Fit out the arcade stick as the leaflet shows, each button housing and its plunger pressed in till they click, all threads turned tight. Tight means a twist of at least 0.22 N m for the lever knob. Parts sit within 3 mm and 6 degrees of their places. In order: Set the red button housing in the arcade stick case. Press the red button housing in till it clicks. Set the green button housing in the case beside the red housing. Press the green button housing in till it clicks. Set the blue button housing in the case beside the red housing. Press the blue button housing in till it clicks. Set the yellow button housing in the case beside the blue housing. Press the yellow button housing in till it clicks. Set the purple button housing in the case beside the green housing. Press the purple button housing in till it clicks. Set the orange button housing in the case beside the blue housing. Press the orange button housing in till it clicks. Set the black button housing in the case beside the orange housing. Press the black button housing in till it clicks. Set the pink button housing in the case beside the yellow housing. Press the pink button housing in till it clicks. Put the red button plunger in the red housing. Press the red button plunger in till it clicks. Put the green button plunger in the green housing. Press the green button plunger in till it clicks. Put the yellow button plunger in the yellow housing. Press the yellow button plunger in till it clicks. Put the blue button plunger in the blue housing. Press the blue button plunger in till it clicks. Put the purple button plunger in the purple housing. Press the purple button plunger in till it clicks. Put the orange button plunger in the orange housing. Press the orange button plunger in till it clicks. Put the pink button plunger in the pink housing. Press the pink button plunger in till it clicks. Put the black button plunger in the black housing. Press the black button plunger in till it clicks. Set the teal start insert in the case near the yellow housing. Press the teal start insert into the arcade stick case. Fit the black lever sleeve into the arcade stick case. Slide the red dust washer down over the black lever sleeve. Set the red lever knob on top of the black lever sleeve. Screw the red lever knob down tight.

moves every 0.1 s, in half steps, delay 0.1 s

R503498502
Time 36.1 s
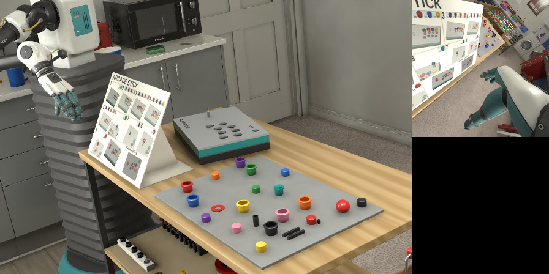C520 R372635710500600500576500435096t515488623i521606624m504606625r487607622l472604602e280596758

hold
Ri501500500r500489501l500498501
Ri502500500m501500500r500458494l502476507
Ri502500500m502500500r502437467l506446496
Rm502500500r503449447l507439468
Rr502477457l505461455
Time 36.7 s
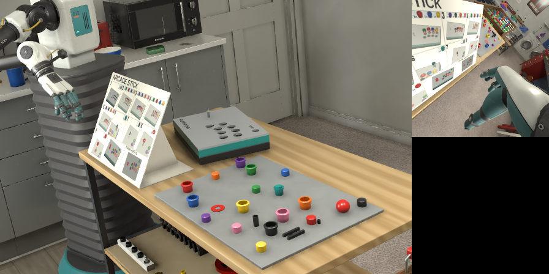C520 R372635710500600500576500435096t515488623i523605624m505606625r488562613l474577609e280596758

Rl501489465
Rr500500496l500500486
Rt500501500i501499500m500499500r500501495l500501493
R508490495500502500500t500512501i500485501m500488500
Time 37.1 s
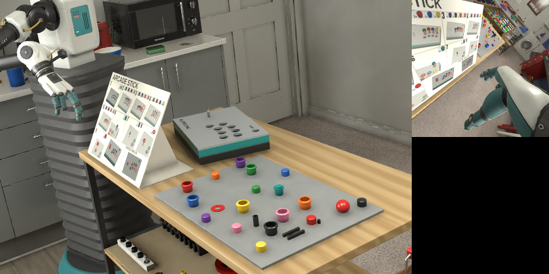C520 R372635710500600500576500435096t515488623i523606624m506606625r490539571l478538563e280596758

R518482490500506500500i500485501
R531470484500510500500t500514501i500487500m500488500
R541460478499514502500t500512500i500489500m500488500
R553448471499516502500t500513500i500488500m500488500
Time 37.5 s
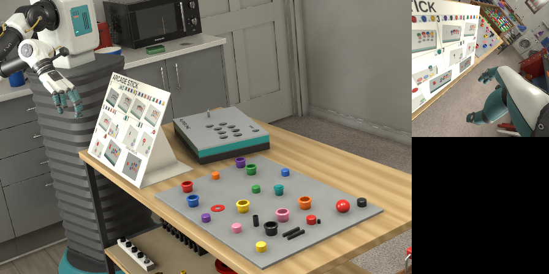C520 R374633708501600500574500433077t515500624i523590625m506594625r490540566l478539559e289611759

R563436461499520502500t500512500i500494500m500488500
R573426458499524502500t500505500i500495500m500495500
R576420455499526502500t500503500m500495500
R574422459499526502500t500500499i500499500m500499500
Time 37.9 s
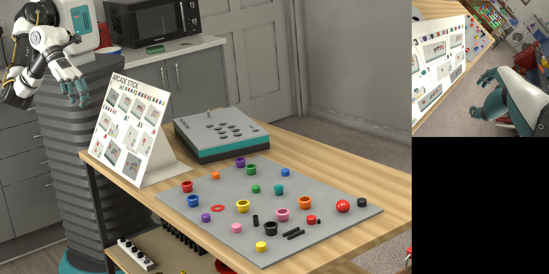C520 R386622700501600500565500424051t515514624i523580625m506580625r490540566l478539559e325626758

R561432465499522502500t501513498i500494499m500493498r500500498l501501499
R546446474499518502500t500502500i500499500m500498500r500499500l501500500
R530460481497514501500r500500501
R519472488r500500501
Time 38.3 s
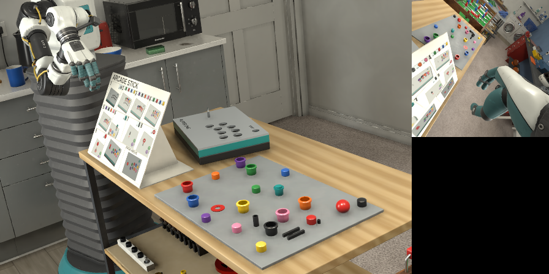C520 R399609693500600501553501415039t516521623i523575625m506575624r490540565l479539559e354618758

R510486495497504501500
hold
R501496503
R500496504500500500500
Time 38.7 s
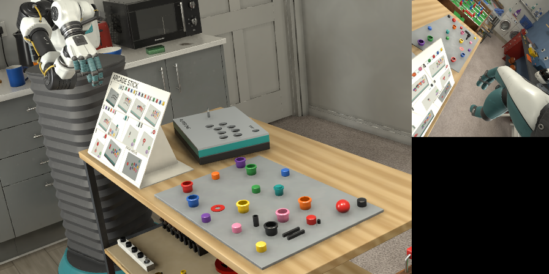C520 R401606691500600500550500413045t515517624i523577625m506577625r490540566l479539559e359614758

hold
B500502499
B500506497
B499511494
B498517492
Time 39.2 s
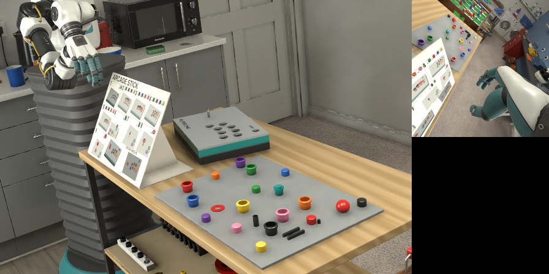C520 R401606692500600500549500413045t515517624i523577625m506577625r490540566l479539559e359614759

B498523489
B498528486
B498533484
B498537482
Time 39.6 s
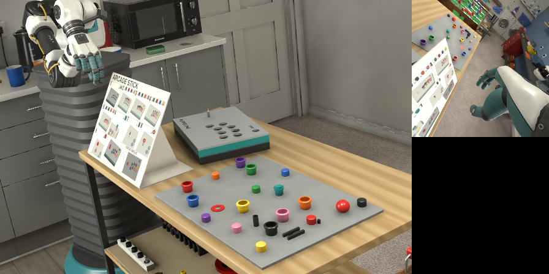C520 R401606698500600500547500411045t515517624i523577625m506577625r490540566l479539559e362614767

B498542479
R499496502 B497547477
B497550475
B497554473
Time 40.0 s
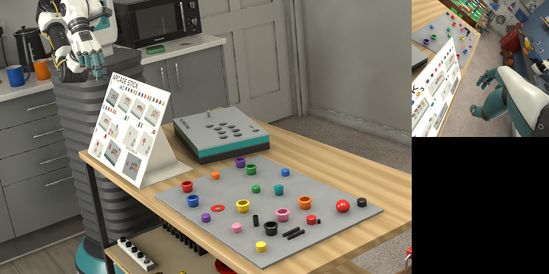C520 R402606709500600500541500409045t515517624i523577625m506577625r490540566l479539559e367614780

B497558471
B496561470
B496563469
B497566468
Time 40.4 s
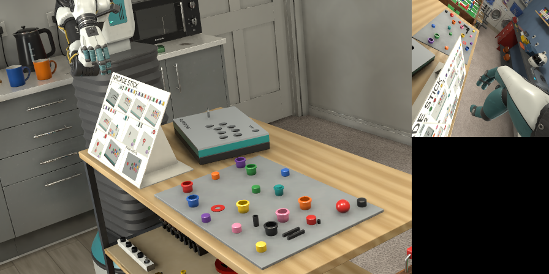C520 R404606723500600500534500406045t515517624i523577625m506577625r490540566l479539559e375614798

B497568467
B496569466
B496569465
B496571465
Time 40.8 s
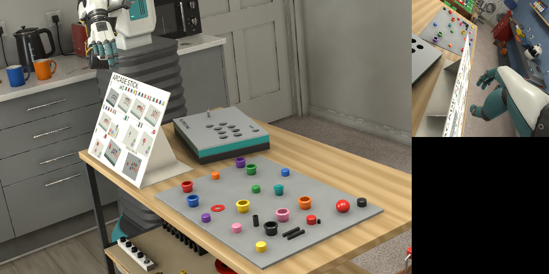C520 R409606743500600500524500403045t515517624i523577625m506577625r490540566l479539559e387614819

B497570465
B497569466
B497569466
B496569466
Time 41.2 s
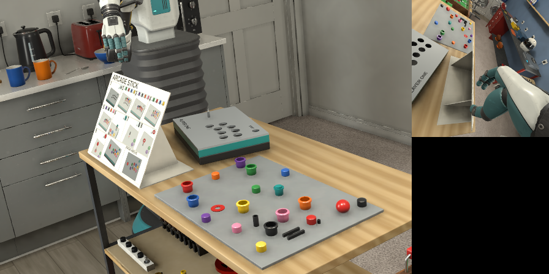C520 R416606762500600500514500401045t515517624i523577625m506577625r490540566l479539559e401614839

B496567467
B496564468
B497562469
B497558471
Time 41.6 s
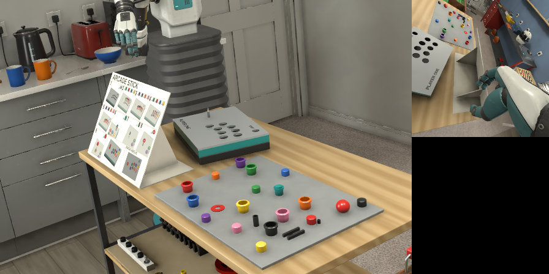C520 R424606779500600500504500400045t515517624i523577625m506577625r490540566l479539559e417614857

B497555473
B497551475
B497548476
B497543479
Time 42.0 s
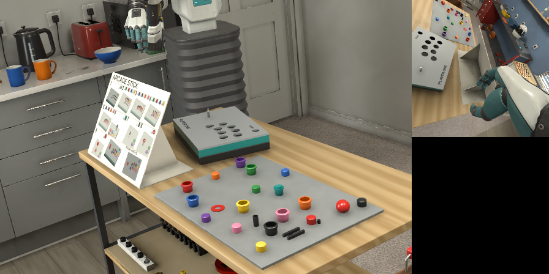C520 R431606792500600500495500400045t515517624i523577625m506577625r490540566l479539559e431614871

B497540481
B498534483
B498530485
B498524488
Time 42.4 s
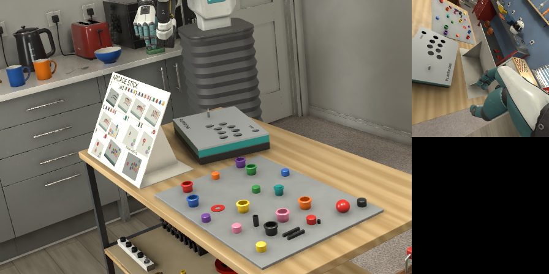C520 R438606801500600500490500401045t515517624i523577625m506577625r490540566l479539559e442614880

B499519490
B499513493
B499508496
B500504499
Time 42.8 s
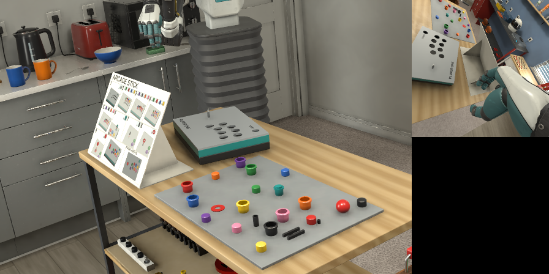C520 R441606805500600500487500401045t515517624i523577625m506577625r490540566l479539559e447614884

B503503498
B506506496
B509510493
B513515490
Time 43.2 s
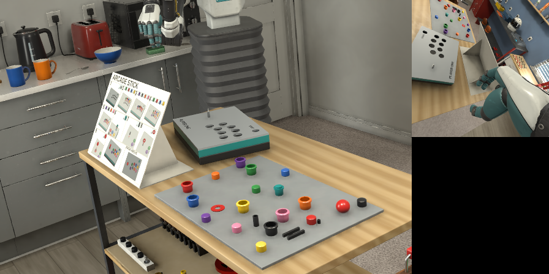C520 R441606806500600500486500401045t515517624i523577625m506577625r490540566l479539559e449614884

B517519487
B520523485
B523527483
B526531480
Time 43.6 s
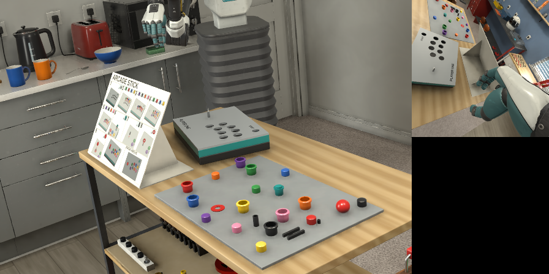C520 R445606803500600500482500402045t515517624i523577625m506577625r490540566l479539559e456614881

B530534477
B533537475
B536540474
B538542472
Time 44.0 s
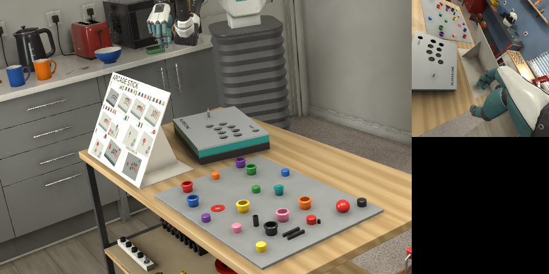C520 R451606798500600500476500403045t515517624i523577625m506577625r490540566l479539559e467614875

B541545469
B543548468
B544550467
B547552465
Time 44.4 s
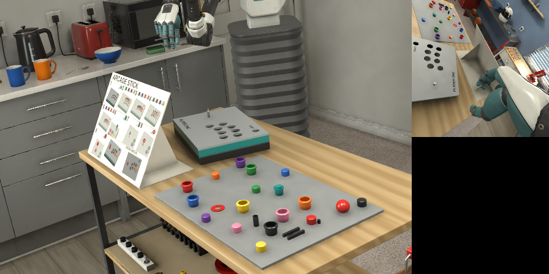C520 R458606790500600500467500406045t515517624i523577625m506577625r490540566l479539559e481614866

B548552464
B550554463
B549555464
B550556463
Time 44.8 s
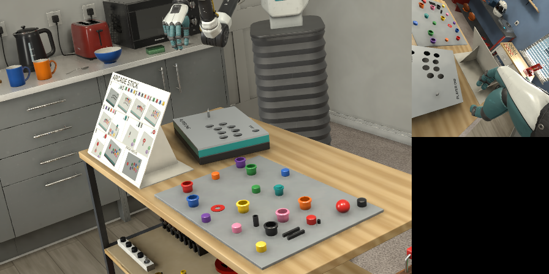C520 R466606780500600500457500410045t515517624i523577625m506577625r490540566l479539559e496614853

B551556462
B552556462
B551556462
B550555463
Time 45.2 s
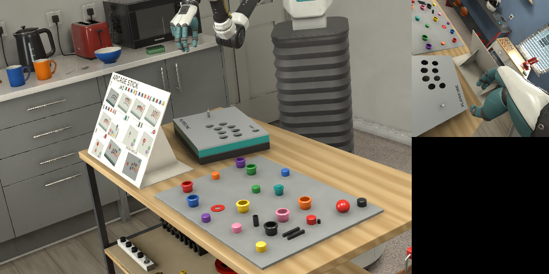C520 R472606771500600500449500414045t515517624i523577625m506577625r490540566l479539559e511614838

B549554463
B548553464
B546551466
B545550467
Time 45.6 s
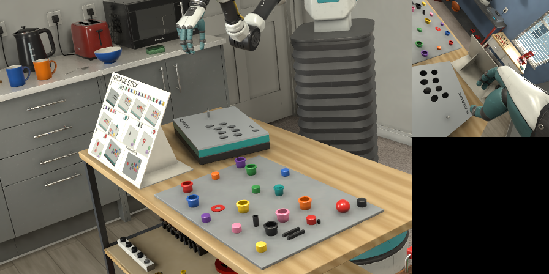C520 R477606759500600500439500420045t515517624i523577625m506577625r490540566l479539559e523614822

B543548468
B540545469
B539543471
B536540473
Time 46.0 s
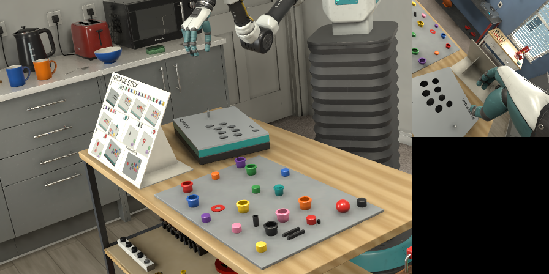C520 R481606748500600500432500427045t515517624i523577625m506577625r490540566l479539559e533614807

B533537475
B530534478
B527531480
B523526482
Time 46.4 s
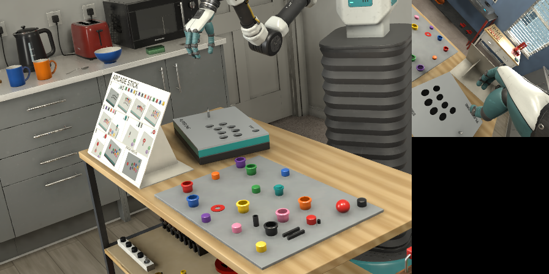C520 R483606739500600500426500432045t515517624i523577625m506577625r490540566l479539559e540614794

B520523484
B517519487
B513516490
B509511493
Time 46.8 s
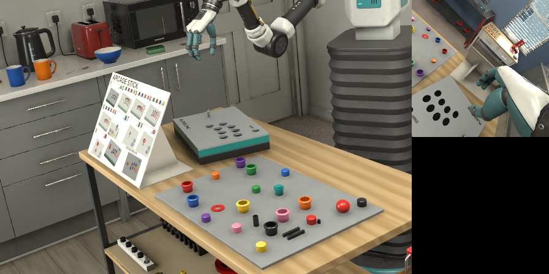C520 R485606733500600500423500437045t515517624i523577625m506577625r490540566l479539559e543614787

B506507496
hold
hold
hold
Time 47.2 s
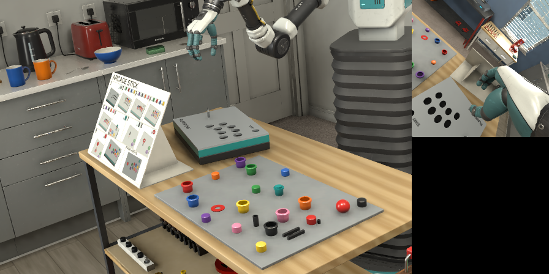C520 R485606731500600500422500438045t515517624i523577625m506577625r490540566l479539559e544614784

hold
hold
hold
hold
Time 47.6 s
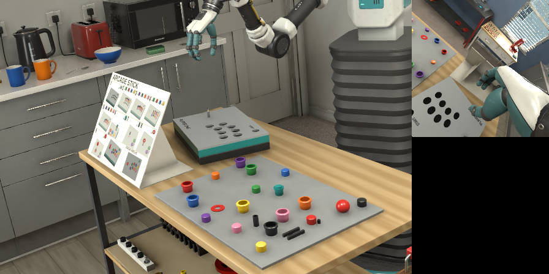C520 R485606732500600500422500438045t515517624i523577625m506577625r490540566l479539559e545614783

hold
hold
hold
hold
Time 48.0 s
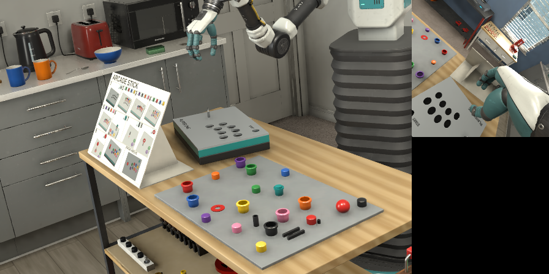C520 R485606731500600500422500438045t515517624i523577625m506577625r490540566l479539559e545614783

hold
B504501504
B512502510
B521503516
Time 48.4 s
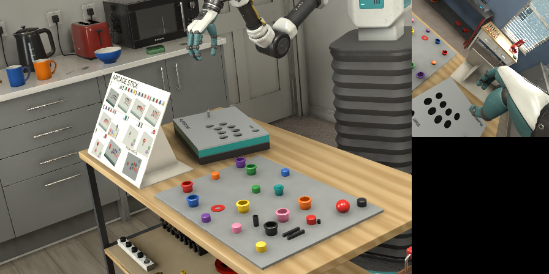C520 R486606730500600500422500437045t515517624i523577625m506577625r490540566l479539559e544614782

B529505522
B536506528
B540507532
B542508534
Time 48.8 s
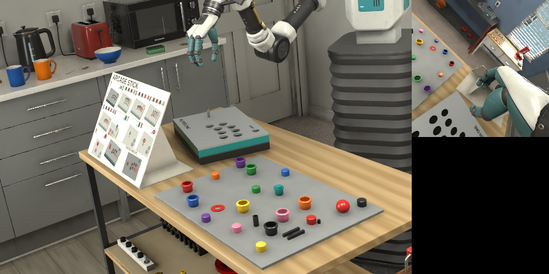C520 R486606706500600500427500432045t515517624i523577625m506577625r490540566l479539559e542614765

B542508534
B541507533
B538507530
B533506526
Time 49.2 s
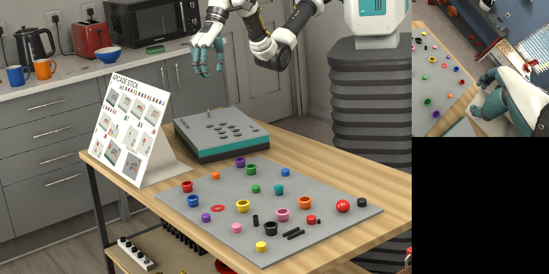C520 R491606673500600500434500425045t515517624i523577625m506577625r490540566l479539559e540614738

B526504521
B518503515
B509502508
hold
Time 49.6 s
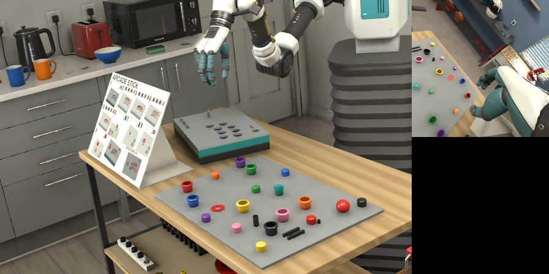C520 R494606655500600501438500421045t515517624i523577625m506577625r490540566l479539559e540615721

hold
hold
hold
hold
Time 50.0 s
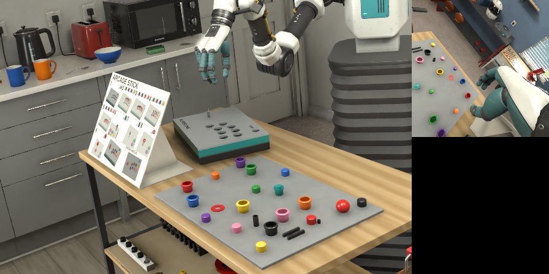C520 R495606657500600500439500421045t515517624i523577625m506577625r490540566l479539559e540615720

hold
hold
hold
hold
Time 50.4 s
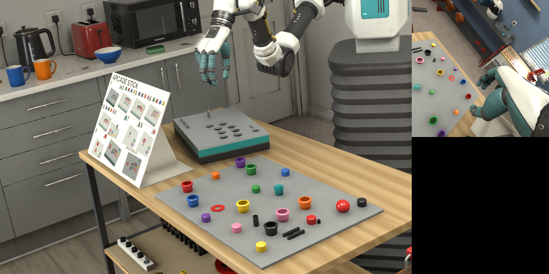C520 R495606655500600500439500421045t515517624i523577625m506577625r490540566l479539559e540614720

hold
R502498501
R492508498
R482520496500502500500
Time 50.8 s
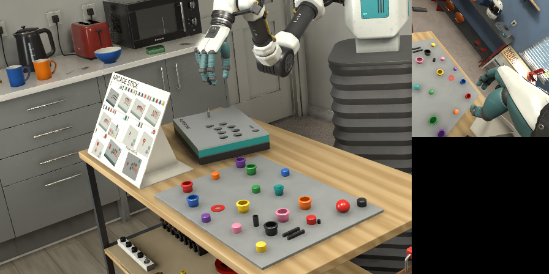C520 R494606656500600500439500421045t515517624i523577625m506577625r490540566l479539559e540614720

R465538493500504500500
R451554491500506500500
R437568488499508502500
R429578485499508502500
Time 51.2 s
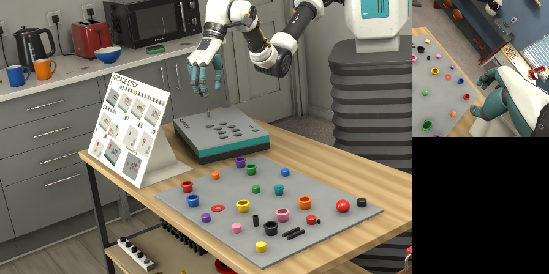C520 R486615654500600501436501423045t515517624i523577625m506577625r490540566l479539559e538615722

R426582483499508502500
R427578486499508502500
R436570487497508501500
R446558488497508501500
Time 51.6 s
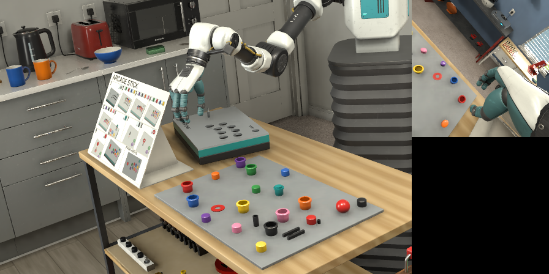C520 R472631650500600501432501426045t515517624i523577625m506577625r490540566l479539559e536614724

R459544491
R470532496499504502500
R480518497
R489508498
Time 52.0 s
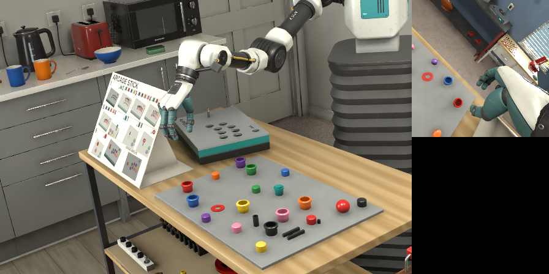C520 R464640648501600500430501429045t515517624i523577625m506577625r490540566l479539559e535610722

R496500500499502502500
R502498501
hold
hold
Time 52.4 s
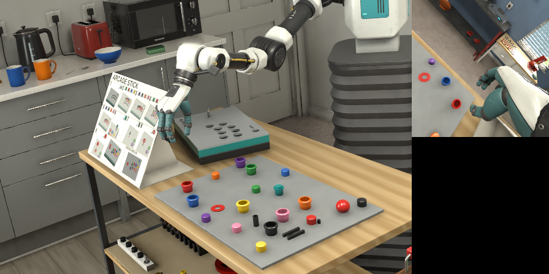C520 R462642648500600500429500429045t515517624i523577625m506577625r490540566l479539559e534609721

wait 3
R505492503
R507490504
R505492503
hold
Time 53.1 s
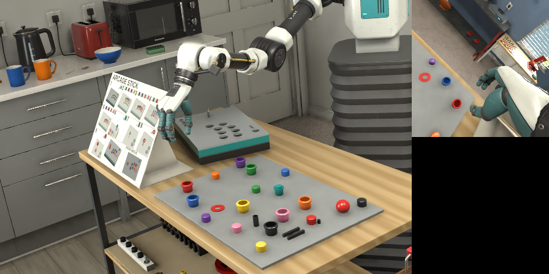C520 R463641648500600500429500429045t515517624i523577625m506577625r490540566l479539559e534609722

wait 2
R504500500
R503512502e498514499
R503530502e498534499
R503550502e498552499
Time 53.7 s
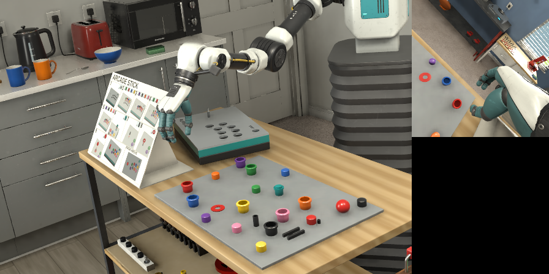C520 R463642648500600500429500429045t515517624i523577625m506577625r490540566l479539559e535610722

R503558502e498556499
R503548502e497550501
R503538502e496544500
R503532502e495542497
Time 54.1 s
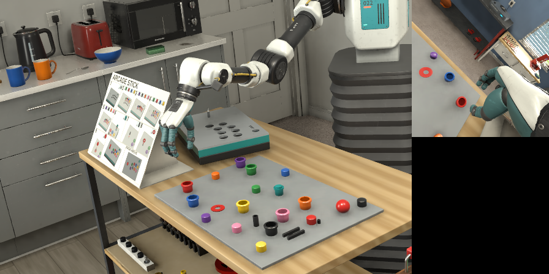C520 R463653648500600500429500429045t515517624i523577625m506577625r490540566l479539559e534621722

R503534502502500501500e495544497
R503538502e495548497
R502540501e494550499
R503534502e493550500
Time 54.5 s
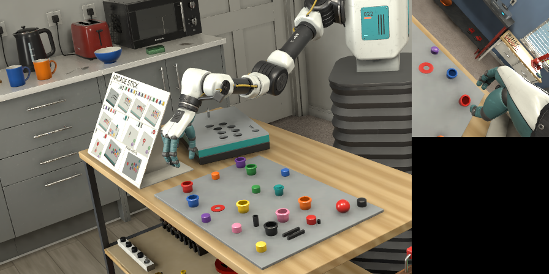C520 R463660648500600500429500429045t515517624i523577625m506577625r490540566l479539559e534630722

R503520502e491544499
R503504502
hold
hold
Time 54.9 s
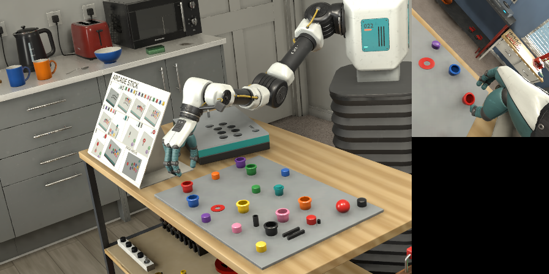C520 R463667648500600501429500429045t515517624i523577625m506577625r490540566l479539559e533639722

hold
hold
hold
R502508501498500499500
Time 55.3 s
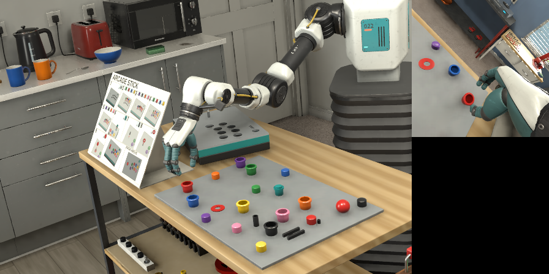C520 R463666648500600500429500429045t515517624i523577625m506577625r490540566l479539559e533639722

R501520503
R501538505
R502546504
R503544502
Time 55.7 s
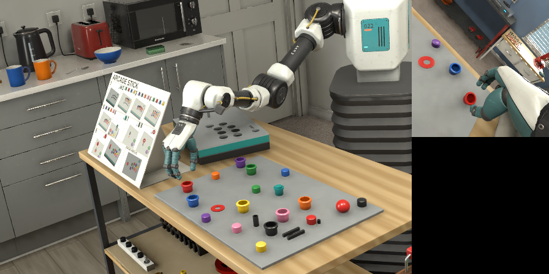C520 R463670648500600500429500429045t515517624i523577625m506577625r490540566l479539559e533640722

R502534501
R503524502
R503516502
R503506502
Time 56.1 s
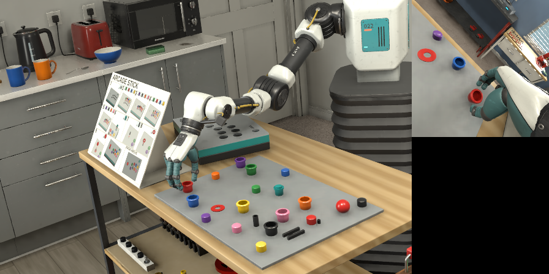C520 R462677648501600500429500429045t515517624i523577625m506577625r490540566l479539559e534642723

hold
hold
R502494501
R502492501499500502500
hold
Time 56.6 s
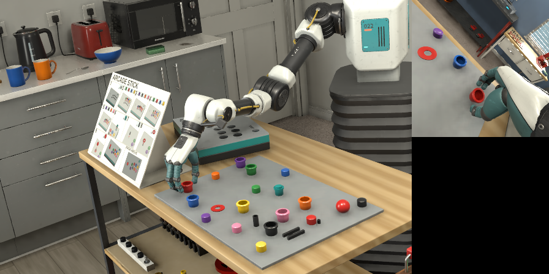C520 R462679648501600500429500429045t515517624i523577625m506577625r490540566l479539559e534642723

hold
hold
Rt500512500i500488500m500488500
hold
Rt500512500i500487500m500488500
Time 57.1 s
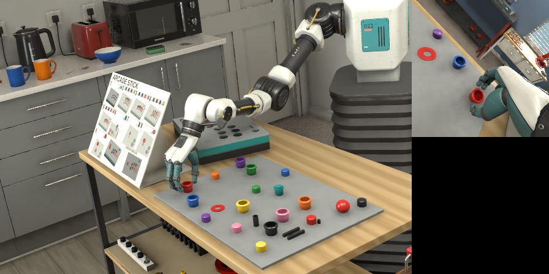C520 R462679648500600499429500429041t515519624i523575626m506574626r490540566l479539559e534642723

Rt500502499i500500499m500500499r500500499
Rt501505498i500500499m500500498r500500497l500501498
Rl500500497
R502486501t501508499i499495499m500495499r500500497
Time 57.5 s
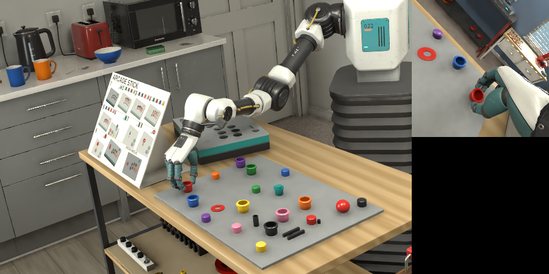C520 R462679648500600499429500429030t515524624i524569625m506569625r490540565l479539559e534642723

R503472502r500500497l500500498
R504448500
R508428502500498500500r500501497l501501498
R515408502499498502500
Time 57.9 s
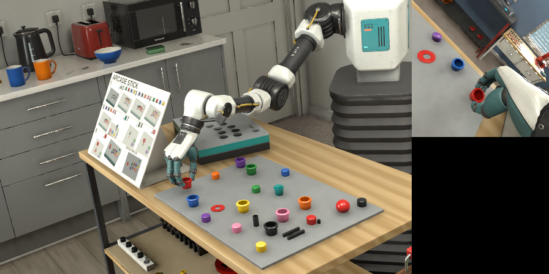C520 R462675648500600499429499429028t515524625i524568625m506567625r490540562l478539556e534641723

R528394503497496505500
R543388503493496507500
R552388503492494509500r500501499l500501499
R555390503491494506500
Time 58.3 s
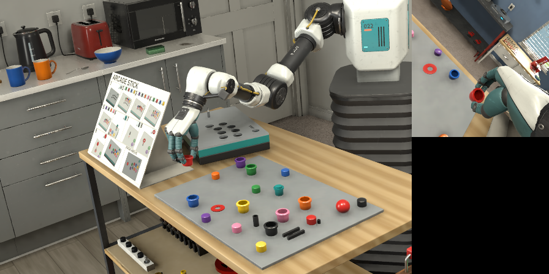C520 R465659648498600498431497428028t515524625i523568625m506567625r490541560l479540554e533640723

R555390503491492506500
R555388503490492508500
R556388504490494508500
R556390504490494508500
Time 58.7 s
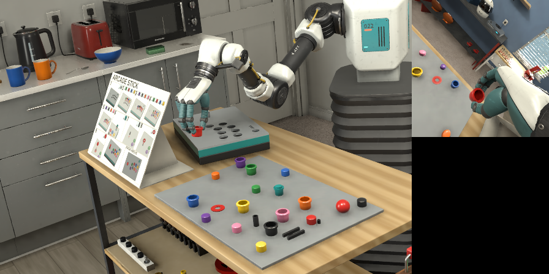C520 R476635649491599490435487425028t515524625i523568625m506567625r490542559l479541553e534639721

R556390504491494506500
R552398503493494507500
R542412504494494506500
R531436503495496504500
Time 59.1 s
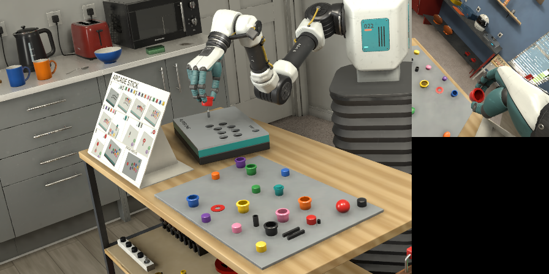C520 R486615649487598484438479424028t515524625i523568625m506567625r490542559l479541553e537634715

R522454502496498502500
R515472502496498502500
R509484501
hold
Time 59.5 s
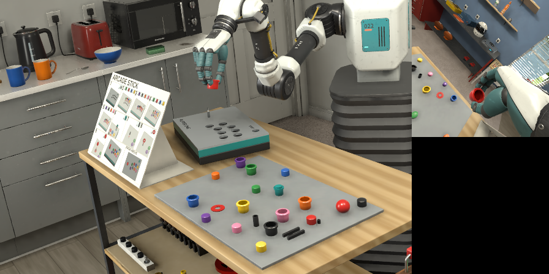C520 R491605649485597480441475423028t515524625i523568625m506567625r490542559l479541553e538630711

R503496502
hold
B500500499
B497502491
B491505476
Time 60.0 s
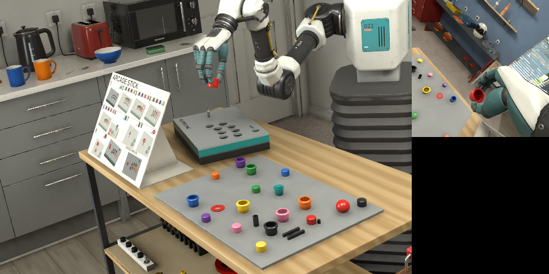C520 R491605650485597480441475423028t515524625i523568625m506567625r490542559l479541553e538630711

R506494506500500500500 B484508460
B478510447
B475512437
R503496502 B473514431
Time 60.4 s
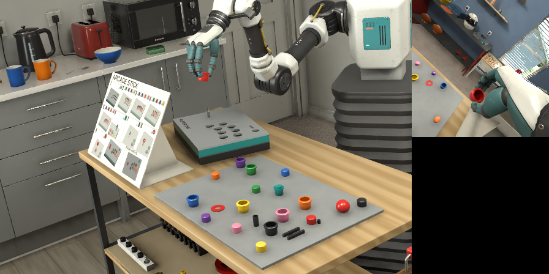C520 R483605675482597482431475432028t515524625i523568625m506567625r490542559l479541553e538630727

B473514431
Rt500508499i500497500m500497500 B475513436
B479511446
B483509458
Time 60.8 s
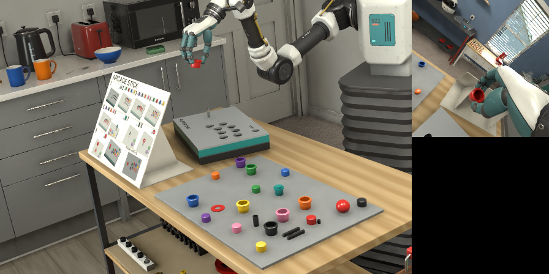C520 R478605714479597486419475446028t515524625i524568626m506568626r490542559l479541553e542630754

B490505474
hold
hold
hold
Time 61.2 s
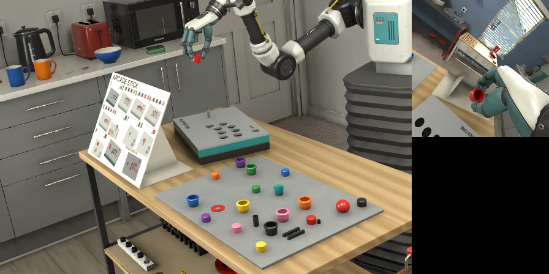C520 R478604727478597487416475452028t515524625i524568626m506568626r490542559l479541553e545630766

hold
hold
hold
hold
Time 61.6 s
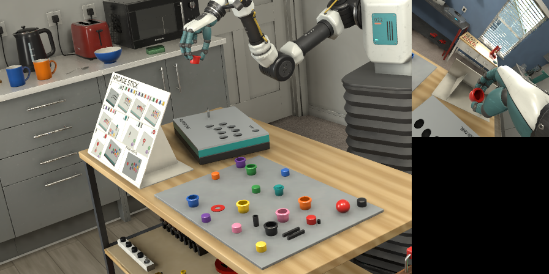C520 R478605726478597487416475452028t515524625i524568626m506568626r490542559l479541553e545630765

hold
R508510502501498498500
R513524506502496497500
R522544511503494495500
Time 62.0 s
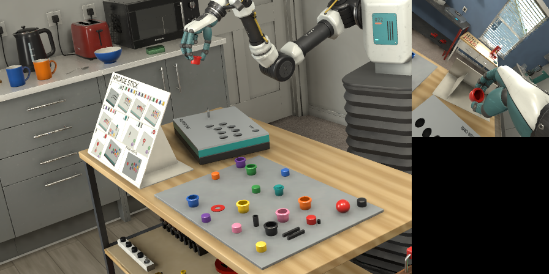C520 R478606726479597488416476451028t515524625i524568626m506568626r490542559l479541553e545631766

R527558514506492494500
R535576516507490493500
R538586518506488490500
R540590519506488490500
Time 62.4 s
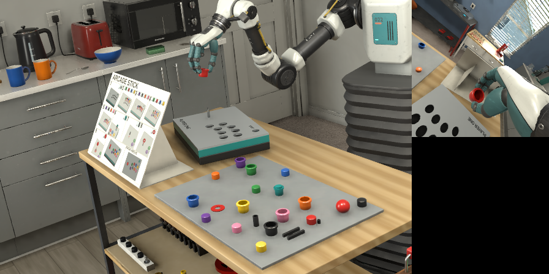C520 R483619729484598490418481446028t515524625i524568626m506568626r490542559l479541553e547639772

R539592521507488488500
R539592521509488489500
R537592520509488489500
R538594518506486490500
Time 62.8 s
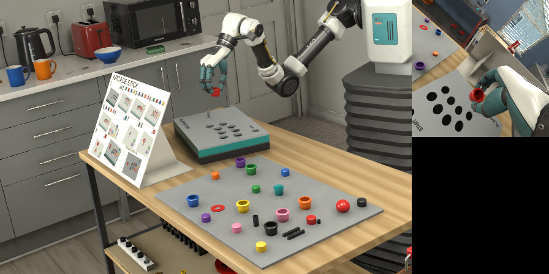C520 R490636733491599494421489439028t515524625i524568626m506568626r490542559l479541553e550651785

R538592518506488490500
R532580517505490491500
R525566513504492493500
R518552509503494495500t501508498m500496498
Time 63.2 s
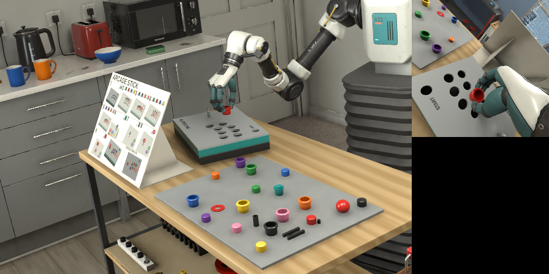C520 R497655737498600498427497432028t515524625i524568626m506568626r490542559l479541553e555659798

R512540503
R506524501501498498500
R504514500
hold
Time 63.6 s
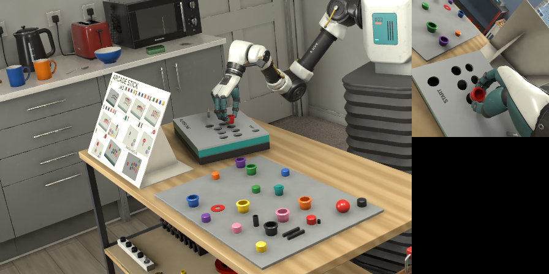C520 R499663738500600500428500430027t515526624i524568626m506567625r490542559l479541553e559662803

R504500500
hold
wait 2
R502498501502500497500
R502500501502500492500
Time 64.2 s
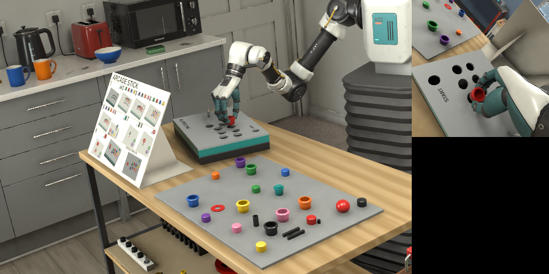C520 R499664738500600500428500430027t515526624i524568626m506567625r490542559l479541553e559662803

R502502501503500490500
R503502502503500490500
R503500502502500492500
hold
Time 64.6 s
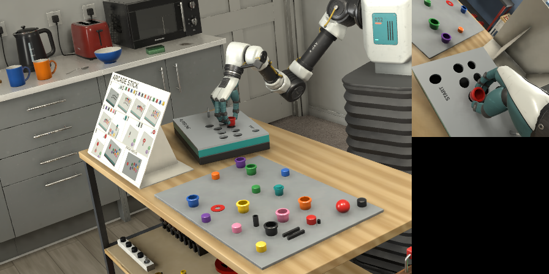C520 R499665738507600502428506430027t515526624i524568626m506567625r490542559l479541553e558661802

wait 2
R503498499
hold
R503500499t502507499i499496499m500498500
R502504501
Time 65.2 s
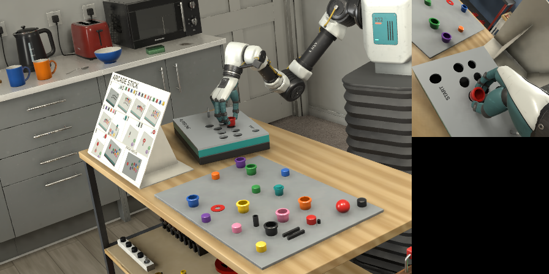C520 R499665739508600502428507431027t515526624i524568626m506567625r490542559l479541553e557661802

R502506501
R502508501
R503506499499494502500
R503506499499480502500
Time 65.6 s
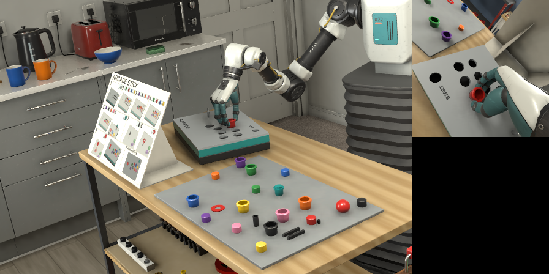C520 R499667739508600502428507431027t516526625i524568626m506567626r490542559l479541553e558661803

R503504499500470500500
R501504498500466500500t500507498
R501502498500472500500
R503500499500484500500
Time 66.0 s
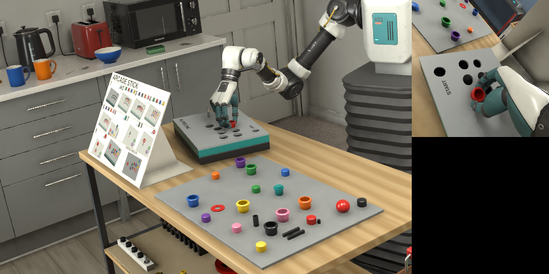C520 R499668739507600503441507420026t516526625i524568626m506566625r490542559l479541553e556660806

hold
R503496499500500500500
hold
hold
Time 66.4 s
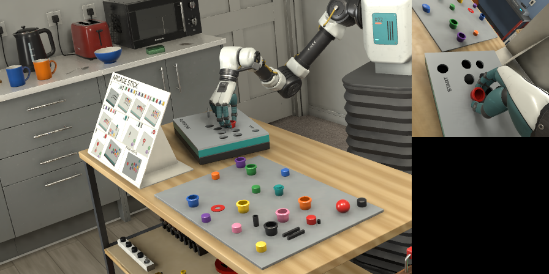C520 R499668739507600504447507416026t516525624i524568626m506566625r490542559l479541553e555659807

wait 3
Rt500506499
Rt500502500i500499500m500499500
Rt500499500i500501500m500501500
Rt500497500i500503500m500503500
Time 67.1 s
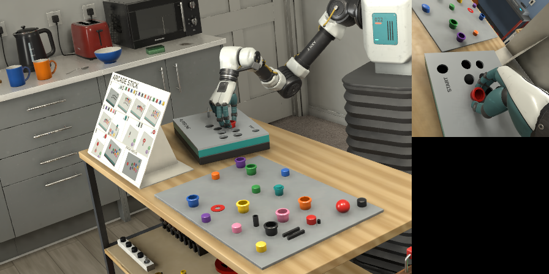C520 R499668739507600504446507416027t515525624i524568626m506566626r490542559l479541553e555659807

Rt500497500i500504500m500504500
hold
Rt500499500m500503500
hold
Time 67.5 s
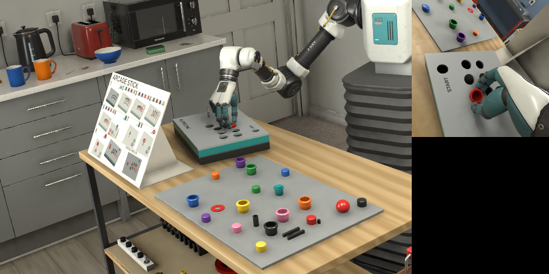C520 R499668738507600504446507416033t515522624i524571626m506570625r490542559l479541553e555659807

hold
hold
R503496499
R504492498496500507500
R505486499492500514500
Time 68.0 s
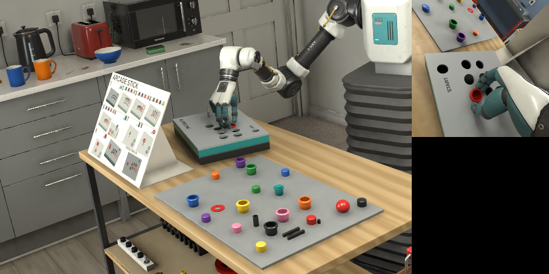C520 R499668738507600504446507416034t515522624i524572626m506571625r490542559l479541553e555659807

R505486499493500512500m500501500r500500502l500500502
hold
R503496499499500502500
Rr500500502l500500502
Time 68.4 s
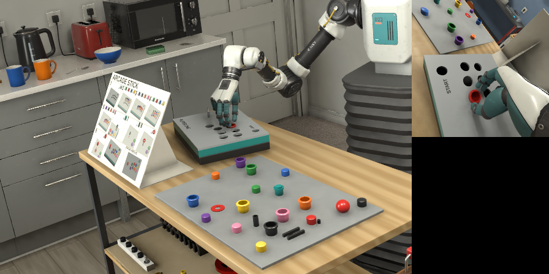C520 R499667738500600500446500416035t515522624i524572626m506572625r490541561l478541555e556659810

hold
Rr500500502
Rr500500502l500500502
hold
Rr500500502l500499501
Rr500499501
Rr500499501l500499501
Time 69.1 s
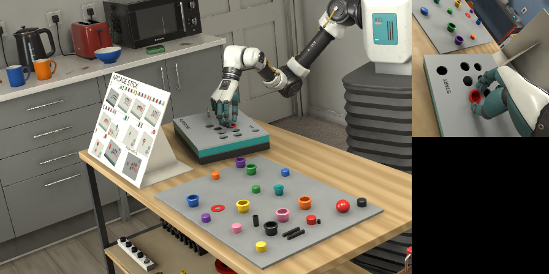C520 R499667738500600500446500416035t515522624i524572626m506572625r490541565l478540558e556659810

Rr500499501
hold
Rt500510500i500494500m500491500l501499501
R502498501m500490500
R502498501502500501500t500505500i500494500m500495500
Ri500498500
R503498499t500504499i500496499m500498499r500500499l500500499
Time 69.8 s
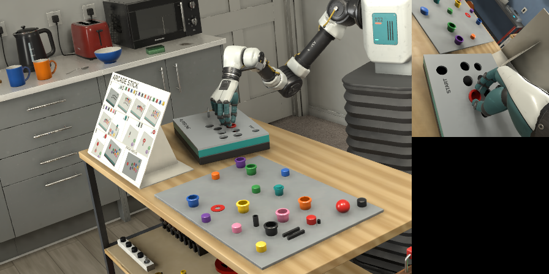C520 R499667738500600500446500416020t515530624i524566626m506564625r490540566l479539560e556659810

R503500499t500500499i500498500m500499500r499500500l500501500
R503502499t500504499i500496499m500497499r500500499l500500499
R503504499t500503499r500500497l500500497
R503508499
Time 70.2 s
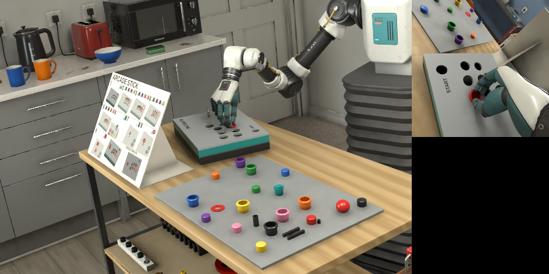C520 R499667738500600500446500416016t515531624i524563625m506563625r490540566l479539559e556660810

R503510499m500499500r500500497
R503514499r500500497l501501498
R502518501l501501498
R502520501r500501498
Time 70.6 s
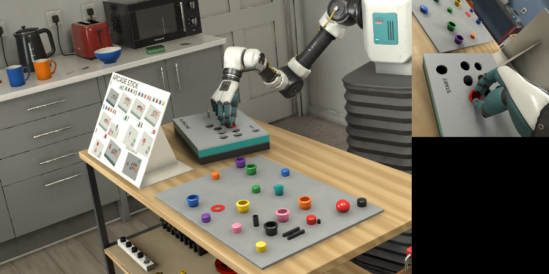C520 R499668738499600500446499416015t515532623i524562625m506562624r490540562l479539556e557660810

hold
Rl500501499
Rr499501499
hold
R502518501
R502506501t501500500i500502500m500502501r500500501l501499501
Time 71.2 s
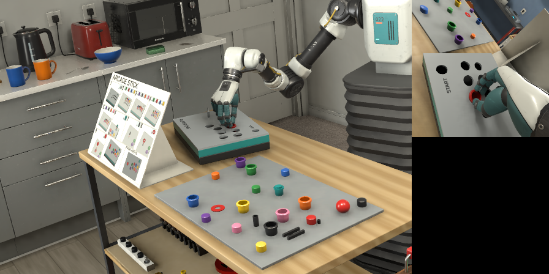C520 R499668738499600500446499416015t515531623i524562625m506562624r490541559l479541554e557660810

R503490499t500492501i500509501m500509502r500499503l500500502
R505466489t500486501i500514501m500514502r501498504l501498504
R506440471t500486501i500513500m500515501r500498504
R512444437499502502500i500507500m500508500r500500502l500498503
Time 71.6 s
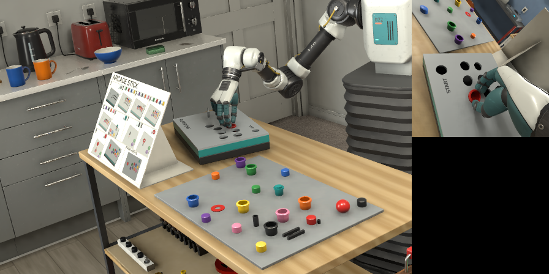C520 R498666738500600500446500416029t515525624i524570626m506569625r490540562l479540556e556659809

R518466405500504500500t500496500r500500502l500500502
R521488384500504500500
R522494380r500501501
R521496381502504501500r500501501
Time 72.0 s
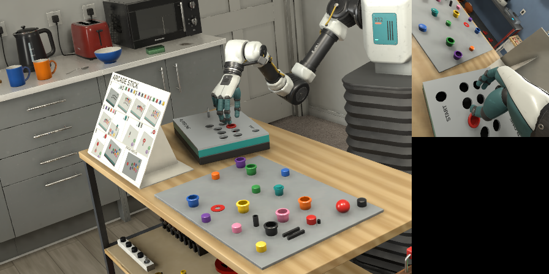C520 R501659722500600500444500417045t515517624i524577626m506577625r490539565l479539559e560660783

R521496381
R521498381499504502500
R520500383499504502500
R519506385499504502500
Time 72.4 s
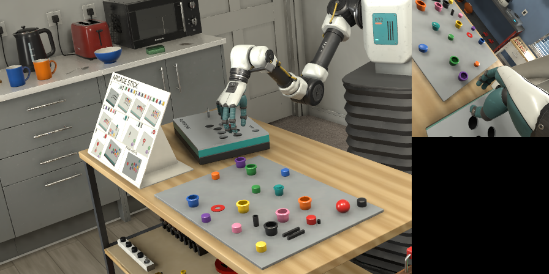C520 R504659702501600501443501418046t515516624i524577626m506577625r490540566l479539559e569654759

R519514385499504502500
R518520398
R515520413499504502500
R511520436
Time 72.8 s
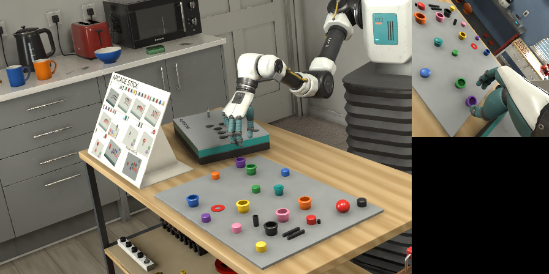C520 R508662679501600501441501419046t515516624i524577626m506577625r490540566l479539559e575645745

R508520456
R505516473
R505512484
hold
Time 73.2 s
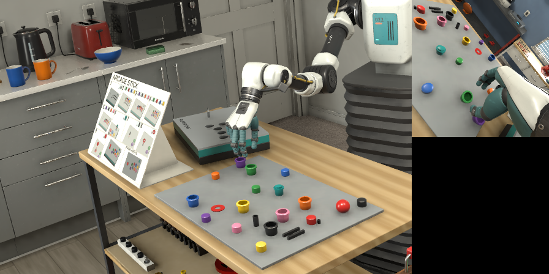C520 R509666667500600501440501420046t515516624i524577626m506577625r490540566l479539559e576640740

R504500498
hold
hold
hold
R502514501
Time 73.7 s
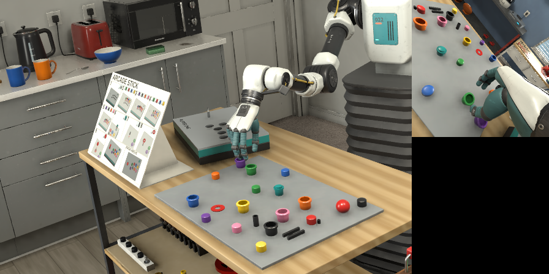C520 R510667666500600500440500420046t515516624i524577626m506577625r490540566l479539559e577640740

R502532501
R503546502
R504544500
R504536500
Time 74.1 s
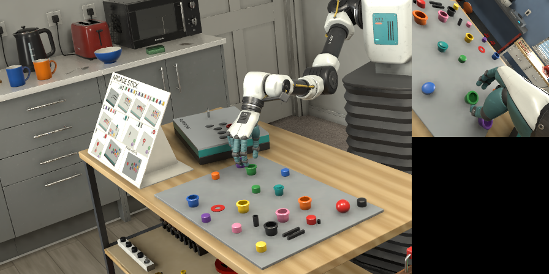C520 R510674666500600500440500420046t515516624i524577626m506577625r490540566l479539559e577642741

R503524499
R502512501
hold
hold
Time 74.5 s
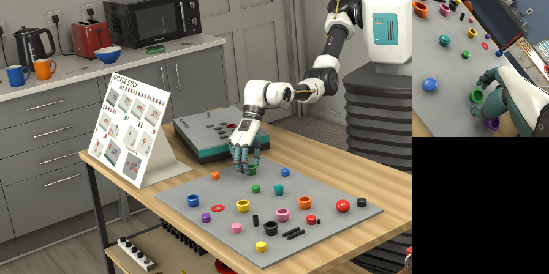C520 R510679666500600500440500420046t515516624i524577626m506577625r490540566l479539559e578643742

hold
Rt500512500i500488500m500488500
hold
Rt500512500i500488500m500487500
Rt500499500i500499500m500494500
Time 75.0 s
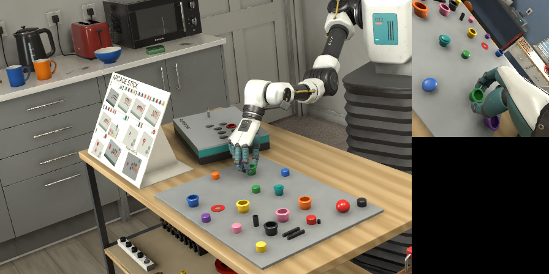C520 R510679666500600500440500420029t515524625i524568626m506568626r490540566l479539559e578644742

Rt501504499i499497499m500499499r500500499
Rt501508498i499496498m500499498r500500497l500500498
R504488500
R504472500t500509498i499495499m500497499r500500497l500500497
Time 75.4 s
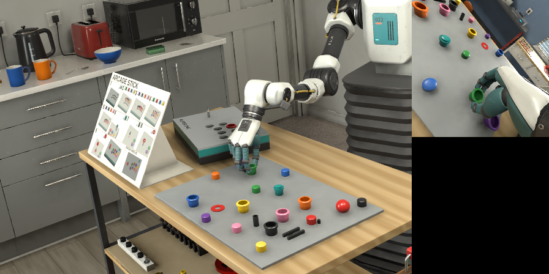C520 R510679666500600500440500420028t515524625i524567625m506567625r490540564l479539558e578643742

R502448504t500508499r500500497
R501426510500502500500l501501498
R495420535500506500500
R488430570500512500500r499501498l500501498
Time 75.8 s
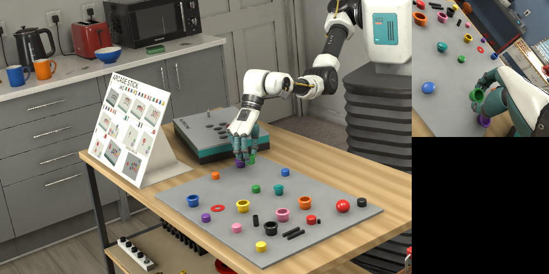C520 R510671666500600500440500420027t515524625i524566625m506566625r491540561l479539556e577642741

R482452602500518500500
R479466616500520500500
R479476619500520500500
R478486620503522499500
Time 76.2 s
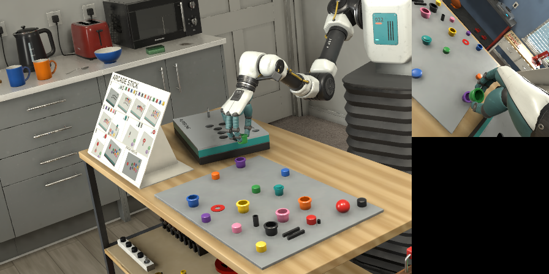C520 R505660686499600499431499428027t515524625i524566625m506566625r490541559l478540554e575649748

R478492620503522499500
R477496622501522498500
R476498624500520500500
R477498622500520500500
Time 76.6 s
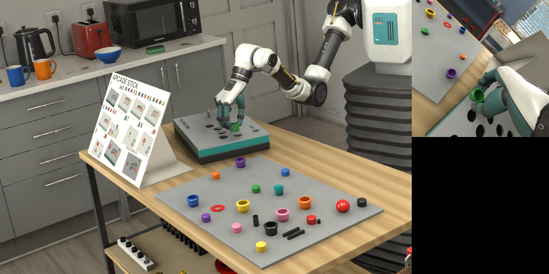C520 R501659709500600499421499439027t515524625i524566625m506566625r490541559l478540554e571657761

R478498620503522499500
R478496620503522499500
R481498612501520498500
R483498597500516500500
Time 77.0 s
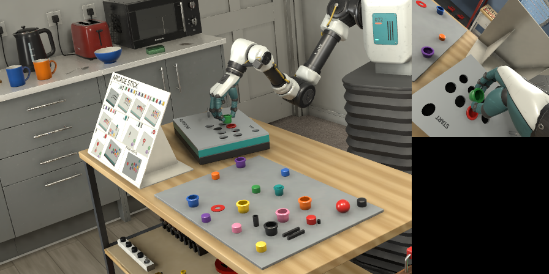C520 R495659733499600500413499451027t515524625i524566625m506566625r490541559l478540554e563662782

R487504574500512500500
R492514551500508500500
R497518531501506498500
R500516516
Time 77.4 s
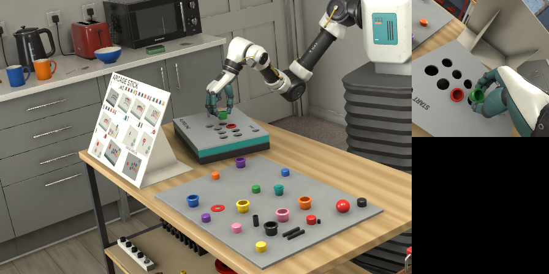C520 R493662746500600500410500457027t515524625i524566625m506566625r490541559l478540554e558661803

R500508507500502500500i500497499r500501499
hold
hold
hold
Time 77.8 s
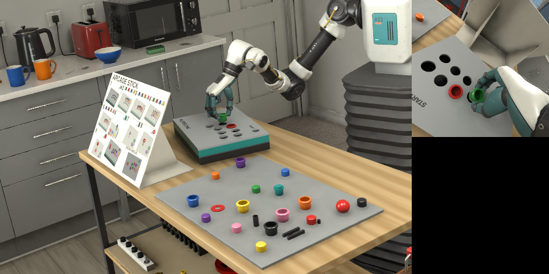C520 R492663748500600500409500459027t515524625i524566625m506566625r490542559l478540554e558661807

hold
R501500498
R502502497
R502506497
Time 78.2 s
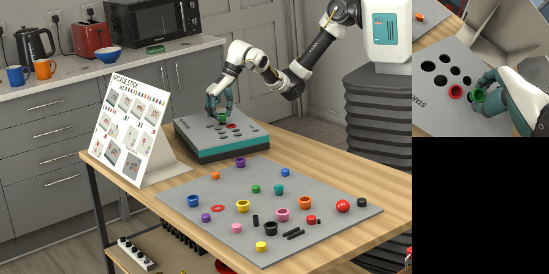C520 R492664748500600500409500459026t515525625i524567625m506566625r490542559l478540554e558661807

R503506499
R502508501
R502508501
R503508499
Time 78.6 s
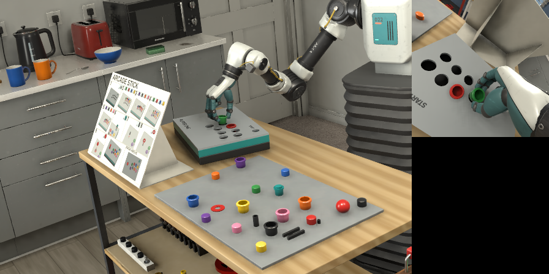C520 R492666747500600500409500459026t515525625i524567625m506566625r490542559l478540554e559662807

R503506499
R503506499
R503508499
hold
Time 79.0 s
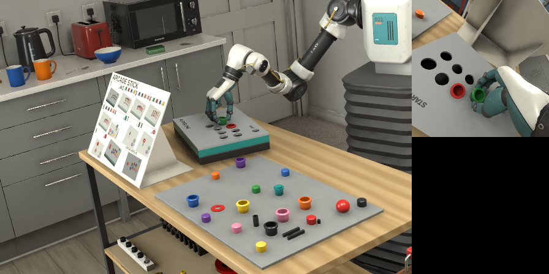C520 R492667747500600500409500459026t515525625i524566625m506565625r490542559l478540554e560663807

R503496499
hold
hold
hold
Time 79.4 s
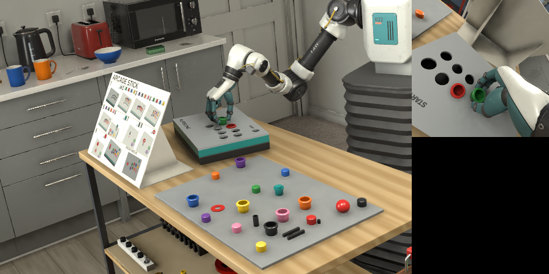C520 R492667747500600500409500459026t515525625i524566625m506565625r490542559l478540554e560663807

R503496499
hold
R503498499
R503504499
R503506499
hold
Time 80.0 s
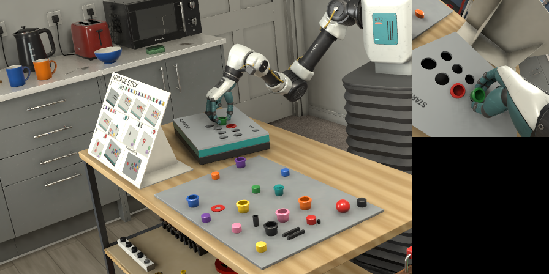C520 R492667747500600500409500459026t515525625i524566625m506566625r490542559l478540554e560663807

hold
R503498499
R503492499
R505482499
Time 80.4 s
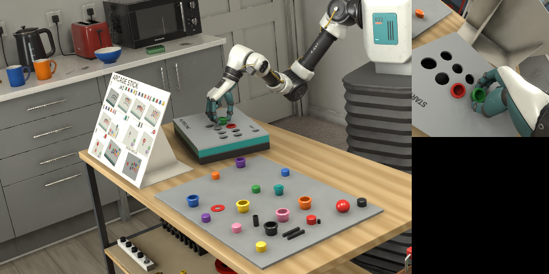C520 R492667748500600500409500459026t515525625i524566625m506566625r490542559l478540554e560663807

R511472502
R526464504
R541466509
R555478510
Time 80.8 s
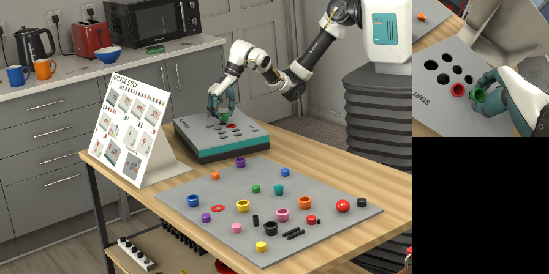C520 R495663748500600500409500459026t515525625i524566625m506566625r490542559l478540554e559662807

R559490510
R553502509
R542506507
R527506505
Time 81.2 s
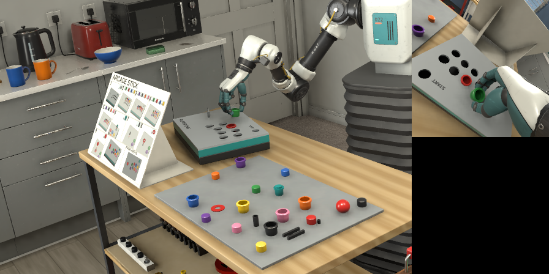C520 R505662750500600500409500459026t515525625i524566625m506566625r490542559l478540554e562664811

R517504503
R509500501
hold
hold
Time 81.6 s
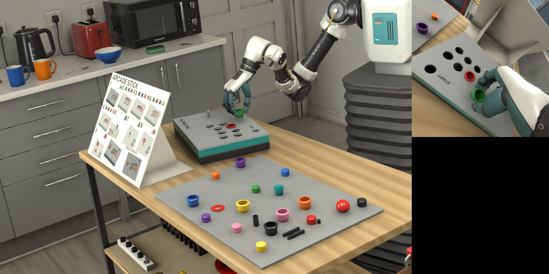C520 R508663751500600500409500459026t515525625i524566625m506566625r490542559l478540554e564666813

hold
hold
hold
R504498498
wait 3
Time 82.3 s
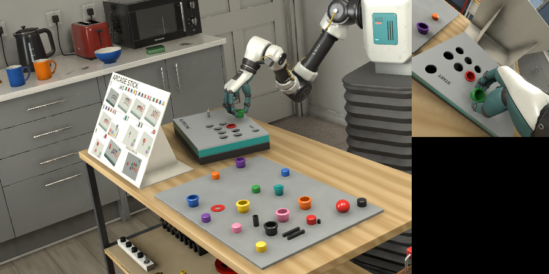C520 R508663751500600500409500459026t515525625i524566625m506566625r490542559l478540554e565666812

R503496499502500501500
hold
R503498499
R503502499
R503506499
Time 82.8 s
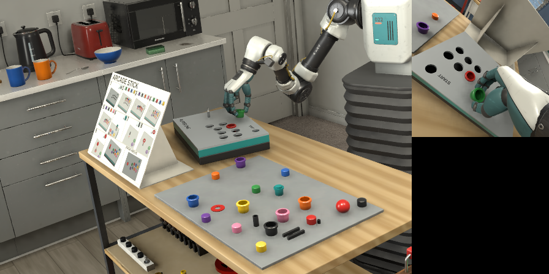C520 R508663751500600500409500459026t515525625i524566625m506566625r490542559l478540554e565666811

R503508499
R503506499
R503506499
R503506499
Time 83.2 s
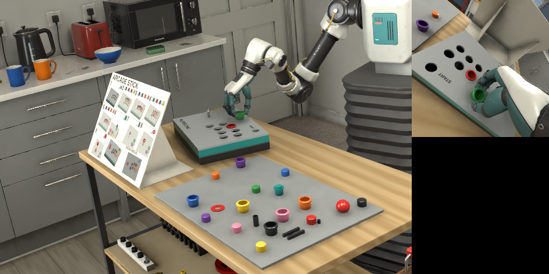C520 R508665751500600501409500459026t515525625i524566625m506566625r490542559l478540554e566667812

R503506499
R503506499
R503506499
R503508499t501507499i499496500
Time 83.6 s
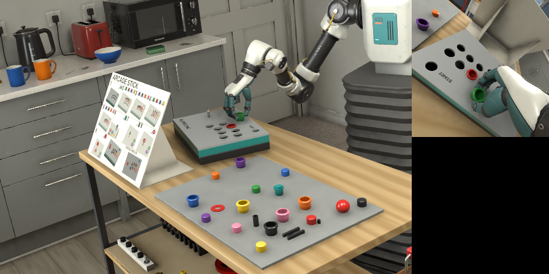C520 R508667751500600500409500459025t515526625i524566625m506566625r490542559l478540554e567667812

R503506499
R503496499
hold
hold
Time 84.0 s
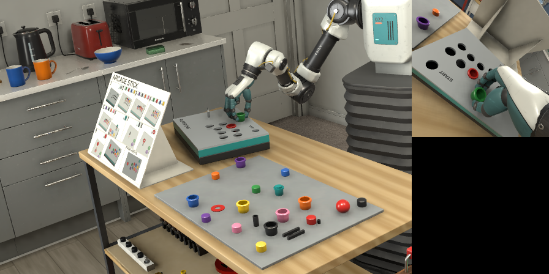C520 R508668751500600500409500459023t515528625i524566626m506565625r490542559l478540554e568668813

hold
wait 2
Rt501504499m500498500
Rt500502500i500498500m500499500
Rt500499500i500501500m500501500
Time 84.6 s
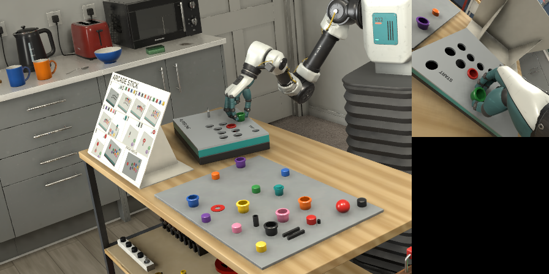C520 R508668751500600500409500459023t515527625i524566626m506566625r490542559l478540554e567668813

Rt500497500i500503500m500503500
Rt500496500i500505500m500505500
Rt500489500i500512500m500511500r500500502l500500502
Rt500491500i500509500m500509500l501498503
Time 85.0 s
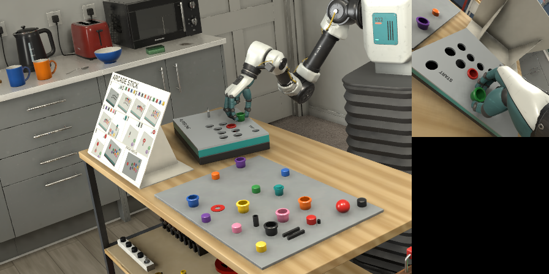C520 R508667751500600500409500459029t515525625i524569626m506568625r490542559l478540554e567668813

Rt500494500i500505499
Rr500500502l501499503
hold
Rr500500502
R503494499r500500502l500500502
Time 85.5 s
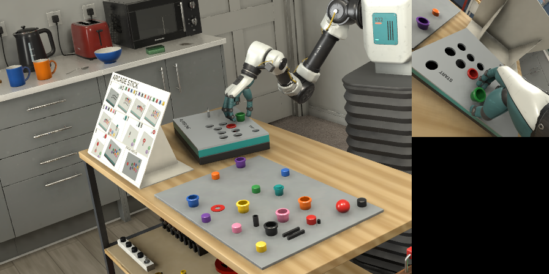C520 R508668751500600500409500459046t515516625i524577625m506577625r490542562l479539558e567668813

R503492499r500500502
R501484498
R503476499r500499501
R503462499r500499501
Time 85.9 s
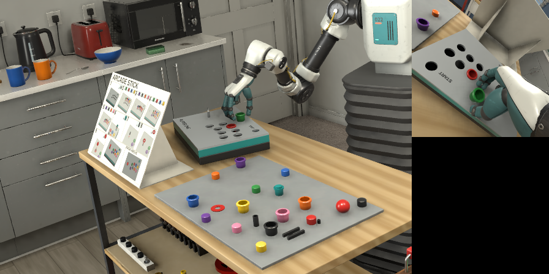C520 R508666751500600500409500459046t515516625i524577625m506577625r490542564l479539560e567667812

R503450499
R501448498r500499501
R503456499
R503468499
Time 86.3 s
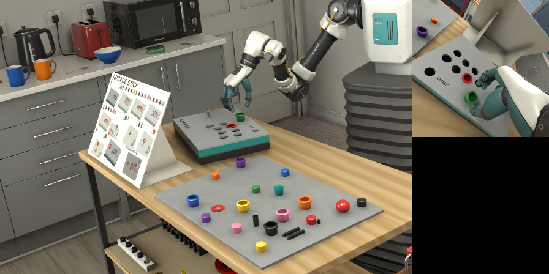C520 R508658751500600500409500459046t515516625i524577625m506577625r490540566l479539560e562664810

R503476499
R504484498
hold
hold
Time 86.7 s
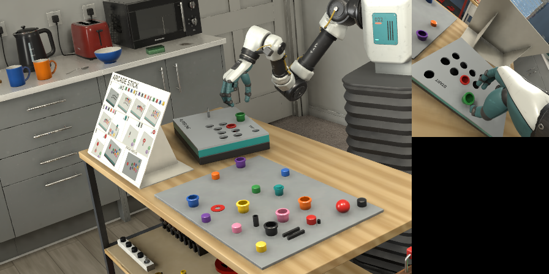C520 R508654751500600500409500459046t515516625i524577625m506577625r490540566l479539560e560663808

hold
R503498499500492500500
R503500499500484500500
R502502501500472500500
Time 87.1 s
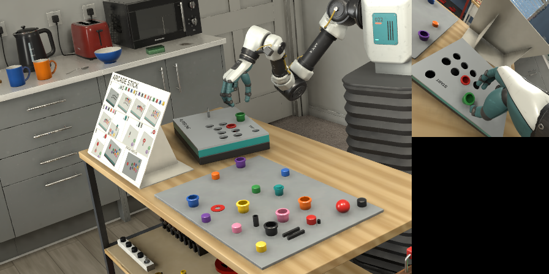C520 R508654751500600501410500456046t515516625i524577625m506577625r490540566l479539560e560662809

R503502499500464500500
R503502499500460500500
R504502498500460500500
R504504498498460499500
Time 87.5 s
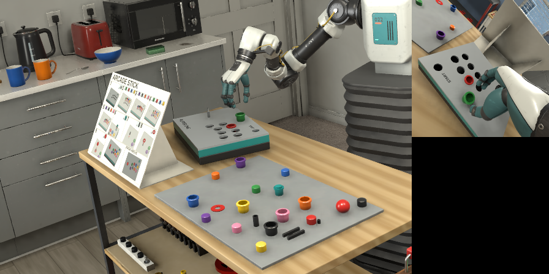C520 R508655751500600501421500439046t515516625i524577625m506577625r490540566l479539560e555654824

R505504496498458499500
R502502497498458499500
R502502497498460499500
R500502496498460499500
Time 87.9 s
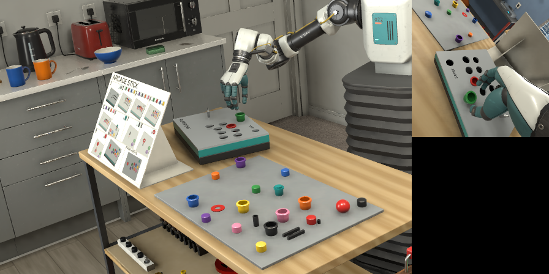C520 R508657751500600501443501418046t515516625i524577625m506577625r490540566l479539560e550639839

R500504496498458499500
R500504496497458501500
R501504498499460502500
R501504498500460500500
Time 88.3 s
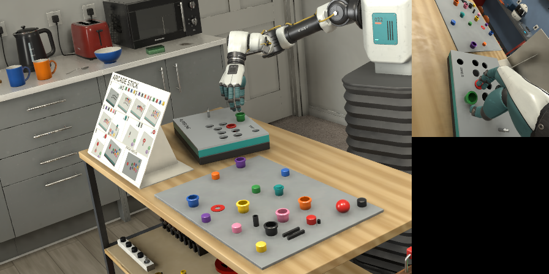C520 R508658751500600500468500405046t515516625i524577625m506577625r490540566l479539560e547629845

R502502497500460500500
R502504497500458500500
R501504498500460500500
R501504498501460498500
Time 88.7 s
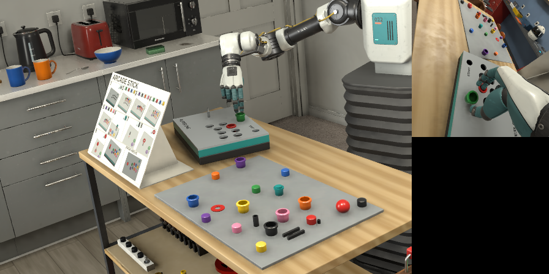C520 R508659751499600500491500400046t515516625i524577625m506577625r490540566l479539560e546631842

R501504498500462500500
R504512498500470500500
R503520499500482500500
R503524499
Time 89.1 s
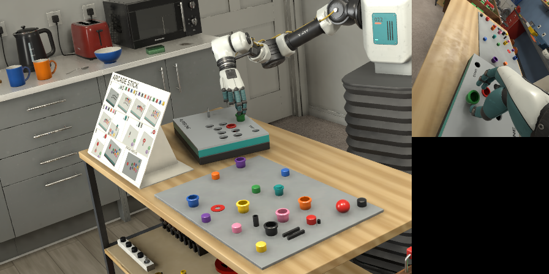C520 R508662751500600500518500402046t515516625i524577625m506577625r490540566l479539560e546636835

R502522501500498500500
R503512499
hold
hold
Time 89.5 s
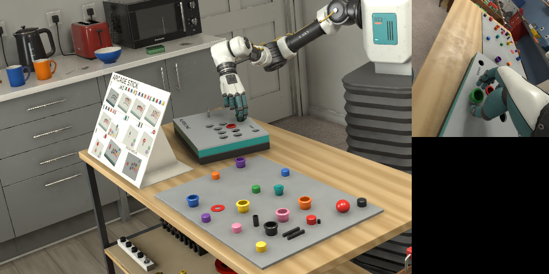C520 R508666751500600500520500402046t515516625i524577625m506577625r490540566l479539560e547639834

hold
Rt500513500i500488500m500488500
hold
Rt500513500i500488500m500487500
Rt500503499i499499500m500499499l500500499
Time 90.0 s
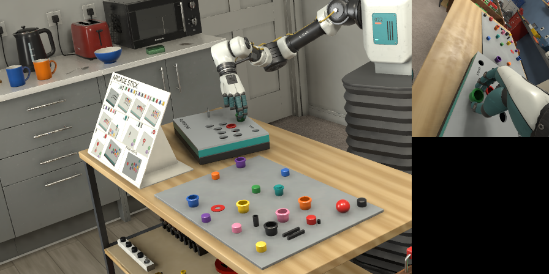C520 R508666751500600500519500402029t515524625i524568626m506568626r490540566l479539560e547639834

Rt501506498i499499499m500499498r500500497l500500498
Rt501507497l501500497
R502488501500502500500t501510498i500495499m500495499r500500497
R498474499500504500500i499494499r500500497l501501497
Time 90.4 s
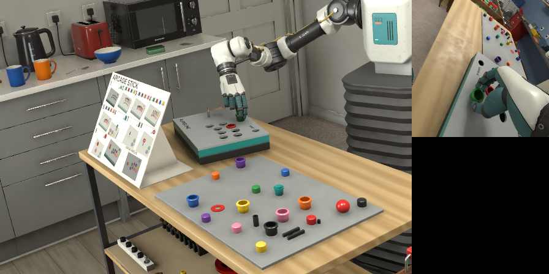C520 R508666751500600500519500402029t515525624i524569625m506569625r490540563l479539557e547639834

R492464498500510500500
R483464494500520500500t500508499i499495499r500501498
R474474493500530500500t500507499m500496499l500501499
R467484492500536500500r500501499
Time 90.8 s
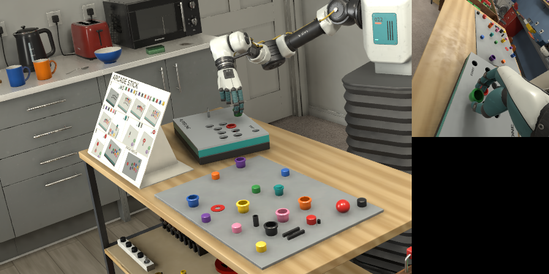C520 R505660750500600500510500401029t515524625i524568626m506568626r490540561l479540555e546637834

R463492492500540500500
R462496493499540502500
R465500493499538502500
R469502493502532501500
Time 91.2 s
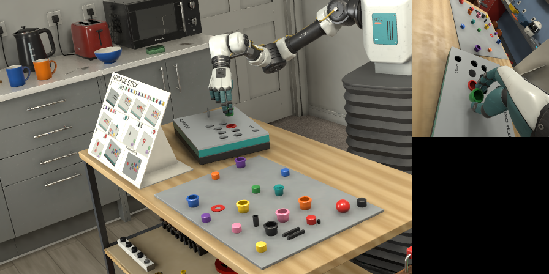C520 R497659749500600500484500401029t515524625i524568626m506568626r490541560l479541554e546640831

R478506494502526501500
R484512495502520501500
R489516498499514502500
R494514499499508502500
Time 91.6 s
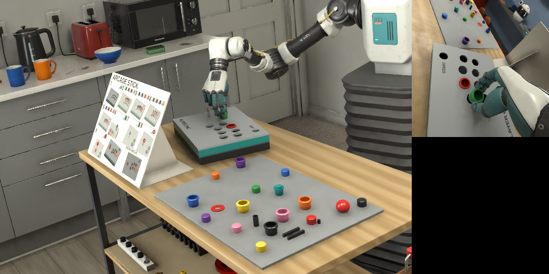C520 R493661748501600500468501405029t515524625i524568626m506568626r490541560l479541554e547644826

R498508499
hold
hold
hold
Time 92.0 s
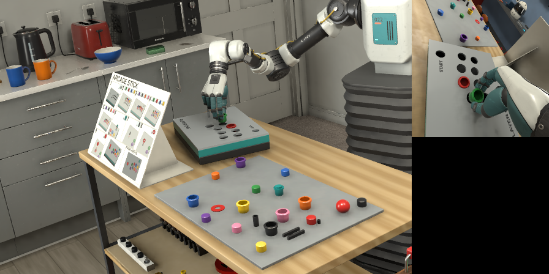C520 R492663747500600500465500406029t515524625i524568626m506568626r490541560l479541554e548646825

hold
R503500499
R503502499
R503506499
R503506499
R503508499
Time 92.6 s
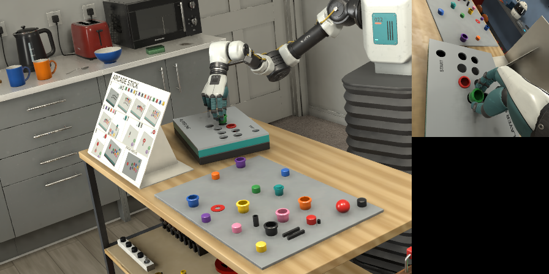C520 R492664747500600500466500406029t515524625i524568626m506568626r490541560l479541554e548647825

R503508499
R502508501500502500500
R502508501
R503508499
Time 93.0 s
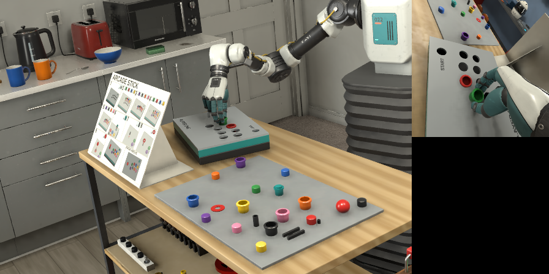C520 R492667747500600500465500406029t515524625i524568626m506568626r490541560l479541554e549648825

R503508499
hold
hold
hold
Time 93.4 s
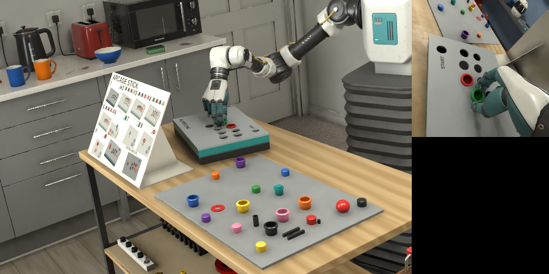C520 R492669747500600500465500406029t515524625i524568626m506568626r490541560l479541554e550648825

Rt500506499i500497500m500497499
Rt500502500i500499500m500499500
Rt500499500i500501500m500501500
Rt500497500i500503500m500503500
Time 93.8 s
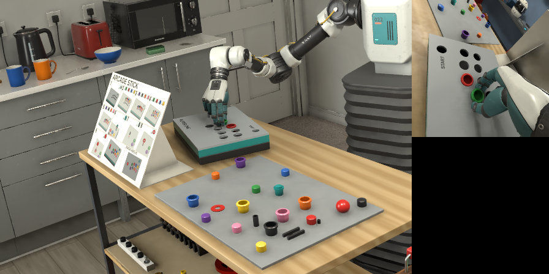C520 R492669747500600500465500406030t515523625i524568626m506568626r490541560l479541554e550648825

Rt500496500i500504500m500504500
hold
Rt500499500i500501500r500500502l500500502
Rt500501499m500500499
hold
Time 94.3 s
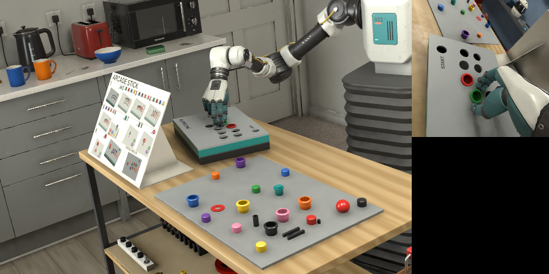C520 R492669747500600500465500406037t515520625i524572626m506572626r490541560l479541555e550648825

R503496499r500500502l500500502
R503494499t500501500
R503488499r500500502
R503484499r500500502l500499501
hold
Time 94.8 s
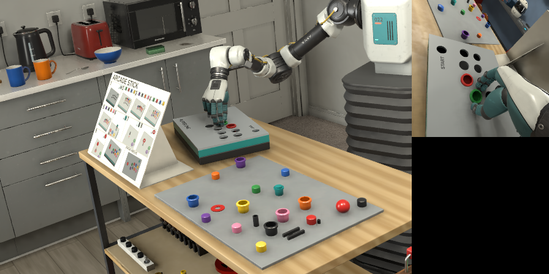C520 R492668747500600500465500406035t515521624i524572626m506572625r490541564l478540558e550648825

Rr500500502
Rr500499501l501500501
R503496499
Rl500500501
Rt500510500i500493499m500490500
hold
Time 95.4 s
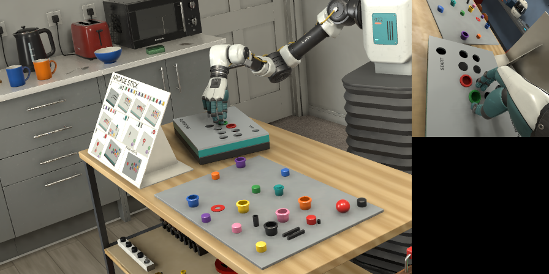C520 R492667747500600500465500406035t515522624i524572626m506571625r490540566l479540559e549648825

Rt500505500i500494500m500495500
R503498499t500503500i500496500m500497500
R503500499t500500499i499500500m500499500
Rt500505498i499499499m500497499r500501498l501500499
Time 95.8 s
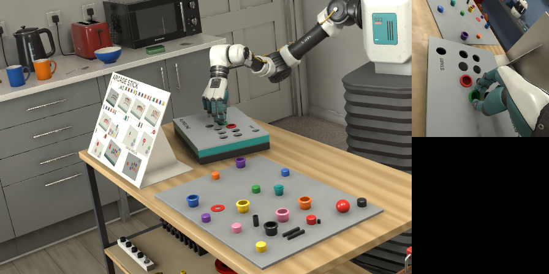C520 R492667747500600500465500406018t515530625i524564625m506563625r490540566l478539559e549648825

R503502499t500499500i499500500m499500500r499500500l501500500
R503504499t500503500i500497500m500499500r500500499l500500499
R504508500t500503500i500497500m500499500r500500498l500500498
R503512502r500500497
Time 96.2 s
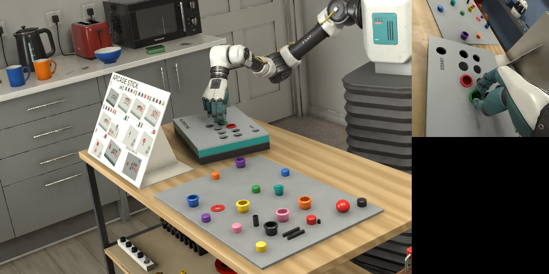C520 R492667747500600500465500406015t515532624i523564625m506561625r490540565l479539559e549648825

R502516501m500498500r500500497l501500497
R503520499t501503500i500499500r500500497
R501520498l500500498
Rr500501498l500501498
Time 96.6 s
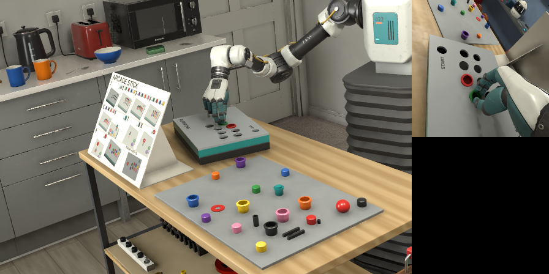C520 R492668747499600500465499406011t514534623i523562625m506559624r490540561l479540556e550648825

hold
Rt501500500i500499500m500501500
Rt501499500r500501500l500500501
R501518498i500500499m500502500r500500501
R501508498t501495501i500504500m500505501r500500502l500500502
R501492498t501488501i500510500m500512501r500499503l501499503
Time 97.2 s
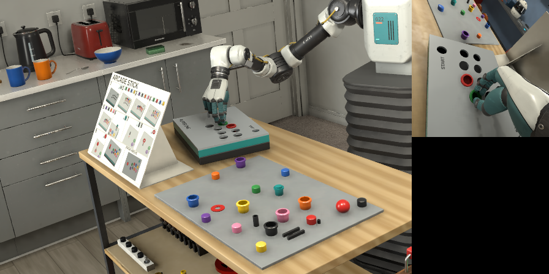C520 R492668747499600500465500406012t515534623i523562625m506560624r490541560l478540555e550649824

R501470498t500483501i500514500m500517501r500498503l500499504
R504448498t500486501i500511500m500516501r500499503l500499503
R505446499m500508500
R504460500m500502500r500500502
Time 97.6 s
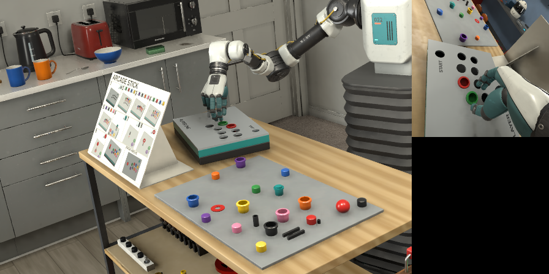C520 R492662747500600500465500406043t515518624i523576625m506577625r491539564l478539559e548646825

R503478499r500501501
Rr499501501
hold
hold
B502501503
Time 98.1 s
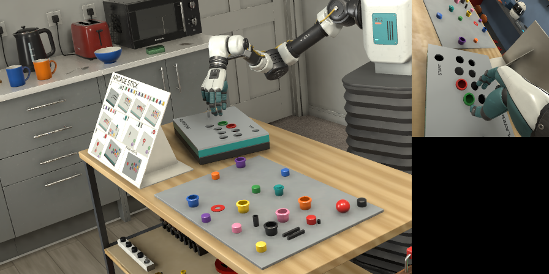C520 R492659747500600500465500406045t515517625i523577625m506578625r490540566l478539559e547645824

B508505513
B516510528
B524515542
B531519553
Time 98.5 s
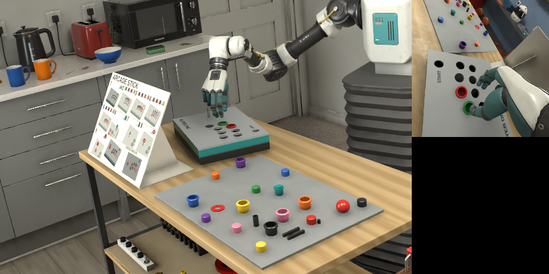C520 R493658738500600499469499405045t515517625i523577625m506578625r490540566l478539559e544645816

B537523563
B541527571
B542528574
B541528573
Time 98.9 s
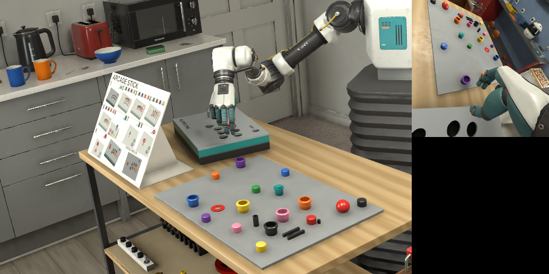C520 R499659699500600500483500401045t515517625i523577625m506578625r490540566l478539559e537645778

B540527571
B538525566
B532521556
B526516545
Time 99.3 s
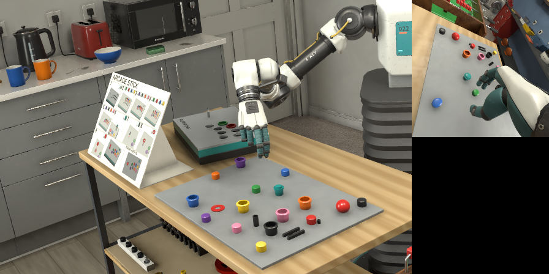C520 R518659646500600500505500400045t515517625i523577625m506578625r490540566l478539559e538644735

B518511533
B510506518
hold
hold
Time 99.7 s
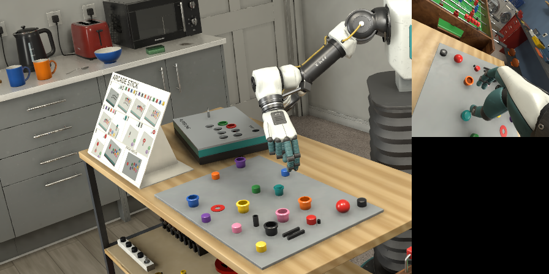C520 R534659619500600500518500402045t515517625i523577625m506578625r490540566l478539559e541644715

hold
hold
hold
hold
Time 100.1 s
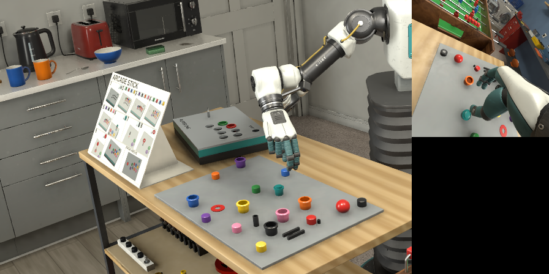C520 R534659620500600500517500402045t515517625i523577625m506578625r490540566l478539559e541644714

hold
hold
R488498504500506500500
R470498503500512500500
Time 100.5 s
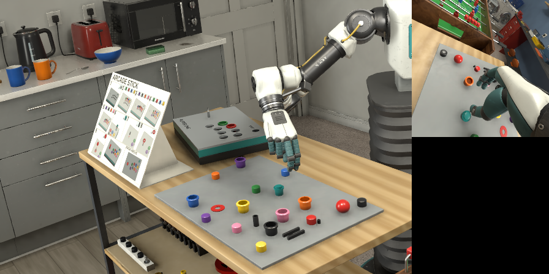C520 R534659619500600500517500402045t515517625i523577625m506578625r490540566l478539559e542645713

R447500505500520500500
R429502508500526500500
R411504511500534500500
R398506510499538502500
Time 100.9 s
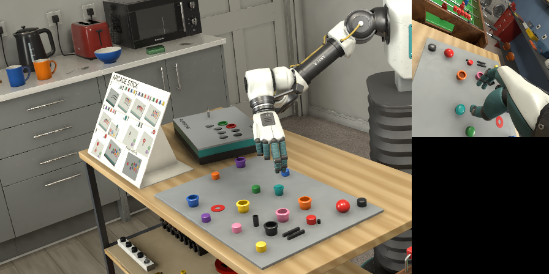C520 R527659620500600500508500400045t515517625i523577625m506578625r490540566l478539559e539642715

R392504509499540502500
R391506511499540502500
R391504511499542502500
R392506512499542502500
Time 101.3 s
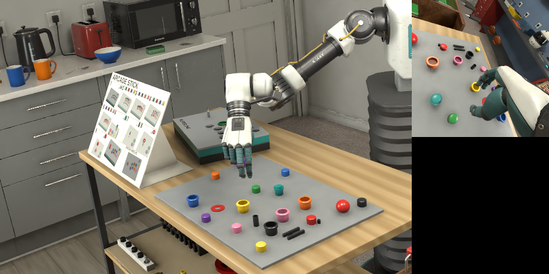C520 R504661621501600500480500402045t515517625i523577625m506578625r490540566l478539559e538639715

R392504512499540502500
R395504511502540501500
R408504509502536501500
R426506506501530503500
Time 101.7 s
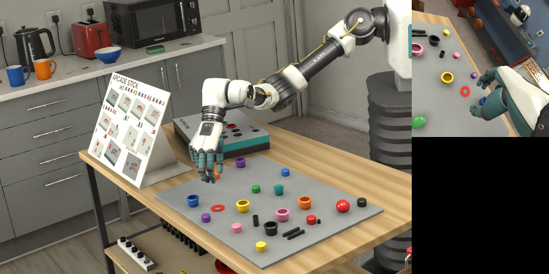C520 R482663623501600500454500411045t515517625i523577625m506578625r490540566l478539559e539637707

R445508506501522503500
R459510506501516503500
R476510504499510502500
R486508503499506502500
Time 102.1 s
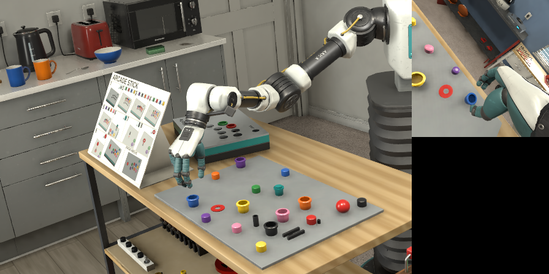C520 R470665624501600500441501419045t515517625i523577625m506578625r490540566l478539559e541634697

hold
hold
hold
hold
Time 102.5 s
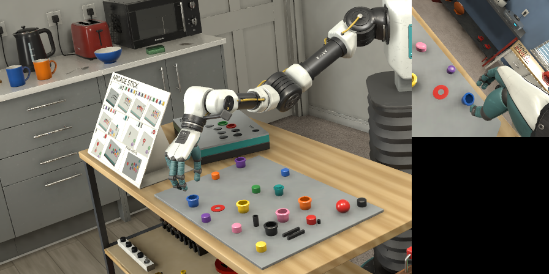C520 R467667624500600500438500422045t515517625i523577625m506578625r490540566l478539559e541633696

hold
hold
R505494503
hold
R502494504
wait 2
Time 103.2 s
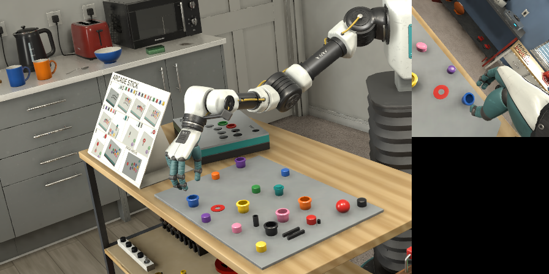C520 R467667624500600500438500422045t515517625i523577625m506578625r490540566l478539559e541633696

R503512502
R503530502
R505544503
R503544502
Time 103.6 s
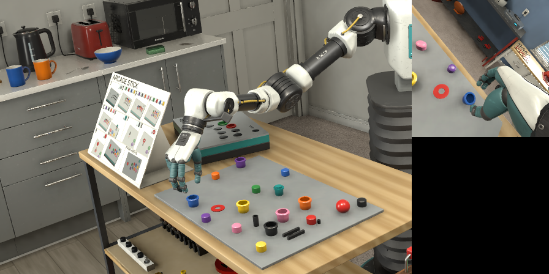C520 R467669624500600500438500422045t515517625i523577625m506578625r490540566l478539559e541634696

R502538504
R503526502
R505510503
hold
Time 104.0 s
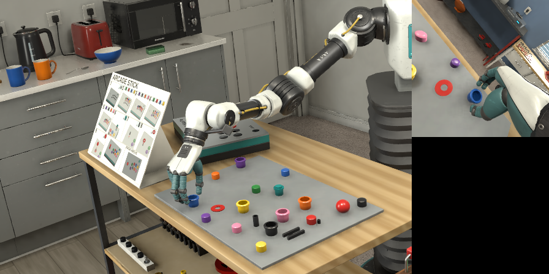C520 R467678625500600500438500421045t515517625i523577625m506578625r490540566l478539559e543636696

hold
hold
hold
Rt500512500i500489500m500488500
R503496502
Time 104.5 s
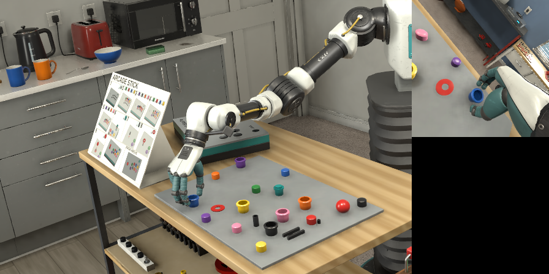C520 R467678625500600500438500421045t515517625i523577625m506578625r490540566l478539559e543637696

Rt500512500i500488500m500488500
Rt500502499i500500499m500500499
Rt501505498i500500499r500500498l501500498
Rr500500497
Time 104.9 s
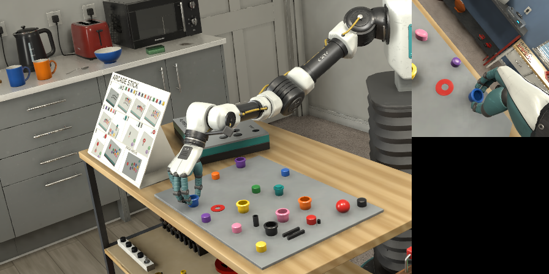C520 R467678624500600500438500422029t515524625i524568626m506568626r490540566l478539559e543636696

R503486502t501508499i499495500m500496500l501500497
R503470502t500506499m500494499r500500497
R507448504
R514428504500502500500t500507499m500496499r500501498l500501498
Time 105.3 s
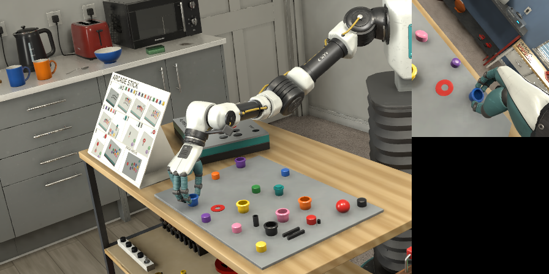C520 R467677624500600500438500422028t515525624i524569626m506568625r490540563l479539556e542636696

R533422504r500501498
R562430505500504500500
R589446507500506500500r500501498l500500499
R607454509500506500500
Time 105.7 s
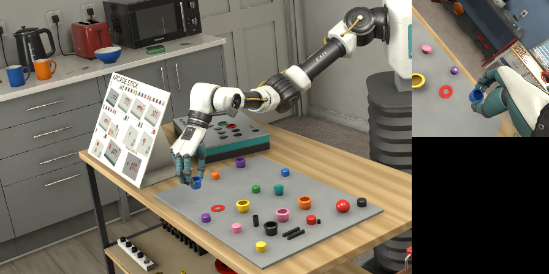C520 R473664625500600500437500422028t515525625i524569626m506568625r490541560l479540554e540636702

R617460508501506498500
R622462507501506498500
R615464507501508498500
R599468507501506498500
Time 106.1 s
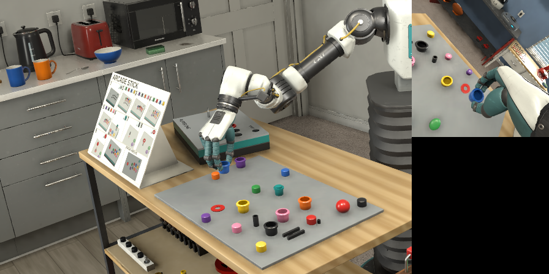C520 R491657626499600500434499425028t515525625i524569626m506568625r490541559l478540554e539640713

R580474504501506498500
R556480504
R537486501
R518492501
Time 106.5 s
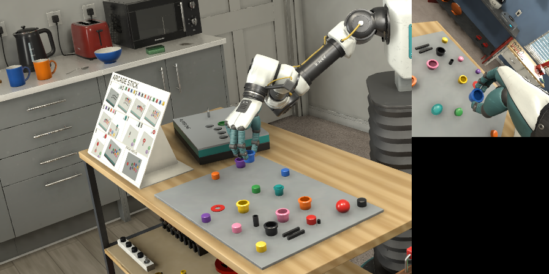C520 R508652627499600500430499428028t515525625i524569626m506568625r490541559l478540554e541644714

hold
hold
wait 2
R503496499
hold
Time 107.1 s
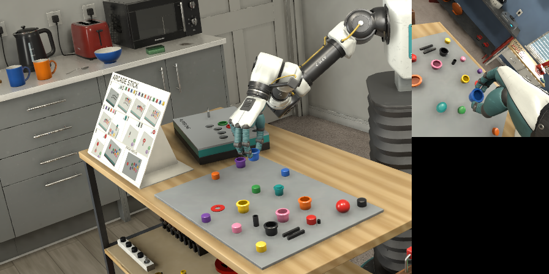C520 R511651627500600500430500428028t515525625i524569626m506568625r490541559l478540554e541644713

hold
hold
B500500499
B500503492
B501506480
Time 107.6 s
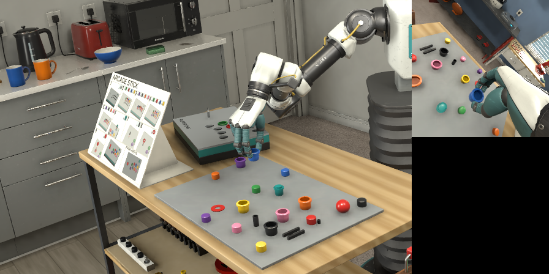C520 R511651627500600500430500428028t515525625i524569626m506568625r490541559l478540554e542644713

Rt502508498m500497499 B502510466
B503514454
B503517444
B504519436
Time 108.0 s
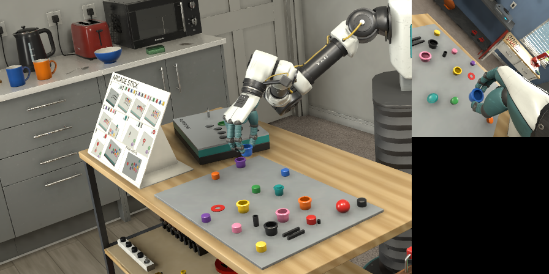C520 R507651640500600500424500435028t516525625i524569626m506568625r490541559l478540554e545644722

B505521429
B505523425
R501498498 B505523422
Rt500507499i500495499 B505523424
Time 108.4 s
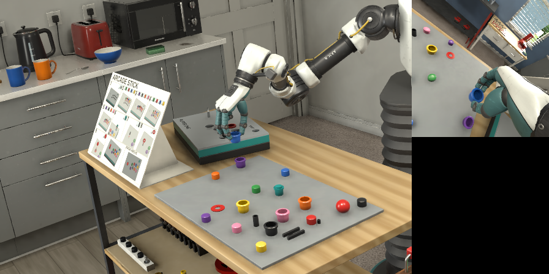C520 R500651668500600500412500452028t516525624i524569626m506568625r490541559l478540554e554644741

B505522426
B504520431
B504518438
B503516447
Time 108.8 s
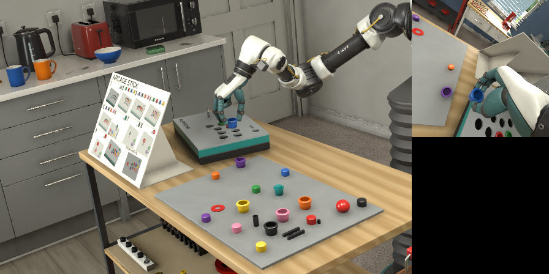C520 R500651699500600500404500472028t516525625i524568626m506568625r490541559l478540554e568644758

B502513458
B502509470
R503496499 B501505483
hold
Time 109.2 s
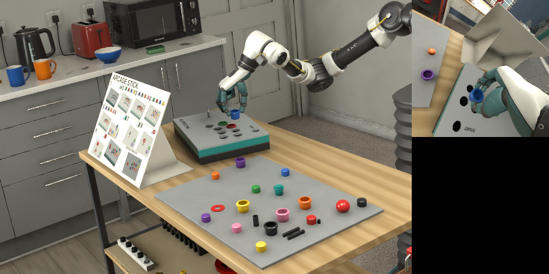C520 R503651716500600500401500484028t516525625i524568626m506568625r490541559l478540554e579644767

hold
hold
hold
hold
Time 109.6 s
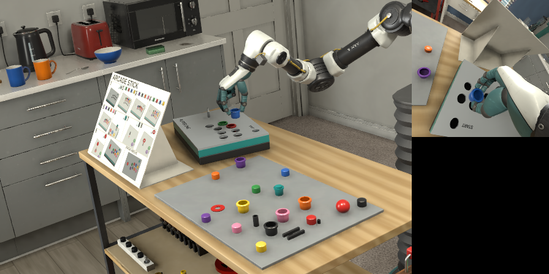C520 R503651719500600500401500486028t516525625i524568626m506568625r490541559l478540554e580644768

R503498502500504500500
R502504508500508500500
R501510514500516500500
R500514519500520500500
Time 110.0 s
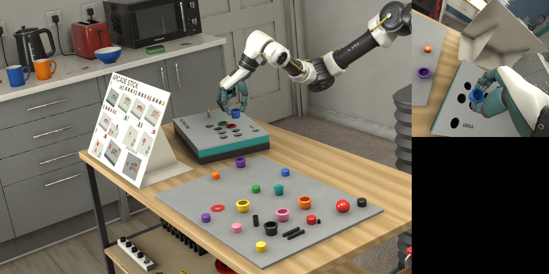C520 R503651719500600500401500488028t516525625i524568626m506568625r490541559l478540554e580645768

R500520523500526500500
R499522525500528500500
R500524523500526500500
R500524519500522500500
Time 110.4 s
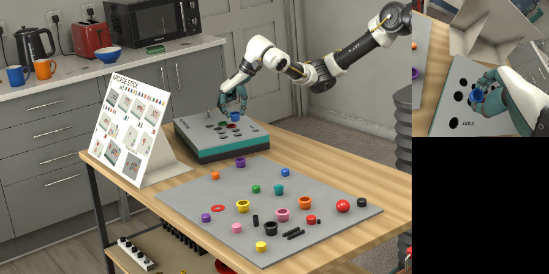C520 R503656723500600500400500504028t516525625i524568626m506568625r490541559l478540554e581646769

R501524514502516501500
R501524510502512501500
R501518505499508502500
R502512504
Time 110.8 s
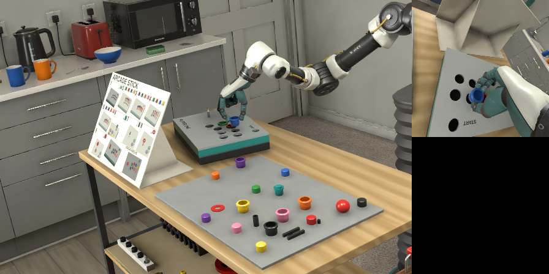C520 R502661727500600500401500516028t516525625i524568626m506568625r490541559l478540554e583649768

R503502502500502500500
R503498499
hold
hold
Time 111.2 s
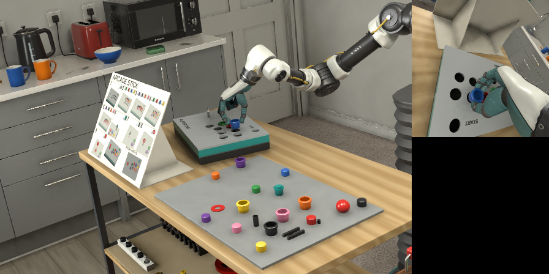C520 R502663727500600500402500518028t516525625i524568626m506568625r490541559l478540554e584649769

hold
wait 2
R503496502
hold
hold
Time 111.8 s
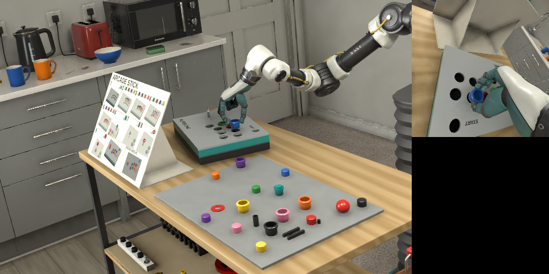C520 R502663727500600500402500518028t516525625i524568626m506568625r490541559l478540554e584649769

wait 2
R500498500
R500502500
R500504500
R501508498
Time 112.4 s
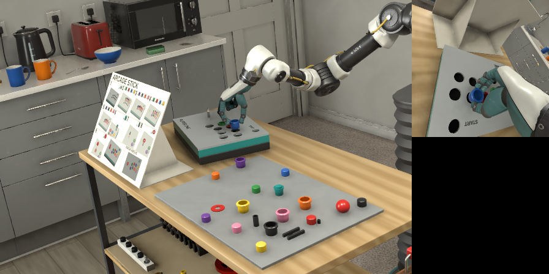C520 R502664728500600500402500518028t516525625i524568626m506568625r490541559l478540554e584649769

R503508499
R503508499
R503506499
R503508499
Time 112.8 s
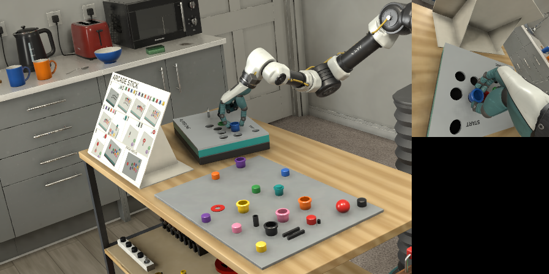C520 R502666728500600500402500518028t516525625i524568626m506568625r490541559l478540554e585650769

R503508499
R503506499
R503502499
hold
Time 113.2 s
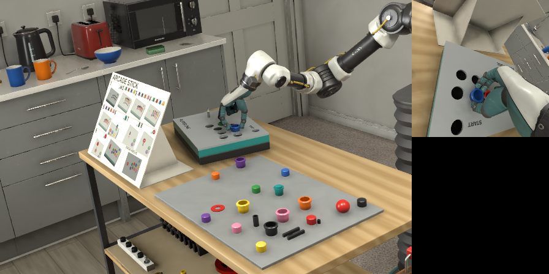C520 R502668728500600500402500518028t516525625i524568626m506568625r490541559l478540554e586651769

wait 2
Rt500504500i499498500m500499500
Rt499500500i500499500m500499500
Rt500498500i500502500m500502500
Rt500496500i500504500m500504500
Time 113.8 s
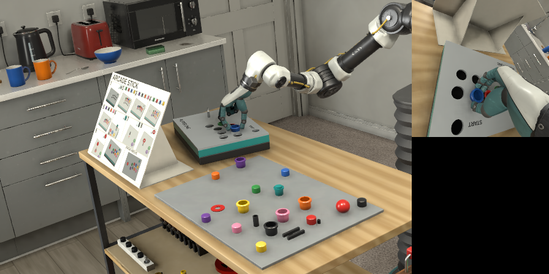C520 R502668728500600500402500518029t515524625i524569626m506568626r490541559l478540554e586651769

hold
Rt500498500r500500501l500500501
Rt500500499r500500503l500500502
Ri500500499r500500504
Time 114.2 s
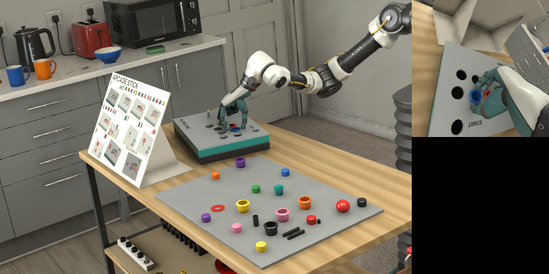C520 R502668728500600500402500518037t515520625i524573626m506572626r490541559l478540554e586651769

Ri500499499l500500502
Rt500501500r500500502
R503492499r500500502l500500502
R501488498r500500502
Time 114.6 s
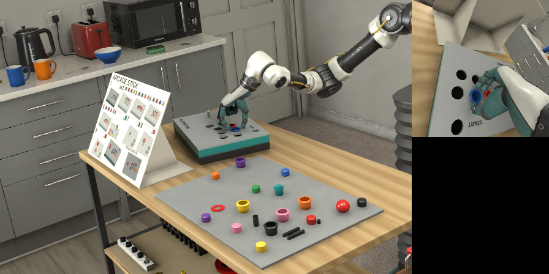C520 R502668728500600500402500518035t515521624i524572625m506572626r490541563l478540557e586651769

R501488498
Rr500499501l501500501
Rr500499501
hold
Rl500499501
Rt500506500i500495500m500494499
R504496498t500510500i500490500
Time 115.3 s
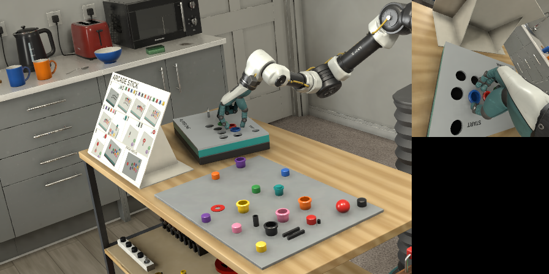C520 R502667728500600500402500518035t515522624i524572625m506572626r490540566l479540559e585651769

Rt500505500i500496500m500494500
Rt500504500i500495500m500495500l501500500
R503498499t500502500m500496500
R503500499t500503499i499497500m500499499
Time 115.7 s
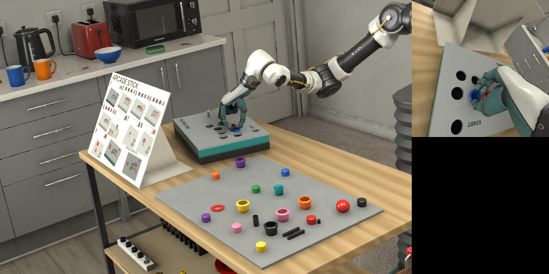C520 R502667727500600500402500518021t515529624i524565625m506566625r490540566l478539559e585651769

R503502499t500502500m500499500
R503504499t500503499i499498499m500498499
R503506499t500498500i500501500m500501500
R503508499t500503499i500498500m500499500r500500499
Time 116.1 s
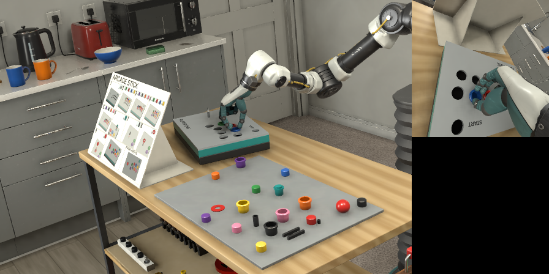C520 R502668727500600500402500518015t516532624i523562625m506562625r490540566l479539559e586651769

R503512499t500504499r500500497l500500498
R503514499500500500500
R503518499i500497499r500500497l500500497
Rr500500497
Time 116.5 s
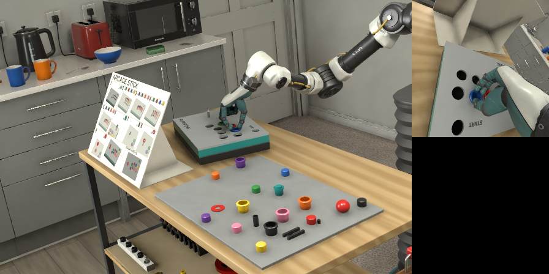C520 R502668727499600500402499518015t515532624i523562625m506562624r490540563l479539558e586651769

Rl501501498
hold
Rr500501498l500501498
hold
R503508499t500502500i500499500m500501501r500501499
R503492499t500495500i500506500m500507501r500500502l500500502
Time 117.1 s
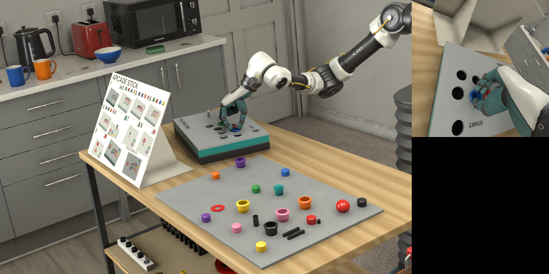C520 R502668727498600500402498518015t515532624i524562625m506562624r490541559l478541554e586651769

R501470491501498498500t500487501i500513500m500513501r500498503l501498503
R493444477500494500500t500484501i500515500m500515501r500499506l501498504
R485440448500486500500
R475460414500476500500l500500502
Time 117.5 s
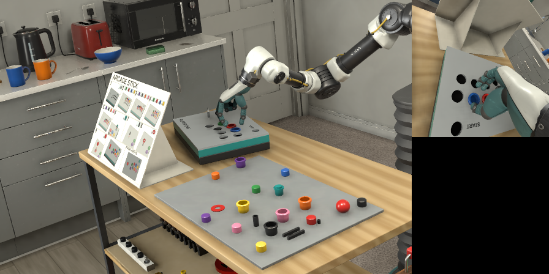C520 R501662725500600500401500516041t515519625i524575625m506575625r490540564l479539557e584651766

R472484389500470500500
R471494379502466501500l500500501
R475496379502468501500
R480496380501468503500
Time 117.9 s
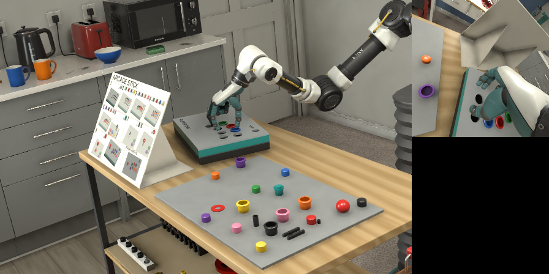C520 R495659704500600500400500495046t515516625i524577625m506578625r490540566l479539559e580653741

R485498378499468502500
R491504380499470502500
R496508380500470500500
R499510378499470502500
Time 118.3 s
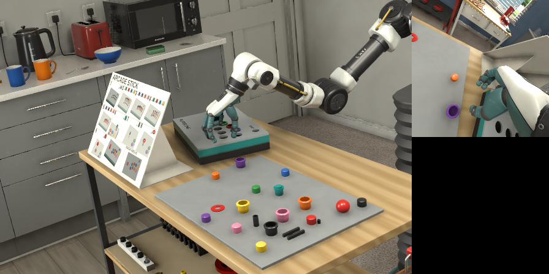C520 R492660680500600500403500475046t515516625i524577625m506578625r490540566l479539559e579649719

R504510378499470502500
R509512377499470502500
R511510390499474502500
R513508405499478502500
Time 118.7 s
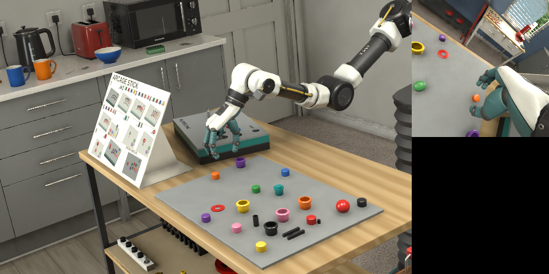C520 R492662659500600500409500458046t515516625i524577625m506578625r490540566l479539559e581642703

R513506433499484502500
R512502453499490502500
R508500472500494500500
hold
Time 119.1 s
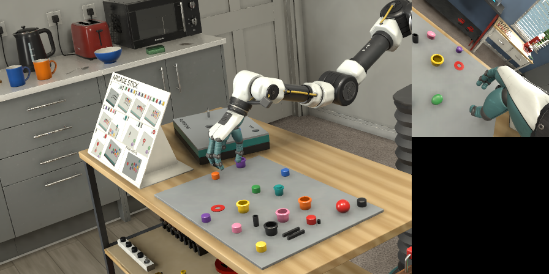C520 R494664644499600500415500447046t515516625i524577625m506578625r490540566l479539559e582636695

hold
hold
B501500501
B506504510
B516510526
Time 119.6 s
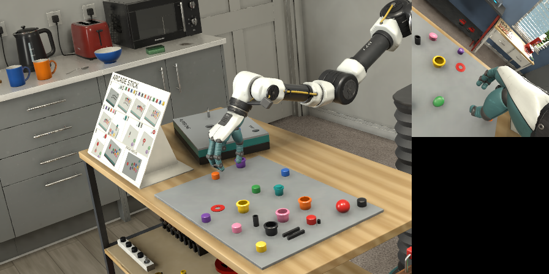C520 R495664643500600500416500446046t515516625i524577625m506578625r490540566l479539559e582634694

B524514539
B526515542
B521513534
B511507517
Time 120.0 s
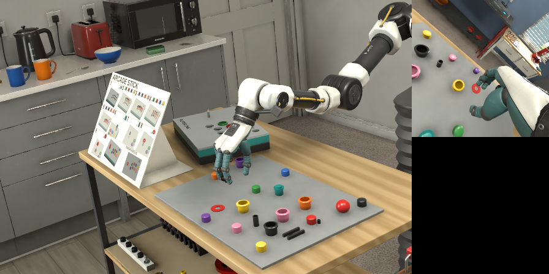C520 R499665615500600500422500438046t515516625i524577625m506578625r490540566l479539559e582634675

hold
hold
hold
R501502494
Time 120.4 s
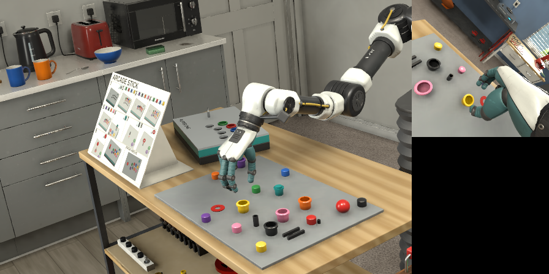C520 R501664607500600500423500436046t515516625i524577625m506578625r490540566l479539559e582635670

hold
hold
hold
hold
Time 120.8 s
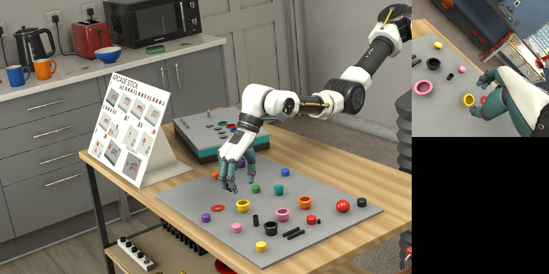C520 R501665607500600501423500436046t515516625i524577625m506578625r490540566l479539559e582634669

hold
hold
R502508501
R502520501
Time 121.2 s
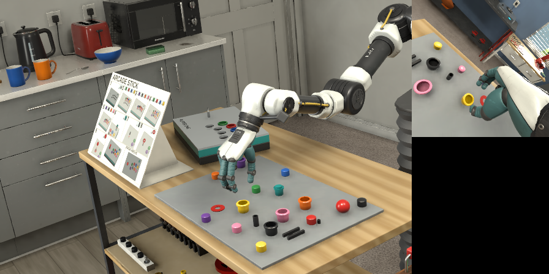C520 R501665608500600500423500436046t515516625i524577625m506578625r490540566l479539559e582635669

R500540504
R499550506
R501548505
R503536502
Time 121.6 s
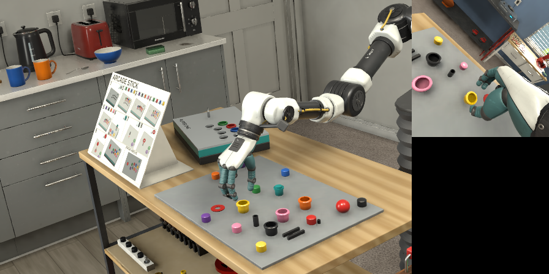C520 R501670608500600500423500436046t515516625i524577625m506578625r490540566l479539559e582636670

R504524500
R503514499
R502506501
hold
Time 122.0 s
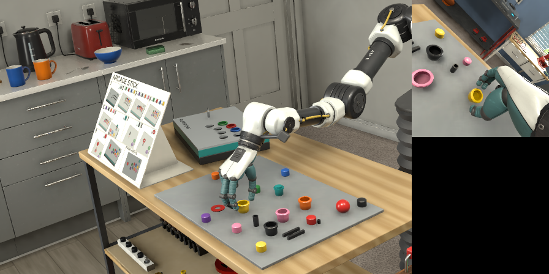C520 R501678608500600500423500436046t515516625i524577625m506578625r490540566l479539559e583638671

hold
hold
Rt500507500i500494500m500494500
Rt500513500i500488500m500488500
Rt500513500i500488500m500488500
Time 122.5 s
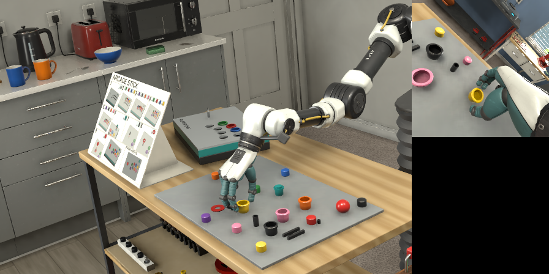C520 R500679608500600500423500436044t515517625i524576625m506576625r490540566l479539559e583638671

Rt500502499i500499500m500499500
Rt500505498i499499499m500500499r500500498l500501499
R504496500r500500497l501501498
R504494500t500506499i499496499m500497499l501500497
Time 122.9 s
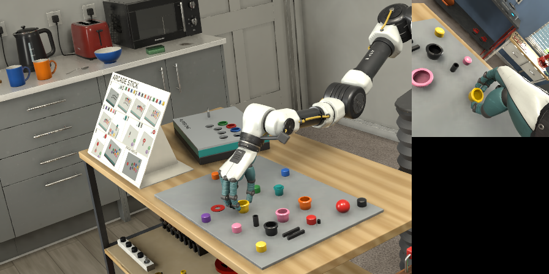C520 R500678608500600500423500436030t515524624i524570625m506570625r490540565l479539559e583638671

R504480500r500500497l500500497
R502460501r500500497
R497434505500502500500l500501498
R489422519500506500500
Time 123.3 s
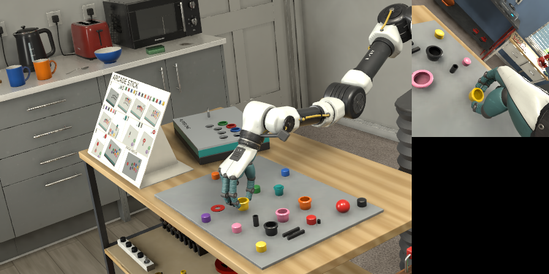C520 R500676608500600500423500436029t515525624i523570625m506569625r491540561l479539555e583638671

R466434547500514500500r499501499l500501499
R443456575500522500500
R435476596500528500500
R438484605500530500500t501506499r500501499
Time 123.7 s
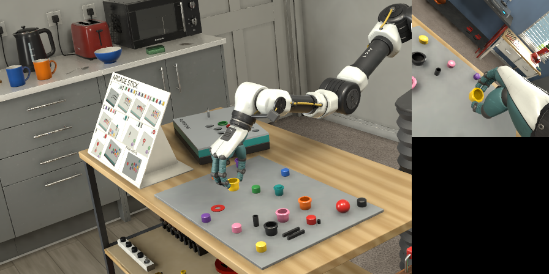C520 R494664616500600500418500442029t515525624i523570625m506569625r490541560l478540554e578634673

R448488611500530500500
R458488615500530500500
R469486619500530500500
R480488621500530500500
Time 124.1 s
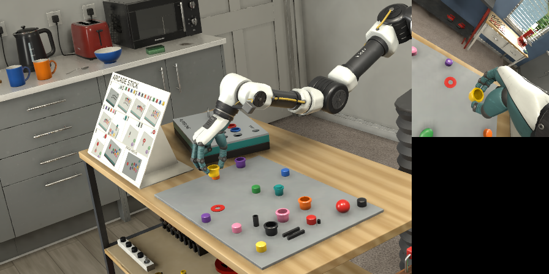C520 R483662634500600500409500458029t515525624i523570625m506569625r490541559l478541554e572636684

R491486623500530500500
R499488624500530500500
R509486623502530501500
R519488622503528499500
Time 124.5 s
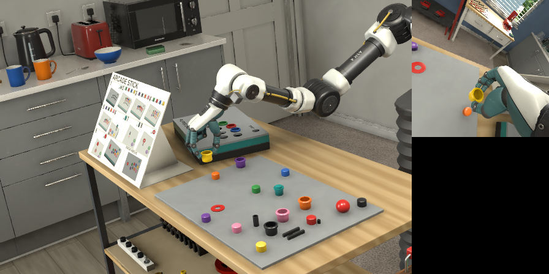C520 R479660661500600499402500480029t515525624i523570625m506569625r490541559l478541554e569643700

R532490620501528498500
R539492617500528500500
R541494598500524500500
R538494577501520498500
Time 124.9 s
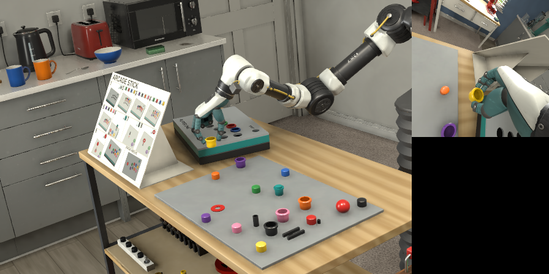C520 R484659684499600500400499499029t515525624i523570625m506569625r490541559l478541554e569648723

R531496554499514497500
R521496534501508498500
R513496517500504500500
hold
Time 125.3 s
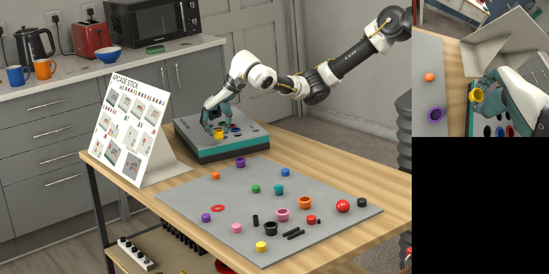C520 R489659696500600500400500509029t515525624i523570625m506569625r490541559l478541554e570646741

hold
hold
hold
B499500500
B491499500
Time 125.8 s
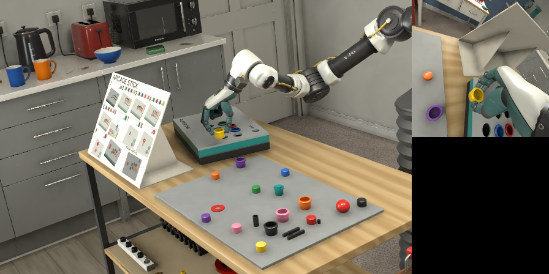C520 R490659697500600500400500510029t515525624i523570625m506569625r490541559l478541554e570645742

B476498500
R507494507 B461496500
B453496500
B454496500
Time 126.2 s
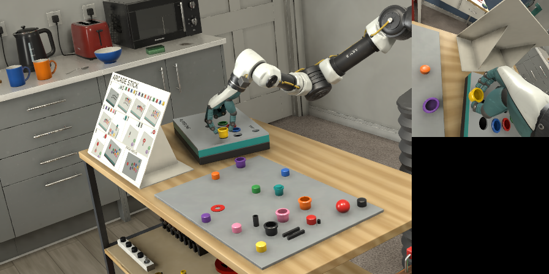C520 R494659703500600500400500510029t515525624i523570625m506569625r490541559l478541554e576645751

B462497500
B479498500
hold
hold
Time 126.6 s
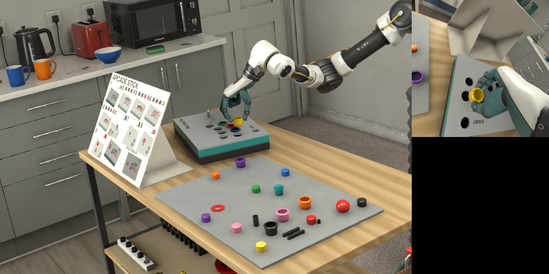C520 R505658719499600499400499510029t515525624i523570625m506569625r490541559l478541554e585645763

hold
hold
hold
hold
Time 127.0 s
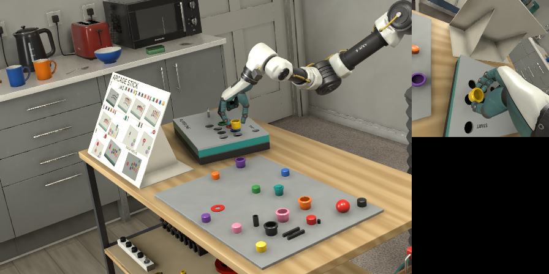C520 R503659716500600500400500510029t515525624i523570625m506569625r490541559l478541554e584645762

hold
Rt499505499i500496500
hold
hold
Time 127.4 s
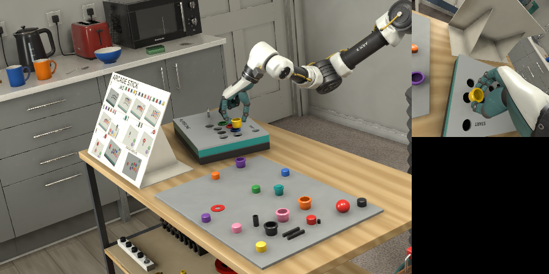C520 R504659717500600500400500510029t515525624i523570625m506569625r490541559l478541554e585645763

R503498499
R501508498
R500518496
R500518496t501505499i500497499
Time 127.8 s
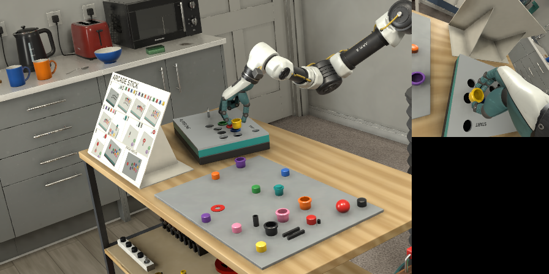C520 R504660717500600500400500510029t514525624i524569626m506569625r490541559l478541554e585646762

R501512498
hold
hold
hold
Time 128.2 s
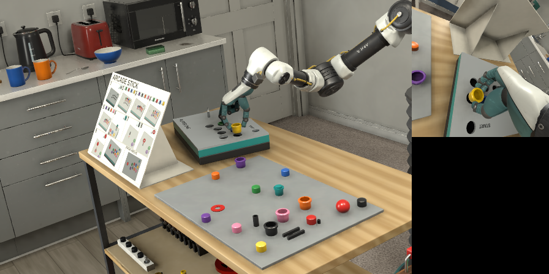C520 R503663716500600500400500510029t514525624i524569625m506569625r490541559l478541554e586647761

R503496499
R504500500
R504502500t502506499
R504504500
R503506499
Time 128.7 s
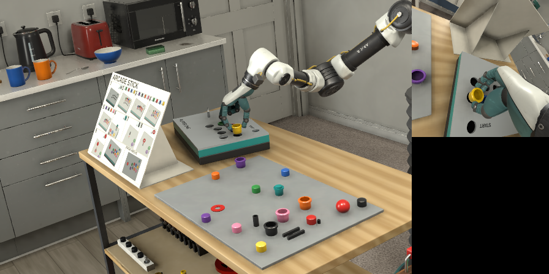C520 R504664717500600500400500510029t515525624i524569625m506569625r490541559l478541554e586647762

R503508499
R503508499
R503508502
R503508502
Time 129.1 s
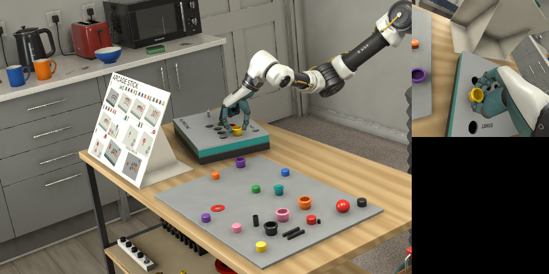C520 R503665716500600500400500510029t516525624i524569625m506569625r490541559l478541554e587648762

R503508499
R503506499
R503502499
hold
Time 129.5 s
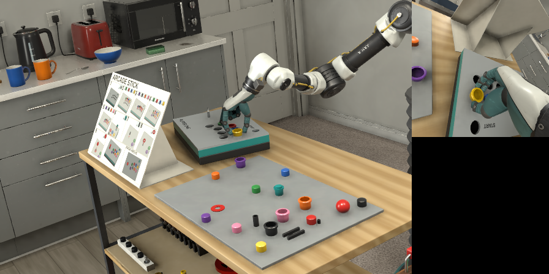C520 R504668717500600500400500510029t516525624i524569625m506569625r490541559l478541554e587649762

R503496499
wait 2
Rt500503500i500498500m500499500
Rt501500500i500499500m500499500
Rt500498500i500502500m500502500
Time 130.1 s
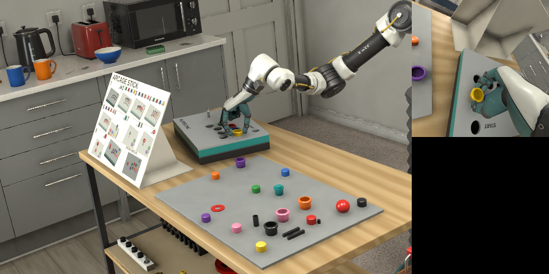C520 R504668717500600500400500510029t516525624i524570626m506569625r490541559l478541554e587649762

Rt500498500i500502500m500503500
Ri500502500m500502500
Rr500500501l500500501
Rr500499503l500499502
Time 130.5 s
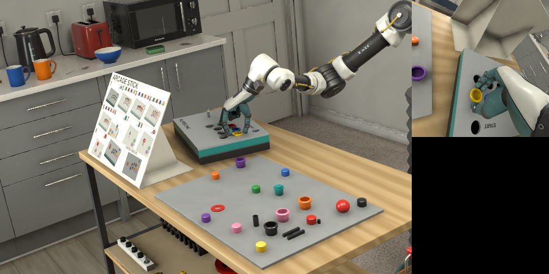C520 R504668717500600500400500510033t516523625i524572626m506571625r490541559l478541554e587649762

Ri499500500m500501500r500499505l501498503
R501492498t499499500r500499505l501499504
R501486498501500498500r500500502l501499502
R501486498r500500502l500500502
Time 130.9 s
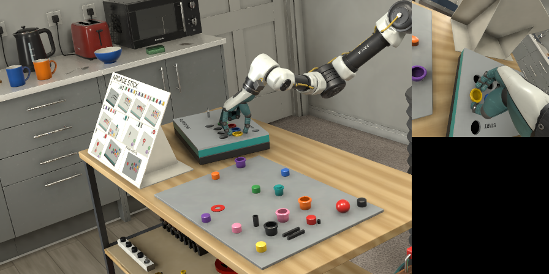C520 R504668717500600500400500510034t516522625i524572626m506572625r490540564l479539557e587649762

hold
hold
R502496501t500506500i500494500m500494500
R502496501499500502500m500490500
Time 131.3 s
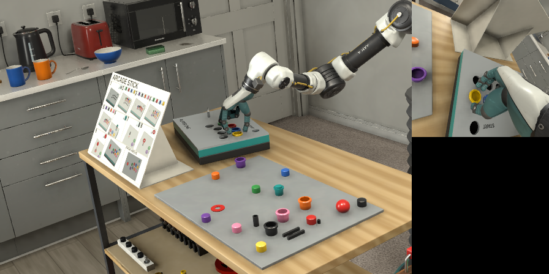C520 R503667716501600500400501510035t515522625i523572626m506572625r490540566l478539559e587649761

Rt500506500i500494500m500495500
R503498499t500505500i500494500m500495500
R503500499t500501500i500499500m500499500
R503502499t500505499i500497499m500496499r500500499l501500499
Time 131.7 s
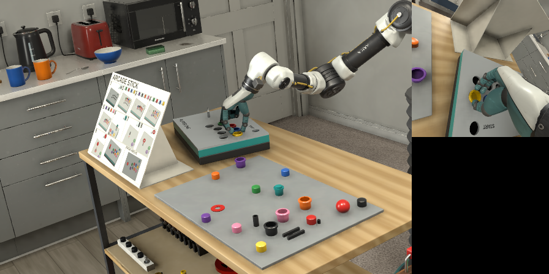C520 R503667716500600500400500510019t515529625i524564626m506564625r490540566l478539559e587649761

R503504499t500502500i500498500m500499500r500500501l501500500
R503506499t500504499i500496499m500498499r500500499
R504508500t500504499r500500497l500501498
R504512500l500500497
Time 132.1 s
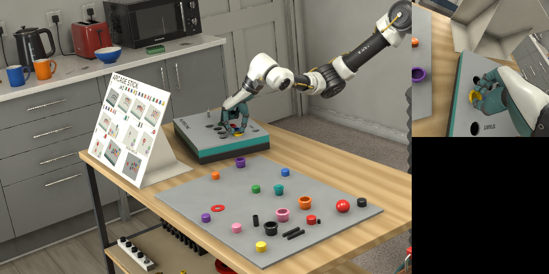C520 R503668716499600500400499510015t515531624i524561625m506562624r490540565l479539559e587649761

R503516499r500500497
R502520501r500500497l500500498
Rl500501498
hold
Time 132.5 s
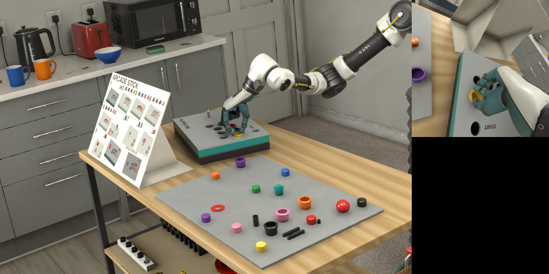C520 R503668716499600500400499510014t515532624i524561625m506561624r490540562l479539556e587649762

R503518499r500501498l500501498
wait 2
R503504499t500502500i500499500m500501501r500501500l501500500
R504490498t500495500i500506500m500507501r500500502l500500502
R502464492501496498500t500487501i500513501m500514502l500499503
R503440480500492500500t500484500i500515500m500515501r500499506l500499503
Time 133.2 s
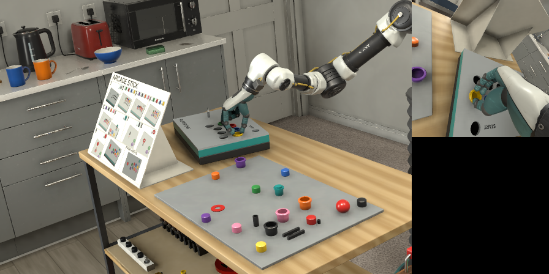C520 R503668716500600500400500510015t515532624i524562625m506562624r490541559l479540554e587649761

R502442454500482500500t500489500i500510500m500510500
R503466429500472500500r500499504l500500502
R502486412500466500500
R500494411501466503500l500500502
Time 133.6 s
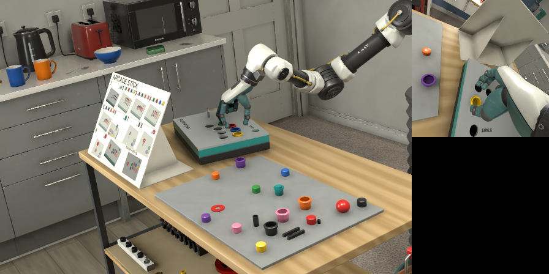C520 R503660711500600500400500502044t515517624i524577625m506577625r490540565l478539557e584648753

R500498411502466501500
R500504416500466500500
R501512426499470502500l501500501
R503524441499476502500
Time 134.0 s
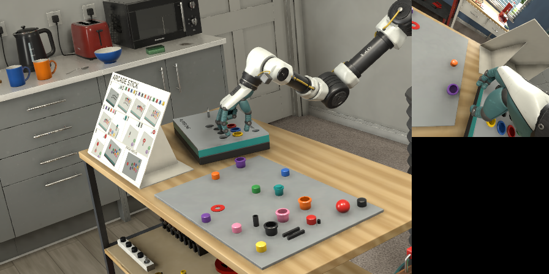C520 R503659691500600500403501476046t515516624i524577625m506577625r490540566l478539559e585650736

R503528460499484502500
R502526473500490500500
R502518485500494500500
R502510492
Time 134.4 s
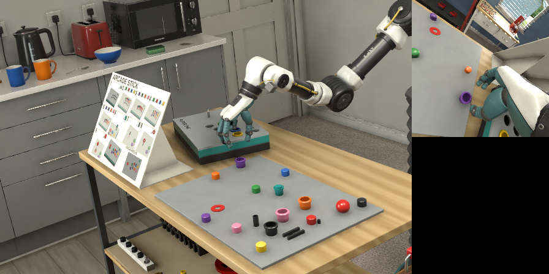C520 R503665682500600500407500464046t515516624i524577625m506577625r490540566l479539560e587651730

R502504497
hold
hold
hold
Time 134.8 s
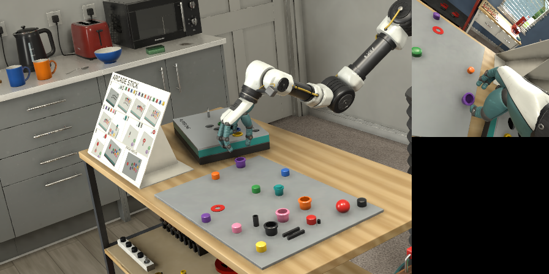C520 R503667681500600500407500462046t515516624i524577625m506577625r490540566l479539560e587651729

R504512500
R504530500
R504544500
R503544499
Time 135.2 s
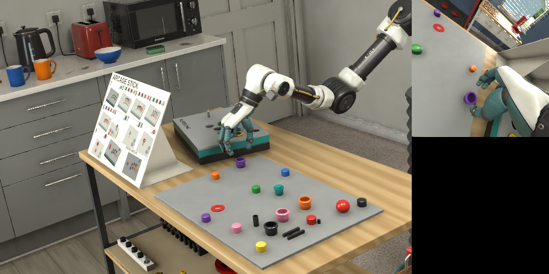C520 R503671681500600500407500462046t515516624i524577625m506577625r490540566l479539560e588653729

R503536499499498502500
R503526502
R502510501
R502502501
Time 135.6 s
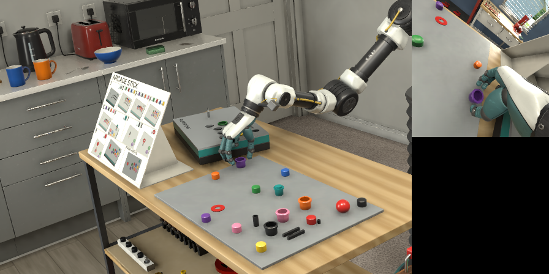C520 R503678681500600500408500462046t515516624i524577625m506577625r490540566l479539560e590655731

hold
hold
Rt500506500i500494500m500494500
Rt500512500i500488500m500488500
Ri500488500m500488500
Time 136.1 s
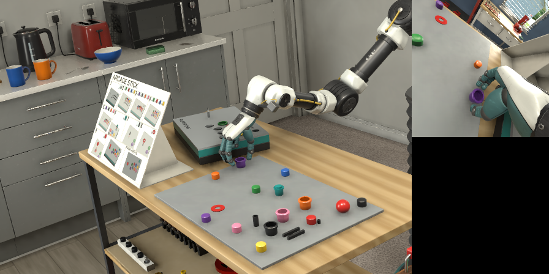C520 R503679681500600500408500462040t515519624i524574625m506574625r490540566l479539560e590655731

Ri500496500m500493500
Rt500503499i499500499m500501499r500501499l500500499
Rt501505499m500501499r500500497l500500497
R504494500t501508498i499496499m500497498
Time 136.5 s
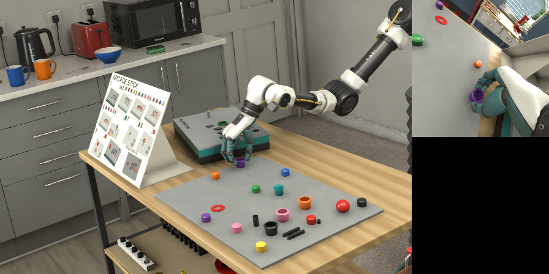C520 R503679681500600500408500462030t515524625i524569625m506569625r490540565l479539559e590655731

R504480500t501506499m500495499r500500497
R502462501t500506499r500500497l500500498
R500436504500502500500
R499418513500504500500
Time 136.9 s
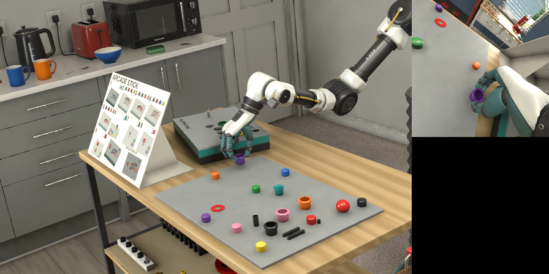C520 R503675681500600500408500462029t515524624i523568625m506568625r491540561l479539556e590655731

R489414540500512500500r499501498l500501498
R481428570500520500500
R469452596500530500500
R467476609500532500500
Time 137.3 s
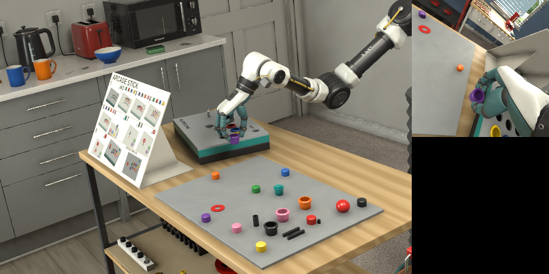C520 R499660690499600500404499471029t515524624i523568625m506568625r490541559l478541554e585649734

R465492615501534498500
R465494615500534500500
R465496615500536500500
R465496615500536500500
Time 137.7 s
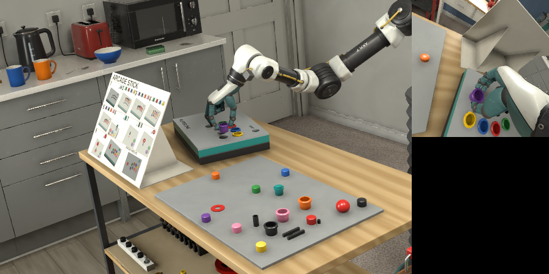C520 R492659712500600500400500493029t515524624i523568625m506568625r490541559l478541554e581645748

R465496615500534500500
R466496613500534500500
R470496599502530501500
R476500581502526501500
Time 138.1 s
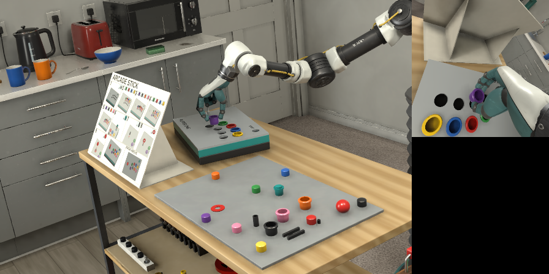C520 R484659734500600499401501517029t515524624i523568625m506568625r490541559l478541554e579638760

R483508558502518501500
R489514540500512500500
R497516524500506500500
R500512512
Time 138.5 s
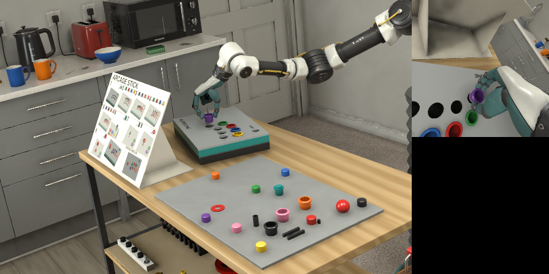C520 R481662745501600500404501528029t515524624i523568625m506568625r490541559l478541554e579635763

R502506504502502501500
hold
hold
hold
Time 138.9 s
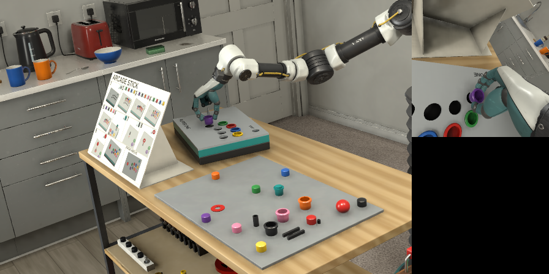C520 R480663746500600500404500529029t515524624i523568625m506568625r490541559l478541554e579636763

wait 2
R504496500
R504500500
R504502500
R503506499
R503506499
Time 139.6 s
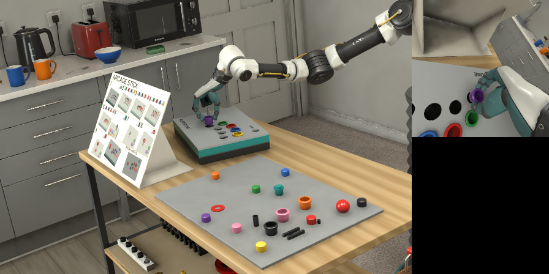C520 R480664746500600500404500529029t515524624i523568625m506568625r490541559l478541554e579636763

R503508499
R504506500499500502500
R504508500
R504506500
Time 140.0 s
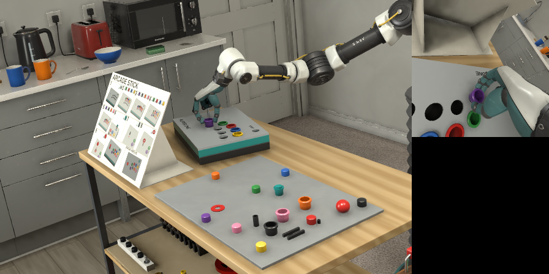C520 R480666746500600500404500529029t515524624i523568625m506568625r490541559l478541554e579637763

R504506500
R504504500
hold
hold
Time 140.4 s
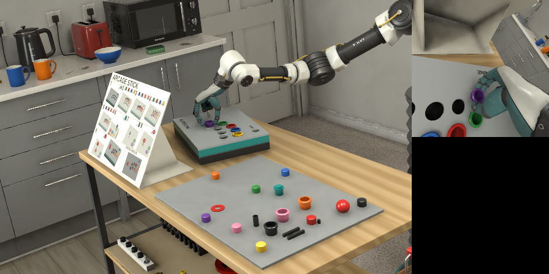C520 R480668746500600500404500529029t515524624i523568625m506568625r490541559l478541554e580638764

hold
Rt500505499i500498500m500498500r500501500
Rt500502500i500499500m500499500
Rt500499500i500501500m500501500r500499500
Rt500497500i500503500m500502500r500499500
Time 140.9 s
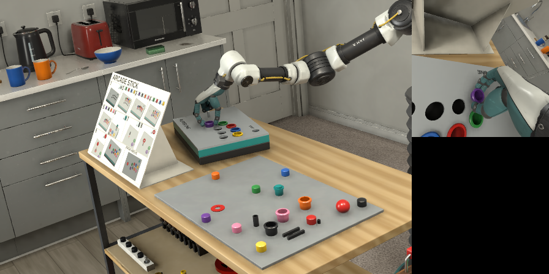C520 R480668746500600500404500529030t515524624i524569626m507569626r490541559l478541554e580638764

hold
hold
Rm500501500r500500502l500500502
Rl500499504
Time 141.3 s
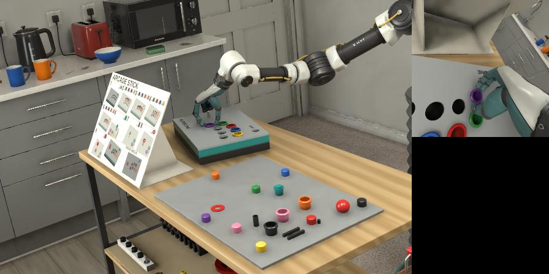C520 R480668746500600500404500529035t515521624i524571626m507571626r490540559l478541554e580638764

R503492499t500501500
R502488501r500500502l501499503
R502486501r500500502l501499502
R503488502r500500502l501500502
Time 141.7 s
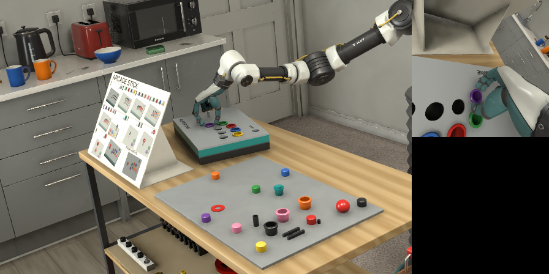C520 R480668746500600500404500529035t515522624i524572626m507571626r490540562l478539557e580637764

Rr500500502
R504494500r500500502l500500501
Rr500500502
hold
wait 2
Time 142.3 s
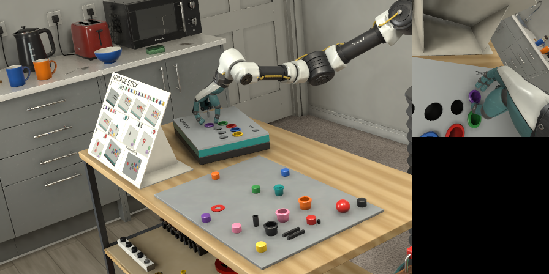C520 R480667746500600500404500529034t515522624i524572626m507571626r490540566l478539560e580637764

R505496499
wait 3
Rt500505500i500494500m500494500
R502496501
R502498501t500505500i500494500m500494500
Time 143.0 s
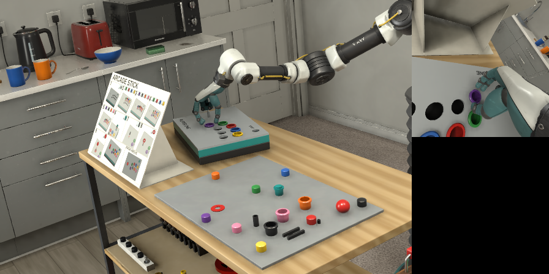C520 R480667746500600500404500529034t515522624i524571626m507571626r490540566l478539560e580637764

Rt500505500i500495500m500495500
R504498500t500505500i500496500
R504500500t500501499i500498499m500498499
R504502500t500505499i500496499m500496499r500500499l500500499
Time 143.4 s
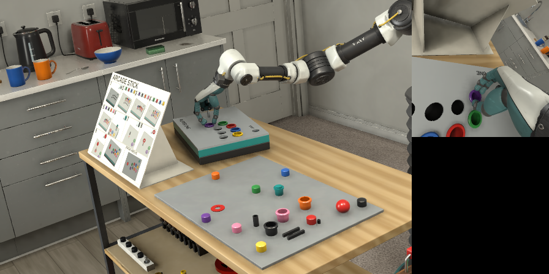C520 R480667746500600500404500529018t515530625i524563626m507563626r490540566l478539560e580637764

R504506500t500501500i500499500m500499500r500500501l501500500
R504508500t500499500i500501500
R504512500t500503499i500499499m500499499r500500499l500500499
R504516500r500500497l500500497
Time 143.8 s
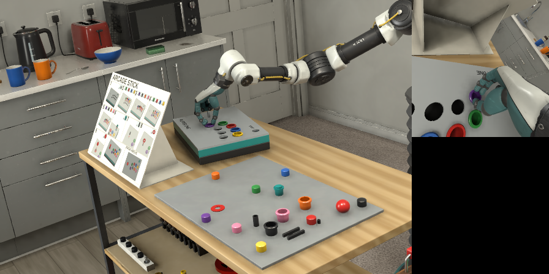C520 R480668746499600500404499529014t515532624i524561625m507561625r490540566l479539560e580637764

R504518500
Rm500499500r500500497l501500497
Ri499498500r500500497
Rl500501498
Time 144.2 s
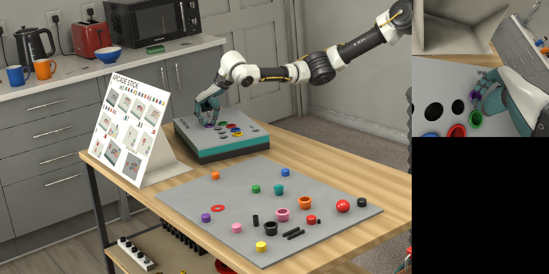C520 R480668746499600500404499529014t515532624i524562625m507560624r490540563l479539557e580638764

hold
R504516500r500501499l500501499
R504508500t501501500i500499500m500501501
R504494500t500495501i500506501m500508502r500500502l500500502
R507472493501498498500t500487501i500513501m500515502l500499504
R512444480501496498500t500485500i500515500m500517501l500499504
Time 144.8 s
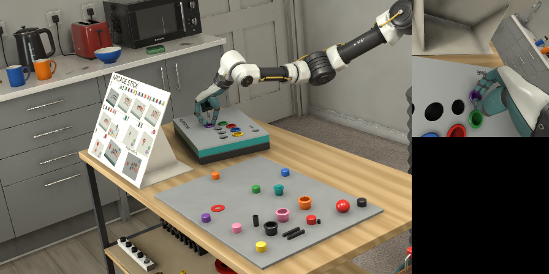C520 R480668746499600500404499529014t515532624i524562625m507560624r490540560l479540554e580638764

R524436454500488500500t500489500m500511500r500500502
R538456422500482500500r500500502l500500502
R546482397500476500500r500500502
R549494389500474500500r500500502
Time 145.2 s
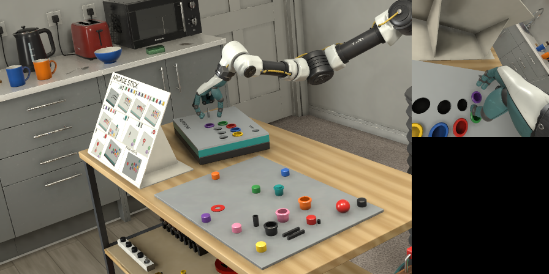C520 R484659738500600500402500522045t515517624i524577625m507577625r490540564l478539559e579637763

R546496390500474500500l501500500
R548496391498474499500
R548496391498474499500
R548496391500472500500
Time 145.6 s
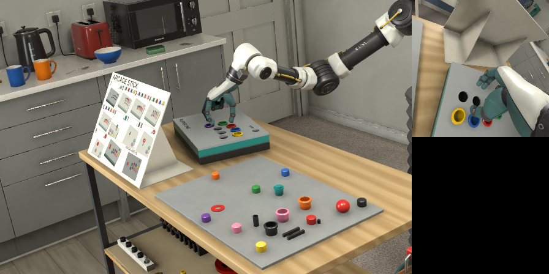C520 R492659719499600500400499507046t515516624i524577625m507577625r490540565l479539560e581644753

R549498389500472500500
R549498389500474500500
R549500389500474500500
R546500390500474500500
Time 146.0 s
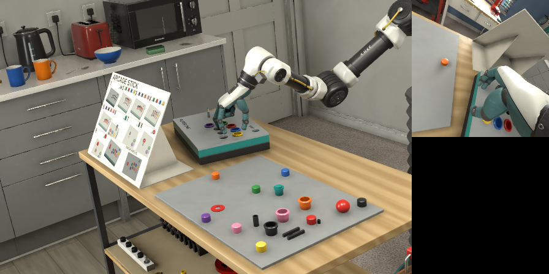C520 R502659695500600500401500487046t515516624i524577625m507577625r490540566l479539560e585650737

R549502389500472500500
R548502391500474500500
R548504391500474500500
R548504391498474499500
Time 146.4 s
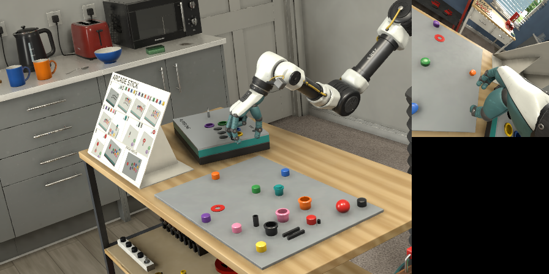C520 R511660674500600500405500469046t515516624i524577625m507577625r490540566l479539560e591653720

R548504391500474500500
R548502391500474500500
R549504389500474500500
R548502391500474500500
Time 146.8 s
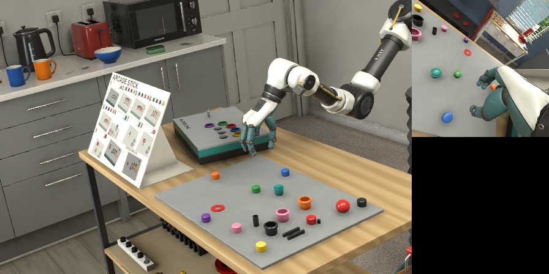C520 R520661652500600501412500453046t515516624i524577625m507577625r490540566l479539560e598651704

R548502391499474502500
R547502393499474502500
R549504392497474501500
R548504391498474499500
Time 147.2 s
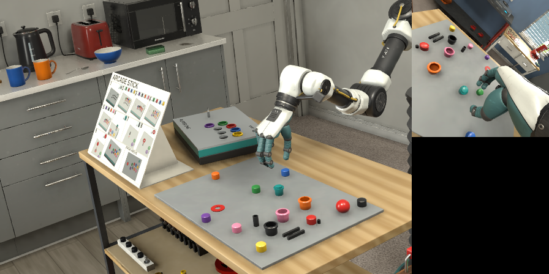C520 R528662634500600501420500440046t515516624i524577625m507577625r490540566l479539560e604646691

R545504399500474500500
R539502413500478500500
R532504433499484502500
R523508451497488501500
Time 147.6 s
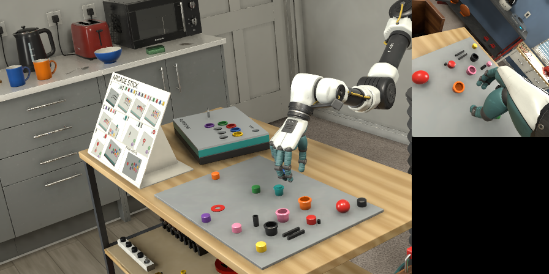C520 R537664611500600501433501426046t515516624i524577625m507577625r490540566l479539560e608638681

R517510468
R511508481500496500500
R508504491500498500500
R505500496
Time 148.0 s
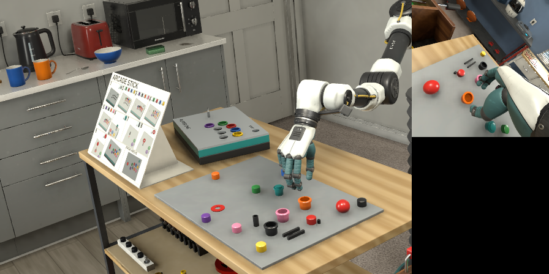C520 R540666604500600500437500422046t515516624i524577625m507577625r490540566l479539560e609634678

hold
hold
hold
R502514501
R502532501499500502500
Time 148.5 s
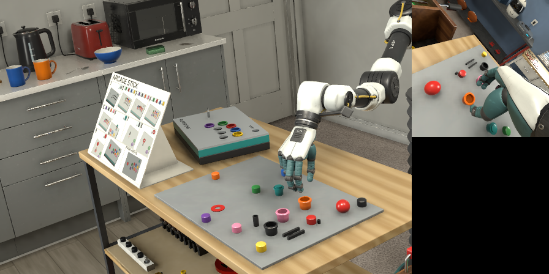C520 R541667603500600500438500422046t515516624i524577625m507577625r490540566l479539560e609634678

R502546501
R502544501
R502536501
R502524501
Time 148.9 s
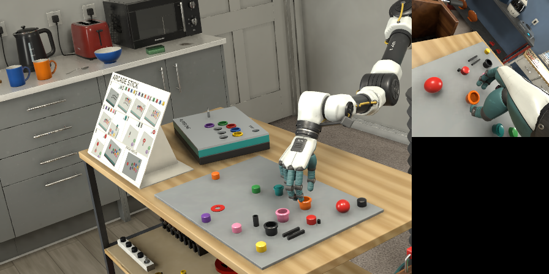C520 R540675603500600500438500422046t515516624i524577625m507577625r490540566l479539560e610636679

R502510501
R503502502
hold
hold
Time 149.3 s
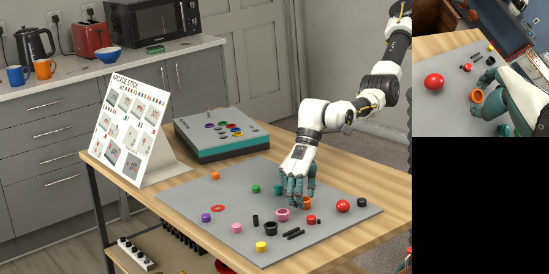C520 R540678603500600500438500422046t515516624i524577625m507577625r490540566l479539560e610637679

Rt500512500i500489500m500488500
hold
Rt500512500i500488500m500488500
Rt500500499i500501500m500500499
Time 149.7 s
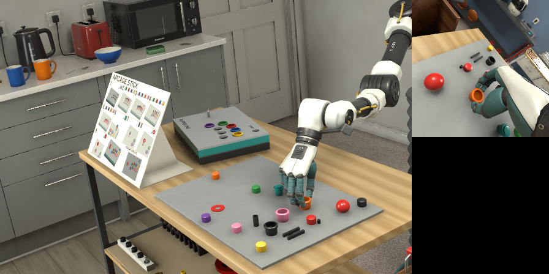C520 R540678603500600500438500422029t515524625i524569625m507568626r490540566l479539560e610637679

Rt501504498i499500499m500500498r500501498l500500498
Rt501505498r500500497
R504488500t501507499i500496499m500496499l500500497
R504472500r500500497
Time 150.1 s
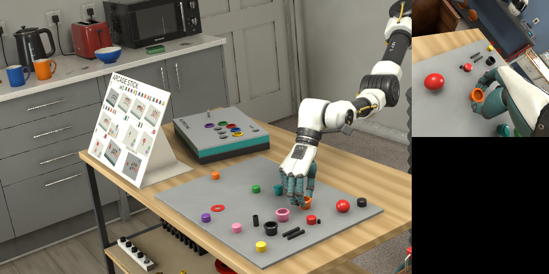C520 R540678603500600500438500422030t515525624i523570625m507569624r491540563l479539558e610637679

R502450504l500500498
R498428511500502500500t500506499r499501498l500501498
R487426537500510500500i499497500r499501498
R474444573500522500500
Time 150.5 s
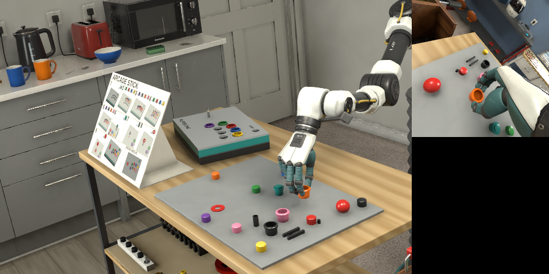C520 R540669604500600500437499422029t515524624i524568625m507568625r490541561l479540555e610636679

R464472602500532500500
R459484613500536500500
R458488615501536498500
R456488614503534499500
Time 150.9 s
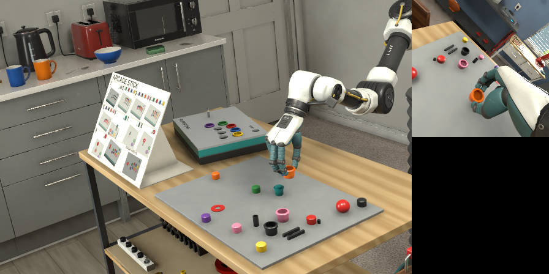C520 R532663623499600499422499437029t515524624i524568626m507568625r490541560l478540555e607643686

R456490614503534499500
R458490615502536501500
R458490615500536500500
R458488615500536500500
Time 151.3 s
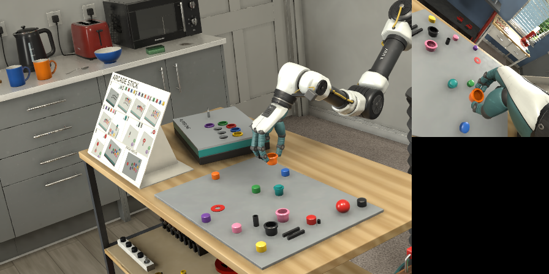C520 R523662645499600500410499457029t515524624i524568626m507568625r490541560l478540555e602650697

R456488614500536500500
R458488615501536498500
R459488613501534498500
R459488613502534501500
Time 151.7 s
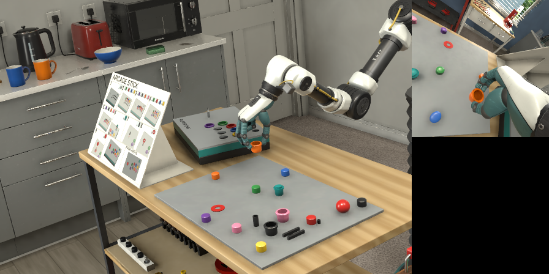C520 R514660668500600499402500480029t515524624i524568626m507568625r490541560l478540555e595653710

R457490612502534501500
R458492615502536501500
R458492615500536500500m499498500r500501499l500500499
R458494615500536500500
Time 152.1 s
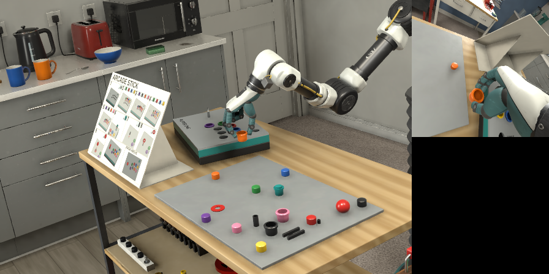C520 R505659690500600500400500503029t515524624i524568626m507568625r490541560l478540555e589652725

R456494614500536500500
R459496613500534500500
R463496604502532501500
R468498591502528501500
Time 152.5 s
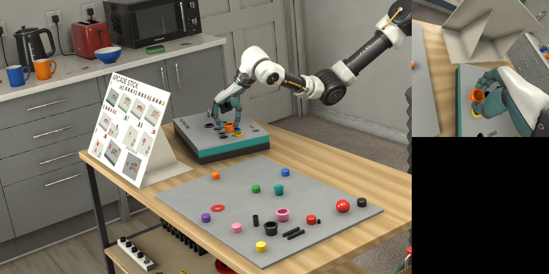C520 R496659712500600499404500527029t515525624i524569626m506568625r490542559l478540554e583648740

R475504572502522501500
R483510551500516500500
R490514531500510500500
R497514517500506500500
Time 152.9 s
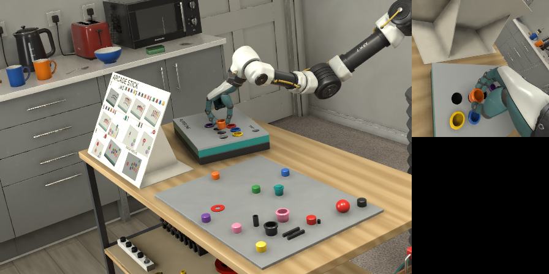C520 R491661724500600500408500539029t515525624i524569626m506568625r490542559l478540554e581644748

R500508507
R502502504
hold
hold
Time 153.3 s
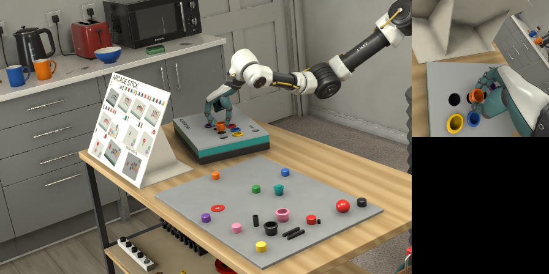C520 R490663726500600500409500542029t515525624i524569626m506568625r490542559l478540554e581644749

hold
R503496499
R503500499
R503502499
R504506500
R504506500
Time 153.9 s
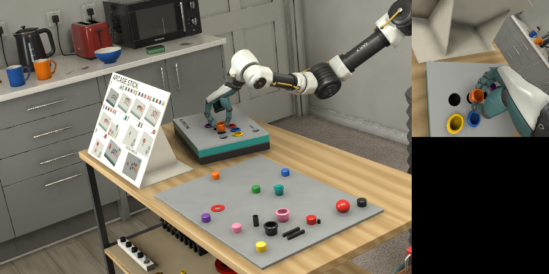C520 R490664726500600500409500541029t515525624i524569626m506568625r490542559l478540554e581645749

R504508500
R503506499
R503508499
R503506499
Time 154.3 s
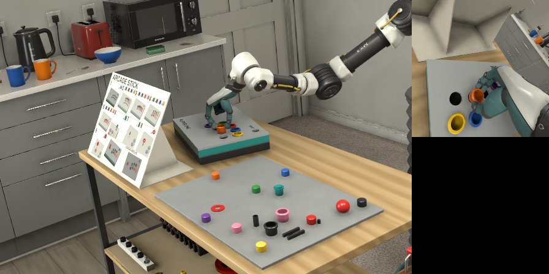C520 R490666726500600500409500541029t515525624i524569626m506568625r490542559l478540554e582646749

R504508500
R504504500t499506499i500496499m501497499
hold
R503496499
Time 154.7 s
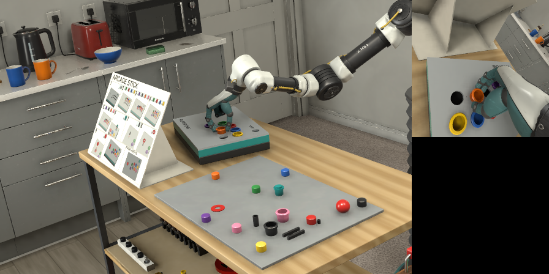C520 R490668726500600500409500541029t515525624i524569626m506568625r490542559l478540554e582646749

hold
hold
Rt501503500i500498500m500499500
Rt501500500i500501500m499500500
Rt500498500i500502500m500502500
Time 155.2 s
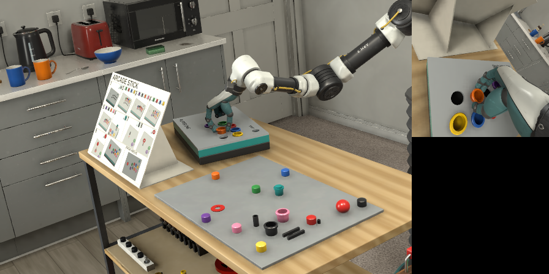C520 R490668726500600500409500541029t513524624i524568625m507568625r490542559l478540554e582646749

Rt500498500i500503500m500503500
hold
Rm500502500r500499501l500500501
Rr500498503l500500502
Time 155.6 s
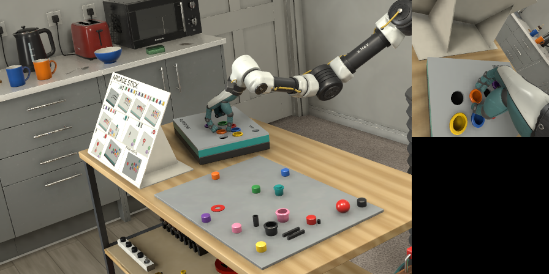C520 R490668726500600500409500541033t514522624i524570625m507571626r490542559l478540554e582646749

Rt501500500r500498504
R502492501
R503488502r500500502l501500502
R503488502i499501500r500500502
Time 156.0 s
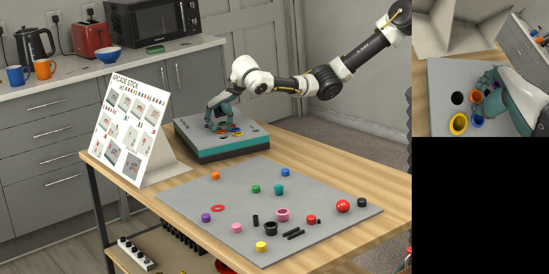C520 R490668726500600500409500541035t514522624i524571625m507572626r490540563l478540556e582646749

R504492500r500500502
Rr500500502l500500502
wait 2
Rt500505500i500495500m500494500l501499501
hold
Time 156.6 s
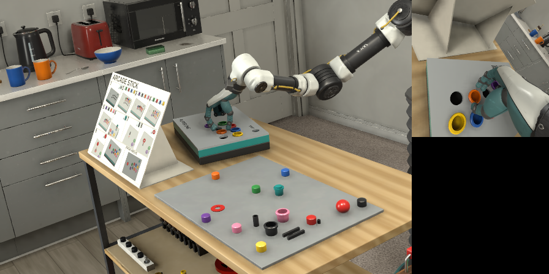C520 R490667726500600500409500541035t515522624i523572626m507572626r490540566l478540559e582646749

R503498499t500505500i500495500m500494500
Rt500505500i500494500m500494500
R503500499t500504500i500495500
R504500500t500502500i500498500m500499500
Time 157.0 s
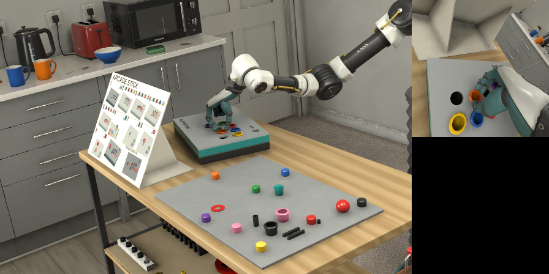C520 R490667726500600500409500541022t515528624i523566626m507565626r490540566l479539559e582646749

R504504500t501504499i500497499m500497499r500501499l500500499
R504506500t501506499i500497499r500500497l500500497
R503510499
R503514499500500500500t500504499m499497499r500500497
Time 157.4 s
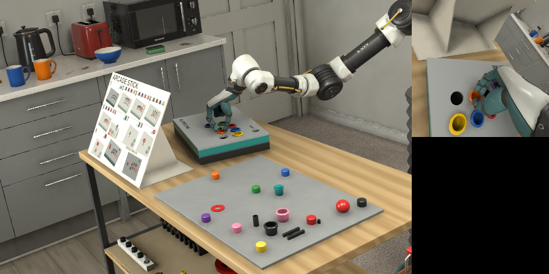C520 R490668726500600500409500541014t515532624i523561625m507562625r490540565l479539558e582646749

R503516499r500500497l500501498
R503520499l500501498
Rr500501498l500501498
hold
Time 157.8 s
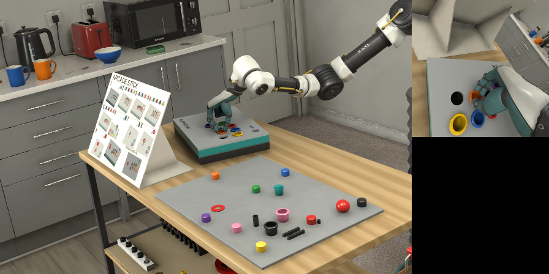C520 R490668726499600500409499542013t515532624i523562625m506559624r490540561l478540555e583647749

hold
R503504499t500502500i500499500m500502501
R504486498t500495500i500506500m501508501r500500502l500500502
R506460487501498498500t500487501i500513501m501516502r500500504l501499504
R507438469500494500500t500484501i500515501m500517501r500500504l500500503
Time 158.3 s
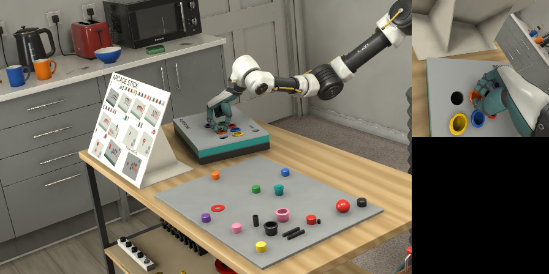C520 R490668726500600500409500542015t515532624i524563625m506561624r490541560l478541555e582646749

R513444436499488502500i500510500m500511500r500500504l500500502
R517468407500484500500l500500502
R518488389500482500500m500501500l501499502
R516494386502482501500l500499501
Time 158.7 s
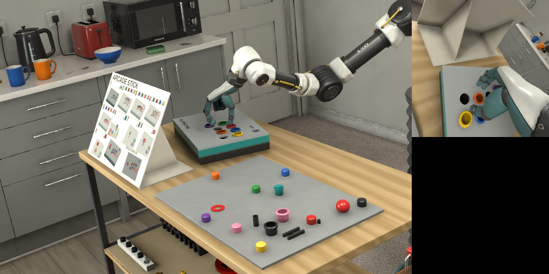C520 R492659716500600500406500535045t515517625i524577625m506577625r490540565l478540558e581645740

R517496388502480501500
R518496387500480500500
R518500387500480500500l501500500
R517504388499482502500
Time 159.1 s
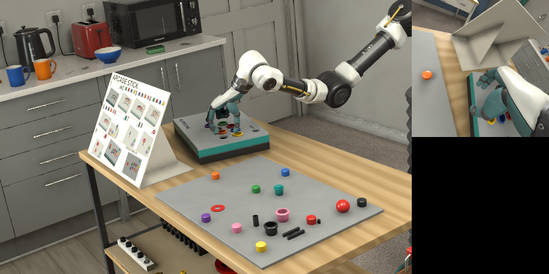C520 R495659693500600500403500523046t515516625i524577625m506577625r490540566l478539559e584645721

R517508388499482502500
R517510388499480502500
R518512387500480500500
R517512391500482500500
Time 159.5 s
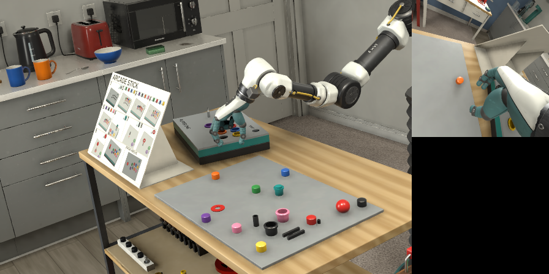C520 R498661671500600500401500510046t515516625i524577625m506577625r490540566l479539559e588641706

R516510404499484502500
R514508424499486502500
R511504448499490502500
R507500465
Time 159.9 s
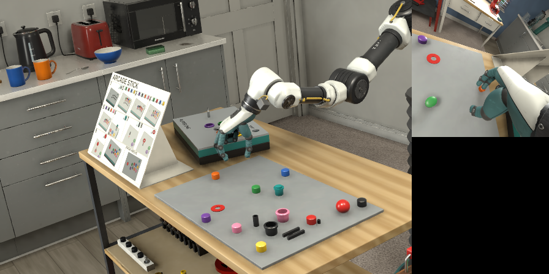C520 R500664654500600500400500500046t515516625i524577625m506577625r490540566l479539559e591634695

R505498484500498500500
R504498493
hold
hold
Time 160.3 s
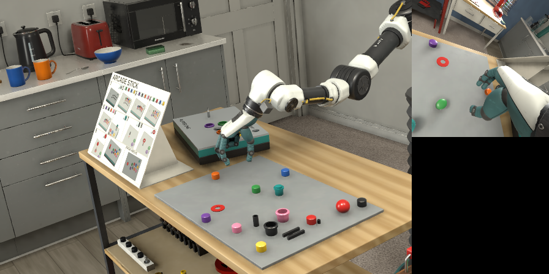C520 R501664648500600501400500497046t515516625i524577625m506577625r490540566l479539559e592631692

hold
B502501503
B509502512
B519505524
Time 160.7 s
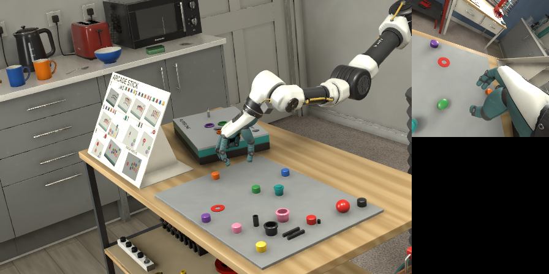C520 R501664646500600500400500496046t515516625i524577625m506577625r490540566l479539559e592631692

B528508536
B534510544
B537511548
B538511549
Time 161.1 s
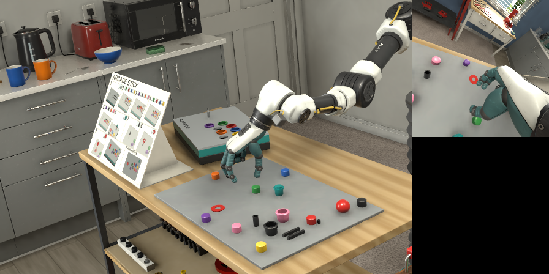C520 R505665613500600500401500485046t515516625i524577625m506577625r490540566l479539559e590631672

B535510545
B529508537
B520506526
B510503514
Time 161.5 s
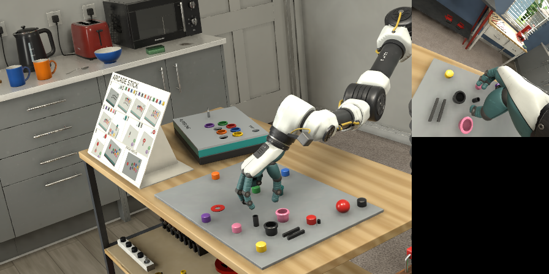C520 R513665578500600501404500473046t515516625i524577625m506577625r490540566l479539559e591632646

hold
hold
hold
hold
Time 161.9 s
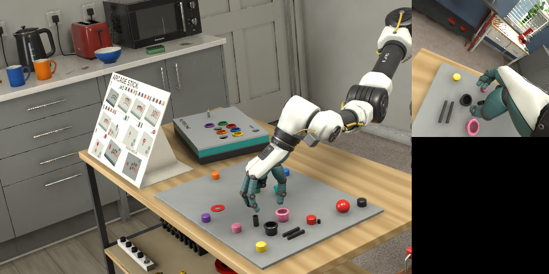C520 R515664576499600500404500471046t515516625i524577625m506577625r490540566l479539559e592632641

hold
hold
hold
hold
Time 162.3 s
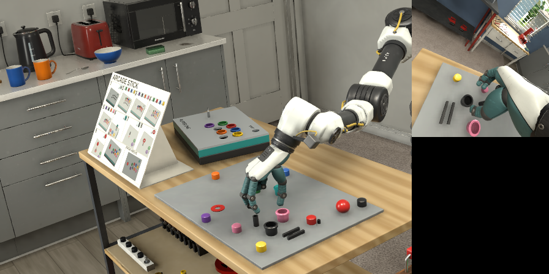C520 R515665574500600500404500471046t515516625i524577625m506577625r490540566l479539559e592631641

hold
hold
R503508502
R505520503
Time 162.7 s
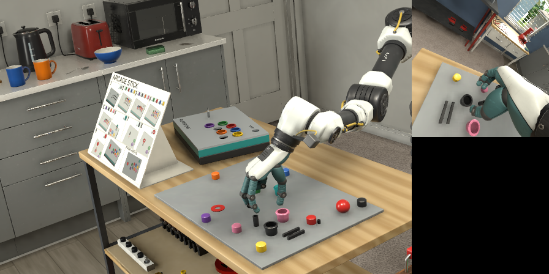C520 R515665575500600500404500471046t515516625i524577625m506577625r490540566l479539559e592632641

R507540504
R507550504
R505548503
R503536502
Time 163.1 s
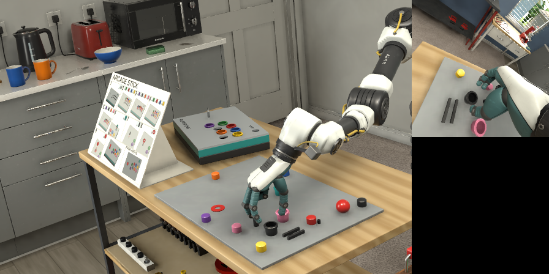C520 R515672575500600500404500471046t515516625i524577625m506577625r490540566l479539559e592634642

R503524502500498500500
R503516502
R503506502
hold
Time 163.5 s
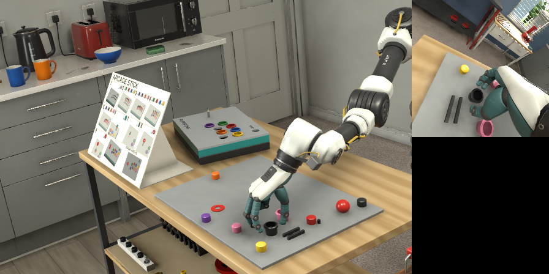C520 R516679575500600501404500471046t515516625i524577625m506577625r490540566l479539559e593636643

hold
Rt500507500i500494500m500494500
Rt500513500i500488500m500488500
Rt500513500i500488500m500488500
Rt500502499i500499500m500499500
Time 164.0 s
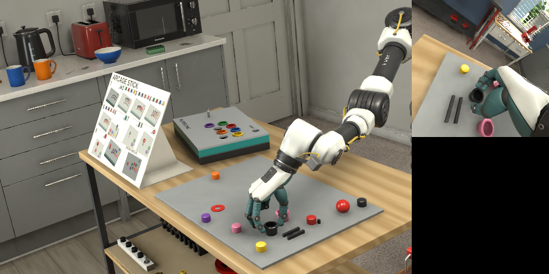C520 R516679575500600500404500471035t515522625i524572625m506572625r490540566l479539559e593636643

Rt501506498i499499499m500499499r500500498l500500499
Rr500500497l500500497
R503494502t501507499i500496500m500496499
R503480502t500506499i500496500r500500497l500500497
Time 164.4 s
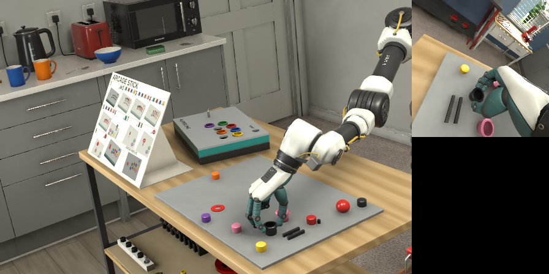C520 R516679575500600500404500471029t515525624i523570625m506570626r490540564l479539557e593636643

R503462502i500496499r500500497
R500438507500502500500l500501498
R494424517500504500500
R480434549500510500500r500501498l500501499
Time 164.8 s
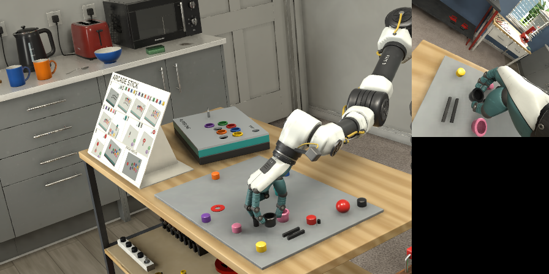C520 R515671576500600500404500471029t515525624i524569625m506569625r490540561l479540555e592635643

R465456580500514500500
R455476604500518500500
R452484609500520500500
R454488610500520500500
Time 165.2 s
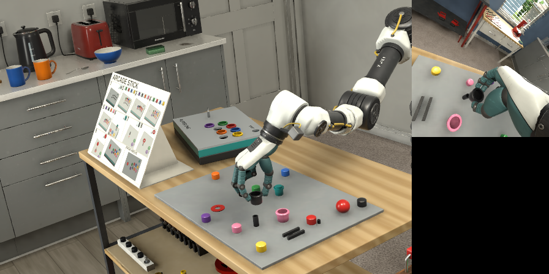C520 R508663591500600500402500481029t515525624i524569625m506569625r490541559l478541554e587639649

R458490608500520500500
R461488610500520500500
R463488611500520500500
R464488614500520500500
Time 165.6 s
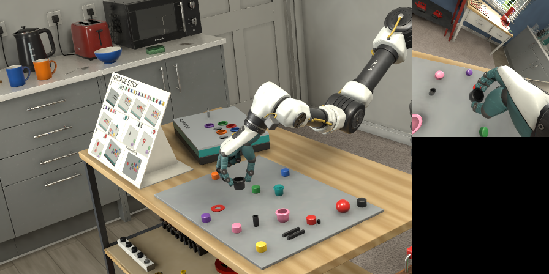C520 R499662612500600500400500494029t515525624i524569625m506569625r490541559l478541554e580644662

R466490613501520498500
R469488612501520498500
R469488612500520500500
R471488613500520500500
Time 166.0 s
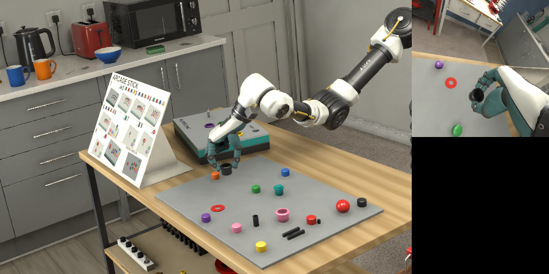C520 R492661634500600500400500508029t515525624i524569625m506569625r490541559l478541554e572646679

R473488613500520500500
R480488598500518500500
R486490581500516500500
R492492556500510500500
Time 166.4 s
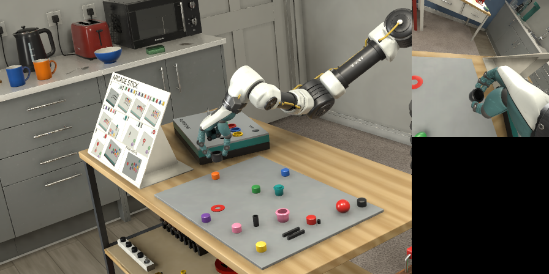C520 R487660652500600499402500519029t515525624i524569625m506569625r490541559l478541554e566643699

R494494536500506500500
R497494520
R502496508503502499500
R503496502
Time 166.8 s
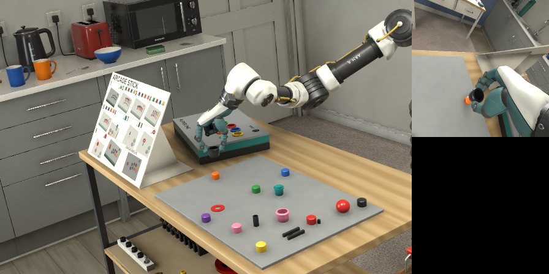C520 R485659661500600499403500524029t515525624i524569625m506569625r490541559l478541554e563640708

R503496499500500500500
hold
hold
hold
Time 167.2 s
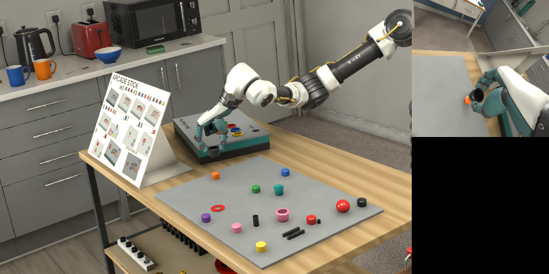C520 R485659661500600500403500525029t515525624i524569625m506569625r490541559l478541554e563640708

B500500496
B500500484
B501499468
B501499453
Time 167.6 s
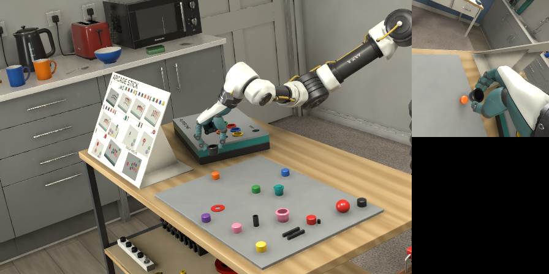C520 R484659664500600500404500526029t515525624i524569625m506569625r490541559l478541554e564640710

B501499441
B500499433
Rt502506499r499501500l500500499 B501499431
R504496500 B501499434
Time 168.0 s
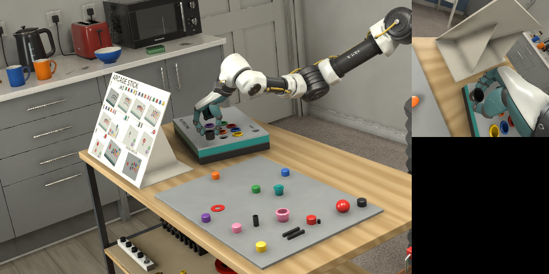C520 R482659702500600500410500544029t515525624i524569625m506569625r490541559l478541554e568640729

B501499441
B500499453
B500500469
B500500485
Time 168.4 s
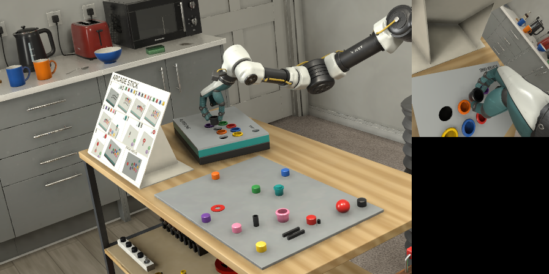C520 R486659733500600499418500558029t516525624i524569625m506569625r490542559l478541553e576640747

hold
Rt499506499
hold
hold
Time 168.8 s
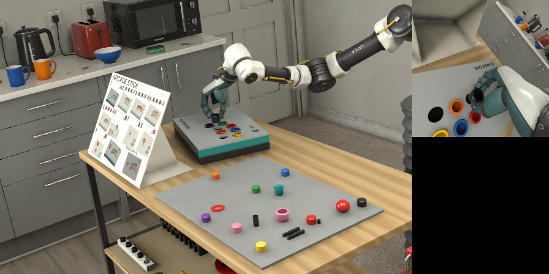C520 R487659735500600500419500559029t516525625i524569625m506569625r490542559l478541553e578640750

hold
R504506505
R506518509500502500500
R506520509
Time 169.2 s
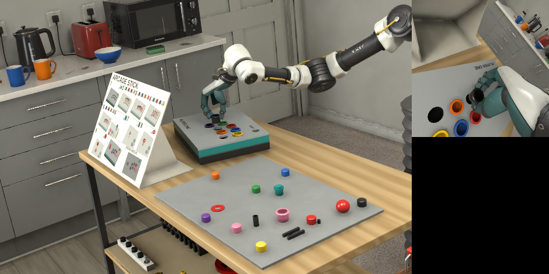C520 R487659735500600500419500559029t515525625i524569625m506569625r490542559l478541553e578640750

R504512505
R502504501
hold
hold
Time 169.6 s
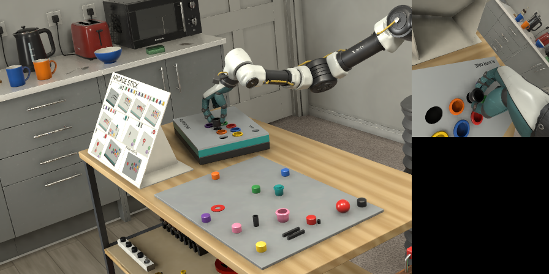C520 R487663737500600500420500560029t515525625i524569625m506569625r490542559l478541553e579640752

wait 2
R504500500
R504504500
R503506499
R503506499
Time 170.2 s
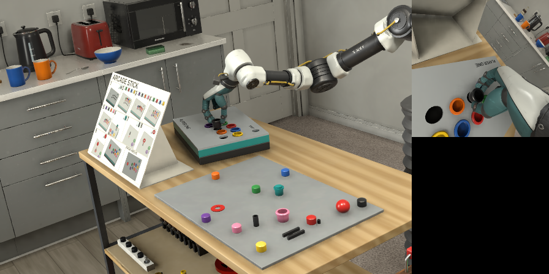C520 R487664737500600500420500560029t515525625i524569625m506569625r490542559l478541553e579641752

R503508499
R503508499t502506499
R503508499
R503506499
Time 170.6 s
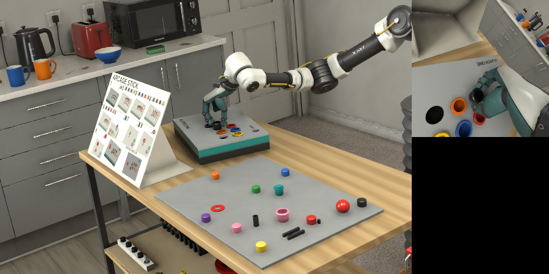C520 R487666737500600500420500560029t515525625i524569625m506569625r490542559l478541553e580642752

R503508499
R503504499
hold
hold
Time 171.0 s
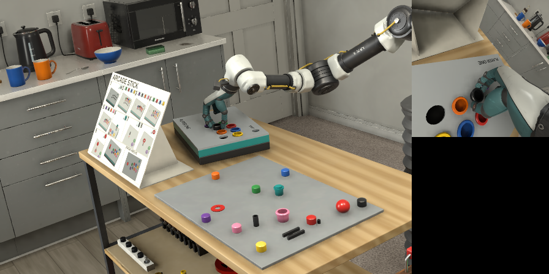C520 R487668737500600500420500560029t516525625i524569625m506568625r490542559l478541553e580642751

R503496499
hold
Rt500505499i499498500
Rt500502500i500499500m500499500
Rt500499500i500501500m500501500
Rt500497500i500503500m500503500
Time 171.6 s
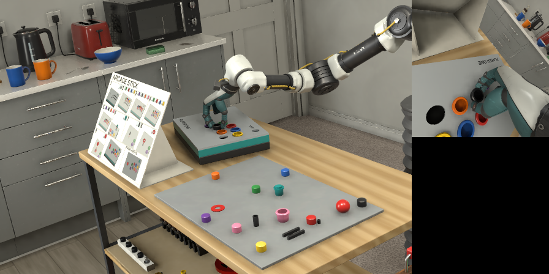C520 R487668737500600500420500560029t516524625i524569625m506569625r490542559l478541553e580642751

hold
hold
Ri500499500r500499501l500500501
Rm500501500
R503494499r500500501
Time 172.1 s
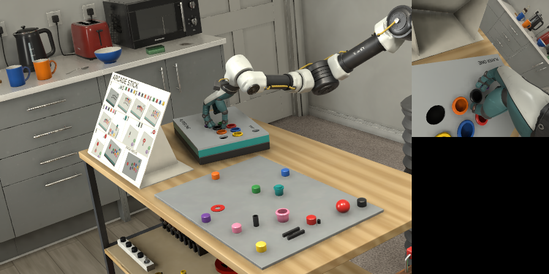C520 R487668737500600500420500560035t516522625i524572625m506571625r490541560l478541554e580642751

R503490499
R503486499502500501500m500501500r500500501
Ri500501500r500500502l500500502
R503492499t499500500
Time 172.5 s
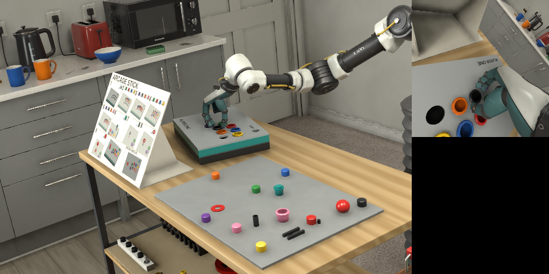C520 R487667737500600500420500560035t516521625i524571625m506572625r490541561l478541554e580642751

Rr500500502
Rr500500502l501500502
Rr500500502
Rt500506500i500490500m500490500r500499503l501499503
hold
R503498499t500506500i500495500m500495500
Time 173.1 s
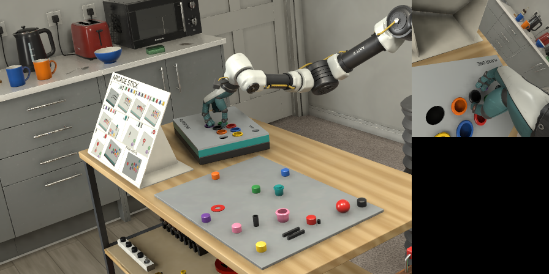C520 R487667737500600500420500560032t515523625i524570626m506570626r490541564l478540558e580642751

Rt500505500i500497500m500497500
R503500499t500502500i500499500m500499500
Rt500504499i500496499m500496499r500500499l500500499
R503502499t500506498m500496499r500500497l500500497
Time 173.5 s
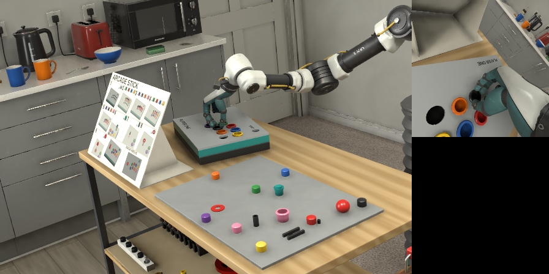C520 R487667737500600500420500560018t515529625i524562626m506563626r490540566l479539559e580642751

R503506499
R503508499i499497499r500500497
R503512499i499498500m500498500r500500497l501501498
R503516499l501501498
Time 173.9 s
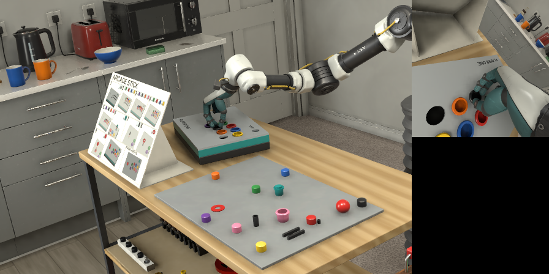C520 R487668737499600501420499560013t515532624i524560625m506560625r490540563l478539557e580643751

R503520499r500501498l501501498
R503520499r500501498
Rl500500499
Rr500501499
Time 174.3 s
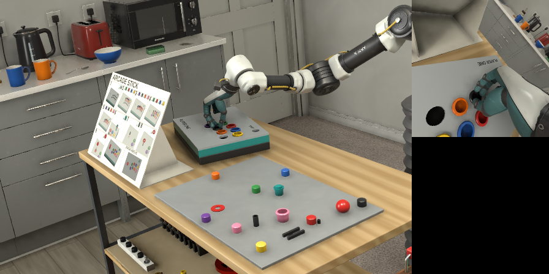C520 R487668737498600501420498560012t515532623i523560625m506558624r490541560l479541554e580643751

hold
hold
R505504499t501502500i500499500m500502500
R505486496t500495501i500507501m500509501r500500502l500500502
R502460485499496497500t500487501i501514500m500516501r500500504l500500503
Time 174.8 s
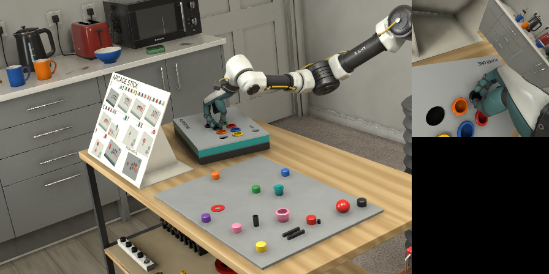C520 R487668737499600500420499560012t515532623i524560625m506559624r490542559l478541554e580643751

R496436467500488500500t500485501i500516500m500516501l500500503
R492444432500478500500t500489500m500511500r500500502l500500503
R488470401500468500500r500500502
R486490381500462500500
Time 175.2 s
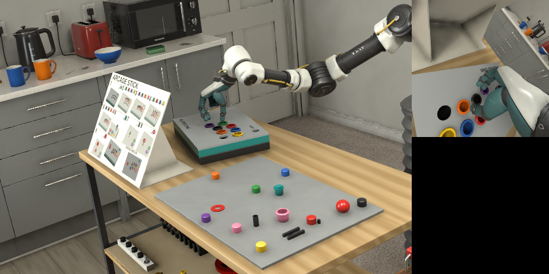C520 R486659728500600500414500552044t515518624i524577625m506577625r490542563l478540558e577642746

R487494380500460500500
R492496378500460500500r500499501l501499501
R497496379499460502500
R503496380499460502500r500499501
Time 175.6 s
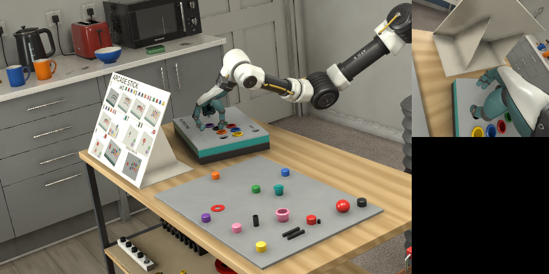C520 R483659705501600500404500527046t515516624i524577625m506578625r490541565l478540559e575646726

R506498379499460502500r500499501
R510498380500460500500
R515500380500462500500
R519502380499462502500
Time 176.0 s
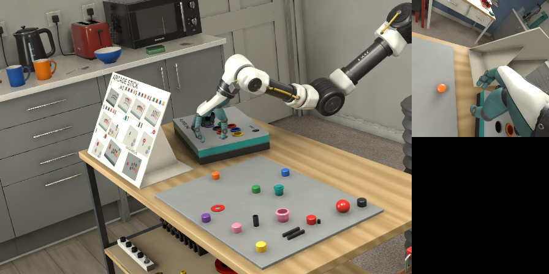C520 R484659681500600500400500500046t515516624i524577625m506578625r490540566l479539559e575646710

R523504381499462502500
R529504384499462502500
R531502383500462500500
R537502385500462500500
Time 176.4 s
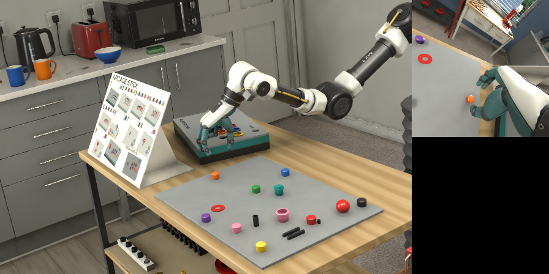C520 R489660658500600500403500475046t515516624i524577625m506578625r490540566l479539559e578645696

R539502386500462500500
R545504387499462502500
R547502388499462502500
R552502391500464500500
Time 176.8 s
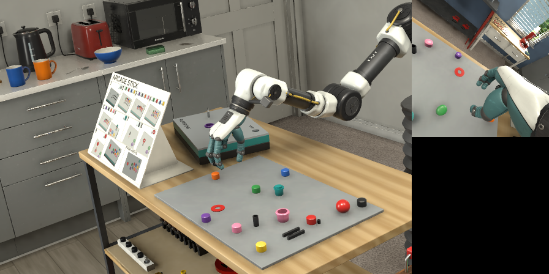C520 R496662636500600501413500451046t515516624i524577625m506578625r490540566l479539559e582643683

R555502391498464499500
R559502395498464499500
R563502396499462502500
R567502398499462502500
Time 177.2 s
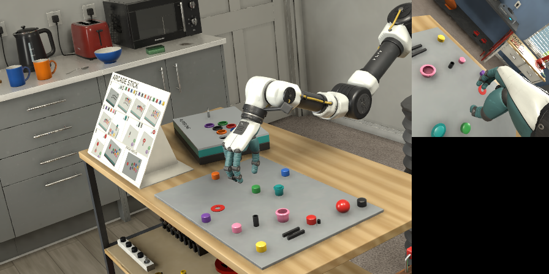C520 R507663615500600500427500431046t515516624i524577625m506578625r490540566l479539559e587640673

R569504402500464500500
R563502416500468500500
R554504430500474500500
R542506451498480499500
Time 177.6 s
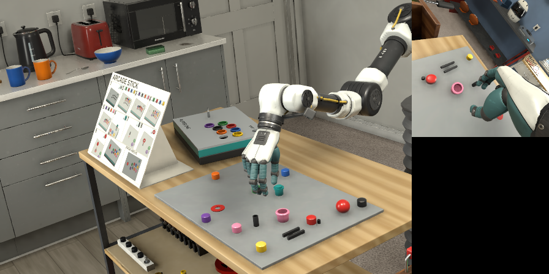C520 R519664597500600501445500416046t515516624i524577625m506578625r490540566l479539559e592636664

R532510463498486499500
R521510478500492500500
R514506488500496500500
R509502494
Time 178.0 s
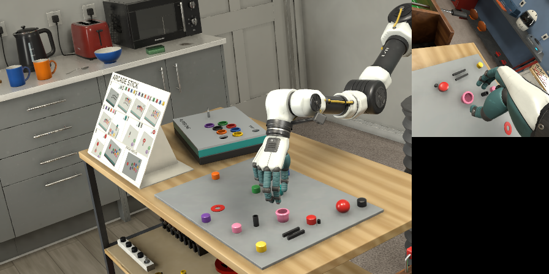C520 R524667590500600501453501412046t515516624i524577625m506578625r490540566l479539559e595634661

hold
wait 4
R502496501
R501496503
hold
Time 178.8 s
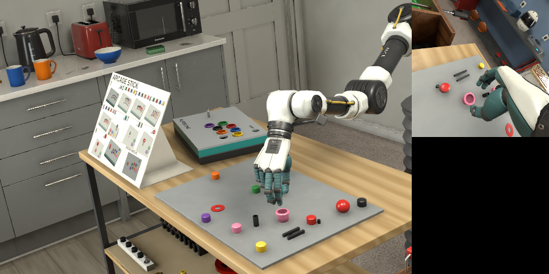C520 R525667590500600500453500412046t515516624i524577625m506578625r490540566l479539559e595634660

hold
hold
R504514500
R504532500499498502500
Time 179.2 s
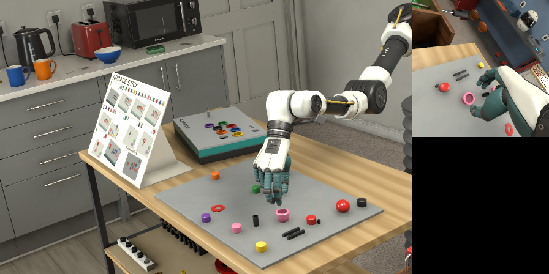C520 R524667590500600500453500412046t515516624i524577625m506578625r490540566l479539559e595634660

R504544500
R503544499
R503536499
R504526500
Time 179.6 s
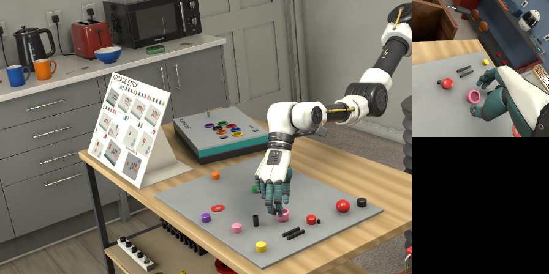C520 R524676590500600500454500411046t515516624i524577625m506578625r490540566l479539559e596636661

R503510499
hold
hold
hold
Rt500512500i500488500m500488500
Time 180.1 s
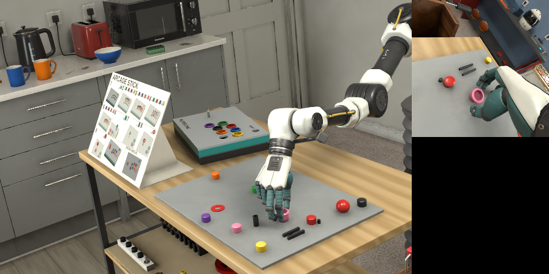C520 R524679590500600500454500411046t515516624i524577625m506578625r490540566l479539559e596637662

hold
Rt500511500i500487500m500488500
Rt500499500i500498500m500499500
Rt501504499i500498499m500499499r500500499
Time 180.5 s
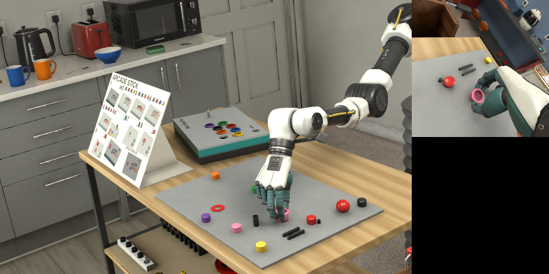C520 R524679590500600500454500411029t515524625i524568626m506568626r490540566l479539559e596637662

Rt501507498r500500497l500500497
R503488502t501509498i499496499m500497499
R503472502t501507499r500500497
R501450503500502500500i499495499m500496499r500500497l500500498
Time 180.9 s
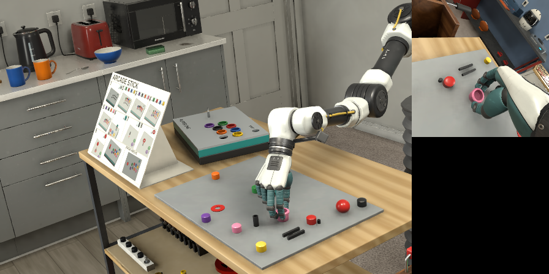C520 R524678590500600500454500411028t515524624i524568626m506568625r490540563l479539557e596637662

R497430505l500501498
R478428521500510500500
R448442548500520500500r500501498l500501498
R427468570501528498500
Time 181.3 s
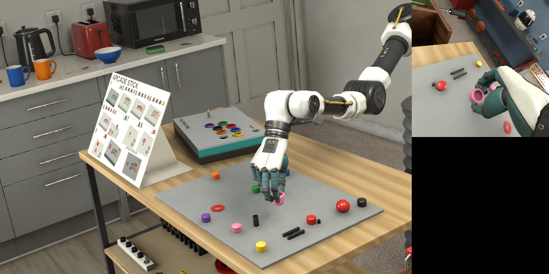C520 R521666593499600500450499413028t515524625i524567626m506567625r490540561l478540555e594634661

R417480583500530500500
R423488589500532500500
R427490593502532501500
R435490596502532501500
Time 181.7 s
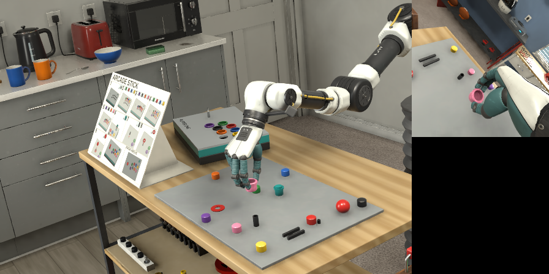C520 R507663606500600500436500423028t515524625i524567626m506567625r490541559l478541553e587632667

R440490599502532501500
R445490602500534500500
R449490607500534500500
R457490609499532502500
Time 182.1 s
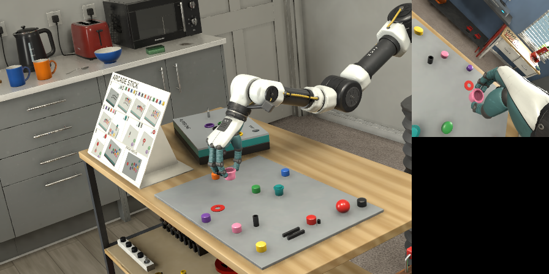C520 R493662628500600500419500442028t515524625i524567626m506567625r490541559l478541553e581634676

R463490611502532501500
R471488613502532501500
R476488616500532500500
R482490618500532500500
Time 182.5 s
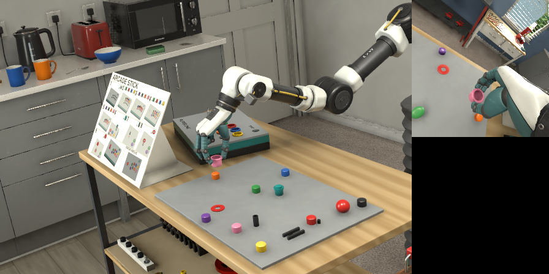C520 R485660650500600500408500461028t515524625i524567626m506567625r490541559l478541553e577638687

R488490619500532500500
R496490617500532500500
R503490619500532500500
R510490618500532500500
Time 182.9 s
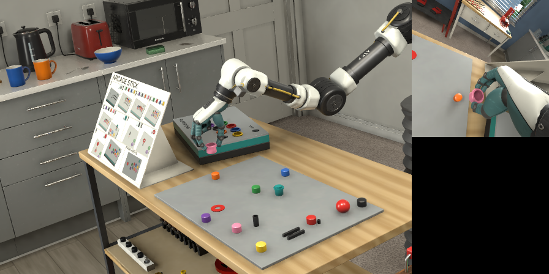C520 R482659673500600500402499481028t515524625i524567626m506567625r490541559l478541553e575643702

R517492618503534499500
R524496615501534498500
R529496614500532500500
R533496604500530500500
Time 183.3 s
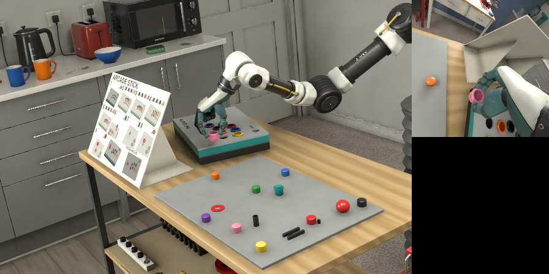C520 R485659696500600500400500504028t515524625i524567626m506567625r490541559l478541553e575647720

R535498589501526498500
R531504568501520498500
R524514545500514500500
R516518528500508500500
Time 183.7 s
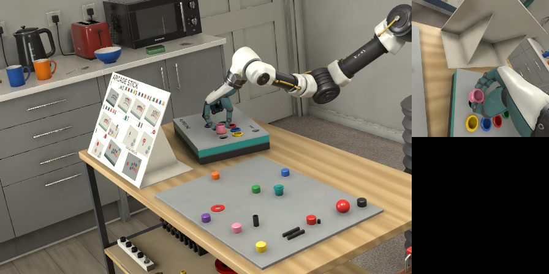C520 R490660712500600500402500520028t515524625i524567626m506567625r490541559l478541553e579646741

R508514514
R505508508501502498500
hold
hold
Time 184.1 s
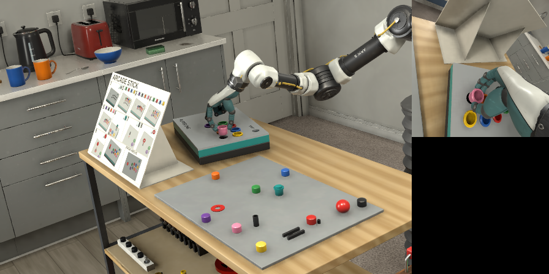C520 R492663715500600500403500523028t515524625i524567626m506567625r490541559l478541553e581646747

hold
R503496499
R503498499
R501502498
R501506498
R503506499
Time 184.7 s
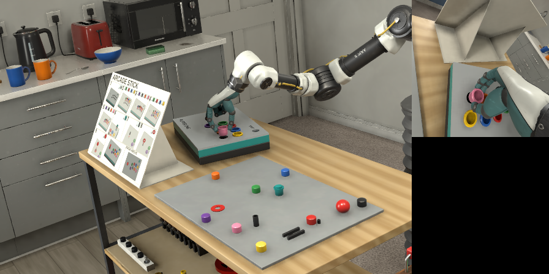C520 R492664715500600500403500523028t515524625i524567626m506567625r490541559l478541553e581646747

R503508499
R503508499499500502500
R503508499
R503508499
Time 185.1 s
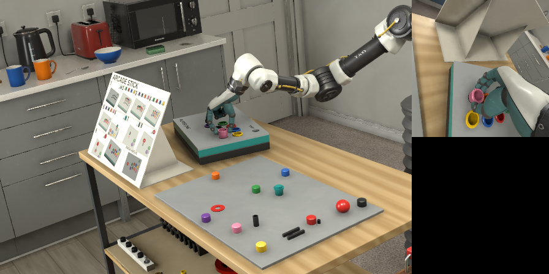C520 R491666715500600500403500523028t515524625i524567626m506567625r490541559l478541553e582647746

R503506499
R503508499
hold
hold
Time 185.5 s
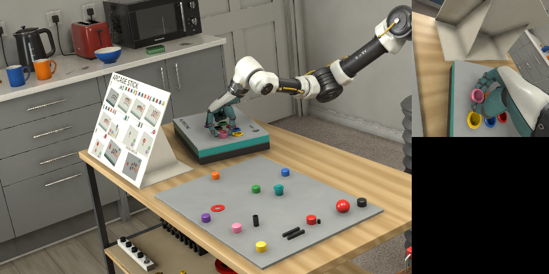C520 R492668715500600500403500523028t515524625i524567626m506567625r490541559l478541553e582648747

hold
Rt500505499i500497499m500498499r500501500
Rt500502500i500499500m500499500
Rt500499500i500501500m500501500r500499500
Rt500497500i500503500m500503500r500499500
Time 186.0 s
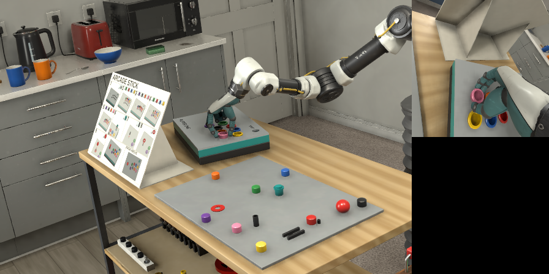C520 R491668715500600500403500523030t515523625i524568626m506568625r490541559l478541553e582648747

Rt500497500i500504500m500504500
Ri500503500
Rt501500500i500502500r500500502l500499502
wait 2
Rt500501500r500500502l501499502
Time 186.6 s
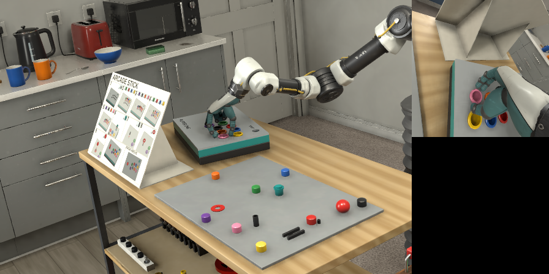C520 R491668715500600500403500523036t515521625i524572626m506572626r490540561l478540555e582648747

R503494499l501499503
R505490499r500500502
R505484499r500500502
Rr500500502l500500502
Rr500500502
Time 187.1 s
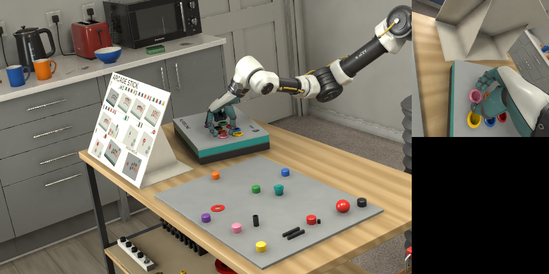C520 R492667715500600500403500523035t515522625i524572626m506572626r491540564l479539558e582648747

Rr500500502
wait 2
Rt500506500i500494500m500495500
hold
R503498499t500506500i500494500m500494500
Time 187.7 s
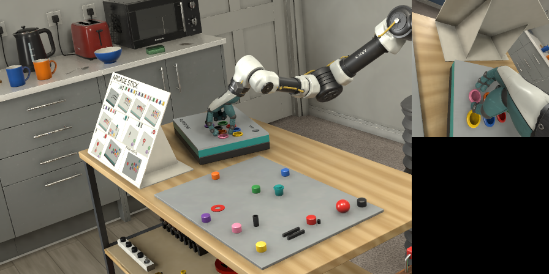C520 R492667715500600500403500523030t515524625i524569626m506569626r491540566l479539560e582647747

Rt499505500i499494500m500494500
R502500501t500501500i499498500m500499500
R502500501t500506499i499496499m500497499r499500499l500501499
R503504499t500501500i500498500m500499500r499500500l500501500
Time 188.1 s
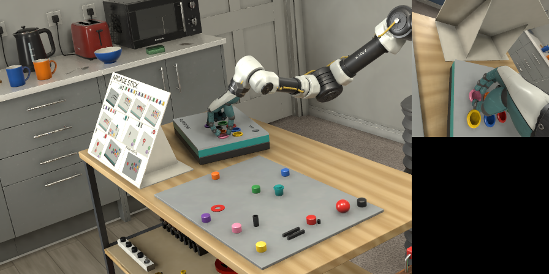C520 R492667715500600500403500523019t515529625i523563626m506564625r491540566l479539560e582647747

R503506499t500505498i500497499m500497499r500500499l500500499
R503510499t500504498i500497499r500500497l500500498
R503514499t500505499m500497500
R503516499r500500497l501501497
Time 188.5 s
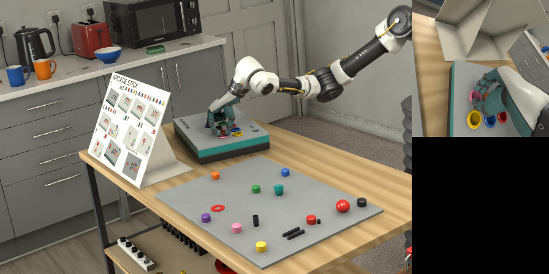C520 R492668715499600500403499523015t515531624i523561625m506562624r490540564l478539558e582648747

R503520499r500500497
Rl501501498
hold
Rr500501498l500500498
hold
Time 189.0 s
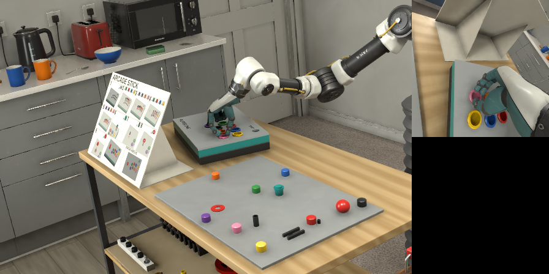C520 R492668715499600500403499523014t515532624i524561625m506561624r490541560l479540554e582648747

hold
R504504498t500503499i500498500m500501500r500501500l500500501
R504486498t500498500i500503500m500505501r500500502
R499460486499496497500t500492500i500508500m500509501r500499504l500499504
R493436470500490500500t500489501i500510500m500510501r500499503
R486444435500478500500l500500503
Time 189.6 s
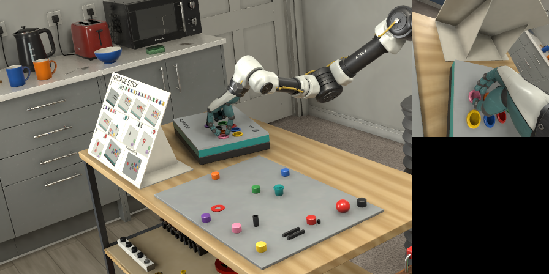C520 R492667715500600500403500523016t515532624i524562625m506564625r490541560l478540555e581647746

R477468407500468500500t500496500r500500502l500500502
R474490386500462500500
R477496380502462501500r500500502
R485498383502464501500r500500502l501500501
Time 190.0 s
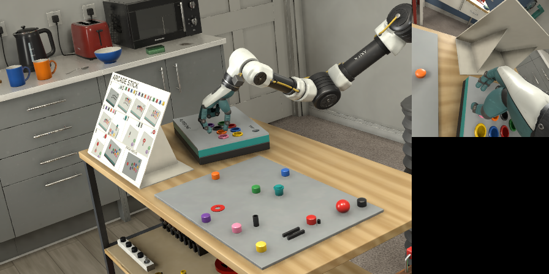C520 R487659699501600500400501504035t515522624i524572625m506572625r490540564l478539559e576648727

R492498383499462502500
R501500383499462502500
R506500382499462502500
R514502382499464502500
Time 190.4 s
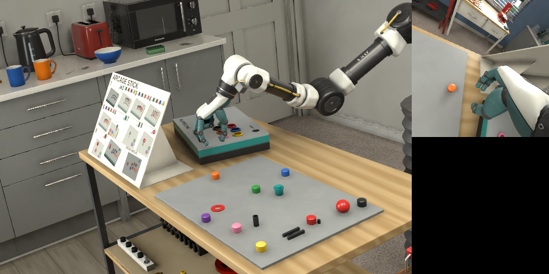C520 R485659676501600500402501479035t515522624i524572625m506572625r490540566l479539559e575646708

R518502382499464502500
R526502385500462500500
R530500385499462502500
R538500387499462502500
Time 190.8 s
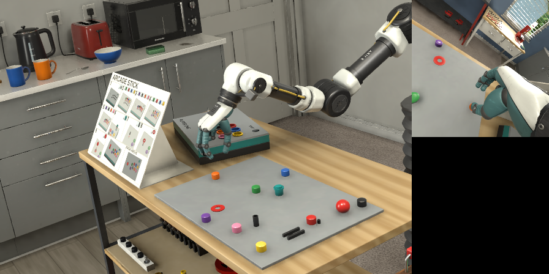C520 R488661653500600500411501455035t515522624i524572625m506572625r490540566l479539560e577642693

R544502389499464502500
R549502392500464500500
R553502394500464500500
R561502396500464500500
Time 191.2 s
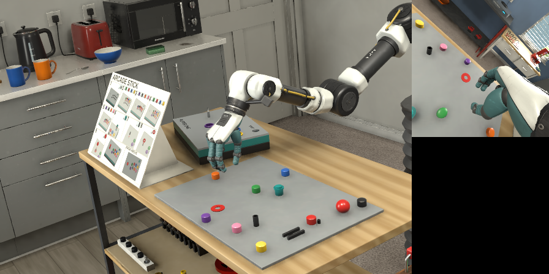C520 R495662631500600500425500434035t515522624i524572625m506572625r490540566l479539560e580638681

R567500398498462499500
R573502404498462499500
R574500409499464502500
R580502411500464500500
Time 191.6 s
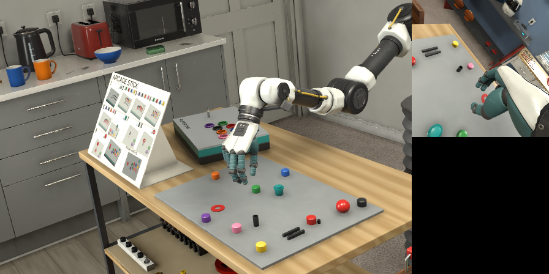C520 R507662611500600500444500417035t515522624i524572625m506572625r490540566l479539560e585635671

R585502414500464500500
R589502419498462499500
R591502427500464500500
R584502439500468500500
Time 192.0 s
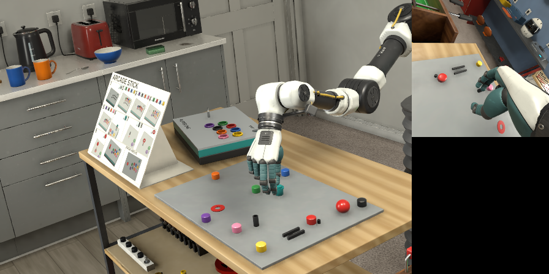C520 R523664594500600500465500406035t515522624i524572625m506572625r490540566l479539560e592633663

R573502449500474500500
R556506466498480499500
R542510477498486499500
R527510486500490500500
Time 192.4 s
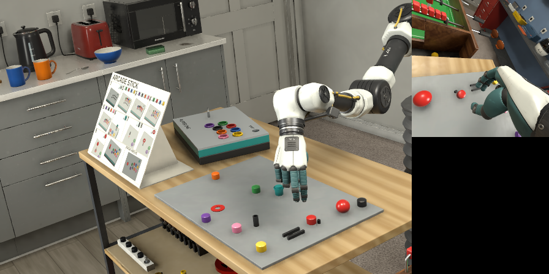C520 R537665584500600500483500401035t515522624i524572625m506572625r490540566l479539560e598633658

R517508492
R509502496
hold
hold
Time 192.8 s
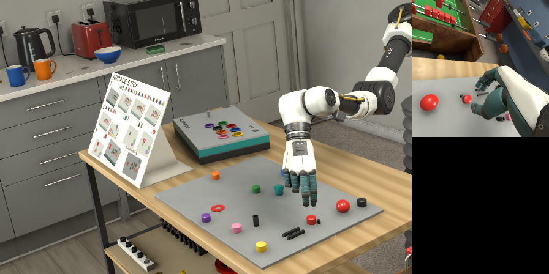C520 R541667582500600500488500401035t515522624i524572625m506572625r490540566l479539560e600634657

hold
R503508499
R503522499
R503540502
R503548502
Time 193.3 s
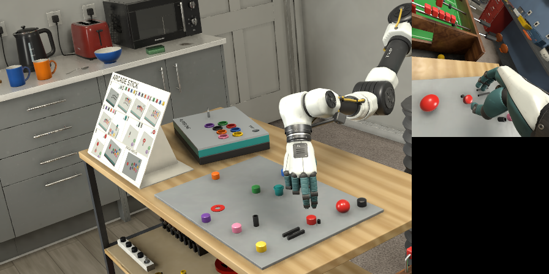C520 R541669582500600500488500401035t515522624i524572625m506572625r490540566l479539560e600635657

R503546502
R503534499
R503524499
R503516499
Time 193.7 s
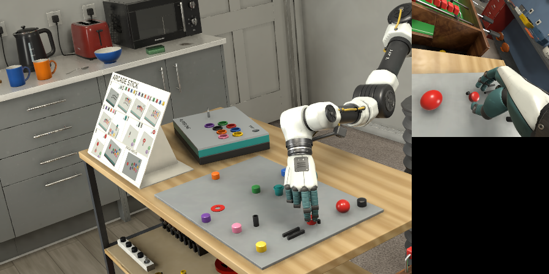C520 R541677582500600500488500401035t515522624i524572625m506572625r490540566l479539560e600637658

hold
hold
hold
Rt500506500i500494500m500494500
Rt500512500i500488500m500488500
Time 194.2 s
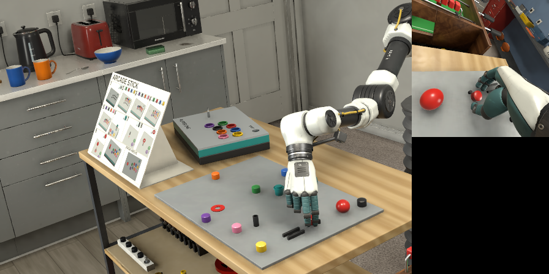C520 R541680582500600500488500401035t515522624i524572625m506572625r490540566l479539560e600637659

Ri500488500m500487500
Rt500503500i500497500m500499499
Rt501504498i499499499m500499498r500500499l500500499
Rt501506498r500500497l500500497
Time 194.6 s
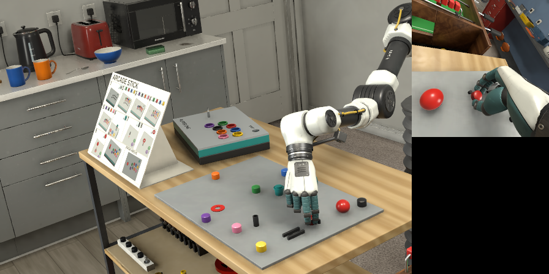C520 R541680582500600500488500401018t515529625i524562626m507562626r490540566l479539560e600637658

R504494500t501506498i499497499m500496499
R503480502i500496499r500500497
R503462502r500500497l500500498
R501436503l500501498
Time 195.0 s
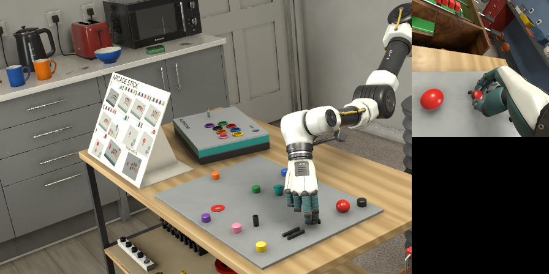C520 R541680582500600500488500401018t515530624i524563625m507563625r490540563l479540557e601637658

R493420507500502500500r500501498l500501498
R469426532500512500500
R442448561500522500500
R423472584500530500500
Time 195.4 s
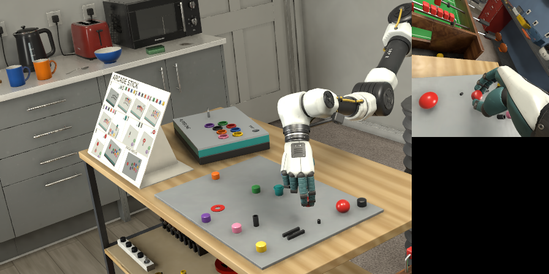C520 R540668583500600500487500401017t515530624i524563625m507563625r490541560l478540555e599635658

R420484589500532500500r499501499l500500499
R421490595500534500500
R426492595500534500500
R431492598500534500500
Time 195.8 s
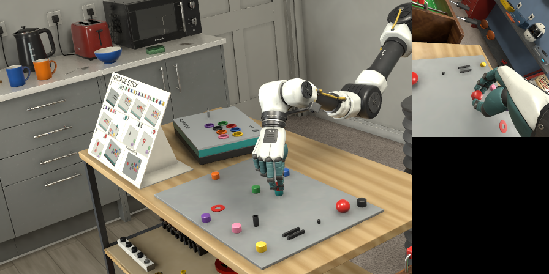C520 R523663601500600500465500406017t515530624i524563625m507563625r490542559l478541554e592638667

R433490602500534500500
R438490605502534501500
R440490606502534501500
R446492608500534500500
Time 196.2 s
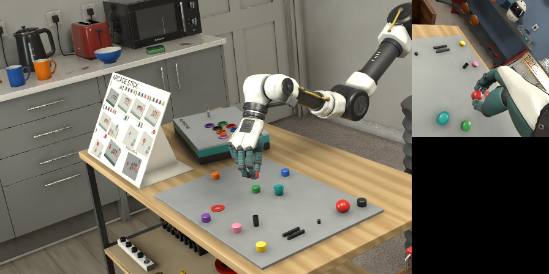C520 R509662621500600500444500417017t515530624i524563625m507563625r490542559l478541554e585642678

R448490609500534500500
R453492612500534500500
R456490614502536501500
R461492617502536501500
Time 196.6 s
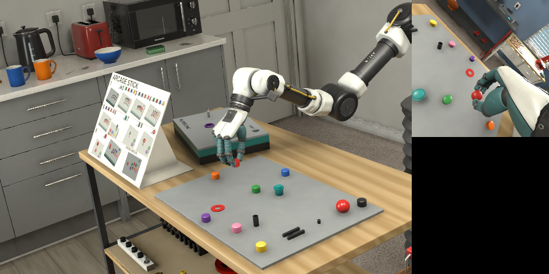C520 R498661642500600499427500432017t515530624i524563625m507563625r490542559l478541554e580645691

R466490617502536501500
R470490618500534500500
R475490618500534500500
R480490621500534500500
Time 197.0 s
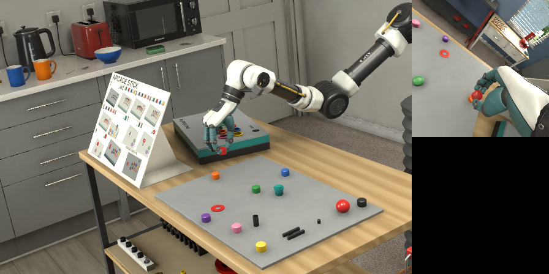C520 R490660665500600500413500452017t515530624i524563625m507563625r490542559l478541554e576647705

R484492622500536500500
R489492622500536500500
R493494620502534501500
R497494606503530499500
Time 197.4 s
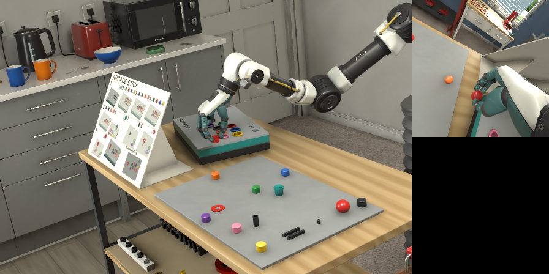C520 R486659685500600499404500471017t515530624i524563625m507563625r490542559l478541554e575647724

R500496584501524498500
R502496558500518500500
R503496537500512500500
R503496518
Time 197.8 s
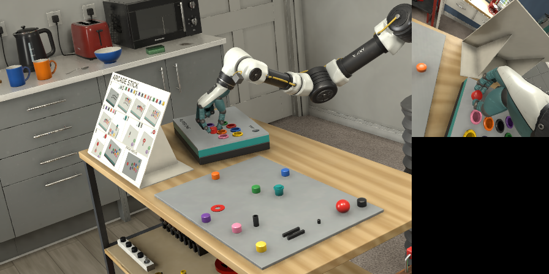C520 R485659706500600500400500491017t515530624i524563625m507563625r490542559l478541554e576644738

hold
R503496502
hold
hold
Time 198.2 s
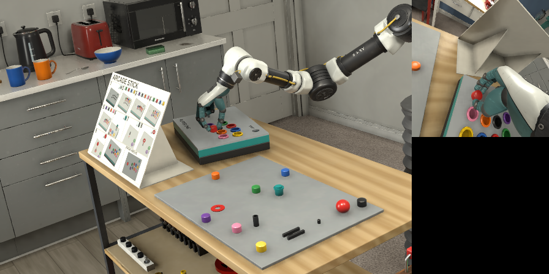C520 R485659708500600500400500493017t515530624i524563625m507563625r490542559l478541554e576643740

B497501494
R503496499 B490502480
B481505465
R509492505499500502500 B476506456
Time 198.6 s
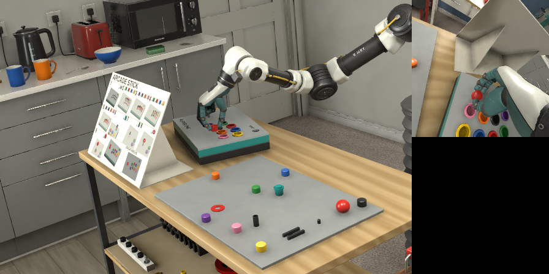C520 R486660713501600500400501496017t515530624i524563625m507563625r490542559l478541554e579643744

B478506460
B486503476
Rm500498500
hold
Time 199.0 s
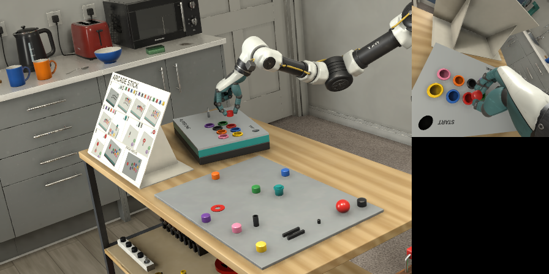C520 R500658739499600499400499506017t515530624i524563625m507563625r490542559l478541554e594643759

hold
hold
hold
hold
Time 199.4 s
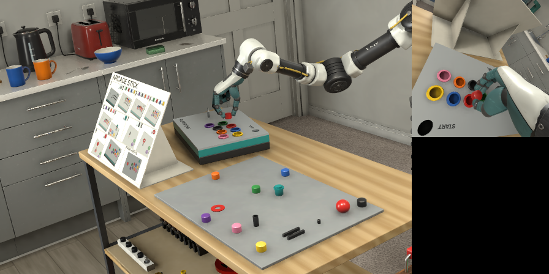C520 R497660738500600500400500506018t515530624i524563625m507563626r490542559l478541554e593643758

hold
hold
R501500498
R504510498
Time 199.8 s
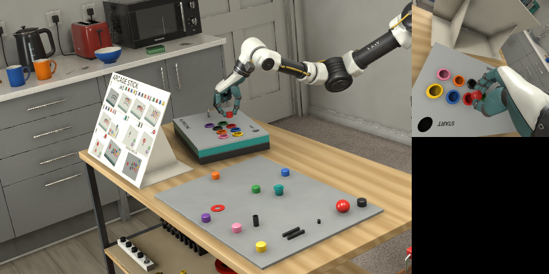C520 R499659738500600500400500506018t515530624i524563625m507563626r490542559l478541554e594643758

R507520497
R507522497
R504516498
hold
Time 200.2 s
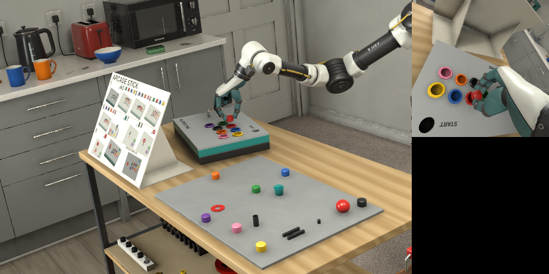C520 R499662738500600500400500506018t515530624i524563625m507563626r490542559l478541554e595645759

hold
R503496499
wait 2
R504496500
R506500501
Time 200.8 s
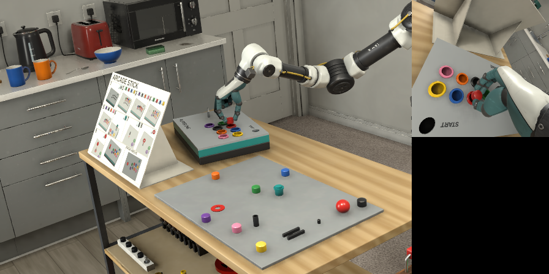C520 R499664738500600500400500506018t515530624i524563625m507563626r490542559l478541554e595645758

R506504501
R504506500
R503506499
R503508499
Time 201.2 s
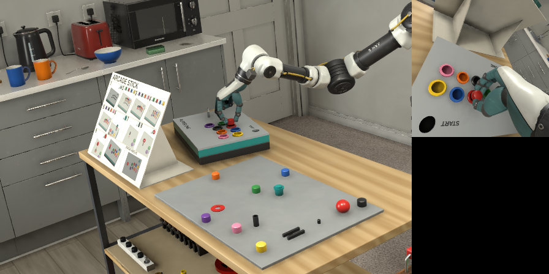C520 R499665738500600500400500506018t515530624i524563625m507563626r490542559l478541554e596646759

R503508499500494500500
R503504499500480500500
R504500500500470500500
R503500502500466500500
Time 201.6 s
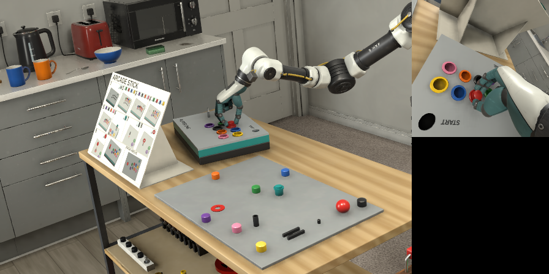C520 R499667738501600500400500498017t515530624i524563625m507563626r490542559l478541554e596646760

R503500499500472500500
R503500499499484502500
hold
hold
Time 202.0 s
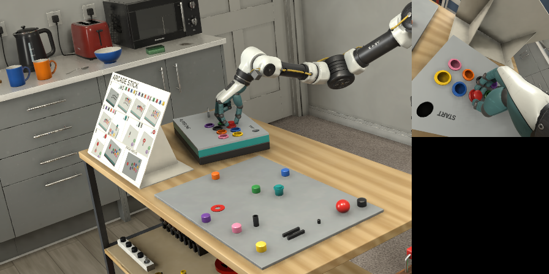C520 R499668738500600500402500483017t515530624i524563625m507562625r490542559l478541554e597643765

hold
Rt500503500i499498500m500499500
R503498499501500498500t500501500i500501500m500500501
R503496499t500498500i500502500m500502500
R505494499t500497500i500503500m500503500
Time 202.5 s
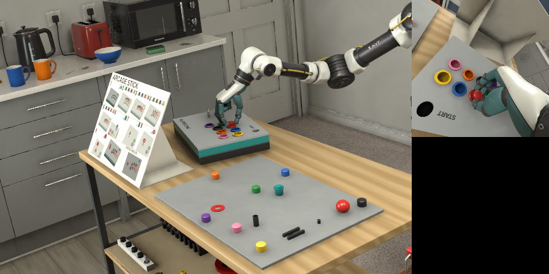C520 R499668738500600500402500482018t515529624i524563626m507562625r490542559l478541554e597643765

R504486498m500503500
R501480498t500499500
R501480498i500501500m500503500r500499501l500500501
Ri500501500m500502500r500498503l501499503
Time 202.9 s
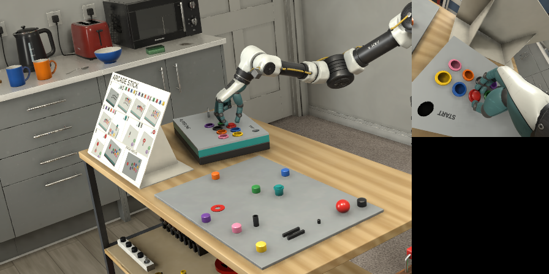C520 R499666738500600500402500482024t515527624i524566626m507565625r490542559l478541554e596642765

Rr500499505l501498503
Rl501499503
Rr500501503l500499502
Rt500510500i500494500m500490500r500500503l500500503
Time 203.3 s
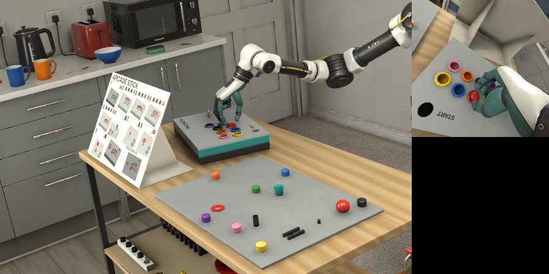C520 R499665738500600500402500482025t515527624i524567626m507567625r490540563l479539557e596642765

hold
R501496498t500504500i500494500m500494500
R501498498t500503500i500494500m500497500
Rt500503499i499497499m500498499r500500499l501500499
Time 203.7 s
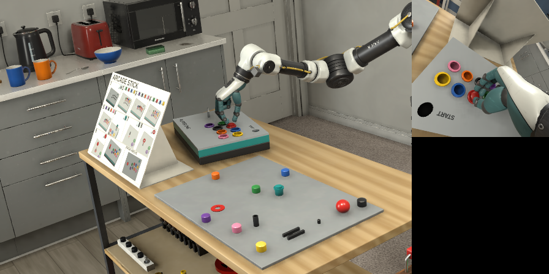C520 R499665738500600500402500482010t515535624i524562626m507558625r490540566l478539560e596642764

R503500499t500502500i500497500m500499500r501500500l501500500
R503502499t500502499i500498499m500498499r500500499l500500499
R504504500t500498500i500501500m499500500r500499500l500500501
R504506500t500503499i500499499m500498499r500500499l500500499
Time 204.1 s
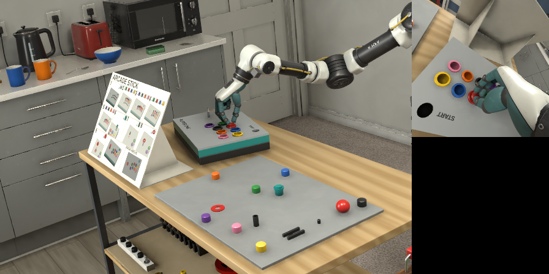C520 R499666738500600500402500482005t515537624i524557625m507557625r490540566l479539559e596642764

R504508500t500504499i500498499r500500497l501501498
R503510499500500500500i500498500m500498500l501500497
Rr500500497l501500497
Rr500500497
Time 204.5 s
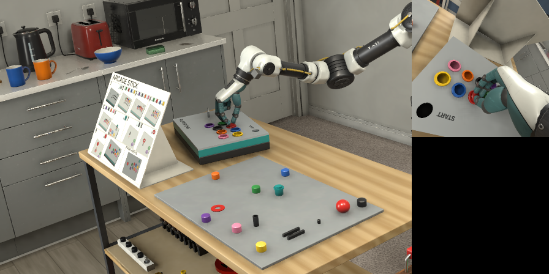C520 R499667738500600500402500482002t515538623i524555624m507556624r490540563l479539557e596643764

Rl500501498
Rr500501498
R504504500
R504492500t500498500i500504500m500503501r500500501l500500501
R504474493t500490501i500511501m500510501r500500502
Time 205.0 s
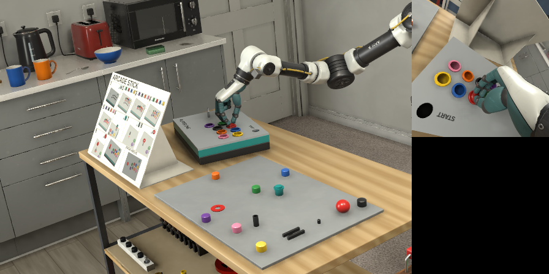C520 R499667738499600500402500482002t515538623i524555625m506556624r490541560l479540555e596643764

R506456471t500484501i500515501m500515501l500500503
R509448442500498500500t500486501i500512501m500513501r500500502l500500503
R515464411500496500500i500507500m500507500r500500502l500500502
R515482387r500500502l500500502
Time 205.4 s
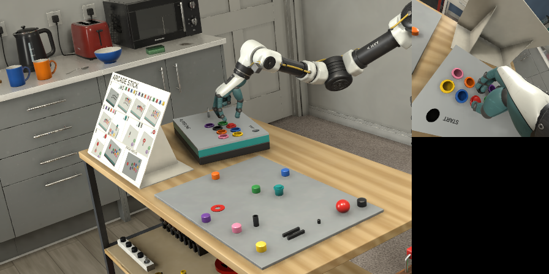C520 R500660731500600500402500482032t515524624i524570626m506570626r490541563l478540558e594643760

R515494376500496500500r500500502
R515496376500494500500r500500502
R517496377500494500500l501499501
R518498375500494500500
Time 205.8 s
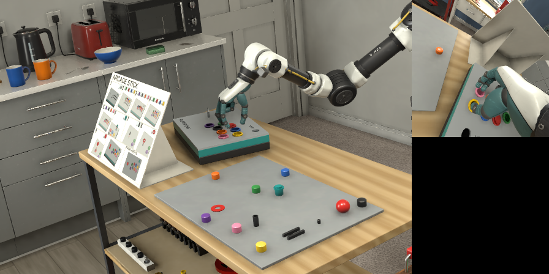C520 R502659708500600500402500478035t515522625i524572626m506571625r490541565l478540559e592649739

R518498375
R515500376502496501500
R515504376502496501500
R517508377500494500500
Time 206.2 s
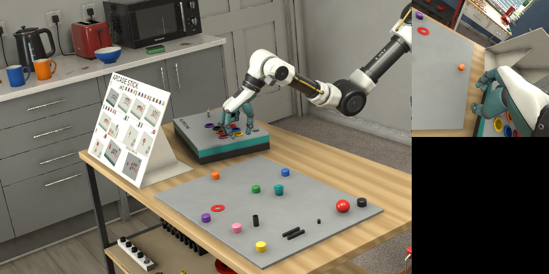C520 R505660684500600500403500476035t515522625i524572626m506571625r490541566l479539560e593651715

R517508377499494502500
R517508377
R517510377500496500500
R516510378500496500500
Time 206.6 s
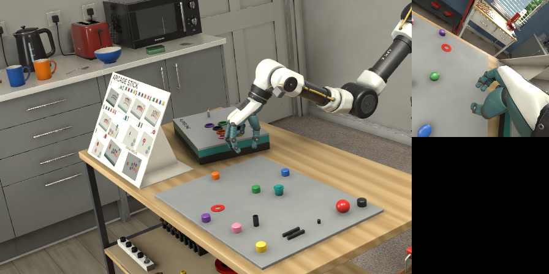C520 R508662660500600500404500473035t515522625i524572626m506571625r490541566l479539560e597648696

R514508392499496502500
R512508411499496502500
R511510436
R508512453
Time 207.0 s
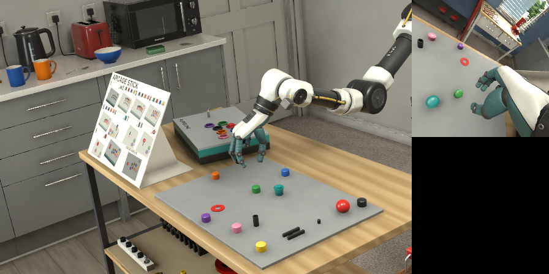C520 R510664640500600500405500470035t515522625i524572626m506571625r490541566l479539560e600641683

R506512471
R503508483
R504502493
R505498496
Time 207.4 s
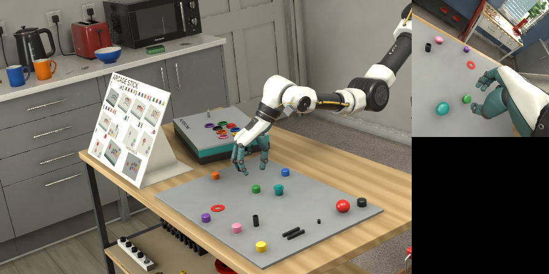C520 R511667635500600500405500470035t515522625i524572626m506571625r490541566l479539560e601639680

hold
hold
hold
R503508499
R503520499500498500500
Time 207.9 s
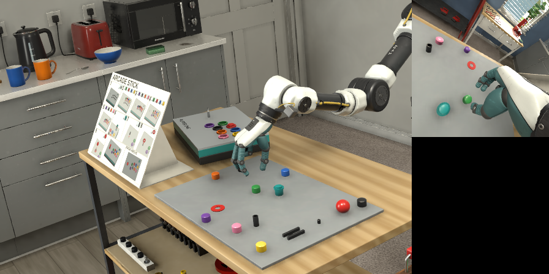C520 R511667634500600500405500470035t515522625i524572626m506571625r490541566l479539560e602639680

R504538500
R504546500
R504546500
R503534499
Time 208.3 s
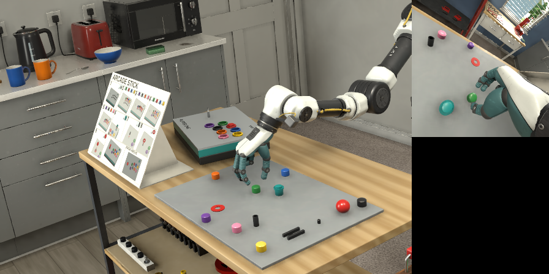C520 R511674634500600500405500469035t515522625i524572626m506571625r490541566l479539560e602641680

R503522499
R503516499
hold
hold
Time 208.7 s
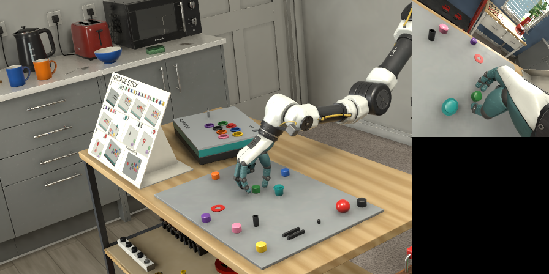C520 R511680634500600500405500469035t515522625i524572626m506571625r490541566l479539560e603642681

hold
Rt500507500i500493500m500494500
Rt500513500i500487500m500488500
Rt500513500i500487500m500488500
Rt500503499i500497499m500499499
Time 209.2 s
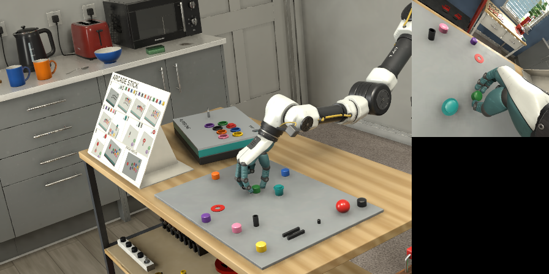C520 R511680634500600500405500469019t515530625i524563626m506564626r490541566l479539560e603642681

Rt501505498i499498499m500499499r500500498l500500498
Ri499499499r500500497l500500497
R503494499t501507498i499496499m500496499
R503480499t500506499r499500497l500500497
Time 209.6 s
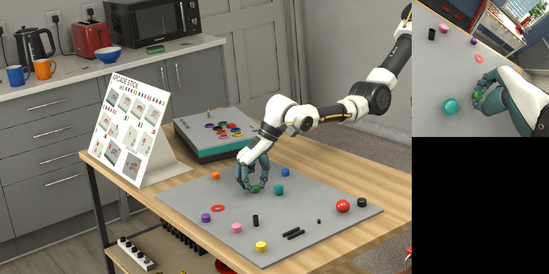C520 R511680634500600500405500469018t515531624i524563626m506564625r491541563l479539558e603642681

R502462501i500495499r499500497
R502438504l500501498
R503422511502502501500
R497424543502506501500r500501498l500501498
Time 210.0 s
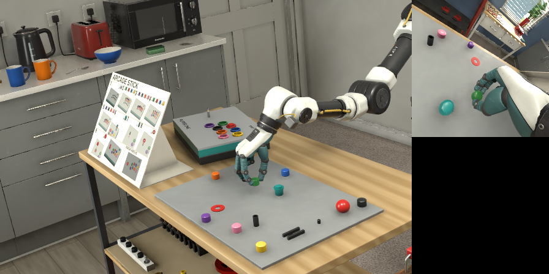C520 R511673634500600500405500469017t515530625i524562626m506563625r490540560l478540555e603641681

R490440578500508500500
R485464606500510500500
R483476616500512500500
R485484617501512498500
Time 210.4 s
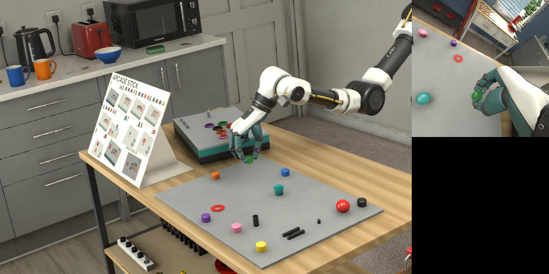C520 R508663650499600500403499475017t515530625i524562626m506563625r490541559l478540553e600643686

R485484617501512498500
R485482617500514500500
R485484617500514500500
R483484616500512500500
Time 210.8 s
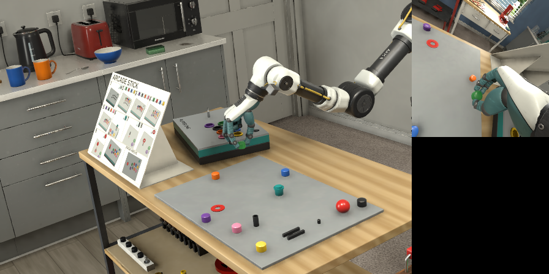C520 R504660673500600500401500483017t515530625i524562626m506563625r490541559l478540553e596648700

R483486616500512500500
R483490616500514500500
R485492617503514499500
R484494619503514499500
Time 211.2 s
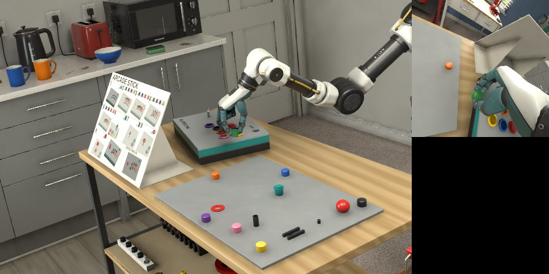C520 R500659696500600500400500492017t515530625i524562626m506563625r490541559l478540553e592650717

R485494617500512500500
R485496617500512500500
R485494617500512500500
R485494617500514500500t502507498
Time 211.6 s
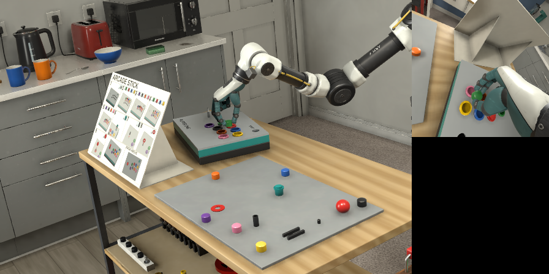C520 R497659719500600501400500500017t515530625i524562626m506563625r490541559l478540553e590648736

R484496614499512502500
R487498602501512503500
R489502583502510501500
R494510560
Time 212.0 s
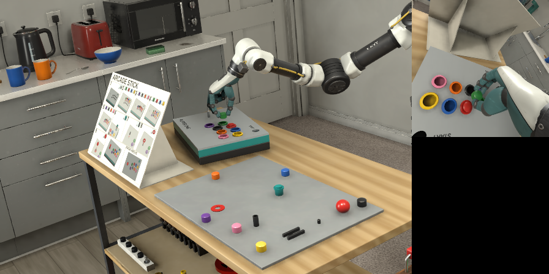C520 R493659740500600500400500509017t516530624i524562626m506563625r490541559l478540553e590643752

R496518537500504500500
R499518521
R501512510
R504504505
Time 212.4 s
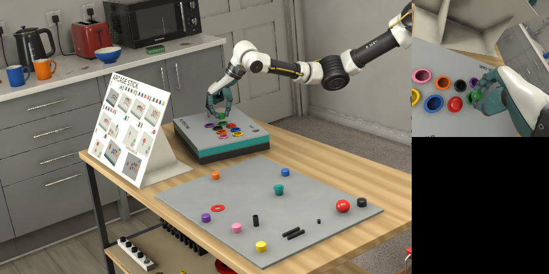C520 R492663747500600500401500511017t516530624i524562626m506563625r490541559l478540553e591641757

hold
hold
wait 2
Rt500507499
R504496498
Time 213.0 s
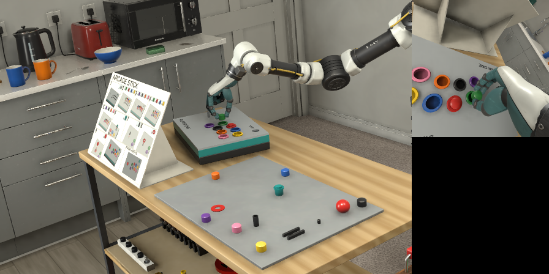C520 R492663748500600500401500511017t516530624i524562626m506563625r490541559l478540553e592641757

hold
hold
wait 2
R503498499
R504502498
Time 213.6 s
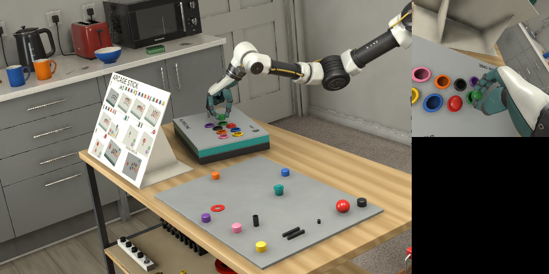C520 R492663747500600500401500511017t515530625i524562626m506563625r490541559l478540553e592641757

R504504498
R503506499
R504506500
R504506500
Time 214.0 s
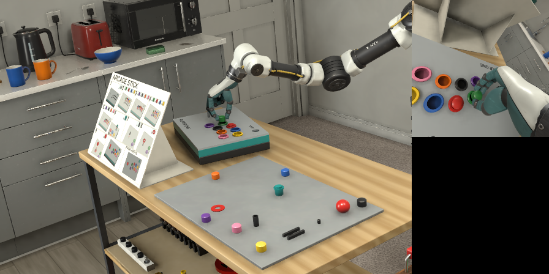C520 R492665747500600500401500511017t515530625i524562626m506563625r490541559l478540553e592642757

R504506500
R503504499500498500500
R503504499500488500500
R503502499500474500500
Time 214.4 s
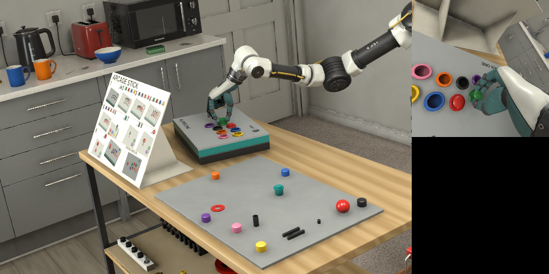C520 R492667747500600500401500510017t515530625i524562626m506563625r490541559l478540553e593642757

R503502499500466500500
R503500499499466502500
R504500500499478502500
hold
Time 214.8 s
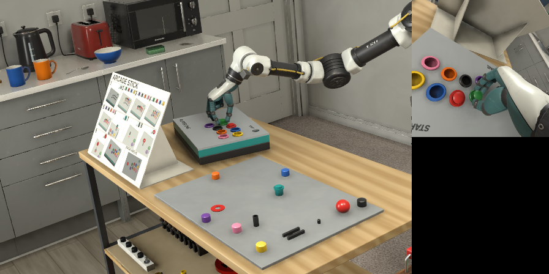C520 R492668747500600500401500489017t515530625i524562626m506562625r490541559l478540553e593641761

hold
hold
R503496499t500504499i499498499m500499500
Rt500501500i500501500m500500501
R504494498t500498500i500502500m500502500
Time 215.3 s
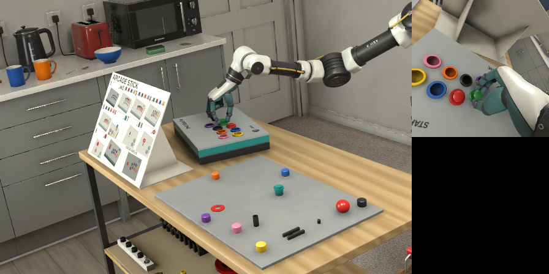C520 R492668747499600500401499487017t515530625i524562626m506562625r490541559l478540553e593640762

R504492498t500496500i500504500m500505500
R503484499t500496500i500505500m500505500
R503478499m500503500r500500501l500500501
R504480500r500499504l500499503
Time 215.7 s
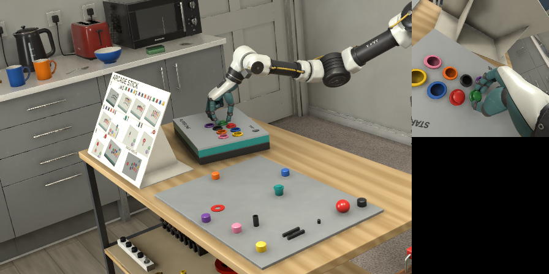C520 R492667747500600500401500487023t515527625i524565626m506566625r490541559l478540553e593640762

Rt500500499l501499504
Rr500499504l501499504
Ri500499499r500501503
Rt500501500r500500502l500500502
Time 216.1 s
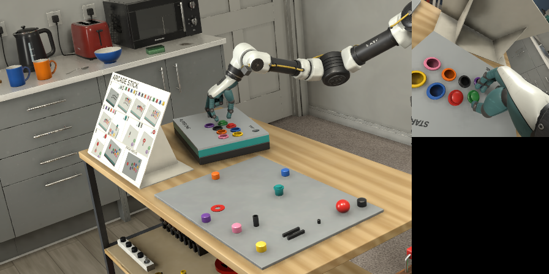C520 R492665747500600500401500488027t515526625i524568626m506567625r490540562l478539557e593639763

R501496498t500511500i500490500m500489500r500500502
Rt500503500i499499500m500499500
R501498498t500505498i499497499m500498499r500500498l501501498
Rt500504500i500495500m500495500r500500501l501500500
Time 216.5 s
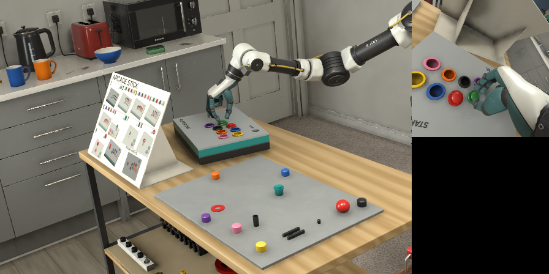C520 R492665747500600500401500488015t515532624i524562626m506562625r490540566l478539559e593639762

R503500499t500502500i500497500m500496500r500500501
Rt500501501i500496500m500496500
R504502500t500499500i500499500
R504504500t500504499i500497499m500498499r500500499l500500499
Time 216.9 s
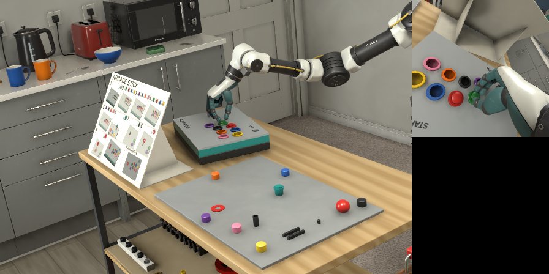C520 R492666747500600500401500488010t515534624i524559625m506559625r490540566l479539559e593639762

R503506499t500503500i500498500m500498500r500500501l500500501
R503508499t500502500i500499500m500499500r500500499l500501500
R503508499t500503499i499499500m500499500r500500497l500501498
Rt500504499i499498500m500498500
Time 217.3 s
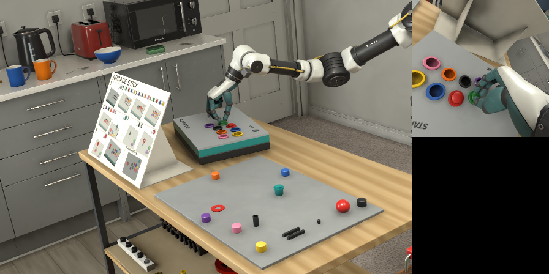C520 R491667747499600500401499488006t515536624i524557625m506557624r490540566l479539560e593640762

R504506500r500500497l500500497
Rr500500497l500500498
Rl500500498
R504504500
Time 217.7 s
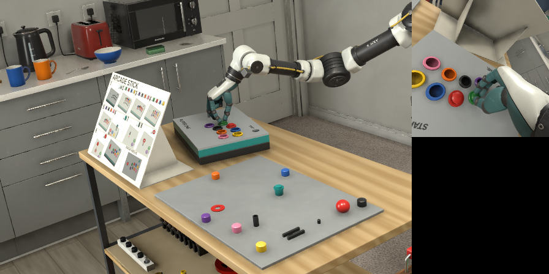C520 R491667747499600500401499487004t515537624i523555625m507557624r490540562l478540556e593640762

R504496500t500499500i501504500m500502501r500501500
R504484500t500491500i501511500m500509501r500500503l501499502
R504468500t500485501i501515501m500514501r500500504l501498503
R505454499i500513501r500500504
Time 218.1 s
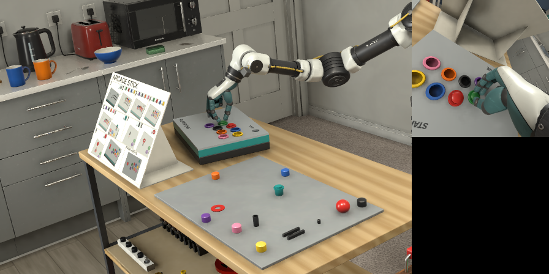C520 R492666747500600500401500488015t515532624i524562625m507562625r490540562l479539556e593640762

R504456498i500507500m500507500r500500502l500500502
R504468498r500500502
R503482499
Rl500500501
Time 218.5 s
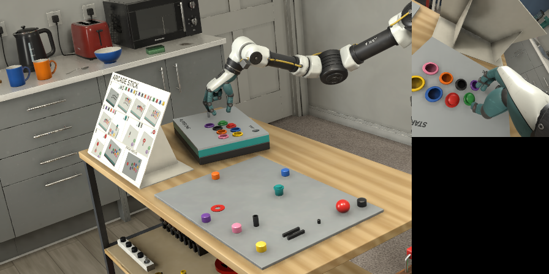C520 R492659747500600500401500488034t515522625i524572625m507572625r490540566l479539559e591637762

hold
hold
B500500502
B501500509
R504496498 B502501519
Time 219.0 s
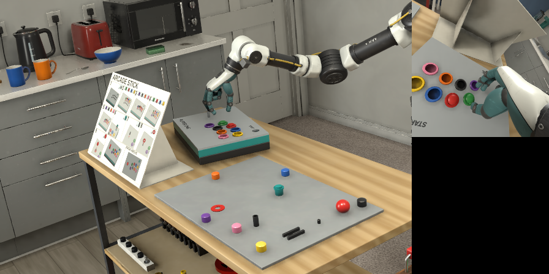C520 R492659747500600500401500487035t515522625i524572625m507572625r490540566l479539560e591637762

B503501530
B504501540
B505501549
B506502556
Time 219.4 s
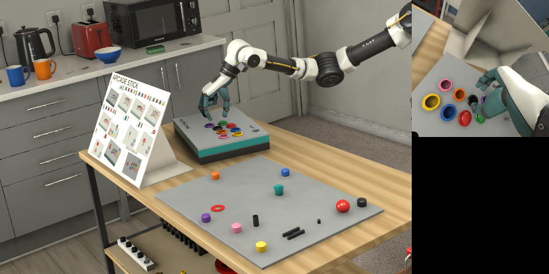C520 R487659730499600500402499479035t515522625i524572625m507572625r490540566l479539560e585637753

B507502563
B507502569
B508503576
B508503578
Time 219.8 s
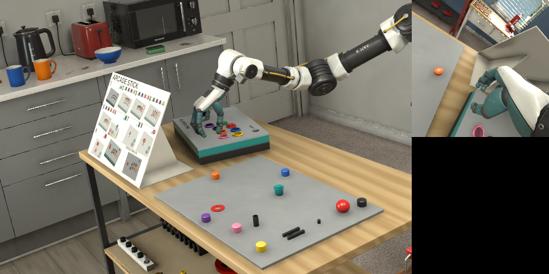C520 R483659696500600500407500464035t515522625i524572625m507572625r490540566l479539560e574637730

B508503581
B508503582
R503496502500500500500 B508503580
B508502579
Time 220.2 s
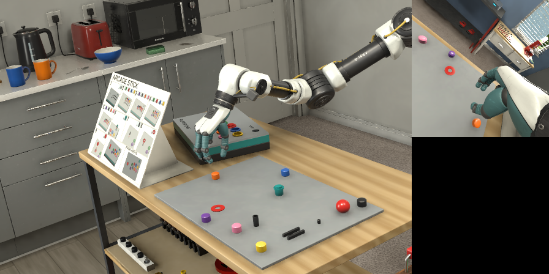C520 R487659638500600500419500441035t515522625i524572625m507572625r490540566l479539560e567637700

B508502576
B507502571
B507502566
B506502559
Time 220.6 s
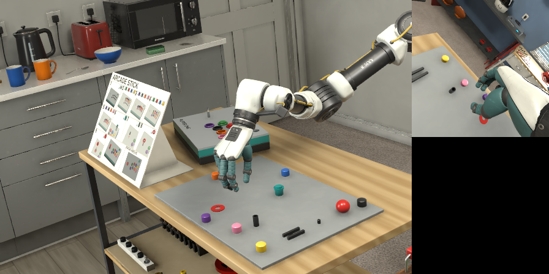C520 R502659592500600500435500424035t515522625i524572625m507572625r490540566l479539560e567637669

B505502552
B504501542
R502494504 B504501532
B503501522
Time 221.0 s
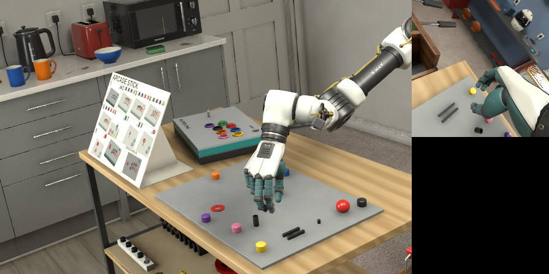C520 R519659562500600500447500415035t515522625i524572625m507572625r490540566l479539560e570637649

B501500512
hold
hold
hold
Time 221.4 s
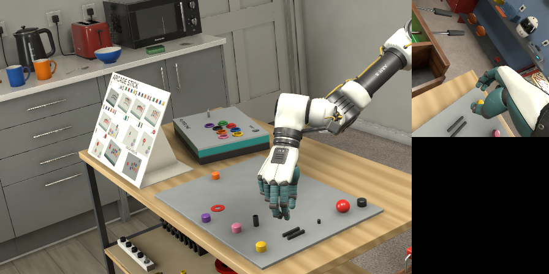C520 R525659555500600500451500413035t515522625i524572625m507572625r490540566l479539560e572637644

hold
hold
R493500503500506500500
R480504506500512500500
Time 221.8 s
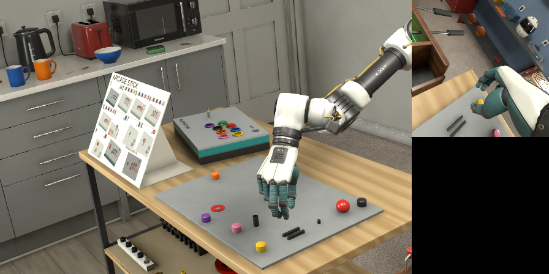C520 R524659555500600500451500413035t515522625i524572625m507572625r490540566l479539560e572637644

R464508509500520500500
R454512510500526500500
R450516509500528500500
R453518509499528502500
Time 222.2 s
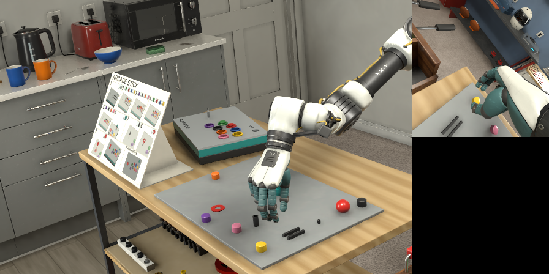C520 R519661556500600500443500418035t515522625i524572625m507572625r490540566l479539560e573636641

R463518508499522502500
R473516507499518502500
R481512507502512501500
R491510504
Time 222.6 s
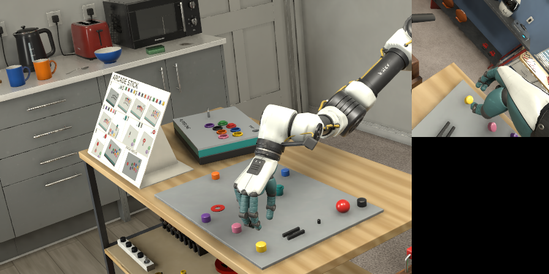C520 R510665557500600500430500428035t515522625i524572625m507572625r490540566l479539560e575636637

R496504502
R501500503499502502500
hold
hold
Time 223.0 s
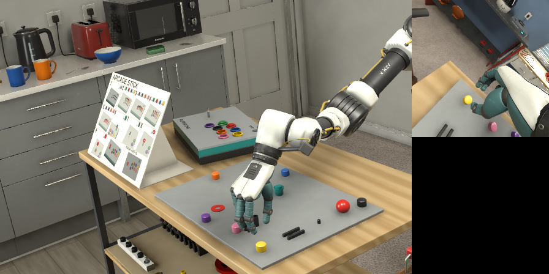C520 R508667557500600500427500431035t515522625i524572625m507572625r490540566l479539560e576635635

hold
R502506504
R502520504
R504536505
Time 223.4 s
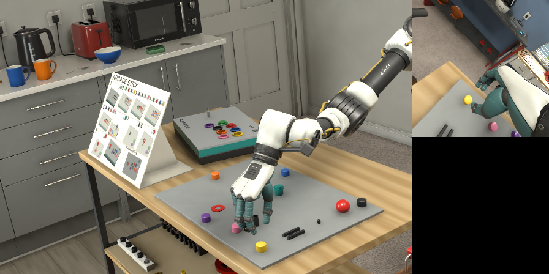C520 R508668557500600500427500432035t515522625i524572625m507572625r490540566l479539560e576636635

R504546505
R502544504
R502534504
R503522502
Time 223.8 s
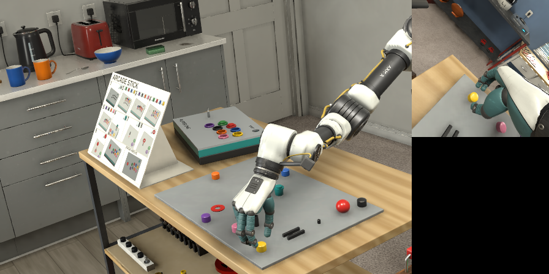C520 R508677557500600500427500432035t515522625i524572625m507572625r490540566l479539560e577638636

R503514502
hold
hold
hold
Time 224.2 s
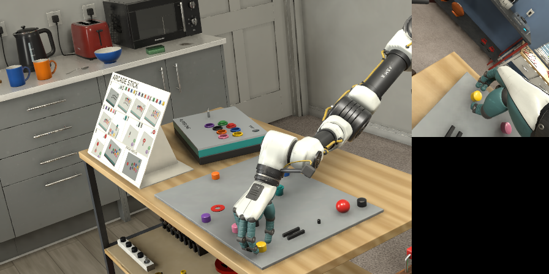C520 R508680557500600500427500432035t515522625i524572625m507572625r490540566l479539560e578639636

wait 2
Rt500513500i500488500m500488500
hold
Rt500512500i500488500m500488500
Rt500504498i499499499m499500499r500500499
Rt500507497i499499499m499500498r500500497l501501498
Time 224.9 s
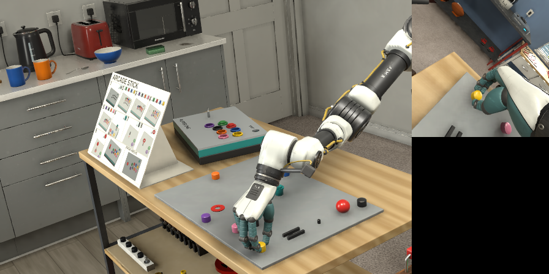C520 R508680557500600500427500432018t515530626i524563626m507563626r490540566l479539560e578639636

Ri499500499
R503490502t501509498i500495499m500495499r500500497l501500497
R503478502t501507499i499494499r500500497l500500498
R504458505
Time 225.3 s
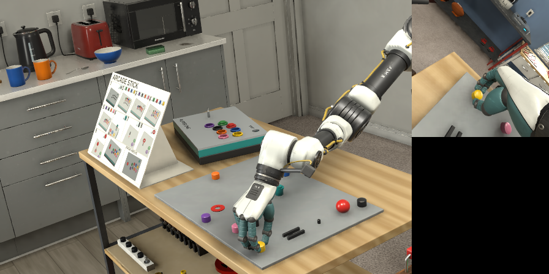C520 R508680557500600500427500432018t515532624i524564626m506564625r490540564l479539558e578639636

R504438505i499495499r500501498l500501498
R516428505500498500500
R536424503500496500500
R560436506501494498500t500509498r499501498l500501499
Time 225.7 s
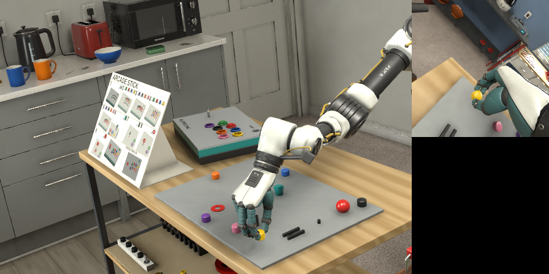C520 R509670557500600500427500432017t515531625i524563626m506563625r491541561l479540555e576637637

R580452507501492498500
R585468507501490498500
R576478506500492500500
R558484505499494497500
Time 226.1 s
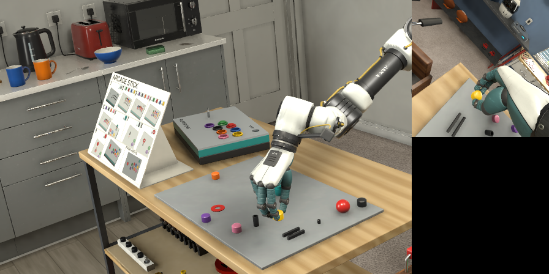C520 R520661558500600500430500429017t515531625i524563626m506563626r490541559l478541554e573639644

R540488503499496497500
R526492504501496498500
hold
hold
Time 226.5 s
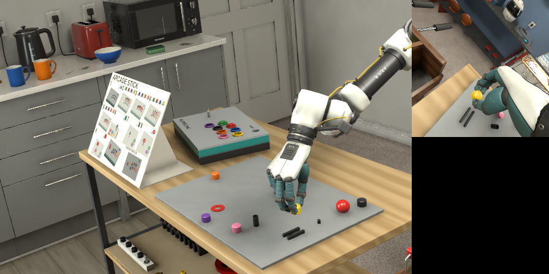C520 R530659559500600500433500426017t515531625i524563626m506563626r490541559l478541554e572641648

hold
hold
B494500493
B483499480
R502492508 B471498465
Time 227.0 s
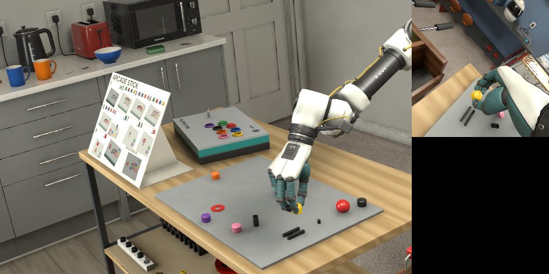C520 R530659560500600501433501426017t515531625i524563626m506563626r490541559l478541554e572641649

B460498452
B450499441
B443499433
B440499428
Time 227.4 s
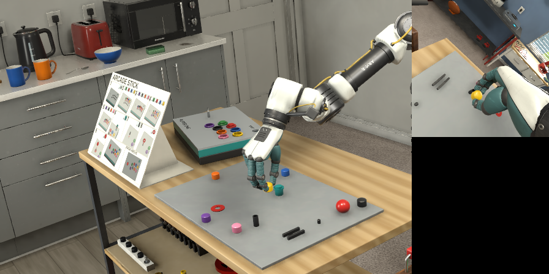C520 R515659598500600501423501436017t515531625i524563626m506563626r490541559l478541554e568640682

B438499426
B440500427
B443500431
B449499438
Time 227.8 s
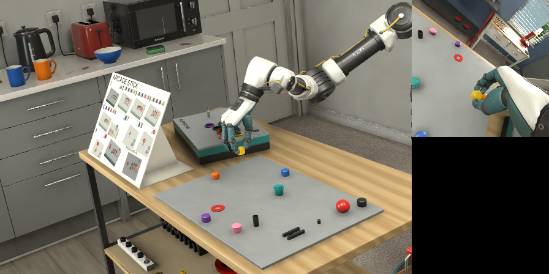C520 R504659655500600500413500451017t515531625i524563626m506563626r490541559l478541554e573641731

B458498449
B468499461
R498502492 B479499475
B492500490
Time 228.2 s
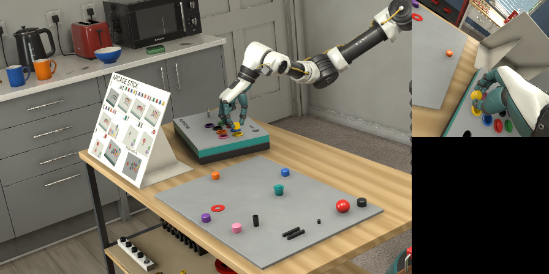C520 R503658711500600500405500468017t515531625i524563626m506563626r490541559l478541554e583641766

hold
hold
hold
hold
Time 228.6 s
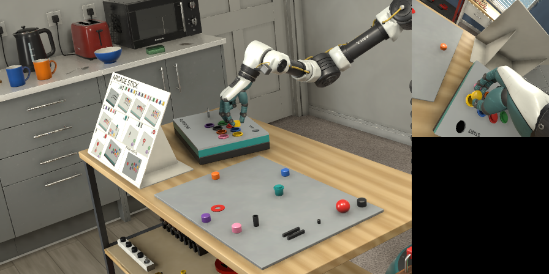C520 R504659714501600500405501470017t515531625i524563626m506563626r490541559l478541554e585641770

hold
hold
hold
hold
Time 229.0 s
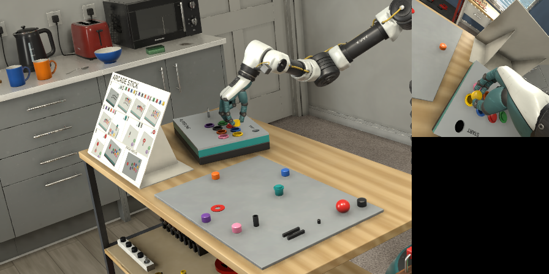C520 R504659715500600500405500470017t515531625i524563626m506563626r490541559l478541554e585641770

R501510505500502500500
R502522513
R503524511499502502500t499508498
R501514505
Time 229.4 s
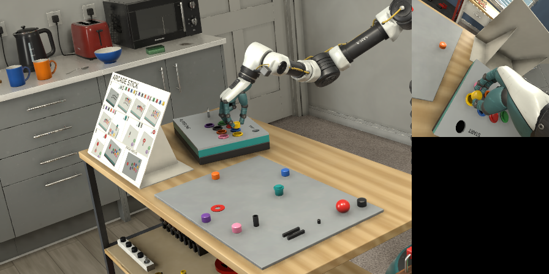C520 R503660715501600500404501471017t515531625i524563626m506563626r490541559l478541554e585641772

R502504501
hold
hold
hold
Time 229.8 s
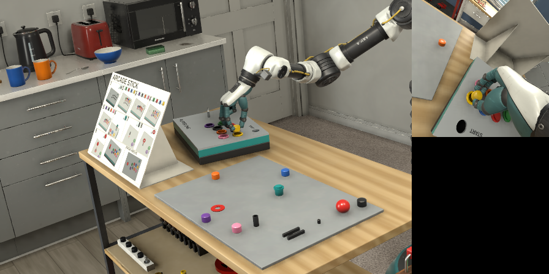C520 R503664716500600500404500471017t514531625i524563626m506563626r490541559l478541554e586642773

hold
R504500500
R504502500
R504506500
R503508502
R503510502
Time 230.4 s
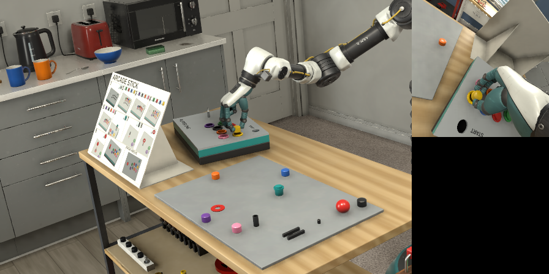C520 R503665716500600500404500471017t514531625i524563626m506563626r490541559l478541554e586642773

R503508499
R503506499500490500500
R503504499500478500500
R503502502500468500500
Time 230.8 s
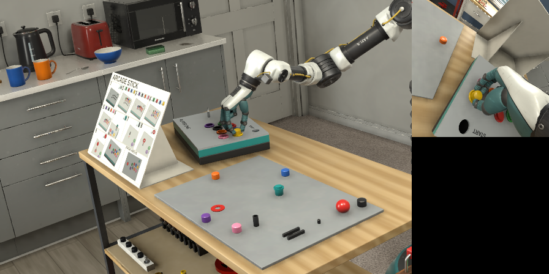C520 R503667716500600500404500471017t514531625i524563626m506563626r490541559l478541554e586643774

R503500502500466500500
R503500502500474500500
Rt501508498m500497499
R503500499
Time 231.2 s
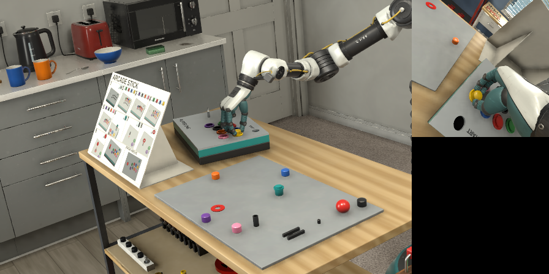C520 R503668717500600500413500451017t514531625i524562626m506563625r490541559l478541554e585639778

hold
hold
R503498499t500505499i500497499m500498500
Rt500501500i500499500m500499500
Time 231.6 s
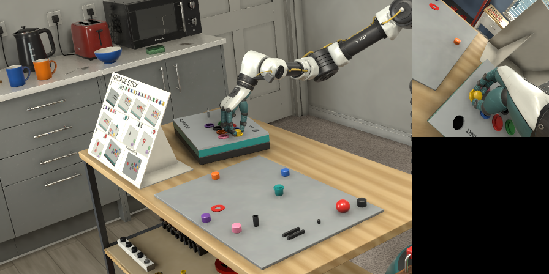C520 R503668717500600500414500449017t515530625i524562626m506562625r490541559l478541554e585639779

R504496500t500498500i500502500m500502500
R504494500t500497500i500504500m500504500
R504486500t500495499i500506500m500506500r500500501l500500501
R503478499t500497499i500504500m500506500r500499503l500498503
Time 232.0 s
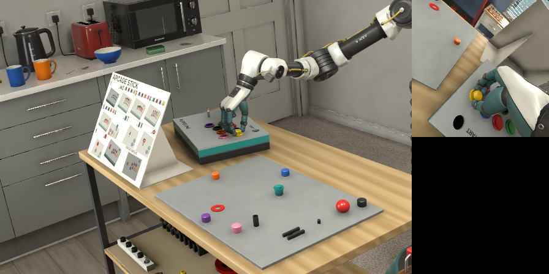C520 R504668717500600500414500450020t515528625i524563626m506563625r490541559l478541554e585639779

Rm500502500r500498503l500499504
Rt500501500r500498503l501499503
Ri500499499r500500502l501499502
Rm500499500r500500502l501500501
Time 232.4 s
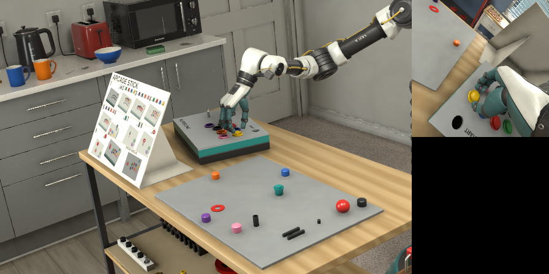C520 R504665716500600500414500450027t515526625i524568626m506568625r490539563l479539558e585638779

Rr500500502l500500501
Rt500509500i500490500m500489500r500501502l500500501
R500494500t500506500r500501502
R500496500t500506500i500496500m500495500
Rt500505500i500497500m500497500
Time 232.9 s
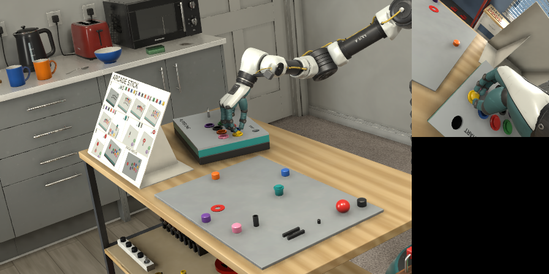C520 R503665716500600500414500450011t515532625i524559625m506558625r490540566l478539559e585638779

R503498499t500505499i499499500m500499500r500500499
R504500500t500503500i500497500r500499500
R504502500t501504498i499498499m500498499r500500499
R503504502t500499500i500501500m501500500r500500501
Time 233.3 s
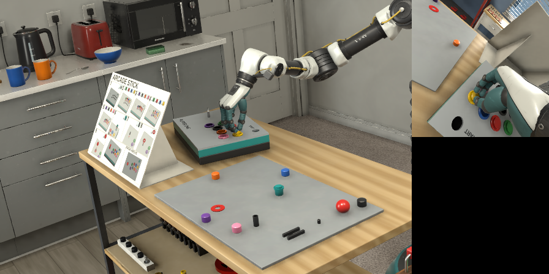C520 R503666716500600500414500450005t515537624i524557625m506557625r490540566l478539559e585638778

R502504501t500499500i500500501
R502508501t500499501m500500501
R503510499i500499500
R504508500t500503499i500498499m500499500r500500499
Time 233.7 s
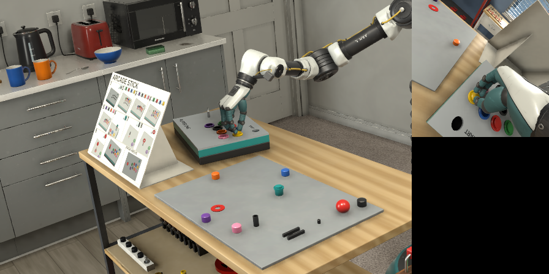C520 R503667716500600500414499450005t515537624i524557626m506556624r490540566l478539559e585639778

R504508500501500498500t500505499i500497499m500498500r500500497l501500498
Rt500504499i500499499m500499500
Rt500504499i500498500r500500497l501500497
R504504500
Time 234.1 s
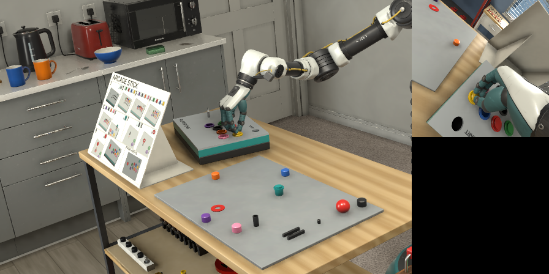C520 R503667716499600500414499449003t515538624i524555625m506556624r490540564l479539558e585639778

R504490500t500499500i500504501m500503501r500500499l500500499
R508474495501502498500t500490500i500512500m500510501r500500502l500500502
R515456476500508500500t500484501i500516501m500515501
R527450451500514500500t500486500i500513500r500500502
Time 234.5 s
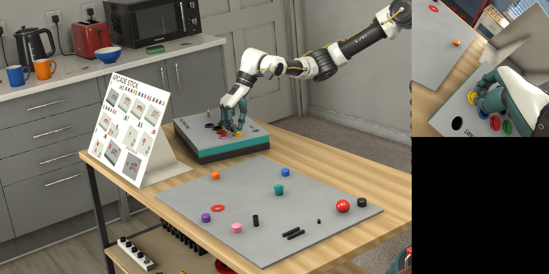C520 R503664716500600500413500450014t515533624i524561625m506562625r490540564l479539557e585638778

R542464423500522500500r500500502l500500502
R553482401500528500500
R558496390502530501500
R559502388502532501500
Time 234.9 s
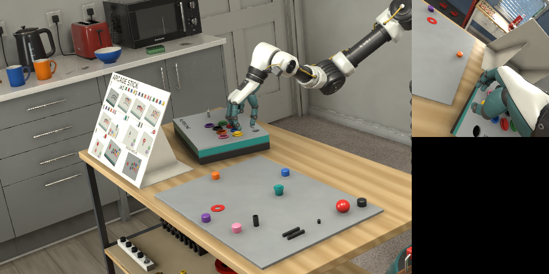C520 R511659701500600500407500464034t515522624i524571625m506572626r490540566l479539559e587645761

R559508388500532500500
R560512389500532500500
R560514389502532501500
R557512394502530501500
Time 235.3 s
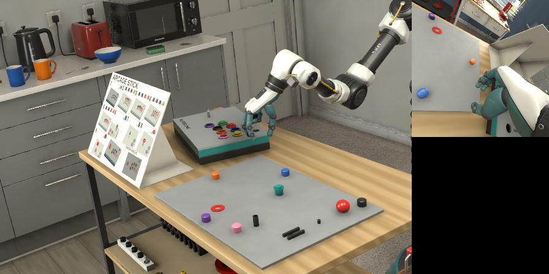C520 R522661679500600500401500485034t515522624i524571625m506572626r490540566l479539560e598651732

R550512406502526501500
R542512423500522500500
R532514444500518500500
R523514458499512502500
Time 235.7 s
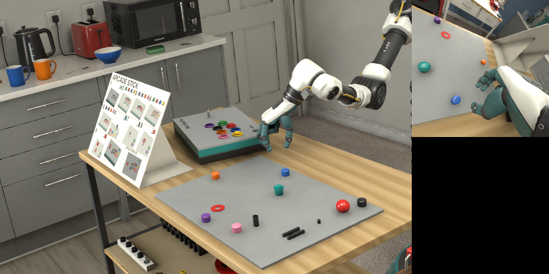C520 R532664661500600500400500502034t515522624i524571625m506572626r490540566l479539560e609648713

R516512474499508502500
R511508486
R506502494500502500500
hold
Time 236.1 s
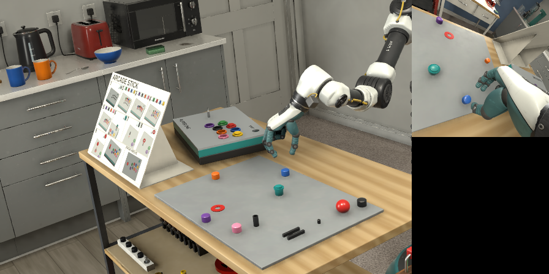C520 R534667657500600500400500507034t515522624i524571625m506572626r490540566l479539560e612646708

hold
hold
R503508502
R503522502
R502538501
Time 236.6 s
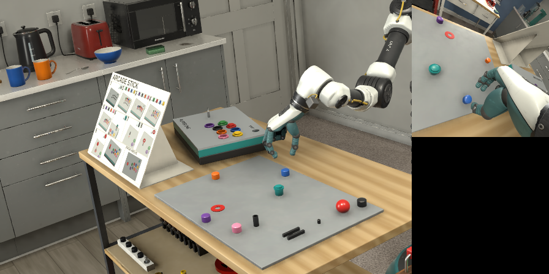C520 R534667656500600500400500507034t515522624i524571625m506572626r490540566l479539560e613646708

R503546499
R503544499
R504536500
R502522501
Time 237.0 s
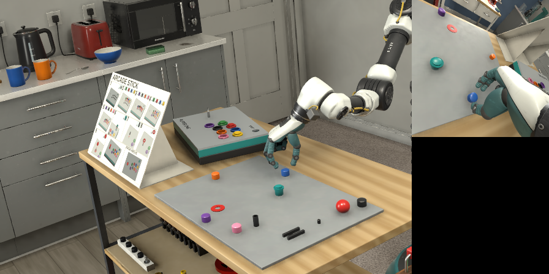C520 R534675656500600501400500507034t515522624i524571625m506572626r490540566l479539560e614649710

R503514502
R502506501
hold
hold
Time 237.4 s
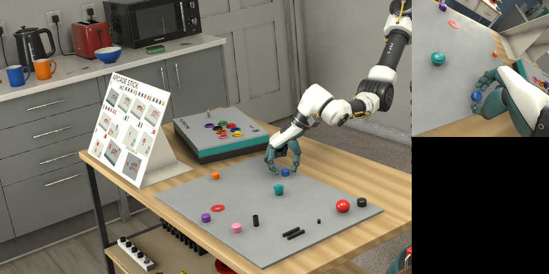C520 R534680656500600500400500507034t515522624i524571625m506572626r490540566l479539560e614650710

hold
Rt500512500i500488500m500488500
hold
Rt500512500i500488500m500488500
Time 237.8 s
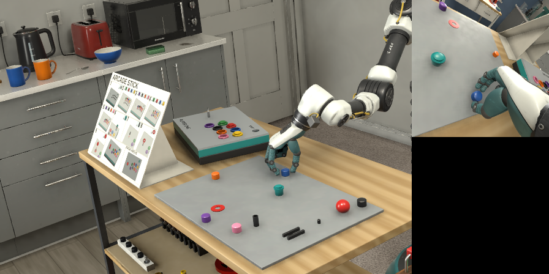C520 R534680656500600500400500507023t515528624i524566626m507566626r490540566l479539560e614650710

Rt500502499i500499499m500499499
Rt501505498i499499499m500499498r500500497l500500498
Rl501500497
R504488500t501508498i499495499m500495498r500500497
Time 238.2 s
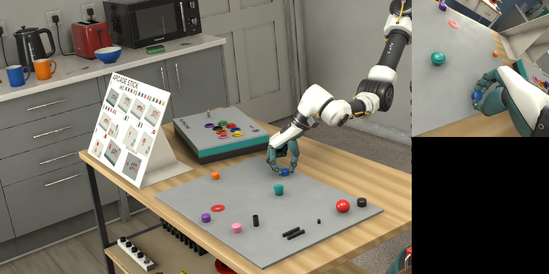C520 R534680656500600500400500507018t515530624i524563626m507563626r490540566l479539559e614650710

R504472500r500500497l501501497
R503450502
R500428504
R493422524m499496499r500501498l500501498
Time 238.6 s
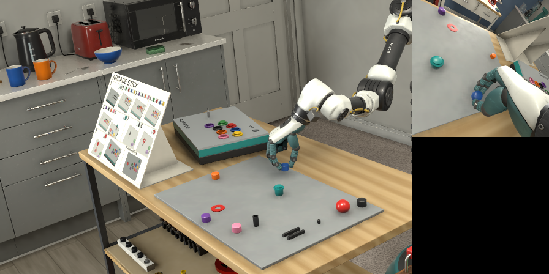C520 R534675657500600500400500507017t515530624i524562626m507562625r490540561l479540555e614649710

R478430555
R467448585
R459464602500498500500r499501499
R456476607
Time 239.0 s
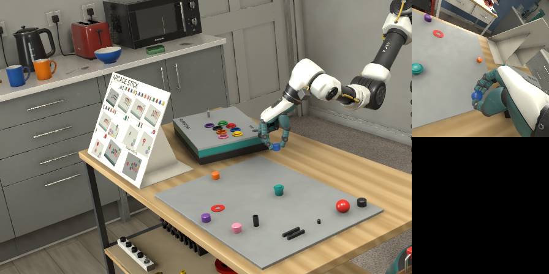C520 R530664665500600500400500507017t515530624i524562626m506562626r490541560l479541554e609648714

R455480608
R456482607
R457484605
R456486607500498500500
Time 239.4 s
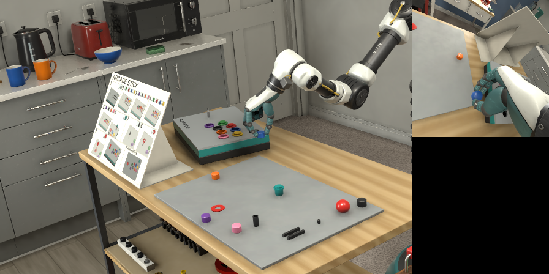C520 R519660688500600500400500506017t515530624i524562626m506562626r490541559l479541553e599651730

R457490609
R457494609
R457496609
R460496600500498500500
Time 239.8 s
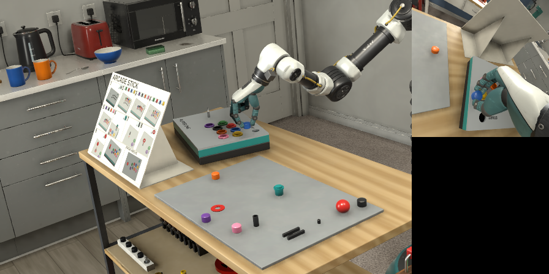C520 R510659709500600500400500505017t515530624i524562626m506562626r490541559l479541553e590649752

R466498587
R475506564
R483516543
R492520525
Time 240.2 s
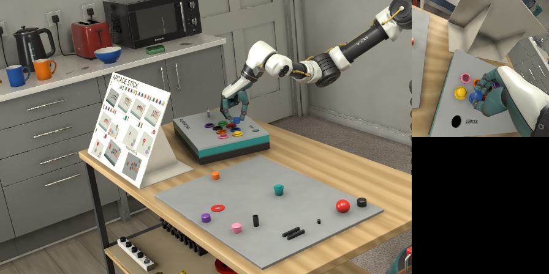C520 R503660725500600500400500504017t515530624i524562626m506562626r490541559l479541553e586642772

R496516514
R500508507
hold
hold
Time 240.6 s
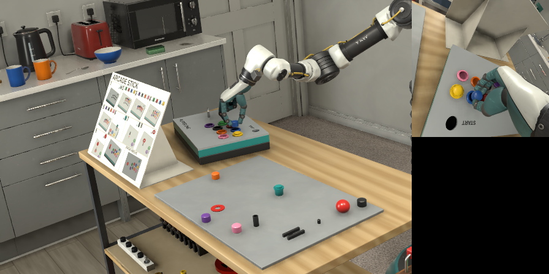C520 R502664728500600500400500504017t515530624i524562626m506562626r490541559l479541553e586641777

R503496499
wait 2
R503498499
R503502499t500508499
R503506499
R503508499
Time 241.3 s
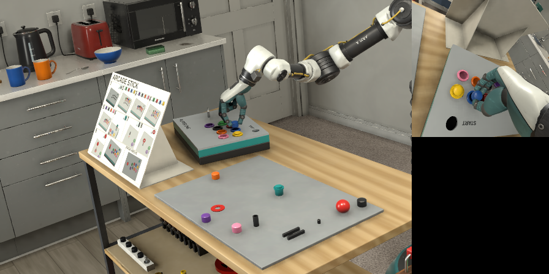C520 R502664727500600500400500504017t515530624i524562626m506562626r490541559l479541553e586641777

R503508499
R503508499500498500500
R503506499500486500500
R504504500500474500500
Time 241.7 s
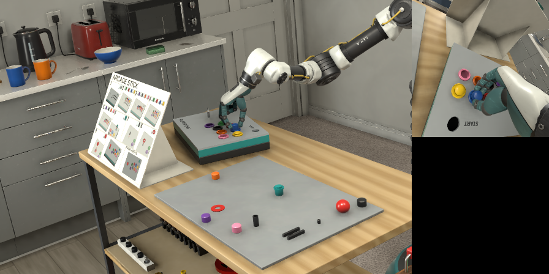C520 R502667727500600500400500504017t514530625i524562626m506562626r490541559l479541553e587642777

R503502502500466500500
R503500502497466501500
R503500499497478501500
R503500499m501498500
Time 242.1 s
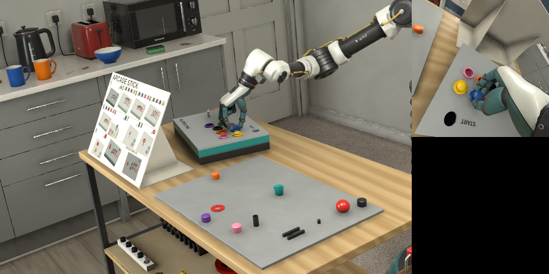C520 R502668727500600500401500484017t514530625i524562626m506561625r490541559l479541553e586637784

hold
hold
R503498499501500498500t500504499i500498500m500499500
Rt500501500i500501500m499500500
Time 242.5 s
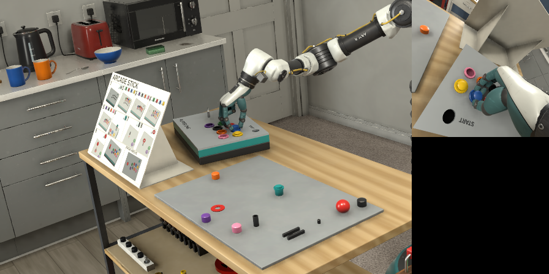C520 R502668727500600500402499481017t514530625i524561626m507562625r490541559l479541553e586636786

R503496499t500498500i500502500m499502500
R503494499t500496500i500504500m500504500
R504486500t500495499i500505500m500506500r500500502l500499501
R504480500t501497499l500498503
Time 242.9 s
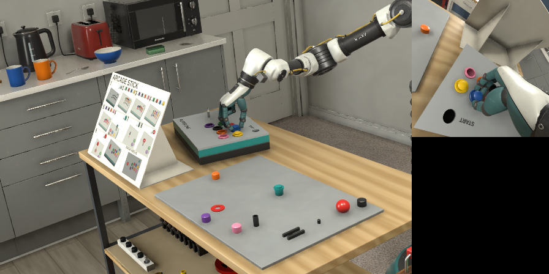C520 R502668727500600500402500481021t514527625i524564626m506563625r490541559l479541553e586636786

R503480502t501500500m500502500
Rr500500502l501499503
Rt500502500r500500502l501499502
Rr500500502l501500502
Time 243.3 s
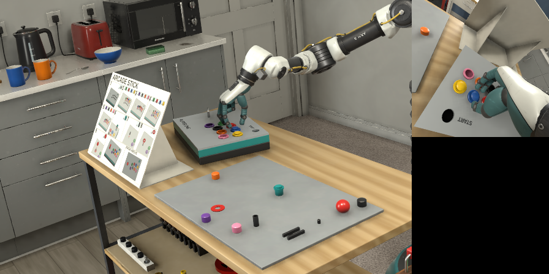C520 R502665728500600500402500481027t515525625i524568626m506568625r490541562l478539556e585634786

Rr500500502l500500502
Rt500506500i500494500m500489500r500499503
R501498498499500502500
Rt500505500i500493500m500495500
Rt500505500i500493500m500497500
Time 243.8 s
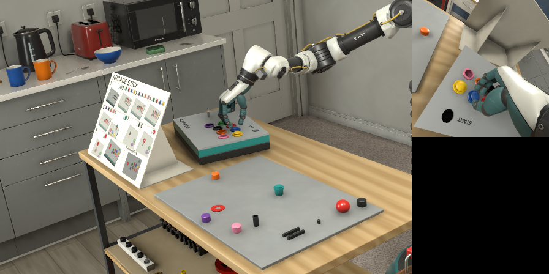C520 R502665727500600500402500481016t515530625i524563626m506560626r490540566l478539559e585634786

R502498501t500505500
R502500501t500503499i500497499m500498499
R502502501t500506498i499496498m500497498r500501498l501501498
R504504500t500501500i500500499m501500500r500501500l501500500
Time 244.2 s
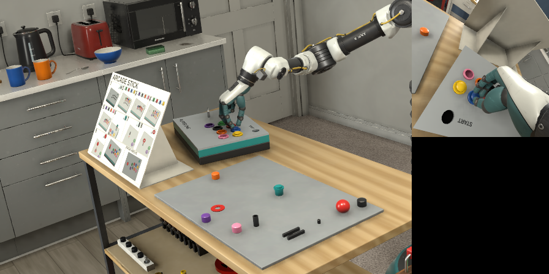C520 R502666727500600500402500481006t515536624i524557626m506557625r490540566l478539559e585635786

R504506500m500501501r500500501
R504508500i500502501
R503510499t500502499i500500501m500500501
Rt500505499i499498500m500499500r500500497l500501498
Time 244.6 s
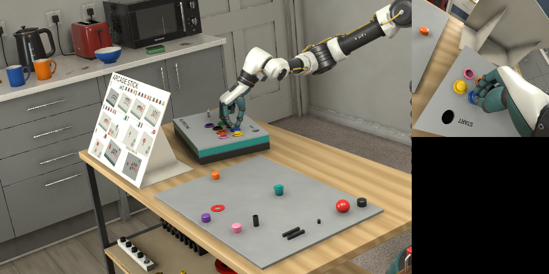C520 R502667727499600500402499481003t515537624i524557625m506555624r490540566l479539559e585635786

Rl500500497
Rt500504499r500500497
Rt500502499r500500497l500501498
R504506500t500501499i501501500m500500501r500500498l500501499
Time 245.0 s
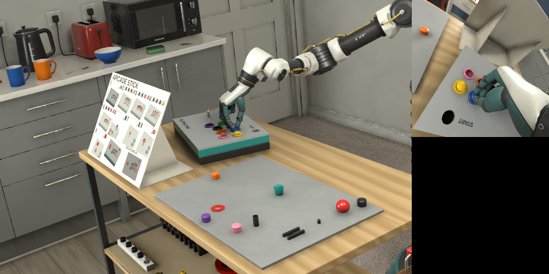C520 R502667727499600500402499480002t515538624i523555625m506555624r490540563l479539557e586636786

R504498500t500497500i501505500m500504501r500501500
R504486500t500490501i501512501m500511502r500500502l500500502
R504470500t500485501i500515501m500516502r500500504l500500503
R503454499t500487500i500512500m500513500r500499503l500500502
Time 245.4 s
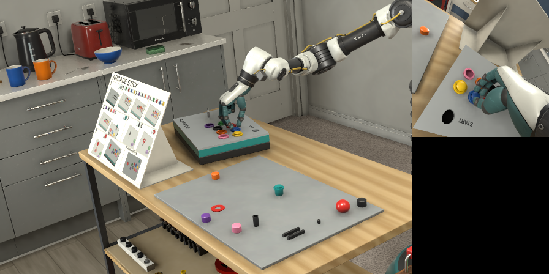C520 R502666727500600500402500481015t515532624i524563625m506562625r490540563l478540557e585635786

R504456500r500500502l500500502
R504470500r500500501
R502484501
Rl501499501
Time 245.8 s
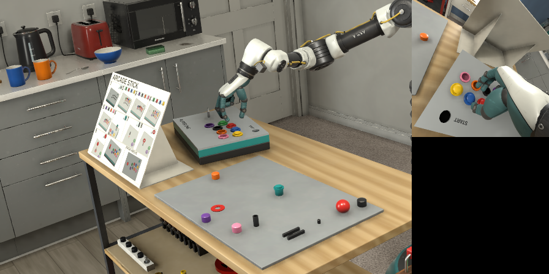C520 R502659727500600500402500481034t515522624i524572625m506572625r490540566l478540559e584631787

R503496499
hold
hold
B502499503
B507496513
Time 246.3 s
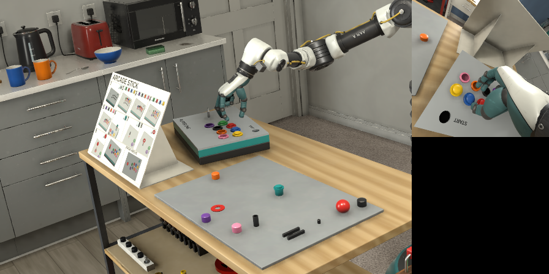C520 R502659727500600500402500481035t515522624i524572625m506572625r490540566l479539560e584631787

B515492528
B524488543
B531484555
B536482564
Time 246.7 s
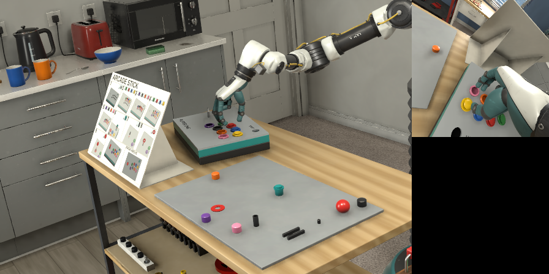C520 R499658711500600499404499473035t515522624i524572625m506572625r490540566l479539560e575632774

B539481569
B542480574
B541481573
B539481570
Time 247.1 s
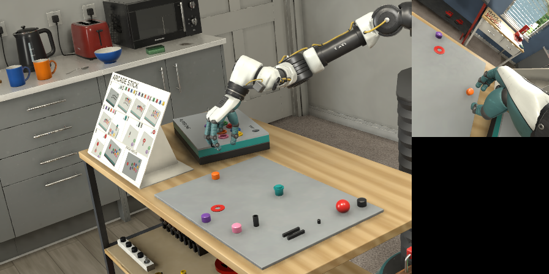C520 R493659660500600499411500455035t515522624i524572625m506572625r490540566l479539560e556631740

B535483562
B529486552
B522489540
B514493526
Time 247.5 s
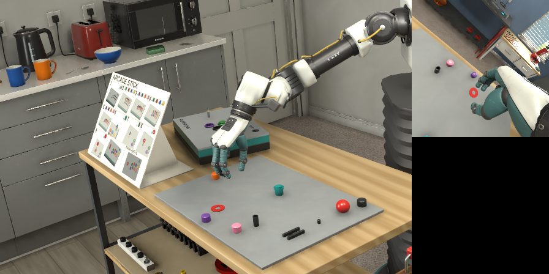C520 R498660613500600500421500439035t515522624i524572625m506572625r490540566l479539560e545631704

B506497511
hold
hold
R491500504500504500500 B500500500
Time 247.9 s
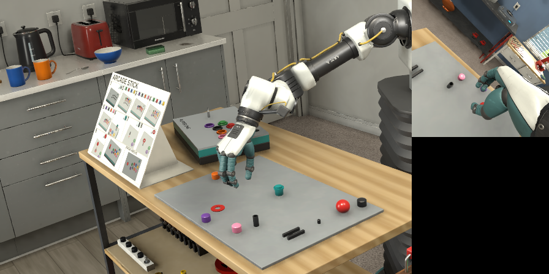C520 R501659602500600500424500435035t515522624i524572625m506572625r490540566l479539560e543630695

R477506495500508500500
R460508492500514500500
R447508496500520500500
R436510498500526500500
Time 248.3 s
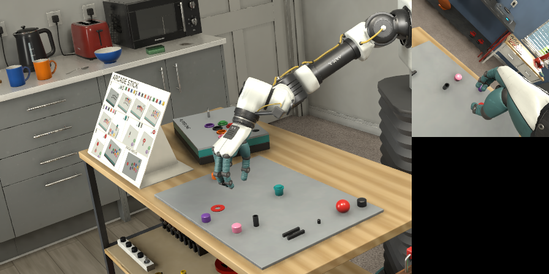C520 R497660602500600500421500439035t515522624i524572625m506572625r490540566l479539560e545634691

R428512498500528500500
R433512499499526502500
R444514499501522503500
R458514500501518503500
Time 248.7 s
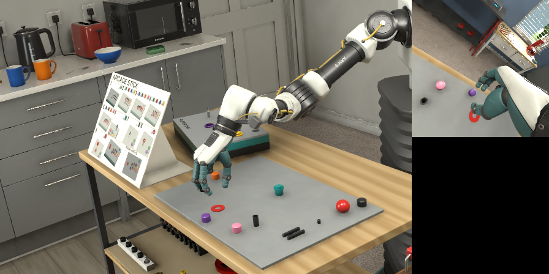C520 R485662602501600500413501451035t515522624i524572625m506572625r490540566l479539560e551636677

R472512499501512503500
R485508502
R493506503499504502500
R498500503
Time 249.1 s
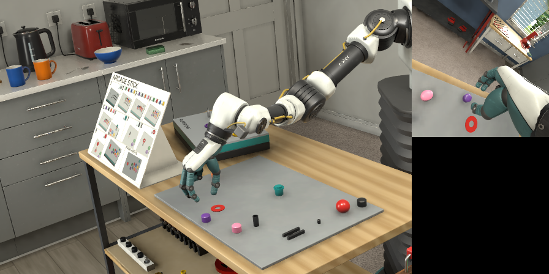C520 R477666601501600500408501461035t515522624i524572625m506572625r490540566l479539560e554634669

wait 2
R502496504
hold
R502502504
R503512502
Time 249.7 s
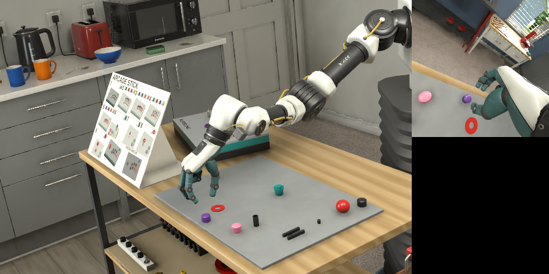C520 R476667601500600500408500462035t515522624i524572625m506572625r490540566l479539560e554634668

R502528501
R503542499
R504546500
R503542502
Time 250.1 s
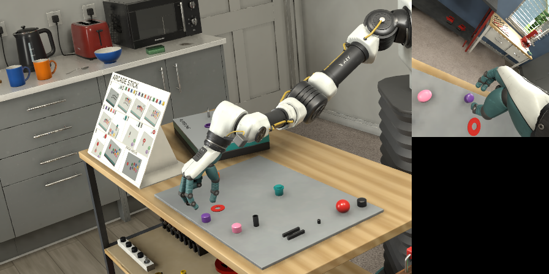C520 R476672600500600500408500462035t515522624i524572625m506572625r490540566l479539560e555635668

R502530504
R503518502
R505510503
hold
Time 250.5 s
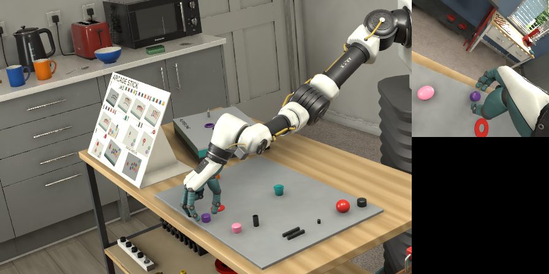C520 R476680600500600500408500462035t515522624i524572625m506572625r490540566l479539560e557637667

hold
R502494504
hold
Rt500505500i500495500m500495500
Rt500511500i500489500m500489500
Rt500511500i500489500m500489500
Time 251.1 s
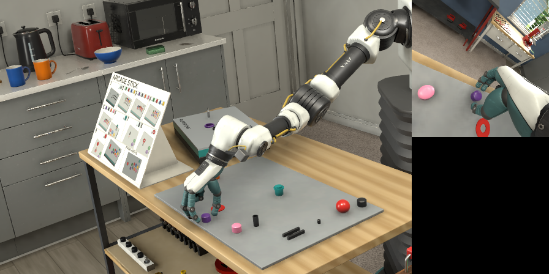C520 R476680600500600500408500462033t515523624i524571625m506571625r490540566l479539560e557637667

Rt500510500m500490500
Rt501502499i499500499m500501499r500500499l500500499
Rt501503498i499500499r500500497l500500497
R503494502t501502498m500502499
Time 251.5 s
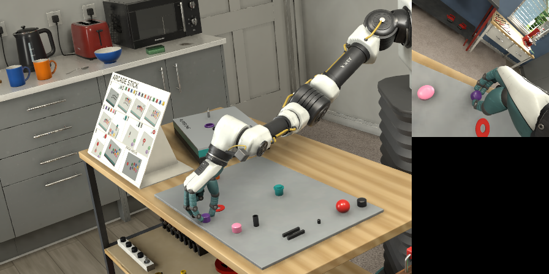C520 R476680600500600500408500462018t515529625i524563626m506562626r490540566l479539560e557637667

R503482502t500504499i500496500m500497500r500500497l500500497
R505464503r500501498l500501498
R505440503r500501498
R512426503502498501500
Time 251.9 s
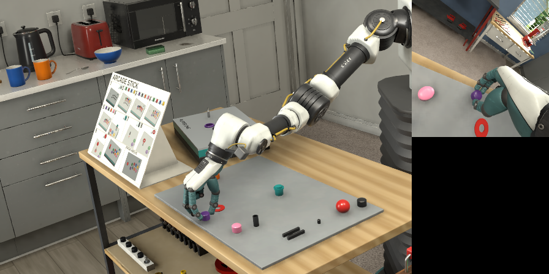C520 R476678600500600499408500462018t515530624i524564626m506563625r490540562l479539556e556636667

R535422500500492500500t501505499m500499499l500500499
R565430497500484500500
R589446496500478500500
R603460492500474500500r500501499
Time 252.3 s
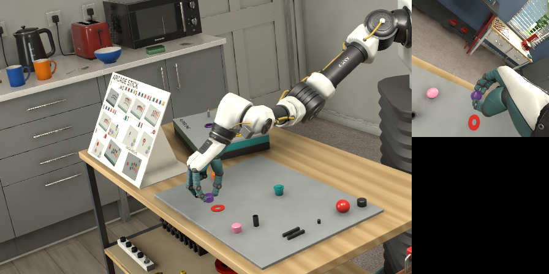C520 R482665600499600500409499458018t515530624i524563626m506562625r490541561l478540555e553636672

R608470491501472498500t501506499i499496499m500498500
R611472490501472498500r500501499l500501499
R608472491501472498500r500500499
R608472491501472498500m500498499
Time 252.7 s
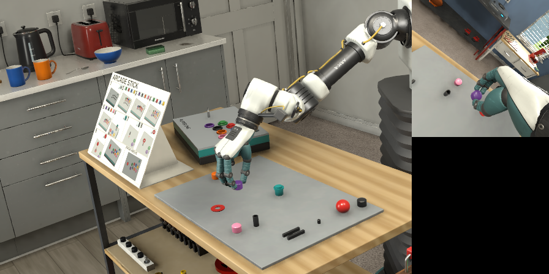C520 R501658598499600500418499442018t515530624i524563626m506562625r490542560l478540555e550639683

R608472491499472497500
R607474490499472497500
R594476492501476498500
R577480493501480498500
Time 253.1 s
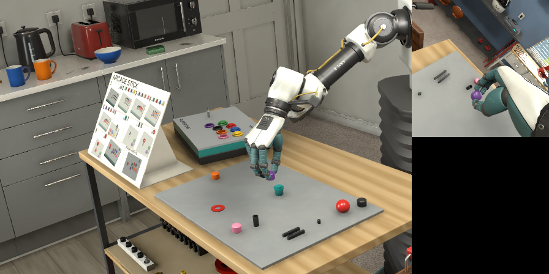C520 R519654597499600500429499430018t515530624i524563626m506562625r490542560l478541554e550641686

R555484494501486498500
R537490497501490498500t500504499m500499500
R520492498
Rl501500501
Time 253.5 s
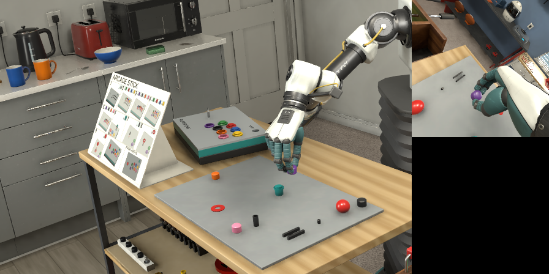C520 R533651595500600501438500421018t515530624i524563626m506562625r490542560l478541554e553644684

Rr499500501
hold
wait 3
R503498499
hold
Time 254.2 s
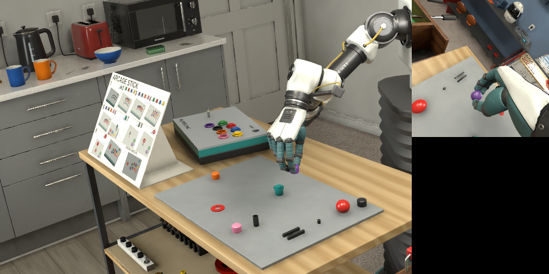C520 R534651595500600501439501421018t514530624i524563626m506563625r490541560l479541555e554644683

hold
hold
hold
B500501495
B500502484
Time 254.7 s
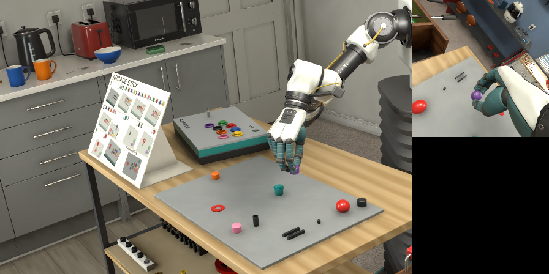C520 R534651595500600501439501421018t514530624i524563626m506563625r490541560l479541555e554645683

B499503472
B498504461
B498506450
B498507441
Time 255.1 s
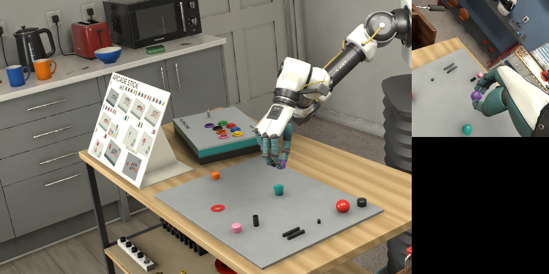C520 R525651608500600501432501427018t514530624i524563626m506563625r490541560l479541555e554645691

Rt502504499 B498508434
B497509428
B497509423
B497509420
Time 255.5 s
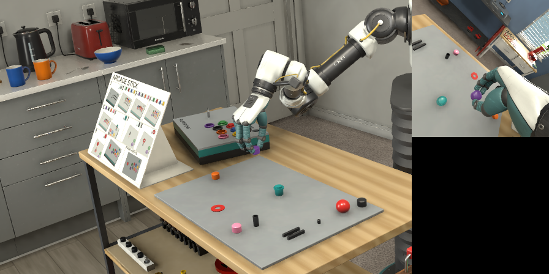C520 R513651634500600501420501440018t515529624i524563626m506562625r490541560l479541555e555645713

B498509421
B498509422
B497509425
B497509429
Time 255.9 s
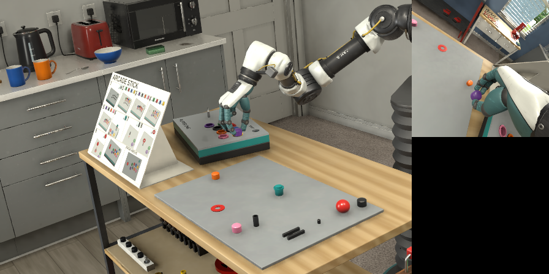C520 R503651677500600501407501463018t515529624i524563626m506562625r490541560l479541555e563645740

B498508435
B498507442
B498505452
B499504463
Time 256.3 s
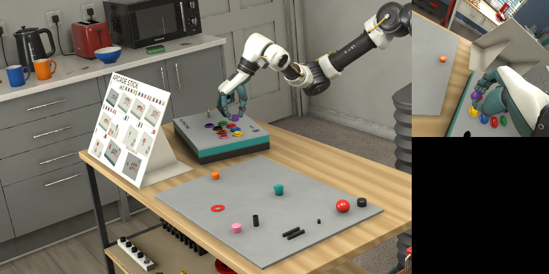C520 R503651708500600500402500481018t515529624i524563626m506562625r490541560l479541555e574645759

B499503475
B499502487
Rt500504499
hold
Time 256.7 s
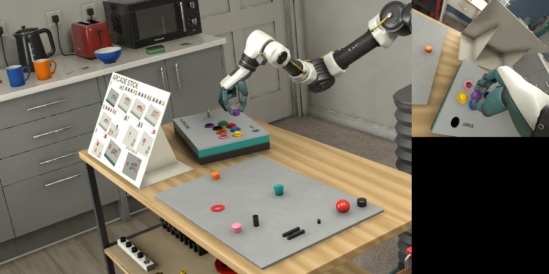C520 R504651719500600500401500487018t515529624i524563626m506562625r490541560l479541555e580645767

hold
hold
hold
R495498509500504500500
R486502519500510500500
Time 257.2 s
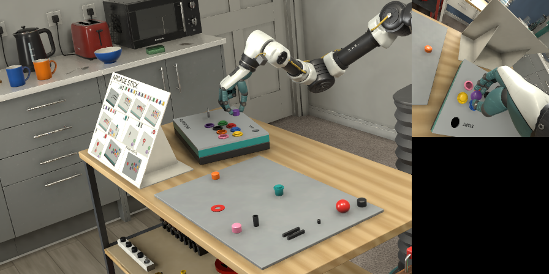C520 R504651719500600501401501487018t515529624i524563626m506562625r490541560l479541555e580645767

R473506537500516500500
R462510547499522502500
R452512560499528502500
R445516567499532502500
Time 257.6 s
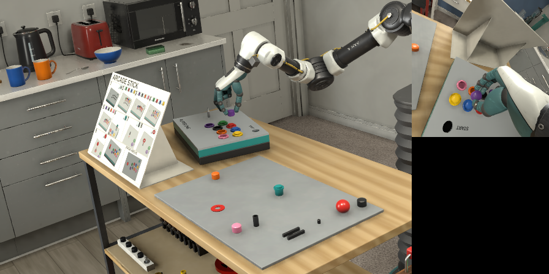C520 R499653725501600500400501496018t515529624i524563626m506562625r490541560l479541555e579643769

R443516571502532501500
R444518569502532501500
R452518560502528501500t500505499
R464520548501522503500t500506499m500498499r500500499l500500499
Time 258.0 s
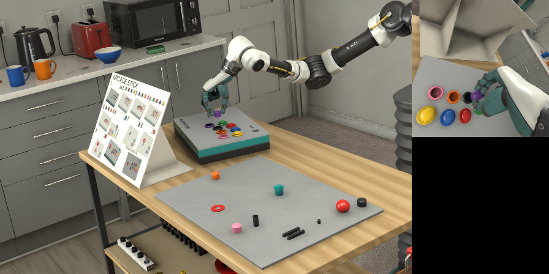C520 R487657738501600500402501518018t515529624i524563626m506562625r490541560l479541555e577641767

R476522532501516503500
R486524519501510503500t501505499
R494520510t501504499m500499500
R500512504500502500500
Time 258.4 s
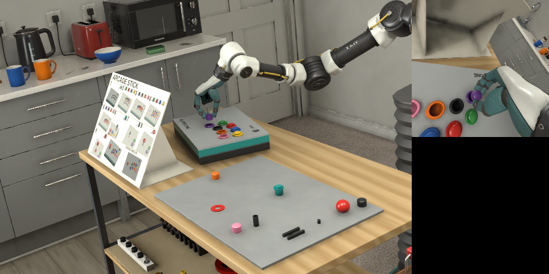C520 R481661745500600500404500529018t514530624i524563626m506562625r490541560l478541554e576642764

R503504502500502500500i500497499r500500501l501500501
R503498499m500499499
hold
hold
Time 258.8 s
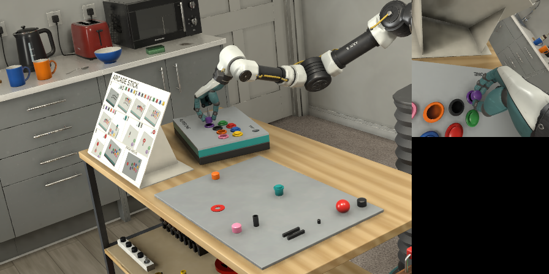C520 R480664746500600500405500530018t515529624i524563626m506562625r490541560l479541555e577642764

hold
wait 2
R505494503
hold
hold
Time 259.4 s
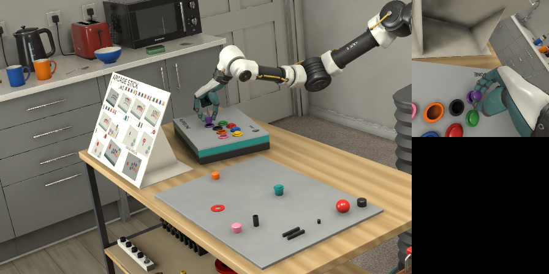C520 R480664746500600500405500530018t515530624i524563626m506562625r490541561l479541555e577642764

hold
hold
R503500499
R502502501
R503506502
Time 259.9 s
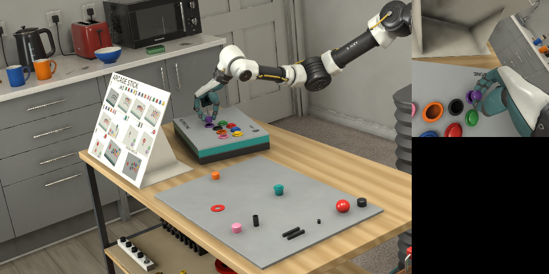C520 R481664746500600500405500530018t515530624i524563626m506562625r490541561l479541555e577642764

R504506500
R503508499
R503508499
R503508499500490500500
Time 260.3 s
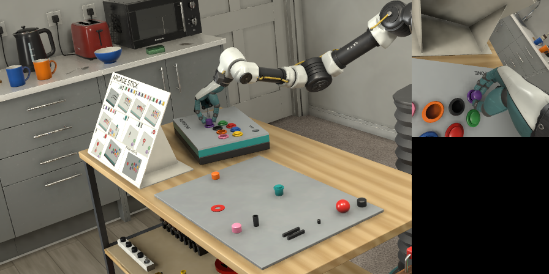C520 R481666746500600500405500530018t515530624i524563626m506562625r490541561l479541555e577643764

R503504499500476500500
R503502502500466500500
R503500502499464502500
R504500500499476502500
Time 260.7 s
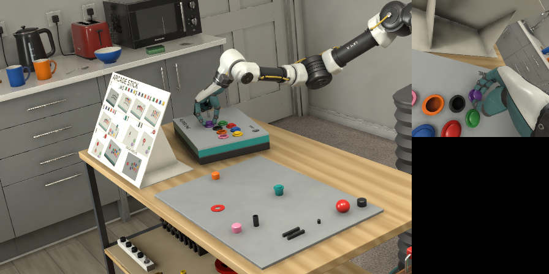C520 R480668746500600500401500515018t515530624i524563626m506562625r490541561l479541555e578642768

R503498499500488500500t502505499i499496499
Rr500500499
Rt501506499l500500499
hold
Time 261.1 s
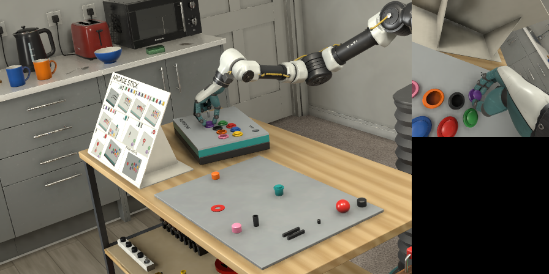C520 R480668746500600500400500507018t516530624i524563626m506562624r490541560l479541555e579640772

Rt500503499i499497499
Rt500501500i500499500l500500501
R503496499t500498500i500502500m500502500r500500501
R505494499t500496500i500504500m500504500
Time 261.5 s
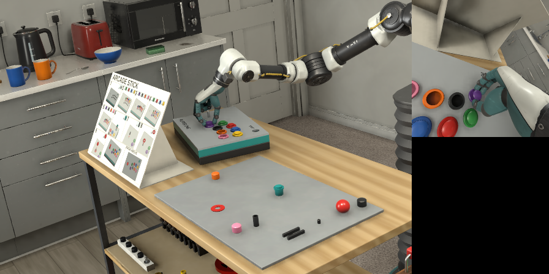C520 R480668746500600500400500507019t516529625i524564626m506562624r490541560l478541555e579640772

R505490499t500497500
R504482500t500499500
R503476499i500501500r500500502l500500501
Rm500501501l500500502
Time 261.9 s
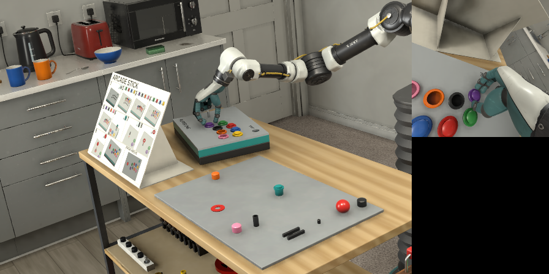C520 R481666746500600500400500507025t515526624i524567626m506566624r490541561l478541555e579640773

Rr500500502
Rr500500502l500500502
Rm500501500r500500502
Rt500504500i500495500m500496500r500499503l501498502
R503496499t500505500i500494500m500495500
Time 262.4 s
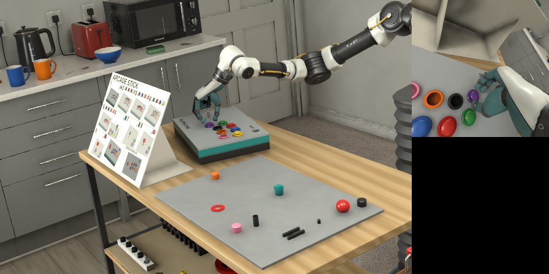C520 R481665746500600500400500507025t515527624i524567626m506567625r490541564l478540558e578639772

R501496498t499505500i500493500m500495500l501499501
R500498500t499505500i500493500m500495500
Rt500505500m500495500
R503500499t500505500
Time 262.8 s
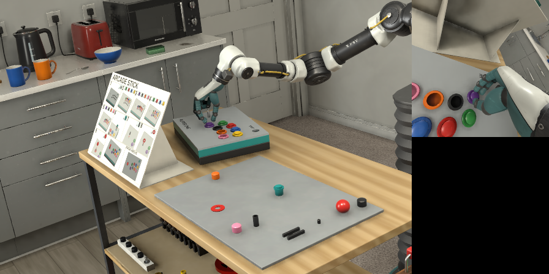C520 R480665746500600500400500507013t515532625i524560626m506561625r490540566l479539559e578639772

R504500500t500504499i499497499m500498499r500500499
R504502500t500501500i499500500m500499500r500500501
R503504502r500500501
R503506499i500501500r500500501
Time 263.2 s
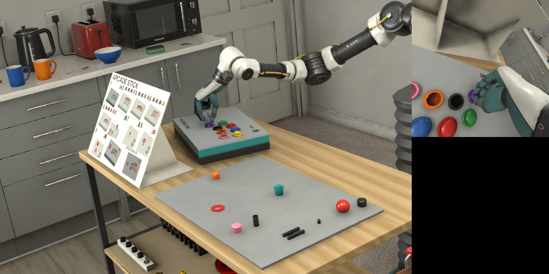C520 R480666746500600500400500507005t515537624i523556626m506557625r490540566l479539559e578639772

R503508499
R504508498
hold
Rt500501500
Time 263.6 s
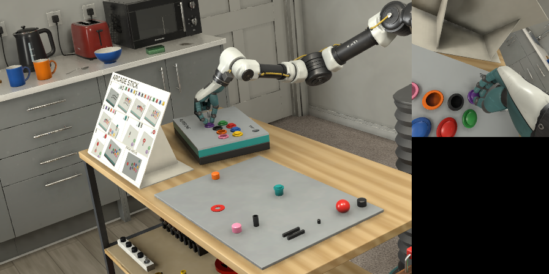C520 R480667746499600500400499507005t515536625i523557625m506556625r490540567l479539559e579640772

hold
hold
R505492499t500490500i500510500m500512502
R506476494498498499500t500482499i500515500m500520501
R505458477498496499500m500522501
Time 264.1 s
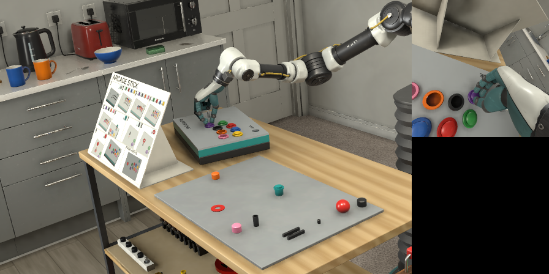C520 R480667746500600500400500507008t515535625i524559625m506558625r490540567l479539559e579640772

R504448455500492500500t500492500m500508500
R506462421500486500500t500499500m500499500
R505480400500482500500m500495499
R505494388500480500500t500502500
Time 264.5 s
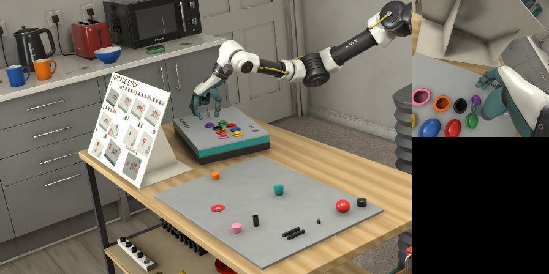C520 R481660741500600500400500503039t515520624i523572625m506576626r490540567l479539559e576640765

R506496387500480500500t500501500
R507496389502480501500
R507494389500480500500
R506496387500480500500
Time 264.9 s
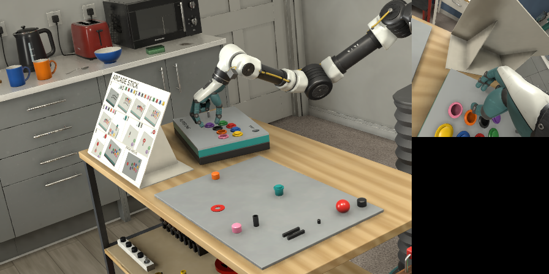C520 R481659717500600500401500488035t515522624i523572625m506572625r490540567l479539559e574645745

R506496387499480502500
R505496388499480502500
R507498389499480502500
R507504389500482500500
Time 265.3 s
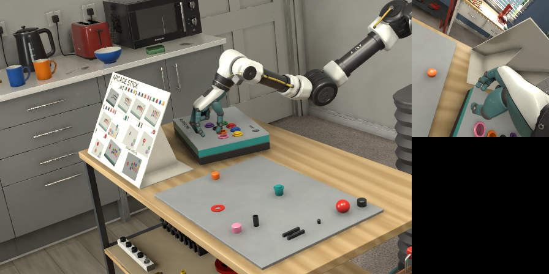C520 R482659695500600500403500475035t515522624i523572625m506572625r490540567l479539559e574643727

R507512392500482500500
R506518405502484501500
R505520423501486503500
R506522445499490502500
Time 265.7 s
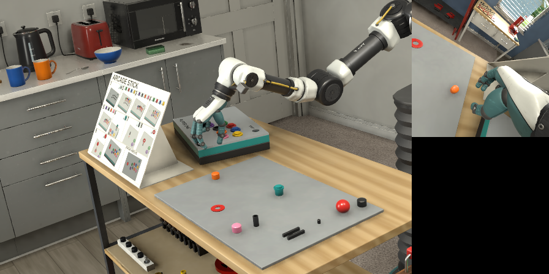C520 R483661674501600500407501463035t515522624i523572625m506572625r490540567l479539559e575639711

R504520463499492502500
R505516477
R503506488
R504502493
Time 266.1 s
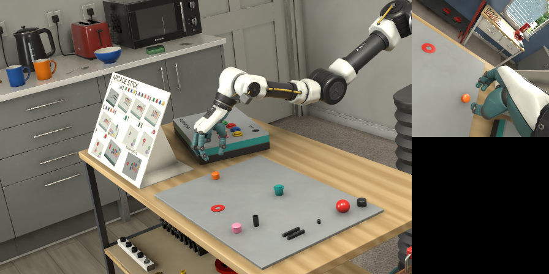C520 R483666665500600500409500458035t515522624i523572625m506572625r490540567l479539559e576637706

hold
hold
hold
R502508501
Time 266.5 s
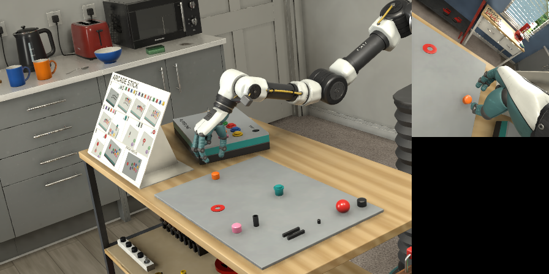C520 R483667665500600500409500458035t515522624i523572625m506572625r490540567l479539559e577637706

R502520501
R503538502
R504546500
R504544500
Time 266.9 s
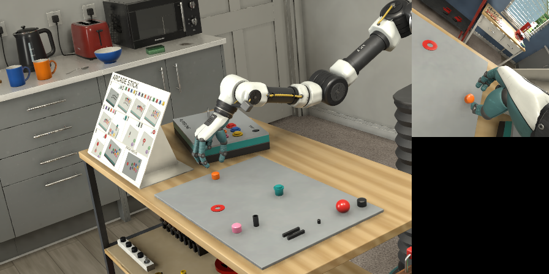C520 R483672665500600500409500458035t515522624i523572625m506572625r490540567l479539559e577638706

R503536499
R503524499
R504514500
R504504500
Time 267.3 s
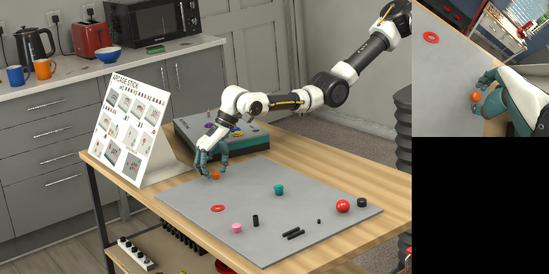C520 R483680665500600500409500458035t515522624i523572625m506572625r490540567l479539559e578639706

hold
hold
Rt500505500i500494500m500495500
Rt500511500i500488500m500489500
Rt500511500i500488500m500489500
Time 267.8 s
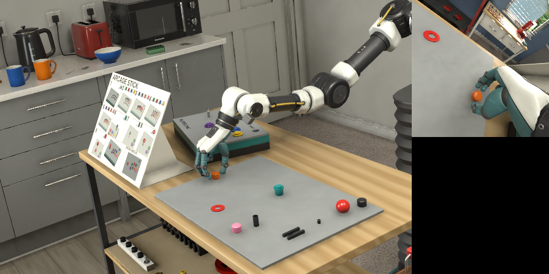C520 R483680665500600500409500458030t515524624i524569626m506569625r490540567l479539559e578640706

Rt500510500i500494500m500490500
Rt500500499m500501500r500500499
Rt501505498i499497499m500499499r500500498l500500499
R502494501r500500497l500500497
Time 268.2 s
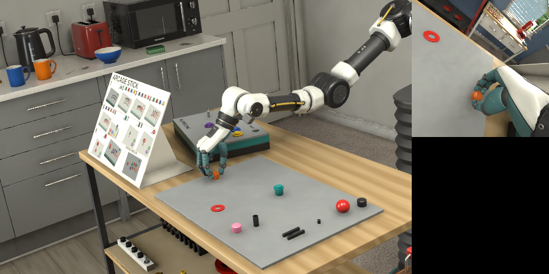C520 R483680665500600500409500458019t515529625i524562626m506563626r490540566l479539559e578640706

R502482501t501507499i499496499m500496499r500500497
R503464502r500500497l501500497
R503440502r500500497
R505424508r500500497l500501498
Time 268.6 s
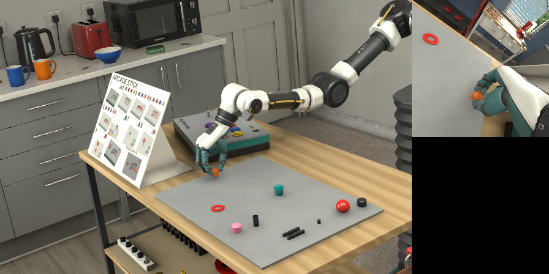C520 R483678665500600500409500458017t515529625i523562626m506562625r490540563l479539556e578639706

R508418533500504500500
R513428564499510497500
R515446591499514497500r500501499l500501499
R515460603500516500500
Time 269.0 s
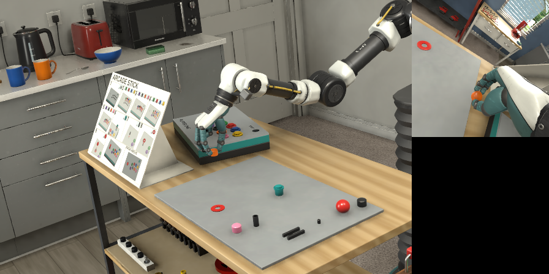C520 R484662673500600500408500462017t515529625i523561626m506562625r490540560l478540554e576640710

R516478608500518500500
R518488609501518498500
R517494611501518498500
R518496609501518498500
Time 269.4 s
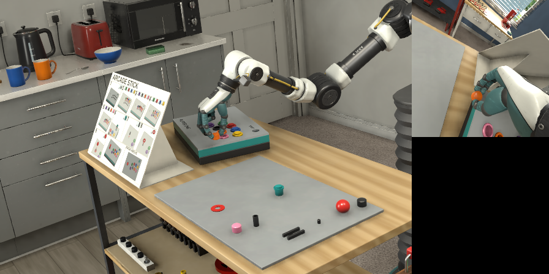C520 R487659694500600500404500473017t515529625i523561626m506562625r490541560l478541554e576646726

R517496611500518500500
R518498609500518500500
R514498595500516500500
R513502576501512498500
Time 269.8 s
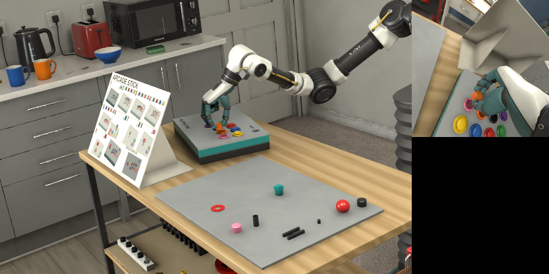C520 R489659715500600500401500485017t515529625i523561626m506562625r490541560l478541554e577648749

R510510553501508498500
R509518536500506500500
R506518520
R503512511500502500500
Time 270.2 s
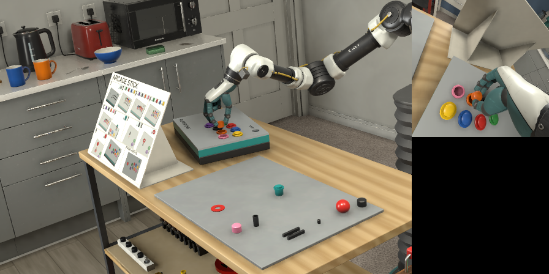C520 R490662725500600500400500491017t515529625i523561626m506562625r490541560l478541554e579646763

hold
hold
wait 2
R504498500
R504500498
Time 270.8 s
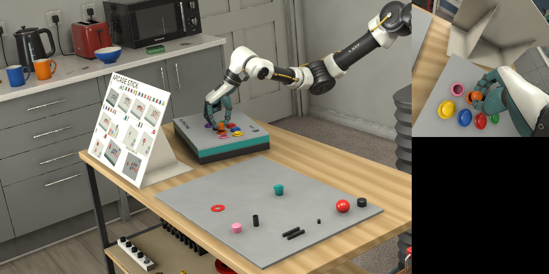C520 R490664726500600500400500491017t515529625i523561626m506562625r490541560l478541554e580646765

R504504498
R504506498
R503508499
R503510499
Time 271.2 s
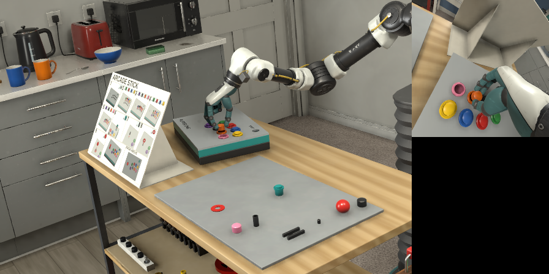C520 R490665726500600500400500491017t515529625i523561626m506562625r490541560l478541554e580647765

R503508499500494500500
R504506500500480500500
R503502502499470502500
R503502502499464502500
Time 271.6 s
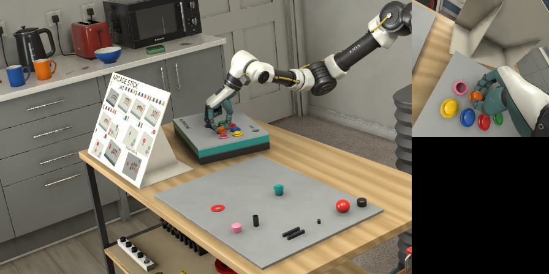C520 R490667726500600500401500488017t515529625i523561626m506562625r490541560l478541554e581647766

R503502499500472500500
R503500499500484500500
hold
hold
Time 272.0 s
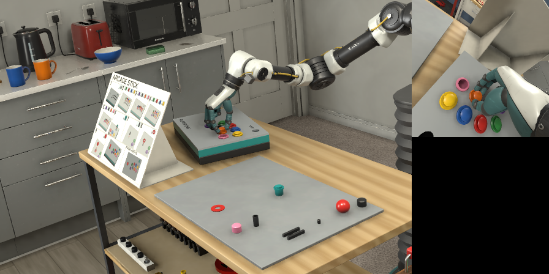C520 R490668726500600500405500468017t515529625i523561626m506562625r490541560l478541554e581643771

hold
Rt500503499i500498499m500499499
R503498499t500501500i500501500m500500501
R504496498t500498500i500502500m500502500
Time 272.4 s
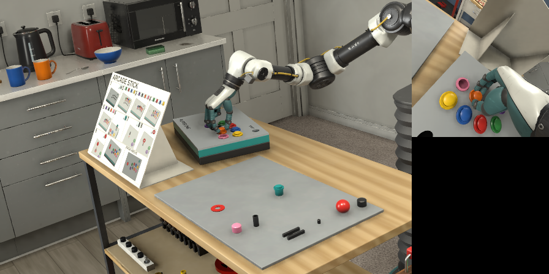C520 R490668726500600500405500467017t515529625i523561626m506562625r490541560l478541554e581643772

R505494499t500496500i500505500m500505500
R504486500t500496500m500505500
R503480502t500498500
R502480501i500503500r500500502l500500502
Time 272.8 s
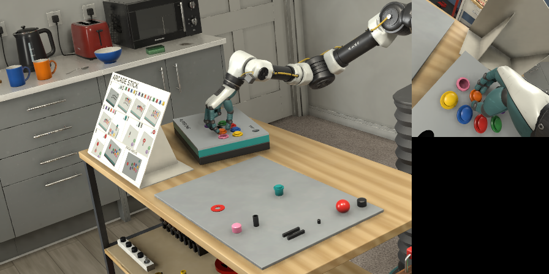C520 R491668726500600500405500468024t515526625i524565626m506565625r490541560l478541554e581643772

Rt500501500i500502500r500499503
Ri500501500r500498503
Rr500499503l500500502
hold
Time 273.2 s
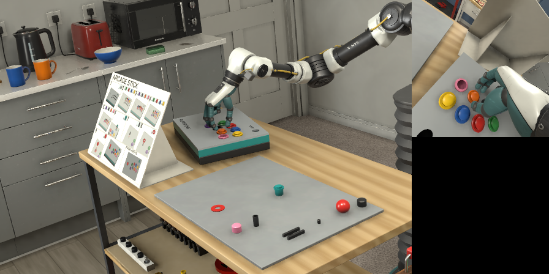C520 R491665726500600500405500468027t515525625i524568626m506567625r490540562l478541555e580642772

Rt500507499i500489499m500490500r500501503l501498504
R501496498i500494499
R501498498t500506500i500494500m500495500
Rt500504500i500496500m500497500
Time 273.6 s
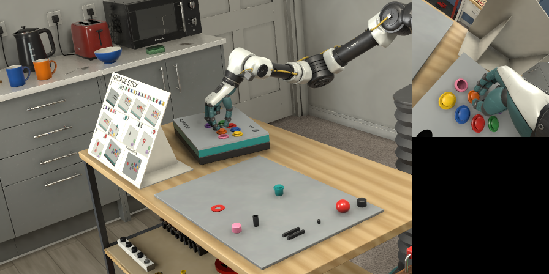C520 R490665726500600500405500468013t515531624i524561625m506558625r490540566l479539560e580642772

R503498499t500503500
R503500499i500499500m500499500
R503502499t500505499i499498499m500498499r500500499l500500499
R503504499t499503500i500499500m500499500r499500500l500501500
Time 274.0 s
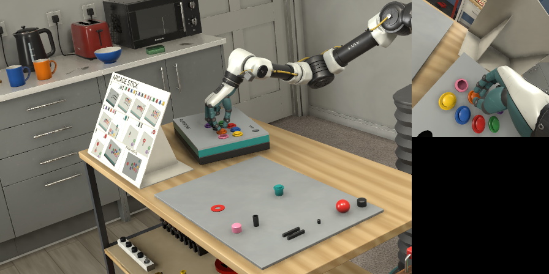C520 R490666726500600500405500468008t516534624i524558625m506557625r490540566l479539560e580643772

R503506499t500503499m500498499r500500499l500500499
R504510500t500503499i500498500r500500497l500500498
R504510500t500500501i500500501m500501500r500500501l500499500
Rt500499500i500501500m500501501r500500501l500500501
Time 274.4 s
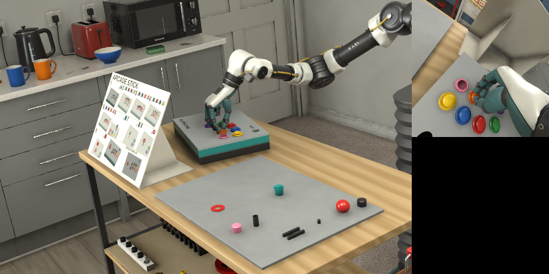C520 R490667726499600500405499468003t515537624i524556625m506556624r490540564l479539558e581643772

R504508500499500497500t500503499i500499499m500499500r500501500l501500500
Rr500500497l501501498
Rr500500497
R504506500r500500498l500500498
R504496500t500499500i500504501m500503501l500499500
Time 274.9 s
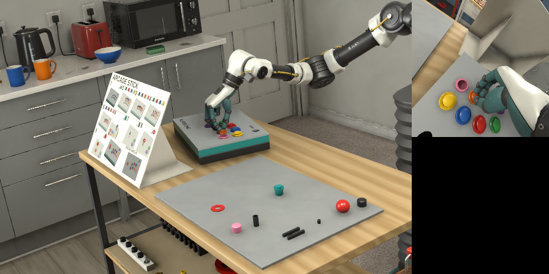C520 R490667726499600500405499468003t515537624i524555624m506557624r490540563l479540557e581643772

R504486500t500491500i500511501m500510501r500500502l500500502
R503470499t500484501i500516501m500514501l500500502
R503456499m500512501l500500502
R503456499r500500502
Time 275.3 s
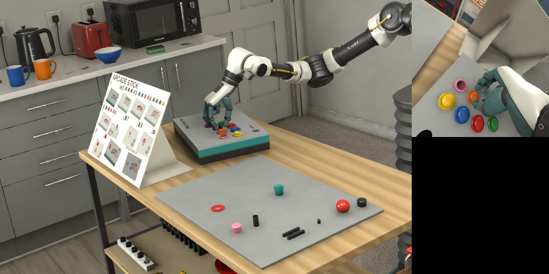C520 R490664726500600500405500468026t515527624i524568625m506568625r490540564l479539558e580642772

R503468499
R503482499
hold
hold
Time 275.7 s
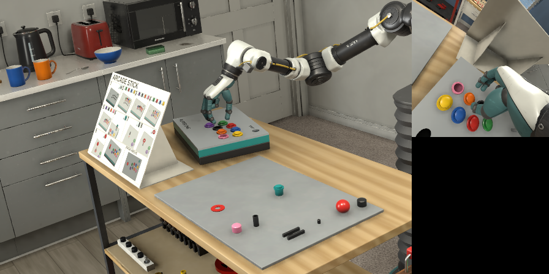C520 R490659726500600500405500468034t515522624i524572626m506572625r490540566l479539559e579640772

hold
B501500503
B502501511
B504503524
B507505536
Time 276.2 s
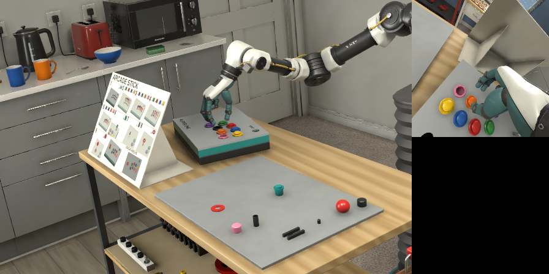C520 R490659723500600499406500466034t515522624i524572626m506572625r490540566l479539559e578640770

B509506548
B511507558
B512508566
B513509572
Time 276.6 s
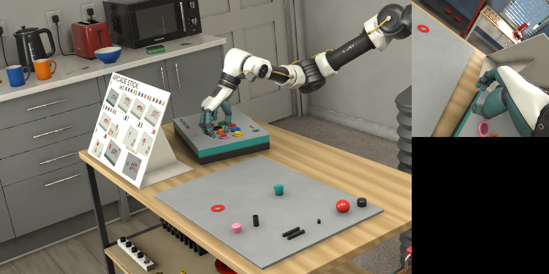C520 R489659688500600500412500452034t515522624i524572626m506572625r490540566l479539559e569640752

B513510576
B514510578
B514510577
B514509575
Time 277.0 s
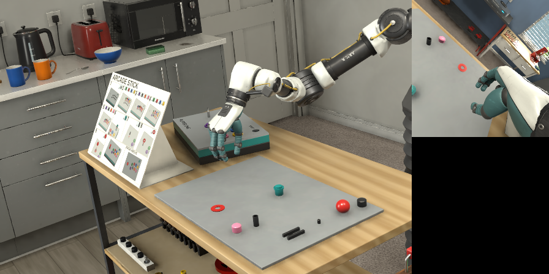C520 R498659639500600500425500433034t515522624i524572626m506572625r490540566l479539559e562640720

B513509569
B511508562
B509506552
B508505543
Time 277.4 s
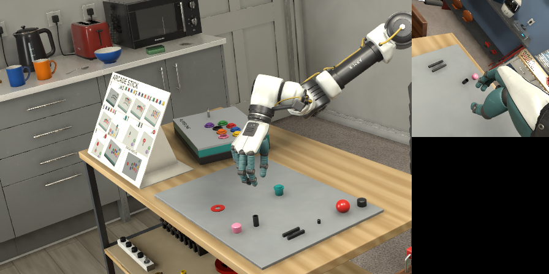C520 R514659599501600500440501420035t515522624i524572626m506572625r490540566l479539559e561640690

B506504531
B503502518
hold
hold
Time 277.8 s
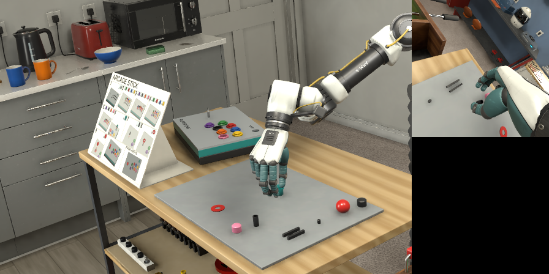C520 R523659584500600500447500415035t515522624i524572626m506572625r490540566l479539559e562640675

hold
hold
hold
hold
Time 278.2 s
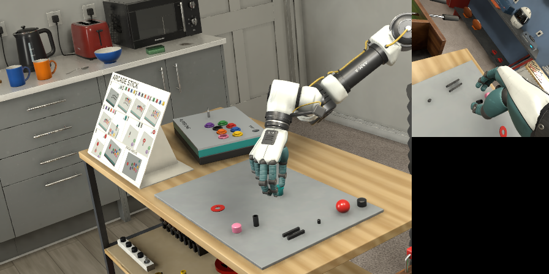C520 R522659584501600500447500416035t515522624i524572626m506572625r490540566l479539559e562640675

hold
hold
R490498501500504500500
R477500500500510500500
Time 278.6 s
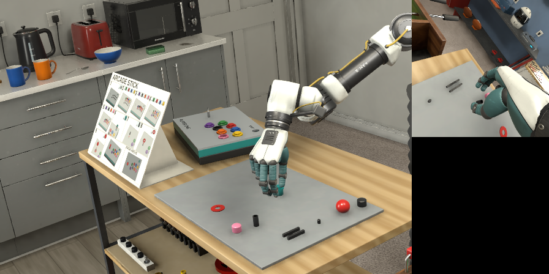C520 R522659584501600500446500416035t515522624i524572626m506572625r490540566l479539559e562640675

R459506498500516500500
R443508498499520502500
R427512497499526502500
R420512496499530502500
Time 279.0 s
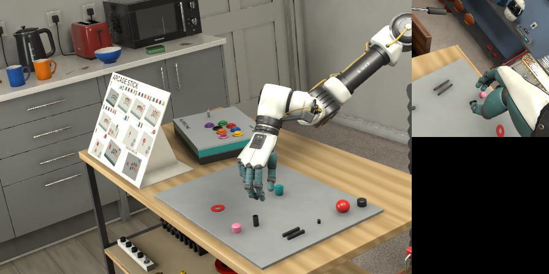C520 R513661584501600500437500422035t515522624i524572626m506572625r490540566l479539559e564640670

R427514497502528501500
R440512499501522503500
R458514500501516503500
R471514501499512502500
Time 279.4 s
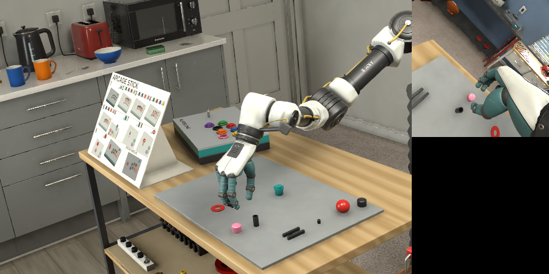C520 R499664583501600500425501434035t515522624i524572626m506572625r490540566l479539559e567638659

R483510501499508502500
R489504503
hold
R502498501
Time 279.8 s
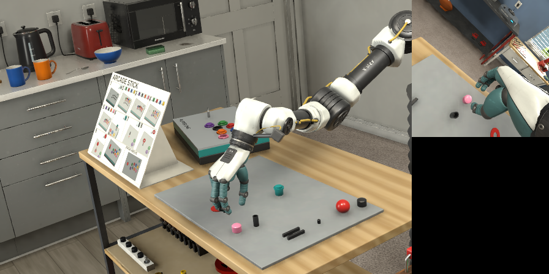C520 R495667582500600500422500437035t515522624i524572626m506572625r490540566l479539559e568637655

R503496502500502500500
hold
hold
hold
R503506502
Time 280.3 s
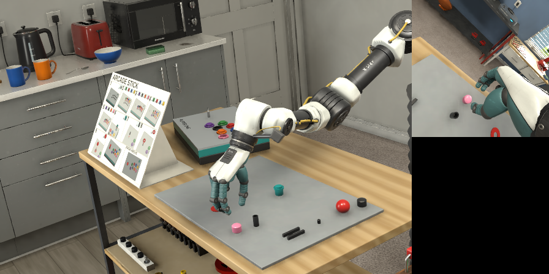C520 R495667582500600500422500438035t515522624i524572626m506572625r490540566l479539559e568637655

R503520502
R503538502
R503546502
R503544502
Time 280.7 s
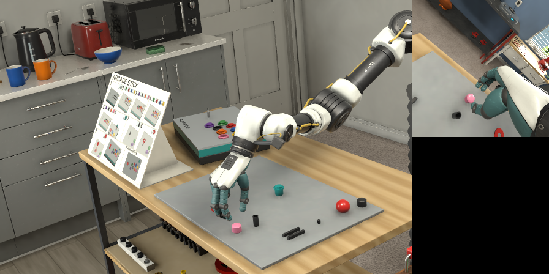C520 R495671582500600500422500438035t515522624i524572626m506572625r490540566l479539559e569638655

R502534504
R502522504
R503514502
R503506502
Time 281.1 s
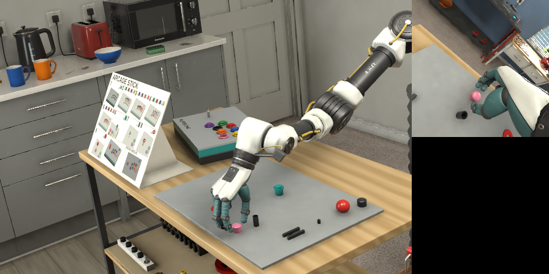C520 R495679582500600500422500438035t515522624i524572626m506572625r490540566l479539559e570641655

hold
hold
hold
Rt500513500i500487500m500488500
hold
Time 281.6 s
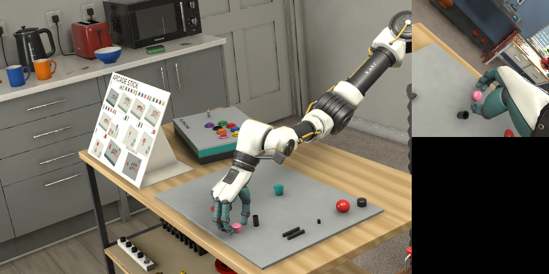C520 R495680582500600500422500438034t515522624i524571626m506572626r490540566l479539559e571641655

Rt500512500i500490500m500488500
Rt500504499i500498499m500499499r500500499
Rt501506497i499498498m500499498r500500497l500500498
Rl501500497
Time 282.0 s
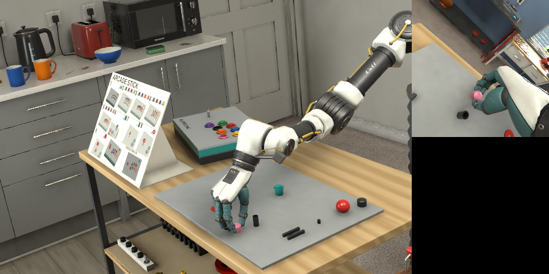C520 R495680582500600500422500438017t515530626i524562626m506562627r490540566l479539559e571641655

R503488502r500500497
R503472502t500505499r500500497l501501497
R504450500
R507428500502498501500
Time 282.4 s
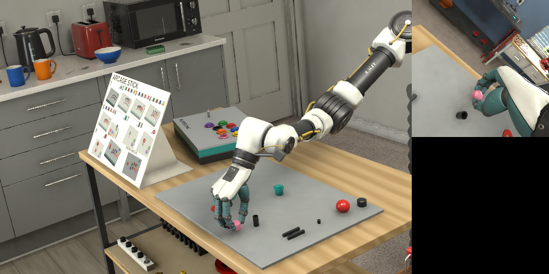C520 R495678582500600500422500438018t515530624i524563625m506563625r490540562l479540555e570641655

R520418486501496503500r500501498l500501499
R541420467499492502500
R558438451500488500500
R560456448501488498500
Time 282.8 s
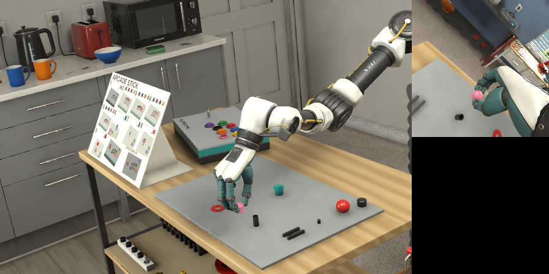C520 R498665579499600500423499436018t515530624i524563625m506563625r491541560l479541554e570638653

R549474457501490498500
R537482471500492500500
R523488486
R512492496
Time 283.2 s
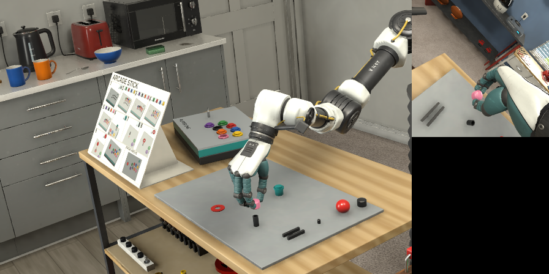C520 R508659570500600500428500430018t515530624i524563625m506563625r491541560l479541554e574637646

hold
hold
hold
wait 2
B499501494
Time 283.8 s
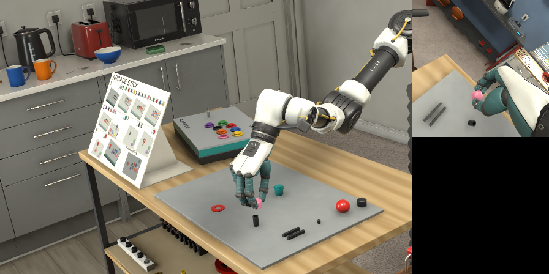C520 R509659570500600500428500430018t515530624i524563625m506563625r491541560l479541554e574637646

B496502483
B494504470
B492505458
B490507447
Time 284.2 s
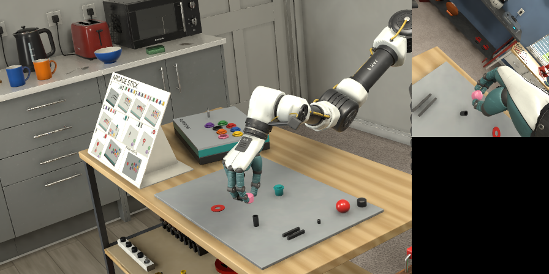C520 R503659582500600500424500435018t515530624i524563625m506563625r491541560l479541554e573638652

B488508439
B486509433
B485510426
B485511423
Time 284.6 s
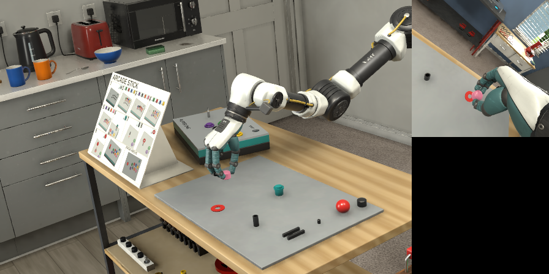C520 R491659621500600500413500450018t515530624i524563625m506563625r491541560l479541554e573638675

B485511422
B485510423
B485510426
B486509431
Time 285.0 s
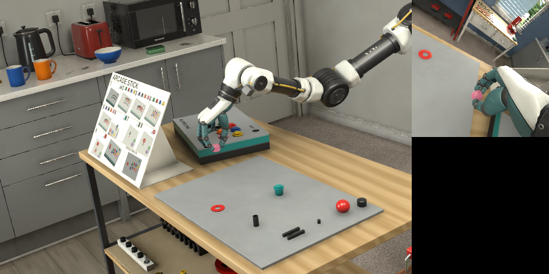C520 R486659671500600500404500471018t515530624i524563625m506563625r491541560l479541554e578637705

B488508438
B490507447
B492506458
B494504469
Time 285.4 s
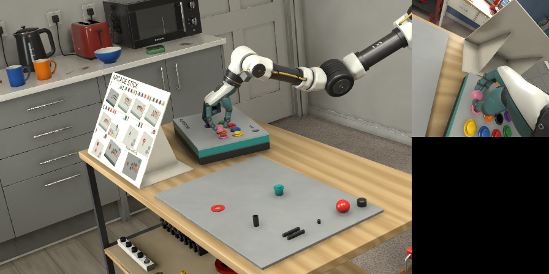C520 R491659710500600500401500488018t515530624i524563625m506563625r491541560l479541554e587637728

B496502482
hold
hold
hold
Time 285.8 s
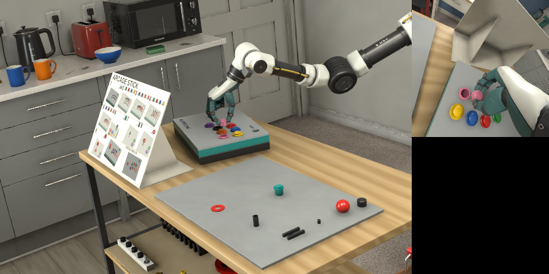C520 R493659720500600500400500493018t515530624i524563625m506563625r491541560l479541554e592637735

hold
hold
hold
hold
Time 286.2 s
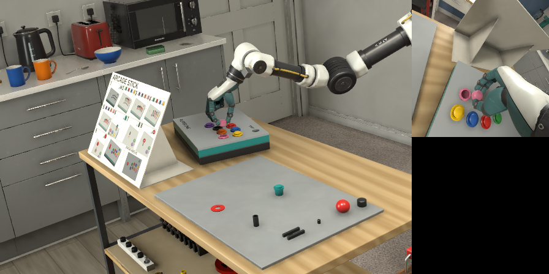C520 R493659719500600500400500493018t515530624i524563625m506563625r491541560l479541554e591637735

hold
R501498487500498500500
R498502476
R498512476500496500500
R500520484
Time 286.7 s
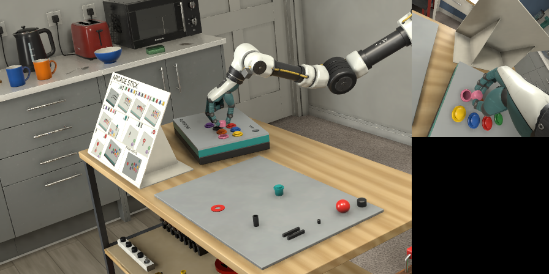C520 R492659717500600500400500492018t515530624i524563625m506563625r491541560l479541554e591637733

R501518494
R504512498
hold
R504500498
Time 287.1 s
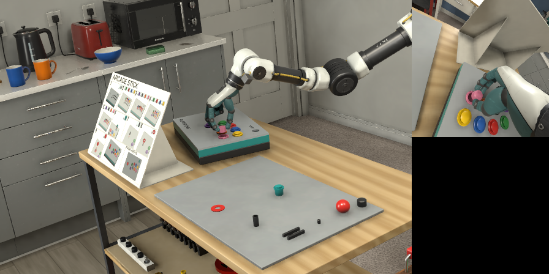C520 R492663715500600500400500491018t515530624i524563625m506563625r491541560l479541554e592638732

R503496499
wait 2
R504496500
R505500499
R504504498
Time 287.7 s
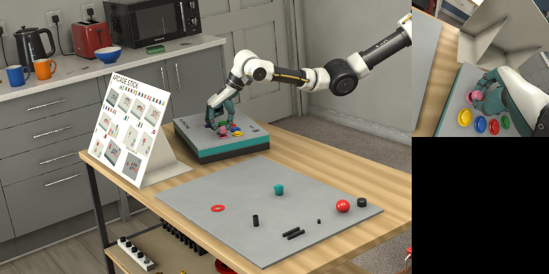C520 R492664715500600500400500491018t515530624i524563625m506563625r491541560l479541554e592638732

R504506498
R503508499
R504508500
R504508500500496500500
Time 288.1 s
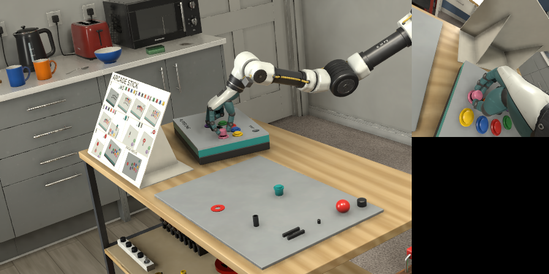C520 R492666715500600500400500491018t515530624i524563625m506563625r491541560l479541554e592639732

R504504500500482500500
R504502500499472502500
R503502502499466502500
R503500502500470500500
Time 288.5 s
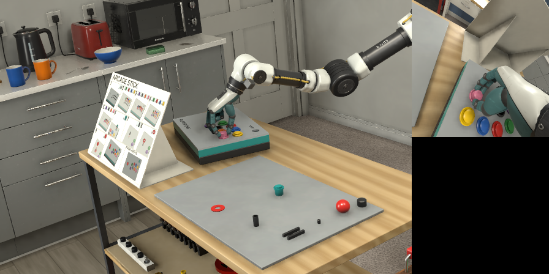C520 R492667715500600500402500481018t515530624i524563625m506563625r491541560l479541554e592639734

R503500499500480500500
Ri500498500r499501499l500500499
hold
hold
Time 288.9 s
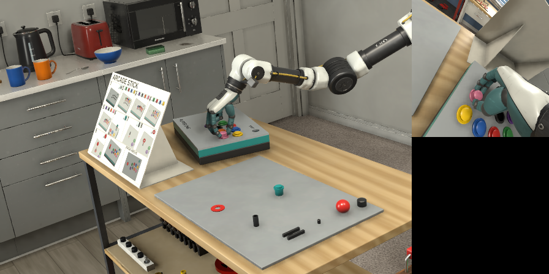C520 R492668715499600500406499467017t515530624i524563625m506563624r490541559l479541554e592638735

R504498500t500504499i500499500
R504496500t500501500i500500499m500499500
Rt500498500i500502500m500502500
R504494500t500497500i500504500m500503500
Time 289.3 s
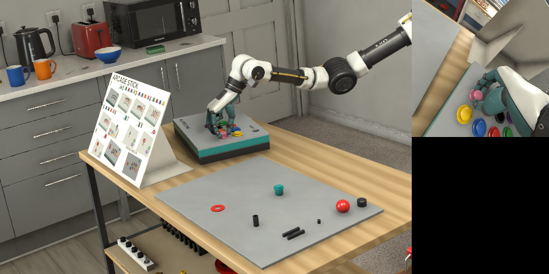C520 R492668715499600500406499467018t515530624i524563626m506563625r490542559l478541553e592638736

R504486500i500503500
R502478501
R502478501t500499500i500501500m500501500r500500502l500500502
Rm500501500r500500503
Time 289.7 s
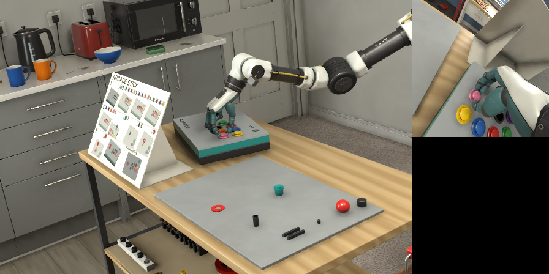C520 R492666715500600500406500467024t515527624i524566625m506566625r490542559l478541553e592637736

Rr500500504
Rm500501501l501498503
Rr500500502l501498503
Rt500505500i500490500m500490500r500499504l501499504
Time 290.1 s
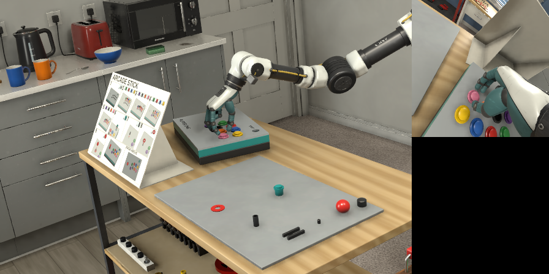C520 R492665715500600500406500467025t515527624i524567625m506567625r490542562l478540556e591637736

R504496498m500495500
R502498497t500505500i500494500m500494500r500499502
Rt500504500i500497500m500496500
R503498499t500504500
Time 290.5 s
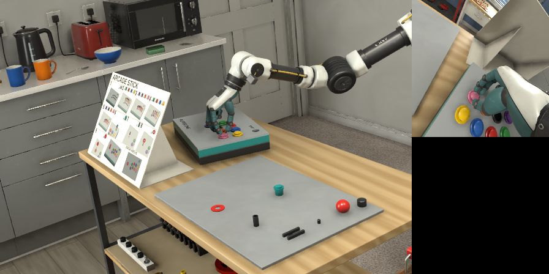C520 R492665715500600500406500467013t515531624i524558626m506561625r490540566l479539560e591637735

R504500500t500504500
R504502500t500504499i499497499m500498499r500500499l500500499
R504504500t500501500i499499500m500499500r500500499l500499500
R504506500t500501500m500501500r501500500l500499500
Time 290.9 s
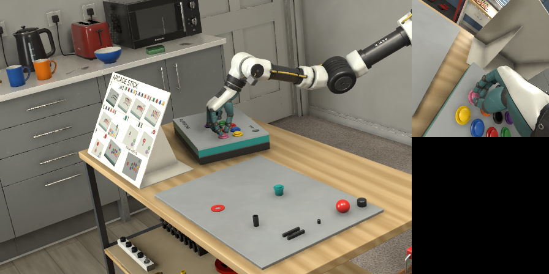C520 R492666715499600500406500467005t515536624i524557626m506556625r490540566l479539560e591637735

R504510500i500501500r500500501l500500501
R504510500
Rm500501501
Rm500501502
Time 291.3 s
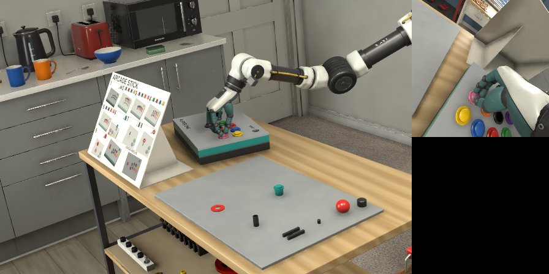C520 R491667715499600500406499467004t515537624i523556625m506556624r490540566l479539560e591637735

hold
hold
R506492501t500486500i500513500m500516502
R509476496499498497500t500481500i500515500m500522502
R517458480499492497500m500523501
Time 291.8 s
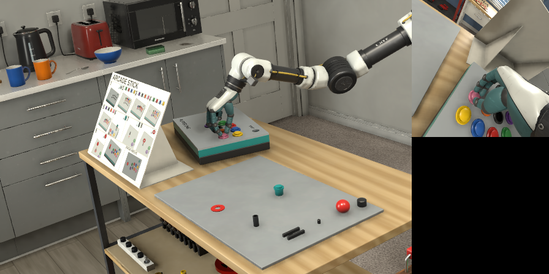C520 R492666715500600500406500467018t515530624i524563625m506564626r490540566l478539560e591637735

R531448460500484500500t500494500m500506499
R550460434500472500500t500501500m500497499
R563480416500464500500m500494500
R569492406500462500500
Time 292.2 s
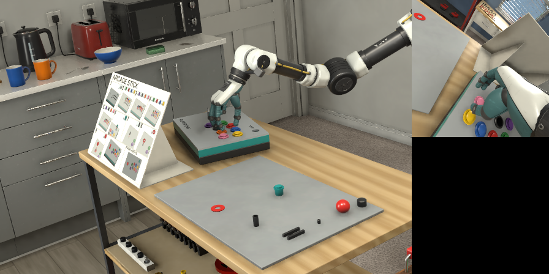C520 R498659706500600500411500455037t515520624i523571625m506574625r490540566l478539560e592638735

R571498403500460500500
R571500403500460500500
R571500403500460500500
R571500403498460499500
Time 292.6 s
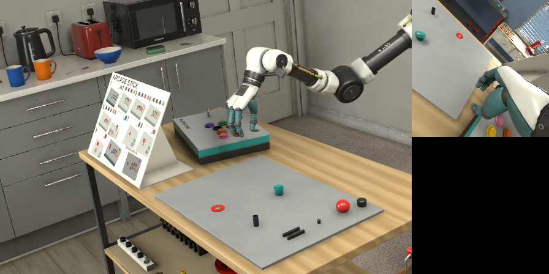C520 R511659687499600500426500433035t515521624i523571625m506572626r490540566l478539560e595644731

R571502403499460497500
R570502404501460498500
R570502404500460500500
R570502404500460500500
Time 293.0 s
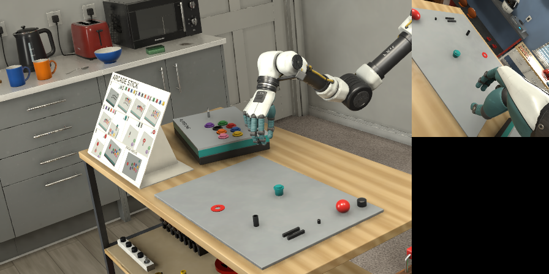C520 R525660669500600500446500416035t515521624i523571625m506572626r490540566l478539560e599648720

R571502403498460499500
R570500404498460499500
R570502404500460500500
R570502404500460500500
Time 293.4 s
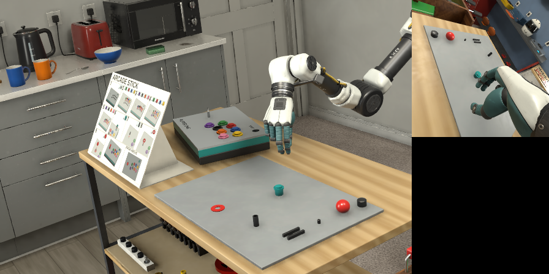C520 R538661650500600500471500404035t515521624i523571625m506572626r490540566l478539560e604650707

R571502403500460500500
R571502403500462500500
R570502404500462500500
R570500404500460500500
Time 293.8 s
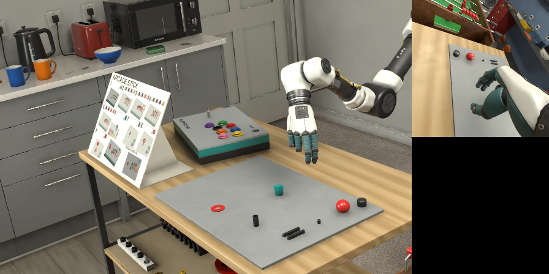C520 R551662631500600500497500400035t515521624i523571625m506572626r490540566l478539560e610648693

R570500404500460500500
R570502404500460500500
R569502406498462499500
R562502418498466499500
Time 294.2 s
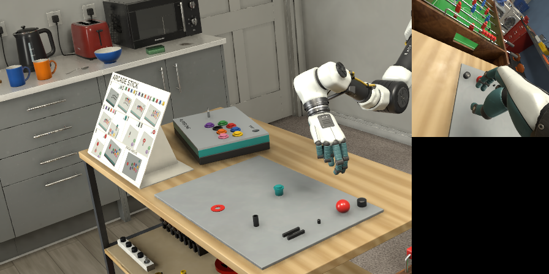C520 R563663615500600501521501402035t515521624i523571625m506572626r490540566l478539560e616642679

R552502431499472502500
R538506448499478502500
R529510464500486500500
R519510476500492500500
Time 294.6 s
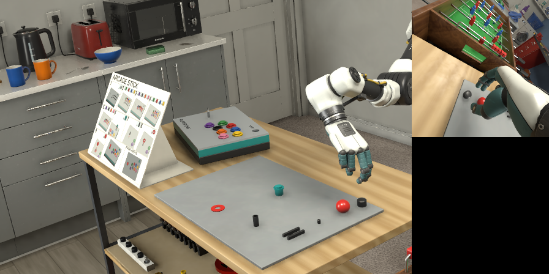C520 R573665601500600500540500408035t515521624i523571625m506572626r490540566l478539560e619634671

R513506487500494500500
R508502495
hold
R503498499
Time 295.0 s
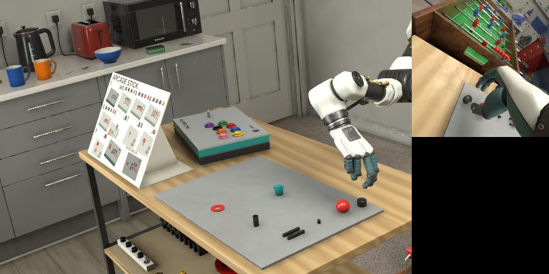C520 R576667598500600501544500410035t515521624i523571625m506572626r490540566l478539560e620631669

hold
hold
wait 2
R503508502
R503522502
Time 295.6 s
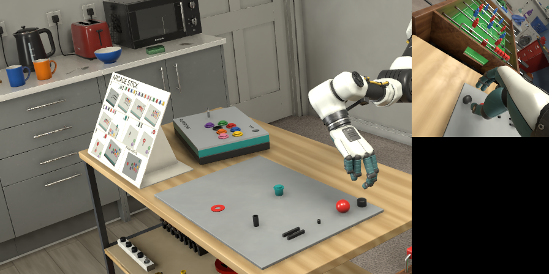C520 R575667597500600500544500410035t515521624i523571625m506572626r490540566l478539560e620631669

R502538501499500502500
R501548498
R503546499
R503536499
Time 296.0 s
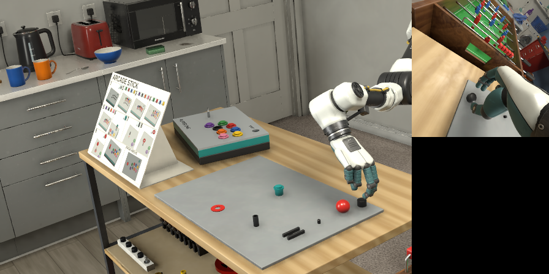C520 R575675597500600500544500410035t515521624i523571625m506572626r490540566l478539560e620633670

R503524499
R504516500
hold
hold
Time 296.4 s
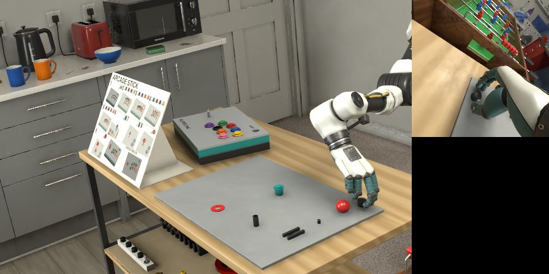C520 R575680597500600500544500410035t515521624i523571625m506572626r490540566l478539560e621634670

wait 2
Rt500506500i500494500m500493500
Rt500512500i500488500m500487500
Rt500512500i500488500m500487500
R502496501t500510500i500495500m500494499
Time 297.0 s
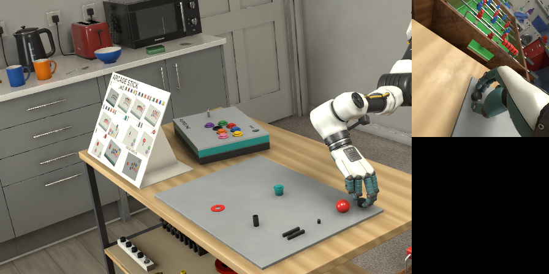C520 R575680597500600500544500410024t515527625i524566626m506566626r490540566l478539560e621635670

Rt500502499
R502498501t500506498i499498499m500497498r500500497l501500498
R503496499l501500497
R503482499t500509498i500495499m500494499r500500497
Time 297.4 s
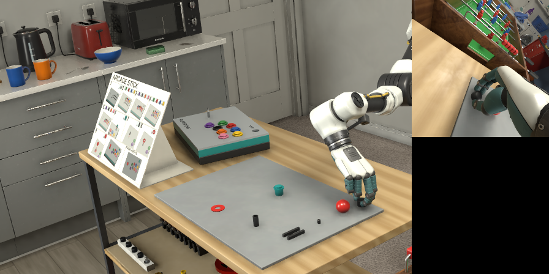C520 R575680597500600500544500410018t515529625i524563626m506562626r490540566l478539560e621635670

R503462502i500495499m500494498r500500497l500500497
R502438504500502500500
R498424511500504500500t500508498r500500497l500501498
R480428537500516500500
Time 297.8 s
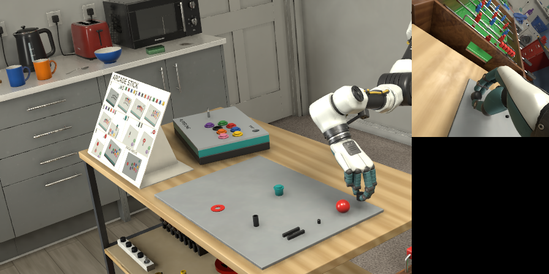C520 R575674598500600500544500410017t515529625i524561626m507561626r490540562l479539556e621634670

R462448566500528500500
R449472588501536498500t501508498m499496498r500501499l500501498
R444484595501540498500
R442490598501540498500
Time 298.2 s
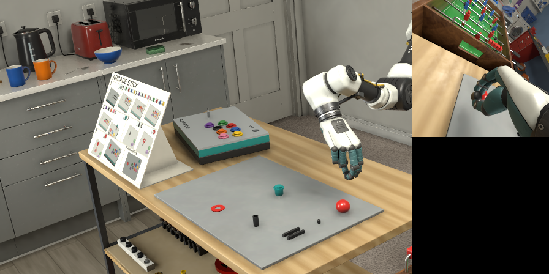C520 R570664606499600499532500405017t515529625i524561626m507561626r490540560l479540555e619640675

R443492597500540500500
R444492595500540500500
R444492595500542500500
R444492595502540501500
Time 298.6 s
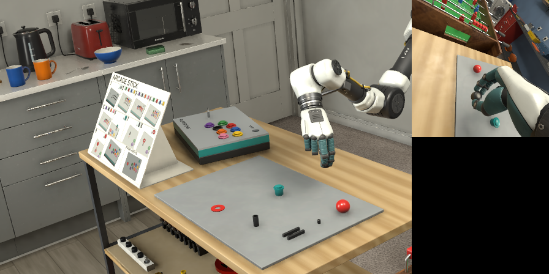C520 R557663627500600499502499400017t516529625i524561626m506561626r490541560l478541553e614649688

R443492597502540501500
R443492597500540500500
R443492597500540500500
R442490596500540500500
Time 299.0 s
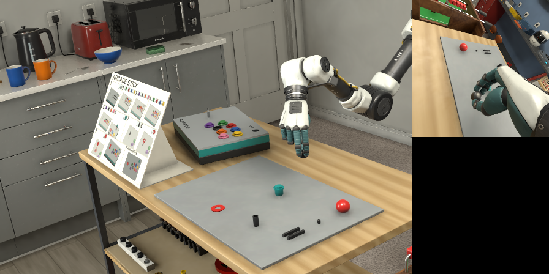C520 R545662646500600499475499403017t516529625i524561626m506561626r490541560l478541553e609653703

R442492596502542501500
R443490597502542501500
R444492595500540500500
R444490595500540500500
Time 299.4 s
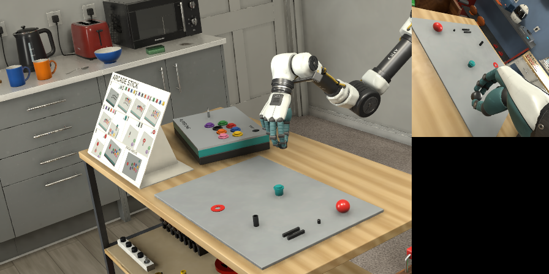C520 R533661664500600500449500414017t516529625i524561626m506561626r490541560l478541553e604653718

R443492597500540500500
R443490597502542501500
R443492597502542501500t499508498m500496499r500501499
R443492597500542500500
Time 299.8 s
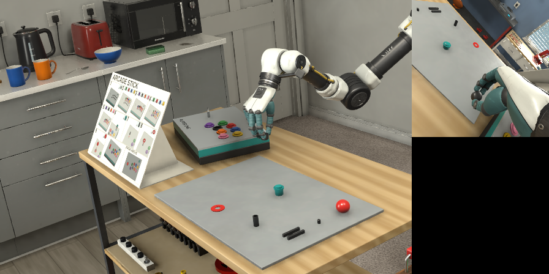C520 R521660683500600500428500431017t516529625i524561626m506561626r490541560l478541553e600650732

R444494595500540500500
R444494595502540501500
R444494595502540501500
R443494597501540503500
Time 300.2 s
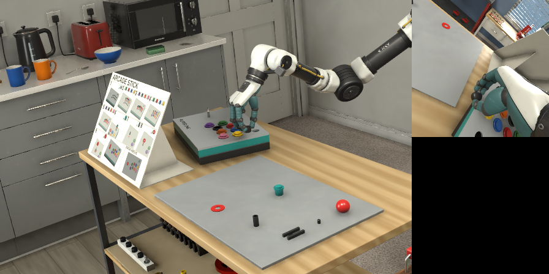C520 R510659702501600500412500453017t515529625i524561626m506561626r490542559l478541553e597646741

R443496597499540502500
R443496597502542501500
R446496593502540501500
R453498581502536501500
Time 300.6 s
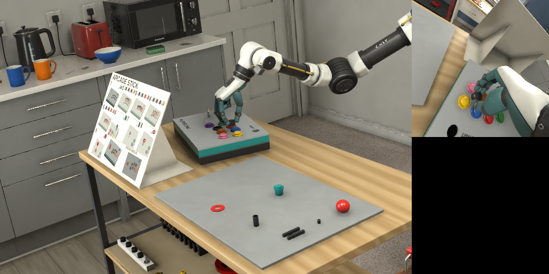C520 R498659721500600500402500479017t515529625i524561626m506561626r490542559l478541553e594640745

R461502568501530503500
R473510549502522501500
R483518532502514501500
R492518516
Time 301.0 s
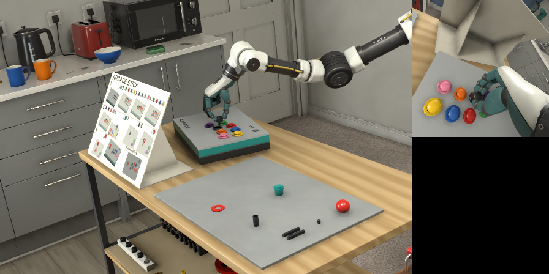C520 R489660734500600500400500500017t515529625i524561626m506561626r490542559l478541553e590634742

R498512508501504503500
hold
R504500500
R505496499500500500500
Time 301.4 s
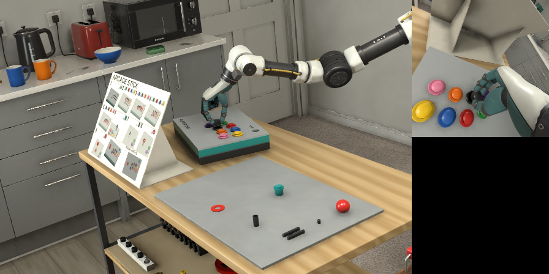C520 R487664737500600500400500503017t515529625i524561626m506561626r490542559l478541553e590634741

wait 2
R504496498
R504500498
R504502498
R504506498
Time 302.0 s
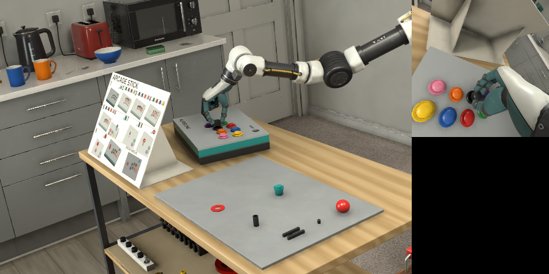C520 R487664737500600500400500503017t515529625i524561626m506561626r490542559l478541553e590634741

R504506498t501508498
R504506500
R504504500500492500500
R504504500500480500500
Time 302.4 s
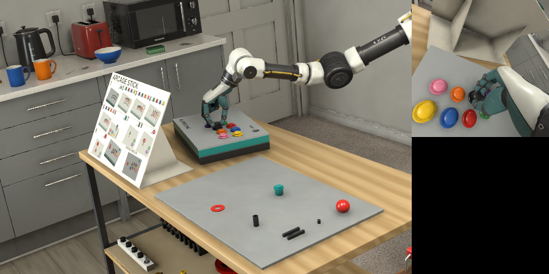C520 R487666736500600500400500503017t515529625i524561626m506561626r490542559l478541553e591634741

R504504500500470500500
R504504500500466500500
R504500500499472502500
R503500499499484502500
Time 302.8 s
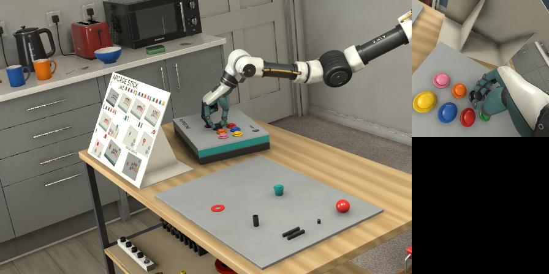C520 R487667737500600500401500486017t515529625i524561626m506561626r490542559l478541553e590633743

hold
hold
hold
R505498499t500504499i499498499m500499500
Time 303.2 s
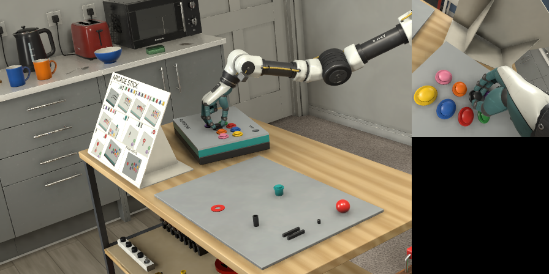C520 R487668737499600500402499479017t516529625i524561626m506560625r490542559l478541553e590633744

Rt500501500i500501500m500500501
R505496499t500498500i500503500m500502500
R507494500t500496500i500504500m500505500
R507486500t499496500i500506500m500508500r500500502l500500501
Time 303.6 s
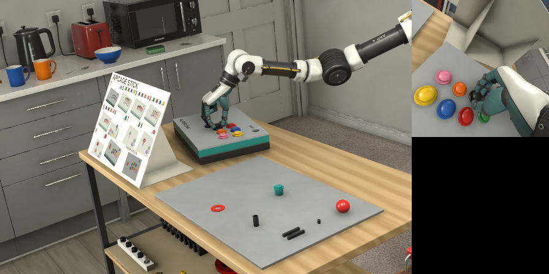C520 R487668737499600500402499479018t516527625i524562626m506560626r490542559l478541553e590633744

R506480501501500498500t499499500m500508500l500499504
R503480502i500502500m500504500
R504488500t500502500m501500500r500500502l500500503
Rl500500502
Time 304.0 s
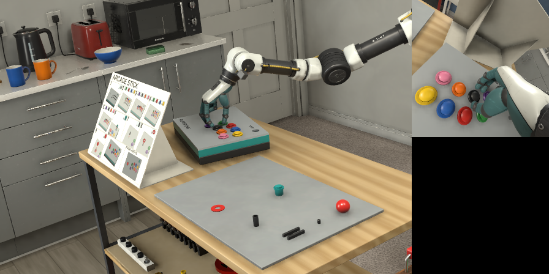C520 R487666737500600500402500479028t515525625i524568626m506569625r490542561l478540556e590632744

Rr500500502
Rr500500502
Rt500507500i500494500m500489500r500498504l501499502
R503496499
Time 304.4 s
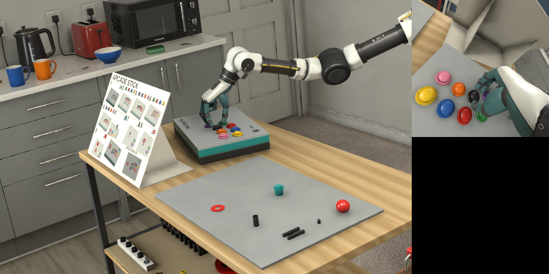C520 R487665737500600500402500479026t515526625i524567626m507567626r490542563l478540558e590632744

R503496499499500502500t500507500i500494500m500494500
R503498499t500506499i500494499m500497499
Rt500505498i499497499m499497499r500500499l500500499
R504498500t499503500i500497500m500499500r500501500l500501500
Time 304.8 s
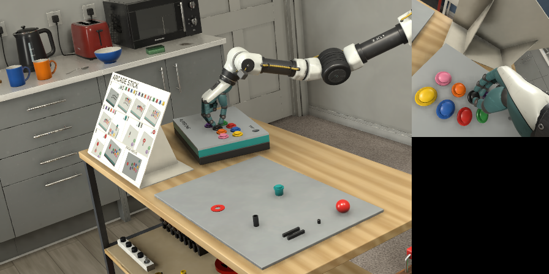C520 R487666736500600500402500479008t516535625i524559625m507558625r490540566l479539560e590632744

R504500500t500503499i500499500m500499499r500500499l500500499
R504504500t500504499i500498500m500499499r500500497l500500498
R504506500t500499500i500499500m500501500r500500501l501500500
R505508499t500498501m500501501r500500501l500500501
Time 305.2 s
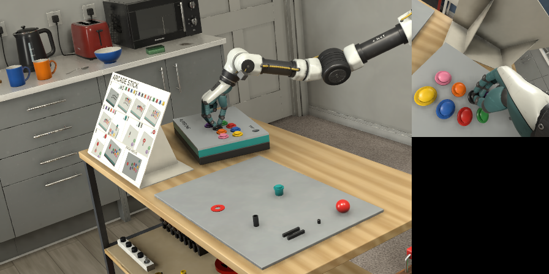C520 R487666737500600500402500479003t515538624i524557625m506556624r490540565l479539559e590632744

R505510499t500501500m500501501
Rt500504499i499498499m500499500r500500498l500500498
Rr500500497
hold
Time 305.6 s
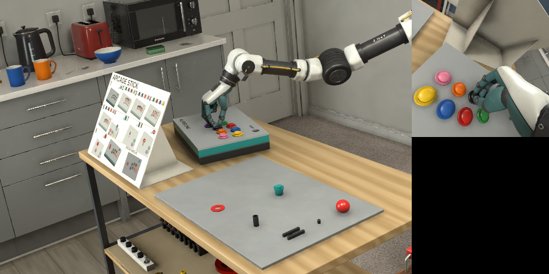C520 R487667737499600500402499479003t515538624i523556625m506555624r490540565l479539558e590632744

Rt500504499r500500497l501501498
R505504499i500499500l501500498
R505490499t500499499i501503500m500504501r500500499l500500499
R509474494t500489501i501512501m500512502r500500502l500500502
R514456473500496500500t500482501i501517501m500517502r499501504l500499503
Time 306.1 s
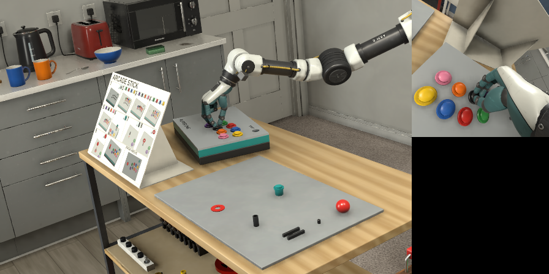C520 R487667737500600500402500479002t515539624i523556625m506556624r491540561l479539556e590632744

R524448449500494500500t500484501i500514501m500514501
R534460418500490500500r500500502l500500502
R541480394500488500500r500500501
R543494383500486500500
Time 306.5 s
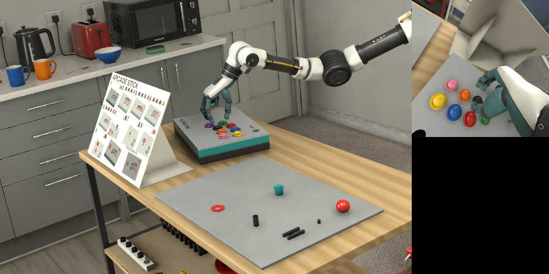C520 R491659728499600500403499476036t515521625i524573626m506573626r490541565l479539559e591634743

R542498381500486500500
R543496383498486499500
R544496382498486499500
R544496382500488500500
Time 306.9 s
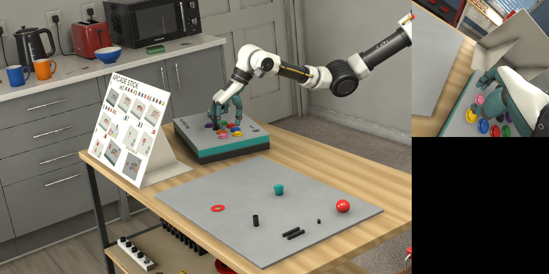C520 R497659708499600500405499468038t515520625i524573626m506574626r490541566l479539559e593641733

R545500380500488500500
R544502382500486500500
R543506383501486498500
R543506383500486500500
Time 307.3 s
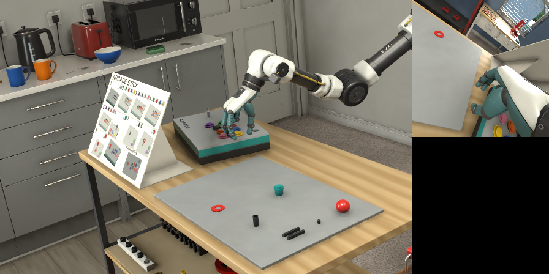C520 R507659682500600500409499459038t515520625i524573626m506574626r490541566l479539559e597644718

R544506382500486500500
R543506383500486500500
R542506381500486500500
R543506383500488500500
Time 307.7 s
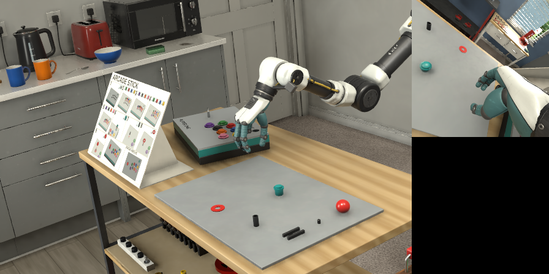C520 R515661659500600500413500450038t515520625i524573626m506574626r490541566l479539559e602645702

R542506385500488500500
R538506399499488502500
R533506415499490502500
R526508438499492502500
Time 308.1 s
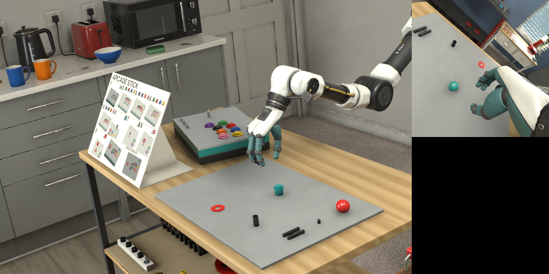C520 R522663637500600500418500443038t515520625i524573626m506574626r490541566l479539559e608641688

R518510455
R512512472500496500500
R508508484
hold
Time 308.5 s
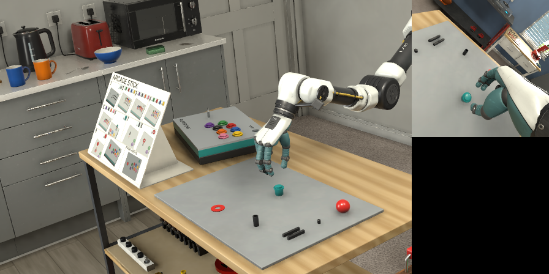C520 R526666627500600500420500440038t515520625i524573626m506574626r490541566l479539559e610639683

R504498498
hold
hold
R503506499
R503518499
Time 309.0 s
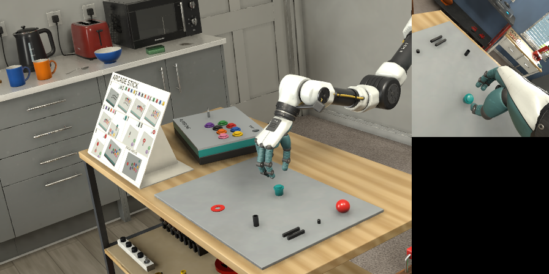C520 R526667626500600500420500440038t515520625i524573626m506574626r490541566l479539559e610639682

R503534499
R502544501
R502542501
R502532501
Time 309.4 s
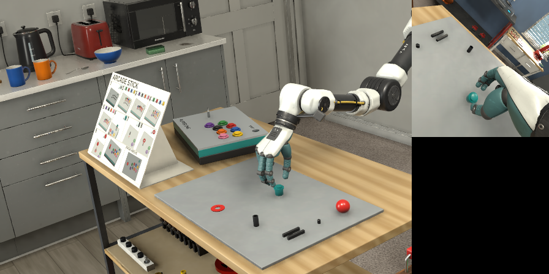C520 R526674626500600500420500440038t515520625i524573626m506574626r490541566l479539559e611640683

R503520499
R503514499
hold
hold
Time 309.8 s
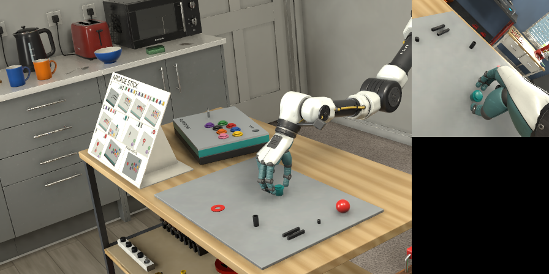C520 R526679626500600500420500440038t515520625i524573626m506574626r490541566l479539559e612641683

hold
Rt500507500i500492500m500493500
Rt500514500i500486500m500487500
Rm500487500
Rt500505499i500497499m500498499
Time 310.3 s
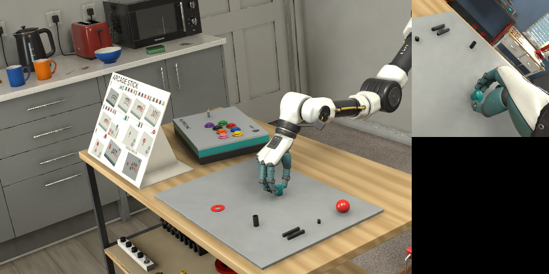C520 R526679626500600500420500440023t515527625i524565626m506566626r490541566l479539559e612641683

R504494500t501506498i499498498m500499498r500500497l500500498
R504482500i499499498l501500497
R503462502t501506498r500500497
R500436507500502500500r500500497l501501498
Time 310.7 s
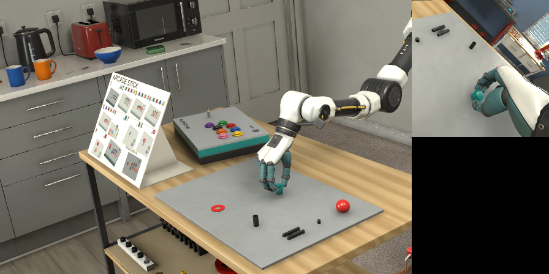C520 R526678626500600500420500440023t515528625i524565625m506566626r490541564l479539558e612642683

R500422519500504500500l500500498
R498430553500510500500
R497452590500516500500r500501498l500501498
R496474615500520500500
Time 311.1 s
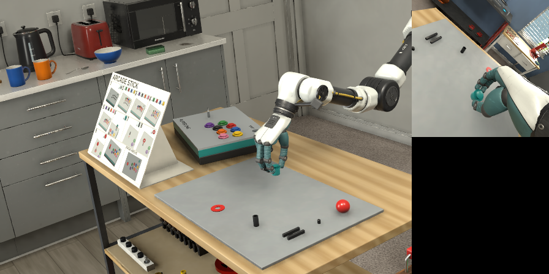C520 R526665633500600500418500443023t515528624i524565625m506566626r490540561l479539555e610641684

R494482621500520500500
R495488623501520498500
R495488623501522498500
R496488622501522498500
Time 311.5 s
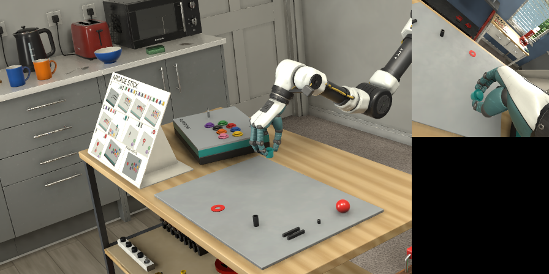C520 R524662656500600499411499455023t515528624i524565625m506566626r490541559l479541554e608650698

R493486622501522498500
R493486622500520500500
R494488621500520500500
R494488621502520501500
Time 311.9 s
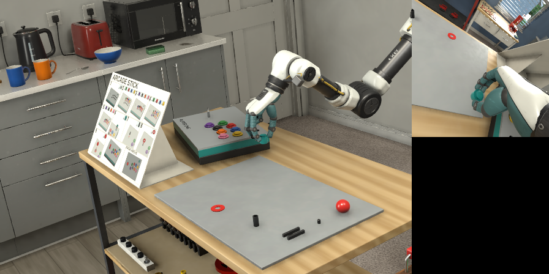C520 R522660680500600499405500468023t515528624i524565625m506566626r490541559l479541554e605654717

R494488621501522498500
R496492622501522498500
R495494619500522500500
R497498606500518500500
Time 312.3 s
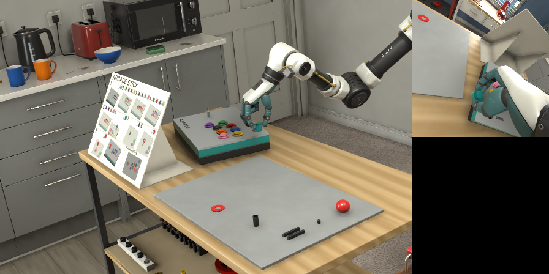C520 R520659704500600500402500483023t515528624i524565625m506566626r490541559l479541554e603653741

R496502587500514500500
R498510562501510498500
R499516539500508500500
R501518522
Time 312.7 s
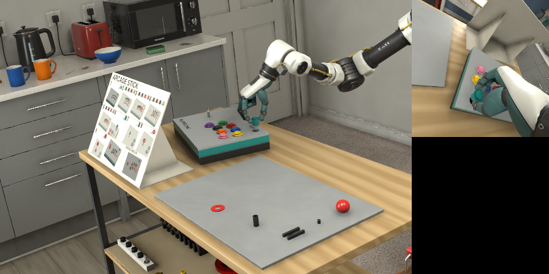C520 R519661719500600500400500492023t515528624i524565625m506566626r490541559l479541554e604646762

R503514511
R502506504
hold
hold
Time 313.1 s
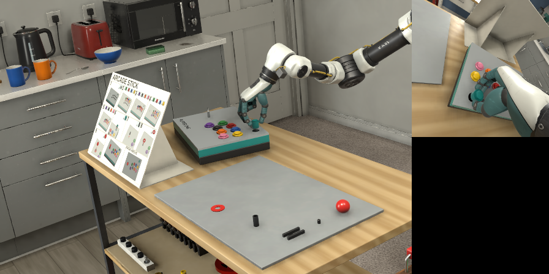C520 R519664722500600499400500493023t515528624i524565625m506566626r490541559l479541554e606644767

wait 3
R501500498
R501502498
R501504498
R503506499
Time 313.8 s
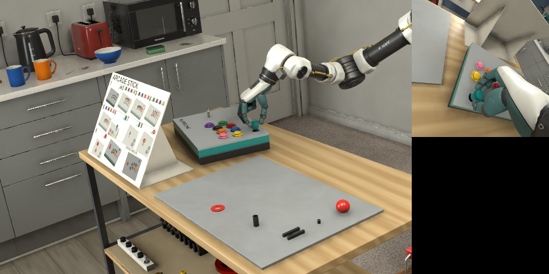C520 R519664721500600499400500493023t515528624i524565625m506566626r490541559l479541554e606645766

R503508499
R503508499
R503508499
R503508499
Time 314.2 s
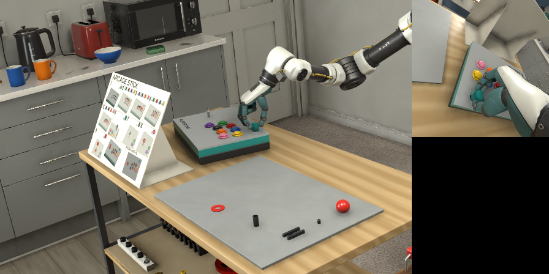C520 R519667721500600499400500493023t515528624i524565625m506566626r490541559l479541554e606646766

R503506499
R503506499
hold
hold
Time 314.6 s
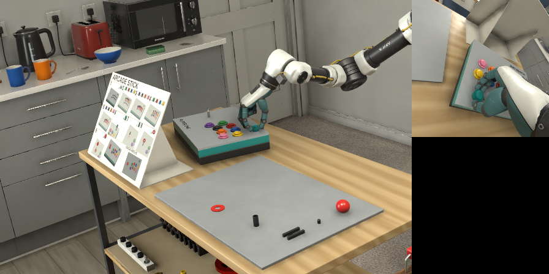C520 R519669721500600499400500493023t515528624i524565625m506566625r490541559l479541554e607646766

hold
Rt500502500i500499500m500499500
Rt500499500i500499500m500499500
Rt500498500i500502500m500502500
hold
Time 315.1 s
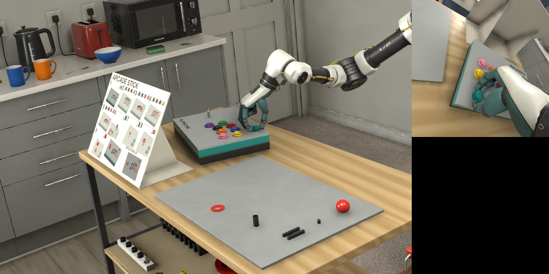C520 R519669721500600499400500493024t515527624i524566625m506566626r490541559l479541554e607647766

hold
hold
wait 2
R502490497
R502478492
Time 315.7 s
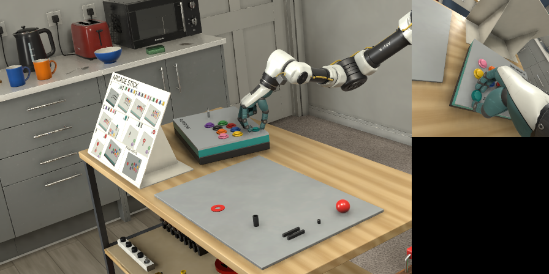C520 R519669722500600499400500493026t515526624i524567625m507568625r490541559l479541554e607647766

R503476490502500501500r500500502l500500502
R504484493i500501500r500499504l500499504
Rr500499505
Rt500499500r500499503l501499503
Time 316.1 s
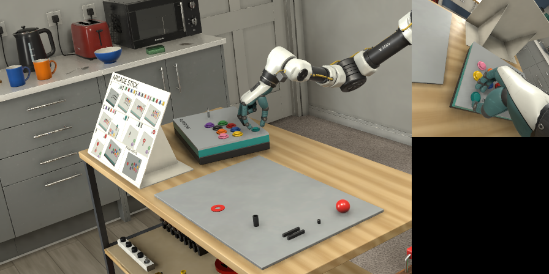C520 R519666720500600500400500493027t515526624i524568625m507568625r490541561l478540556e606647764

Rr500500502l500500502
Rr500500502l500500501
Rl500500501
R501496498
hold
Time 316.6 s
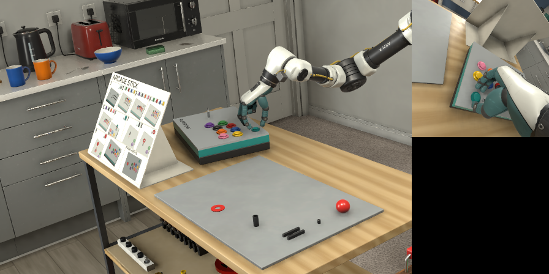C520 R519666720500600500400500493028t515525624i524568625m507568625r490540566l478540559e606647764

R501496498
hold
hold
R503498499t500505500i500495500m500495500
hold
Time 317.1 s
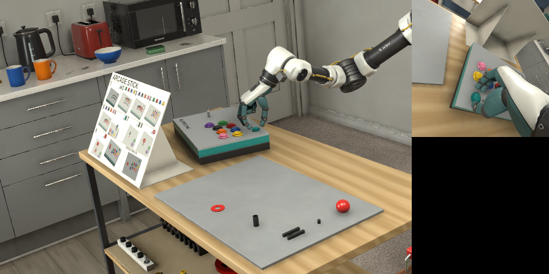C520 R518666720500600500400500493028t515525624i524568625m507568625r490540566l478539559e606647764

Ri500495500m500495500
R503498499t500504500i500495500m500495500
R503500499i500495500m500495500
R503502499t500504500i500495500m500495500
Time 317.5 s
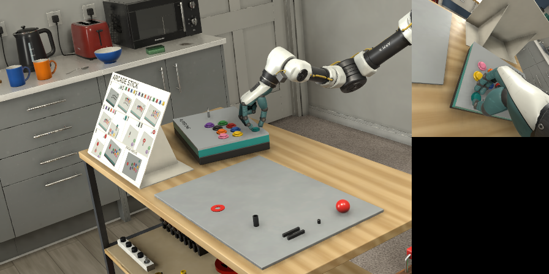C520 R518666720500600500400500493015t515531624i524561625m507561626r490540566l478539559e606647764

R503502499t500504500i500495500m500496500
R503504499t500504500m500499500
R503508499t500502500i500499500m500498499
R505510499t500503499i499499499m500497499r500500499l500500499
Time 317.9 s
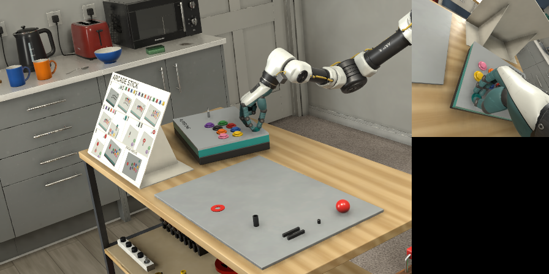C520 R518667720499600500400499493007t515535624i524556626m507558626r490540566l478539559e606648764

R505514499t500504498i499498499m500496499r500500497l500500497
R504518500
R504522500r500500497
R504524500r500500497l501501498
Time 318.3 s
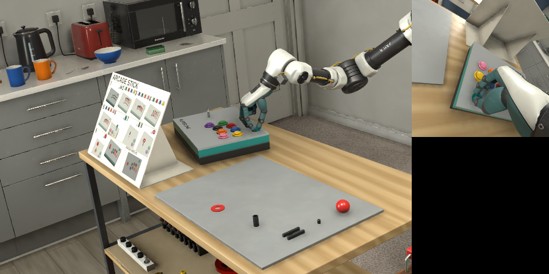C520 R518668720498600500400498493005t515536623i523554625m507558625r490540563l478540557e607648764

hold
hold
R505506499r500501499l500500498
R505486496t500501500i500503500m499499500r500501500l501500500
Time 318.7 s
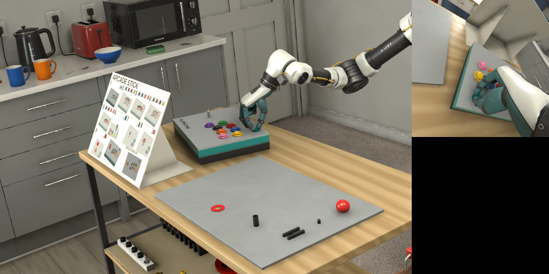C520 R518668720498600500400498493005t515536623i523554624m507558624r490540561l479540555e607648764

R501462482500498496500t500495501i501509501m500505501r500500502l500499502
R495440462499494497500t500490501i501512501m500508500r500499505l501498503
R485446428500490500500l500498503
R477470399500484500500i500505500l500499502
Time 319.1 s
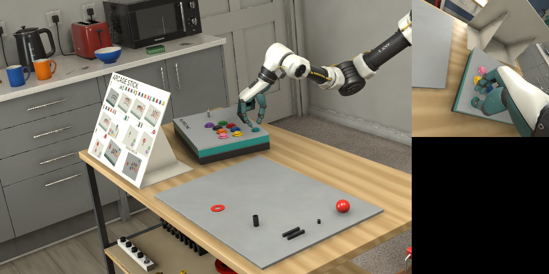C520 R517661716500600500400500491019t515530624i524564625m507564625r491540564l479539557e604648758

R471492379500480500500
R470498376500480500500r499500501l500500501
R472504377501480503500l500501501
R472508380501480503500
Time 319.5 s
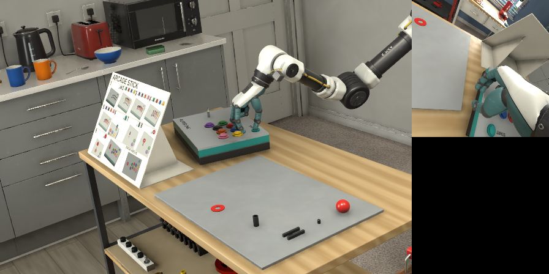C520 R512660693501600500402501478024t515527624i524567625m507567625r490540566l479538559e599650730

R473512383501480503500
R472514385499482502500
R475514398499484502500
R481512420499488502500
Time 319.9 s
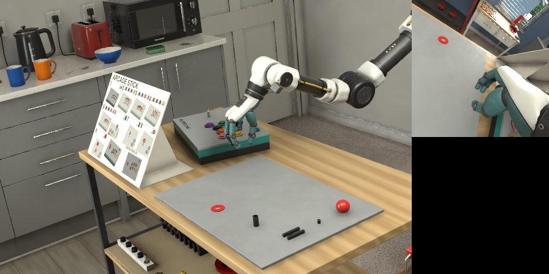C520 R507662672501600500406501467025t515527624i524567625m507567625r490540566l479539559e598643708

R487508445499490502500
R491504464499494502500
R497500482
hold
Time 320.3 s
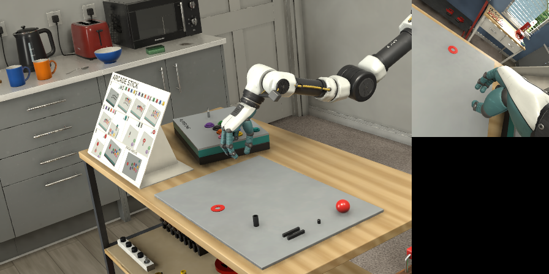C520 R503665659501600500409501460025t515527624i524567625m507567625r490540566l479539559e597634698

hold
hold
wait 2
R502496504
hold
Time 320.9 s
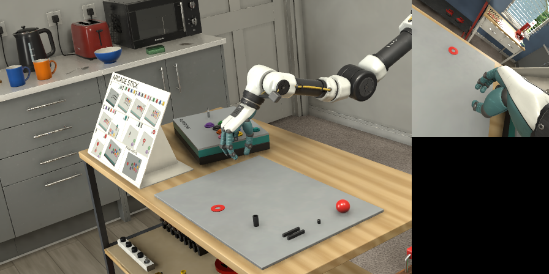C520 R503665659500600500408500460025t515527624i524567625m507567625r490540566l479539559e597634698

hold
R504496500
hold
hold
B503500504
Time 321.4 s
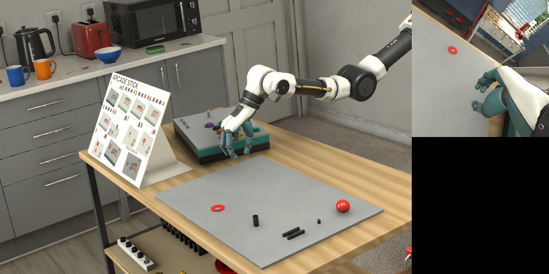C520 R503665659500600500408500460025t515527624i524567625m507567625r490540566l479539559e597634698

B510501516
B520502532
B528502547
B535503557
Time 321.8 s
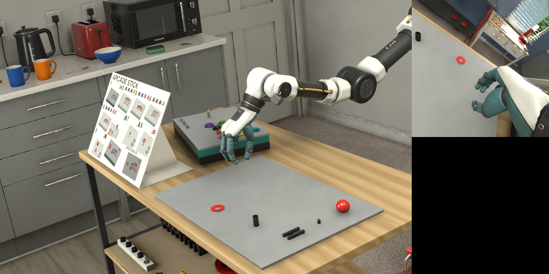C520 R503664643500600499411500454025t515527624i524567625m507567625r490540566l479539559e595634690

B537504560
B535504557
B529503549
B521502535
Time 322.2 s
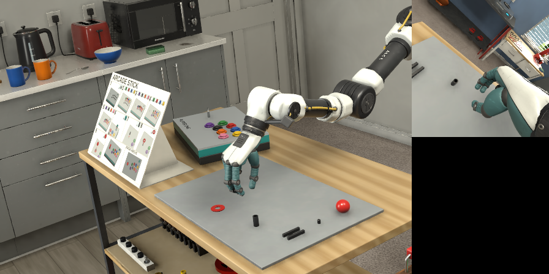C520 R504666602501600500419501441025t515527624i524567625m507567625r490540566l479539559e588634661

B511501518
hold
hold
hold
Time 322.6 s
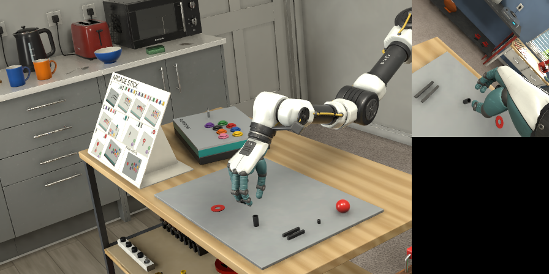C520 R507665586500600500423500436025t515527624i524567625m507567625r490540566l479539559e587635650

hold
hold
hold
hold
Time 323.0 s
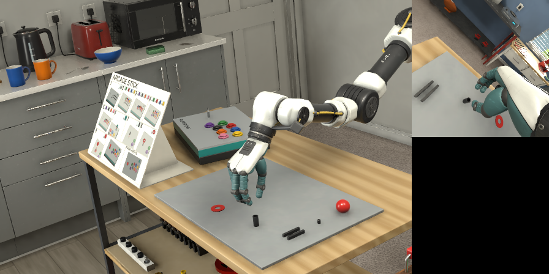C520 R507665586500600500423500436025t515527624i524567625m507567625r490540566l479539559e587634650

hold
hold
hold
R503508502
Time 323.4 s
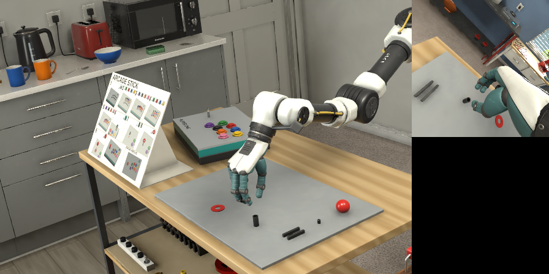C520 R507665586500600500423500436025t515527624i524567625m507567625r490540566l479539559e587634650

R503522502
R505540503
R505548503
R505548503
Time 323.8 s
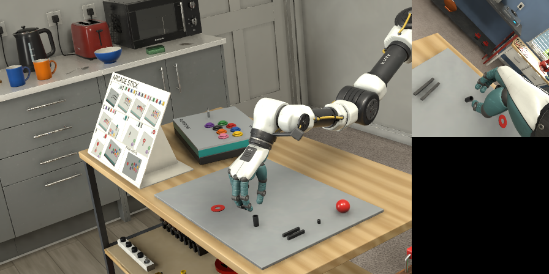C520 R507670587500600500423500436025t515527624i524567625m507567625r490540566l479539559e587636651

R505538503
R503522502
R503514502
R503506502
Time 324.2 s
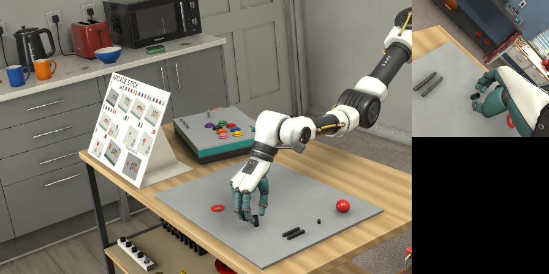C520 R507678587500600500423500436025t515527624i524567625m507567625r490540566l479539559e588639652

hold
hold
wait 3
R503494499
hold
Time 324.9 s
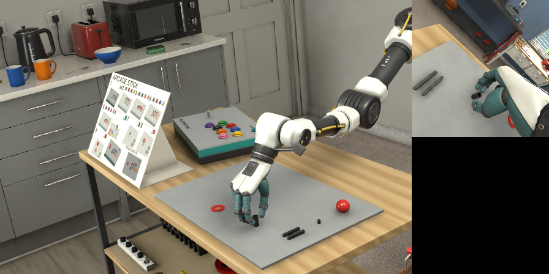C520 R507679587500600500423500436025t515527624i524567625m507567625r490540566l479539559e588639652

hold
hold
Rt500504500i500495500m500495500
hold
Rt500504500i500495500m500495500
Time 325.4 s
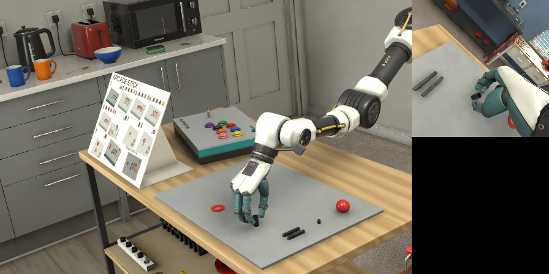C520 R507679587500600500423500436020t515529624i524564625m507564625r490540566l479539559e588639652

Rt500503500i500495500m500494500
Rt500503500i500495500m500495500
Rt499503500i500495500m500494500
Rt499504500i500495500m500494500
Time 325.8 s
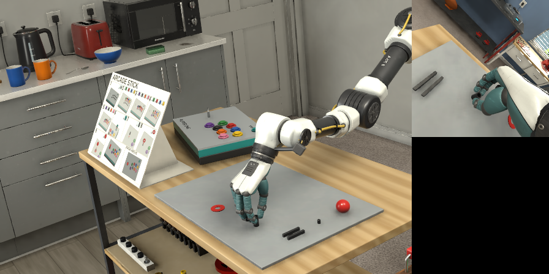C520 R507679587500600500423500436010t516533624i524558625m507558626r490540566l479539559e588639652

Rt500499500i500495500m500499500
Rt500499500i500494500
Rt500505499i499498499m499497498
Rt501512497i499498498m499494497r500500497l500500498
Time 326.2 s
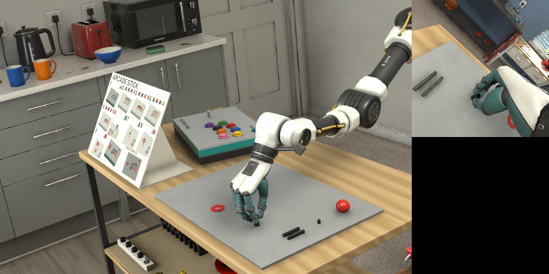C520 R507679587500600500423500436008t515531625i525554626m507556626r490540566l479539559e588639652

Rt501508498i499501499m500496499l501500497
R504494500t501508498i499498499
R504480500i499496499m500496499r500500497l501501498
R504462500t500508498i499495498m499495498l501501498
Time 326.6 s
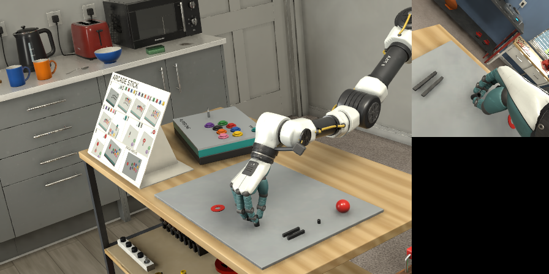C520 R507678587500600500423500436006t515534624i524556626m507555626r490540563l479539556e588639652

R502442501r500500497l500500498
R502432501r500500497l500500498
R503438502
R503456502r500501498l500501498
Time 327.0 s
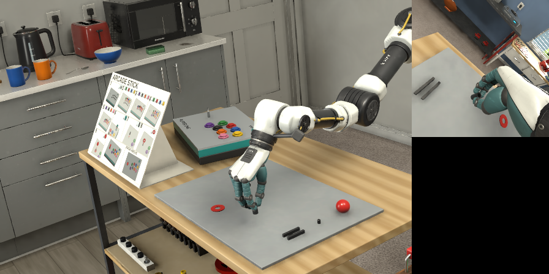C520 R507668587500600500423500436005t515534624i524555625m506554626r490540560l479540554e587637651

R503476502
hold
Rr500501499l500501499
hold
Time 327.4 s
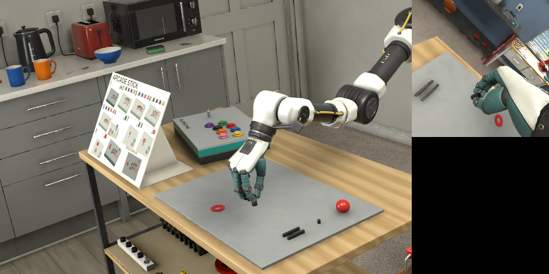C520 R507664587500600500423500436005t515534624i524555625m506554626r490541558l478542552e587635651

R504496500
Rr500501499
hold
R504498500
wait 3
B500500499
B497495493
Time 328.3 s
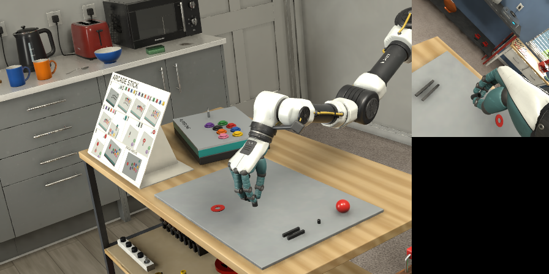C520 R508665587500600500423500436005t515534624i524555625m506554626r490542557l478542551e587635650

B491488481
B484480468
Rr500501499 B478474457
Rt500508498 B474470450
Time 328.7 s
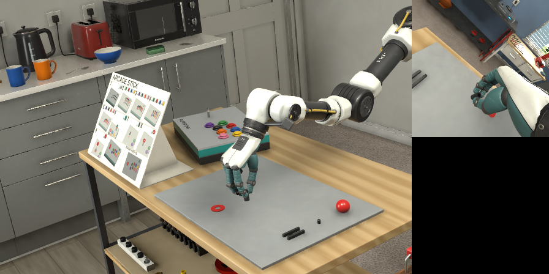C520 R501665600500600501420500440005t515534624i524555625m506554626r490542557l478542551e583635661

B473469448
B475470451
B479475458
R505496491 B485481468
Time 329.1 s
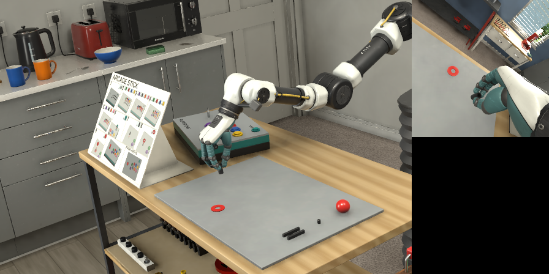C520 R487665647500600500412500452005t515534624i524555625m506554626r490543556l478542551e577635693

B491489481
hold
hold
hold
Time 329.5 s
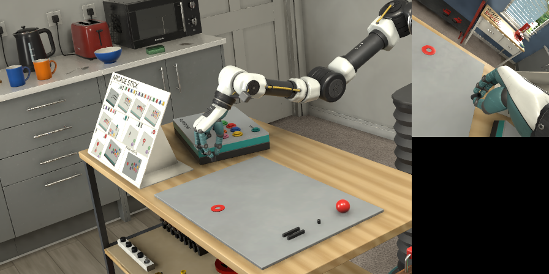C520 R483664665500600500409500458005t515534624i524555625m506554626r490543556l478542551e576635705

hold
hold
hold
hold
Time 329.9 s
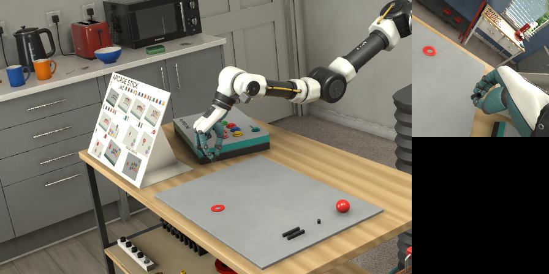C520 R483665664500600500409500458005t515534624i524555625m506554626r490543556l478542551e576635705

hold
hold
hold
hold
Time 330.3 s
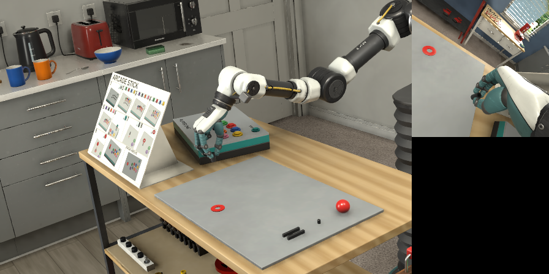C520 R483665664500600500409500458005t515534624i524555625m506554626r490543556l478542551e576635705

R504490516500504500500t499508497i499497499m500495497
R503486534500510500500
R502478558500518500500
R503474577500524500500
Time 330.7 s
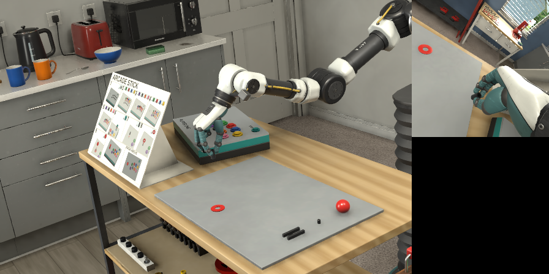C520 R483663668500600500408500462005t514534624i524555625m506554625r490543556l478542551e576636707

R500470596500530500500
R502472609500534500500
R502476616500536500500
R501482618500536500500t501510497i499495498m500494497
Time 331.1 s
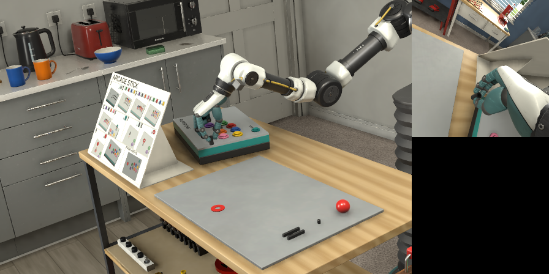C520 R482659685500600499402500479005t514534624i524555625m506554625r490543556l478542551e575641717

R500484619501538498500t501511497
R501484618501538498500
R501484618502538501500t500510498i499496499m500495498l500500499
R501484618502536501500t500508498i499497499m500496498
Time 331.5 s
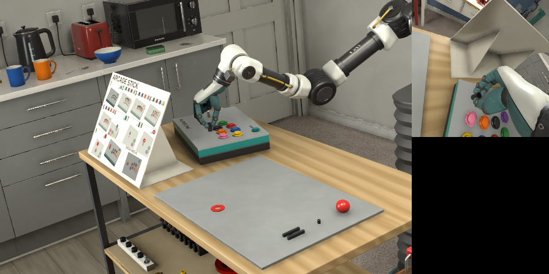C520 R482656710500600499400500507005t514534624i524555625m506554625r490543556l478542551e573644732

R502484620500536500500
R503482619500536500500l501500500
R502484620501538498500
R501484618501538498500
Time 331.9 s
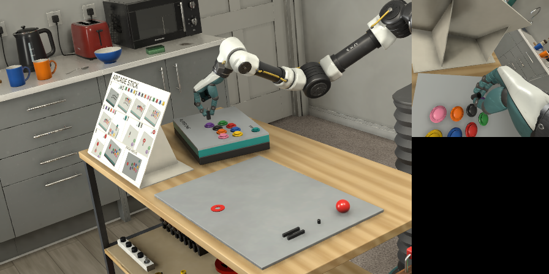C520 R481654734499600499405500531006t514534624i524555625m507555625r490543556l478542551e573643748

R500486619500538500500
R500488615502536501500
R502492604502532501500
R503496584500526500500
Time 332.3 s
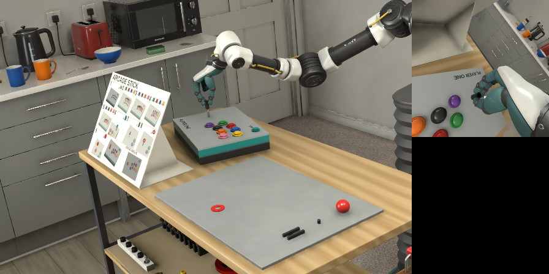C520 R480652757500600500416500554006t514534624i524555625m507555625r490543556l478542551e573637762

R503502565500520500500
R502506546500516500500
R503506530502510501500
R504506516502506501500
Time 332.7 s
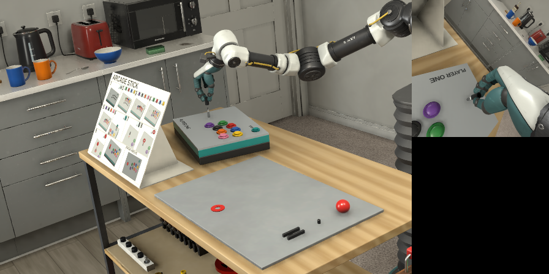C520 R480653769500600499423500564006t514534624i524555625m507555625r490543556l478542551e574634769

R505502508
R503498502
hold
hold
hold
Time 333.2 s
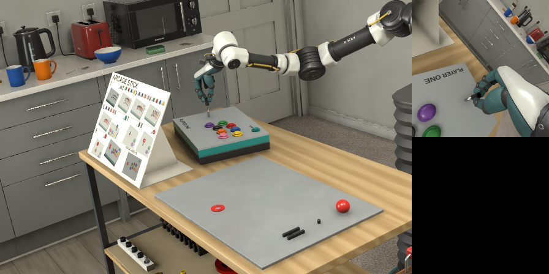C520 R480654770500600500425500566006t514534624i524555625m507555625r490543556l478542551e574634770

R503498499
R503502499
R503506499
R503506499t501508498m499495498
R503508499
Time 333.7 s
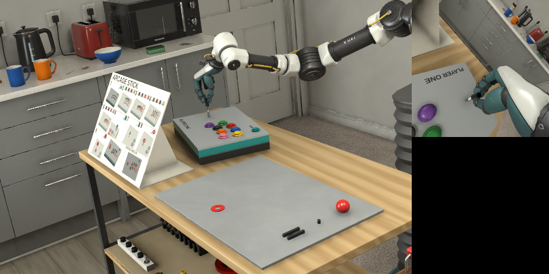C520 R480655770500600500424500566006t514534624i524555625m507555625r490543556l478542551e574634770

R503508499
R505508499
R505508499
R504508500
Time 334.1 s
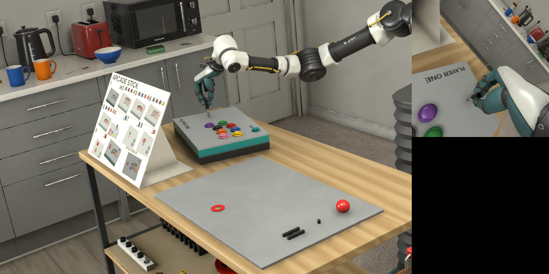C520 R480658770500600500425500566005t515534624i524555625m506554625r490543556l478542551e575635770

R503508499
R503508499
R503508499
R504508500
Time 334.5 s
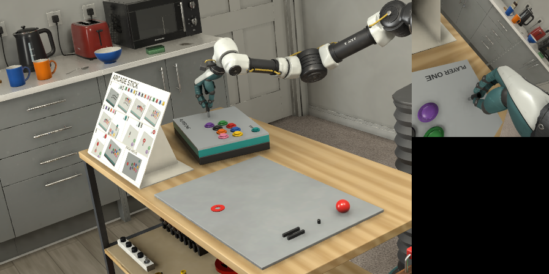C520 R480660770500600500424500566005t515534624i524555625m506554625r490543556l478542551e575636770

R504508500
R504506500
R503506499
R503508499
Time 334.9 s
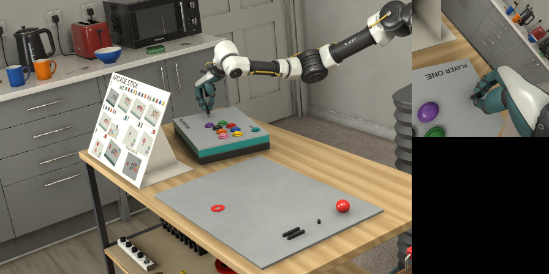C520 R480662770500600500424500566005t515534624i524555625m506554625r490543556l478542551e576637770

R503508499
R504508500
R504506500
R503502499
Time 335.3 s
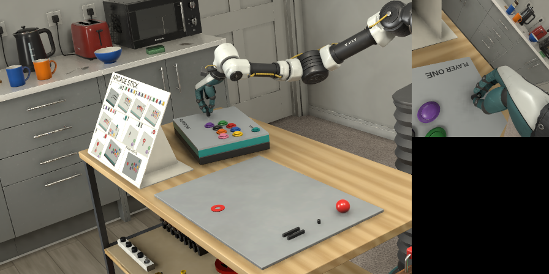C520 R480664770500600500425500566005t515534624i524555625m506554625r490543556l478542551e576638770

R503498499
hold
hold
Rt500504499i500498500m500498499
Rt500499500i500499500m500499500
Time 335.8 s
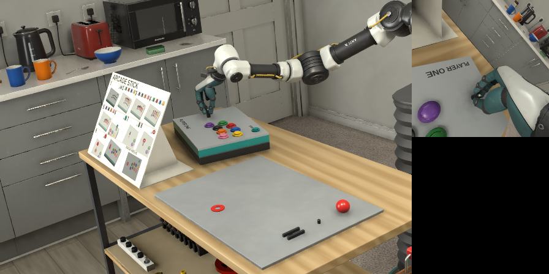C520 R480666770500600500424500566005t515534624i524555625m506554625r490543556l478542551e576638770

Rt500498500i500502500m500502500
Rt500496500i500504500m500504500
Rt500492500i501511500m500512500r500499502l500499501
Rt500493500i500509500m500512500r500497503l500498505
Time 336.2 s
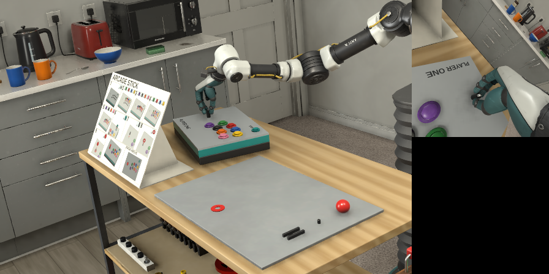C520 R480666770500600500424500566010t515532625i524557626m506556625r490543556l478542551e576638770

Rt500498500m500507500r500498506l500499504
Rr500499504l501498504
Rr500500503l501499504
Rr500500502l501499504
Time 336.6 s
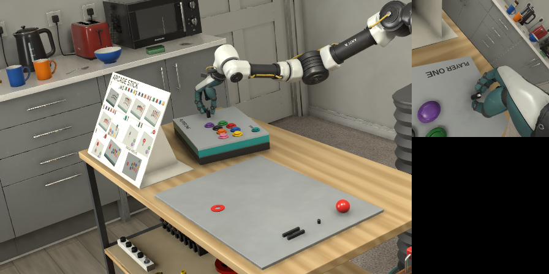C520 R480666770500600500424500566025t515526625i524566626m506567626r490540561l478540555e576638770

R504490500r500500502
R504480500r500500502
R503464499r500500502
R503446499r500500502
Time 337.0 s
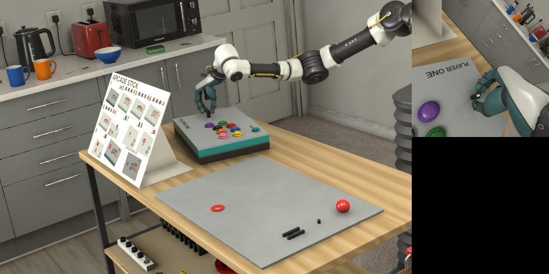C520 R480664770500600500425500566024t515527625i524566626m506566626r490540564l479539559e576637771

R503440499
R504442500
R504456500
hold
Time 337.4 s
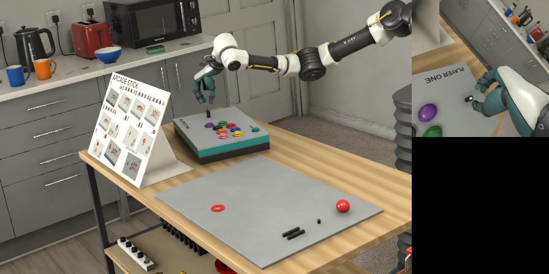C520 R480655770500600500424500566024t515527625i524566626m506566626r490540566l479539559e574634770

R503490499
hold
hold
hold
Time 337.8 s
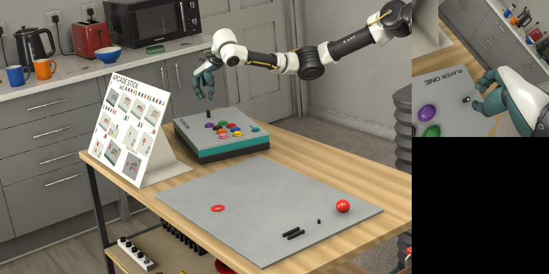C520 R480652770500600500425500566024t515527625i524566626m506566626r490540566l479539559e573633769

Rt500496500i499506501m500496497
Rt500484502i498519502m499484486
Rt500471501i497530501m499477467
Rt501467498i494531497m500484461
Rt500476497i494520496m501494470
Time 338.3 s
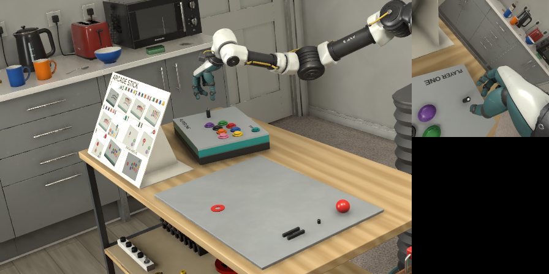C520 R480652770500600500424500566040t515512627i522585628m505550609r490540566l479539559e573633769

Rt500487497i495509497m501499485
Rm501498493
Rm500500495
R505496499t500507501i499494501m500501496
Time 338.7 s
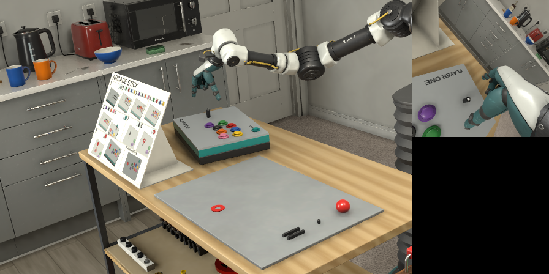C520 R480652770500600500424500566071t515488623i516605624m506543578r490540566l479539559e573633769

R509496489500494500500t500511501i499489501
R515494476500488500500t500514501i500487501
R523494458500480500500t500511497i500487493
R531494442500472500500t500511491i500487487
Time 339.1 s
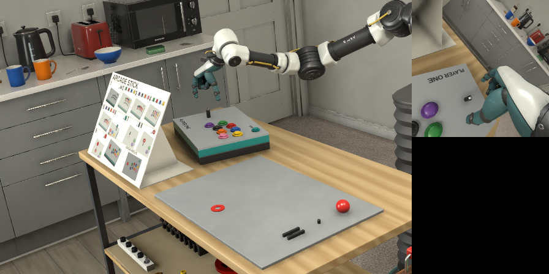C520 R481652768500600500422500563055t515499624i515594625m506544574r490540566l479539559e574634771

R538494427498464499500t501513483i501488483
R541494417498460499500i500497492
R543492414498458499500t500504492i501498495
R542494411500458500500t499501500i500499500
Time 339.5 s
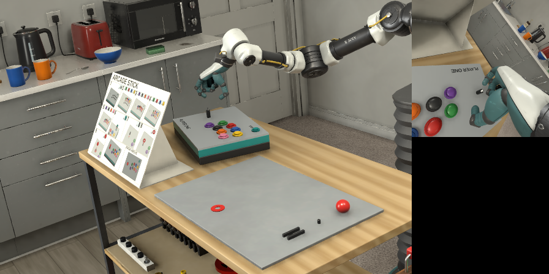C520 R487651755500600500410500544031t516515610i516579609m506544574r490540566l479539559e578634777

R542494411500458500500t500503500i501495498m500500498r500500498l500501499
R543494409498456499500t500501499i500499500m500500499r499500500l500500501
R542494411498456499500t500503498i500498499m500500499r500500499l500500499
R541494413498458499500t500499499i500502500m500500501r500500501l500500501
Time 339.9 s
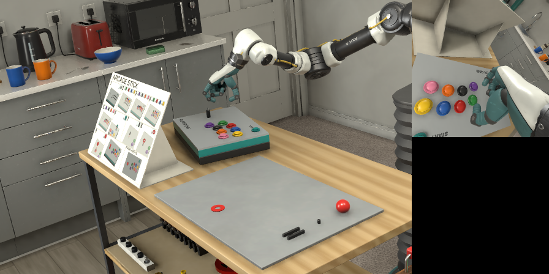C520 R494651740500600501402499521028t516517609i516576608m506544573r490540565l479539559e579636778

R537494424498464499500r500500501
R530494439500472500500
R522494457500480500500
R515496472500486500500
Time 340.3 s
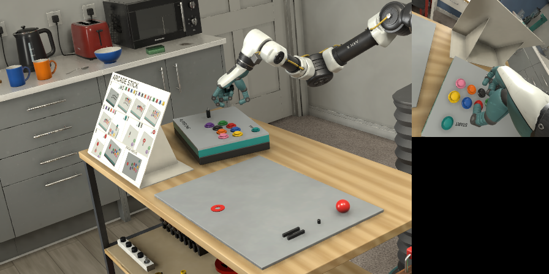C520 R502651723500600500400500493029t516517607i516578608m506544574r490540566l479539560e580642772

R509496485
hold
hold
hold
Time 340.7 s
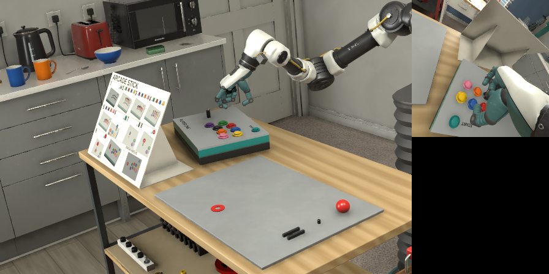C520 R504651720500600500401500487029t516516607i516578608m506544574r490540566l479539560e580644769

hold
hold
R500496500
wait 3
B500500501
B501499509
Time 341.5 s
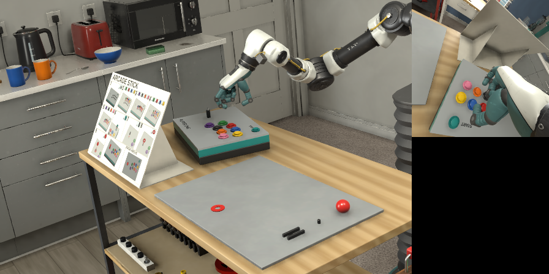C520 R504650720500600500401500487029t516516607i516578608m506544574r490540566l479539560e580644769

B504499523
R501498498 B507498540
B509498554
B511497564
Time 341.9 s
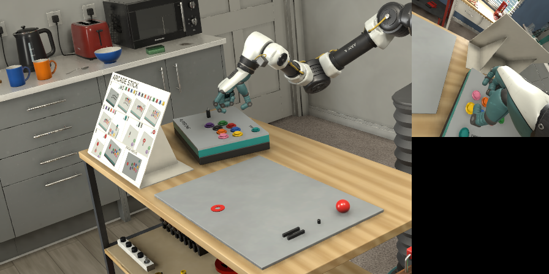C520 R502650704500600500402500478029t516516607i516578608m506544574r490540566l479539560e575644762

B512497568
B512497569
B511497565
B509497556
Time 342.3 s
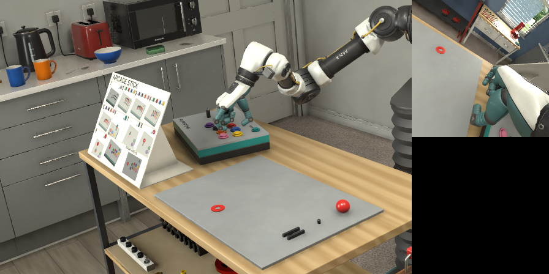C520 R502651666500600500409500459029t516516607i516578608m506544574r490540566l479539560e562644738

B507498544
B504499527
B502500512
hold
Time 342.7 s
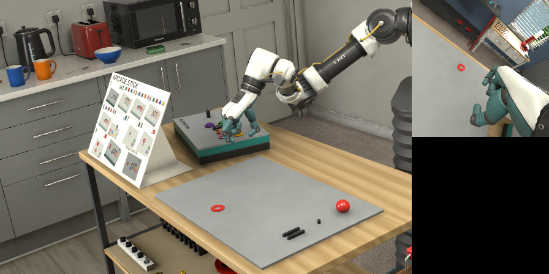C520 R505651646500600500414500450029t516516607i516578608m506544574r490540566l479539560e556644721

hold
hold
hold
hold
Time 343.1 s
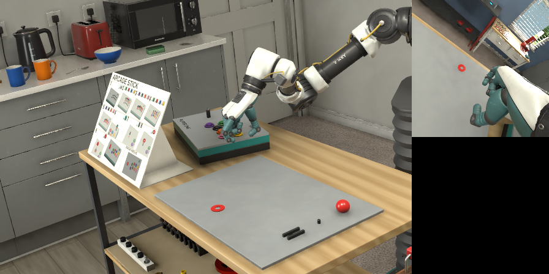C520 R505651646500600500414500449029t516516607i516578608m506544574r490540566l479539560e556644721

hold
hold
R496500491500502500500
R486506480500504500500
R474514463500506500500
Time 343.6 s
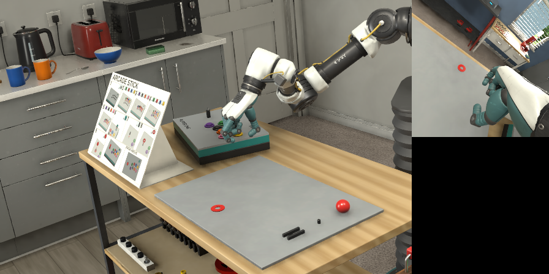C520 R505651645500600500414500449029t516516607i516578608m506544574r490540566l479539560e557644719

R465520450500508500500
R459526437499510502500
R452530429501512503500
R450530428501512503500
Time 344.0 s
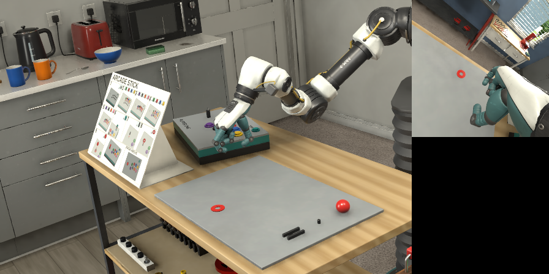C520 R498655636501600500411501454029t516516607i516578608m506544574r490540566l479539560e562649702

R450530428501512503500
R456528438501510503500
R465526450499508502500
R475522464499506502500
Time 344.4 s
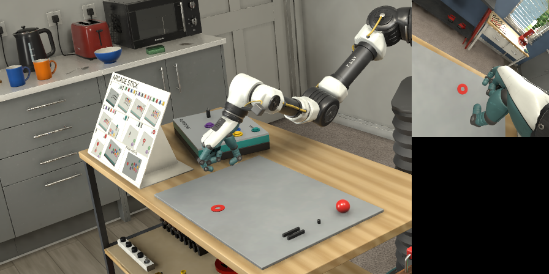C520 R488662622501600500408501461029t516516607i516578608m506544574r490540566l479539560e566644681

R482520475499506502500
R491514485
R495508492
R499502497
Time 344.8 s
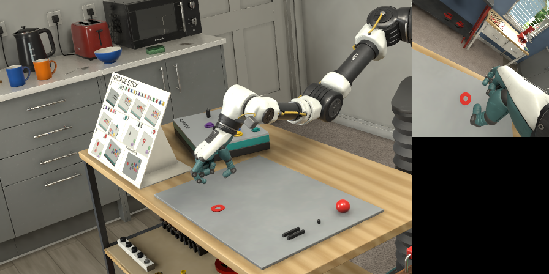C520 R484666616501600500407501464029t516516607i516578608m506544574r490540566l479539560e567638674

hold
hold
hold
R503510502
R503528502
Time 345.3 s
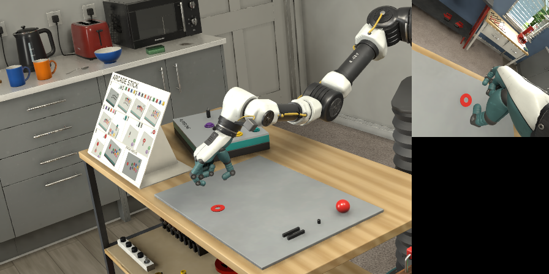C520 R484667616500600500407500464029t516516607i516578608m506544574r490540566l479539560e567638674

R502552504
R501564503499502502500
R502562504
R503548502
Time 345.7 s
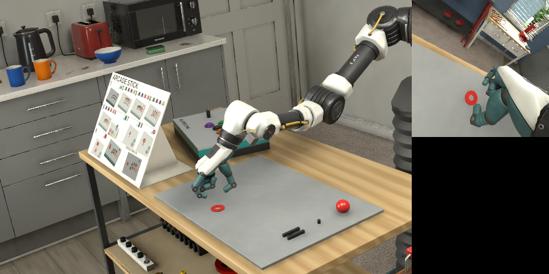C520 R483678616500600500406500465029t516516607i516578608m506544574r490540566l479539560e568641675

R503532502
R503524502
R502514501
R502508501
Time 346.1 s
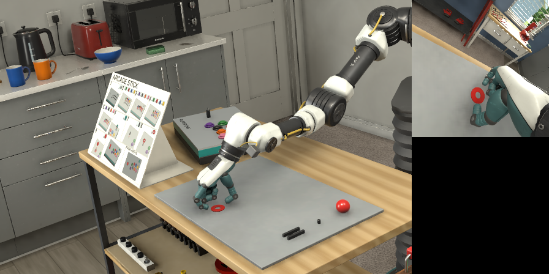C520 R483685616500600500406500465029t516516607i516578608m506544574r490540566l479539560e570642675

R504506500
R504504500
hold
hold
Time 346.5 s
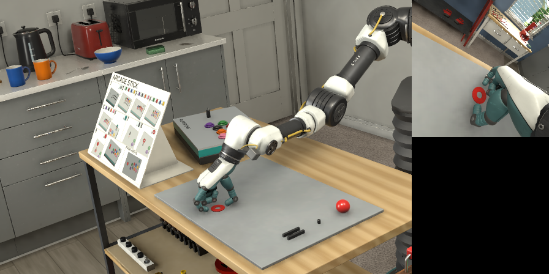C520 R483686616500600499406499465029t516516607i516578608m506544574r490540566l479539560e570643675

Rt501506500i501495500
hold
Ri500495500
R503500502i500495500
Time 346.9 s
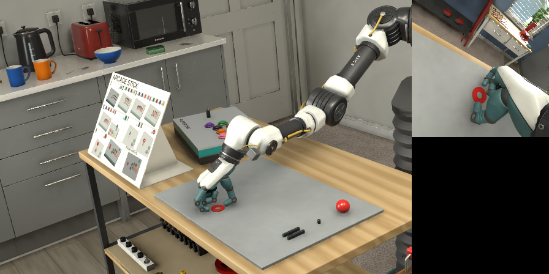C520 R483686616500600499406499465023t516521607i517574608m506544574r490540566l479539560e570642675

Rt500501500i500495500
Ri500495500
R503498502t500497500i501495501
Ri501495501
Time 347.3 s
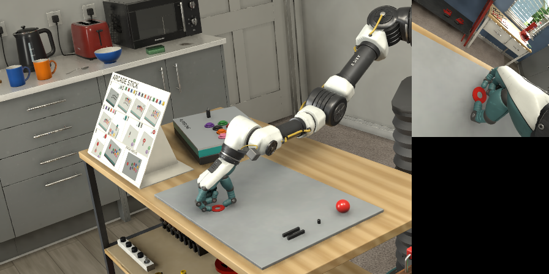C520 R483686616500600499406500465019t517522607i517568607m506544574r490540566l479539560e570642675

Rt500501500i500499500
R506500501t500505499i500498499m500500498r500500498l500500499
Rt500507498i500498498m500500497r500500497l501500497
Rt500505499m500500497
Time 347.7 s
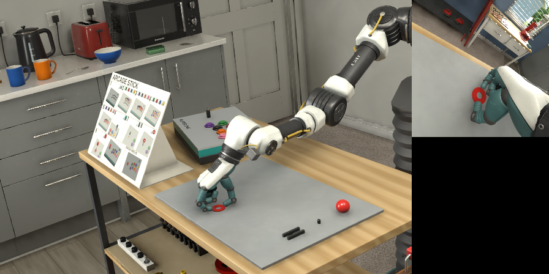C520 R483686616500600500406500465019t517522607i517568608m506544573r490540565l479539559e570642675

Rt500503499m500500497r500500497l501500497
Rm500500497r500500497
Rm500500497l500500498
Rm500500497r500500497l500500498
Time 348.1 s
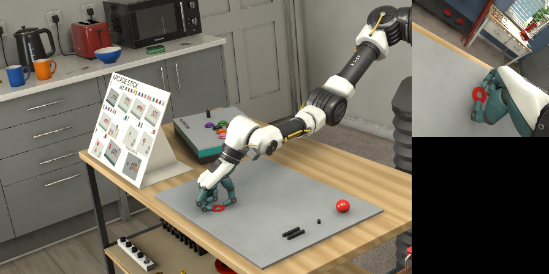C520 R483686616500600500406500465018t517523607i517568608m506544569r490540561l479539556e570642675

R503494502
R503490502m500500497r500501498l500501498
R503484502
R503480502
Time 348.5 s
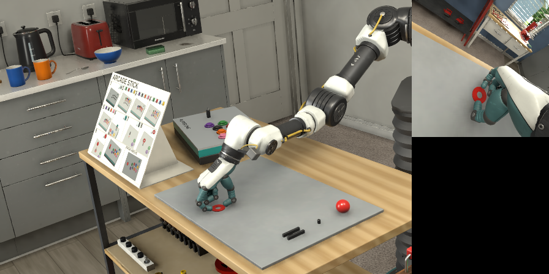C520 R483686616500600500406500465018t517523607i517568608m506544566r490540559l479540553e570642675

R503476502r500501499l500501499
R503476502
R502472501
R502466501
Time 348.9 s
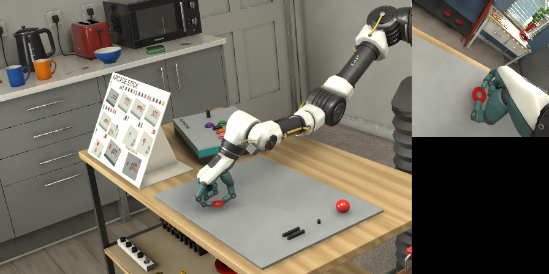C520 R484682616500600500406500465018t517523607i517568608m506544565r490541558l478541552e569642675

R502454501
R504440500
R504434500
R503434502
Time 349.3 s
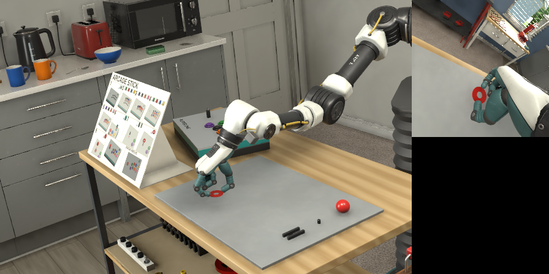C520 R484674616500600500406500465018t517523607i517568608m506544565r490541558l478541552e568641675

R503444502
R503458502
R504472500
hold
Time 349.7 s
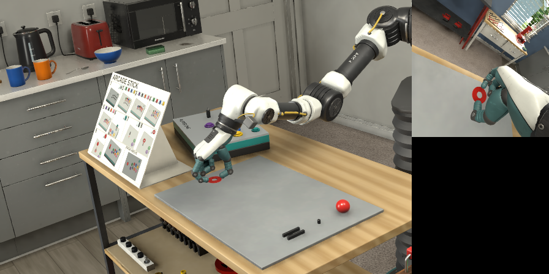C520 R484665616500600500406500465018t517523607i517568608m506544565r490541558l478541552e567638674

hold
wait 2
Rt499503498i501495499r499501499
hold
hold
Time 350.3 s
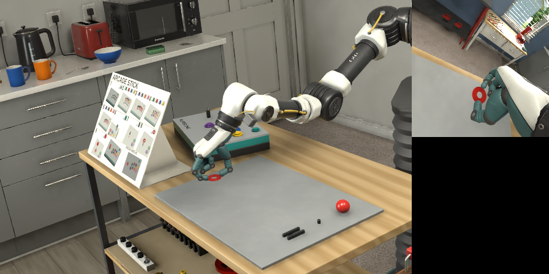C520 R484664616500600500406500465018t517523607i517568608m506544565r490542558l478541552e567637674

hold
R503496502 B496501496
B483502487
B467504474
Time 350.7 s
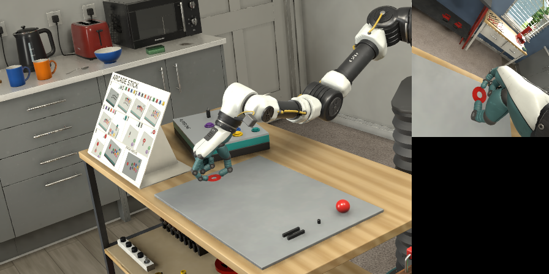C520 R483664616500600500406500465018t516523607i517569608m506544565r490542557l478541552e567637674

B456506465
B453506463
B458505467
B472504478
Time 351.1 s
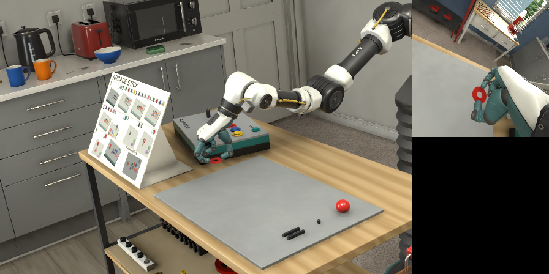C520 R485663644500600500404500473018t516523607i517569608m506544565r490542557l478541552e574638699

hold
hold
hold
R499498502502500501500
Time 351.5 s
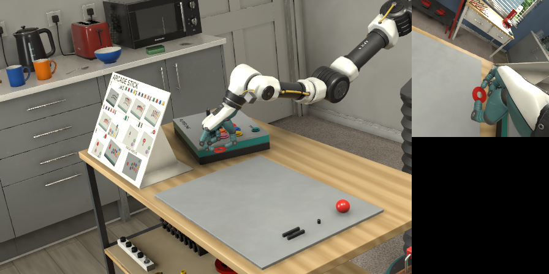C520 R488664661500600499403500478018t516523607i517569608m506544565r490542557l478541552e578637707

hold
hold
hold
hold
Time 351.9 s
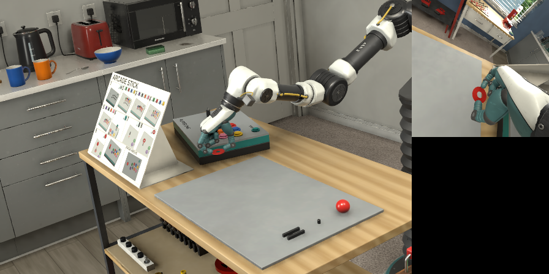C520 R487664661499600500403499477018t516523607i517569608m506544565r490542557l478541552e578638707

hold
hold
hold
R504492516500506500500
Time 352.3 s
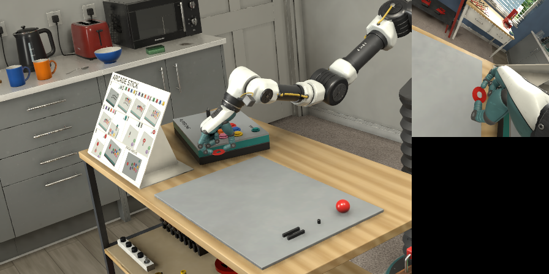C520 R487664661500600500403500477018t516523607i517569608m506544565r490542557l478541552e578637707

R502488532500512500500
R500484554500520500500
R498480572500526500500
R499476591500532500500
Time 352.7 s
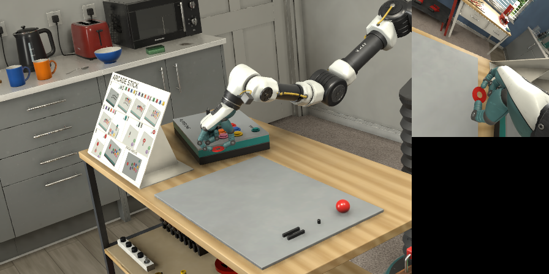C520 R487663665500600500402500482018t516523607i517569608m506544565r490542557l478541552e577639710

R497474601500538500500
R497476606500540500500
R497480606500540500500
R498482607500540500500
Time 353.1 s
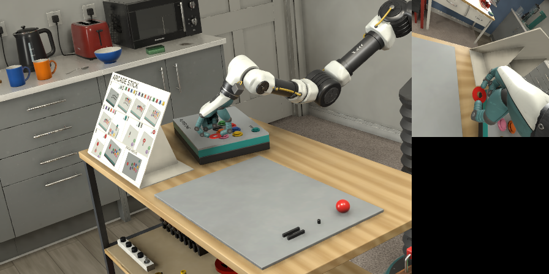C520 R486659685499600500400499508018t516523607i517569608m506544565r490542557l478541552e574642722

R497484606501540498500
R495484607501540498500
R495486607500540500500
R497484608500540500500
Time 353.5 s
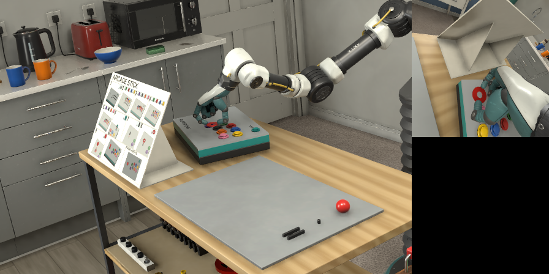C520 R485657703500600500405500531018t516523607i517569608m506544565r490542557l478541552e571642735

R497484608500540500500
R498484607500540500500
R498486607500540500500
R498484607501540498500
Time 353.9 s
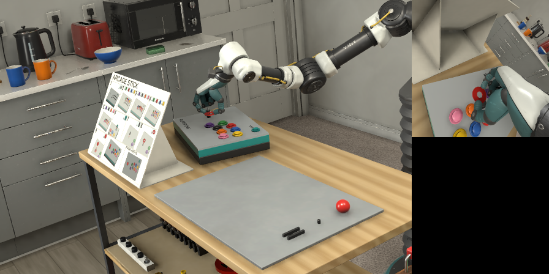C520 R483655726500600499419500558018t516523607i517569608m506544565r490542557l478541552e569637749

R498484607501540498500
R498486607500540500500
R497488608500540500500
R498492607500540500500
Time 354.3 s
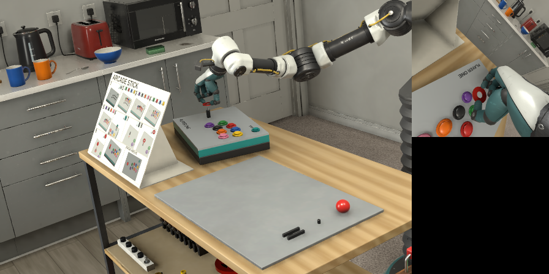C520 R482653747500600500438500578018t516523607i517569608m506544565r490542557l478541552e567630761

R498498604500538500500
R500516584502532501500
R502532562502522501500
R504540533500512500500
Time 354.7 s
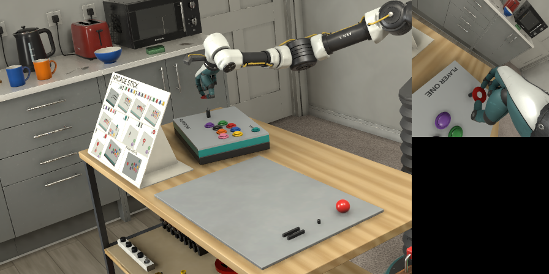C520 R480653764500600499457501590018t516523607i517569608m506544565r490542557l478541552e567624768

R505538515500506500500
R506528501
R505516499
R504504500
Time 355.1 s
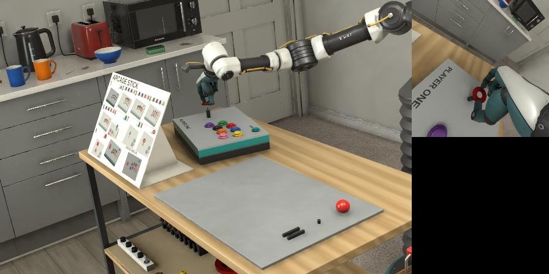C520 R480661770500600499465501594018t516523607i517569608m506544565r490542557l478541552e568626769

R504500500
hold
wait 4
R507496500
hold
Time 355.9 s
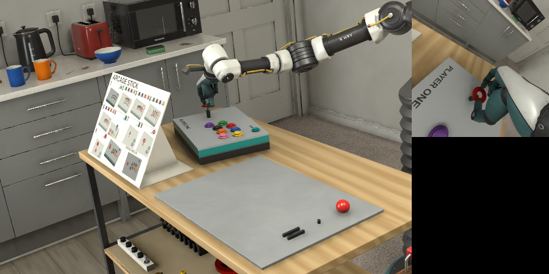C520 R480662770500600500464500593018t516523607i517569608m506544565r490542557l478541552e568626768

hold
hold
R507498500
R507502500
R507508500
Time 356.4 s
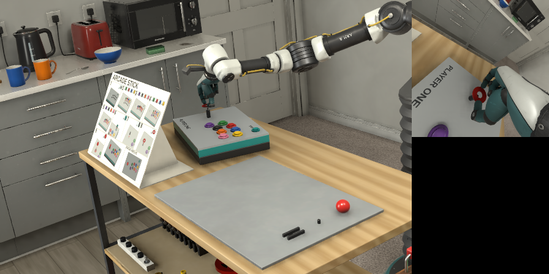C520 R480662770500600500464500593018t516523607i517569608m506544565r490542557l478541552e568626769

R506512501
R506510501
R504506500
R504502500
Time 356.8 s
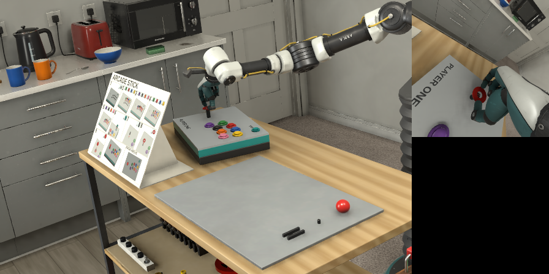C520 R480665770500600500464500593018t516523607i517569608m506544565r490542557l478541552e568627769

hold
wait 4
R504496500
R504500500
R504502500
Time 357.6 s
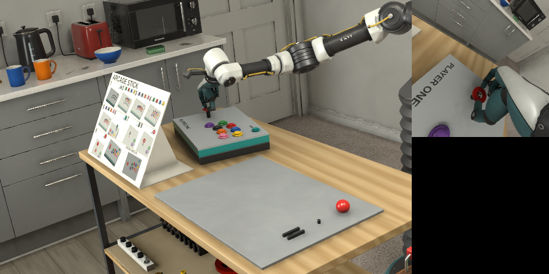C520 R480666770500600500464500593018t516523607i517569608m506544565r490542557l478541552e568627769

R505502499
R505502499
R504504500
R504508500
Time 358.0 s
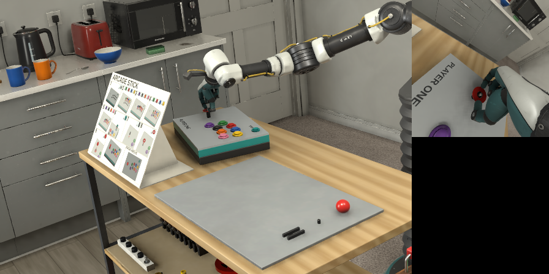C520 R480667770500600500464500593018t516523607i517569608m506544565r490542557l478541552e568628768

R504508500
R504508500
R506508501
R506508501
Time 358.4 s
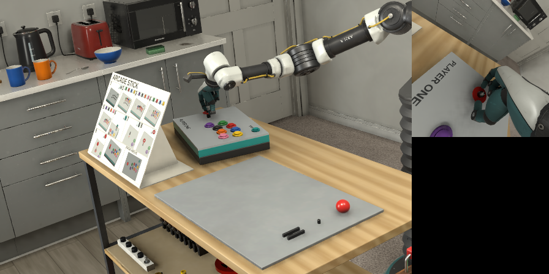C520 R480669770500600500464500593018t516523607i517569608m506544565r490542557l478541552e569629768

R504508500
R504508500
R505508499
R506508501
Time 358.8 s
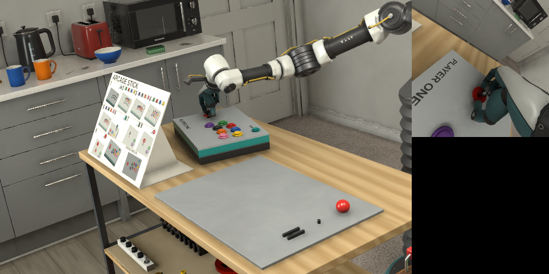C520 R480671770500600500464500593018t516523607i517569608m506544565r490542557l478541552e569630767

R504504500
hold
hold
hold
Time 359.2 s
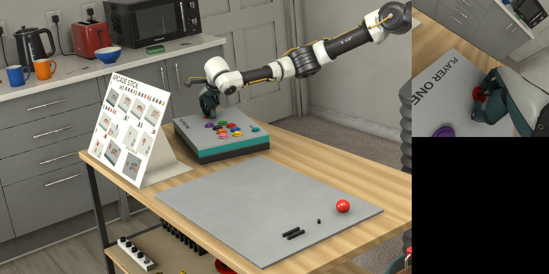C520 R480673770500600500464500593018t516523607i517569608m506544565r490542557l478541552e569631767

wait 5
Rt499501499i500497498
Rt500501500i500499500
Rt500498500i500502500
Rt500495500i500504500
Rt499493500i499508500m500500502r500499502l500500501
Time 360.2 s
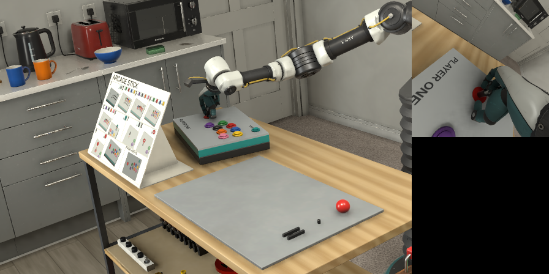C520 R480673770500600499464500593018t516523607i517569608m506544565r490542557l478541552e569631767

Rt499496500m500499506r500499504l501498503
Rt500498499i499504499l501498503
Ri500501499m500500506l500499502
R504496500t501500500m500500506r500500502l500500502
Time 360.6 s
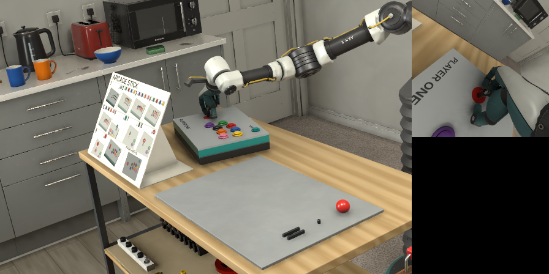C520 R480673770500600500464500593027t515517607i516577608m506543568r490541560l479540555e569631767

R504488500m500501507
R504472500m500501508r500500502
R504454500m500502508r500500502l500500502
R504434500m500501502r500500502
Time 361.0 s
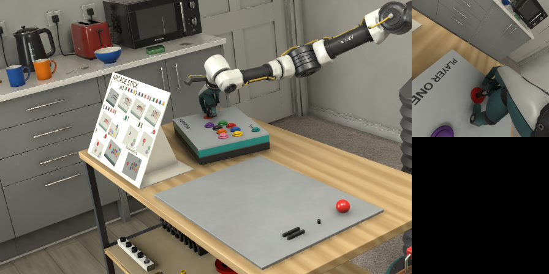C520 R480671770500600499464500593028t516517607i516577607m506543575r490541562l478539557e569630768

R507420500m500500497r500500502
R507420500r500500502l501500501
R506432501l501500501
R504454500r500499501
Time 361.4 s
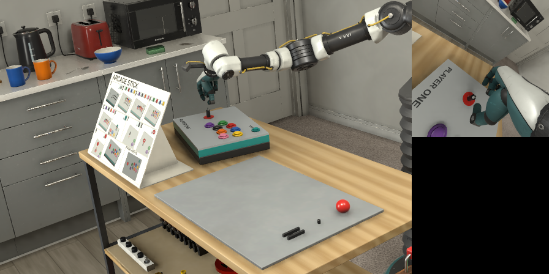C520 R480659770500600500464500593028t516517607i516577607m506544576r490541565l478539558e567624769

R504476500
hold
hold
hold
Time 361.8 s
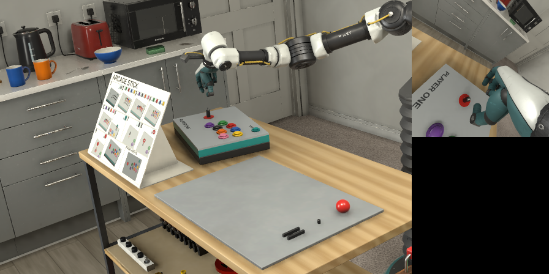C520 R480652770500600500464500593028t516517607i516577607m506544575r490540566l479539559e566623768

Rt500499503i500502505m500500503
Rt501492512i501511514m499503520
Rt503482516i503521516m499520540
Rt497475512i506523510m500553544
Rt498479505i506516503m501553529
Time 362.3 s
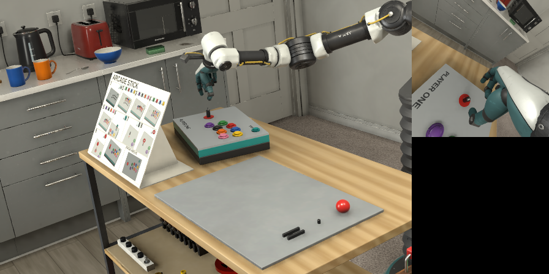C520 R480652770500600500464500593054t518504621i518594624m505553607r490540566l479539559e566623768

Rt499489500m501540509
Rt500496499i502502500m501519500
hold
Rt499499500
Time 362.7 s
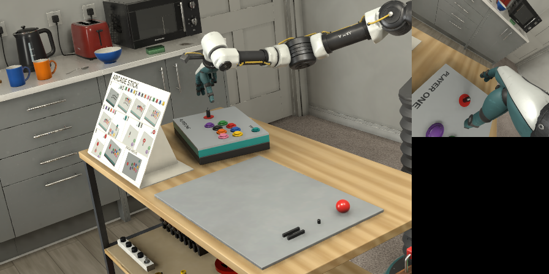C520 R480652770500600500464500593096t516489623i523606624m506603625r490540566l479539559e566623768

hold
hold
R503496483500494500500t500508501i500496501m500494500
R500496465500488500500t500511501i500488501m500487500
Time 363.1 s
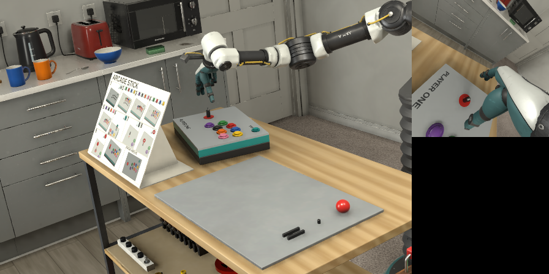C520 R480652770500600500464500593096t515488623i524606624m506606625r490540566l479539559e566623768

R495496439500480500500t500513501i500487501m500487501
R492496418502474501500t500512500i500489500m500487500
R492500394500466500500t500512500i500489500m500488500
R493504381500462500500t500513500i500489500m500488500
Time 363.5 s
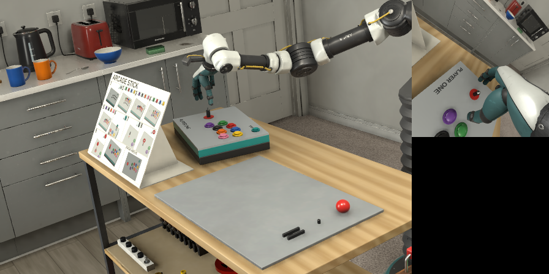C520 R478652757500600500451500587071t515504624i523590626m506590625r490540566l479539559e566627760

R496506376500460500500t500506500i500489500m500490500
R500506373500460500500t500504500i500496500m500495500
R505504377499460502500t500503500i500497500m500497500
R508504376499460502500t500502500
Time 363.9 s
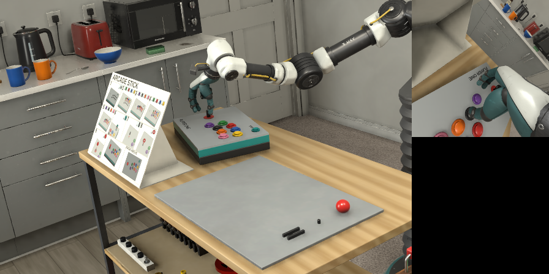C520 R477653736501600500432500574051t515513624i523579626m506579625r490540566l479539559e566633744

R514506377499460502500t500506499i500496499m500496499r500500498l500500498
R518506378500460500500t500501500i500499500m500499500r501500500l500500501
R525506379500460500500r500500501
R527504378500462500500r500500501
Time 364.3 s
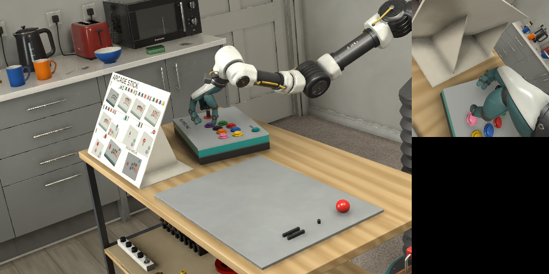C520 R479655712500600500415500553044t515517624i523577625m506576625r490540565l479539558e569637731

R532504379499462502500m500501500
R535504381499460502500
R541506382500460500500
R545504384498460499500
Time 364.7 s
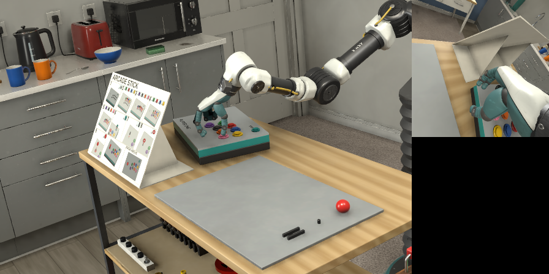C520 R486657685500600501403500525047t515516624i523578626m506578625r490540566l478539560e574639718

R549504385498460499500
R553504387499462502500
R559504388500462500500
R562504390500460500500
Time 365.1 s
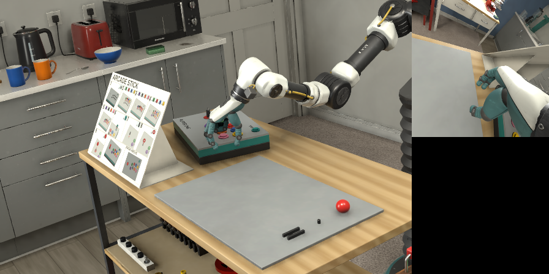C520 R495659663500600501400500499047t515516624i523578626m506578625r490540566l478539560e580641707

R567506393498460499500
R569506394497460501500
R574504398500462500500
R578504400500460500500
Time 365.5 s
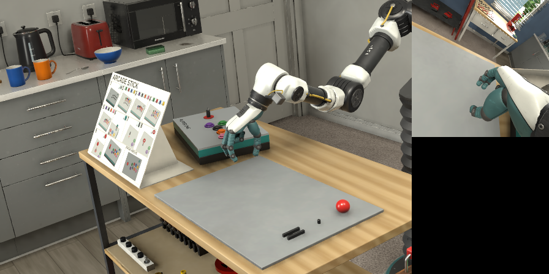C520 R508660642500600500404500473047t515516624i523578626m506578625r490540566l478539560e587642697

R581504402500460500500
R583504406498460499500
R587504410498462499500
R591506412500462500500
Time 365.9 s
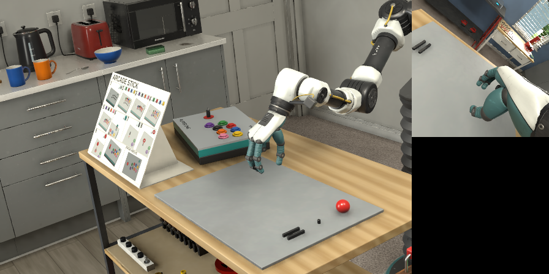C520 R523662623500600501414501448047t515516624i523578626m506578625r490540566l478539560e596642689

R594506415499462502500
R597504418500462500500
R602504421498460499500
R600504428498462499500
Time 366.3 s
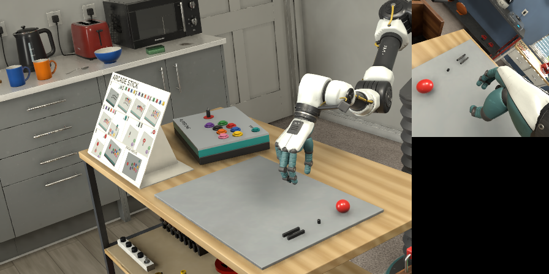C520 R541664606500600501431501428047t515516624i523578626m506578625r490540566l478539560e606641682

R591504439500466500500
R577504451500472500500
R558506463500478500500
R543510475498484499500
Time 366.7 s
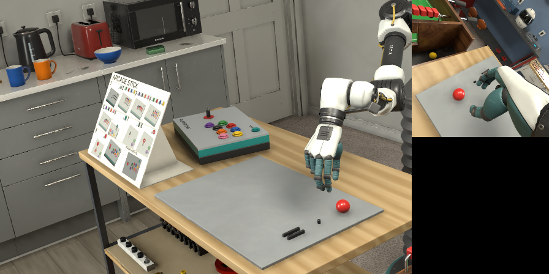C520 R558665595500600501448501415047t515516624i523578626m506578625r490540566l478539560e614640677

R530510485
R519510493500496500500
hold
hold
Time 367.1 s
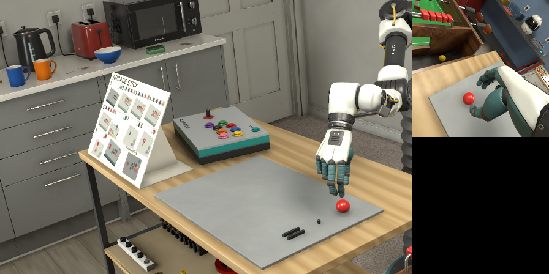C520 R563668592500600501453501412047t515516624i523578626m506578625r490540566l478539560e617641676

hold
hold
hold
R502496501
R499496502
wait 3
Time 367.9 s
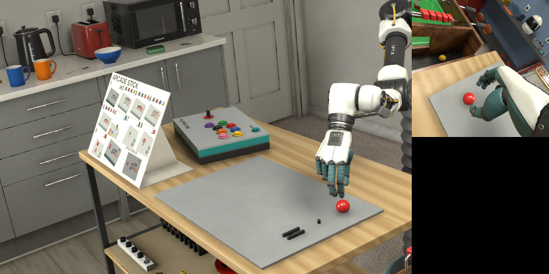C520 R562668592500600501453501412047t515516624i523578626m506578625r490540566l478539560e617640676

R502508501
R502520501499498502500
R502538501
R502544501
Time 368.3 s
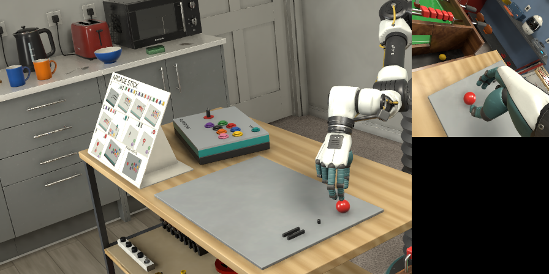C520 R562670592500600500454500411047t515516624i523578626m506578625r490540566l478539560e617641676

R502544501
R503534499
R504522500
R503514502
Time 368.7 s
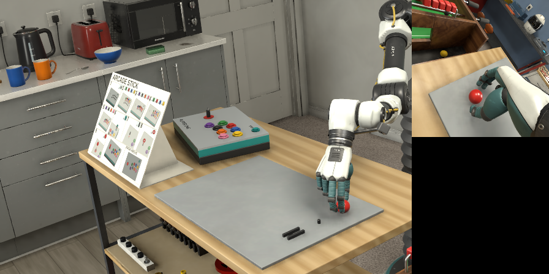C520 R562679592500600500454500411047t515516624i523578626m506578625r490540566l478539560e617643677

R503506502
R502500501
hold
hold
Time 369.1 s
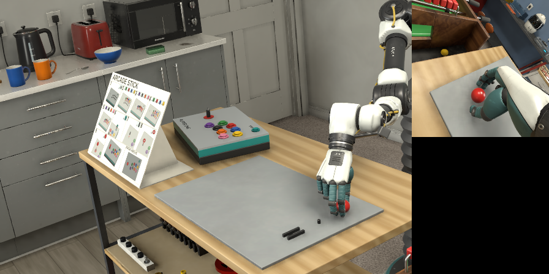C520 R562681592500600500454500411047t515516624i523578626m506578625r490540566l478539560e618644678

R503494499498502499500
R503492499
hold
hold
hold
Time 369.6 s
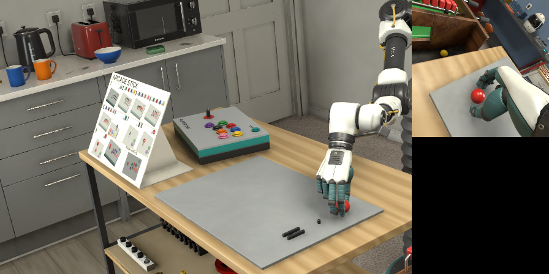C520 R562680592500600500453500412047t515516624i523578626m506578625r490540566l478539560e618644678

Rt500506500i500494500m500494500
Rt500512500i500488500m500488500
Rt500512500i500487500m500488500
Rt500510500i500494500m500495500
Rt500501500
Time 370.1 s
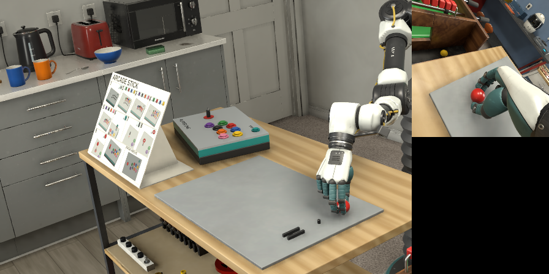C520 R562680592500600500453500412030t515523625i524568626m506568625r490540566l478539560e618644678

Rt501505499i500496499m500498499r500500499l500500499
Rt501509497i499494498m500495498r500500497l501500497
Rm500496498
R502494501t501511498i499493499m500495499r500500497l501500497
R503482502r500500497l501500497
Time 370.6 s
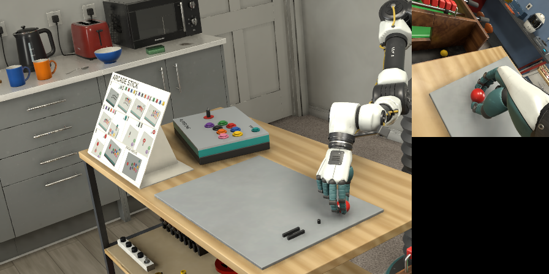C520 R562680592500600500453500412028t515523624i524567626m506567625r490540564l479539558e618644678

R503464502
R502442501r500500497l500500498
R498428508i499494498r500500497l500500498
R487422529500504500500
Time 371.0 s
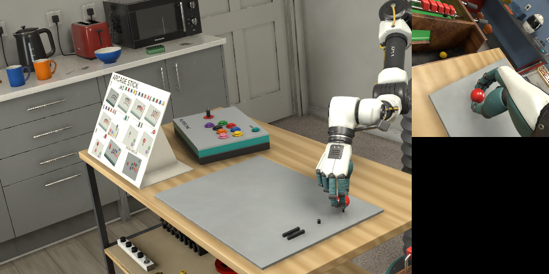C520 R562676592500600500453500412028t515523625i524567626m507567626r490540561l479539555e617643677

R474430554500510500500r500501498l500501498
R461446575500514500500
R455460585503516499500
R452468590503516499500r500501499l500501499
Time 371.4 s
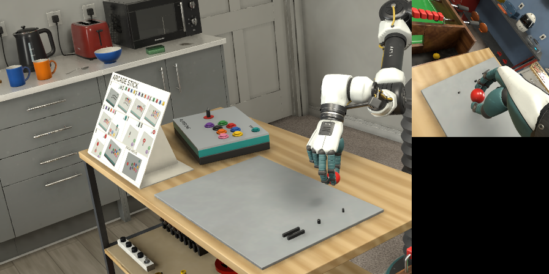C520 R557662600500600499448499414028t515523625i524567626m507567626r490540558l479540552e615644679

R452468590502516501500
R452470590500516500500
R454470587500516500500r499501499l500501499
R460472577501514498500
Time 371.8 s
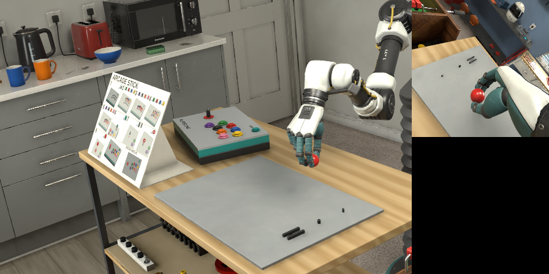C520 R547656618500600499439499421028t515523625i524567626m507567626r490541557l478541552e608649687

R468476560502512501500
R477482545502508501500
R487488529500506500500
R495492516
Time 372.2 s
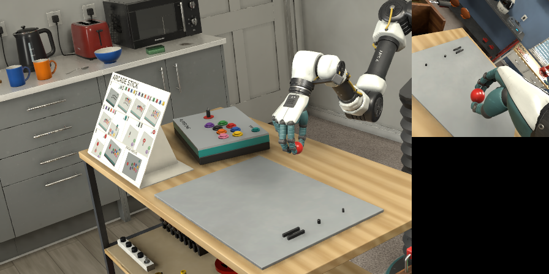C520 R540652630500600500433500426028t515523625i524567626m507567626r490542556l478542551e601651693

hold
hold
hold
B500498498
B499493491
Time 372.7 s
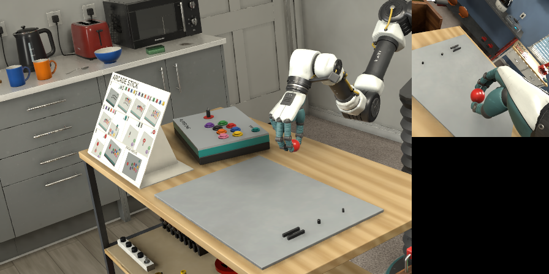C520 R539652632500600500432500427028t515523625i524567626m507567626r490542556l478542551e599651695

B497485481
R499496506500500500500 B495476471
R498496508 B493469463
B491463455
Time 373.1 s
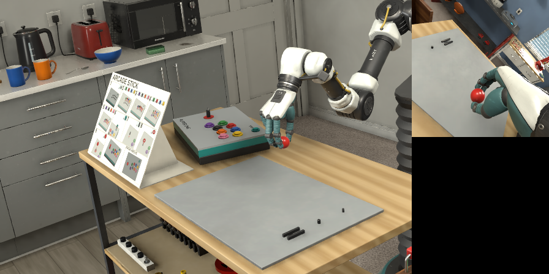C520 R533652640500600500429500429028t515523625i524567626m507567626r490542556l478542551e594651703

B490458449
B490455444
B489452440
B488451439
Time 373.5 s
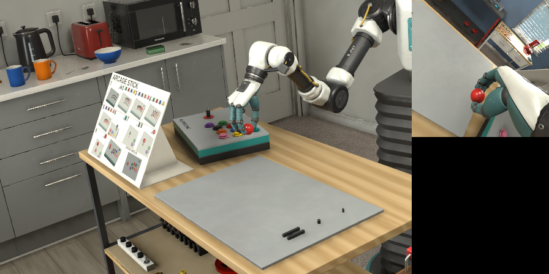C520 R511652675500600500420500440028t515523625i524567626m507567626r490542556l478542551e579651730

B488452440
B488453442
B489456445
B491461451
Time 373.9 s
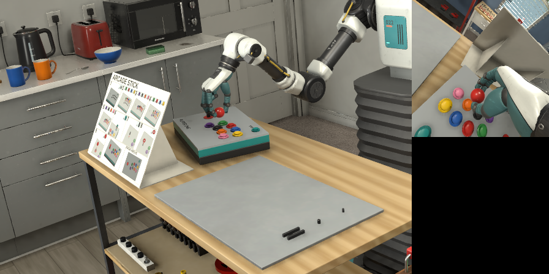C520 R489652728500600500410500457028t515523625i524567626m507567626r490542556l478542551e568651763

B493467458
B494473467
B496480476
B498489487
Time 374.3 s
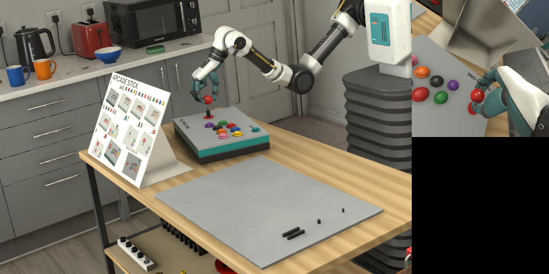C520 R480652764500600500405500469028t515523625i524567626m507567626r490542556l478542551e564651788

hold
hold
hold
hold
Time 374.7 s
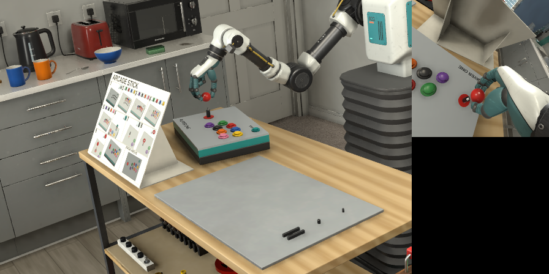C520 R479652770500600500404500471028t515523625i524567626m507567626r490542556l478542551e563651793

hold
R504508505
R506518501
R507520500
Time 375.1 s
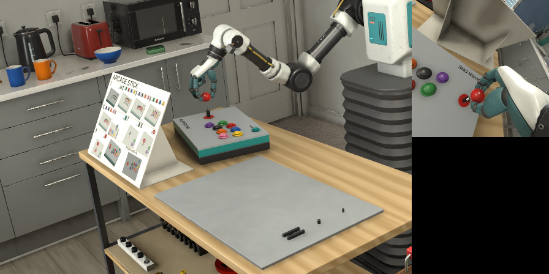C520 R479652770500600500404500471028t515523625i524567626m507567626r490542556l478542551e563652794

R505514499
hold
hold
hold
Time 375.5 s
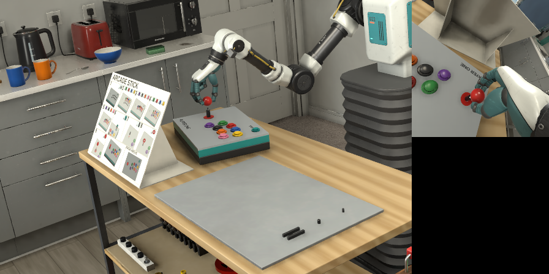C520 R480656770500600500404500471028t515523625i524567626m507567626r490542556l478542551e565654794

hold
R502500497
R500502496
R501504494
R502504497
R503506499
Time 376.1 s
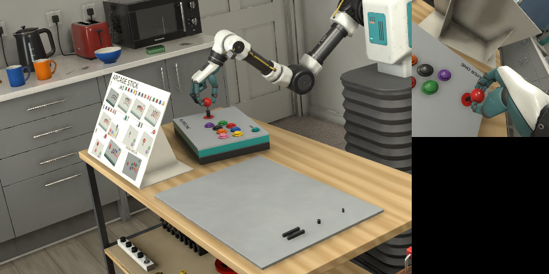C520 R480657770500600500404500471028t515523625i524567626m507567626r490542556l478542551e565654794

R504506500
R504506500
R503504499
hold
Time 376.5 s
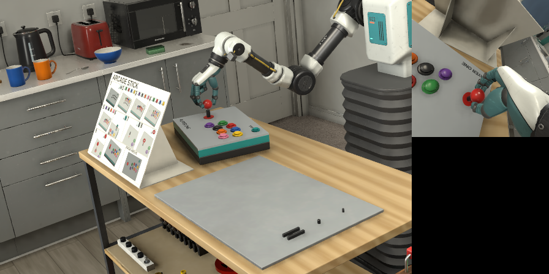C520 R480659770500600500404500471028t515523625i524567626m507567626r490542556l478542551e566655794

hold
hold
R503498499500506500500t502518496i499490498m499491497r500501501l501499501
R503498499500516500500t503527492i498486496m499487495
R503498499500536500500t503531490i498484495m499486494r500501500
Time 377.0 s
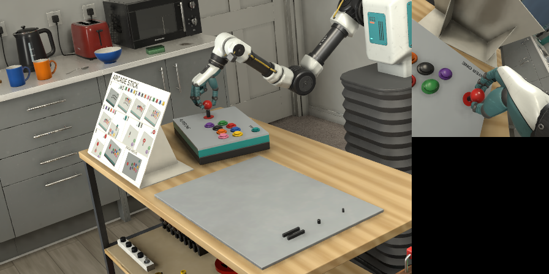C520 R480659770500600500404500472028t515524625i524567626m506566626r490542556l478542551e566655794

R503498499500558500500m500486494
R504498498500580500500t503528491m500487495l500500499
R504498498500592500500t503527491i498486496
R502498497502596501500t504526492m499488495
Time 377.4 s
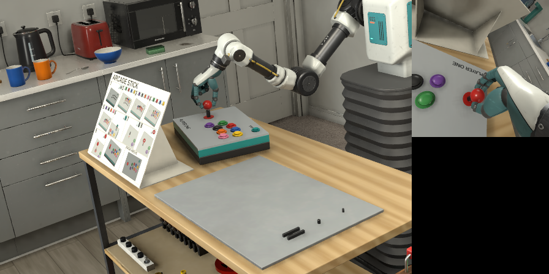C520 R480659770500600499400500507026t515524625i524566626m507566625r490543557l478541552e568654787

R502498497503596499500t504525493i498487497
R502498497501596498500t504524493i498488497m499489496
R501498498500596500500t504522494i498489497m500490496
R501498498500596500500t504520495i498490497m500491497l500501500
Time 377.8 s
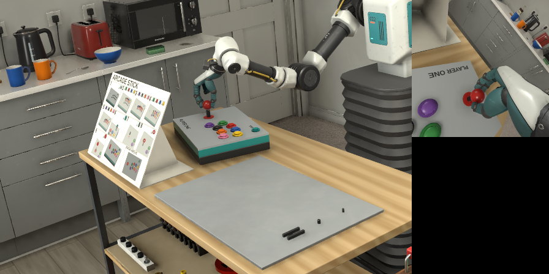C520 R480659770500600500424500565027t514524625i524565626m506566625r490543556l478541551e566646778

R503498499500592500500t504518495i498491497m500492497
R503498499500562500500t504517496
R503498499500528500500t504516496i499492498r500500499
Rt505522494i498489497m499490496
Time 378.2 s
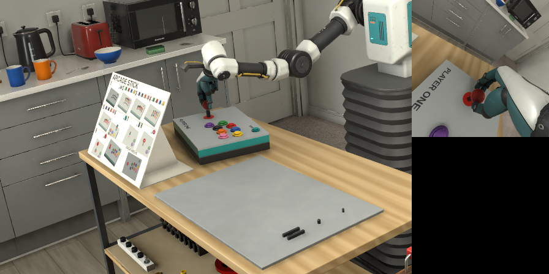C520 R480659770500600500471500596027t514524625i524566626m507566625r490543556l478542551e560632773

Rt505525493i498488497m499488496
Ri498487496
R501498498500496500500t502513497i499493498m500494498
R501498498500492500500t499500500i501500500m501500500
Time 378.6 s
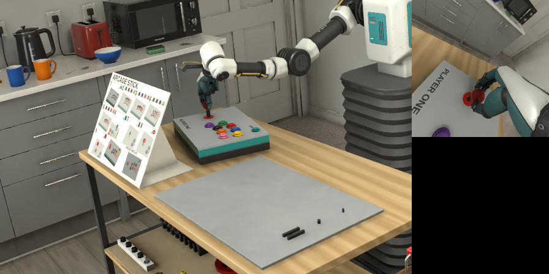C520 R480659770500600500474500596027t515524625i524566626m506566625r490543556l478542551e560631773

R501498498500476500500t500498500i500502500m500503500
R501498498500452500500t500496500i500504500m500504500
R501500498498424499500t500496500i500507500m500506500r500499502l500499501
R503498499500398500500t500498500r500497503l501498505
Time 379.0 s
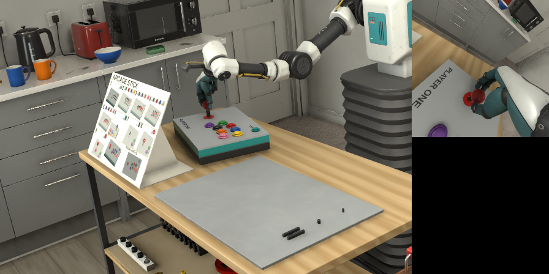C520 R479660770500600500459500591032t514521625i524568626m506569626r490543556l478542551e562636774

R504496500499384502500t501501500i500502500m500502500r500498506l500499503
R504496500501378503500r500499504l501498505
R504496500502378501500l500500503
R503496499502376501500r500500502l500500503
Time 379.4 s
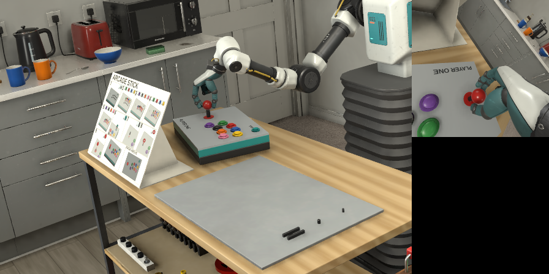C520 R480660770500600499409501541037t515520625i524573626m506573626r490540561l478540555e568651781

R503496499500376500500r500500502l500500502
R501494498498376499500r500500502
R503496499498376499500r500500502
R503494499498376499500r500500502l501500501
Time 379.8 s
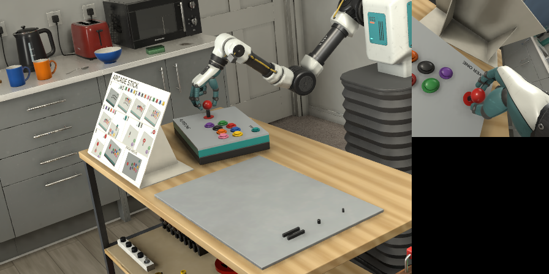C520 R480660770500600501408501460037t515521625i524573626m506573626r490540563l478540558e565655797

R504496500498378499500r500500502
R503494499498378499500
R503494499497388498500l500499501
R503494499497410498500
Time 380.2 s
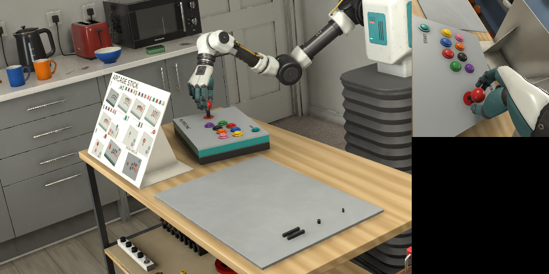C520 R480660770500600501467501406037t515521625i524573626m506573626r490540566l479540559e555645807

R504494500498428499500
R504496500500436500500
R504494500499452502500
R505494499499474502500
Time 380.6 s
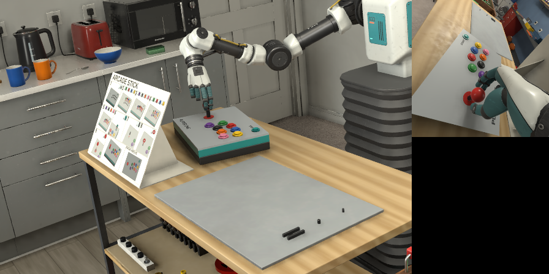C520 R479660770500600500521500402037t515521625i524573626m506573626r490540566l478539560e547628802

hold
hold
hold
hold
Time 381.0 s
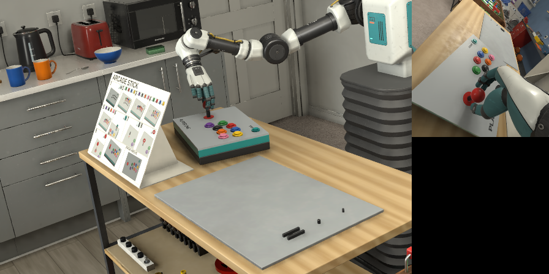C520 R480660770500600500532500405037t515521625i524573626m506573626r490540566l478539560e546624800

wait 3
R505496499500506500500t500506500i500492500m500494500
R505498499500516500500
R504498500500538500500t500506500m500494500
R504496500500560500500t501507499i499495499m500498499
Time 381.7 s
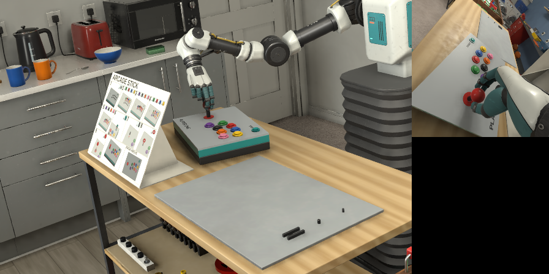C520 R480660770500600500525500403030t515523625i524568626m506568626r490540566l478539560e547626801

R504498500500582500500t502517495i498490497m500493497r500500498l501501498
R503498499500598500500t503527491i497485495m500488495r500500497
R503498499500610500500t504526491l501500497
R504496498500618500500t504527491i498484495m499487495r500500497l501500497
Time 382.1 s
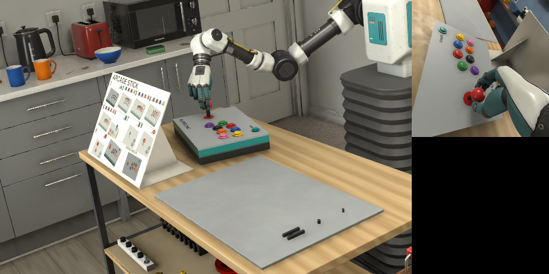C520 R480660770500600500470500405027t514526624i524567626m506568625r490540564l479540558e554642807

R502496497500622500500t504527491r500500497
R502496497500624500500r500500497l500500498
R502496497500624500500m500488495r500500497l500500498
R501496498500624500500t504526491i497485495l500500498
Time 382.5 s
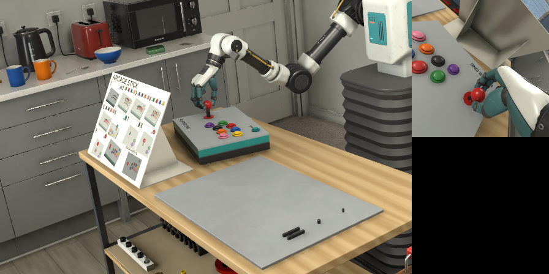C520 R480660770500600500415500448026t514526624i525567626m505567625r490540561l479539555e564654800

R501496498502624501500t504525492i497486496m500489496r500501497l500501498
R501496498502624501500m500490496l500501498
R501496498503624499500t505526492l500501498
R501496498503624499500r500501499
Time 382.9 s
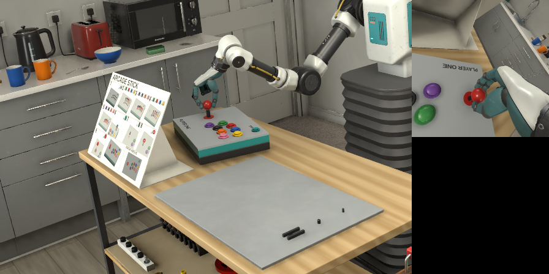C520 R480660770500600499407500537026t514525624i525566626m506567625r490541557l479540552e569653784

R501496498503616499500l500501499
R501496498503604499500
R503496499501590498500t505525492r499501499
R503496499500558500500
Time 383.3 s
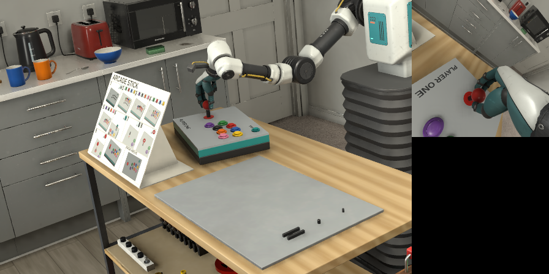C520 R480660770500600500457500590026t514525624i524566626m506567625r490542557l478541551e563639775

R503496499500526500500
hold
hold
Rt507525492r500501500
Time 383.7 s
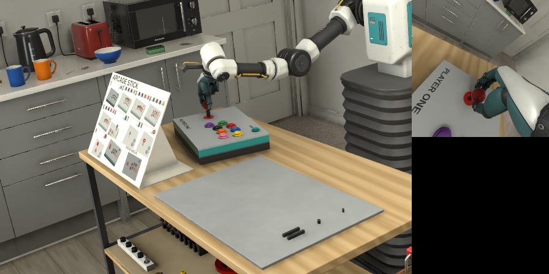C520 R480660770499600500474500597026t513525624i525566626m506567625r490542556l478542551e560632773

R502496501501496498500t503513497i499493498m500495498
R502496501501492498500t499500500i500499500m500499500r500499500
R503496499500476500500t499498500i500502500m500502500r500499500
R503496499500452500500t500497500i500504500m500504500
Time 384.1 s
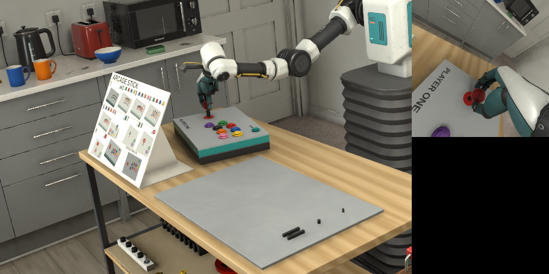C520 R480660770500600500471500596029t513523625i525567626m506568625r490542556l478542551e560632773

R504496498500424500500t501497500i500507500m500506500r500499502l500499501
R503496499500400500500i499505500m500504500r500498503l500499504
R504496500500384500500t501499500m501501500r500499506l500499503
R504496500502376501500t501501500i499500499l501499505
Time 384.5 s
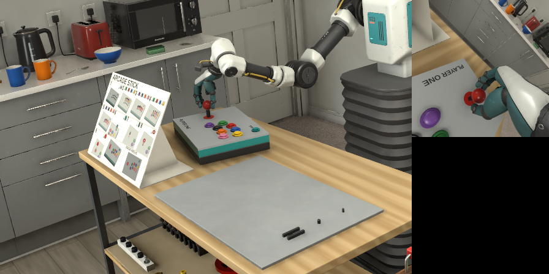C520 R480660770501600499426501567038t514520625i524573626m506573625r490540559l478540554e566644776

R503496499501376503500r500500503l500500503
R503496499501378503500i500499500r500500502l500500503
R503496499500376500500r500500502l500500502
R503496499500374500500r500500502
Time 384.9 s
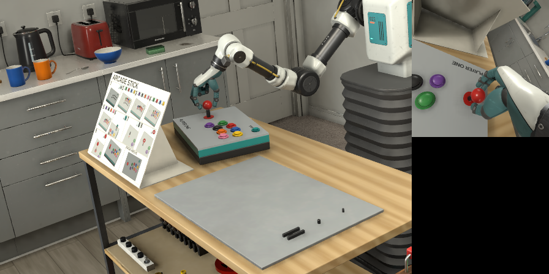C520 R480660770500600500400500491036t515521625i524573625m507572625r490540563l478540558e568654788

R503496499498376499500r500500502
R503496499498376499500r500500502
R503494499498376499500l501499501
R503496499498376499500
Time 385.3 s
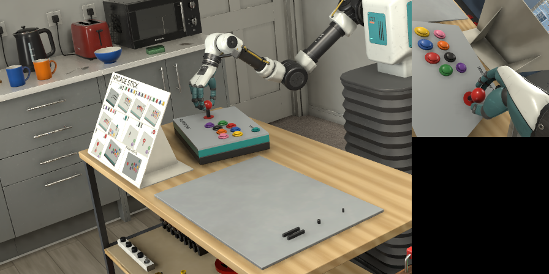C520 R480660770500600501440501420036t515521625i524572626m507572625r490540566l478540559e561652804

R503494499497388498500
R503494499497408498500
R504494500498426499500
R504496500500434500500
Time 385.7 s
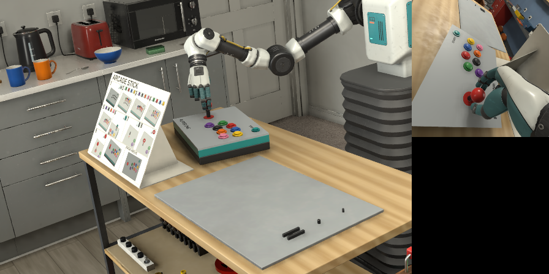C520 R479660770500600500505500400036t515521625i524572626m507572625r490540566l479539560e551636805

R505494499500452500500
hold
hold
hold
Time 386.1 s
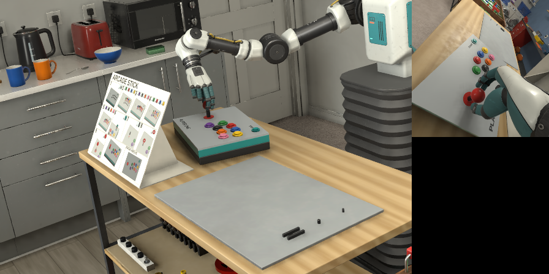C520 R480660770500600500532500405036t515521625i524572626m507572625r490540566l479539560e546623800

R504496500500506500500t500503500i500496500m500498500
R503496499500514500500t500506500i500494500m500495500
R503498499500536500500i500494500
R503496499502560501500t500501500i500498500m500495500
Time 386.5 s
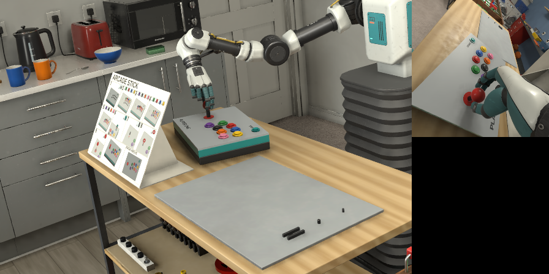C520 R480660770500600500528500404031t515523625i524569626m507570625r490540566l479539560e546625801

R504498500500584500500t501506499i499495499m500498500
R505496499500598500500t502517495i499490497m499494497r500500498l500501498
R504498500500610500500t504527491i498486495m499489495r500500497l501500497
R504496498500616500500t504529490i498484495m499487495l501500497
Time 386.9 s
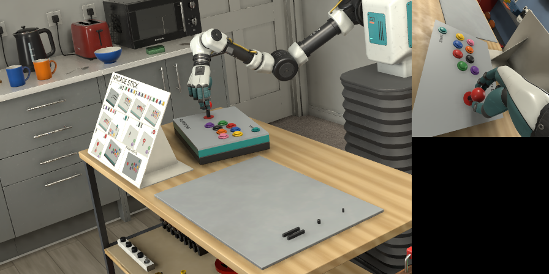C520 R480660770500600500470500405027t514526624i524568626m506568625r490540565l479539558e554642807

R502496497499622502500i497484495r500500497l501500498
R502494497499624502500r500500497l500500498
R502494497500624500500t505528490l500500498
R501494498500624500500r500500497l500500498
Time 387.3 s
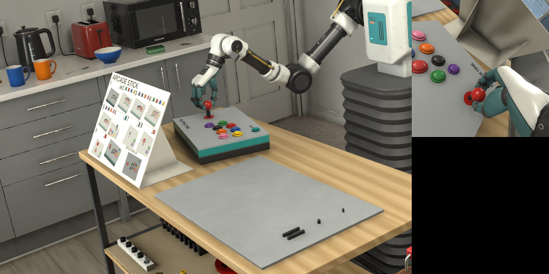C520 R480660770500600499415500447025t514527624i524567625m506567625r490540562l479539556e564654801

R501494498503624499500
R501494498503624499500r500501497l500501498
R501494498503624499500
R501494498502624501500
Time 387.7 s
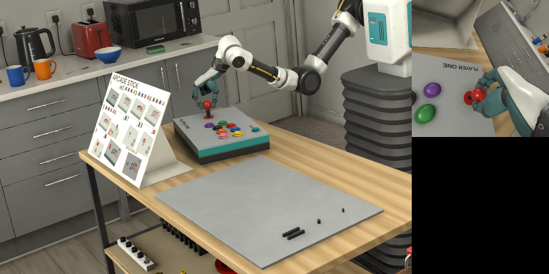C520 R480660770501600499407501537025t514526624i524567625m506566625r490540559l479540553e569653784

R501494498503614499500r500501498l500501498
R501494498503604499500
R500494500503590499500
R502494501503560499500t506527491m500489496r499502499l500501500
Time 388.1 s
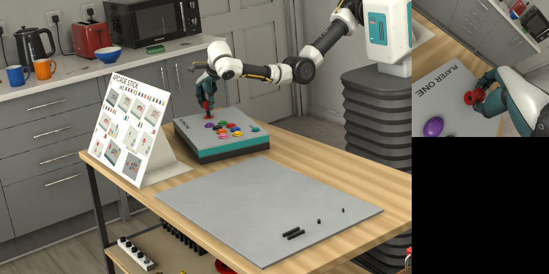C520 R480660770500600499456501590025t513526624i524567625m506567625r490541556l478541551e563640775

hold
hold
hold
R502494501500494500500t505520494i499489497m500492497
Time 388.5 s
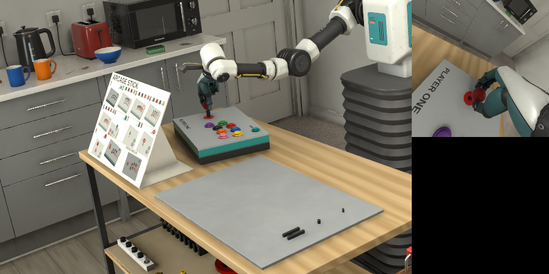C520 R480660770500600500474500597025t513526624i524567625m506567625r490543556l478542551e560632773

R502494501500486500500t502507498i500496499m500497499
R502494501500464500500t500499500i500501500m500501500
R501494498501438498500t499498500i500503500m500503500
R501496498501408498500t500496500i500505500m500505500
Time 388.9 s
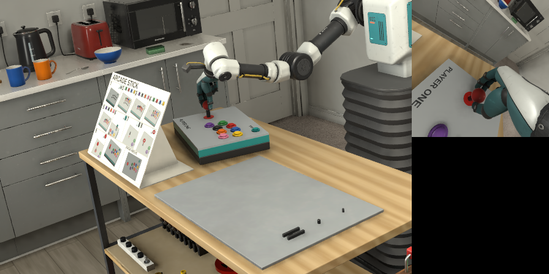C520 R480660770499600500460500591029t513524624i524568625m506567625r490543556l478542551e561635774

R503496499501388498500i500505500m500506500r500498504l501498503
R504498500500380500500t501497500i500503500m501504500r500499504l500499503
R504496500499378502500t502500500m501501500r500498507l500499504
R504496500499376502500
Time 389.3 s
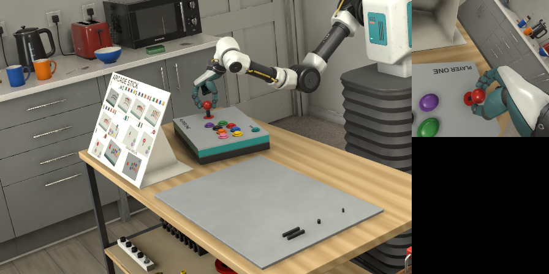C520 R480660770501600499409501541038t514520624i524573625m506574625r490541559l478541554e568649780

R503494499502376501500r500500504l501498504
R502494497500376500500r500500502
R502496497500376500500r500500502l501499503
R503496499498376499500
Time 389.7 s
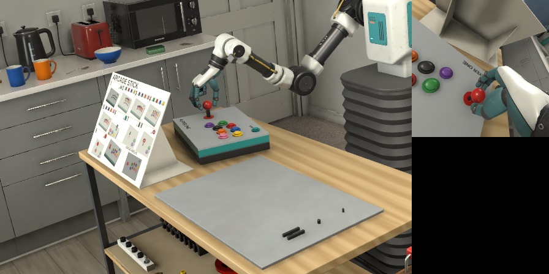C520 R480660770500600501408500461037t515521624i524573625m507573625r490540565l478539558e566655794

R504496500498376499500r500500501
R504494500498376499500
R503494499497380498500
R503494499497398498500
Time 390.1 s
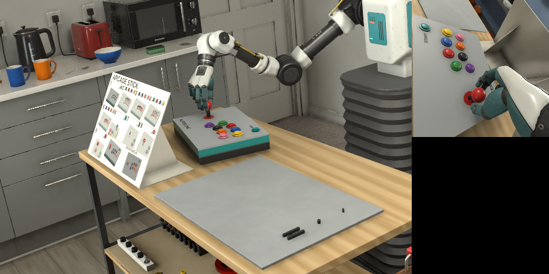C520 R480660770499600501468501405037t515521624i524573625m507573625r490540566l479539559e557647807

R503494499498420499500
R503494499500432500500
R505494499500442500500
R505494499500464500500
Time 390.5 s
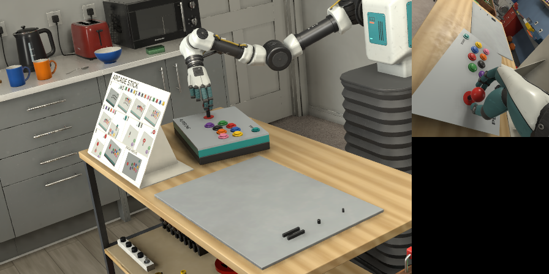C520 R479660770500600500521500402037t515521624i524573625m507573625r490540566l479539559e548631803

R504496500500486500500
R504496500
hold
Rt500502500i500497500m500498500
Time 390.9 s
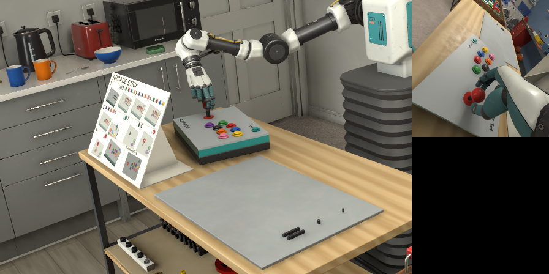C520 R480660770500600500532500405037t515521624i524573625m507573625r490540566l479539559e546623800

R504496500500504500500t500505500i500495500m500496500
R504496500500510500500i500495500m500496500
R503496499500530500500t500504500i500495500m500496500
R503496499500552500500t500499500i499500500m500496500
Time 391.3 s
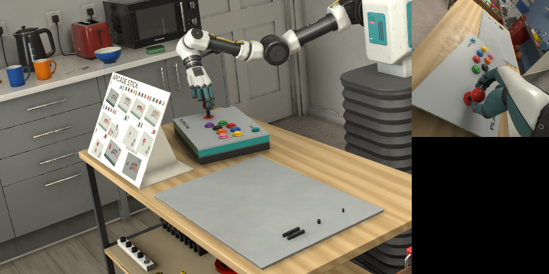C520 R480660770500600500527500404030t515524624i524569626m507569625r490540566l479539559e546625801

R504496500500576500500t500502500i499498500m499500500
R504496500500594500500t502513497i499493498m499495498r500500499l500500499
R505498499500606500500t503524493i499487496m499490496r500500497l500500497
R504498498500616500500t504529490i498484495m500487495l501500497
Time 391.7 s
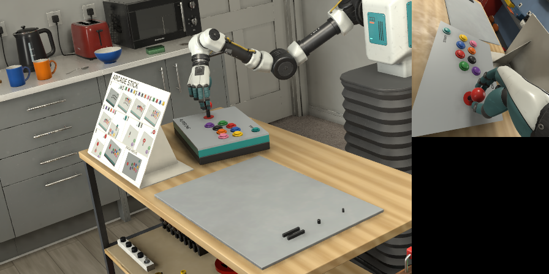C520 R480660770500600500475500403028t514525624i524568626m506568625r490540565l479539559e553641807

R504496498500622500500t504527491m500487495r500500497
R502496497500624500500t505527491m500487495r500500497l501501498
R503496495500624500500l501501498
R502496497502624501500r500500497l500501498
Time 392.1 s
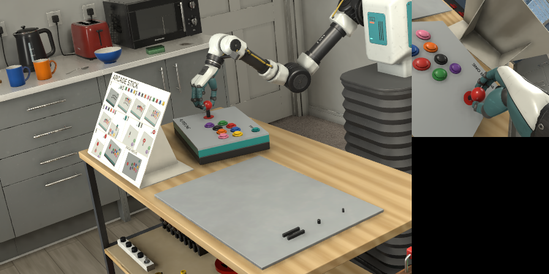C520 R480660770501600499413500451026t514526624i524567625m506567625r490540561l479540555e563654802

R502496497502624501500
R502494497502624501500r500501497l500500498
R502494497503622499500
R500496496503624499500t505528490r500501498l500501498
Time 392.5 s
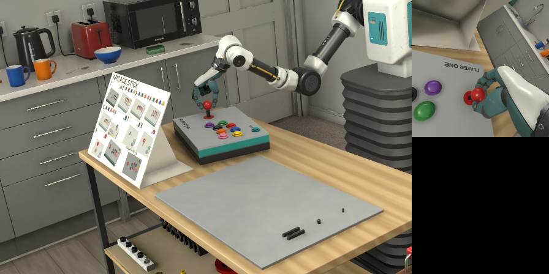C520 R480660770500600499402501522026t514526624i524567625m506567624r490540559l479540553e569654785

R499496497503618499500
R501494498502608501500r500501498
R501494498503596499500
R501494498503570499500
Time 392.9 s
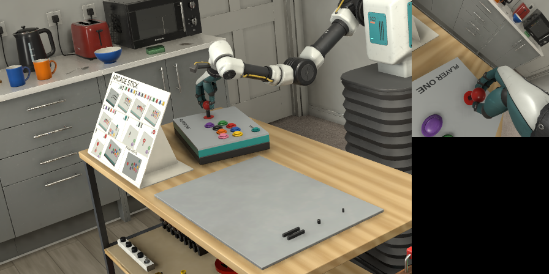C520 R480661770499600499452501588025t513526624i524566625m506567624r490542557l478541551e564641775

hold
R500494500500510500500
hold
hold
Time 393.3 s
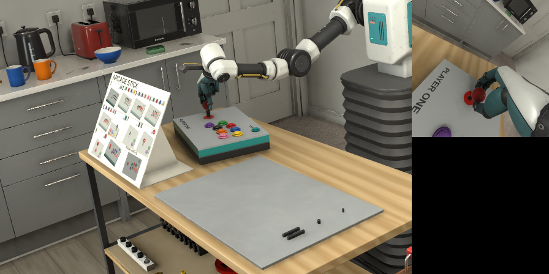C520 R480661770499600500474500597025t512526624i524566625m506567624r490542556l478541551e560632773

R503496499t508528491r500501500
hold
hold
hold
R500494500500494500500t505522493i498489497m500491497
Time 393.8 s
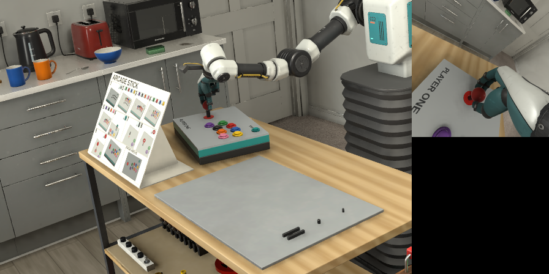C520 R480661770499600500474500597025t514526624i524567625m506566624r490543556l478541551e560632773

R500494500501484498500t502507498i499496499m500497499
R500494500501462498500t500499500i500501500m500501500
R500494500501438498500t499497500i500503500m500503500
R501494498500410500500t500497500i500505500m500505500
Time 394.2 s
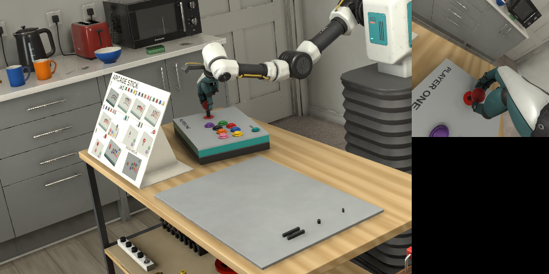C520 R480661770500600500464500593028t514524624i523567625m506567625r490543556l478541551e561635774

R503496499500390500500
R504496500500378500500i500502500m500502500
R504494500502376501500m500499500
R503494499501376503500t500499500m500499500r500499502l500499502
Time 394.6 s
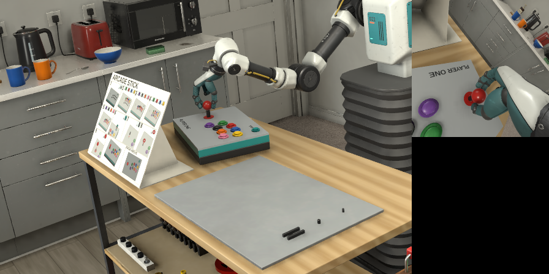C520 R480661770500600499419501559035t514521624i523572625m506571625r490543556l478541551e568650780

R503496499499376502500m500500501
R504496498500376500500t501500500r500498506l501498505
R504496498500376500500m500501500r500499504
R504494498498376499500
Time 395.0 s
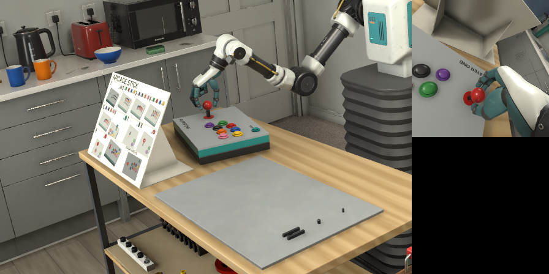C520 R480660770500600501405500470036t514521624i523572625m506571625r490541559l478540554e567655795

R503494499498376499500r500500502l500500502
R503494499498376499500
R503494499498380499500r500500502l500500502
R503494499497398498500r500500502l500500502
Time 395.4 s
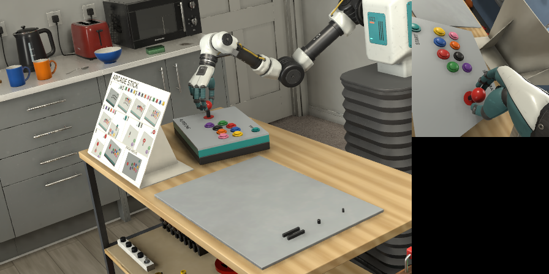C520 R480660770499600501448501414036t515521624i523572625m506572625r490541563l479539557e557647807

R503494499498418499500
R503496499498432499500r500500502
R505494499500442500500
R505494499500464500500
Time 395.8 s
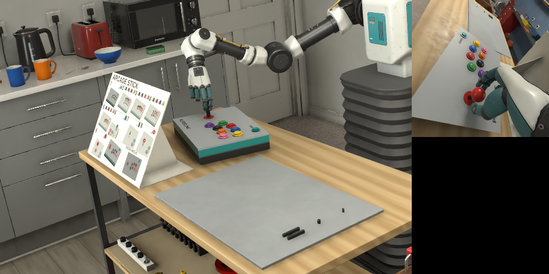C520 R479661770500600500516500401036t515521624i523572625m506572625r490541565l478539559e548631803

hold
hold
hold
R504496500500506500500t500505500i500495500m500496500
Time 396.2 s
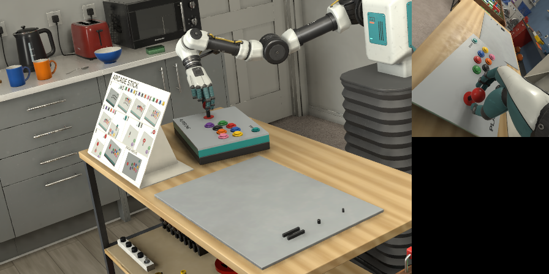C520 R480660770500600500532500405036t515521624i523572625m506572625r490541566l478539559e546624800

R504496500500514500500
R504496500500536500500i500495500m500496500
R504496500500560500500t501500500i500499500m501500500
R504498500500584500500t502510498i499495499m500496499r500500499l500500499
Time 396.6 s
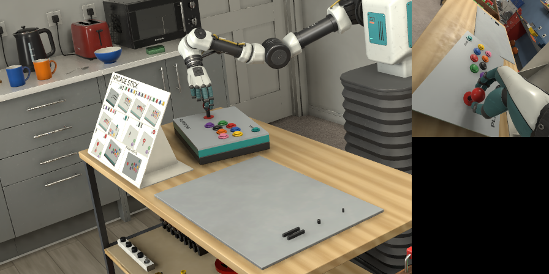C520 R480660770500600500517500401030t514524624i524569626m506569625r490541566l478539559e547629802

R503498499500598500500t503521494i498490497m500491496r500500497l501500497
R503496499500610500500t503527491i498486496m499486495
R502496497500618500500r500500497l501501497
R502496497500622500500i498485495m499486495r499500497l501501498
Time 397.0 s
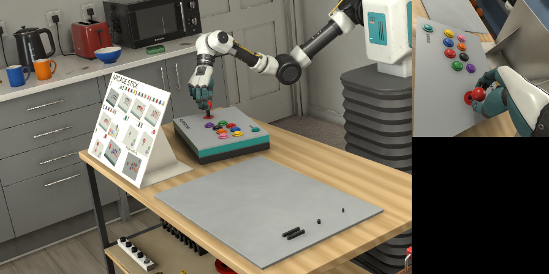C520 R480661770500600500452500412026t516527624i524568625m506568625r491541563l479539557e556646808

R501496498500624500500t502526491l500500498
R501496498500624500500i498486496r500500497l500500498
R501494498502624501500m500488496l500500498
R501494498502624501500
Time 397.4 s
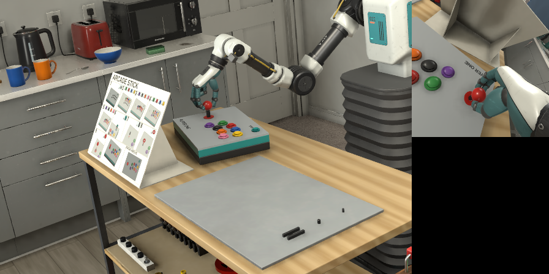C520 R480661770501600499403500476025t516526624i523567625m505567624r490540560l479540554e566655796

R501496498502624501500t501527491r500501497l500501498
R500496500503624499500
R502496501503624499500
R502496501503616499500
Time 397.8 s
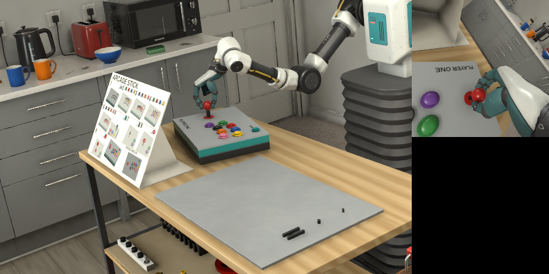C520 R480661770500600499416501555025t515526624i523566625m506567625r490541557l478541552e569651781

R502496501503604499500r499501499l500501499
R502494501501590498500
R503494502501558498500
R503494502501526498500
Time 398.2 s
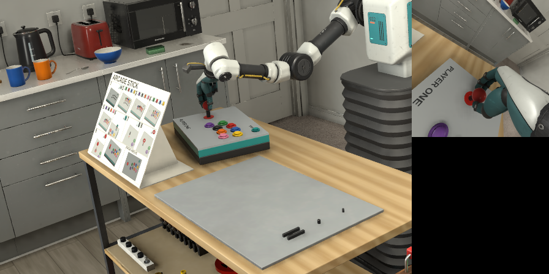C520 R480661770499600499463500593025t513526624i523566625m506567625r490542556l478542551e562636774

hold
hold
R503494502501496498500t503521494i499490497m500490496r500501500
R503494502501486498500t501507498i500497499m500497499
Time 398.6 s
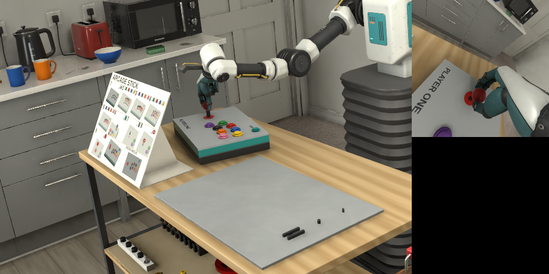C520 R480661770500600500473500596025t513526624i523566625m506567625r490542556l478542551e560632773

R503494502500464500500t500499500i500501500m500501500r500499500
R504496500500438500500t499497500i500503500m500503500r500499500
R504496500500410500500t499497500i500505500m500505500
R504498500501388498500
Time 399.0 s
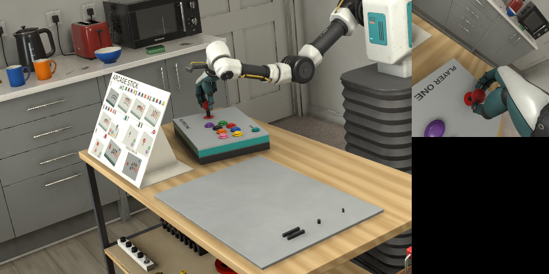C520 R480660770500600499447500585031t514522624i524568625m506569625r490542556l478542551e563639774

R503496499502380501500i500502500m500502500
R503496499502378501500t501499500r500499502l500499501
R504496498502376501500r500498503
R503496499500376500500r500499506l501498505
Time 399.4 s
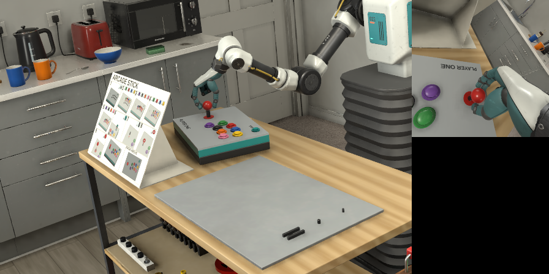C520 R480660770500600500402500522035t513521624i524572625m506572625r490541557l478541551e569652783

R503496499497376501500t501500500i500501500m501500500r500500504l501499504
R503496499498376499500r500500503
R504496498498376499500r500500502l500500502
R504494498498376499500r500500502
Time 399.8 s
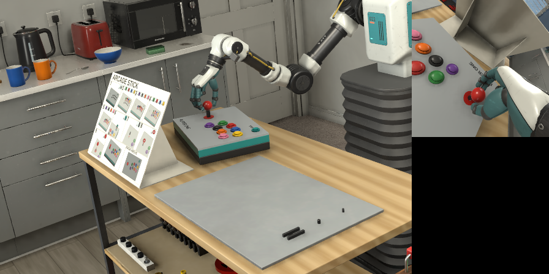C520 R480661770500600501418500442036t514521624i524572625m506572625r490540562l478540556e565655799

R503494499498376499500r500500502l500500502
R503494499498380499500r500500502
R503494499497398498500r500500502l500500502
R504494498498418499500
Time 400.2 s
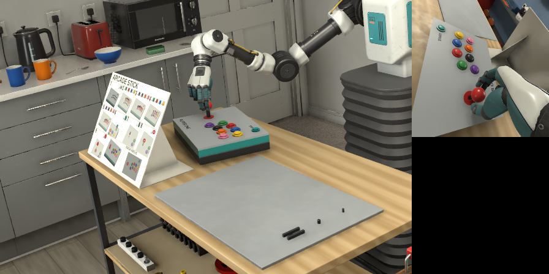C520 R480661770499600501476501403036t515521624i524572625m507572625r490540564l478540558e554643807

R504494500498432499500
R505494499500442500500l501500501
R505494499500464500500
hold
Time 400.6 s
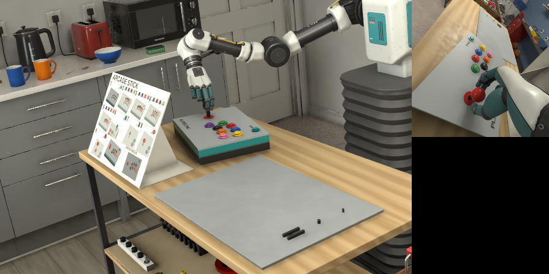C520 R480660770500600500529500404036t515521624i524572625m507572625r490540566l479539559e547627802

hold
hold
R504496500500506500500t500504500i500496500m500495500
R503496499500516500500
R503498499500538500500t500504500i500496500m500495500
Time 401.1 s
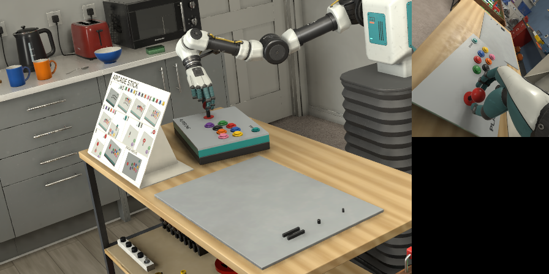C520 R480660770500600500531500405035t515522624i524572625m507571625r490540566l479540559e546624800

R504496500500560500500t500499500i500495500m500501500
R506498501500582500500t501505499i499498499m500498499
R504496500500598500500t503516496i499493498m499492497r500500498l500500498
R503498499500610500500t503526492i498489497m499486495r500500497
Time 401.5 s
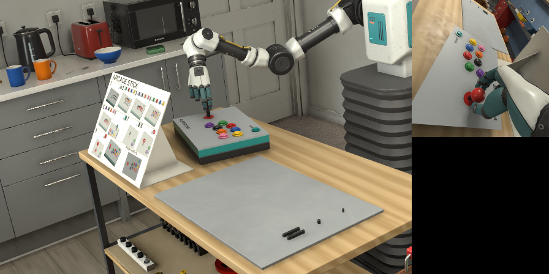C520 R480660770500600500495500400030t514523624i524568625m507569625r490540566l479540559e551638806

R502496497500618500500t503526492i498487497m499485495l501500497
R502496497499622502500i498486497r500500497
R502494497499622502500t503526492i498487496r500500497l501500498
R501494498500624500500t503526491l500500498
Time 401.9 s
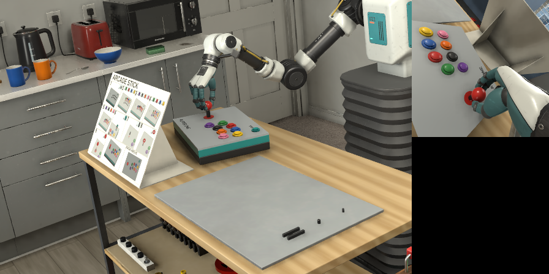C520 R480661770500600500427500431025t515526624i524567625m506567625r490540563l479540557e562653804

R501496498500624500500r500500497l500500498
R501496498503624499500
R501494498503622499500r500501497l500501498
R501494498503624499500
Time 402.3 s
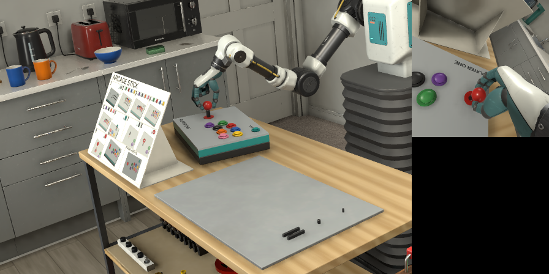C520 R480661770500600499400501507025t515526624i524567625m506566625r490540560l479540554e569655788

R500494500503624499500
R500494500503616499500t502527491r500501498l500501498
R502494501503604499500
R502494501503590499500
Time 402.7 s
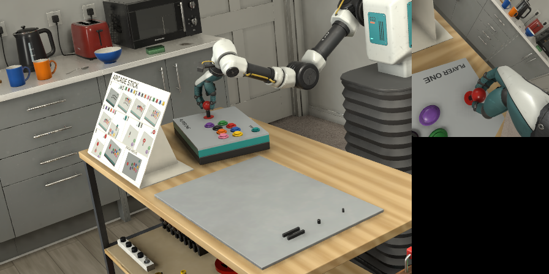C520 R480661770500600499436501577025t514526624i523566625m506566625r490541557l478541552e565644776

R503494502503558499500t504527491r499502499
R503494502501526498500
hold
hold
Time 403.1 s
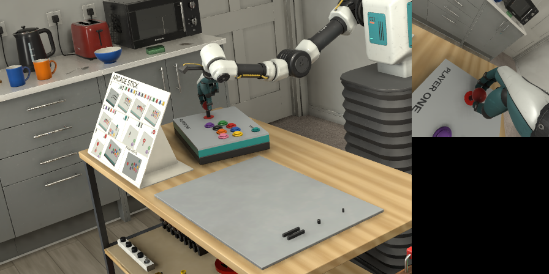C520 R480661770500600500473500596025t513526624i523566625m506566625r490543556l478542551e560632773

hold
R503494502503494499500t503514497i499494499m500494498
R503494502502486501500t499500500i500499500m500499500
R503494502500464500500t500498500i500502500m500502500
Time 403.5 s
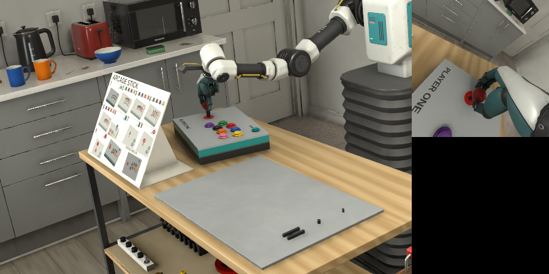C520 R480661770500600499473500596025t513526624i523566625m506566625r490543556l478542551e560632773

R503496499501438498500t499497500i500504500m500504500
R503496499501410498500t500498500i500504500
R504496500501390498500i500502500m500503500
R504496500500380500500t500499500m500502500r500499501l500500501
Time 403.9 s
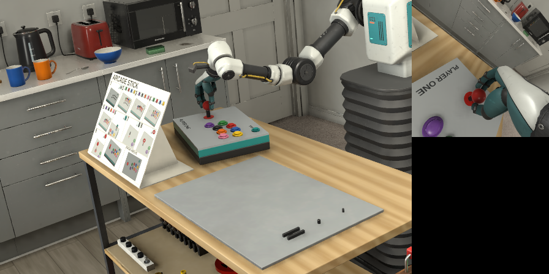C520 R480661770500600499440501580033t513522624i524570625m505570626r490543556l478542551e565642776

R503496499501376503500t501499500r500498504l500499504
R503496499501376503500i500501500
R503496499499376502500t501500500m501501500l500500503
R504496498500376500500t501500500r500500502l501499504
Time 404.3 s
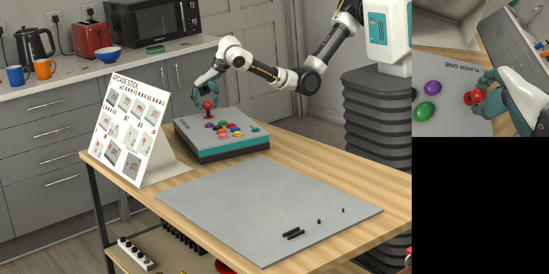C520 R480661770500600500401500511035t514521624i524571625m505572626r490541559l478541554e569654786

R504496498500376500500i500501500r500500502
R504496498498376499500
R503496499498376499500r500500502l501499502
R503494499498378499500r500500502
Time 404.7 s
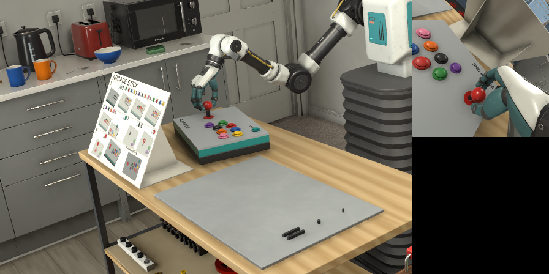C520 R480661770500600501425500434036t515521624i524572625m506573626r490541562l478540558e563653803

R503494499498380499500r500500502
R503494499497398498500r500500502l500500501
R504494498497418498500r500500502
R503494499498430499500
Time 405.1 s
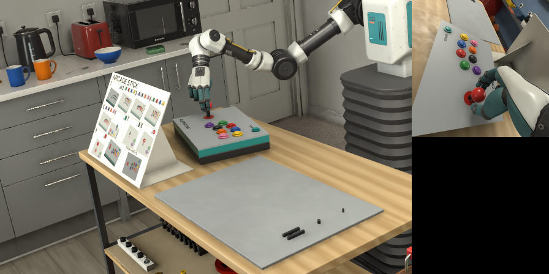C520 R480661770499600500493500400036t515521624i524572625m506573626r490541564l479539559e552639806

R505494499500442500500
R505494499500464500500
Rr500499501
hold
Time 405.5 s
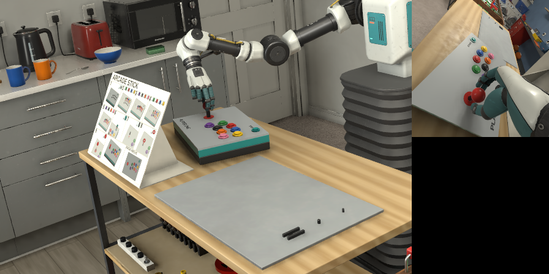C520 R480661770500600499529499404036t515521624i524572625m506573626r490541565l479539560e546624801

hold
R504496500502506501500t500505500i500496500m500494499
R504496500502514501500
R504496500500536500500i500496500m500495500
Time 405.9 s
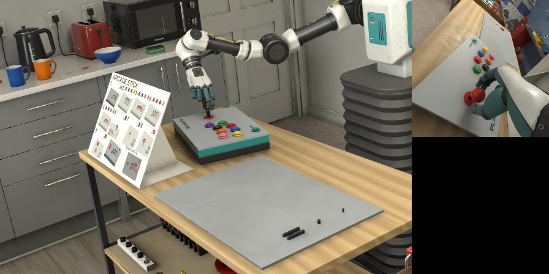C520 R480661770500600500531500405034t515522624i524571625m506571625r490540566l479539560e546624801

R504496500500560500500t501500500i500501500m499500500
R504496500500584500500t502511497i499496499m500496498r500501498l500500499
R503496499500598500500t503521494i499490497m500490496r500500497l501500497
R504496498500610500500t503527491i498486496m500486495r500500497
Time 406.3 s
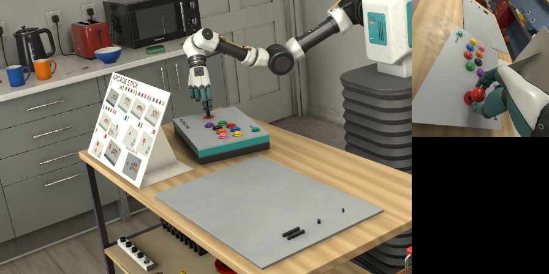C520 R480661770500600500496500400029t515525624i524570625m506569625r490540566l478539560e551638806

R504496498499618502500r500500497l501501497
R502494497499624502500i498486497m499486495r500500497l501500497
R502494497500624500500t503526491i499487497m499487495r500500497l501500498
R502494497500624500500r500500497l500500498
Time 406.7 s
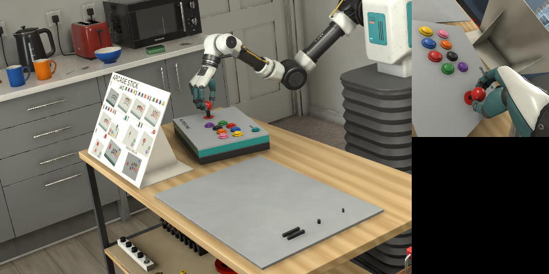C520 R480661770500600500427500431026t515527624i523568625m507567625r490540562l479540556e562653804

R501494498500624500500r500501497l500500498
R501494498502624501500
R501494498503624499500r500501498l500501498
R501494498503624499500
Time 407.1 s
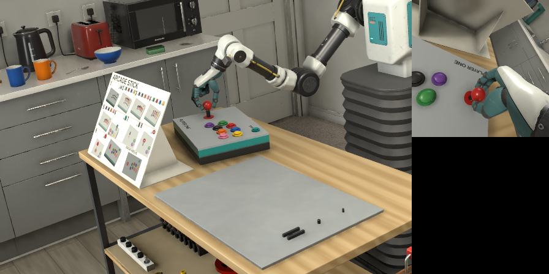C520 R480661770500600499400501507025t515526624i524567625m506567625r490541558l479539553e569655788

R501494498503622499500
R501494498503616499500r500501499l500501499
R500494500503604499500
R500494500503590499500
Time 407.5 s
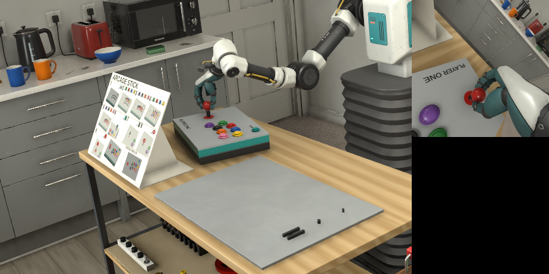C520 R480661770500600499436501577025t514526624i524567625m506567625r490541557l478541552e566644776

R502494501503558499500t505527491r499501499l500501499
R502494501500526500500
hold
hold
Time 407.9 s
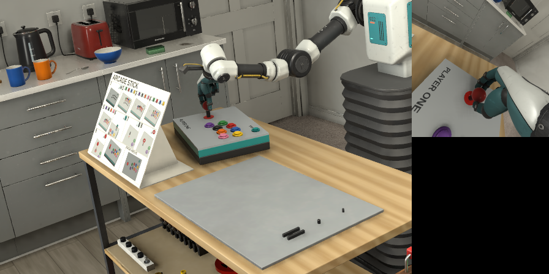C520 R480661770499600500473500596025t513526624i524567625m506567625r490542556l478542551e560632773

R503496499500500500500
Rt507527491r500501500
hold
hold
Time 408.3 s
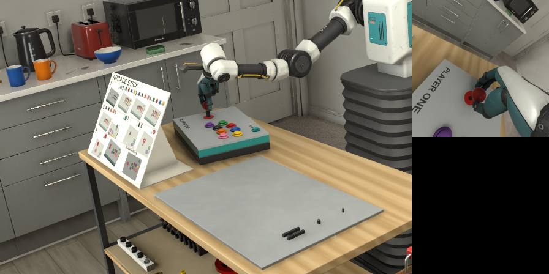C520 R480661770499600499474501597025t513526624i524567625m506567625r490543556l478542551e560633773

R502494501501494498500t505523492i498490497m500490496
R502494501502484497500t502510498i499496499m500496499
R500494500501462498500t499499500i500501500m500501500
R500494500501438498500t499497500i501502500m500503500
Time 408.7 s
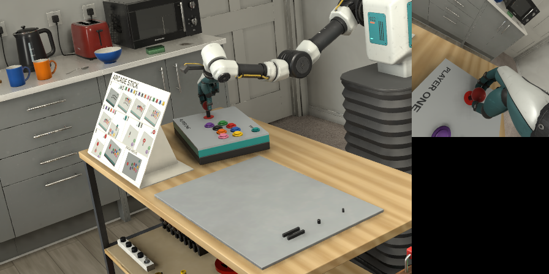C520 R480661770499600499470500595026t515526624i524567625m506567625r490543556l478542551e561634773

R502494501500410500500t500496500i501504500m500504500
R504496500503390499500i500503500
R504496500502380501500m500502500
R503496499502376501500
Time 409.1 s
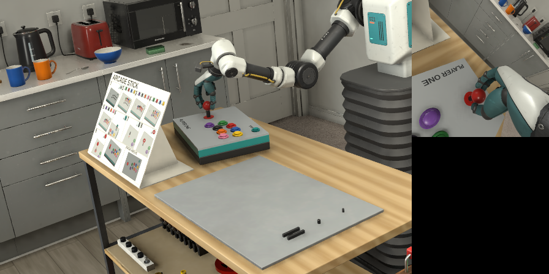C520 R480661770500600499433501574033t514522624i524570625m506570625r490543556l478542551e567646778

R503496499500376500500r500498503l501498503
R503496499500376500500t501500500r500499503l500499503
R503494499499376502500r500498506l501498506
R504496498497376501500l500499503
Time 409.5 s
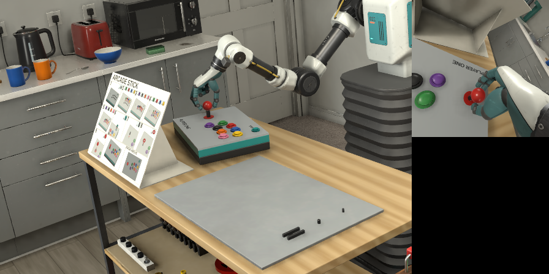C520 R480661770500600501400500490035t514521624i524572625m506572625r490542558l478541553e568655790

R504496498498376499500i500501500m500501500
R504496498499376497500r500500502l500500502
R503494499498376499500r500500502
R503494499498380499500r500500502
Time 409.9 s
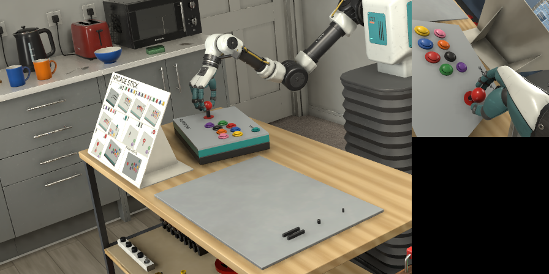C520 R480661770500600501432500427036t515521624i524572625m506572625r490541562l478540556e560651805

R503494499497400498500r500500502l501500502
R503494499498418499500
R504494500498430499500
R505494499500442500500r500499501
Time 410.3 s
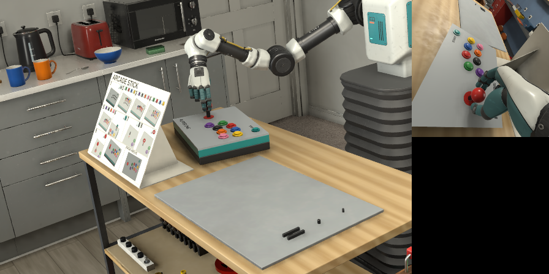C520 R479661770500600500505500400036t515521624i524573625m506573625r490541565l479539559e550635805

R505494499500464500500
hold
hold
hold
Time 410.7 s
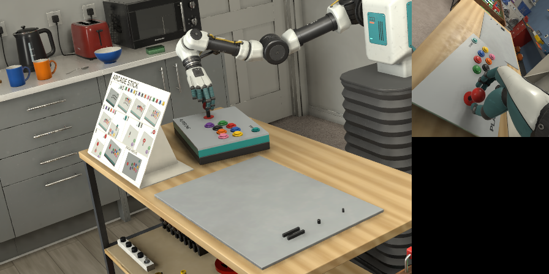C520 R480661770500600500532500405036t515521624i524573625m506573625r490540566l479539559e546624800

R504496500500506500500t500504500i500496500m500496500
R503496499500514500500
R503496499500536500500t500504500i500496500m500496500
R504496500500560500500t500499500i499500500m500495500
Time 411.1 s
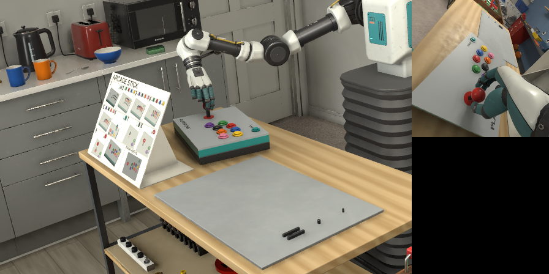C520 R480661770500600500526500403031t515524624i524570625m506570625r490540566l479540559e547626801

R504496500500584500500m500498500
R505496499500598500500t501509498i499495499m500496498r500501499l500500499
R503496499500610500500t502521494i499489497m500491496r500500497l500500497
R504498498500618500500t503528491i499485496m499487494
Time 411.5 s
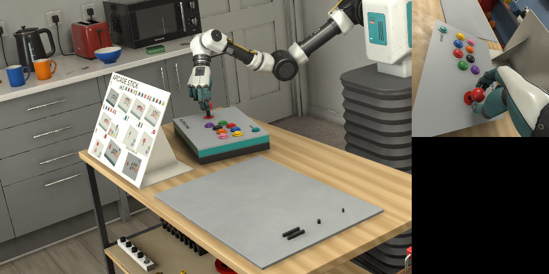C520 R480661770500600500470500405029t514525624i523569625m506568625r490540566l479540559e554642807

R504496498499622502500m499487495r500500497
R502494497499624502500r500500497l501501498
R502494497500624500500l501501498
R502494497500624500500r500500497l501501498
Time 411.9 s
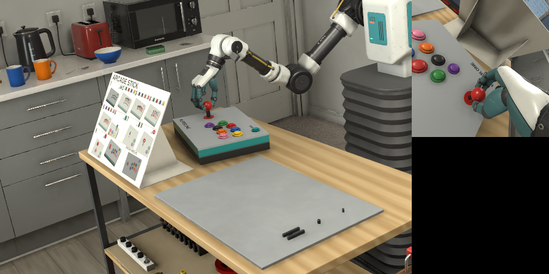C520 R480661770500600499410500457026t514526624i524568625m506567625r490540562l479540556e564655801

R502496497503622499500l500500498
R501496498503624499500t504526491r500501497l500500498
R501494498503624499500
R501494498502622501500r500501498l500501498
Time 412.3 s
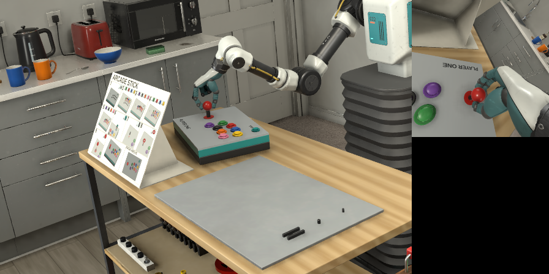C520 R480661770501600499407501537026t514526624i524567625m506567625r490540559l479541553e569653784

R501494498502614501500
R501494498503604499500
R500494500503590499500t506527491r500501499
R500494500503558499500
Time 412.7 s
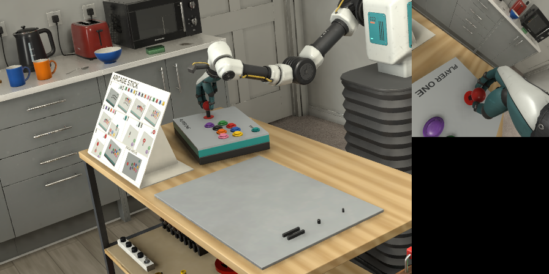C520 R480661770500600499457501590026t513526624i524567625m506567625r490541557l478541551e564640775

R502494501501526498500
Rr499501499
hold
R502494501500500500500
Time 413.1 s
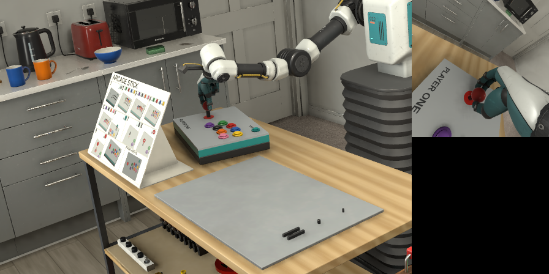C520 R480661770500600500474500597026t514526624i524567625m506567625r490542556l478542551e560632773

hold
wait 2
R503496499500500500500
hold
hold
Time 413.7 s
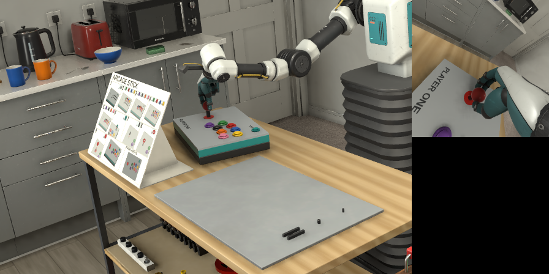C520 R480661770499600499474501597026t514526624i524567625m506567625r490542556l478542551e560632773

hold
R502494501501494498500t504517496i498492498m500493498
R500494500501484498500t501503500i500499500m500499500
R500494500503462499500t500498500i500502500m500502500
R500494500503438499500t500497500i501504500m500504500
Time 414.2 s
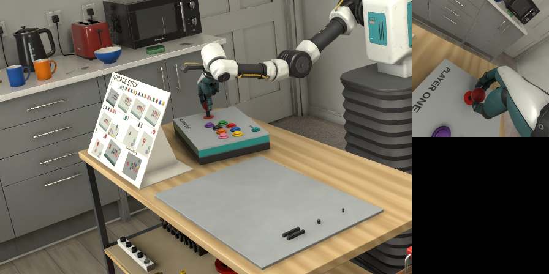C520 R480661770499600499471501596027t514525624i523568625m506567625r490542556l478542551e561634773

R503496499501410498500
R504498500501390498500i500501500
R504498500500378500500
R504496500501378503500
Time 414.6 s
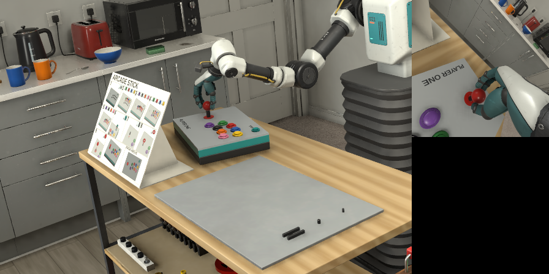C520 R480661770501600499425501567034t514522624i524571625m506571625r490542556l478542551e567646778

R503494499499378502500
R503496499500376500500
R501494498500374500500t500499500i500501500r500498502l500499502
R504496498500374500500r500498506l500499503
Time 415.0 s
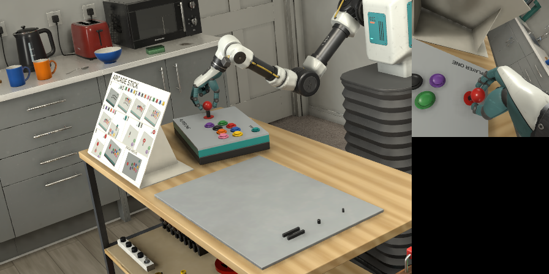C520 R480661770500600500400500491034t514522624i524571625m506571625r490542556l478542551e568655790

R504494498498376499500t501499500m501501500l501497504
R504494498498378499500t501500500i500501500l501499505
R503494499498376499500r500500502
R503494499497380498500r500500502l500500503
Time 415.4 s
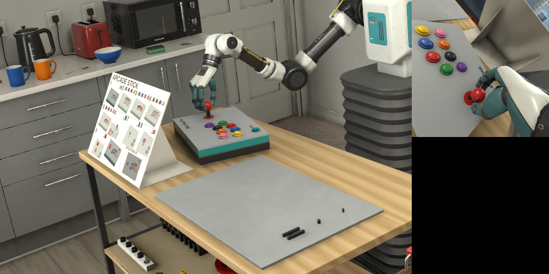C520 R480661770500600501440501420036t515521624i524572625m506572625r490540562l479539556e560650805

R503494499497398498500r500500502
R503494499497418498500r500500502l500500502
R503494499498432499500r500500502
R505494499500442500500
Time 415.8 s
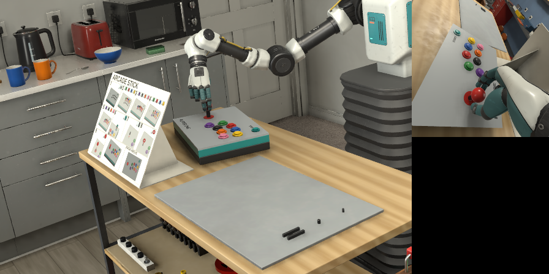C520 R480661770500600500505500400036t515521624i524572625m507572625r490540564l478539559e550635805

R505494499500464500500
hold
hold
hold
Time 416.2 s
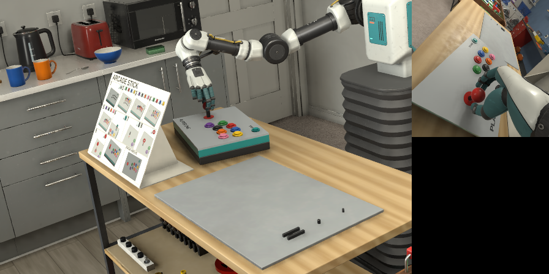C520 R480661770500600500532500405036t515521624i524572625m507572625r490540566l478539560e546623800

R504496500500506500500t500504500i500496500m500495500
R505496499500516500500
R505496499502538501500t500504500i500496500m500495500
R504496500502560501500t500499500i500495500m500501500
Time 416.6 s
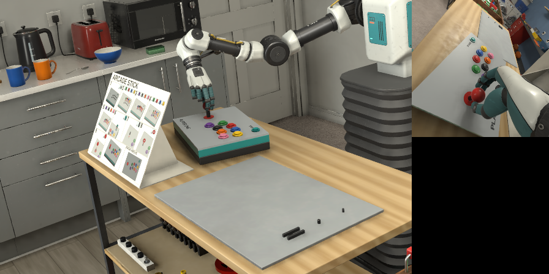C520 R480661770500600500525500403030t514523624i524569625m507569625r490540566l478539560e547625801

R504496500499582502500t501504499i499498500m499497499
R503498499499598502500t502515496i499494498m499492497r500500498l501500498
R503498499500610500500t503525492i498489496m499487495r500500497
R501496498498618499500t503526492i498486496m500486495l501500497
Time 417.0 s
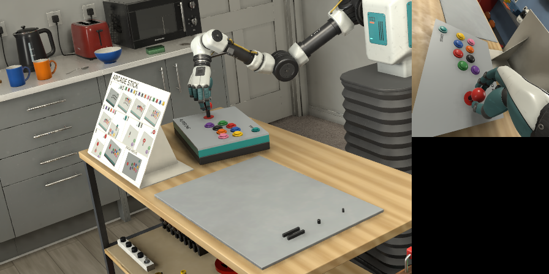C520 R480661770500600500470500405027t515526623i524568625m506568625r490540565l479539559e554643807

R502496497498622499500r500500497
R501496498500624500500t502525492r500500497l501500497
R501496498502622501500
R501496498502624501500r500501497l500500498
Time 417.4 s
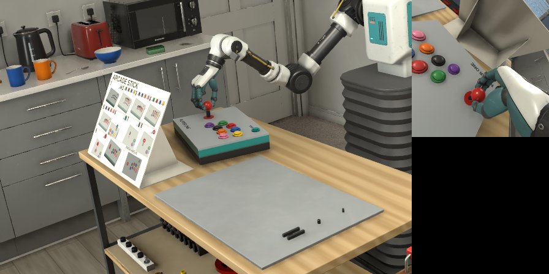C520 R480661770501600499410500457026t515526624i524567625m507567625r490540561l479539556e564654801

R503496499502624501500t502526491l500500498
R503496499503624499500
R501496498503624499500r500501498l500501498
R501496498503622499500
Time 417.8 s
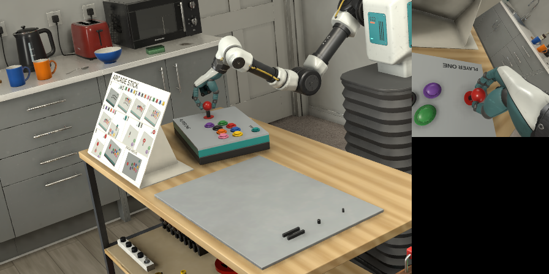C520 R480661770501600499407501537026t514526624i524567625m507567625r490541559l479539553e569653784

R502496501502614501500
R502496501502604501500r500501498l500501499
R502496501500590500500
R503496502500560500500
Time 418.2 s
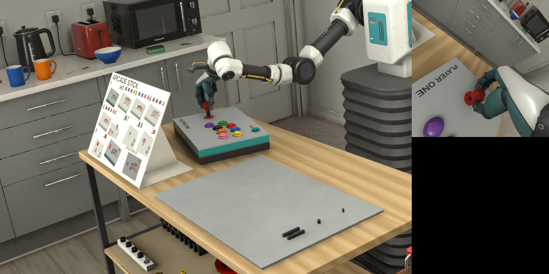C520 R480661770500600500456500590026t513526624i524566625m507567625r490542556l478541552e563640775

hold
R503496502501506498500
hold
Rt505526491r500501500
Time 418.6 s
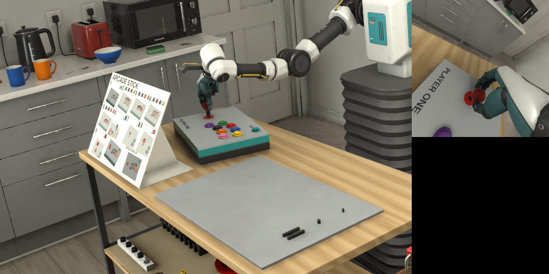C520 R480661770499600500474500597026t513526624i524566625m507567625r490542556l478541551e560632773

hold
R503496502500496500500t503514497i499494499m500493498
R503496502500492500500t499500500i500499500m500499500r500499500
R502496501500474500500t499498500i500502500m500502500
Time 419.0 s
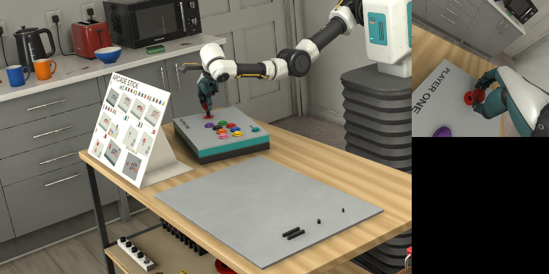C520 R480661770500600500473500596027t514525624i524567625m507567625r490543556l478541551e560632773

R503496499500452500500t499497500i500504500m500504500
R503496499500424500500m500504500
R505498499500400500500
R504498500502382501500
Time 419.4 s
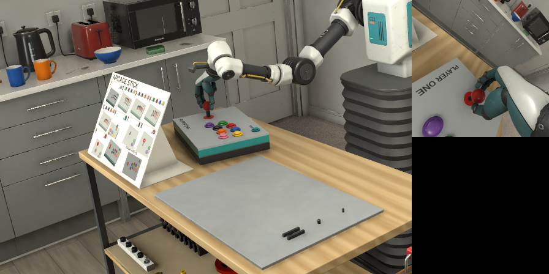C520 R480661770500600499440501580034t513522624i524570625m507571625r490542556l478541551e564640775

R503496499502376501500i500501500r500500502l500500501
R503496499502376501500t501499500r500500504
R503496499500376500500r500499503l501498505
R503496499499376502500r500497504
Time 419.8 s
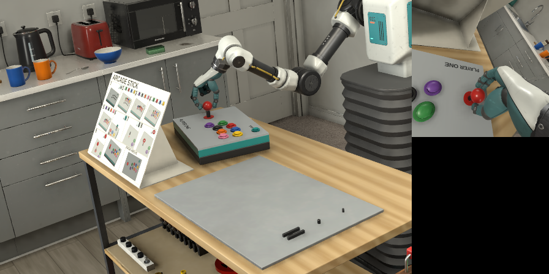C520 R480661770500600500401500511035t513521624i524572625m507572625r490542559l478541552e569653784

R503496499497376501500t501500500i499501500r500498504l500500503
R504496498498376499500r500498503l500500503
R504496498498376499500r500500502l501499502
R503494499498376499500r500500502l501499503
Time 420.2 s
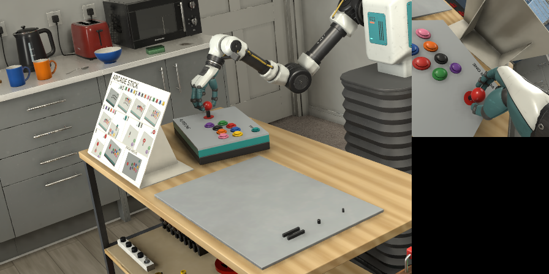C520 R480661770500600501425500434036t514521624i523572625m507572625r490539563l478540557e564654801

R502494501498376499500
R503494499498388499500
R504494498498410499500r500501501
R505494499498426499500
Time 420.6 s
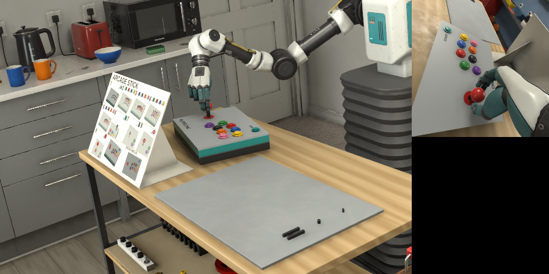C520 R480661770500600500493500400036t515521624i523572625m507572625r490539565l479539559e553641807

R504494500500434500500
R504494500500452500500
R505496499500476500500
R504496500
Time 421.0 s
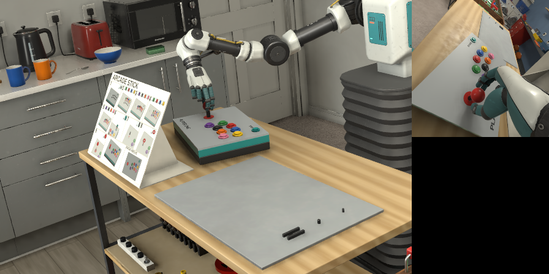C520 R480661770500600500531500405036t515521624i523573625m507572625r491540566l479539560e546625801

hold
hold
R503496499500506500500t500504500i500495500m500495500
R504496498500516500500
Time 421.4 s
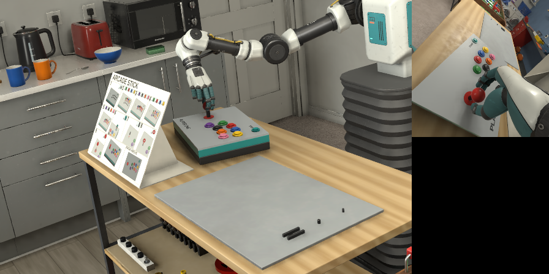C520 R480661770500600500532500405036t515521624i523572625m507572625r491540566l479539560e546624800

R504498500500538500500t500504500i500495500m500495500
R504498500500560500500t501500500i500499500m500499500
R504498500500582500500t502510498i499495499m500495498r500500499l500500499
R504498500500598500500t503521495i499489497m499489496r500500497l500500497
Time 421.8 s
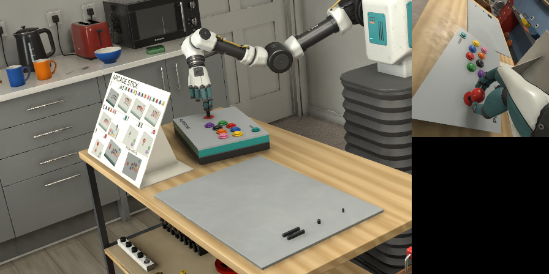C520 R480661770500600500503500400030t514523624i524569626m507568626r491540566l479539560e549633804

R504496500500608500500t504528491i498486496m499486494
R504496498500616500500t504526491r500500497l501500497
R504496498500622500500t504527491i498484495m499485494r500500497l501501497
R502496497499624502500
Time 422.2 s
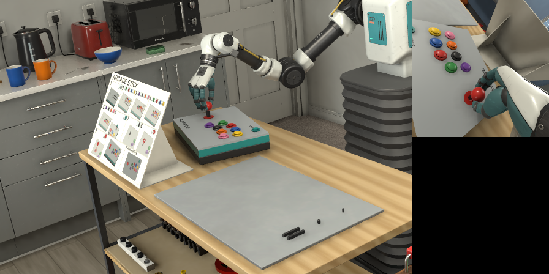C520 R480661770501600500443501418026t514527624i523568626m506567625r491540562l479539557e559650807

R502496497500624500500r499500497l500500498
R502496497502624501500r499500497l500500498
R501496498503624499500
R501496498503624499500
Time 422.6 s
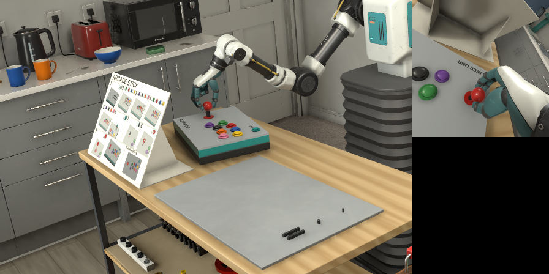C520 R480661770500600499400500496026t512526624i524567625m505567625r490540558l479540553e568655792

R501496498503626499500t508527491r500501499l500501498
R501494498502624501500
R502494501503602502500
R503494502503568502500t515526492i497488497r500502499l500501499
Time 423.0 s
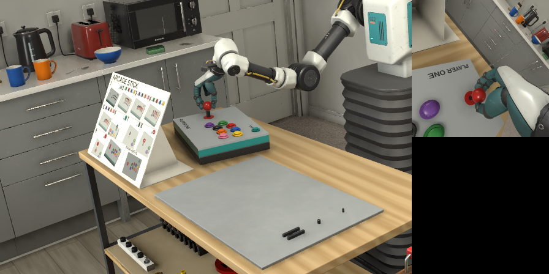C520 R480661769500600499428501570024t506527623i525565625m505567625r490540557l478541551e567647778

R505494503502542501500t517524493m500486495
R504496500498482499500t519525492i497490497
Rt520525492r500501499
Rt520525492i496489496
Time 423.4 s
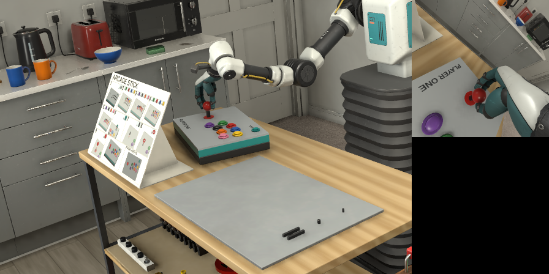C520 R480661770500600499437501577024t507527623i525565625m506567625r490542556l478542551e565642775

R501496498i496487496
hold
Rt509513497i499493498m500493498
R503496499501502503500t499500500i501500500m500499500
Rt500498500i501502500m500502500
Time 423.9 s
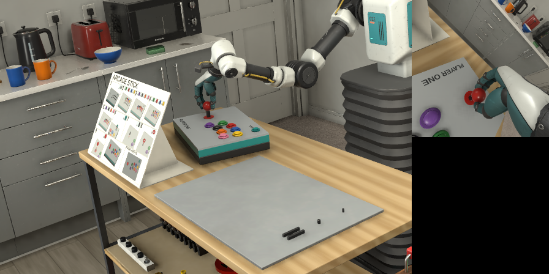C520 R480661770501600499434501575025t510527624i524566625m506567625r490543556l478542551e566644776

Rt500496500i500505500m500504500
Rt503491500i500510500m500510500r500499502l500499501
Rt505487500i499513500m500513499r500497503l501498505
Rt504491500i499509499m500509499r500498506l500499504
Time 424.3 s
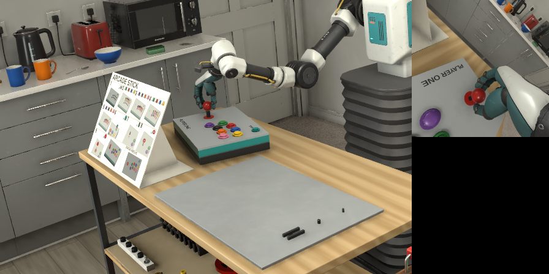C520 R480661770500600499434500575035t510521624i525572626m506572626r490542556l478541551e566644776

R503496499t503496501i499504500r500499504l501498504
Rt502500500l500499504
Rr500500502l501499504
R503490499t501501500r500500502l500501503
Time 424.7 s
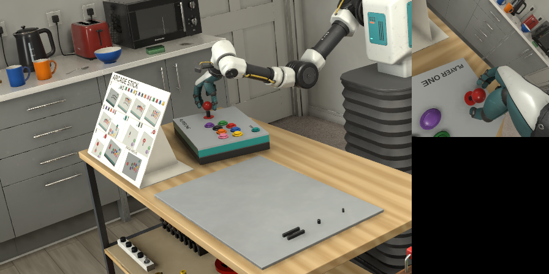C520 R480661770500600499434500575053t514512624i524581625m506581625r490540561l479539556e566644776

R503482499r500500502l500500502
R503466499r500500502l500500501
R503452499r500500502
R504436498r500500502
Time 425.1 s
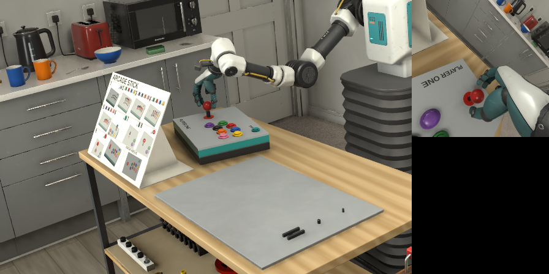C520 R480658770500600499434501575052t515513624i524580626m506581625r490540564l478539559e565643776

R504424498
R504424498
R503436499
R504458500
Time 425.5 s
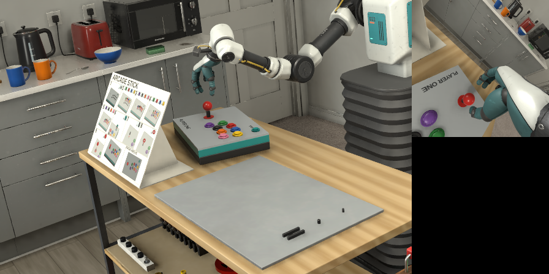C520 R480646769499600499434500575052t515513624i524580626m506581625r490540566l478539560e562637774

hold
R503492499
hold
hold
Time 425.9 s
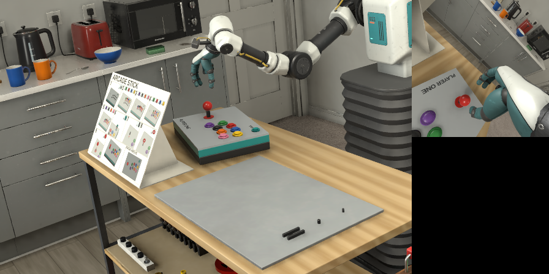C520 R480641770500600499434500575052t515513624i524580626m506581625r490540566l478539560e561634774

hold
hold
hold
hold
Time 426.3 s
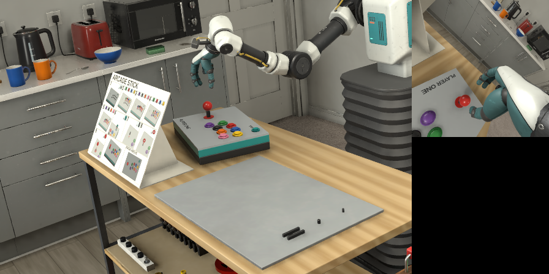C520 R480641770500600499434500575052t515513624i524580626m506581625r490540566l478539560e561634774

hold
hold
hold
hold
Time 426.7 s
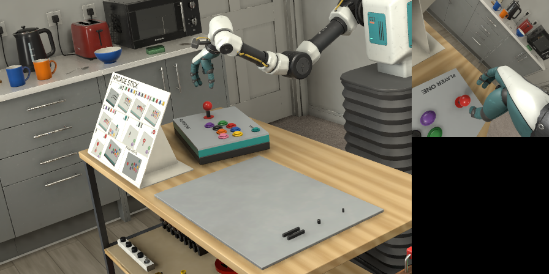C520 R480641770500600499434500575052t515513624i524580626m506581625r490540566l478539560e561634774

done
